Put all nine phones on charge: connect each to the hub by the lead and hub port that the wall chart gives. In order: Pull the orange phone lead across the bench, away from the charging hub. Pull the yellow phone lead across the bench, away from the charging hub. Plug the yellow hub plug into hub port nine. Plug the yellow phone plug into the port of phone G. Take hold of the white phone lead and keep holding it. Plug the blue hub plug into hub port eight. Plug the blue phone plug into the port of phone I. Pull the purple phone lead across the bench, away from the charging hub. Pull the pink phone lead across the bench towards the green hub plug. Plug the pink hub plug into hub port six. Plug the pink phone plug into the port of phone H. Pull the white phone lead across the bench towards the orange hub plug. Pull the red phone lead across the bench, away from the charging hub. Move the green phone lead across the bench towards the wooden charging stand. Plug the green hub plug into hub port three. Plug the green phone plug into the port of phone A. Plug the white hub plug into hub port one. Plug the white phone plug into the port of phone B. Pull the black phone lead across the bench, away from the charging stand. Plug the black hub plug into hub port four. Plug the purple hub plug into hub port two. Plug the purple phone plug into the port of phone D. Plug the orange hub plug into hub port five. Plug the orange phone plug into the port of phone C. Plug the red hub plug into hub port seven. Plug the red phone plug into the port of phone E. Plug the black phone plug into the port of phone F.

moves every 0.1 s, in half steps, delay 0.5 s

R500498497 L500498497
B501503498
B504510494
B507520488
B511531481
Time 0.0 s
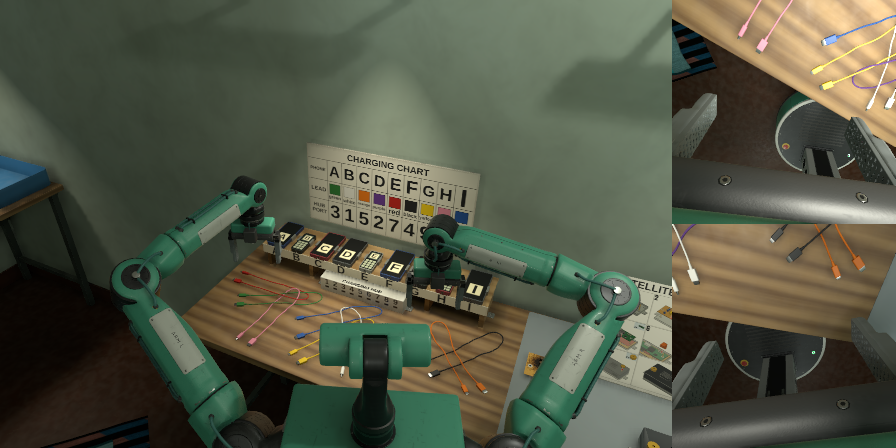C532 R557717496500600501599500488110e637678451 L441711539500600499599500488110e388671464

B515540475
B518548470
B520555466
B523560463
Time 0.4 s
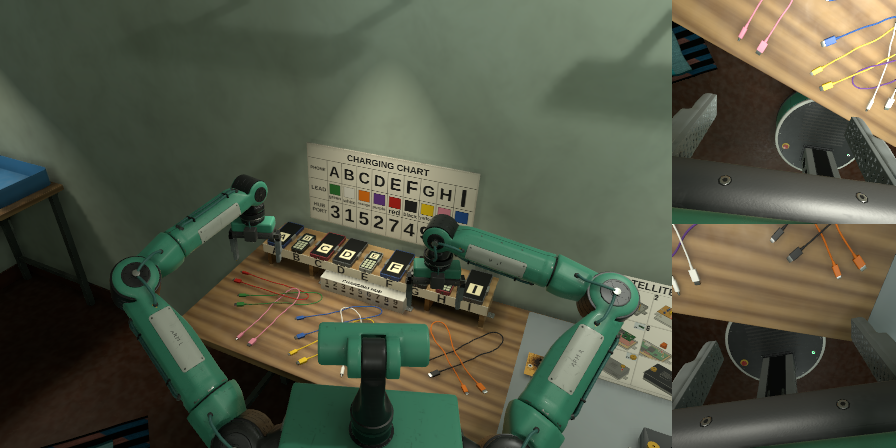C532 R555717497499600501599501485110e634678451 L440711543499600499599500486110e386671468

B525563461
B525565460
B525566459
B525564460
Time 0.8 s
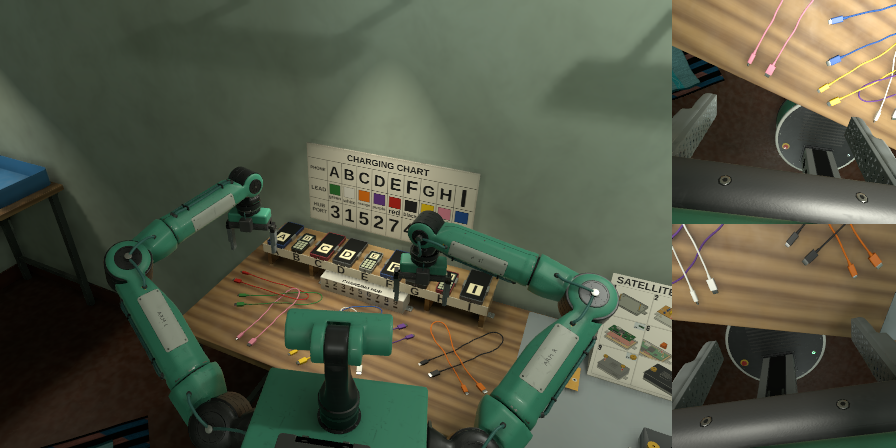C532 R547717502500600500597500478110e622678450 L436711557500600499598500478110e375671488

B523561462
R503500497 B521556466
B518549470
B515541475
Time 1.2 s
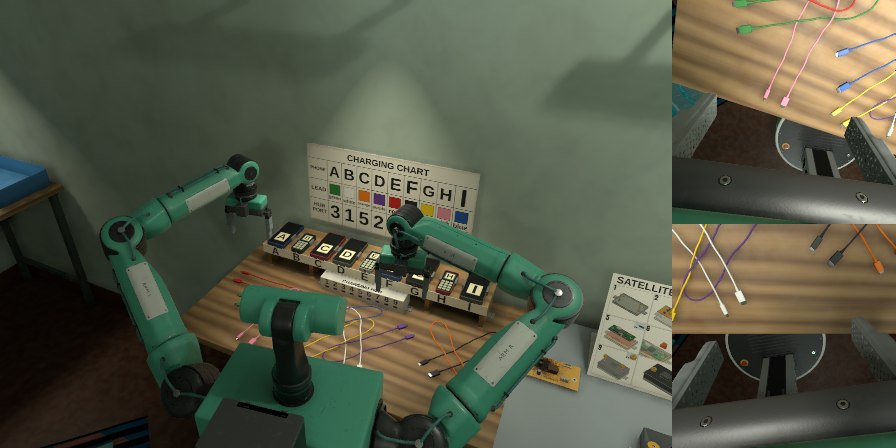C532 R534717513500600500594500465110e604678450 L431711581500600499594500466110e364671516

B512532480
B508522486
B504511493
L503496495
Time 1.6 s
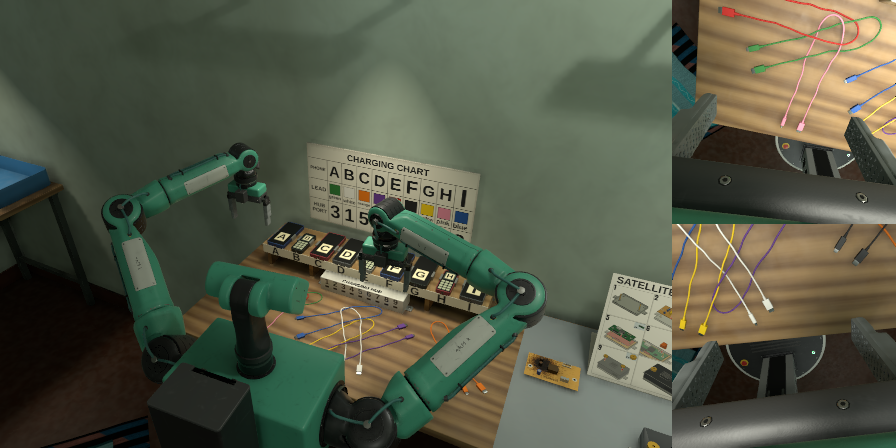C532 R526717520500600500590500457110e589678452 L429711598500600499591500458110e356671542

hold
hold
hold
R501502501500500500460 L495502497
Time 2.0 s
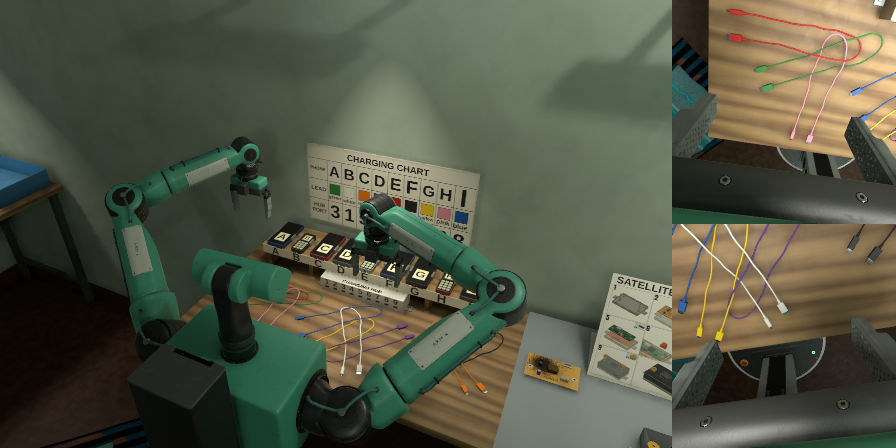C532 R523717524500600500588500453110e582678453 L429712606500600499589500454110e354671554

R518514508500498500460 L479508476
R537532515500496500460 L459518454
R558552526500492500460 L433532431e417530473
R573566537500486500460 L415542415e399544462
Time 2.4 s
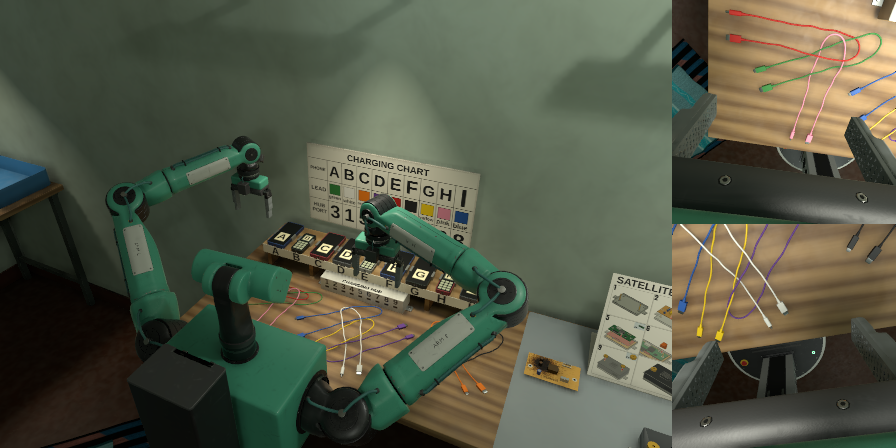C532 R523717524500600501588500453110e582678454 L430711605500600499589500454110e354671554

R583576541500484500471 L409550407e392560457
R583582541500482500500 L410558409e396576459
R580586538501482499500 L413568412e404600465
R576590537501482499500 L417574413e411618464
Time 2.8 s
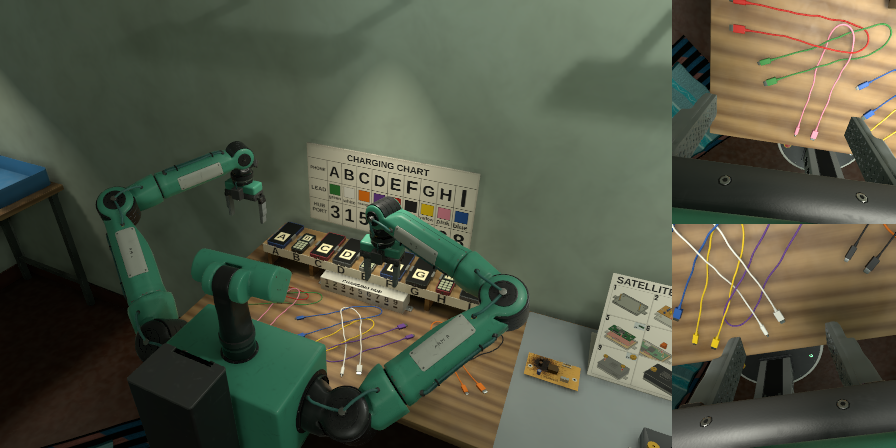C532 R532726529500600500590500457036e585683454 L419717595500600500589500454110e343675550

R573592537501482499500 L418582418e422618455
R570594534500482500500 L422586422e429624448
R566592532500482500500 L428584425
R562586530501484499500 L433580431500500500500
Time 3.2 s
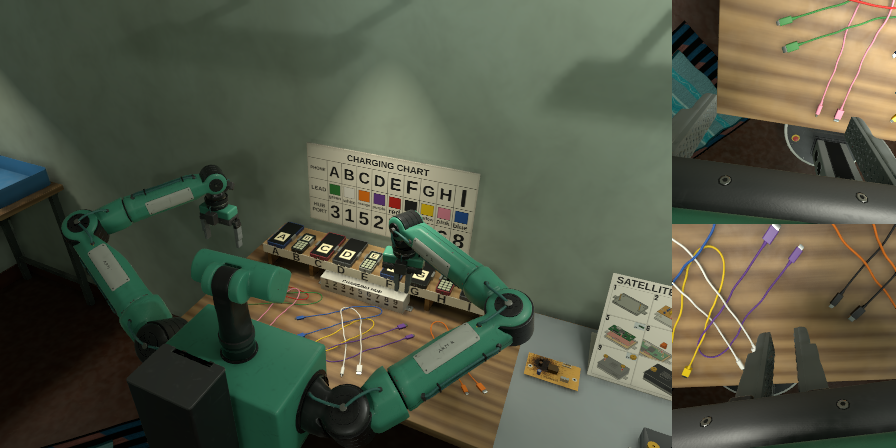C532 R547741537500600500595500468018e589693454 L404727579500600500589500454110e320691541

R551570524 L448562445
R537552518503496500500 L463544458
R521528511e498512510 L480520478
Re497496505 L493506493
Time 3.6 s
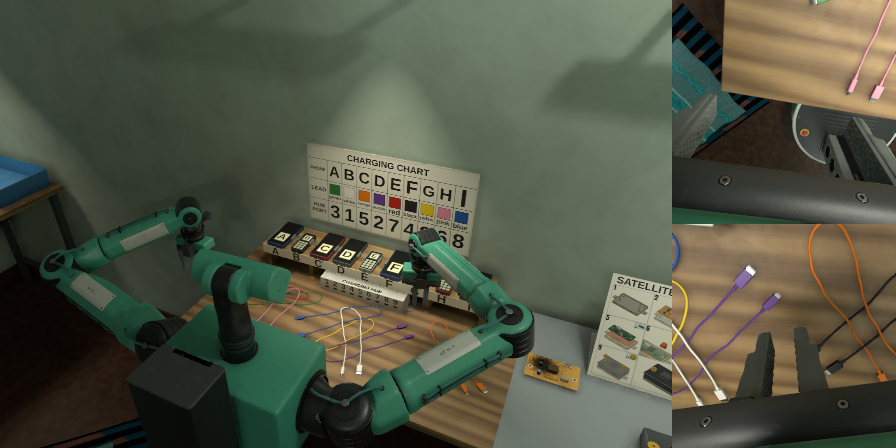C532 R563763545500600499598500482018e591704456 L386747561500600500589500454110e305718530

hold
hold
R500498497
L500498497
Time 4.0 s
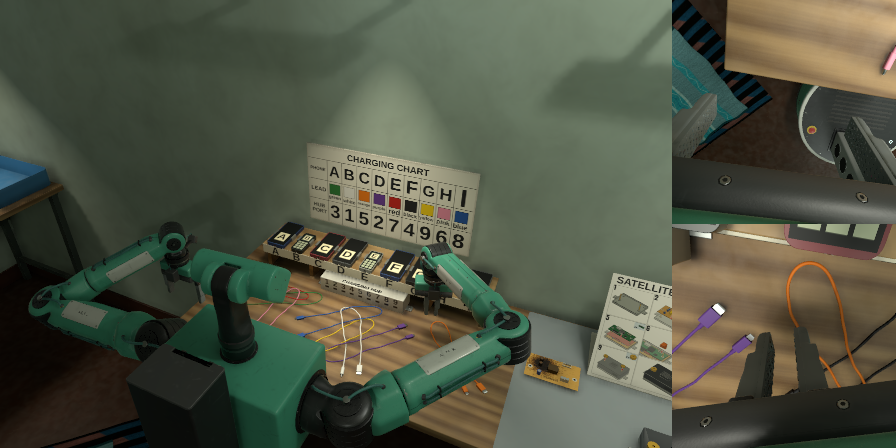C532 R570772548500600500599500485018e592710458 L379755554501600500589500454110e300734519

R502498496
L500496494
hold
R500496497
hold
R500498497
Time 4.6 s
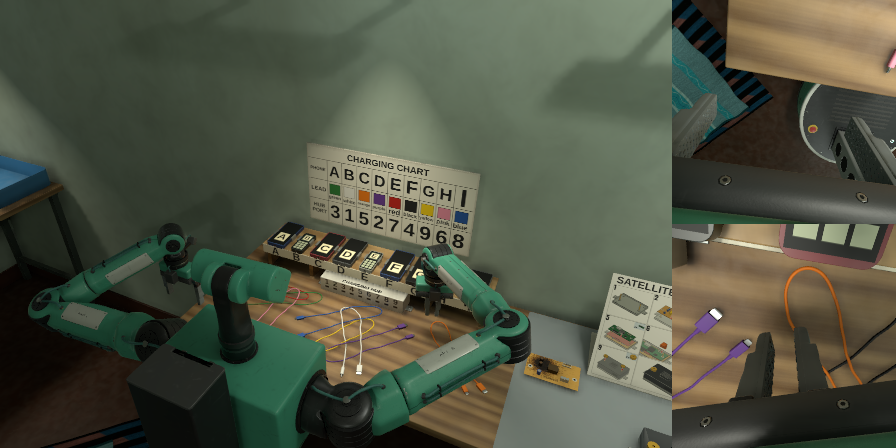C532 R570772549500600500599500485018e591709458 L379755554500600500589500454110e300733519

R502512496500500500497
R502532493
R502552493
R503566495
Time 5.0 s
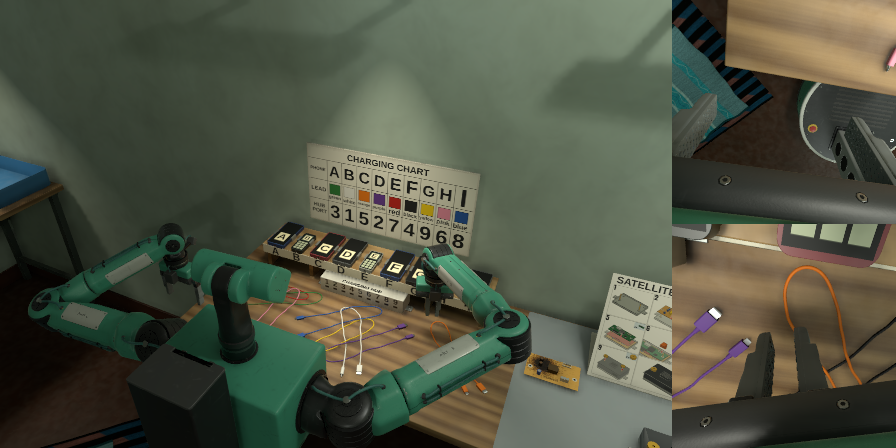C532 R570772548500600500599500485018e591709458 L379755553500600500589500454110e300733519

R502564496
R500550497
R500530497
R500516497
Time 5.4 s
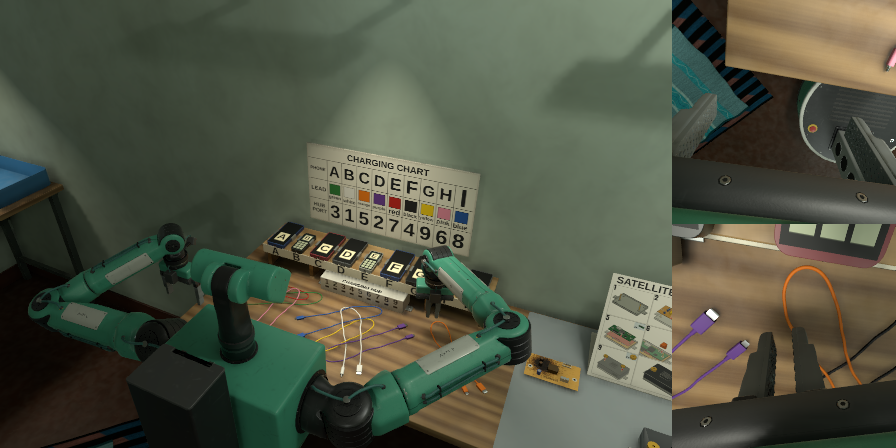C532 R570776548500600500599500485015e592712458 L379755554500600500589500454110e300733519

hold
hold
hold
R500502497500500500485
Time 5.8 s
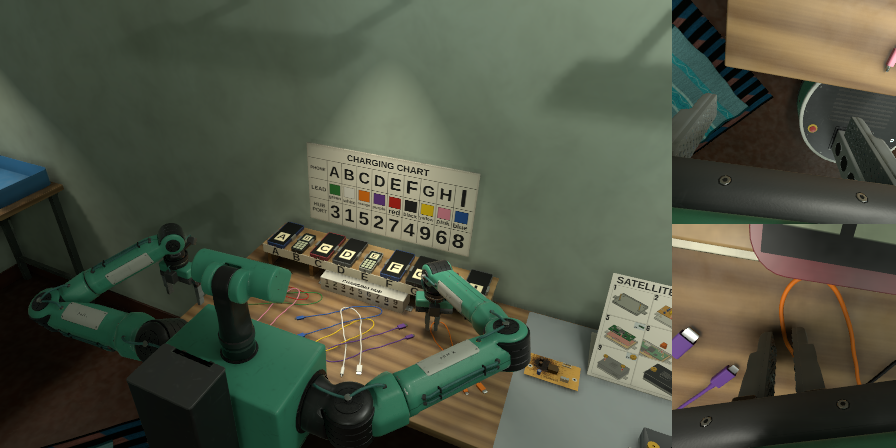C532 R571788548500600500599500485015e592717459 L379755554500600500589500454110e300733519

hold
R499502499
hold
hold
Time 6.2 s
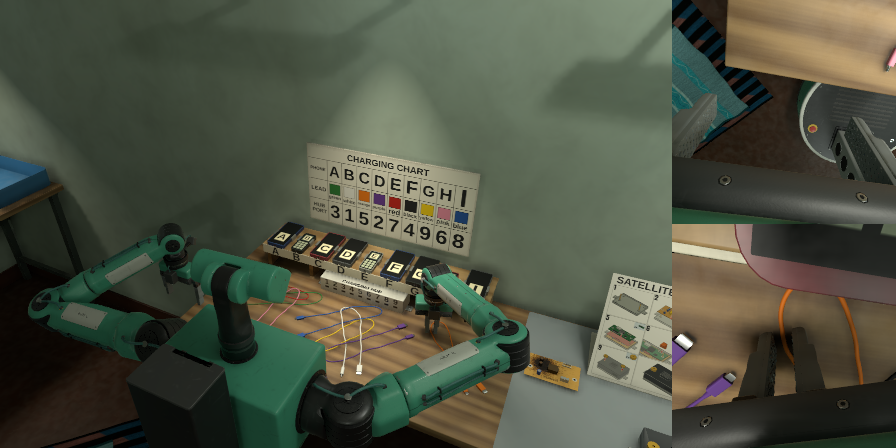C532 R571789547500600500599500485015e592717459 L379755553500600500589500454110e300733519

hold
R495470497
R489436497
R485394498
R482374498e492442500
R482360498e487434504
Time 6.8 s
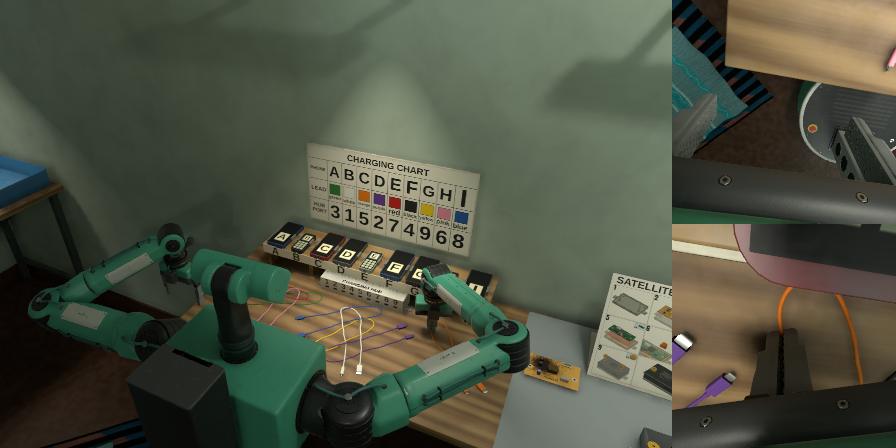C532 R571789547500600500599500485002e592717459 L379755553500600500589500454110e300733519

R485358498
R485360498500508500500
R483362496500520500500
R483364496499548499500e474434510
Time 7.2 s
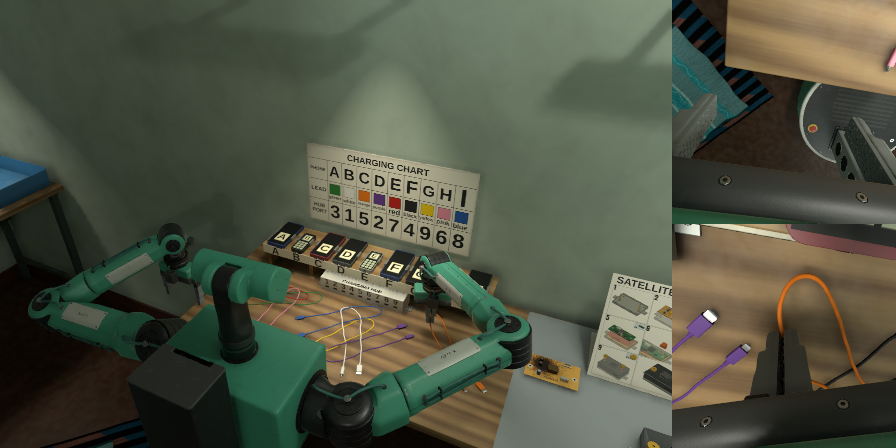C532 R568771547500600500599500485002e592709457 L379755553500600500589500454110e300733519

R485368498499574499500e470430511
R485370498500592500500e465430512
R483374496500600500500e461432511
R472380493500602500500e458432510
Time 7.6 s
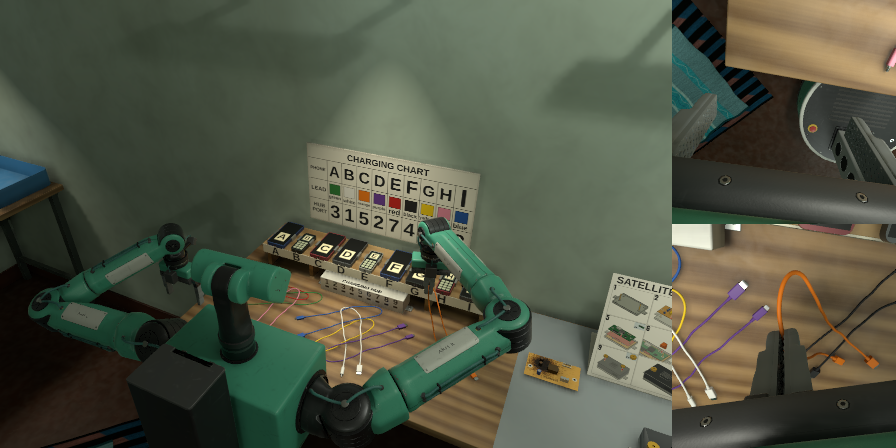C532 R564738547500600500597500474002e589697457 L379755554500600500589500454110e300733520

R451390487500602500500e457432506
R421428477500602500500e463440498
R396468467499602499500e469450493
R384500464499600499500e472458490
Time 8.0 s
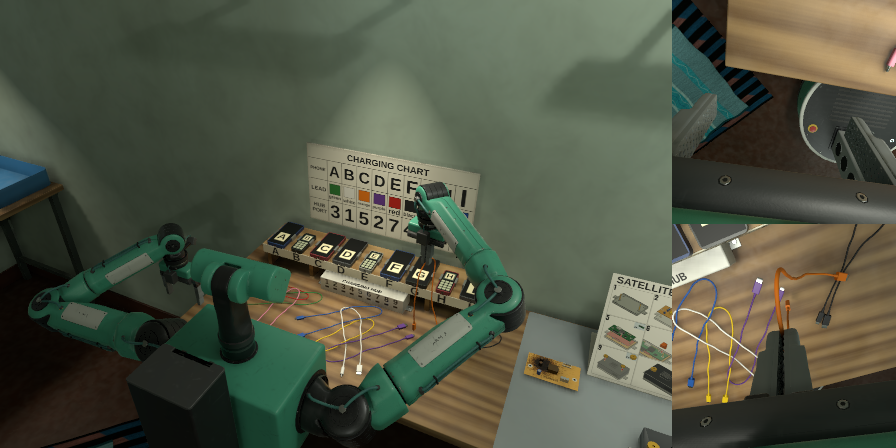C532 R561715547500600500567500426002e582682459 L379755554500600500589500454110e300734520

R386516465500600500500e472460490
R391522466501594501500e471462494
R400522466500586500500e466460495
R408522469500580500500e463462498
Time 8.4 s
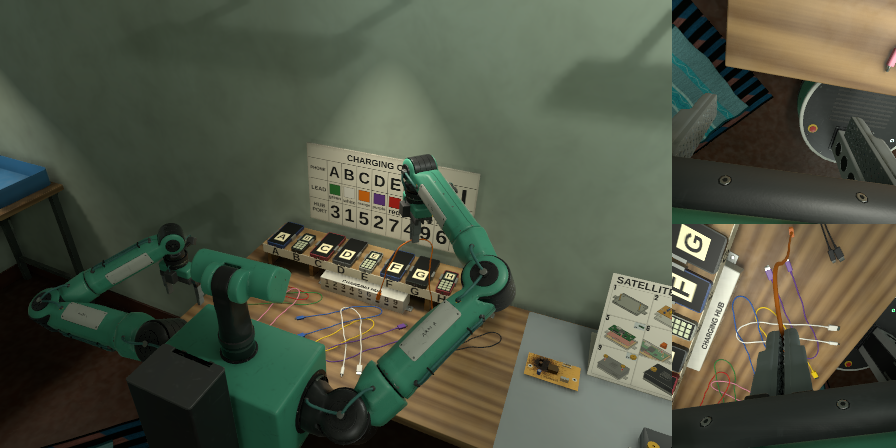C532 R542699542501600500491500400002e574669458 L379755553500600500589500454110e300733519

R417522470500574500500e463462498
R431524462501570501500e471466488
R452522452501564501500e480470475
R489520440500558500500
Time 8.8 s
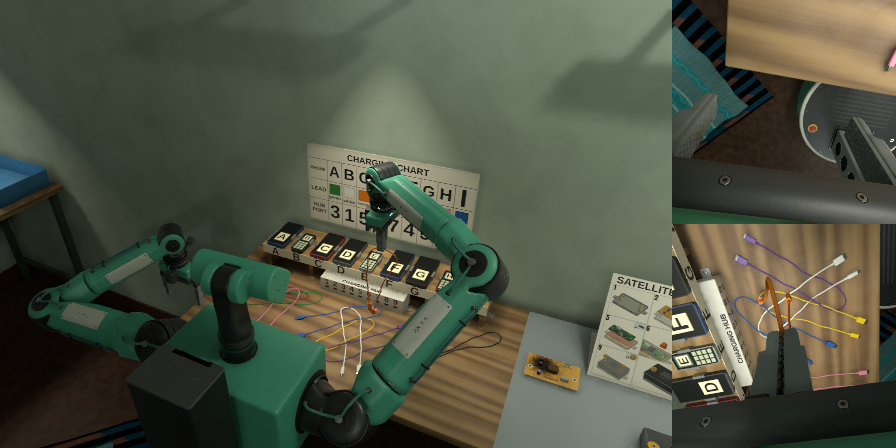C532 R520703536501600500432500427002e568660456 L379755554500600500589500454110e300733520

R522514435500550500500
R547512436500536500500
R559512440500524500500 L501498499
R561520440e540522434
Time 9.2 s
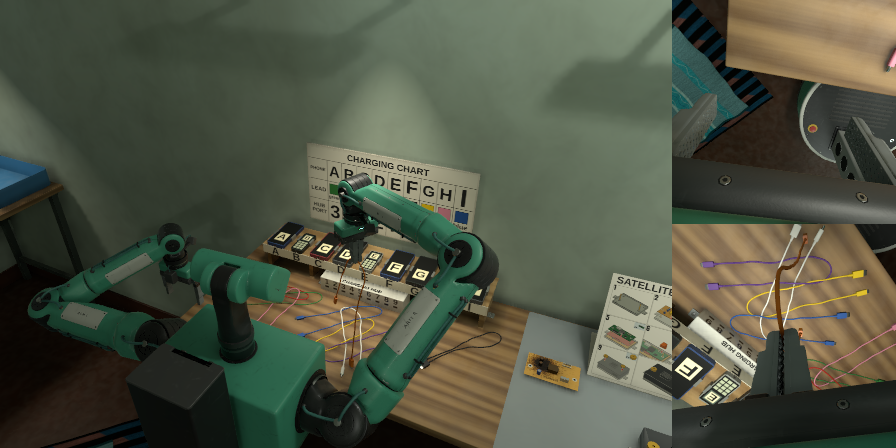C532 R508708529500600500407500462002e561652453 L379755554500600500589500454110e300733520

R564530437500504500500e543530432
R567546434e550542433
R569562433e566568438
R573580432e573590440
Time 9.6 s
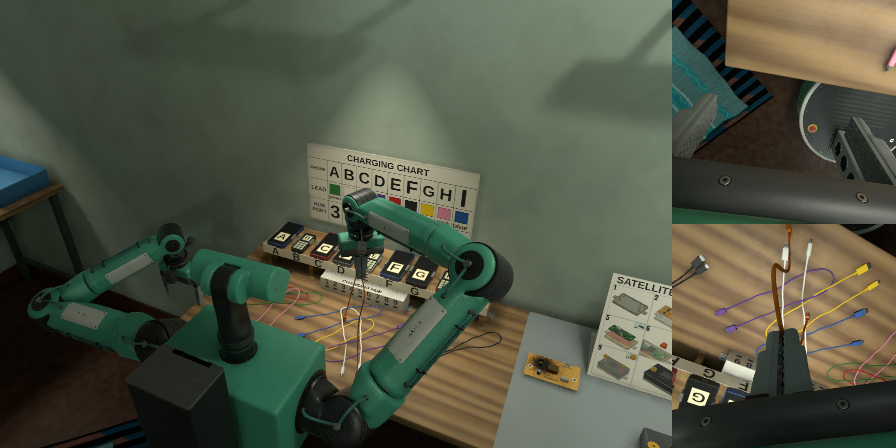C532 R516711516500600500401500490002e568653439 L379755554500600500589500454110e300733520

R575590430e565596434
R573596429e554594425
R571596429e550612423
R571596429e541620417
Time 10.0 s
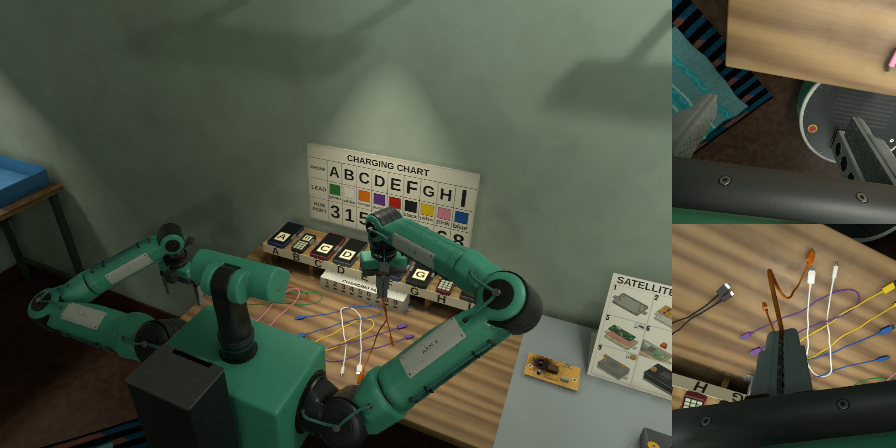C532 R529721504500600500400500491002e579662425 L379755554501600500589500454110e300733520

R572596430e530630414
R572596430e515628409
R572596430e498622405
R572596430e483612403
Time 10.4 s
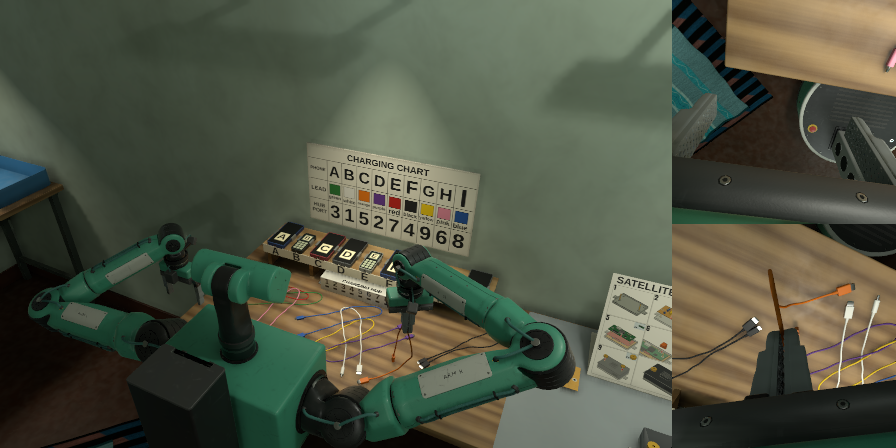C532 R545741490500600500400500491002e592684409 L379755554501600500589500454110e300733519

R570596432
R569592436
R564584440e460562423
R551566452
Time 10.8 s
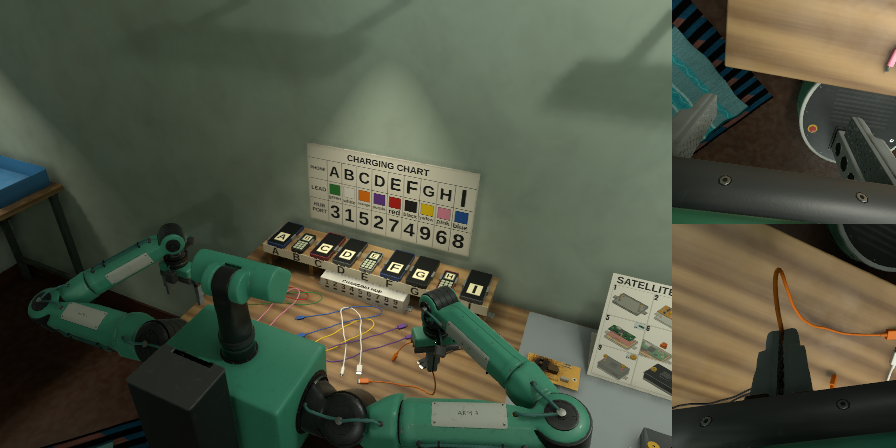C532 R562764474499600500400499491002e595711390 L379755554500600500589500454110e300733520

R536546465
R518522484
R507506493
hold
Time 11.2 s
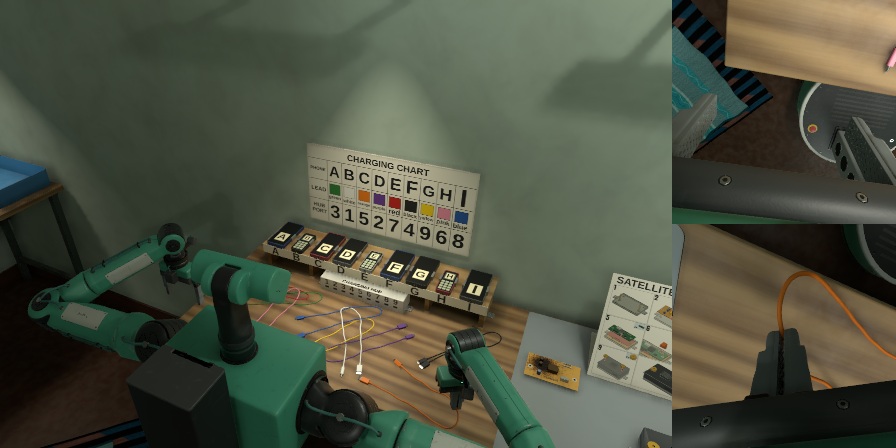C532 R574781462499600500400499491002e588730371 L379755553500600500589500454110e300733520

hold
hold
hold
R497498500
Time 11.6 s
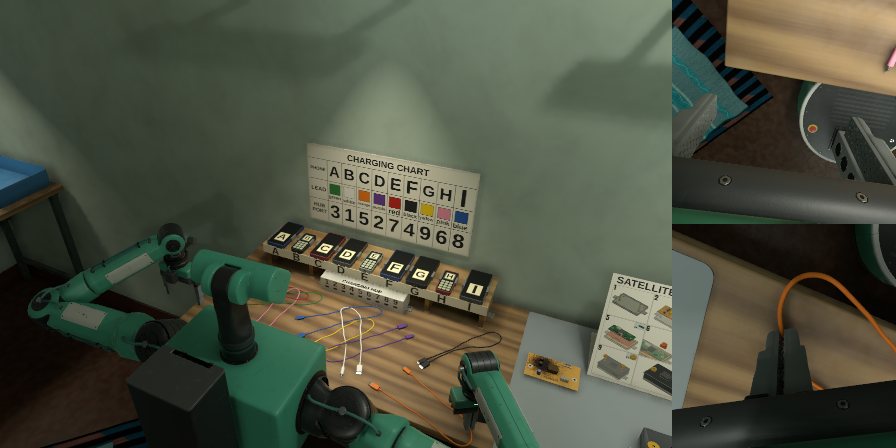C532 R579787458500600500400500491002e584733365 L379755554500600500589500454110e300733520

hold
R499500501
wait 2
R499498499
R505498506500492500500
R520498520500480500500
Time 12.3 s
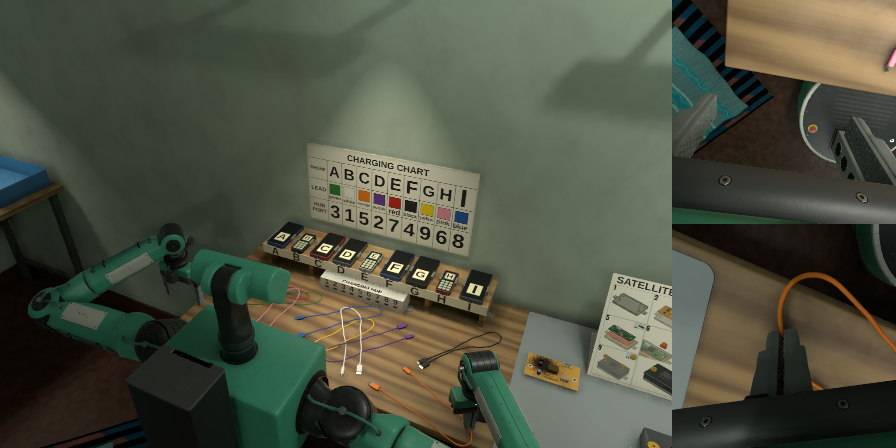C532 R579787458500600500400500491002e585732365 L379755554500600500589500454110e300733520

R530498527500474500500
R531498529501472501500
R524498521501480501500
R512498511501490499500
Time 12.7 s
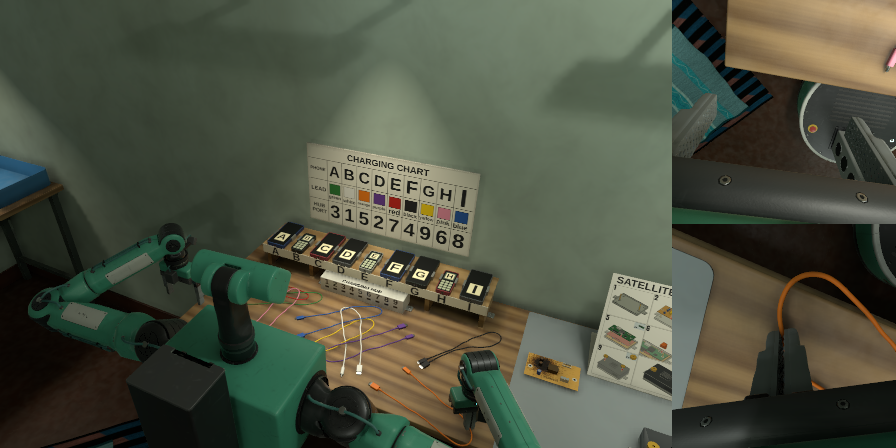C532 R579787458500600500400500491002e585732366 L379755554500600500589500454110e300733520

hold
hold
hold
hold
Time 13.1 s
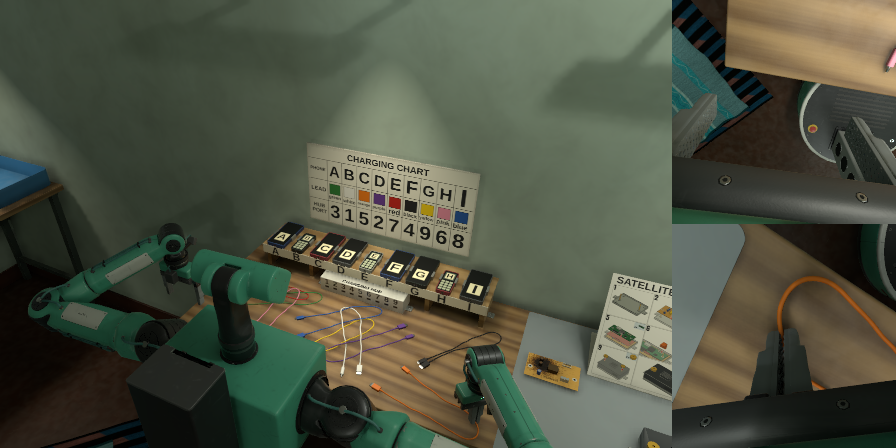C532 R585787464499600500404499473002e589728372 L380755554500600500589500454110e300733520

R499498499500500500518
hold
hold
hold
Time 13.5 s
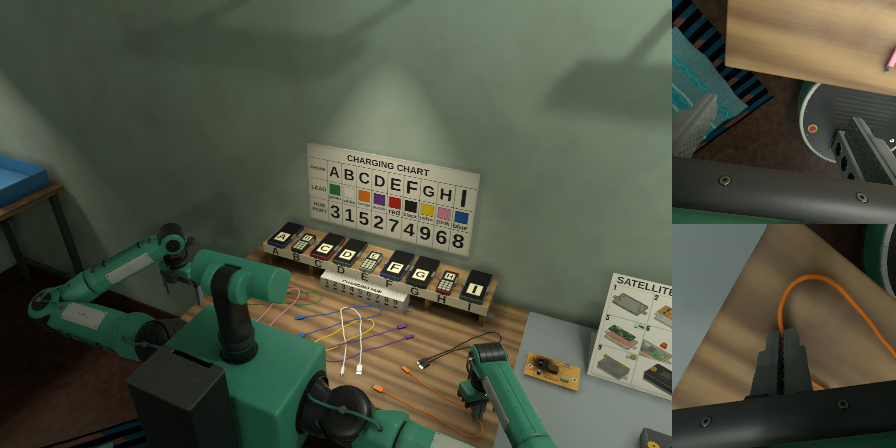C532 R586787465500600500404500471002e589728372 L379755554500600500589500454110e300733520

R499484499
R499456501
R489426515
R474408537500502500497
R455414564500506500500
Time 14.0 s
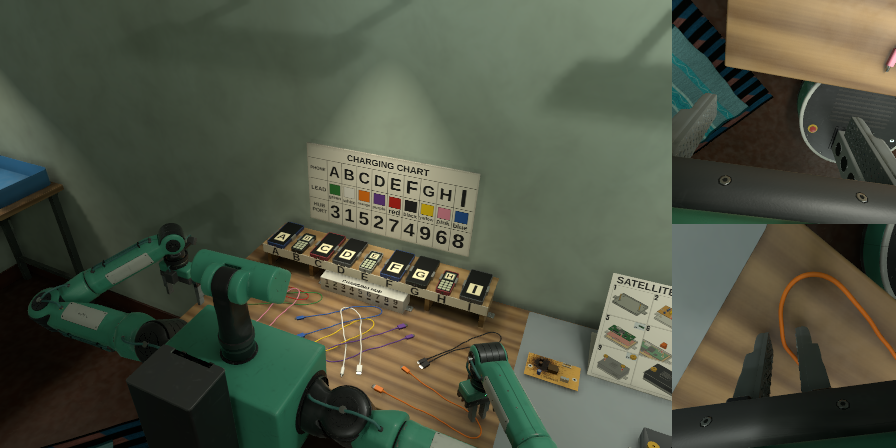C532 R586787464500600500404500471020e589728372 L379755554500600500589500454110e300733520

R441438587499510501500e538420606
R433462603499514501500e536414624
R430472608500516500500e524412634
R425482608500516500500
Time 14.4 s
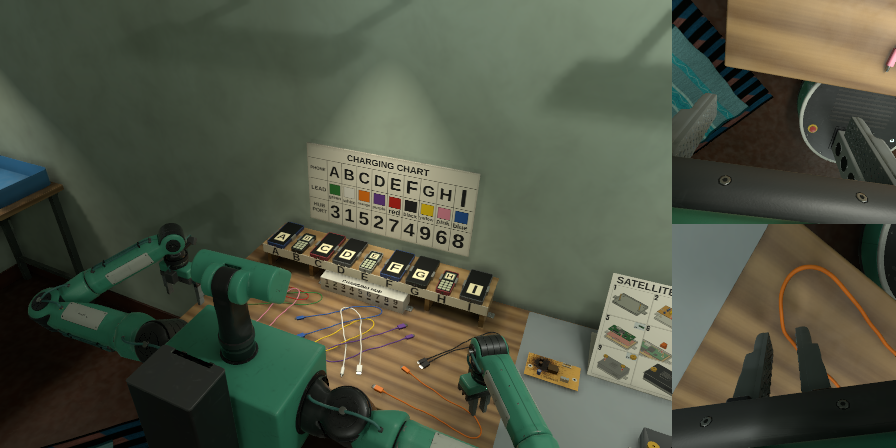C532 R584777467500600500404500471020e591725376 L379755553500600500589500454110e300733520

R426484609501516499500
R427490611503516500500
R427500611501518501500e482452639
R427508611501518501500e472462640
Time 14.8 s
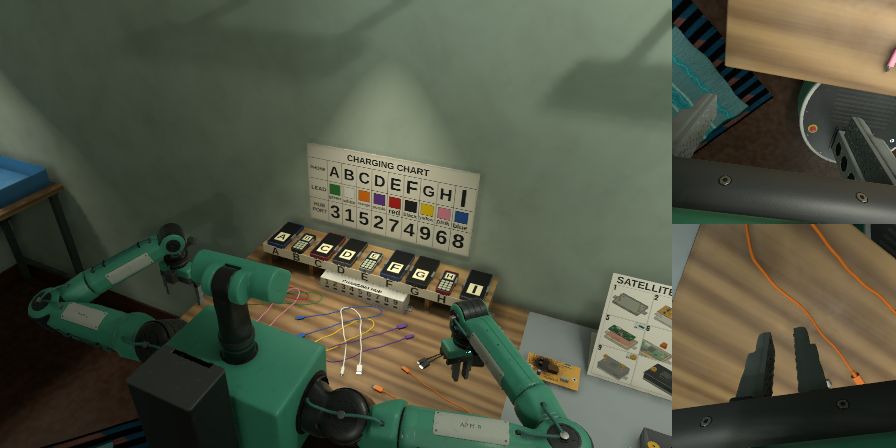C532 R572765486500600500402500479017e598708400 L379755554500600500589500454110e300733520

R426518609501516501500e465476638
R427524608503516500500e459488634
R430528608503516500500e452496629
R432528607503516500500
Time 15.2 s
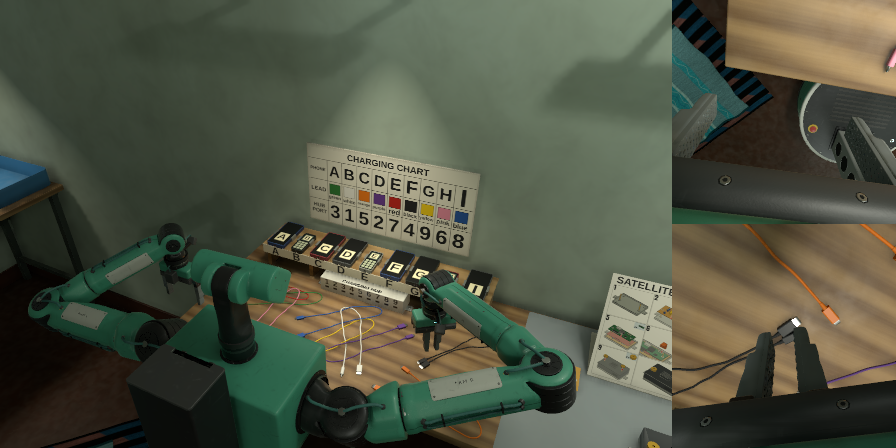C532 R557762509500600500400500490017e596696429 L379755554500600500589500454110e300733520

R432528604501514501500
R441524590501510501500
R454520571503506500500
R472512547
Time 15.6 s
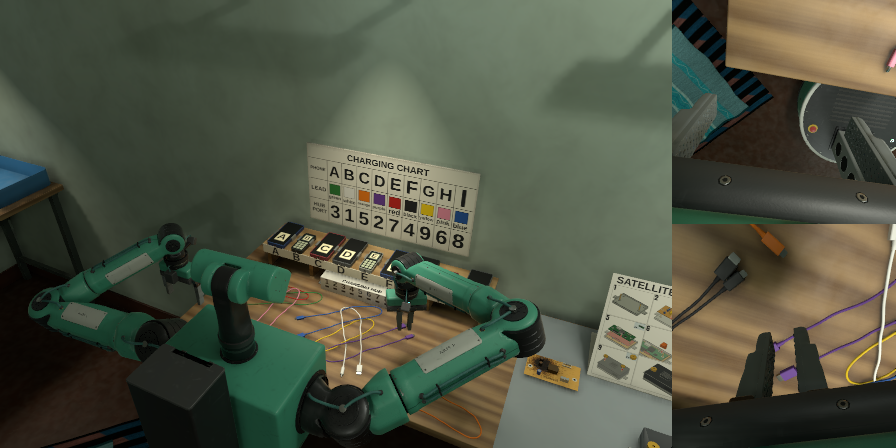C532 R541766531500600499400500502017e587692457 L379755554500600500589500454110e300733520

R489504521
hold
hold
hold
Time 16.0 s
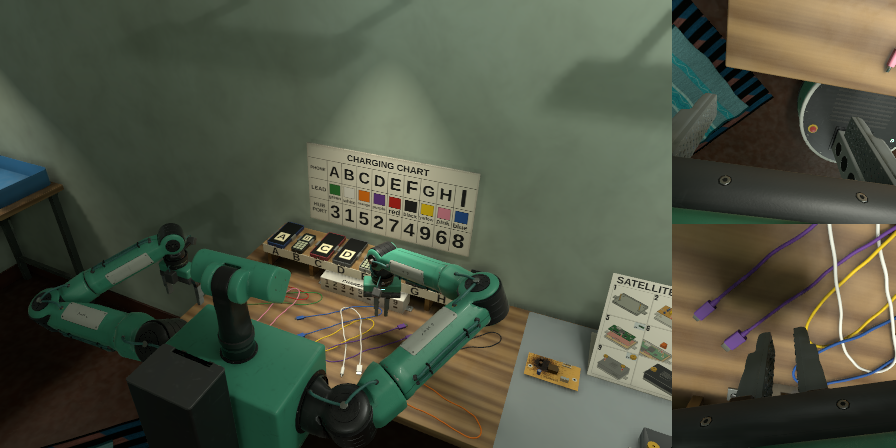C532 R528771552500600499401500511017e576694478 L379755554500600500589500454110e300733520

hold
hold
R503500497
hold
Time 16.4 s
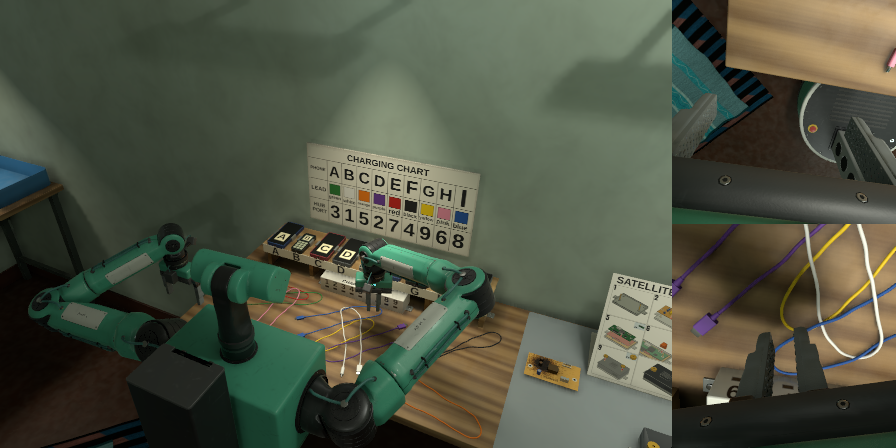C532 R525772556500600500401500512017e574695480 L379755554500600500589500454110e300733520

hold
hold
R501518499500506500500
R501542501500512500500
R501560504500514500500e493524519
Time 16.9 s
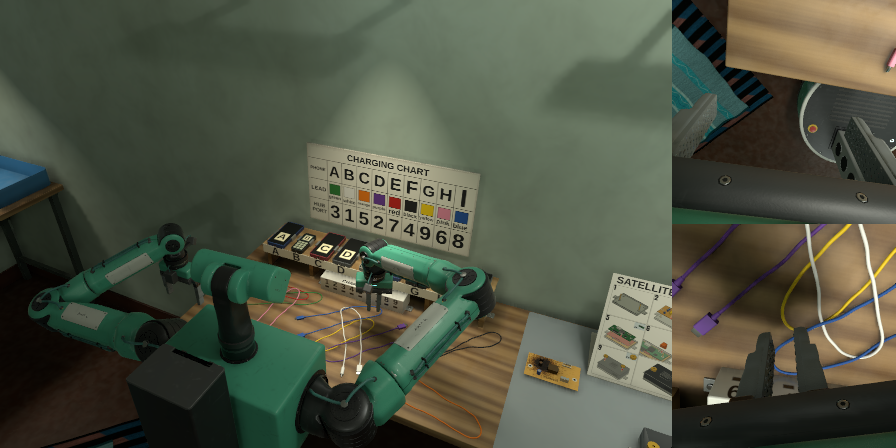C532 R525773556500600500401500512017e574695480 L379755554500600500589500454110e300733520

R500564503500514500500
R500554500
R500540497
R500522497
R502510496
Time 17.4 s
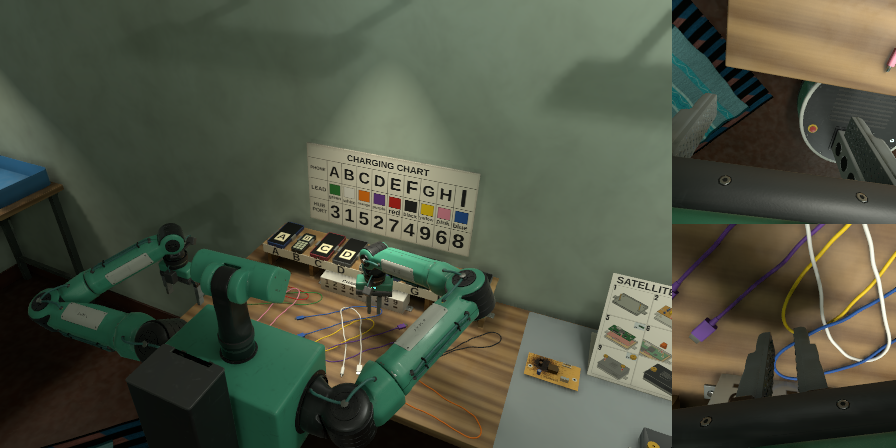C532 R525780557500600500402500518017e574698482 L379755554500600500589500454110e300733520

hold
hold
R500500497500500500482
hold
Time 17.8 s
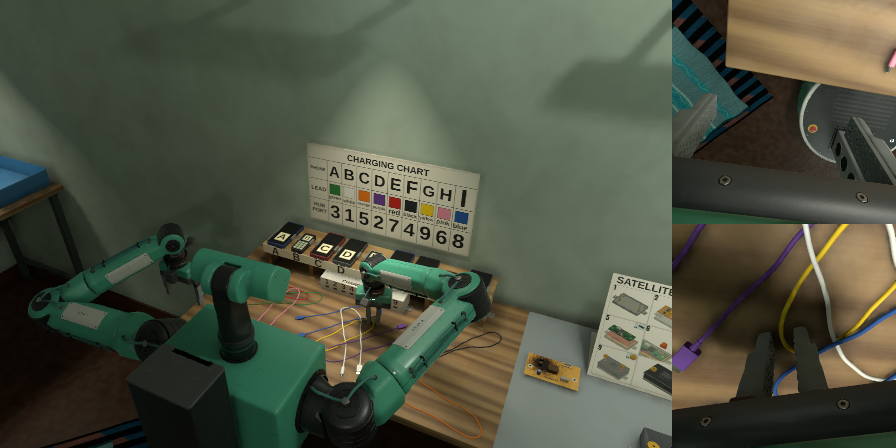C532 R525789557500600500402500522017e573703484 L379755554500600500589500454110e300733519

hold
hold
hold
hold
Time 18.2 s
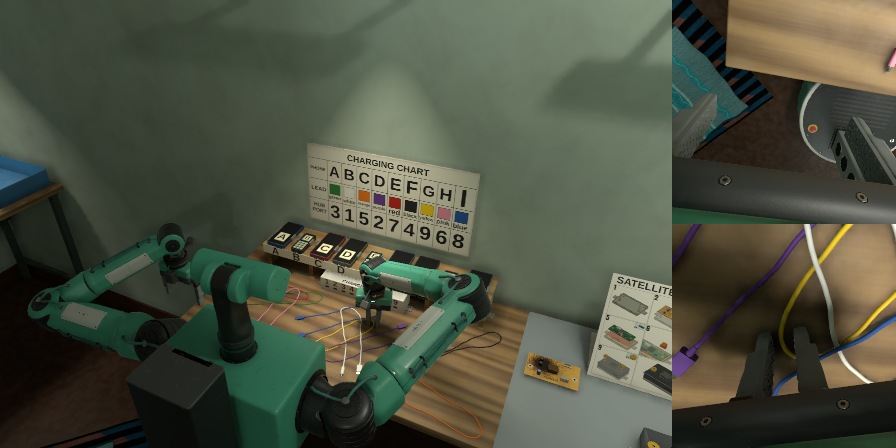C532 R525789557500600500402500522014e574703484 L379755554500600500589500454110e300733519

hold
R506470497
R511434501
R515394502
R516372499e497442476
R517360501e493436474
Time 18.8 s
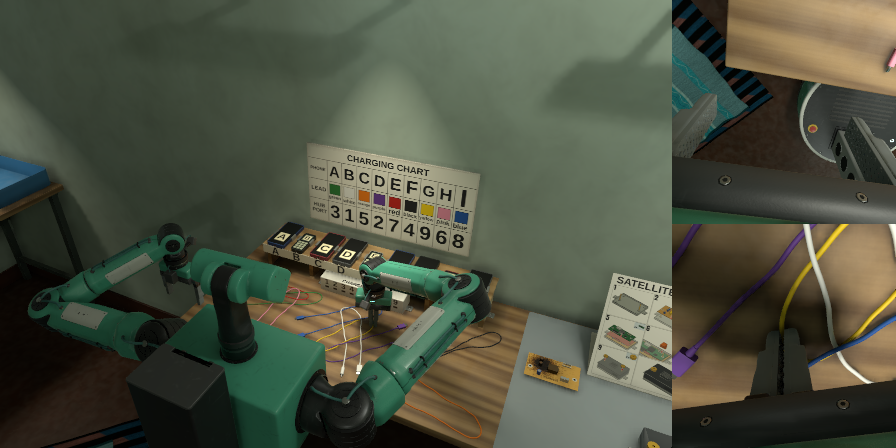C532 R525789557500600500402500522002e574703484 L379755554500600500589500454110e300733519

R517358501500502500500
R516362499500506500500
R514370501500514500500
R514378501499530499500
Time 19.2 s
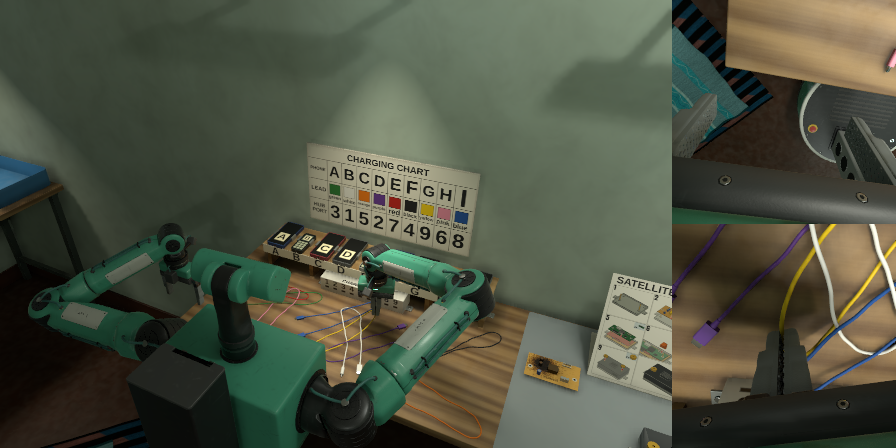C532 R528771558500600500402500522002e574694480 L379755554500600500589500454110e300733519

R511384501499544499500
R513388499500550500500e471446491
R509392498500552500500e468446491
R489408491500554500500
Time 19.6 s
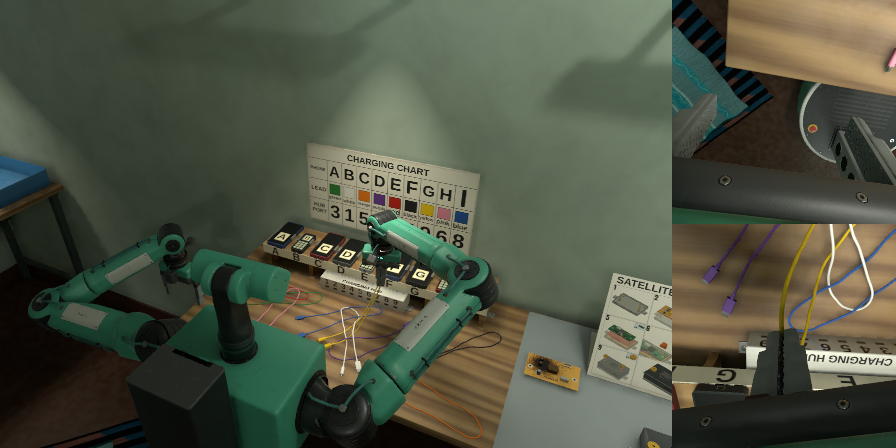C532 R531739558500600500404500529002e572682475 L379755554500600500589500454110e300734520

R466434483500556500500
R446488476500554500500
R437536468499550499500
R447560456499546499500
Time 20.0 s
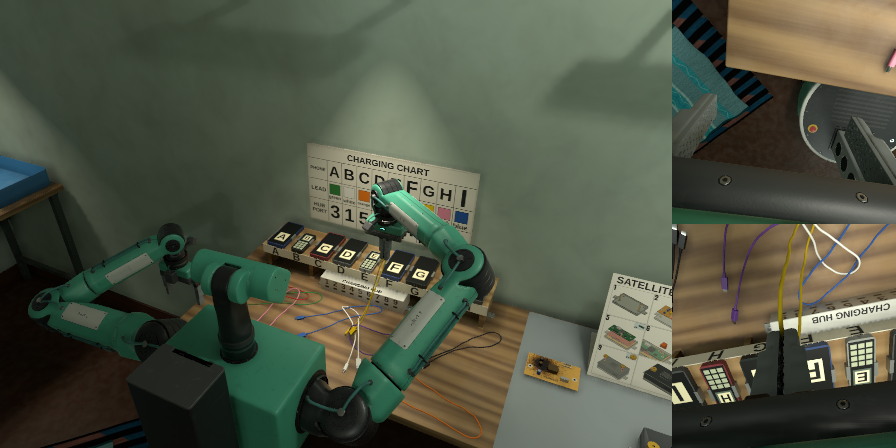C532 R533719559500600500418500558002e567671472 L379755554500600500589500454110e300733520

R466556444500544500500
R494542433501540501500
R515528427501538501500e529490445
R531518427499530501500e530492438
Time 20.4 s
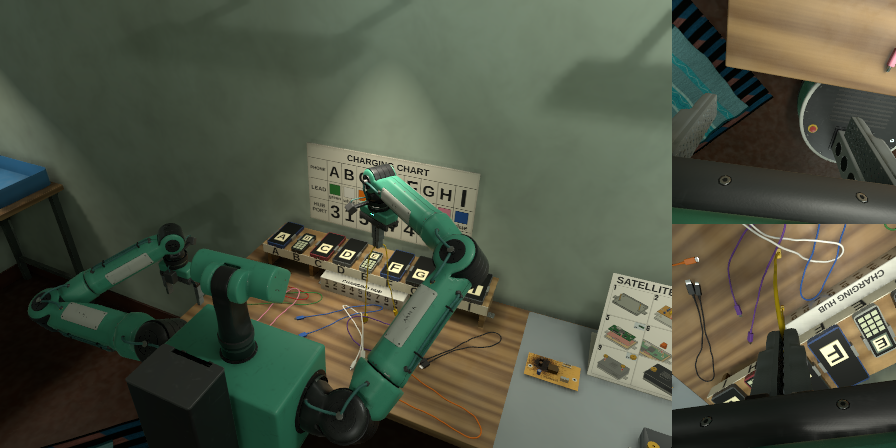C532 R523715554500600500446500584002e563665470 L379755554500600500589500454110e300733520

R539512427499522501500
R545516425500512500500
R550524421
R553536415
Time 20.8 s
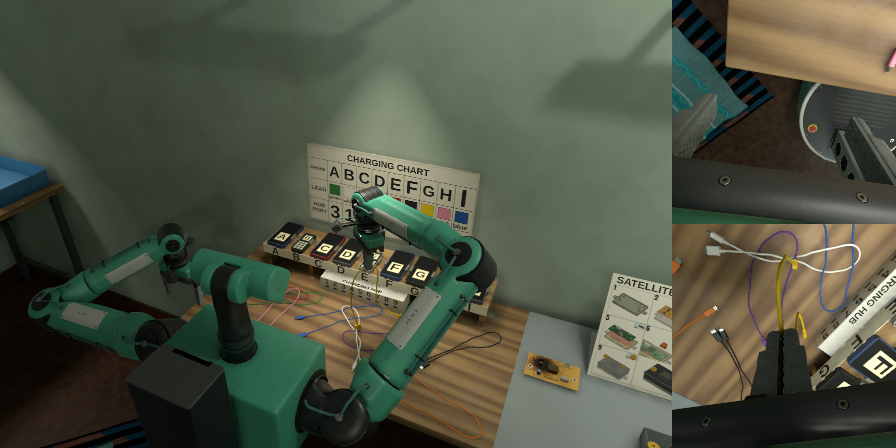C532 R521725540500600501476499597002e567663461 L379755554500600500589500454110e300733520

R556550410
R559564404
R561572403e548556406
R559578401e546572405
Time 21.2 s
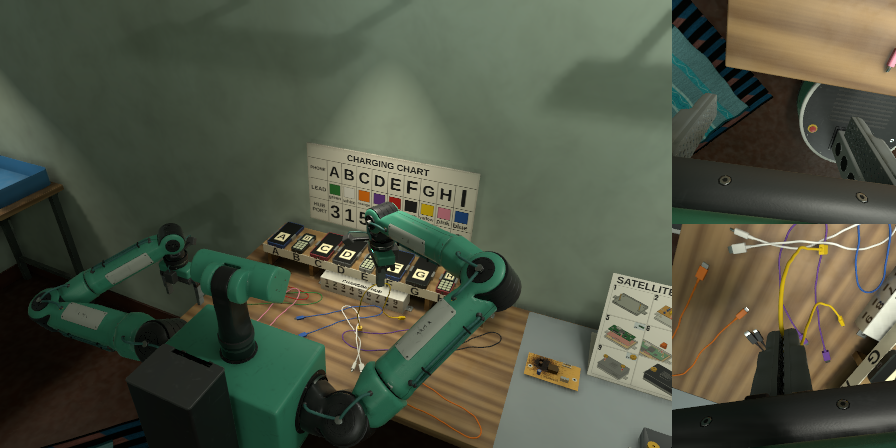C532 R529728527500600501484499599002e576664446 L379755554500600500589500454110e300733520

R559582401e549600402
R558588405e546624405
R556592410e532626401
R552598414e515620403
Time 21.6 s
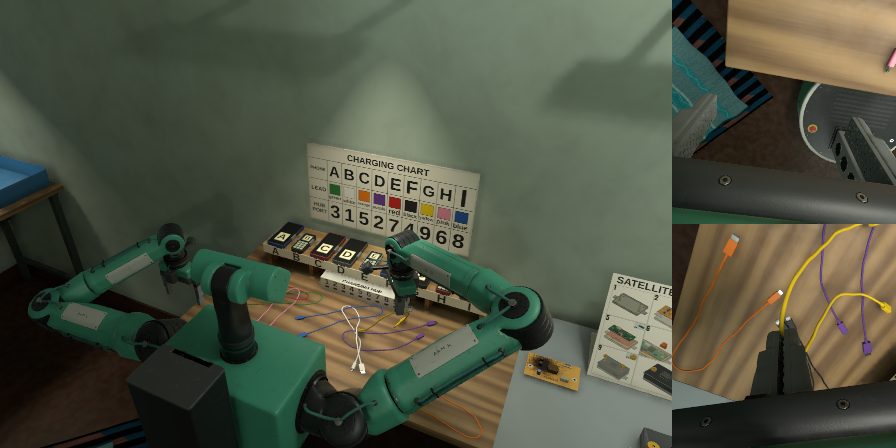C532 R542741508500600501484499599002e587675427 L379755554500600500589500454110e300733520

R548600419e501608400
R545598425e490600405
R542590430
R533572444
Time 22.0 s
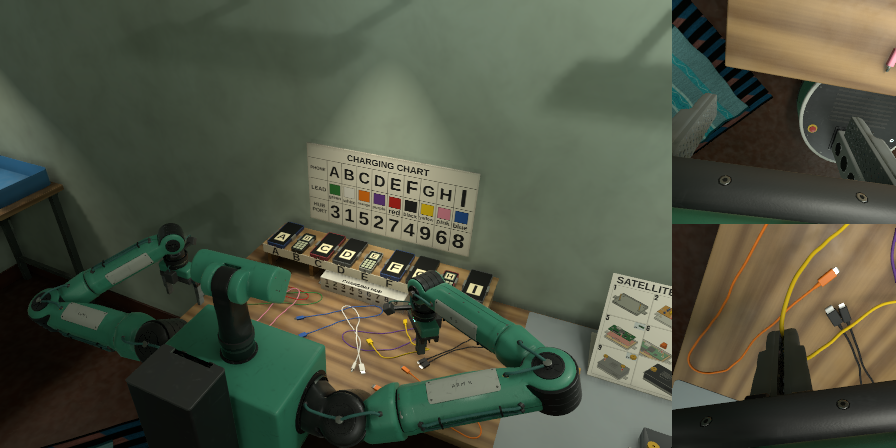C532 R554760488500600500483499599002e596698406 L379755554500600500589500454110e300733520

R523550460
R511526479
hold
R499498499
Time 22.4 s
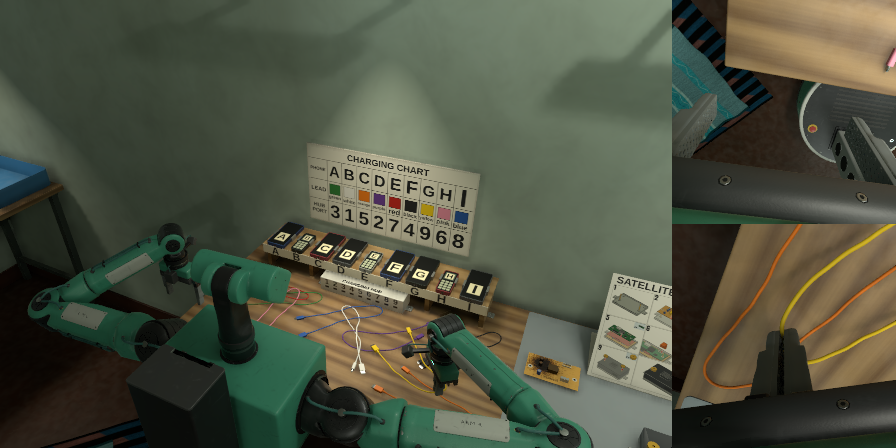C532 R564780473500600500484500599002e595720385 L379755554500600500589500454110e300733520

hold
hold
hold
hold
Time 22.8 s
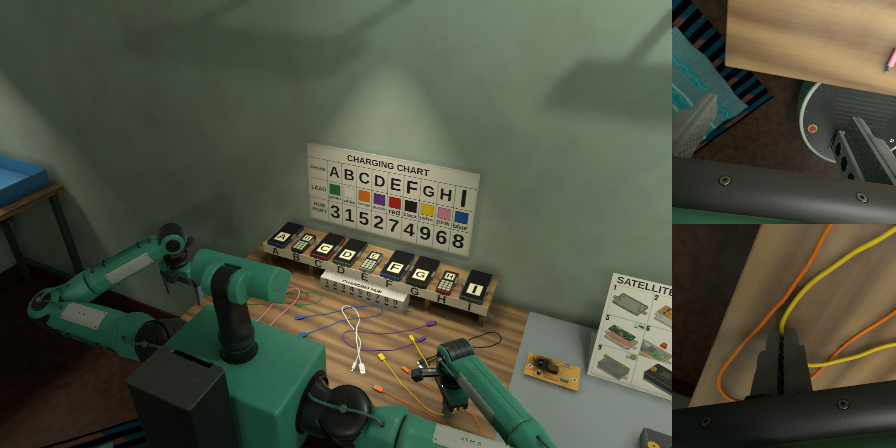C532 R567788467500600500483500599002e592724379 L379755554500600500589500454110e300733520

R499498501
hold
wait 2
R500498497500500500518
hold
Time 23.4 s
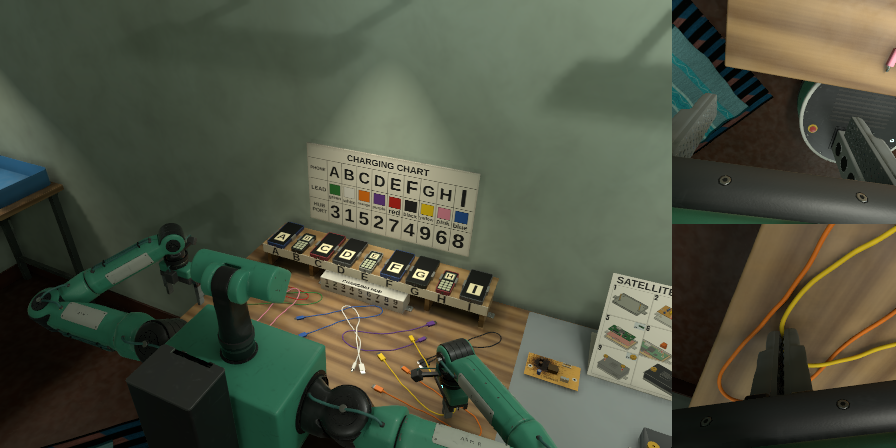C532 R567787468500600500484500599002e592724379 L379755554500600500589500454110e300733520

hold
R499500499
R497484500
R497454500
R491428508500486500508
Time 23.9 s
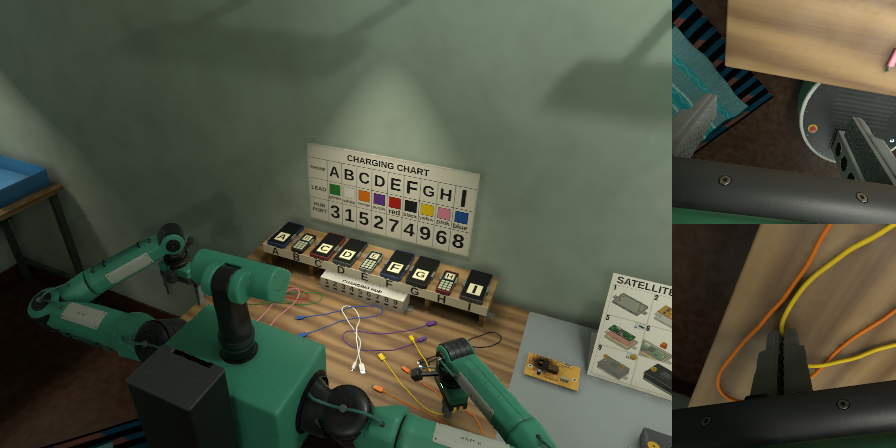C532 R567787468500600500483500599017e592724379 L379755554500600500589500454110e300733520

R482416522500460500500
R477428531500434500500
R477452531500414500500
R479472527499404501500
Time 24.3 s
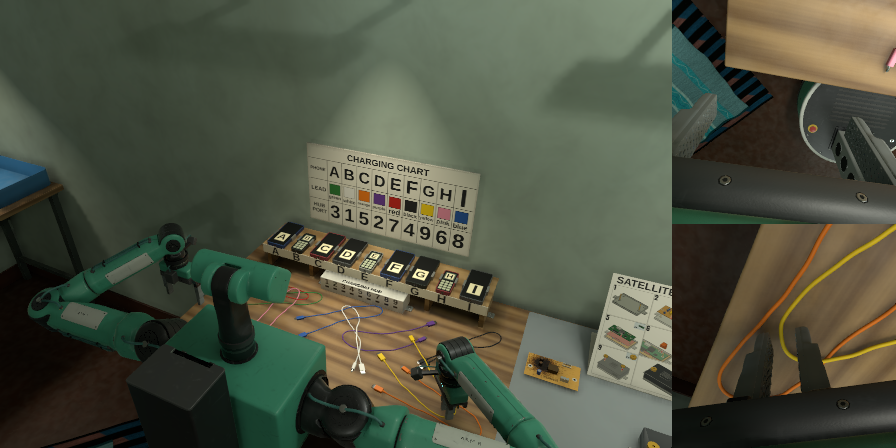C532 R567783468500600500483500599020e592724379 L379755554500600500589500454110e300733520

R479480527499400501500e513472542
R477484528501400501500e509468543
R476488530501400501500
R476492530501400501500
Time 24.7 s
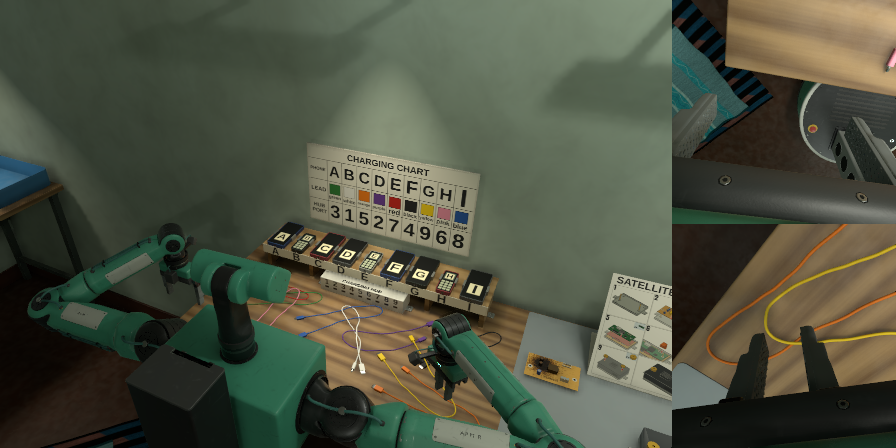C532 R562769473500600500444500583028e595718386 L379755554500600500589500454110e300733520

R476494530501400501500
R477494528500400500500e506478546
R477494528500400500500e504476547
R476496530501402501500e502480550
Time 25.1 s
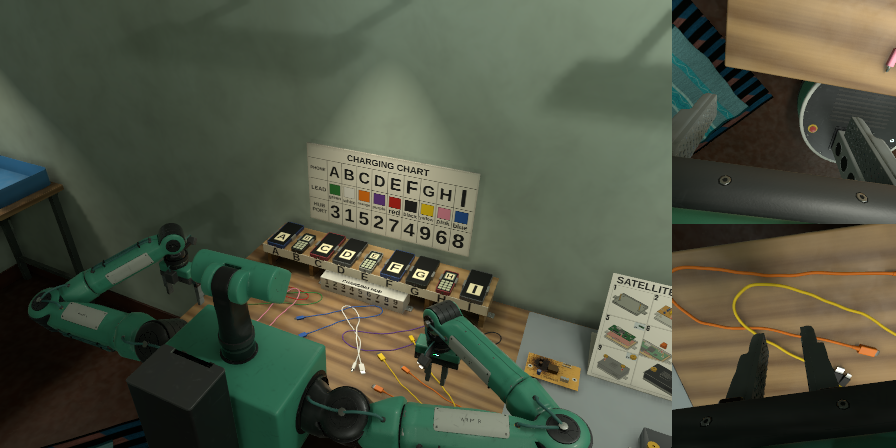C532 R557766480500600500401500516028e597712396 L379755554500600500589500454110e300733520

R476498530501402501500e502482547
R477500528500400500500
R477500531500400500500
R477502531500400503500
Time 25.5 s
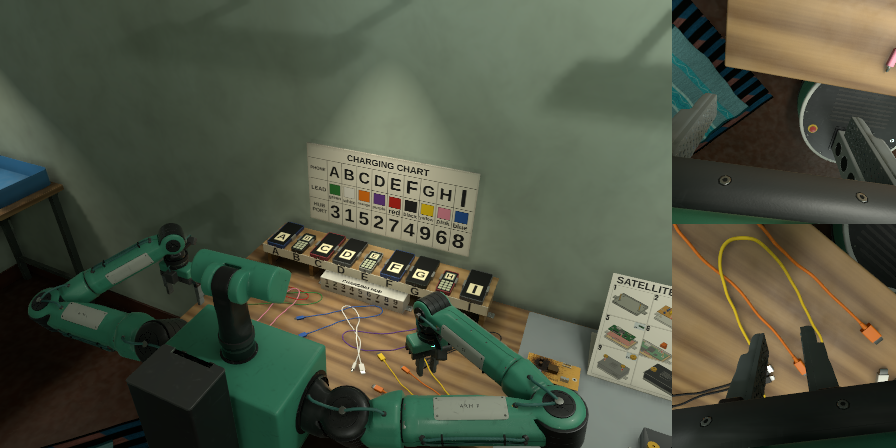C532 R553765486500600500411500455028e598708405 L379755554500600500589500454110e300733520

R476502530500400503500e499490547
R477502528501400501500e496488547
R477504528501400501500e496492547
R476506530501400501500e496500549
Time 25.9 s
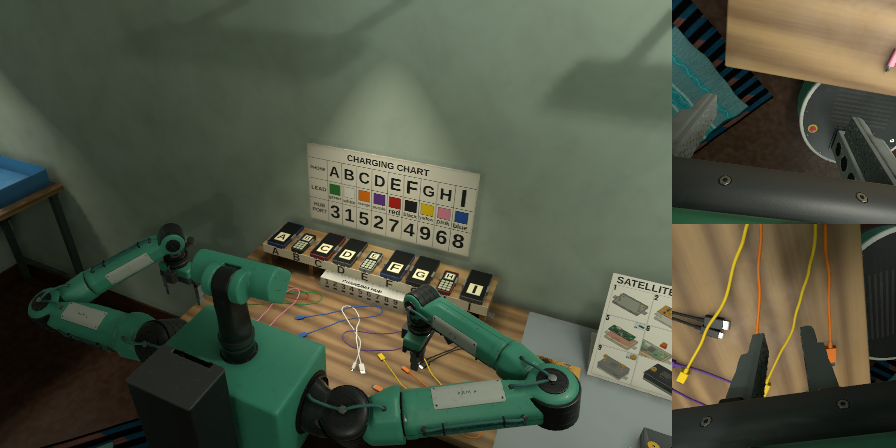C532 R548765493501600500463500407028e599705416 L379755554500600500589500454110e300733520

R477508528500400500500e496502549
R477508528500400500500e496502547
R477508528501402501500e493502546
R477510528501400501500e493506546
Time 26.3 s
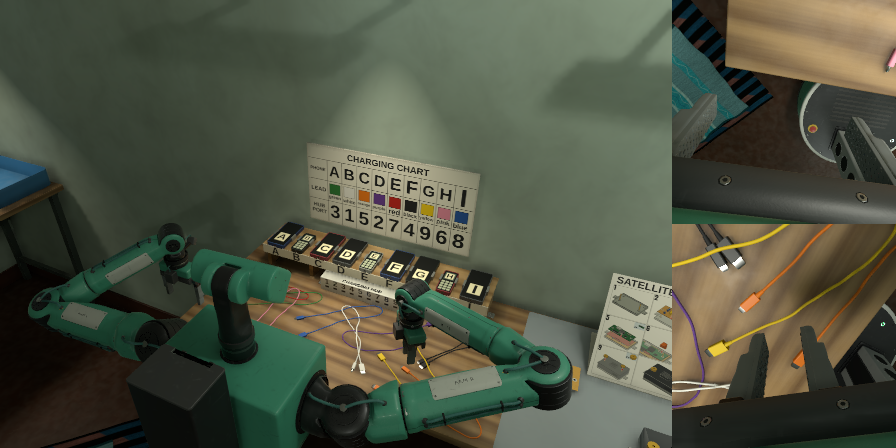C532 R542766500500600500542500409028e598703425 L379755554500600500589500454110e300733520

R479510527501400501500e492506545
R477510528501402501500e490508546
R476510533501404501500e490506546
R474512534500418500500
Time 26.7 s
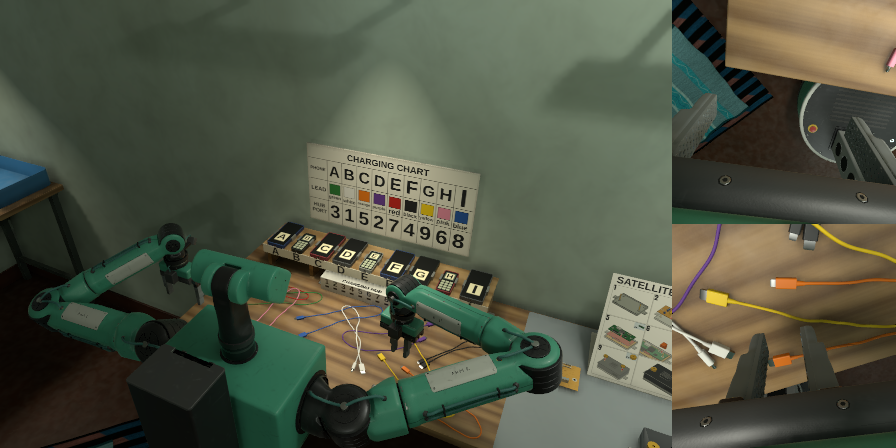C532 R538768506500600500587500451028e597703435 L379755554500600500589500454110e300733520

R471514537500440500500
R476512530500464500500
R486506515501484501500
hold
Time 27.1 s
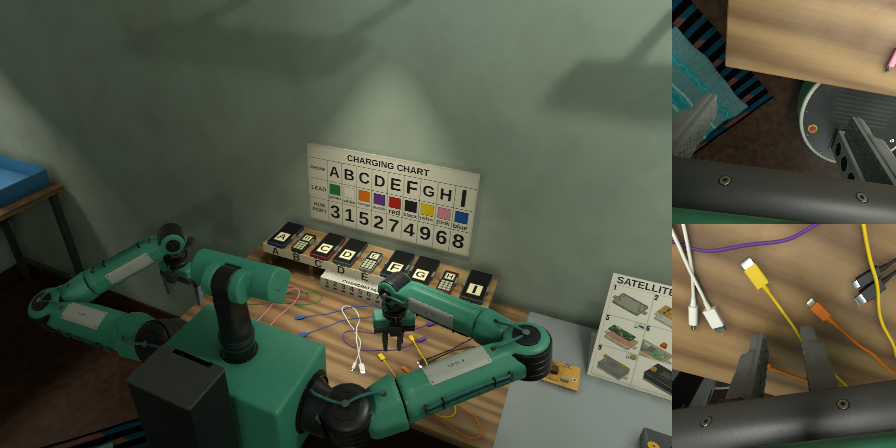C532 R533770513500600500598500520028e595704444 L379755554500600500589500454110e300733520

hold
hold
hold
R501520501501504499497
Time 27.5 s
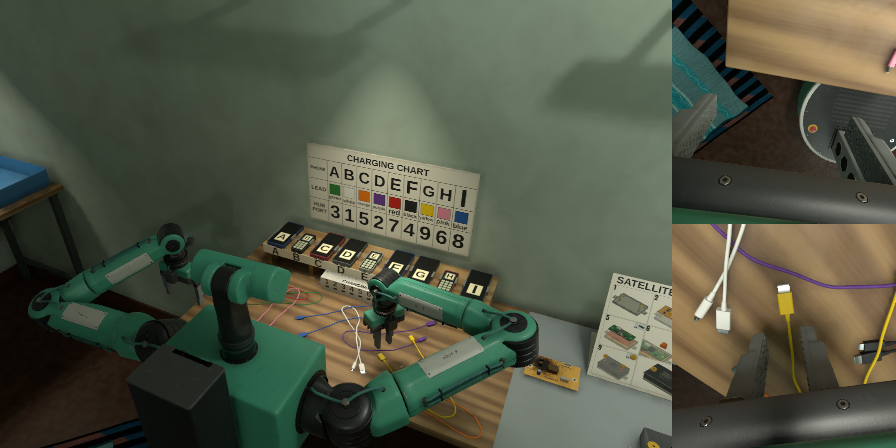C532 R528773519500600500587501549028e593706453 L379755554500600500589500454110e300734520

R504542504501508499500
R503560503500508500500
R503564503500508500500e499526514
R501556499
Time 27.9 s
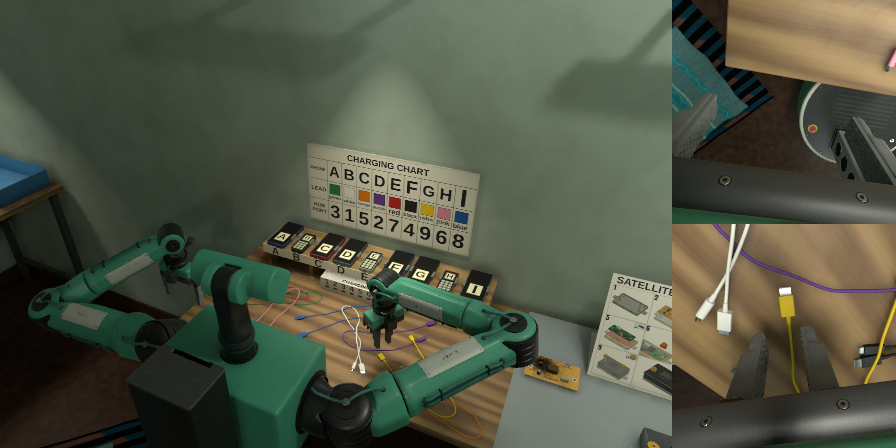C532 R528773519500600500587501549028e593706453 L379755554500600500589500454110e300734520

R500538497
R500522497
R499510499
hold
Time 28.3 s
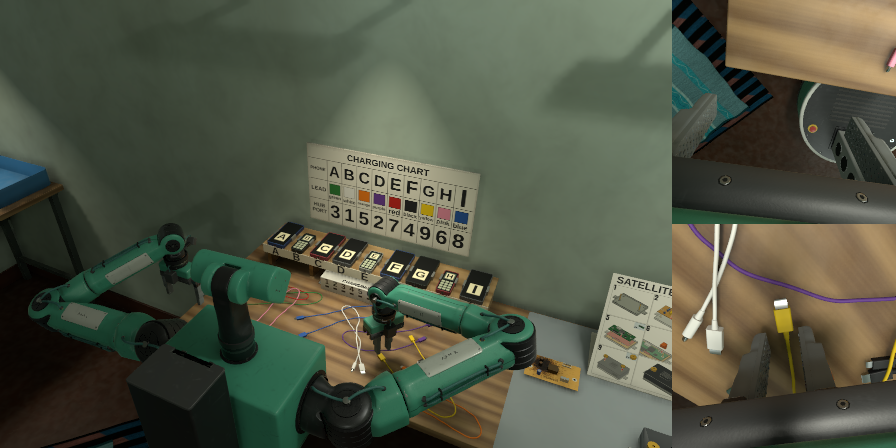C532 R529784520500600500590500544025e593711455 L379755554500600500589500454110e300733520

R500500497
hold
R500500497500500500475
hold
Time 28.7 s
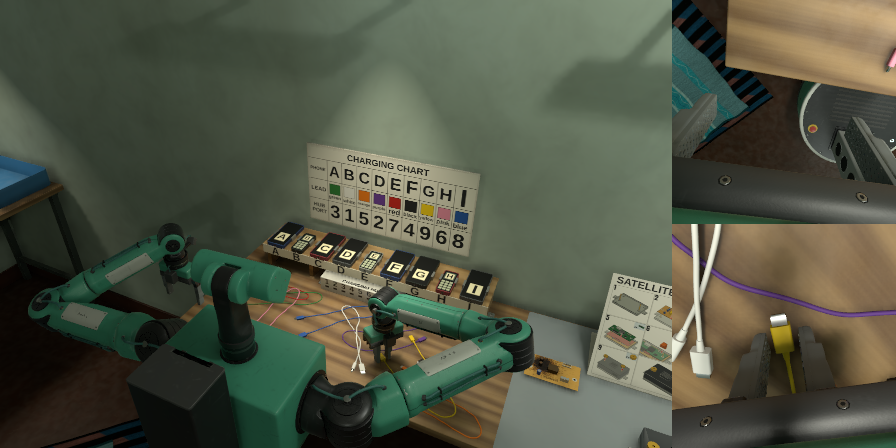C532 R529790520500600500590500543025e593713456 L379755554500600500589500454110e300733520

hold
hold
hold
hold
R501470499
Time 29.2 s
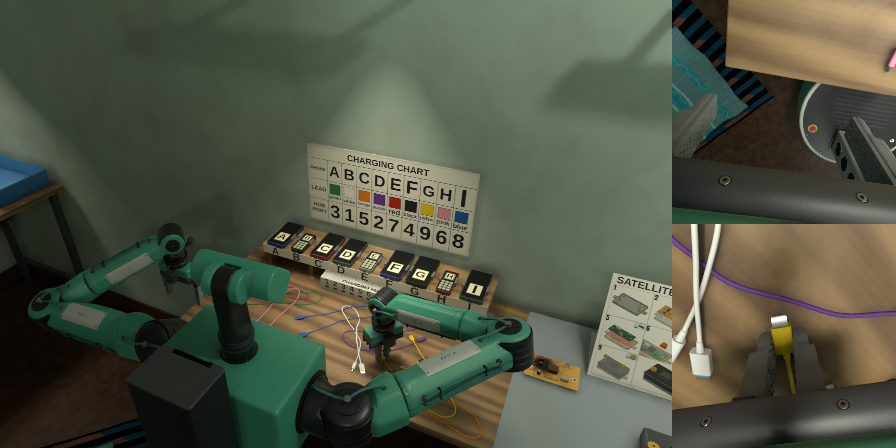C532 R529790520500600500590500543015e593713456 L379755554500600500589500454110e300733520

R503440503500504500500
R506412524500526500500e491456505
R510410550500550500500e485452519
R517436584503568500500e477466540
R522476606503576500500e470488559
R527508618503580500500e465502572
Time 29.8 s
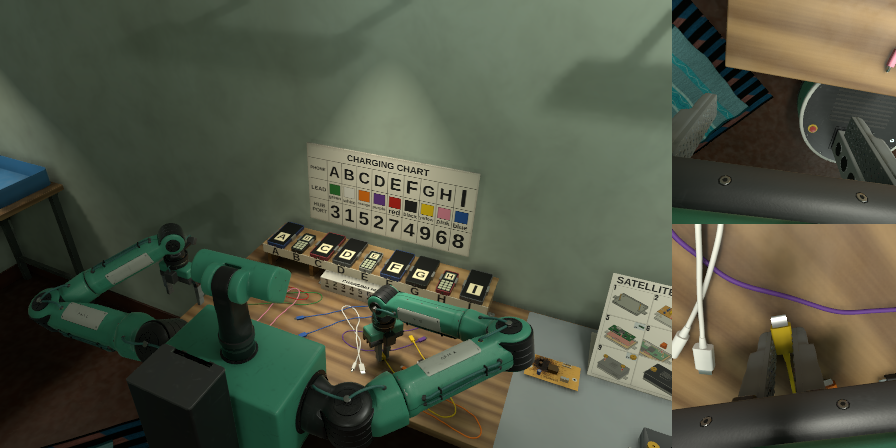C532 R529784520500600500591500542015e593711455 L379755554500600500589500454110e300733520

R529528616504578499500
R530544605504562499500
R531554588503542497500
R528552564503520497500
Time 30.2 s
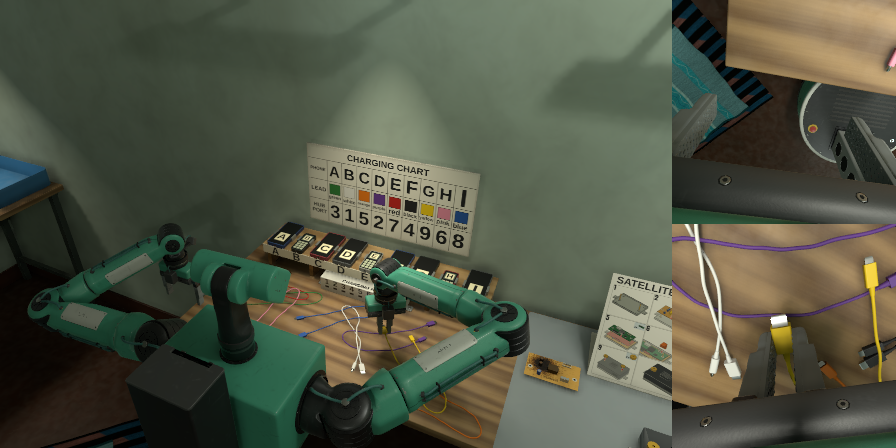C532 R532771536500600501600500500015e588704463 L379755554500600500589500454110e300733520

R520542541503506500500
R512524519503500500500
hold
hold
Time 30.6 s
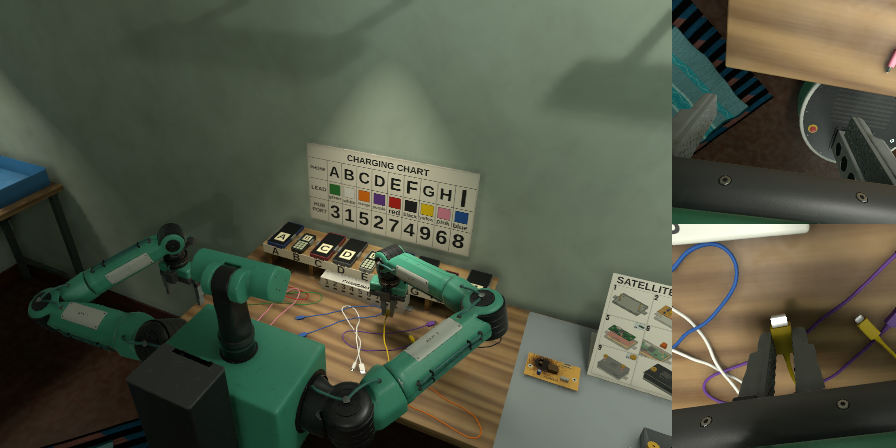C532 R538779558501600501590500456015e581708477 L379755554500600500589500454110e300733519

hold
hold
hold
hold
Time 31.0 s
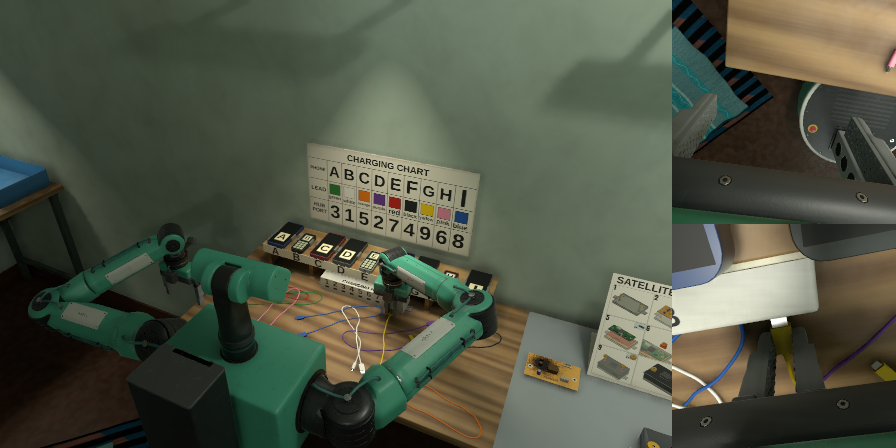C532 R541785564501600502588500453015e579712480 L379755554500600500589500454110e300733519

R503500500497500503500
R507500505496500504500
R509500510
R509500513499500501500
R508500512
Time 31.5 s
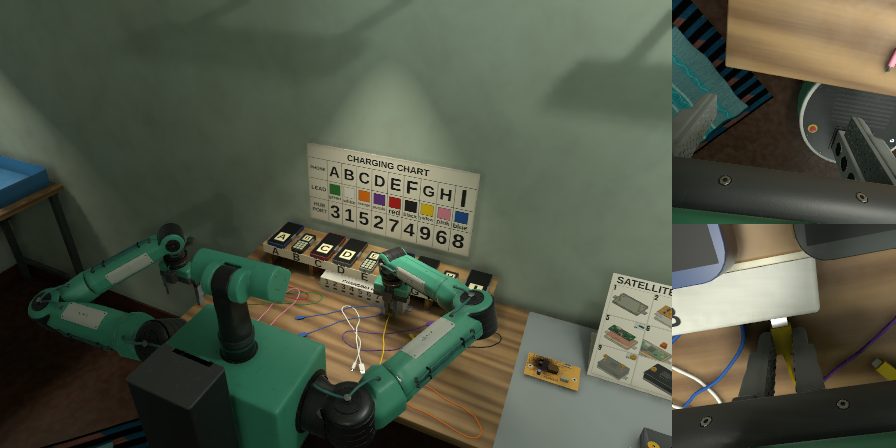C532 R541785564501600502589500453015e579712480 L379755554500600500589500454110e300733519

R509500513
R509502513
hold
hold
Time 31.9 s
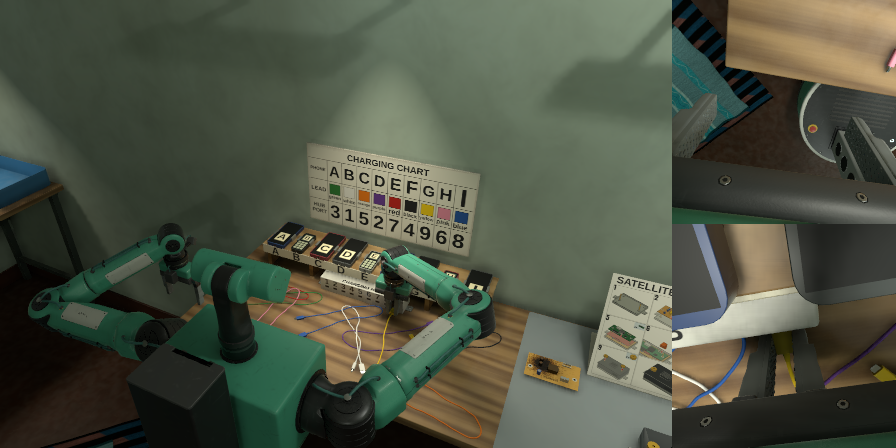C532 R542785567499600499589500454015e578713482 L379755554500600500589500454110e300733519

R504502504
R505502506
R507502507
hold
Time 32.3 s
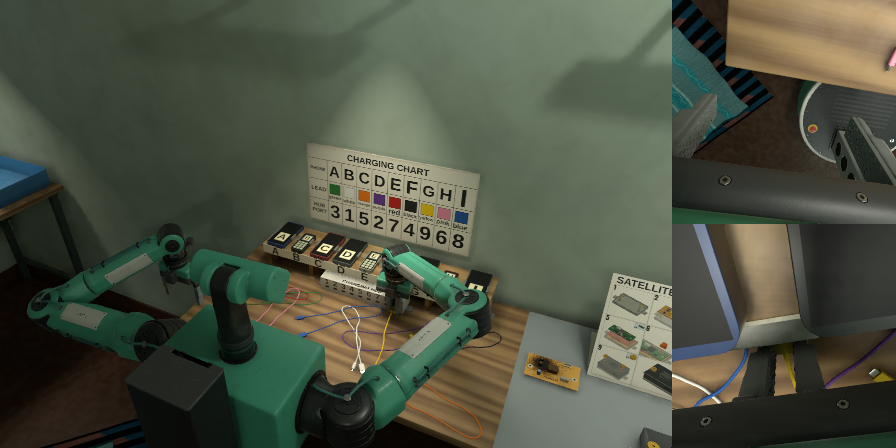C532 R543785568499600499589500454015e577714483 L379755554500600500589500454110e300733520

R507502507
hold
hold
R504502504
R503502500504500499510
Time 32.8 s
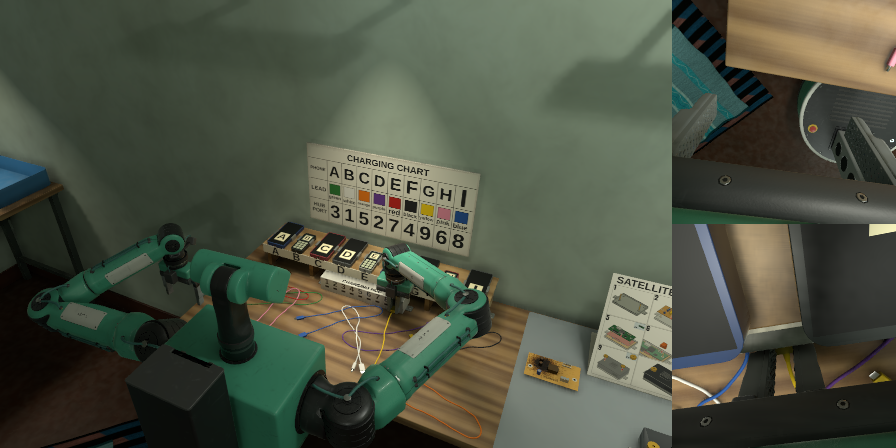C532 R543785568499600499589500454015e576714484 L379755553500600500589500454110e300733520

R503502500503500500507
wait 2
R500490494
R500468492
R502444485
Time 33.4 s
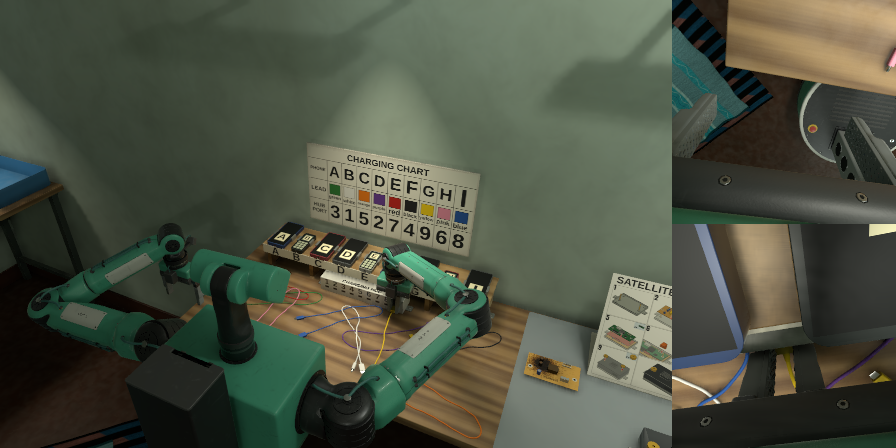C532 R543785569499600499589500453025e577714483 L379755554500600500589500454110e300733520

R519426459
R539422430501502499503
R560444408
R572476398e554488401
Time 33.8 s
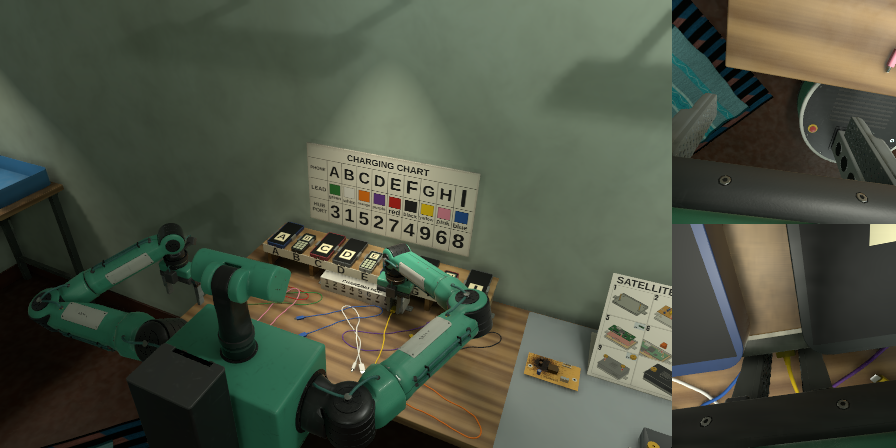C532 R543783568499600500589501453022e577713483 L379755554500600500589500454110e300733519

R577504397497502500500e549500399
R572516401
R558520415
R543518437
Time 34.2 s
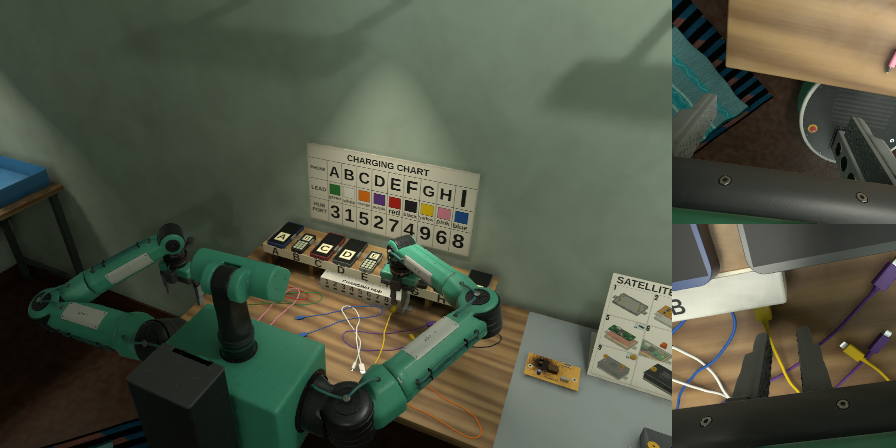C532 R548770559500600501588501453025e585706469 L379755554500600500589500454110e300733519

R523510466
hold
hold
hold
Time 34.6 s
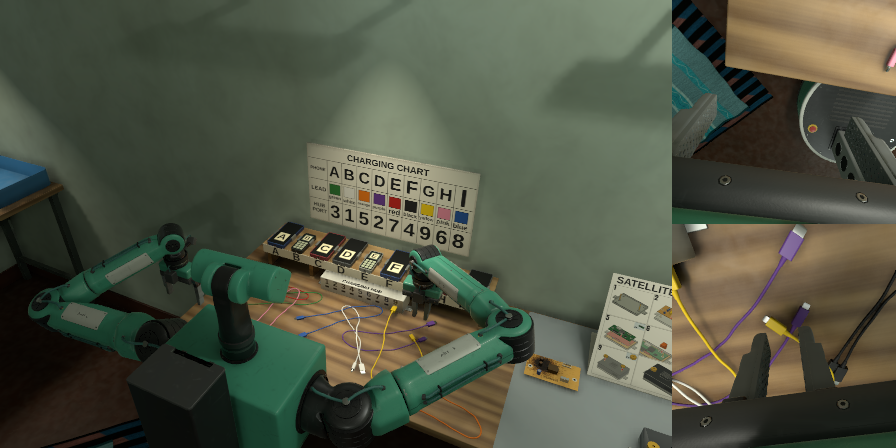C532 R565771537500600500588500452025e595707449 L379755554500600500589500454110e300733519

R487498506500476500500
R471498515500450500500
R458498522500424500500e488496538
R453498523500410500500e488498538
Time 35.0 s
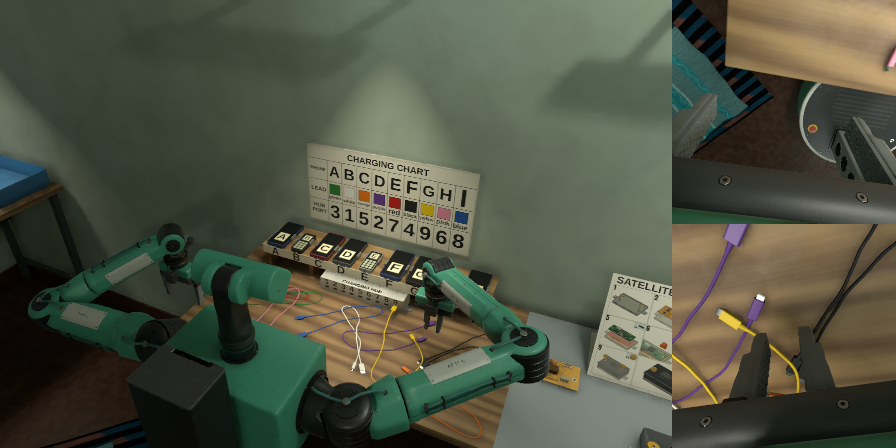C532 R568773533500600500588500452025e596709445 L379755554500600500589500454110e300733519

R456496523501418501500e487498539
R464498519501438501500
R480498510500466500500
R493498501500488500500
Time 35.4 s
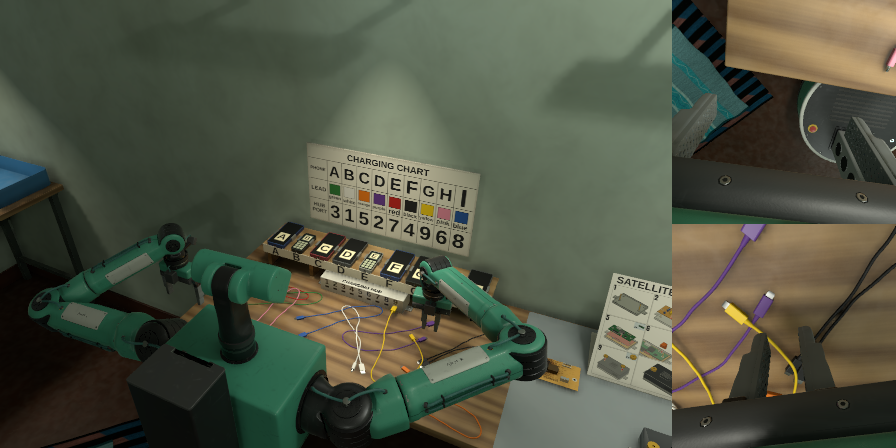C532 R564773535500600499597500474025e595709449 L379755554500600500589500454110e300733520

hold
hold
hold
hold
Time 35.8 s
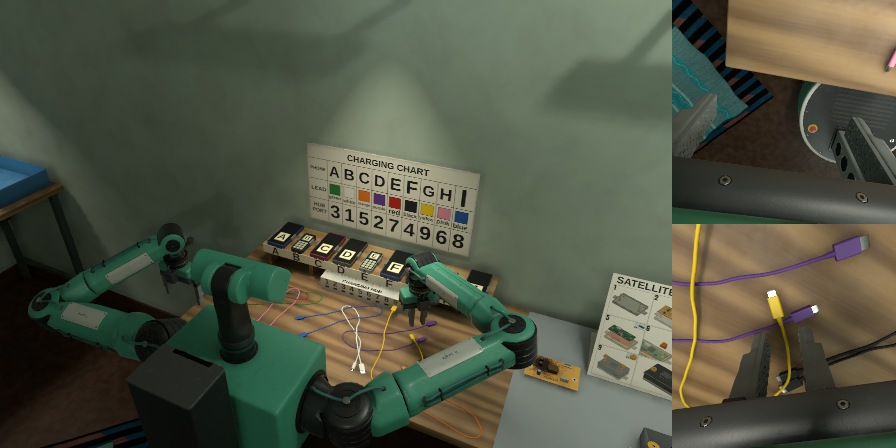C532 R555773540500600500596500526025e593708455 L379755554500600500589500454110e300733520

R500500497
hold
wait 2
R499520499500500500495
R499542499
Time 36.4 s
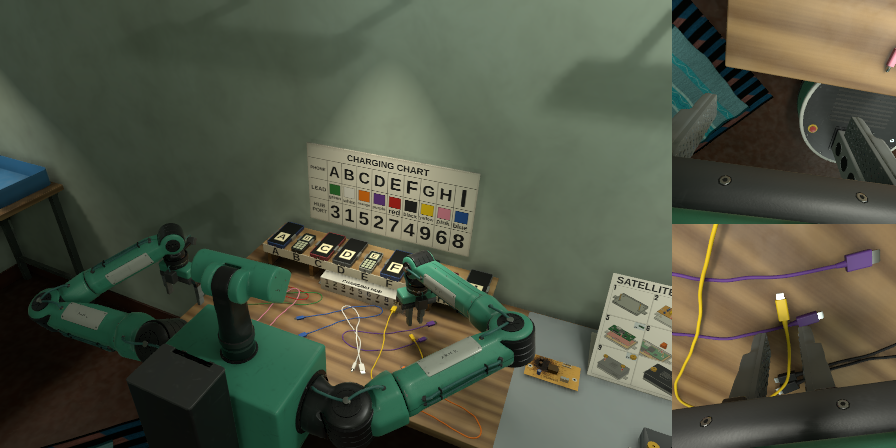C532 R555773540500600500596500528025e593708455 L379755554500600500589500454110e300733519

R499560499
R500564500
R499556499
R499538499
R499520499
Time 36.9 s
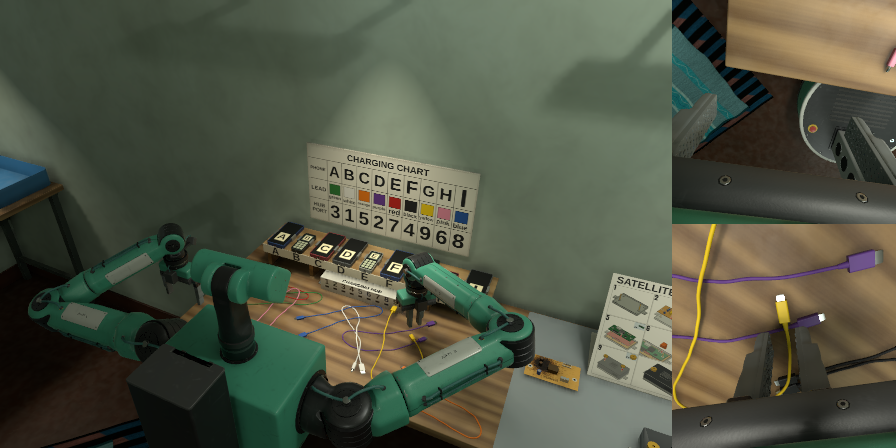C532 R555777540500600499596500528020e593710456 L379755554500600500589500454110e300733519

R500510497
hold
hold
R500502497500502500480
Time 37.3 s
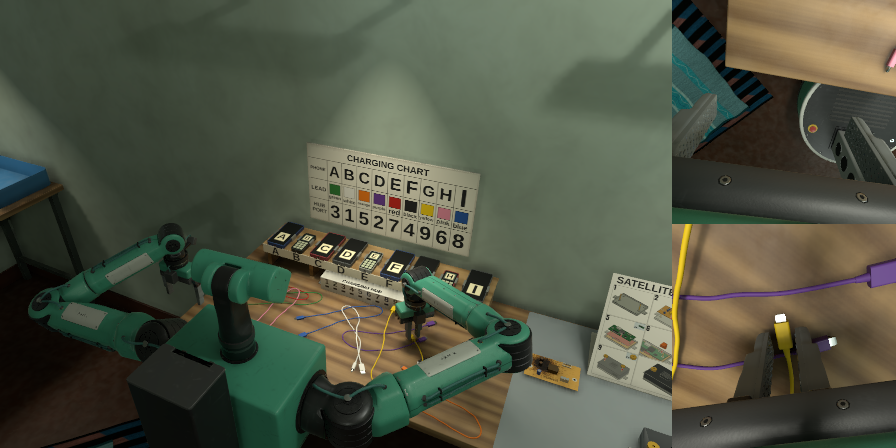C532 R555788540500600499596500528020e593716457 L379755554500600500589500454110e300733520

hold
R500502497500500500500
hold
hold
hold
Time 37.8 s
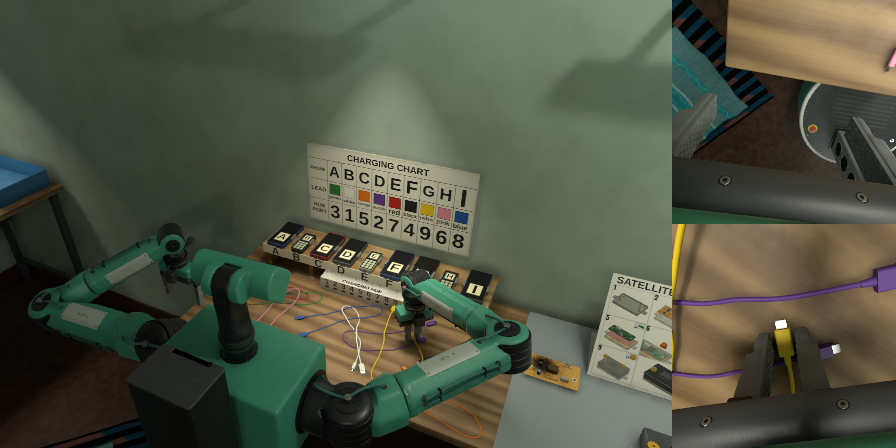C532 R555790540500600500596500528020e593716457 L379755554500600500589500454110e300733519

R500474497
R500444497500504500500e499472496
R500410500503520500500e499458490
R500392503506540500500e496448490
R499382511507556502500
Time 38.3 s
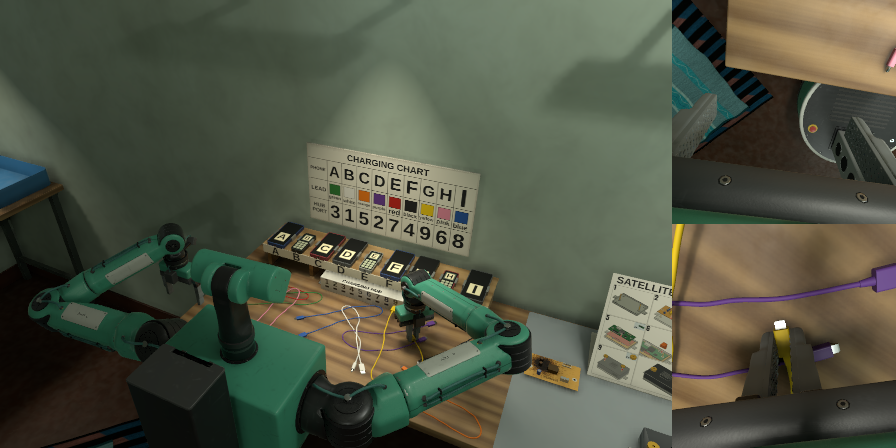C532 R555790540500600500596500528011e593716457 L379755554500600500589500454110e300733520

R497388527506566500500
R495420561507570499500
R496458589509566498500
R505500595506550497500
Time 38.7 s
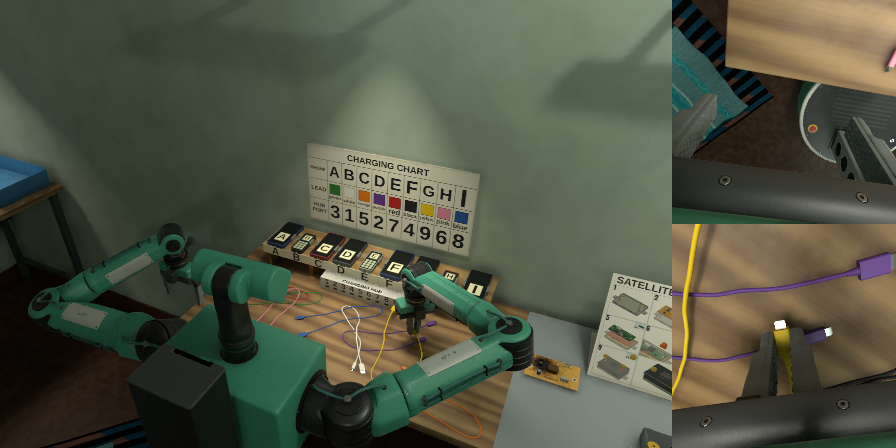C532 R555774540500600502599499514011e593709455 L379755554500600500589500454110e300733519

R514530587504530499500e464510570
R519540563504514499500
R519534542
R513520518501500499500
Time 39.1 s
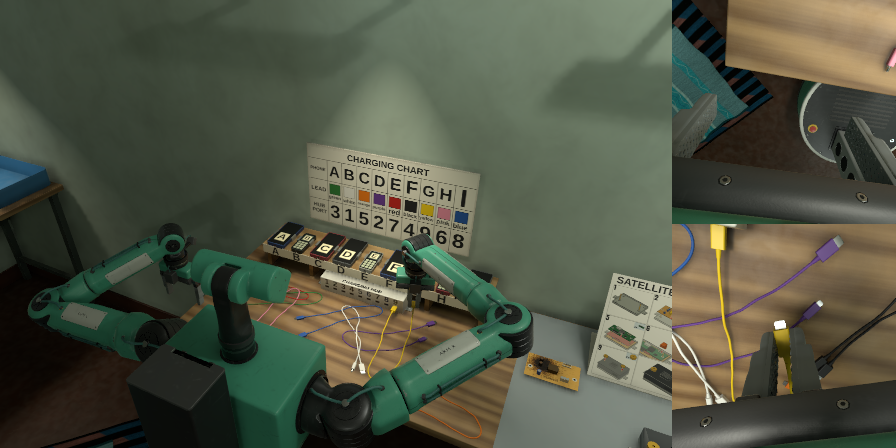C532 R554757549502600506596500472011e588701462 L379755553500600500589500454110e300733519

hold
hold
hold
R501498499501498499500
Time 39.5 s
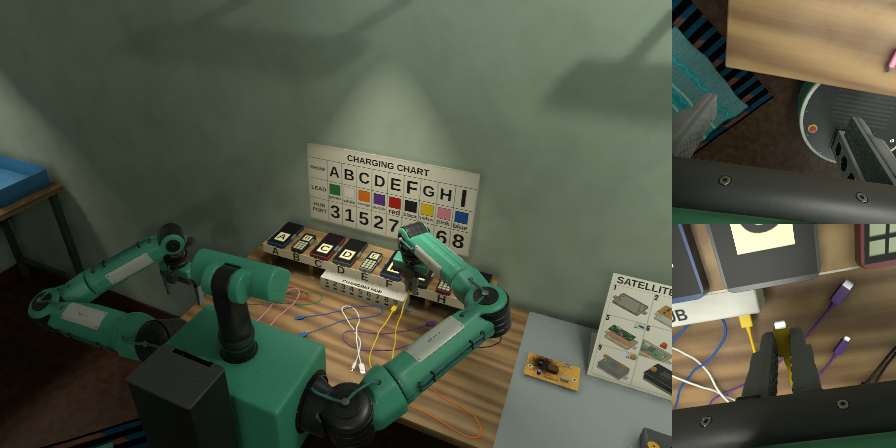C532 R556762566504600507588500453011e582703473 L379755554500600500589500454110e300734520

R504496504506498497500
R505496509506500497500
R505496509
R505498509
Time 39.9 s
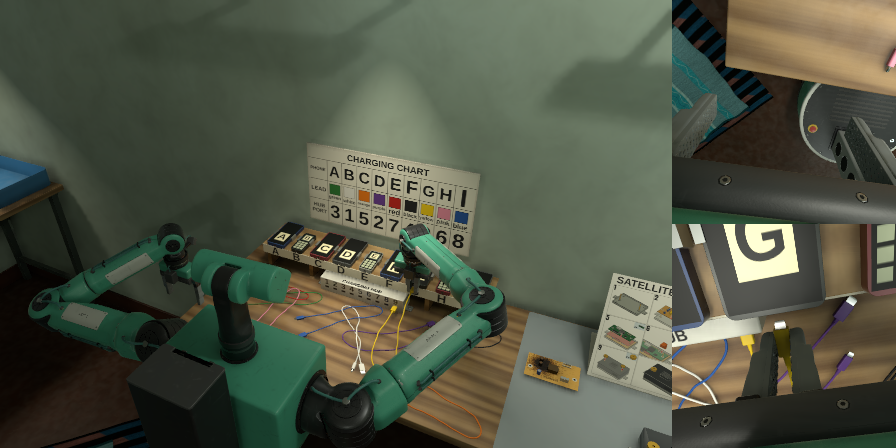C532 R557764567504600508588500453011e582704474 L379755554500600500589500454110e300734520

R507498510
R508498512
hold
hold
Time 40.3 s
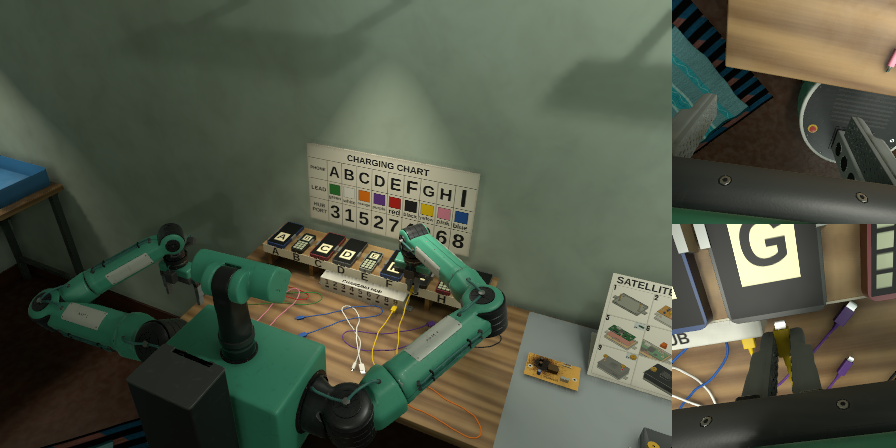C532 R558764569506599510588500453011e581704474 L379755554500600500589500454110e300734519

R508500509
hold
hold
hold
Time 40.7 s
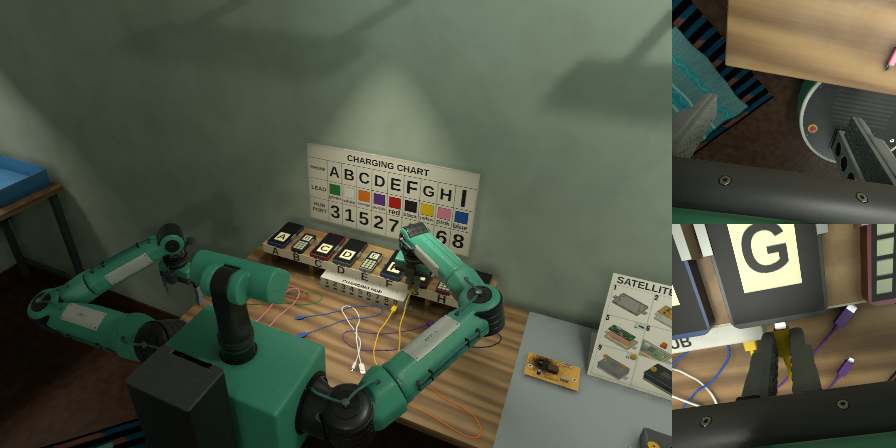C532 R558764569505599509588499453011e581704476 L379755553501600500589500454110e300733520

hold
hold
R508500512
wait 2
R504500502
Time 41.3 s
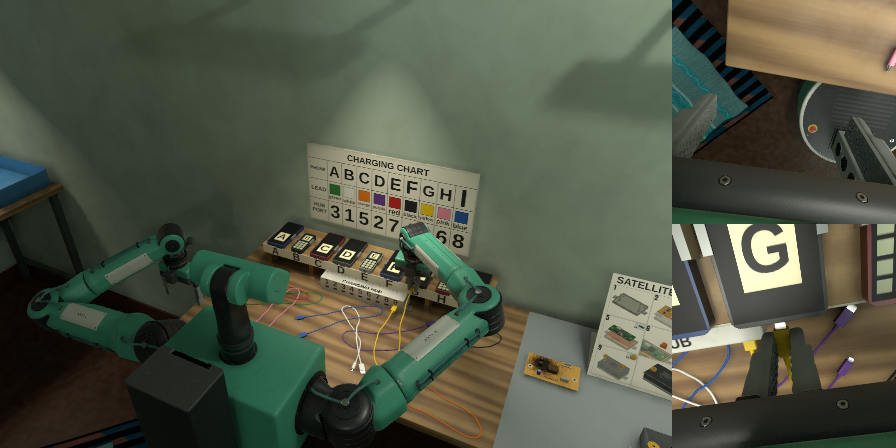C532 R558764569505600508588499453011e581704476 L379755553500600500589500454110e300733520

R499500493
R498502491
R497500494503500500500
hold
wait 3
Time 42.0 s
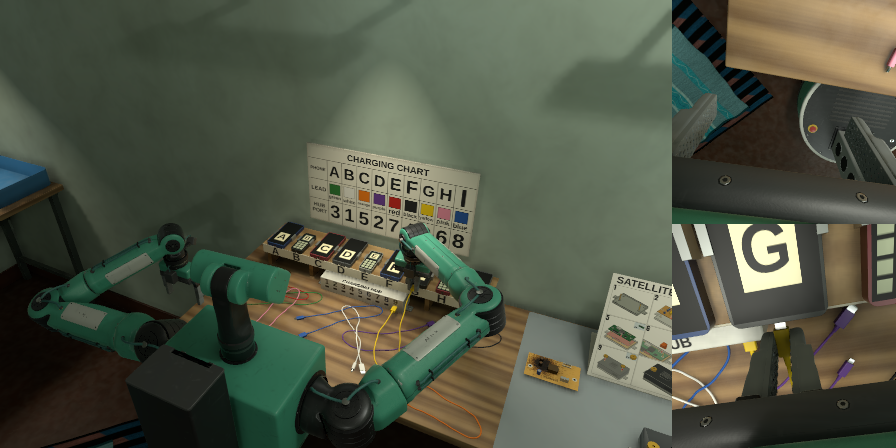C532 R558764569506599510588500453011e582704474 L379755554500600500589500454110e300733520

hold
R501498499
R504498502
R505498506
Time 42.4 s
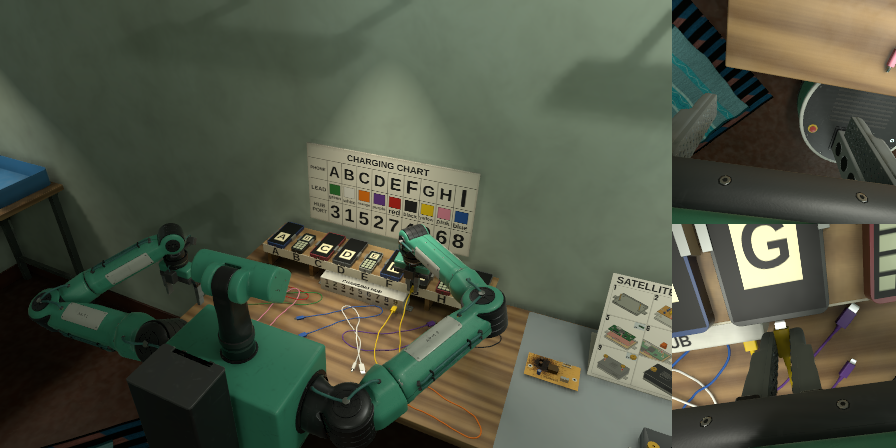C532 R558764569506599511588500453011e582704474 L379755554500600500589500454110e300734520

R507500507
R508500509
R507500507
R507500507
hold
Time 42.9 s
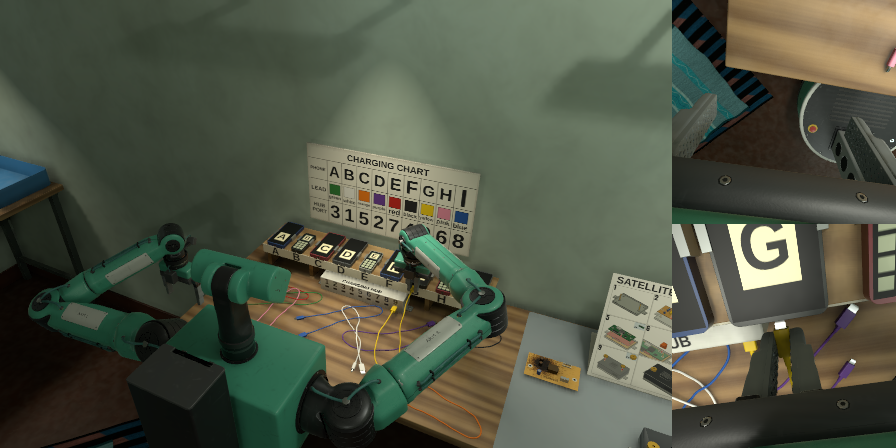C532 R558764569506599511588500453011e582704474 L379755554500600500589500454110e300734520

R507500507
R507500507
R507500507
R505500506
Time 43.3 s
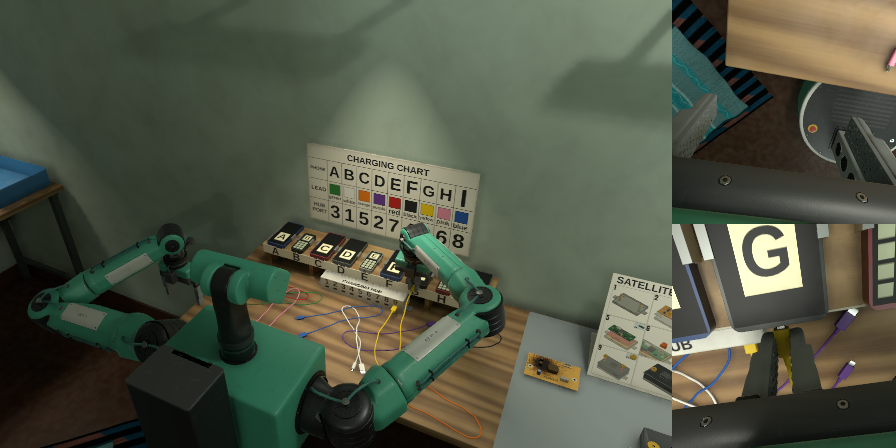C532 R559764570505599510588500453011e581705475 L379755553500600500589500454110e300733520

R504500504
hold
hold
hold
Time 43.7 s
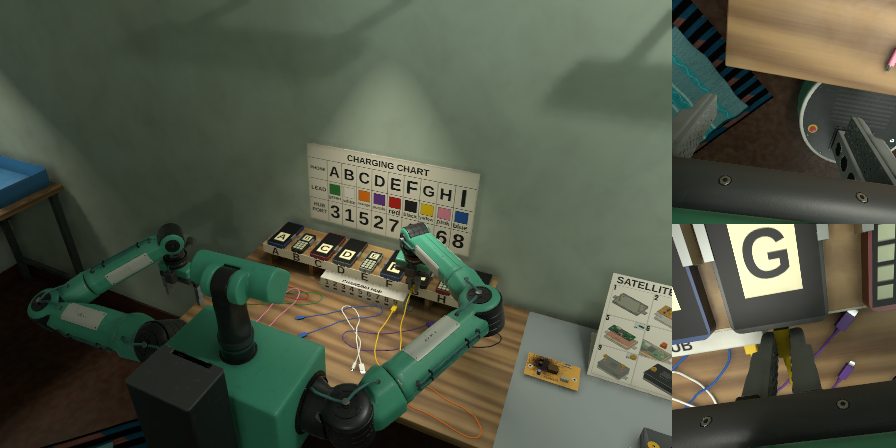C532 R559764571505599510588500453011e581705476 L379755554500600500589500454110e300733520

R503500503 L528500502500504500460
R501500499501500499511 L562502506500510500460
L594502509501528501460
R500496494 L614502511501546501460
R497472481 L624502510500562500460
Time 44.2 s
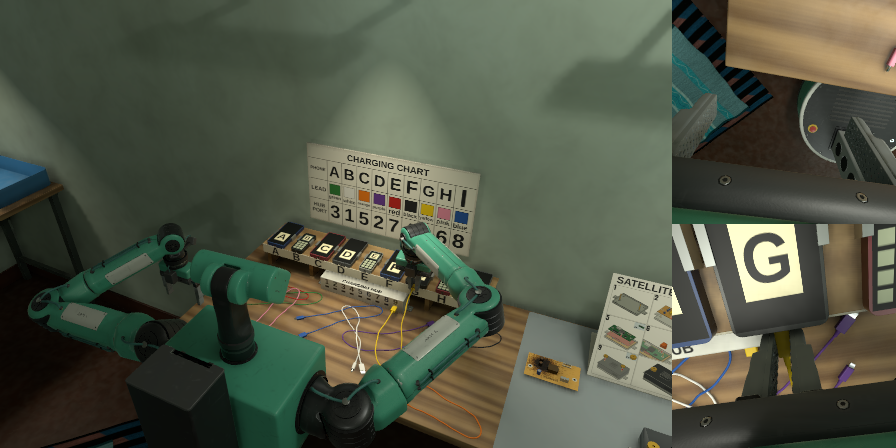C532 R559764571505599510588500453011e581705476 L380755554501600500589500453110e300733520

R496448463 L627504510499572499469e604386592
R500438428 L627504510500574497500
R503444395 L627502510501576499500
R510456373499500501500 L630502510501576499500
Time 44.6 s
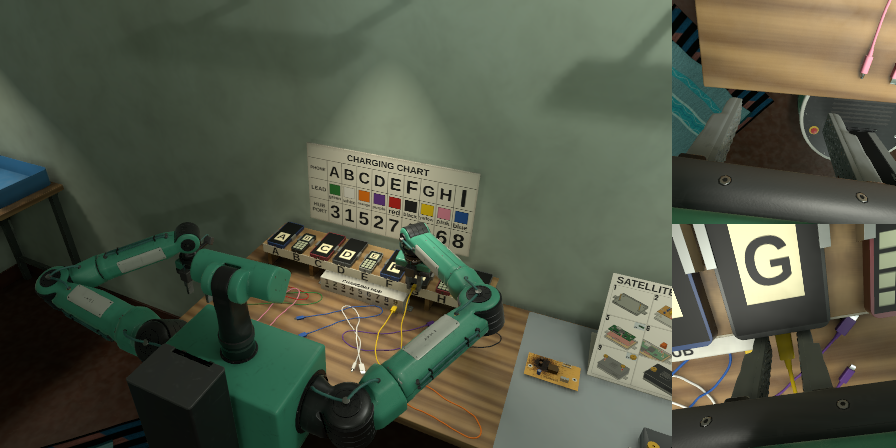C532 R559764571506599510588499453022e581705476 L396756556499600500579501438049e308715533

R513468368497500503500e543490392 L630502510501576499500e631454565
R515476363494500503500e537496389 L628504511500576497500e630466555
R513478362493500504500e530504387 L625504511500576497500e629480548
R512480360493500504500e526512385 L624504513501574499500e629494543
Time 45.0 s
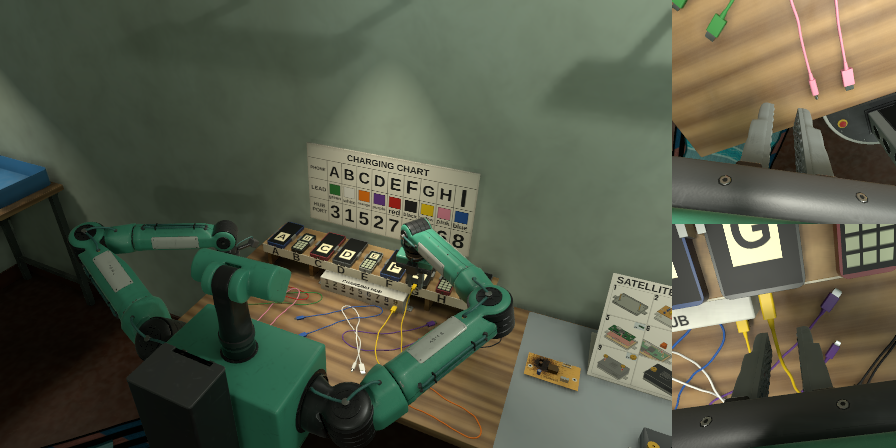C532 R559752555506599511588500453022e587699464 L425757559499600500531500405018e330694552

R513484362493500504500e521520382 L624504513501574499500e628502535
R513494362e514528380 L627504513500576500500e627508528
R512504363494500503500e507538379 L627506513499576499500e628516523
R512512363493500504500e501546378 L625506514500576497500e624522515
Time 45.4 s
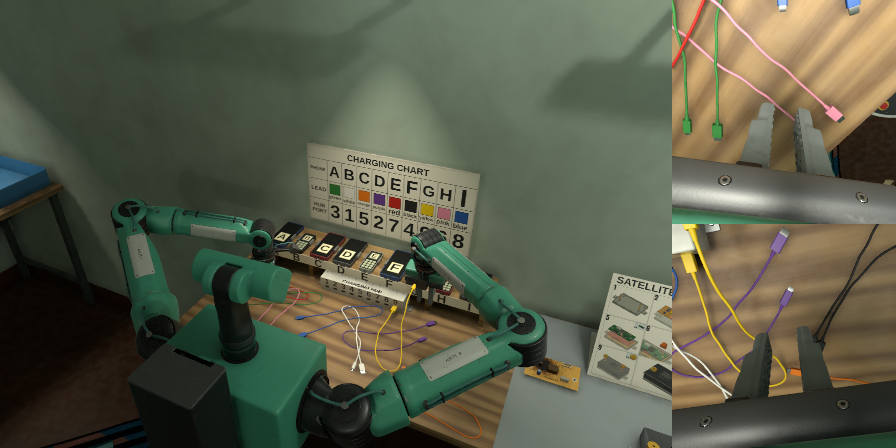C532 R562747527504600508588500453022e595698440 L451758562499600500478500402018e357687564

R512516363493500504500e491554376 L621510512501574499500e620528508
R510520362494500503500e481562374 L613528512501564499500e613536503
R510522365494500503500 L596548511501552499500e598544501
R510522373494500503500 L560558508500534497500e564542502
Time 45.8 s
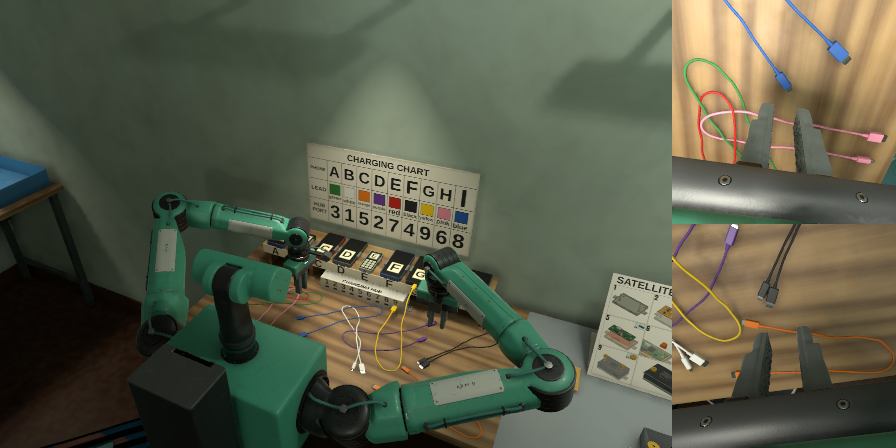C532 R565747502503600506588500453022e598704414 L474760565499600499436499423018e383688570

R508520383494500503500 L525558504500516497500
R505514407 L503538503
R502508434 L499514501501502499500
R501504465
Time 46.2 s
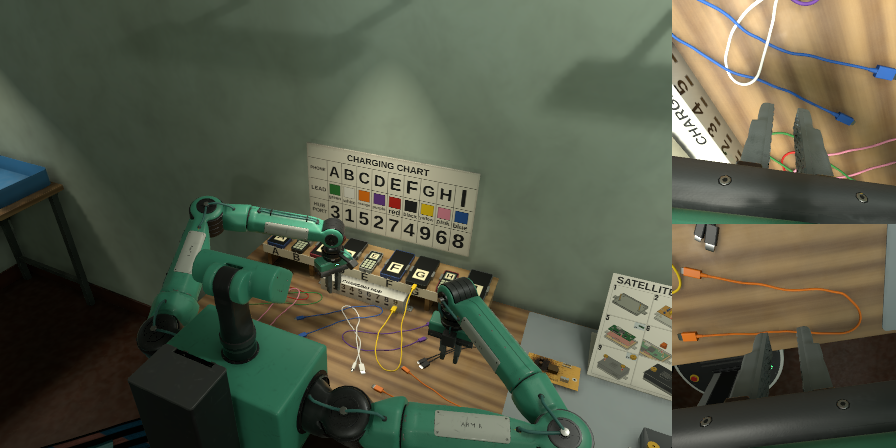C532 R568751474501600503588500453022e595717387 L498766568499600500409499459018e406695571

hold
hold
hold
hold
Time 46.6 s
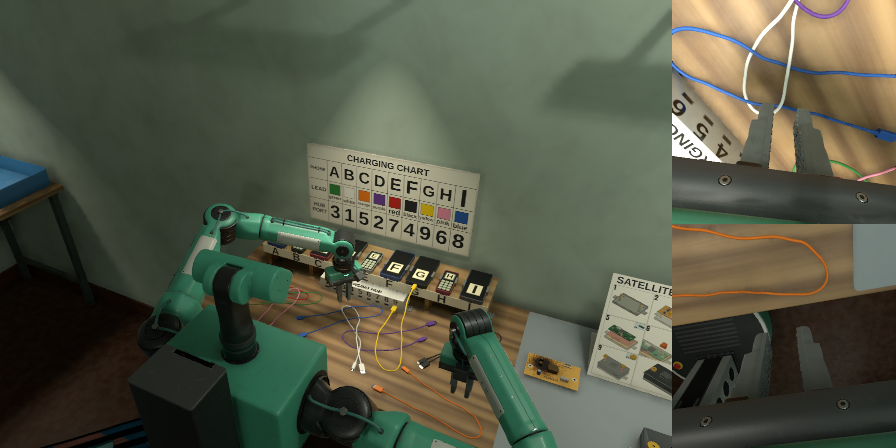C532 R570754455500600501589501453022e586729368 L501774568499600500406499466018e410700572

hold
L496496498
R497496500 L494496500
hold
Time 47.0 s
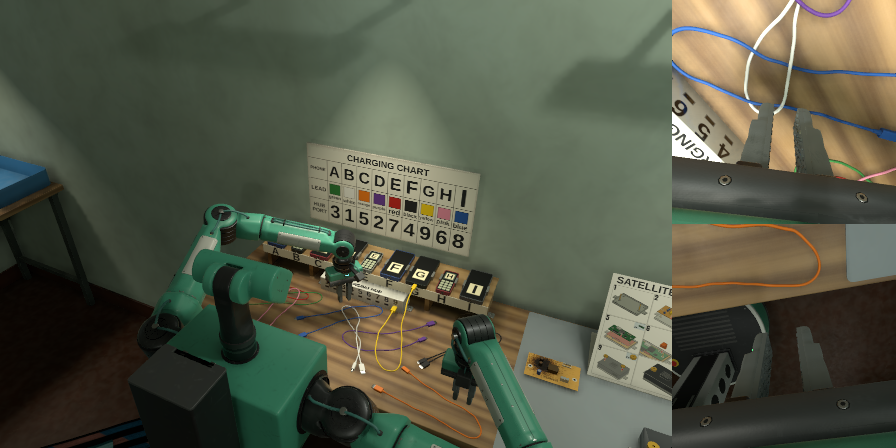C532 R570755453500600500588500453022e586730366 L501774569499600500406499466018e410700572

hold
hold
L497520500500500500497
L496544501
L496564501
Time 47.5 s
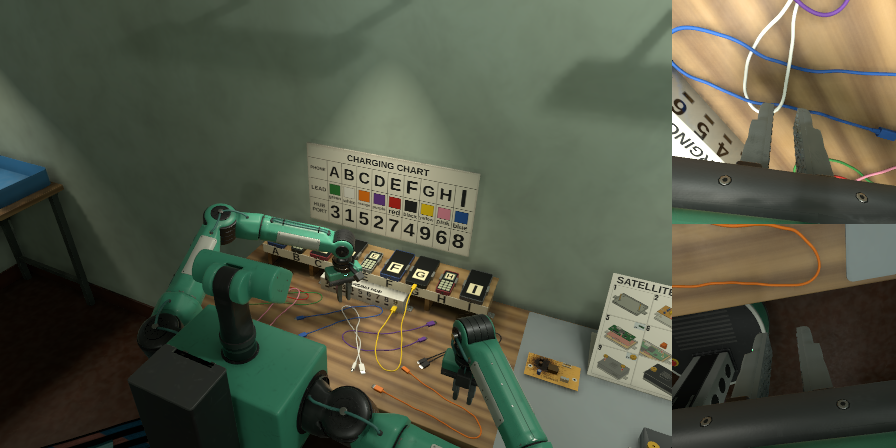C532 R570755453500600500588500453022e586729367 L501774569499600500406500466018e410699572

L497568500e510534505
L497556500e508528503
R496498498 L497538500e507518502
L497522500
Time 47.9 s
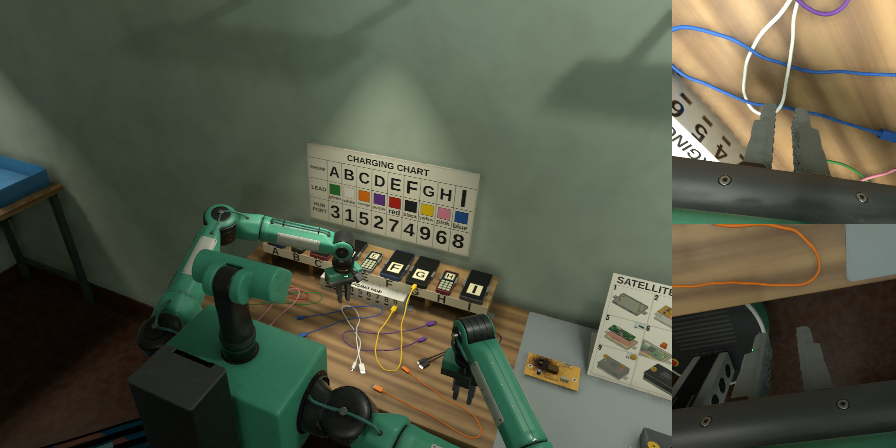C532 R570755453500600500588500453022e586729367 L501778569499600500406499466015e410702572

L499510499
L499504499
hold
L499504499500500500485
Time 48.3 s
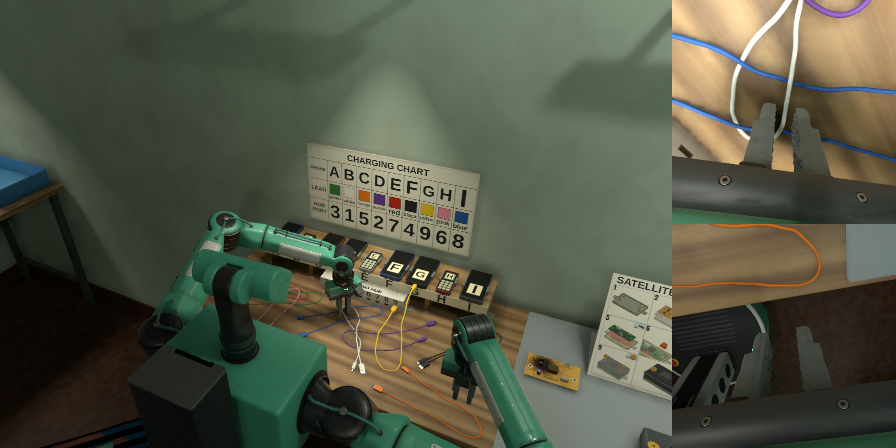C532 R570755453500600500588500453022e586729367 L501790569499600500406499466015e412707573

hold
hold
hold
hold
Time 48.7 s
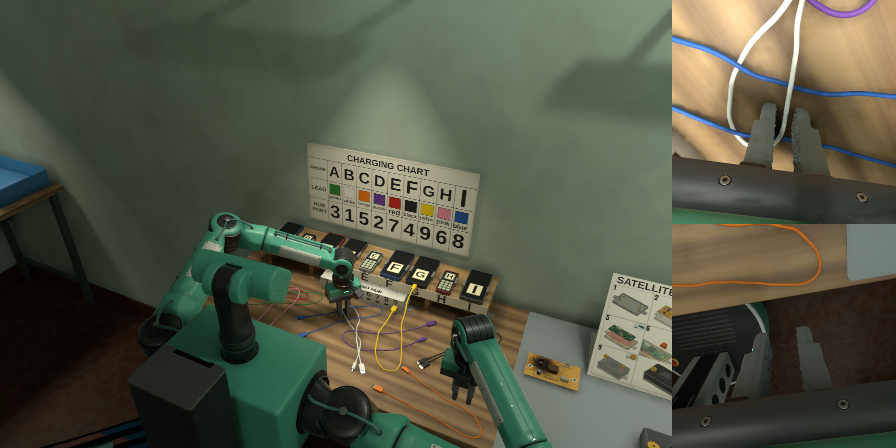C532 R570755453500600500588500453022e586729367 L501791569499600500406500466015e412708573

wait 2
L496474504
L493438507
L489396512e481448493
L488374513e478440490
L489360515e481440488
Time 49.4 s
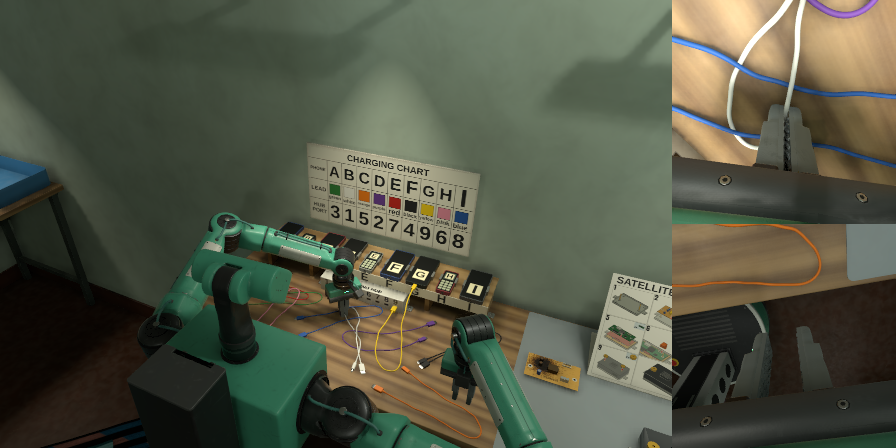C532 R570755453500600500588500453022e586729367 L501791569499600500406499466002e412708573

L489362515500498500500e484442485
L489362515500490500500e488440481
L489364515500478500500e494440478
L489372512500450500500e499438474
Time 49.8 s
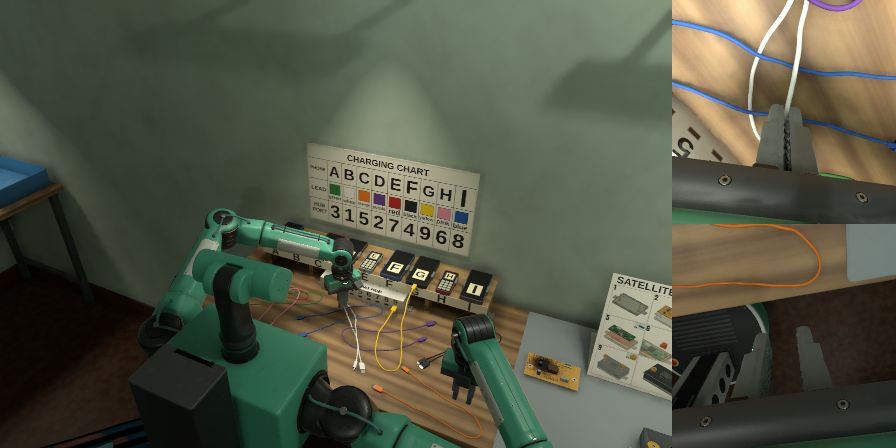C532 R570755453500600500588500453022e586729367 L499776571500600500406500466002e408699572

L491380511500422500500e503438470
L491388511500406500500e506440468
L489390512499400499500e506440465
L488392511499400499500e509442462
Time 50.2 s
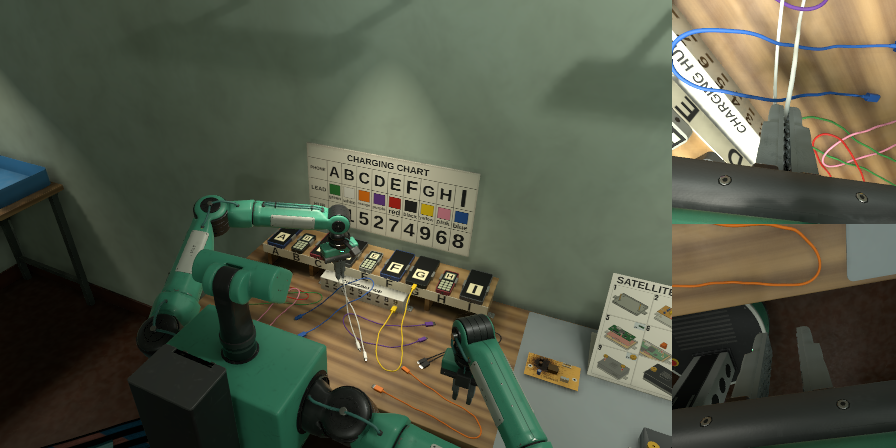C532 R570755453500600500588500453022e586729367 L498744575500600500409500459002e404686568

L483394508500400500500e506444462
L462410494500400500500e482446465
L440432478500400500500e454448469
L423470465500402500500e426458475
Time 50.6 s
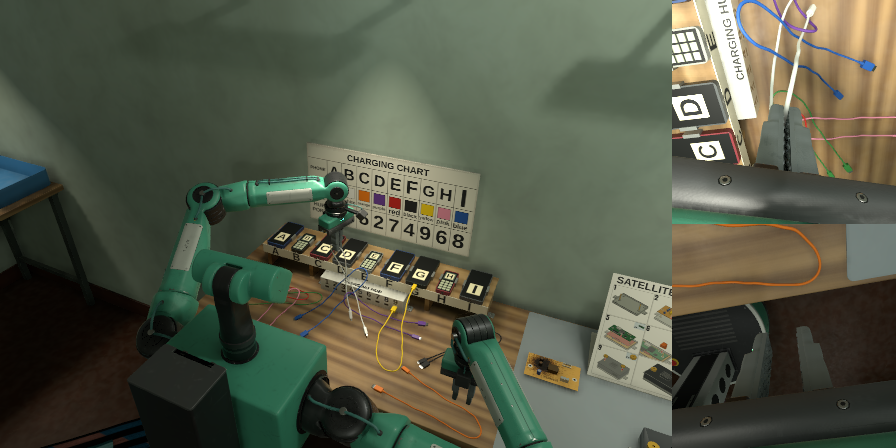C532 R570755453500600500588500453022e586729367 L496723577500600500443500418002e404673562

L417504456499406499500e416468478
L419524454499412499500e416476478
L426526456497418500500e425480476
L434524457499424501500e436480474
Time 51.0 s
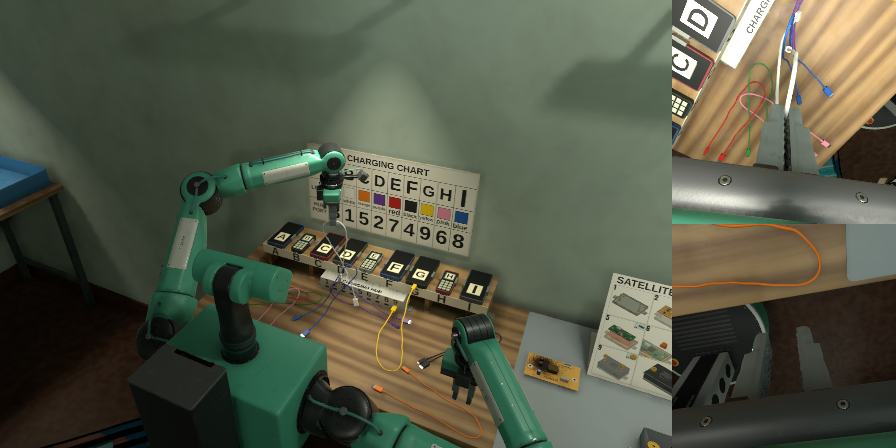C532 R570755453500600500588500453022e586729367 L490702577500600500520500402002e400661554

L443524454499428501500
L462524448500434500500e461496489
L481522442499438499500e479496492
L505518442499440499500e505490490
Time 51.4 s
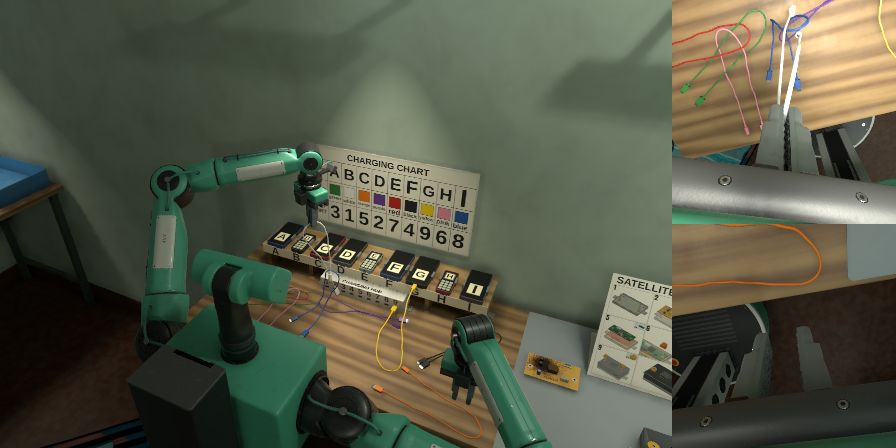C532 R570755453500600500588500453022e586729367 L475704569500600501570500429002e382655549

L526512442500444500500e527490494
L541510441500458500500
L553512442499472499500
L557520441499484499500
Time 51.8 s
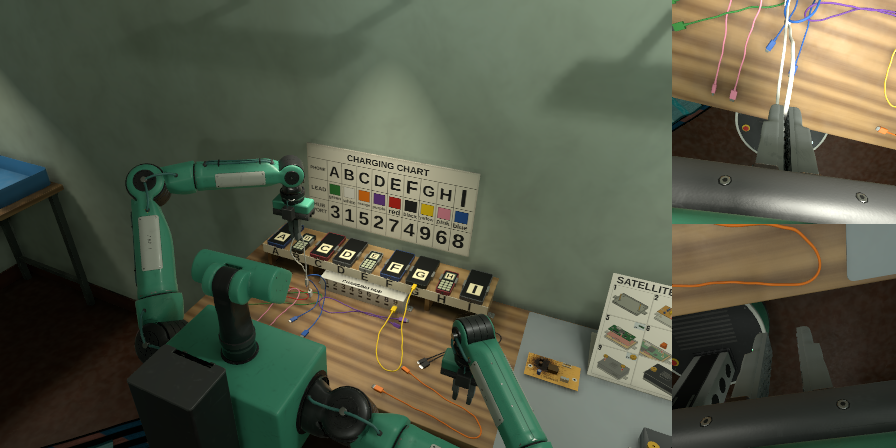C532 R570755453500600500588500453022e586729367 L466710557500600500597500477002e373653545

L561530440
L563548438e580492490
L564564437e586496491
L565580434e592504492
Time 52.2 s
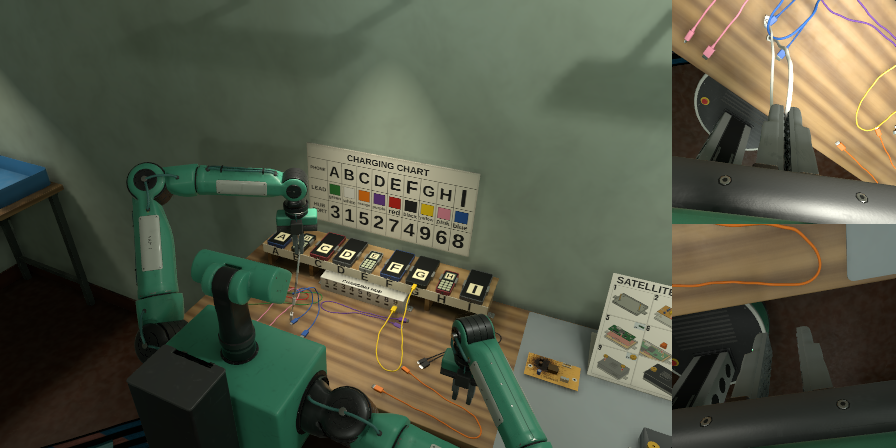C532 R570755453500600500588500453022e586729367 L472712547500600500600500507002e381650543

L566590433e601512490
L569596433e607518487
L569596433e611524483
L569596433e613530479
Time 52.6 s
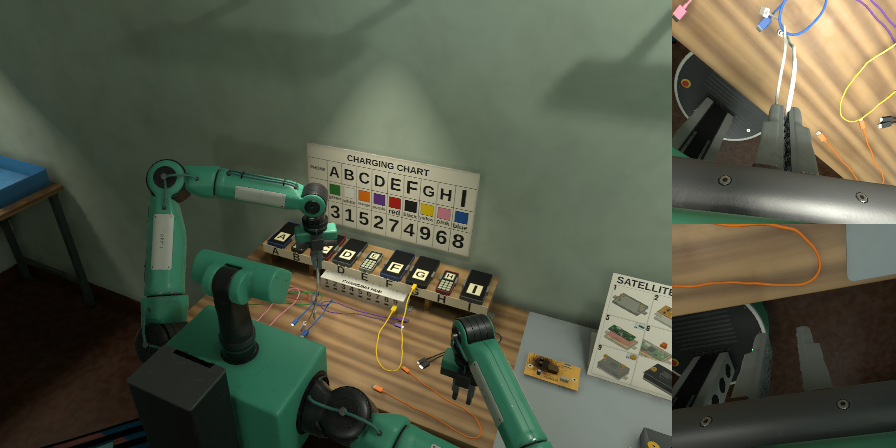C532 R570755453500600500588500453022e586729367 L486721534499600500599501512002e397648541

L568596431e613536474
L569598433e614542468
L567598434e610562479
L567598434e604586496
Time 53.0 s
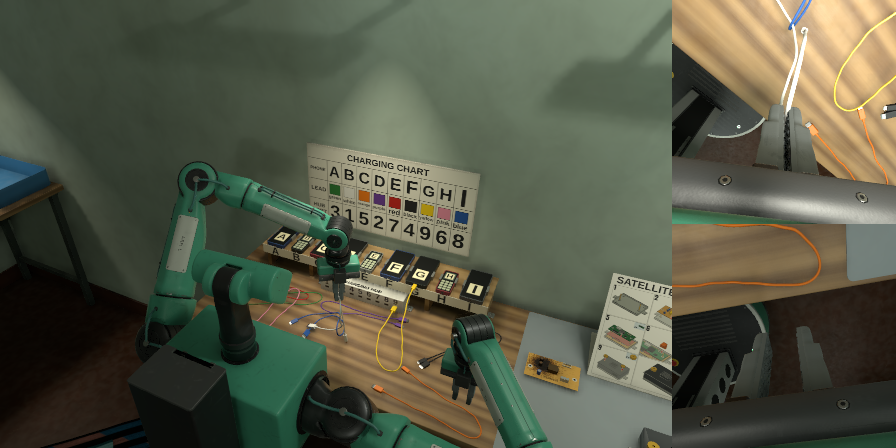C532 R570755453500600500588500453022e586729367 L500739521499600500599501512002e419651538

L567598437e599604503
L564594440e590620511
L560586444e577630514
L547566453e558614510
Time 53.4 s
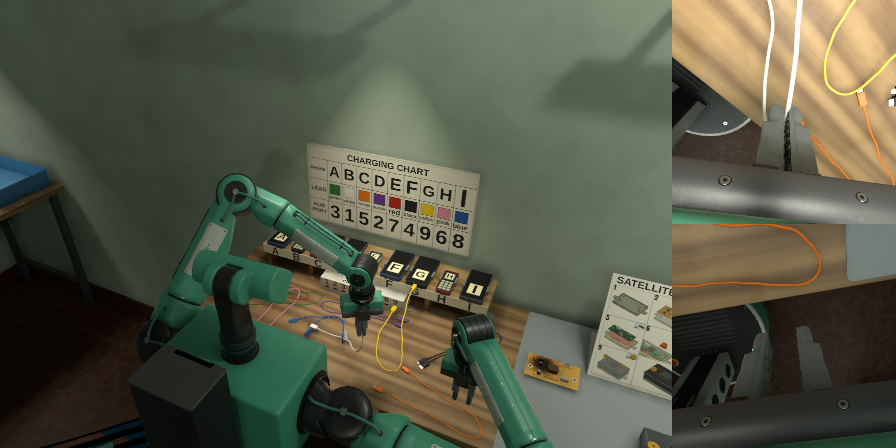C532 R570755453500600500588500453022e586729367 L515760507499600500599501512002e442660533

L531546469e538584504
L516524485e520546501
hold
R497498500
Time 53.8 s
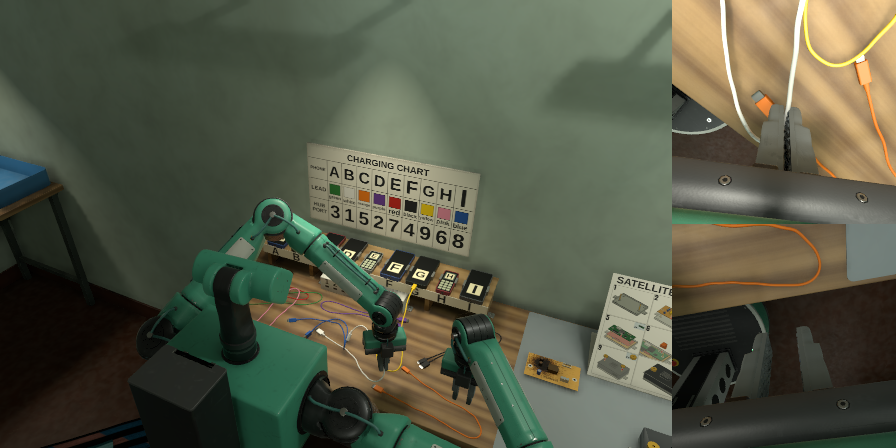C532 R570755453500600500588500453022e586729367 L531782492499600500599501511002e460683534

hold
L497498500
hold
hold
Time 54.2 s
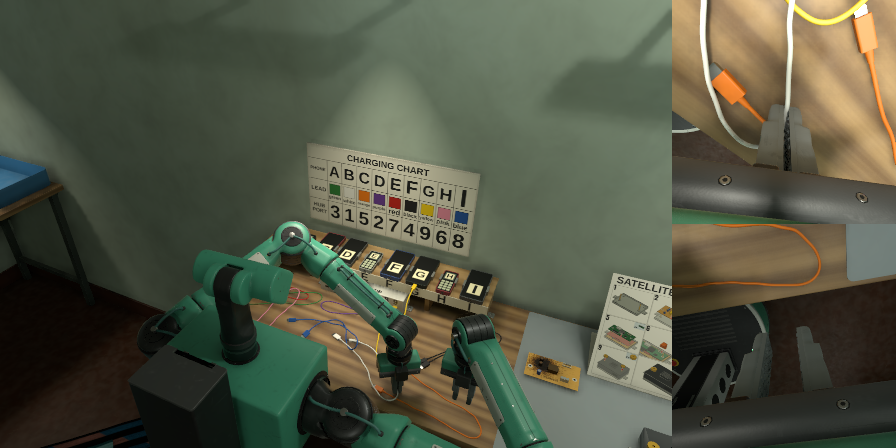C532 R570755453500600500588500453022e586729367 L536789488500600500599500511002e465694535

hold
hold
hold
hold
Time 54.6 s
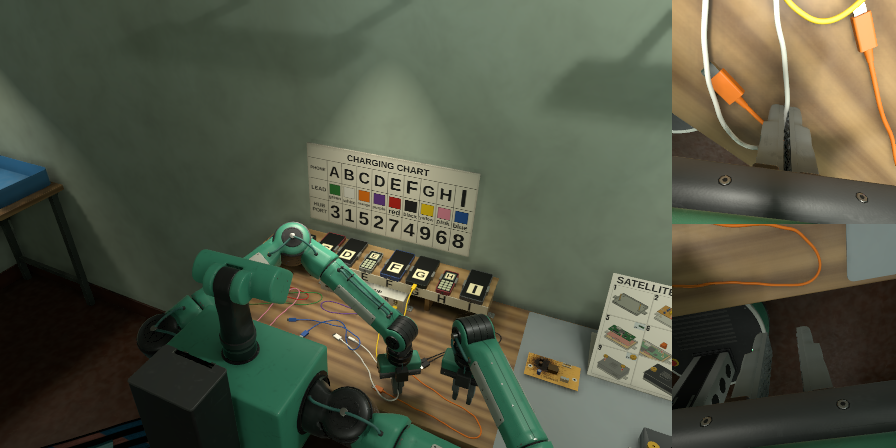C532 R570755453500600500588500453022e586729367 L535789488500600500599500511002e465694535

hold
hold
hold
hold
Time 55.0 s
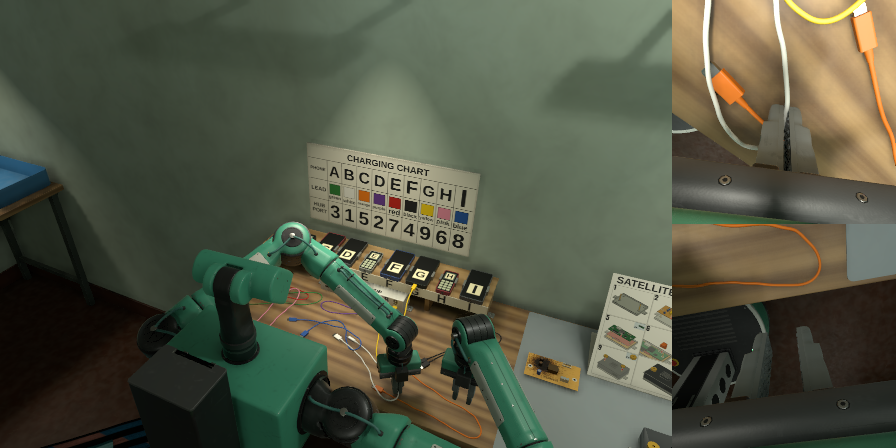C532 R570755453500600500588500453022e586729367 L535789488500600500599500511002e465694535

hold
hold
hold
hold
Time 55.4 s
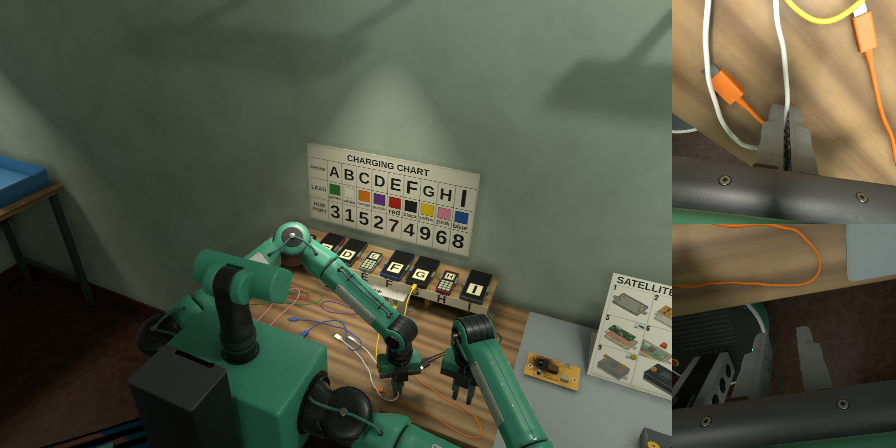C532 R570755453500600500588500453022e586729367 L535789488500600500599500511002e465694535

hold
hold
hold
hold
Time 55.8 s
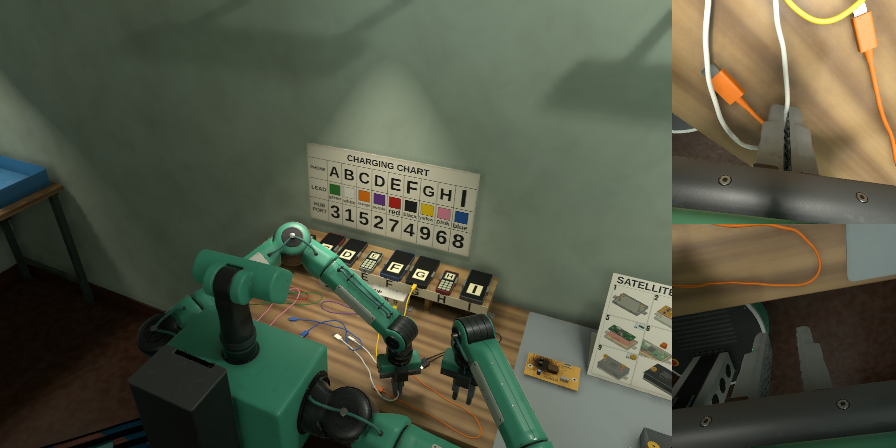C532 R570755453500600500588500453022e586729367 L535789488500600500599500511002e465694535

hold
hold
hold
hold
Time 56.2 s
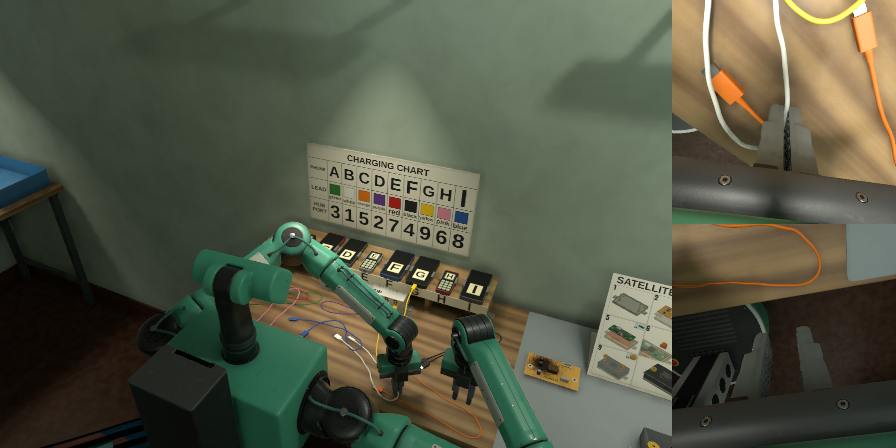C532 R570755453500600500588500453022e586729367 L535789488500600500599500511002e465694535

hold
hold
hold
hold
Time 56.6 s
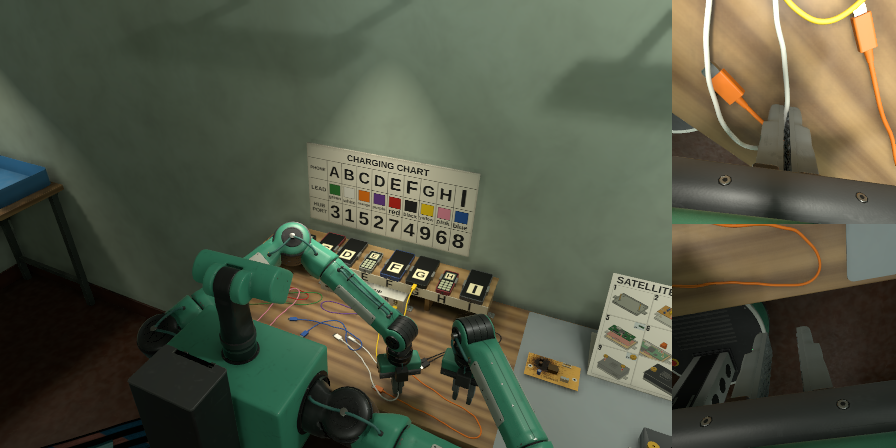C532 R570755453500600500588500453022e586729367 L535789488500600500599500511002e465694535

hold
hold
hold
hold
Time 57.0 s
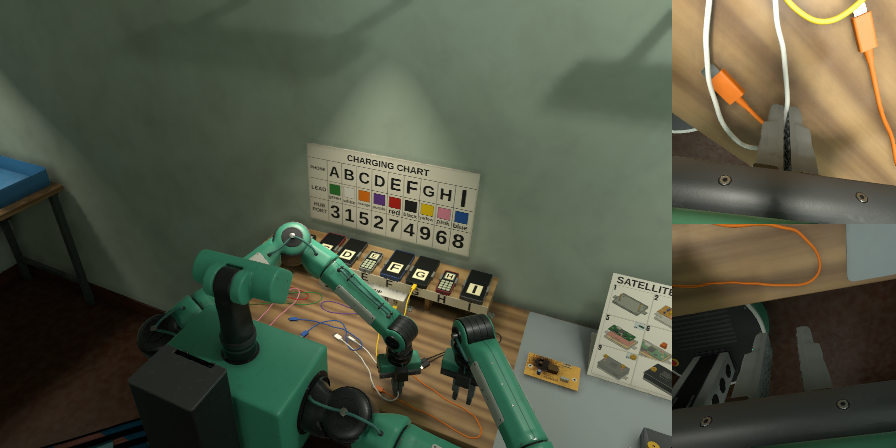C532 R570755453500600500588500453022e586729367 L535789488500600500599500511002e465694535

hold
L487472501
L474444504
L460412512
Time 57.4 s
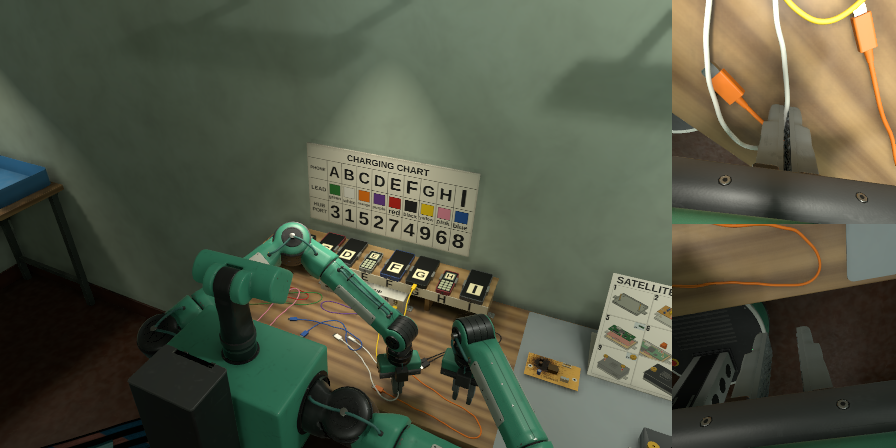C532 R570755453500600500588500453022e586729367 L535789488500600500599500511002e465694535

L454394517e446438524
L453384529e436434525
L453384534e433442525
L454384541e431450527
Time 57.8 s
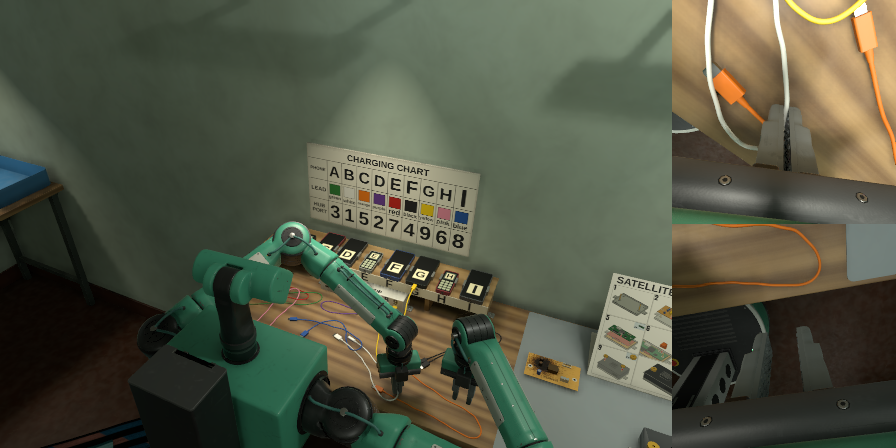C532 R570755453500600500588500453022e586729367 L534785488500600500599500511002e463690536

L455384546e431454524
L456384547e431458522
L456384547e431460516
L456384547e433462512
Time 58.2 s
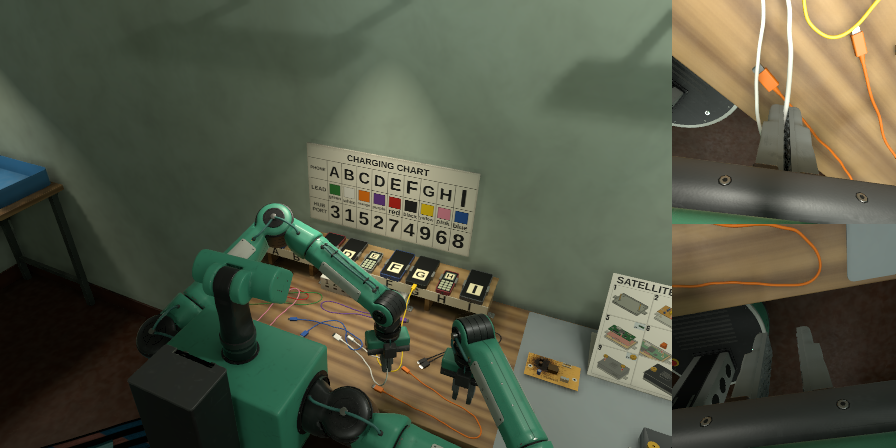C532 R570755453500600500588500453022e586729367 L525764493501600500599499511002e449677542

L456386547e437466508
L458384546e442470504
L461382546e449472500
L465382542e459472494
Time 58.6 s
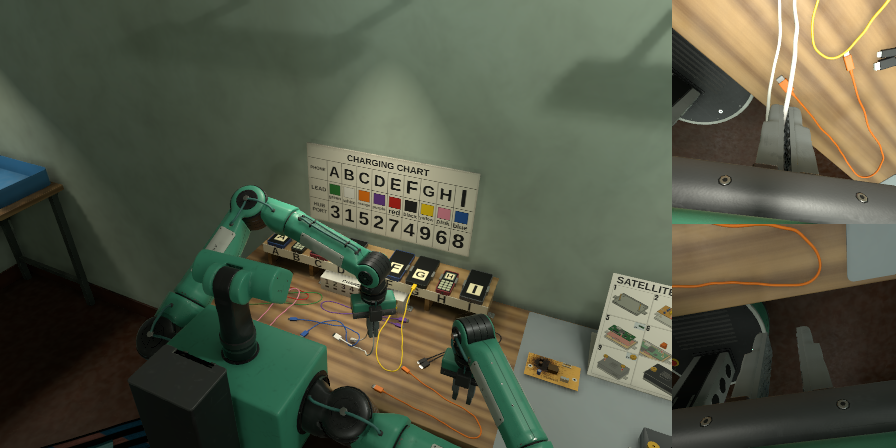C532 R570755453500600500588500453022e586729367 L517740502501600500599499511002e434668547

L468382542e467472487
L475380541e477472483
L478380541e487474479
L481386536e496474474
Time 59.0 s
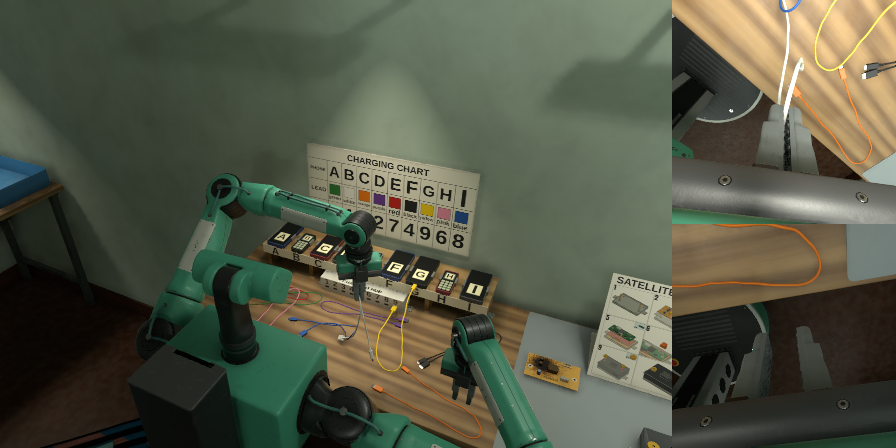C532 R570755453500600500588500453022e586729367 L508716512500600500599500511002e420661548

L483396532e501478475
L486418523e507482478
L489444518e509488484
L492470509e508494491
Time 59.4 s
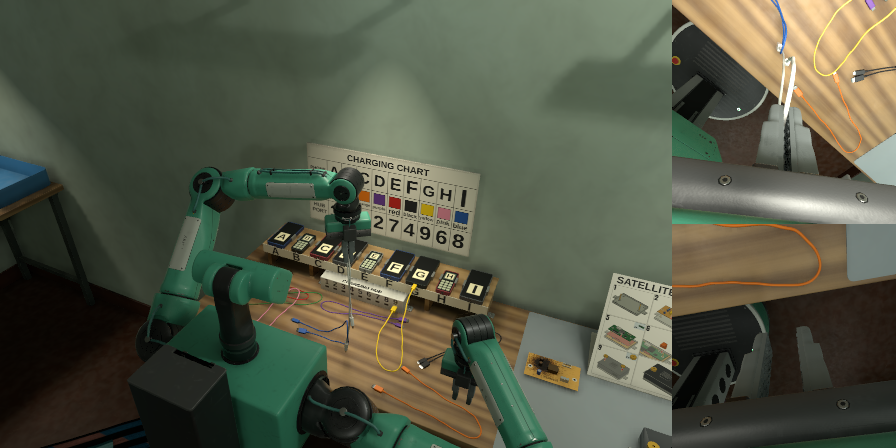C532 R570755453500600500588500453022e586729367 L503691521500600500599500511002e414655545

Le506498497
hold
hold
hold
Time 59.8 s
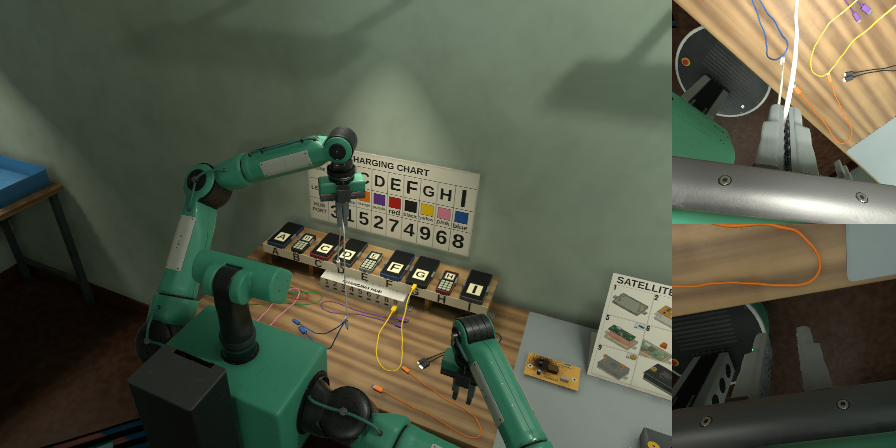C532 R570755453500600500588500453022e586729367 L500671528500600500599500511002e414651540

hold
L497500500
hold
hold
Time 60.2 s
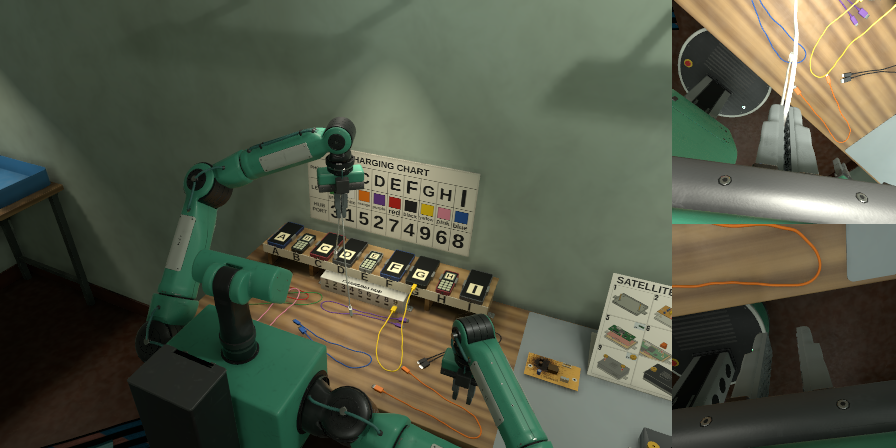C532 R570755453500600500588500453022e586729367 L500670528500600500599500511002e414650540

hold
hold
hold
hold
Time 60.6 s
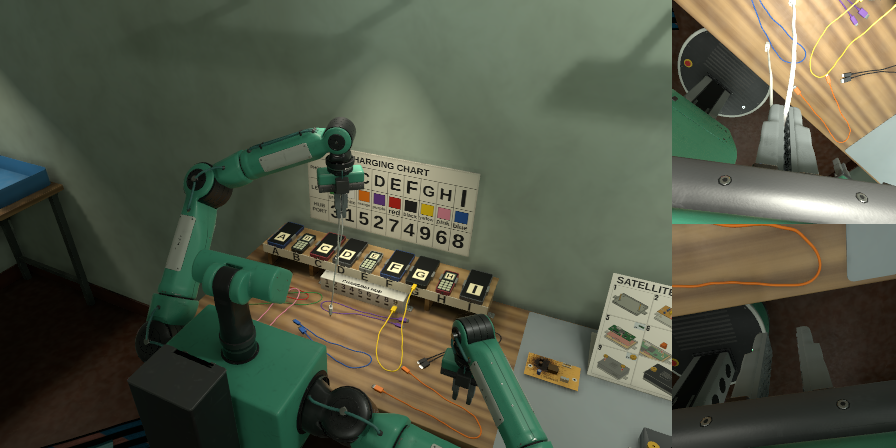C532 R570755453500600500588500453022e586729367 L500670529500600500599500511002e414651540

hold
hold
hold
hold
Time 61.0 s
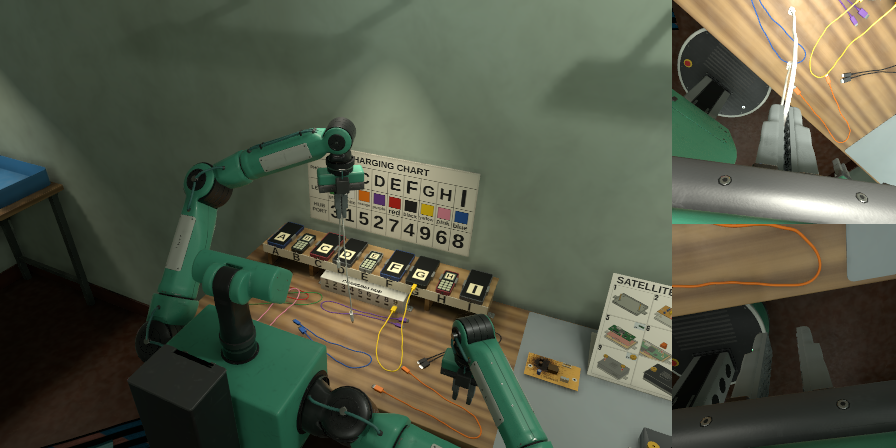C532 R570755453500600500588500453022e586729367 L500670529500600500599500511002e414651540

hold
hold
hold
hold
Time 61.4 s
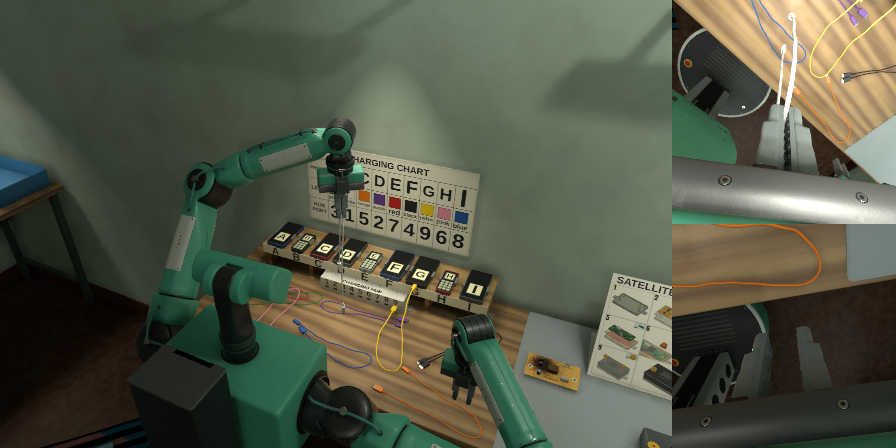C532 R570755453500600500588500453022e586729367 L500670529500600500599500511002e414651540

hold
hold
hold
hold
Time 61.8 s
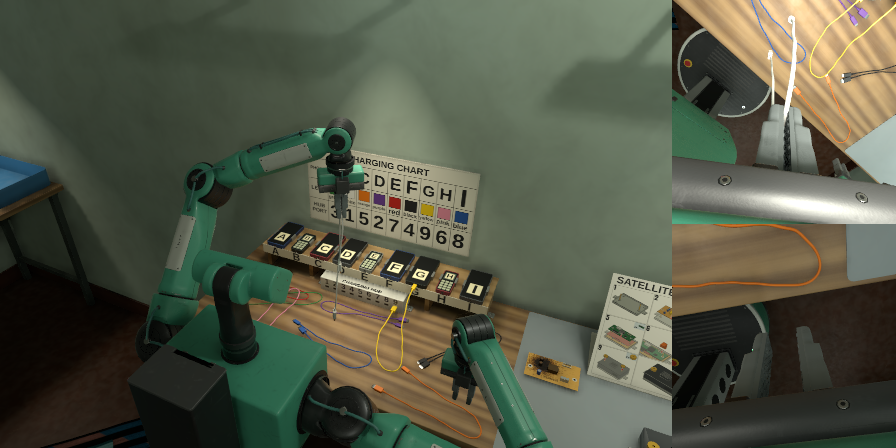C532 R570755453500600500588500453022e586729367 L500670529500600500599500511002e414651540

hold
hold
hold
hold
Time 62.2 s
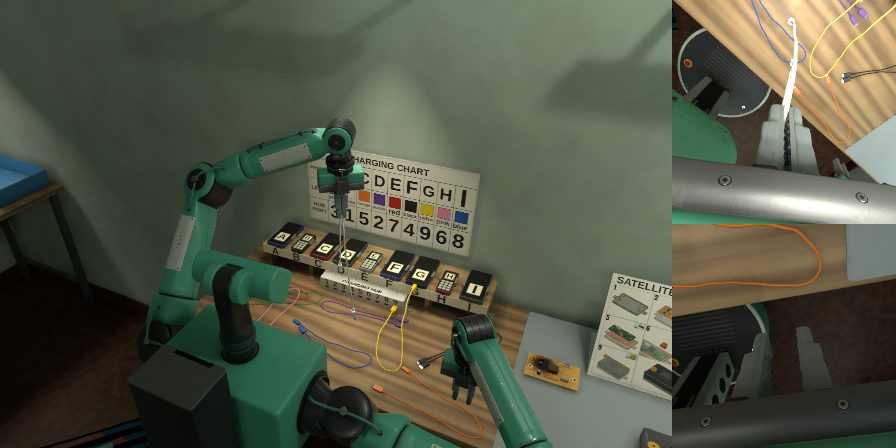C532 R570755453500600500588500453022e586729367 L500670529500600500599500511002e414651540

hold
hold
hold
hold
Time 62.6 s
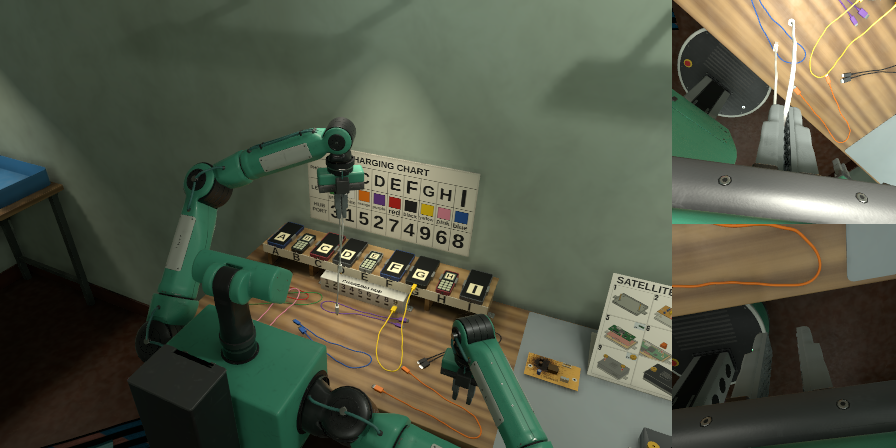C532 R570755453500600500588500453022e586729367 L500670529500600500599500511002e414651540

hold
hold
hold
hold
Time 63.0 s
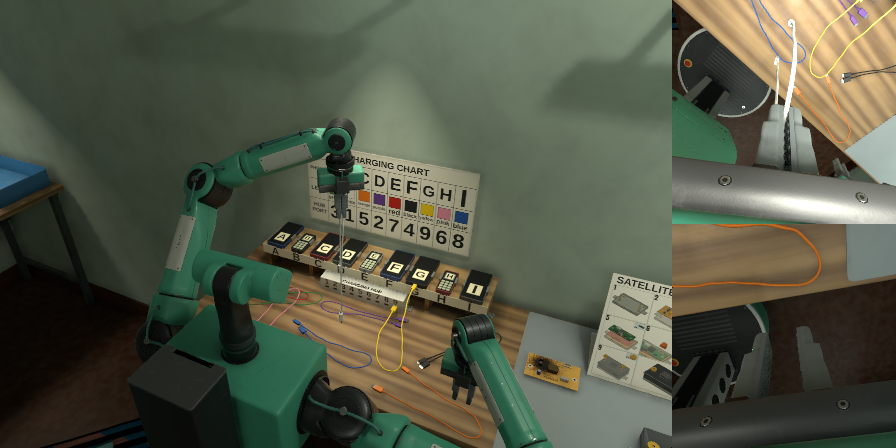C532 R570755453500600500588500453022e586729367 L500670529500600500599500511002e414651540

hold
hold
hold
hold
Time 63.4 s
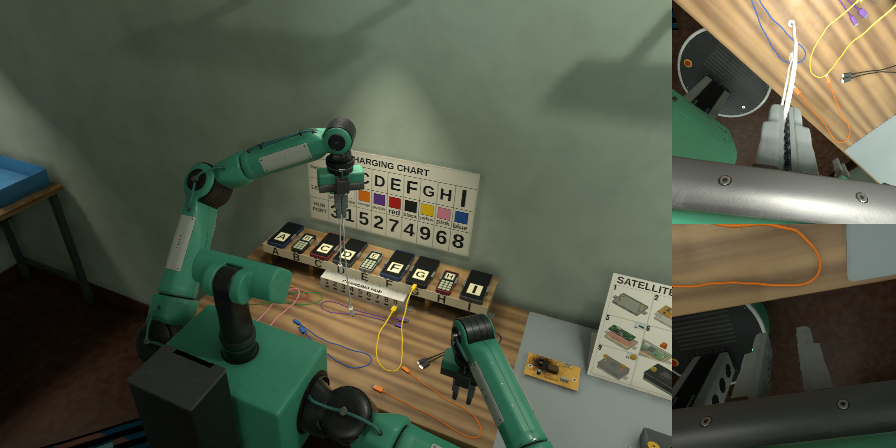C532 R570755453500600500588500453022e586729367 L500670529500600500599500511002e414651540

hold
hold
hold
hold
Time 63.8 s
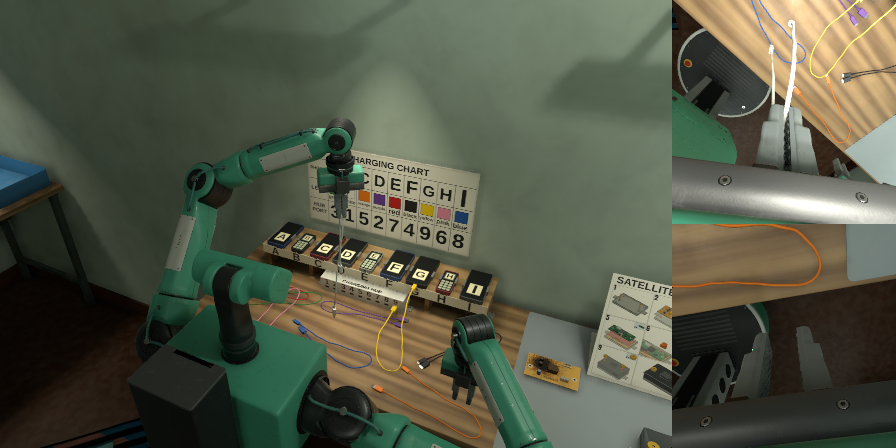C532 R570755453500600500588500453022e586729367 L500670529500600500599500511002e414651540

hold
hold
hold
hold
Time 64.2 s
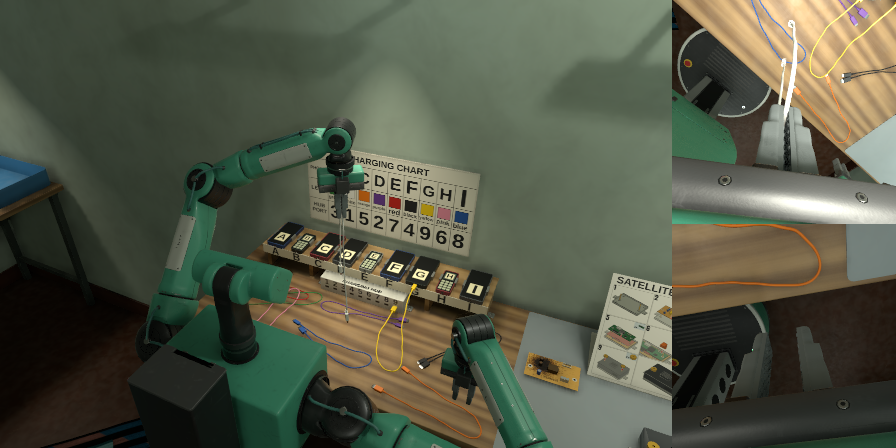C532 R570755453500600500588500453022e586729367 L500670529500600500599500511002e414651540

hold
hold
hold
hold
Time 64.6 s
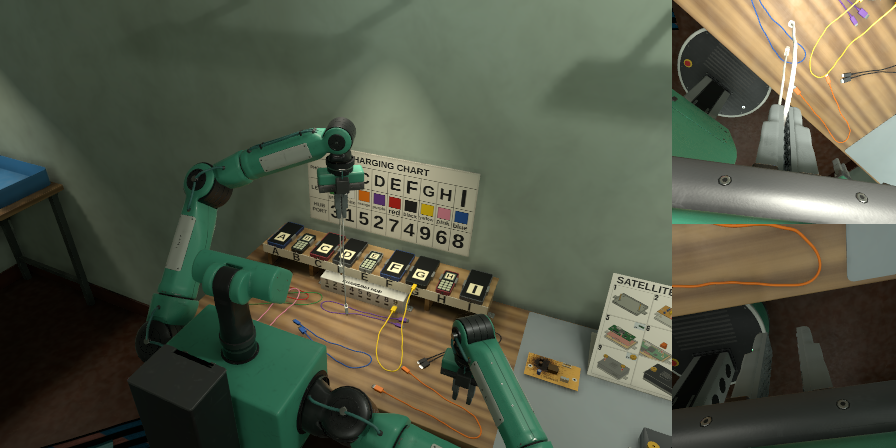C532 R570755453500600500588500453022e586729367 L500670529500600500599500511002e414651540

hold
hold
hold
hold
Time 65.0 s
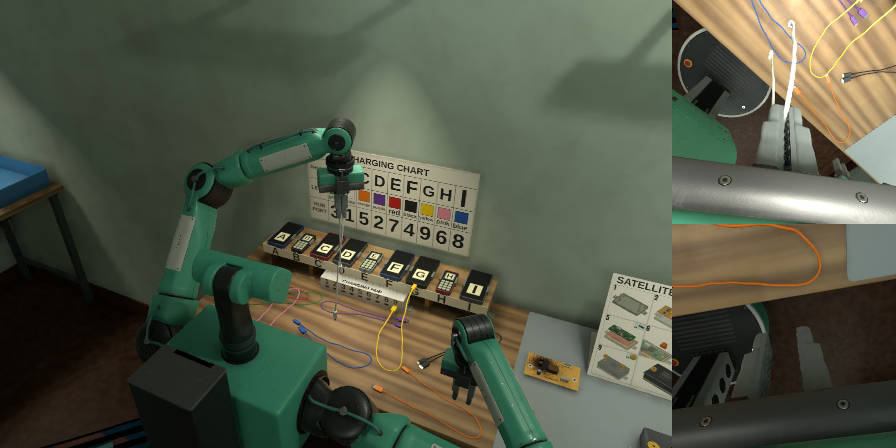C532 R570755453500600500588500453022e586729367 L500670529500600500599500511002e414651540

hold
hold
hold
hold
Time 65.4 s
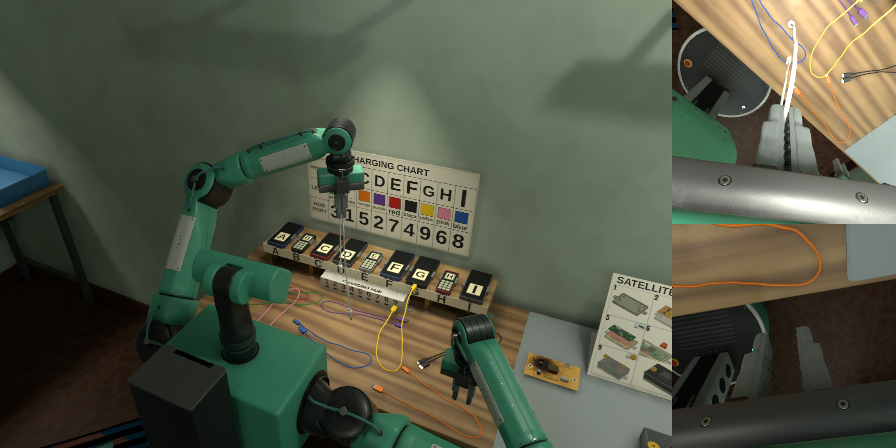C532 R570755453500600500588500453022e586729367 L500670529500600500599500511002e414651540

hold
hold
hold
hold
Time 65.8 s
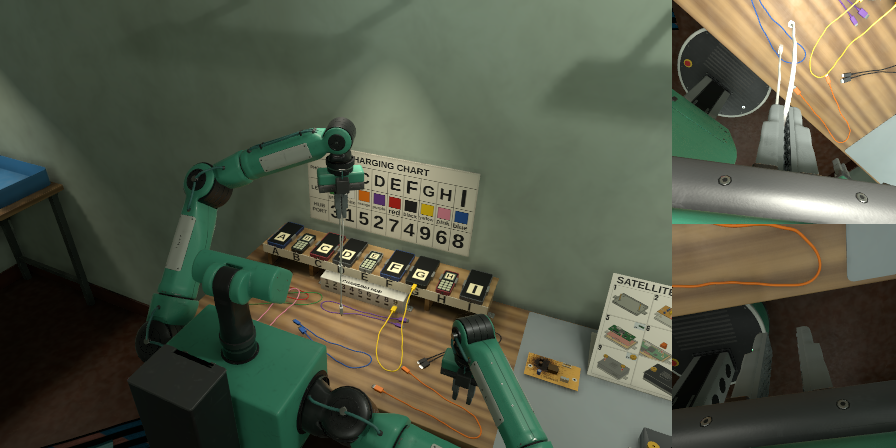C532 R570755453500600500588500453022e586729367 L500670529500600500599500511002e414651540

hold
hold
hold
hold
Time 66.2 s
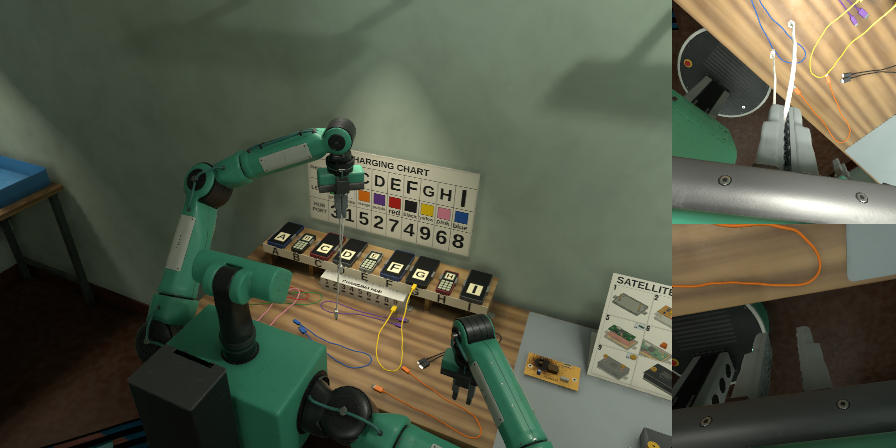C532 R570755453500600500588500453022e586729367 L500670529500600500599500511002e414651540

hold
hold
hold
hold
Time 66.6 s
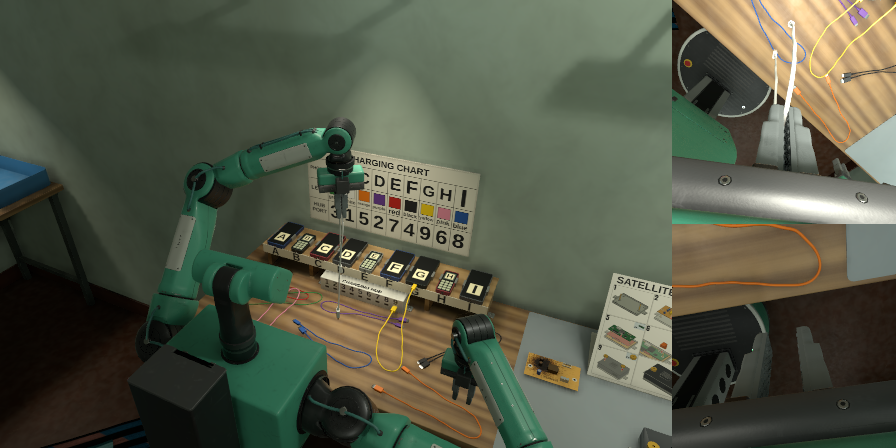C532 R570755453500600500588500453022e586729367 L500670529500600500599500511002e414651540

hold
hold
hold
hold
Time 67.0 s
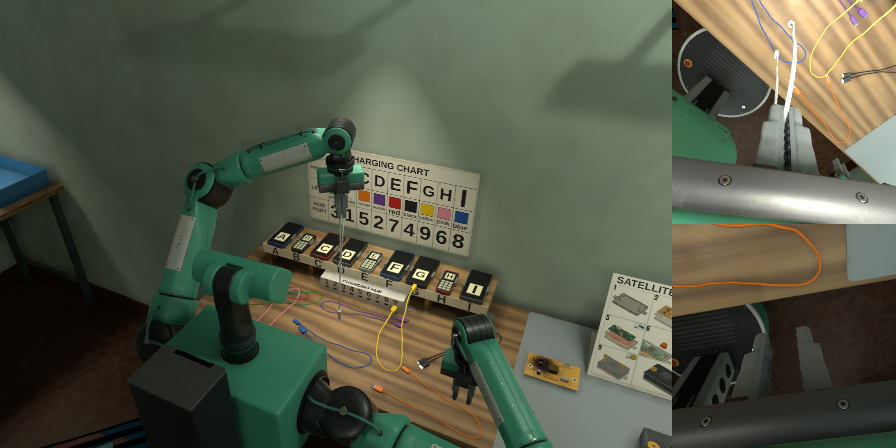C532 R570755453500600500588500453022e586729367 L500670529500600500599500511002e414651540

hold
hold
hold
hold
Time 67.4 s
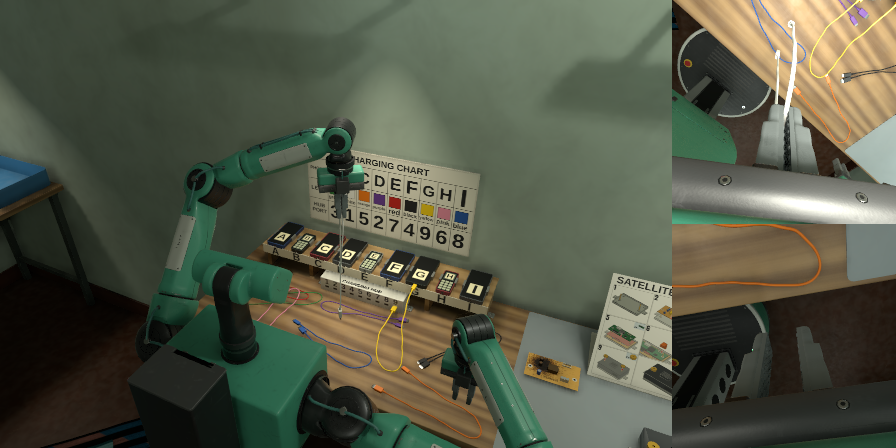C532 R570755453500600500588500453022e586729367 L500670529500600500599500511002e414651540

R482498524500498500506 L471498513
R464498556500496500500 L442498531
R441496587499488499500 L409496552500502500500e419504527
R426494604499478499500 L390496563499506501500e397498517
R411494604500472500500e542420643 L382494566500512500500e391504517
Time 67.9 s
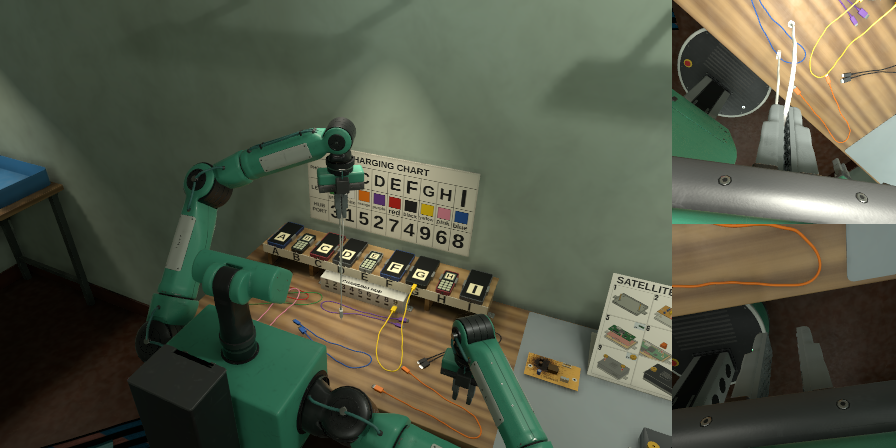C532 R570755453500600500588500453022e586729367 L500670529500600500599500511002e414651540

R403496598501468501500e529422649 L382494563500518500500e392506511
R397496589503466500500e514426654 L382496563500522500500e394508504
R391496585501466501500e500434659 L382496563500524500500e397510499
R385498581501466501500e487442662 L382502566501524501500e402520499
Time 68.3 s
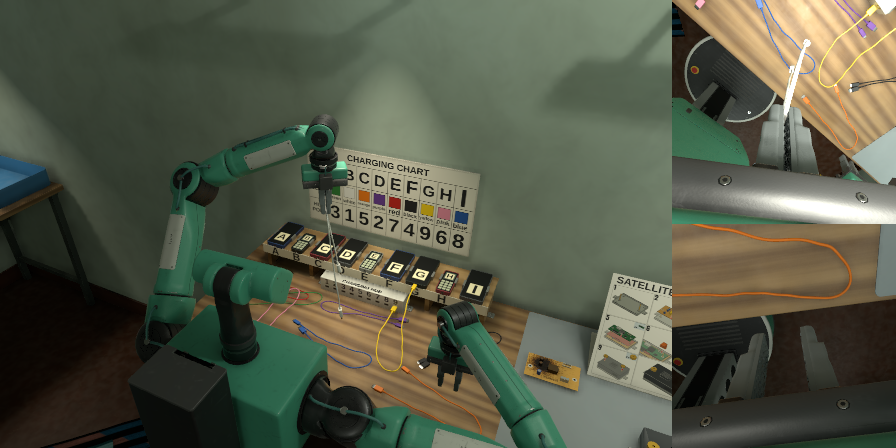C532 R560754469500600499592499461028e595718386 L484670538500600500600500510002e398651545

R386500583501466501500e473452661 L382510566501524501500e407526498
R389508583501466501500e460466659 L384520566501524501500e408536502
R393514585501464501500e449478656 L386526565500524500500e411540499
R397522589501464501500e441490650 L386532562500524500500e414538491
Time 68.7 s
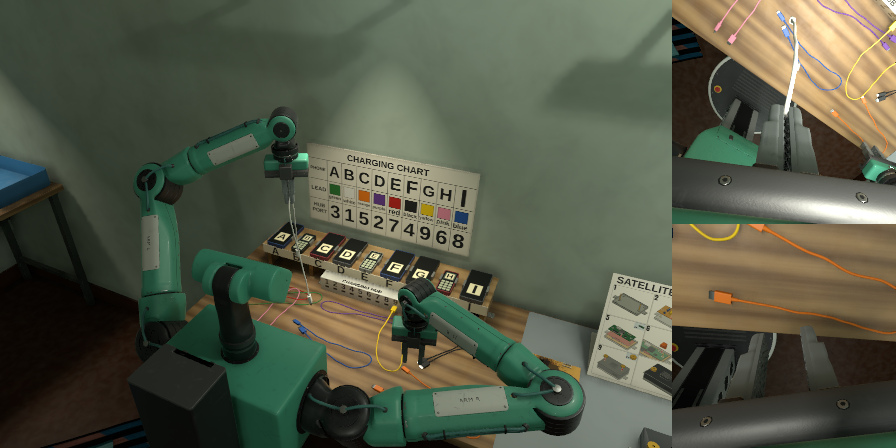C532 R539754488501600499599499484028e598702418 L460669551501600500600499494002e375653546

R401528591501466501500e433502641 L388534560501522501500e417536486
R401532591501466501500e428512632 L389536559501524501500e424536484
R403532592503466500500e421520622 L393536561501524501500e430536482
R406534593503466500500e417524612 L398536557501520501500e440534481
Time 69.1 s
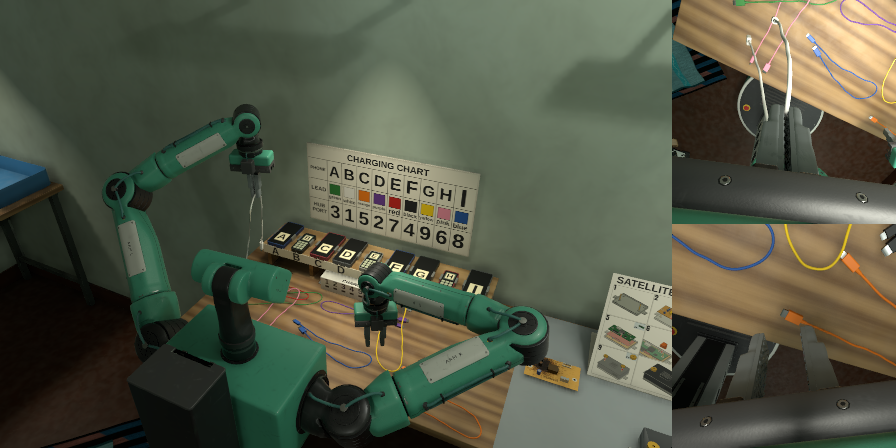C532 R516756506500600499600500509028e590693452 L436673565500600500597500477002e355660545

R406534593501466501500e414528601 L407532551501516501500e450530483
R409534590503470503500e410530591 L426522540e464522487
R413532586504476502500 L449514527501504501500e478516493
R429526571503484500500 L475506511e492508497
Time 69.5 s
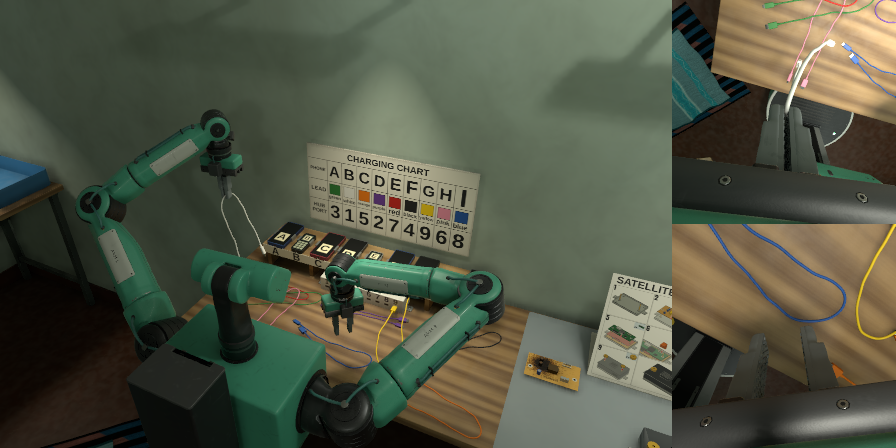C532 R495763525501600499594500533028e574695480 L412681578500600500592499460002e338668541

R449518554
R473508530
hold
L502496496
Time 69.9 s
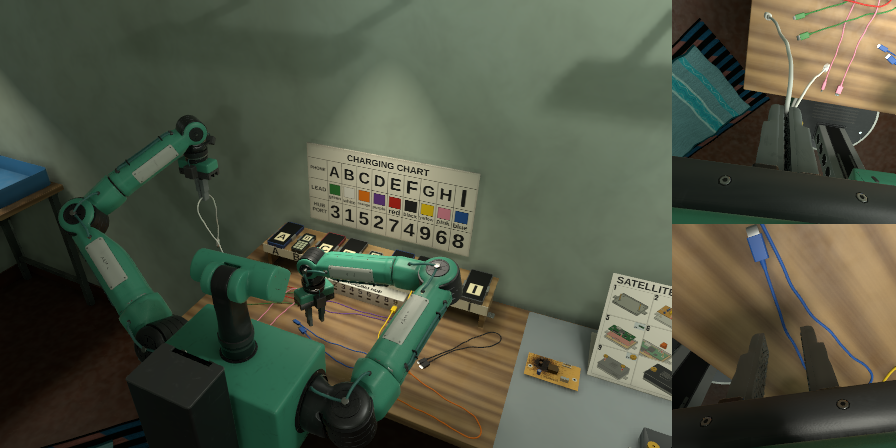C532 R473771545500600499585500553028e555700499 L395688588500600500588500453002e329674538

hold
hold
hold
R504498499 L503498497
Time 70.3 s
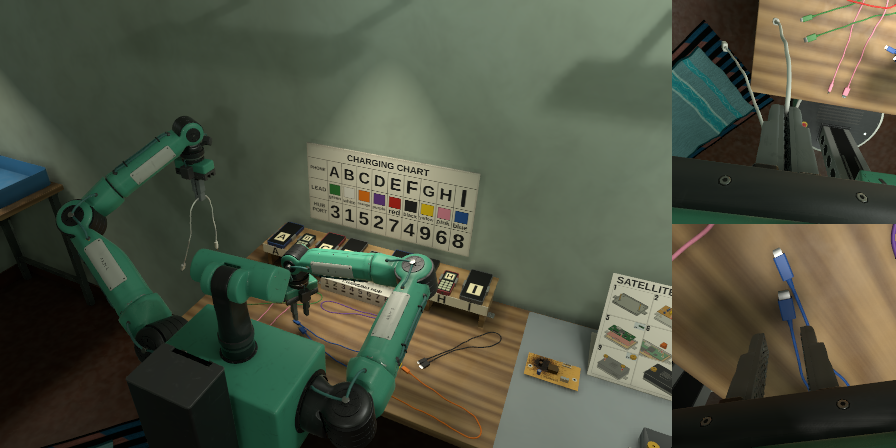C532 R467773551501600499584500555028e547703505 L395688588500600500588500453002e328674538

R506498497 L504496496
hold
hold
L502498496
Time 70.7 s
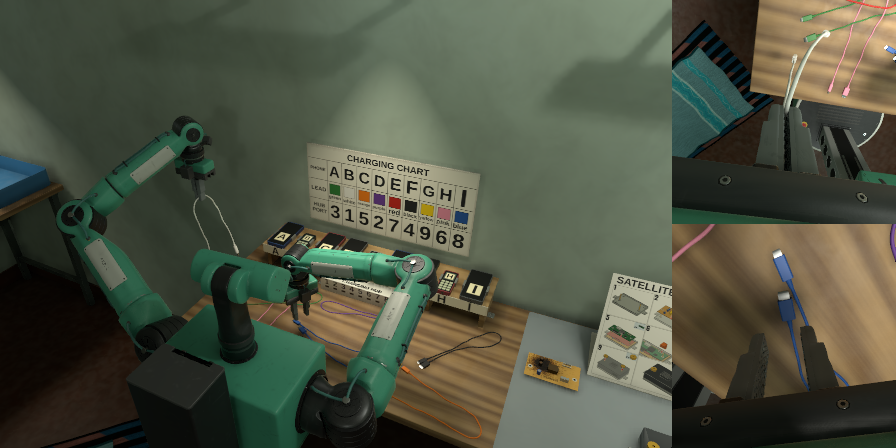C532 R468773551500600500584500555028e547703505 L395688588500600500588500453002e328674538

hold
hold
R501518499500498500495
R501540499500496500500
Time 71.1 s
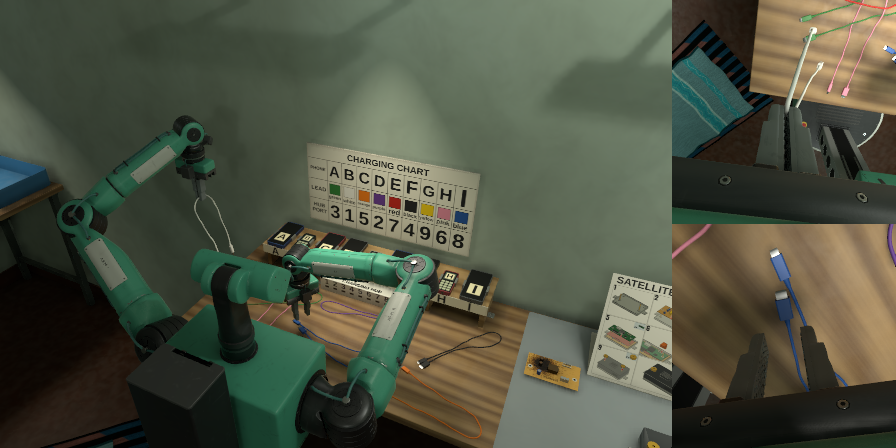C532 R468773551500600500584500555028e547703505 L395687588500600500588500453002e329674538

R501558499501496501500
R501560499501496501500
R502552496
R500536497
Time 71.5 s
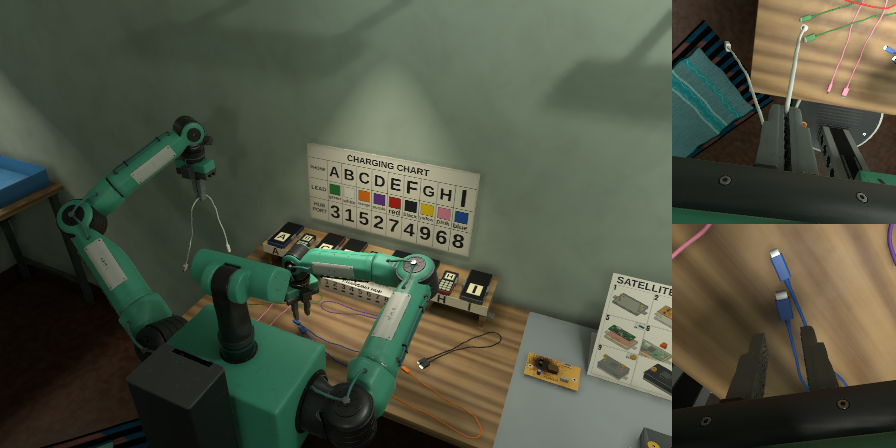C532 R468775551501600500583500555023e547704505 L395687588500600500588500453002e329674538

R500520497
R500508497
R500502497
hold
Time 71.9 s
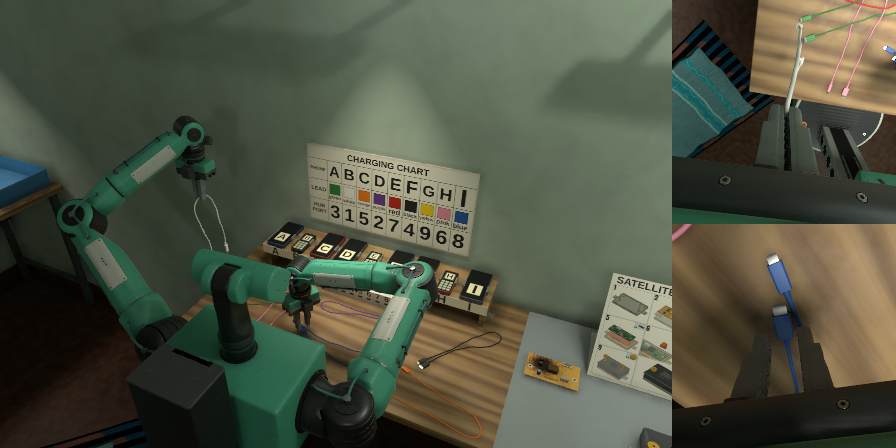C532 R469786551500600500582500557023e547711506 L395687588500600500588500453002e329674538

R501502499500500500477
hold
hold
hold
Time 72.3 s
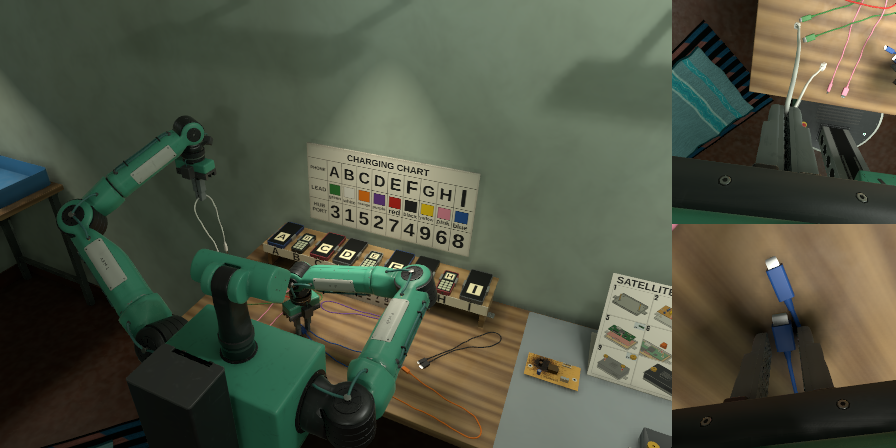C532 R469789551500600500582500557023e547712507 L395687588500600500588500453002e329674538

hold
hold
hold
R499470496
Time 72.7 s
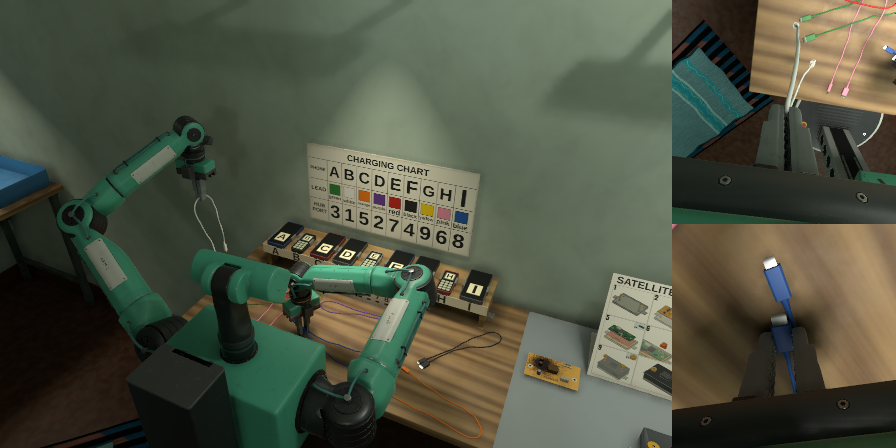C532 R469789551500600500582499557015e547712507 L395687588500600500588500453002e329674538

R502434496500502500500
R513396499500516500500e509440484
R528382502500532500500e516430475
R563396508500548500500
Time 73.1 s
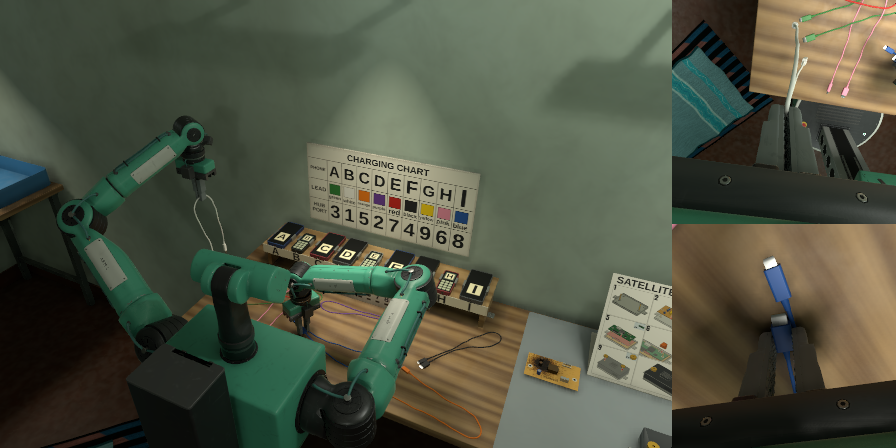C532 R469789551500600500582500557015e547712507 L395687588500600500588500453002e329674538

R597430512500556500500
R622470517501560501500
R631502517500560500500
R632522519500560500500
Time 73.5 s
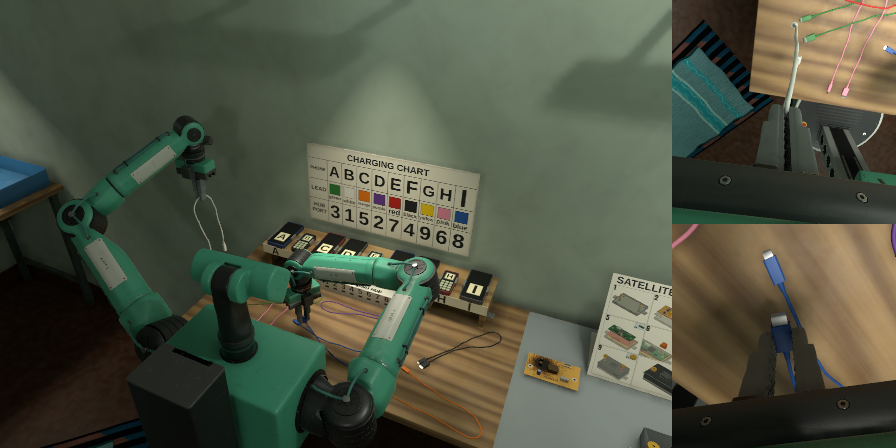C532 R472768552500600500590500544015e549701503 L395687588500600500588500453002e329673538

R632528519501560499500e552514456
R629534521501560499500e545514460
R623542527501558499500
R607560533501544499500
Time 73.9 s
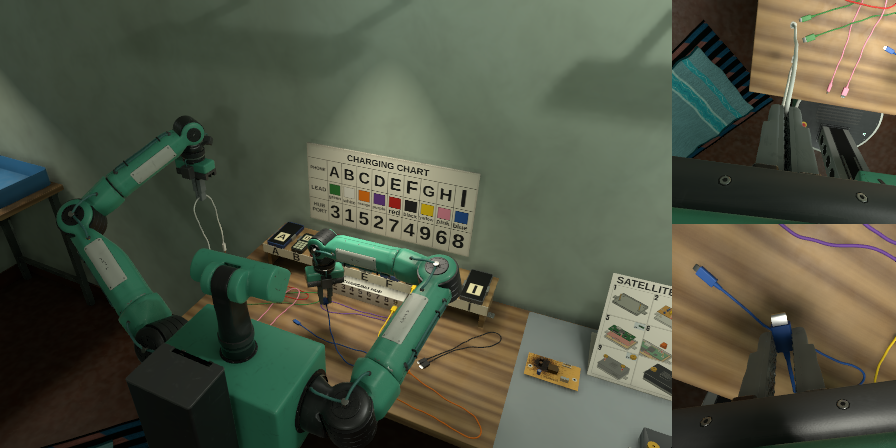C532 R494762555499600501600500507015e563698493 L396687588500600500588500453002e329673538

R587570537501526499500
R553566536501512499500
R527552527
R509528513
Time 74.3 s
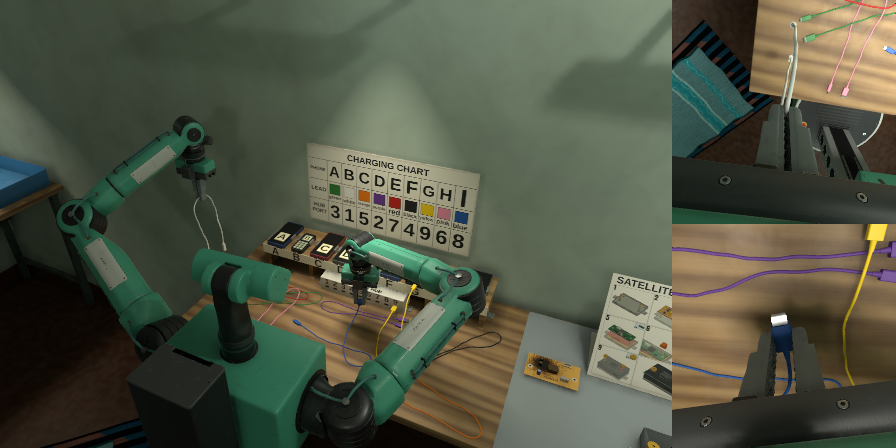C532 R521770561500600501594500465015e573701484 L395687588500600500588500453002e328673538

R503508503
hold
hold
hold
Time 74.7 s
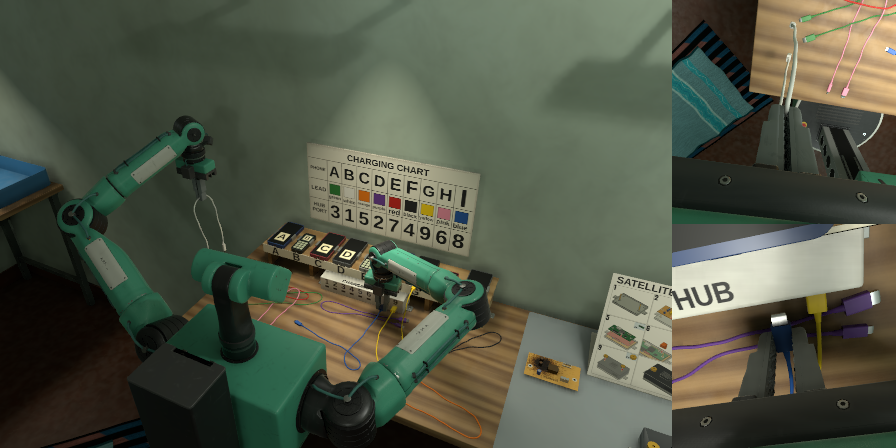C532 R534783568501600501588500453015e574710485 L395688588500600500588500453002e328674538

hold
hold
hold
hold
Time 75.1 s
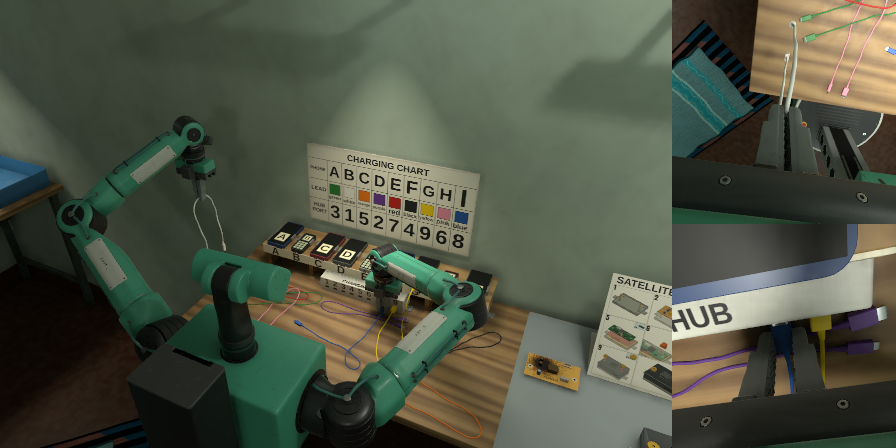C532 R534785569501600502588500453015e574710486 L395687588500600500588500453002e328674538

hold
hold
hold
hold
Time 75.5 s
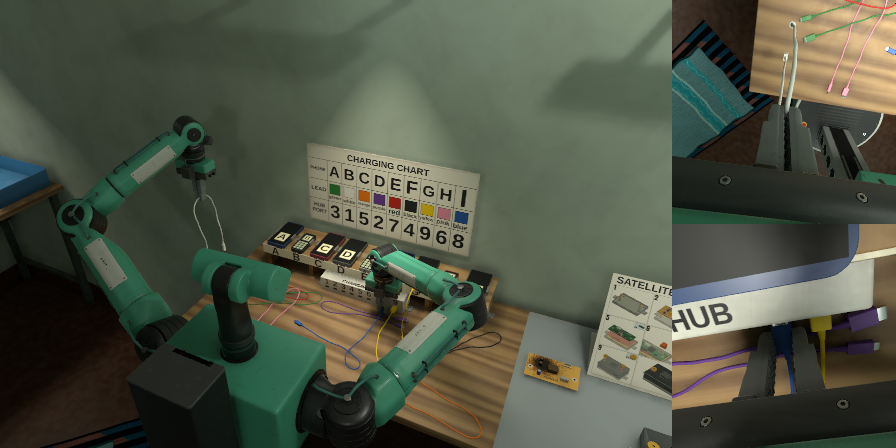C532 R534785569501600501588500453015e574710486 L395687588500600500588500453002e328674538

hold
R501498499499500501500
R504498504
R505498509497500503500
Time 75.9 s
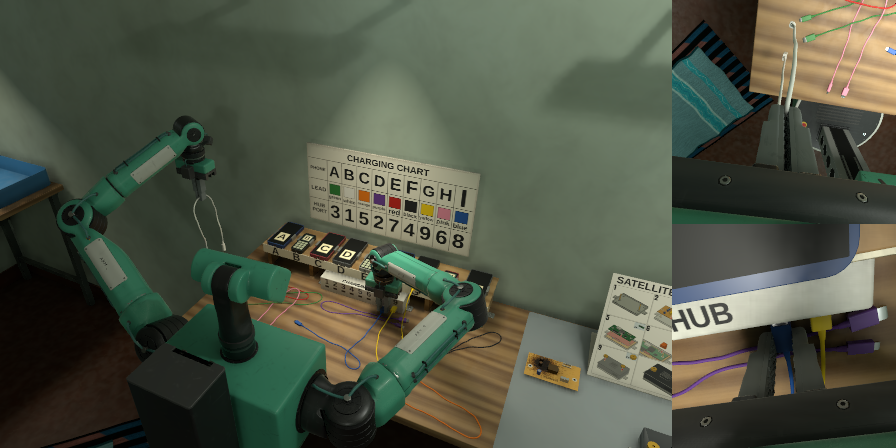C532 R534785569501600501588500453015e574710486 L395687588500600500588500453002e328674538

R507498510
R507498510
R508498512
R508500512
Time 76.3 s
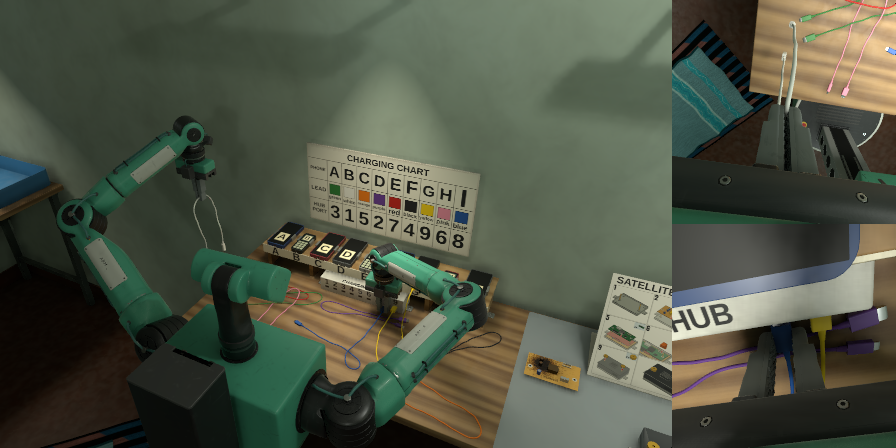C532 R534785569500600501588500453015e574711486 L395687588500600500588500453002e328674538

hold
R507500507
R508500509
hold
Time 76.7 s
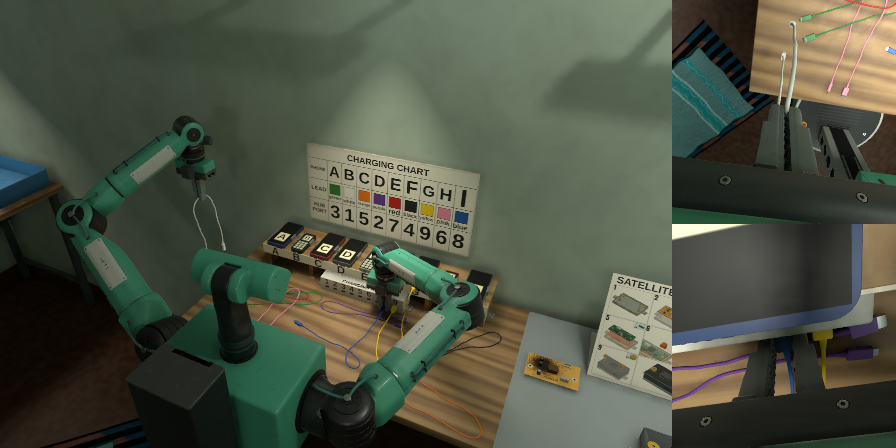C532 R535784571499600499588500453015e572712488 L395687588500600500588500453002e329674538

R505500509
R505500506
R505500506
R507500507
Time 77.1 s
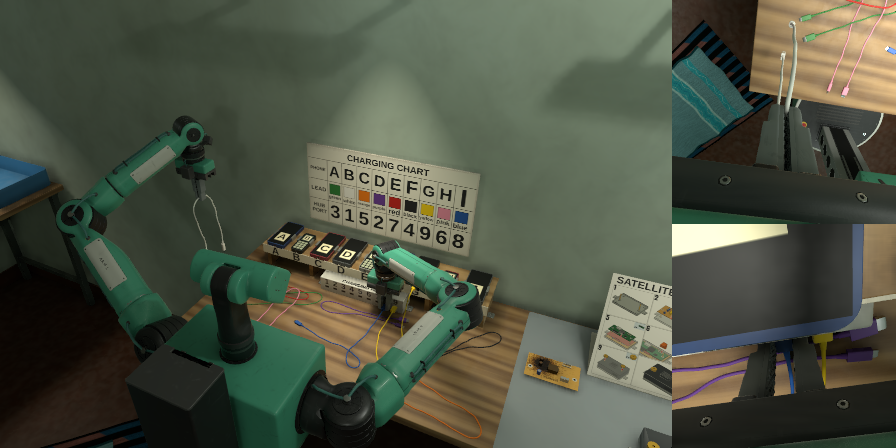C532 R536784571499600498589500453015e572712488 L395687588500600500588500453002e329673538

hold
hold
R504500504
R501500501504500499510
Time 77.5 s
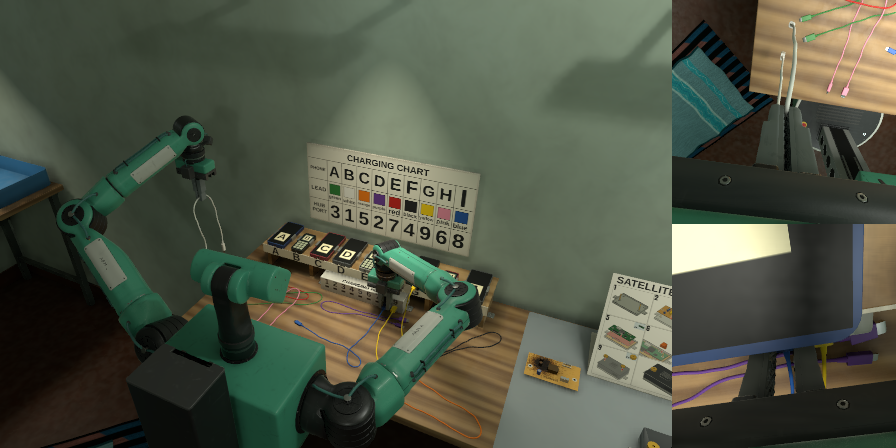C532 R536784572499600498589500453015e572712489 L395687588500600500588500453002e329673538

R503500500504500499507
hold
R500496494501500499500
R499490496
R497466494
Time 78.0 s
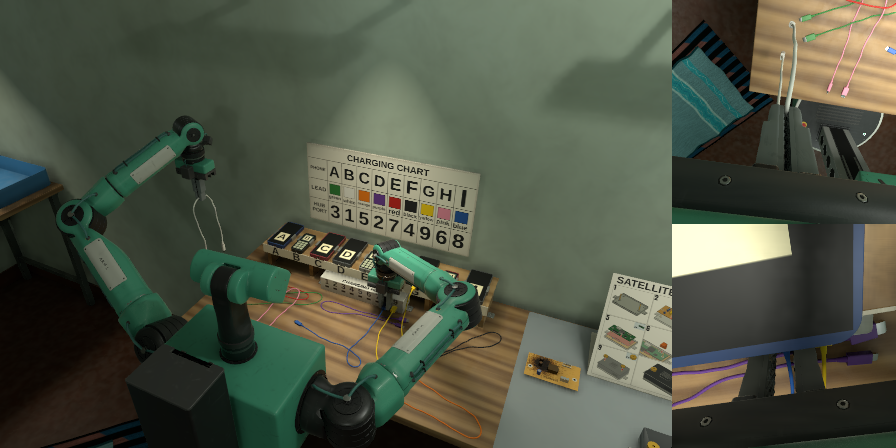C532 R536784572499600498588500453015e572712489 L395687588500600500588500453002e329673538

R496436490500498500500
R496398490500490500503
R491378490500478500500
R457394488500458500500
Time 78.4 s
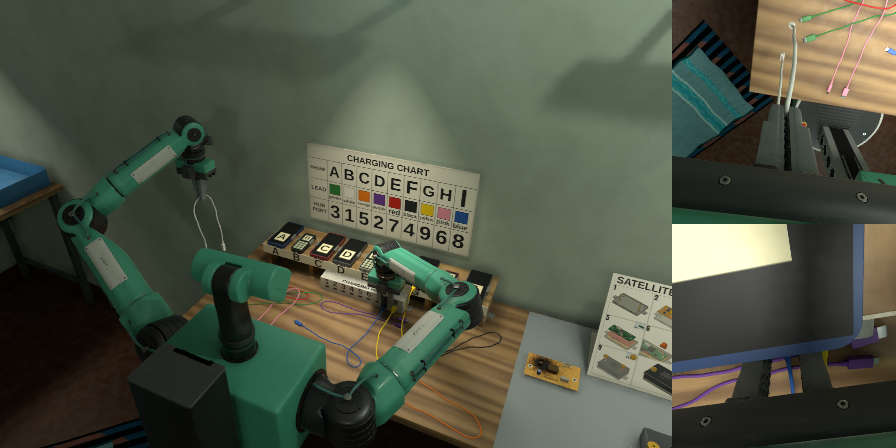C532 R536784572500600500588500453022e572712488 L395687588500600500588500453002e328674538

R419432484500440500500e474468516
R389480481500432500500e466488531
R378512481500432500500e461506540
R372532477499432501500e458514543
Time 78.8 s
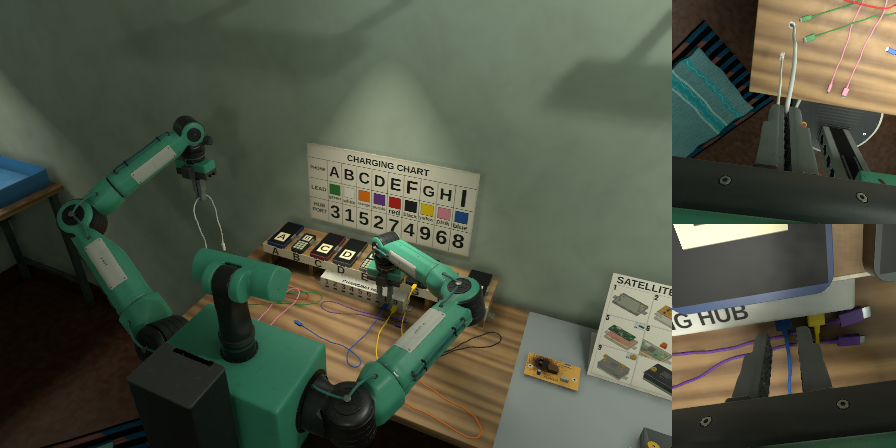C532 R535769571500600500591500458025e572703486 L395687588500600500588500453002e328674538

R372534477500432503500
R372534477501432501500
R371534479501432501500
R375532480500434500500
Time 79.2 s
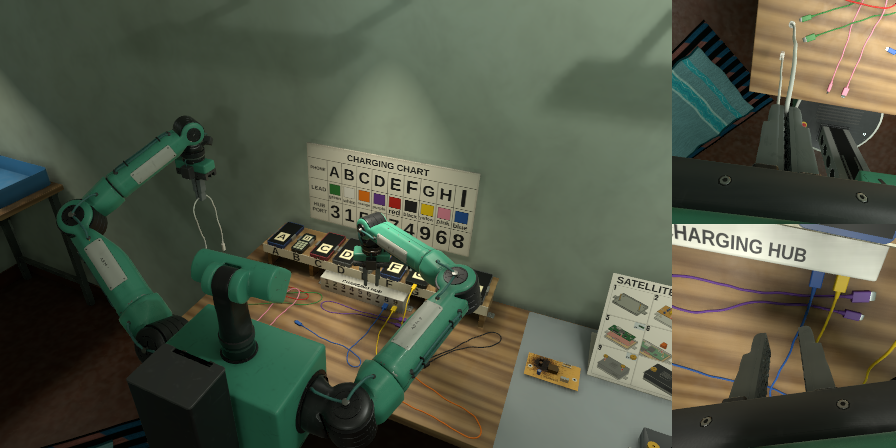C532 R517758568501600500600499499025e566699491 L395687588500600500588500453002e328674538

R381530481500442500500
R400524482500460500500
R426518486501480501500e452510527
R459510491e472504514
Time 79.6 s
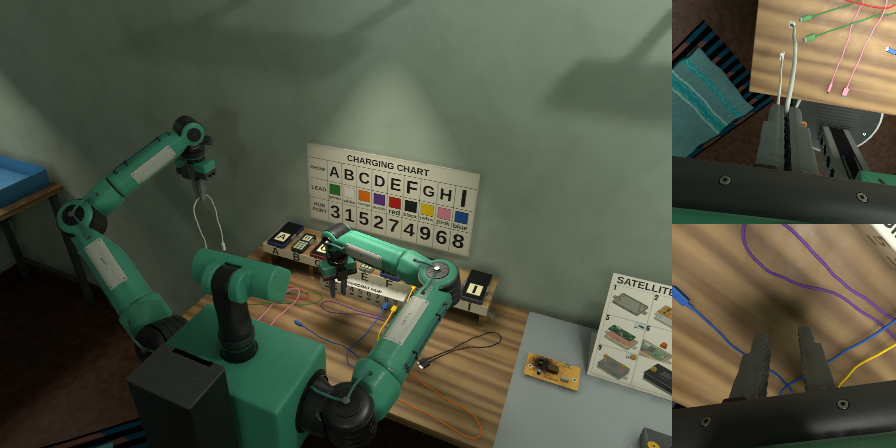C532 R491765564500600500589500546025e555703500 L395687588500600500588500453002e329673538

Re487500506
R502500496499500501500
R503498497
hold
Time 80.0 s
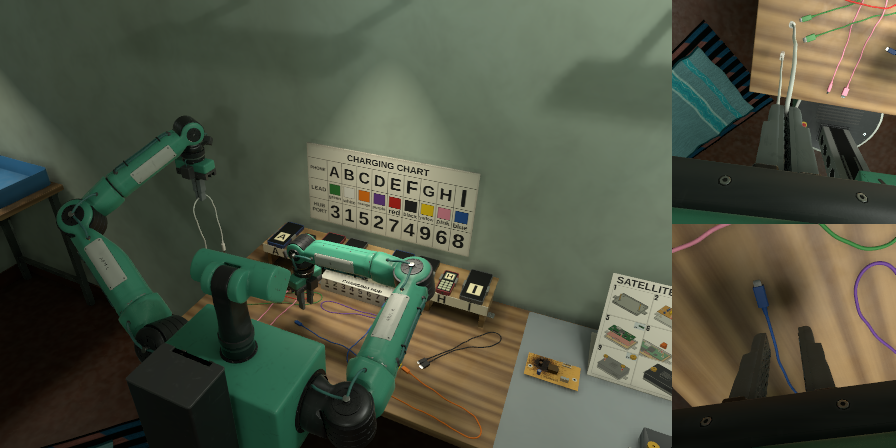C532 R466772560501600500566500575025e542706508 L395687588500600500588500453002e329673538

R500500497500500500496
R503518497
R504540499501502499500
R504558499
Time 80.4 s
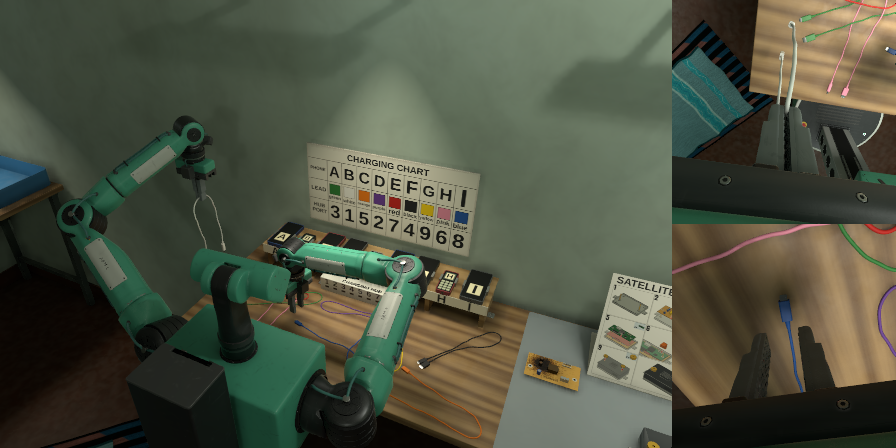C532 R464773560500600500565500576025e541706509 L395687588500600500588500453002e329673538

R503564497501502501500
R502554496
R500536497
R500520497
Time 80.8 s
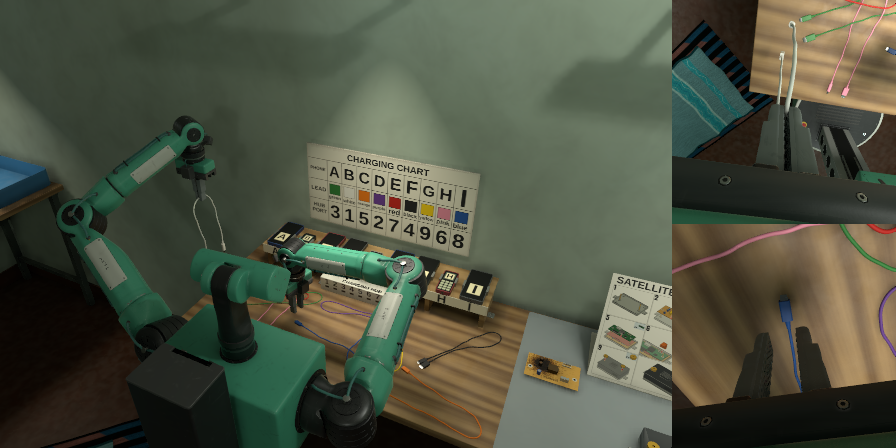C532 R465775560500600499565500576021e541709509 L395687588500600500588500453002e329673538

R500510497
hold
hold
R501500499500500500479
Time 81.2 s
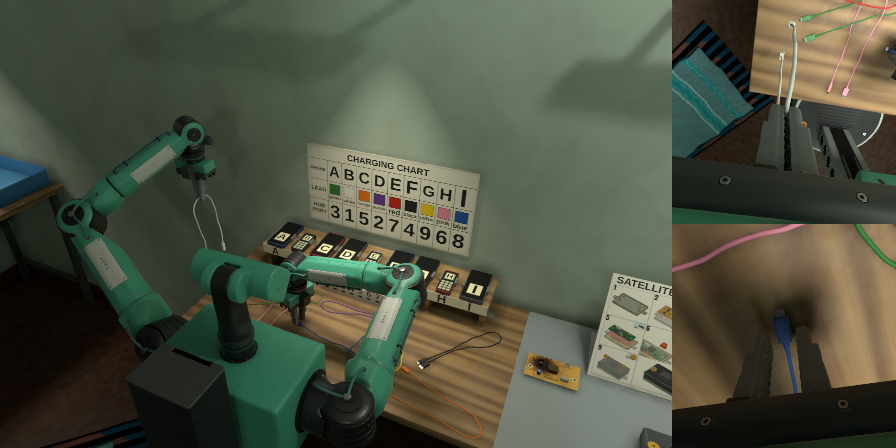C532 R465787560500600500566500575021e541715510 L395687588500600500588500453002e329673538

hold
hold
hold
hold
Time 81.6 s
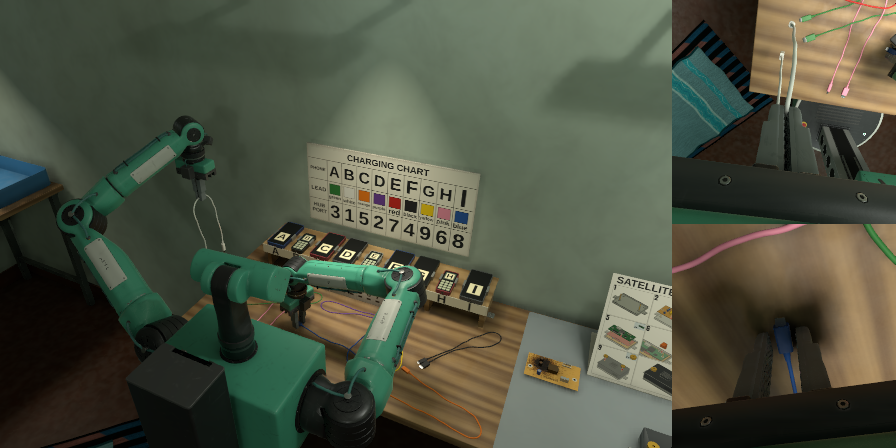C532 R465790560500600500566500575021e541716510 L395687588500600500588500453002e329673538

hold
R500468497
R504434496500502500500
R526400493500508500500
R549390489500516500500
R583406482500526500500e559442455
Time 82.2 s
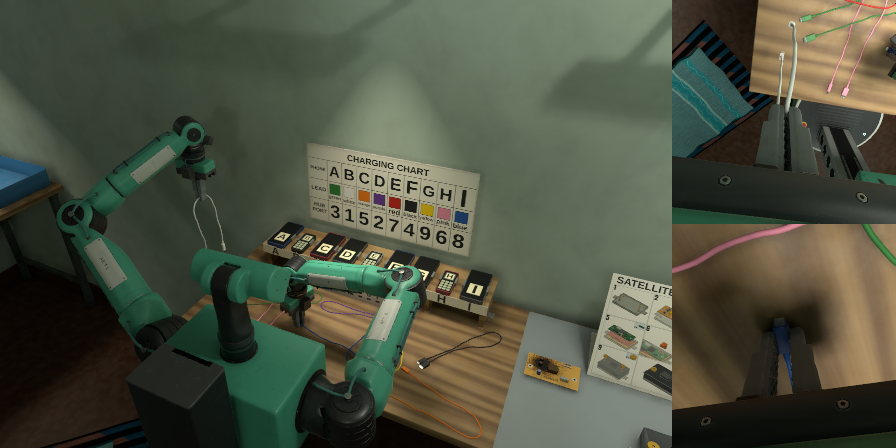C532 R465790560500600500566500575011e541716510 L395687588500600500588500453002e329673538

R610434476500536500500
R627460474500542500500
R632478473500544500500
R633488472500544500500
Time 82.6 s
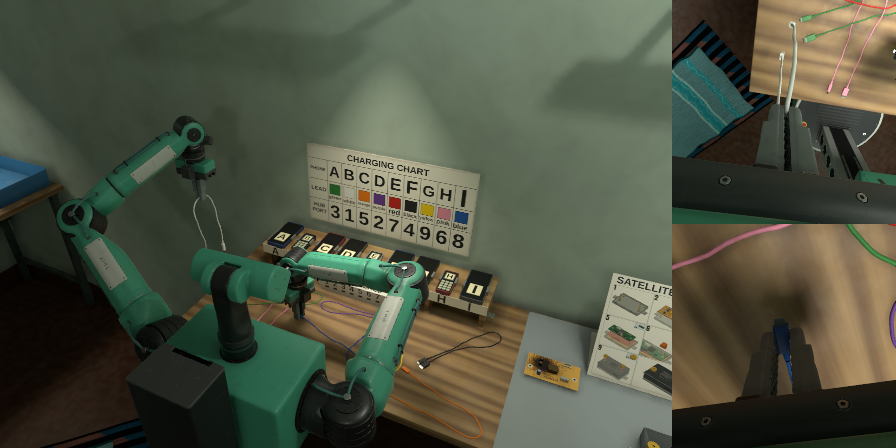C532 R470772559500600500571500571011e546706506 L395687588500600500588500453002e329673538

R635488473500544500500e577496421
R635488473500542500500e570496419
R635486473501542499500e561500421
R633488472501544499500e555504421
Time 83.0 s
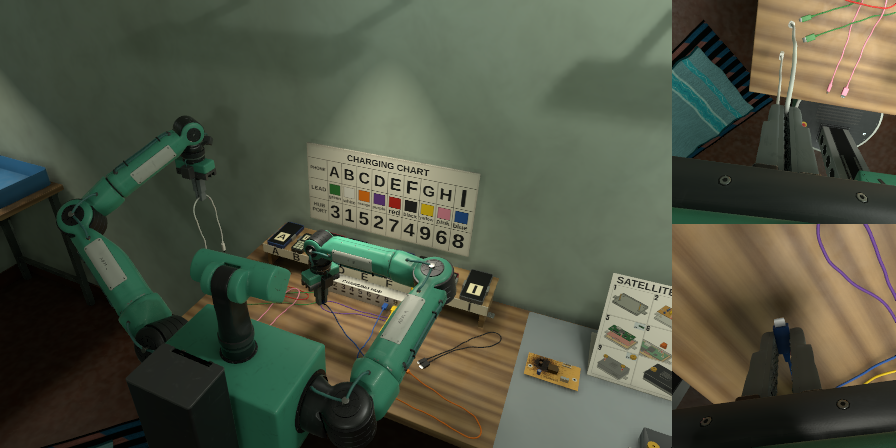C532 R494762555499600501588500548011e564700493 L395687588500600500588500453002e329673538

R635488473501544499500e548504422
R635488473500544500500e542504424
R635488473500544500500e535506431
R635488473501544499500e531506432
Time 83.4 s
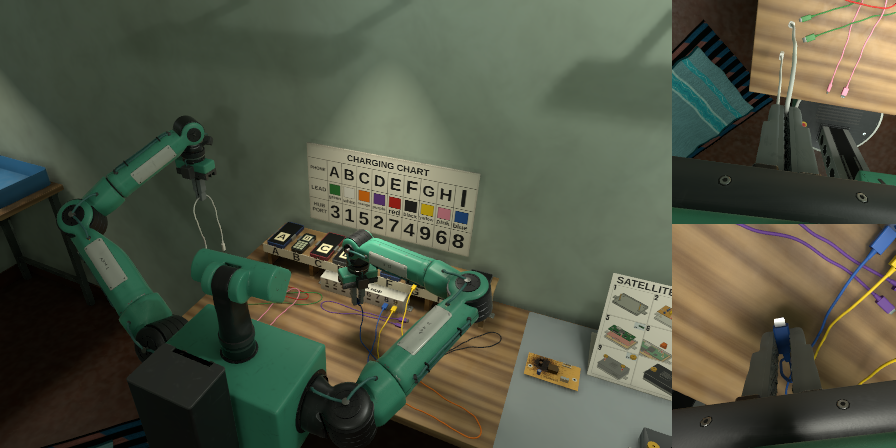C532 R519760550499600502597501523011e580700475 L395687588500600500588500453002e328673538

R635488473501542499500e526508436
R636490475501540499500e520508447
R633496480500536497500
R625510498500524497500
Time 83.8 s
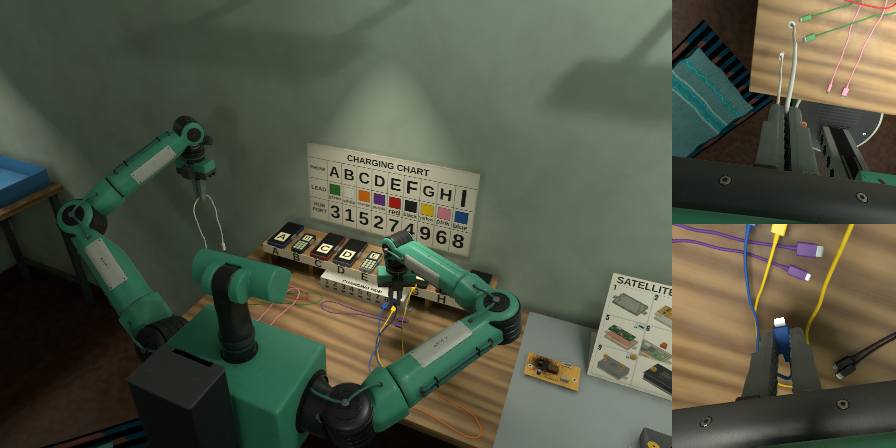C532 R551758545500600502599501487011e589700459 L395687588500600500588500453002e328674538

R610524515500512500500
R576534525
R541532531500502497500
R514520522
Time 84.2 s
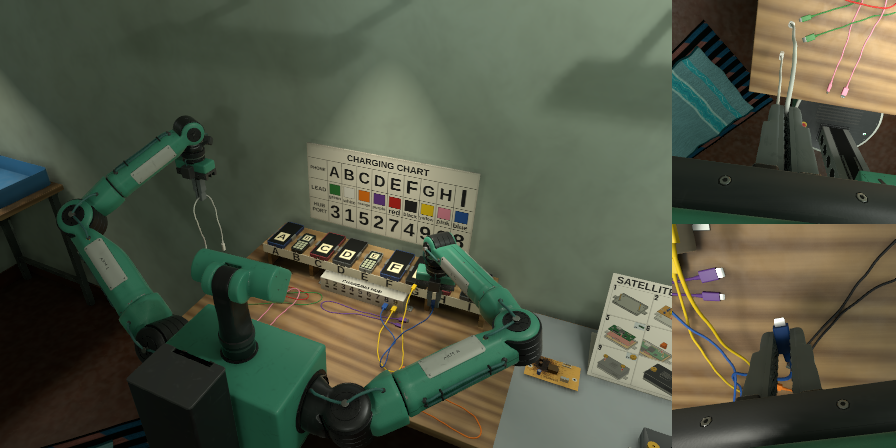C532 R576756540501600503592501461011e594702447 L395687588500600500588500453002e329674538

hold
hold
hold
hold
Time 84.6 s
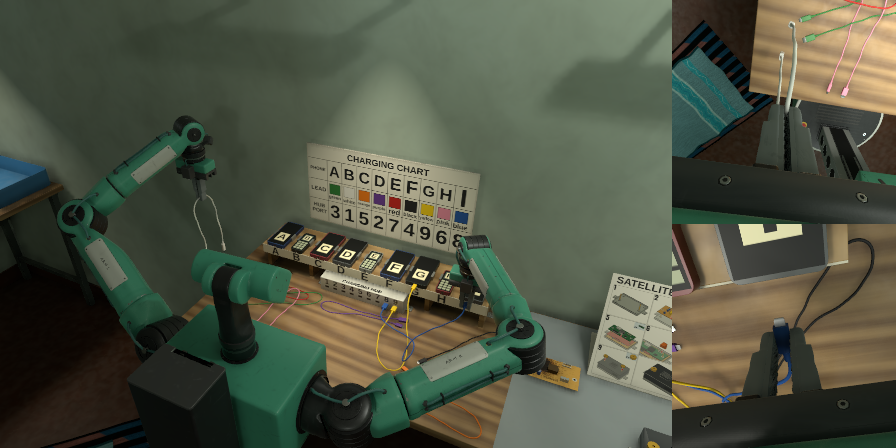C532 R596762544500600503588501453011e594706450 L396687588500600500588500453002e329674538

hold
hold
R497498500
hold
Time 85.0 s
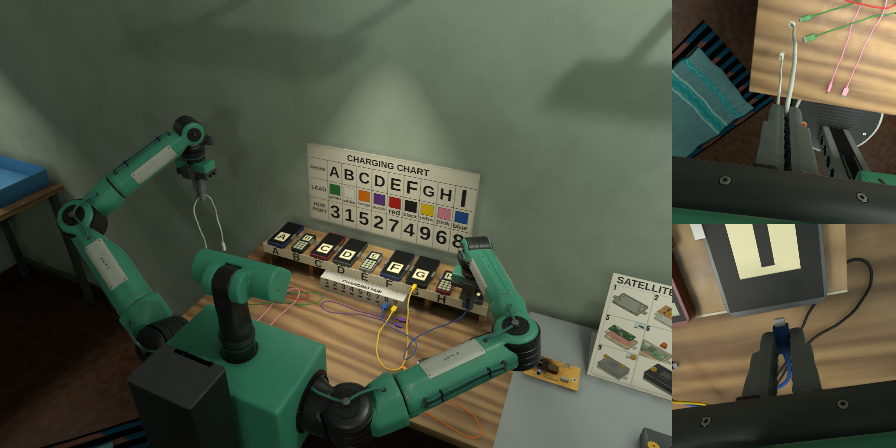C532 R597763546502600503588500453011e594707451 L395687588500600500588500453002e329674538

hold
hold
R501500499497500503500
R504500502491500505500
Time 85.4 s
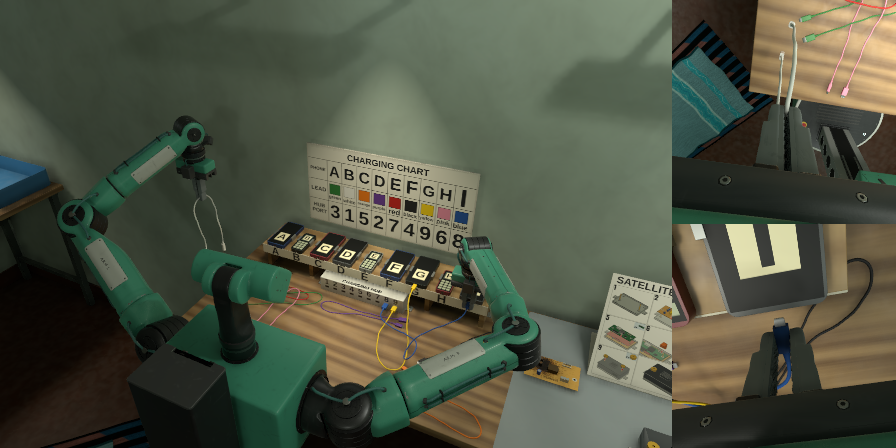C532 R597763546502600503588500453011e594707451 L395687588500600500588500453002e329674538

R507500505490500507500
R507500507
R505498509
R505500509
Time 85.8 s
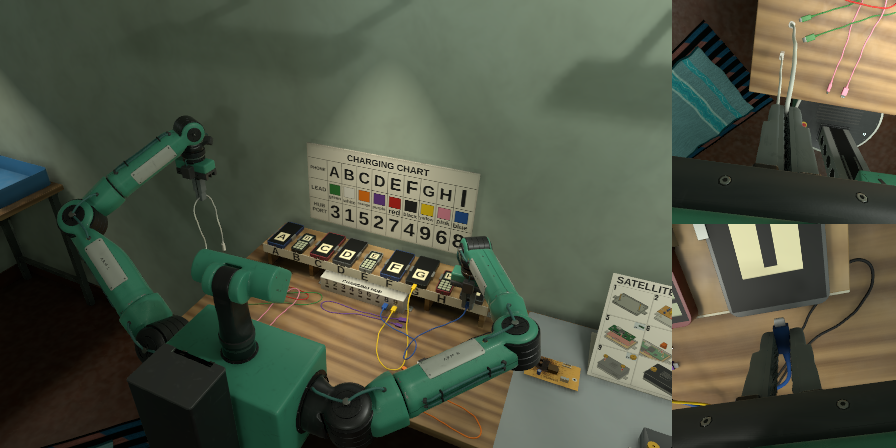C532 R597764546501600501588500453011e594707452 L395687588500600500588500453002e329674538

R505500509
hold
R504500507
hold
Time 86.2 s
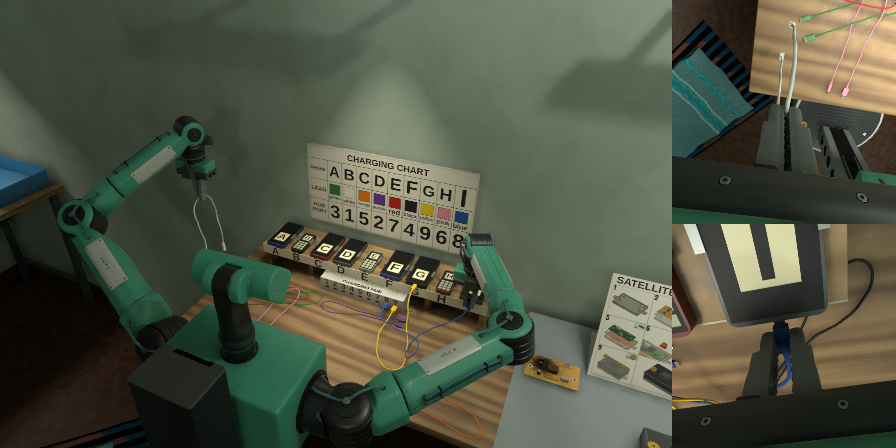C532 R598764548498600497588500453011e592707456 L395687588500600500588500453002e329674538

R504500507
R505500509
hold
hold
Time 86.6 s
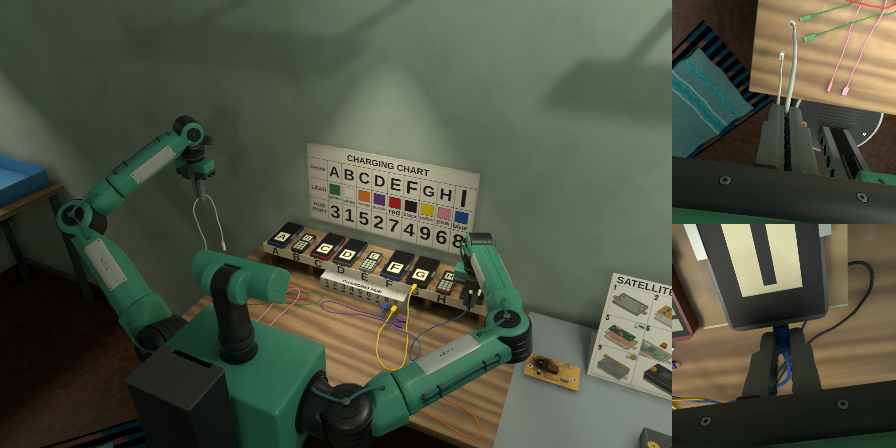C532 R598764548498600496588500453011e591707458 L395687588500600500588500453002e329674538

hold
hold
R501500501
R500500500501500499511
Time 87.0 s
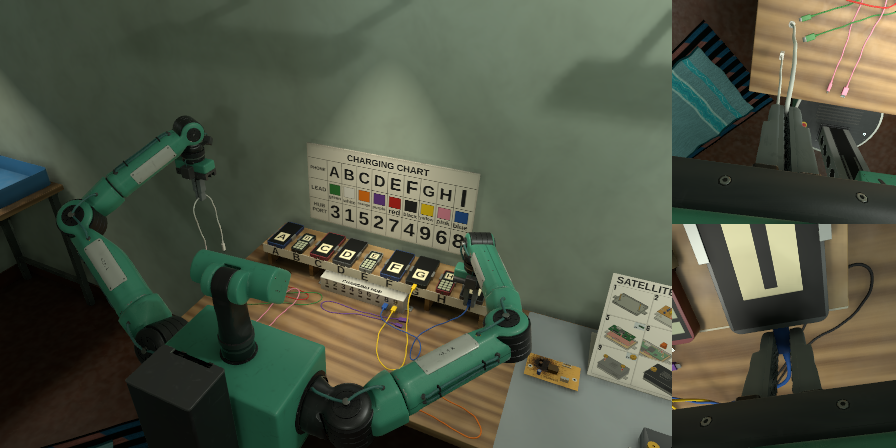C532 R598764549498600496588500453011e591708458 L395687588500600500588500453002e329674538

hold
R499500499
hold
R496492496
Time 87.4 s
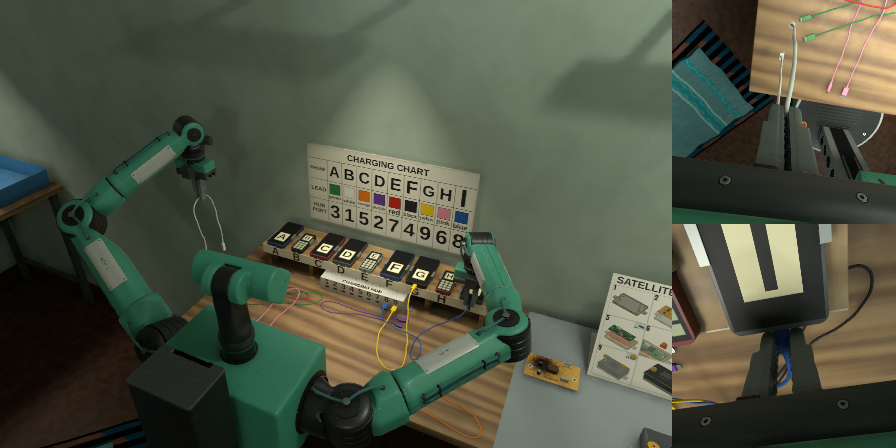C532 R598764549498600497588500453011e591708458 L395687588500600500588500453002e329674538

R489472497
R473452497501500501496
R436450506500506500500
R398462518500518500500
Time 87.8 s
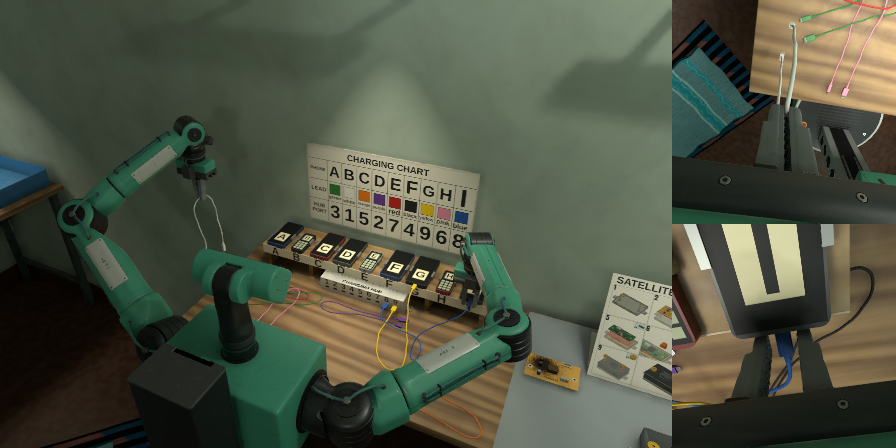C532 R598764549499600497588500453022e591707458 L395687588500600500588500453002e329674538

R378476529500540497500e477474540
R379488530500562497500e474474542
R379494530500576497500
R381494532499582499500
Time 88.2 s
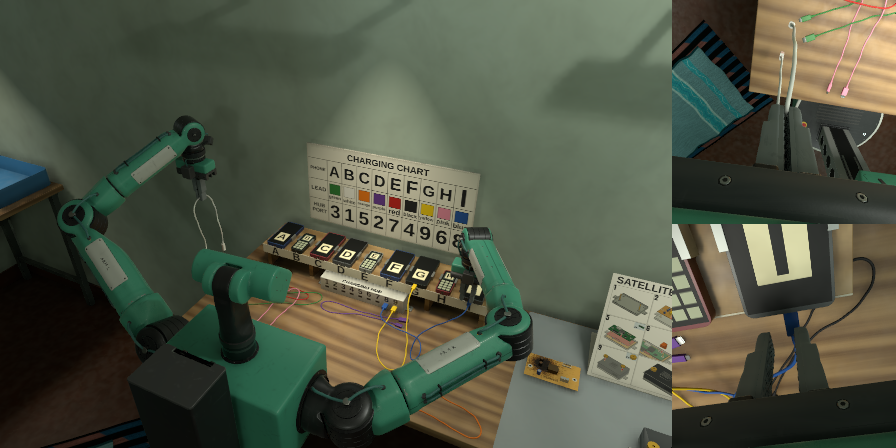C532 R592757549498600497588500452018e591704457 L396687588500600500588500453002e329674538

R381496532500584500500
R381498532501584499500e454478560
R382502530500584497500e449476559
R382504530501584499500e446478559
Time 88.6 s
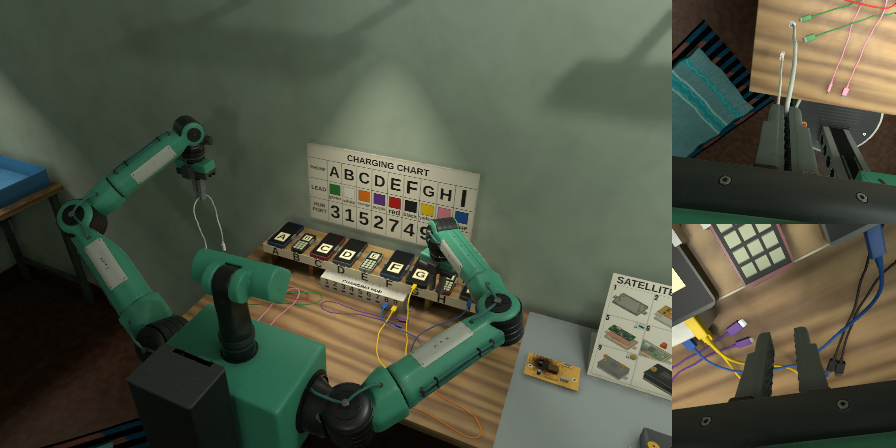C532 R567754556499600498562499422018e586699465 L395687588500600500588500453002e328674538

R382510530501584499500
R382516530501584499500
R385522530501582499500
R386524529501582499500
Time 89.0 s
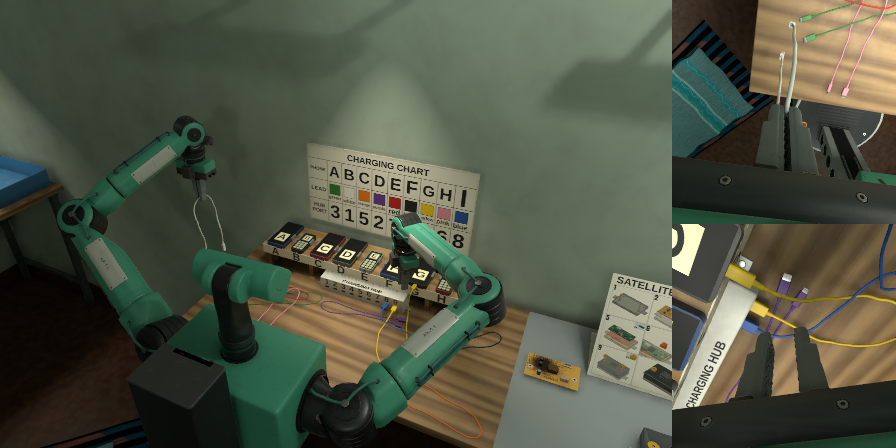C532 R542753563500600498507498400018e576694477 L395687588500600500588500453002e329674538

R385524530501584499500e419492559
R385526530501582499500e412492557
R391532528503574500500
R401540524503562500500
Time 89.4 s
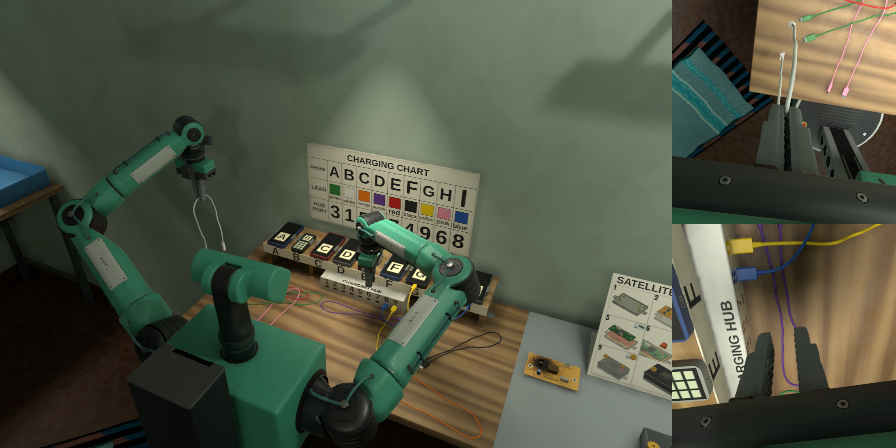C532 R517757570500600499449499414018e563691490 L395687588500600500588500453002e329674538

R431548516501540501500
R461550508500520500500
R489534502
hold
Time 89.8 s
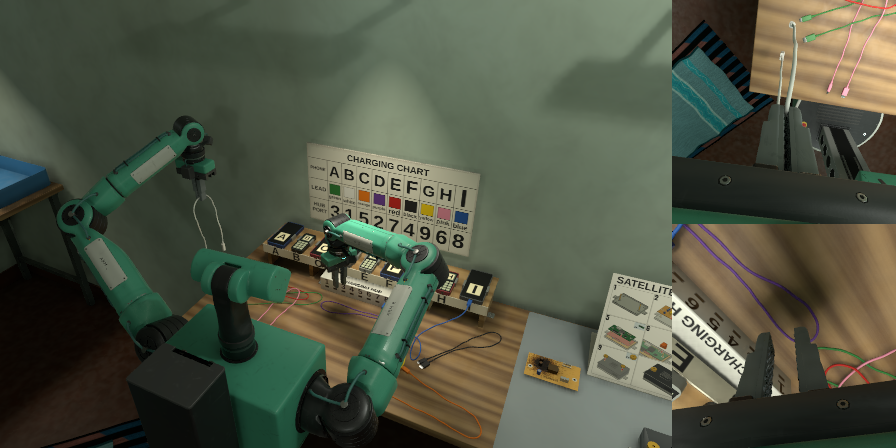C532 R493763576500600500410500456018e546690502 L395687588500600500588500453002e329673538

R500498497
hold
hold
hold
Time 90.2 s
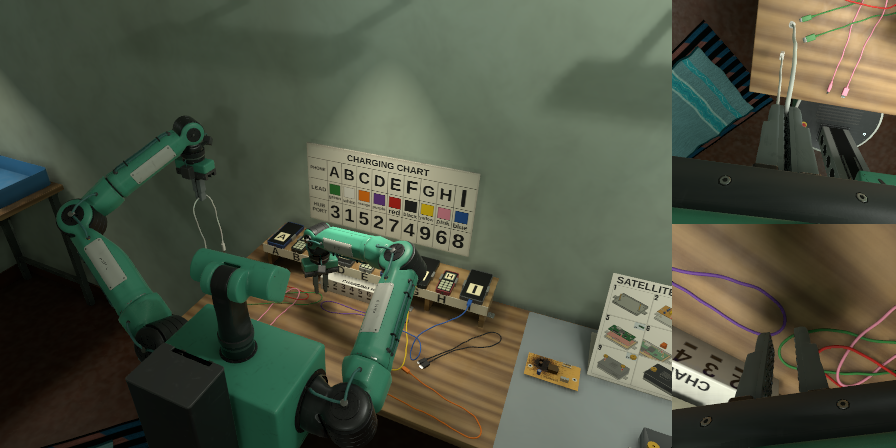C532 R483773579500600499403500474018e537694507 L395688588500600500588500453002e329673538

hold
R502496496
hold
hold
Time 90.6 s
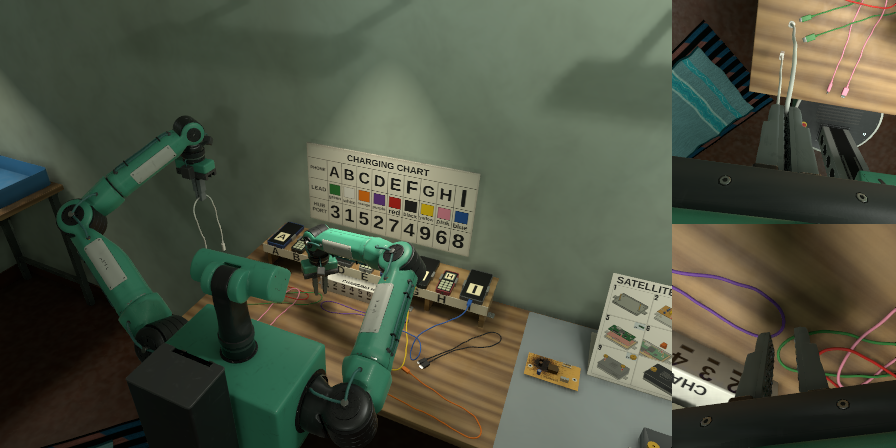C532 R483773579500600500404500474018e537694507 L395687588500600500588500453002e329673538

hold
R501520501501500501497
R504542504
R504562504500500500500
R504564504
R501554501
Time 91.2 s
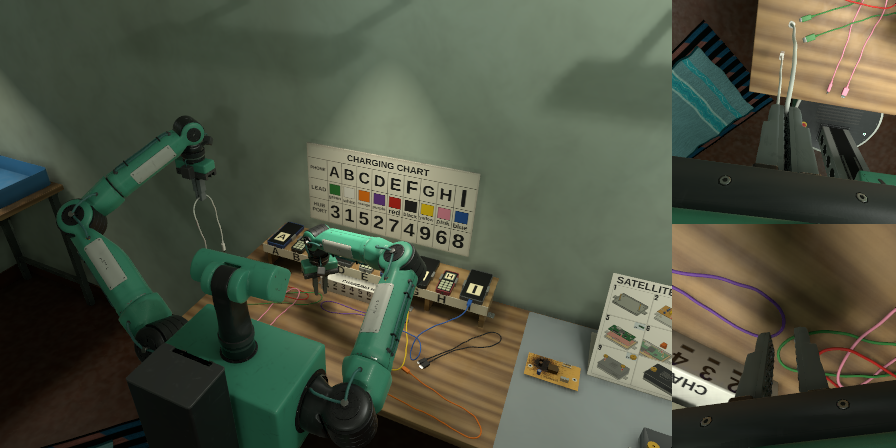C532 R483773579500600500404500474018e538694507 L395687588500600500588500453002e329673538

R501536499
R500520497
R500510497
hold
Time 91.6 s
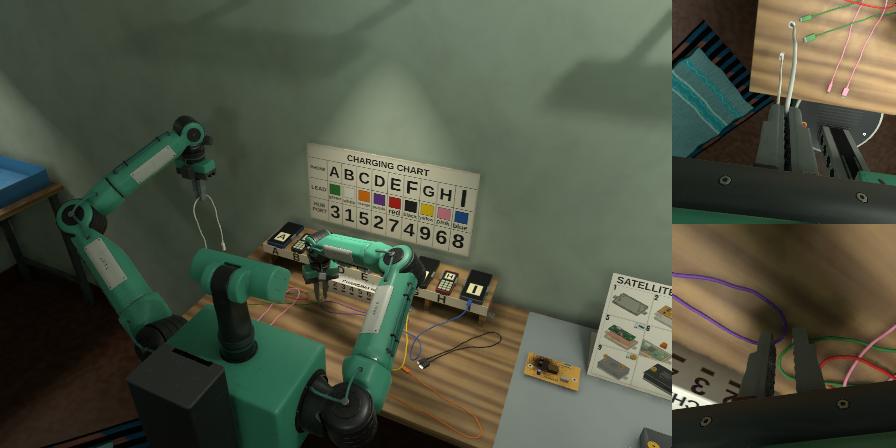C532 R483782580500600500404500473015e537701509 L395687588500600500588500453002e329673538

hold
R500502497500500500485
hold
hold
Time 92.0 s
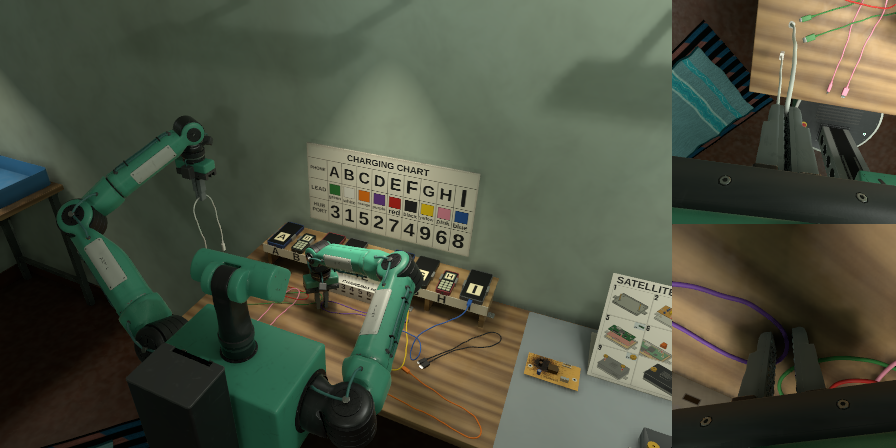C532 R483789581500600500404500474015e537704510 L395687588500600500588500453002e329673538

hold
hold
hold
R484478503
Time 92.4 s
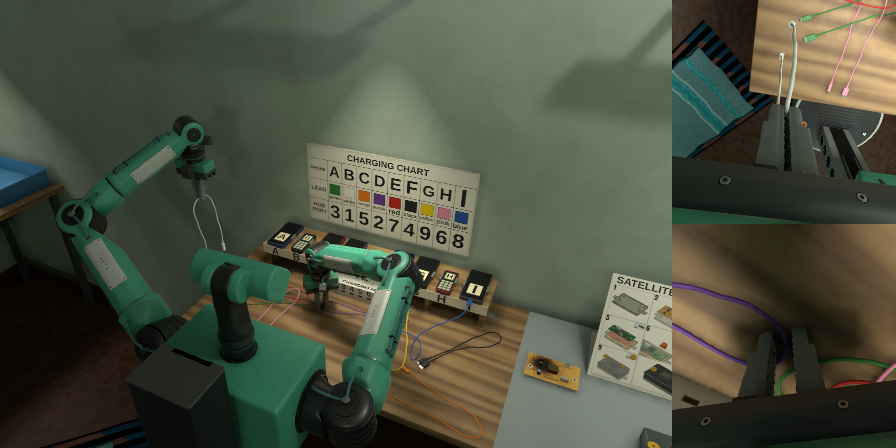C532 R484789581500600500404500474004e537704510 L395687588500600500588500453002e329673538

R464454511
R432436523
R408432532
R396426531
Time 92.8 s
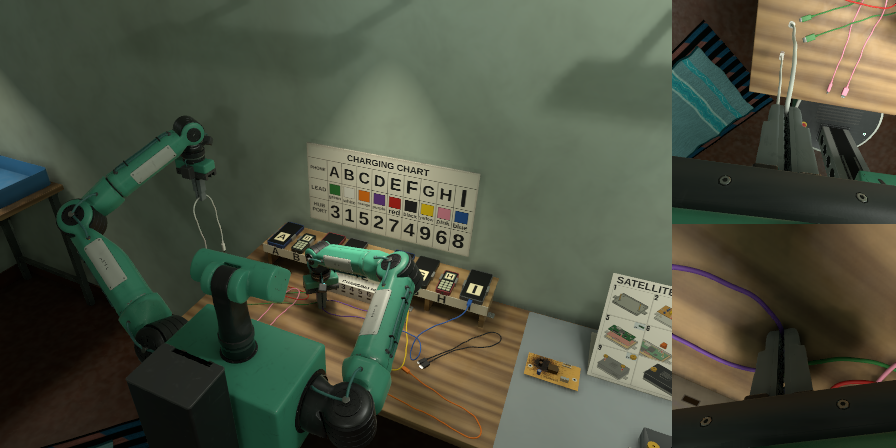C532 R484789581500600500404500474003e537704510 L395687588500600500588500453002e329673538

R402416523
R433396503e435458499
R467380481e471438486
R492368467
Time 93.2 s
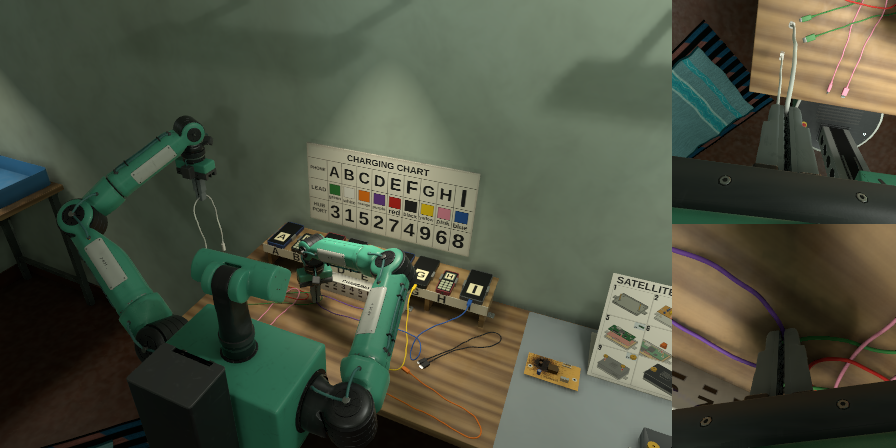C532 R471779585500600500404500474003e526701513 L395687588500600500588500453002e329673538

R501368462500498500500
R502372460500484500500
R502378463499466501500
R500394467499442501500
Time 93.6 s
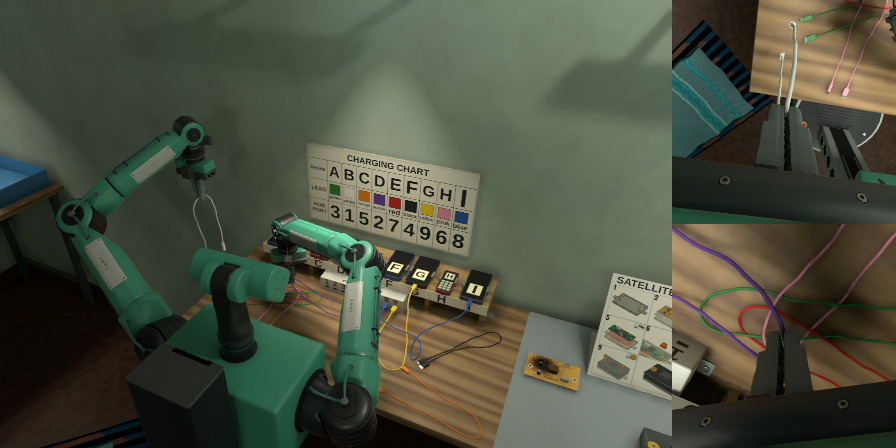C532 R456761588500600500404500474003e513692513 L395688588500600500588500453002e329673538

R503412473500422500500
R501426475500412500500
R501430475500412500500
R496436466500414500500e498484491
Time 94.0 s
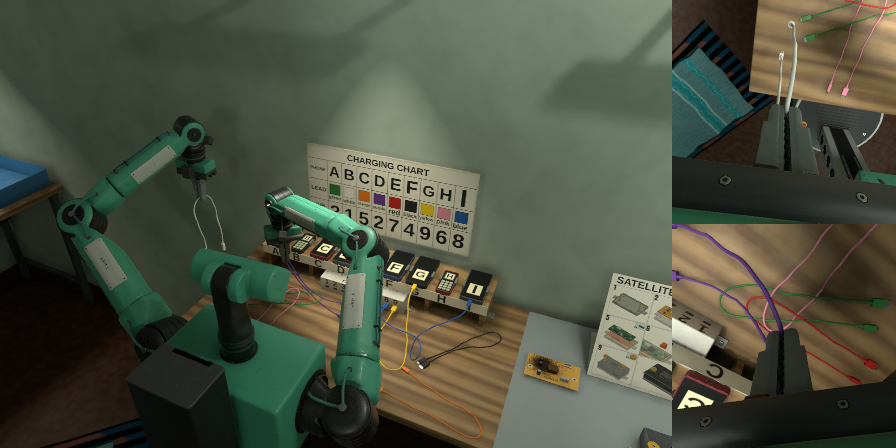C532 R456735580500600501406500466003e515679507 L395687588500600500588500453002e329673538

R490448458500414500500e502484490
R480476451500416500500
R475506448500420500500
R474526450499424501500
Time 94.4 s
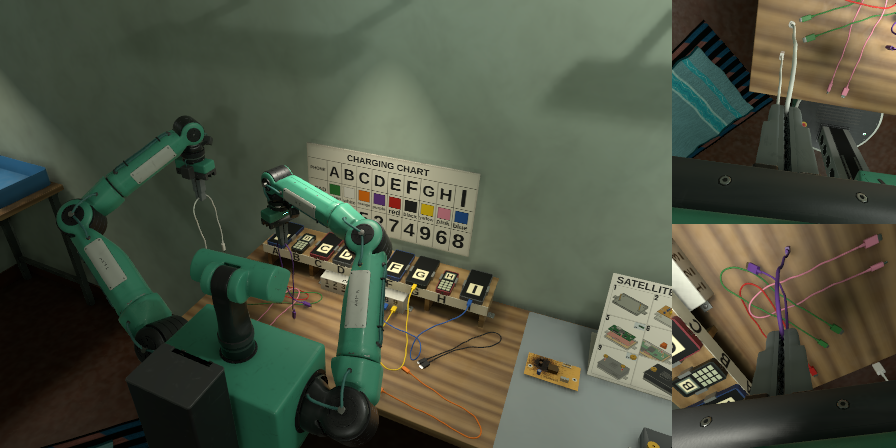C532 R456717575500600500438500422003e516675505 L395687588500600500588500453002e329673538

R480532454499428501500
R493532453499432501500
R503528452500436500500
R515522454500440500500
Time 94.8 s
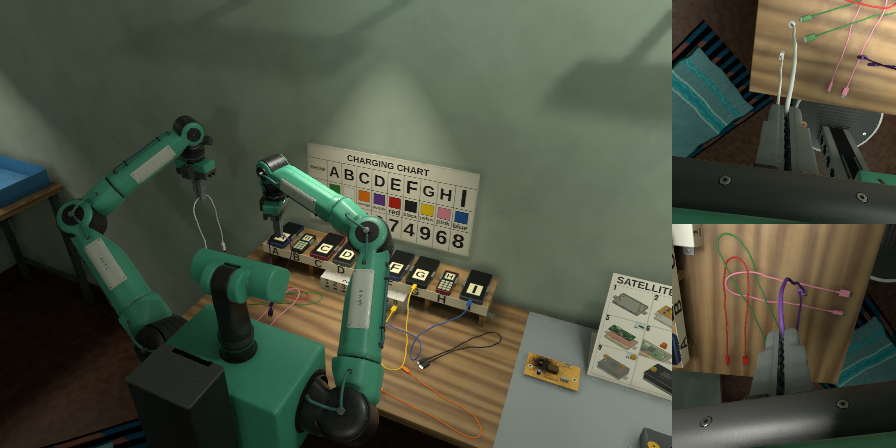C532 R453709567500600501495501400003e519673503 L395687588500600500588500453002e329673538

R522516456500442500500
R529510461500442500500e540516494
R533508459500444500500e541514492
R542508457499448499500e549518489
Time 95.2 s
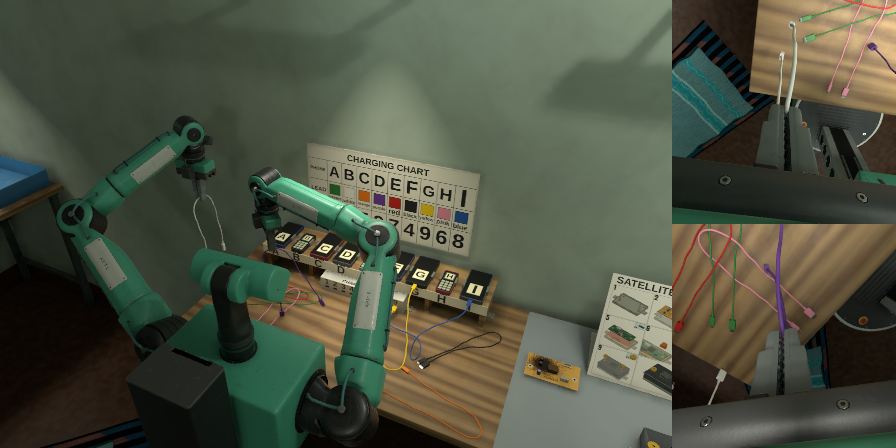C532 R449716557500600500545500411003e526678504 L395688588500600500588500453002e329673538

R549510453499454499500e556522485
R558518448499472501500e565522477
R563528444499488501500
R564546440
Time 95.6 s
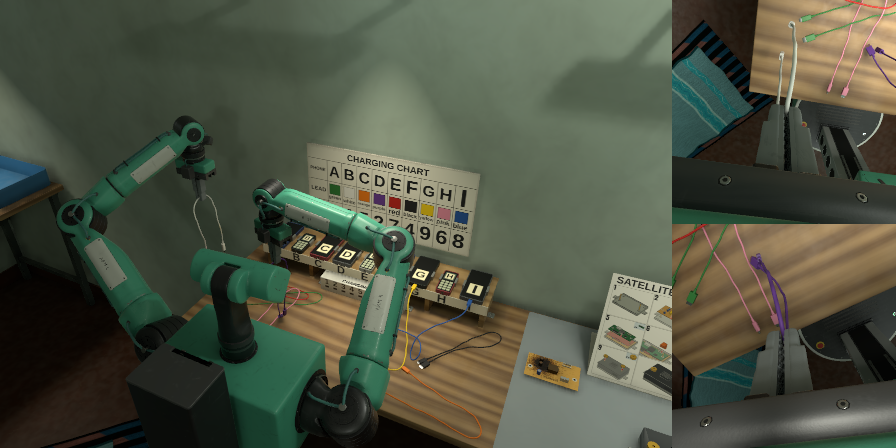C532 R454719549500600501578501437003e535681502 L395688588500600500588500453002e329673538

R564560437
R564578437
R564590437
R564598437
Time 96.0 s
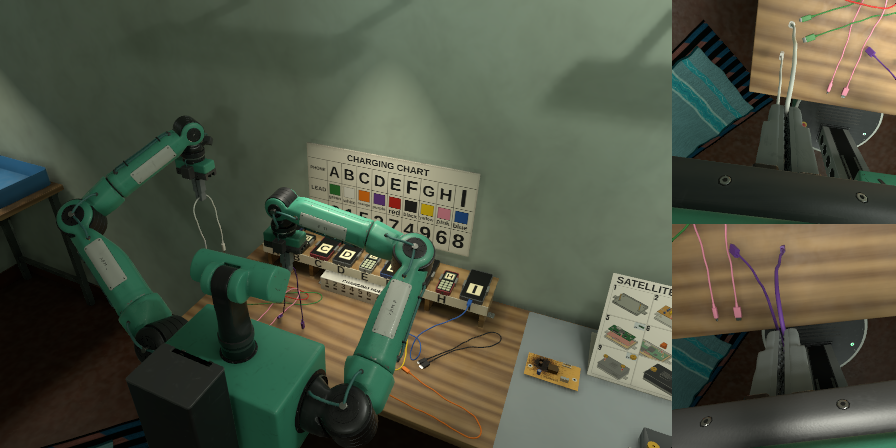C532 R465723539499600500592501460003e549685498 L395687588500600500588500453002e329673538

R566600436e569556449
R566600436
R566600438
R564602440
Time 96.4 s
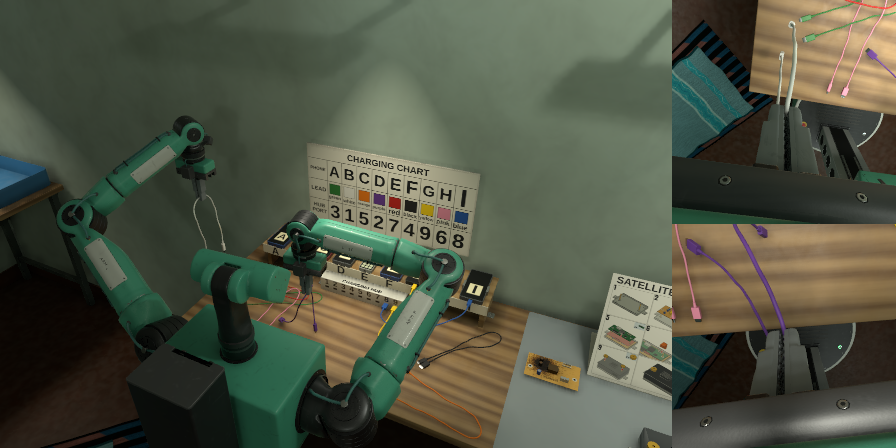C532 R480739526500600500592501461003e565695490 L395687588500600500588500453002e329674538

R564600440
R563596444e552554424
R558588448
R545568457
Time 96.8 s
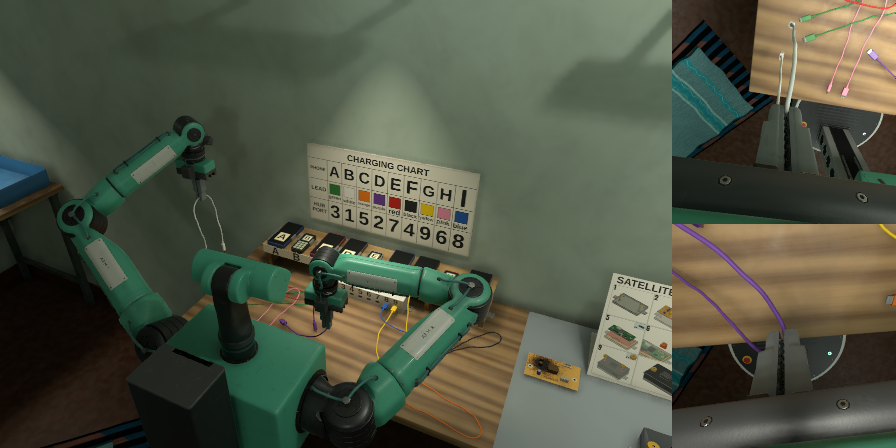C532 R494761513500600500592500461003e580708478 L395687588500600500588500453002e329674538

R531548469
R515524484
hold
hold
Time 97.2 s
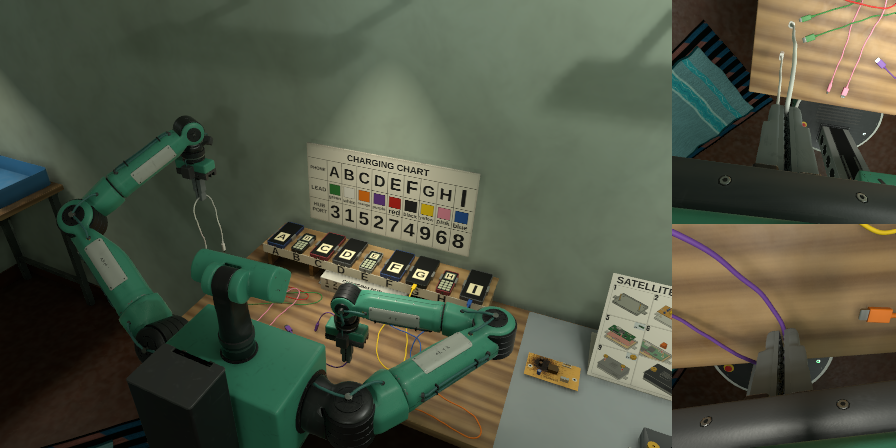C532 R505779503499600500592501461003e591720463 L395687588500600500588500453002e329674538

hold
hold
hold
hold
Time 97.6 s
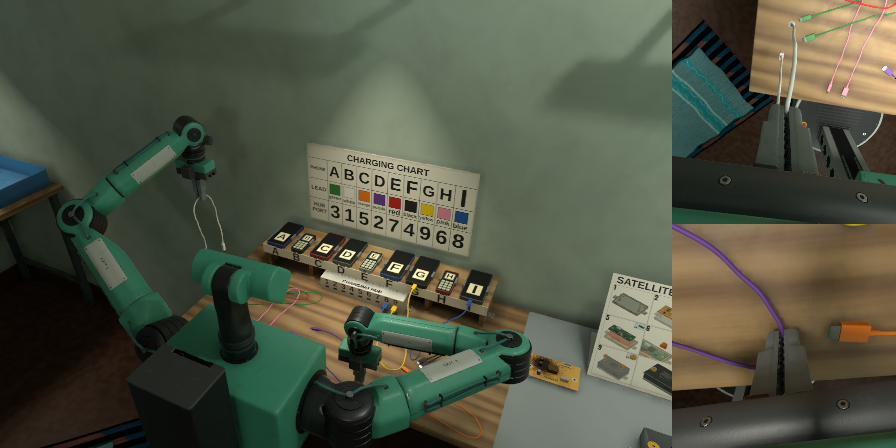C532 R511788498500600500592500461003e593724457 L395687588500600500588500453002e329674538

hold
R501498499500500500517
hold
hold
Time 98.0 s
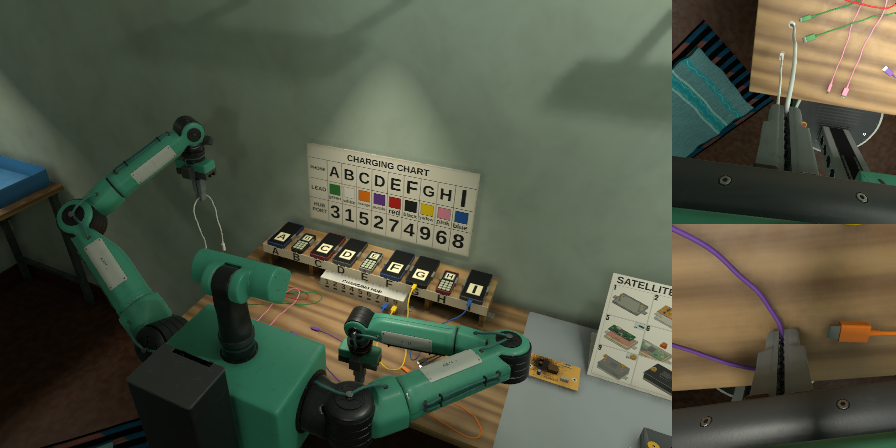C532 R511788498500600500592500461003e593724457 L395687588500600500588500453002e329674538

hold
R500490497
R500466497
R500434497
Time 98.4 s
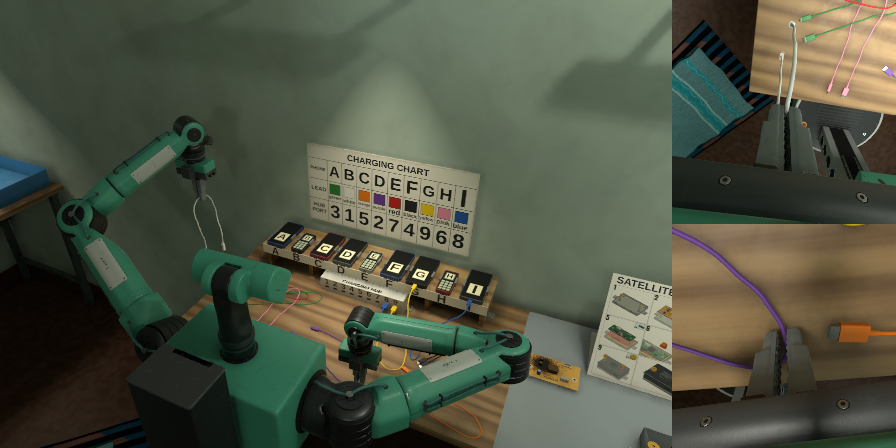C532 R511788498500600500592500461020e593724457 L395687588500600500588500453002e329674538

R500404500
R501388499e498436491
R500388497e495434491
R500400497e493444493
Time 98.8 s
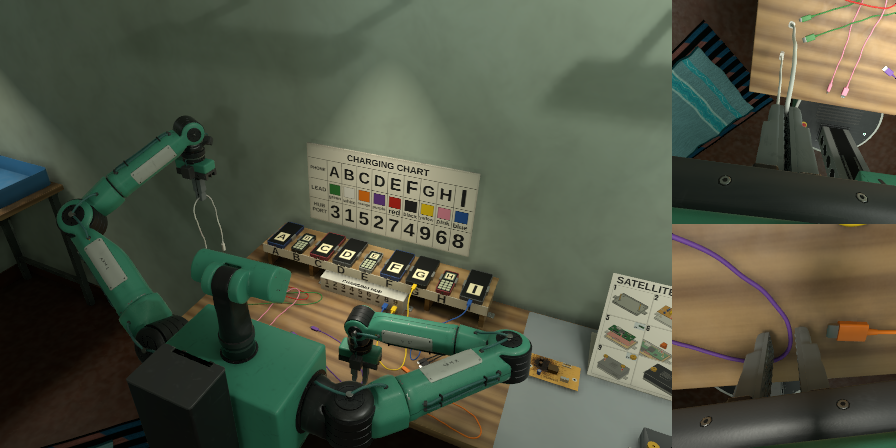C532 R511783498500600500592500461020e593722457 L395687588500600500588500453002e329674538

R500424497500500500500e493460495
R501450499
R501476499
hold
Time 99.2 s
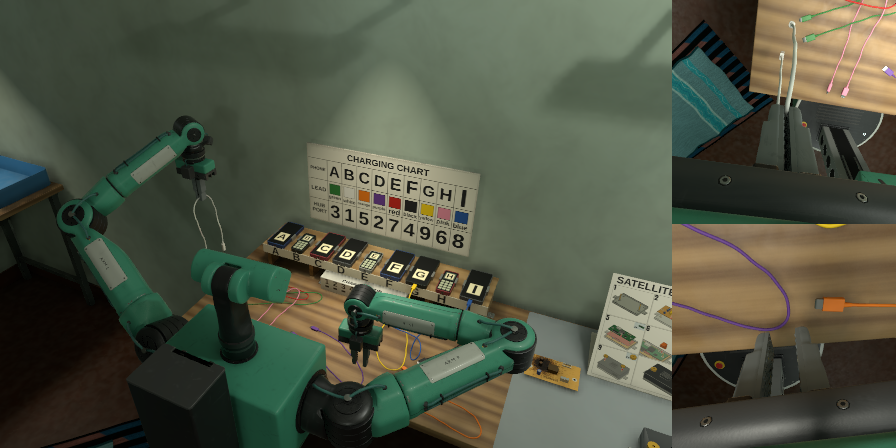C532 R511764498500600500592500461020e593710455 L395687588500600500588500453002e329674538

R500500497
hold
hold
hold
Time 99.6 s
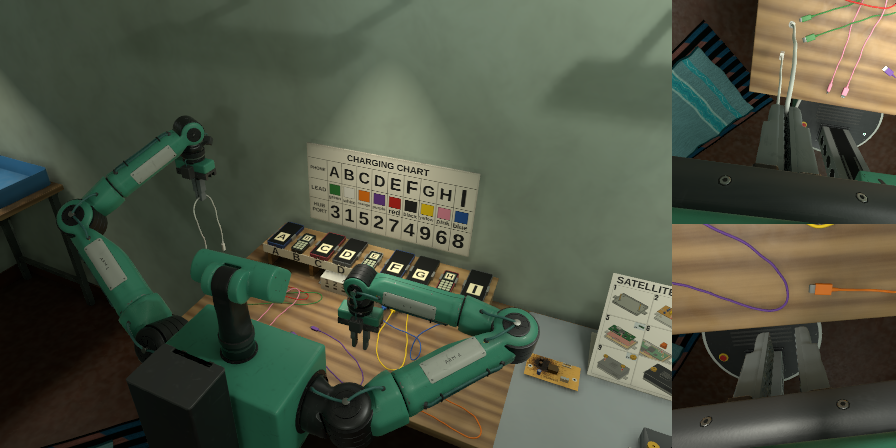C532 R511752498500600500592500461020e592704454 L395687588500600500588500453002e329674538

B500507500
B500522500
B500538500
B500547500
B500548500
B500540500
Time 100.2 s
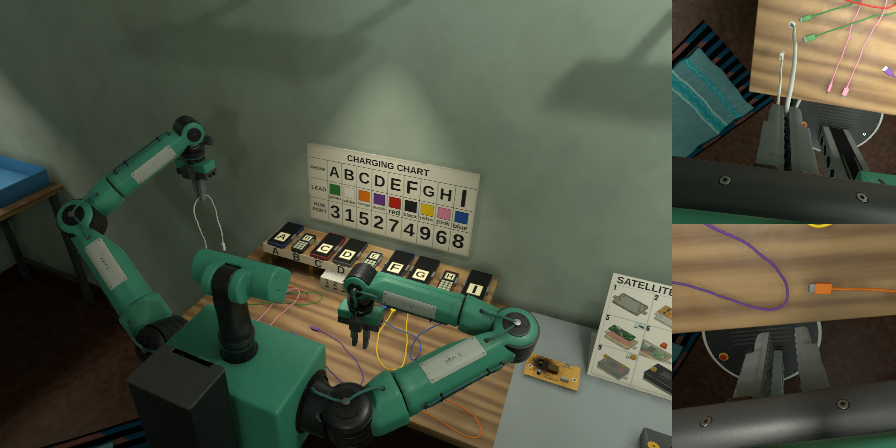C532 R511752498500600500592500461020e592704454 L395687588500600500588500453002e328674538

B500525500
hold
hold
hold
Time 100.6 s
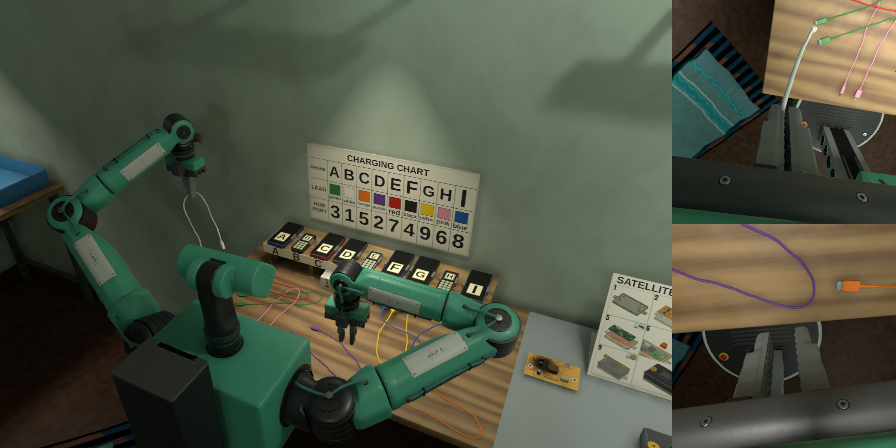C532 R496752506500600500592500461020e576704462 L381688596500600500588500453002e312674546

hold
hold
hold
hold
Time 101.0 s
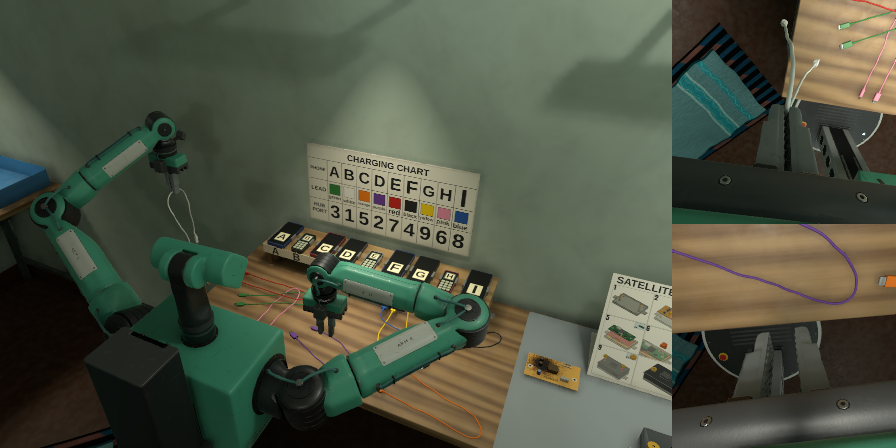C532 R489752509500600500592500461020e571704464 L374687599500600500588500453002e307673549

hold
hold
R490498525500510500500
R481498554500524500500
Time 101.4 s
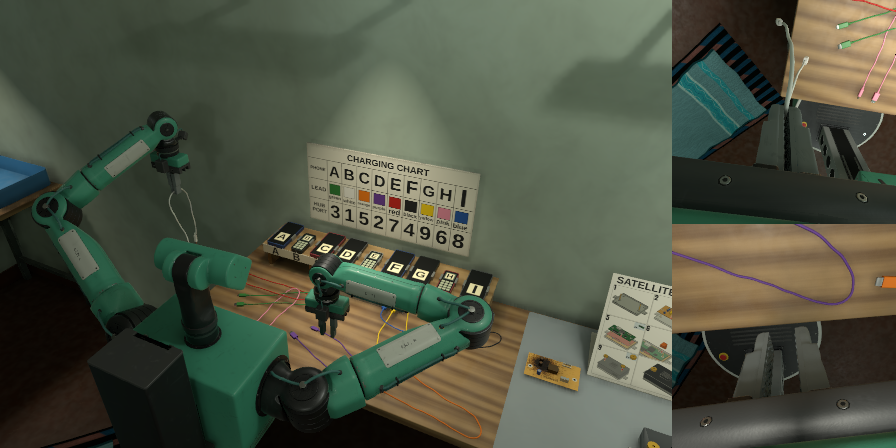C532 R489752510500600500592500461020e570704465 L373688600500600500588500453002e307674549

R476500578500550500500
R474500588500578500500e462480566
R471498588501592499500e458472564
R473498586501598499500e456474561
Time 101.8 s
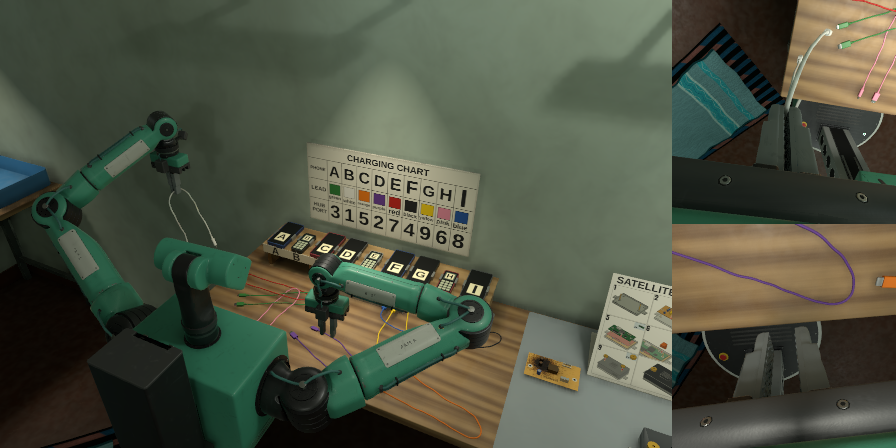C532 R489752510500600500592500460020e570704467 L374687599500600500588500453002e307674549

R473502583501598499500
R474504585503598500500
R476508584503598500500
R474512582503598500500
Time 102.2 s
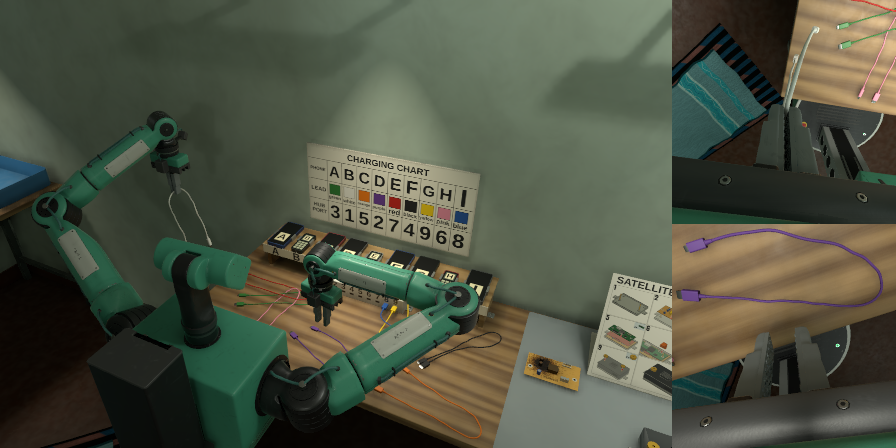C532 R484753526500600499567500426020e562700480 L374688600500600500588500453002e307674549

R473518581501598499500e448488552
R474524579501598499500e445492552
R477530579501598499500e446500551
R476534578503598500500e446510551
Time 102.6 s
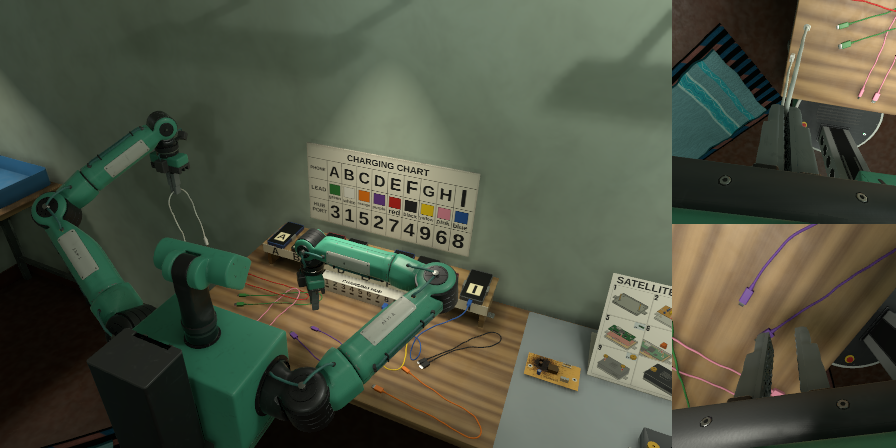C532 R478753545500600500503500400020e552697492 L373687599500600500588500453002e307674549

R476534578503598500500e444508548
R476536578503598500500
R476536578501594499500
R476538578500586500500
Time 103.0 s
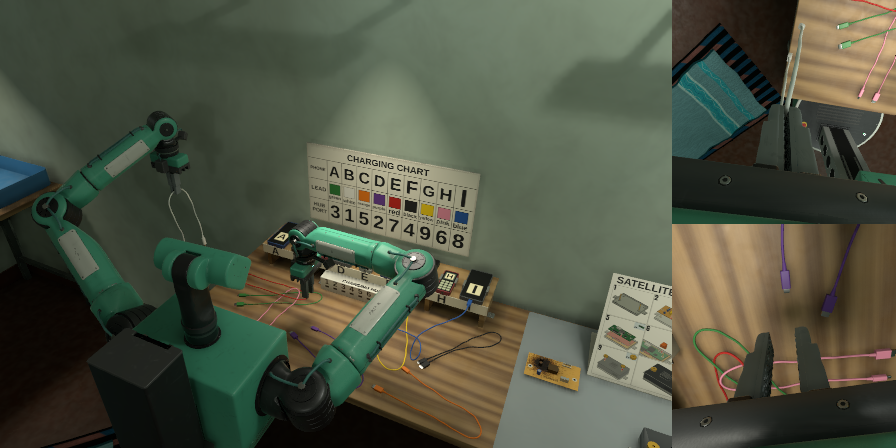C532 R472758562500600499438500422020e541695503 L373687599500600500588500453002e307674549

R478534571501560501500
R483528559503532500500
R491514532503514500500
hold
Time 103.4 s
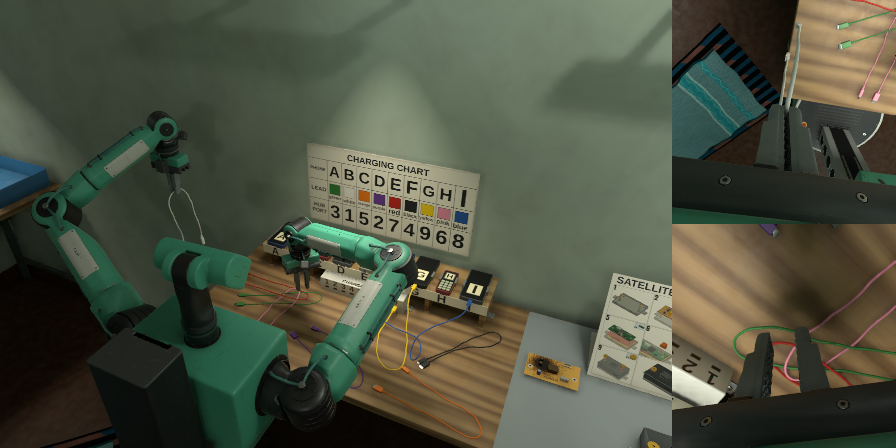C532 R467765579500600500402500481020e529697513 L373687599500600500588500453002e307673549

hold
R500498497
hold
hold
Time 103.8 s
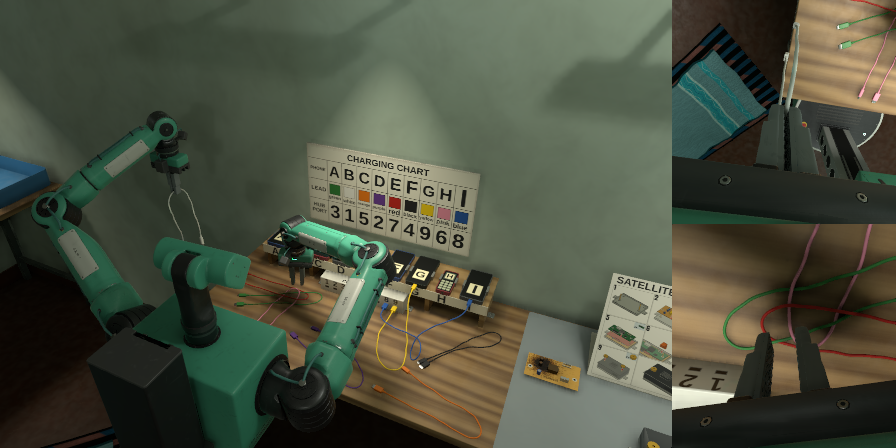C532 R463772593500600499402500518020e519702520 L373688600500600500588500453002e307673549

L500498497
R499498499
hold
hold
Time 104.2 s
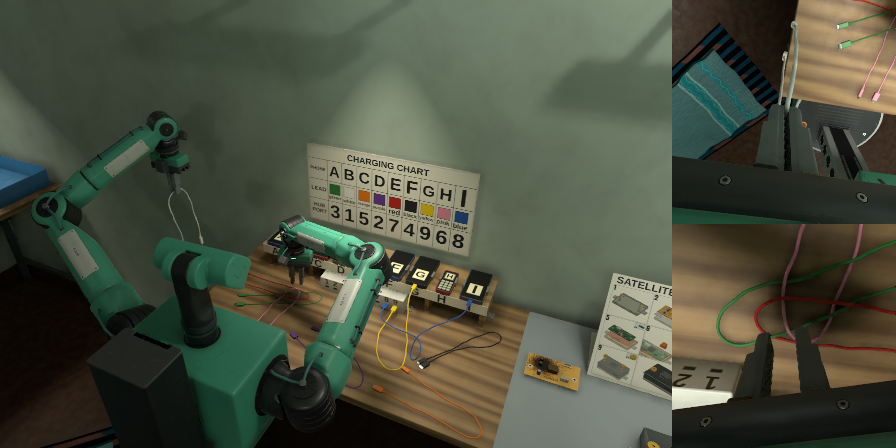C532 R463772593500600500402500519020e519702520 L374687599500600500588500453002e307673549

hold
R503520500500500500496
R504542502
R503560503
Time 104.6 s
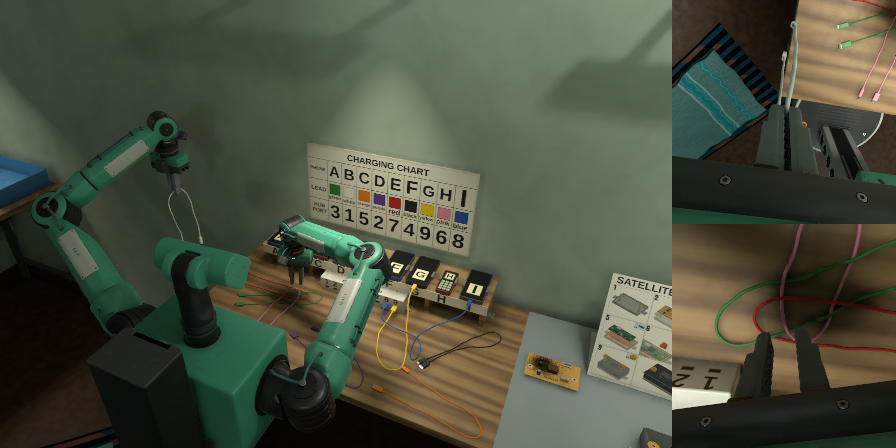C532 R462773593500600500402500519020e518703520 L373687599500600500588500453002e307673549

R503564503
R501554499
R500536497
R500520497501498499500
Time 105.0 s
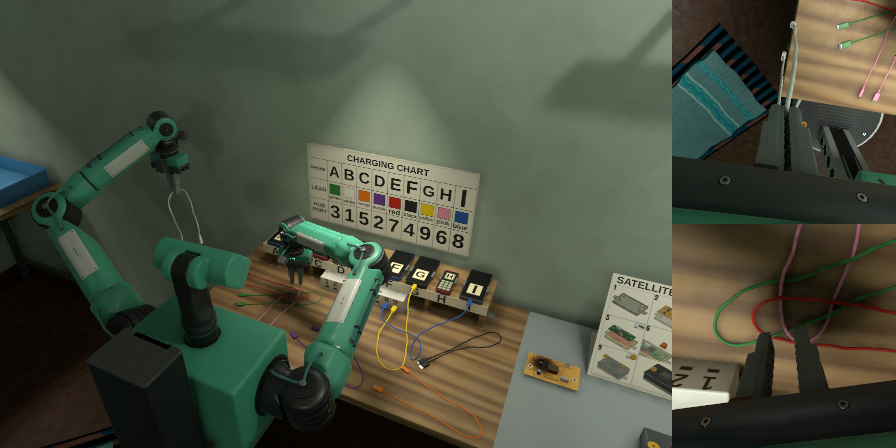C532 R463775594500600500402500519016e518705520 L373687599500600500588500453002e307673549

R501510499
R500502497500500500500
R500500497500500500484
hold
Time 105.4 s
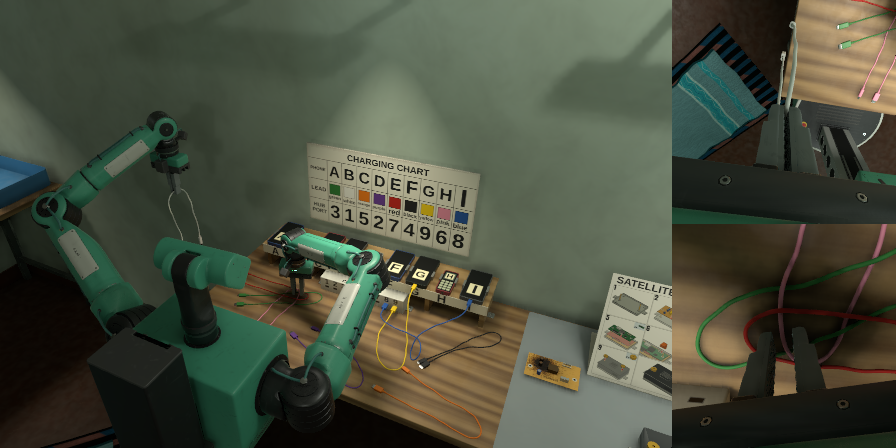C532 R463787594500600500402500519016e518711522 L373688600500600500588500453002e307673549

hold
hold
hold
hold
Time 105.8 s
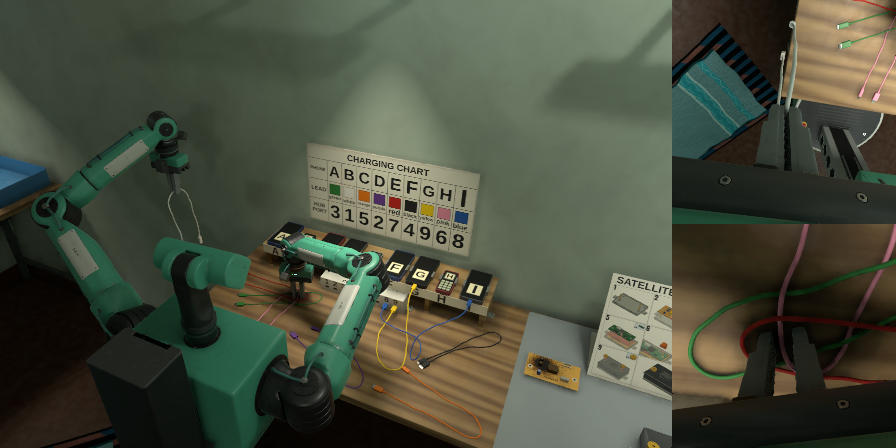C532 R463789594500600500402500518016e517712522 L373687599500600500588500453002e307673549

R502468493
R499432487
R500392482
R498370477
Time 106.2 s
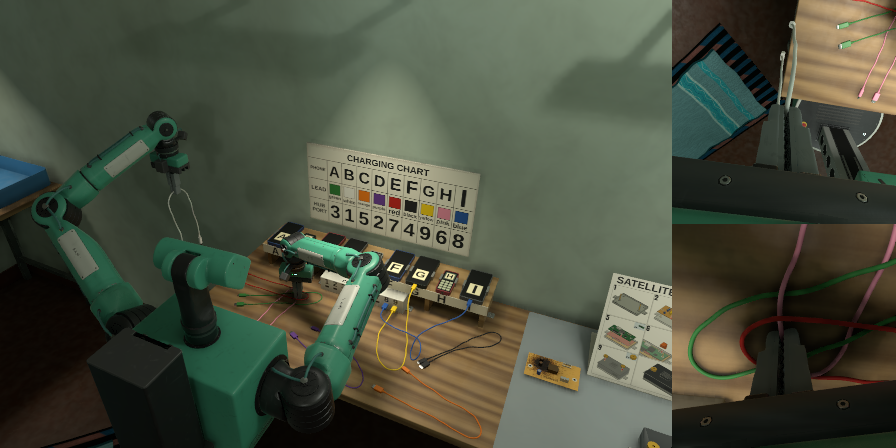C532 R463789594500600500402500518002e517712522 L373687599500600500588500453002e307673549

R501356477
R498356477e497428479
R498358477499490501500e491430478
R498358477500476500500
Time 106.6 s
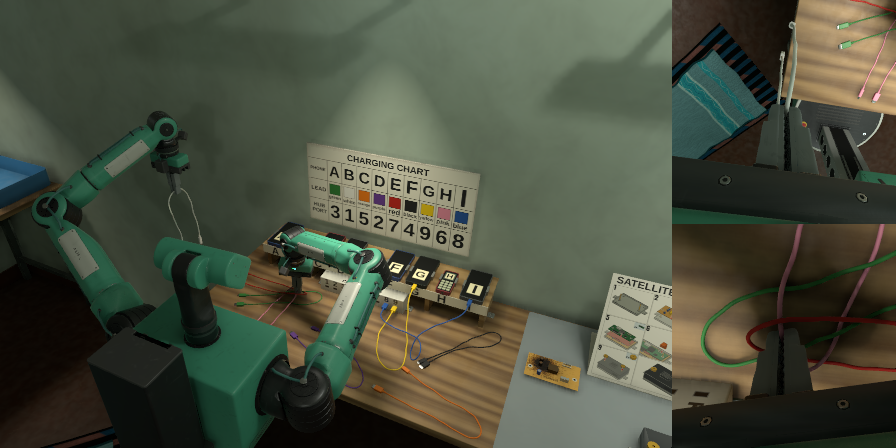C532 R463778593500600500402500518002e519705520 L373688600500600500588500453002e307673549

R500360479500456500500
R500360479500442500500
R498362477499436499500
R498362477499436499500
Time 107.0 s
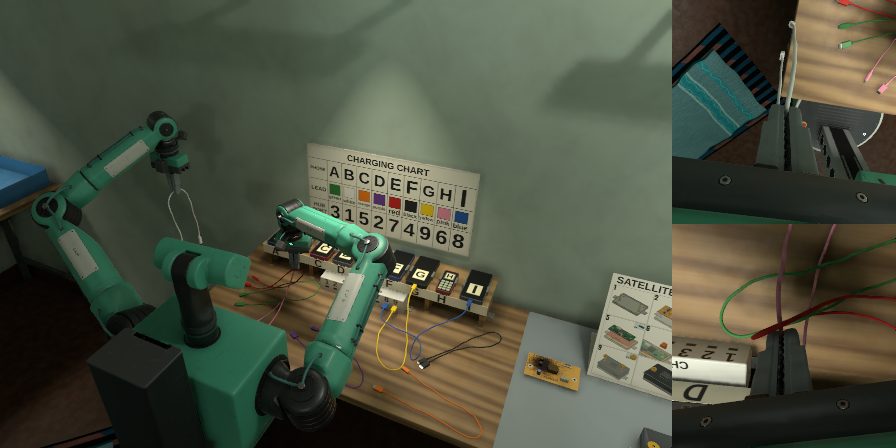C532 R462744588500600500401500513002e520689515 L373688599500600500588500453002e307674549

R498366477500436500500
R500372479499442501500e459442481
R500394482500458500500e455438476
R499416484500476500500e456446478
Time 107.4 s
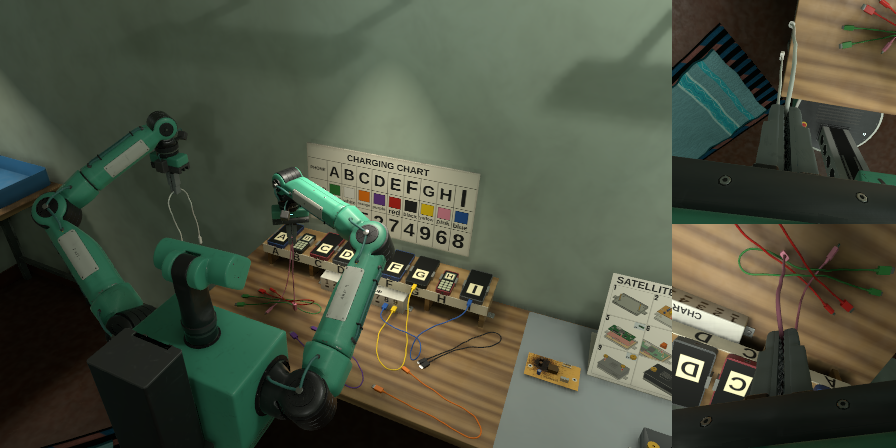C532 R462719584500600500402500478002e517678510 L373687599500600500588500453002e307674549

R500454492500490500500e472472487
R502482496
hold
hold
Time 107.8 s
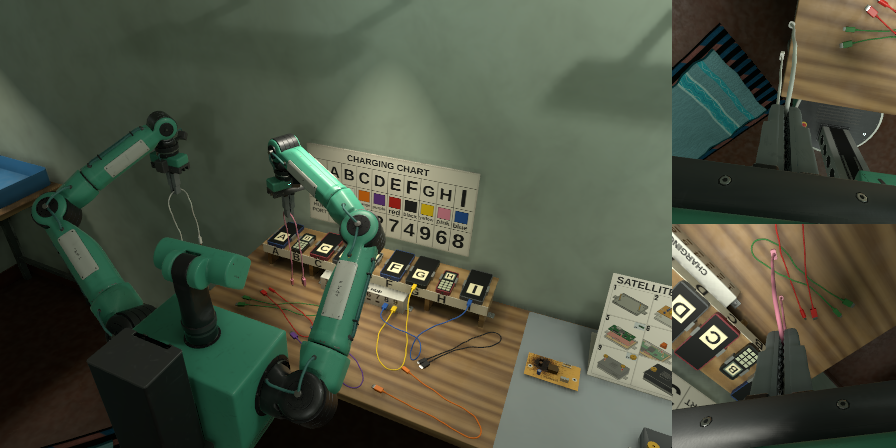C532 R461691580500600500420500440002e510667506 L373687599500600500588500453002e307673549

hold
hold
R500498494
R503498495
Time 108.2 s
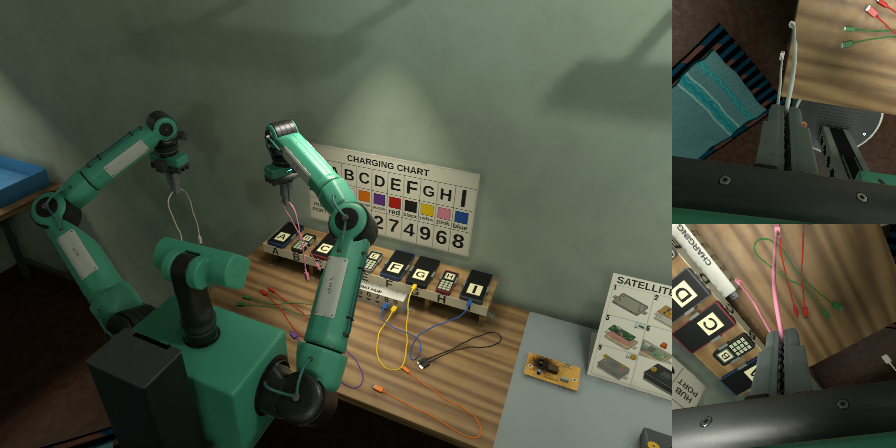C532 R461687580500600500421500438002e507662504 L373688599500600500588500453002e307673549

hold
R502498496
hold
hold
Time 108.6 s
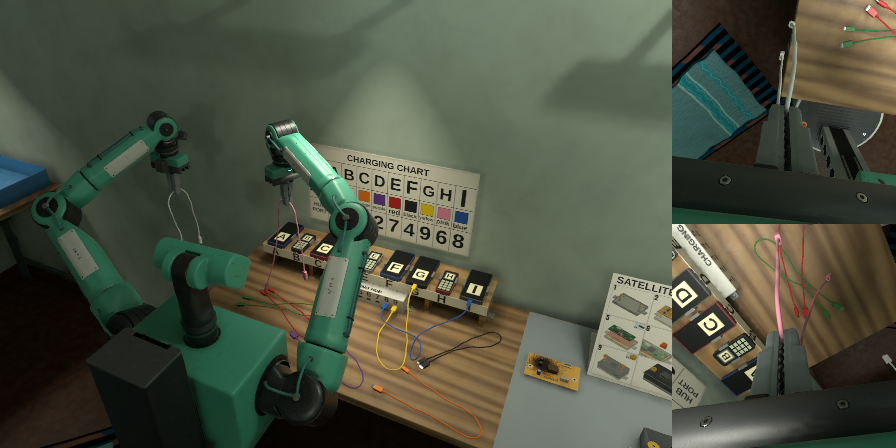C532 R461687579500600500421500438002e507662504 L373687599500600500588500453002e307673549

hold
hold
hold
hold
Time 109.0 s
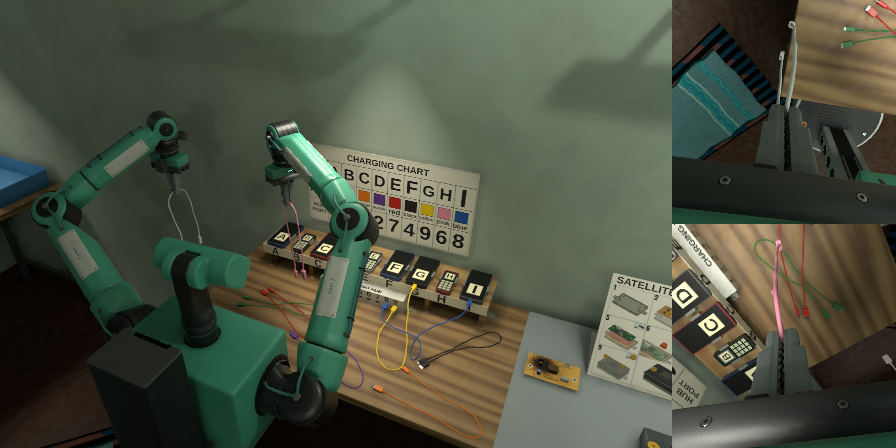C532 R462687579500600500421500438002e507662504 L373687599500600500588500453002e307673549

hold
hold
hold
hold
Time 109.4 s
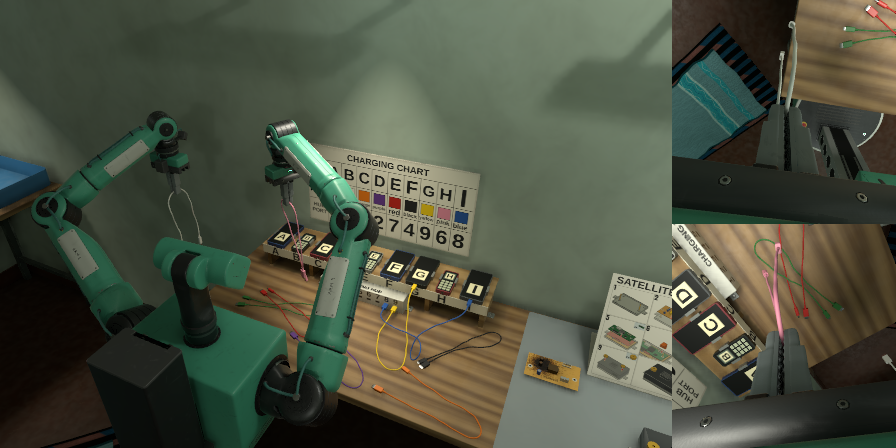C532 R462687579500600500421500438002e507662504 L373687599500600500588500453002e307673549

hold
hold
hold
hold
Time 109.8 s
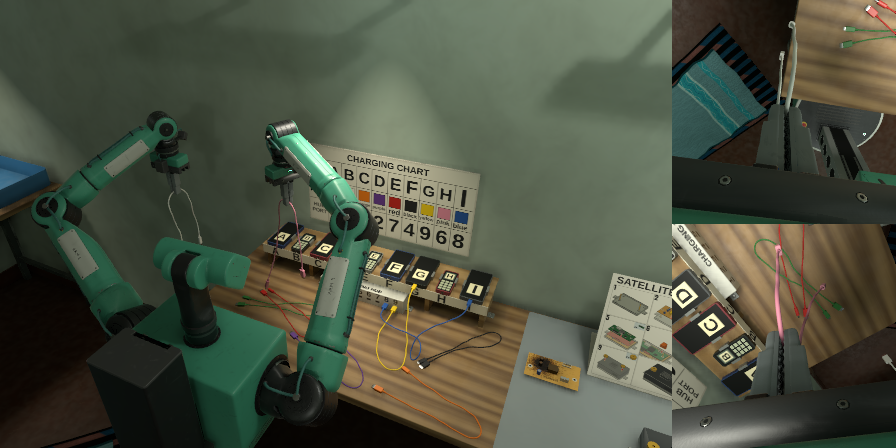C532 R462687579500600500421500438002e507662504 L373687599500600500588500453002e307673549

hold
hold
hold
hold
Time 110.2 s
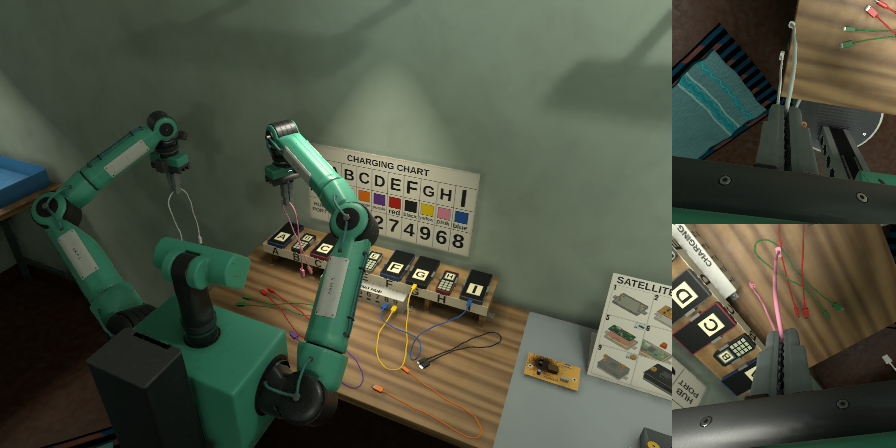C532 R462687579500600500421500438002e507662504 L373687599500600500588500453002e307673549

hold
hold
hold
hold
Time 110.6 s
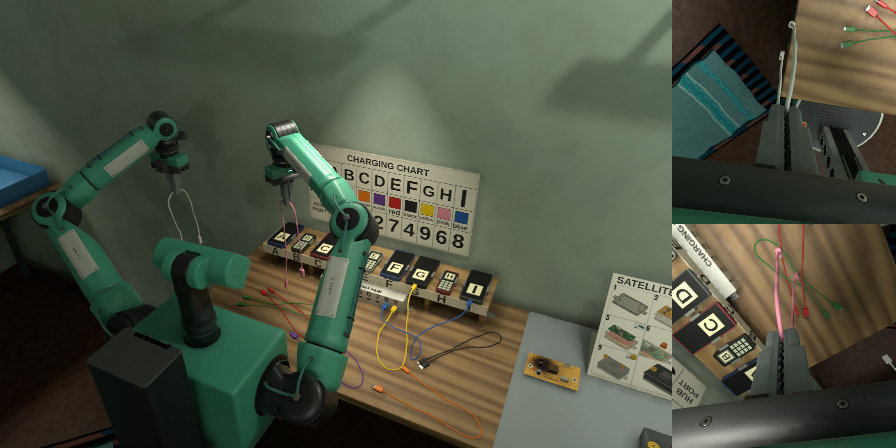C532 R462687579500600500421500438002e507662504 L373687599500600500588500453002e307673549

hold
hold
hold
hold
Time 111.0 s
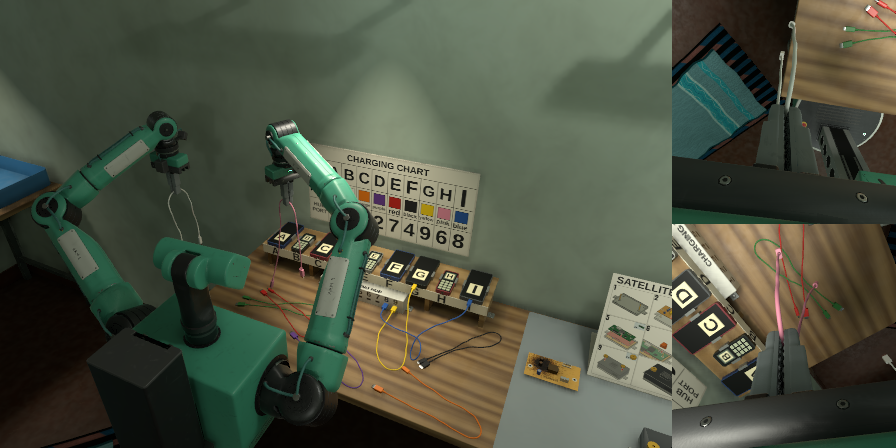C532 R462687579500600500421500438002e507662504 L373687599500600500588500453002e307673549

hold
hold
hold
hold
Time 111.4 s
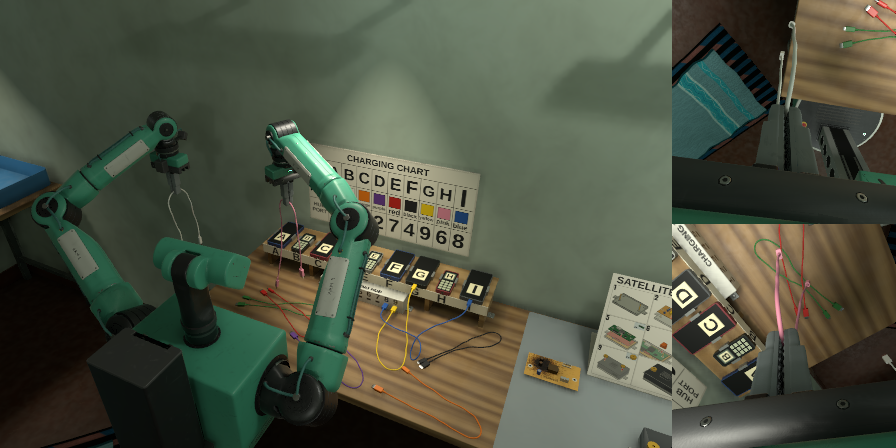C532 R462687579500600500421500438002e507662504 L373687599500600500588500453002e307673549

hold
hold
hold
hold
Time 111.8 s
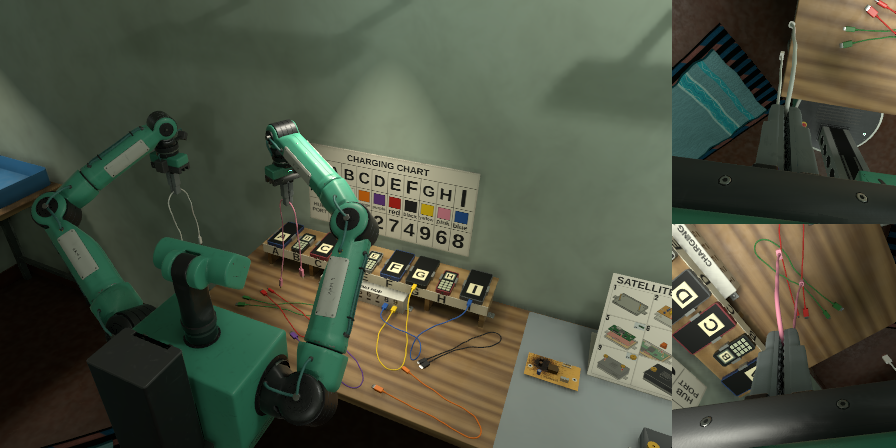C532 R462687579500600500421500438002e507662504 L373687599500600500588500453002e307673549

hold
R528500483
R561504469
R597506453
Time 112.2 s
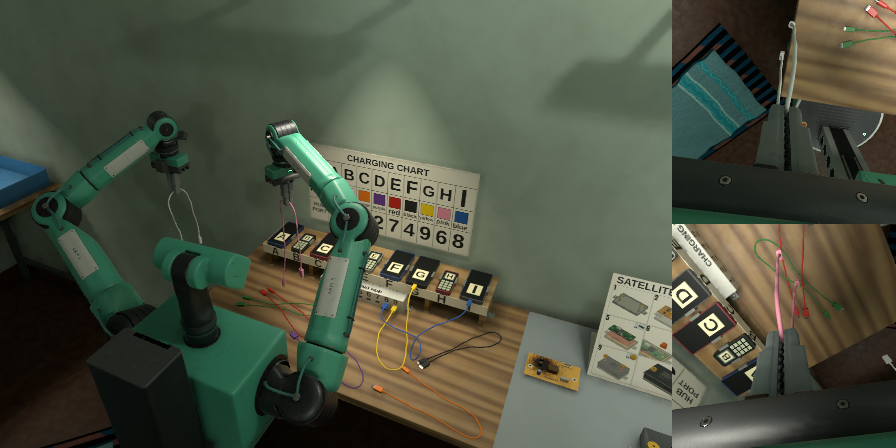C532 R462687579500600500421500438002e507662504 L373687599500600500588500453002e307673549

R616512444
R619530441
R611552447500496500500e600528440
R592572455500480500500
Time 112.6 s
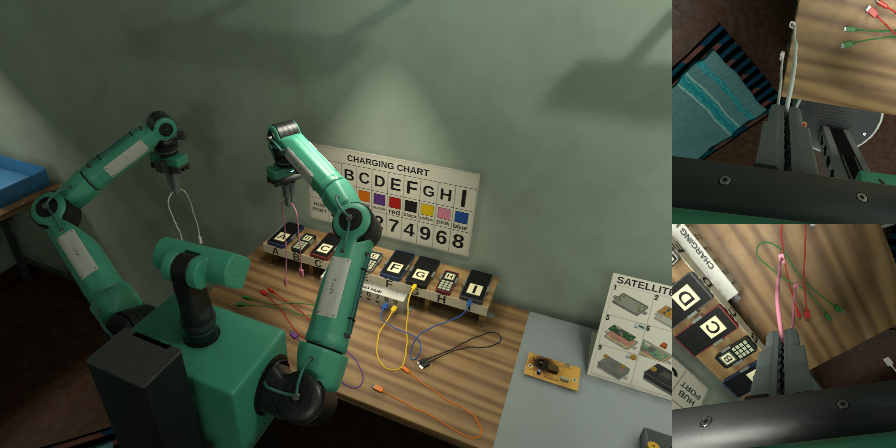C532 R467688577501600500421500438002e513662501 L373688600500600500588500453002e307673549

R574580463500462500500
R557578471497442500500
R544568477499430501500
R535560479500426500500
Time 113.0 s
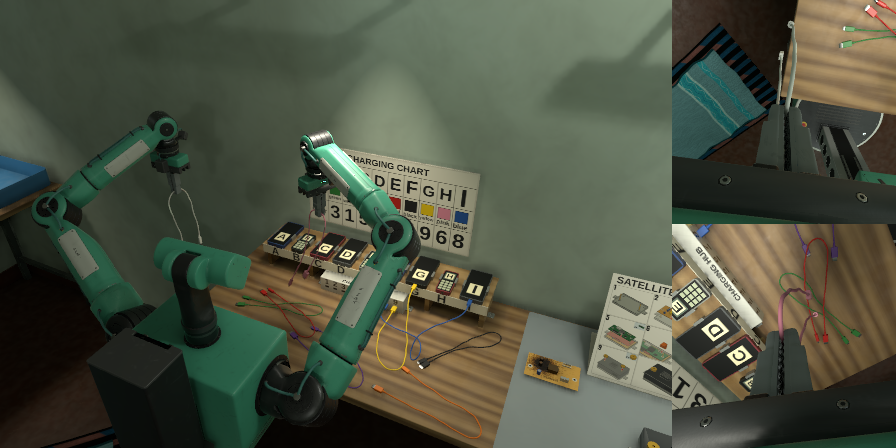C532 R491695566500600500422500438002e536666489 L374687599500600500588500453002e307673549

R532556479500430500500e536544484
R522556483500434500500e529540487
R509556486500436500500e523540496
R485548492500438500500e511534509
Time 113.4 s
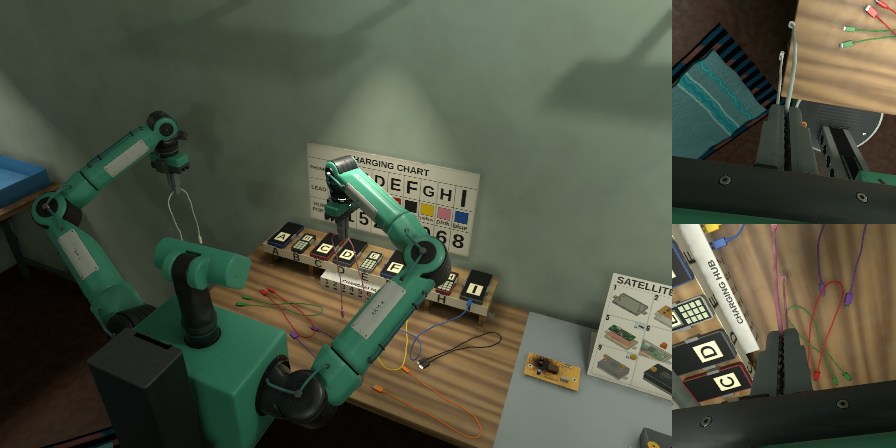C532 R504711560500600500451500413002e550677483 L373687599500600500588500453002e307674549

R465538497500440500500e500524518
R450524502500440500500
R445512504500442500500
R440510505499444501500
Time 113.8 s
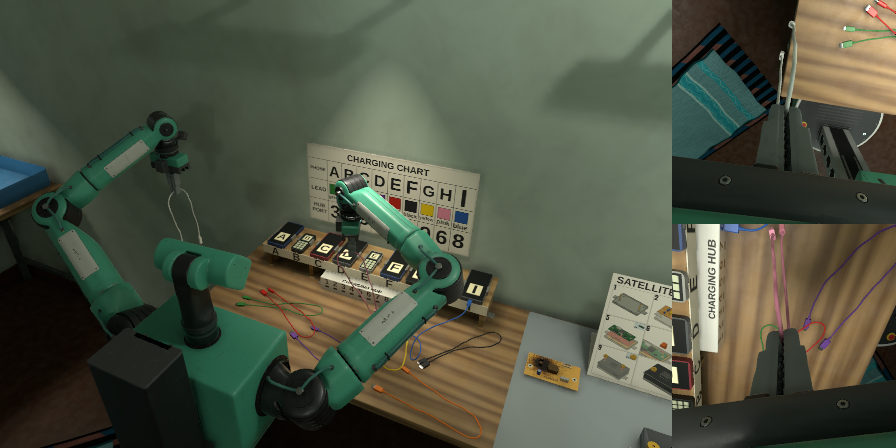C532 R508723557500600500498500400002e557686480 L373687599500600500588500453002e307674549

R434512508500448503500
R426522510501466501500
R416534511500484500500
R409552509500496500500e455510554
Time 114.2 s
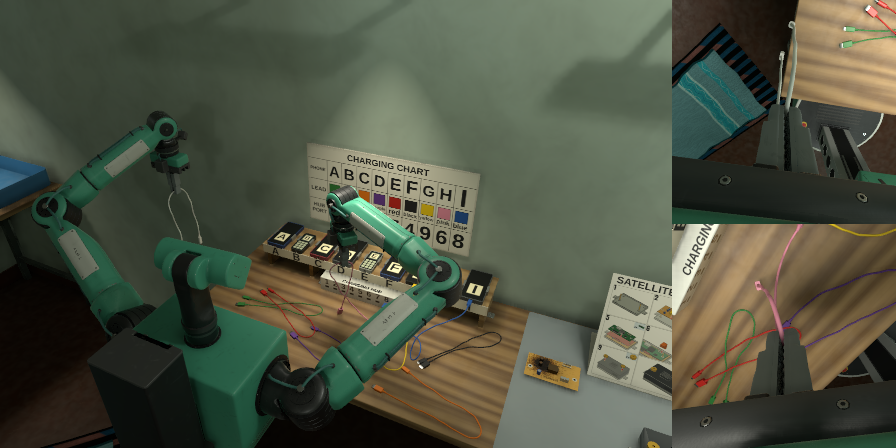C532 R499729558501600500540500408002e555690485 L373687599500600500588500453002e307674549

R406568512
R406582512
R404590513
R403596512
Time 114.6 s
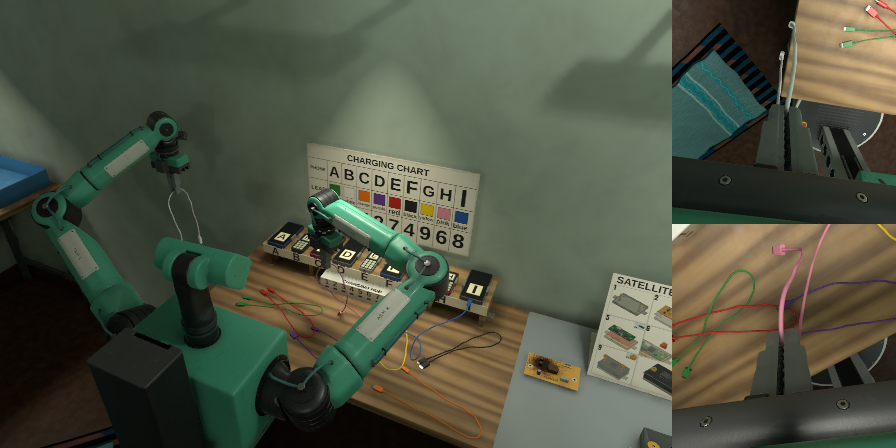C532 R484734560500600500562500422002e548692495 L373687599500600500588500453002e307674549

R405596510
R407598510
R409596512e428548551
R412594512e424546547
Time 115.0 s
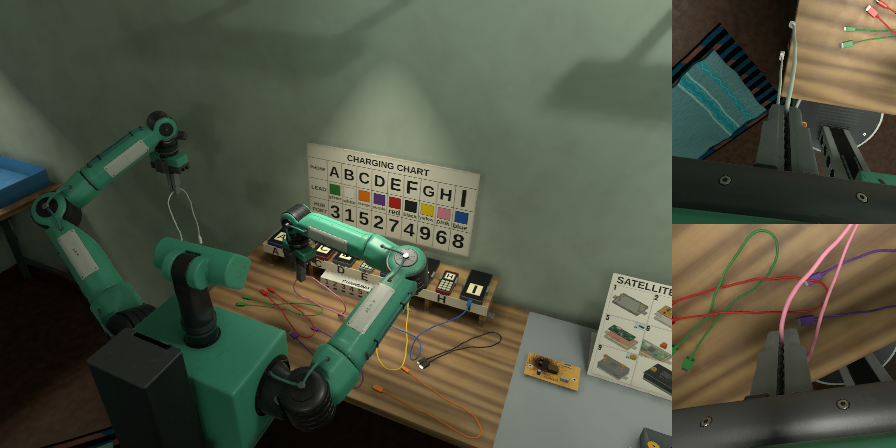C532 R461753564501600499563499422002e537697507 L373687599500600500588500453002e307674549

R419586511
R437568508
R457546506
R480524502
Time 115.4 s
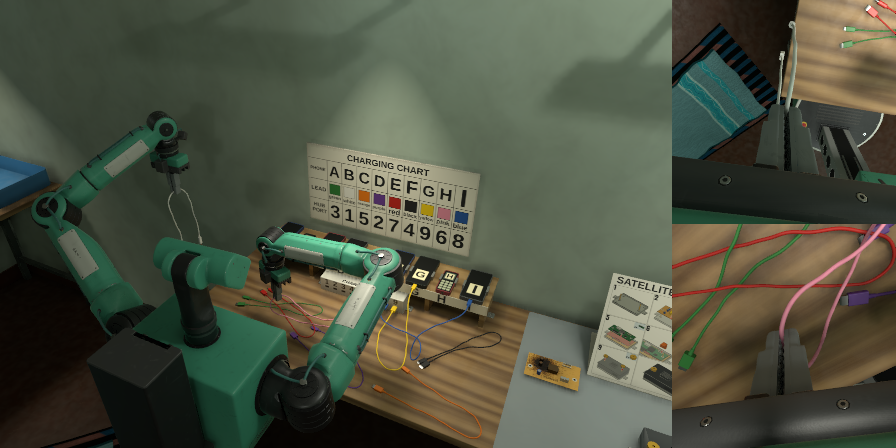C532 R441774566500600499563499422002e523707519 L373687599500600500588500453002e307673549

R493506498
hold
hold
hold
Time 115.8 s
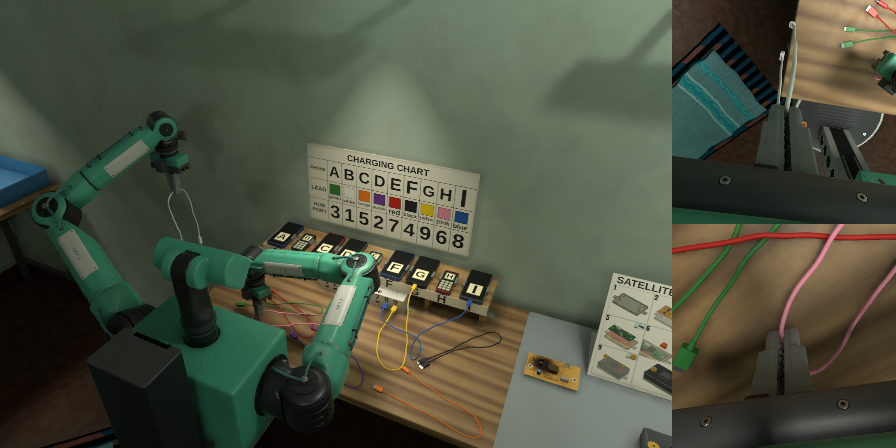C532 R430786568500600500563499422002e510715525 L373688599500600500588500453002e307673549

hold
R501498499
R503498500
hold
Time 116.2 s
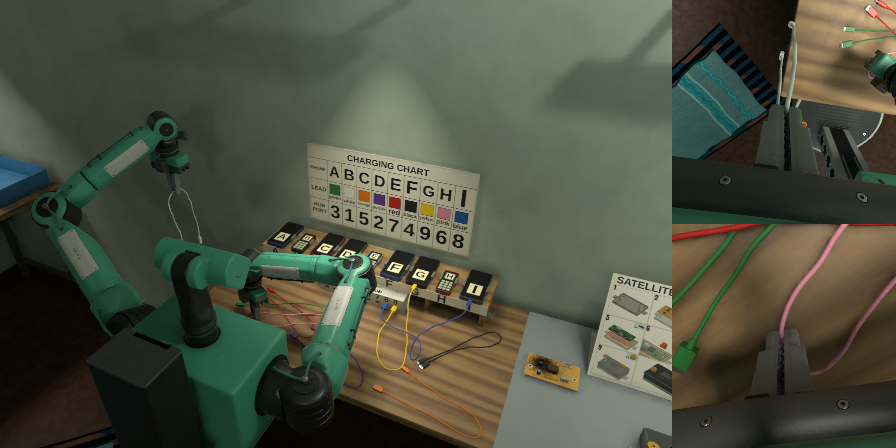C532 R429788568500600500563500422002e510716525 L373687599500600500588500453002e307673549

hold
hold
R500498497500500500518
hold
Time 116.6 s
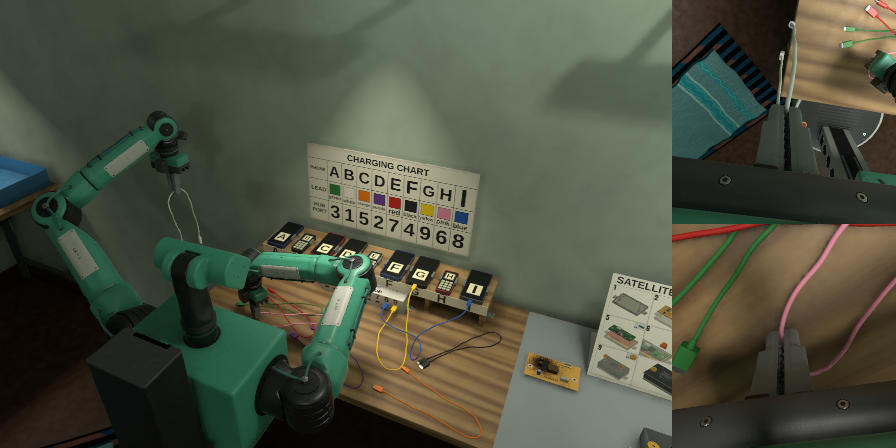C532 R429787569500600500563500422002e510716525 L373687599500600500588500453002e307673549

hold
hold
hold
R501480499
R503452497500500500508
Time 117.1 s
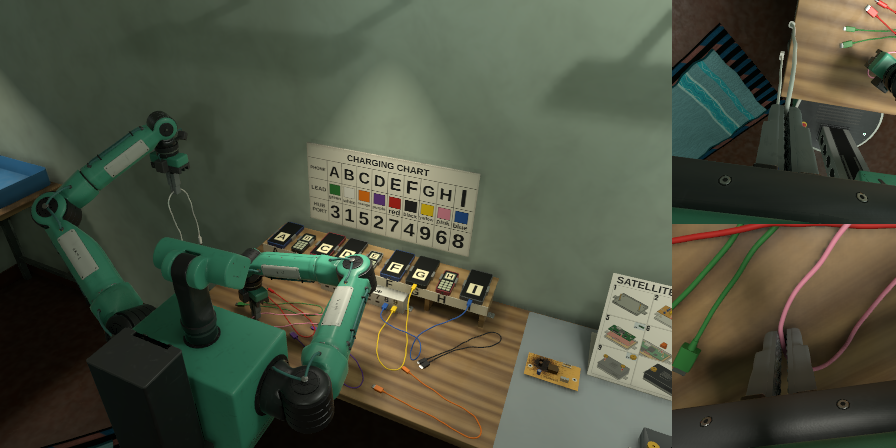C532 R429787569500600500563500422021e510716525 L373687599500600500588500453002e307673549

R521424497500504500500
R548408497500510500500
R581422497500522500500
R608450497500534500500
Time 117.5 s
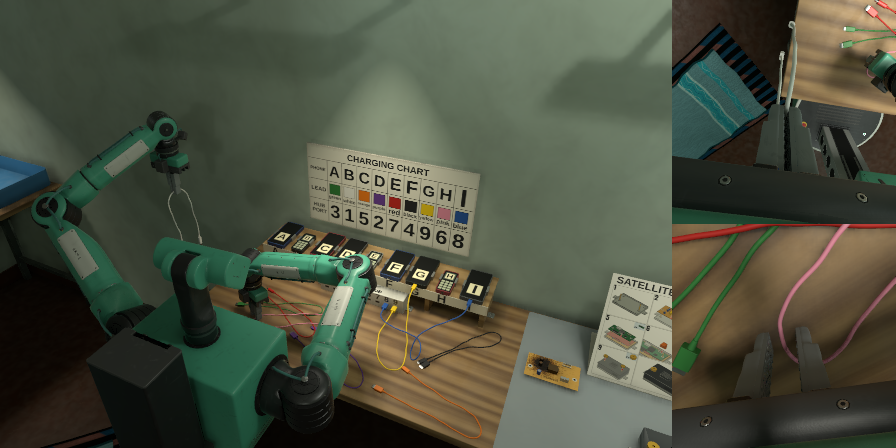C532 R429787569500600500563500422020e510715525 L373687599500600500588500453002e307673549

R623474497500542500500
R626484497500546500500
R625490496500546500500
R625492498499544499500e571490444
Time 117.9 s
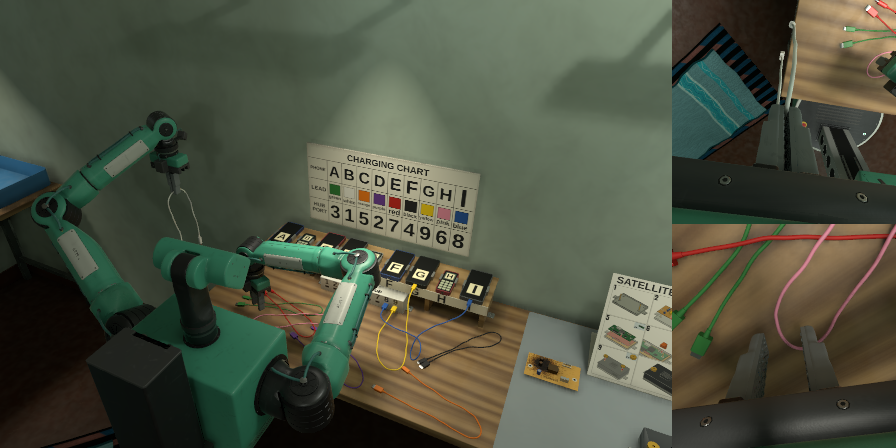C532 R436772569500600500559500419028e518707521 L373687599500600500588500453002e307673549

R622498498500542497500
R616504498501540499500
R590522495500530500500
R555538496500518500500
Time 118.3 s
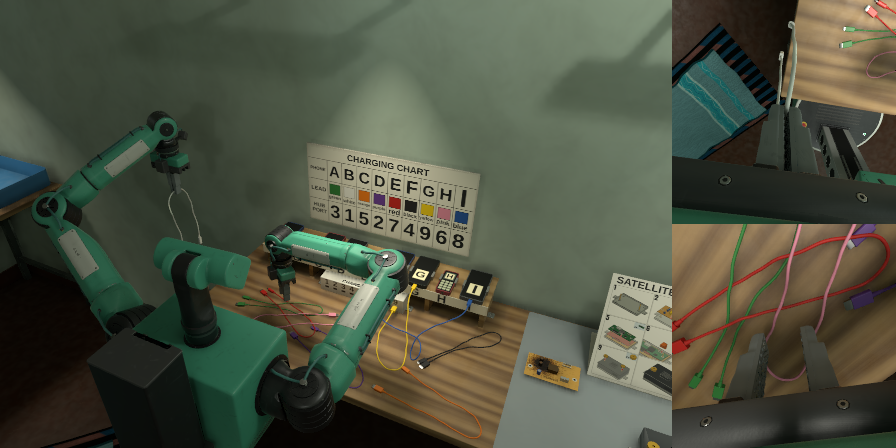C532 R461766569499600500531500405028e536705510 L374687599500600500588500453002e307673549

R524534497
R507516499
hold
hold
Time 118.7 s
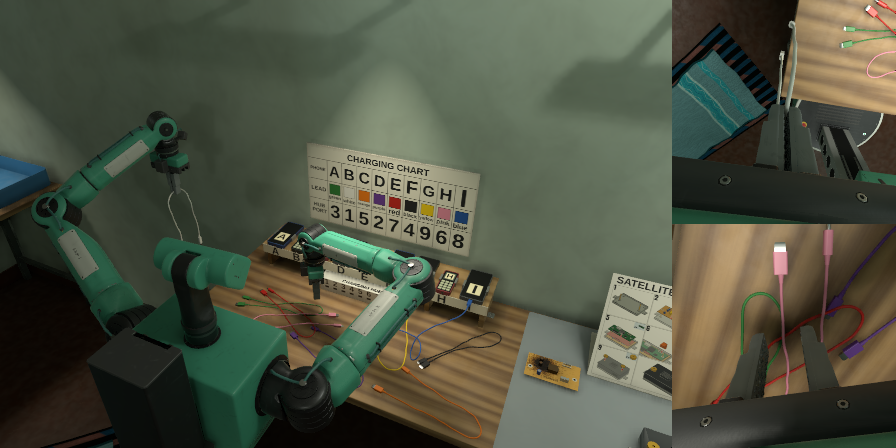C532 R487768569500600500500500400028e549705499 L373687599500600500588500453002e307674549

hold
R503518497500502500495
R504538499500506500500
R507556499500506500500
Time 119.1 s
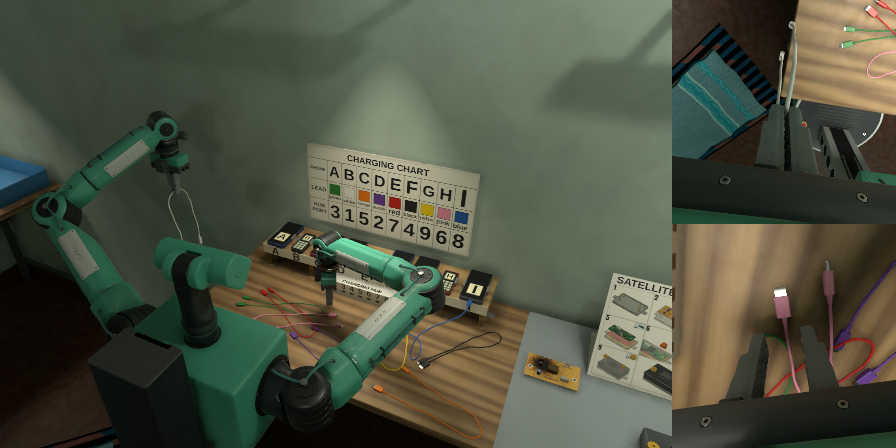C532 R490773569500600500497500400028e550707498 L373688600500600500588500453002e307674549

R504560499500504500500
R503552497
R500536497500502500500
R500520497
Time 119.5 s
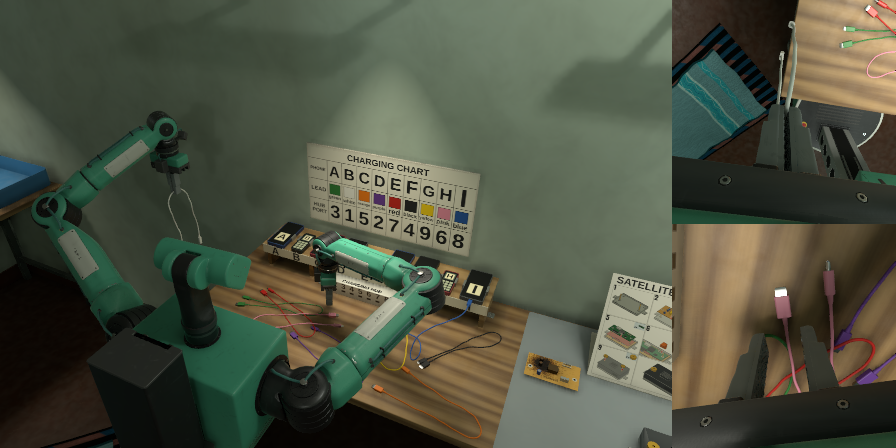C532 R491777569500600500495500400023e551709499 L373687599500600500588500453002e307674549

R500510497
hold
hold
R500498497500500500477
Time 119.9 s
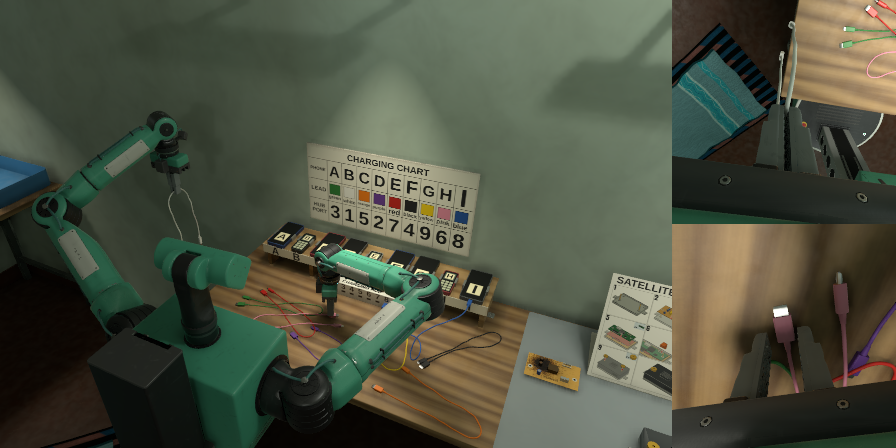C532 R491787569500600500493500400023e551715500 L373687599500600500588500453002e307674549

hold
hold
hold
hold
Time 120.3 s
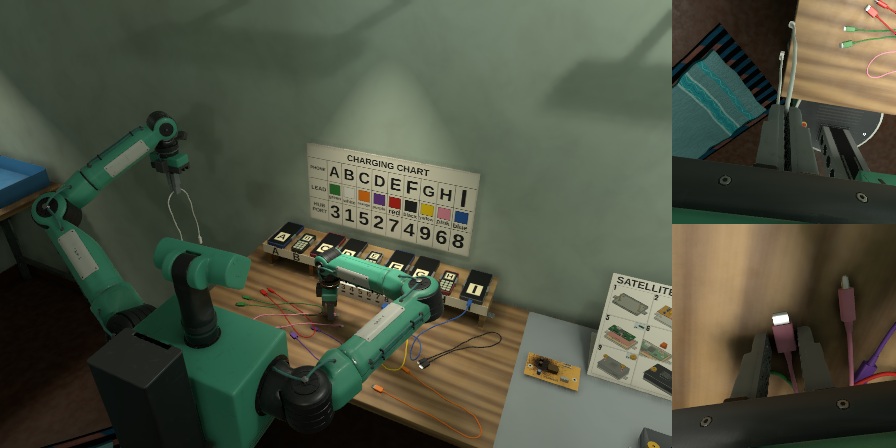C532 R491789569500600500493500400023e550716500 L373687599500600500588500453002e307674549

hold
R501468499
R503436497500494500500
R507406496501468499500e500452492
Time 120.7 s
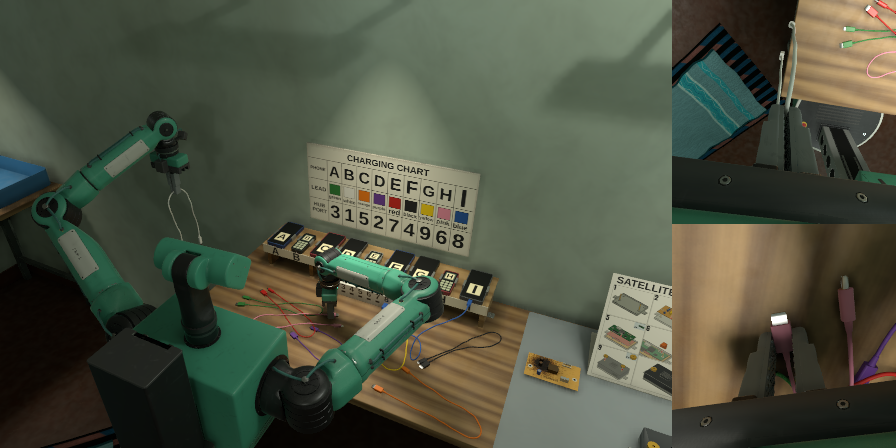C532 R491789569500600500493500400015e550716500 L373687599500600500588500453002e307674549

R517396495502438496500e502450487
R545410497502416496500e516462473
R574444496502406496500e529486461
R592496495502402496500e538516458
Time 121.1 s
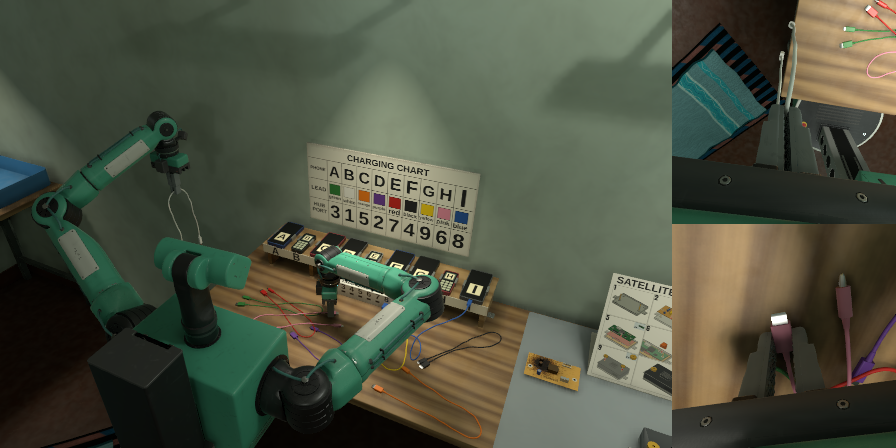C532 R492781569500600500497500400015e551713499 L373688599500600500588500453002e307674549

R594540500503404495500e538536461
R580570514503424497500e525546477
R562578528503448497500e510548496
R539568529501472499500e500542508
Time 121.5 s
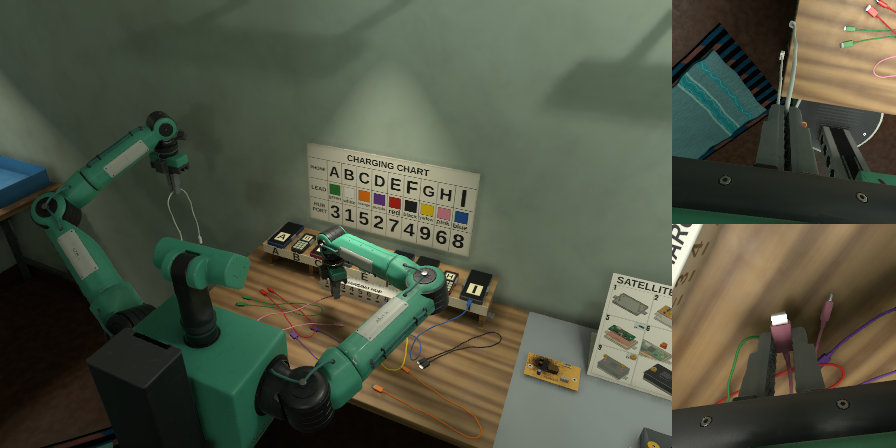C532 R502765569503600503555501416015e554705493 L373688599500600500588500453002e307674549

R523552523e494530514
R509526513
R503508503501500499500
hold
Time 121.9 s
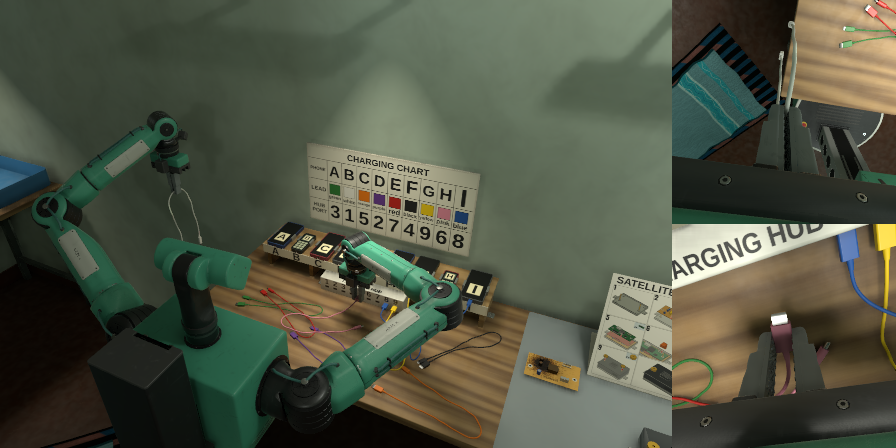C532 R517777572503600505586500449015e560713488 L374687599500600500588500453002e307674549

R500498497
hold
hold
hold
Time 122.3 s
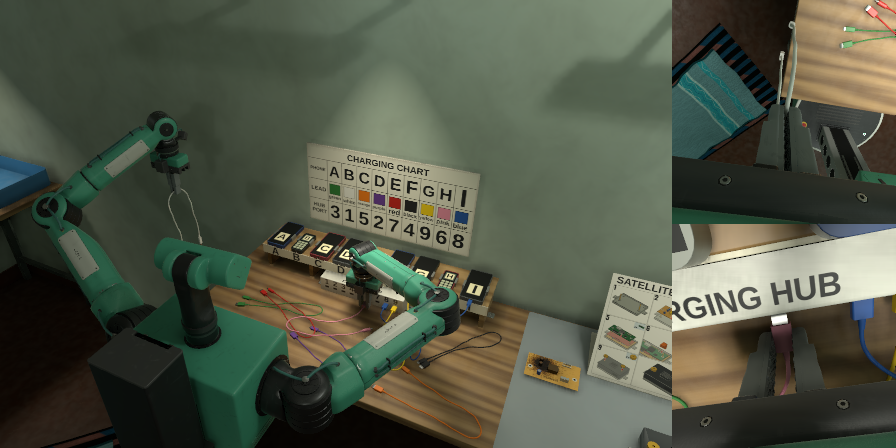C532 R520785575504600506589500454015e559717490 L373687599500600500588500453002e307674549

hold
hold
hold
R503498503
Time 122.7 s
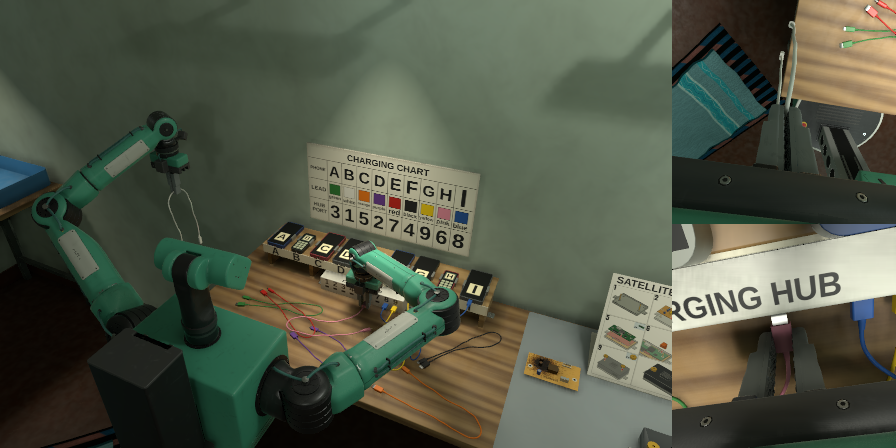C532 R520785575504600506589500453015e559717490 L373687599500600500588500453002e307674549

R505498506
R507498510
R508498512
R509498513
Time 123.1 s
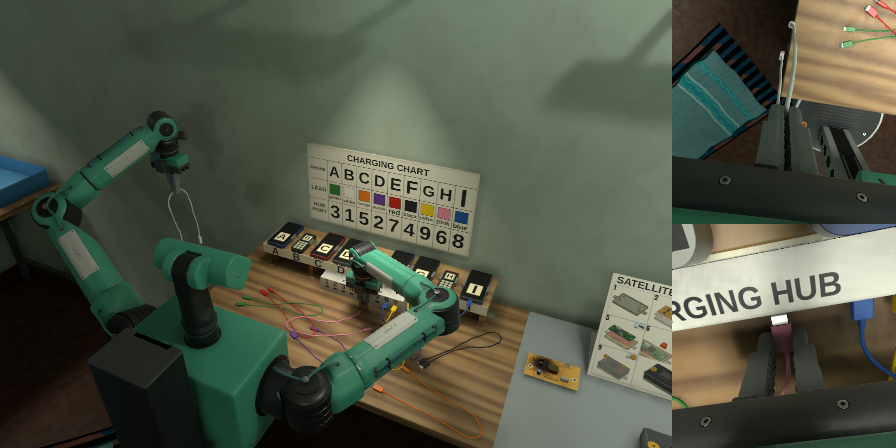C532 R520785575504600506589500453015e559717490 L373687599500600500588500453002e307674549

R511498512
R509498513501500501500
R508498509
hold
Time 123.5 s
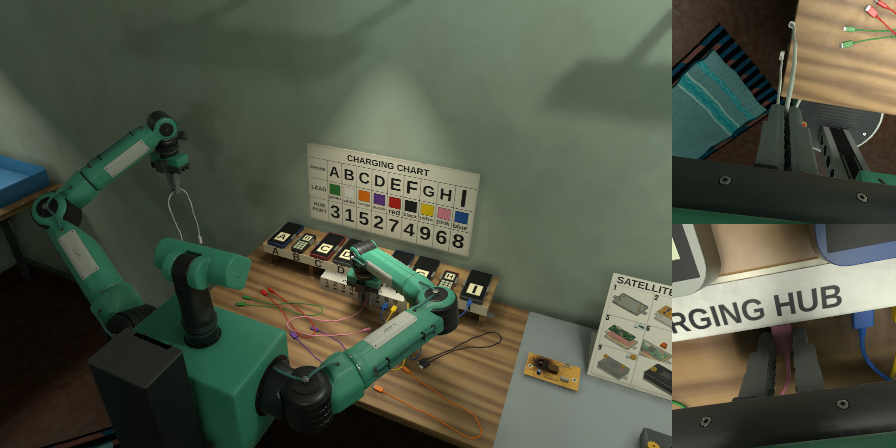C532 R521785578503600506589500454015e558717491 L373687599500600500588500453002e307674549

R505498506
R505498506
R505498506
R507498507
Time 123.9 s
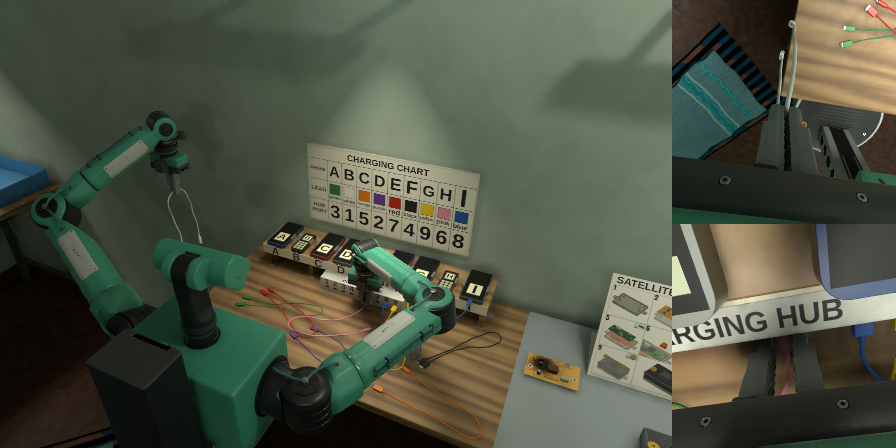C532 R521785579502600504589500454015e557718492 L373687599500600500588500453002e307674549

hold
hold
R505498506
R504498502504500499510
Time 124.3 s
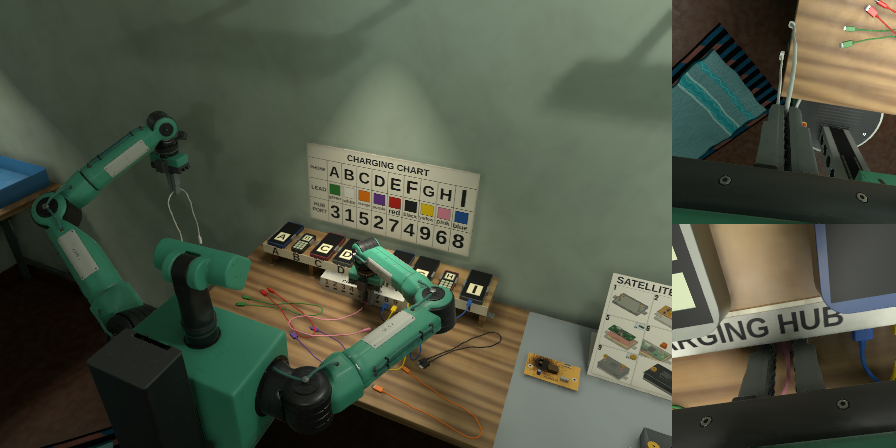C532 R522785579502600504589500454015e557718492 L373687599500600500588500453002e307674549

R504498502504500499507
hold
R500498497501500499500
R499492496
R496464490
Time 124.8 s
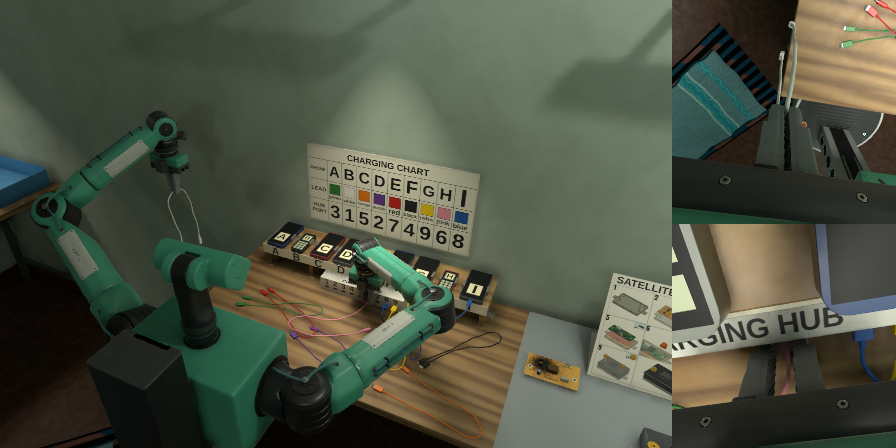C532 R522785579502600505589500454018e557718492 L373687599500600500588500453002e307674549

R495432486500504500500
R494396484500518500500
R494380476498538504500
R493404439497556505500
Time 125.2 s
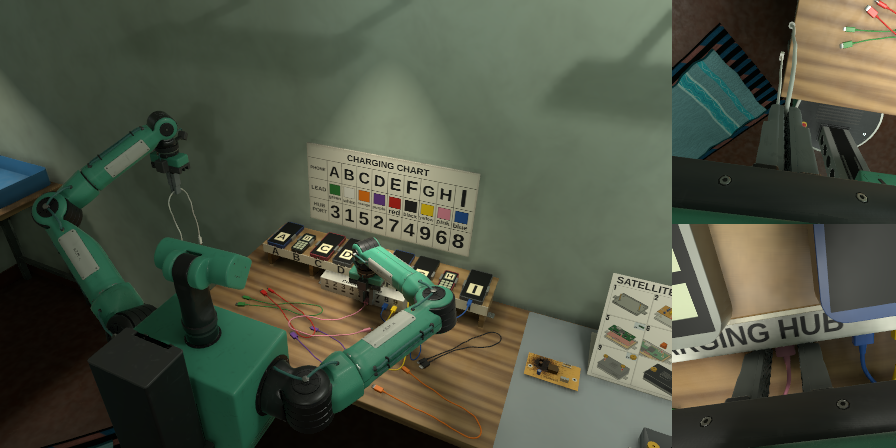C532 R522784580503600506589500454022e557718492 L373687599500600500588500453002e307674549

R494452398496568504500e535466437
R495504378496574504500e544488423
R494540385496570504500e541510429
R496564420496552504500e526526458
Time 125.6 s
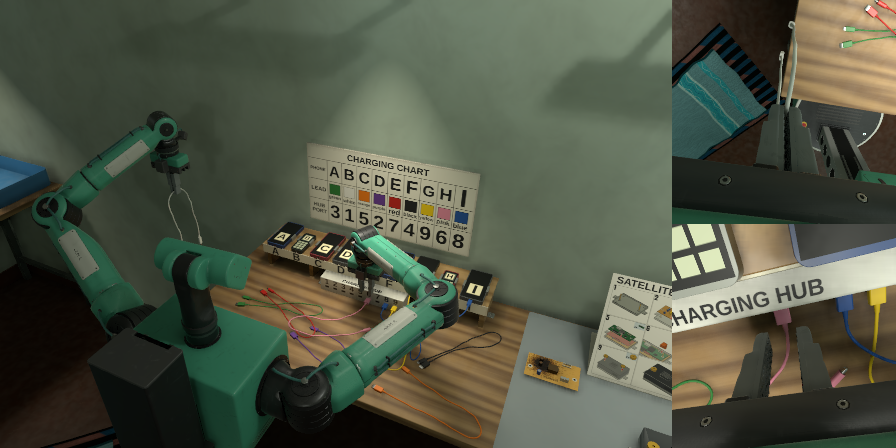C532 R521766577503600505582501442022e558709489 L373687599500600500588500453002e307674549

R497568460496532504500
R498546486497516503500
hold
hold
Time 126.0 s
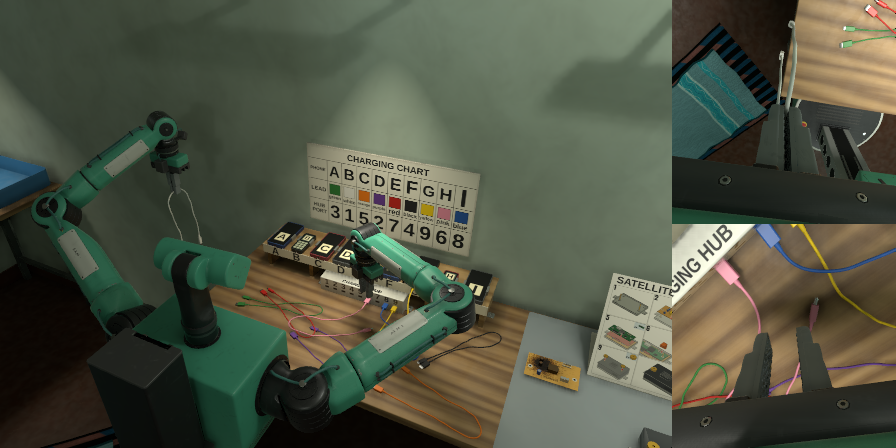C532 R519765553501600502539501408022e567705474 L374687599500600500588500453002e307674549

hold
hold
R500520497500502500494
R500540497
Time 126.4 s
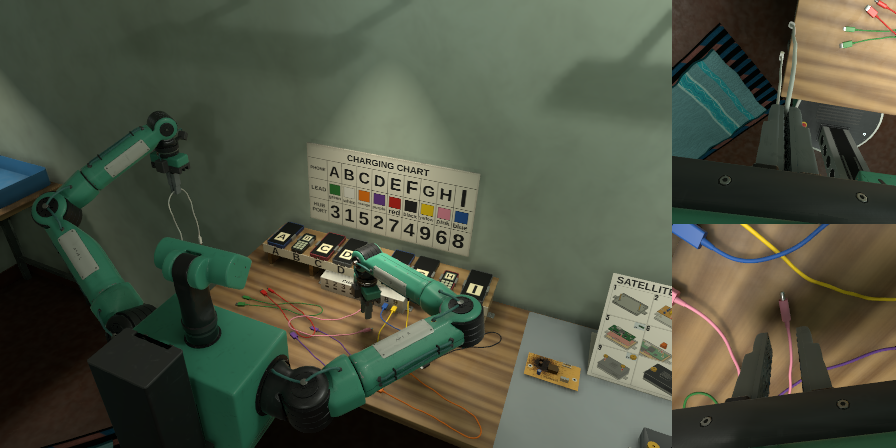C532 R519773550500600500530500404022e569709472 L374688600500600500588500453002e307674549

R499558496500502500500
R499562499
R500552497
R501536499
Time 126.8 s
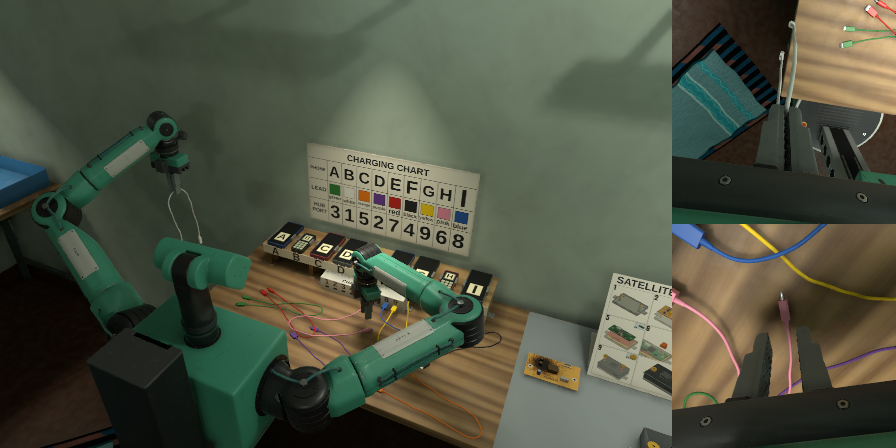C532 R519774550500600500529500404016e569710472 L373687599500600500588500453002e307674549

R500520497
R499510499
hold
R500500497
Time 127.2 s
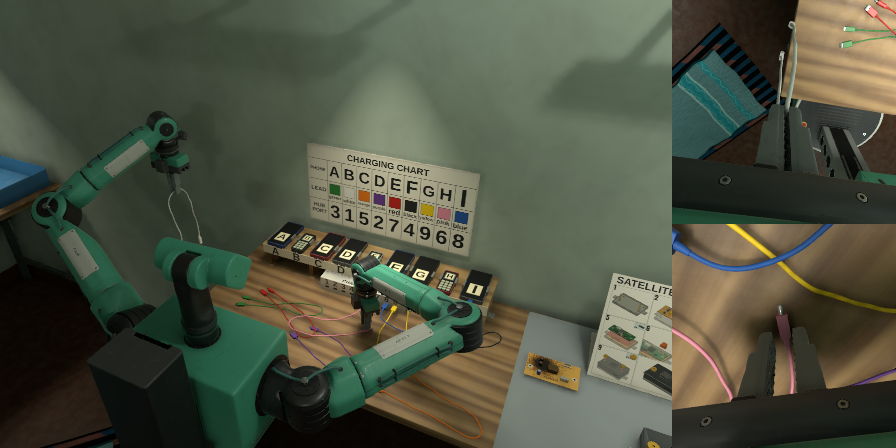C532 R519786550500600500528500404016e569716473 L374687599500600500588500453002e307674549

R500498497500500500484
hold
hold
hold
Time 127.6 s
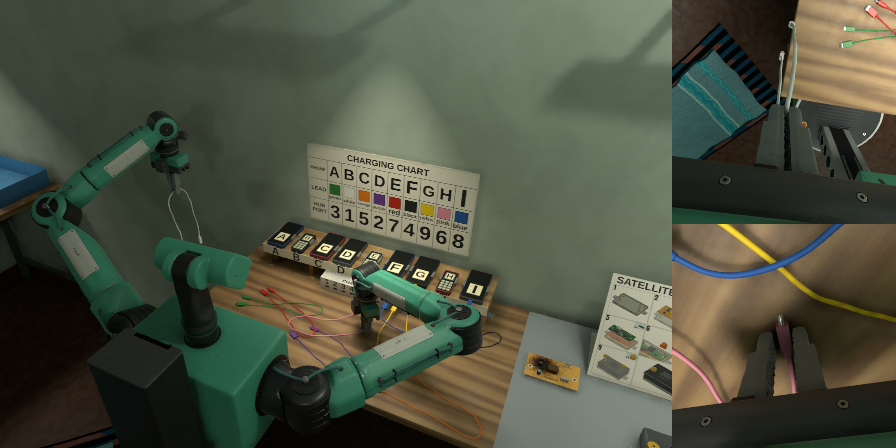C532 R519789550500600500528500404016e569717473 L373687599500600500588500453002e307674549

hold
hold
R500472497e499480499
R500442497
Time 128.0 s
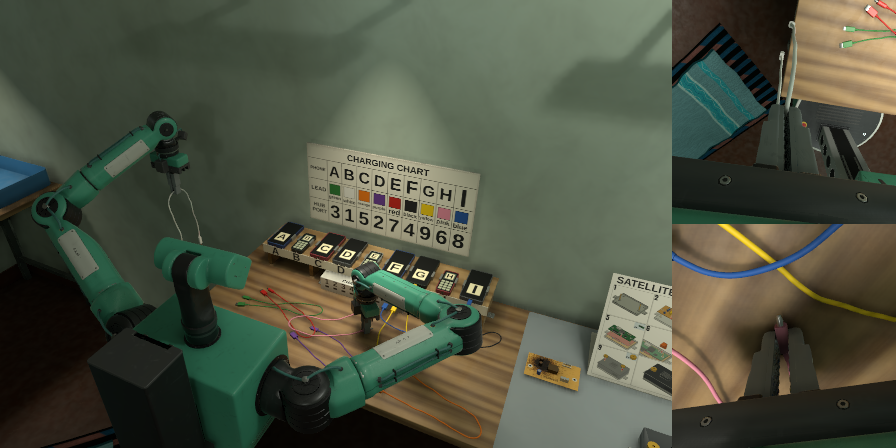C532 R519789550500600500528500404009e569717473 L373687599500600500588500453002e307674549

R504408499501490499500
R511388498500478500500
R534386496500466500500
R558398493499458499500
R587424492500454497500e512478460
R608450492501454499500e515490454
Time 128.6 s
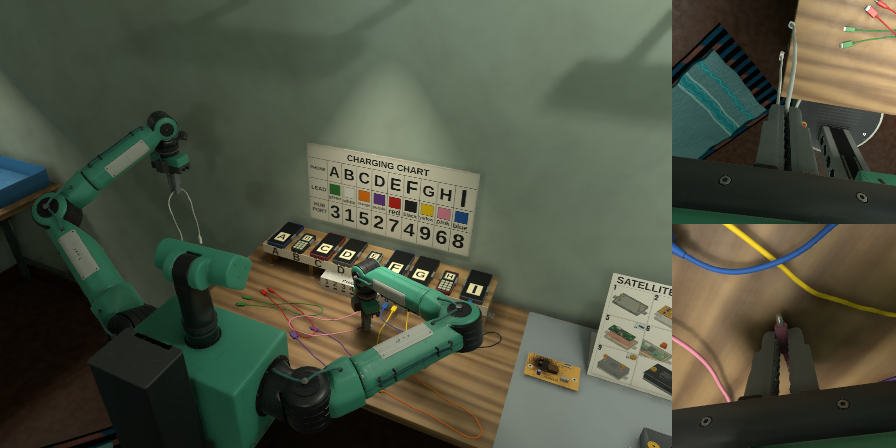C532 R519779550500600501531500405009e569712472 L373687599500600500588500453002e307674549

R620478490501454499500e518508451
R624494488501454499500e515514460
R624504494501454499500
R623510503503456497500
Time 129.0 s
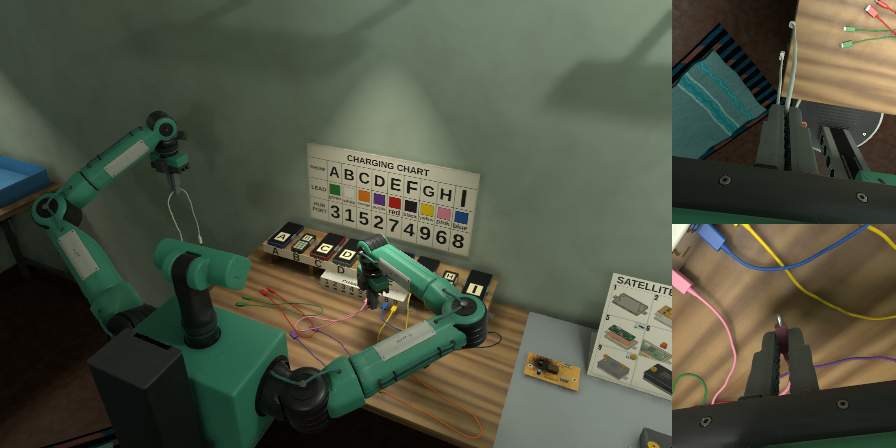C532 R527759550501600501553500415009e571705465 L373687599500600500588500453002e307674549

R610522515503468497500
R591532526500484497500
R560536534500494497500
R532532533
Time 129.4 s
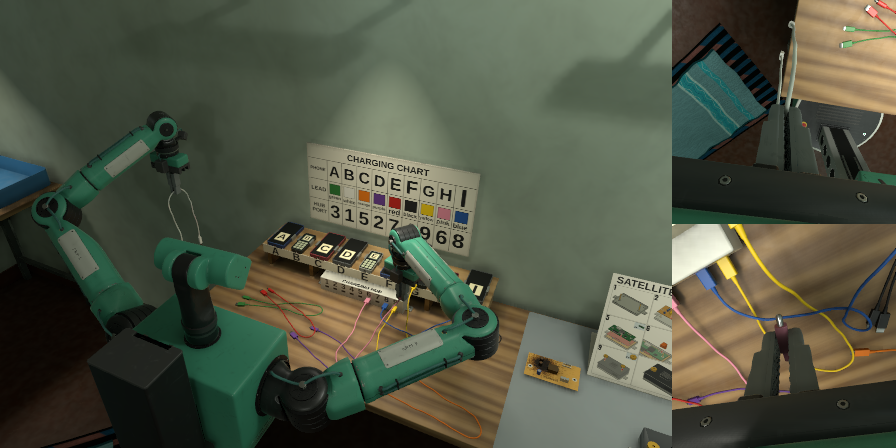C532 R552755548501600502578501437009e574707456 L374687599500600500588500453002e307674549

R512518519
hold
hold
hold
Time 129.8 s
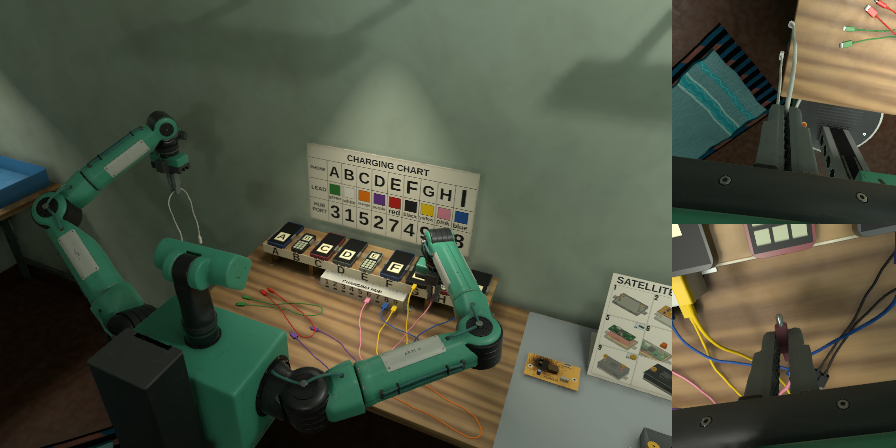C532 R574760552501600502588500453009e574711458 L374687599500600500588500453002e307674549

hold
hold
R497500500
hold
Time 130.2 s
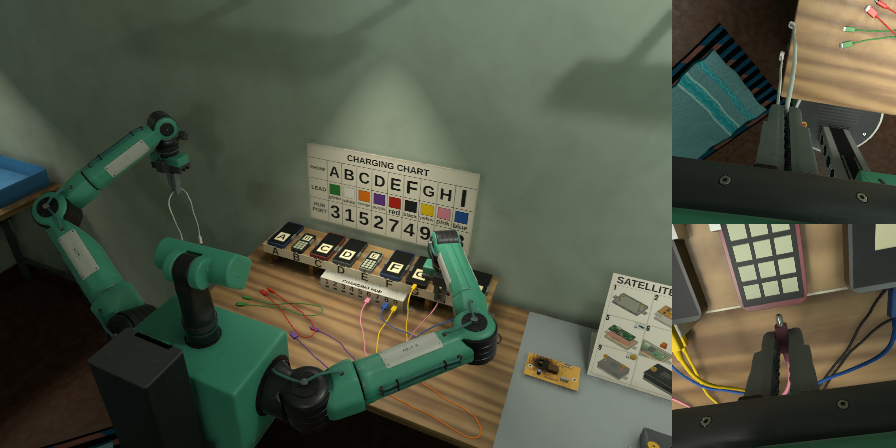C532 R577764555502600503588500453009e573712461 L374687599500600500588500453002e307674549

hold
R499498499
hold
hold
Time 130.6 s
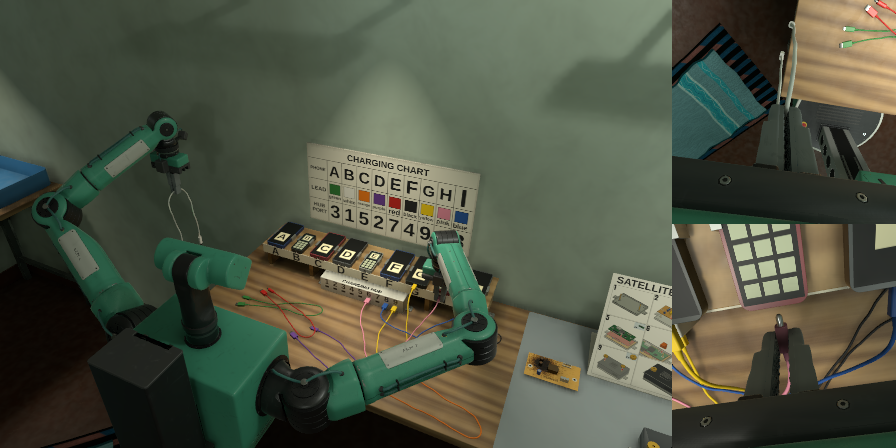C532 R577764556502600503588500453009e573712461 L374687599500600500588500453002e307674549

R500496500499500501500
R503496503496500504500
R505496506494500503500
R507498507
R507498507
R505498509
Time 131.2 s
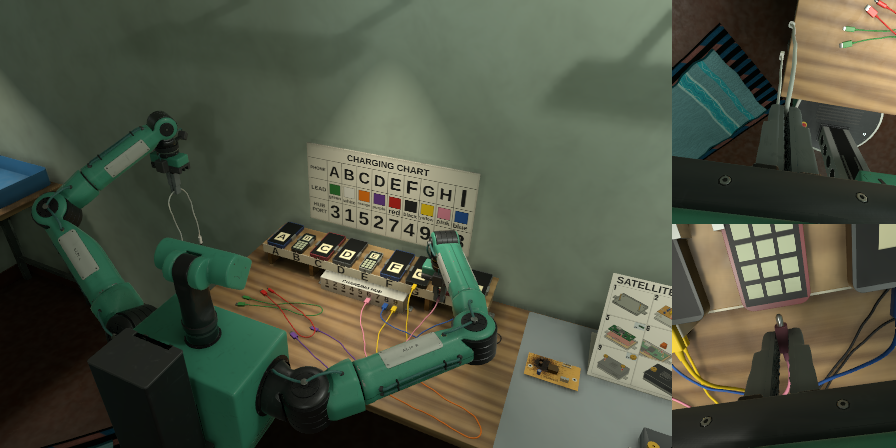C532 R576764556501600502588500453009e573712461 L374687599500600500588500453002e307674549

R507498510
R505498509
R504498507
hold
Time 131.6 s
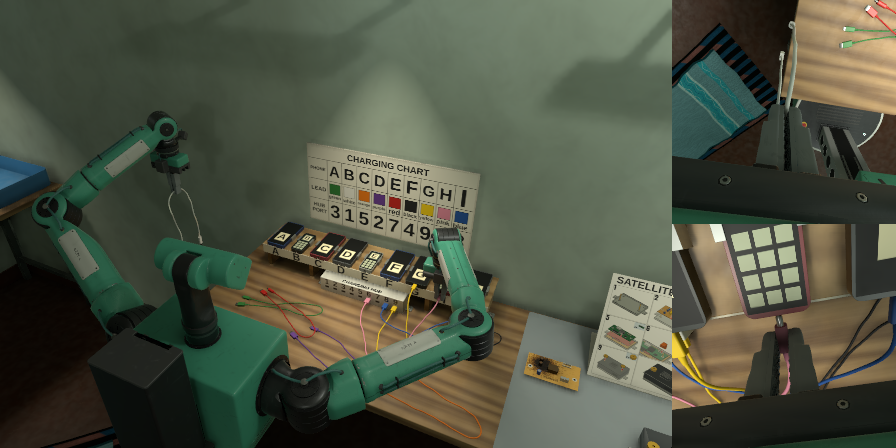C532 R578763557500600500588500453009e572712465 L374687599500600500588500453002e307674549

R504500507
hold
R505500509
hold
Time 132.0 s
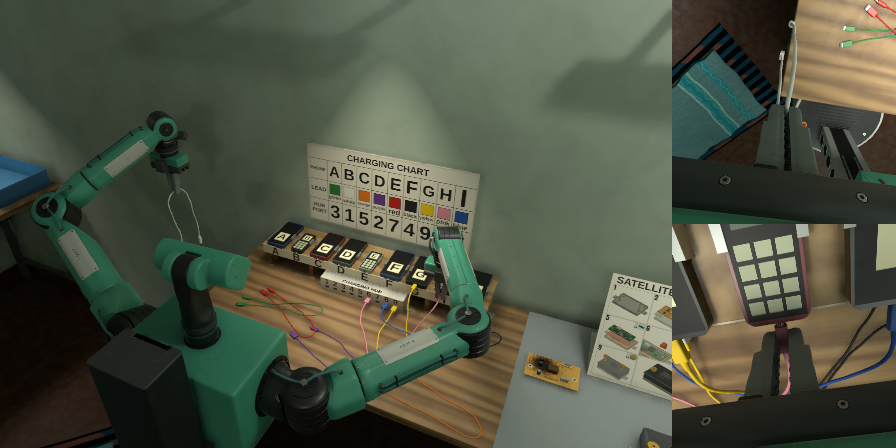C532 R578763558500600499588500453009e571712466 L373687599500600500588500453002e307674549

hold
hold
hold
R500498500 L529500493
R499498499503500500511 L563500489
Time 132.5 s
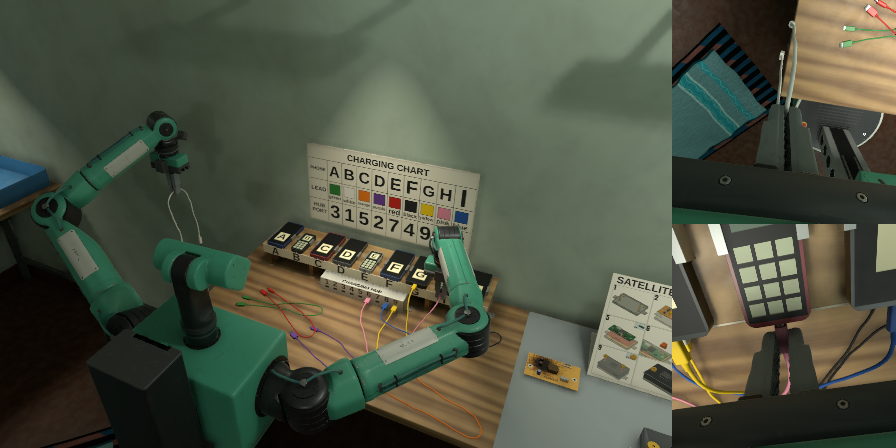C532 R578763559500600499588500453009e571712467 L373687599500600500588500453002e307674549

L597500483e559460517
R499494496 L619500477e573452518
R494474484 L630500475e585450520
R488452468 L633500475e595454522
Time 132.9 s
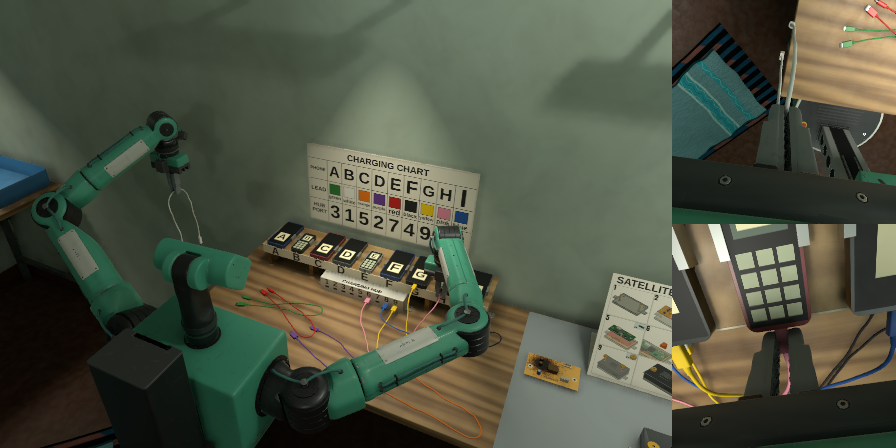C532 R579763559500600499588499453009e571712467 L374687599500600500589500453002e308673550

R478442436 L633500475e599460521
R467444403 L633502475500502497500e605464519
R463454383 L633502475500506497500e610470517
R462466376 L632502476501510499500e615476515
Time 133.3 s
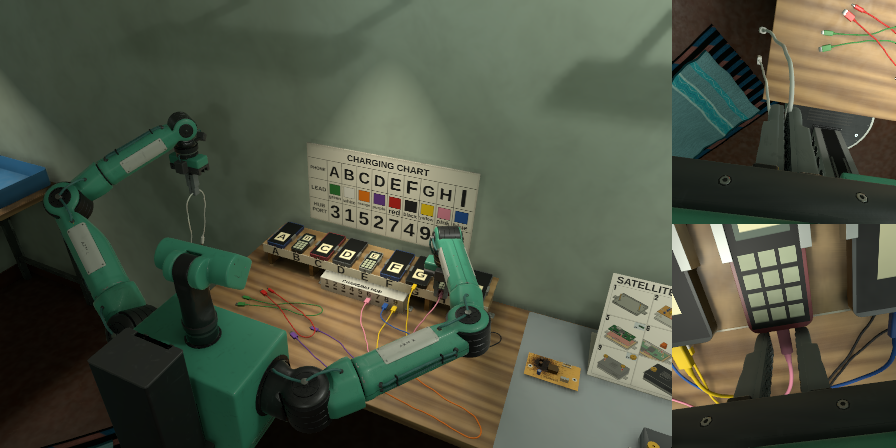C532 R578763559500600500588500453020e572711466 L395688596499600500589501453002e322664553

R459474376 L631502479501514499500e620484514
R457478374 L631502479499514499500e624490510
R457484374 L631502479499514499500e626496506
R457494374 L630506477501514499500e628504499
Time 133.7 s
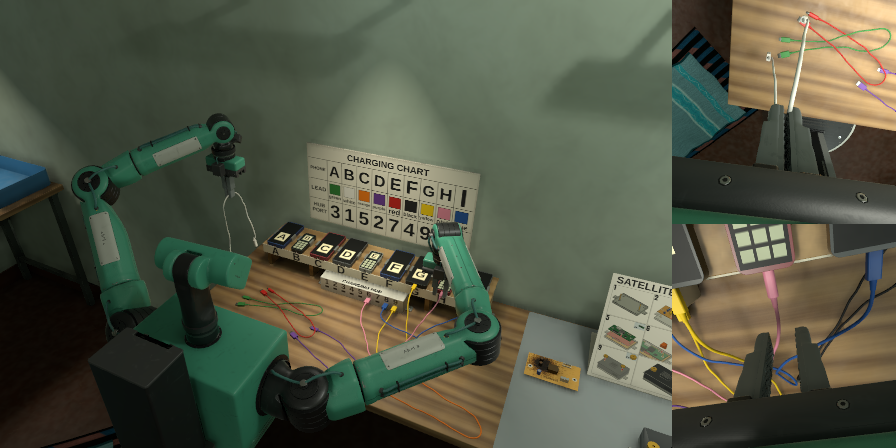C532 R573752544500600501588500453020e576708448 L423689592499600500588500453002e343656557

R457504374 L627516477501516499500e626512497
R457512374 L623530478501514499500e621522497
R456518376 L610546482501514499500e608530497
R454524377 L597558483500512497500e595536498
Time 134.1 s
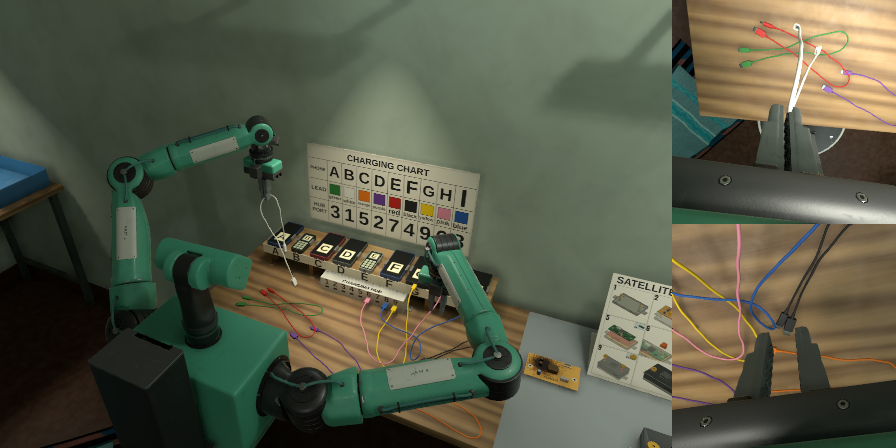C532 R565747519500600501588500453020e578710425 L451689588499600499583500445002e368653558

R458524384 L583560479500512497500e579534499
R463520393 L569556473501510499500e567530497
R471516416 L553548458501510499500e548520494
R478512439 L540538443501510499500e535510491
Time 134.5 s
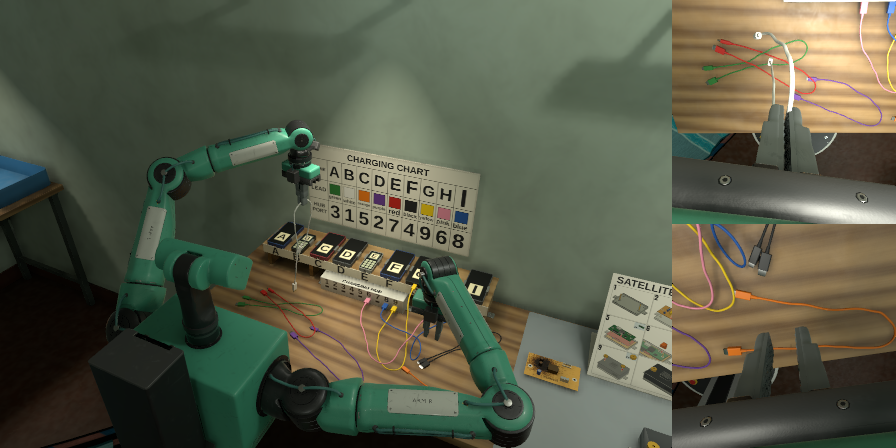C532 R557749493500600501588500453020e574717401 L478694584499600500577501436002e392656557

R486504469 L525526432500508500500e519498485
R493500490 L513518427499506499500
L504514424
L500518422
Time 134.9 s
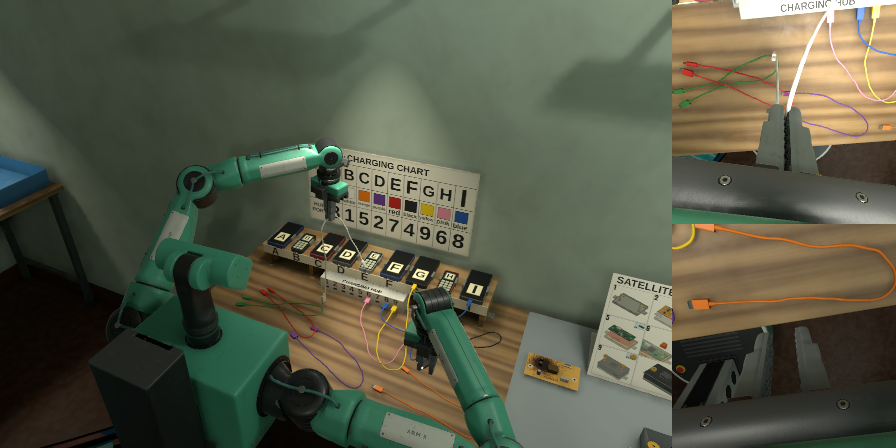C532 R550754470500600501588500453020e566726381 L495706579499600500572501430002e406662557

L499530421e504490486
L499548421e509492486
L500570425e515502492
L499588433e521512500
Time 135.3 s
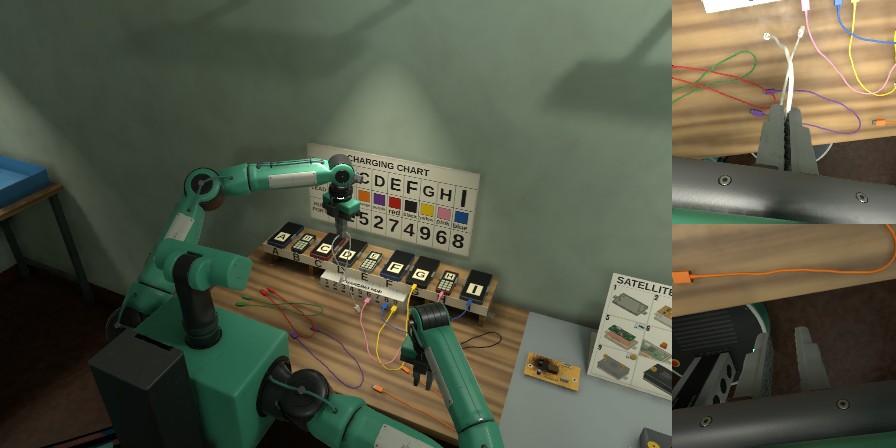C532 R548755465500600501588501453020e564728378 L501712564500600500568500426002e407660554

L499604436e527520503
L499612436e535524501
L499616433e543528497
L501614432e549530491
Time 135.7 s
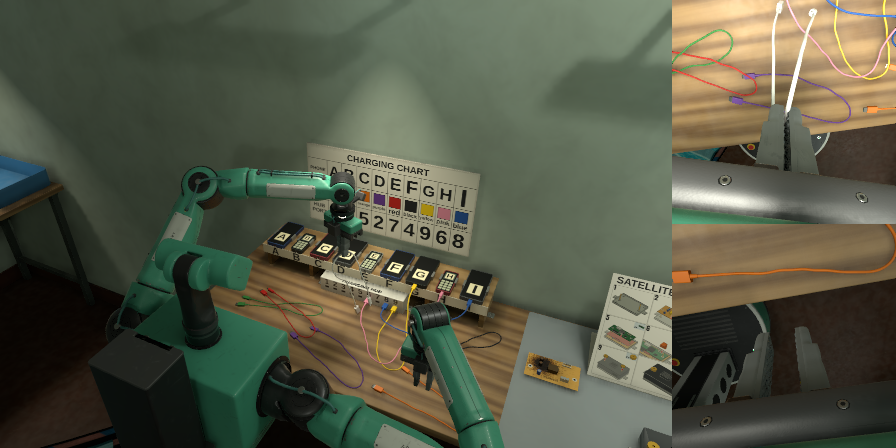C532 R548755464500600500588501453020e564728378 L501723546500600501568500426002e408659552

L501610426e555530483
L500604419e559530476
L501602414e565530468
L501596411e565544474
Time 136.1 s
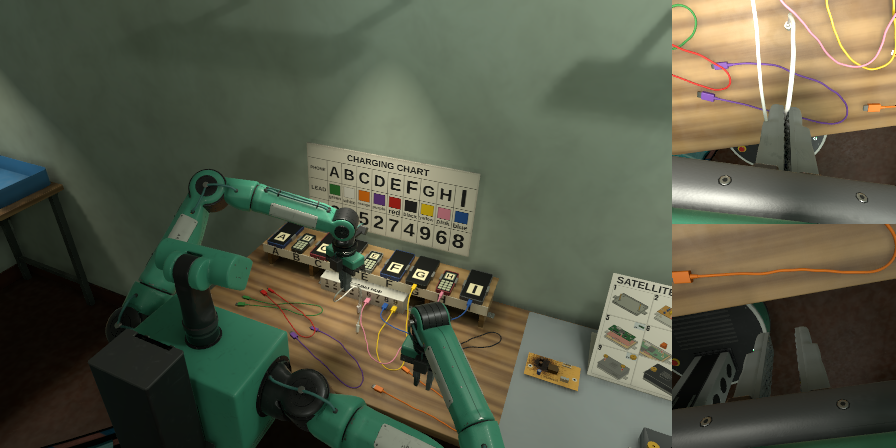C532 R548755465499600500588501453020e564728378 L502743535500600500568500426002e415663552

L498592413e561568493
L499582421e555588510
L499562439e543582512
L500544455e531564507
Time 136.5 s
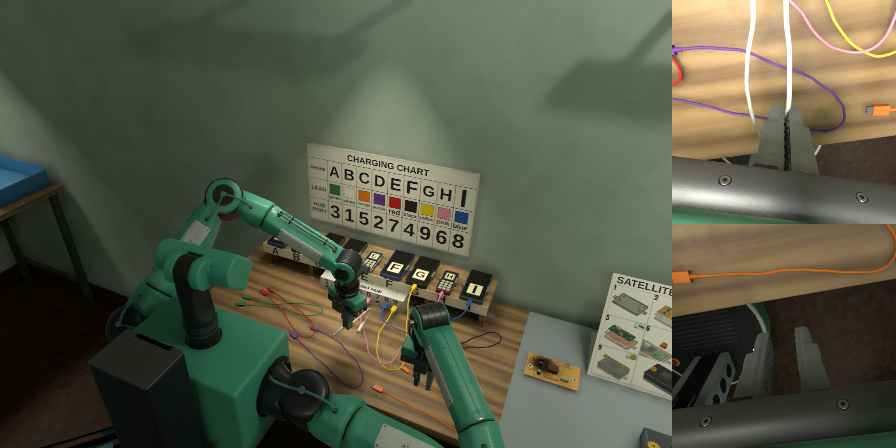C532 R548755465500600500588501453020e564728378 L503768517500600500568500426002e427668547

L497522476e517536504
L498506491
hold
hold
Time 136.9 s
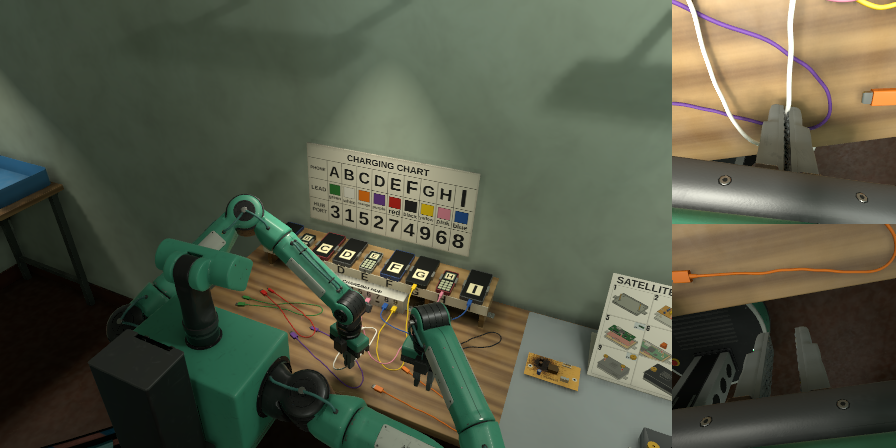C532 R548755465500600500588501453020e564728378 L503784502500600500568500426002e438683547

hold
hold
L497498500
L496498501
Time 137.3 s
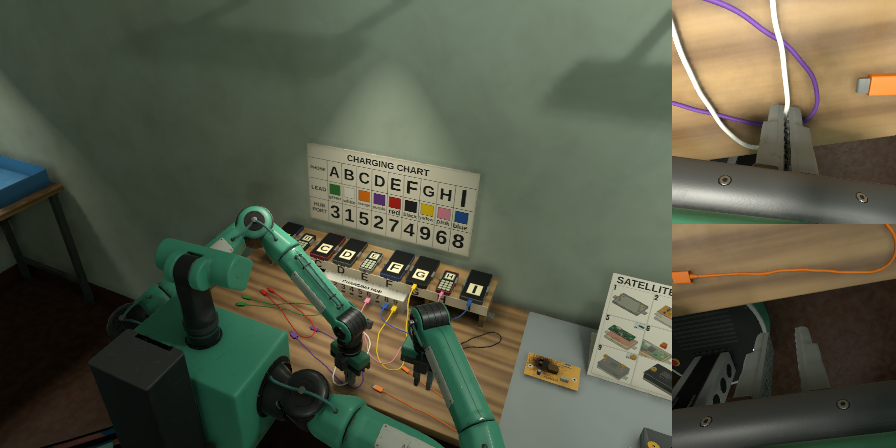C532 R548755465500600500588501453020e564728378 L503789497500600500568500426002e440687548

hold
hold
hold
hold
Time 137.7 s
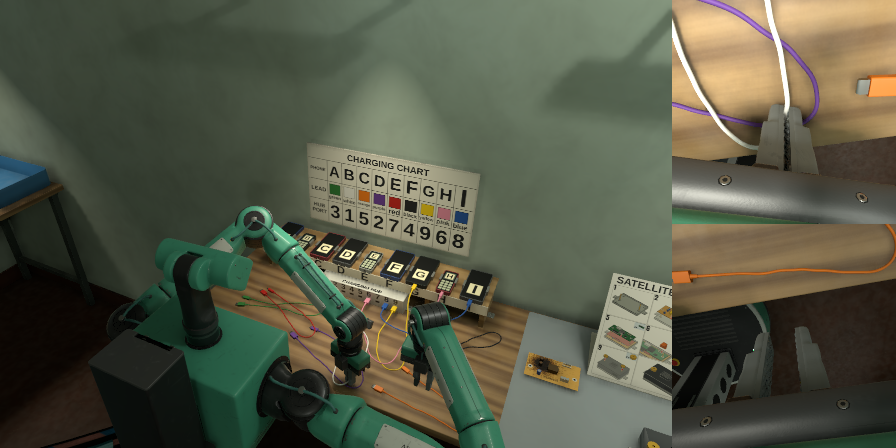C532 R548755465500600500588501453020e564728378 L503789497500600500568500426002e440687548

hold
hold
hold
hold
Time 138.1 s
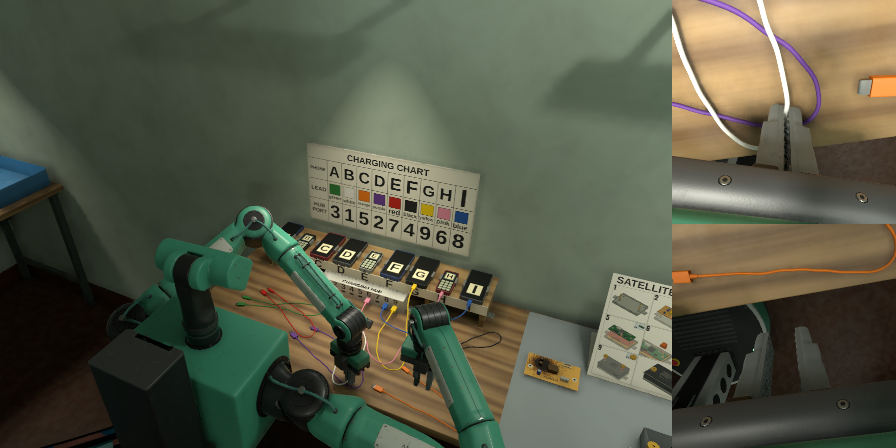C532 R548755465500600500588501453020e564728378 L503789498500600500568500426002e439687548

hold
hold
hold
hold
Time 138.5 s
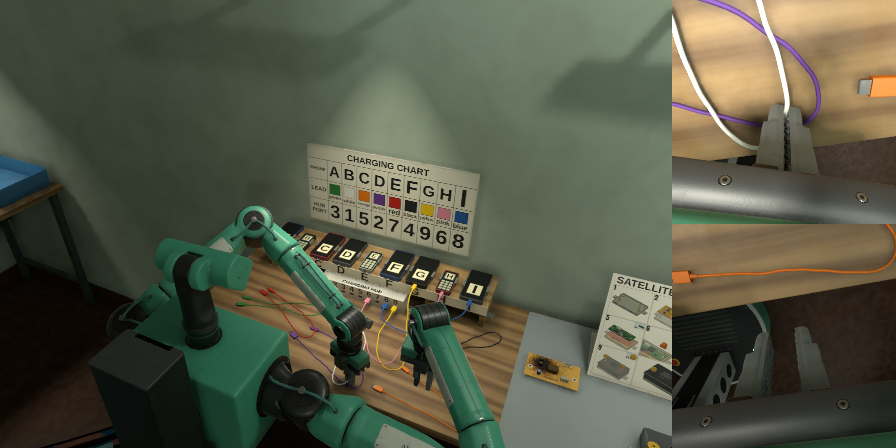C532 R548755465500600500588501453020e564728378 L503789498500600500568500426002e439687548

L479478513
L462456529
L448440544
L442438552
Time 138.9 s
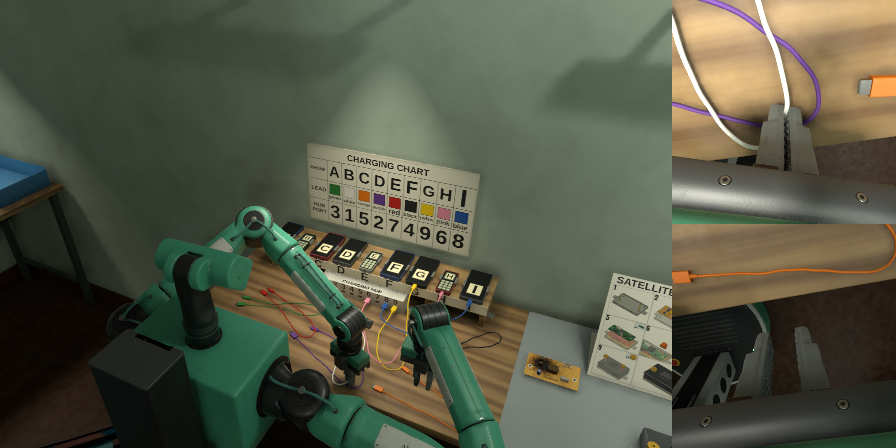C532 R548755465500600500588501453020e564728378 L503789498500600500568500426002e439687548

L440440562e423462542
L440446567e420466539
L442452573e417474542
L442456576e416482541
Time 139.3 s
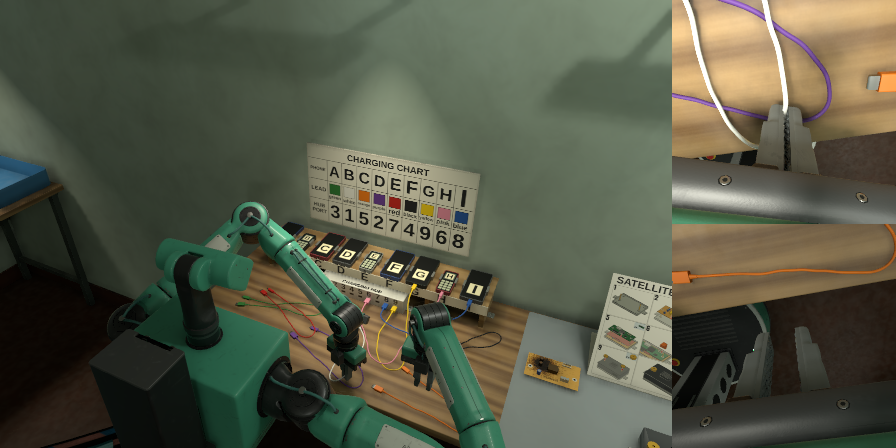C532 R548755465499600500588501453020e564728378 L498783502500600500568500426002e431682553

L442458579
L442460579501500501500
L443460580
L443460578e412494525
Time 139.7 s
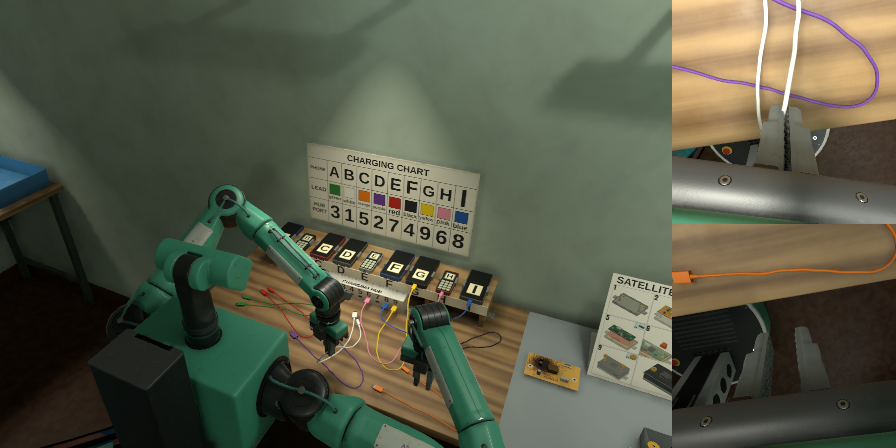C532 R548755465499600500588501453020e564728378 L486771515501600500568500426002e414675562

L442458579e413494519
L442458579e413498516
L442460579e416502514
L446462575e423504510
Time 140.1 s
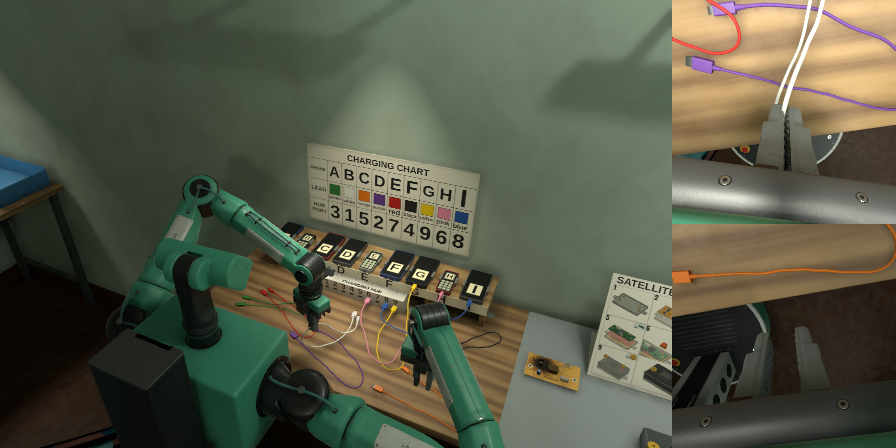C532 R548755465499600500588501453020e564728378 L475763531500600500568500426002e394673570

L460470554e445502504
L480482526
L513502478
L540520440
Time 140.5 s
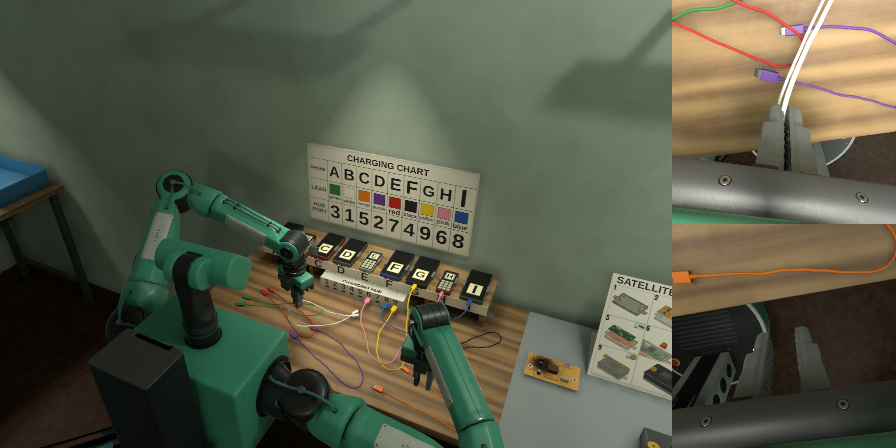C532 R548755465499600500588501453020e564728377 L463755548500600500568500426002e375672573

L554532419
L554534417e590496484
L553534418e589496479
L553534418e592500477
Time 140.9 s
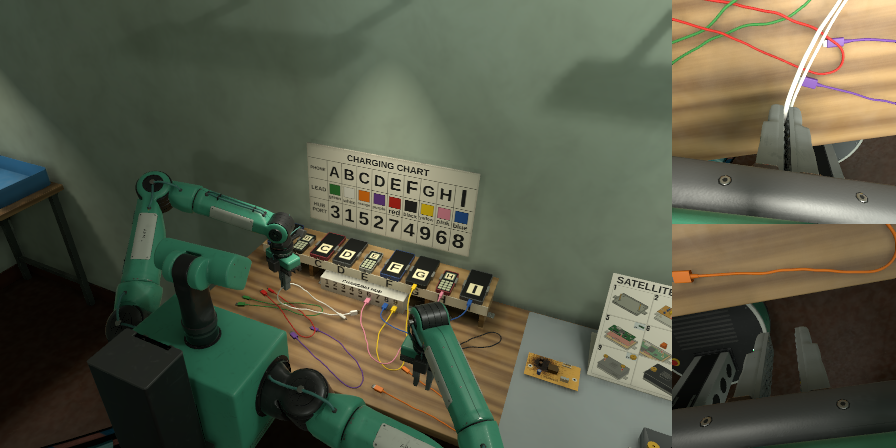C532 R548755465500600500588501453020e564728377 L456750557500600500568500426002e369672574

L553534418e593508475
L553536418e592510471
L551542422e591516467
L549550426e590522465
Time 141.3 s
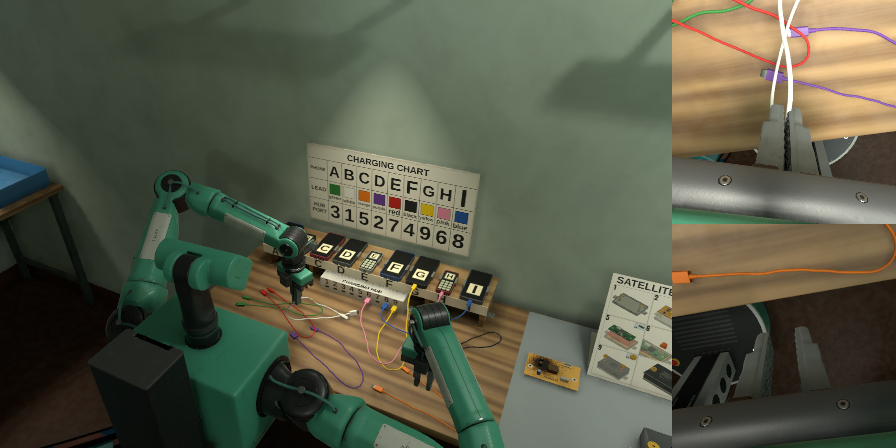C532 R548755465499600500588501453020e564728378 L468757541499600501568501426002e388671570

L548558433e587528465
L546564437
L543570440
L541568444
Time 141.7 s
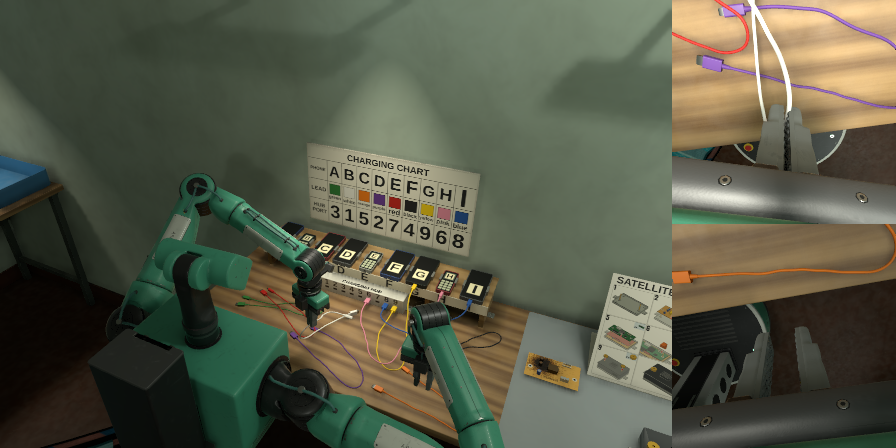C532 R548755465500600500588501453020e564728378 L479764524499600501568501426002e407673564

L535558452
L525542465
L512522481e525514483
hold
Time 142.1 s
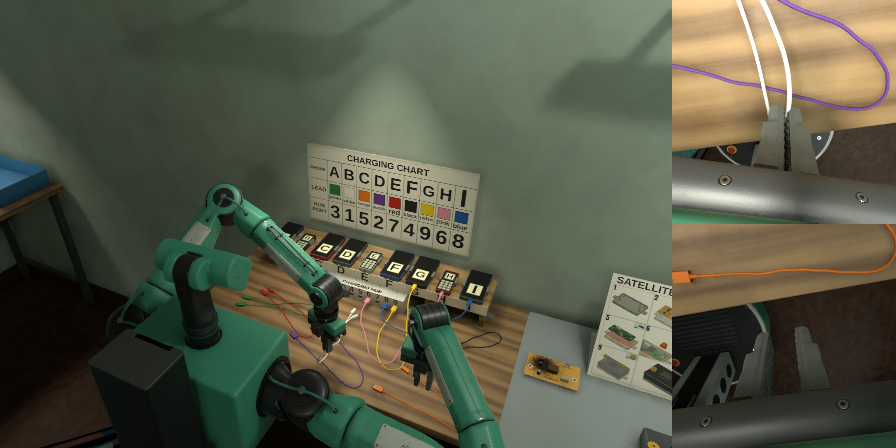C532 R548755465500600500588501453020e564728378 L490777510499600500568501426002e425679557

L497498500
hold
hold
hold
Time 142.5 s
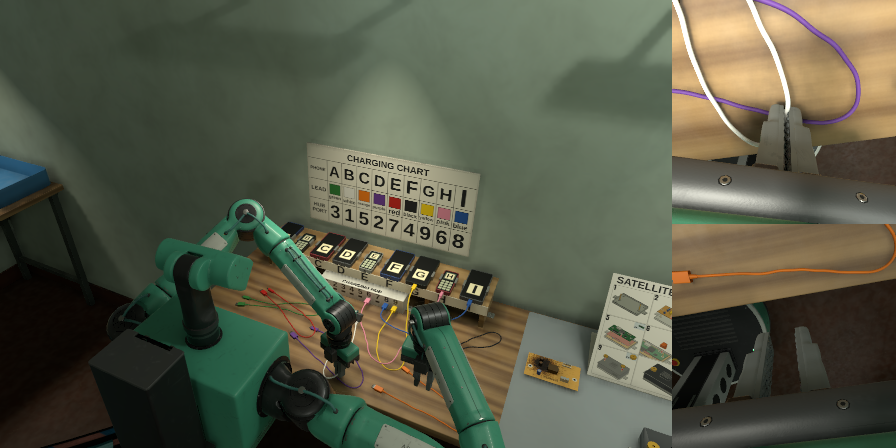C532 R548755465499600500588501453020e564728378 L497788502499600500568501426002e435686552

hold
hold
hold
hold
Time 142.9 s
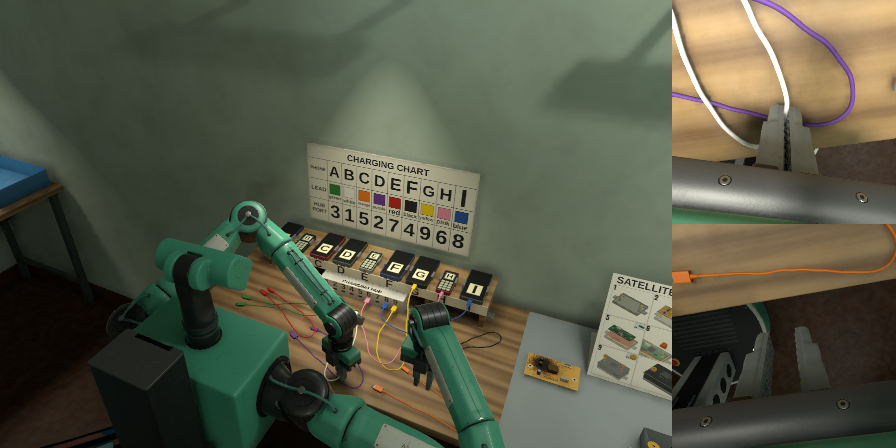C532 R548755465500600500588501453020e564728378 L497789501500600500568500426002e435685551

hold
hold
hold
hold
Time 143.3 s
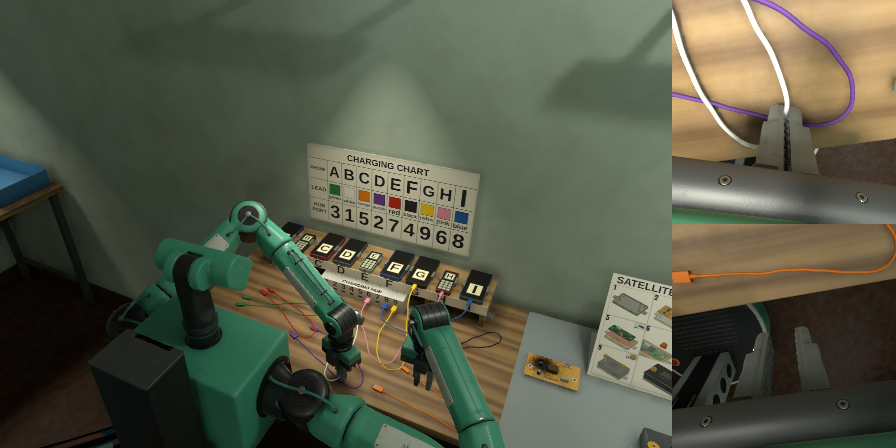C532 R548755465500600500588501453020e564728378 L497789501500600500568500426002e435685551

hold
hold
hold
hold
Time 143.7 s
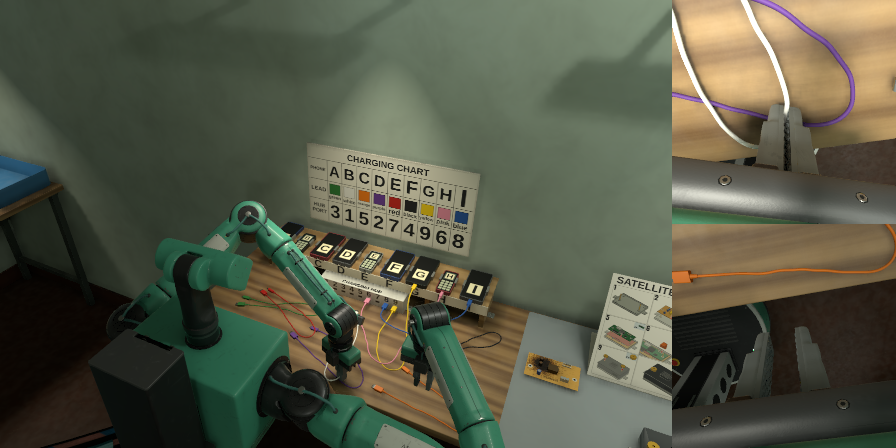C532 R548755465500600500588501453020e564728378 L497789501500600500568500426002e435685551

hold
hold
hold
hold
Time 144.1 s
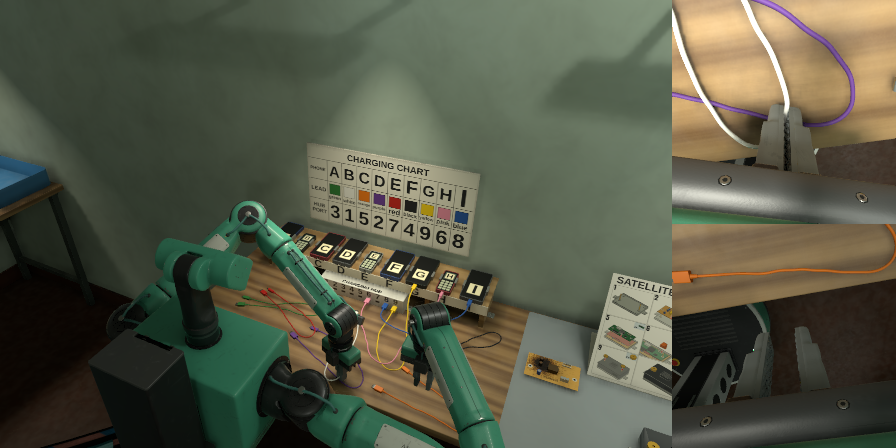C532 R548755465500600500588501453020e564728378 L497789501500600500568500426002e435685551

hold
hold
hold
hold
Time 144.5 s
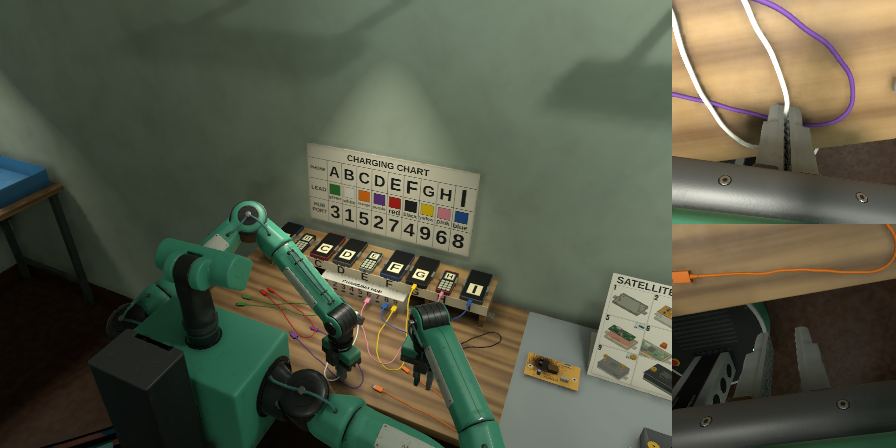C532 R548755465500600500588501453020e564728378 L497789501500600500568500426002e435685551

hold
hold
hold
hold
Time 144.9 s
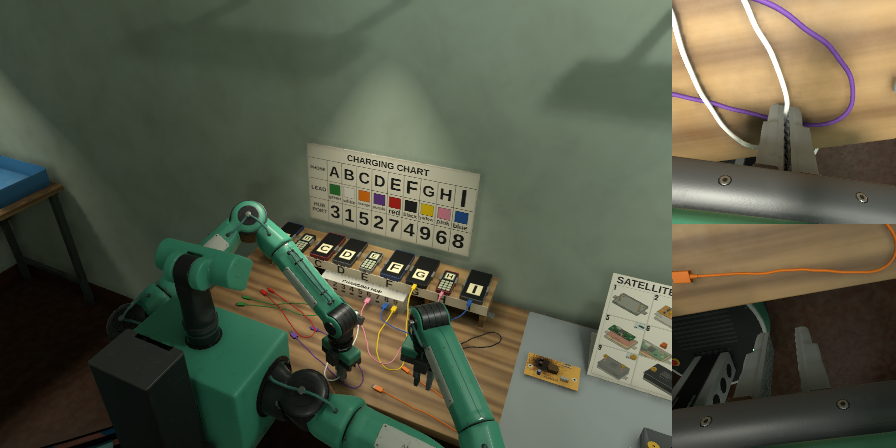C532 R548755465500600500588501453020e564728378 L497789501500600500568500426002e435685551

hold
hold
L471484507500502500500
L444468518500508500500
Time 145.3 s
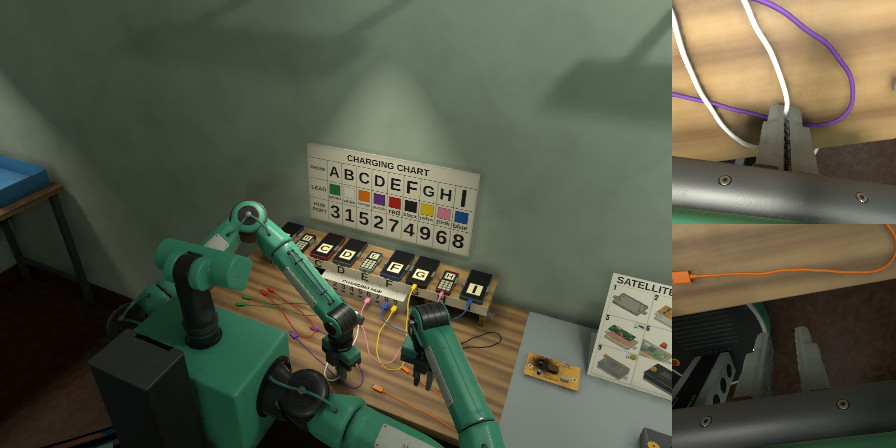C532 R548755465500600500588501453020e564728378 L497789501500600500568500426002e435685551

L418452528500518500500e428460543
L403444536500526500500e412456546
L400442544500532500500e398462551
L404444554500534503500e389474553
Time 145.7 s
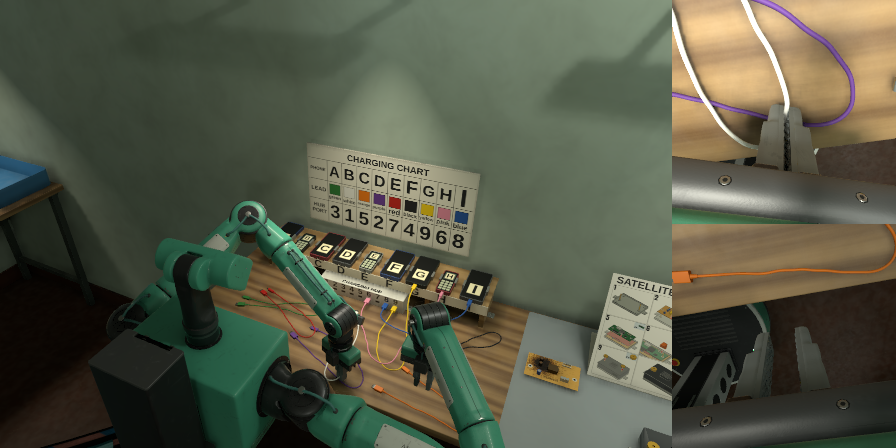C532 R548755465499600500588501453020e564728378 L495788502500600500567501426002e434684552

L410446567500534503500e381484553
L415446576501534501500e374492551
L418448582501534501500e370498544
L422452586501536501500e369506537
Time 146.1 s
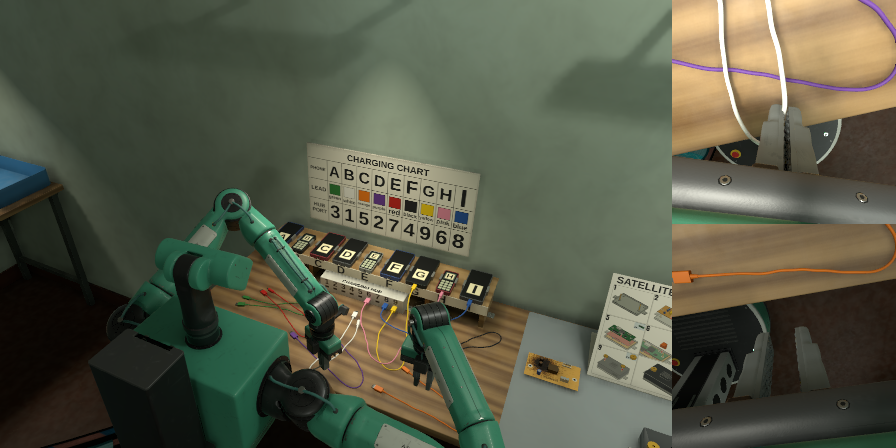C532 R548755465499600500588501453020e564728378 L480779508501600500556500417002e416676562

L430460595501536501500e372516531
L439466603501534501500e380526525
L449474610500534503500e393532518
L456480612500530503500e407534513
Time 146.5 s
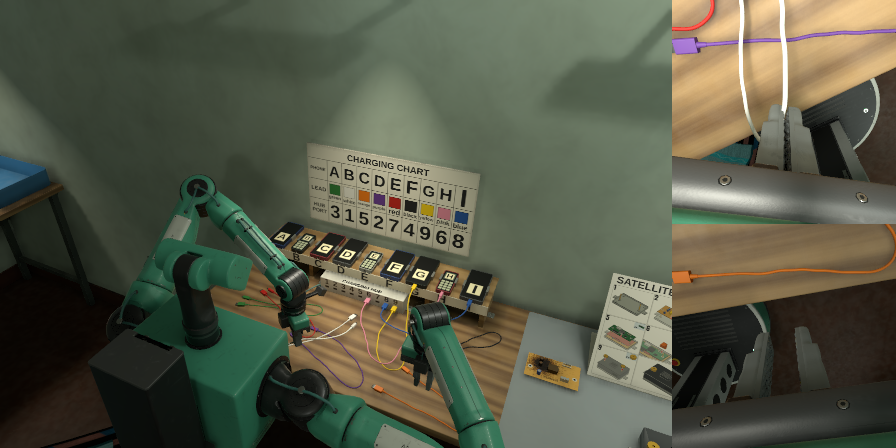C532 R548755465499600500588501453020e564728378 L461768522501600500534500406002e389673572

L462486601501522501500e427528509
L470490578503512500500e449520503
L490494522e487504501
L509496465500496500500e523490498
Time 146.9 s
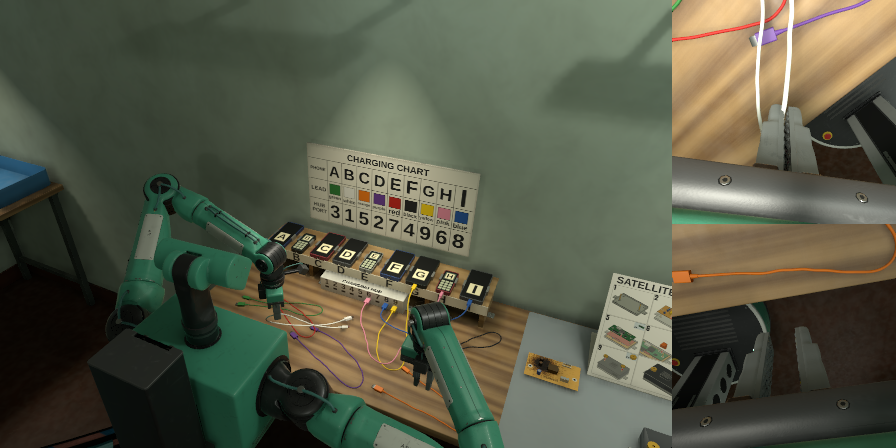C532 R548755465499600500588501453020e564728377 L448760542501600500510500400002e363678577

L526498421500486500500e554474494
L532500401500476500500e573466488
L541502396500472500500e589464485
L549504399499470499500e600466480
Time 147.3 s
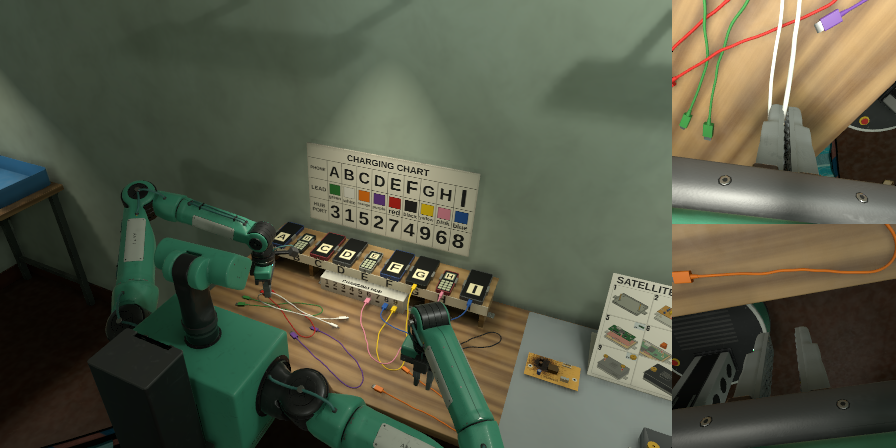C532 R548755465500600500588501453020e564728377 L441758560500600500496500400002e352682578

L559508404499468499500e611470474
L567512410499468499500e616476468
L574520418499468499500e618486464
L576528423499468499500e617494460
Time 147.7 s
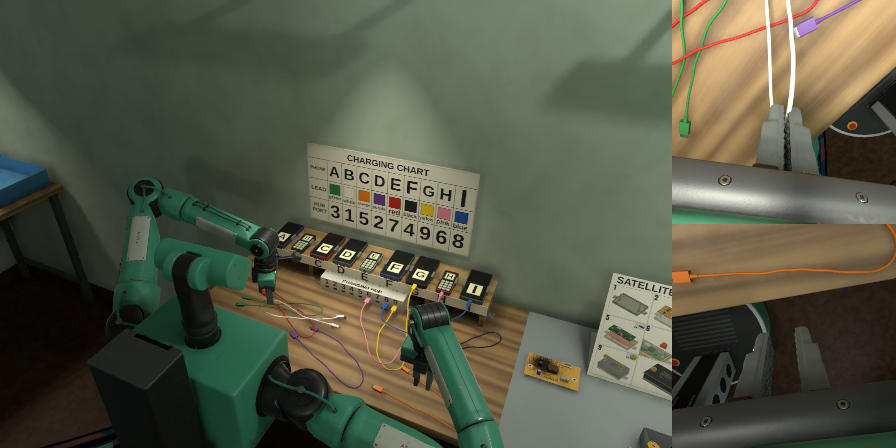C532 R548755465500600500588501453020e564728377 L447757544500600501508501400002e366675575

L576544432499468499500e616506458
L576556440499468499500e611516459
L574568450497468497500e606526459
L572574457499468499500
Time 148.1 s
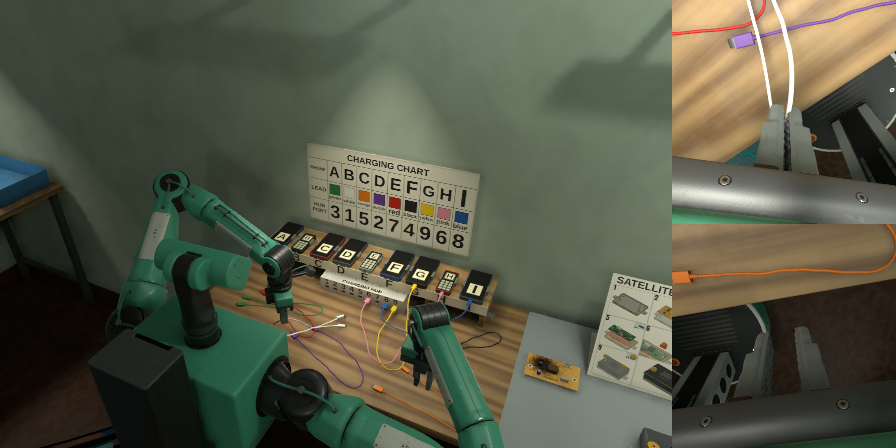C532 R548755465500600500588500453020e564728378 L460760525499600501530501405002e390669569

L569574463499472499500
L563568465500478497500
L550556472500486497500
L535540479
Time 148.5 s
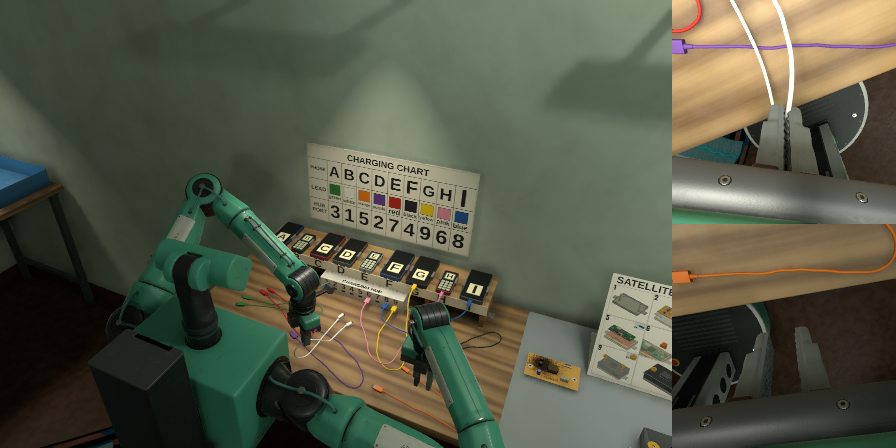C532 R548755465500600500588500453020e564728378 L476770511499600500551501414002e414672560

L519520491500498497500
hold
hold
hold
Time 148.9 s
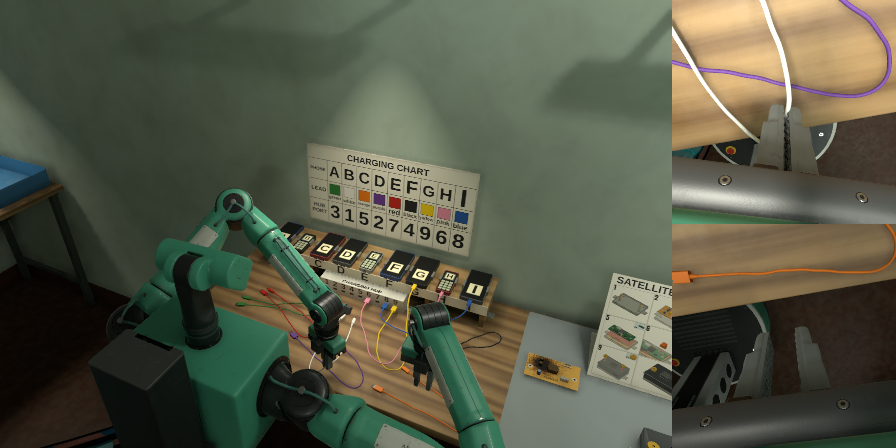C532 R548755465500600500588501453020e564728378 L491786503499600500567501426002e431680552

hold
hold
hold
hold
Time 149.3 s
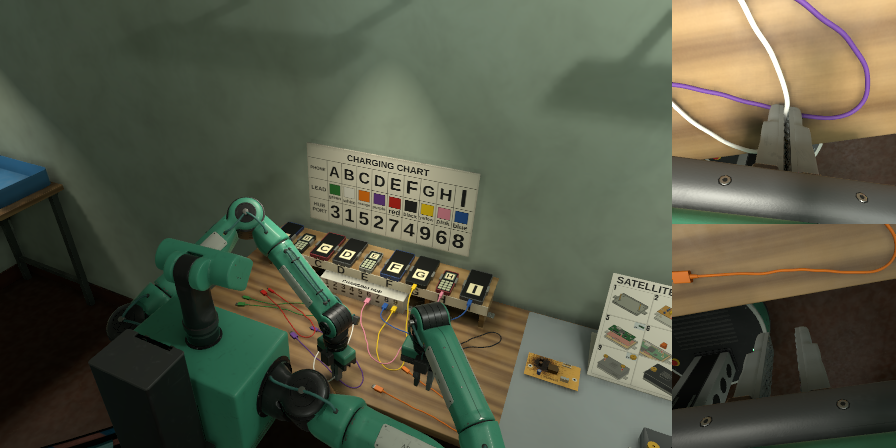C532 R548755465500600500588501453020e564728378 L494789502500600500567500426002e433682551

hold
hold
hold
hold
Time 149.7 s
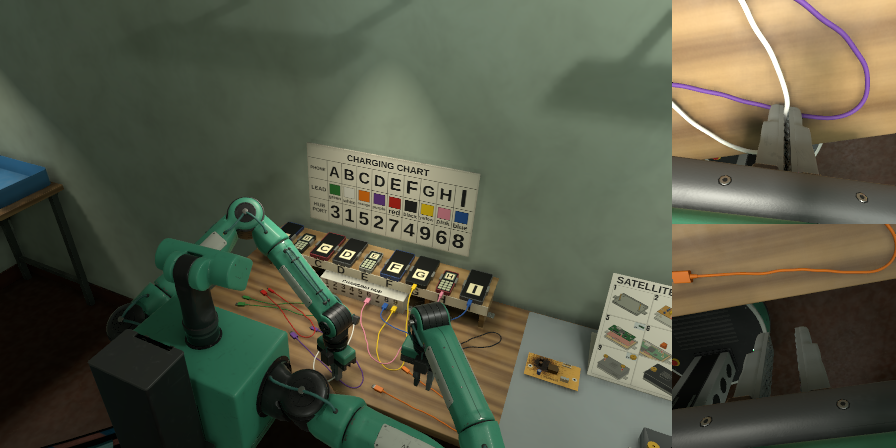C532 R548755465500600500588501453020e564728378 L494788502500600500567500426002e433682551

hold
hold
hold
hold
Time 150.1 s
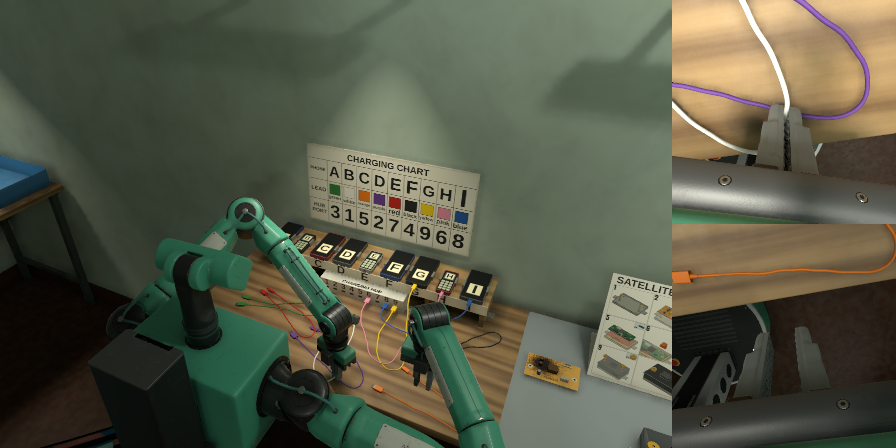C532 R548755465500600500588501453020e564728378 L494788502500600500567500426002e433682551

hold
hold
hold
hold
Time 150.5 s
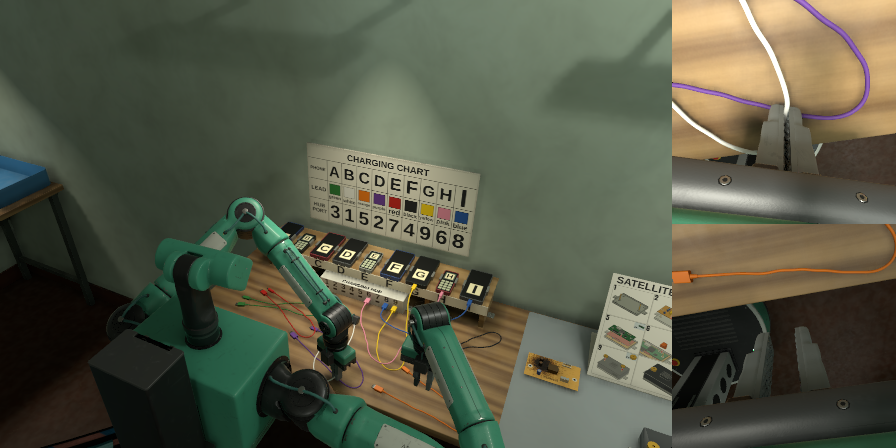C532 R548755465500600500588501453020e564728378 L494788502500600500567500426002e433682551

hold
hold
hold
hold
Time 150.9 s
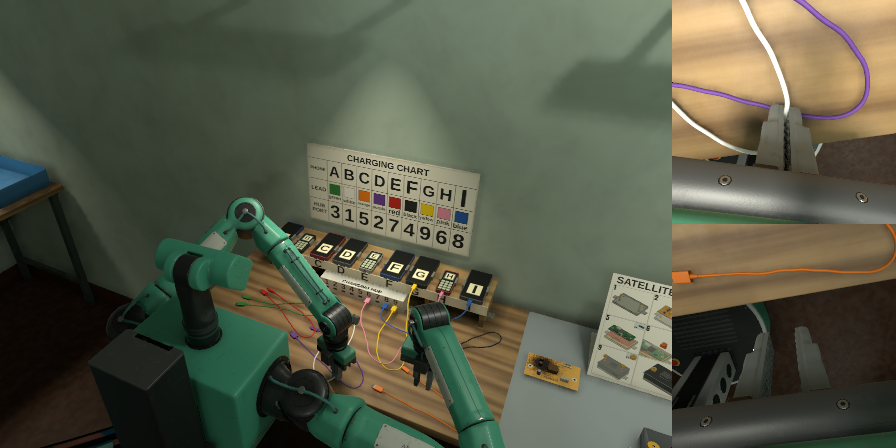C532 R548755465500600500588501453020e564728378 L494788502500600500567500426002e433682551

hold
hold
L497498500500500500518
hold
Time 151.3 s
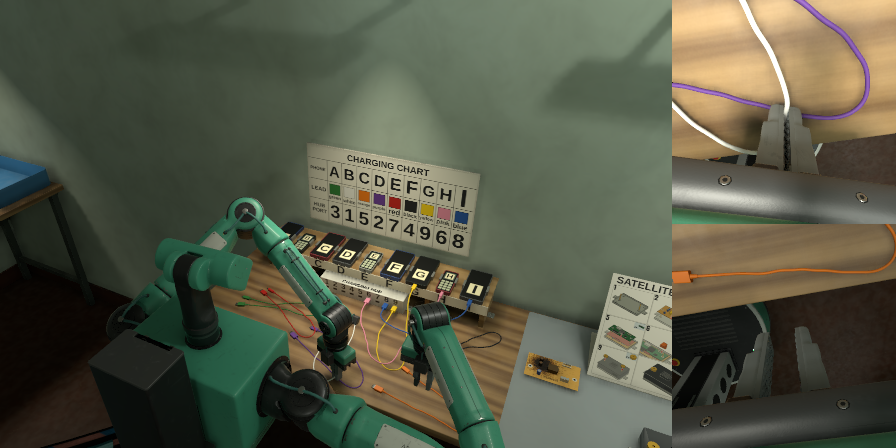C532 R548755465500600500588501453020e564728378 L494788502500600500567500426002e433682551

hold
hold
L499496499
L499476499e495488497
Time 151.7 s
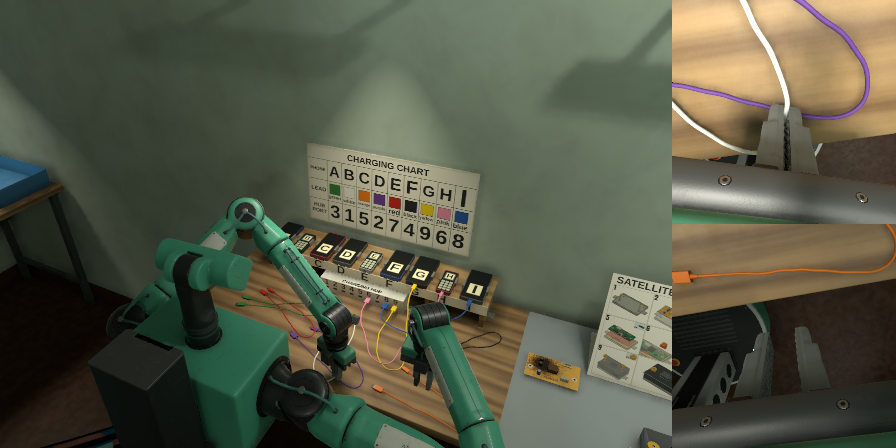C532 R548755465500600500588501453020e564728378 L494788502500600500567500426008e433682551

L496448501e483474499
L491418516500498500497e463462509
L484402533e445458522
L471416564500494500500e429466537
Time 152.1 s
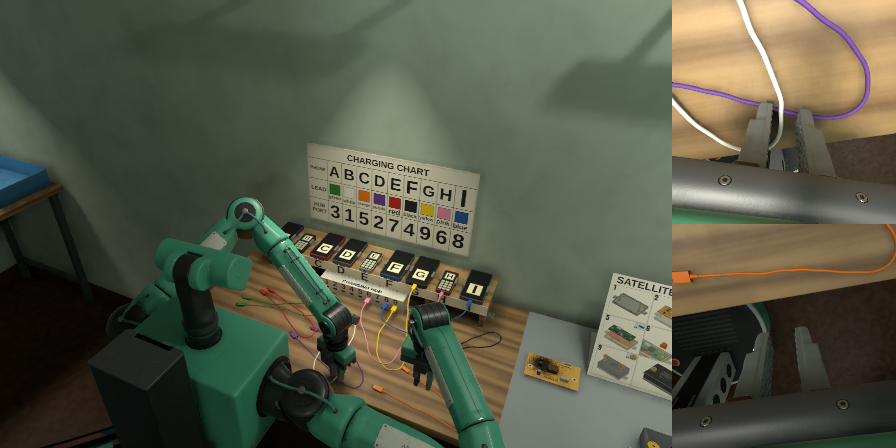C532 R548755465500600500588501453020e564728378 L494788502500600500567500426020e433682551

L461448591500492500500e421482549
L454480611500490500500e420500555
L453502615500492500500e425510554
L453520609501492501500e434518549
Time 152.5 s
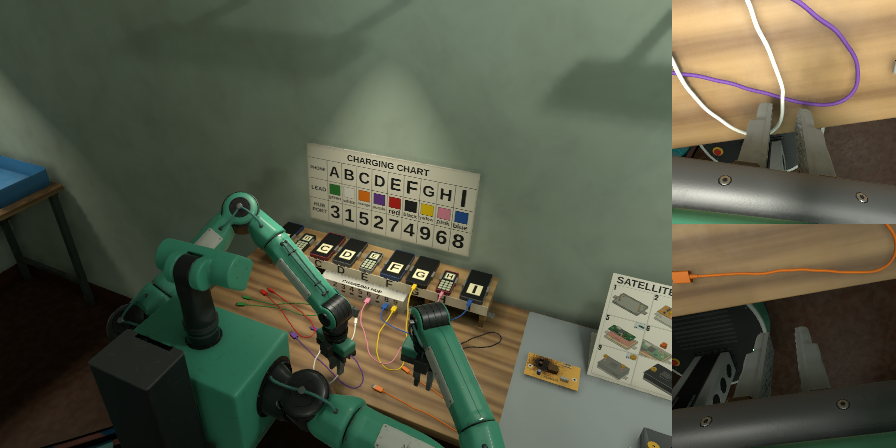C532 R548755465499600500588501453020e564728378 L493776504500600500568500427017e426675553

L458526600501492501500e443522541
L464526583500494500500e454522533
L474520564500496500500
L484510536
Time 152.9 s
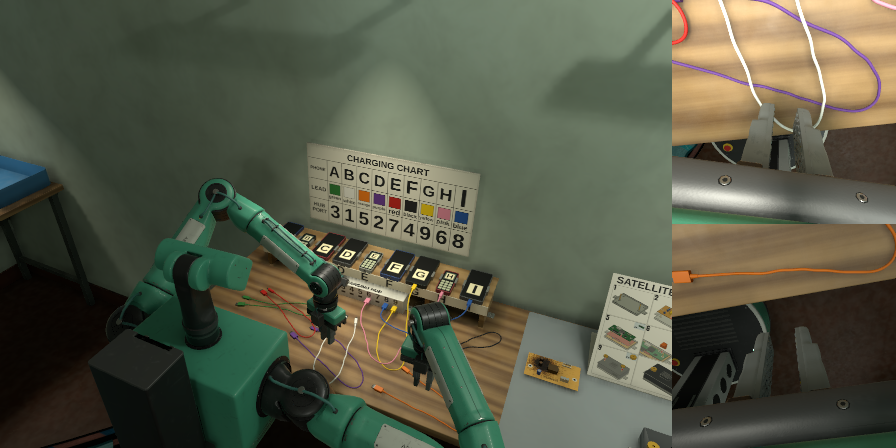C532 R548755465499600500588501453020e564728378 L484768526501600500572499431017e408673564

hold
hold
hold
L497520500
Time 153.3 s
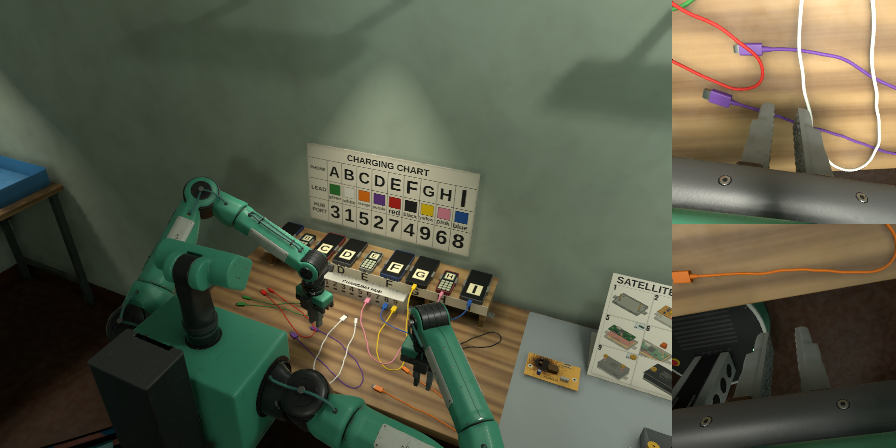C532 R548755465500600500588501453020e564728377 L477773544500600499575499434017e397677571

L496544501
L496562501
L499564501e524530506
L497554500
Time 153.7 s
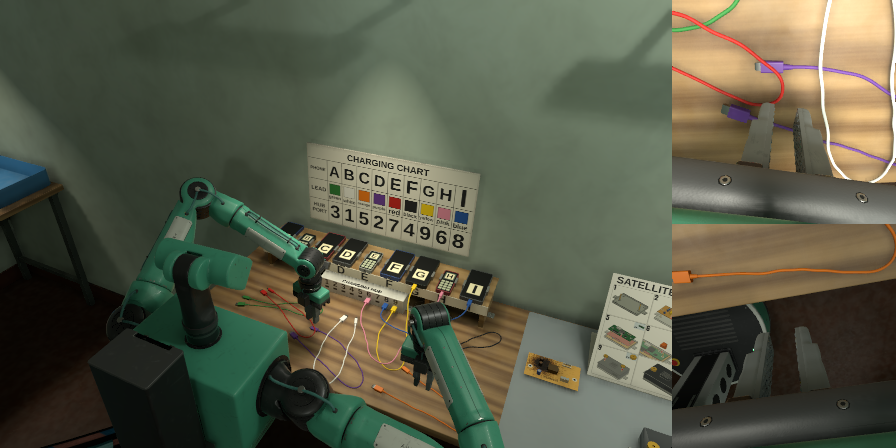C532 R548755465499600500588501453020e564728377 L476774545500600500576500434017e397677572

L497538500
L497522500
L497510500
hold
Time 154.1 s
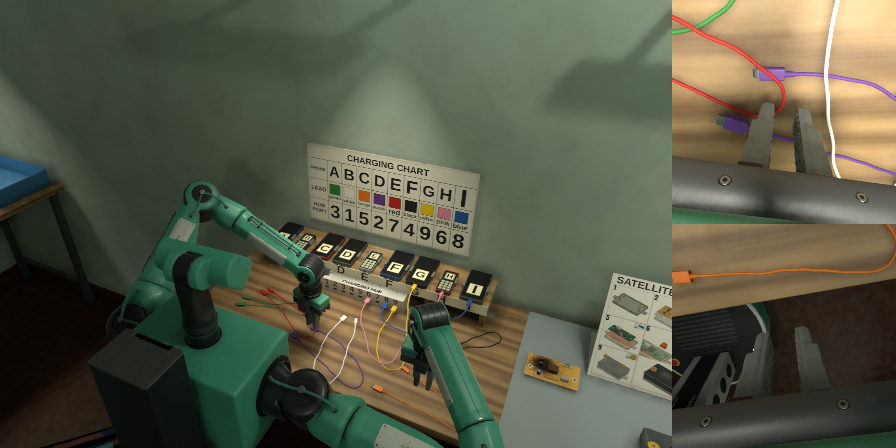C532 R548755465500600500588501453020e564728378 L476783546500600500576500435017e400683573

L499502499500500500483
hold
hold
L497502500
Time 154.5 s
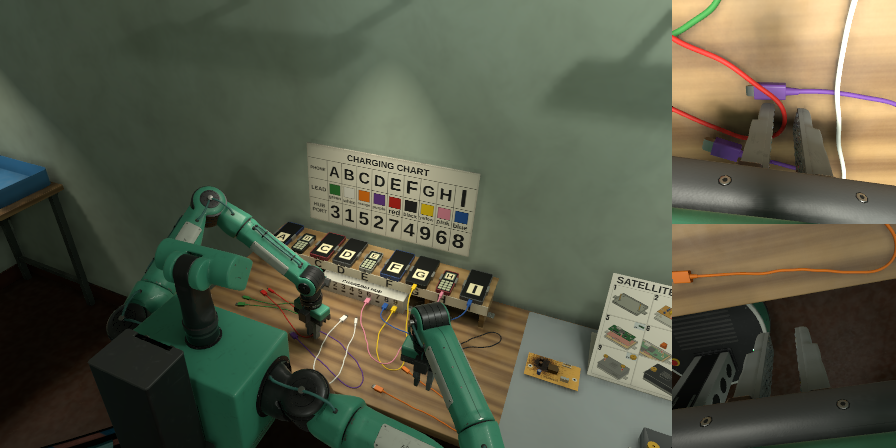C532 R548755465500600500588501453020e564728378 L476791546500600500576500434017e402686574

hold
hold
L494472500
L493436501
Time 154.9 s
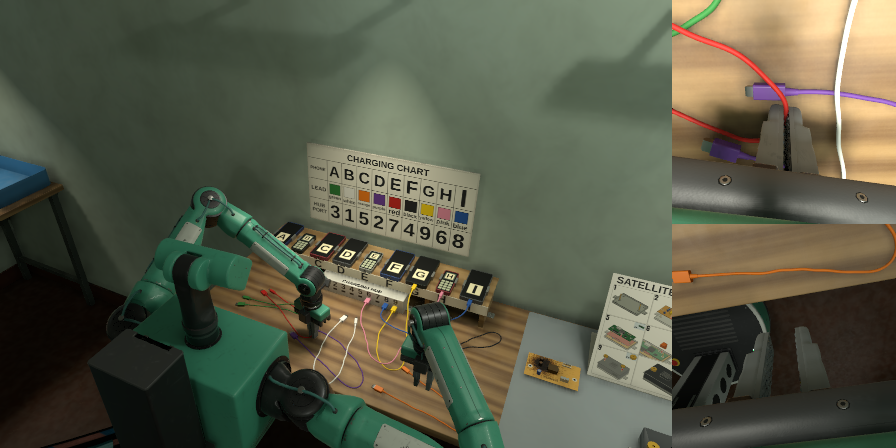C532 R548755465500600500588501453020e564728378 L476791546500600500576500434003e402686574

L489394502e460446488
L486372502e453436483
L484360501e449438482
L483360502e450446480
L484360503500498500500e452450476
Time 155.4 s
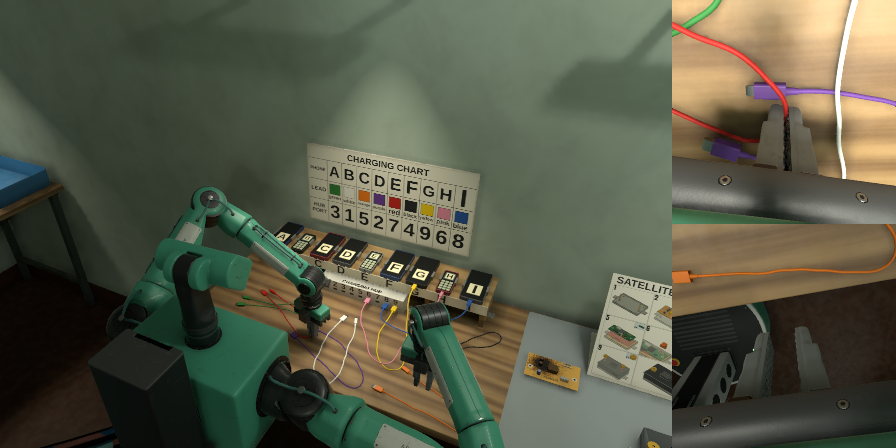C532 R548755465499600500588501453020e564728378 L475787546500600500576500434003e399683574

L484360503500494500500e458452474
L486360502500490500500e463452471
L484360503500486500500e469452469
L483362502500484500500e472456466
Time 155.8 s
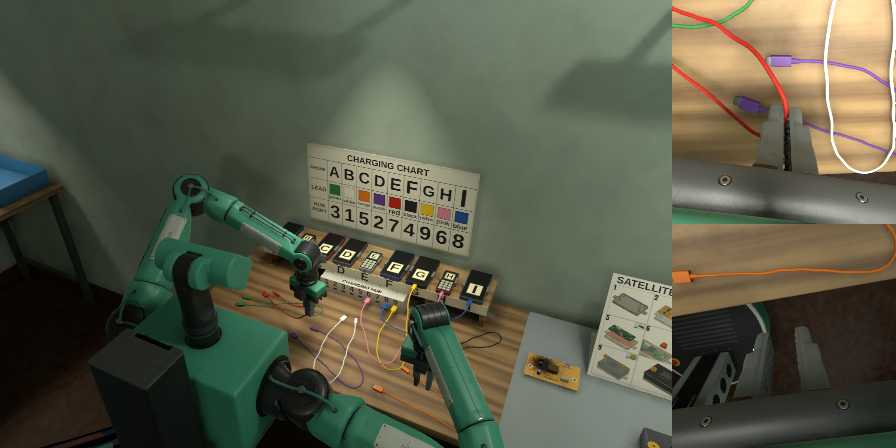C532 R548755465500600500588501453020e564728377 L473761547500600500576500435003e388670570

L483364502500482500500e478458463
L486366502500482500500e485460462
L486372502500484500500e492464464
L487394501500490500500e497472470
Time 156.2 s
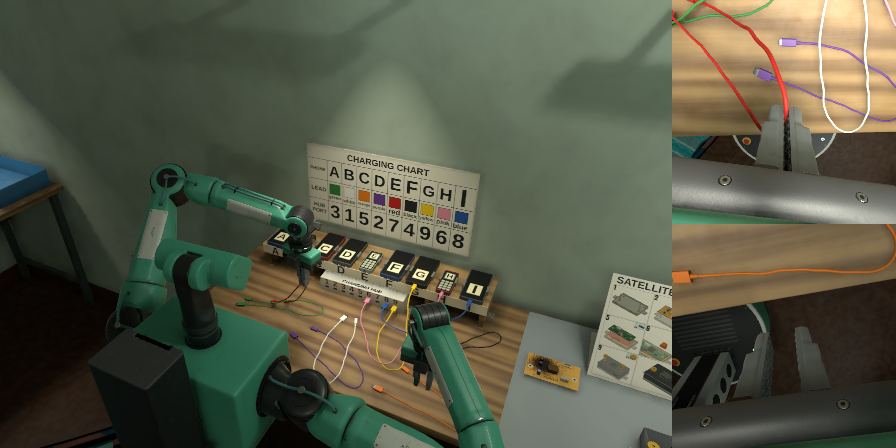C532 R548755465500600500588501453020e564728378 L471732548500600500579500439003e379659564

L489420502500494500500e501480477
L493456501
hold
hold
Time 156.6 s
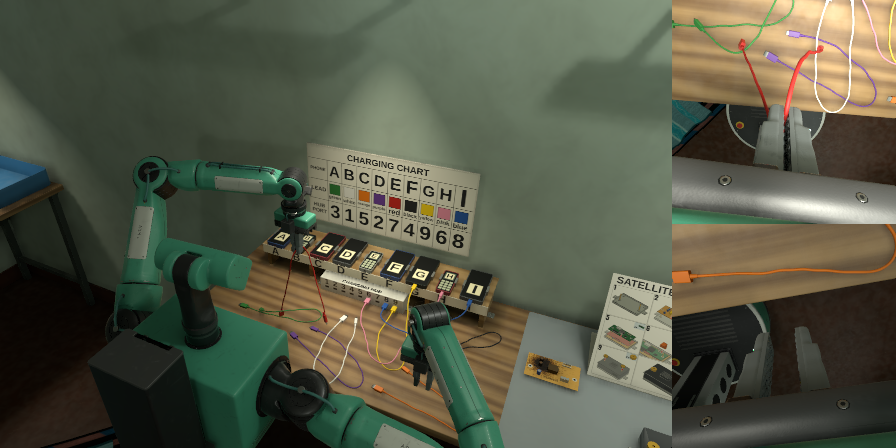C532 R548755465500600500588501453020e564728378 L468704548501600500586500449003e375651556

L497500500
hold
hold
hold
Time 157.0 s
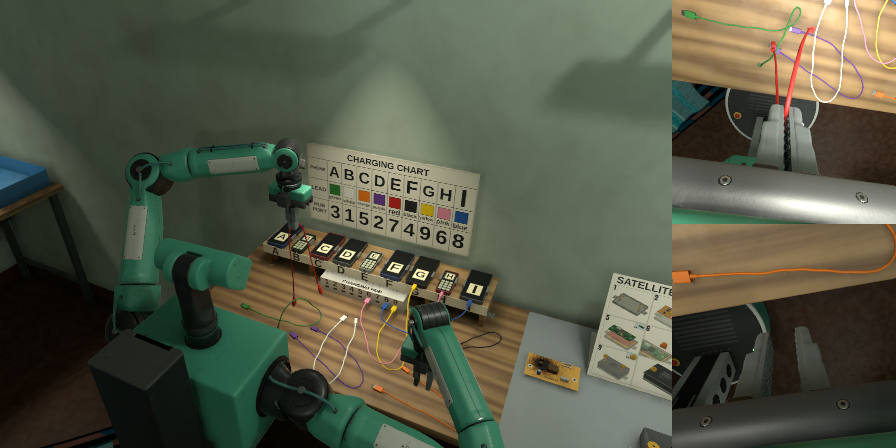C532 R548755465500600500588501453020e564728378 L467690549500600500588500452003e374648553

L496500498
hold
hold
hold
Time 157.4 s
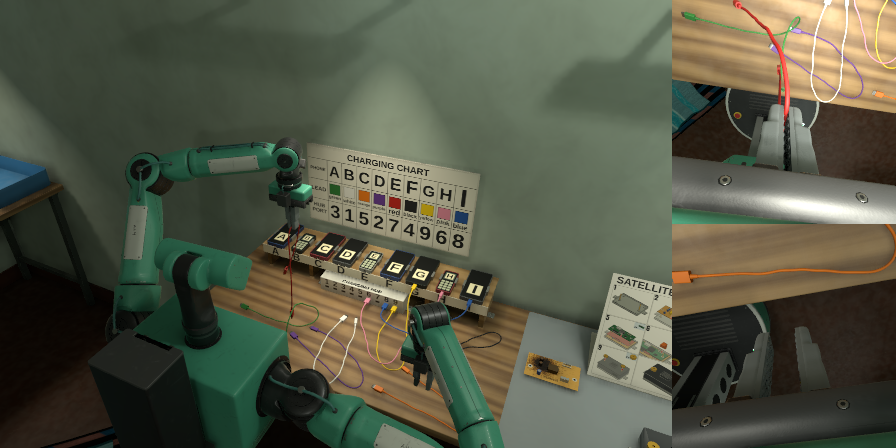C532 R548755465500600500588501453020e564728378 L467690549500600500588500452003e374648553

hold
hold
hold
hold
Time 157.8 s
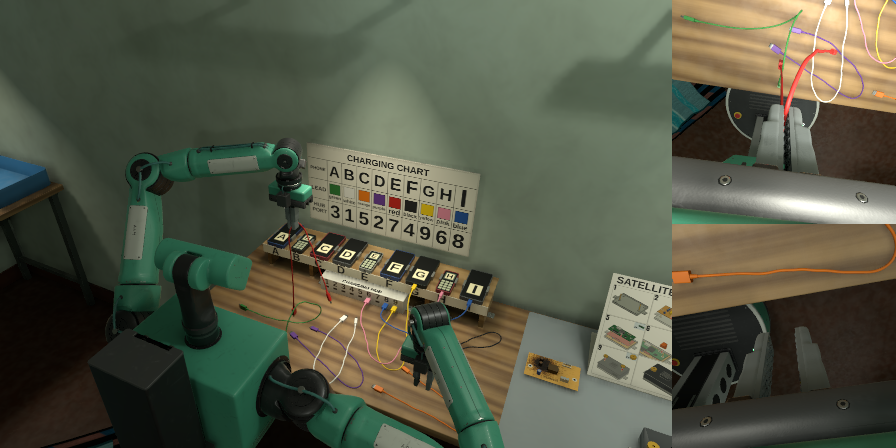C532 R548755465500600500588501453020e564728378 L467690549500600500588500452003e374648553

hold
hold
hold
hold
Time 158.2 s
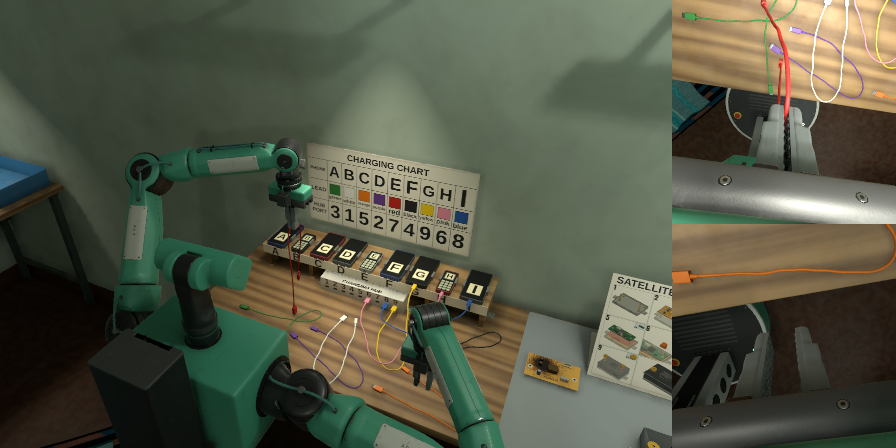C532 R548755465500600500588501453020e564728378 L467690549500600500588500452003e374648553

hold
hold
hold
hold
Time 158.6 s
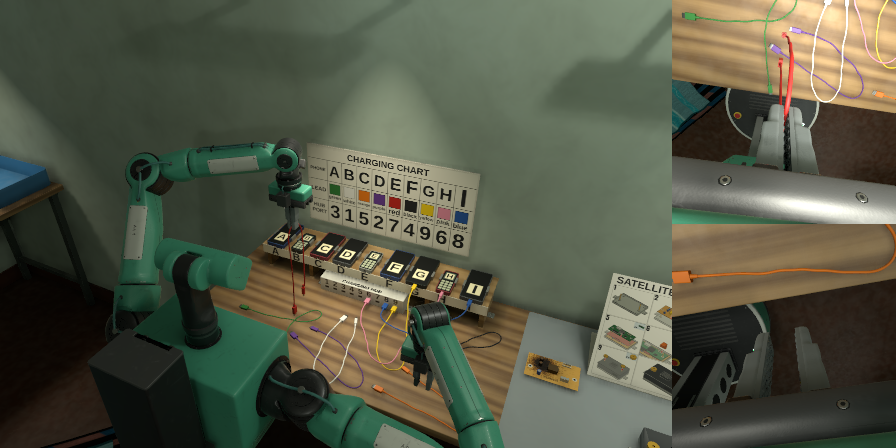C532 R548755465500600500588501453020e564728378 L467690549500600500588500452003e374648553

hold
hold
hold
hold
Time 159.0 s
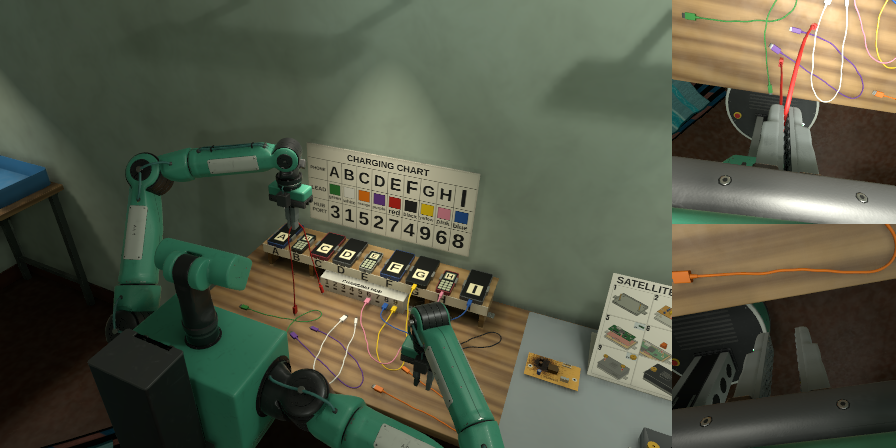C532 R548755465500600500588501453020e564728378 L467690549500600500588500452003e374648553

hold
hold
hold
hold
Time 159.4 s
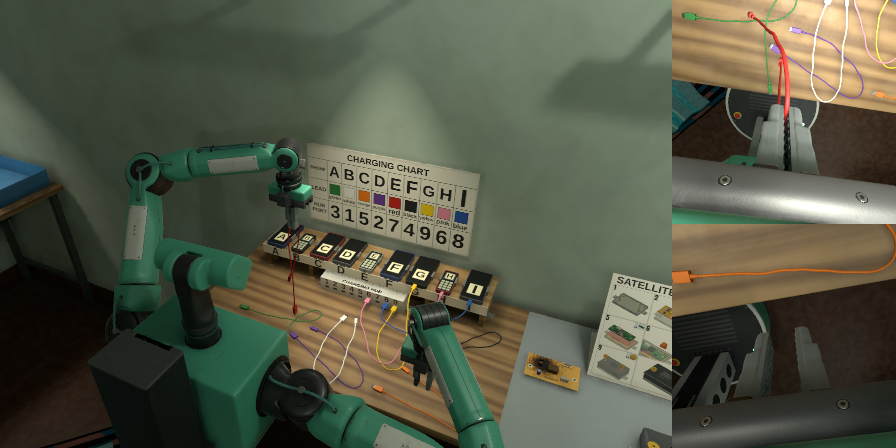C532 R548755465500600500588501453020e564728378 L467690549500600500588500452003e374648553

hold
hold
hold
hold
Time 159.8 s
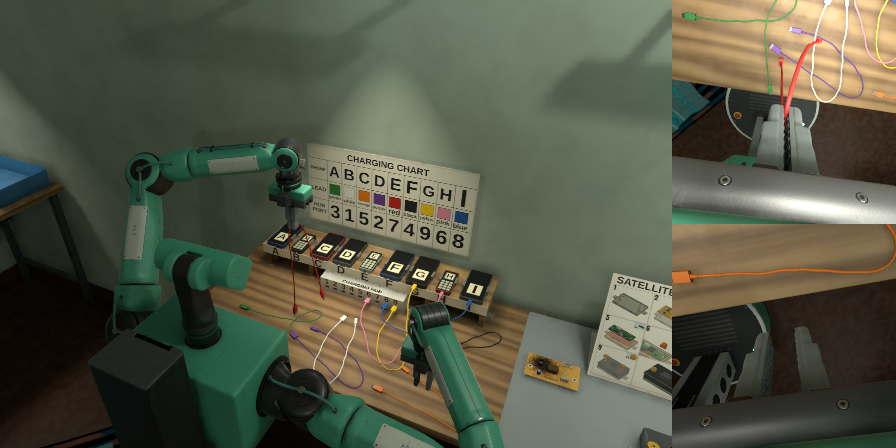C532 R548755465500600500588501453020e564728378 L467690549500600500588500452003e374648553

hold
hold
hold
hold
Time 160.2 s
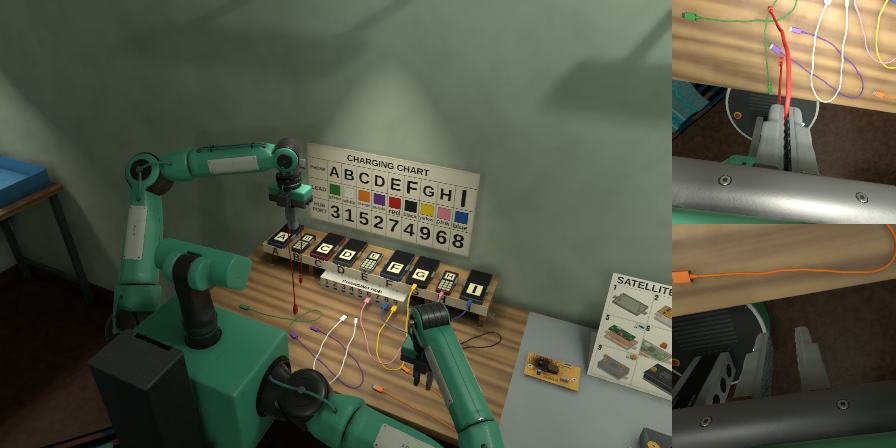C532 R548755465500600500588501453020e564728378 L467690549500600500588500452003e374648553

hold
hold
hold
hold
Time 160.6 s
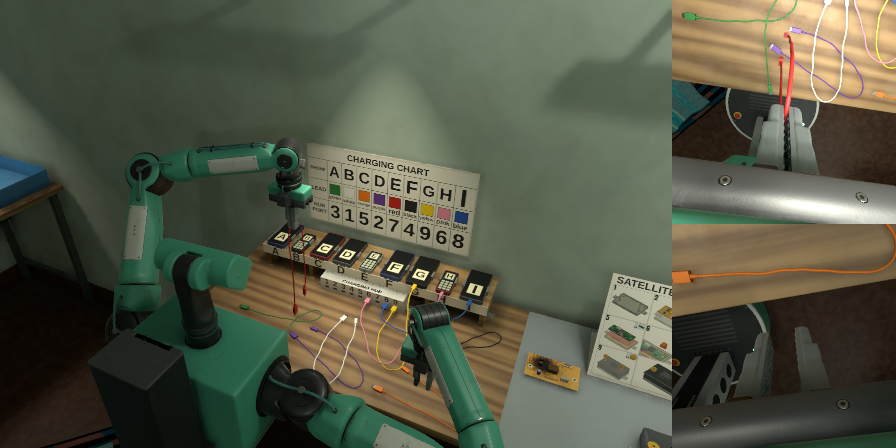C532 R548755465500600500588501453020e564728378 L467690549500600500588500452003e374648553

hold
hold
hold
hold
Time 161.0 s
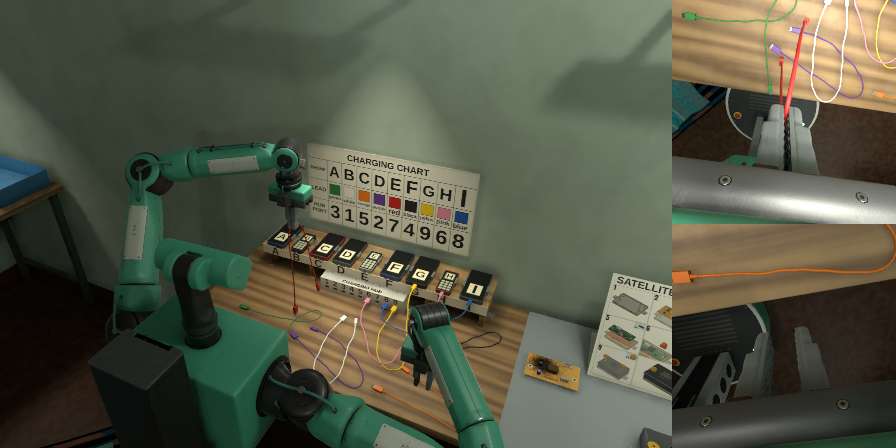C532 R548755465500600500588501453020e564728378 L467690549500600500588500452003e374648553

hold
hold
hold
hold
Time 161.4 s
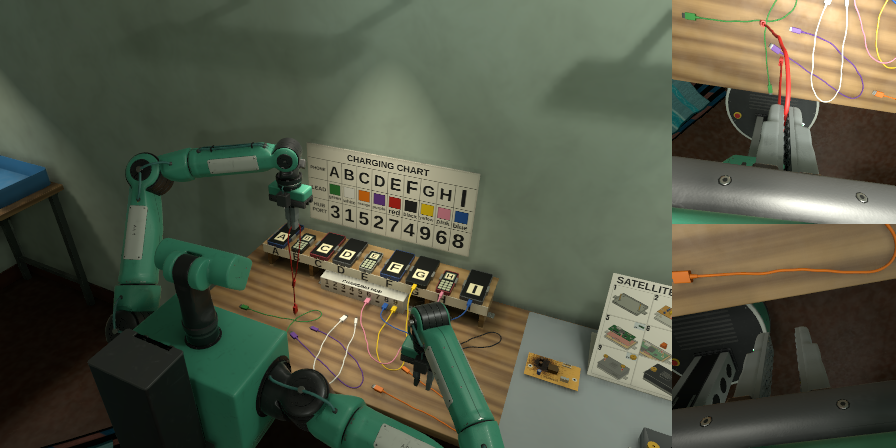C532 R548755465500600500588501453020e564728378 L467690549500600500588500452003e374648553

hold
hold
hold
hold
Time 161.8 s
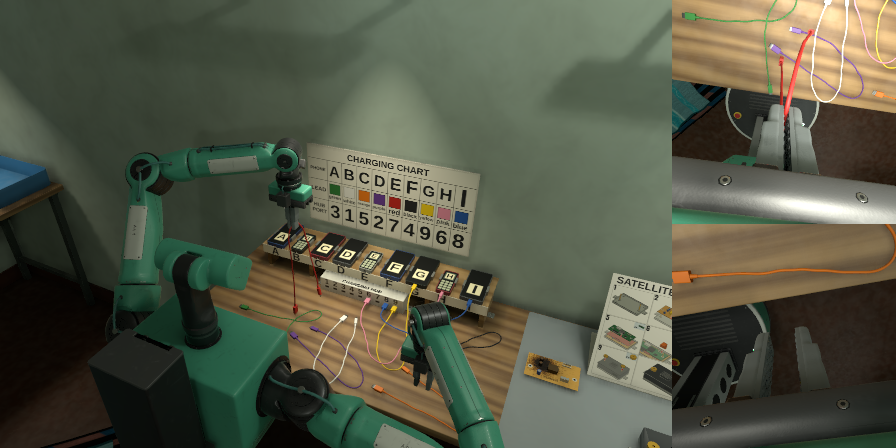C532 R548755465500600500588501453020e564728378 L467690549500600500588500452003e374648553

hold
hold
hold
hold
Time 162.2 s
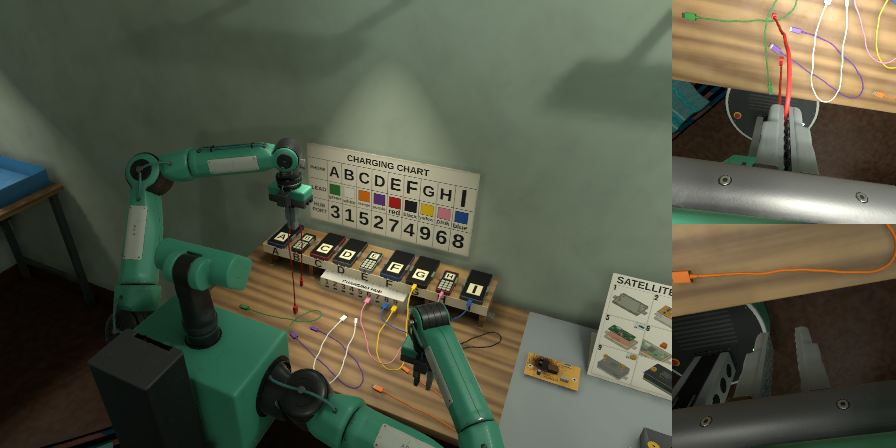C532 R548755465500600500588501453020e564728378 L467690549500600500588500452003e374648553

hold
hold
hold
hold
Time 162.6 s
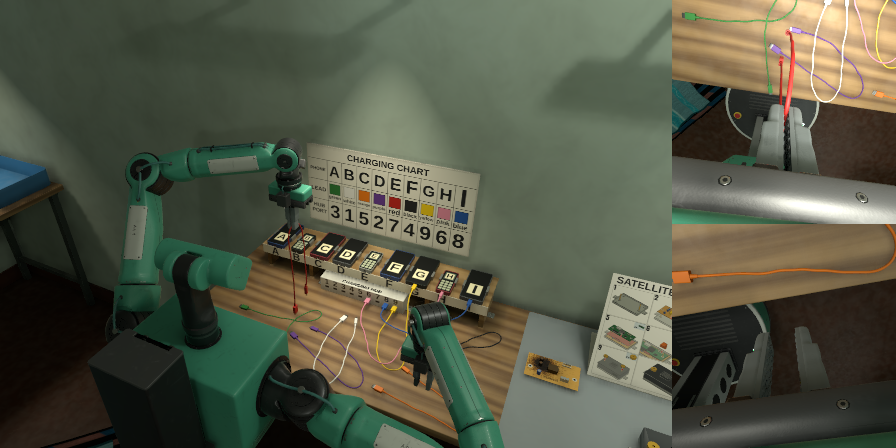C532 R548755465500600500588501453020e564728378 L467690549500600500588500452003e374648553

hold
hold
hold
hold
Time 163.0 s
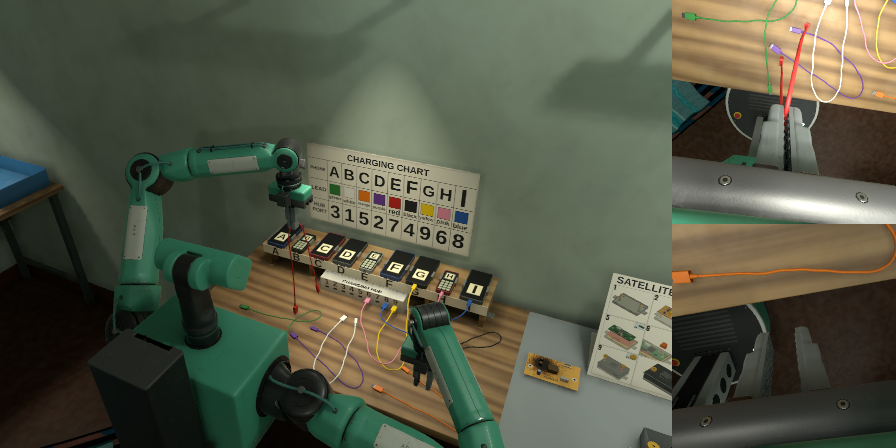C532 R548755465500600500588501453020e564728378 L467690549500600500588500452003e374648553

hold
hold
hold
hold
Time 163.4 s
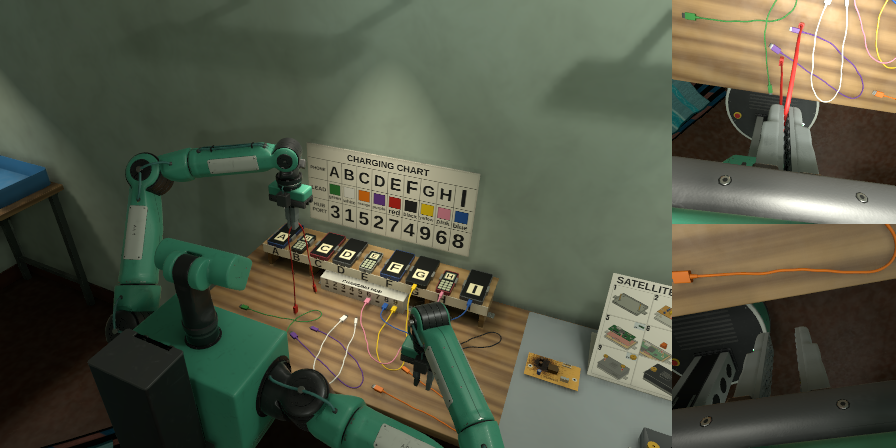C532 R548755465500600500588501453020e564728378 L467690549500600500588500452003e374648553

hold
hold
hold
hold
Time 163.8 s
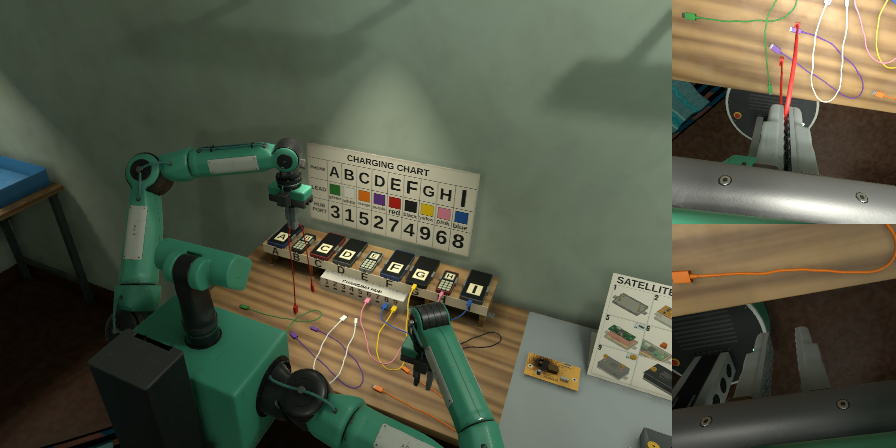C532 R548755465500600500588501453020e564728378 L467690549500600500588500452003e374648553

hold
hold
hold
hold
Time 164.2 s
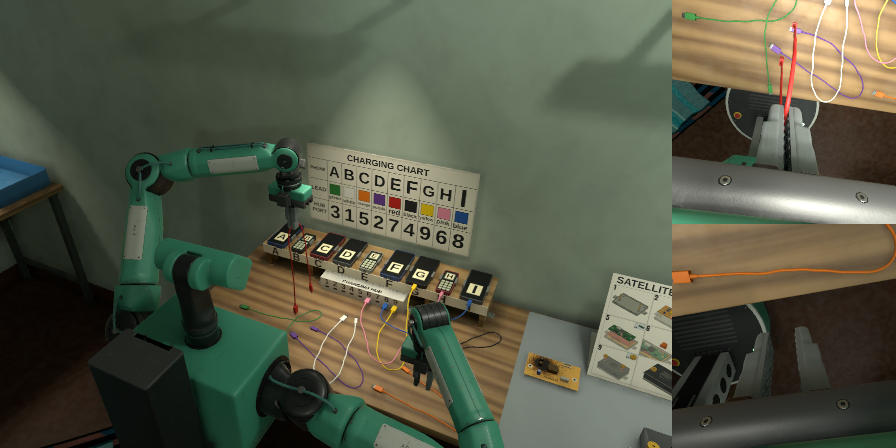C532 R548755465500600500588501453020e564728378 L467690549500600500588500452003e374648553

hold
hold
L491498502
L467502511
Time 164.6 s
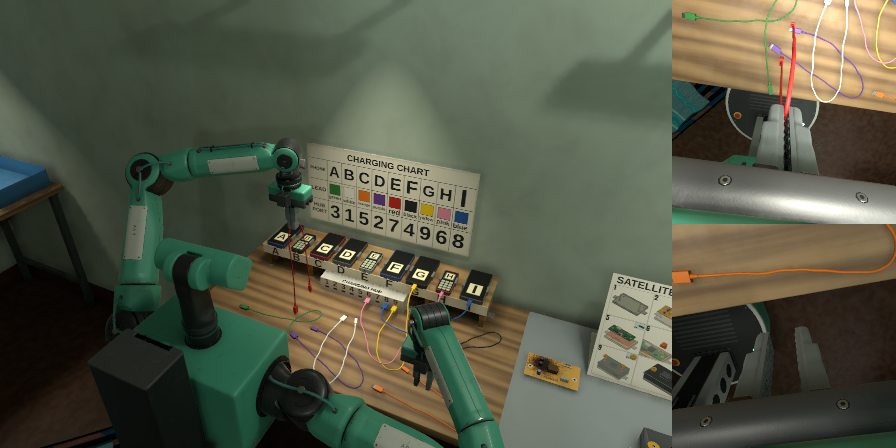C532 R548755465500600500588501453020e564728378 L467690549500600500588500452003e374648553

L438506523
L403510539e414518518
L380512549500498500500e391524517
L368514551501496501500e383534516
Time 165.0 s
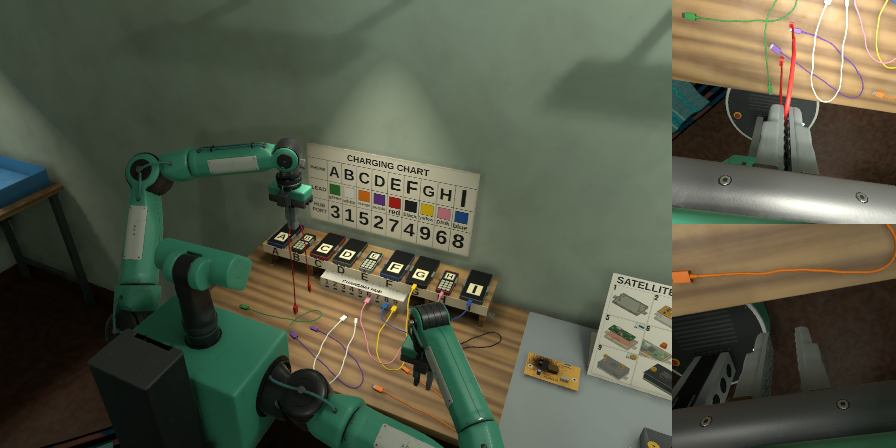C532 R548755465499600500588501453020e564728378 L466690549500600500588500452003e374648553

L370516549500496503500e387542512
L378518547e393546507
L386522546499496501500e401550503
L397530541501496501500e411552502
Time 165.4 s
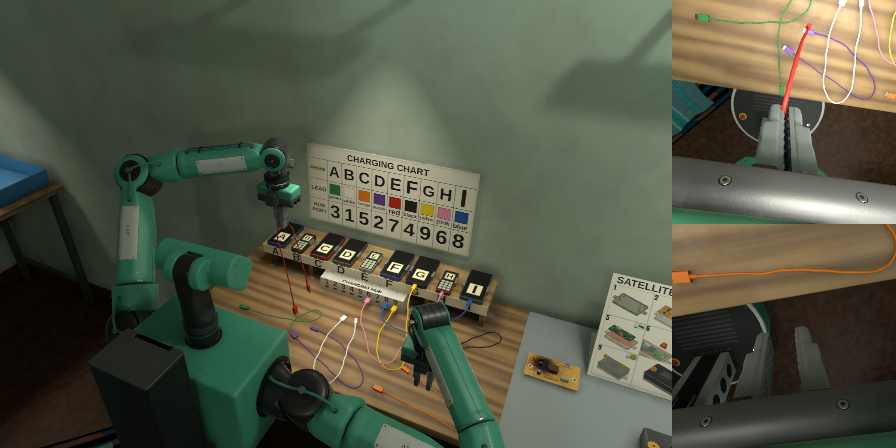C532 R548755465499600500588501453020e564728378 L452692555501600500588499453003e356652556

L407538537501496501500e422552500
L419542532e432550499
L428542530500498500500e439550498
L435540526500498500500
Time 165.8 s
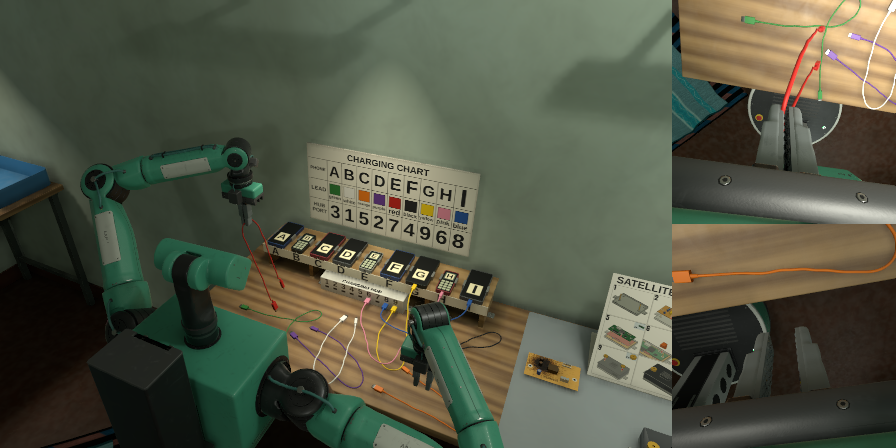C532 R548755465499600500588501453020e564728377 L424697566500600499589499455003e333662558

L441536524
L445532520501498501500
L449530518
L454530514500498500500
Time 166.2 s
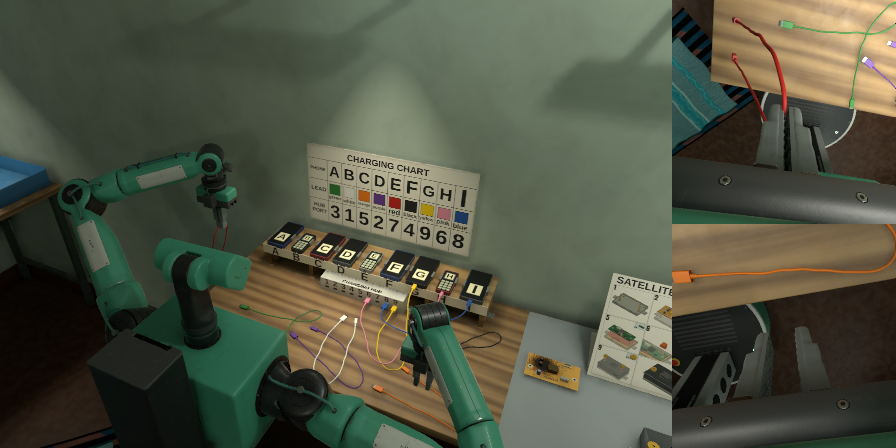C532 R548755465499600500588501453020e564728377 L408704572500600500590500457003e317673557

L461532511500498500500
L483532493
L507528478e499500499
L527520468500498500500
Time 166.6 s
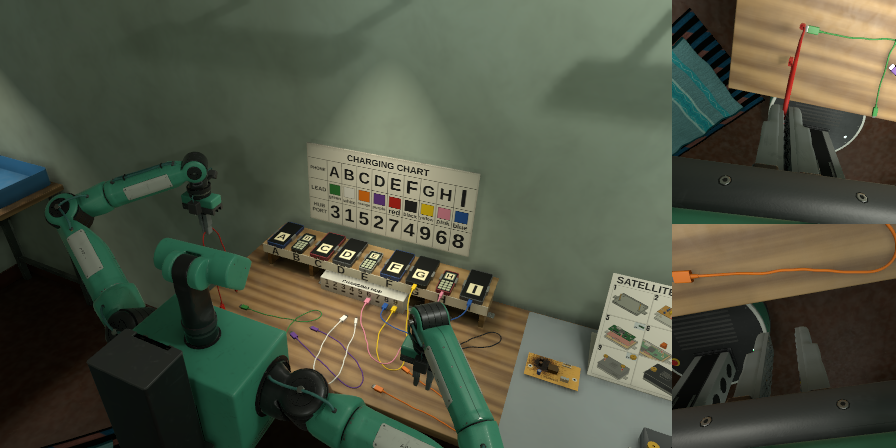C532 R548755465500600500588501453020e564728377 L396712577500600500591500458002e308682556

L536514465
L540512461500498500500
L543512461
L546514456e536468511
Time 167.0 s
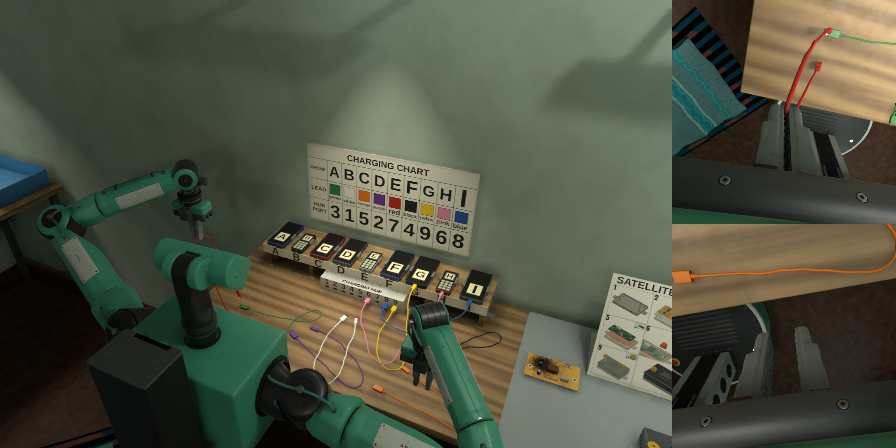C532 R548755465500600500588500453020e564728377 L390719578500600500591500459002e304687555

L551516452
L555524448
L558532445499498499500
L558544442e560470519
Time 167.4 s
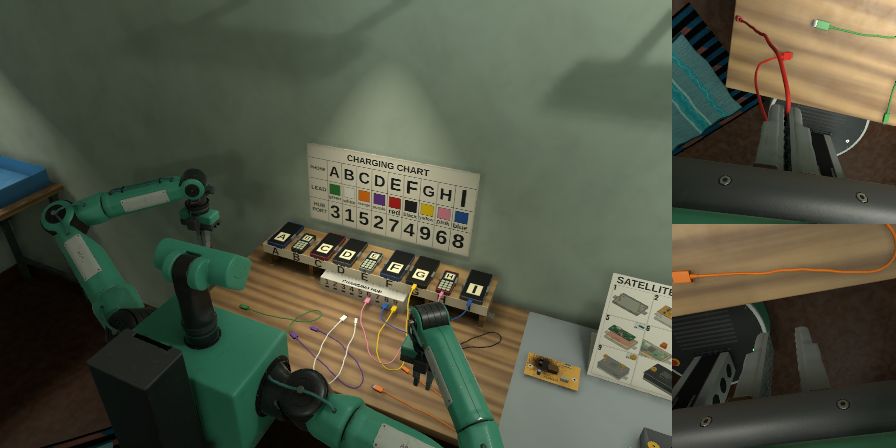C532 R548755465500600500588500453020e564728378 L399723570499600500592501460003e309683557

L559554440e567470518
L560568438e578474524
L560582438e590480529
L557598441e600490534
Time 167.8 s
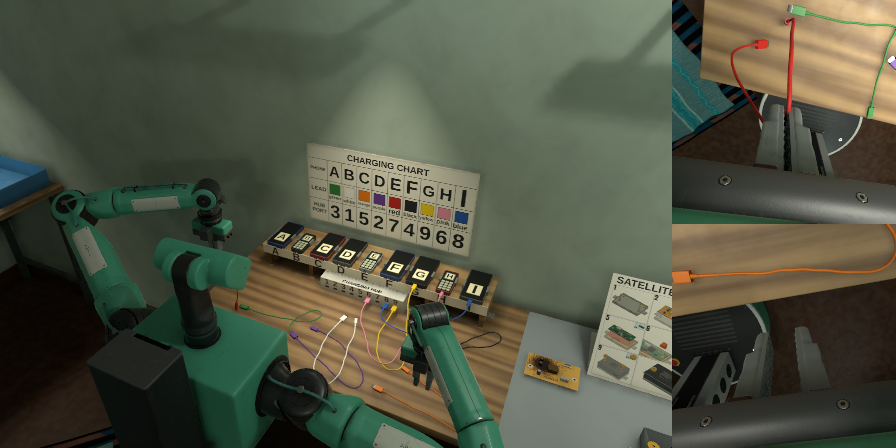C532 R548755465500600500588500453020e564728377 L409727561499600500592501460003e319676561

L553612445e607502536
L542622454e608518537
L532628464e606530537
L523628474
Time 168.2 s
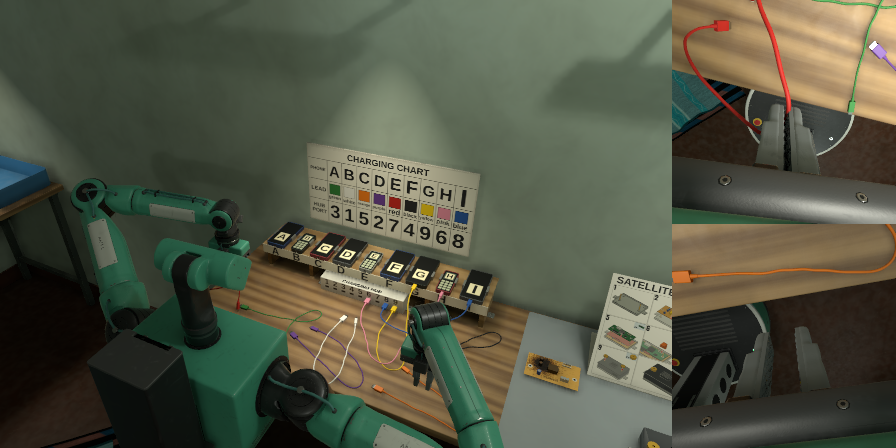C532 R548755465500600500588500453020e564728378 L422739549499600500592501461003e335670565

L517620483
L511596488
L508566491
L503534495
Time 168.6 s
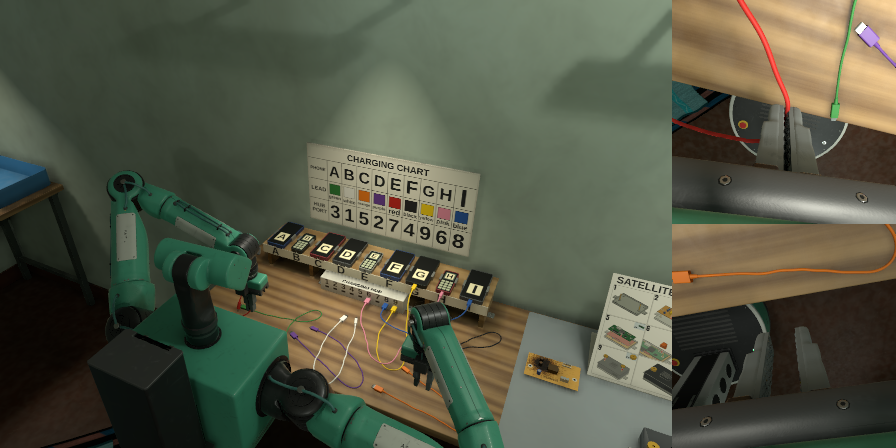C532 R548755465500600500588501453020e564728377 L433767537499600500592501461002e358672573

Le513502499
hold
hold
hold
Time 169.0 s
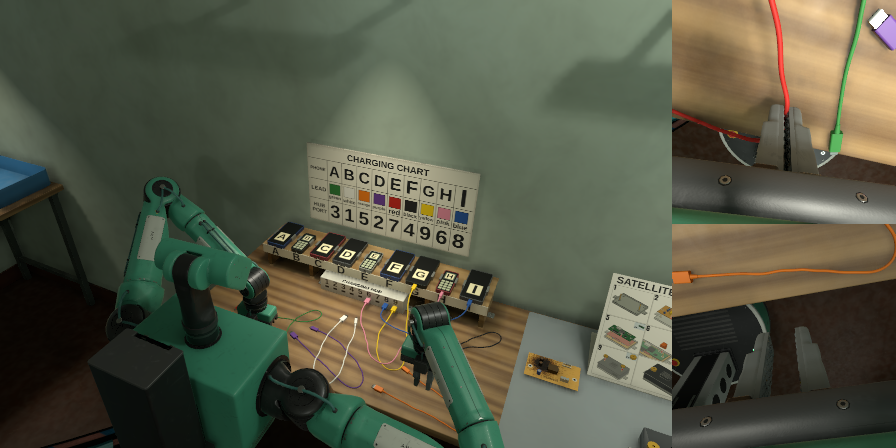C532 R548755465500600500588501453020e564728377 L437787534500600500592500461002e372682579

hold
hold
hold
hold
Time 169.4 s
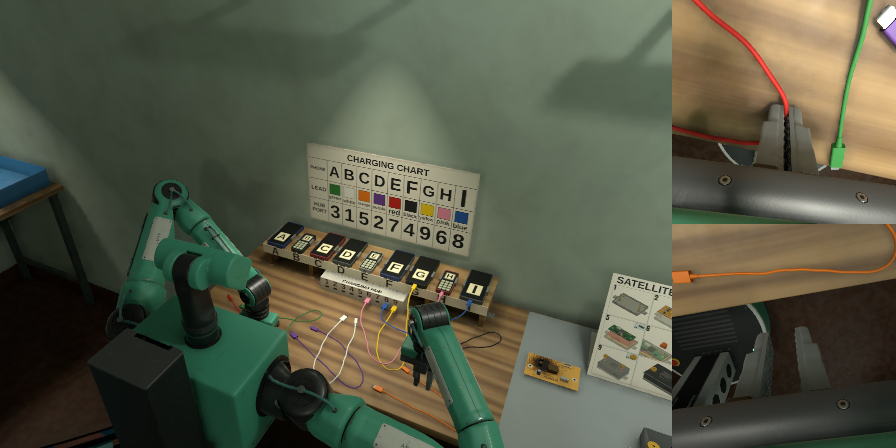C532 R548755465500600500588501453020e564728377 L437788534500600500592500461002e374682579

hold
hold
hold
hold
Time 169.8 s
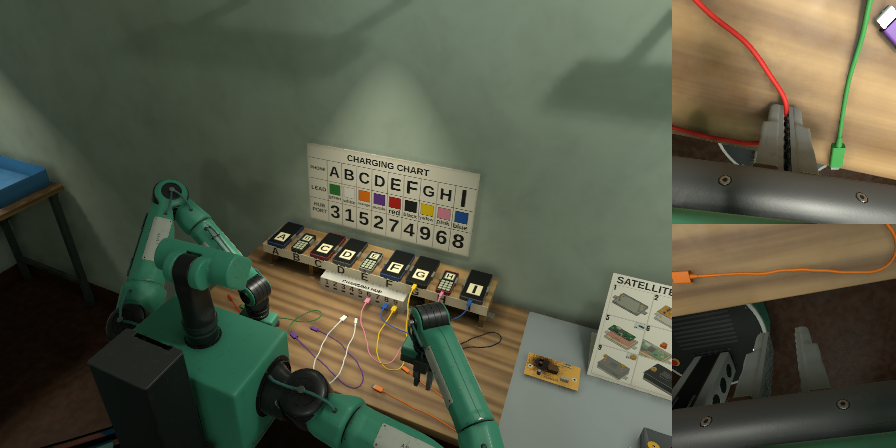C532 R548755465500600500588501453020e564728377 L437788534500600500592500461002e374682579

hold
hold
hold
hold
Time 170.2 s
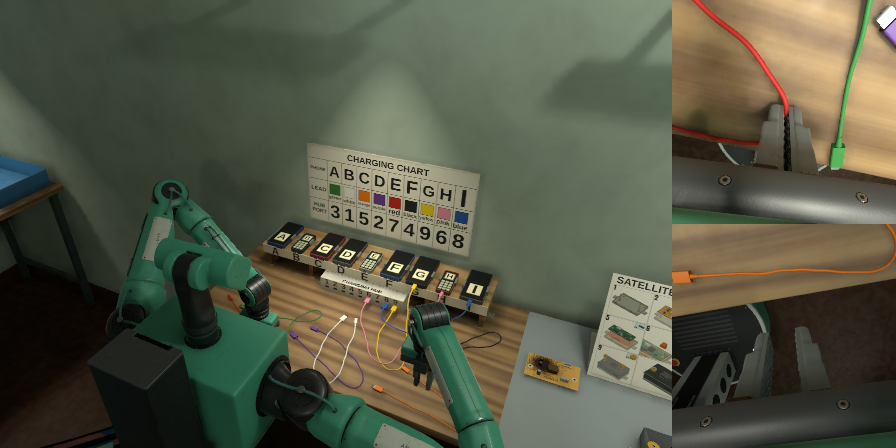C532 R548755465500600500588501453020e564728377 L437788534500600500592500461002e374682579

L497500500500500500517
hold
hold
hold
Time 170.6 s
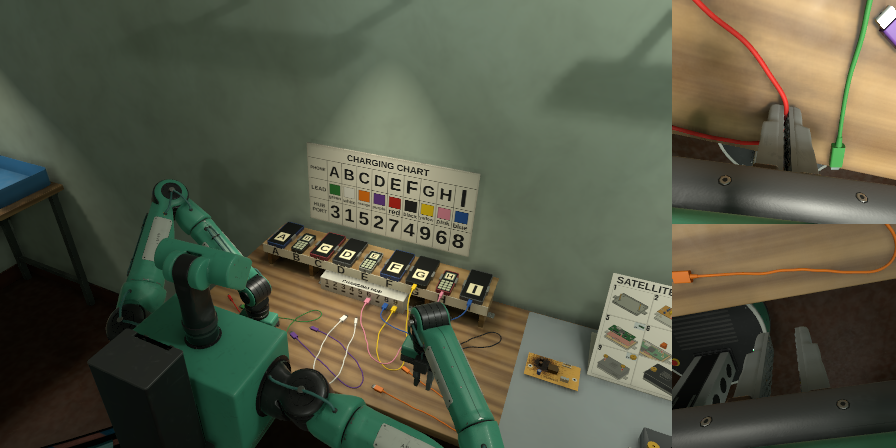C532 R548755465500600500588501453020e564728377 L437788534500600500592500461002e374682579

L499494499
L499470499
L501444499
L523424498500492500500
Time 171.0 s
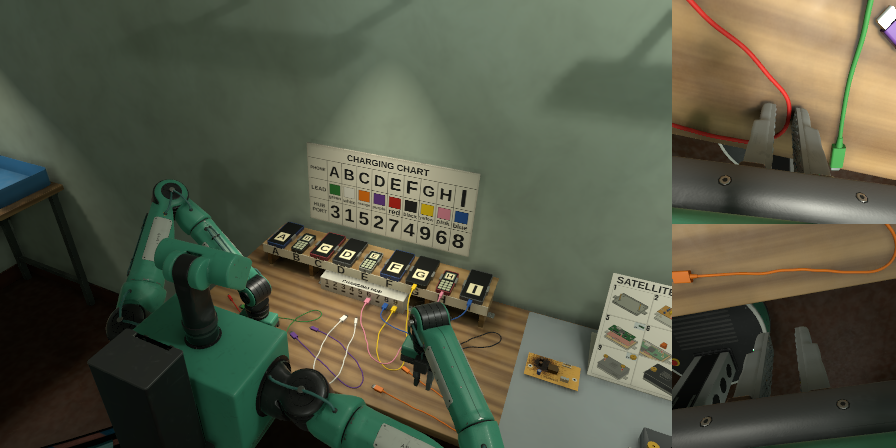C532 R548755465500600500588501453020e564728377 L437789534500600500592500461019e374682579

L550420496500486500500
L567450497500482500500e545474481
L564490496500484500500e559490488
L540508499
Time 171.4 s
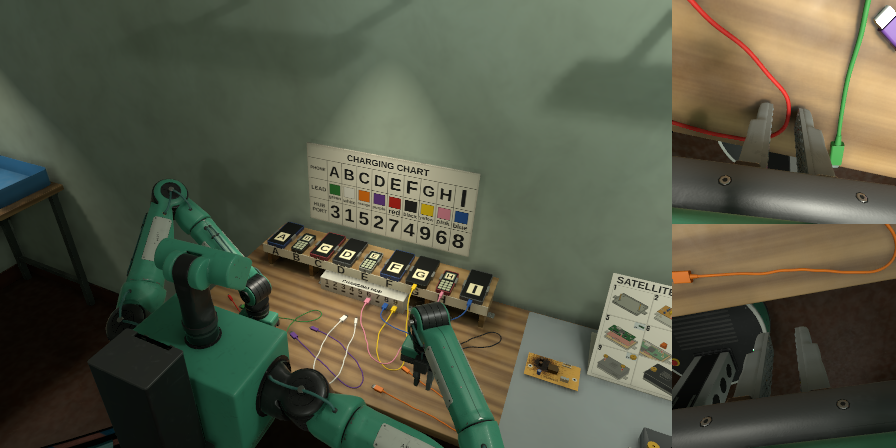C532 R548755465499600500588501453020e564728377 L437785534500600500592500461019e371679577

L513504499
hold
hold
L494520500501498499496
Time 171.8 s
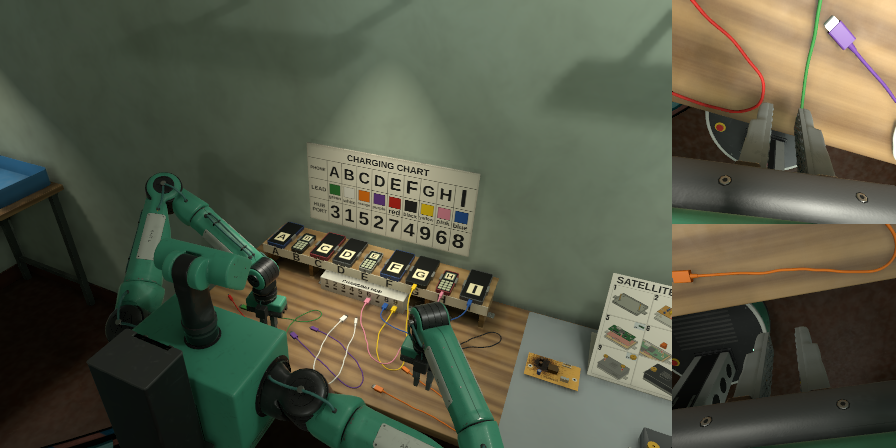C532 R548755464500600500588501453020e564728377 L448772534499600500595500470019e378673574

L492542500
L490560501500500500500
L492566500
L494556500
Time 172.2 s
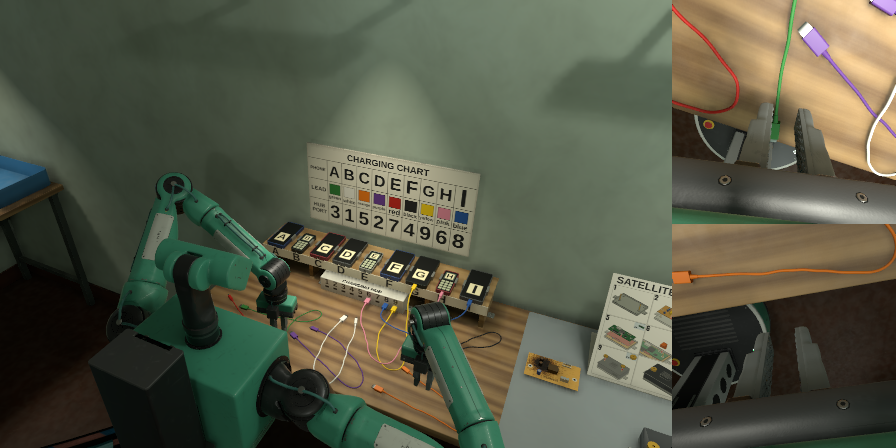C532 R548755465500600500588500453020e564728378 L451773534500600500596500472019e380674574

L496538498
L497520500e513508502
L499510499
L499504499
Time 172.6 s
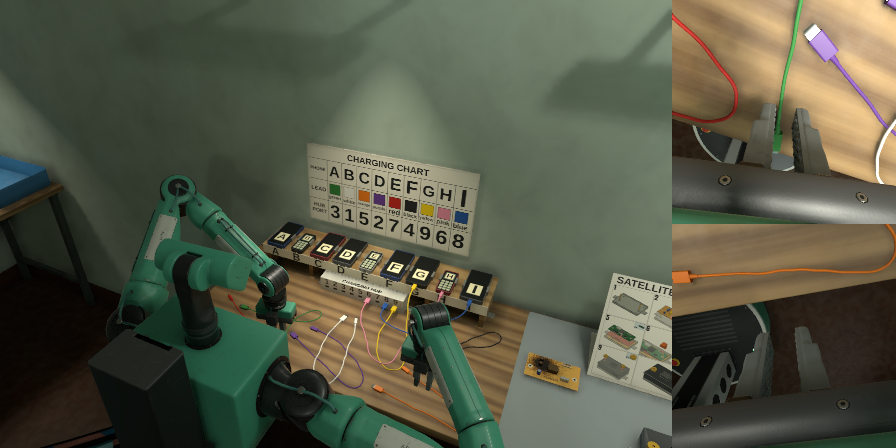C532 R548755465499600500588501453020e564728378 L450783534500600500596500473015e384679576

hold
L497502500500500500485
hold
hold
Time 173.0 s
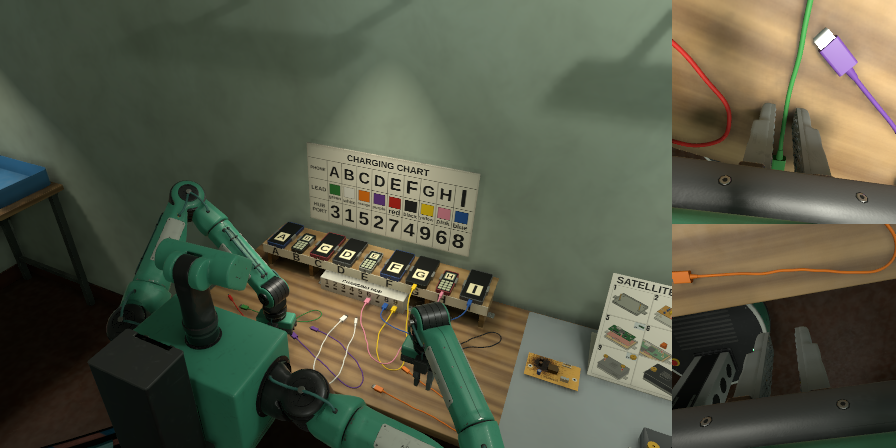C532 R548755465500600500588501453020e564728377 L450790534500600500596500473015e387682577

hold
hold
hold
L494476508
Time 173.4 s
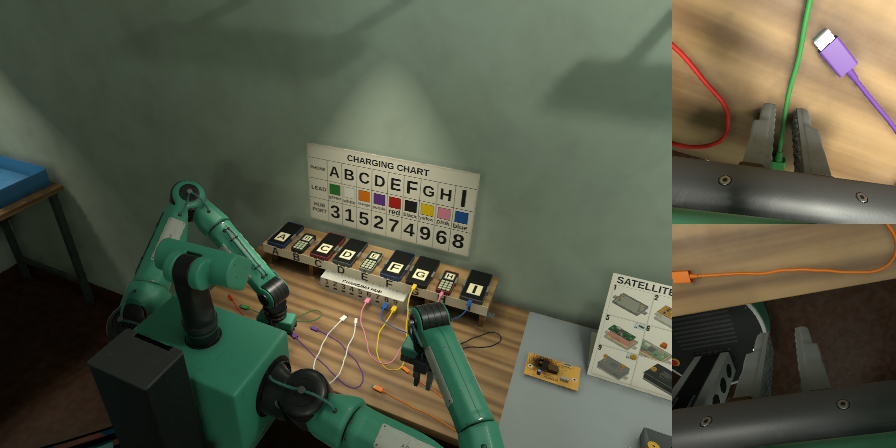C532 R548755465499600500588501453020e564728377 L450790534500600500596500473002e387682577

L486450520500502500500
L474434540500520500500
L460436557500540500500
L452448572500562500500e392502505
L450464579500578500500e398516506
L451476584501588501500e406528506
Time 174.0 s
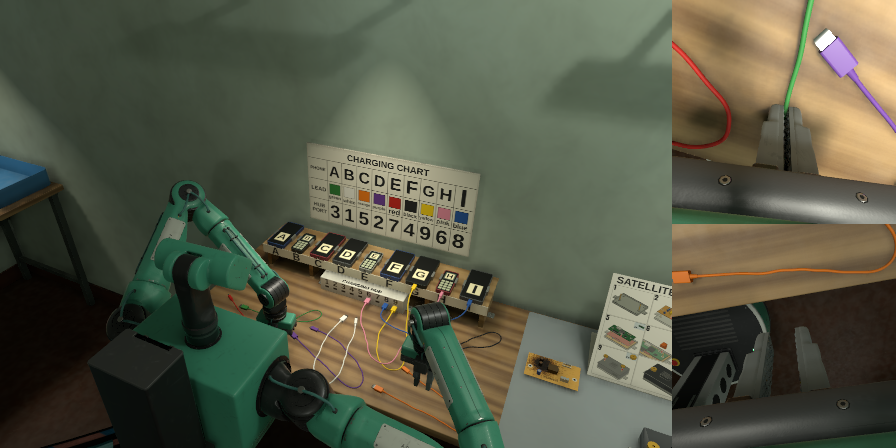C532 R548755465499600500588501453020e564728378 L449787535500600500596500473003e382680577

L457482587501588501500e416534505
L465490590501588501500e436534504
L476496596501590501500e453534504
L486502598503590500500e471536507
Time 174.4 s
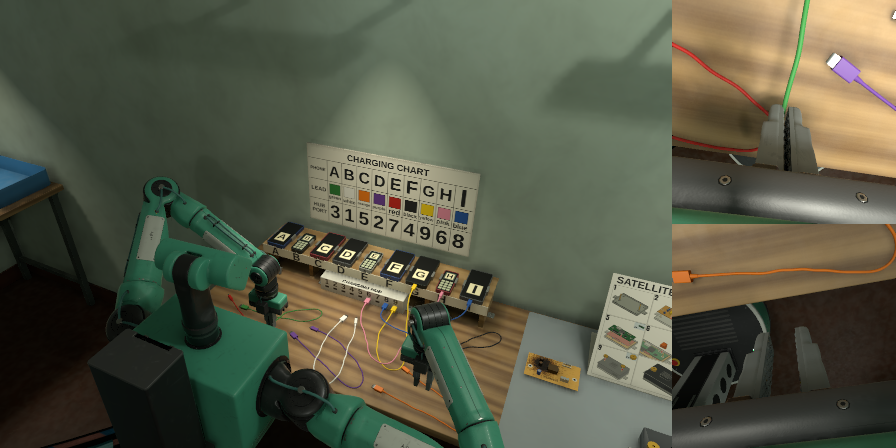C532 R548755465500600500588501453020e564728378 L441776548500600500582499442003e360680578

L496508598503588500500e488536511
L509518594503588500500e508534515
L519528590503584500500e524536518
L524544581503564500500e537540520
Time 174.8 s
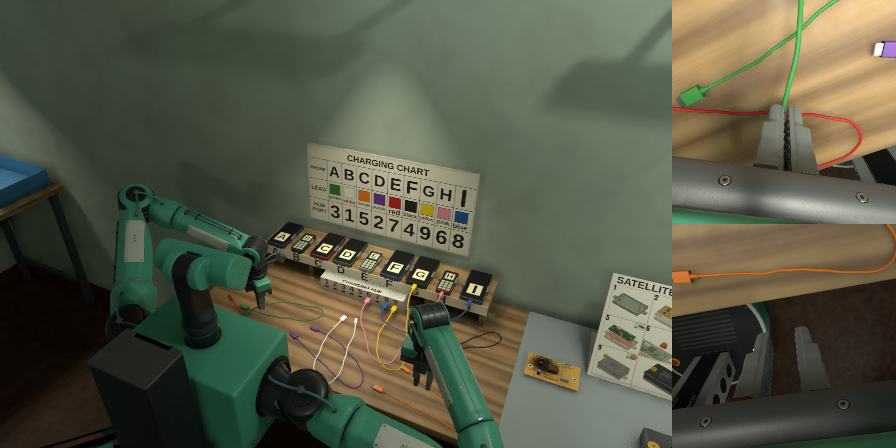C532 R548755465500600500588501453020e564728377 L433773566500600499532499405003e345687578

L525558567501540499500e541538519
L519560542501520499500
L512548522
L505528506
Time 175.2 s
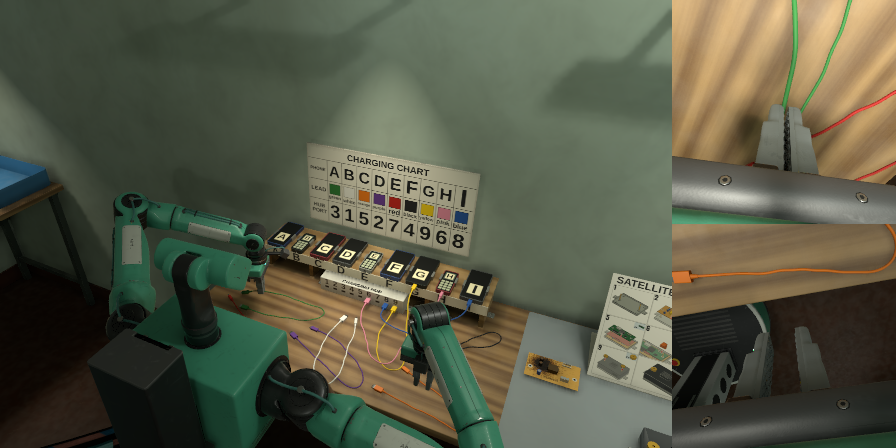C532 R548755465500600500588501453020e564728377 L433776586500600500469500405003e345695581

L500510500
hold
hold
hold
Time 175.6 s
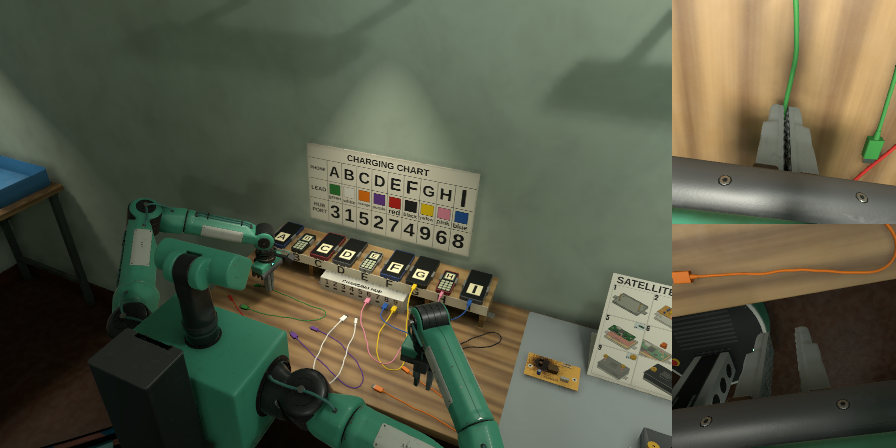C532 R548755465500600500588501453020e564728377 L438787599500600500446500416002e351701584

hold
hold
L500498500
hold
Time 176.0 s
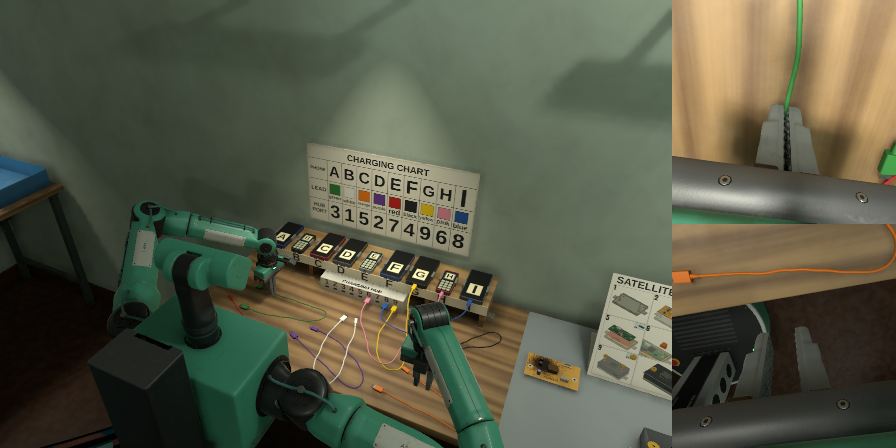C532 R548755465500600500588501453020e564728377 L438790599500600500446500416002e352702585

L499498499
hold
hold
L499498499500500500517
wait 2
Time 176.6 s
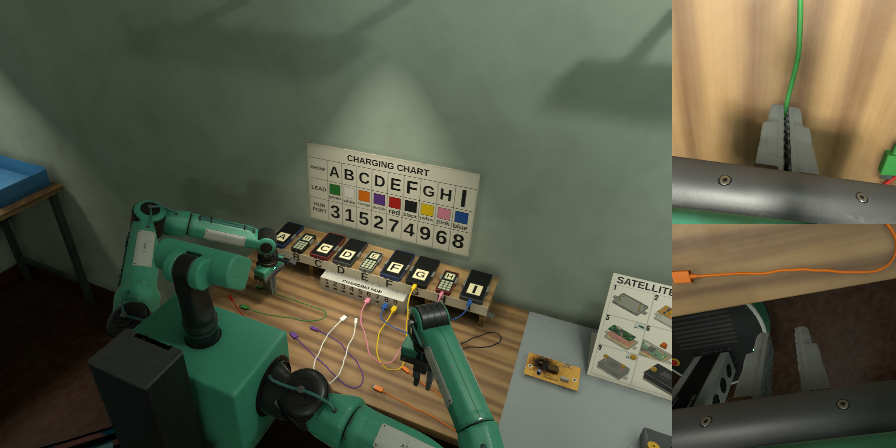C532 R548755465500600500588501453020e564728377 L438790599500600500446500416002e352702585

hold
L497492500
L496466498
L496440496500494500509
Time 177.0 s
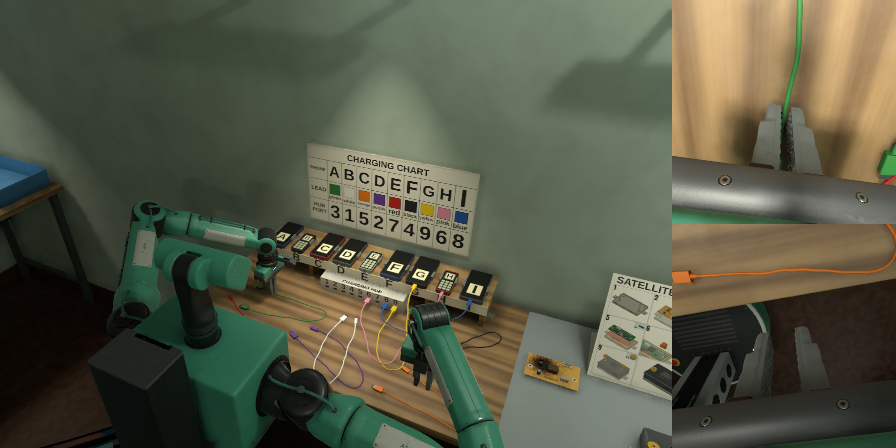C532 R548755465500600500588501453020e564728377 L438789599500600500446500416019e352702585

L489428491500468500500e487464488
L484436485500440500500e481460485
L480454483499418499500e482466486
L481472485499406499500e485476489
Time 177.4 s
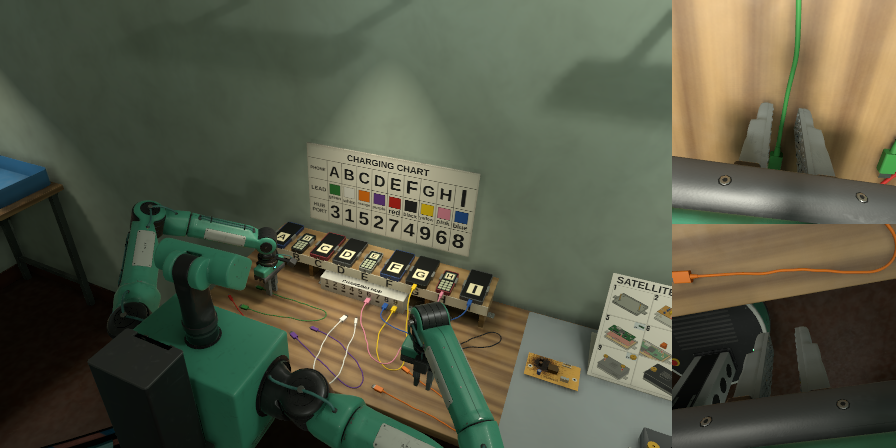C532 R548755465500600500588501453020e564728377 L438787599500600500446500416019e351701584

L481484485499402499500e488478489
L481488485500402500500e491478490
L480490483500402500500e488480489
L478492482499400499500e488482489
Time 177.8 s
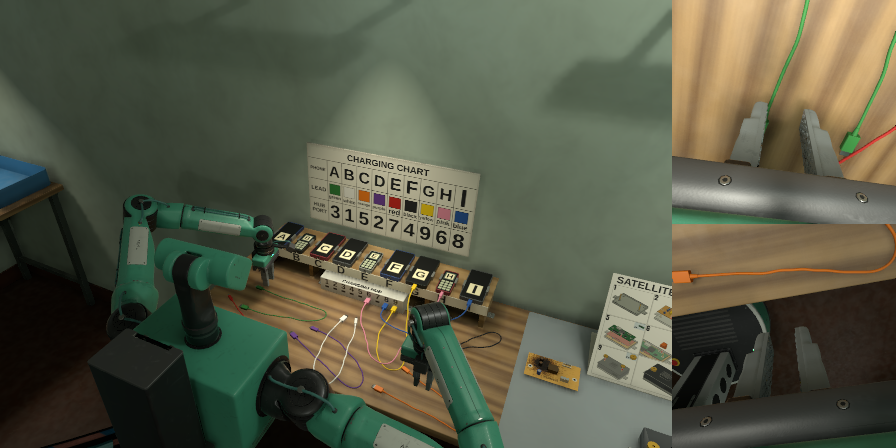C532 R548755465500600500588501453020e564728377 L436774597500600500480500402028e347694581

L477496480499400499500
L478496482499402499500e480506496
L478500482500402500500e480512499
L478502482500400500500e483500496
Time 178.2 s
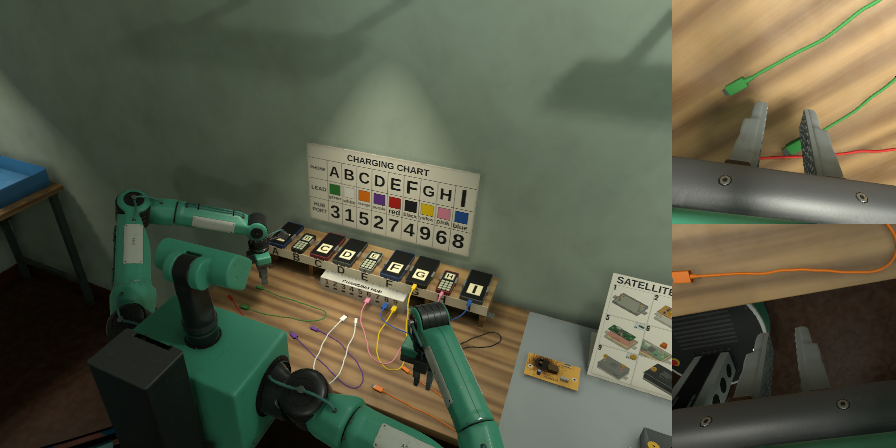C532 R548755465499600500588501453020e564728377 L432772594500600501549501413028e344689579

L480502480499400499500e485498495
L478502482499400499500e476512497
L477504483499402499500
L478504482500402500500
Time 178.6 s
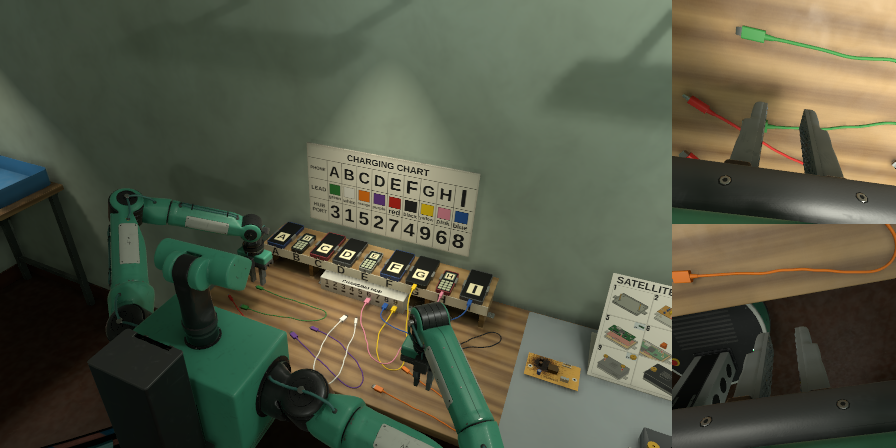C532 R548755465499600500588501453020e564728377 L428771590500600501594500467028e340689577

L478504482500404500500e482512498
L478502482500410500500e477516499
L476504479499428499500e476510494
L477504480499450499500
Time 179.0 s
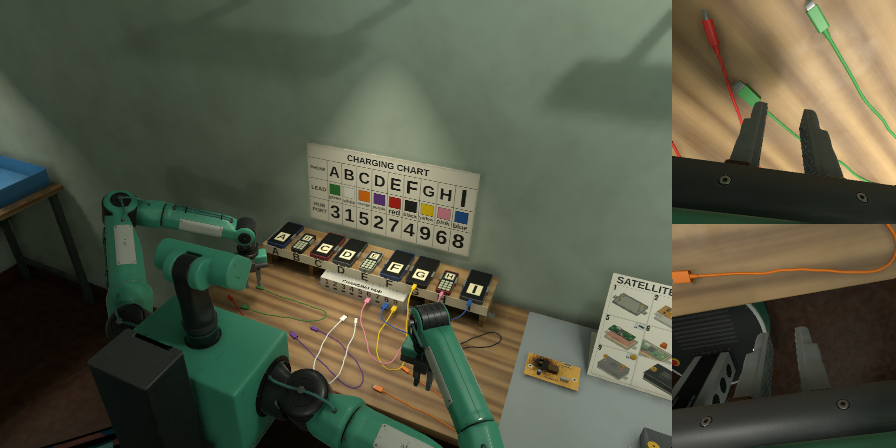C532 R548755465500600500588501453020e564728377 L424772586500600500593500537028e335689576

L485502486500474500500
hold
hold
L497500500500500500500
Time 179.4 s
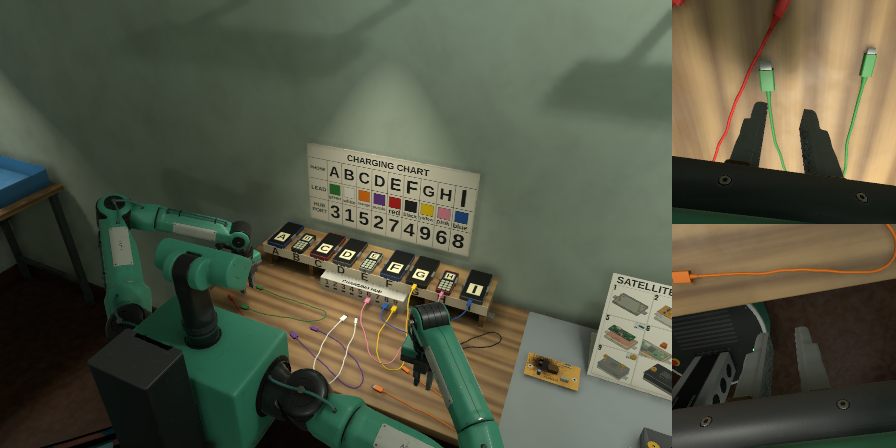C532 R548755465500600500588501453020e564728377 L420773582500600500554500584028e331691575

L499504499500500500495
L499522496
L500544494
L499562496500502500500
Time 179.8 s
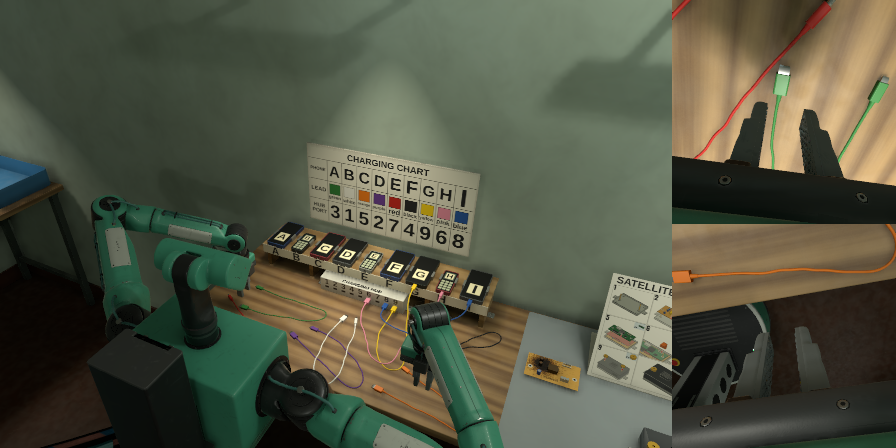C532 R548755465500600500588501453020e564728377 L418773581500600500544500590028e329691574

L500564497
L499554499e508534515
L499536499e499538511
L499520499
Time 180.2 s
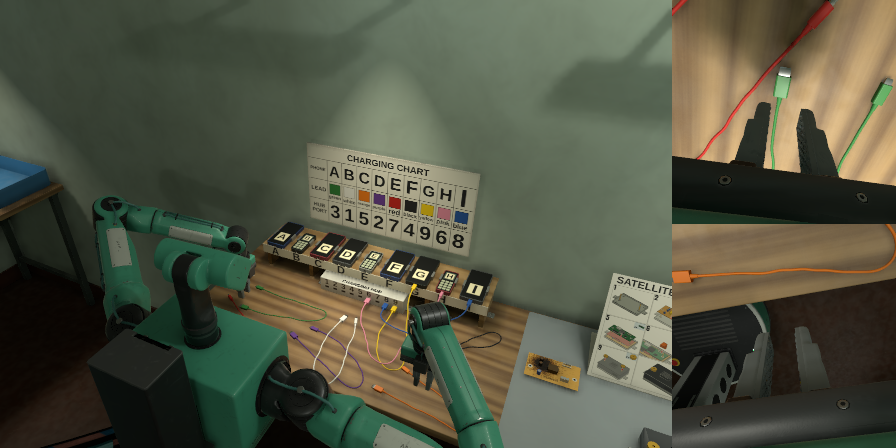C532 R548755465500600500588501453020e564728377 L418780580499600500544500590023e330693576

L499510499
hold
L499502499501500499476
hold
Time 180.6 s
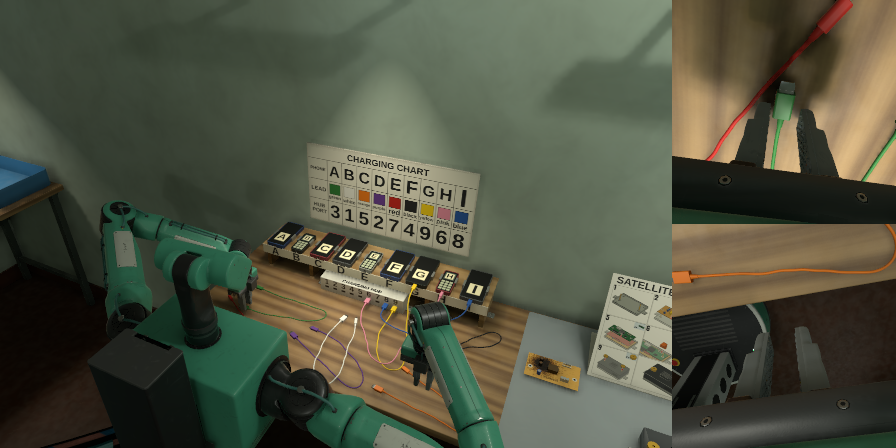C532 R548755465500600500588501453020e564728377 L418789580499600500544500590023e332700578

hold
L499502501
hold
L499502501500500500500
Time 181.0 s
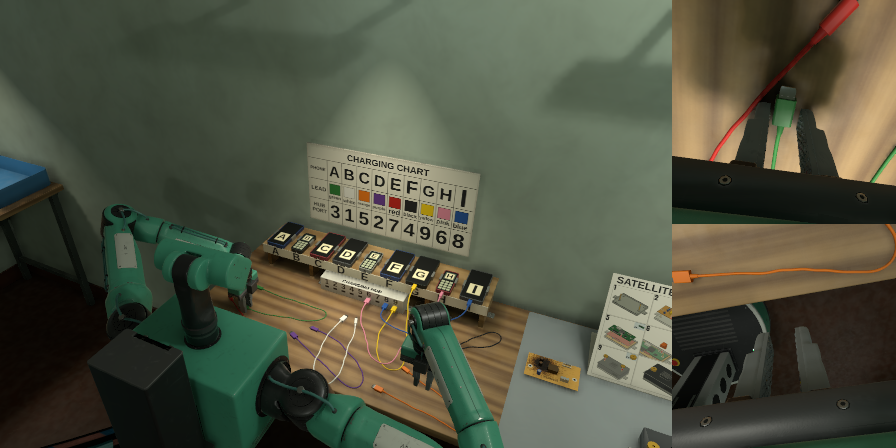C532 R548755465500600500588501453020e564728377 L418790580500600500544500590015e332701579

hold
hold
L501470499
L507438496501502499500
L526404487500514500500
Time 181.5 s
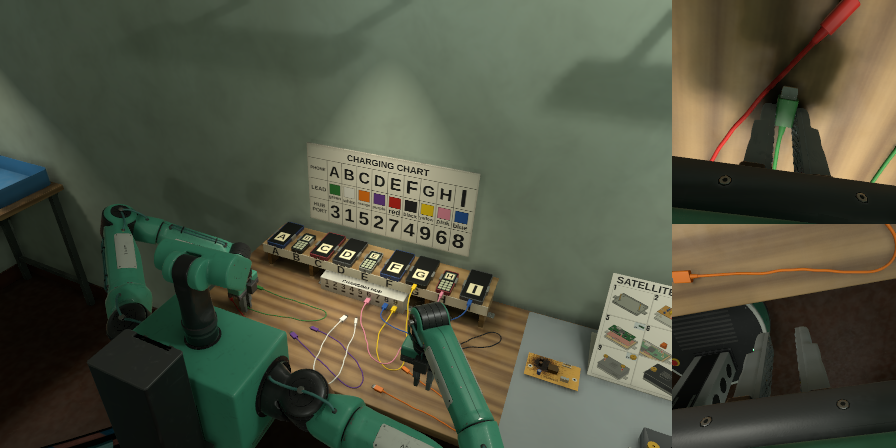C532 R548755465500600500588501453020e564728378 L418790580500600500544500590015e332701579

L545390478500528500500e534446496
L562384474501546501500e552440499
L571390469501558501500e565446501
L580400466499564501500e575454503
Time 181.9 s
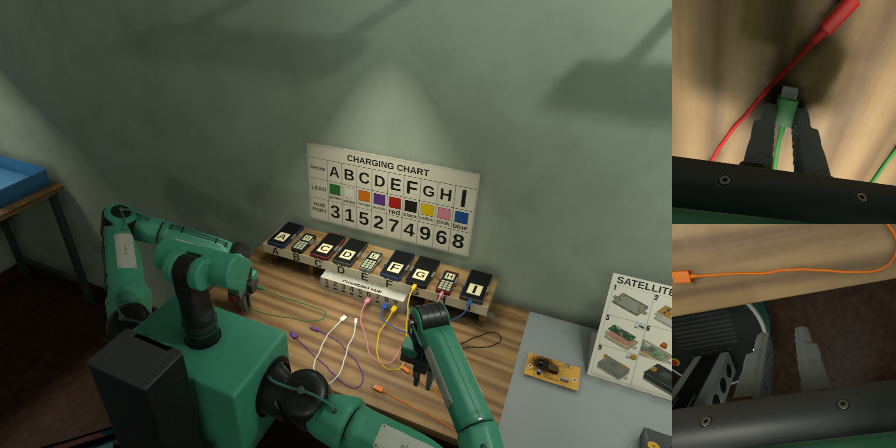C532 R548755465500600500588501453020e564728378 L419787580500600500545500590015e331699578

L588410469499566501500e586460503
L602438476500566500500e603476507
L616470485501566499500e617494511
L619514495501566499500e622516514
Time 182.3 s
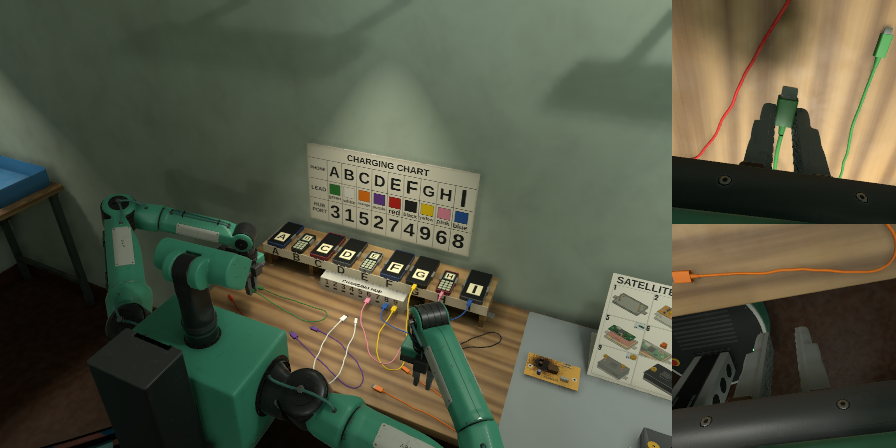C532 R548755465500600500588500453020e564728377 L429765576500600501565499576015e340688577

L614548505501566499500e618538515
L607572514501566499500e611554513
L602580518501566499500e604562509
L598586522501564499500e599566503
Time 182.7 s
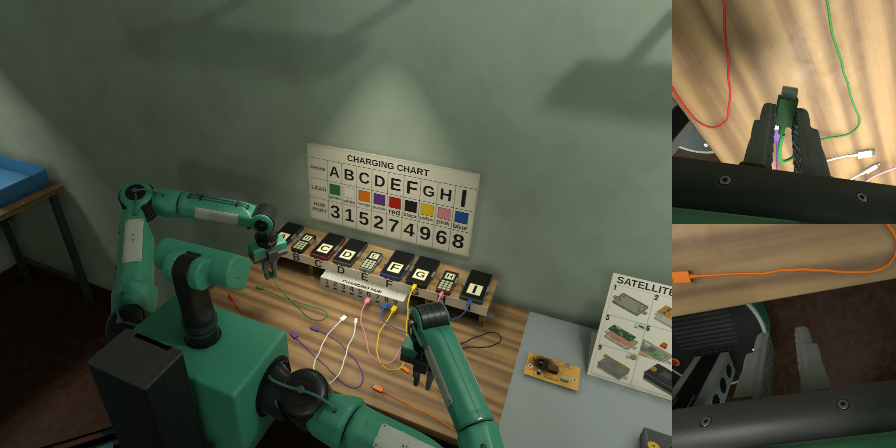C532 R548755465500600500588500453020e564728377 L449749571499600501593500538015e361682579

L592588528503558497500
L579588540503542497500
L565586546503524497500
L543570545501510499500
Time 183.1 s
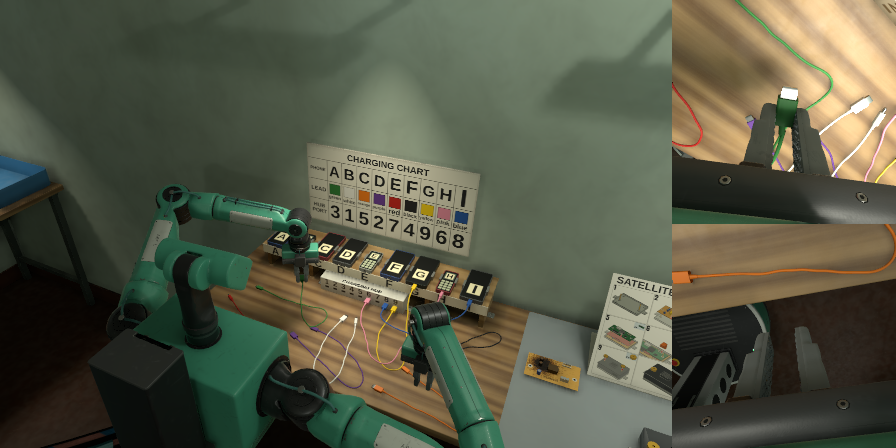C532 R548755465500600500588500453020e564728378 L473759572499600501600501490015e385691581

L522552537
L507526523e513516496
hold
hold
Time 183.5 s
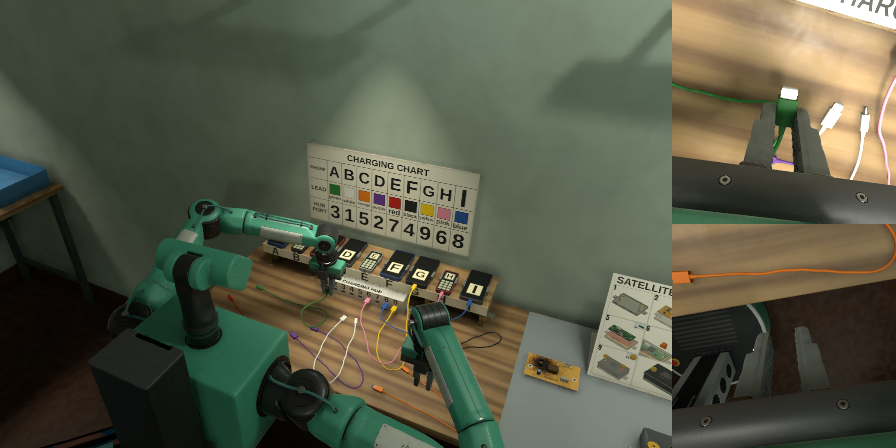C532 R548755465500600500588501453020e564728378 L492777579500600501590500455015e402706581

L497500500
hold
hold
hold
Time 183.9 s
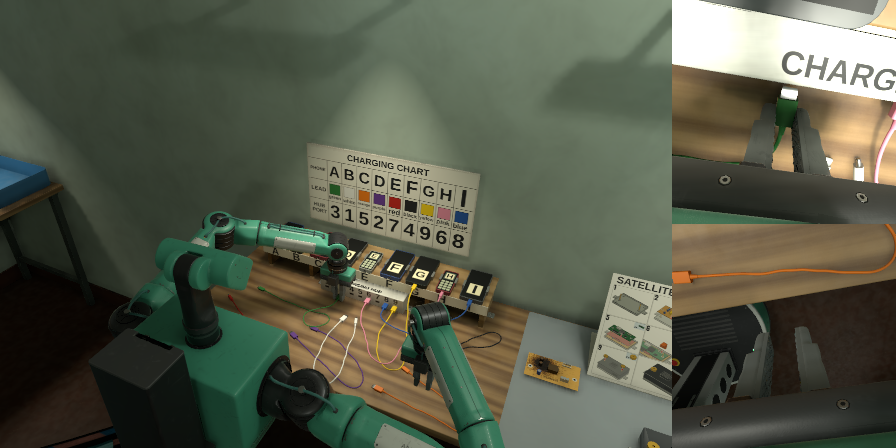C532 R548755465500600500588501453020e564728377 L497786585501600502588500453015e406710580

hold
L500498506
L501500513497500500500
L502500514
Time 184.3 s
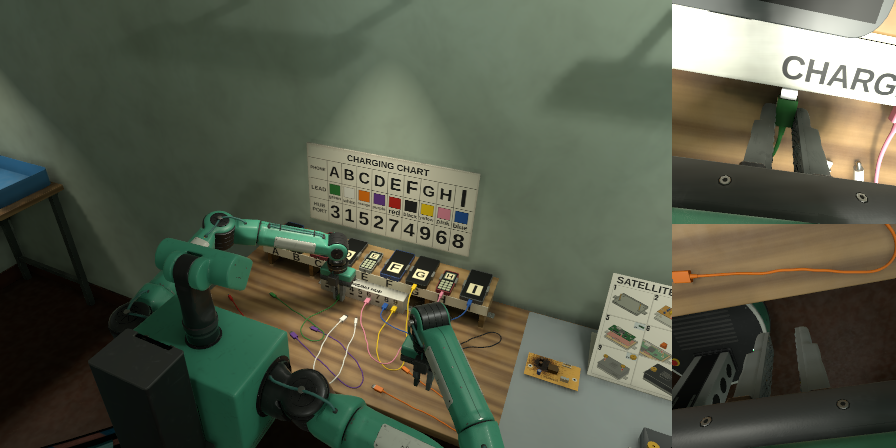C532 R548755465499600500588501453020e564728377 L497786585501600502588500453015e406710580

L505498514
L508496515
L508498517
hold
hold
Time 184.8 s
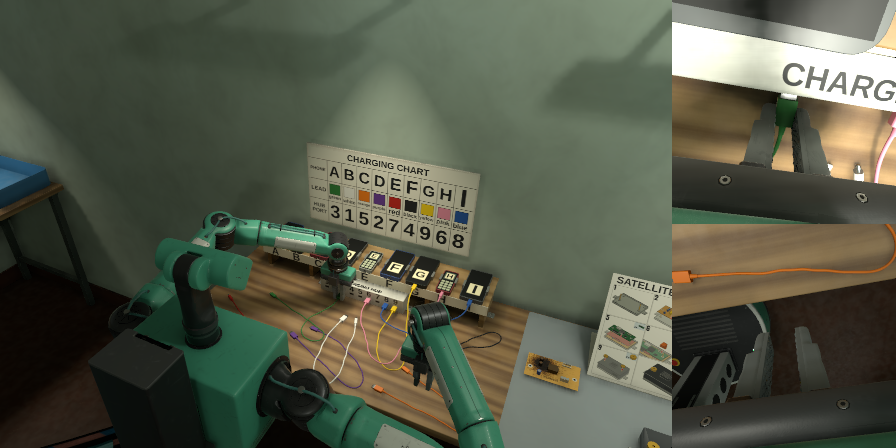C532 R548755465500600500588501453020e564728377 L498787587501600501588500453015e406712580

hold
L501498510
L502498511
hold
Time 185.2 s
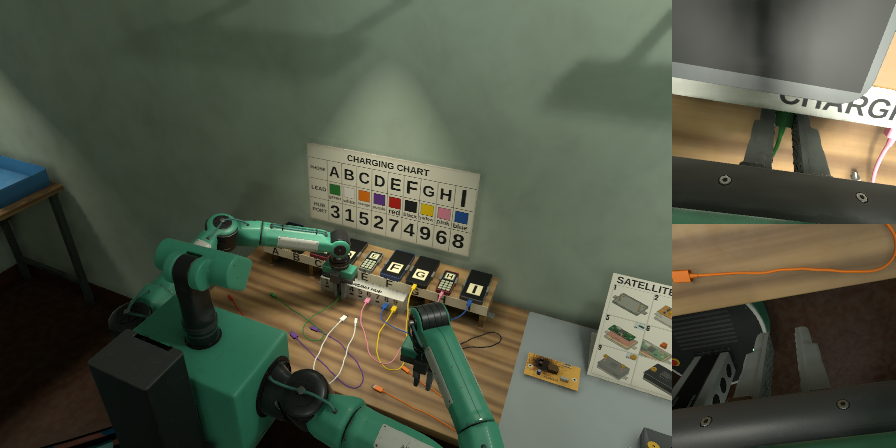C532 R548755464500600500588501453020e564728377 L499787589500600500588500453015e408713579

L502498511
L504498513
hold
hold
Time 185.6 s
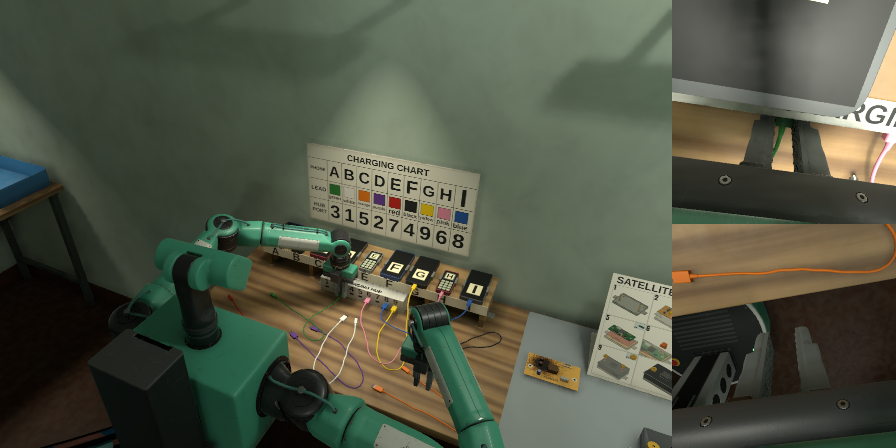C532 R548755464500600500588501453020e564728378 L499787589500600500588500453015e408713579

L500498508
L498498504506498497510
L498498504504498499507
L496494498501500499500
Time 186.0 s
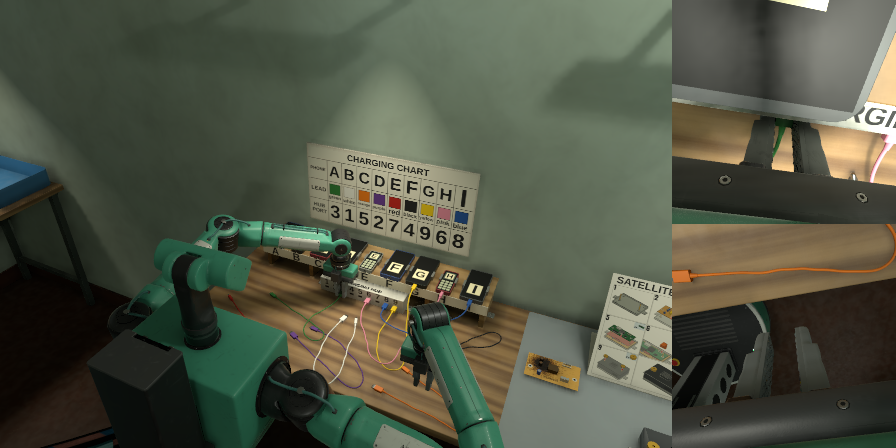C532 R548755464500600500588501453020e564728378 L499786589499600499588500453015e409713579

L495468494
L492438491501498499500
L491404490500488500500e489446494
L484390491499472499500
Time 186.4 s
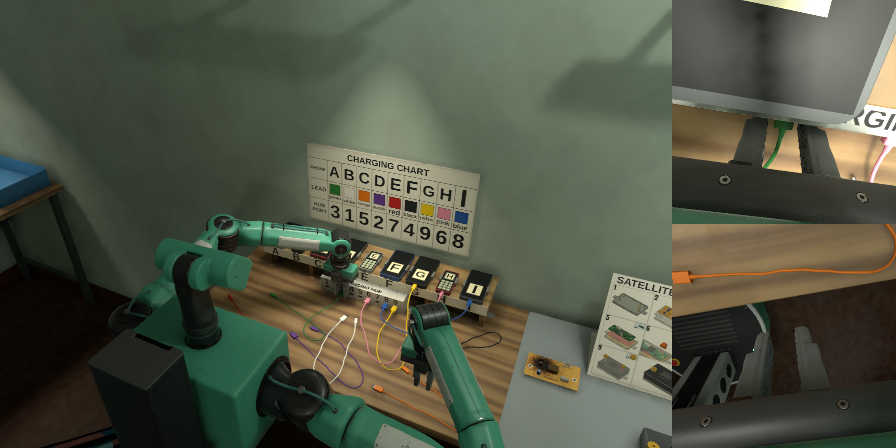C532 R548755465499600500588501453020e564728378 L499787590500600501589500454022e408713579

L446418500499448499503
L403466509500428500500
L379502517497418500500e391476525
L373518517497416500500e390482521
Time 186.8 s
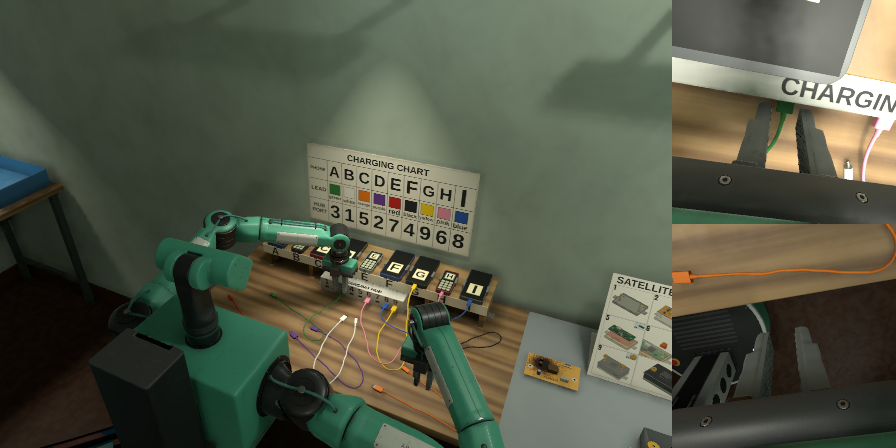C532 R548755465500600500588501453020e564728377 L498776589500600501590500457022e406706579

L374524516497416500500e390490515
L374524516499418501500e390494510
L377524516499422501500e394498504
L386522516500428500500e400500499
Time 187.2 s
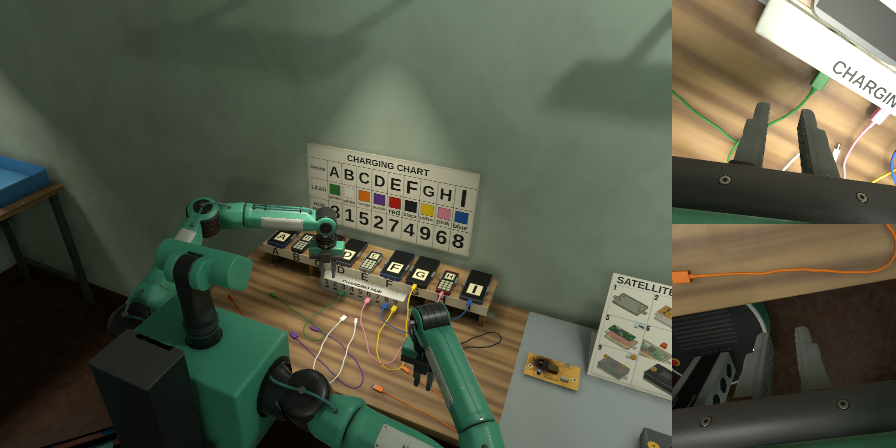C532 R548755465499600500588501453020e564728378 L482765590501600501600499501025e390697582

L404520513499448499500e415506495
L427514509499472501500e439508495
L460506503499490501500e468504497
L484500501
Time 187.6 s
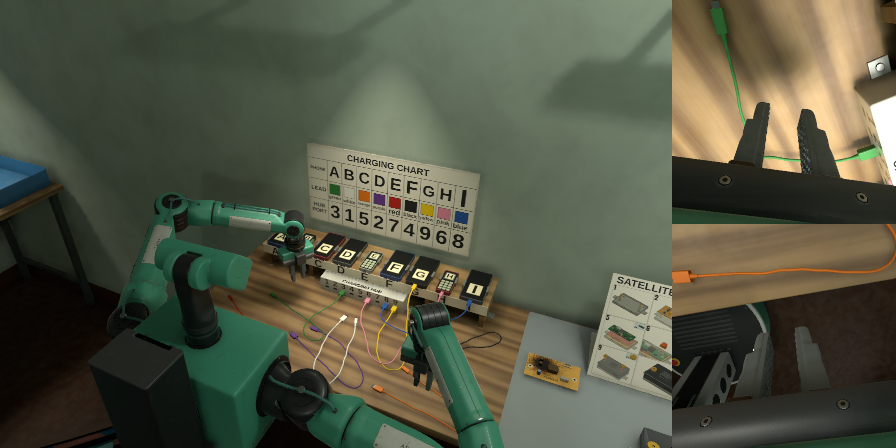C532 R548755465499600500588501453020e564728377 L457770593500600501582500557025e366695584

hold
hold
L496520498500506500496
L493542498500512500500
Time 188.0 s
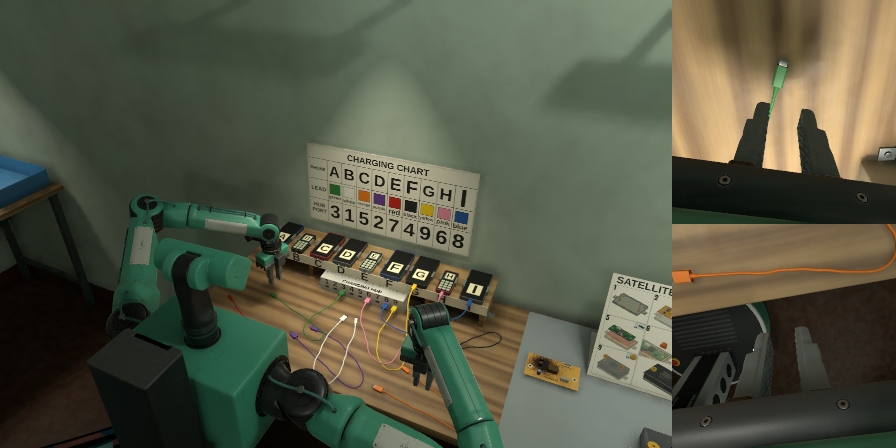C532 R548755465500600500588501453020e564728377 L442774595500600500565500576025e352696583

L492562500500512500500
L493564501500510500500
L496554501501508499500e508522506
L499538499
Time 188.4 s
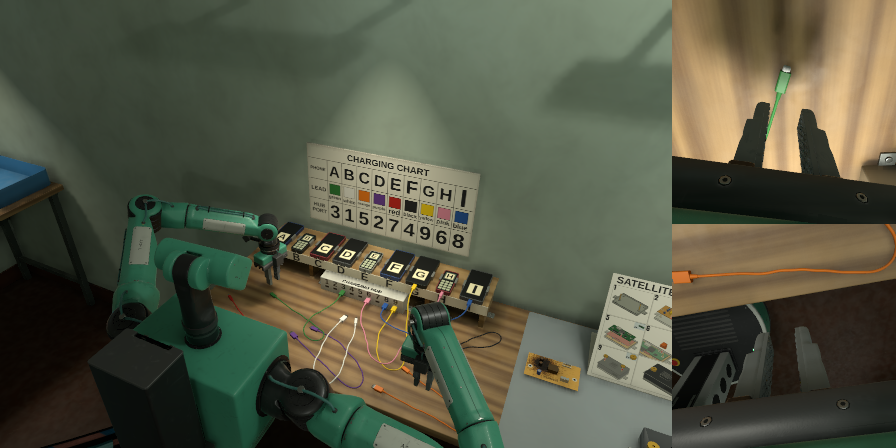C532 R548755465499600500588501453020e564728377 L441775595500600500566500575021e352697583

L499520499
L499510499
hold
hold
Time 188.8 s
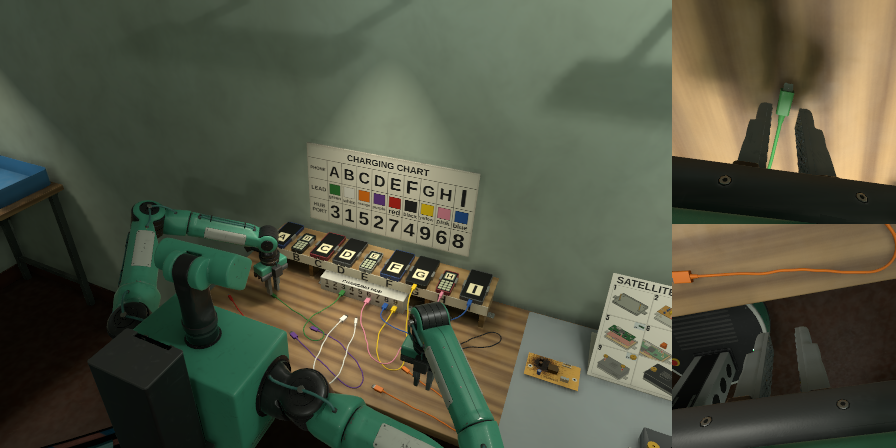C532 R548755465500600500588501453020e564728377 L440788595500600500572500569021e352703585

L497502500500500500479
hold
hold
hold
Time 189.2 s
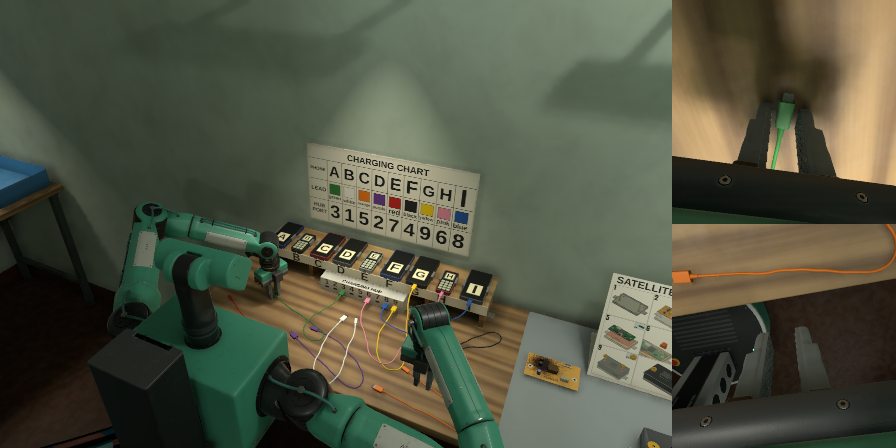C532 R548755465500600500588501453020e564728377 L440791595500600500572500569021e353704585

hold
hold
L500474500
L499444499500504500500
L499410499500522500500
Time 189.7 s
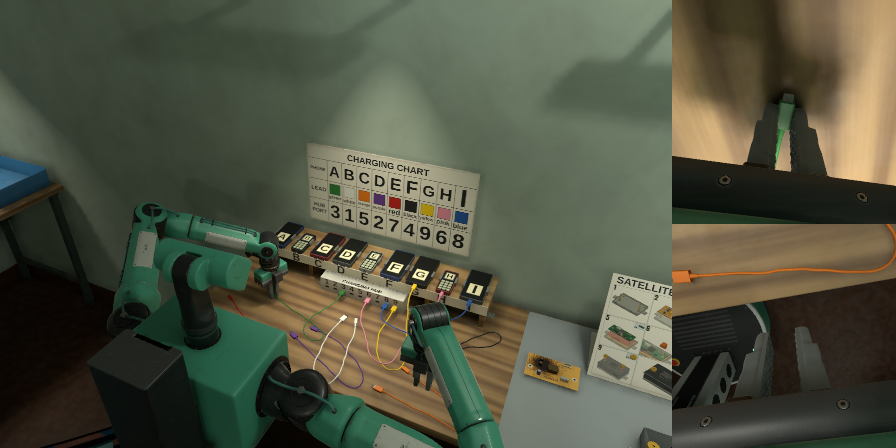C532 R548755465500600500588501453020e564728377 L440791595500600500572500569011e353704585

L496390498501546501500e488456487
L496380504501568501500e489454485
L492386515501582501500e488464487
L482404540501586501500e486482491
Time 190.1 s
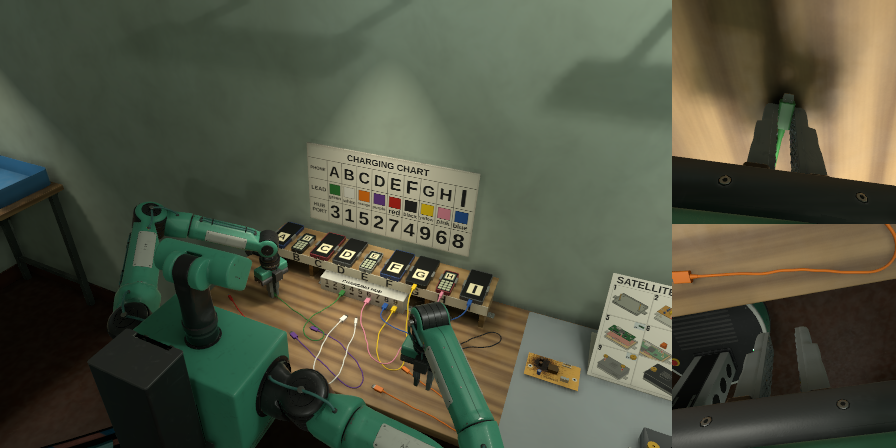C532 R548755465499600500588501453020e564728377 L440786595500600500573500568011e352702584

L475428565501588501500e486498496
L471472588501588501500e490516504
L472512600501584501500e498532510
L482540600501562501500e515538514
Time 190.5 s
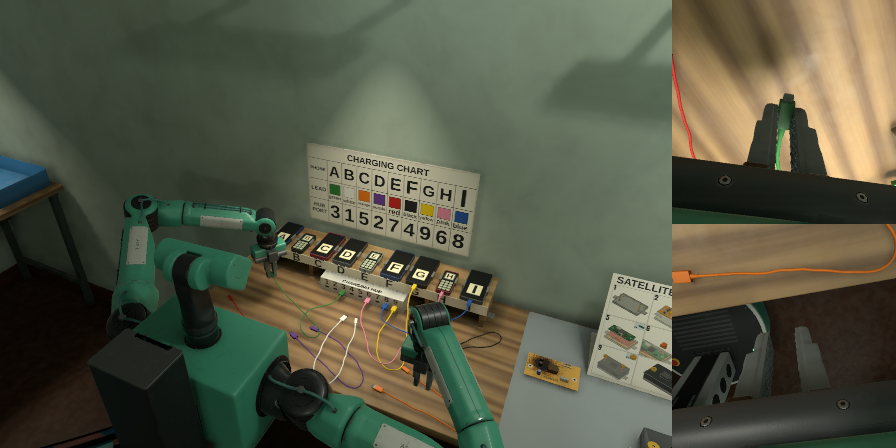C532 R548755465499600500588501453020e564728377 L440760597500600501597500523011e349693581

L498548588501536499500e529532514
L509546564503516500500e536526513
L513536542
L509520519
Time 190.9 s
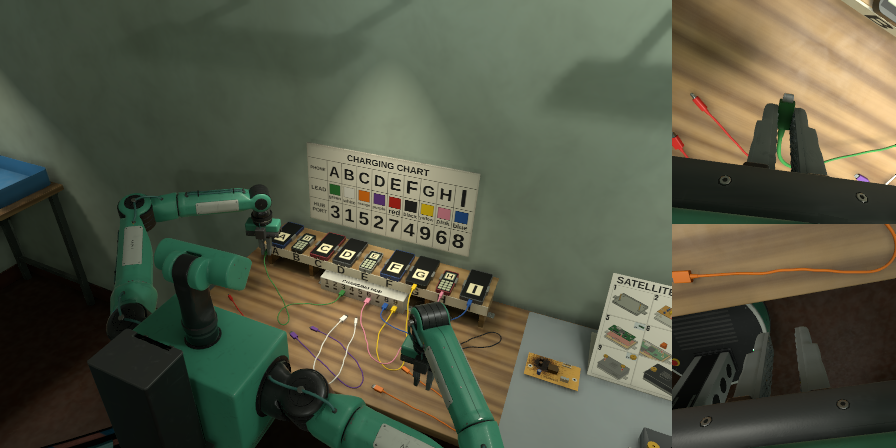C532 R548755465500600500588501453020e564728377 L435755613500600501595500469011e347696582

L503506506501500499500
hold
hold
L499498499
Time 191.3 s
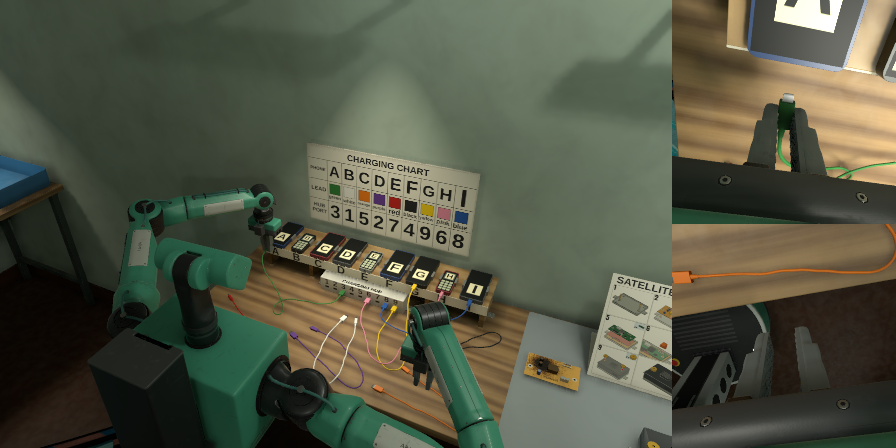C532 R548755465500600500588501453020e564728377 L436764628500600501589500453011e353702584

L501498501496500501500
L504498507494500503500
L505498509
L504498510
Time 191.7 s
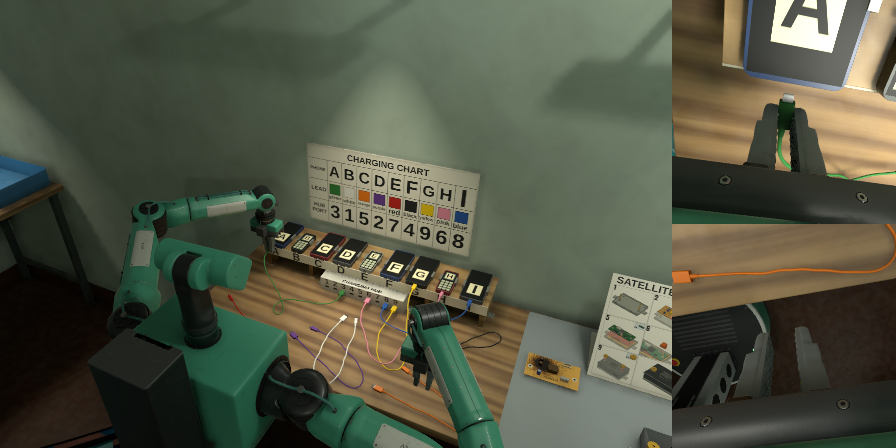C532 R548755465500600500588501453020e564728377 L436765629501600502588500453011e353702585

L504498510
L505498512
L505498512
hold
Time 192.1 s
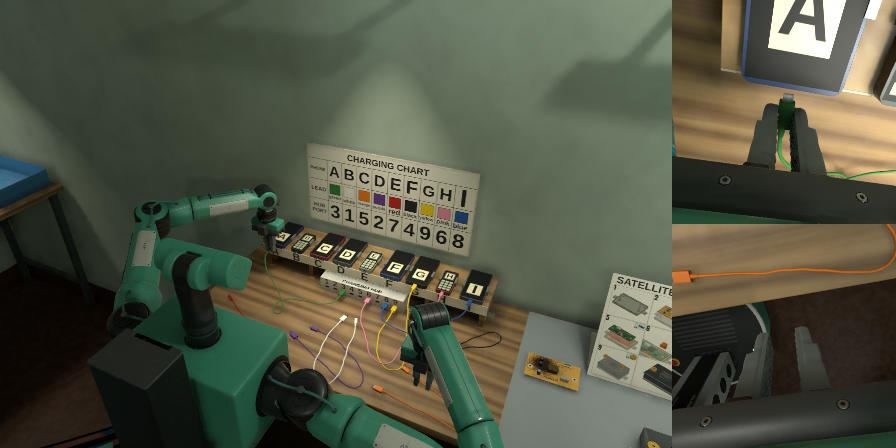C532 R548755465500600500588501453020e564728377 L437765630500600499589500453011e356703585

L502498509
L502498509
L504498510
hold
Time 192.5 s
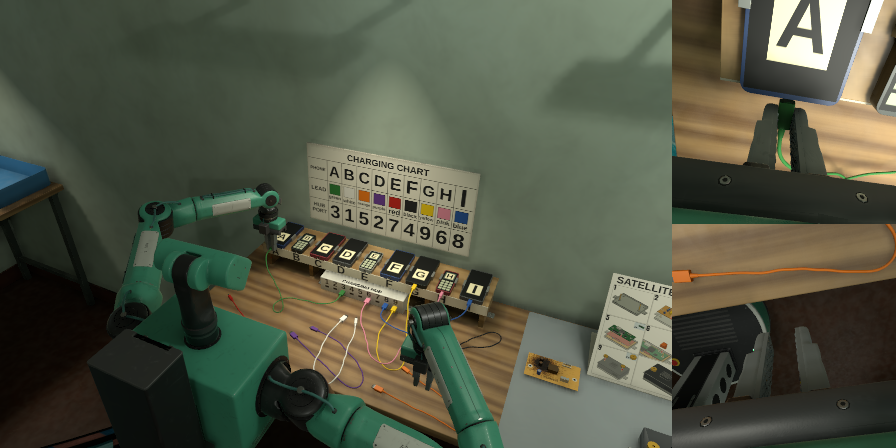C532 R548755464500600500588501453020e564728377 L438765631499600498588500453011e358703586

L502498509
hold
hold
L501498504
L499498501501500499511
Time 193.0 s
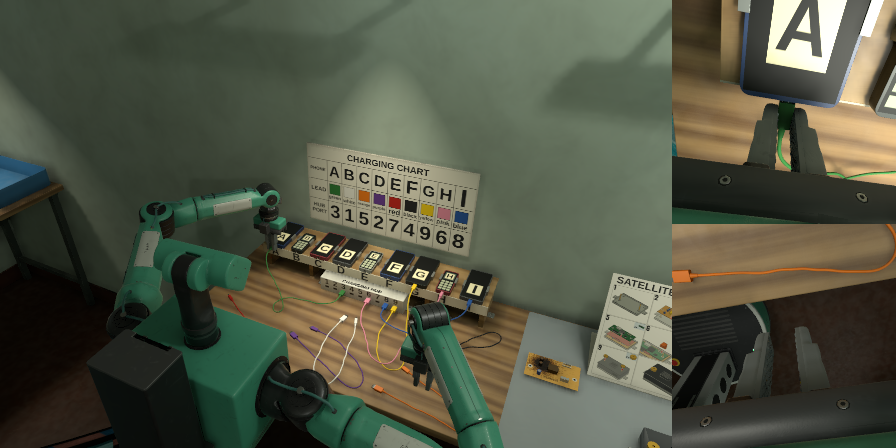C532 R548755465500600500588501453020e564728378 L438765632499600498588500453011e359703586

hold
hold
hold
L497492497501500499500
L501472489
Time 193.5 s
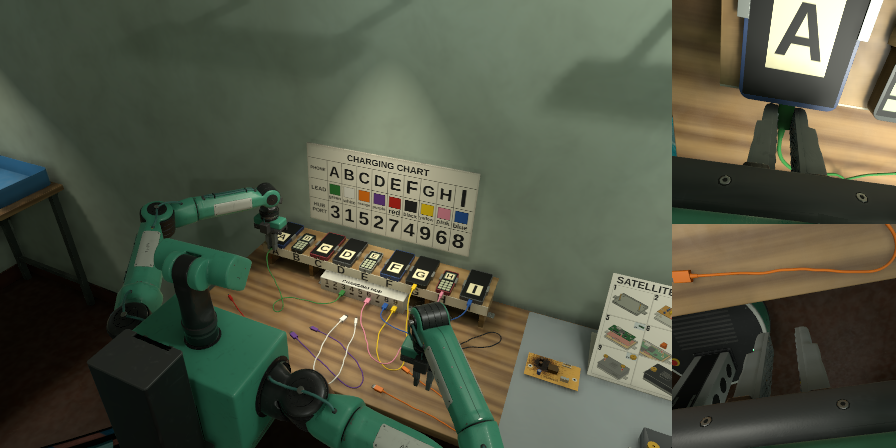C532 R548755465500600500588501453020e564728377 L438765632499600498588500453017e359703586

L506454476500500500506
L531452448
L558466421500502500500e529474496
L577486407500504500500e543478497
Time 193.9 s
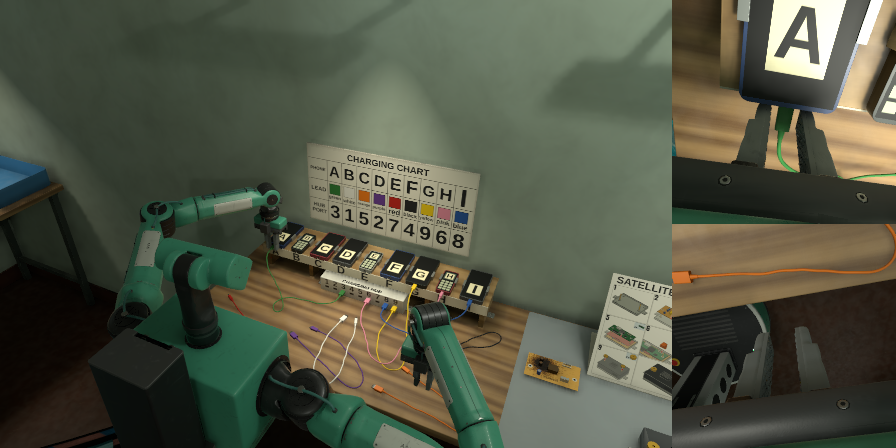C532 R548755465500600500588501453020e564728377 L438765633499600499588500453022e358703586

L583502404500506500500e552490499
L585510406500508500500e561498499
L585510406500508500500e567496497
L583510404499508499500e570494494
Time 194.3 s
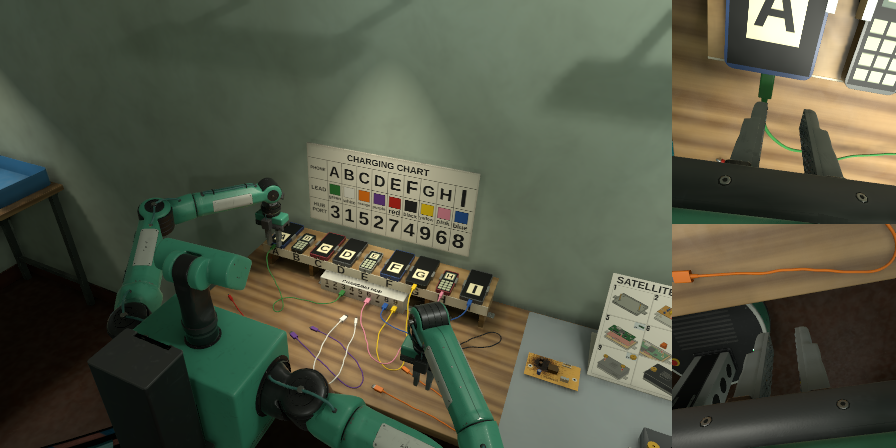C532 R548755465500600500588500453020e564728377 L445757623500600499588500453028e360699585

L583512404499508499500e576498491
L582510405501508499500e581502489
L585510406501508499500e584500483
L583512407499508499500e586500479
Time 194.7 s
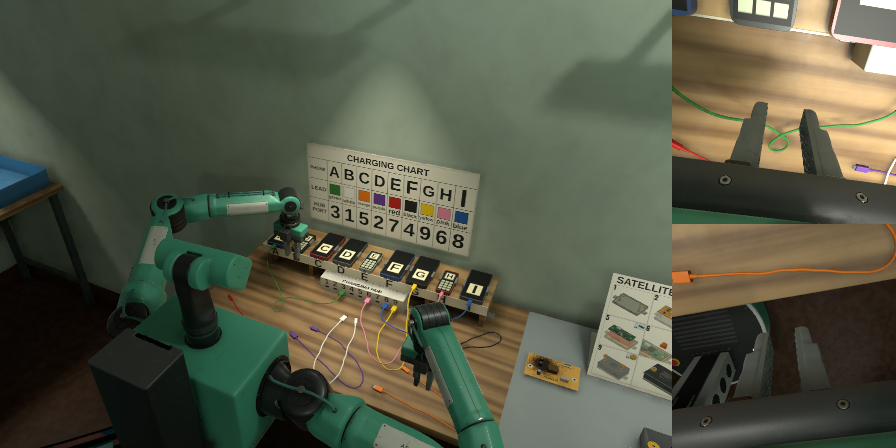C532 R548755465500600500588501453020e564728377 L463758604499600500586501449028e372696584

L580514407499508499500e588504475
L577526412499508499500e585514475
L568540423501506499500
L541552450501504499500
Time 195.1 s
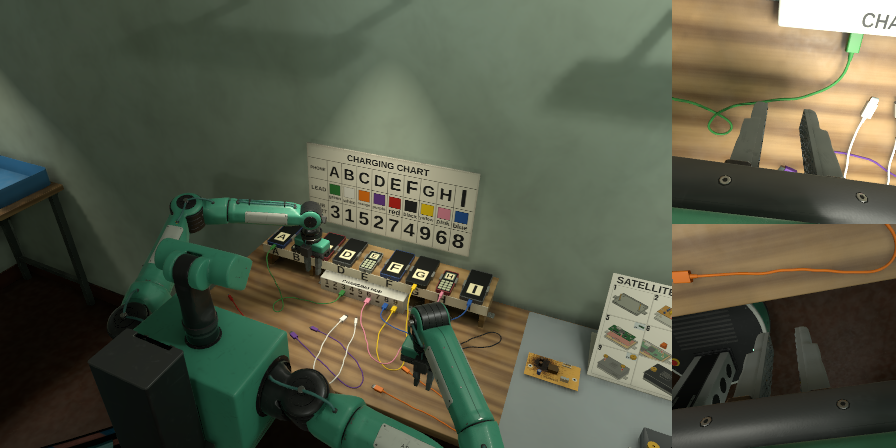C532 R548755465500600500588501453020e564728377 L481760584499600500583501444028e389695582

L518554476
L503534495
hold
hold
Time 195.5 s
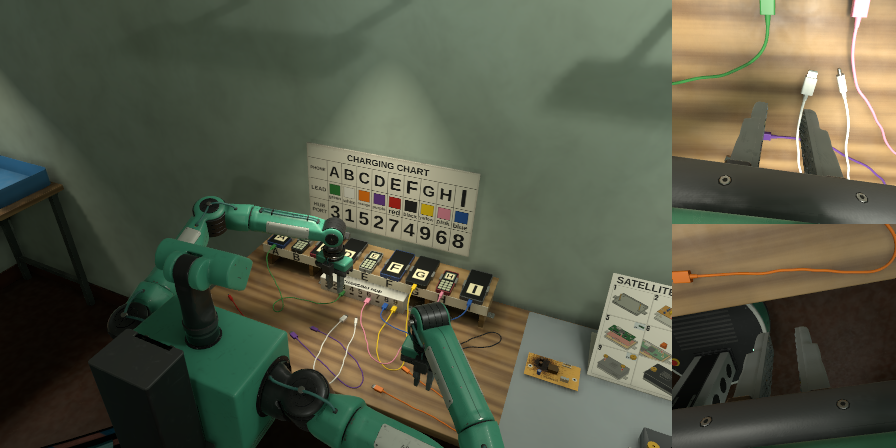C532 R548755465500600500588501453020e564728377 L498766566499600500580500439028e406697577

hold
hold
hold
L496498501
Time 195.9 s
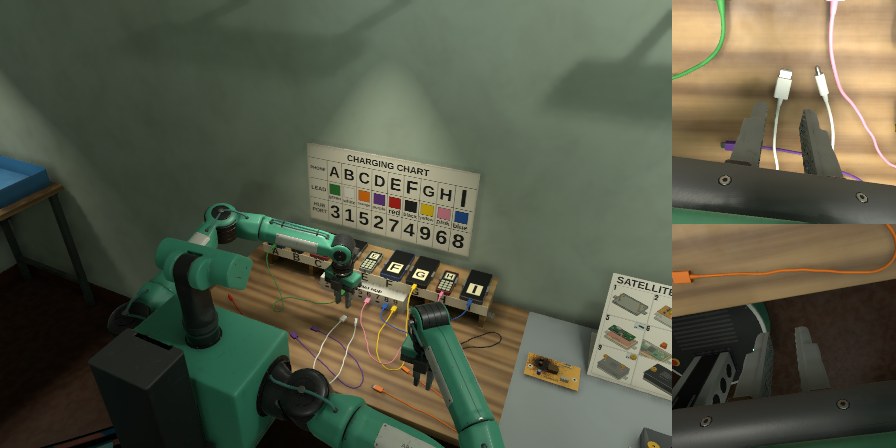C532 R548755465500600500588500453020e564728378 L500774563500600500579500439028e410702576

hold
hold
hold
L496518498500502500497
L495540497
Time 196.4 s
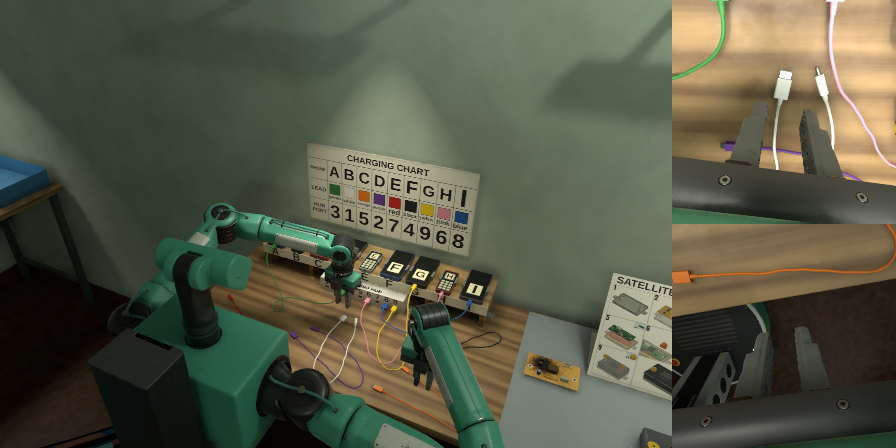C532 R548755465500600500588501453020e564728377 L500774563500600500579500439028e409702576

L493560495500502500500e508532503
L496564496500502500500e511530501
L497554497e508526500
L497538500
L497520500
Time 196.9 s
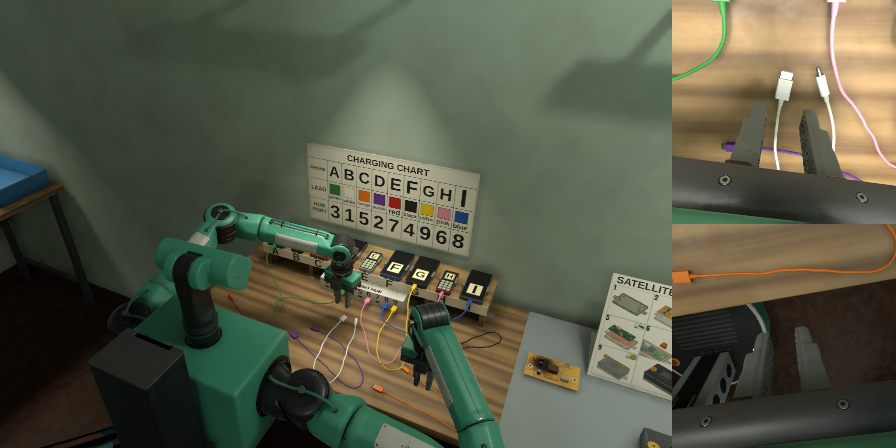C532 R548755465500600500588501453020e564728377 L500776563500600500579500438025e410704577

L497510500
hold
L499500499
L499500499500500500475
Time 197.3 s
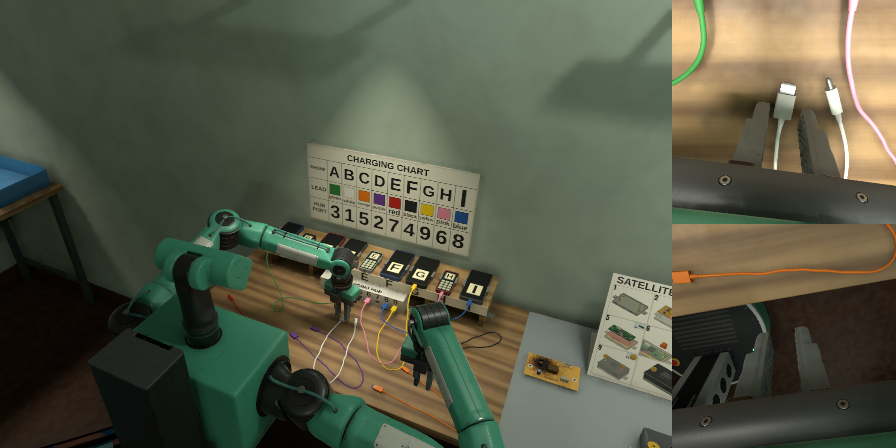C532 R548755465499600500588501453020e564728377 L500789563500600500578500437025e411709577

hold
L497500500
hold
hold
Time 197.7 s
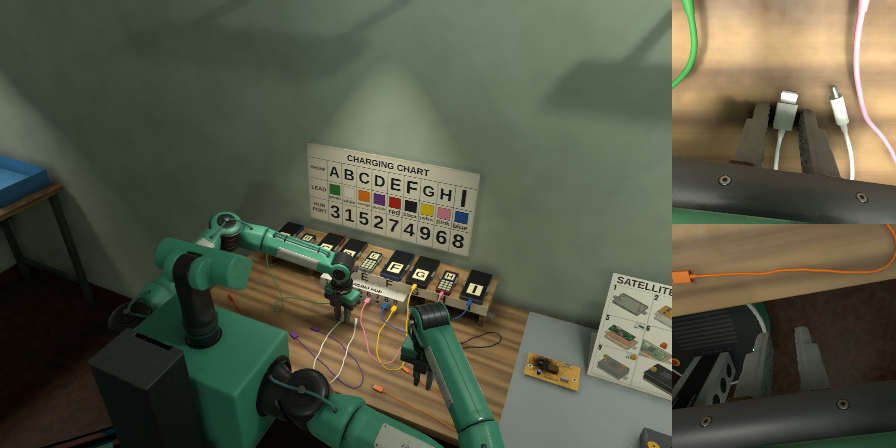C532 R548755465500600500588501453020e564728377 L500791563500600500578500437025e411710577

hold
L497472500
L496442501
L490410507501496499500e485452498
L479396519501490499500e470442500
L455416546501486499500e448456511
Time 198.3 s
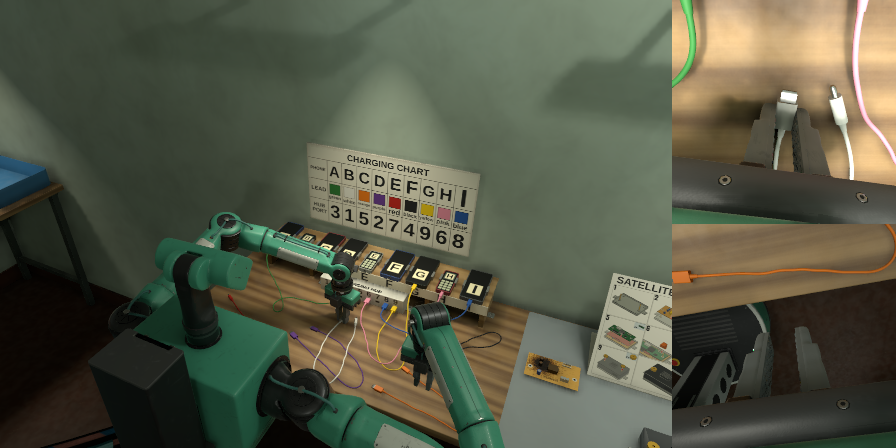C532 R548755465499600500588501453020e564728377 L500791563500600500578500437015e411710577

L435456571501484499500e431480522
L429504588503482497500e428504527
R497498500 L435538593503482497500e439522525
L456560583501488499500e464536519
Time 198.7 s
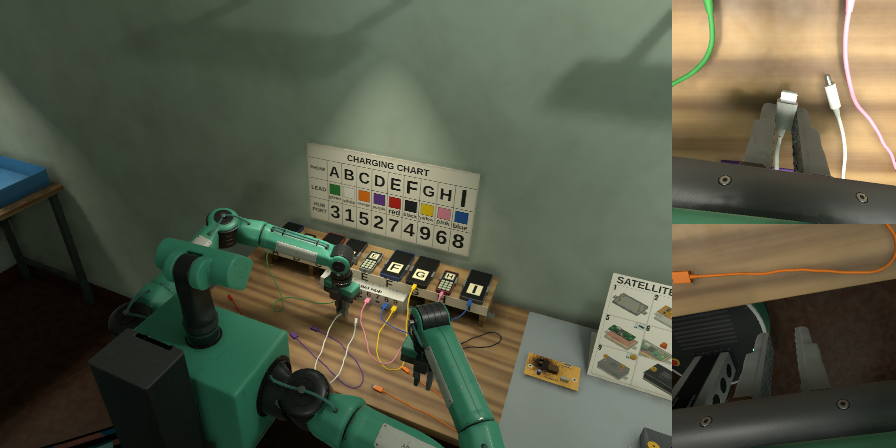C532 R548755465499600500588501453020e564728378 L499778564500600501579500439015e407701577

L478566571501492499500e489540512
L497558551e508538506
L507544534
L505522517
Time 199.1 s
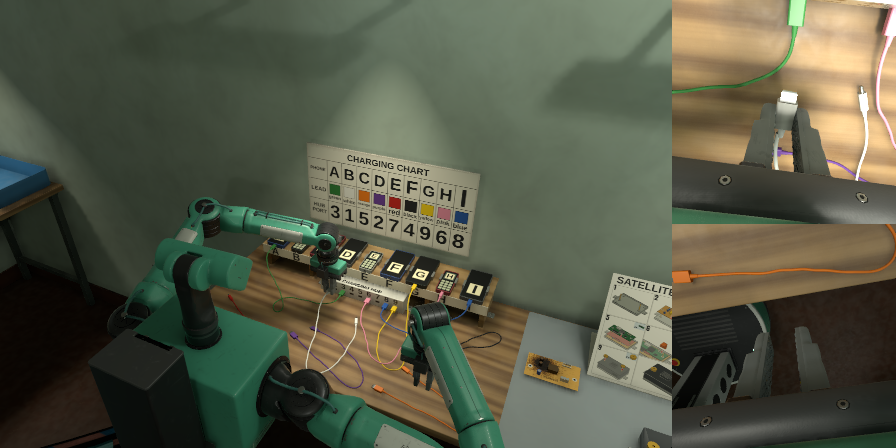C532 R548755465500600500588501453020e564728377 L486772579502600502586500449015e392700582

hold
hold
hold
hold
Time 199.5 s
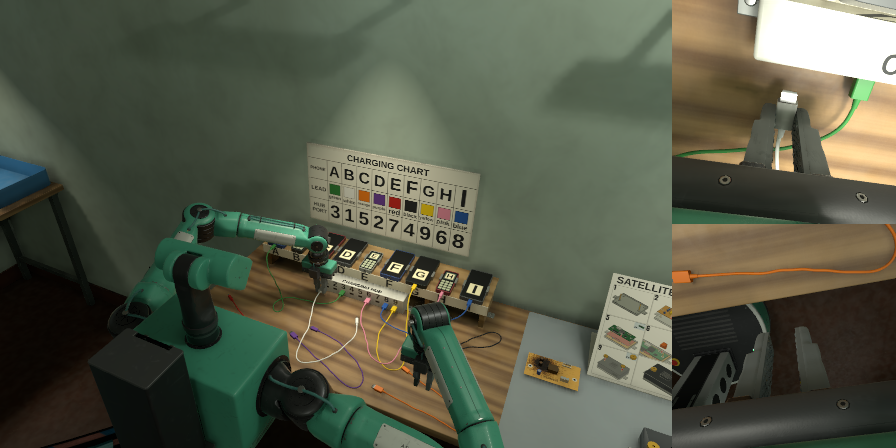C532 R548755465499600500588501453020e564728377 L483785592502600503589500454015e392708584

hold
L499498499
L500498497
hold
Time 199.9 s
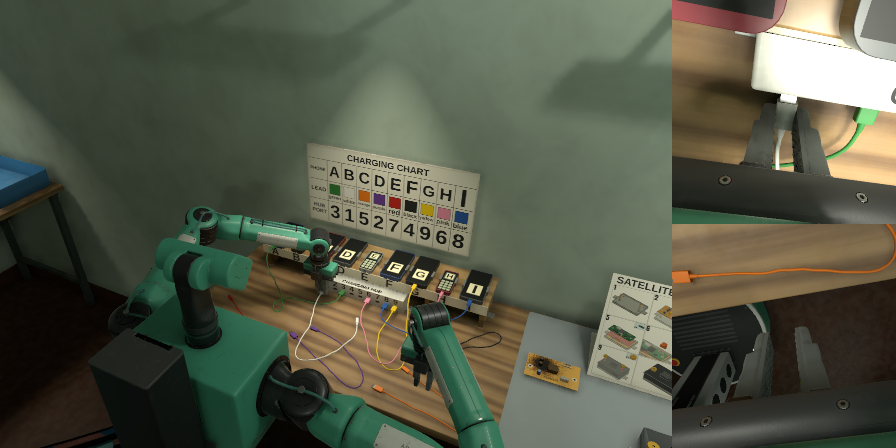C532 R548755465500600500588501453020e564728377 L483786594502600503588500453015e392708584

hold
hold
hold
L497498503499500501500
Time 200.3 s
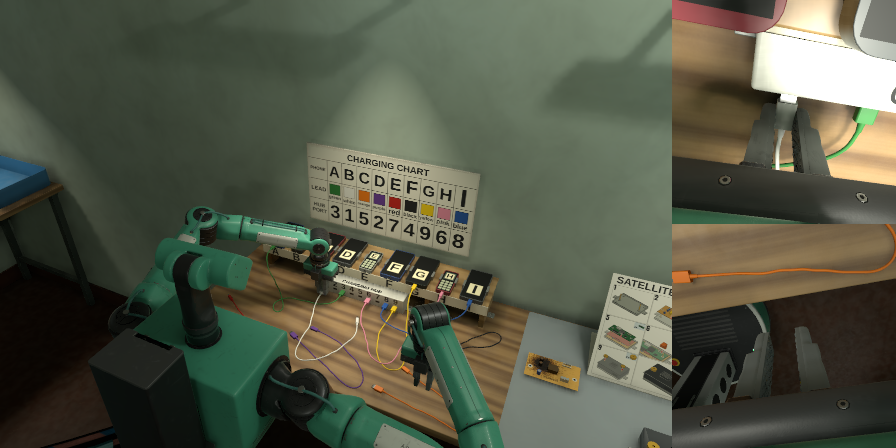C532 R548755465500600500588501453020e564728377 L483786593502600503588500453015e392708584

L500500508497500503500
L504500513497500503500
L505500514
L506498513
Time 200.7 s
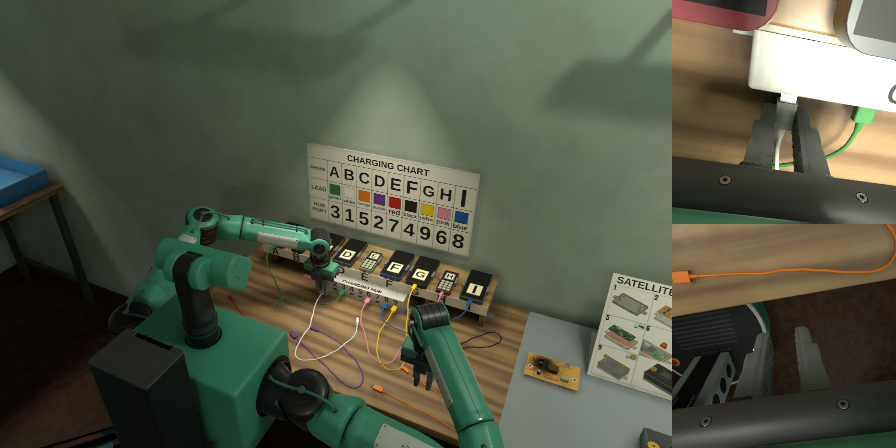C532 R548755465500600500588501453020e564728377 L483786593502600503588500453015e392708584

L505500514
L504500513
L504500510
L504500510
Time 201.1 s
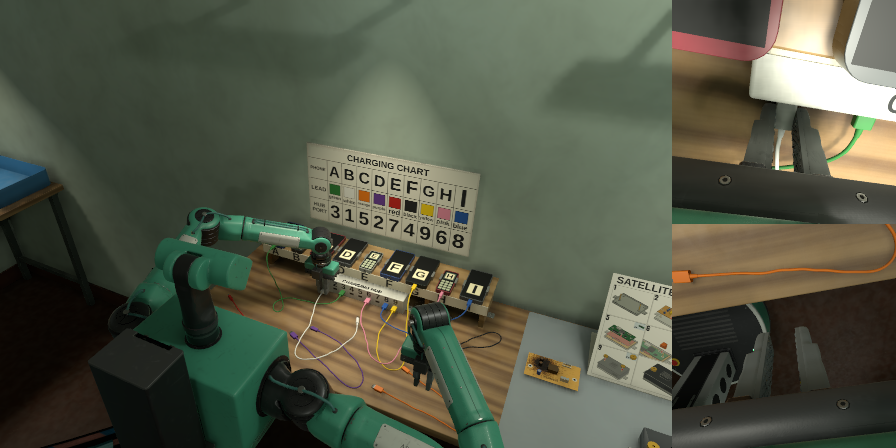C532 R548755465500600500588501453020e564728377 L484787595500600501588500453015e394709584

hold
L502500511
L501500507
L501500507
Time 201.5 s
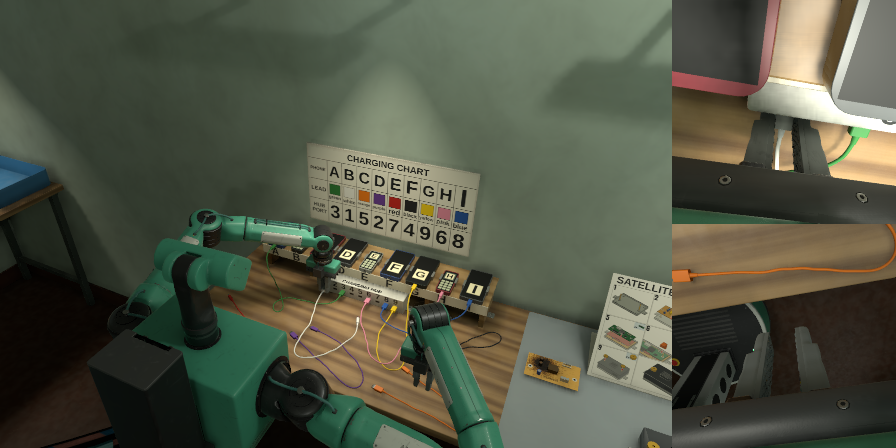C532 R548755464500600500588501453020e564728377 L485786596500600500588500453015e395710583

L502500509
hold
hold
L501500507
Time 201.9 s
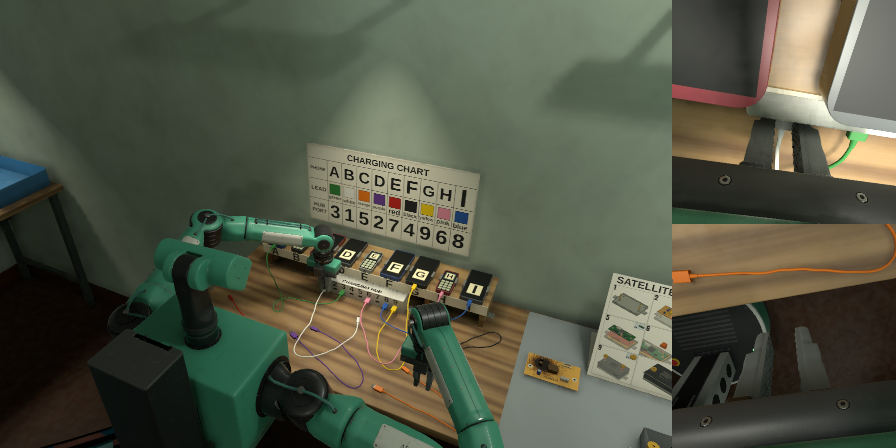C532 R548755465500600500588501453020e564728377 L485786597500600501588500453015e395710583

L500500503503500497510
L500500503503500497507
L497500500
hold
L495492497
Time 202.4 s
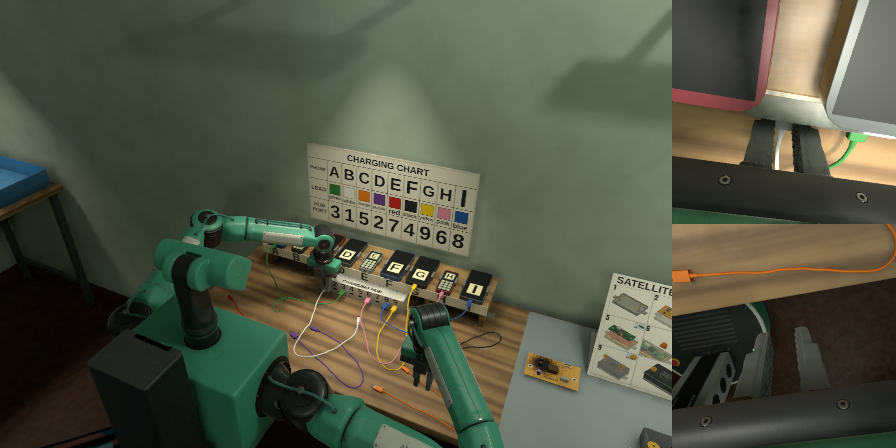C532 R548755464500600500588501453020e564728377 L485786597500600501588501453015e396711583

L496472496
L496444493
L493412490499498501500e493454493
L495392483499494501500
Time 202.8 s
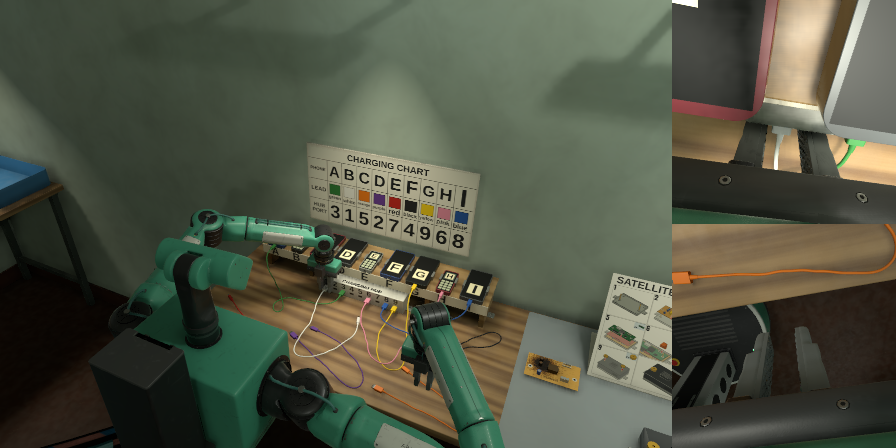C532 R548755465499600500588501453020e564728377 L486787598500600502588500453025e395710584

L518402460500486500500
L543428434499480499500
L564460416497478500500e565476471
L573480408499478501500e578482465
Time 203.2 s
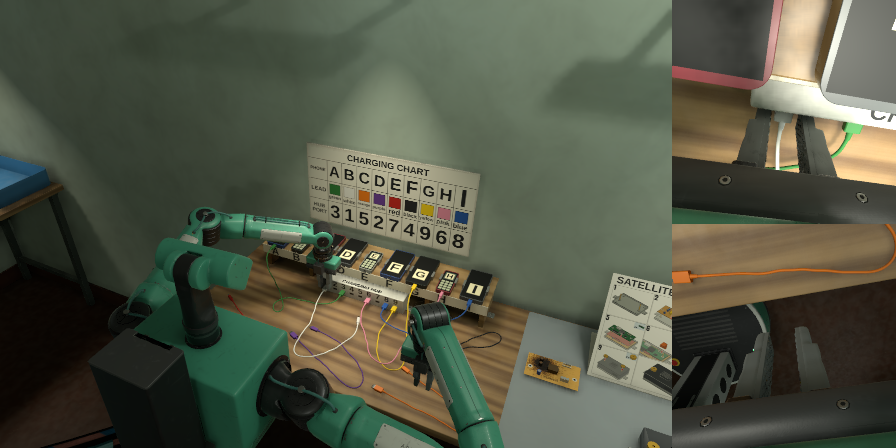C532 R548755465499600500588501453020e564728377 L485779597501600502589500454022e393705583

L575494401499478501500e583490461
L572502403499478499500e580498461
L563526414499480499500e573512464
L552550432500482500500
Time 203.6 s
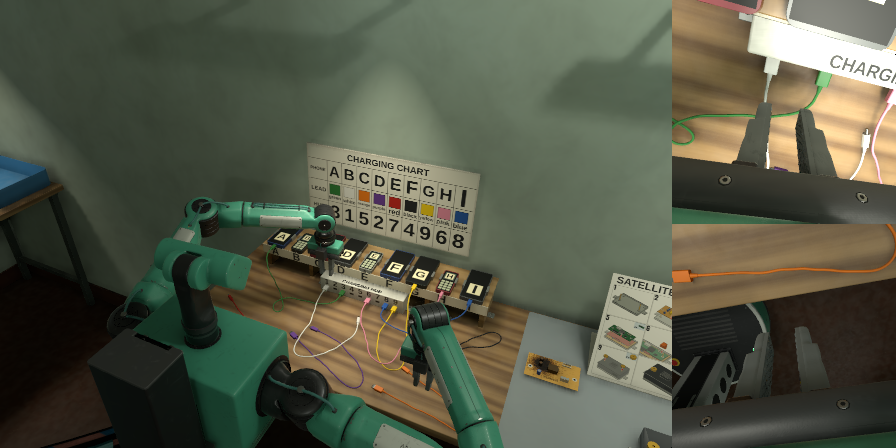C532 R548755464500600500588501453020e564728377 L491761587501600501593500463022e400696579

L531564459500488500500
L511558482499494499500
L499534496
L497510500
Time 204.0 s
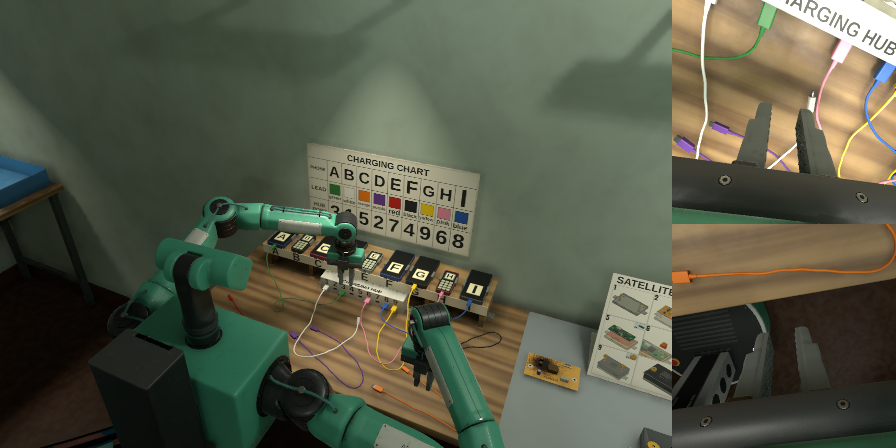C532 R548755464500600500588501453020e564728377 L509762566500600500598500480022e416695571

hold
hold
L491514478500500500496
L485534460e503508500
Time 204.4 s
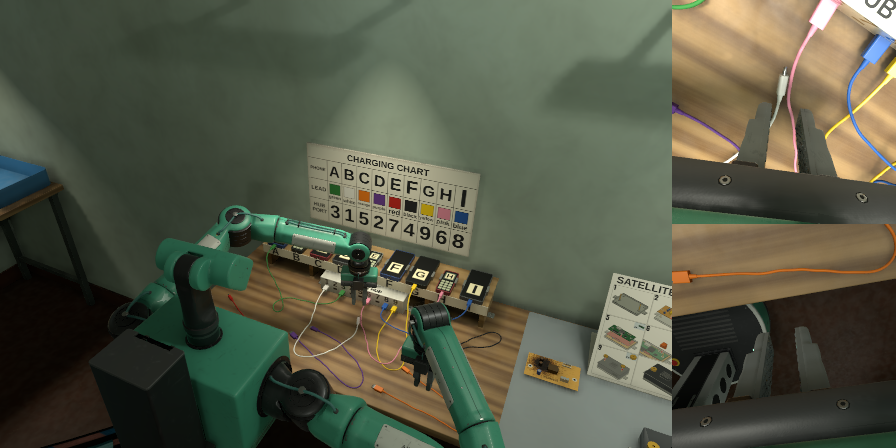C532 R548755465499600500588501453020e564728378 L513773560499600500599501486022e422701570

L481554452e507512499
L483562457501502499500
L490558471
L495544488
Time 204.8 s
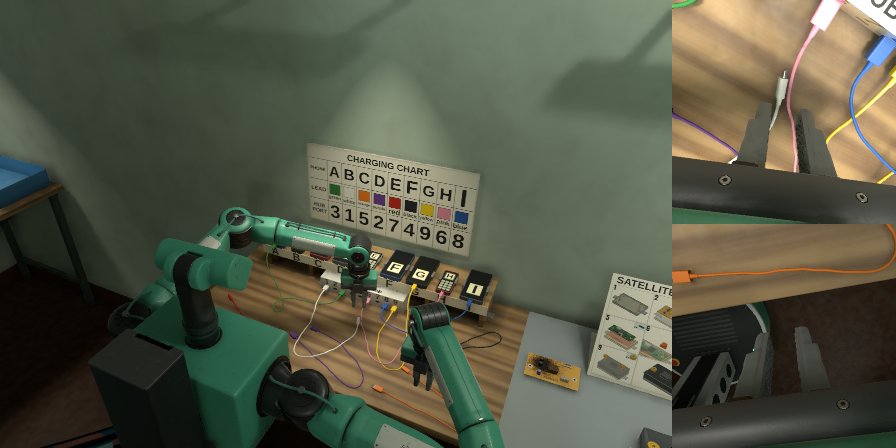C532 R548755465500600500588501453020e564728377 L513774560500600500599500486022e422702570

L500524506
L502510514
L504502523
L506502527
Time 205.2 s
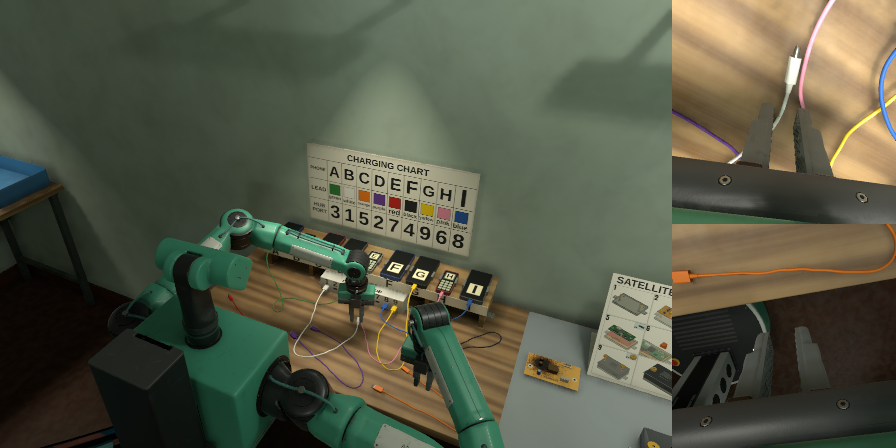C532 R548755464500600500588501453020e564728377 L510785551500600500599500485018e422705570

L505502530
L504502531
L501504526
L500506521
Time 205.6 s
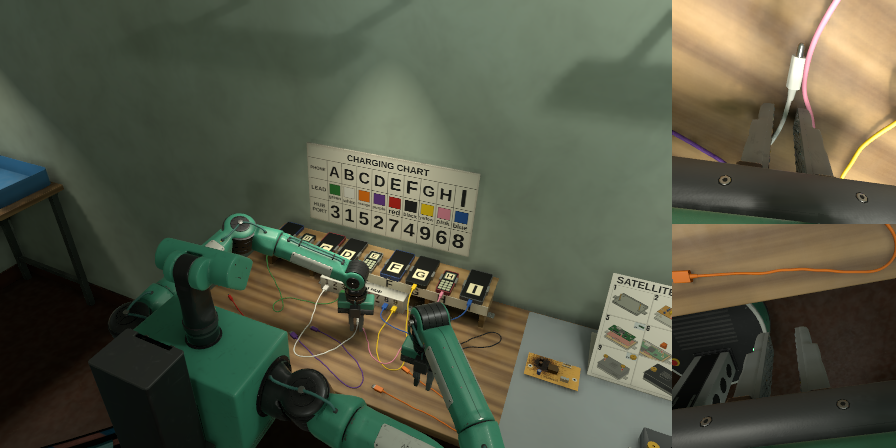C532 R548755464500600500588501453020e564728377 L511790552500600500599500485018e423708570

hold
L498504507501498501482
hold
L496506504
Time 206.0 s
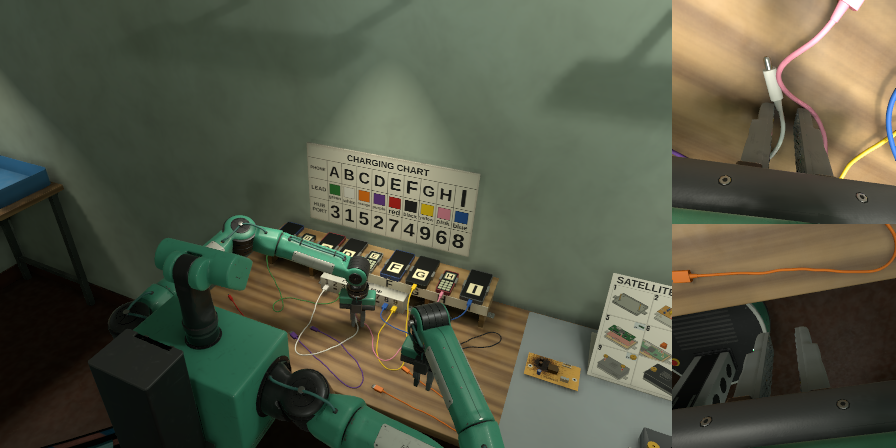C532 R548755464500600500588501453020e564728377 L512790558500600500599499485018e423710571

hold
hold
hold
L489496491499504501500
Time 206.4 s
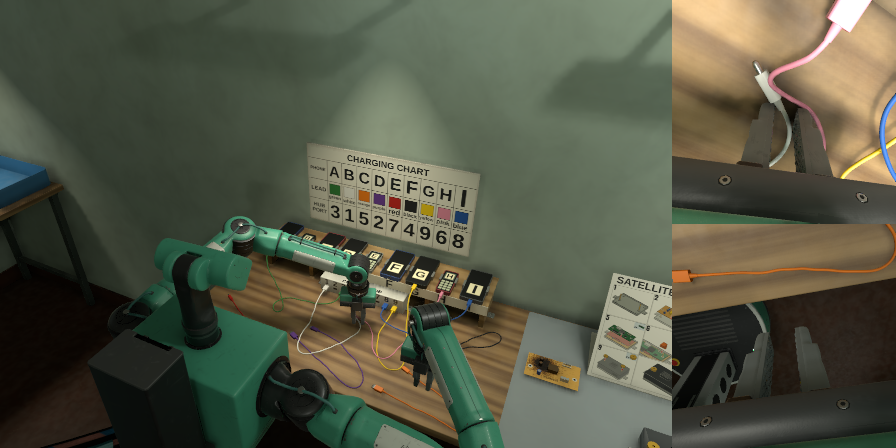C532 R548755464500600500588501453020e564728378 L513790559501600500599499485003e423710571

L481486479500508503500e494484500
L470484473500512500500e490478504
L460488477500512500500
L451494493500514500500
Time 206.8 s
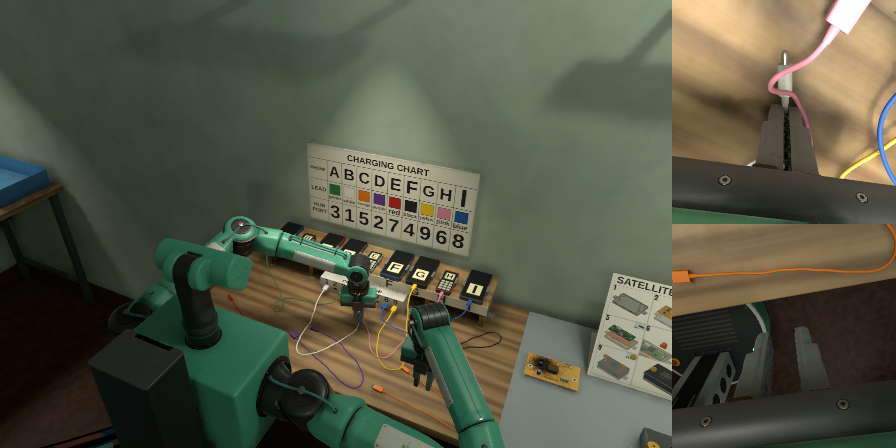C532 R548755464500600500588501453020e564728378 L513790559501600500599499485003e423710571

L447500507500514500500
L453506513500512500500
L463512512500508500500
L477508507
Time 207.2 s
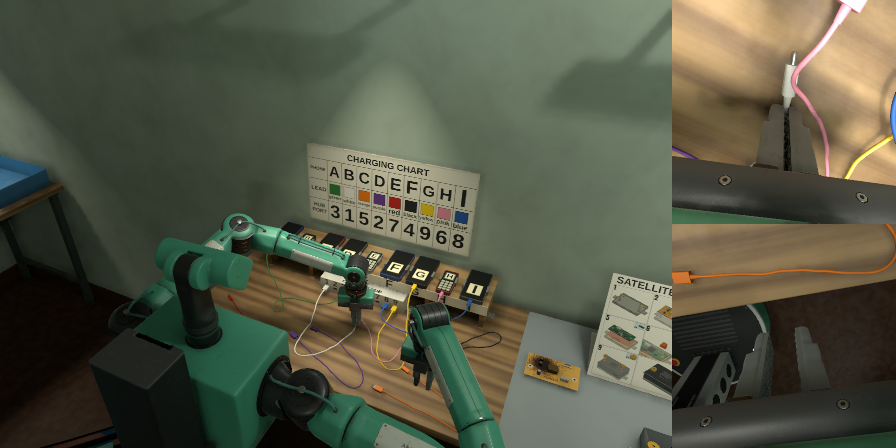C532 R548755465499600500588501453020e564728378 L509788555500600500598500479002e419706572

hold
hold
hold
L497500500500500500518
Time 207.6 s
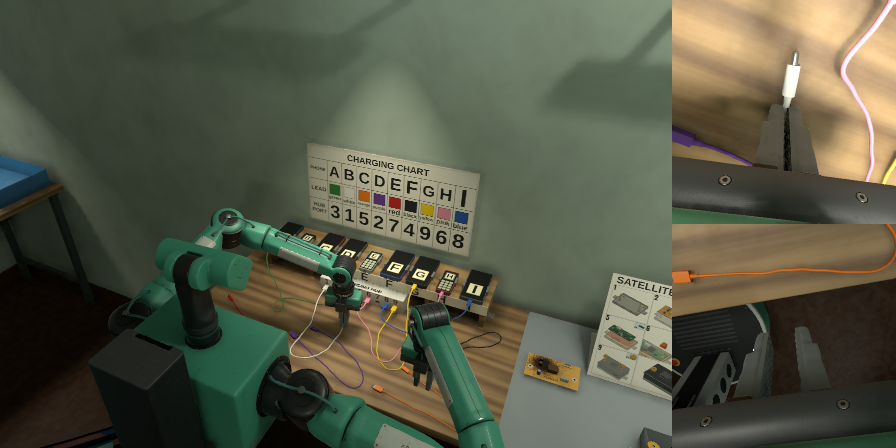C532 R548755465500600500588501453020e564728377 L499789556500600500596500470002e411706576

hold
hold
L499498499
L499484499
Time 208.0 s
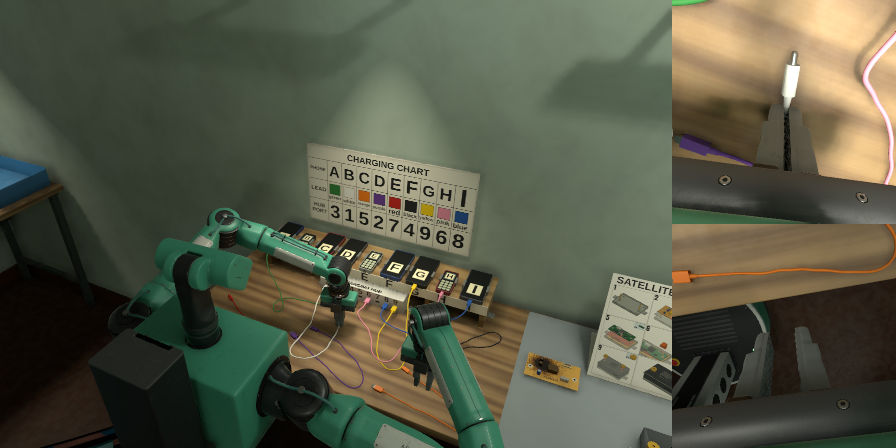C532 R548755465499600500588501453020e564728377 L497790557500600500595500470002e411706577

L499460499e499478496
L499428501e496460493
L500398506e492450491
L503400519e491458492
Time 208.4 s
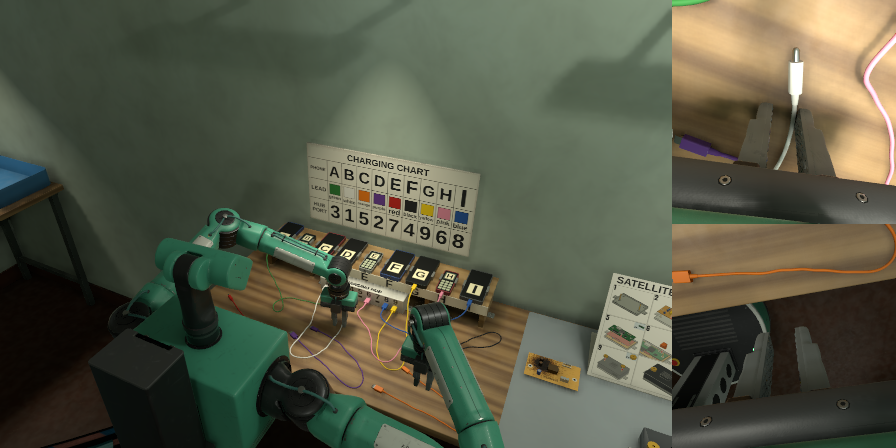C532 R548755465500600500588501453020e564728377 L497790557500600500595500470020e411706577

L511430539e500480494
L512478540e509504498
L507522523e511520501
L501538504
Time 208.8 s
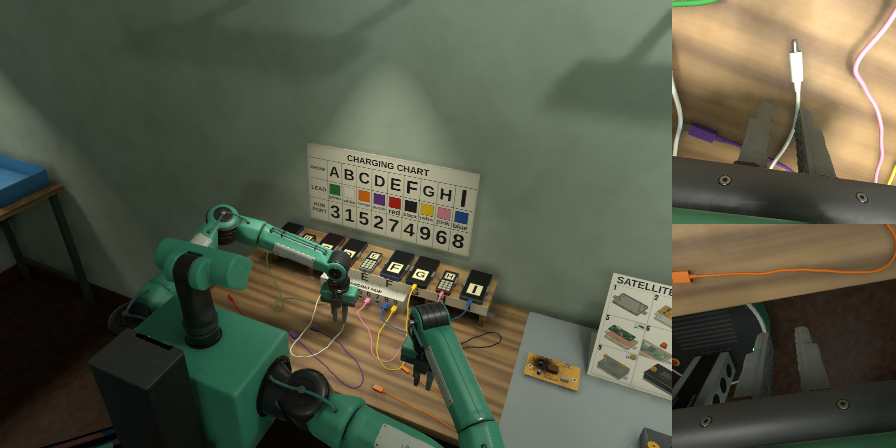C532 R548755465499600500588501453020e564728377 L497780557500600500595500470020e409699576

L497522500
L497504500
hold
hold
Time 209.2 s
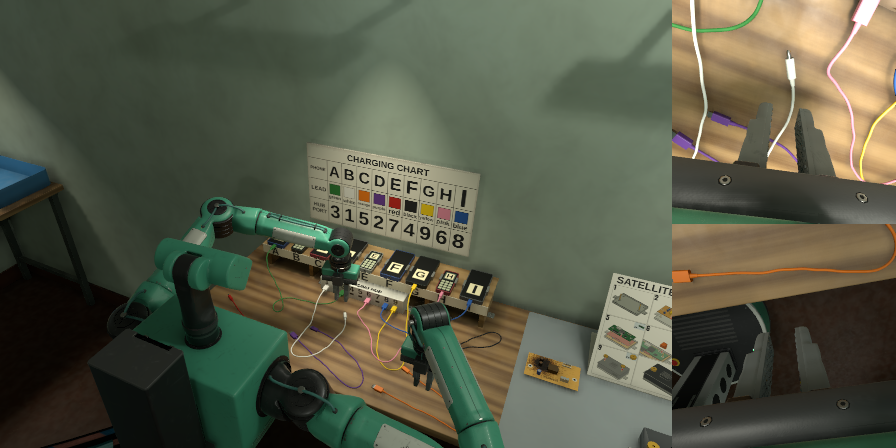C532 R548755465500600500588501453020e564728377 L500769564500600500595500470020e409697575

L503516503500484500500
L507536505500466500500
L507556505500456500500
L505564503500456500500e519528497
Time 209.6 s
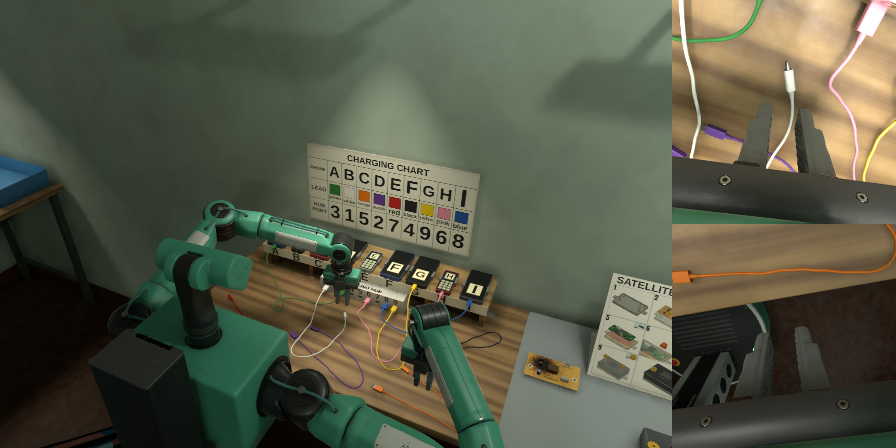C532 R548755465500600500588501453020e564728377 L500774564500600500595500470020e409699576

L501558501500472500500e516522497
L500542500e510522499
L499524499
L497512500500500497480
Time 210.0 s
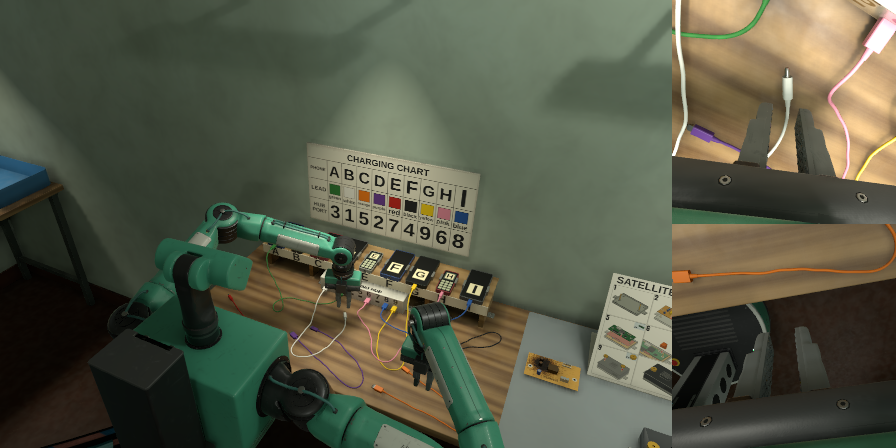C532 R548755465500600500588501453020e564728377 L501781565500600500599500489020e411702576

L497502500
hold
hold
hold
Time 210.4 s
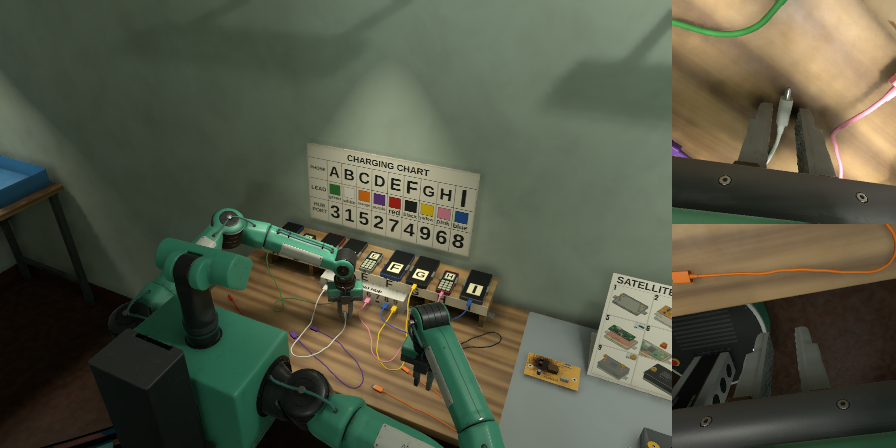C532 R548755465500600500588501453020e564728377 L502790566499600500600501502020e414707575

hold
L497470500
L493434501
L483396508500504500500e475444499
L468378515501508501500
L455372524501514501500
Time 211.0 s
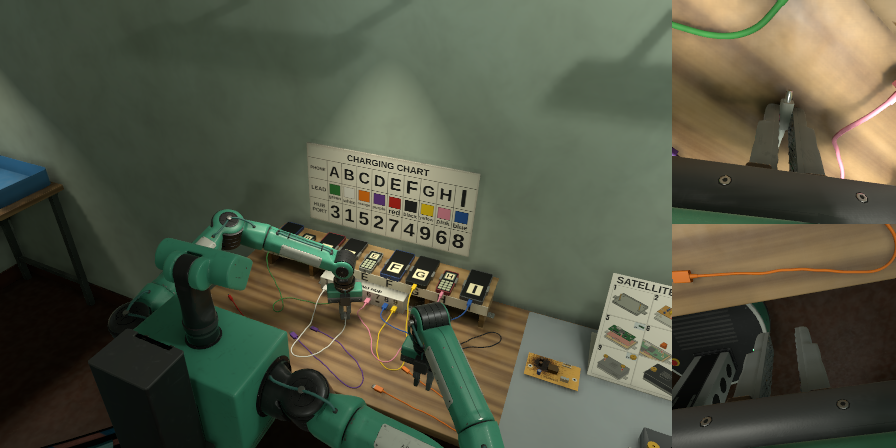C532 R548755465500600500588501453020e564728377 L502791566500600500600500502009e413707576

L443376529501518501500e440444505
L436380536500520500500e432446505
L431382537501522499500e430450503
L427388541503522500500e429460502
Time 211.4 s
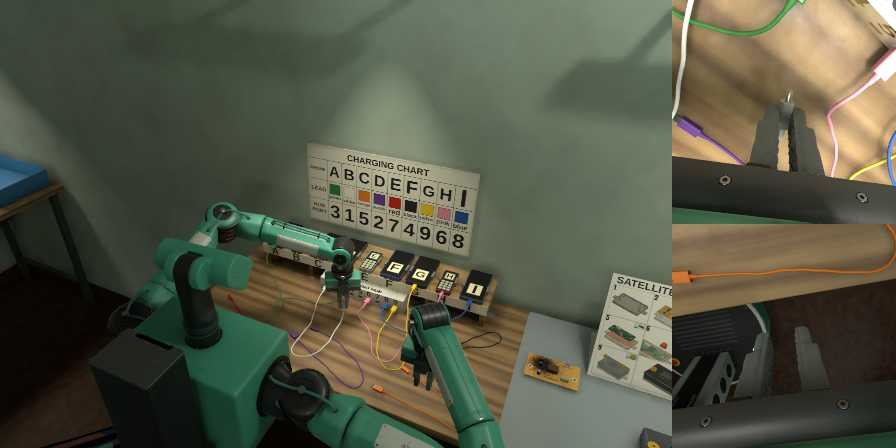C532 R548755464499600500588501453020e564728377 L498769568500600501600500498009e408697576

L424396547501522501500e429468502
L414430563501520501500e423486507
L406468578503520500500e417506515
L410522586503520500500e422530521
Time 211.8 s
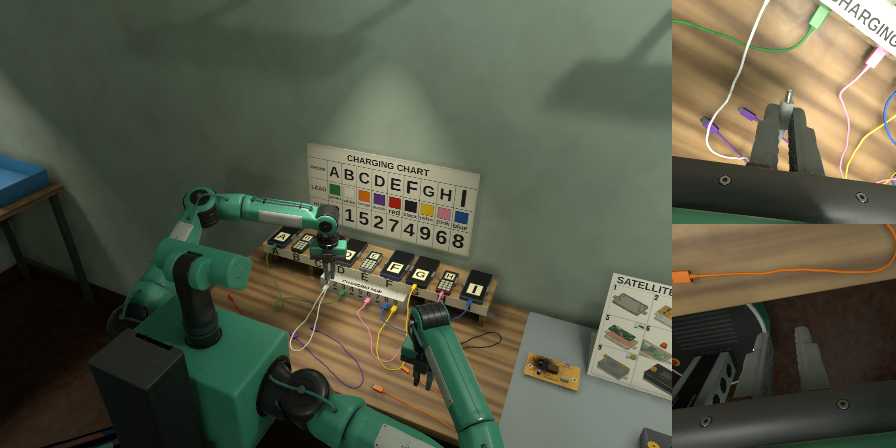C532 R548755465499600500588501453020e564728377 L487747575501600501599499485009e393685577

L423562585500520500500e435546523
L437590583501520501500e451556523
L450596582503518500500e463560522
L470596578503512500500e485556519
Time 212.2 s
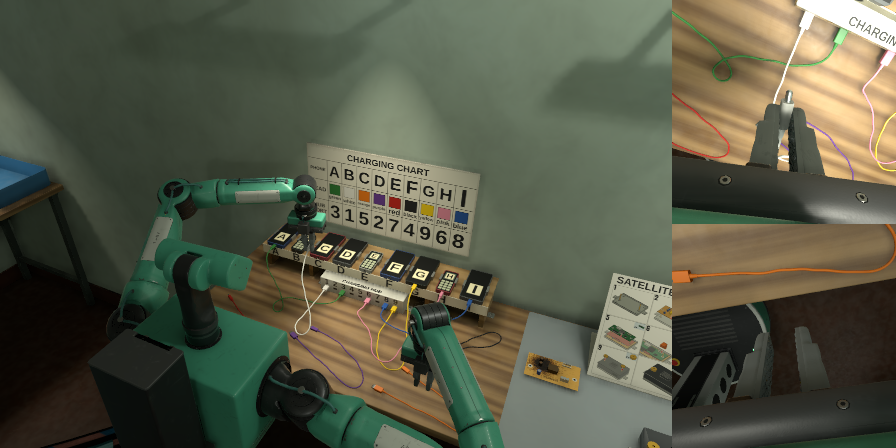C532 R548755464499600500588501453020e564728377 L469733587501600503595500470009e376682578

L487590573501508499500e506552516
L504570558e522542513
L510548542e526530509
L507524520
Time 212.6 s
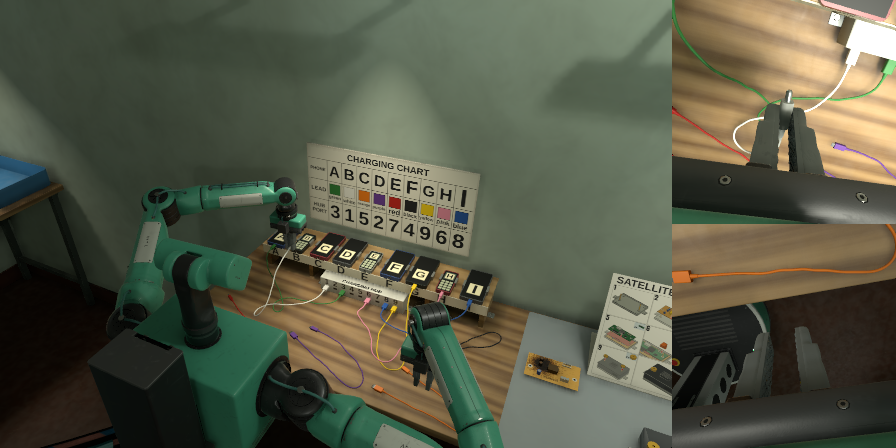C532 R548755465499600500588501453020e564728377 L455751607502600503589500455009e364692583

hold
hold
L499496499
hold
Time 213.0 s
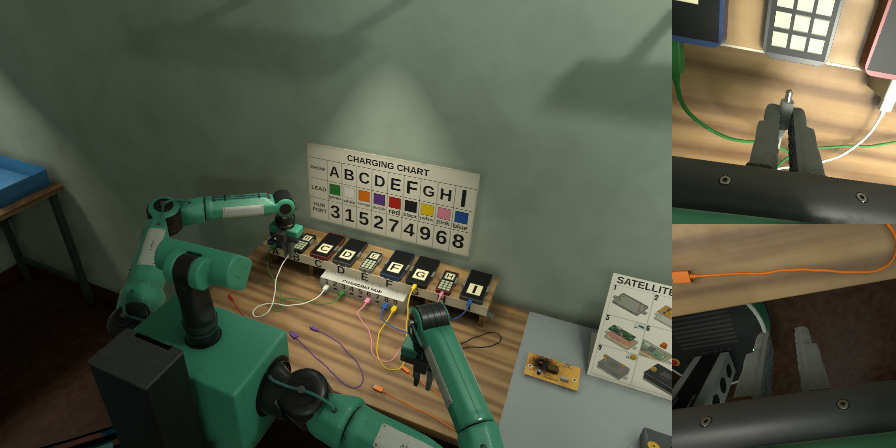C532 R548755465500600500588501453020e563728377 L456765618502600503588500453009e366701585

L500496503499500501500
L501496507497500503500
L504496510
L504498510
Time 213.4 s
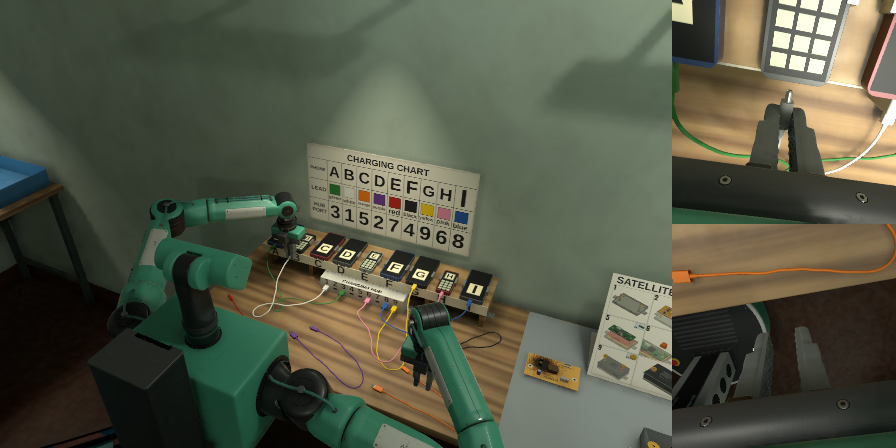C532 R548755465500600500588501453020e563728377 L456765618502600504588500453009e367701586

L504498510
L504498510
L502498509
L502498509
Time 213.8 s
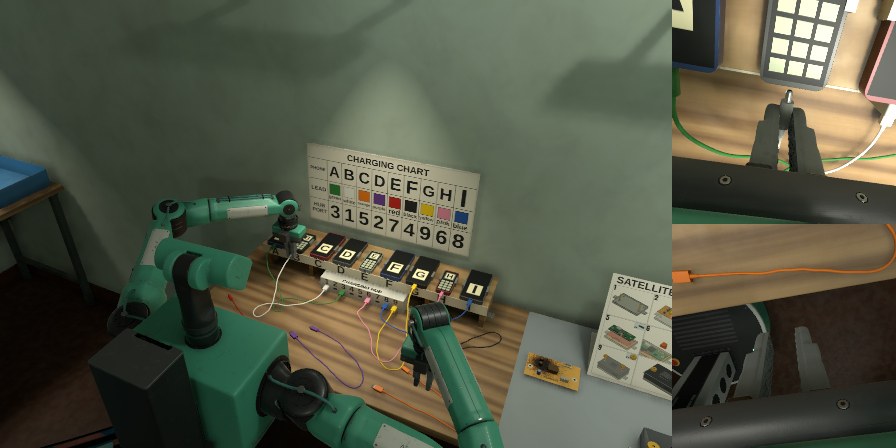C532 R548755465500600500588501453020e563728377 L457765619501600502588500453009e369702586

hold
L502498509
hold
L502498509
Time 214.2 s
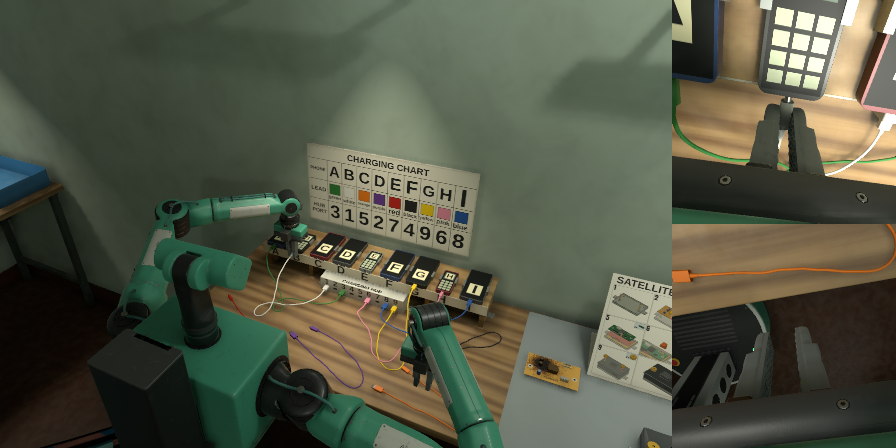C532 R548755464500600500588501453020e564728377 L457765621500600502588501453009e371702586

L504498510
hold
hold
hold
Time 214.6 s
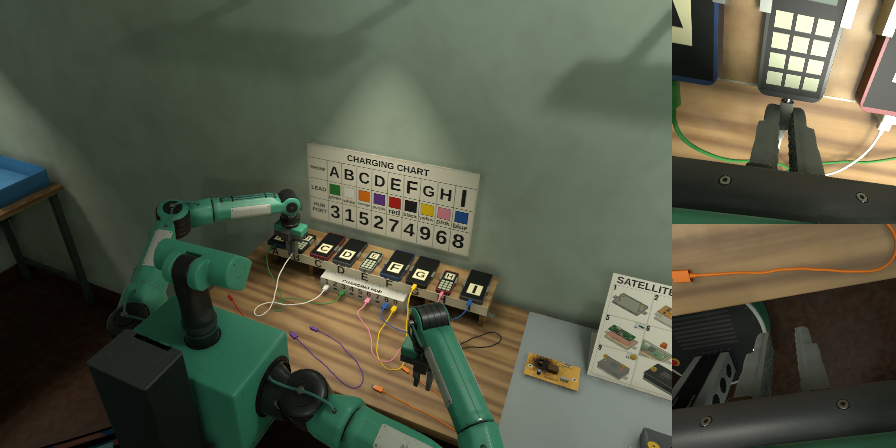C532 R548755464500600500588501453020e564728377 L458765621500600501588501453009e371702586

hold
R520500520499506499500 L499498501
R543500542499518499500 L497498500501500499511
R566502565500546500500
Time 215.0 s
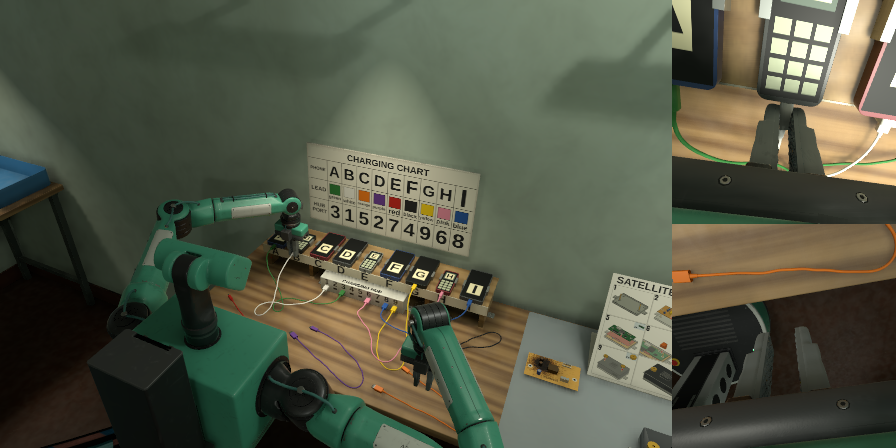C532 R548755465500600500588501453020e564728377 L458765622500600502588501453009e372703586

R577502574501574499500 L496494498
R582502577501592499500 L489472491
R579502577500598497500 L477446480
R578502575500600497500 L445434463
R578502575500600497500e524476572 L414440448e409470488
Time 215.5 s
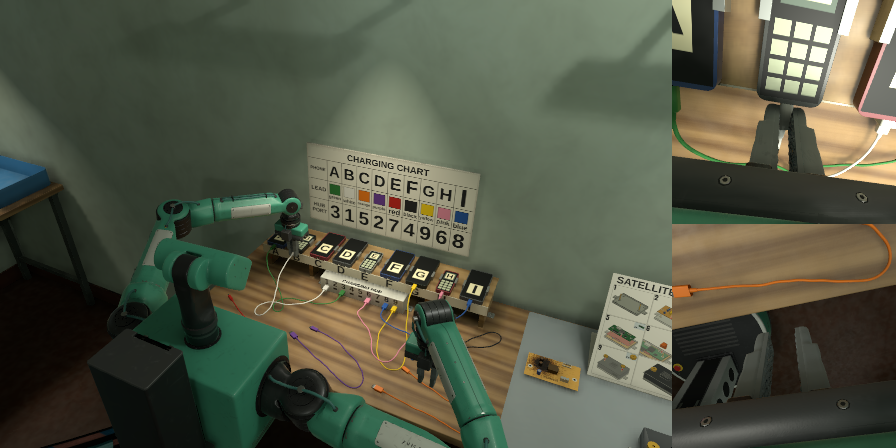C532 R554755470500600500584500445020e567725384 L458765622501600502588500453020e371702586

R578500575501600499500e521474575 L390454440e388476482
R579500577500600497500e518476578 L382468437497500500500e382486476
R581504575500602497500e515480583 L380476435e383498471
R582504577500602497500 L380478435e384502464
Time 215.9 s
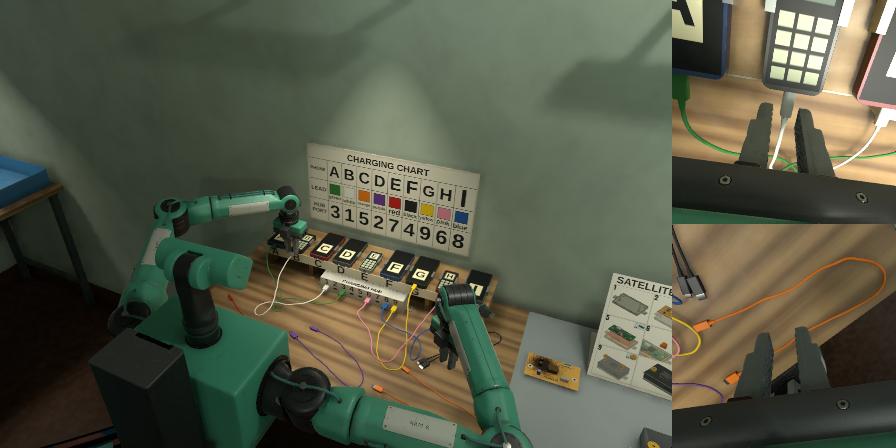C532 R571757487499600499533500406020e573720398 L455758619501600503588501453020e365698585

R581500575502600496500 L379482434
R579502577502600496500 L378486435497500503500
R579504577500600497500 L378496435
R579508577500600497500 L380504435
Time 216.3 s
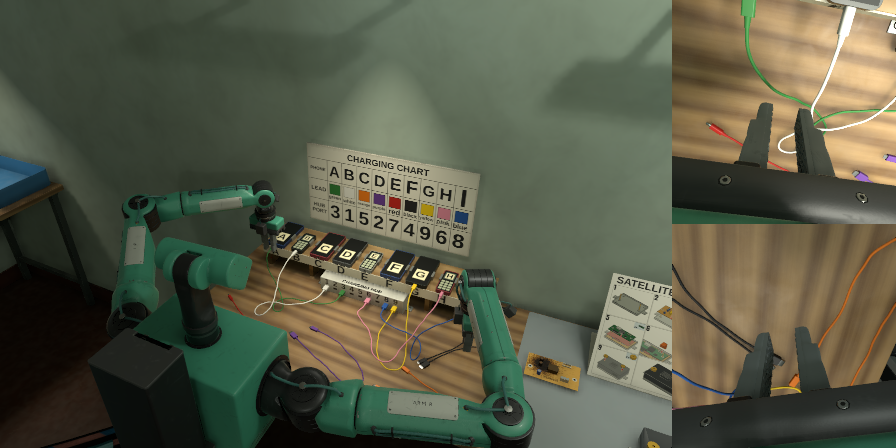C532 R588758502499600499463499407020e577716414 L433750607501600502588500453020e340695580

R575524572500594497500 L380514435
R567542563500582497500 L380520435
R544558541500556497500 L379522434
R522558518502528496500 L380524435497498503500
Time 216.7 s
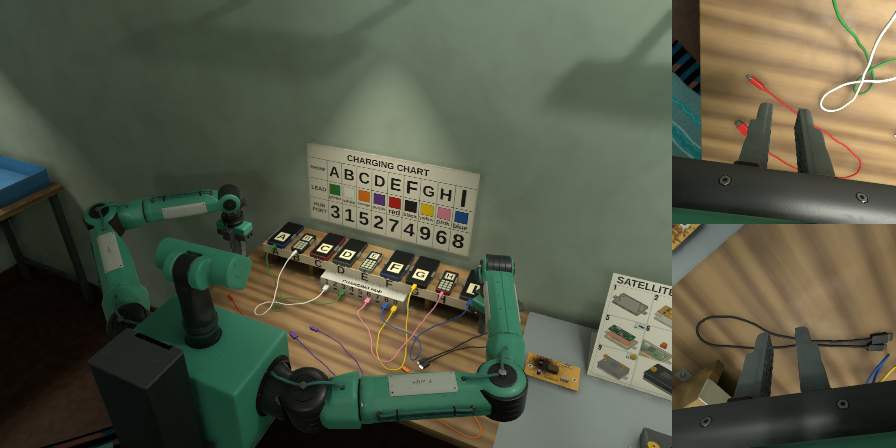C532 R605759518499600500411499455020e578713433 L409746593501600502588500453020e315699569

R507538502503512497500 L387522437
R501512499501504499500 L398520443
L419516454
L442512468
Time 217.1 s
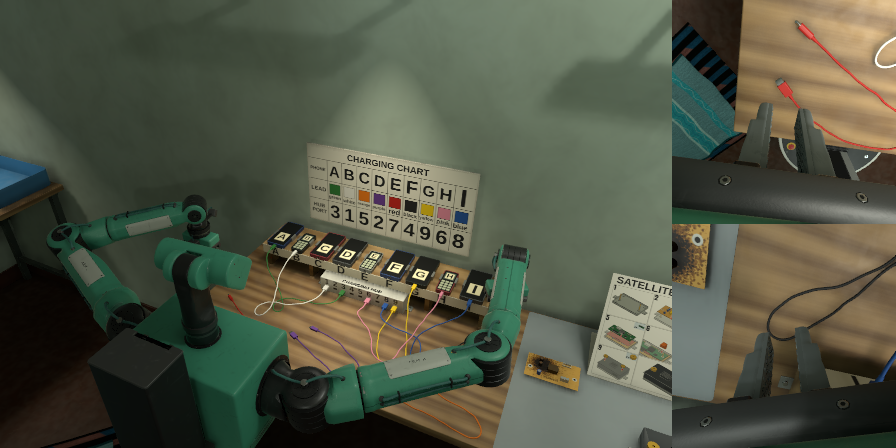C532 R620765533499600499401499516020e576715452 L385749580501600502588500453020e293712553

L470506484e490526474
L489502494
hold
hold
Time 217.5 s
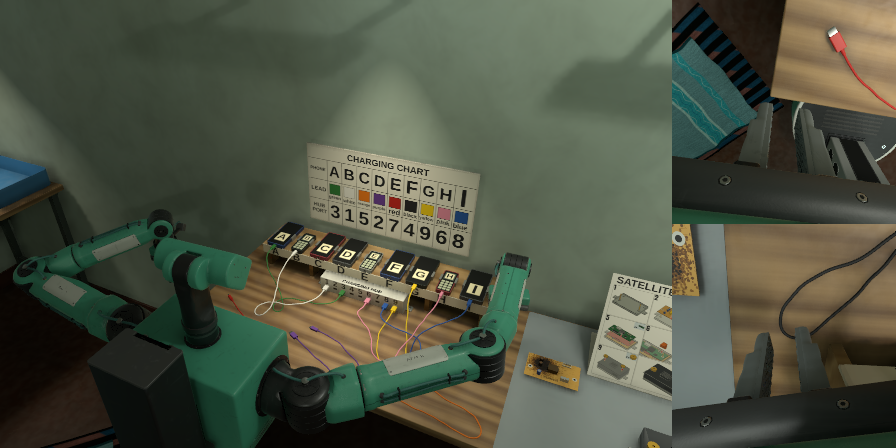C532 R621772534500600500403500524020e576717453 L363754568500600501589500454020e279726533

hold
hold
hold
hold
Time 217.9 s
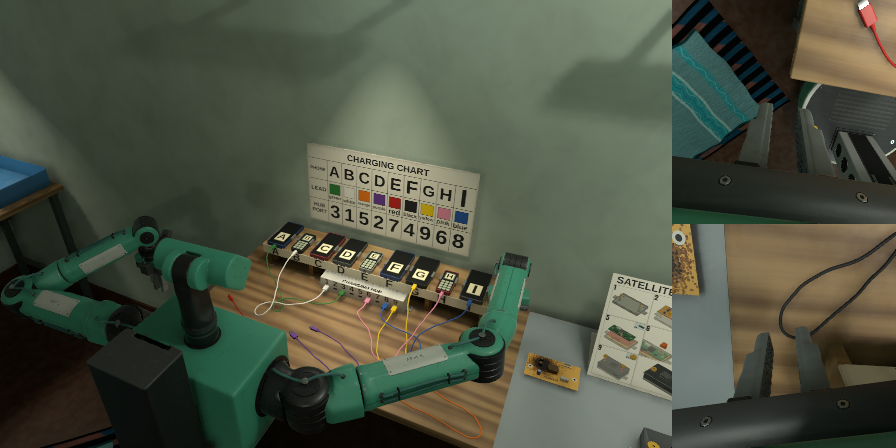C532 R621772534500600500403500524020e576717453 L358755565500600501589500454020e277730530

hold
R504518502500498500496
R508540506500496500500e495512518
R507560507500494500500
R505564506
R503556500
R501538499
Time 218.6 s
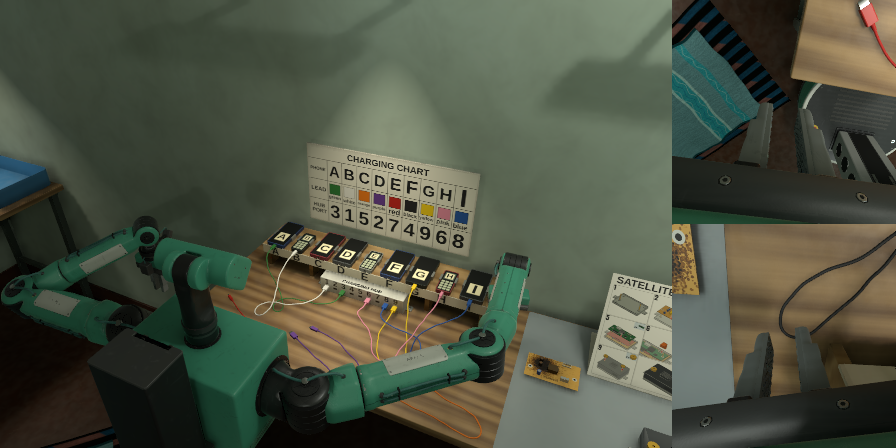C532 R622773534500600500403500523017e576718453 L358755565500600500589500454020e277730530

R499520499
R497510500
hold
hold
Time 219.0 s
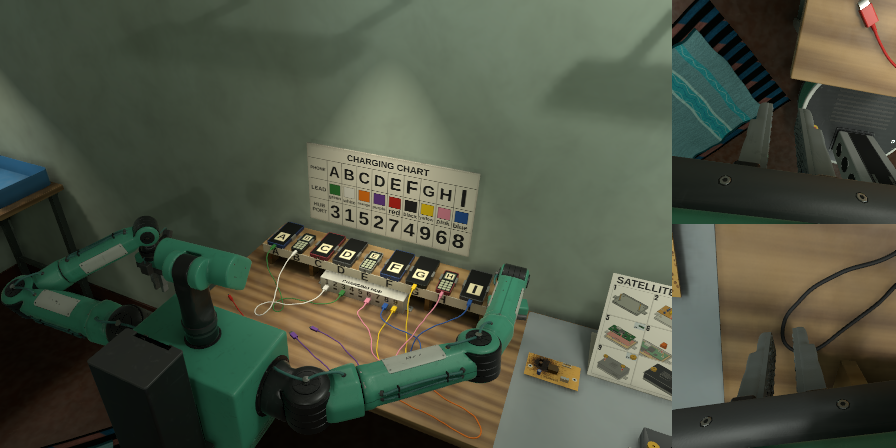C532 R623787536500600500402500521016e576722456 L358755565500600500589500454020e277730530

R499498499500498500484
hold
hold
hold
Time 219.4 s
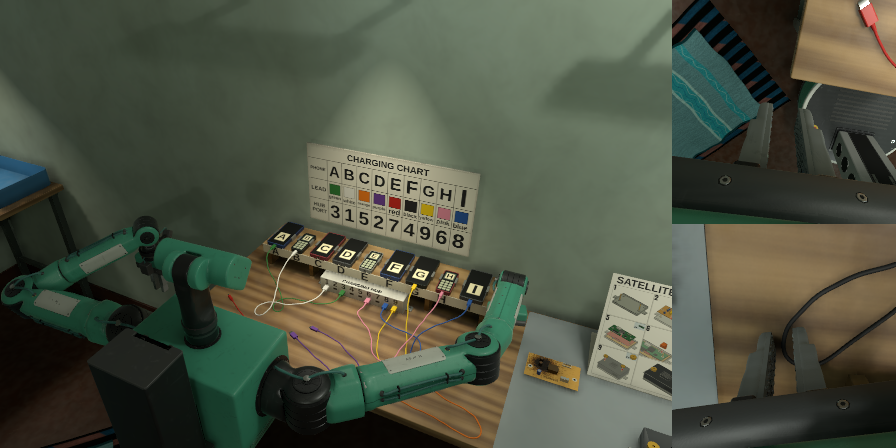C532 R623789536500600500402500521016e575724456 L358755565500600500589500454020e277730530

hold
hold
R493470493
R487436488
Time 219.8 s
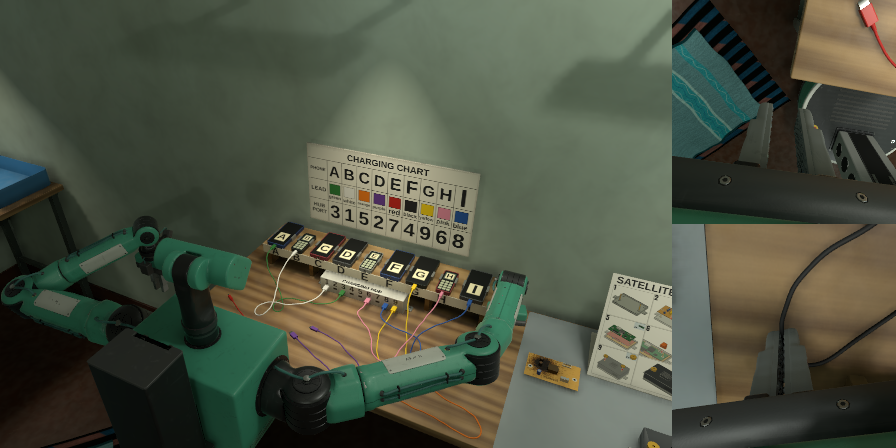C532 R623789536500600500402500520003e575724456 L358755565500600500589500454020e277730530

R480400483 L497498497
R477380483
R477368483
R477368483500502500500e497446484
R477374483500506500500
R478380485500516500500
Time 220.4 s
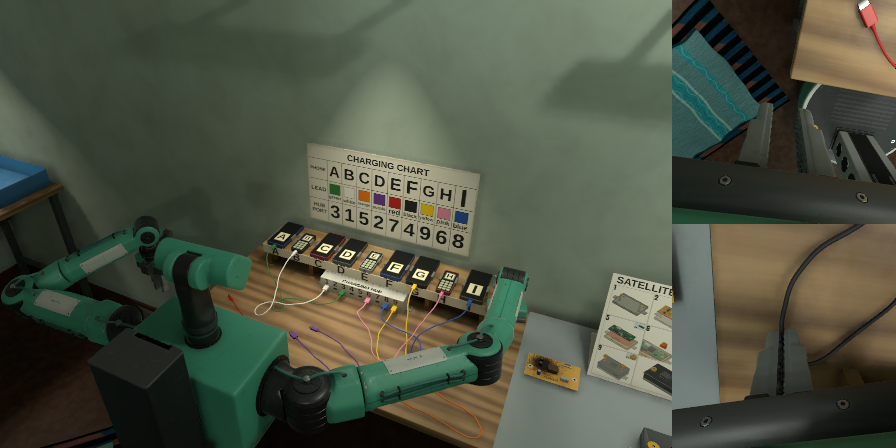C532 R621781534500600500402500520003e576719452 L358755565500600500589500454020e277730530

R482398486499538501500
R485416486499558501500
R488430489500566500500
R489436491500564500500
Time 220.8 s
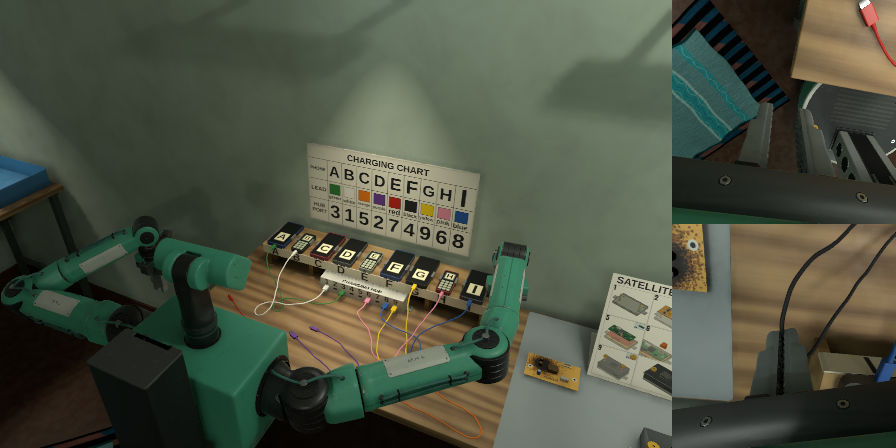C532 R617755531501600500402500521003e576708447 L358755565500600500589500454020e277730530

R488442492500560500500
R488444492499558499500
R491446492499558499500
R491444492500558500500
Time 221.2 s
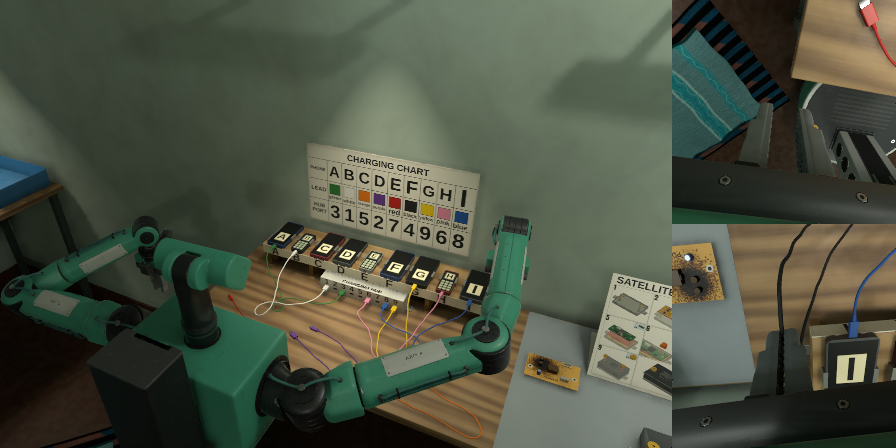C532 R613735528500600500413500550003e575702446 L358755565500600500589500454020e277730530

R491444492500560500500e488468511
R492448497500560500500e485458513
R503474506500564500500e486470518
R512508516500564500500e492488524
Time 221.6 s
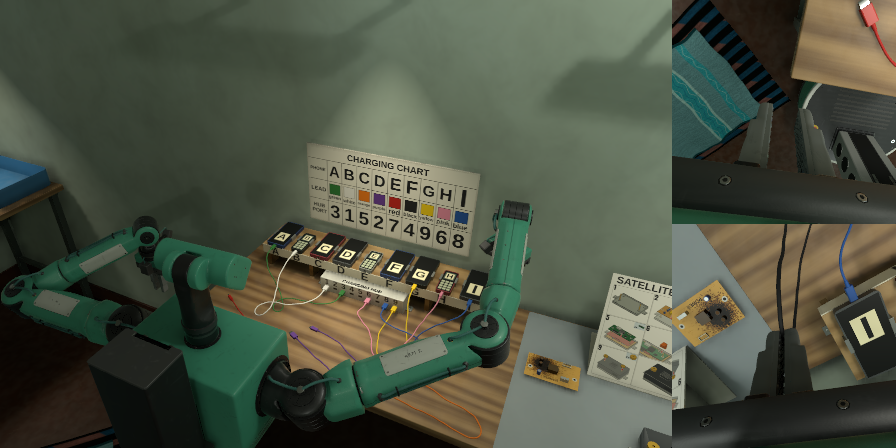C532 R611721527500600500447500585003e574697447 L358755565500600500589500454020e277730530

R512540516499564499500
R504550507499562499500
R486544491501560499500
R472532477503558500500
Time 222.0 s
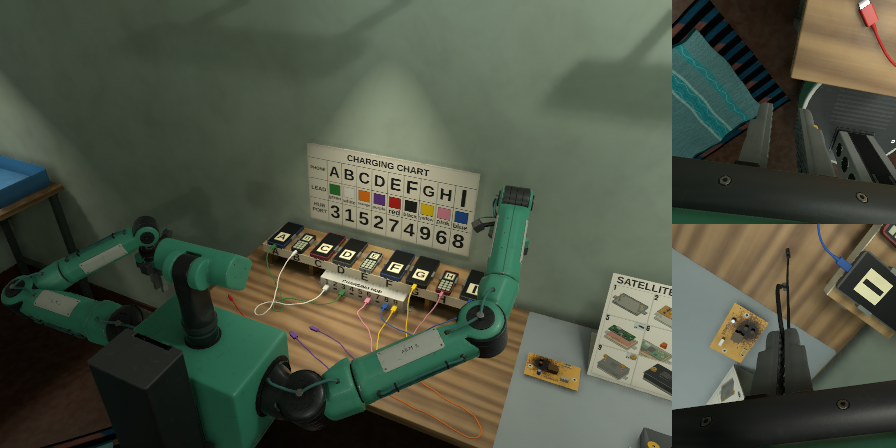C532 R610712526500600500483500599003e571690449 L358755565500600500589500454020e277730530

R461520468501558501500
R455512465499556501500
R448508460499548501500
R442510453500538500500
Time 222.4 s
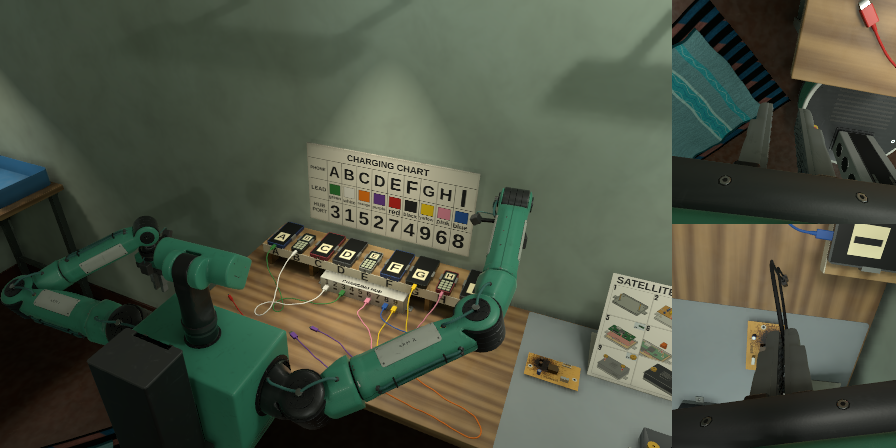C532 R611720529500600499529501596003e572693448 L358755565500600500589500454020e277730530

R438518446500522500500
R432526442
R427540439e502528431
R423554438e500532428
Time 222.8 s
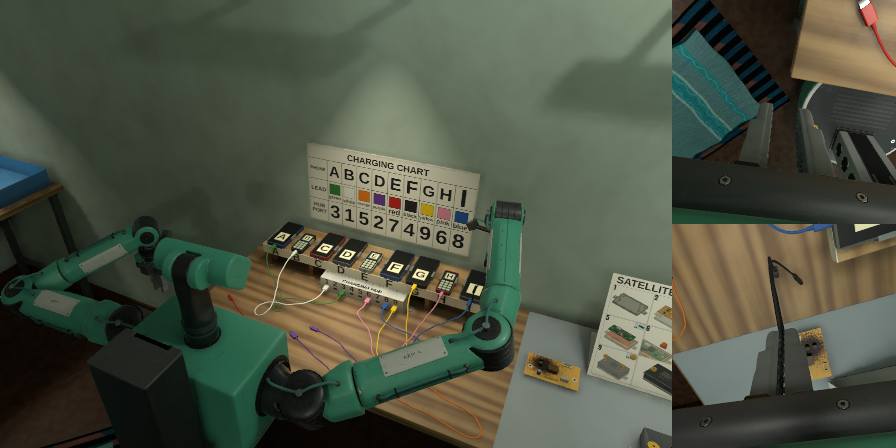C532 R603725523501600500564500577003e575696437 L358755565500600500589500454020e277730530

R420568435
R419578433
R417584432
R419586433
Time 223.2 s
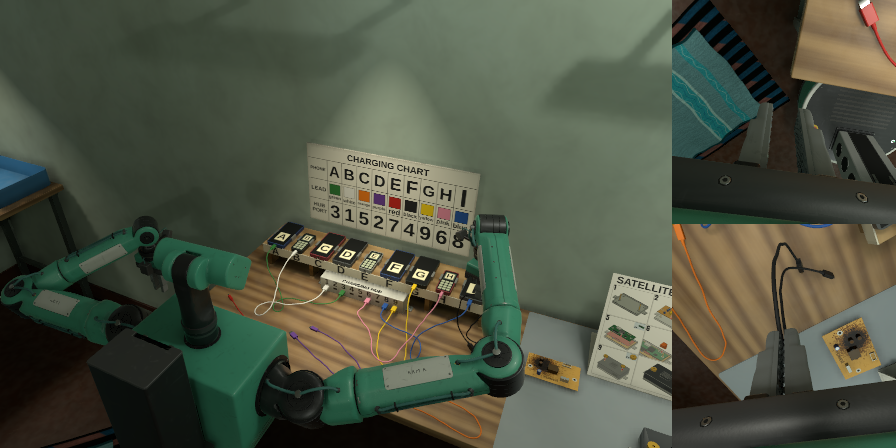C532 R590729512501600500574499567003e576701422 L358755565500600500589500454020e277730530

R421590436
R424594436
R428596441
R431598444
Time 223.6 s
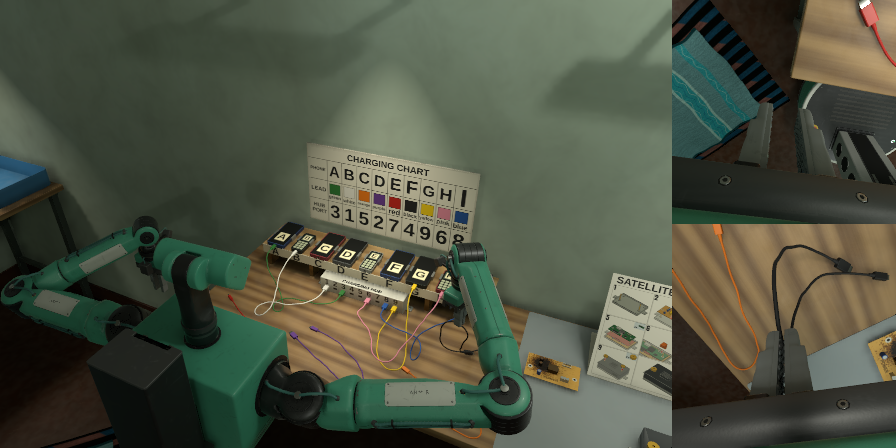C532 R573744499501600500574499567003e575711407 L358755565500600500589500454020e277730530

R434594447
R439586450
R451566460
R468546473
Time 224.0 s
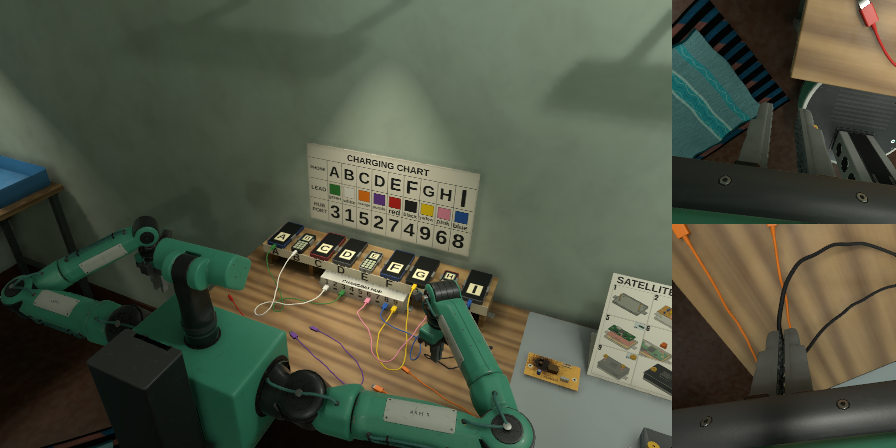C532 R556766485501600500574499567003e572721394 L358755565500600500589500454020e277730530

R484524485
hold
hold
hold
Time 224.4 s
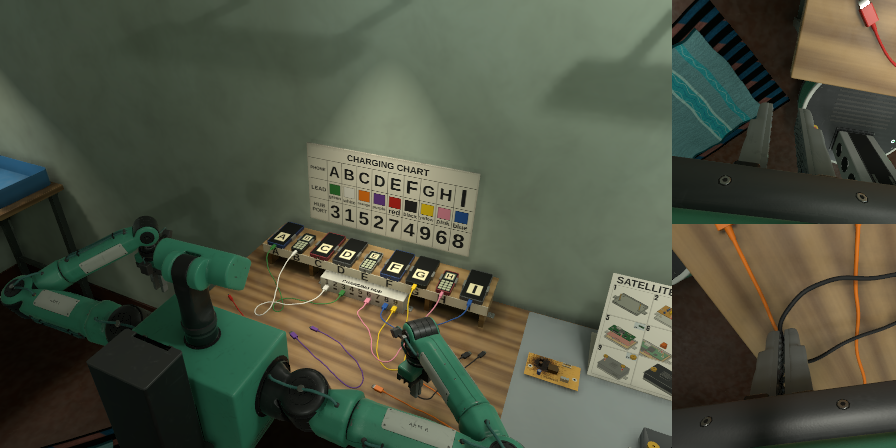C532 R544783476500600500574500568003e568726386 L358755565500600500589500454020e277729530

hold
hold
R500500500
hold
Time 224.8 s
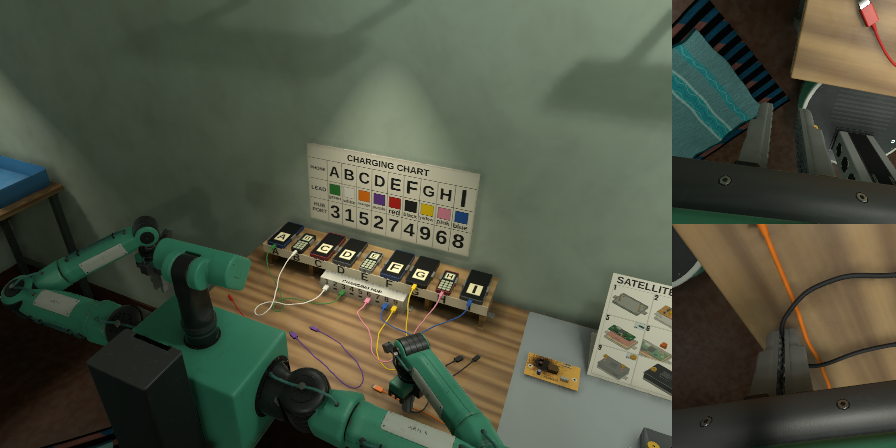C532 R541787473500600500574500568003e568726384 L358755565500600500589500454020e277729530

hold
hold
R499498499500500500517
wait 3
R501482499
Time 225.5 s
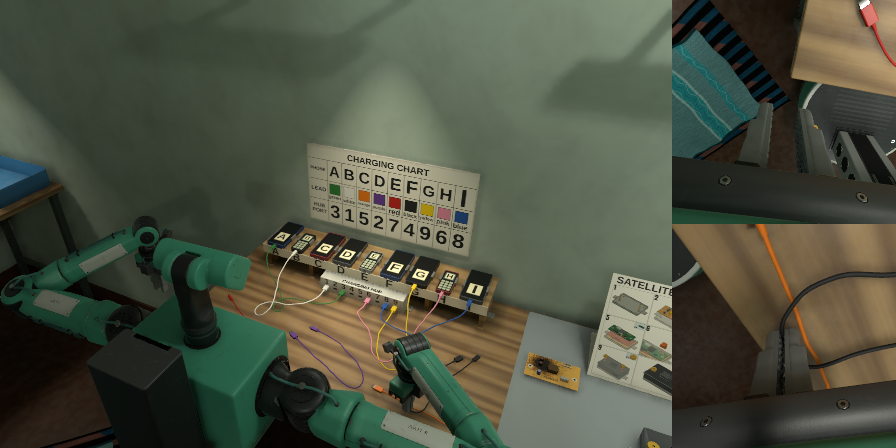C532 R541788473500600500574500568003e568726384 L358755565500600500589500454020e277729530

R503452500
R511426509500486500508
R524414524500460500500
R532426533500432500500
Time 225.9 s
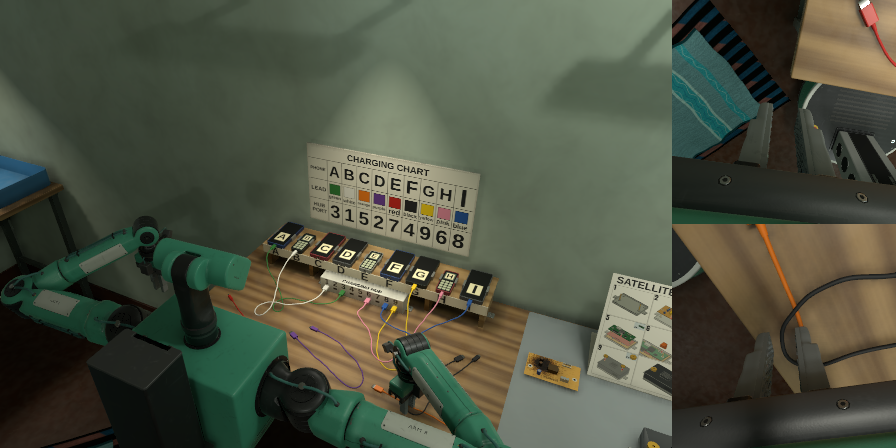C532 R541787473500600500574500568020e568726385 L358755565500600500589500454020e277729530

R534450534500410500500
R534472532500400500500
R532482530500398500500
R534486532500396500500e510482529
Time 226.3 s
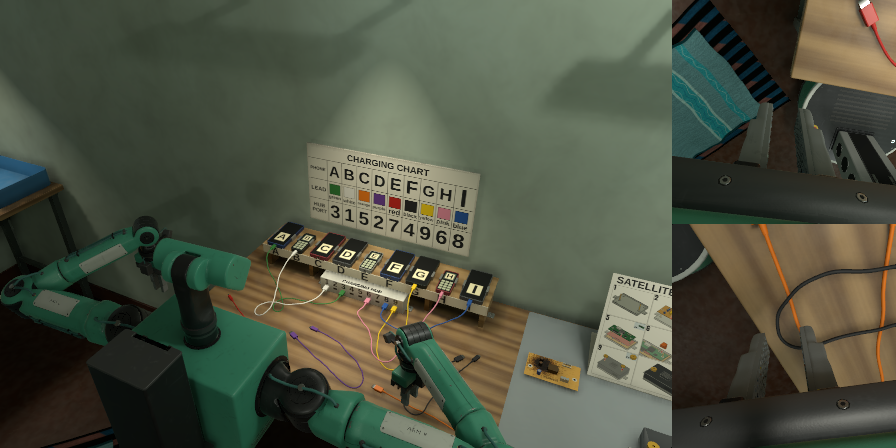C532 R544774476500600500565500576028e569725386 L357755565500600500589500454020e277729530

R534488532500396500500e508480530
R532490533501396501500e510482529
R532492533501398501500e510488529
R534492532500398500500e510486532
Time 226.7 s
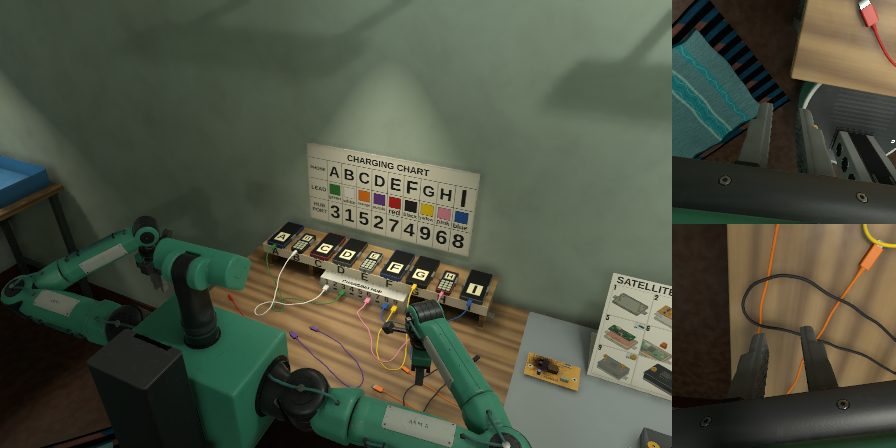C532 R551767483500600500502500600028e572722393 L358755565500600500589500454020e277729530

R534492532501396499500e508486530
R534490532503396500500e507484532
R534490532501398501500
R535490533500398500500
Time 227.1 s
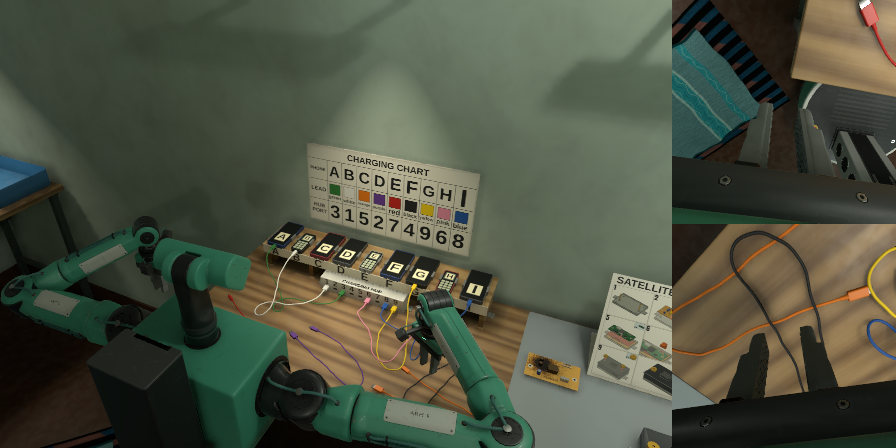C532 R558765490499600500434500575028e574718399 L358755565500600500589500454020e277730530

R534492534501396499500
R532492533503396500500
R534492532501396501500e505486533
R534492532500396500500
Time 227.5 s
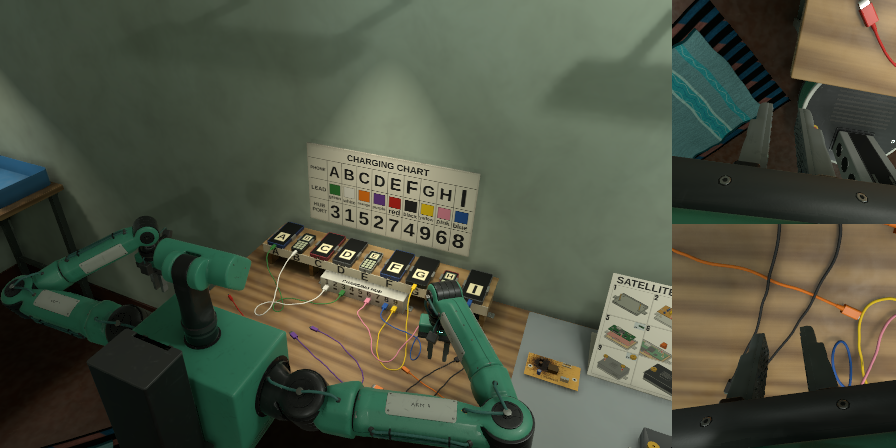C532 R565763497499600500401499510028e575715405 L358755565500600500589500454020e277729530

R535494533501398499500
R534498532501398499500
R534504532500396500500e504492534
R531512531500398500500e504492537
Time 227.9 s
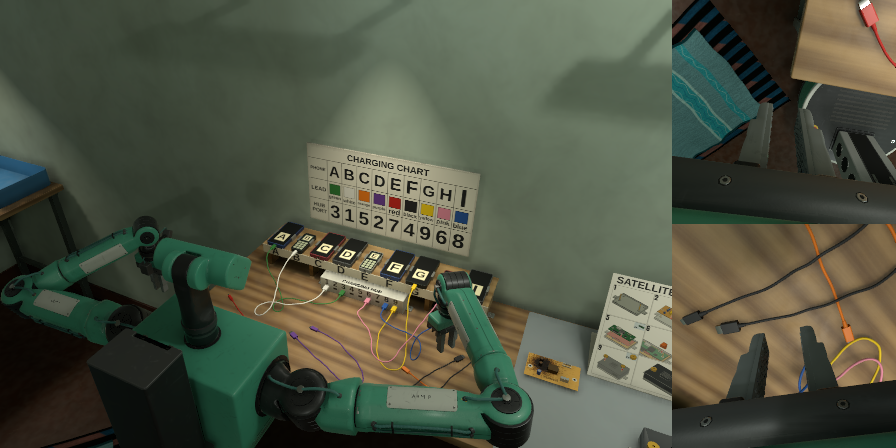C532 R573762505499600500426499433028e576713412 L358755565500600500589500454020e277730530

R528524528501400501500e504502531
R522538521501414501500e503508521
R515550511501438499500
R507542505501464499500
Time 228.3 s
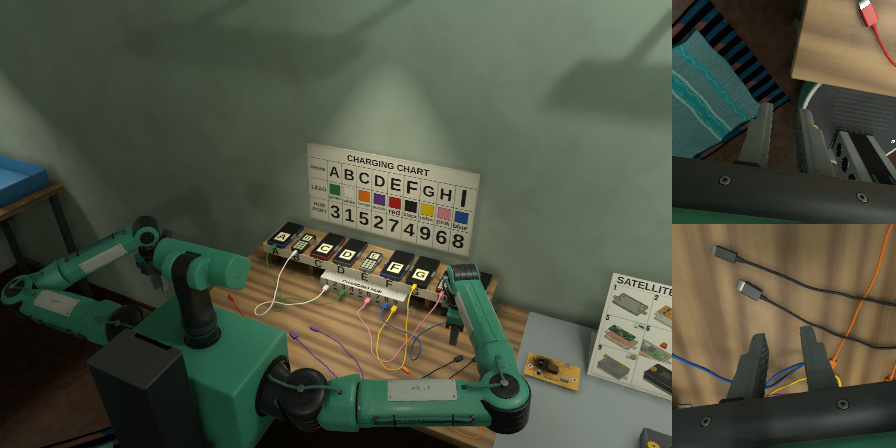C532 R580762511500600500482500402028e577712419 L358755565500600500589500454020e277730530

R500522500
R499504499500496500500
hold
hold
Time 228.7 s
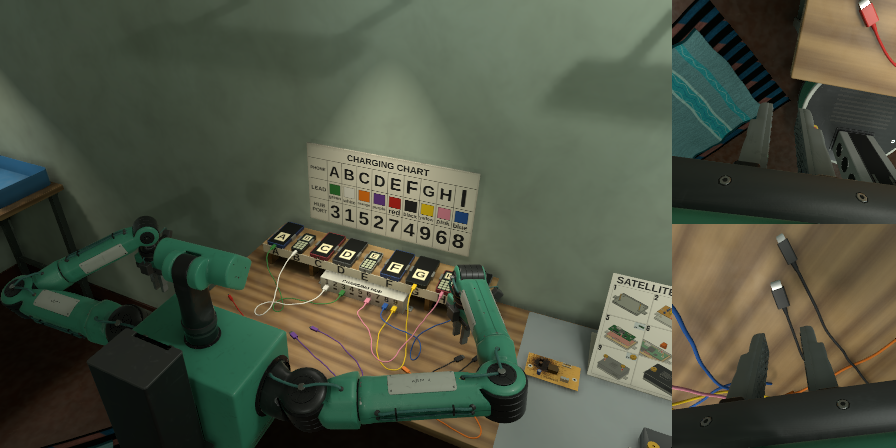C532 R585771516500600500544500410028e578713424 L358755565500600500589500454020e277730530

R499518499500502500497
R500542497
R500560497500502500500
R500564497
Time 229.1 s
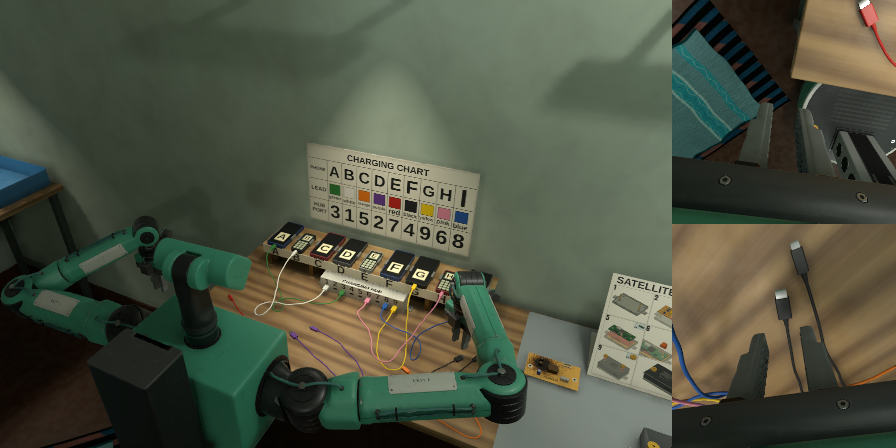C532 R585773517500600500548500412028e578714424 L358755565500600500589500454020e277730530

R499554499501502499500
R499538499
R499520499
R499510499
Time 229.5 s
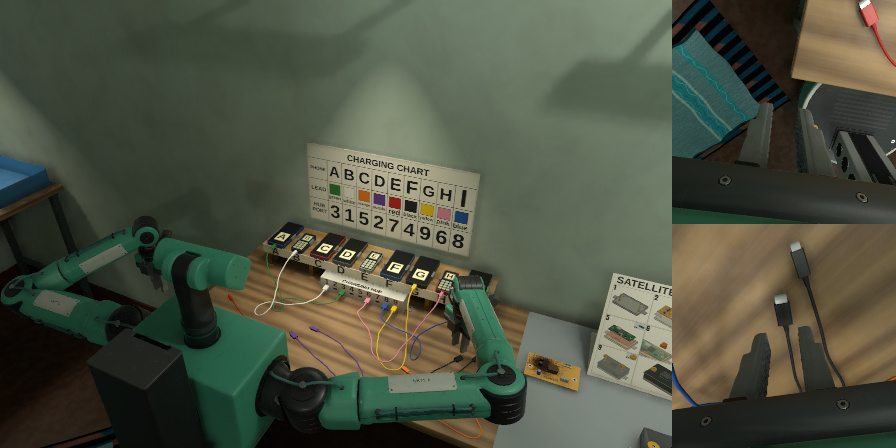C532 R585782516500600500546500411025e578716424 L358755565500600500589500454020e277730530

hold
hold
R499498499500500500475
hold
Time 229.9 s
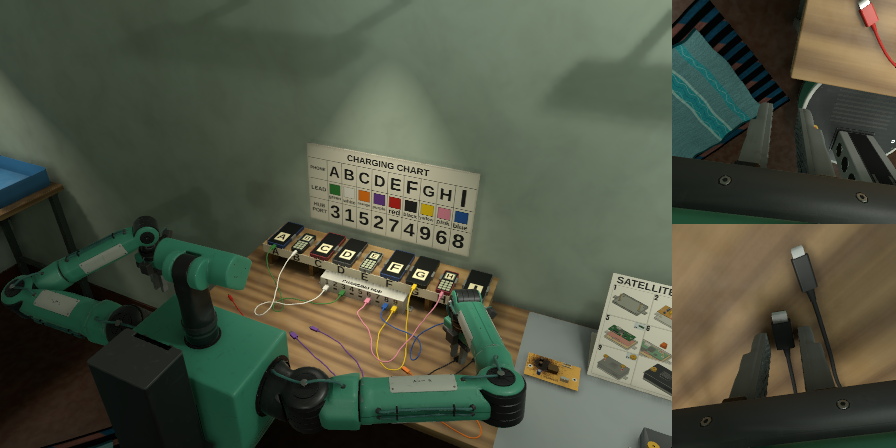C532 R585789516500600500546500411025e579719425 L358755565500600500589500454020e277730530

hold
hold
hold
hold
R499470499e499486499
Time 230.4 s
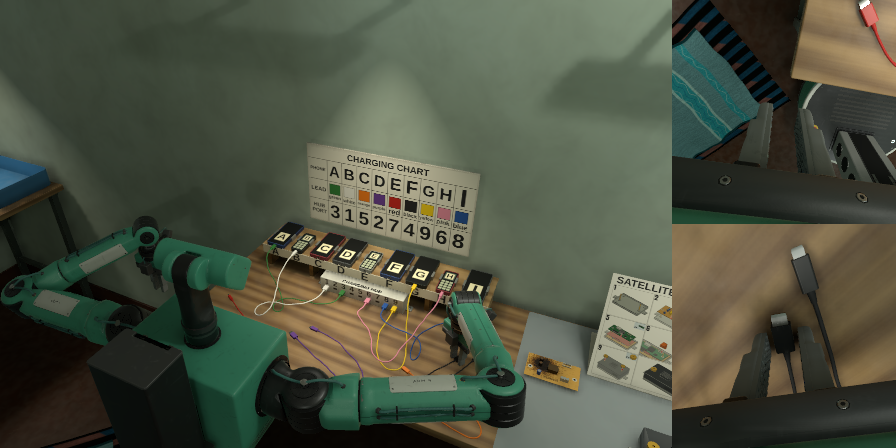C532 R585790516500600500546500411015e579719425 L358755565500600500589500454020e277730530

R497438500e499480499
R483404502500498500500e497470497
R469388504500494500500
R450382510500490500500
R434386513499486499500
R421398520500482497500
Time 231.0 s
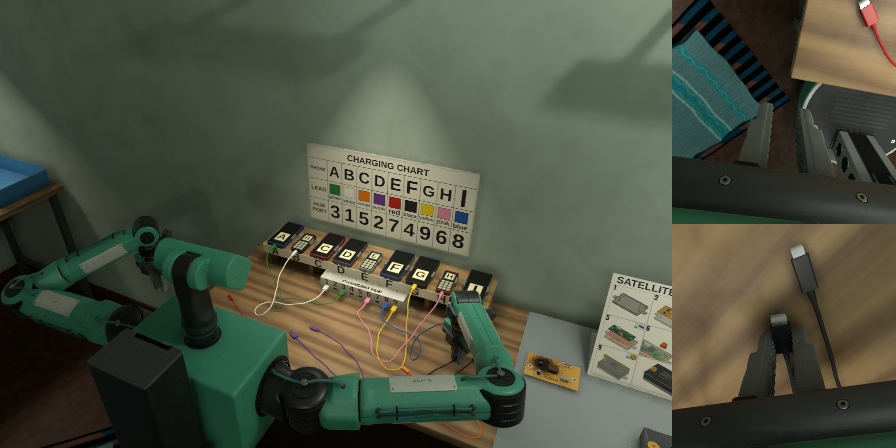C532 R585786517500600500546500411015e578717424 L358755565500600500589500454020e277730530

R412410528501482499500
R401426540500482500500e493456555
R395442548500482500500e488450570
R392460559501480499500
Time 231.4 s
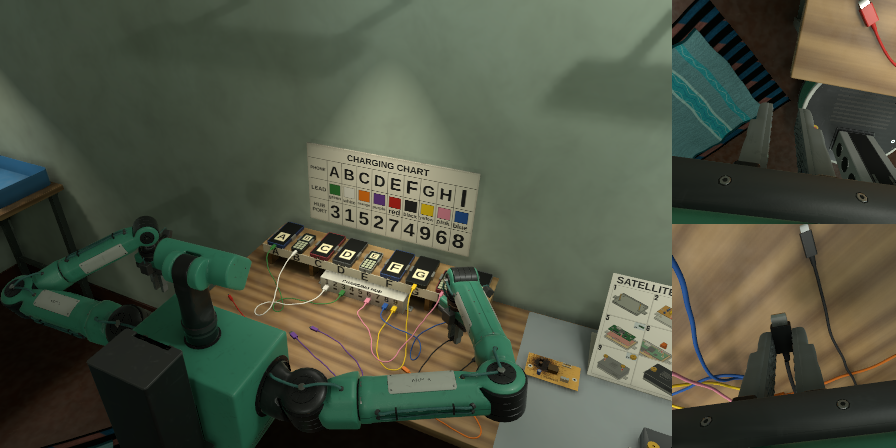C532 R577763518501600501550500414015e578710425 L358755565500600500589500454020e277730530

R390474563501480499500
R390482569501482499500
R391490570503482500500e469470600
R393502572503482500500e465476599
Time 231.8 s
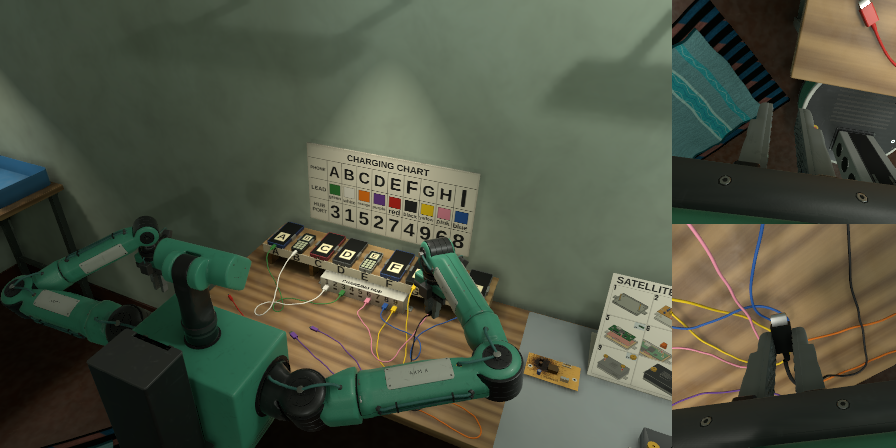C532 R558746525502600501561500421015e576701436 L358755565500600500589500454020e277730530

R398518572504482499500e459484601
R409540576504482499500
R419560575503482500500
R435580571503482500500
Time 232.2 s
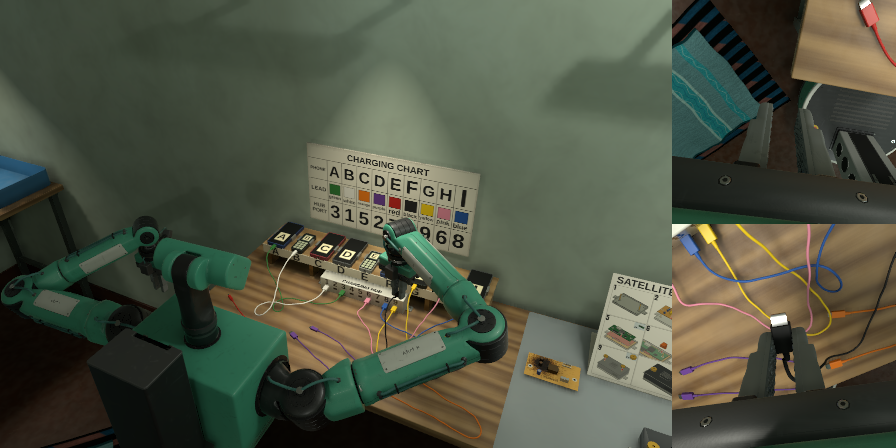C532 R535741539503600502571499430015e571694456 L357755565500600500589500454020e277730530

R448594568503482500500
R464604567504482499500
R475606568504486499500e467552565
R492602566503492500500e469550555
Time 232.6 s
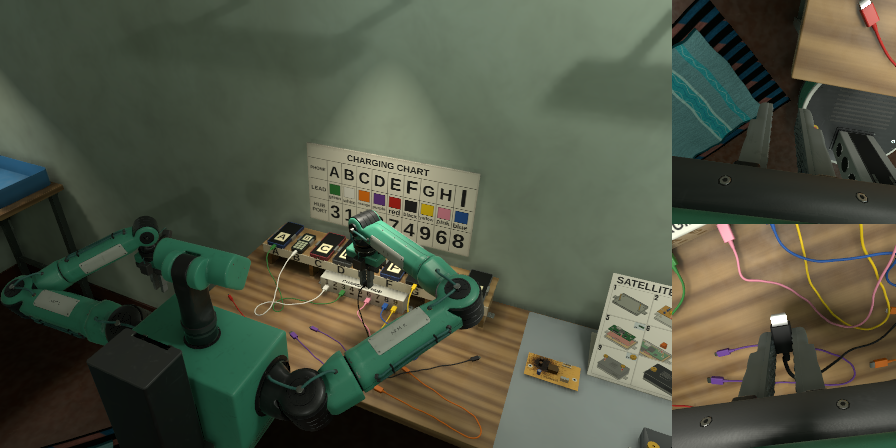C532 R514746555504600504580500440015e562694477 L357755565500600500589500454020e277730530

R505590563503496500500
R516570548
R519548534
R515524516
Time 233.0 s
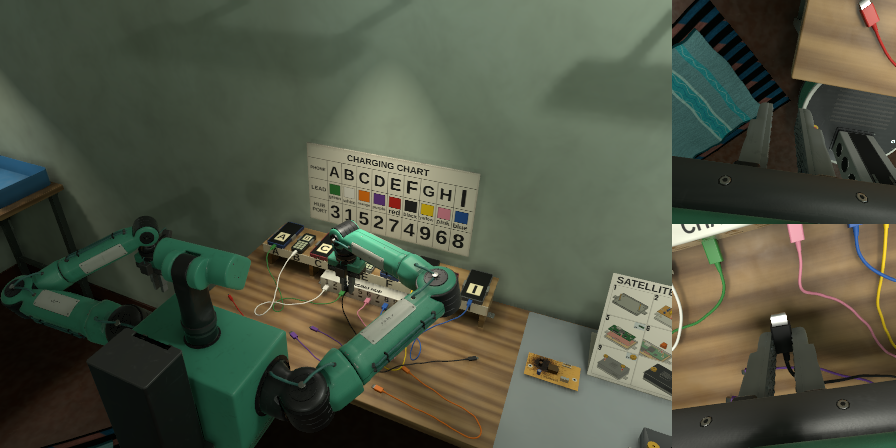C532 R503769571504600506588500452015e554704493 L357755565500600500589500454020e277730530

hold
hold
hold
hold
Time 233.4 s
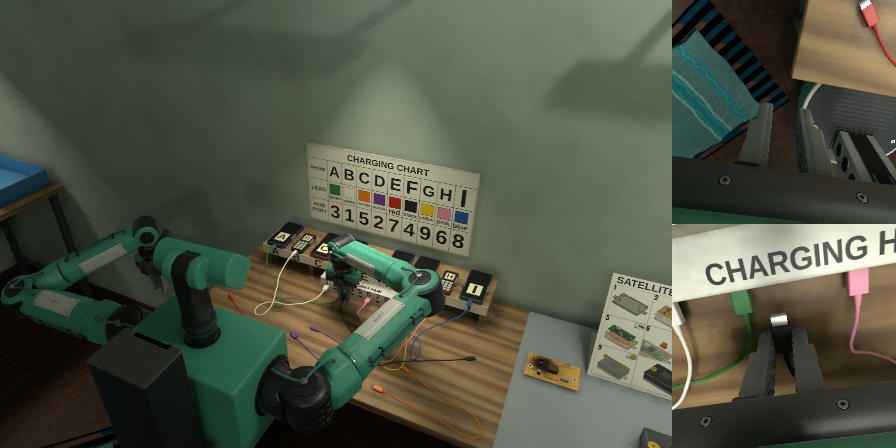C532 R504783582503600506588500453015e550712500 L357755565500600500589500454020e277730530

hold
hold
R503498497
hold
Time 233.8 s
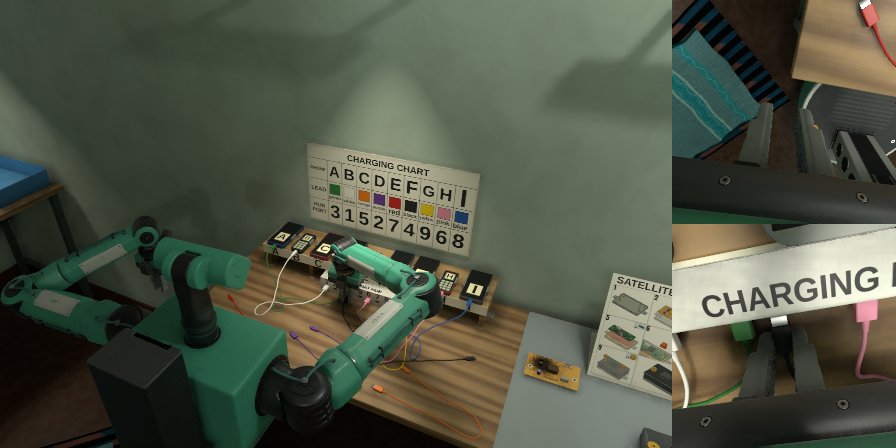C532 R505785583504600507588500453015e550713500 L357755565500600500589500454020e277730530

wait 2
R501498499496500501500
R504498504491500505500
R505498509490500507500
R507498510
R507498510
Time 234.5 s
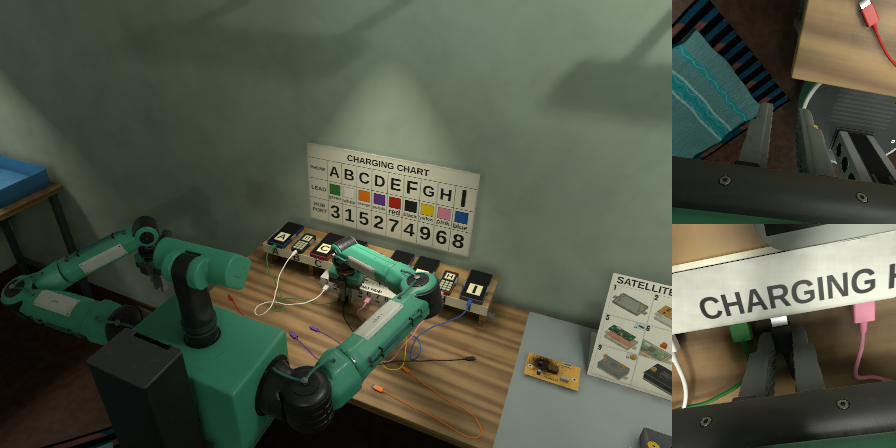C532 R506785583504600507588500453015e550713500 L357755565500600500589500454020e277730530

R508500512
R508500512
hold
R508500509
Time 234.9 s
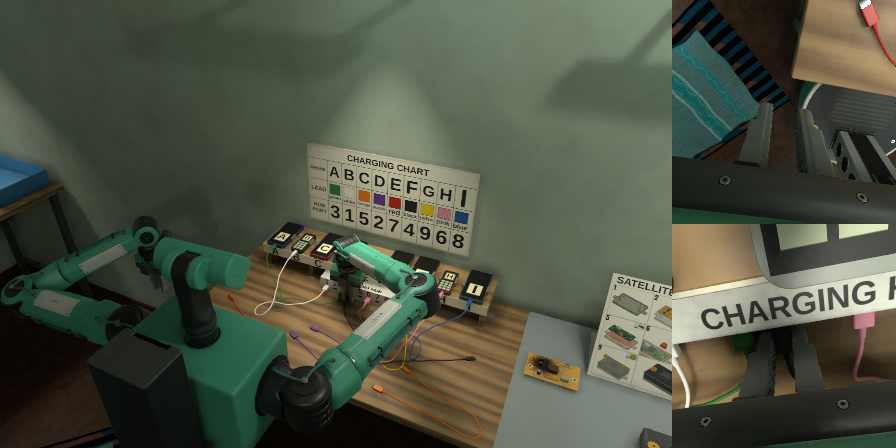C532 R506785585500600501588500453015e548714502 L357755565500600500589500454020e277730530

hold
hold
R505500506
R505500506
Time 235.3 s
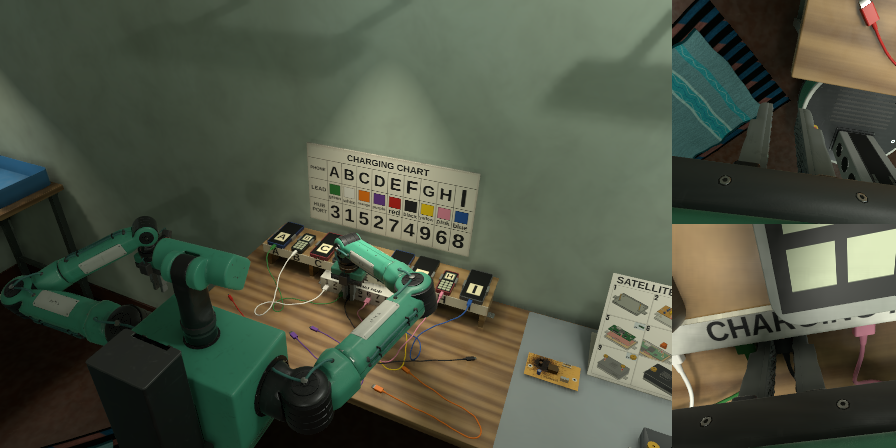C532 R507785586500600500588500453015e547715503 L357755565500600500589500454020e277730530

hold
R507500507
hold
hold
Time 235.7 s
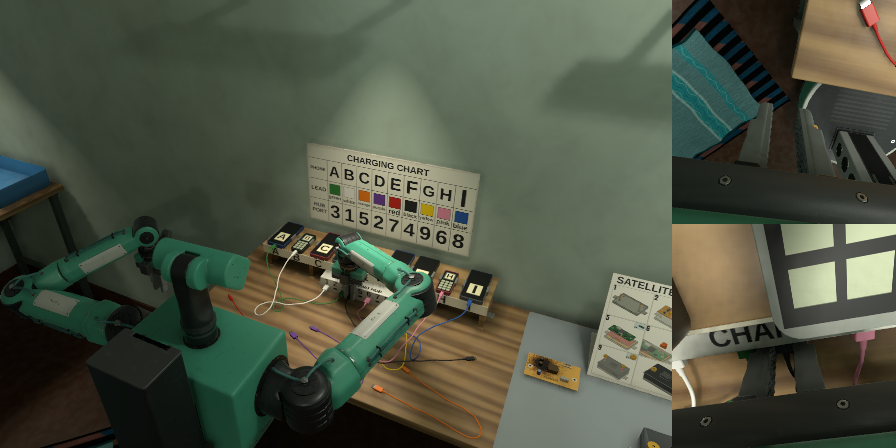C532 R507785587500600500588500453015e547715504 L357755565500600500589500454020e277729530

R504500504 L531498502500498500508
R503500500503500497510 L564498502500494500500
R501500499501500499507 L599496500500482500500
R501496499 L618496494500468500500
R497468494 L628494482499460499500e590416607
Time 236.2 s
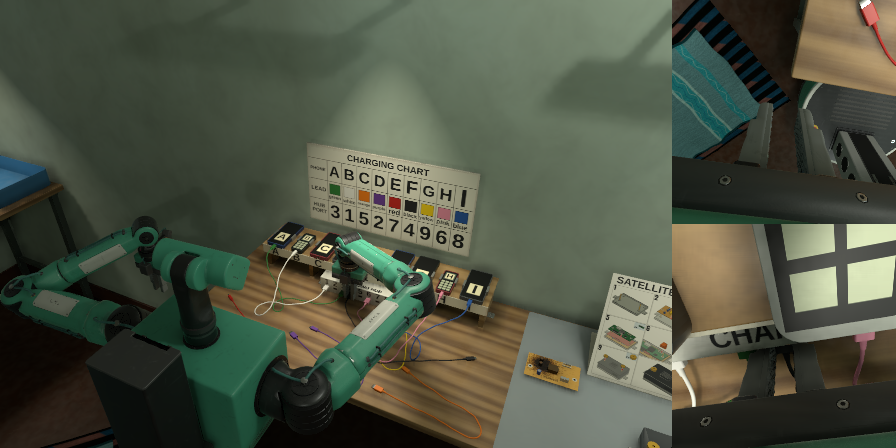C532 R507785587500600500588500453015e546715504 L357755565500600500589500454020e277729530

R495436488 L629494470500456497500e601414598
R495402486 L627496459500454497500e613418590
R500388479 L624502453501454499500e623424583
R514404444 L626512455500454497500e635434575
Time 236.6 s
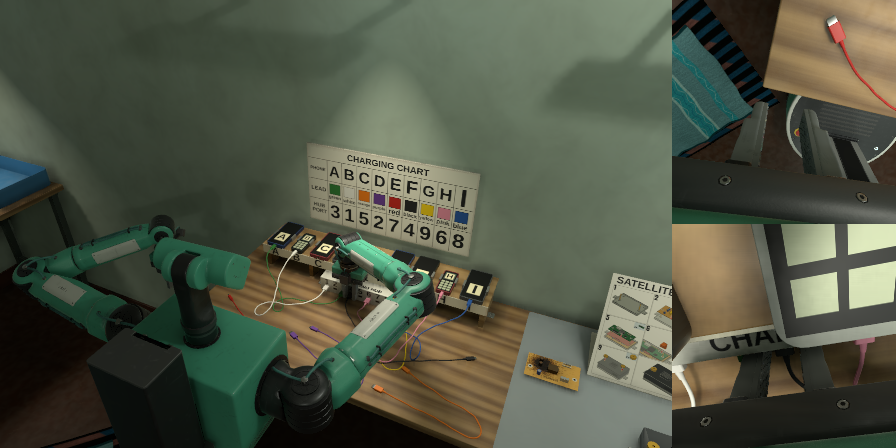C532 R508785587501600500588499453022e546715504 L375755566499600500594501465028e287717546

R531438405 L627520459500454497500e642444566
R542468379 L627528465499454499500e647458556
R544484372 L625536469499454499500e650470545
R544494372 L622542471500454497500
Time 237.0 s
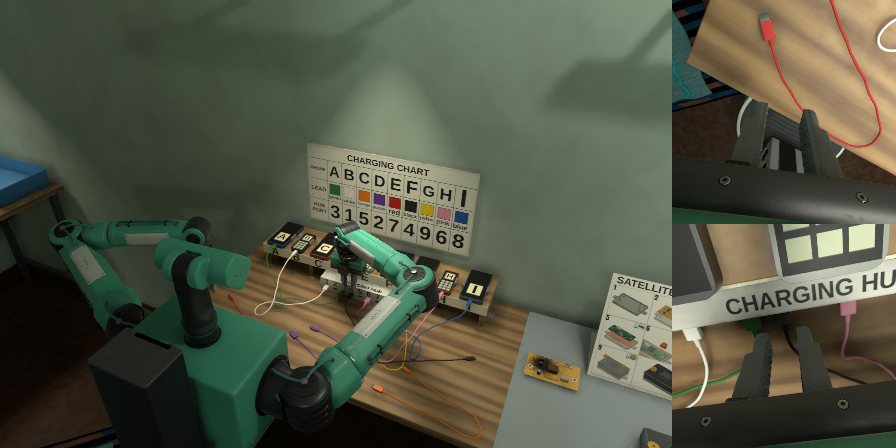C532 R507768585501600501588500453022e548706501 L401755559499600500600501497028e309700566

R541494372 L620542473500454497500
R541494372 L618542475500458497500
R541494372e543508381 L612540478501464499500
R543494371e537512373 L593532481501478499500
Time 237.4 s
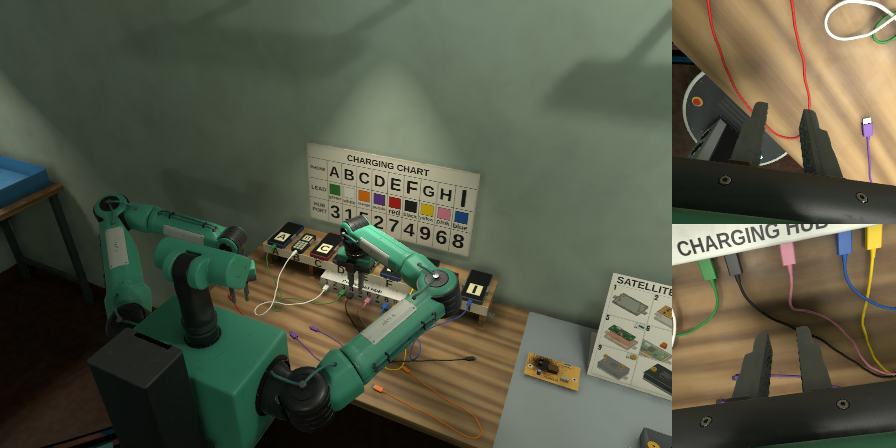C532 R516759559501600501588500453022e561701482 L430762551499600500594501533028e340690578

R540494370e528518370 L569524484500488497500
R538494372e522526365 L536512492
R540492373e512532363
R540492373e502540361 L499498501
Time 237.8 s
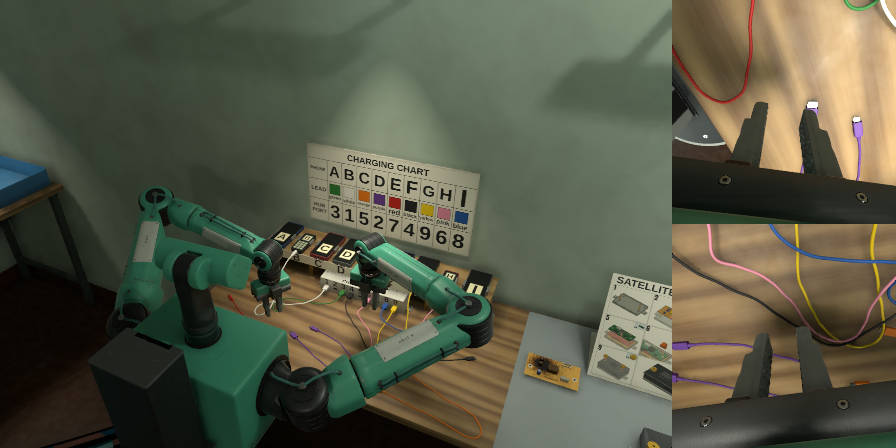C532 R525758533501600502588500453022e573702457 L454771547499600500581501558028e370689582

R541494372e491548358
R541494372496500501500e479550360
R540494373
R538494380
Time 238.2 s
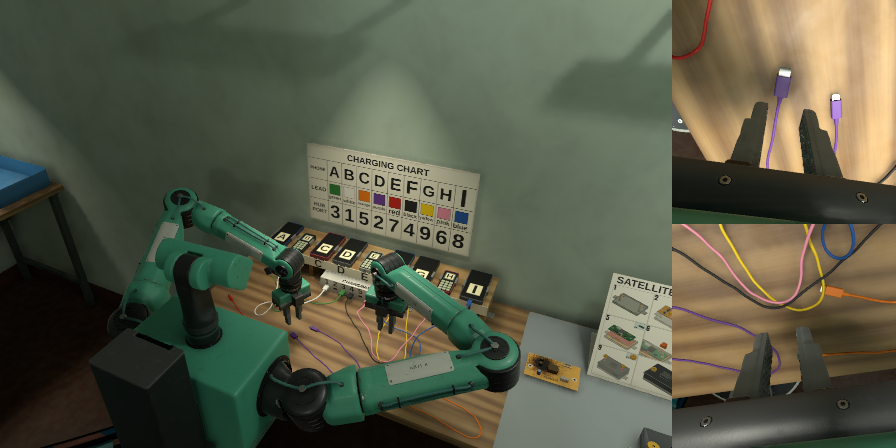C532 R533757510501600502588500453022e577707429 L461773545500600500579500561028e380690582

R534494391
R527496414
R518498439
R509498468
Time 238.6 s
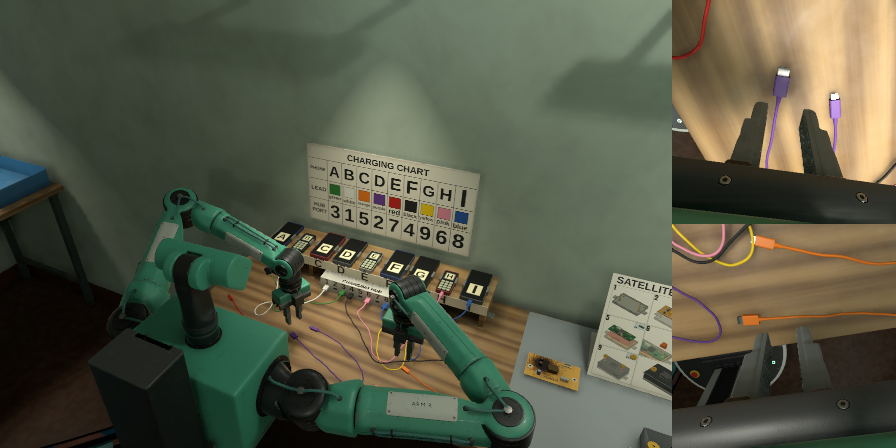C532 R541756484500600501588500453022e573717399 L461773545500600500580500561028e380691582

hold
hold
hold
R497498497
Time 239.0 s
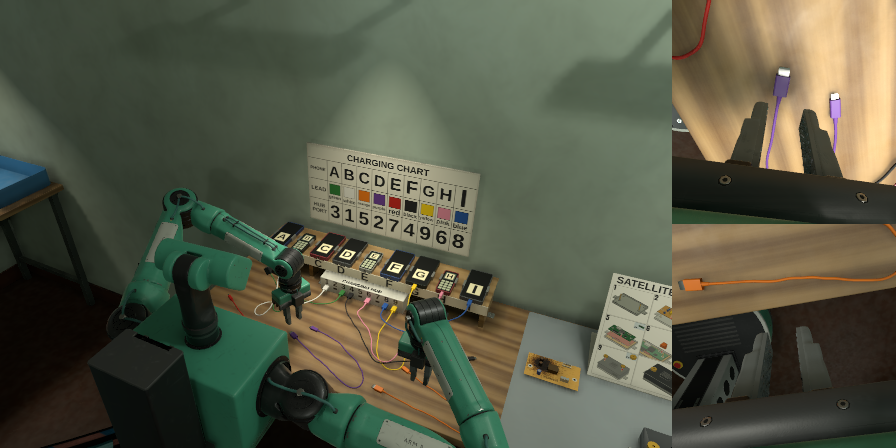C532 R548755466500600500588500453022e565728379 L461773545500600500580500561028e380691582

hold
L497510497500500500497
L496530496
L495552494e515522505
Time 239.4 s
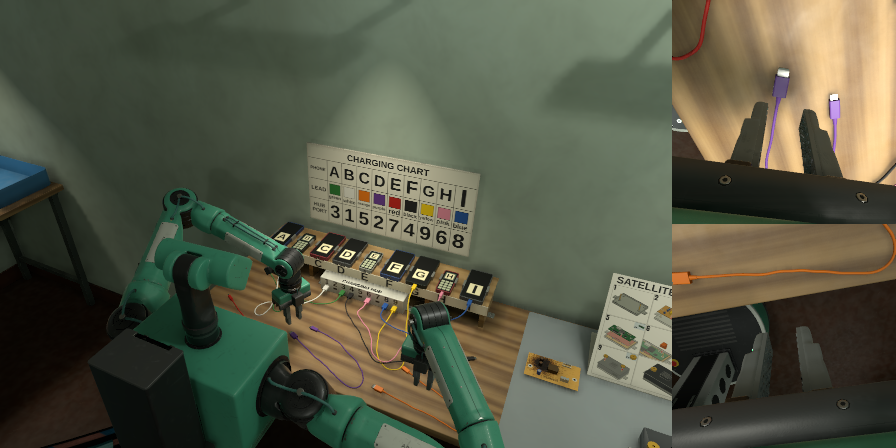C532 R548755465500600500588500453022e564729378 L461773546500600500580500561028e380691582

L496564496
L497562497
L499546499
L499528499
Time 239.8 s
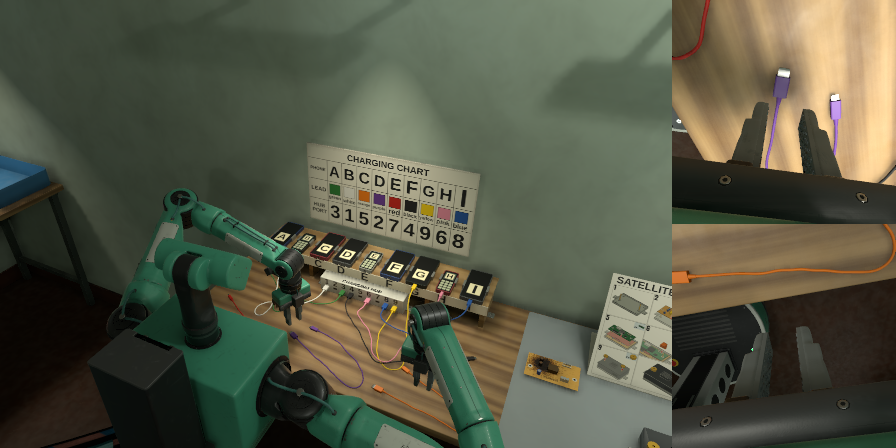C532 R548755465500600500588500453022e564729378 L461776545500600500580500561025e381692582

L497514500
L497508500
hold
L499500499500500500475
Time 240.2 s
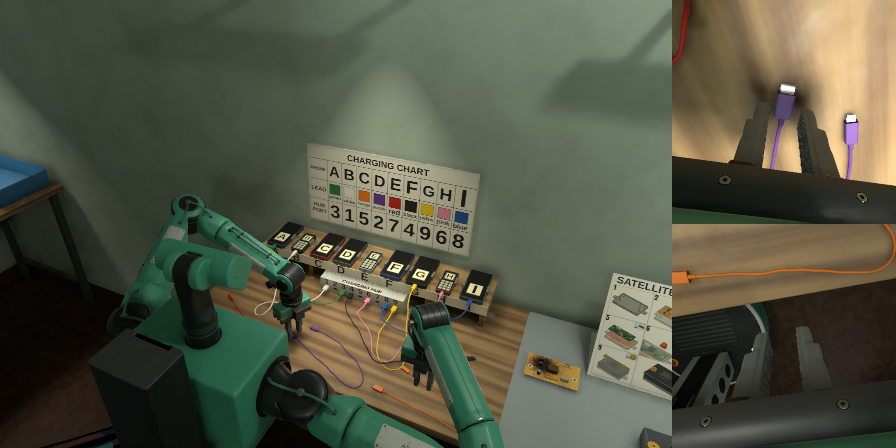C532 R548755465500600500588500453022e564729378 L461788545500600500580500561025e384698583

hold
hold
L497500500
hold
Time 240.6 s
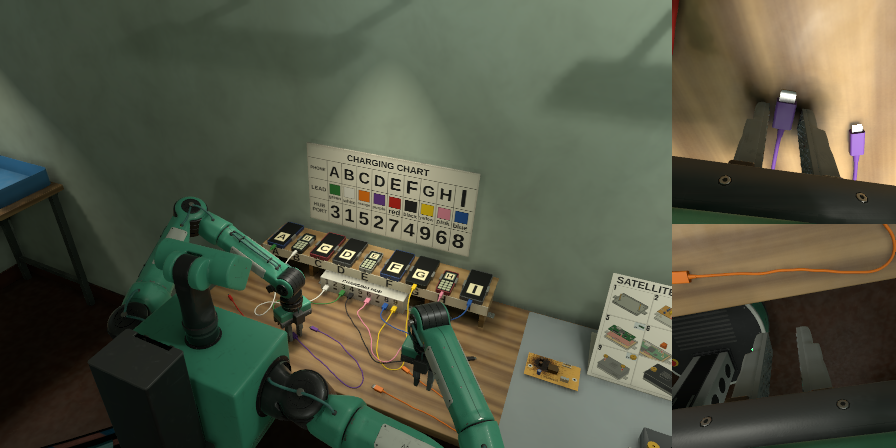C532 R548755465500600500588500453022e564729378 L461790545500600500580500560025e385699584

hold
L497470500
L499436501501504499500e489466491
L505402509501522499500e481450488
L513388521501544501500
L533406551501562501500
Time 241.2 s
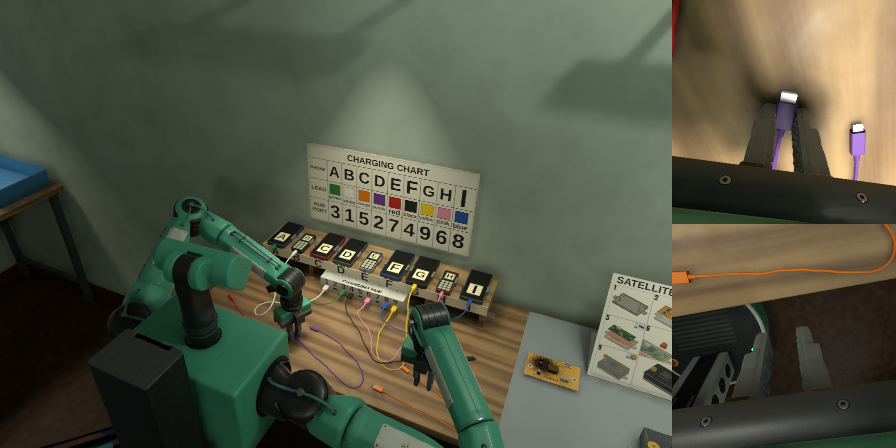C532 R548755465500600500588500453022e564729378 L461790544500600500580500560015e385699584

L554440581501572501500
L565484600501576501500e531528505
L568516603503578500500e542540505
L567540601504578499500e546554507
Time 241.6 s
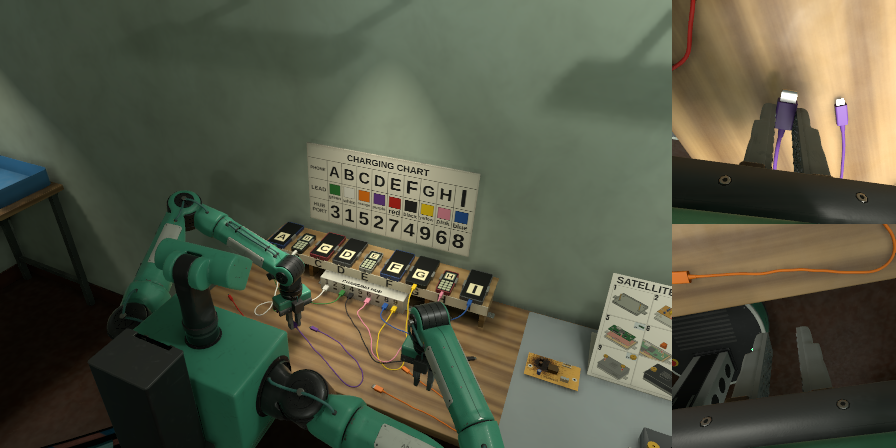C532 R548755464500600500588500453022e564729378 L463770548500600501591500542015e381691582

L564550598504574499500e551562506
L557560591504556499500e552560501
L548568581503536497500e550556498
L534564559503518497500
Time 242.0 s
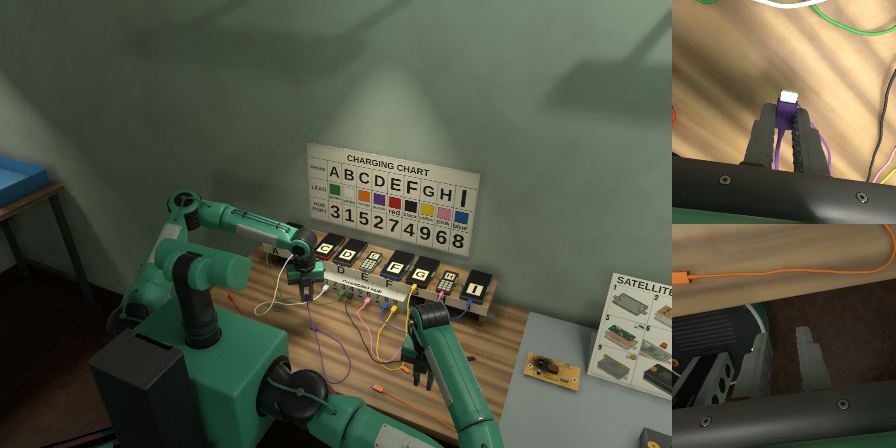C532 R548755465500600500588500453022e564729378 L475768566500600501600500496015e385695582

L519550536
L508528517
hold
L499500499500500500500
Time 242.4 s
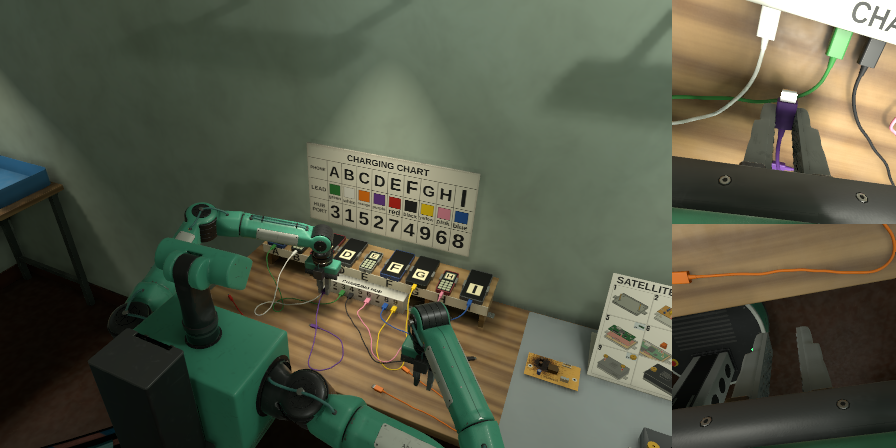C532 R548755465500600500588500453022e564729378 L487779585501600502590500456015e395707583

hold
L499498501
L500498506499500501500
L502498509496500501500
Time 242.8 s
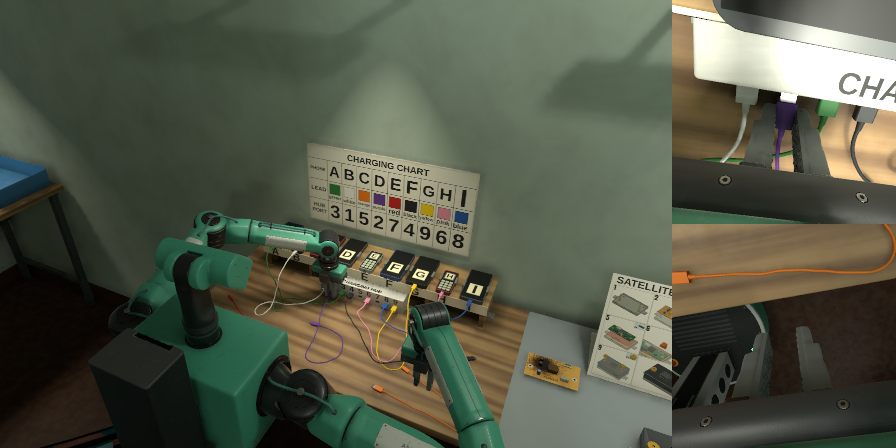C532 R548755465500600500588500453022e564729378 L490786590502600503588500453015e398712583

L505498512496500501500
L505498514
L505498514
L505498514
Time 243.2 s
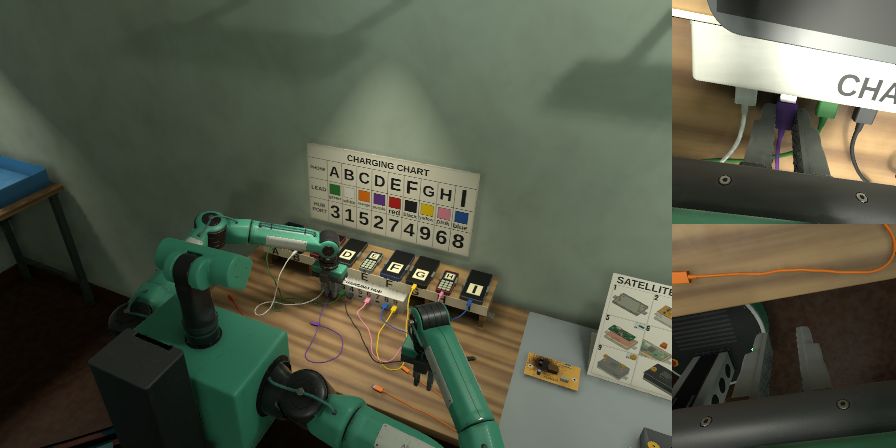C532 R548755465500600500588500453022e564729378 L491786590501600502588500453015e399712583

hold
hold
L504500513
hold
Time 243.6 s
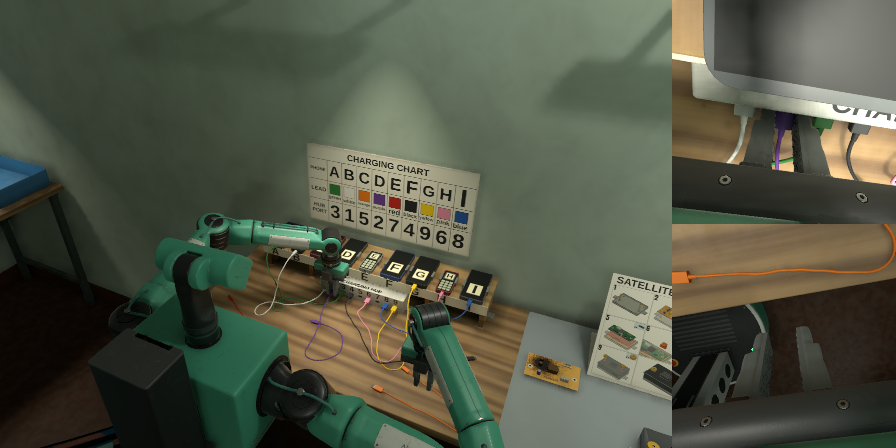C532 R548755464500600500588500453022e564729378 L492786592500600499588500453015e401714582

hold
L501498507
L502498509
L504500510
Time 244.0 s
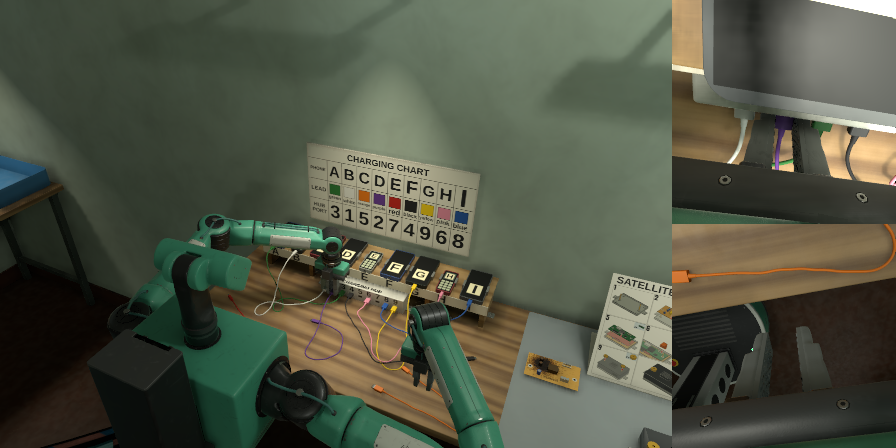C532 R548755464500600500588500453022e564729378 L492786593499600499588500453015e401714582

hold
hold
hold
hold
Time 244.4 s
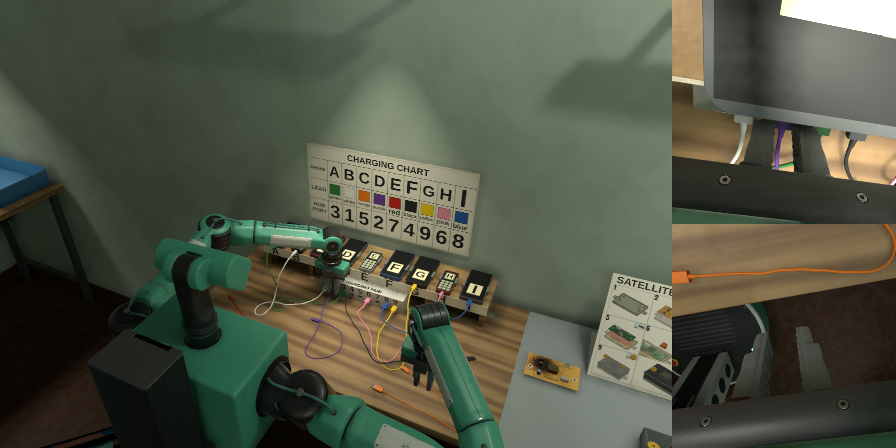C532 R548755464500600500588500453022e564729378 L492786593499600499588500453015e402714582

hold
hold
hold
hold
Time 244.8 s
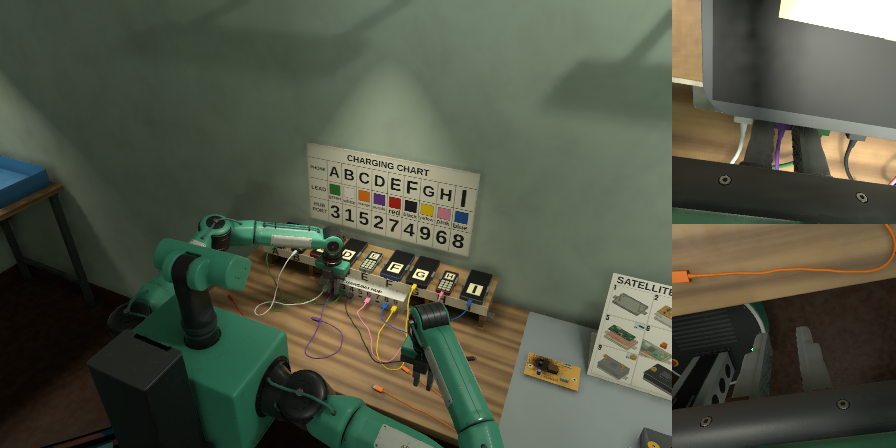C532 R548755464500600500588500453022e564729378 L492786593499600499588500453015e402714582

hold
hold
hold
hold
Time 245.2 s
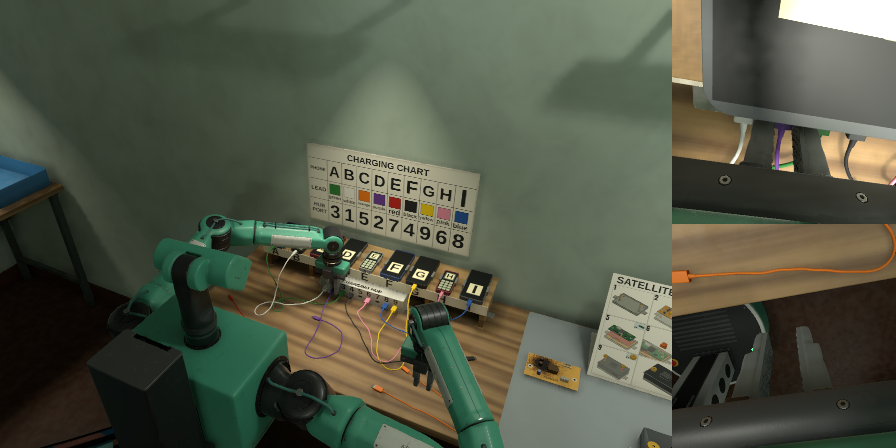C532 R548755464500600500588500453022e564729378 L492786593499600499588500453015e402714582

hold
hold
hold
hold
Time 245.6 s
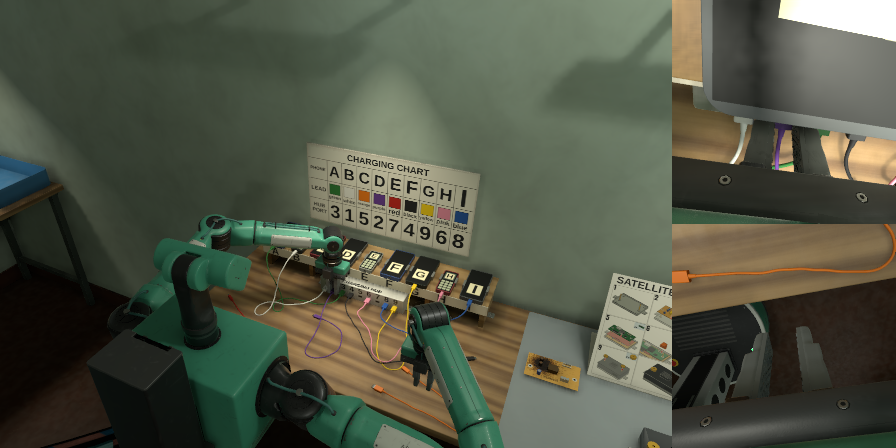C532 R548755464500600500588500453022e564729378 L492786593499600499588500453015e402714582

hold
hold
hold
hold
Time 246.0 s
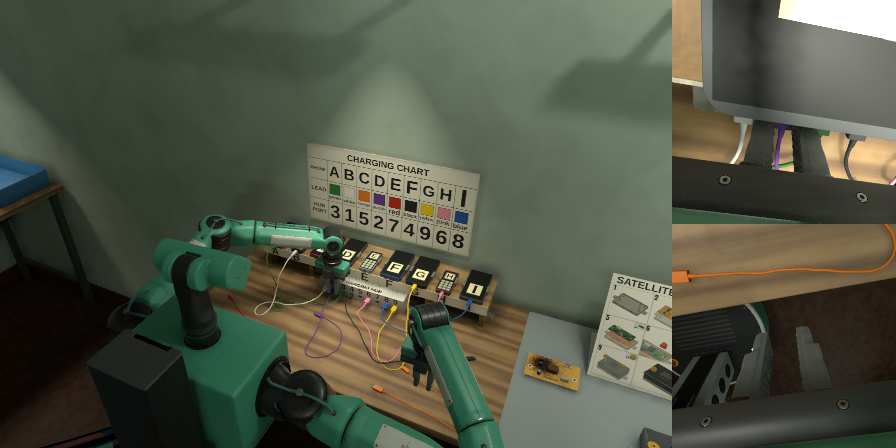C532 R548755464500600500588500453022e564729378 L492786593499600499588500453015e402714582

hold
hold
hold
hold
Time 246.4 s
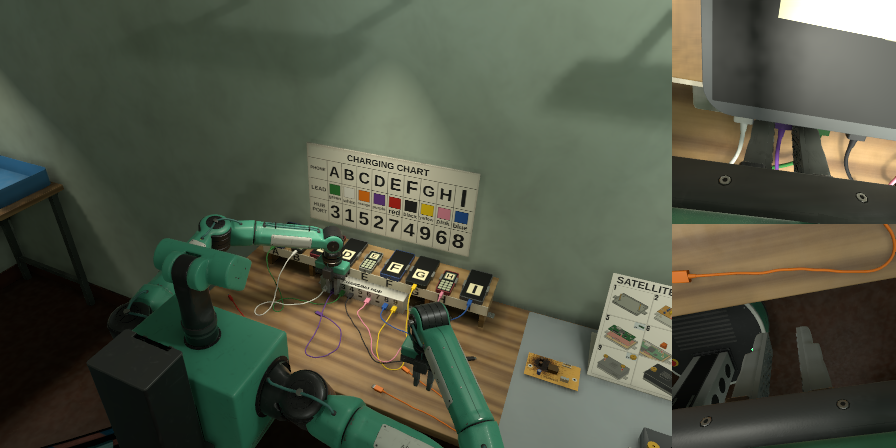C532 R548755464500600500588500453022e564729378 L492786593499600499588500453015e402714582

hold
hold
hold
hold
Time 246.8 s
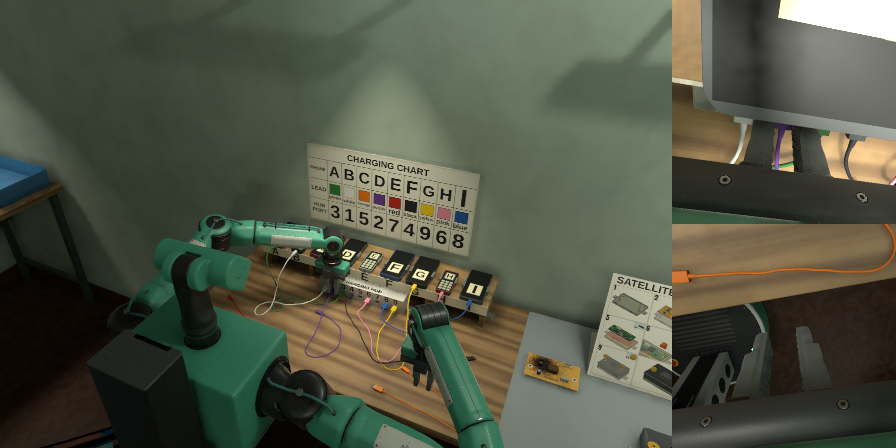C532 R548755464500600500588500453022e564729378 L492786593499600499588500453015e402714582

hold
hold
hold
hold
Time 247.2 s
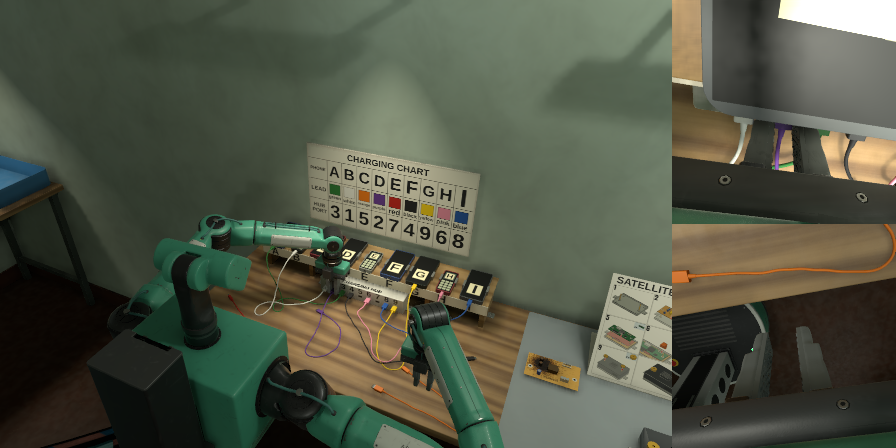C532 R548755464500600500588500453022e564729378 L492786593499600499588500453015e402714582

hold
L501500507
L500500503503500497510
L500500503503500497507
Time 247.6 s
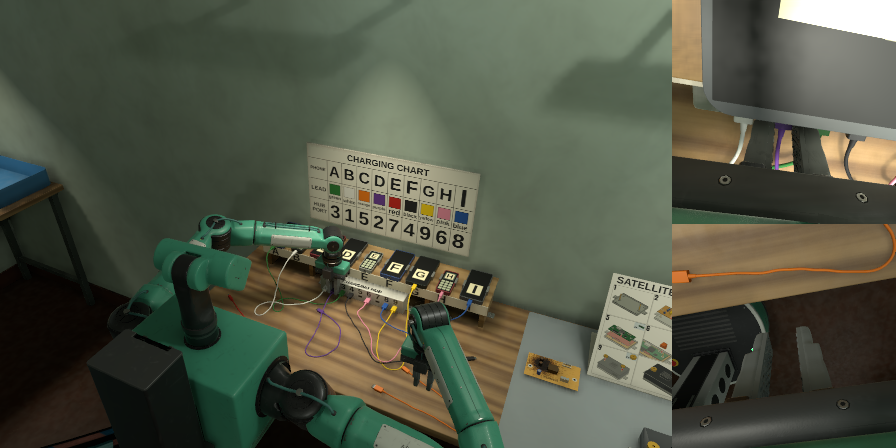C532 R548755464500600500588500453022e564729378 L492786593499600499588500453015e402714582

hold
L496496498
L495490497
L495468494
L495442491500496500500
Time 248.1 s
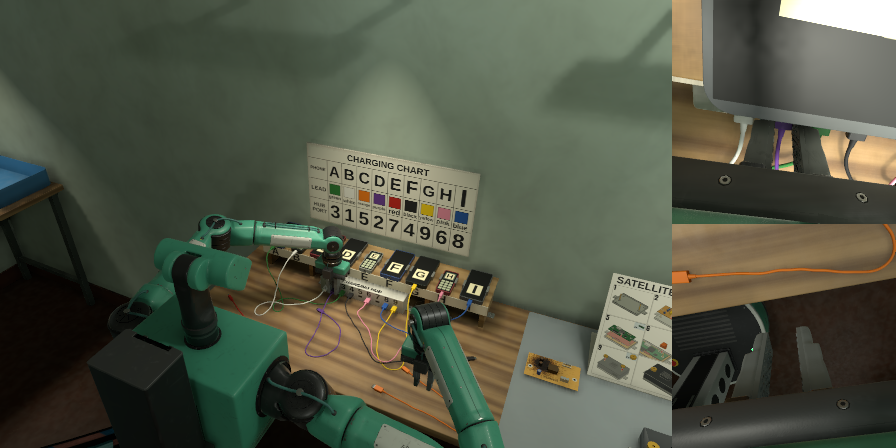C532 R548755465500600500588500453022e564729378 L493787594500600500588500453022e402714582

L495412491500478500503
L492396488500458500500e492442491
L486400478500434500500e488434489
L478422463499414499500e482442492
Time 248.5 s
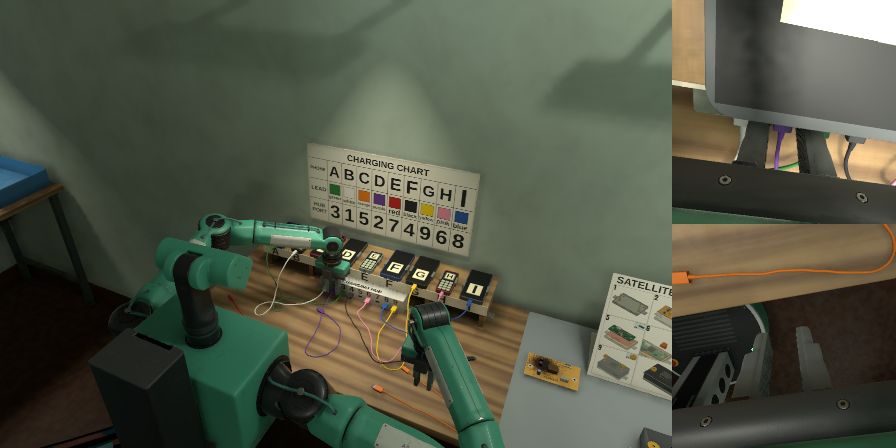C532 R548755465500600500588500453022e564729378 L492786594500600500588500453022e401713582

L469460444497406500500e475456496
L463496429497404500500
L464530430499406501500
L471550443500414500500
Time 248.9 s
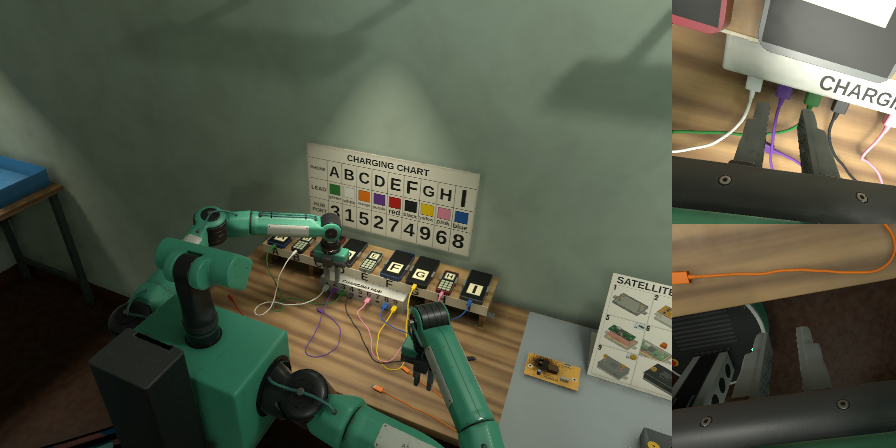C532 R548755465500600500588500453022e564729378 L492767592500600501596500473025e398701581

L482560465500436500500
L489556485499458499500e505514503
L496536496499478499500
hold
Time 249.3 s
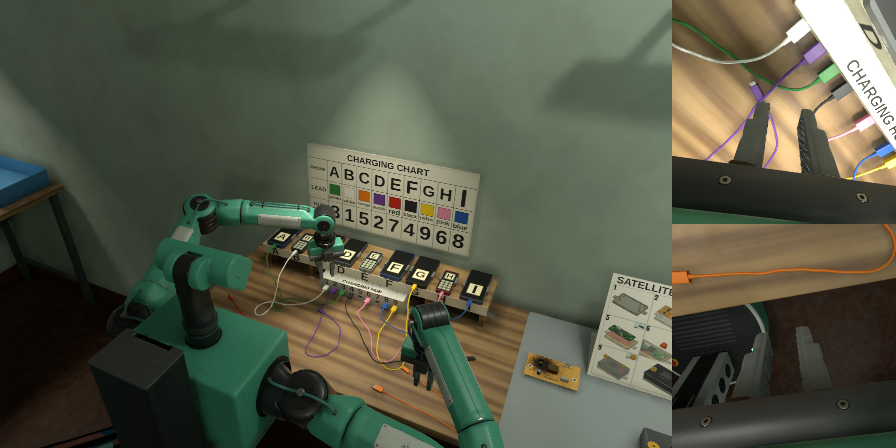C532 R548755465500600500588500453022e564729378 L486761580500600500592500539025e392694580

L497498497500500500500
hold
L497492500500502500493
L500468497500506500500
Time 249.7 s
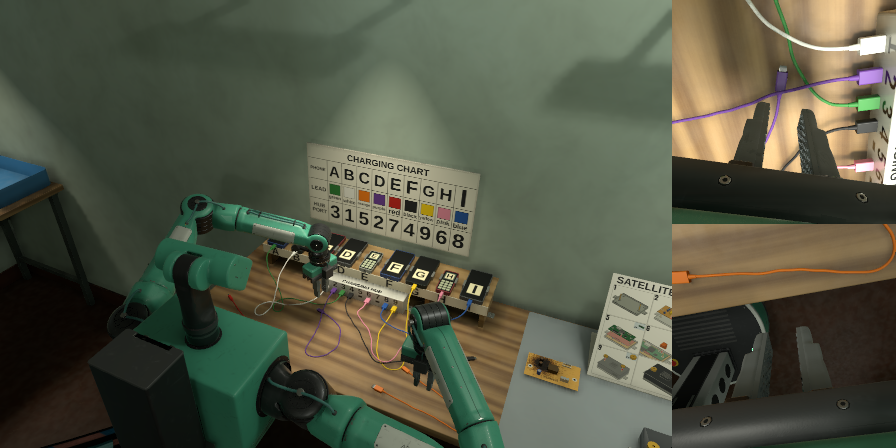C532 R548755465500600500588500453022e564729378 L482774573500600500568500573025e392696581

L508446491500514500500
L530458465500522500500
L553490442500528500500
L547528450500526500500e557516486
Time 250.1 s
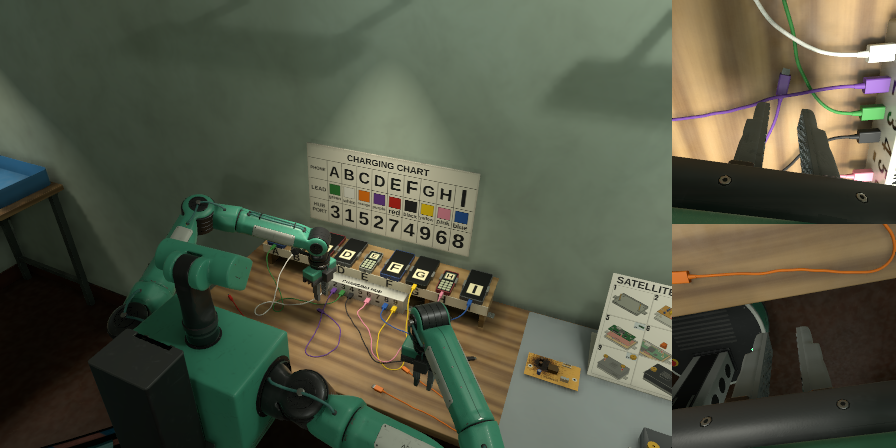C532 R548755465500600500588500453022e564729378 L482774573500600500568500573025e392696581

L524548473500518500500
L503538492
hold
hold
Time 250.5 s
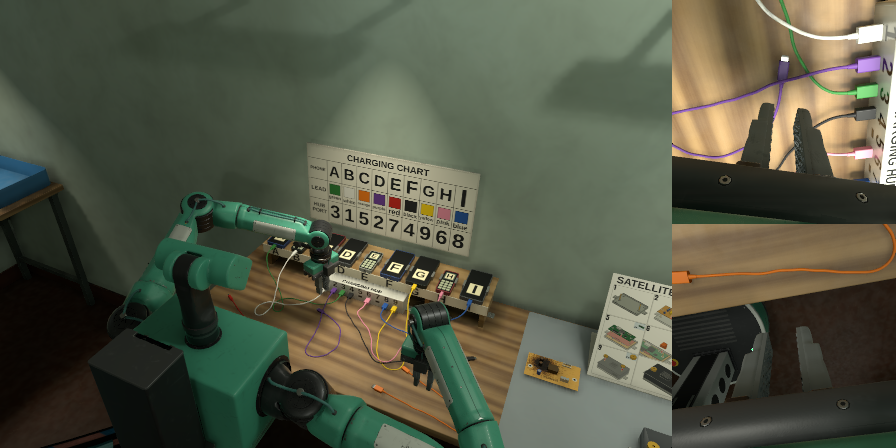C532 R548755465500600500588500453022e564729378 L487766569500600500576500565018e398694579

hold
L499520496500500500497
L497542494500500500497
L496562496
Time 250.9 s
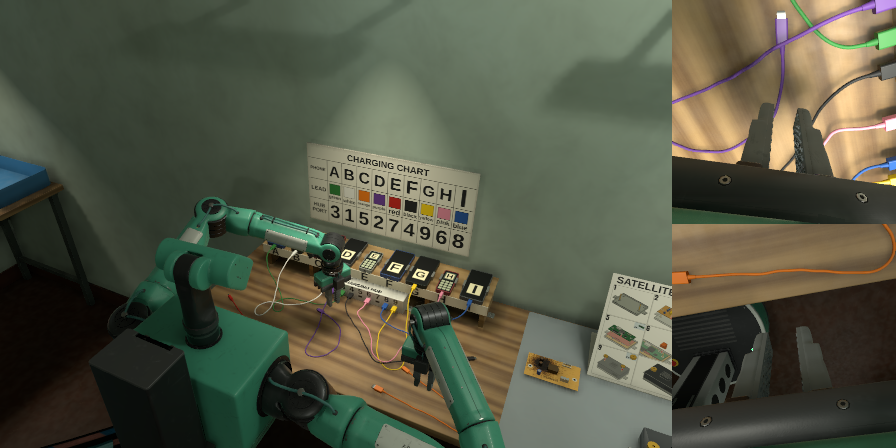C532 R548755465500600500588500453022e564729378 L492774564500600500583500556018e403697578

L496564498
L496556498e510528502
L499536499
L499520499
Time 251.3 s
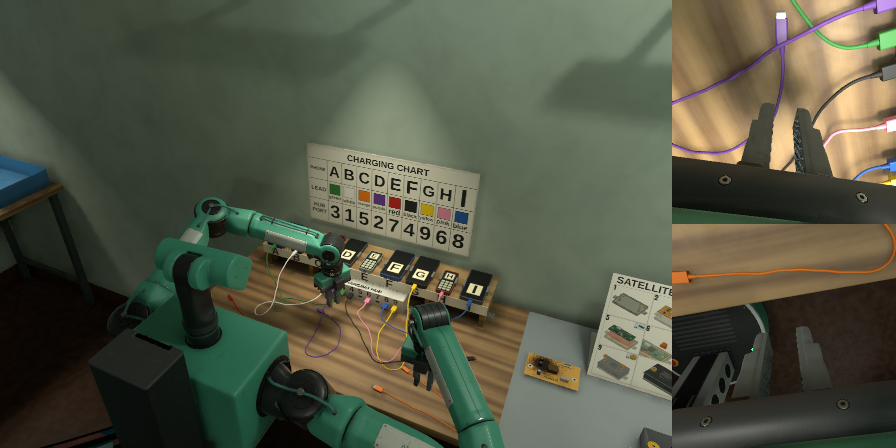C532 R548755464500600500588500453022e564729378 L492776563499600500583501556015e403700579

L497510500
hold
L497500500501500499485
hold
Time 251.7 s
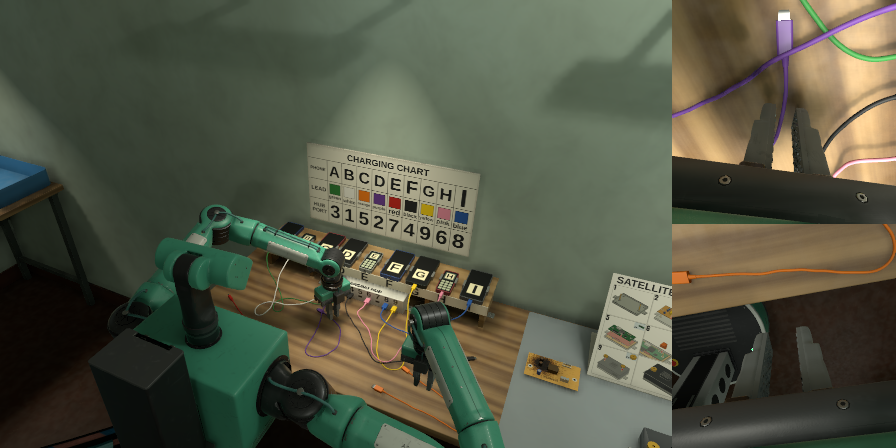C532 R548755465500600500588500453022e564729378 L492789563499600500583501556015e405705579

hold
hold
hold
hold
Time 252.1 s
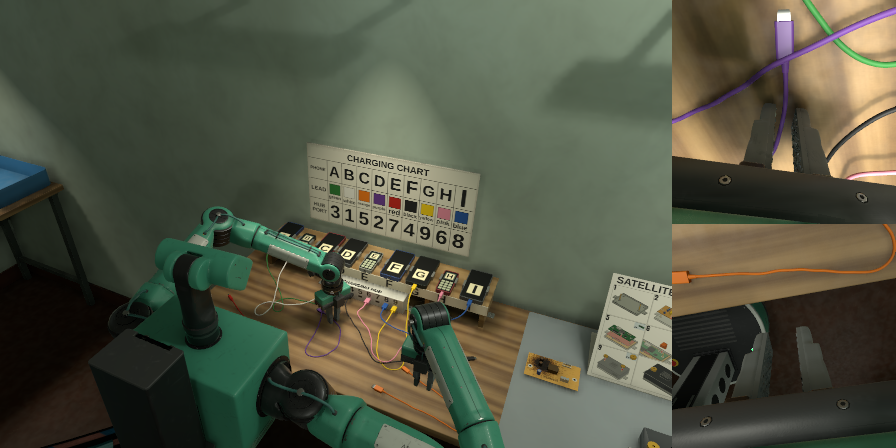C532 R548755465500600500588500453022e564729378 L492791563500600500583500556012e405706579

L507488478500504500500
L515476454500508500500
L521476433500510500500
L521486425500512500500
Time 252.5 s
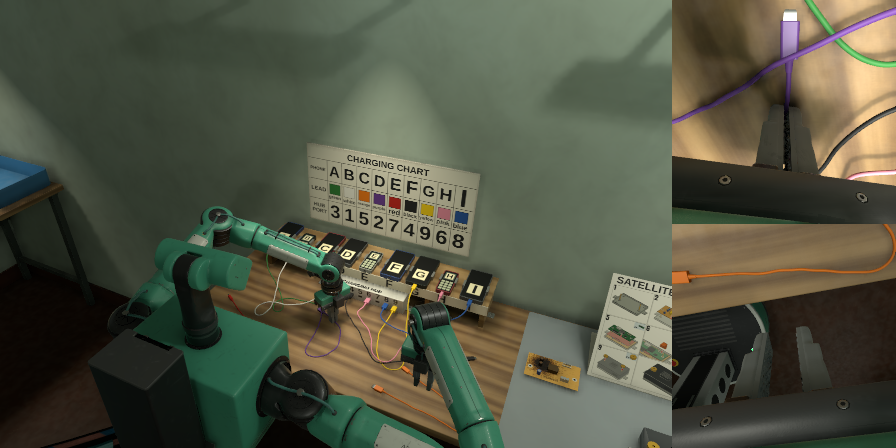C532 R548755465500600500588500453022e564729378 L492791563500600500583500556003e405706579

L523496421499514499500e544496477
L524504422499514499500e548496473
L521512433500510500500e545506476
L514516447500506500500e536512481
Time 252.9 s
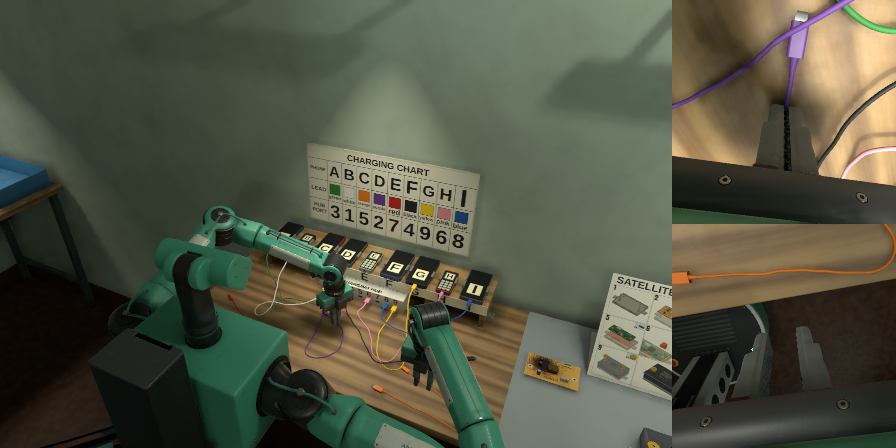C532 R548755465500600500588500453022e564729378 L495788555500600500585500553002e409704577

L507510469
hold
hold
hold
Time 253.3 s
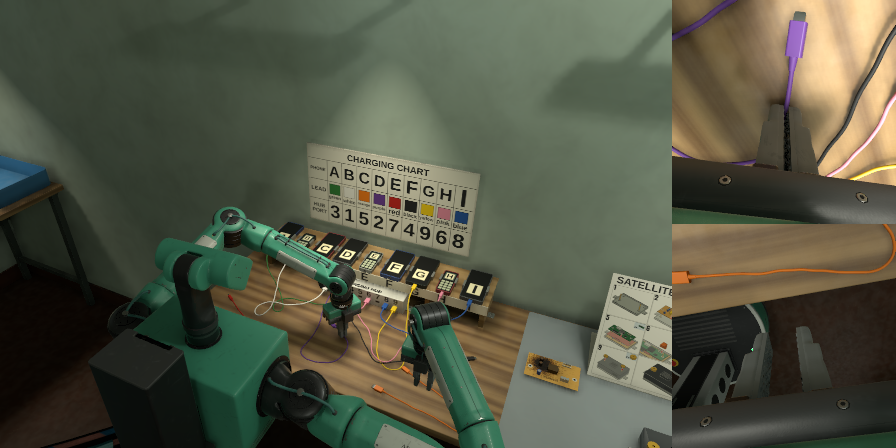C532 R548755465500600500588500453022e564729378 L501789538500600500590500544002e418704572

hold
hold
hold
hold
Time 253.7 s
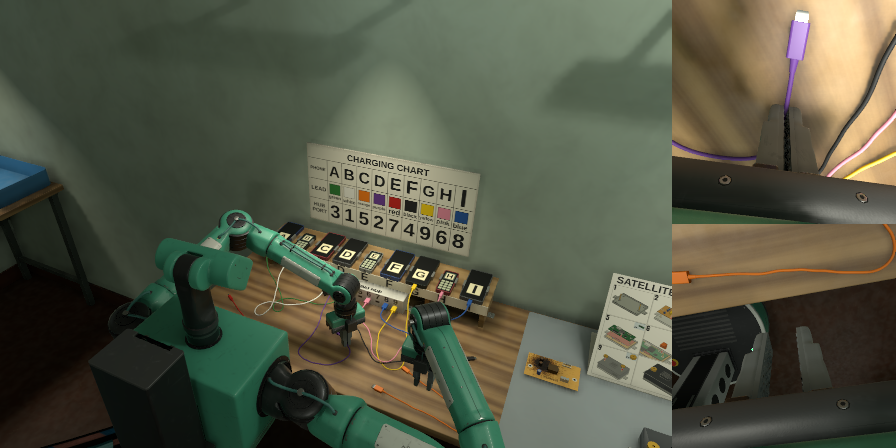C532 R548755465500600500588500453022e564729378 L501790535500600500590500544002e421705571

hold
hold
L497498500500500500517
hold
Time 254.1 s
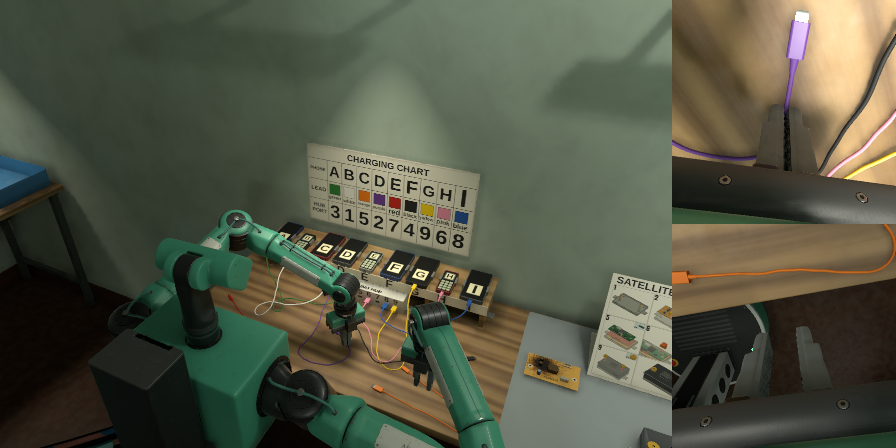C532 R548755465500600500588500453022e564729378 L501790535500600500590500544002e421705571

hold
hold
hold
L499480499
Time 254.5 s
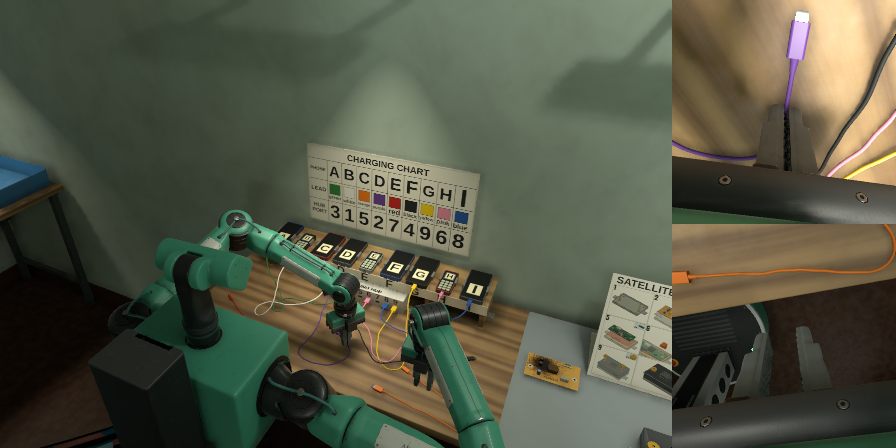C532 R548755465500600500588500453022e564729378 L501790536500600500590500544011e421705571

L497452500500500500504
L494424508500504500500
L490408519500508500500
L485430535500508500500
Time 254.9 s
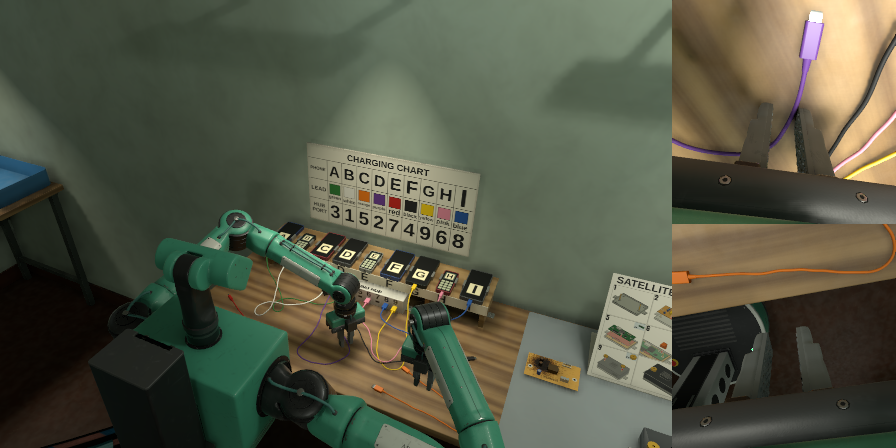C532 R548755465500600500588500453022e564729378 L501790536500600500590500544019e420705571

L482474546500508500500e471488513
L485502537500506500500e482502510
hold
hold
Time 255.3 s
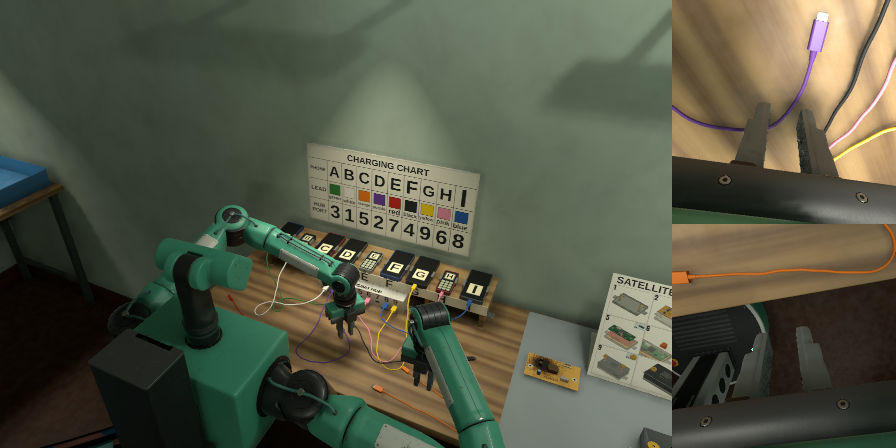C532 R548755465500600500588500453022e564729378 L501776538500600500591500541023e417699572

hold
L497498500
hold
hold
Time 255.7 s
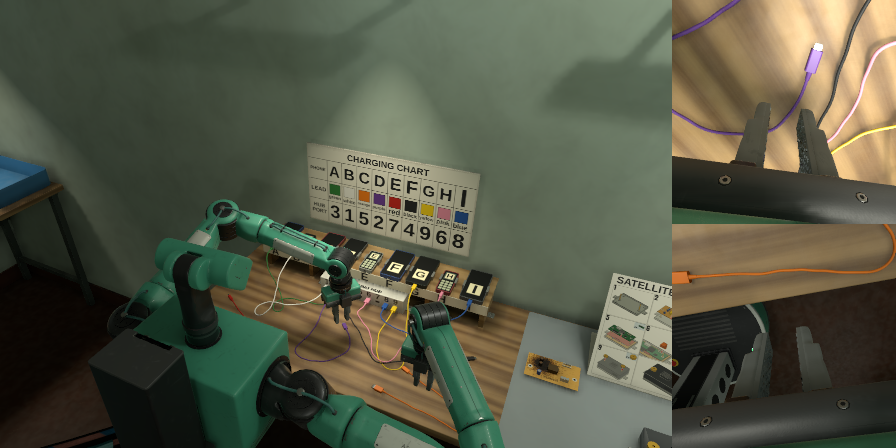C532 R548755465500600500588500453022e564729378 L498773544500600500593500537023e412697574

hold
hold
hold
hold
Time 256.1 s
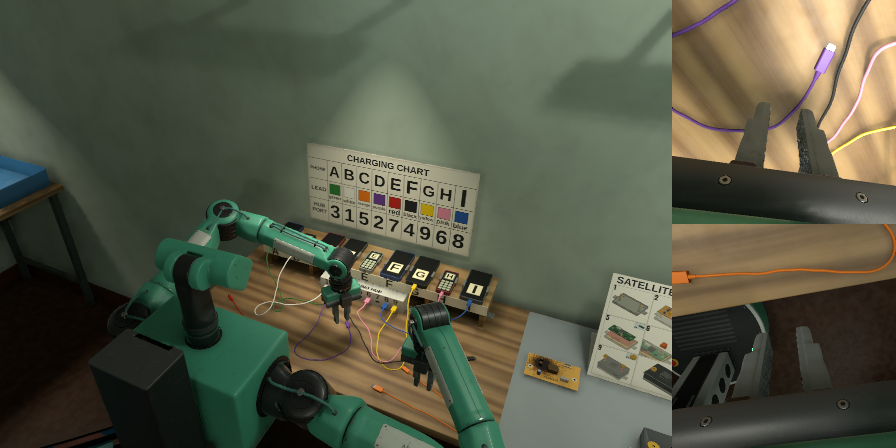C532 R548755465500600500588500453022e564729378 L498773544500600500593500537023e412697574

hold
hold
hold
L509480525500510500500
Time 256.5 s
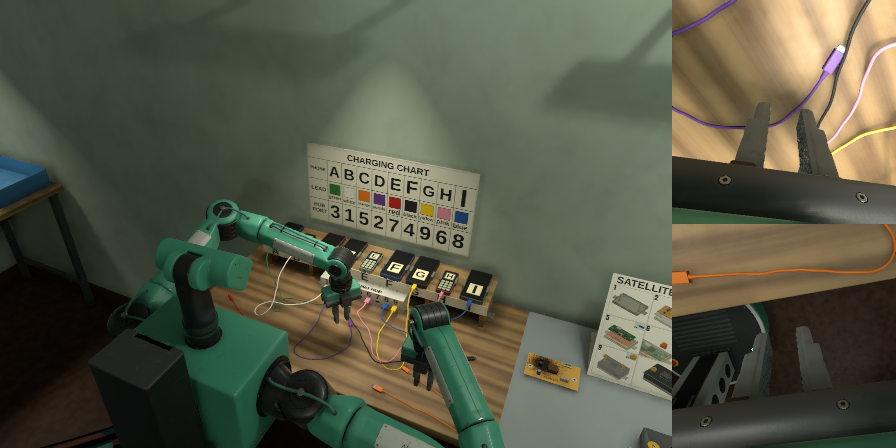C532 R548755465500600500588500453022e564729378 L498773544500600500593500538023e412697574

L519468548500520500500
L518490551500522500500
L512522537500520500500
L506524522501514499500
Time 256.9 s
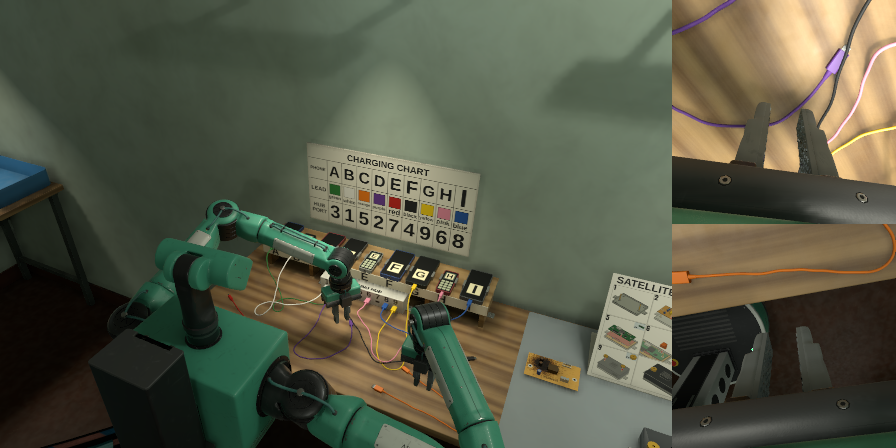C532 R548755465500600500588500453022e564729378 L498773544500600500593500538023e412697574

L501508507
hold
hold
L507516507500510500497
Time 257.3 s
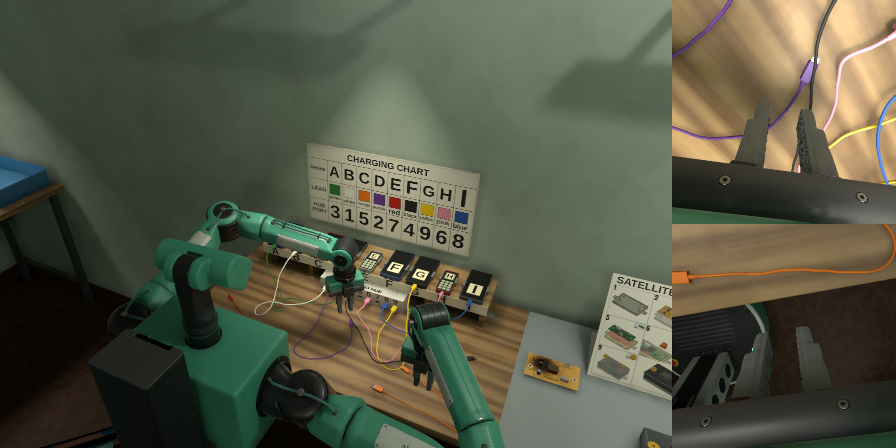C532 R548755465500600500588500453022e564729378 L502773554499600499597501523023e413700574

L516538515500520500500
L517558517500526500500e521540497
L513566512500524500500e519540497
L505558506500516500500e514534498
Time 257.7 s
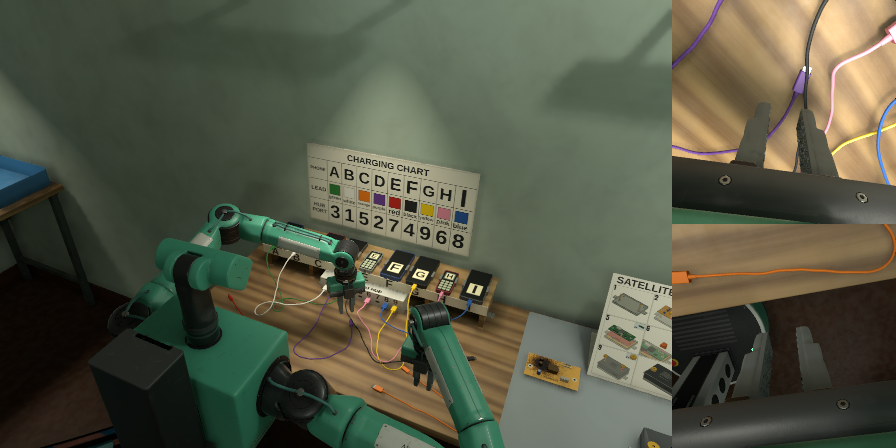C532 R548755465500600500588500453022e564729378 L503774555500600500598500521023e413701575

L500540503
L497522500
L497510500
L499504499
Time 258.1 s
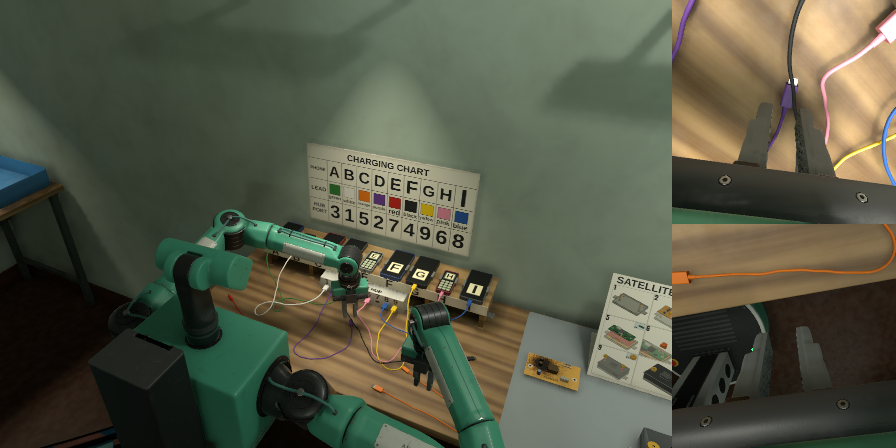C532 R548755465500600500588500453022e564729378 L506784558500600500600500505020e417708574

hold
hold
L496500498501500499479
hold
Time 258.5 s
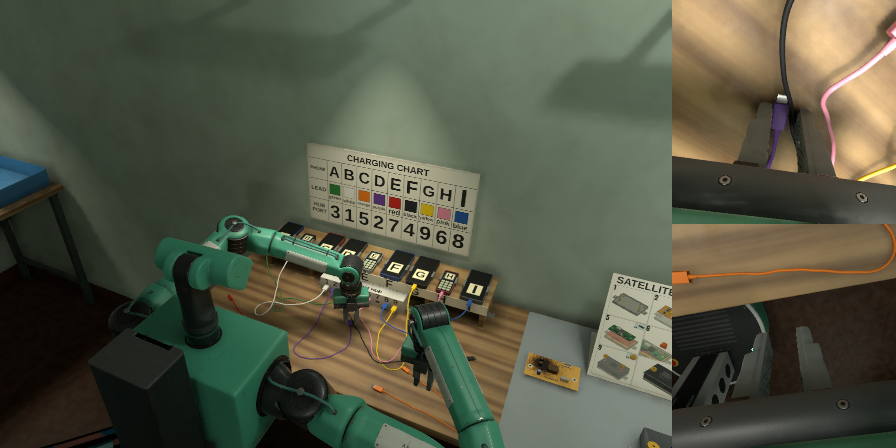C532 R548755465500600500588500453022e564728378 L506790558500600500600500503021e418711574

L499500499
hold
hold
hold
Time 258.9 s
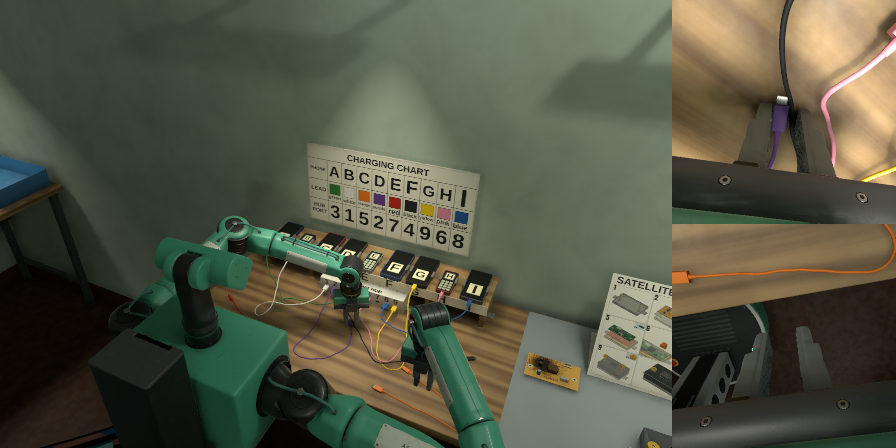C532 R548755465500600500588500453022e564729378 L506791558500600500600500503014e418712574

hold
hold
hold
hold
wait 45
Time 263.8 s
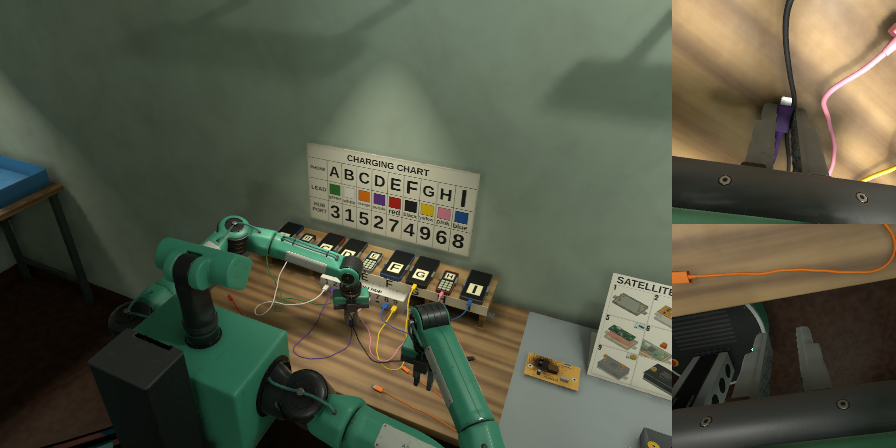C532 R548755465500600500588500453022e564728378 L506791558500600500600500503013e418712574

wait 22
L499500499500500500510
L499500499500500500504
L497500500
L497496500
L497492500
L496490498
L493492498
hold
L494498500
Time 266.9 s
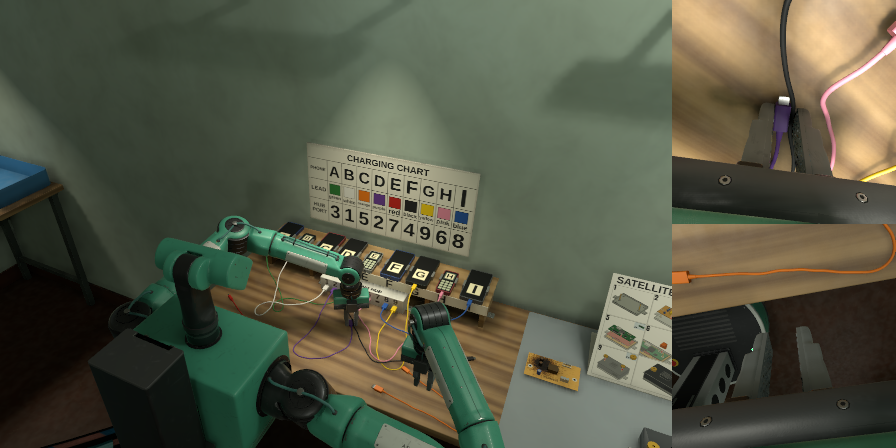C532 R548755465500600500588500453022e564729378 L506791558500600500600500502017e418712574

L497498500500500500483
hold
hold
hold
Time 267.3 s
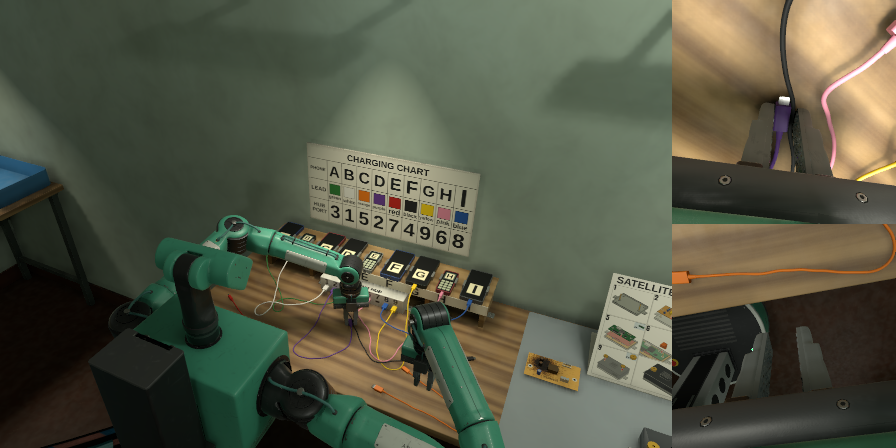C532 R548755465500600500588500453022e564728378 L506790558500600500600500503017e417711574

L497498500
hold
hold
hold
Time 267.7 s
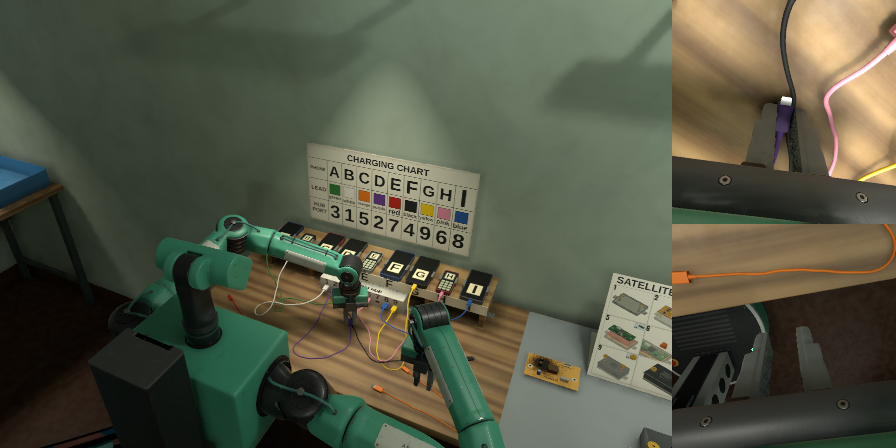C532 R548755465500600500588500453022e564728378 L506790558500600500600500503013e417711574

hold
hold
hold
hold
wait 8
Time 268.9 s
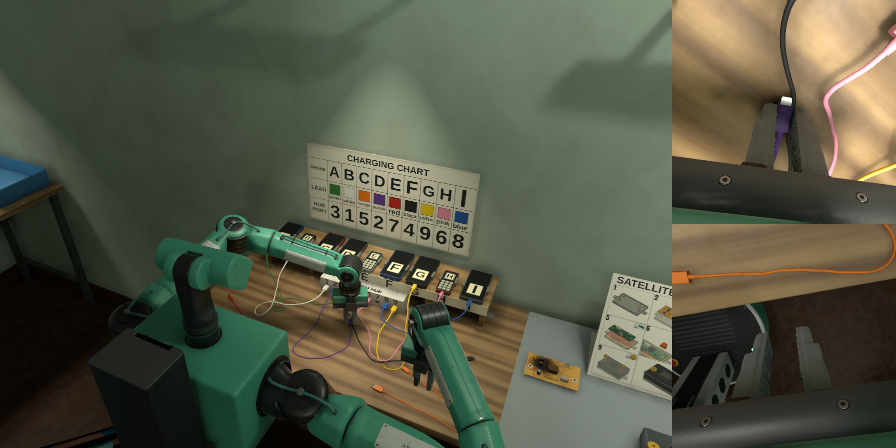C532 R548755465500600500588500453022e564728378 L505790558500600500600500503013e417711574

hold
hold
hold
hold
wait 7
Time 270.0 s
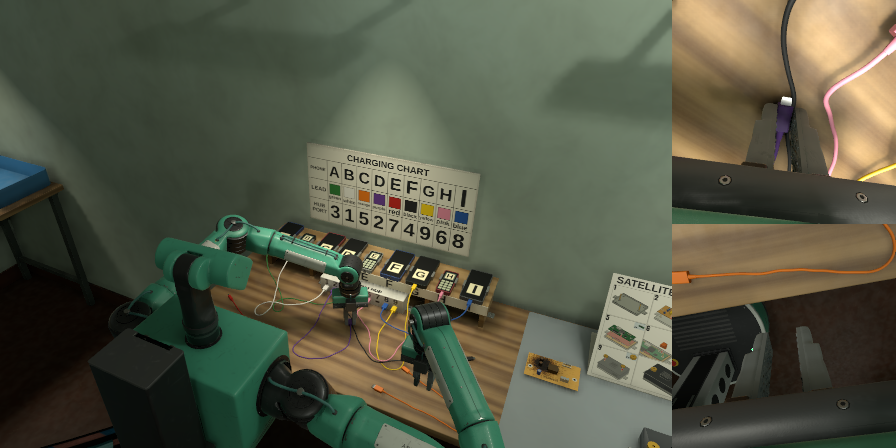C532 R548755465500600500588500453022e564728378 L506790558500600500600500503013e417711574

hold
hold
hold
hold
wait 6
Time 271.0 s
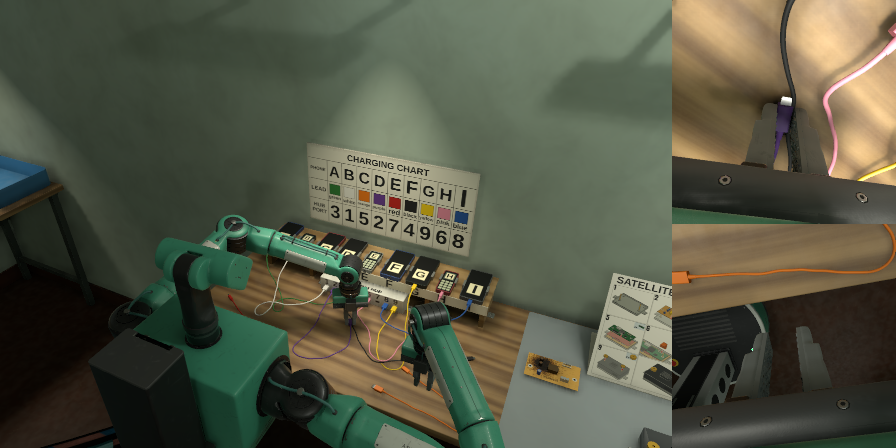C532 R548755465500600500588500453022e564728378 L506790558500600500600500503013e417711574

hold
hold
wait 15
L497498500500500500511
hold
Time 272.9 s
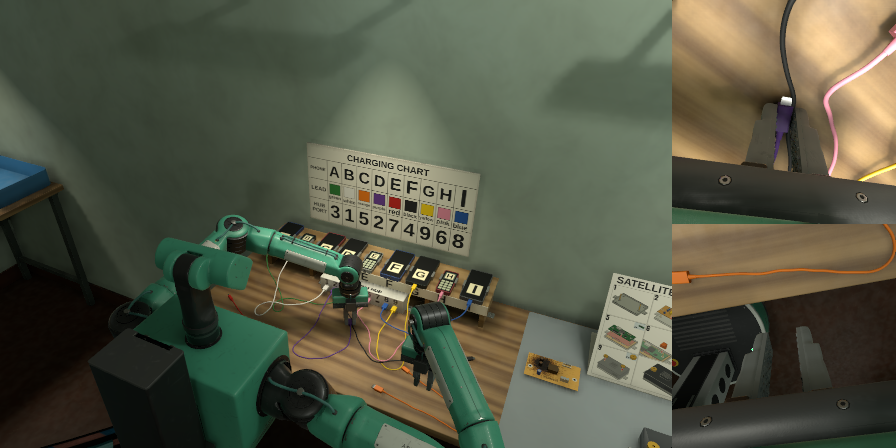C532 R548755465500600500588500453022e564728378 L506790558500600500600500503013e417711574

hold
hold
hold
hold
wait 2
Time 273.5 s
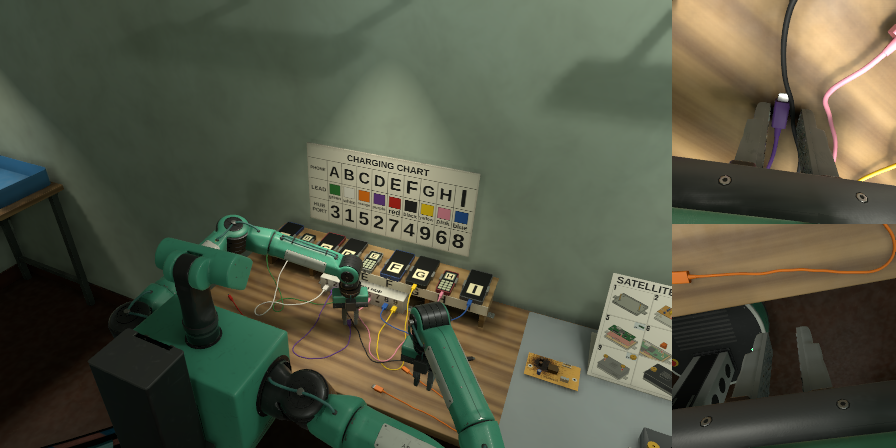C532 R548755465500600500588500453022e564728378 L506790558500600500600500503024e417711574

L497486500
L496474496499500499490
L496476474
L495488456
L498500453
L498510464
L497518479
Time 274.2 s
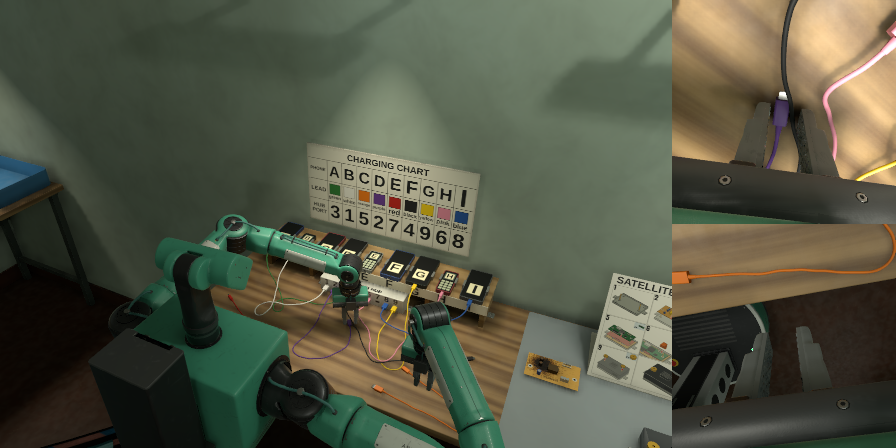C532 R548755465500600500588500453022e564728378 L506787558500600500600500503024e416710575

L496520493500500500500
L497516500
L499510501
hold
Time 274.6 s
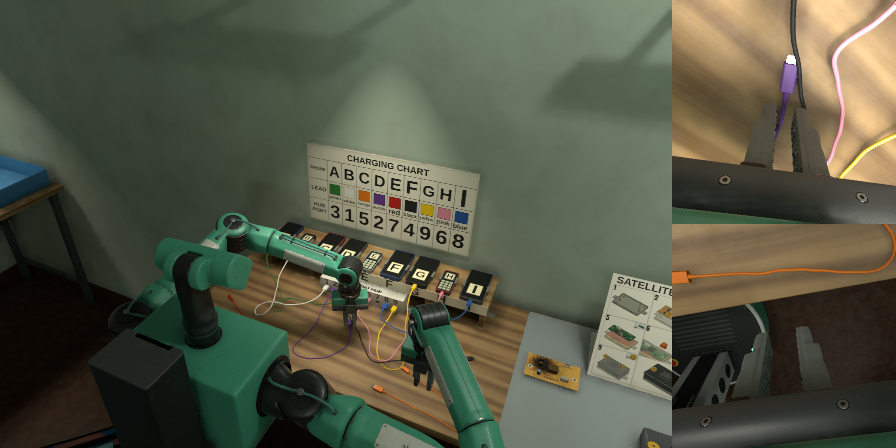C532 R548755464500600500588500453022e564729378 L505787550500600500600500503014e418709574

L497500500
L497500500500500500486
hold
hold
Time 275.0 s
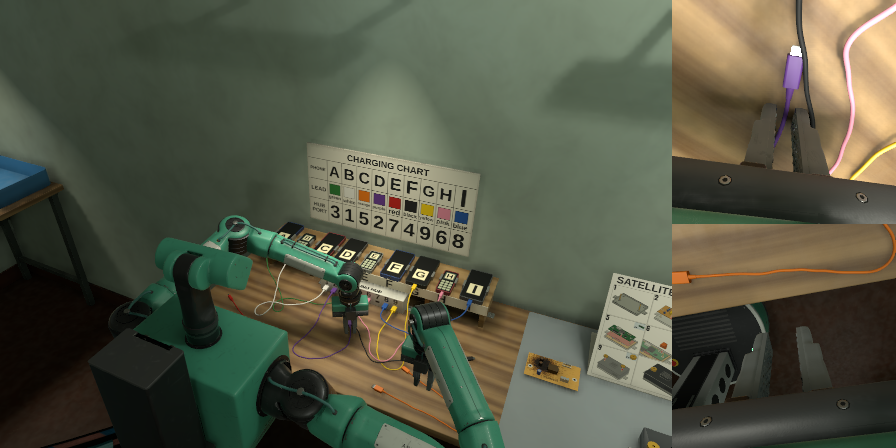C532 R548755465500600500588500453022e564728378 L505791549500600500600500503014e419711574

hold
hold
hold
L482494510501482499500e488486505
L466490519501466499500
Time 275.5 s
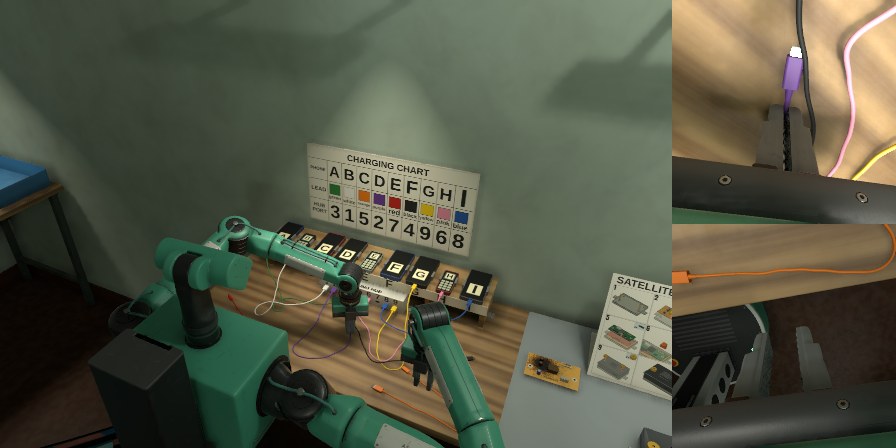C532 R548755465500600500588500453022e564728378 L505791549500600500600500503002e419711574

L459492526500460500500
L463500522499464499500
L477500513500478500500
hold
hold
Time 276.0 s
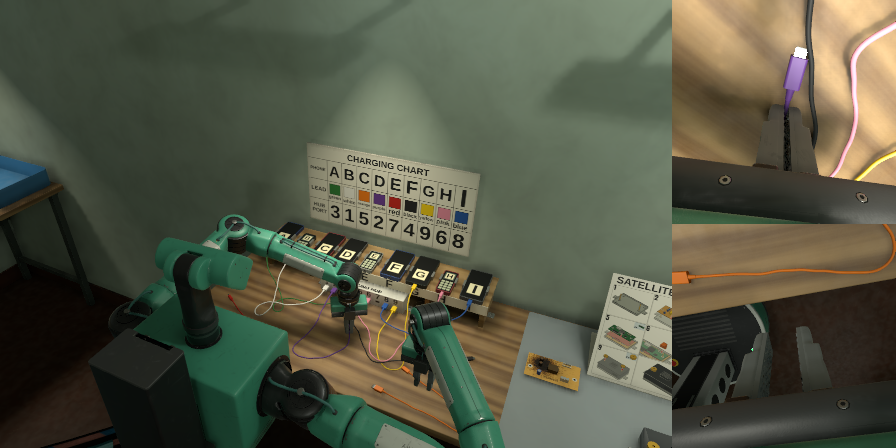C532 R548755465500600500588500453022e564728378 L502790551500600501599500515002e416709575

L499500499500500500500
hold
L497498500
L497498500500500500518
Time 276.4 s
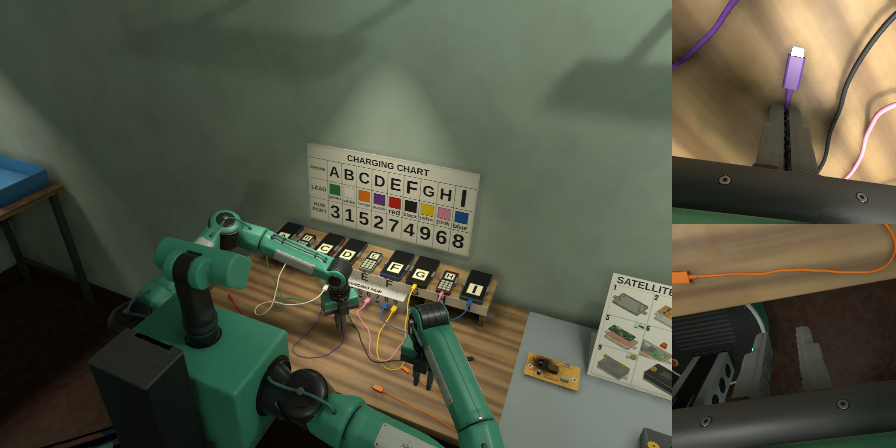C532 R548755465500600500588500453022e564728378 L497790554500600500595500531002e411708577

hold
hold
hold
L497496500
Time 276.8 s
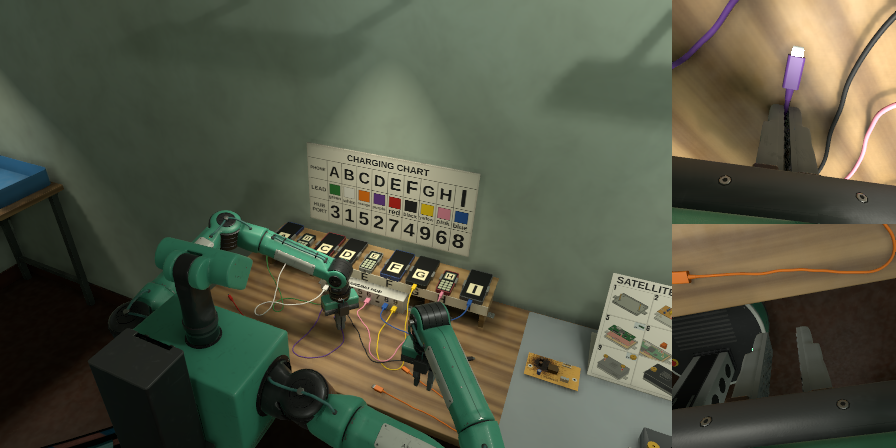C532 R548755465500600500588500453022e564728378 L497790554500600500595500531002e411708577

L497478500
L497454500500500500503
L497422503e490458495
L495402507e485450495
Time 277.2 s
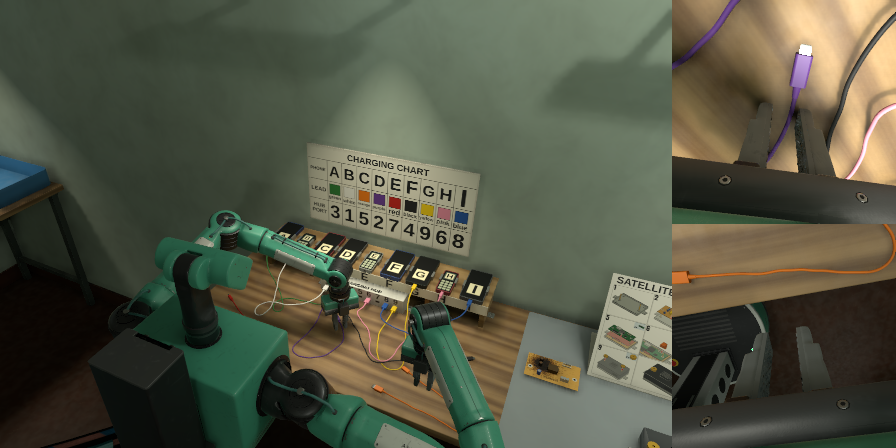C532 R548755465500600500588500453022e564728378 L497790554500600500595500531020e411708577

L489410526e476458500
L480438547e473476506
L483486544e478500509
L492526524e495518507
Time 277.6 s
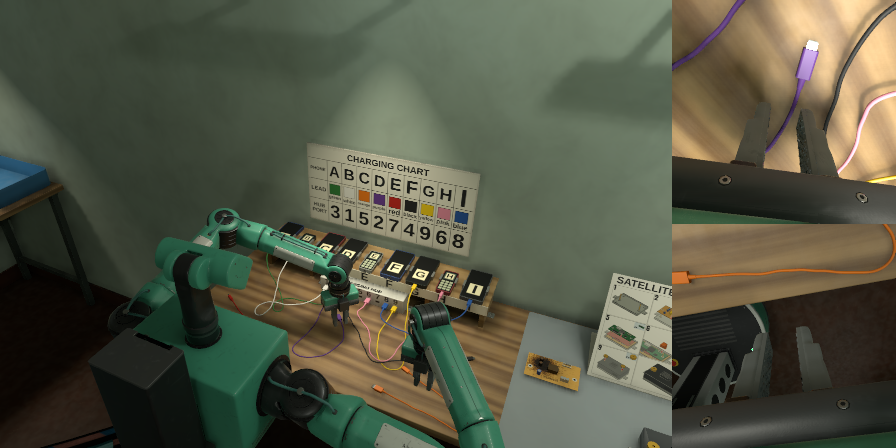C532 R548755465500600500588500453022e564728378 L497782554500600500595500531023e410704577

L497534505500500500500
L497514500
hold
hold
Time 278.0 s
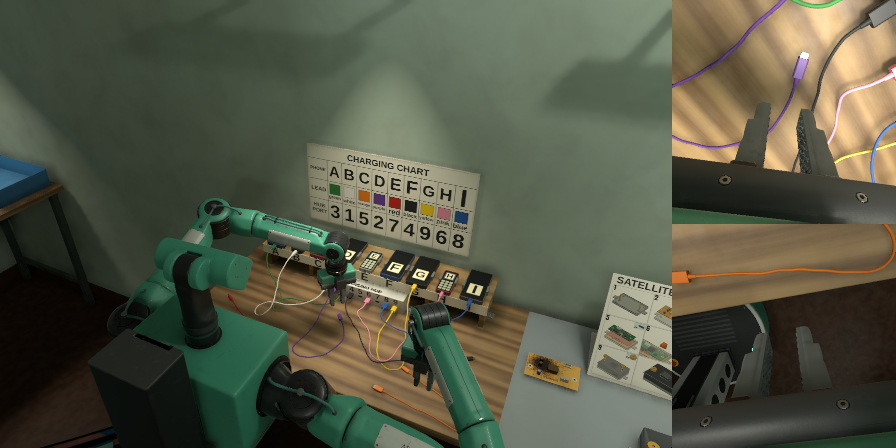C532 R548755465500600500588500453022e564729378 L495770562500600500595500531023e404698578

L507518507500508500495
L516540512500514500500
L516560512500518500500
L511566509501516499500
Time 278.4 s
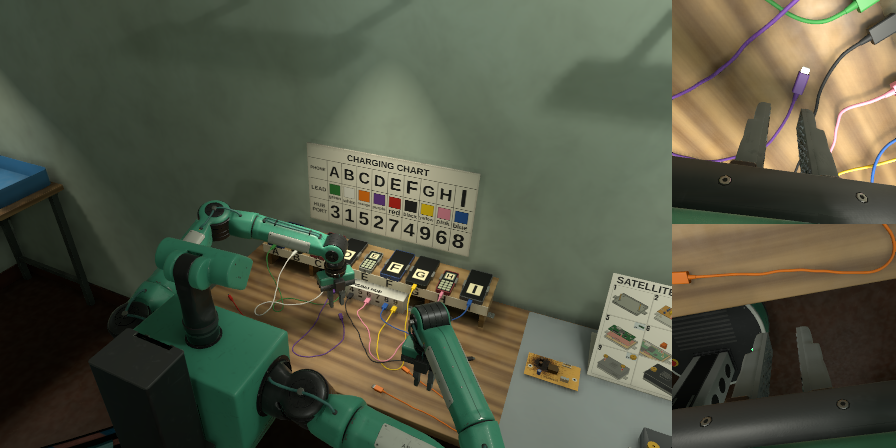C532 R548755465500600500588500453022e564729378 L495773562500600500595500531023e404700578

L505556506501510499500e513532499
L501540501e511520498
L499522499
L497510497
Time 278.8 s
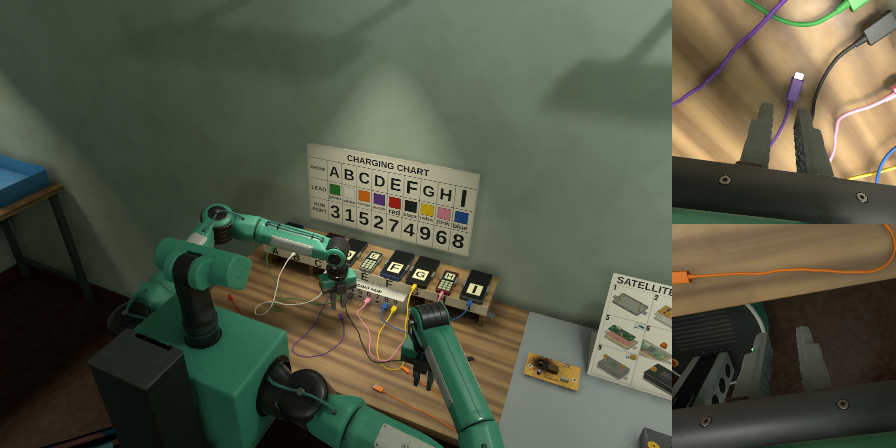C532 R548755465500600500588500453022e564728378 L497781565499600500597501523018e407706578

L497502500
L497500500499500499482
hold
hold
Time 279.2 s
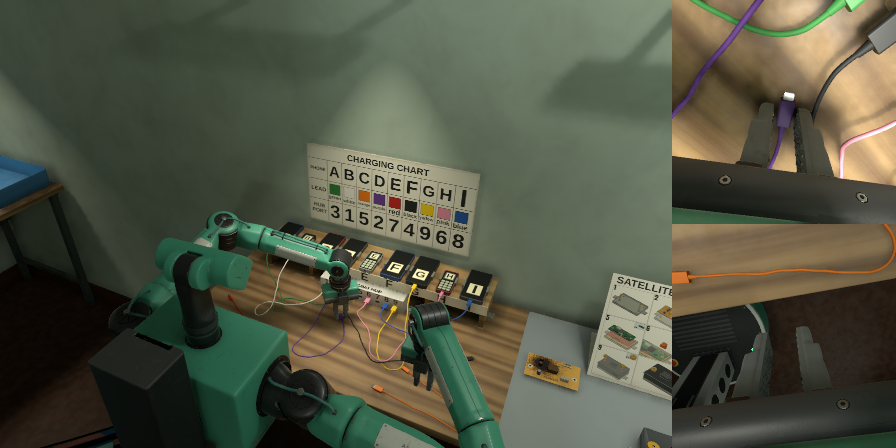C532 R548755465500600500588500453022e564729378 L498790565500600500598500519018e409710578

hold
hold
hold
L497472500
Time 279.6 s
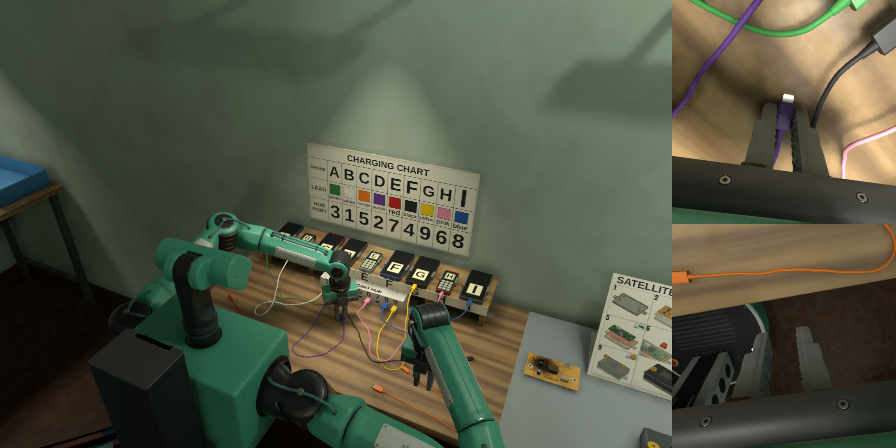C532 R548755465500600500588500453022e564729378 L498791565500600500598500519011e409711579

L497438500500502500500
L497400500500518500500e492450494
L494382503501536501500e491444492
L490372519501550501500e486448494
L486384542500556500500e477462499
L477424577500558500500e471486507
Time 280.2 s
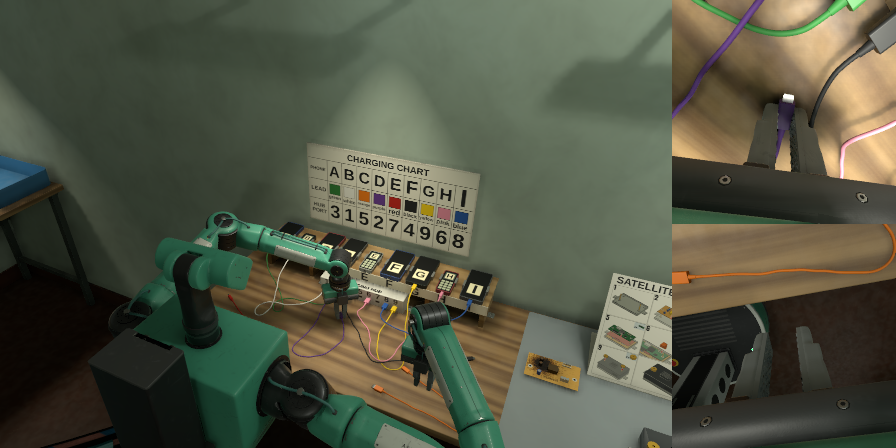C532 R548755465500600500588500453022e564729378 L498785565500600500598500518011e408708579

L474468603500556500500e475508511
L482510612500544500500
L497534602503530500500
L509540576503514500500
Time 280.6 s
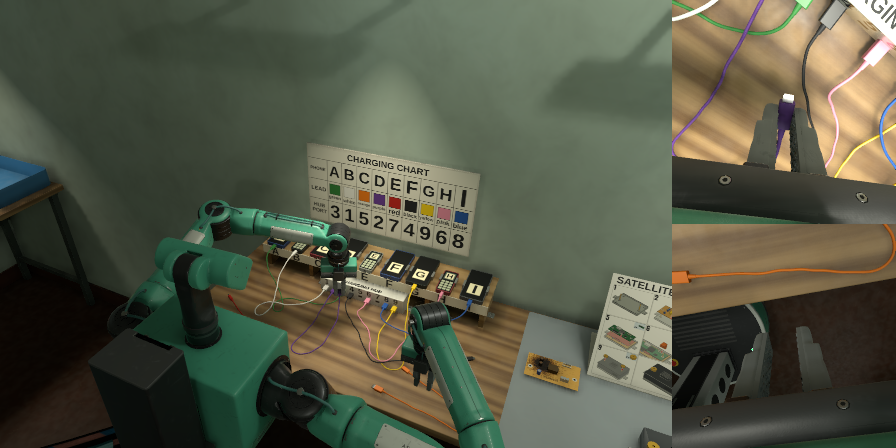C532 R548755464500600500588500453022e564729378 L497761570500600500599500486011e404697578

L513536547
L509520522
L503506506
hold
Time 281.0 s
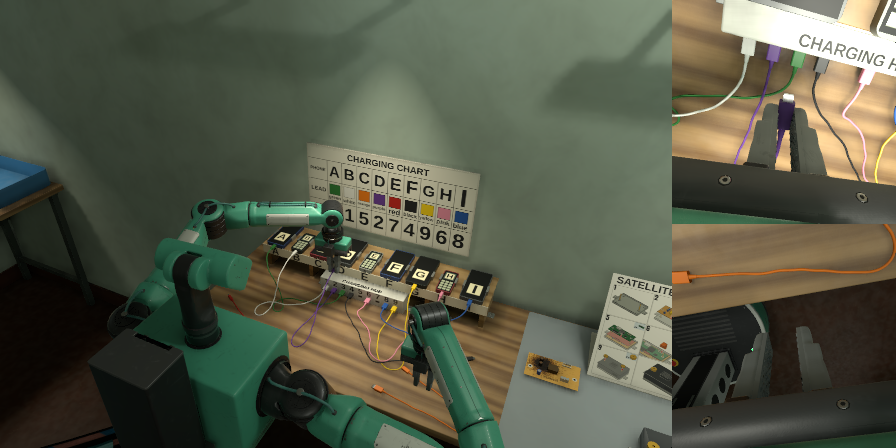C532 R548755465500600500588500453022e564729378 L494760591500600500589499455011e401702580

hold
hold
L500500503496500501500
L502498509491502505500
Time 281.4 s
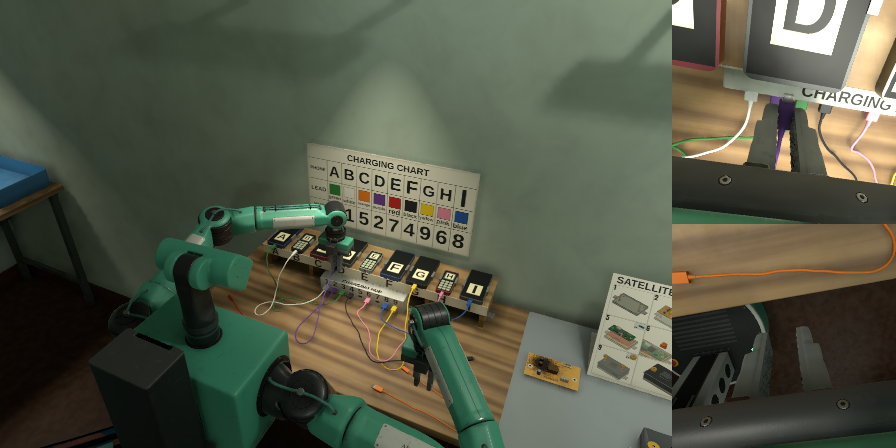C532 R548755465500600500588500453022e564729378 L496765598500600501589500454011e404706580

L504498510
L505498509
L504498510
L504498513
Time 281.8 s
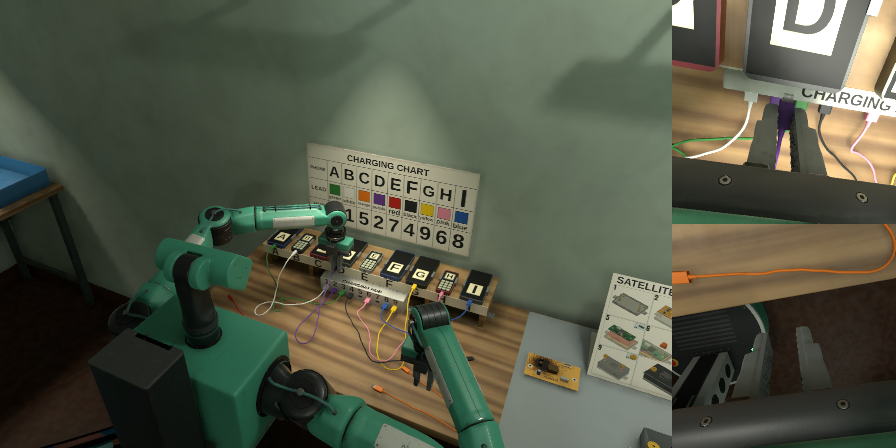C532 R548755465500600500588500453022e564729378 L496765598500600500589500454011e405706580

L504498513
hold
hold
L501500510
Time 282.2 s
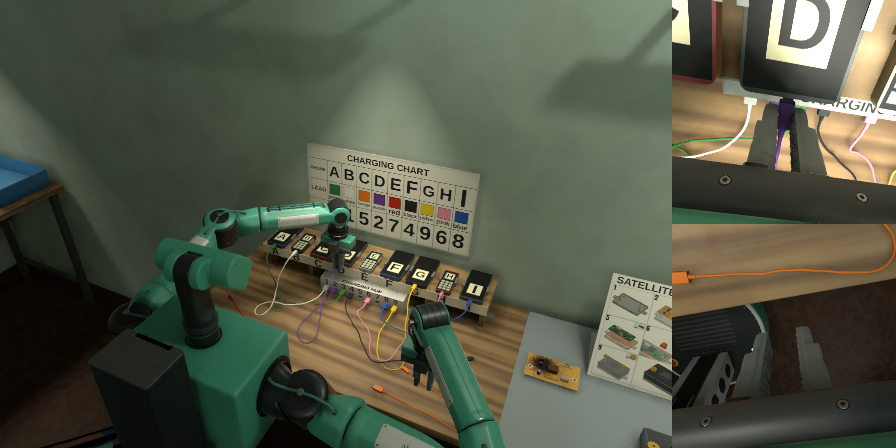C532 R548755464500600500588500453022e564729378 L497765600498600496588500453011e408707578

L502500511
hold
hold
L501498507
hold
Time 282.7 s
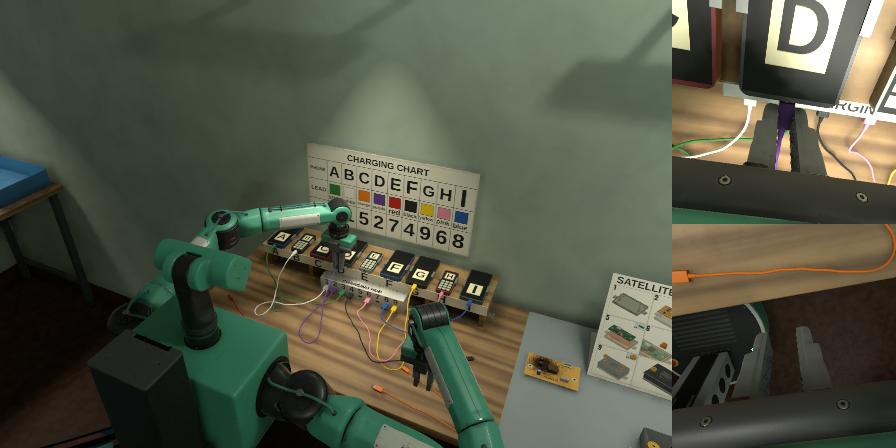C532 R548755464500600500588500453022e564729378 L498765600497600495588500453011e409708578

hold
R492504512500522500506 L500500506
R486510523500546500500 L497500503503498497511
R484514527500572500500
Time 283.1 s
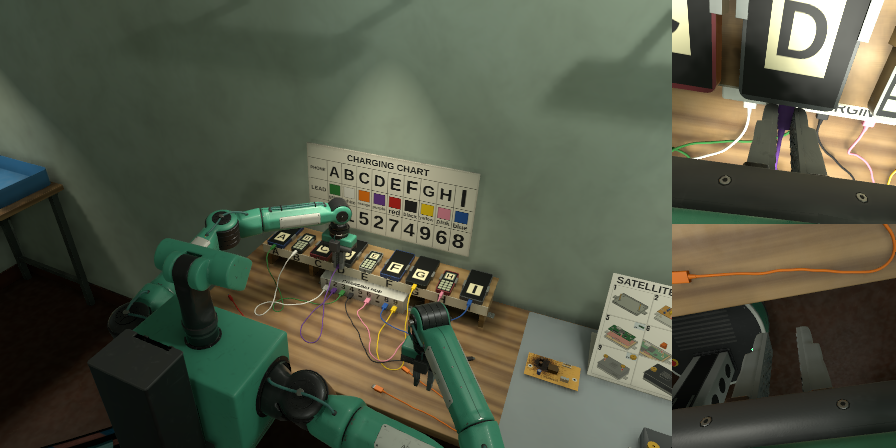C532 R548755465500600500588500453022e564729378 L498765601497600496588500453011e410708578

R485512522501592499500 L496494498
R486508518501600499500 L488468489
R485508516501602499500 L473444484
R485508519500604500500 L437438478
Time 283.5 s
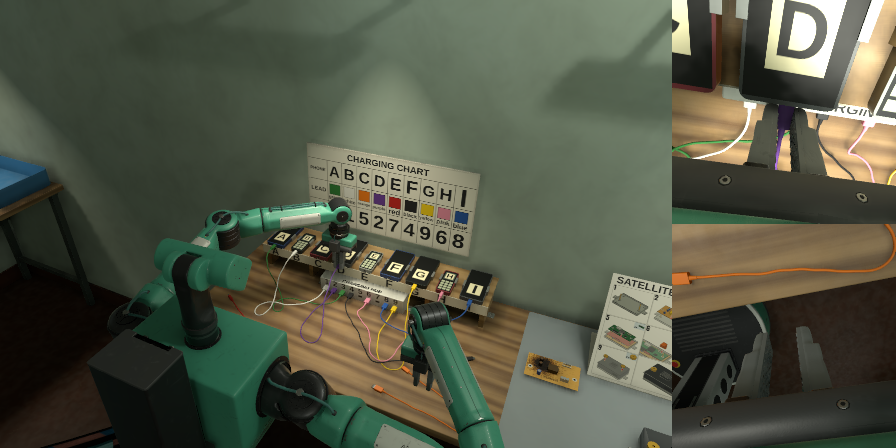C532 R547756467500600500580500440028e565727380 L498765601498600496588500453022e409708578

R485508519500604500500 L401446470e398462527
R485508519499604499500 L376460469e375466529
R483508517500602497500 L367472469e370478523
R486510518501602499500 L367480469e370488514
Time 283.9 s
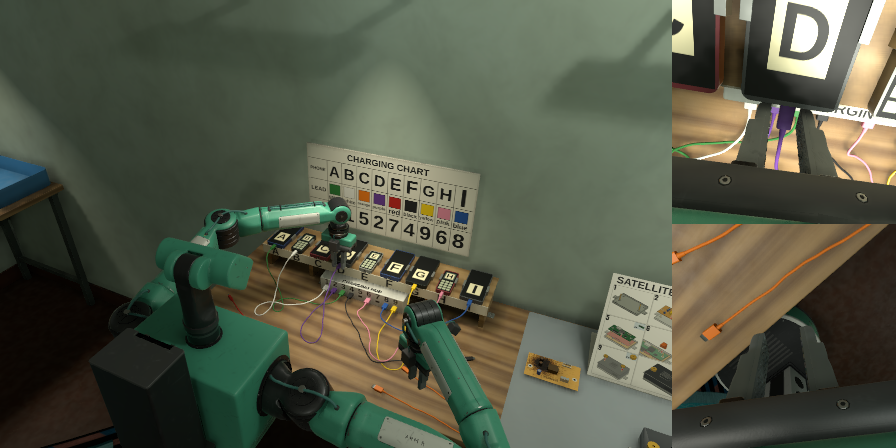C532 R545759471500600500533500405028e567725384 L497762601498600497589500454022e406705579

R486510518501604499500 L367480469500500500500e371492506
R485510516500604500500 L366482467e371496497
R485508516500602500500 L364482468e372498489
R485508516501602499500 L364486468
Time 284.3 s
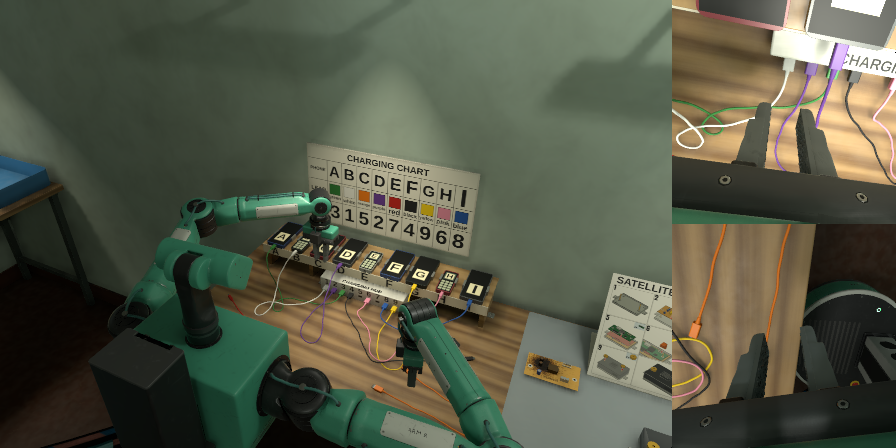C532 R542761475500600499459499409028e570723389 L476752595499600498589500454022e381698584

R482510516501604499500 L366488467500500500500
R482510516499604499500e510486526 L364496468
R484508515499604499500e510484529 L366502470
R484508515501602499500e507490529 L366512470
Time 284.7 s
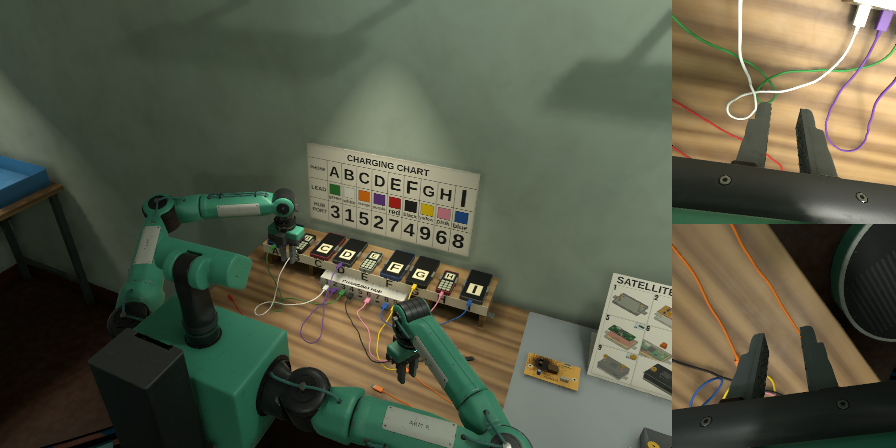C532 R539763479500600500408500460028e572721393 L449748588499600498589500454022e353696583

R482510513501602499500e507492526 L367516469501500501500
R481510512500604500500 L366518467
R481510512500604500500 L366520467
R481510512500602500500 L366520470
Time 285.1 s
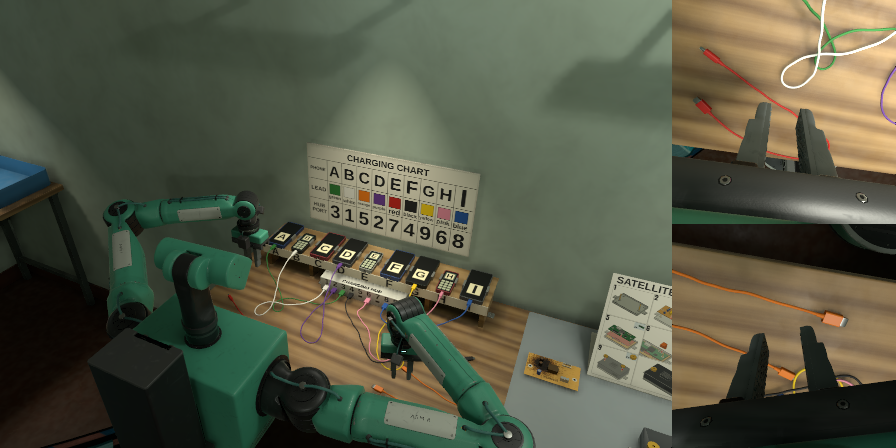C532 R536766483500600500409500542028e573719398 L419746580500600499589499454022e326700576

R479508513500602500500 L367518469500500500500
R480510510499600499500e508488527 L373518469
R478510509499596499500e507488532 L385518471
R475512511501578499500e505486533 L409514477
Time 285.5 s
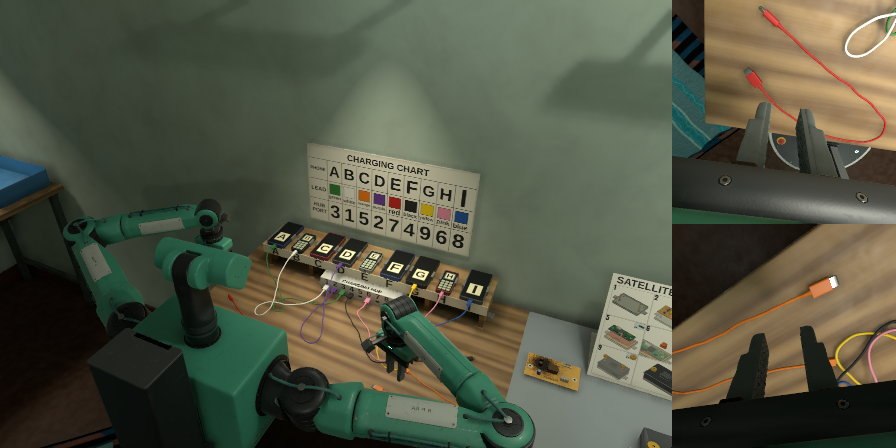C532 R533768485500600500453500588028e575718403 L395750575500600500588500453022e300710561

R474514513500556500500e506490537 L434508484
R483508508500530500500 L466504492
R494502503500512500500 L487500498
hold
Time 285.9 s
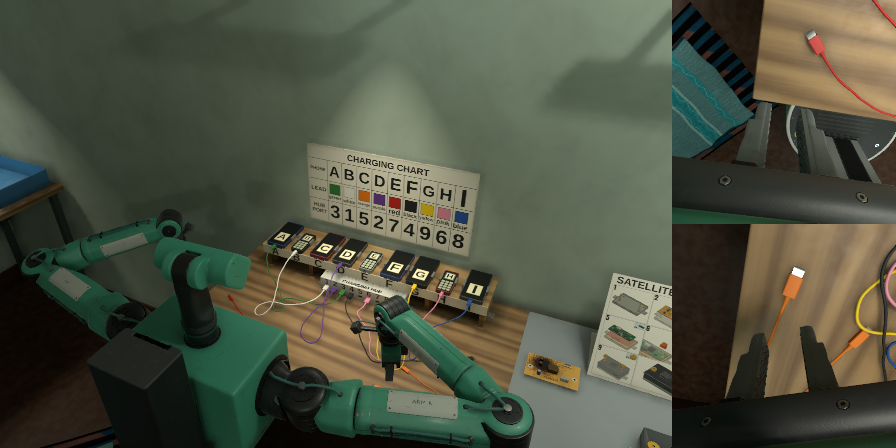C532 R528771488500600500532500595028e576716409 L366754567501600500588499453022e281723538

R500500497 L500498497
hold
hold
R499498499
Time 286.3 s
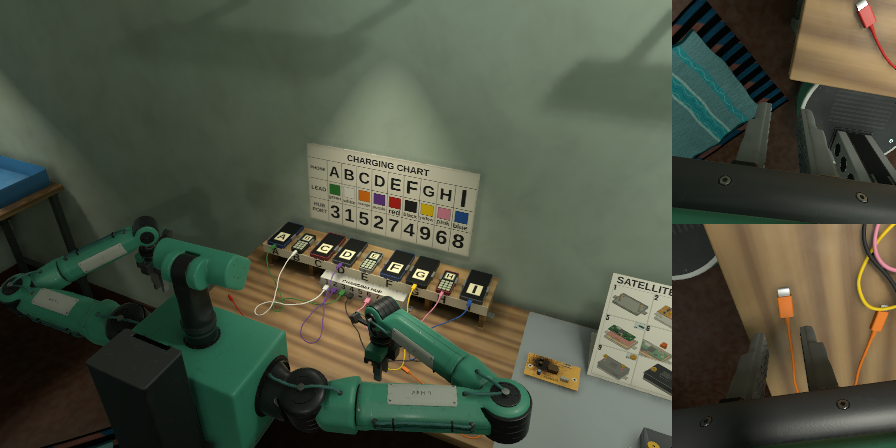C532 R524773490500600500555500583028e577715414 L357755566501600500588499453022e276728529

R497498497
L500500497
hold
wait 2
R500520500500502500497
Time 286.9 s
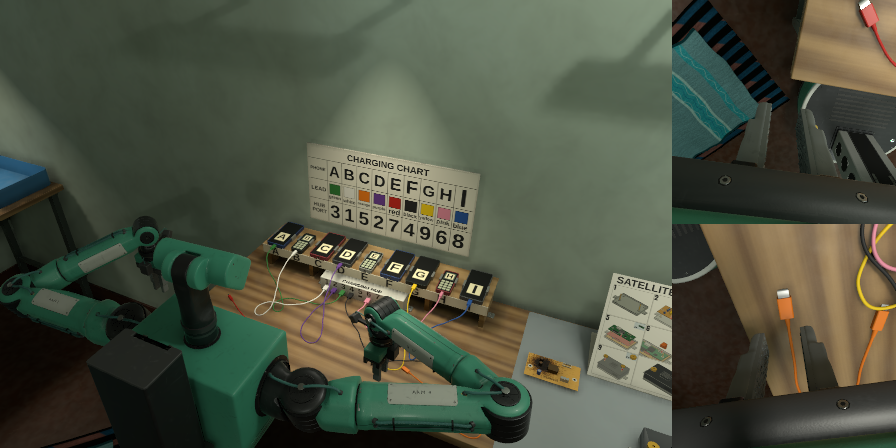C532 R524773490500600500556500583028e577715414 L357755565500600500588500453022e276727529

R500544503500504500500
R500562503500504500500
R501566501501504501500
R500554500
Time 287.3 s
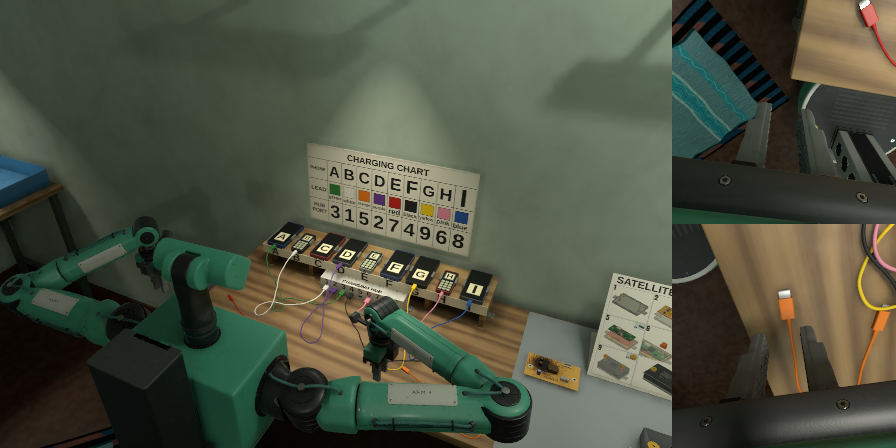C532 R524773490500600500556500583028e577715414 L357756565500600500588500453022e276727529

R500538497
R499520499
R499510499
hold
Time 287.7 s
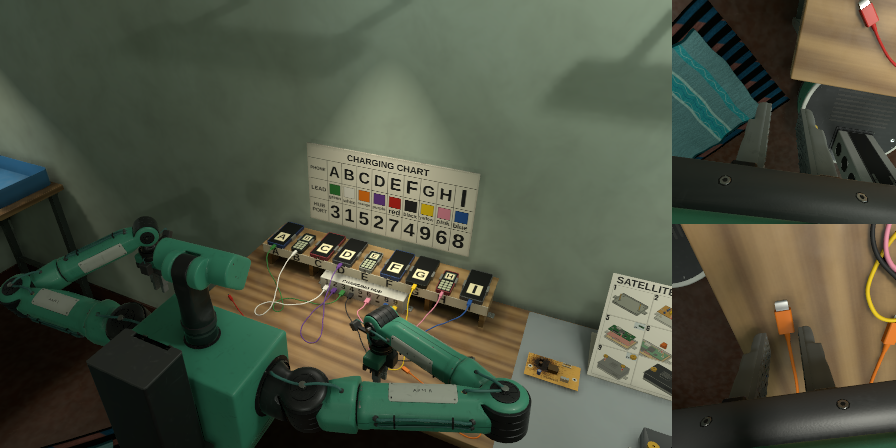C532 R524784491500600500558500582025e578718416 L357756565500600500589500453022e276727529

hold
R499502499500500500475
hold
hold
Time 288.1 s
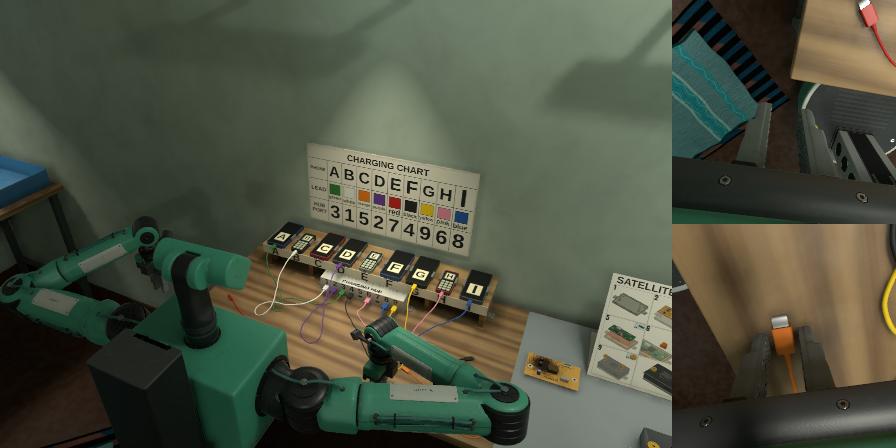C532 R524790491500600500558500581025e578720416 L357755565500600500588500453022e276727529

hold
hold
hold
R505474503
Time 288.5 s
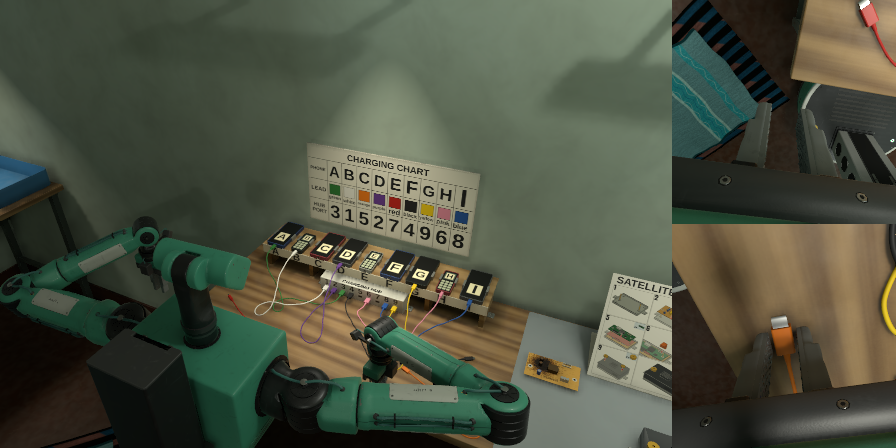C532 R524790491500600500558500581015e578720416 L357756565500600500589500453022e276727529

R514442509
R528408510500492500500e497474481
R542390505501478501500e492474470
R552388499501452504500e491482460
R556398493503426506500e489490464
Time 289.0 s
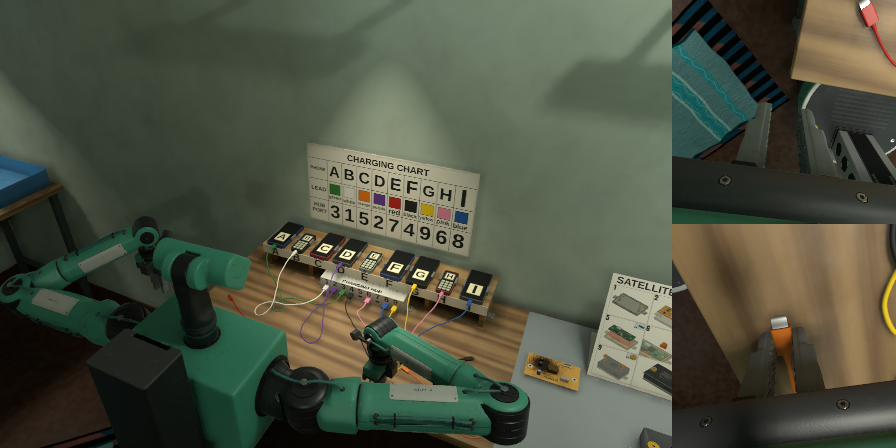C532 R525788491500600500558500581015e578720416 L357756565500600500589500453022e276728529

R554410492501408507500
R552420489500404508500
R550424487500402508500
R550424487500402508500
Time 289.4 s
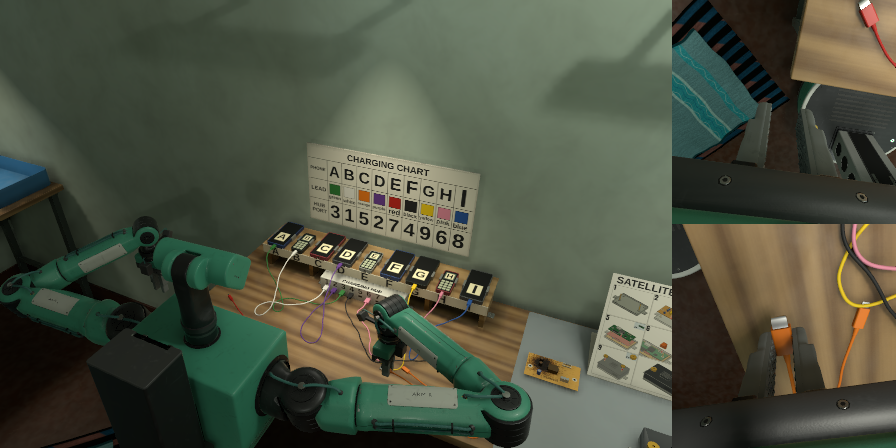C532 R532767493498600501544500590015e576715410 L357756565500600500588500453022e276727529

R552424486495402507500
R550428487494406505500e503480519
R542440490496422504500e502478517
R532452490496438504500e501478516
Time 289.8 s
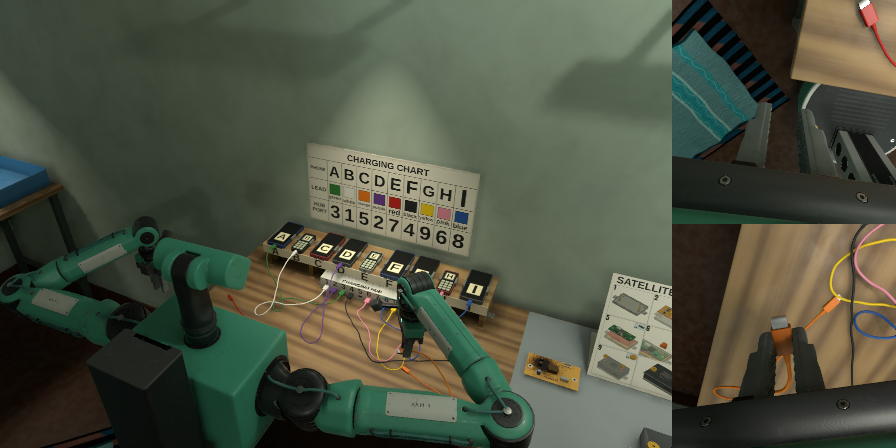C532 R544750491492600498478500597015e575715405 L357756565500600500589500453022e276727529

R527460492497448503500e495464507
R527460492496448501500e490446501
R530454492496446501500e485430498
R532452490496442501500e480426496 L499498499
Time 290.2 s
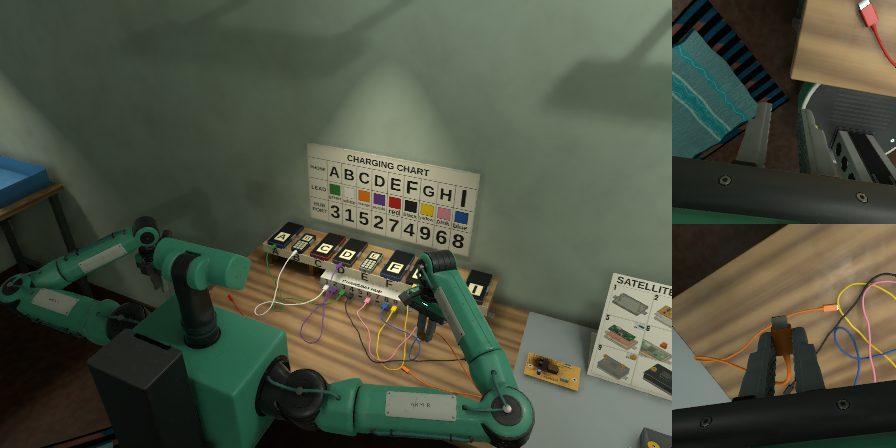C532 R554735488492599490423500564015e575711408 L358755565500600500588500453022e276727529

R535450491496438501500e476426494
R543442491494426500500e470418497
R550430490493412498500e465414497
R556424490492404497500e463420495
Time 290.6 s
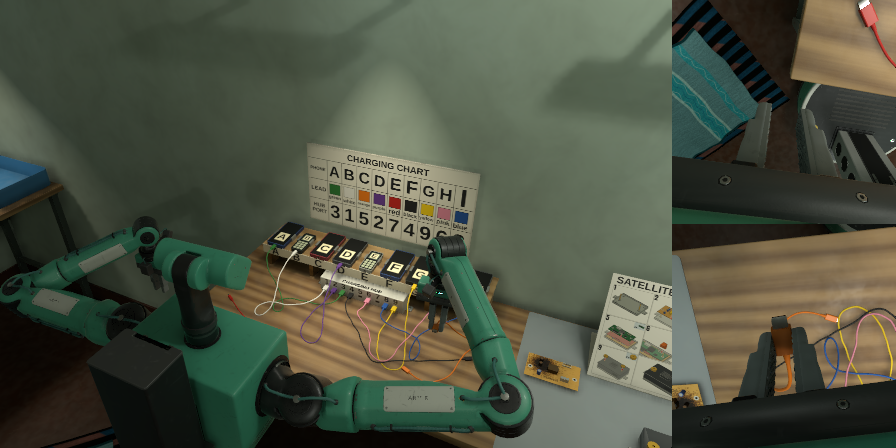C532 R561726487495599484403500525015e574701408 L357755565500600500589500453022e276727529

R557424489492402497500e468438494
R559424490493402495500e475458493
R558422493495402494500e485478492
R557424495496402493500e493494490
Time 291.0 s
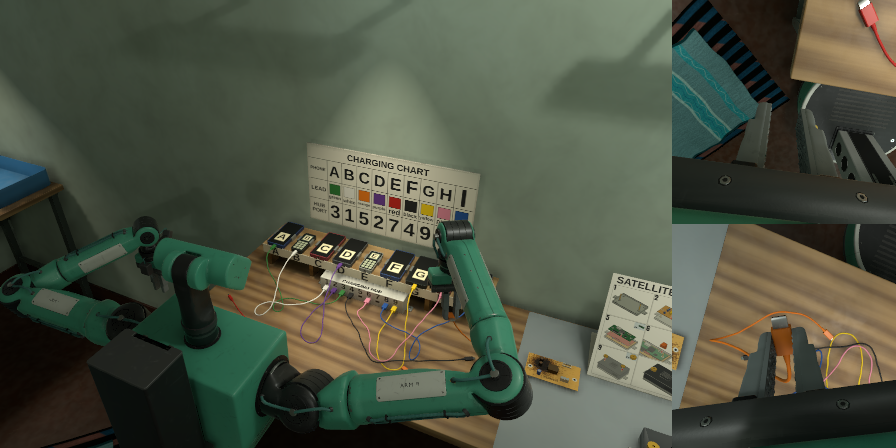C532 R569715486504598480402500478015e568685407 L358755565500600500589500453022e276727529

R555424496498402491500e500506492
R555424496498402491500e510520496
R554422497499402490500e517530504
R557420497500402492500e518526511
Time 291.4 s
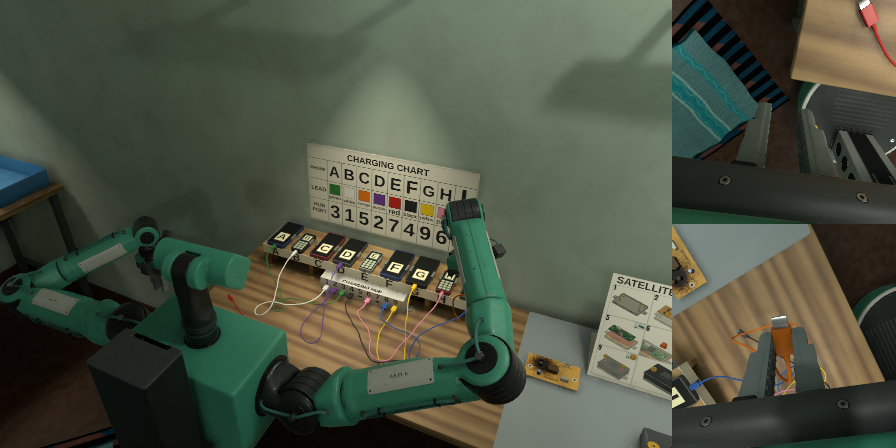C532 R583697484523596486447500415015e562676405 L357755565500600500588500453022e276727529

R558416496502406490500e512512513
R561408493503424492500e497482521
R563404492503448495500
R553414493502472496500
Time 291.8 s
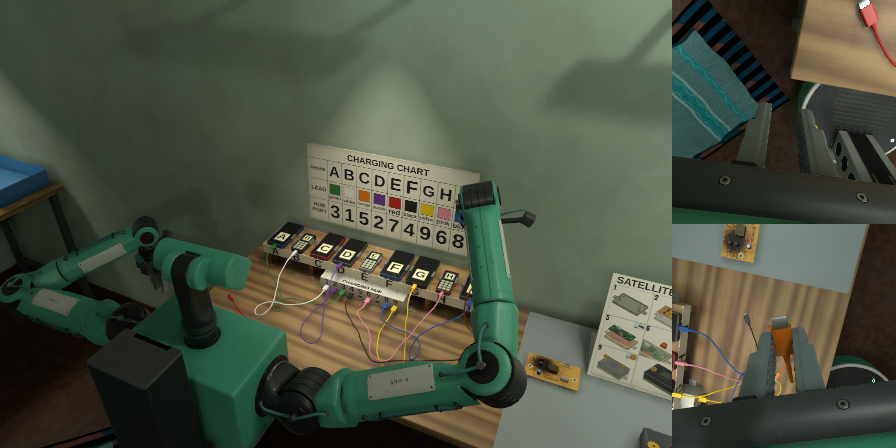C532 R593683484532595503506501400015e564679404 L357755565500600500588500453022e276727529

R541434495
R524462497
R509484498
hold
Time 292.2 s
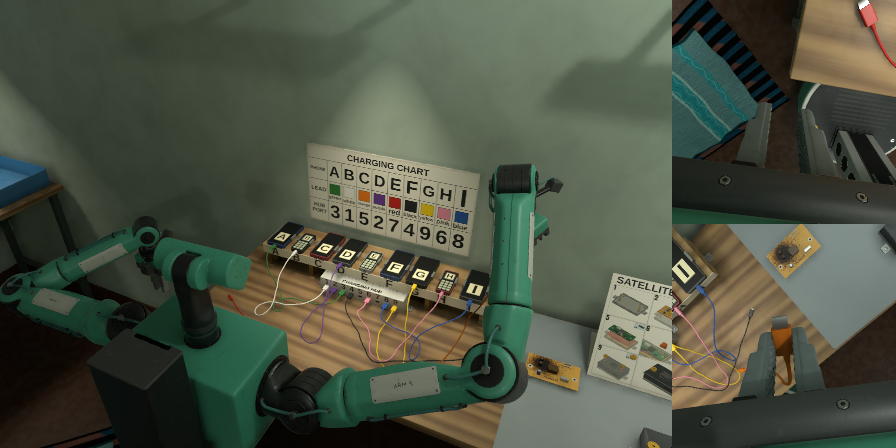C532 R606665482529593522557501418015e564677408 L358755565500600500588500453022e276728529

hold
hold
R471500513500504500500
R439502528500508500500
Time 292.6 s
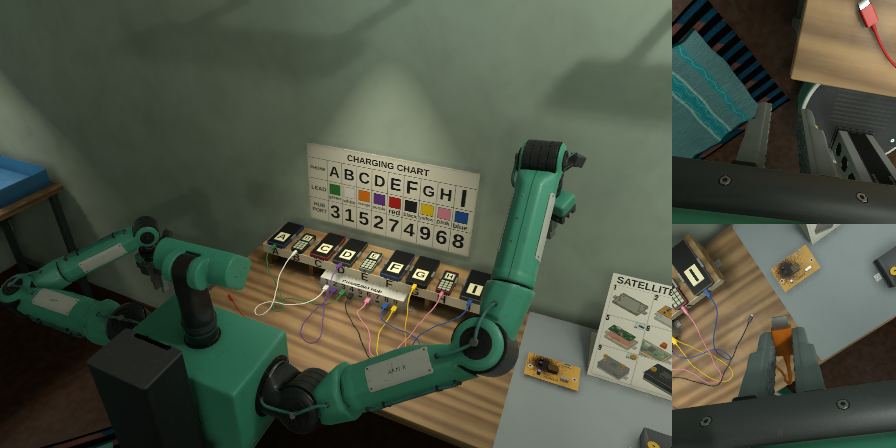C532 R612656482530593523561500421015e561670414 L358755565500600500588500453022e276728529

R407504546e496490501
R388508558e493486507
R379520566e495488512
R381536569e499492517
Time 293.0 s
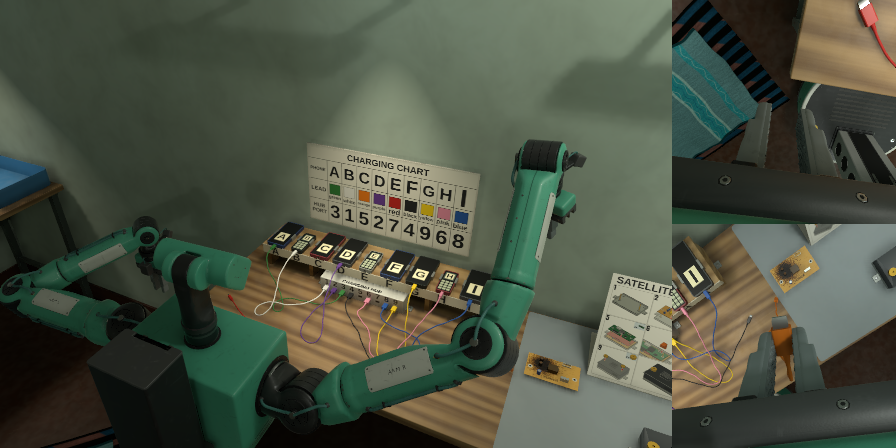C532 R610656483530593523560500420015e561671413 L358755565500600500588500453022e276728529

R394554571498498504500e502494523
R404572570497496505500e504498526
R416588568494492505500e508504530
R424598565493488507500e509508535
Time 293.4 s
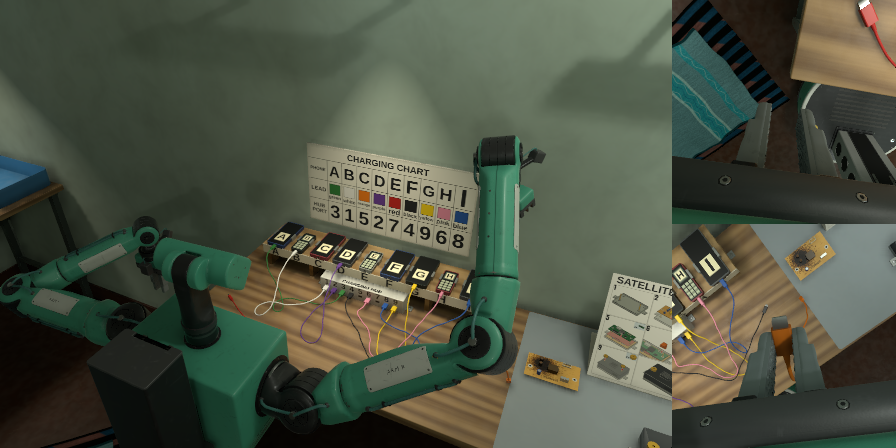C532 R589658494532592522558500418015e560669414 L357755565500600500589500453022e276728529

R428604564491488508500e510508542
R431606564491488508500e509506549
R431604564491486508500e507506553
R431604564492486509500e504506561
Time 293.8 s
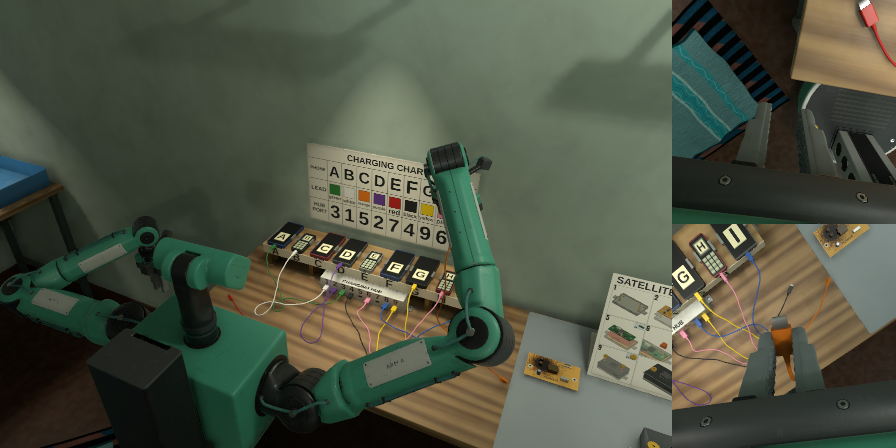C532 R567675511529594520561498420015e561668419 L357755565500600500588500453022e276727529

R431604564492486509500e502506568
R431606564492486509500e500506575
R431606564492488509500e497508581
R434606564494488508500e494512586
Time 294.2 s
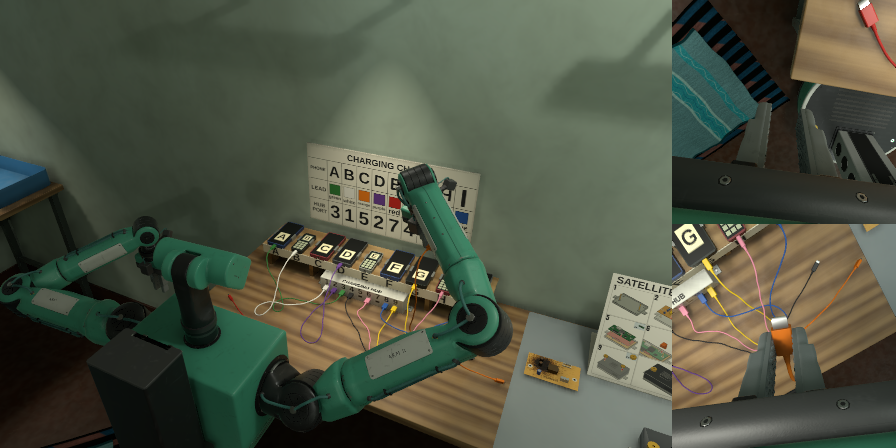C532 R554694523524596516567496426015e563669428 L357755565500600500588500453022e276727529

R433606563494486508500e491518592
R431604564494486508500e489522596
R433604566494486508500e485528600
R433606566494486508500e480534601
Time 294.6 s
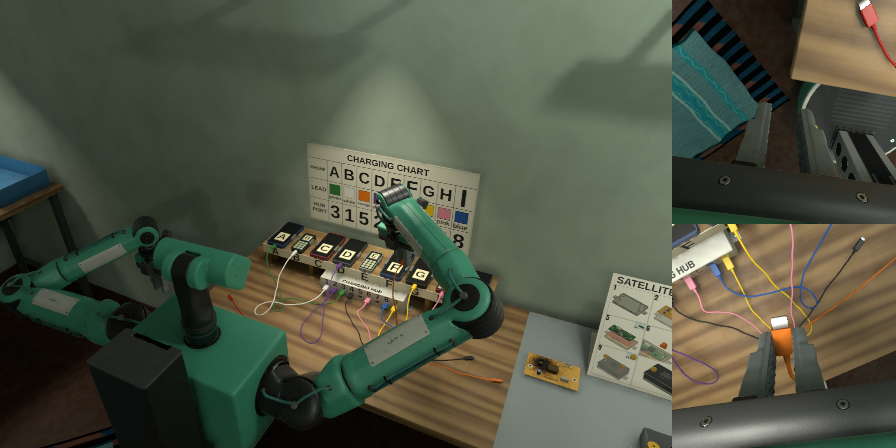C532 R540716536516598511573496432015e562670443 L357755565500600500588500453022e276727529

R434608564494486511500e476542602
R438606566494488511500e475550601
R448610568495488510500e472558598
R461612570498490507500e471564590
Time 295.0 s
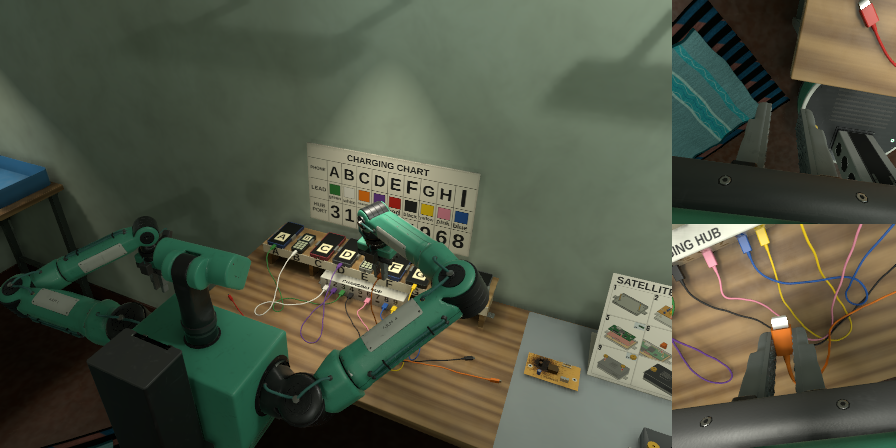C532 R526738550511599507580496440015e560674462 L357755565500600500588500453022e276727529

R481612568500492506500e473570581
R501604564500496503500
R513582550
R514556536
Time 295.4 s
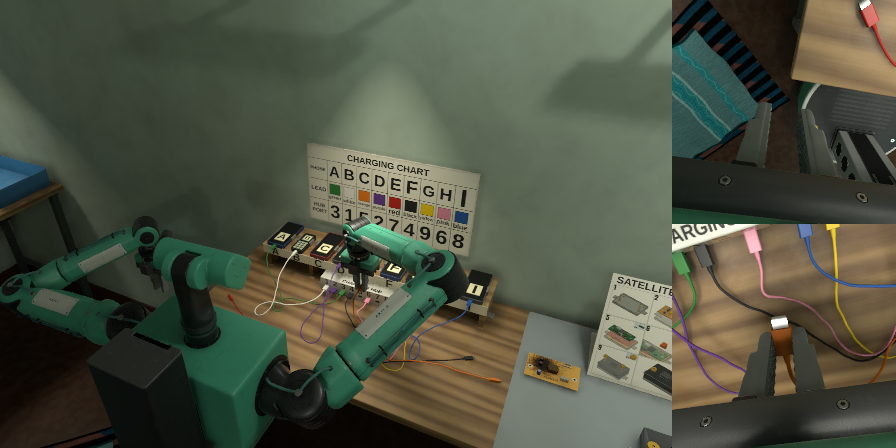C532 R513760564503600502585498447015e554684483 L357755565500600500588500453022e276727529

R509528519
hold
R501500499
hold
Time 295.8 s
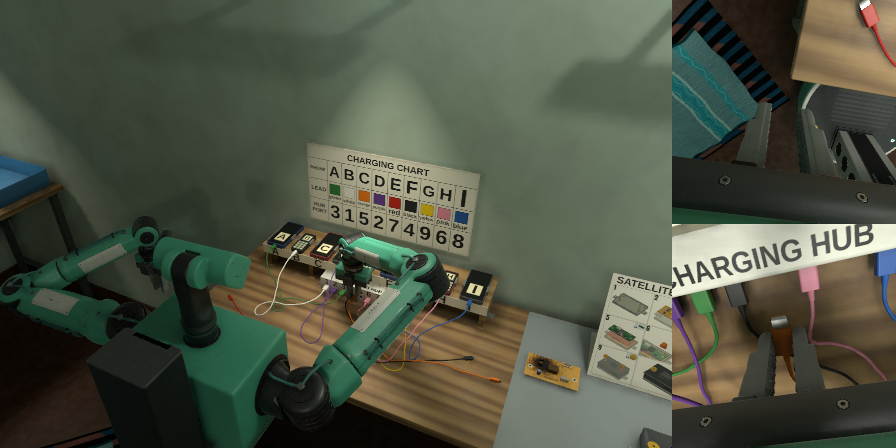C532 R511781577501600501587500450015e549697496 L357756566500600500588500453022e276727529

hold
hold
hold
R503498497
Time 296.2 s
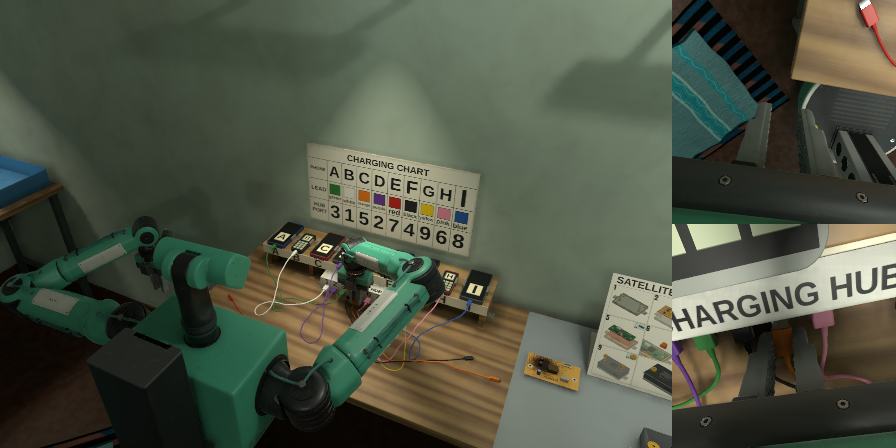C532 R512785580501600502587500450015e548700498 L357755565500600500588500453022e276727528

hold
hold
hold
hold
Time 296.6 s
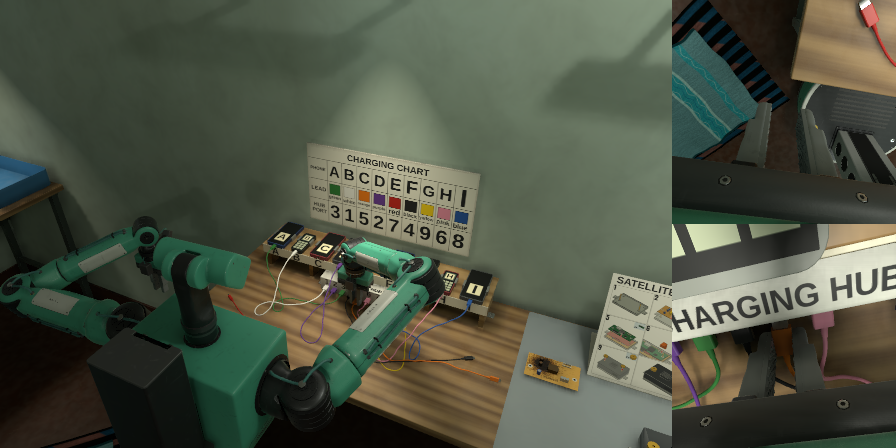C532 R512785580501600502587500450015e548700498 L357756565500600500589500453022e276727529

hold
hold
hold
hold
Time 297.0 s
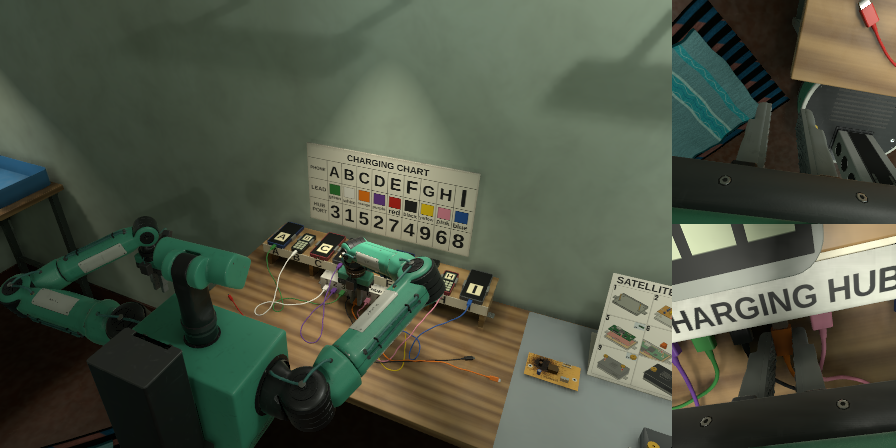C532 R513785580501600502587500450015e548700498 L357756565500600500589500453022e276727529

hold
hold
hold
hold
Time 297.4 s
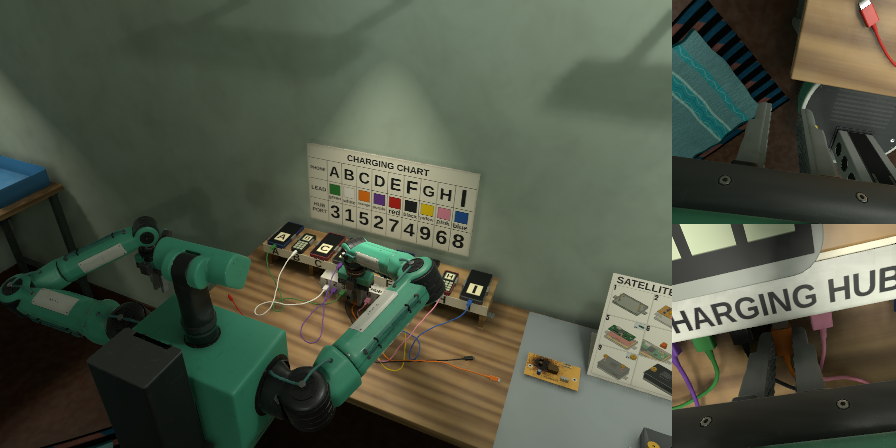C532 R513785580501600502587500450015e548700498 L357756565500600500588500453022e276727529

R503498503497496503500
R507496507496492504500
R507498510
R507498510
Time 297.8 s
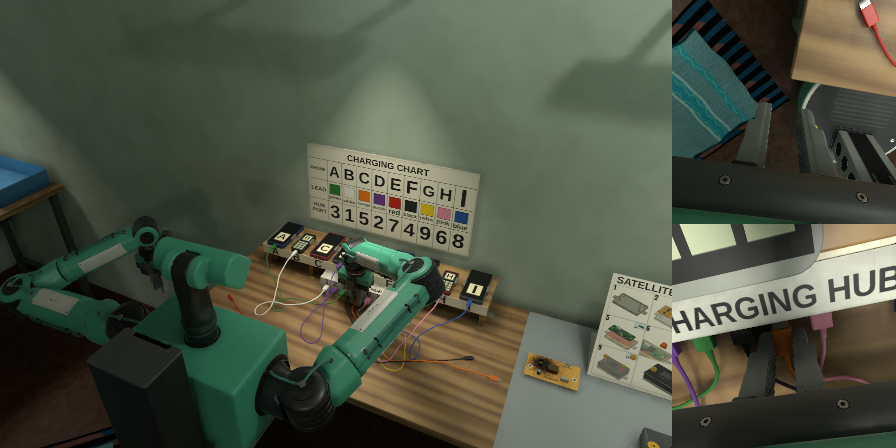C532 R513785580501600502587500450015e548700498 L357756565500600500588500453022e276727529

R508498512500500500500
R509498513
hold
R505498509
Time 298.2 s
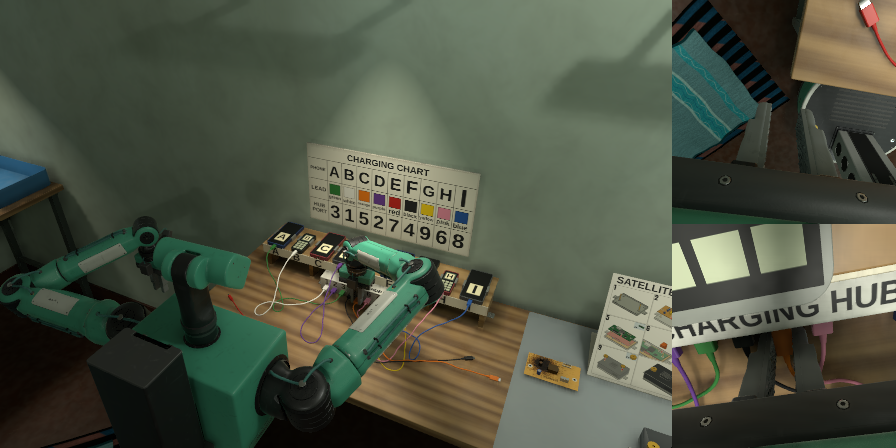C532 R514785582499600499589500454015e548701499 L357756565500600500589500453022e276727529

R505498509
R507498510
hold
R507498510
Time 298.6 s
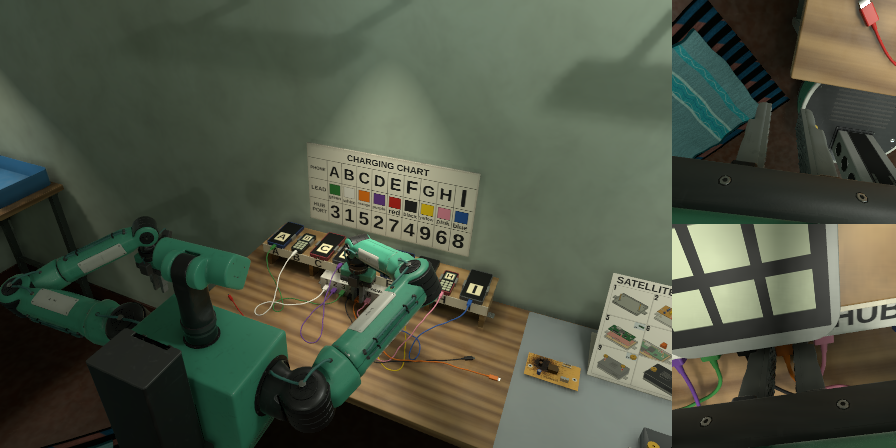C532 R514785582499600498589500454015e547703501 L357755565500600500588500453022e276727529

hold
R504498507
hold
L501498499
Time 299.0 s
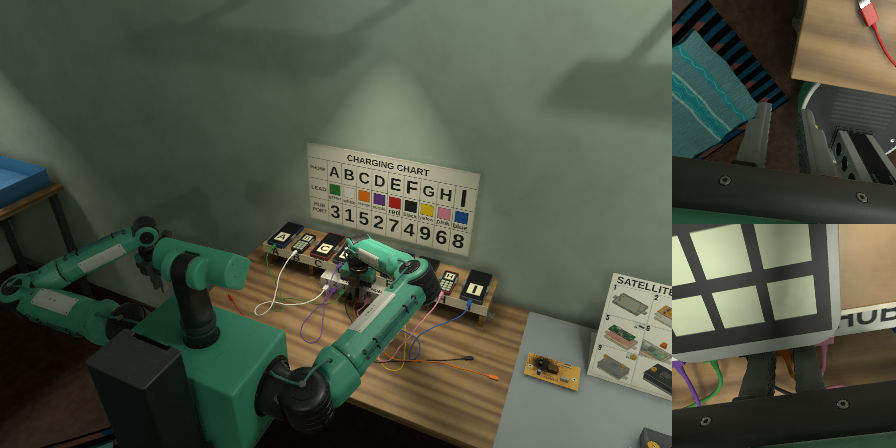C532 R515785583499600498589500453015e546703501 L357755565500600500588500453022e276727529

hold
hold
R503498503
R501498501503500500510
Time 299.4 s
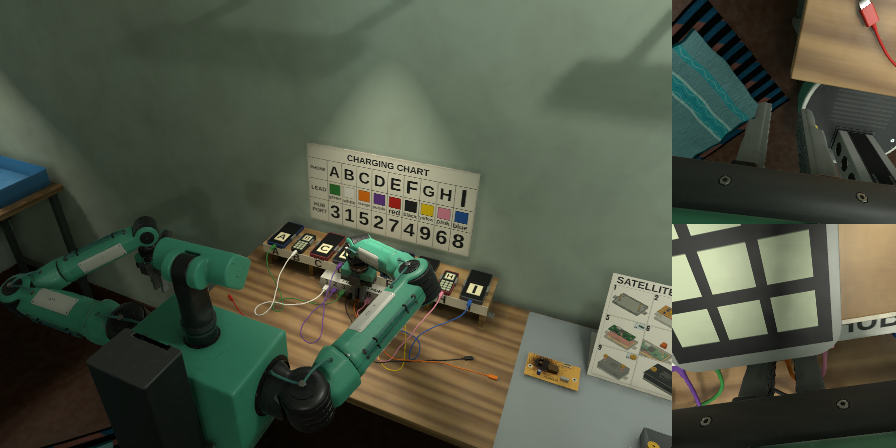C532 R515785583499600498588500453015e546703501 L357755565500600500588500453022e276727529

R500498500503500500507
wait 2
R502492496
R500468494
R498438491
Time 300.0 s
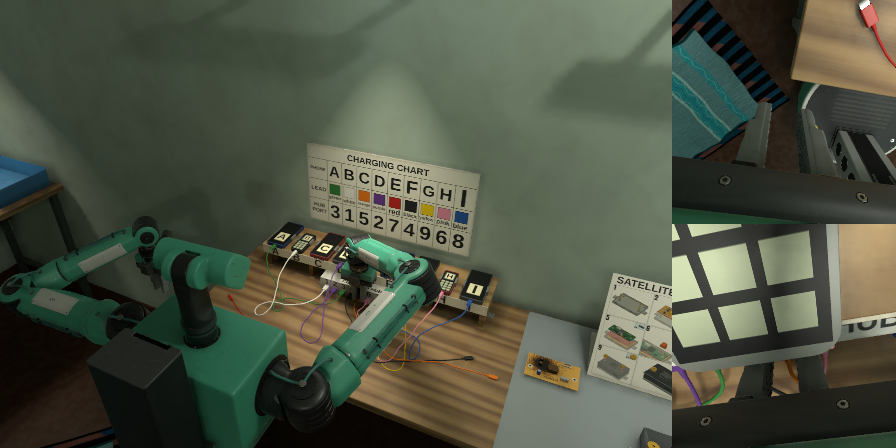C532 R515785584499600499588500453022e546703501 L357756566500600500589500453022e276727529

R496400490500504500503
R501380486500510500500e497442479
R523384469500522500500e508436461
R550406448499534499500e526448442
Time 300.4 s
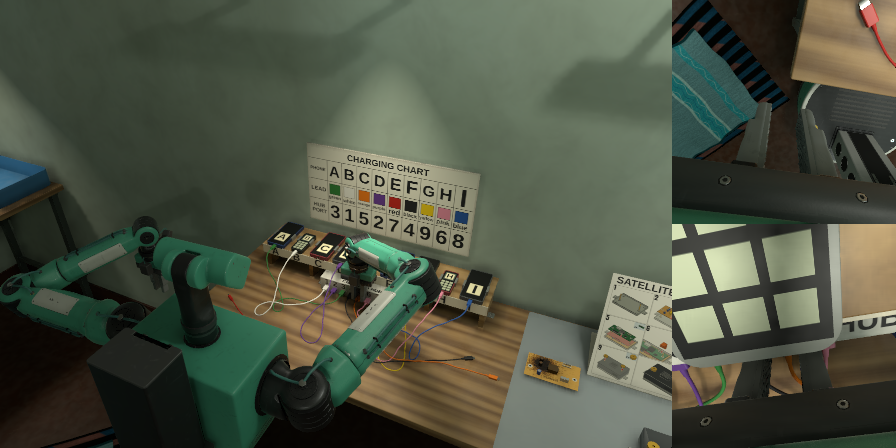C532 R515783584499600499589500453022e547702500 L357756565500600500589500453022e276727529

R578442428499544499500e547470423
R593476414500548500500e554482411
R600494408500548500500e556492404
R599496406500548500500e551496404
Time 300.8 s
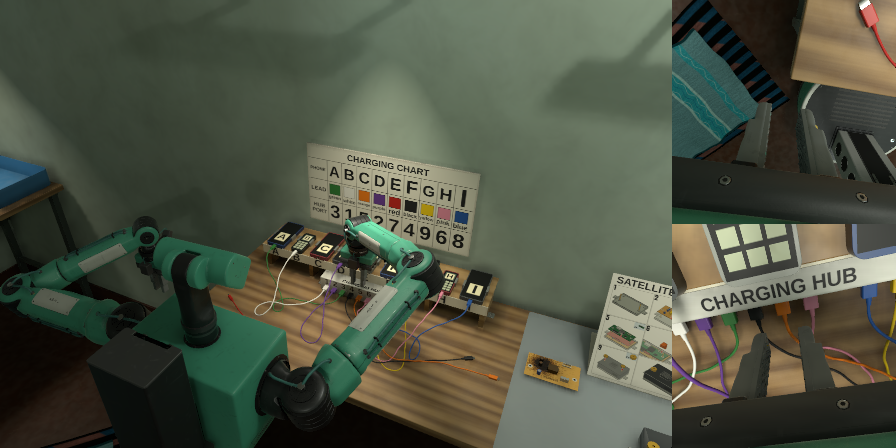C532 R516761580499600500585500447025e548690494 L357756565500600500588499453022e276727529

R597498408499548499500
R600498408499550499500
R600502408499548499500
R597504408500548500500
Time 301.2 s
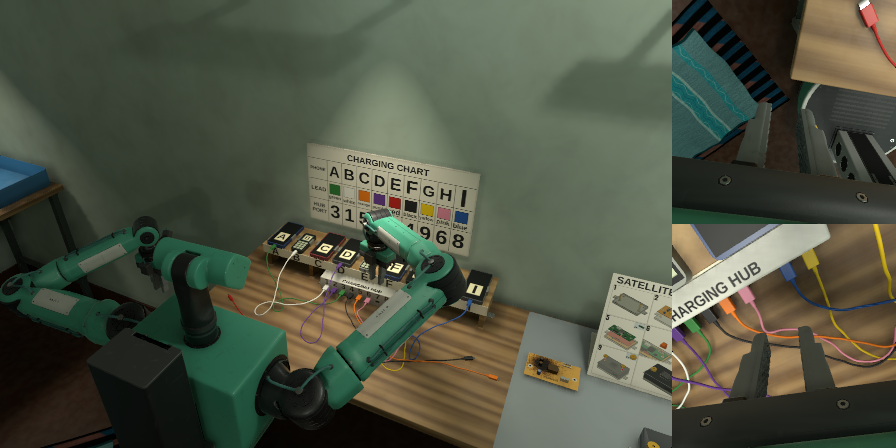C532 R536753562499600500559500419025e559685475 L358755565500600500588500453022e276727529

R597510408500548500500e532540407
R599512409500548500500
R597518410499548499500e523552415
R597520410499548499500e517552417
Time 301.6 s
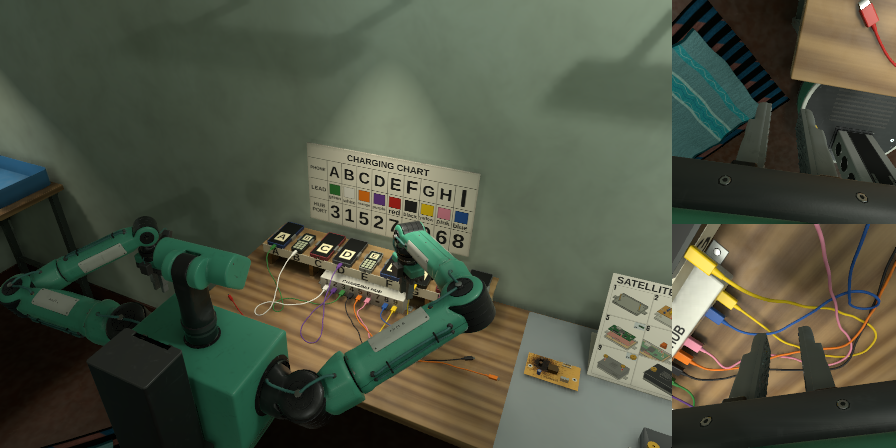C532 R554753545500600500531500405025e568687454 L357755565500600500589499453022e276727529

R594526410499548499500
R594532410499548499500
R590542417500542500500
R581550425500534500500
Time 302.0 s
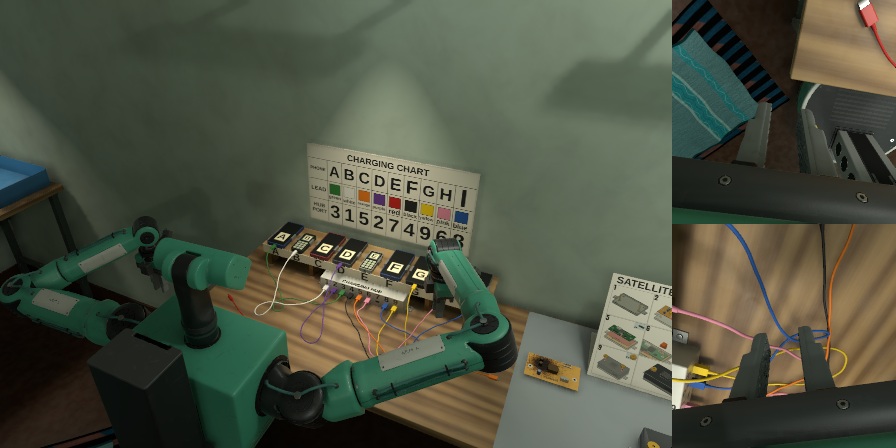C532 R577757525500600500493500400025e575696434 L358755565500600500589500453022e276728529

R563552441499520499500
R542544457499508499500
R523526477
hold
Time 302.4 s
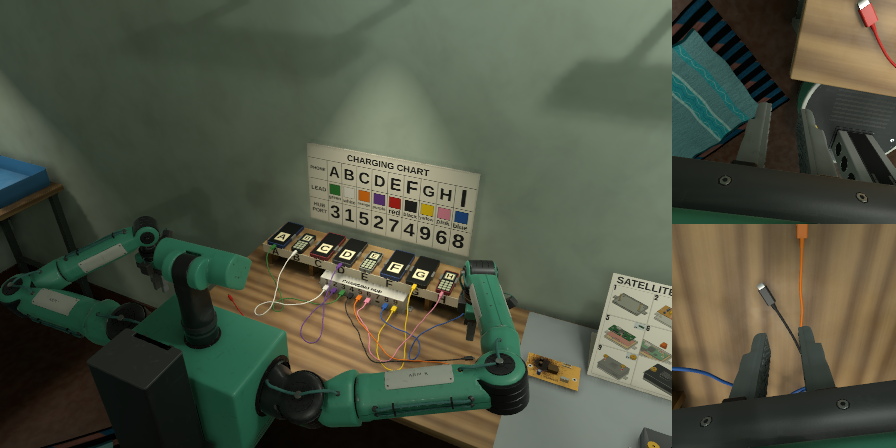C532 R595764509499600500464500407025e576706418 L358755565500600500588500453022e276727529

hold
hold
hold
hold
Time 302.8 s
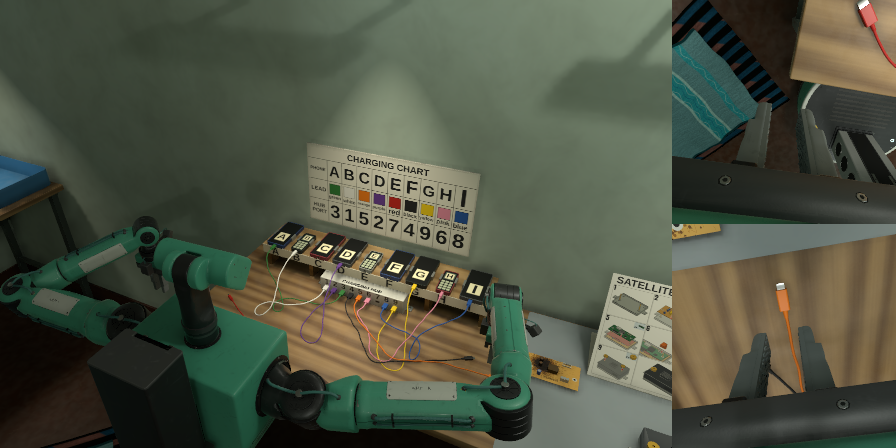C532 R605773499499600500455500411025e576711411 L358755565500600500589500453022e276727529

R497496500
hold
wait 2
R500520497500500500496
R502542496
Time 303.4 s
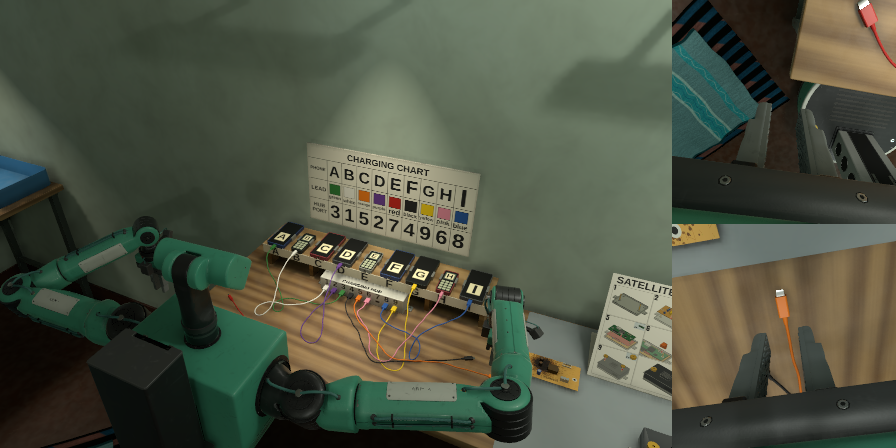C532 R605773499500600500455500410025e576711411 L358755565500600500588500453022e276727529

R503562495
R502566496
R500554497
R499536499
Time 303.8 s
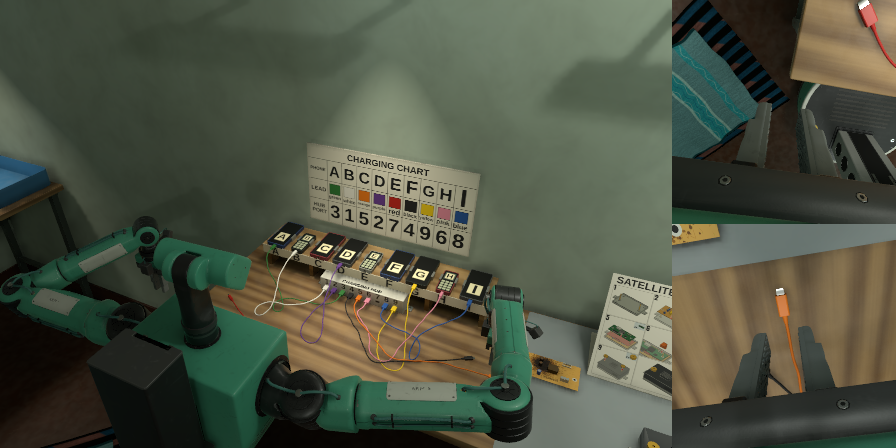C532 R605774500500600500456500410021e576711412 L358755565500600500588500453022e276727529

R500520500
R499510499
R499502499
hold
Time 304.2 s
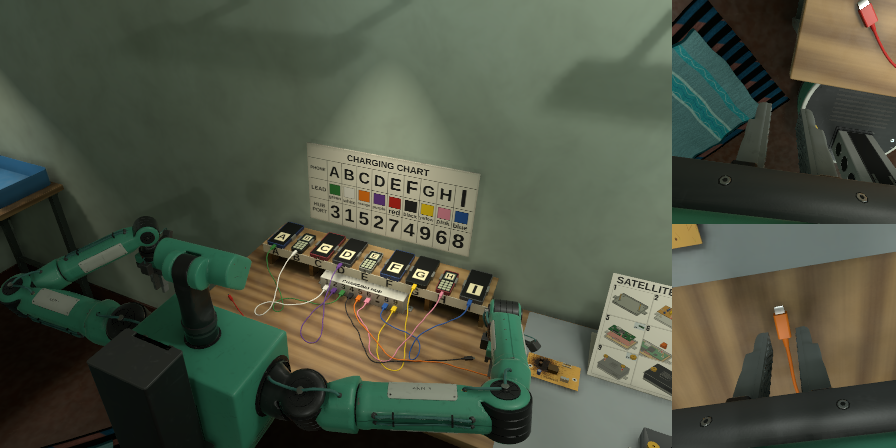C532 R605787499500600499456499410021e577714413 L358755565500600500589500453022e276727529

hold
R499502499500500500479
hold
hold
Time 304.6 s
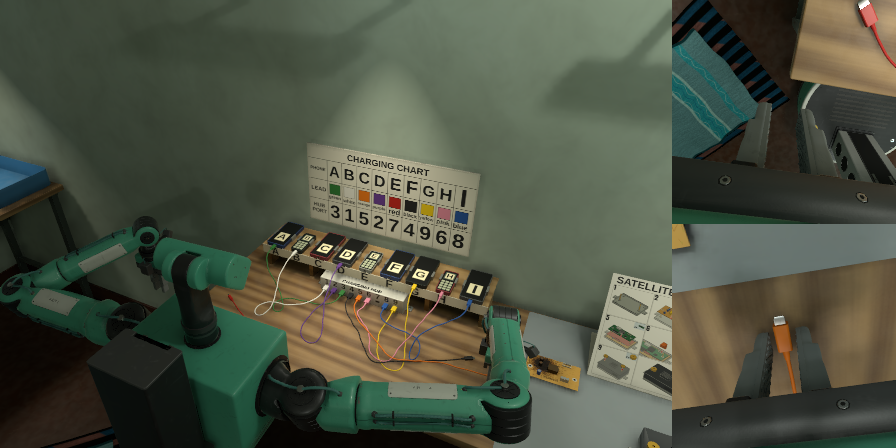C532 R605790499500600500456500410021e577715413 L358755565500600500588500453022e276727529

hold
hold
hold
R495472497
R486440496
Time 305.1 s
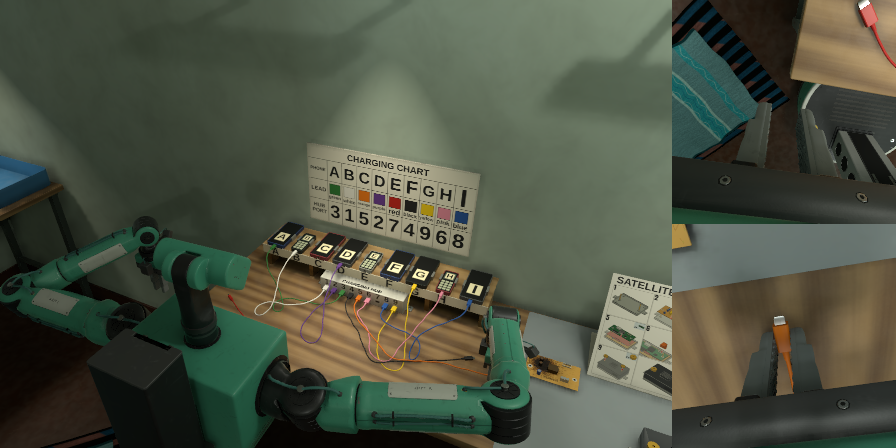C532 R606790499500600500456500410011e577715413 L358755565500600500589500453022e276727529

R463406498500496500500
R439392498500492500500
R421390498500486500500
R411396499500482500500
R405402502499476501500e496472498
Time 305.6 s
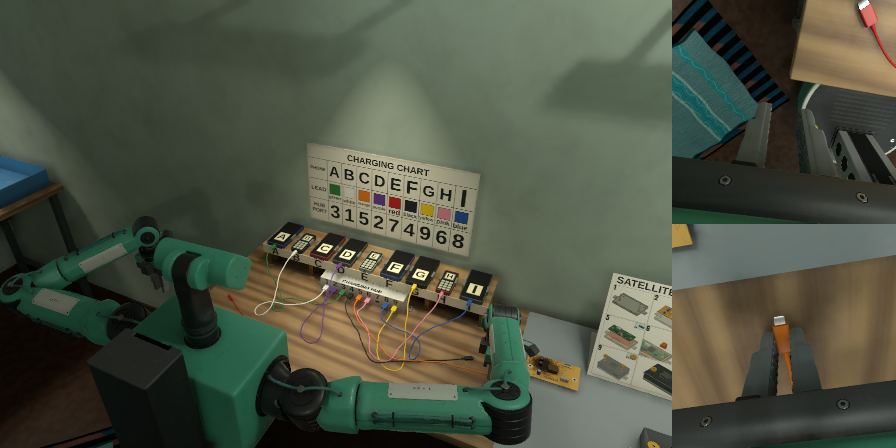C532 R604782499500600500456500410011e577714412 L358755565500600500588500453022e276727529

R401406506499470501500
R394414514500468500500
R388424519500468500500
R384436529497468500500
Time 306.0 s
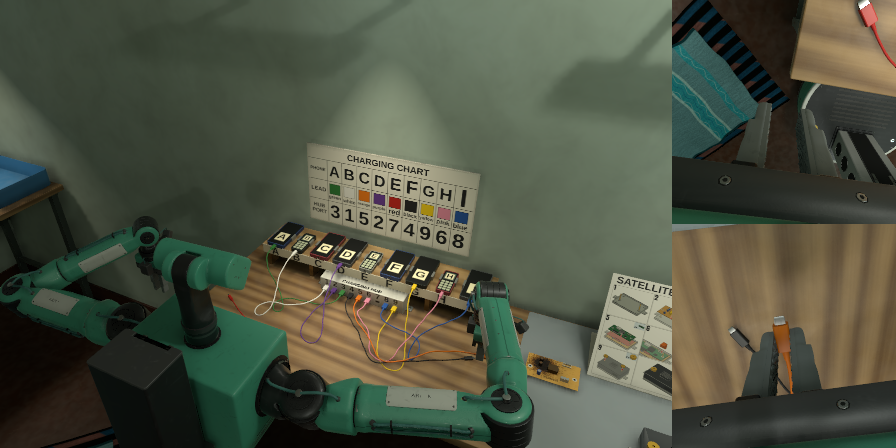C532 R590763499501600501464501407011e575712407 L358755565500600500589500453022e276727529

R382444536499468501500e498444561
R377452543500468500500e495438569
R377458546500468500500e490436576
R378462547500468500500e485438586
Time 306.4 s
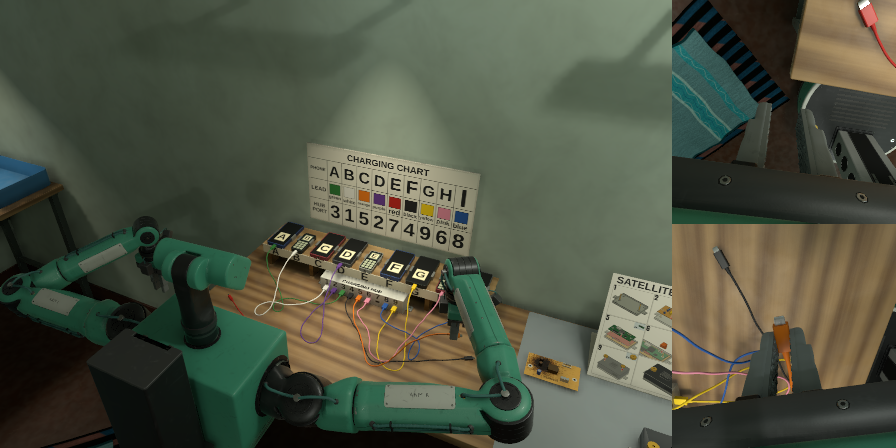C532 R568745502501600501484501401011e575706410 L358755565500600500589500453022e276727529

R377462548501468501500e479440591
R377464551501468501500e473440596
R379468554500468503500e466444603
R385476563499468501500e457446611
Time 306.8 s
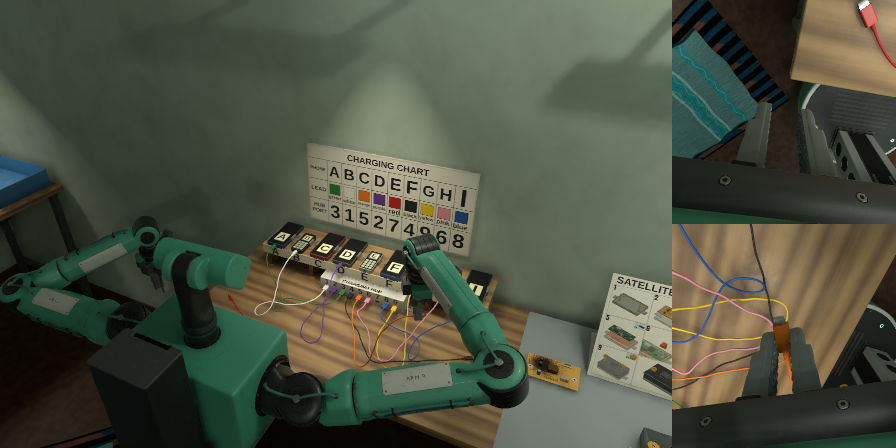C532 R544735510502600500507500400011e574693424 L358755565500600500588500453022e276727529

R388482573500466500500e450454618
R393492585501466501500e444466620
R400500592501468501500e441480620
R411508598501468501500e435490620
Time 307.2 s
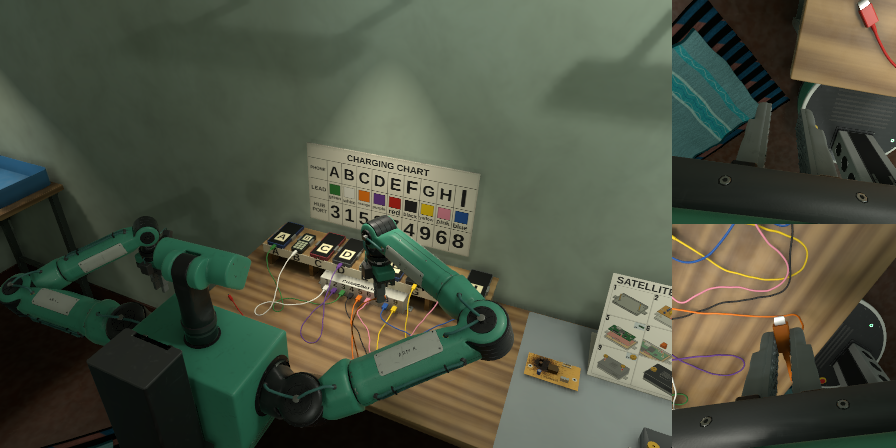C532 R519728521502600501530500405011e568681443 L358755565500600500588500453022e276727529

R415514603503468500500e433500617
R419518605503468500500e429510612
R422522608503468500500e425518608
R430530611503468500500e422528602
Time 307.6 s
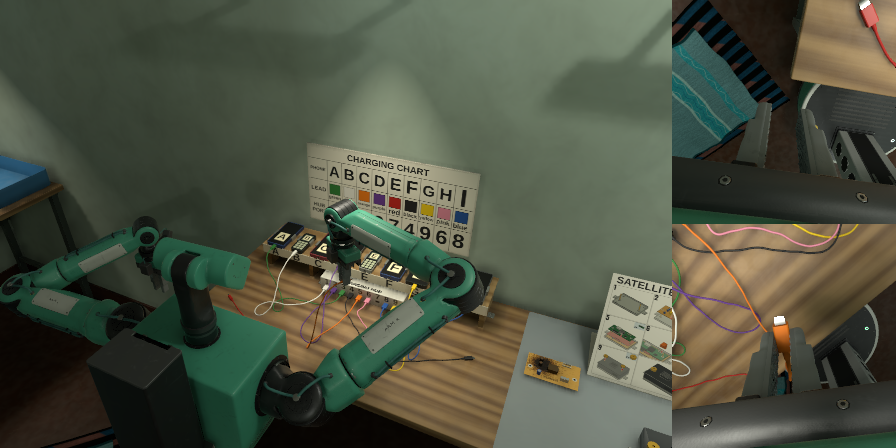C532 R497726538502600500551499414011e556673467 L357756565500600500589500453022e276727529

R441540611503468500500e424538595
R461554613503470500500e433554587
R480568612503472503500e439562579
R498580606503476503500
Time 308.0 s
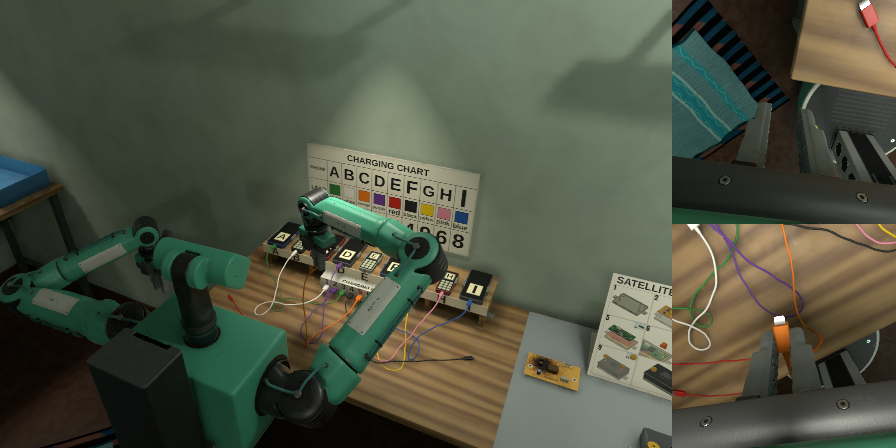C532 R478730563503600501571499430011e541674490 L357755565500600500589500453022e276727529

R513586601503480500500
R523586592504488499500
R527580581503494500500
R525564561
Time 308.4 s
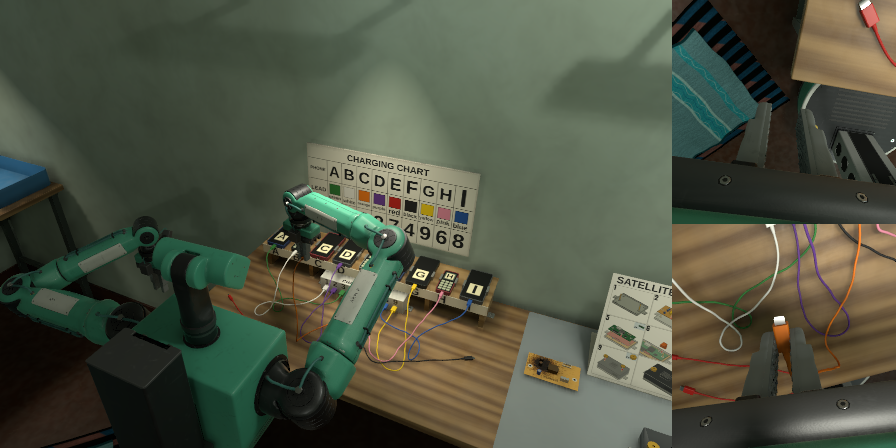C532 R471740583502600502583500445011e527684508 L357755565500600500589500453022e276727529

R520548541
R513524521
R507508505501500499500
hold
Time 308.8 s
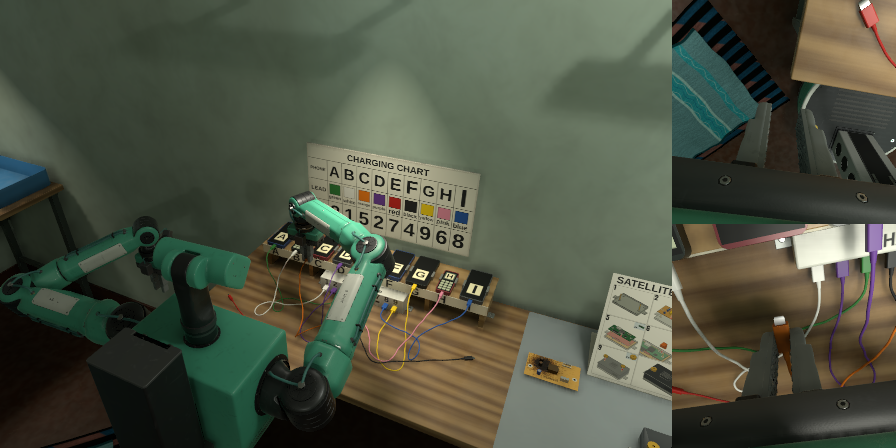C532 R474757603501600503588500453011e518698519 L357756566500600500589500453022e276727529

hold
hold
hold
R503498497
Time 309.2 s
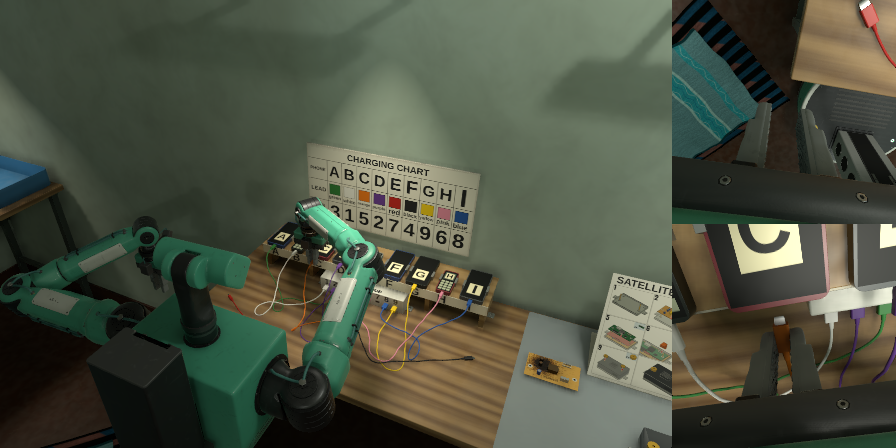C532 R477764609502600503588500453011e514703522 L357755565500600500588500453022e276727529

hold
hold
hold
R504498499
R505496503
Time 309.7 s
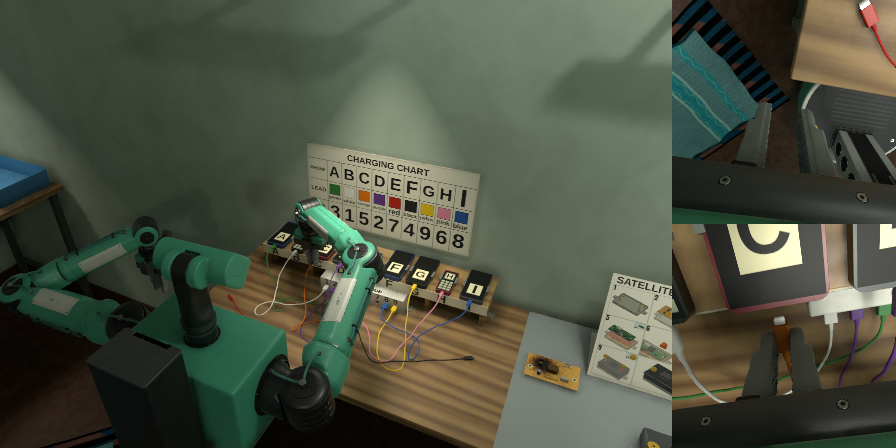C532 R477764609502600503588500453011e514703522 L357756565500600500589500453022e276727529

R509496508499500501500
R509498510
R508498512
R508498512
R509498510
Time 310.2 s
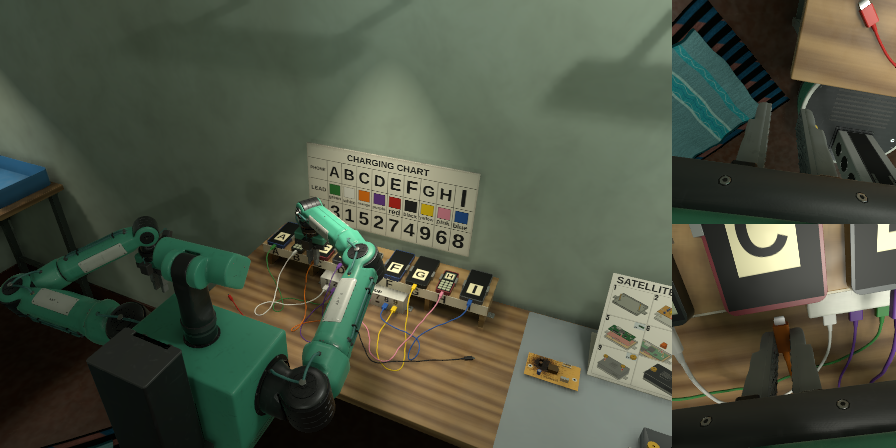C532 R478764609502600503588500453011e514704522 L357755565500600500588500453022e276727529

hold
hold
R508498509
hold
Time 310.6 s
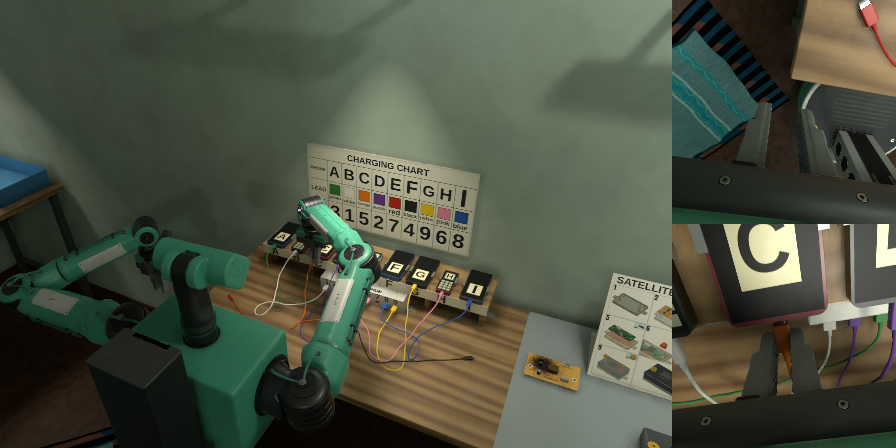C532 R478764611501600501589500453011e511705523 L357755565500600500588500453022e276727529

hold
R507498505
R507498507
hold
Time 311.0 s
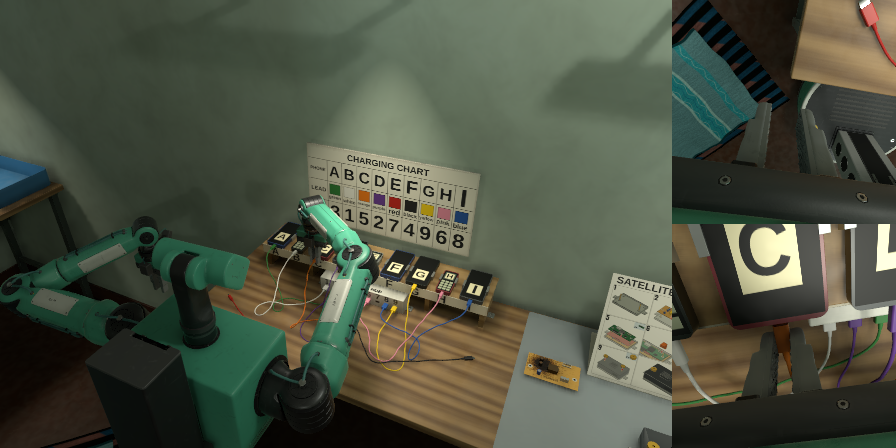C532 R479764611501600501589500453011e510706524 L357755565500600500588500453022e276727529

R508498509
hold
hold
R505498503 L524512506500488500506
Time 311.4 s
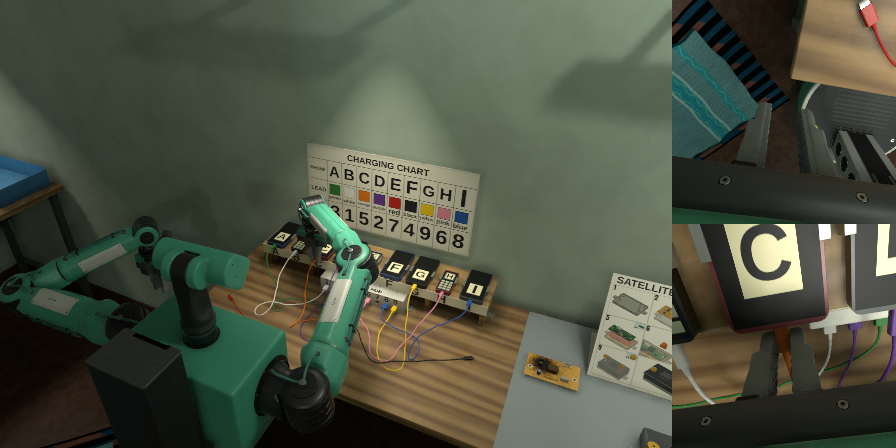C532 R479764612501600501588500453011e510706524 L357755565500600500588500453022e276727529

R504498499504500499511 L552526513500472500500
L578540518500450500500
R503494497 L594548521500430500500
R502472485503500500500 L599552521500420500500
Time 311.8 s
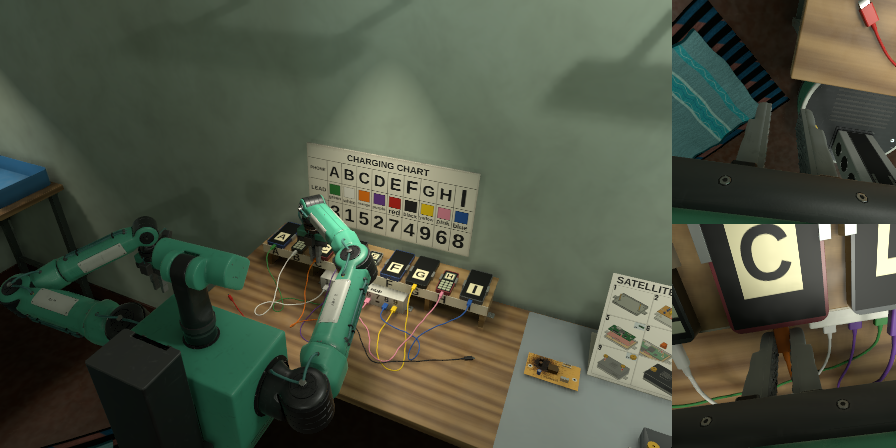C532 R479764612501600500588499453011e509706524 L357755565500600500588500453022e277727529

R513452470 L595550519501424499500e572468589
R547450445501502499500 L581540516501442499500e565472573
R576464423500504500500 L562528512501464499500
R597482413499512501500 L535516506501482499500
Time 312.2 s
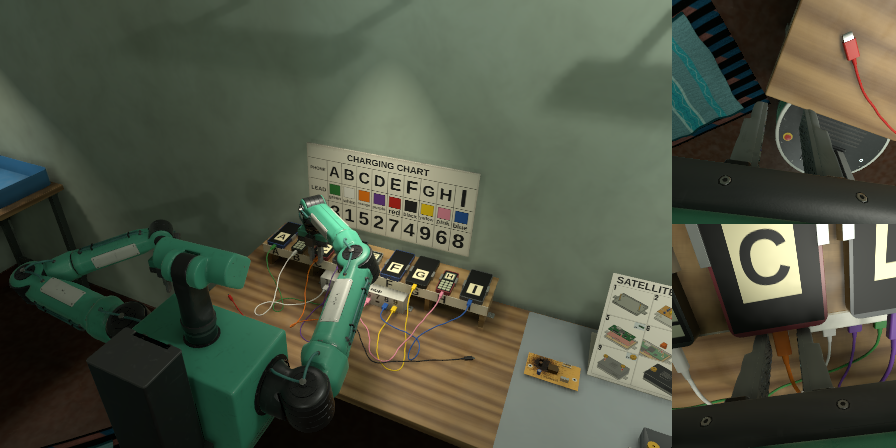C532 R480764612501600502588500453022e511705524 L372763570500600500599500485028e284721543

R601494412499520501500
R601500412499526501500e595488423 L500498497
R603500414499530501500e587488417
R603500414499530501500
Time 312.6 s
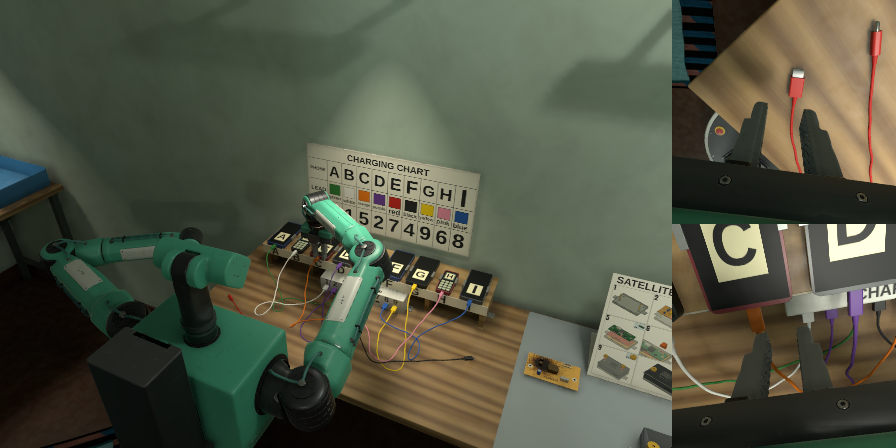C532 R488755603502600503588500452022e525698515 L388773574499600500596501527028e297716558

R604502412499530501500
R603500414499530501500 L501498499
R603500414499532501500e560502411
R601502415497530500500e552502411
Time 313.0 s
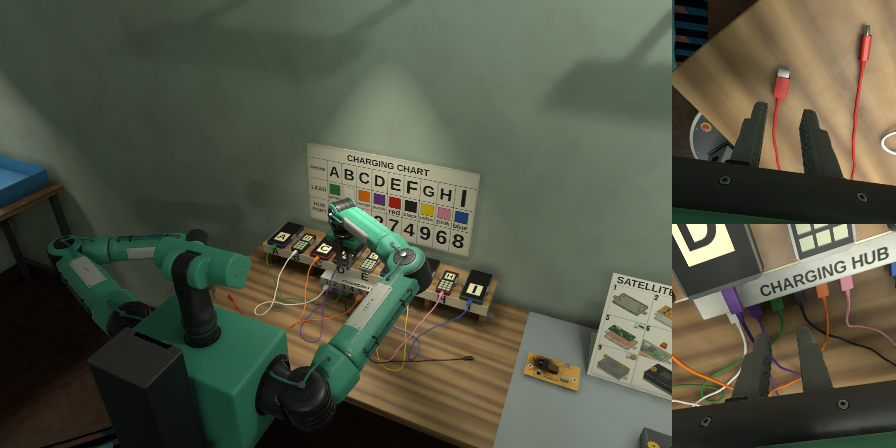C532 R509755585501600503578501438022e546694498 L390773574500600500595500530028e298716559

R601500415497530500500e546506410
R601502415499530501500e542512409
R601500415499530501500e538514407
R601500415499530501500e530514411
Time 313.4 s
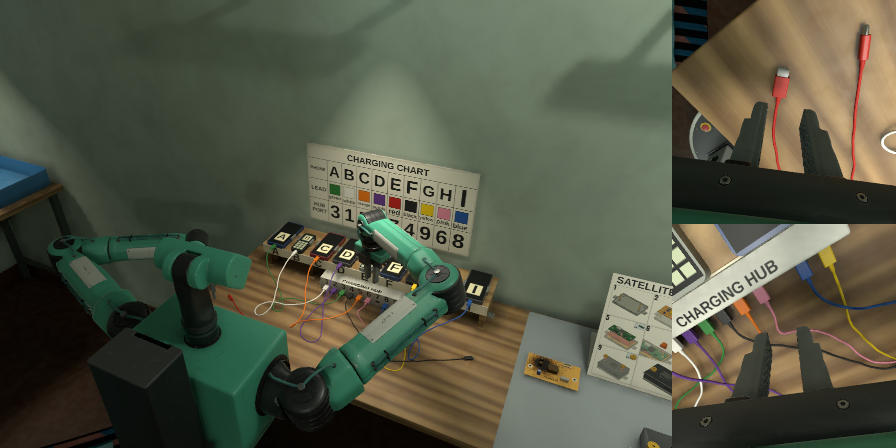C532 R530755568501600502563502422022e561695479 L390773574500600500596500530028e298716559

R601500415497530500500
R601500415499530499500
R600500416500530500500
R598504415499530501500
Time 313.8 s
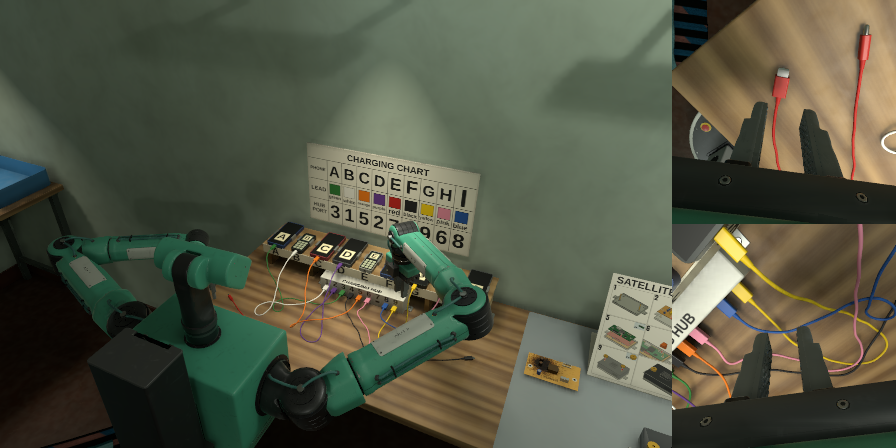C532 R551756551500600502545501411022e571696459 L390773574500600500596500530028e298716559

R597512419497530500500e507520430
R585538430499524499500e505522442
R565562444500518500500
R539572465500512500500
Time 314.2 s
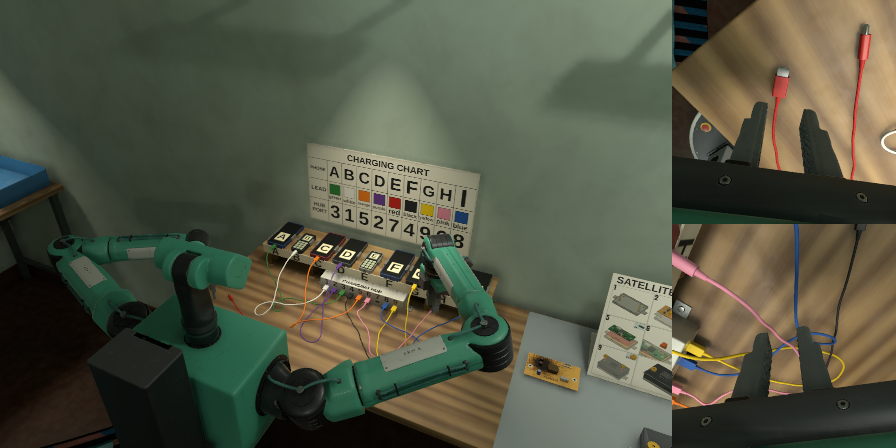C532 R573756533500600501524501403022e576701439 L390773574500600500596500530028e298716559

R515564487
R500538497
hold
hold
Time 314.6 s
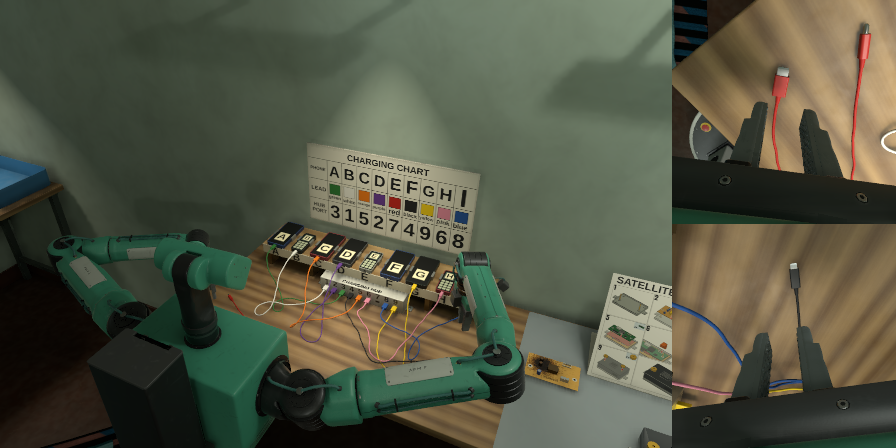C532 R590764519499600501506501400022e577706426 L390773574500600500596500530028e298716559

hold
hold
hold
R497498500
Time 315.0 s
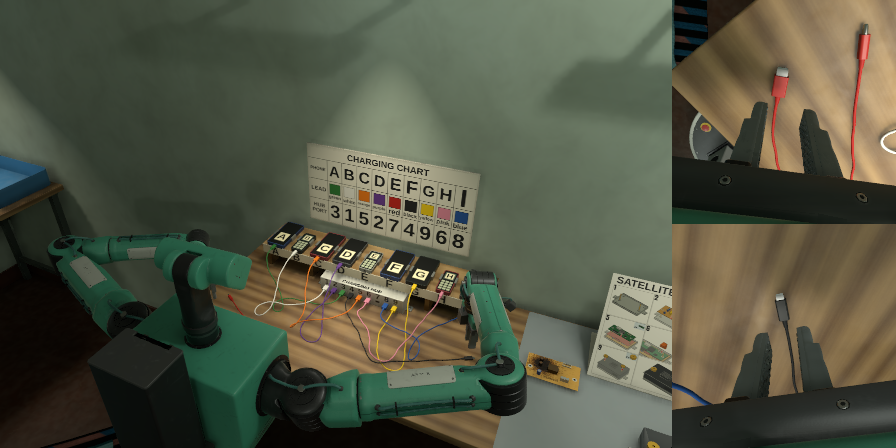C532 R592773517500600500504500400022e578710425 L390773574500600500596500530028e298716559

R496496501
hold
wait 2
L496520496500500500497
L495542494
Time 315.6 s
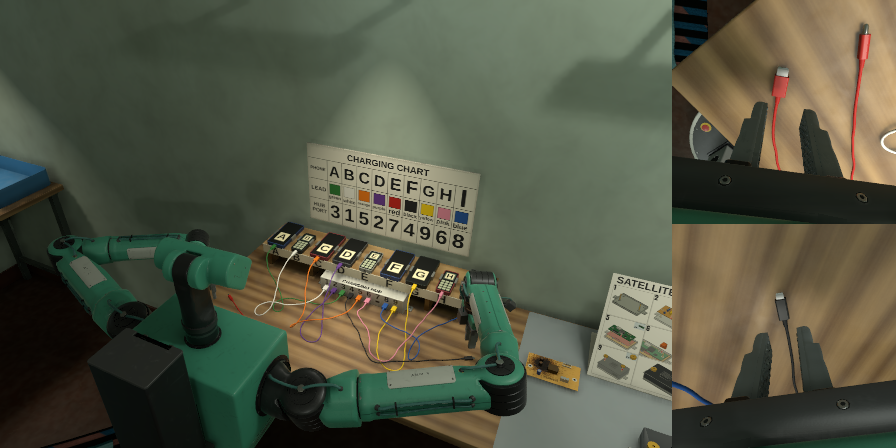C532 R592773517500600500504500400022e578710425 L390773574500600500596500530028e298716559

L495560494
L496566496
L497556497
L499538499
L500520500
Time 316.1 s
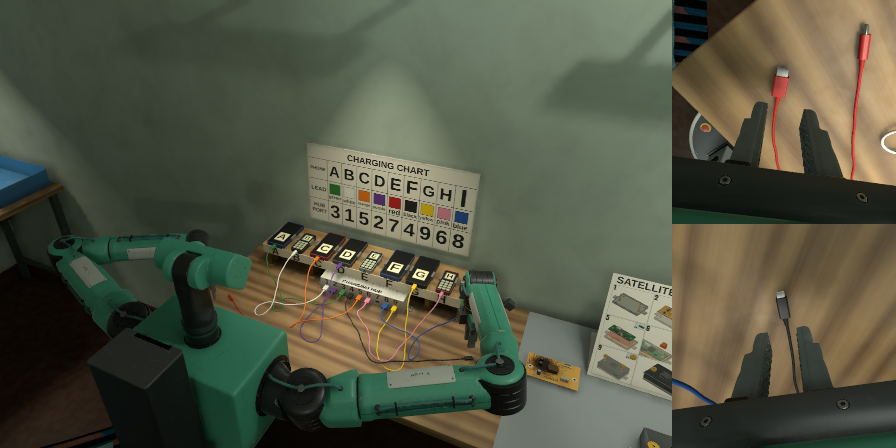C532 R592773517500600500504501400022e578709425 L390776573500600500596500530025e298717559

L499510499
hold
hold
L499502499500500500475
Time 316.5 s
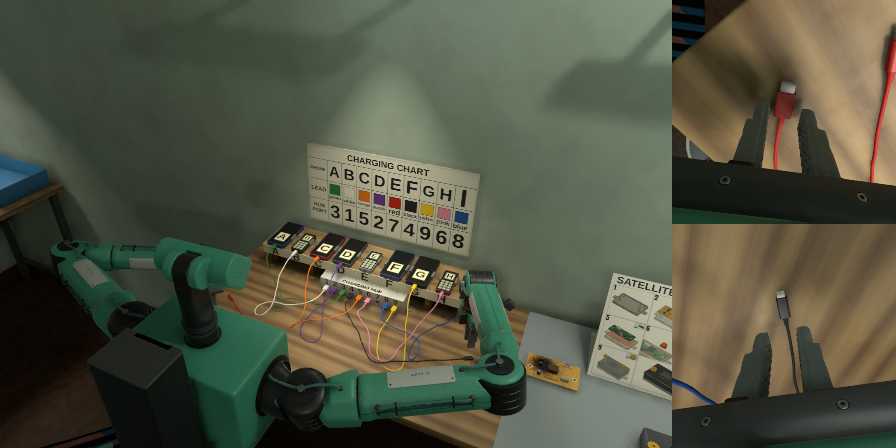C532 R592773517500600500504500400022e578709425 L389789573500600500596500530025e298720560

hold
hold
hold
hold
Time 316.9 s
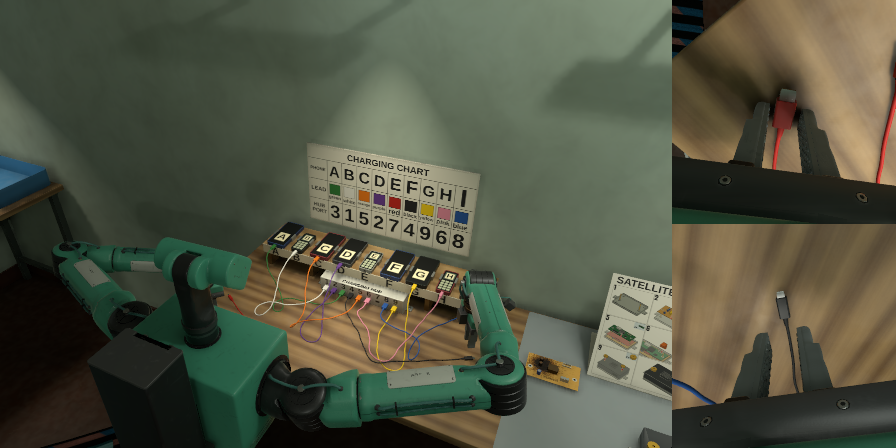C532 R592773517500600500504501400022e578709425 L389790573500600500596500530025e298721560

hold
L503472497
L509440492e505476503
R499498499 L529408479500502500500
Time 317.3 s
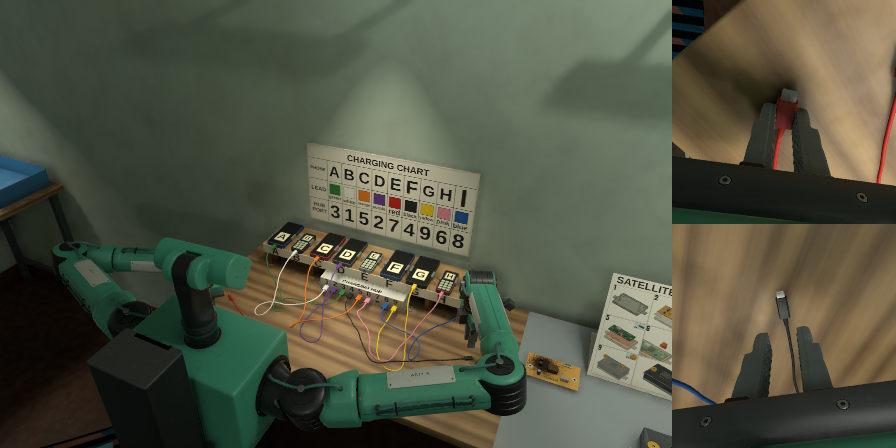C532 R592773517500600500504500400022e578709425 L389790573500600500596500530015e298721560

L552396465500504500500
L572398452500506500500
L584406444500508500500
L591412440499512501500
L593418439500514500500e611428549
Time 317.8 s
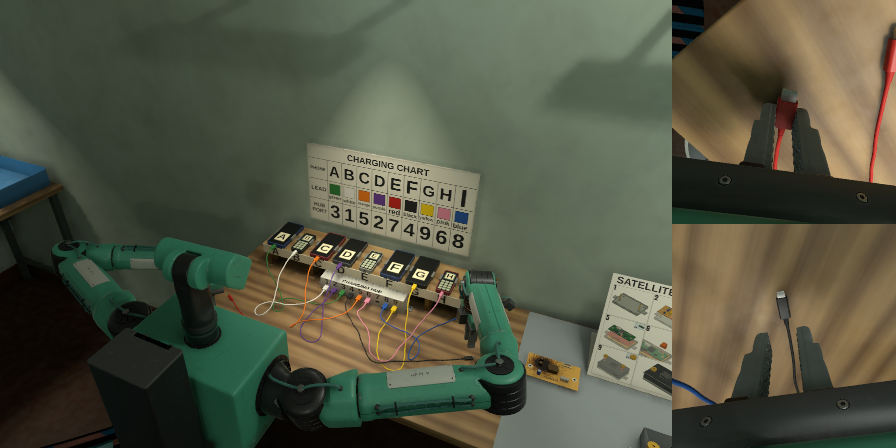C532 R592773517500600500504500400022e578710425 L392780571500600500596500529015e300717561

L594424434499516499500e615428539
L596432430499516499500e622432531
L599446425499516499500e632440524
L602462422500514500500e641446516
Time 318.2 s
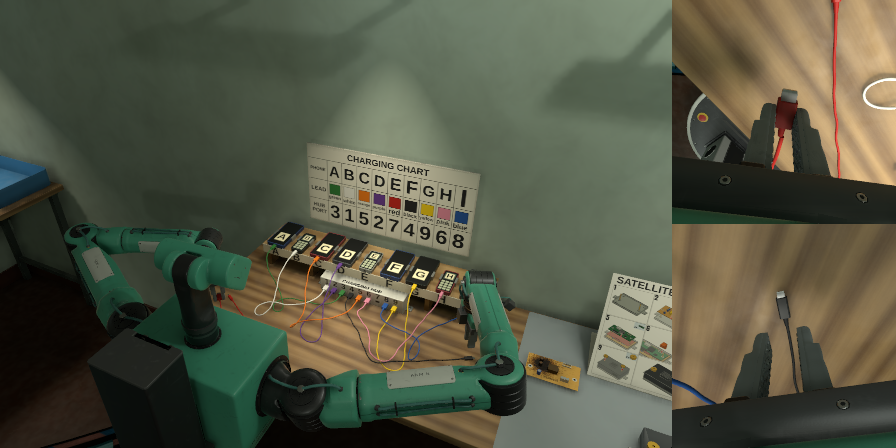C532 R592773517500600500504500400022e578710425 L409760561499600501597500524015e317706572

L604480418500514500500e647456508
L604494415500516497500e647466497
L603504411500516497500
L600512411500514497500
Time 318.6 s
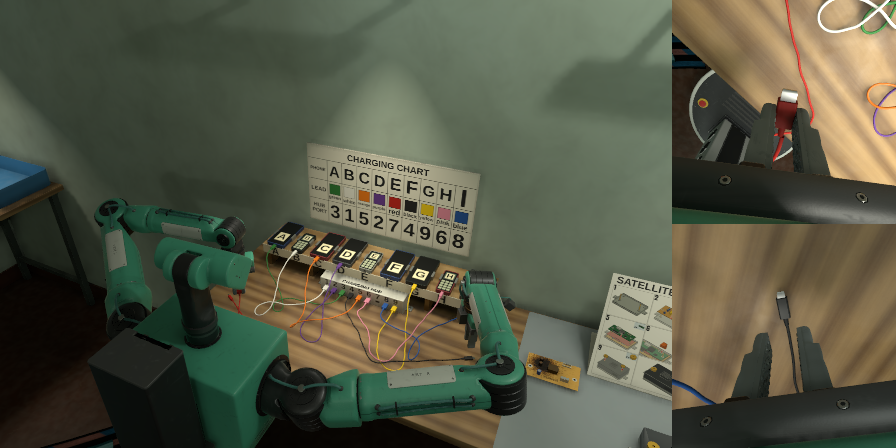C532 R592773517500600500504500400022e578709425 L426747549500600501599500514015e342691579

L600516411499514499500
L601516412499516499500
L601516412500516497500
L601516412500516497500e628500442
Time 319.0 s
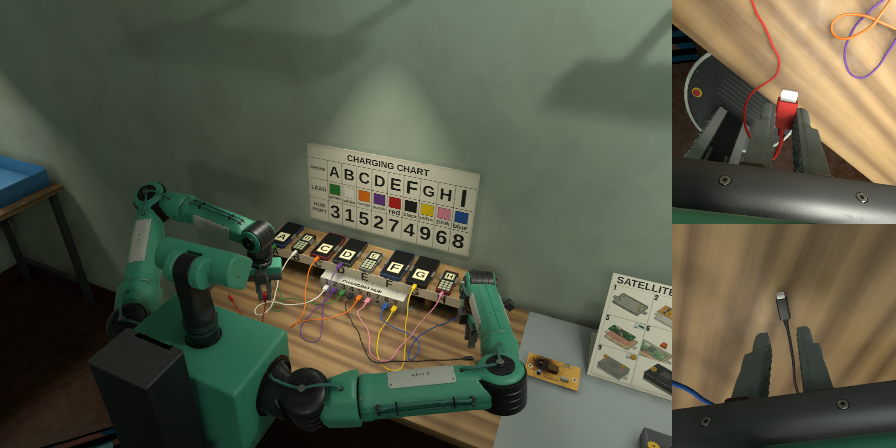C532 R592773517500600500504500400022e578710425 L451744530499600502600501502015e373682579

L601516412500516497500
L604516421501514499500
L611518447501514499500
L613522485500514497500
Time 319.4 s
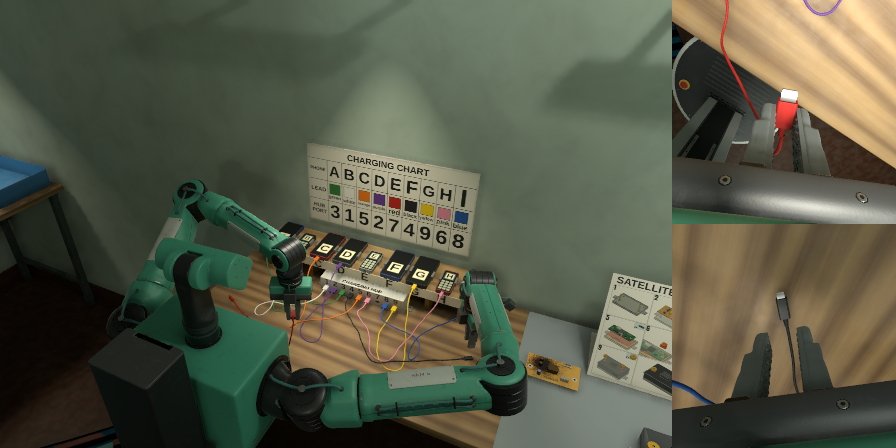C532 R592773517500600500504500400022e578709425 L470747514499600501600501492015e403681571

L590522546500516497500
L561518601500516497500e499538523
L538514632500514497500e475534541
L525514639500514497500e469528541
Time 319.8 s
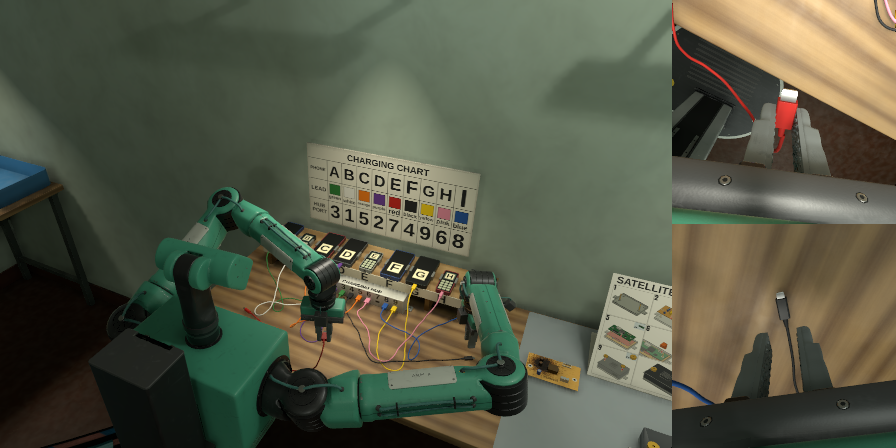C532 R592773517500600501504501400022e578709425 L492750497499600503598501482015e428683557

L522516636501516499500
L522520633503516500500
L525532630503514500500
L526544625501512499500e498548518
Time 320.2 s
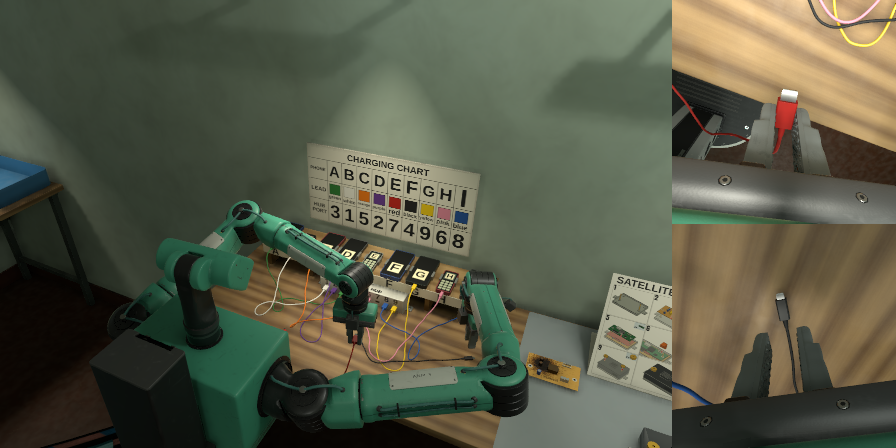C532 R592773517500600501504501400022e578709426 L509755508500600502596500471015e430690559

L528564615501510499500e507552510
L528578604501508499500e518560502
L532586590e526564493
L530582578503502497500
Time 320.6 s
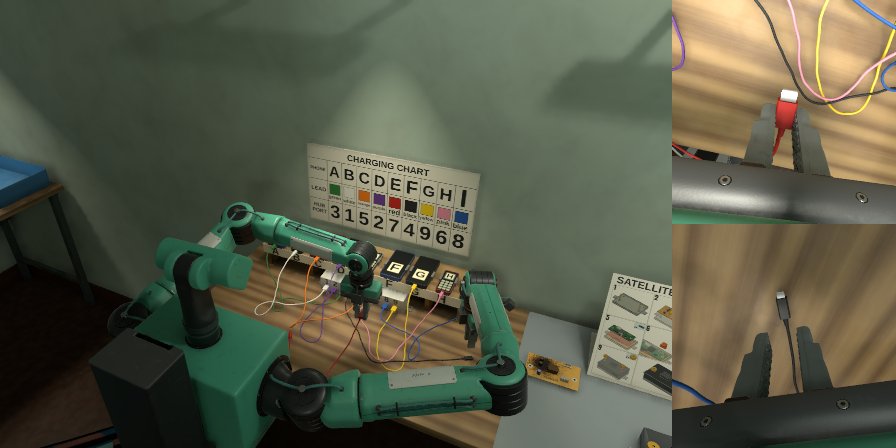C532 R592773517500600501504501400022e578709425 L514759536501600502592500460015e426698566

L525566558503502497500
L516548539
L509524519
hold
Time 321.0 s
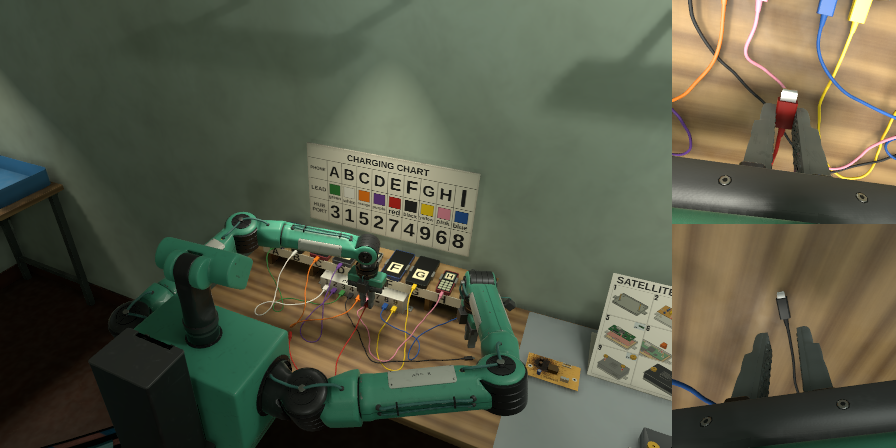C532 R592773517500600501504501400022e578709425 L521773559501600502589500454015e428709567

L497498500
hold
hold
hold
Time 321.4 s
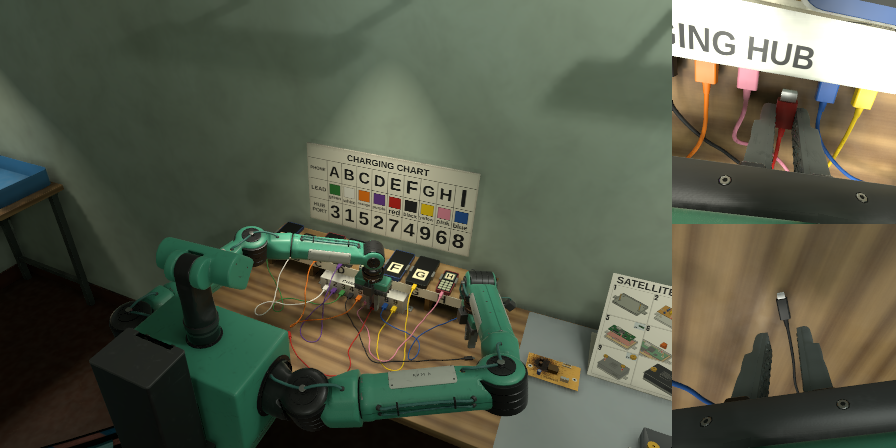C532 R592773517500600501504501400022e578709425 L526786570502600503588500453015e432718565

hold
hold
hold
L496496501
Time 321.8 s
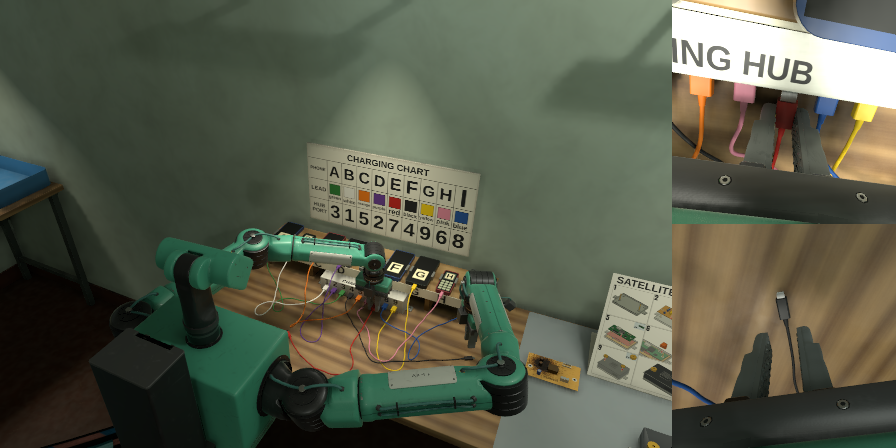C532 R592773517500600501504501400022e578709425 L526786571502600503588500453015e432718565

hold
L497498500
hold
hold
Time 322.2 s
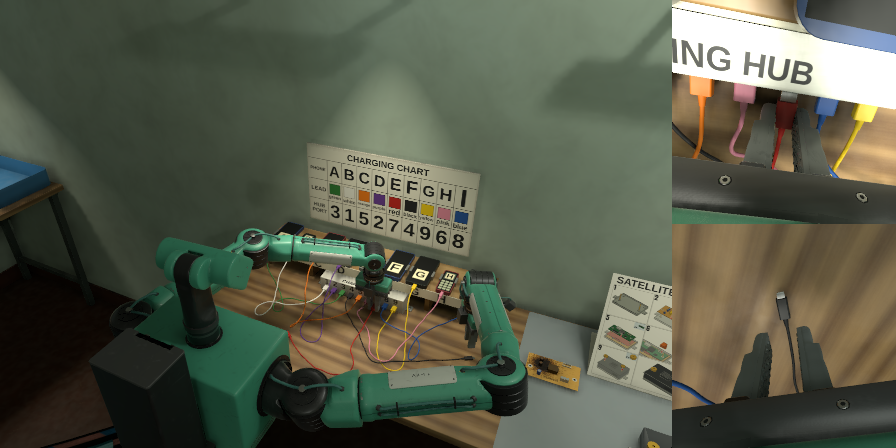C532 R592773517500600500504501400022e578709425 L526786571502600503588500453015e432718565

hold
L497496500497500503500
L500496506490500507500
L502498511487500506500
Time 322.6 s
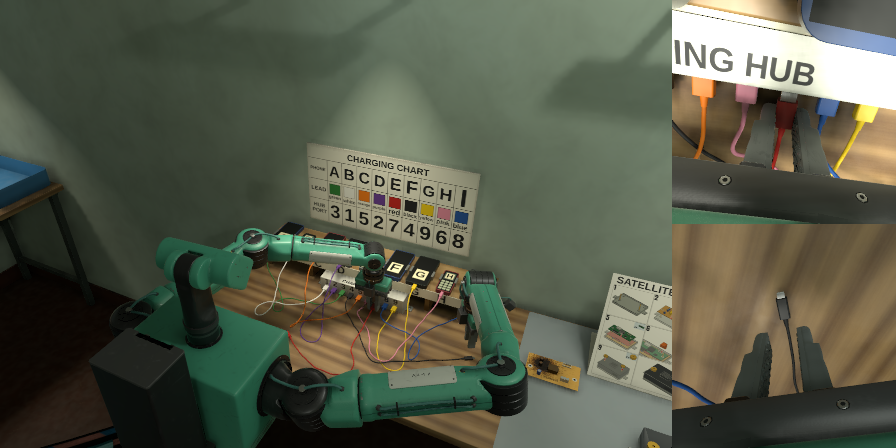C532 R592773517500600500504501400022e578709425 L526786571502600503588500453015e432718565

L505500514
L505498514
L506500516
L506500516
L504500513
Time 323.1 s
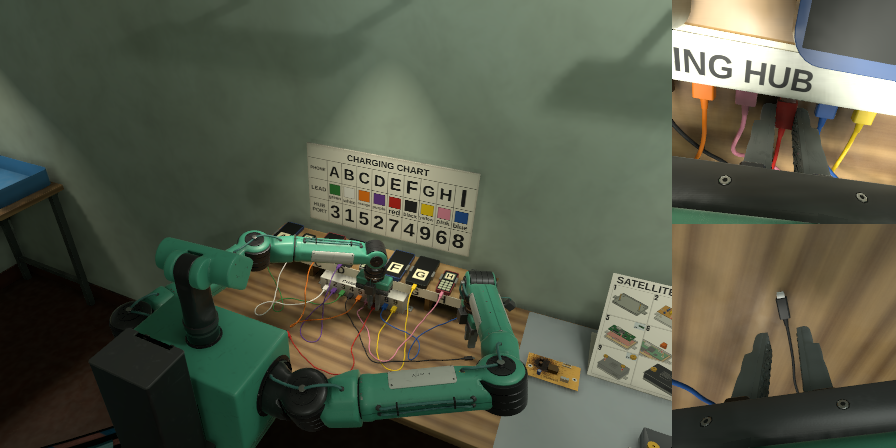C532 R592773517500600501504501400022e578709425 L526786572498600497588500453015e435720563

hold
hold
L500500508
L501500510
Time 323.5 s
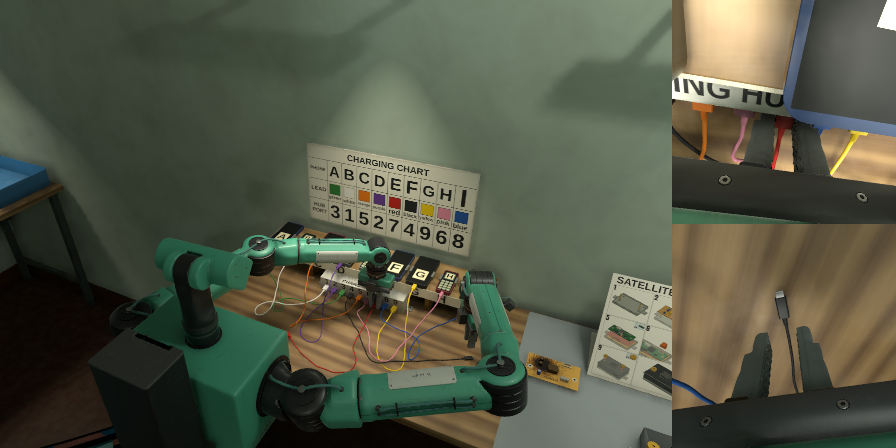C532 R592773517500600501504501400022e578709425 L527786574497600495588500453015e438721560

L502500511
hold
hold
hold
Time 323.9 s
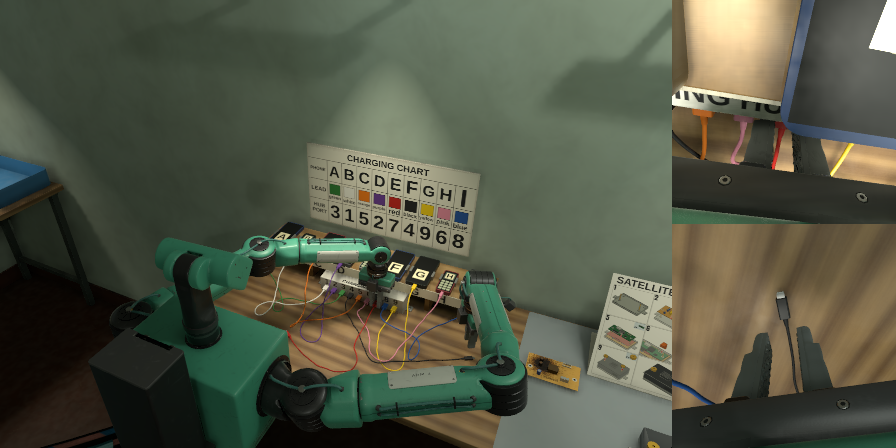C532 R592773517500600501504501400022e578709425 L528786575498600496588500453015e438721560

L501500507
L498500504503498497510
L497500503503500497507
L497500503501500499500
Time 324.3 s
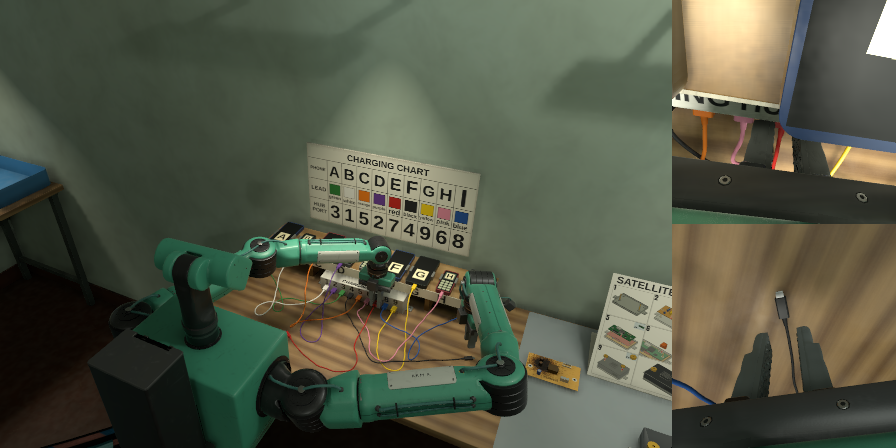C532 R592773517500600501504501400022e578709425 L528786575497600495588500453015e438722559

hold
L496490496
L495464494
L493432493
L492394491501492499500
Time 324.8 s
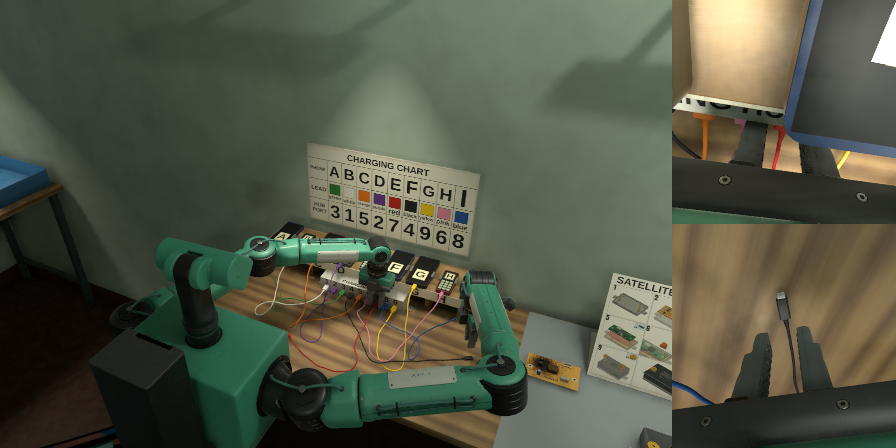C532 R592773518499600500504500400022e578709425 L528787576498600496588500453022e437721560

L485376486500484500500e490432498
L453394478501470501500
L416434466503460500500
L386480460503454500500
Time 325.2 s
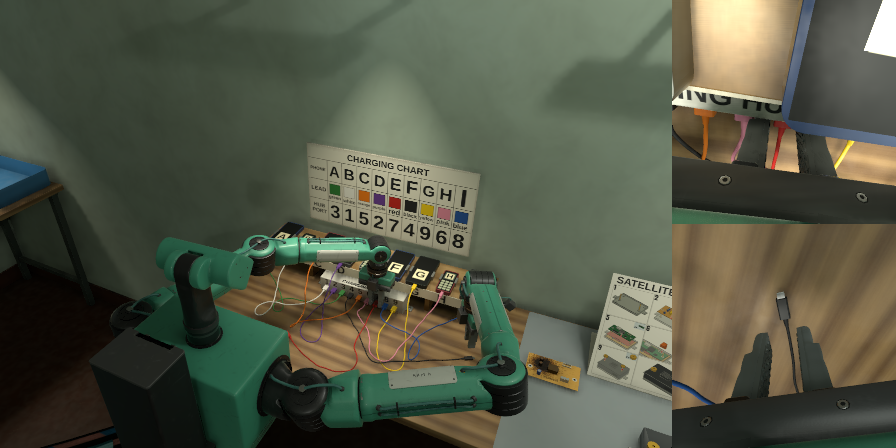C532 R592773517500600500504501400022e578709425 L528782575498600496588500453022e436718561

L374512455500452500500e390476563
L370530450500452500500
L370534450500452500500
L370534450500452500500
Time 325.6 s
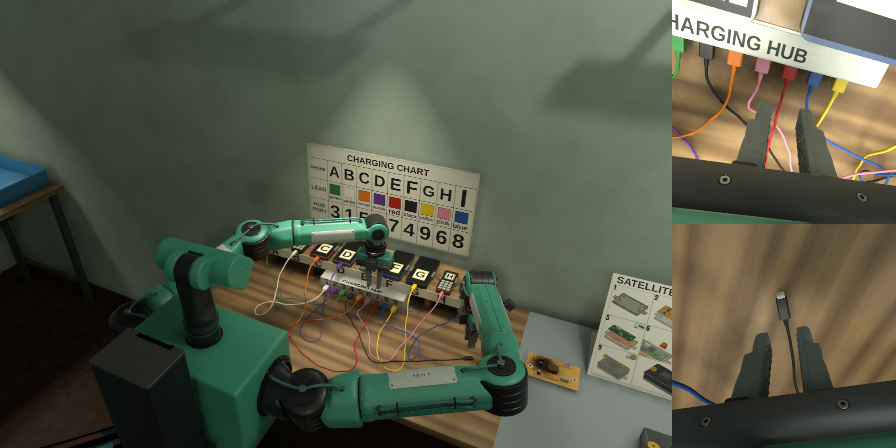C532 R592773517499600501504501400022e578709425 L522761571498600498595501468022e426704567

L370536450500454500500e404490527
L372536450500456500500
L378532454500460500500
L397528460499472501500
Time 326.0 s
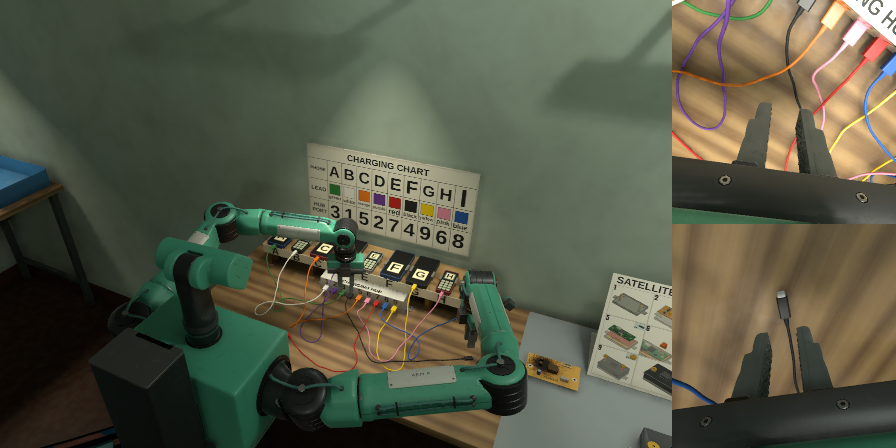C532 R592773517500600500504500400022e578709425 L496763562500600499600500501022e402699579

L422522470499484501500
L457512482
hold
L496500498
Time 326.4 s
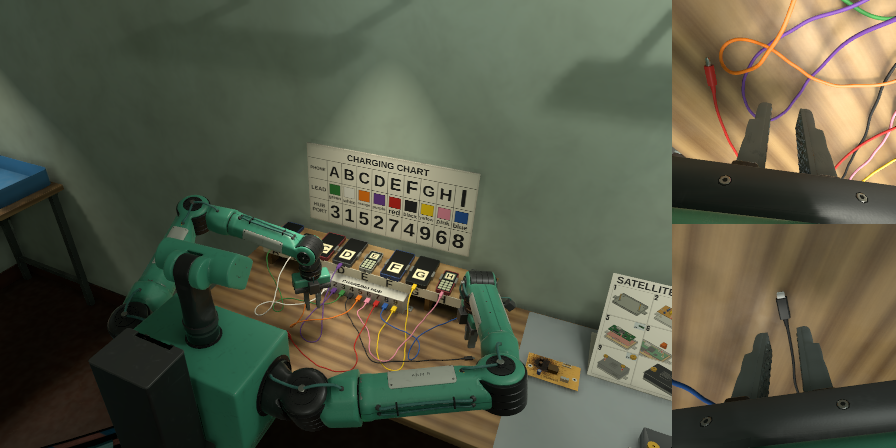C532 R592773517500600501504501400022e578709425 L470770551501600500594499533022e382697584

hold
hold
hold
L496520498500500500496
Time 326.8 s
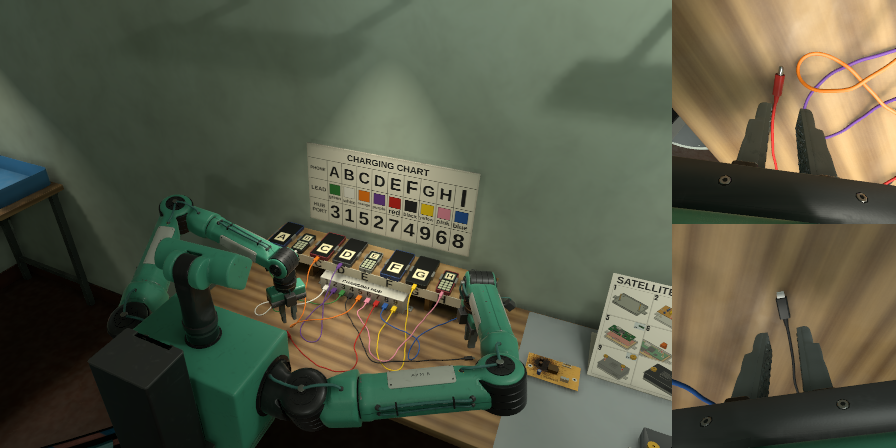C532 R592773517500600501504501400022e578709425 L457774546501600500590499543022e375698585

L495542497
L495560497500498500500e515530505
L496564498e515528505
L496554498
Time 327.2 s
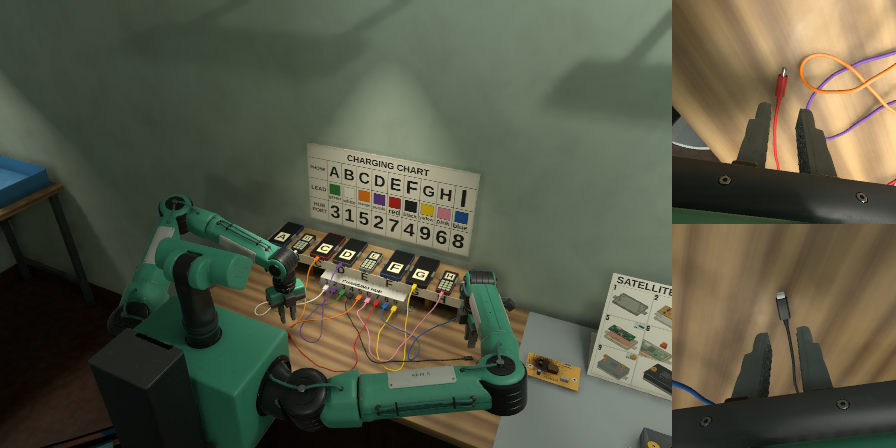C532 R592773517500600500504500400022e578709425 L457774546500600500590500543022e375698585

L496538498
L497522500
L499510499
L499502499
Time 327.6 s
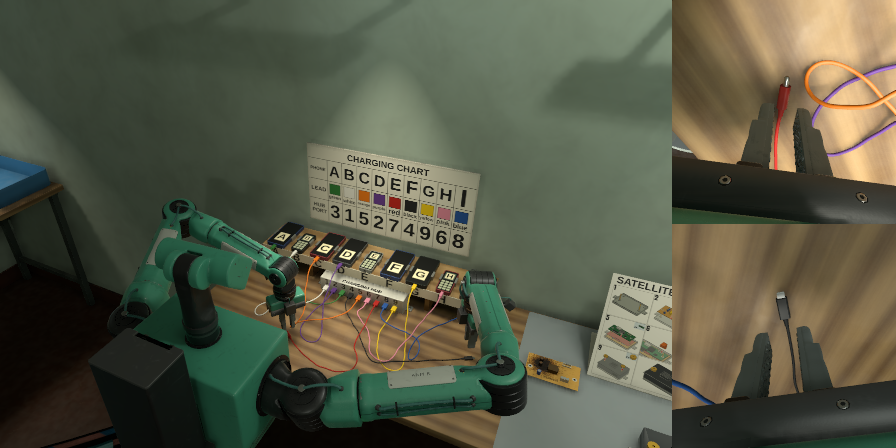C532 R592773517500600501504501400022e578709425 L456785546500600500590500543018e377703586

L499502499500500500482
hold
hold
hold
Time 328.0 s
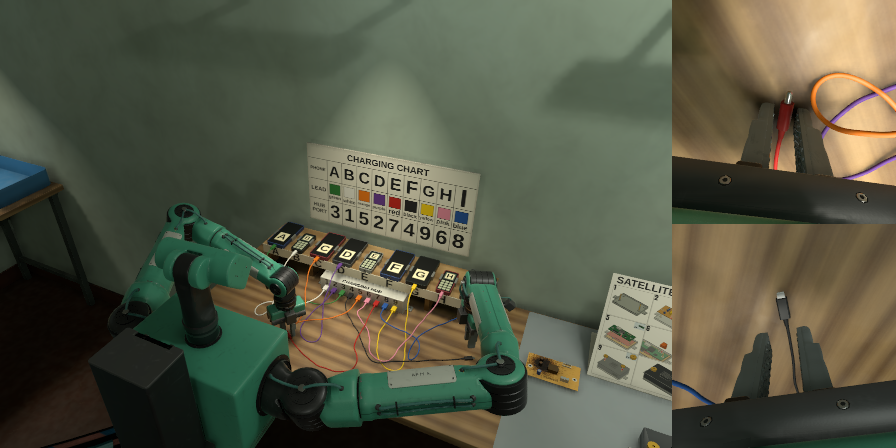C532 R592773517500600500504501400022e578709425 L456790546500600500590500543018e378706586

hold
hold
L499472499
L503440497501502499500
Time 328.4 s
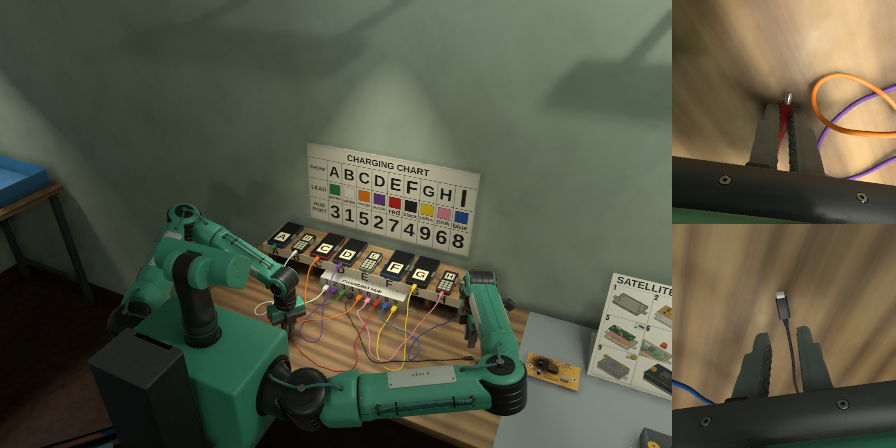C532 R592773517500600501504501400022e578709425 L456790546500600500590500543009e378706586

L519406494501510499500
L537390491500520500500e527446482
L559390488501532501500e549446477
L576400486501540501500e567458475
L591414494501544501500e578470473
L600426507503546500500
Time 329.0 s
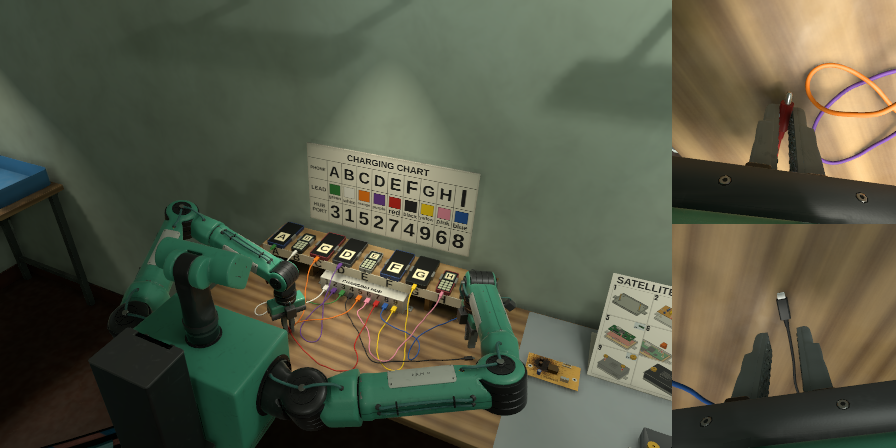C532 R592773517500600500504500400022e578709425 L459777545500600500592499539009e377701585

L602448533503546500500
L597470561501544499500
L589494584503544497500
L581512599503546497500e554536489
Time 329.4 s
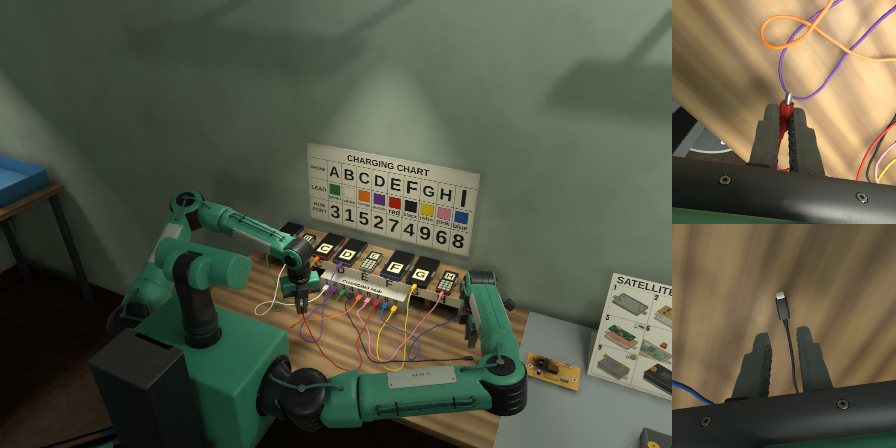C532 R592773517500600500504501400022e578709425 L474759544499600501599500515009e390691580

L574524603503544497500e556538488
L571530603503540497500e556542485
L563540597504528499500e558546481
L553544589504516499500e558546478
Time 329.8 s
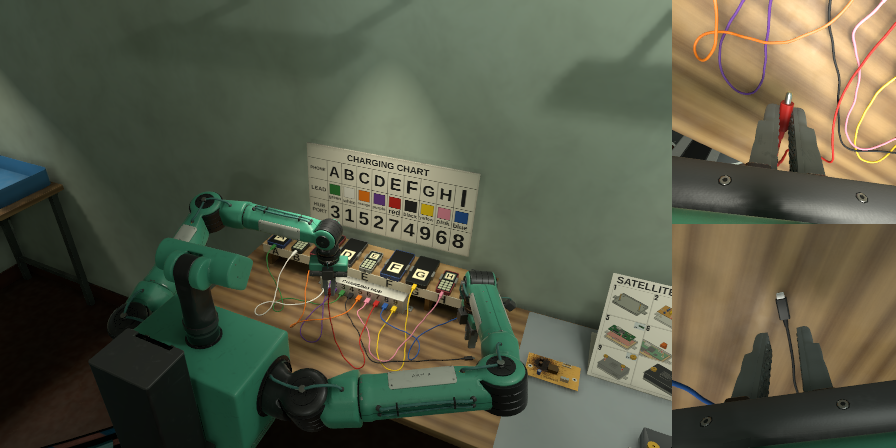C532 R592773517500600500504501400022e578709425 L495752555500600502598501483009e404694576

L537542569
L523536547503502497500
L507522523
hold
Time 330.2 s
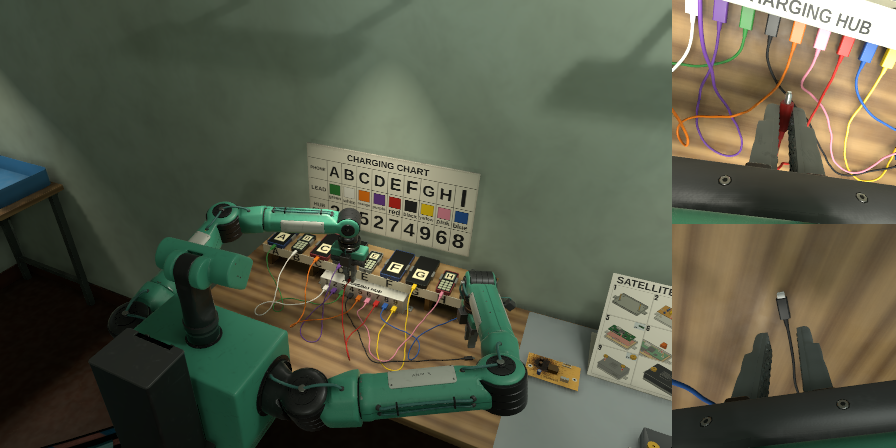C532 R592773517500600501504501400022e578709425 L510758576501600502590500456009e416702573

hold
L497498500
L499498501
L500498506494500503500
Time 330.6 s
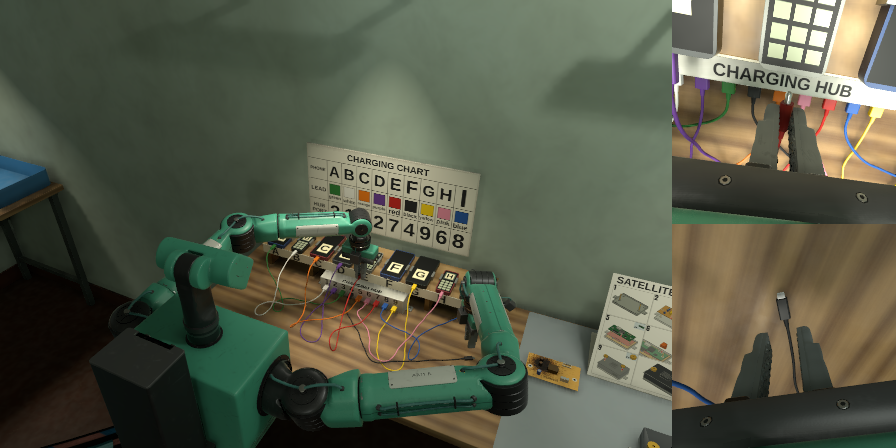C532 R592773517500600500504500400022e578709425 L516765586502600504588500453009e422708571

L501498510488500505500
L502500511
L504500510
L505498512500500500500
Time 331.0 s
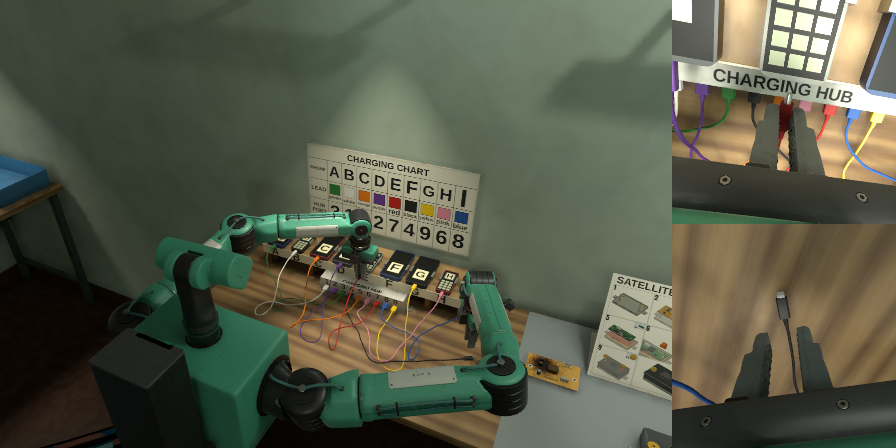C532 R592773517500600501504501400022e578709425 L516765587502600504588500453009e422708571

L505498514
hold
hold
L501500510
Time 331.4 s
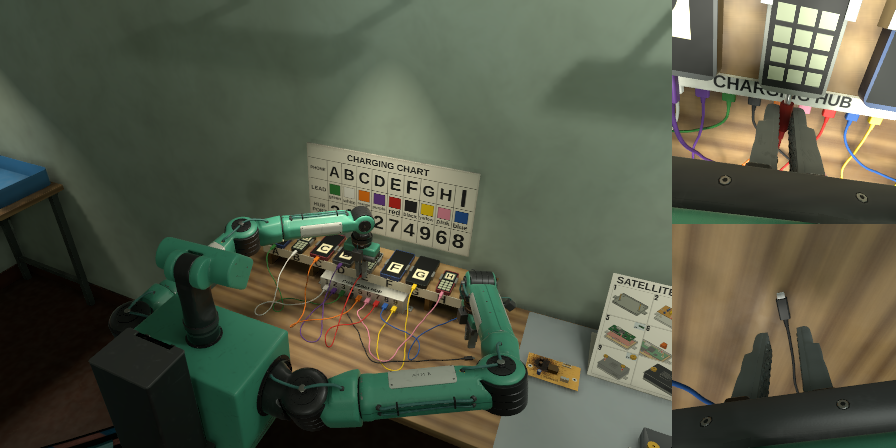C532 R592773517500600501504501400022e578709425 L517765589499600498588500453009e426710569

L502500511
hold
hold
L501500507
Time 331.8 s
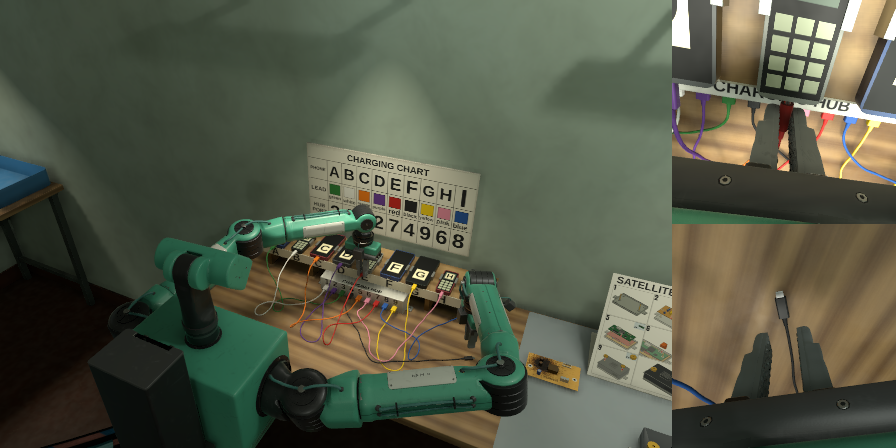C532 R592773517500600501504501400022e578709425 L517765590499600497588500453009e428711567

hold
L501500507
hold
hold
R500520500
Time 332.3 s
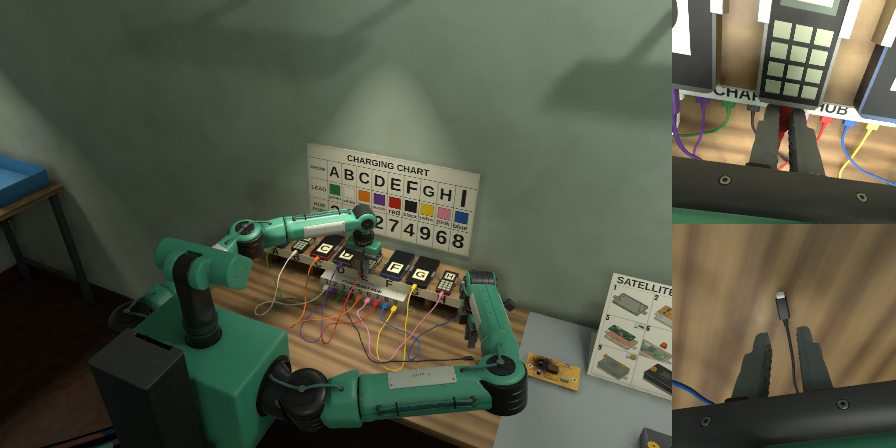C532 R592773517500600501504501400022e578709425 L518765591499600498588500453009e429711567

R500542500
R500560500
R499564501
R499554501e502508517
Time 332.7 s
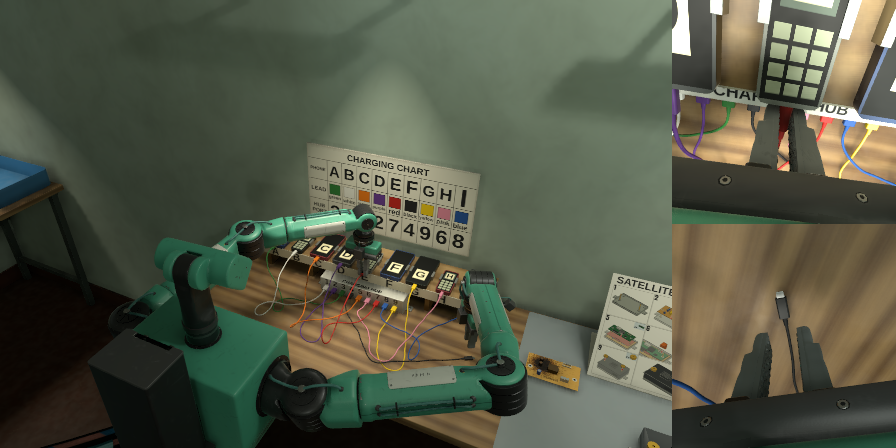C532 R592773517500600501504501400022e578709425 L518765591499600498588500453009e429711567

R497538500
R497520500
R499512499
hold
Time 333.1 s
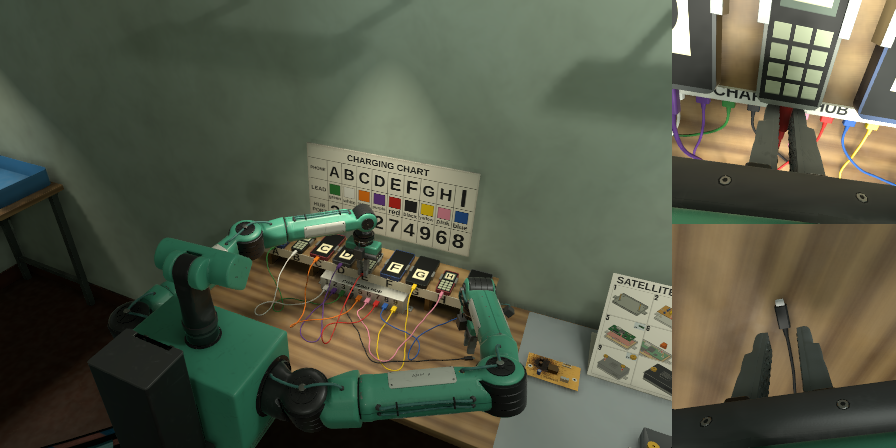C532 R592782517500600500504500400022e578713427 L518765591499600498588500453009e429711566

hold
R500500500499500499478
hold
R500500500500500500500
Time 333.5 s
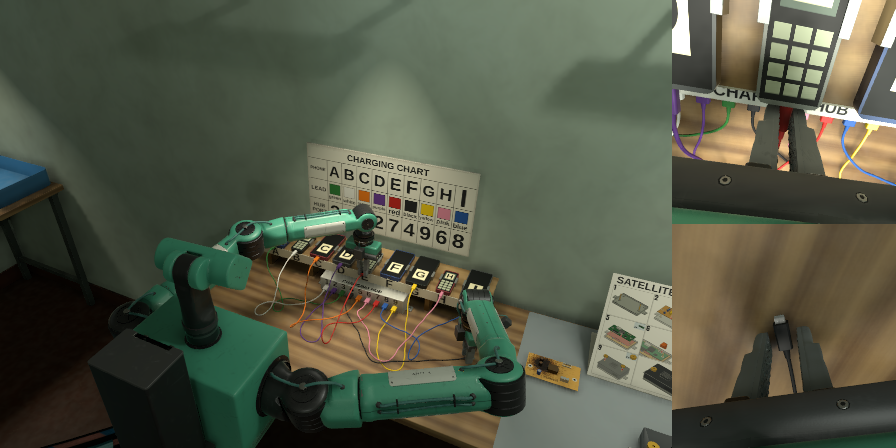C532 R592790517500600500504500400022e578713428 L518765591499600498588500453009e429711566

hold
hold
hold
R497470500 L498500504
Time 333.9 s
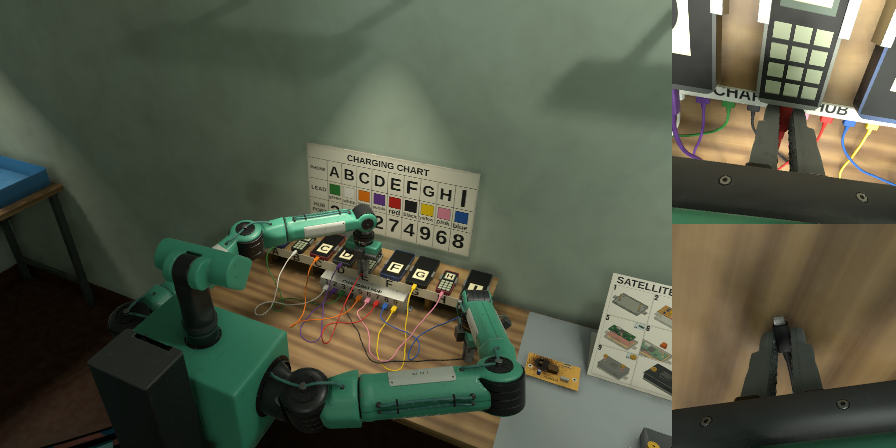C532 R592790517500600500504500400011e578713428 L518765591499600498588500453009e429711566

R493436501500498500500 L497500503501500499511
R474402504500492500500 L496500501
R454384506499482499500 L494494500
R433380509499470499500e494462503 L486468491501500499500
R419386511499462499500e494460514 L471442486
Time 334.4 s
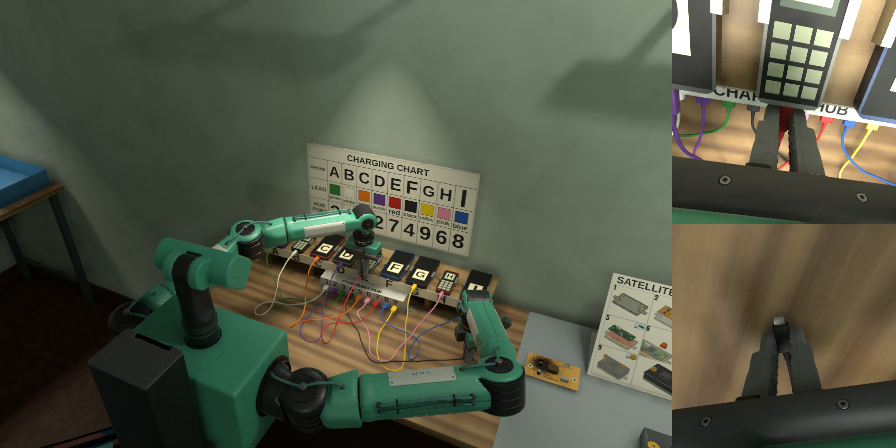C532 R592788517500600500504500400011e578713427 L518765591499600498588500453009e429711567

R407402522500458500500e493460528 L433436482
R397418535500456500500e492458545 L396446480
R391438552500456497500 L371462482
R387456563500456497500 L364474480500500500500
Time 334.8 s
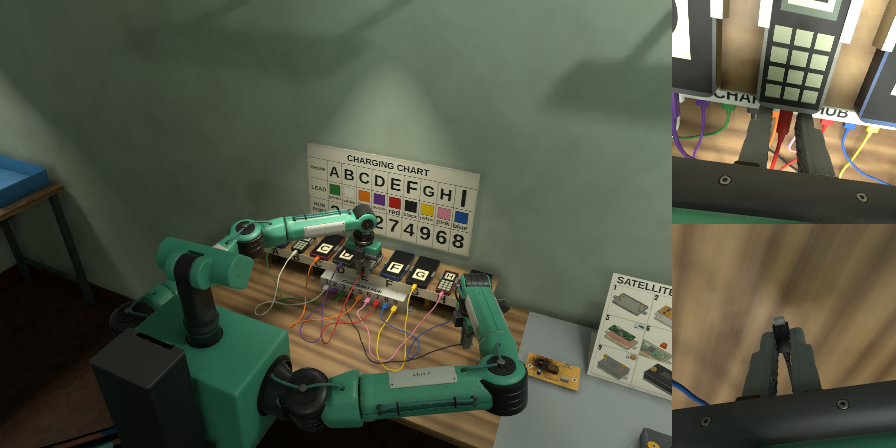C532 R587769518501600500513500401011e577707425 L518765591499600498588500453020e427710568

R390478572500456500500 L361482480e369484539
R393492582501456501500 L362482478e370484528
R401504591503456500500 L361482480e370488520
R412514600503458500500 L361482480e370494511
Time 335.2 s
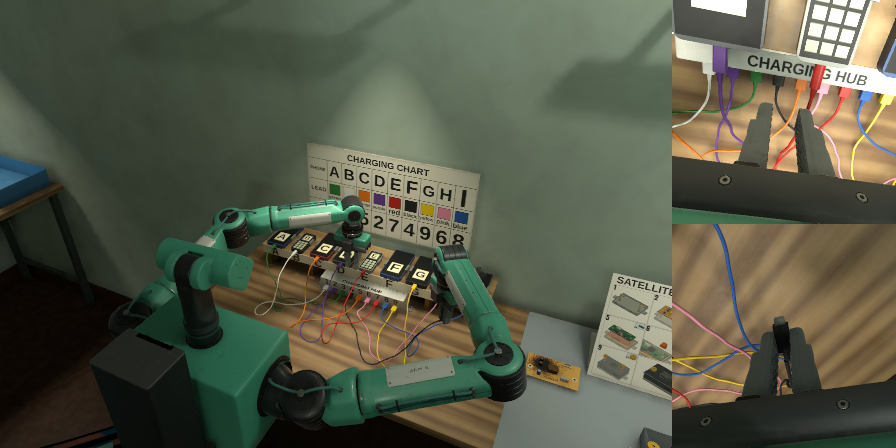C532 R564749526502600501546500411011e575698433 L499752587500600499588500453020e406701578

R437528610503458500500 L359484481e371498503
R464540616503462500500 L361486480
R492554611501474499500 L361490480
R511560600501486499500e464532586 L361496480
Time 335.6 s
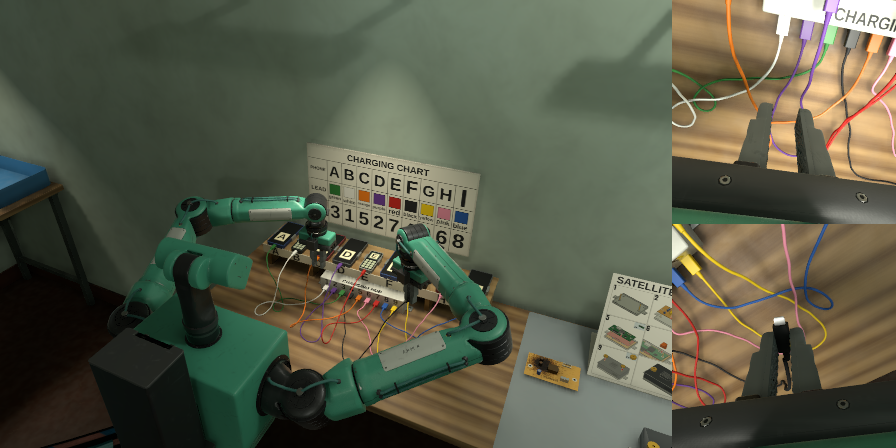C532 R545746540502600501569500427011e571693453 L475749583500600500588500453020e378698584

R522554572503494500500 L361504480500500500500
R522540545504498499500 L361508477
R516522521 L361512477
L362514478e373532436
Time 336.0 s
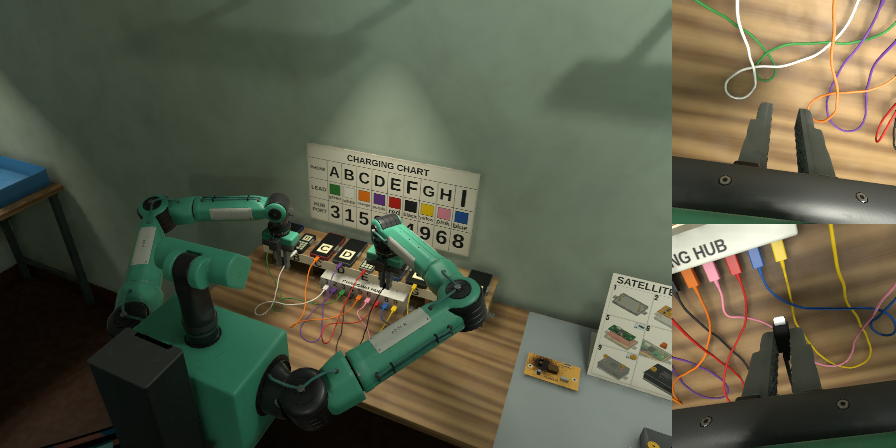C532 R533753563501600502586500450011e563696477 L446746579500600500588500453020e350698583

L364516480
L364518480
L364518480
L364518480500500503500
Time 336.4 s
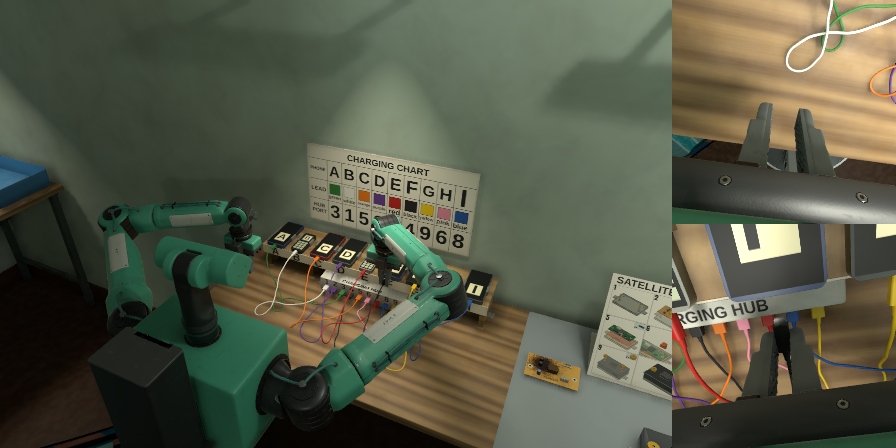C532 R536763577502600503589500454011e559700485 L417747574501600500588499453020e321704575

L369516480
L381514481
L406510485
L433506488
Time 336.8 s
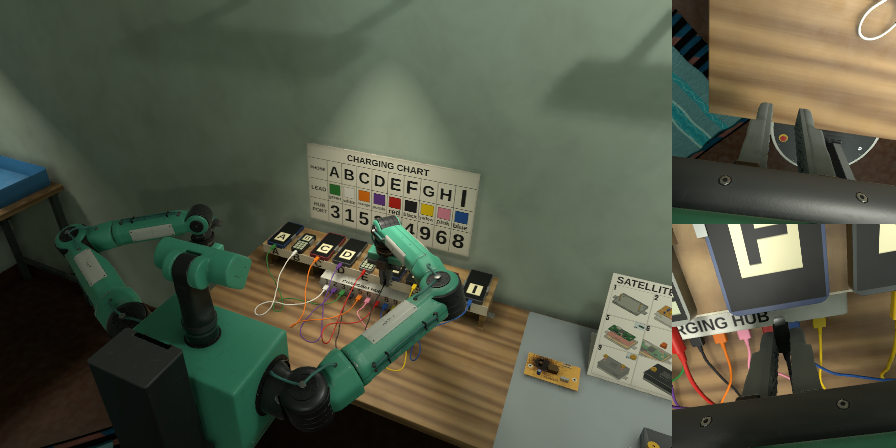C532 R537764577502600504589500454011e559701485 L389751570501600500588499453020e295714556

L465502494
L487500498
hold
hold
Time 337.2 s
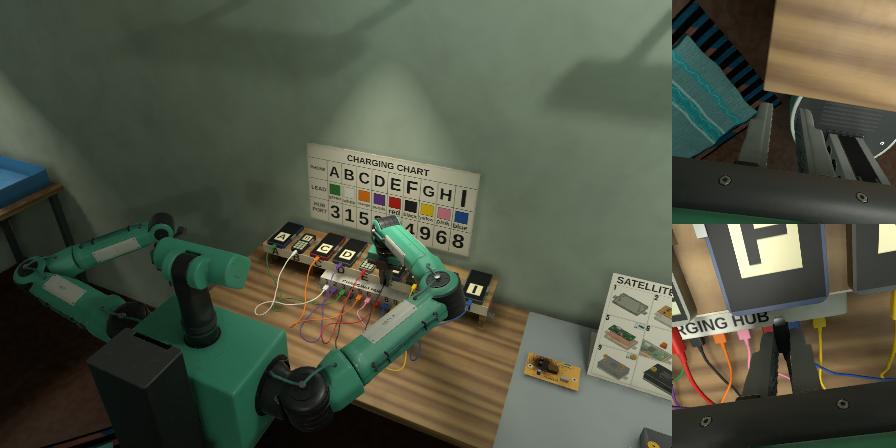C532 R537763577502600504589500453011e559701485 L362755566501600500588499453020e278725533

hold
hold
R502498496 L502498496
R503498495
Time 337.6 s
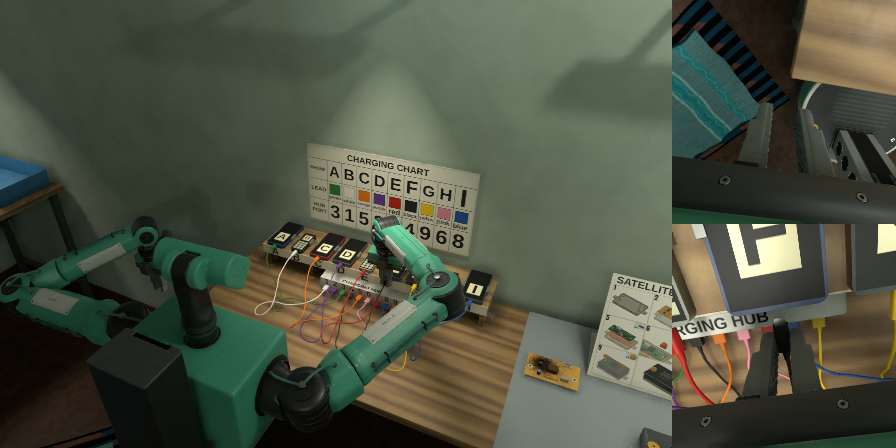C532 R537764577502600504589500453011e559701486 L357755565500600500588500453020e276727528

hold
hold
hold
R501498499499500501500
R501498501491500505500
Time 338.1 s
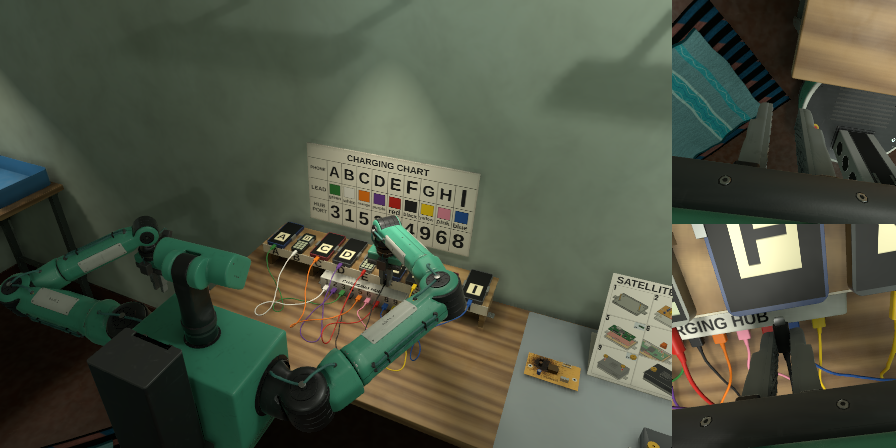C532 R537764577502600504589500453011e559701485 L357755565500600500588500453020e276727528

R504498504484500509500
R504498507487500506500 L501498499
R505498509
R507500507
R508502509
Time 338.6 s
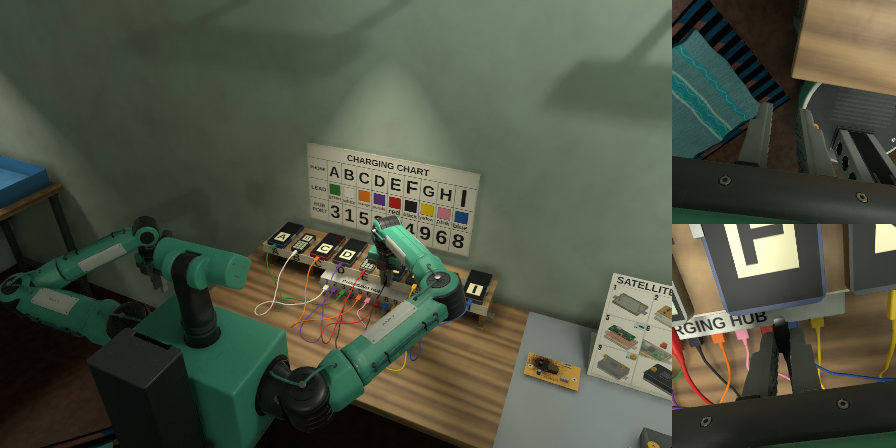C532 R537763577500600501589500453011e559701486 L357755565500600500588500453020e276727528

hold
R507502507
hold
R507502507
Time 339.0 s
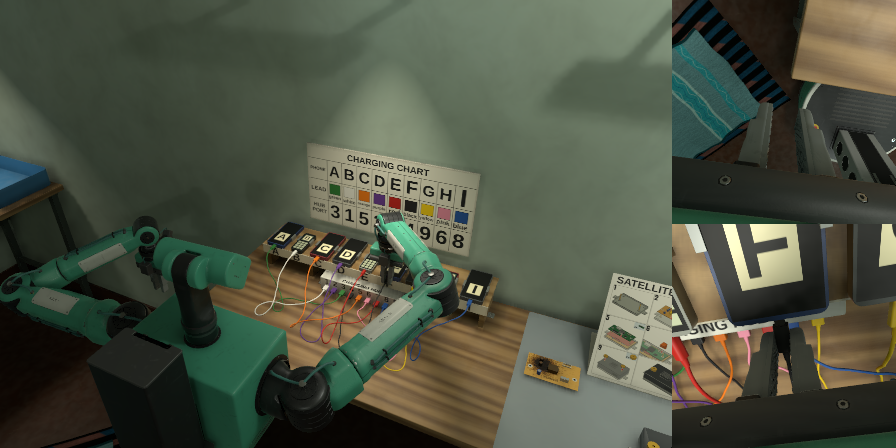C532 R538763579497600495589500454011e556702490 L357755565500600500588500453020e276727529

hold
hold
R507502507
hold
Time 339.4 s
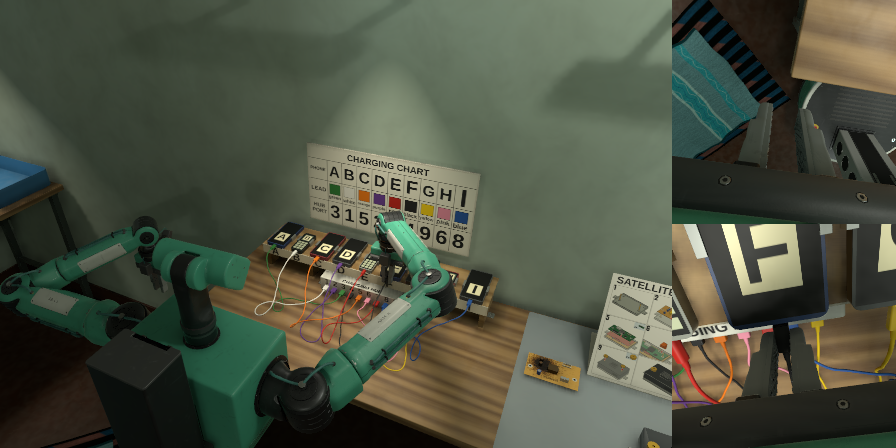C532 R538763579497600494589500454011e555703491 L357755565500600500588500453020e276726529

hold
hold
R501502501
R501502499503500500511
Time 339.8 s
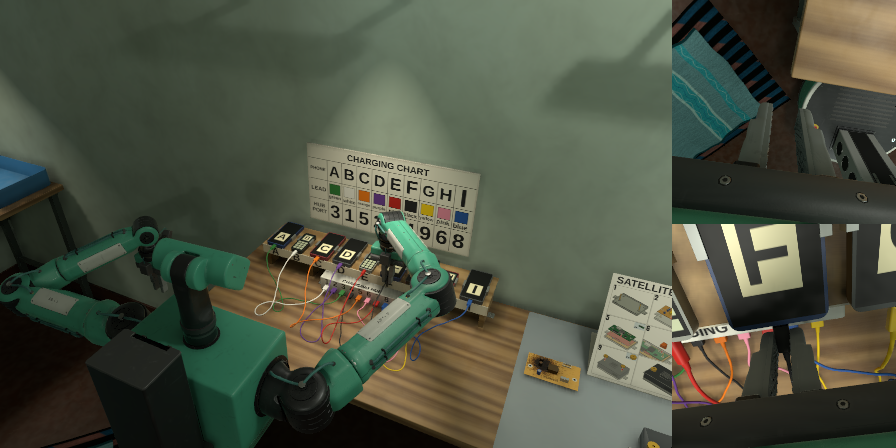C532 R538763580497600494589500453011e555703492 L357755565500600500588500453020e276726529

hold
hold
hold
R499492496
R495476491
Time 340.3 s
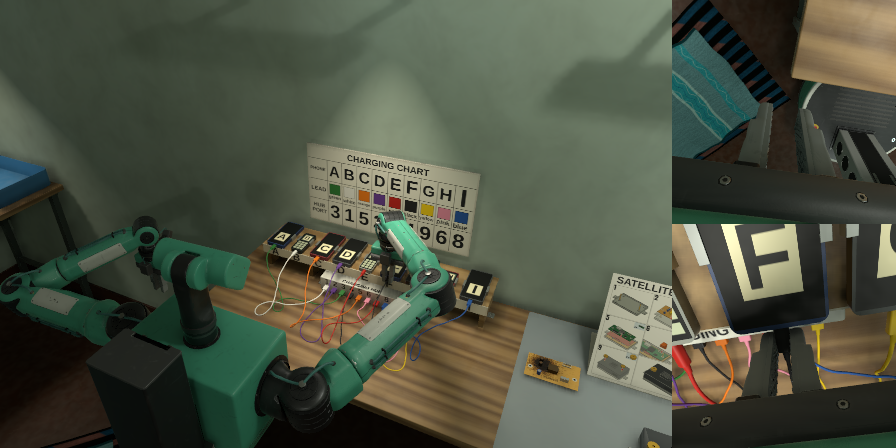C532 R539763580497600495588500453021e555703492 L357755565500600500588500453020e276726529

R487458485500500500510
R466450474503500497500
R446454470506500497500
R445470471506500497500
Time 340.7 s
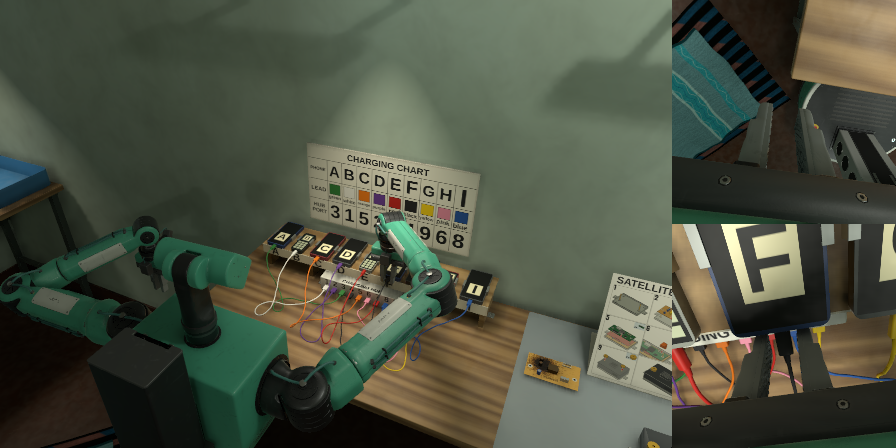C532 R539763580497600495589500453022e556703491 L357755565500600500588500453020e276727529

R459484478506500497500
R478496487
hold
hold
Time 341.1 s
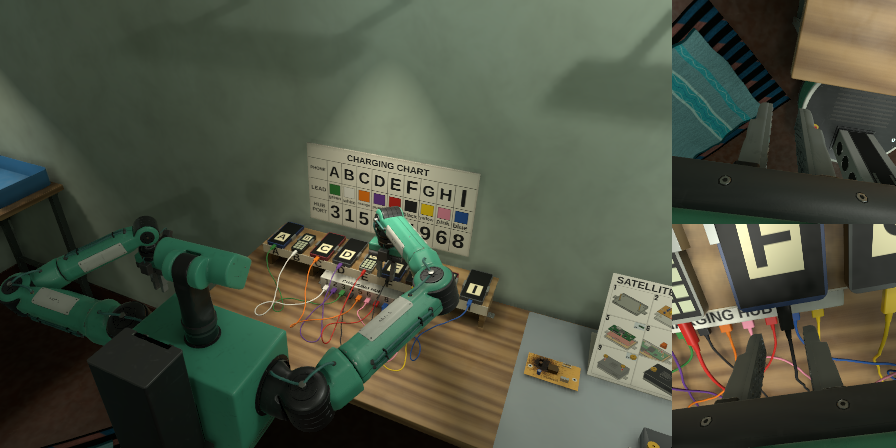C532 R534756577499600497589500454032e557698488 L357755565500600500588500453020e276727529

hold
R499492472500500500518
R497484443e522486459
R498474411e533480432
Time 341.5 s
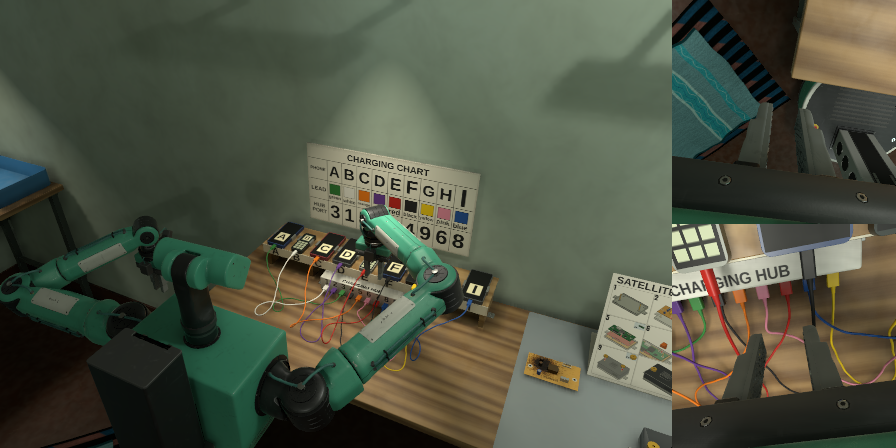C532 R526753574500600500588500453032e557696486 L357755565500600500588500453020e276727529

R496470391e539482417
R494466379e538484407
R494466376
R494466376
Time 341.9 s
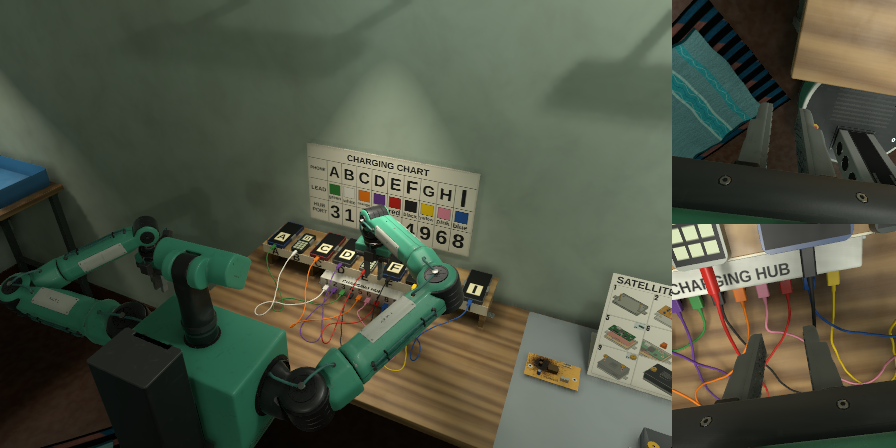C532 R526752569500600500588500453050e560695481 L357755565500600500588500453020e276726529

R494466379
R494468385e519500410
R496472396e514500417
R496478418
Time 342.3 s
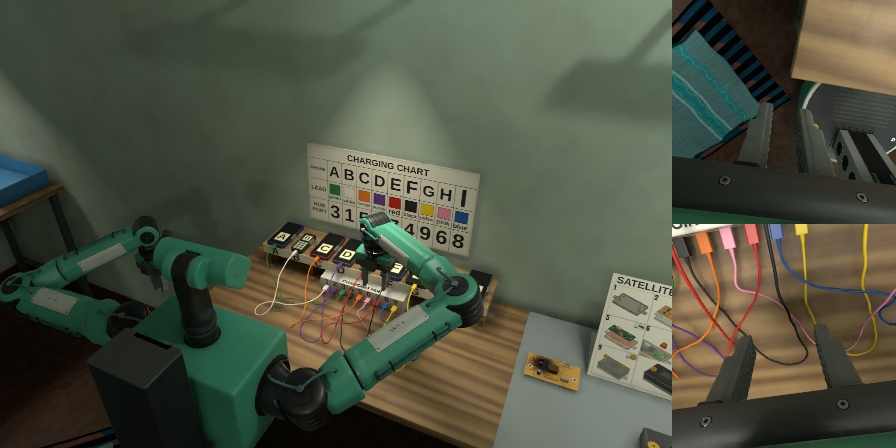C532 R525746548500600501589500453050e568691462 L357755565500600500588500453020e276726528

R497484443
R499492469
hold
hold
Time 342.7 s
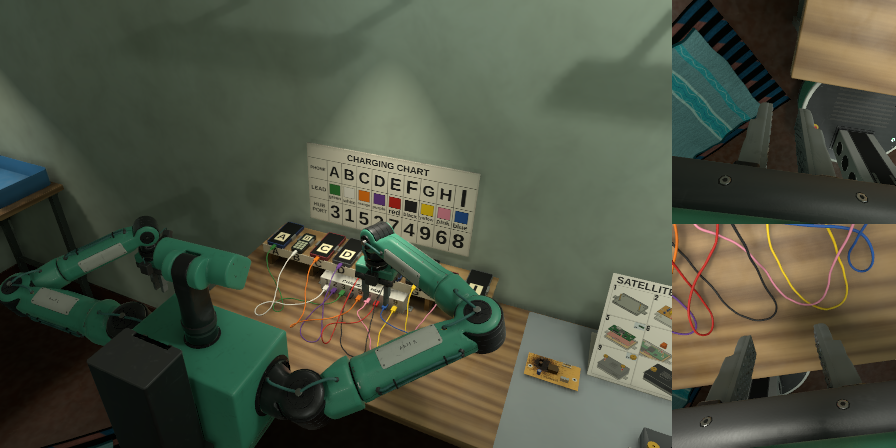C532 R524740524500600501589500453050e572691443 L357755565500600500588500453020e276726529

hold
hold
hold
hold
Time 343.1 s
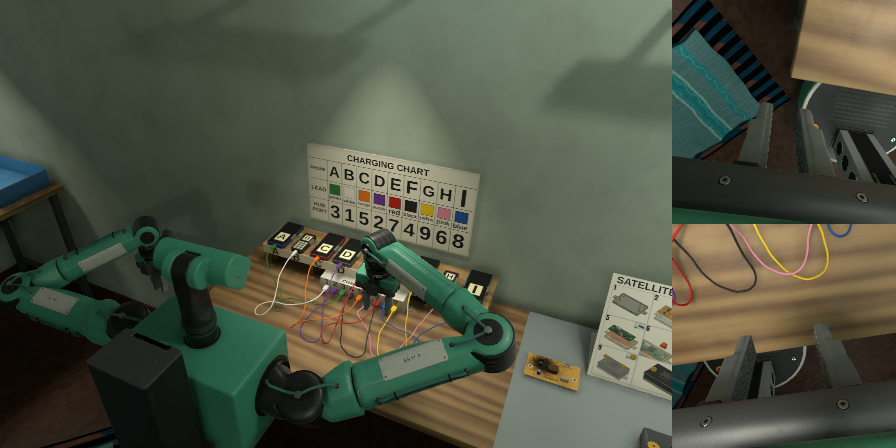C532 R523737514500600500588500453050e574692437 L357755565500600500588500453020e276726529

hold
hold
hold
hold
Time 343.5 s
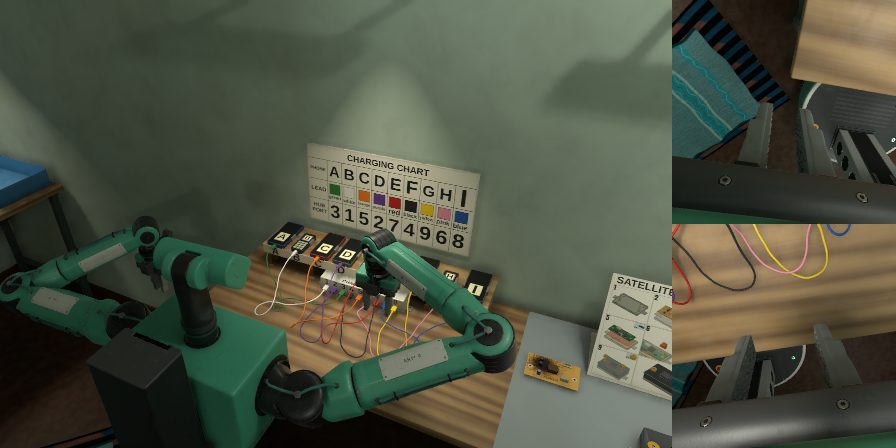C532 R523737514500600500588500453050e573692437 L357755565500600500588500453020e276726529

hold
hold
hold
hold
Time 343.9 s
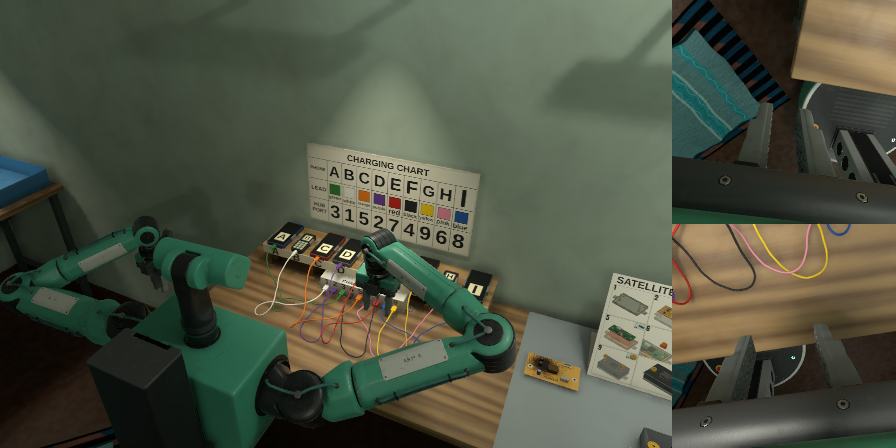C532 R523737514500600500588500453050e573692437 L357755565500600500588500453020e276726529

hold
hold
hold
hold
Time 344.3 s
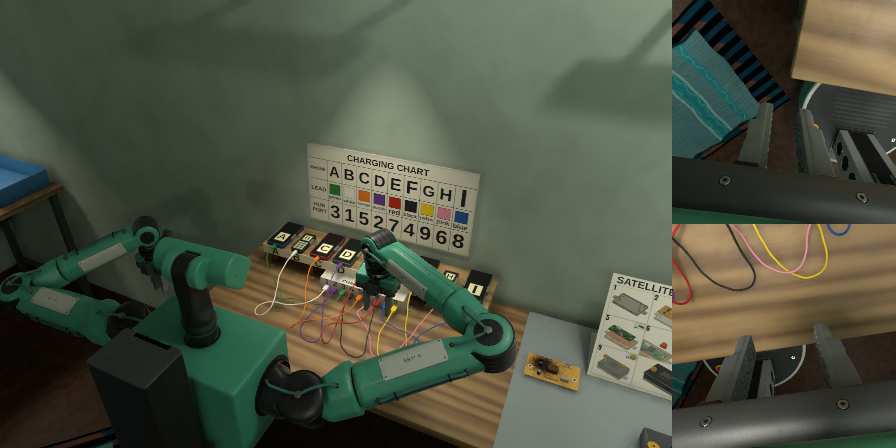C532 R523737514500600500588500453050e573692437 L357755565500600500588500453020e276726529

done
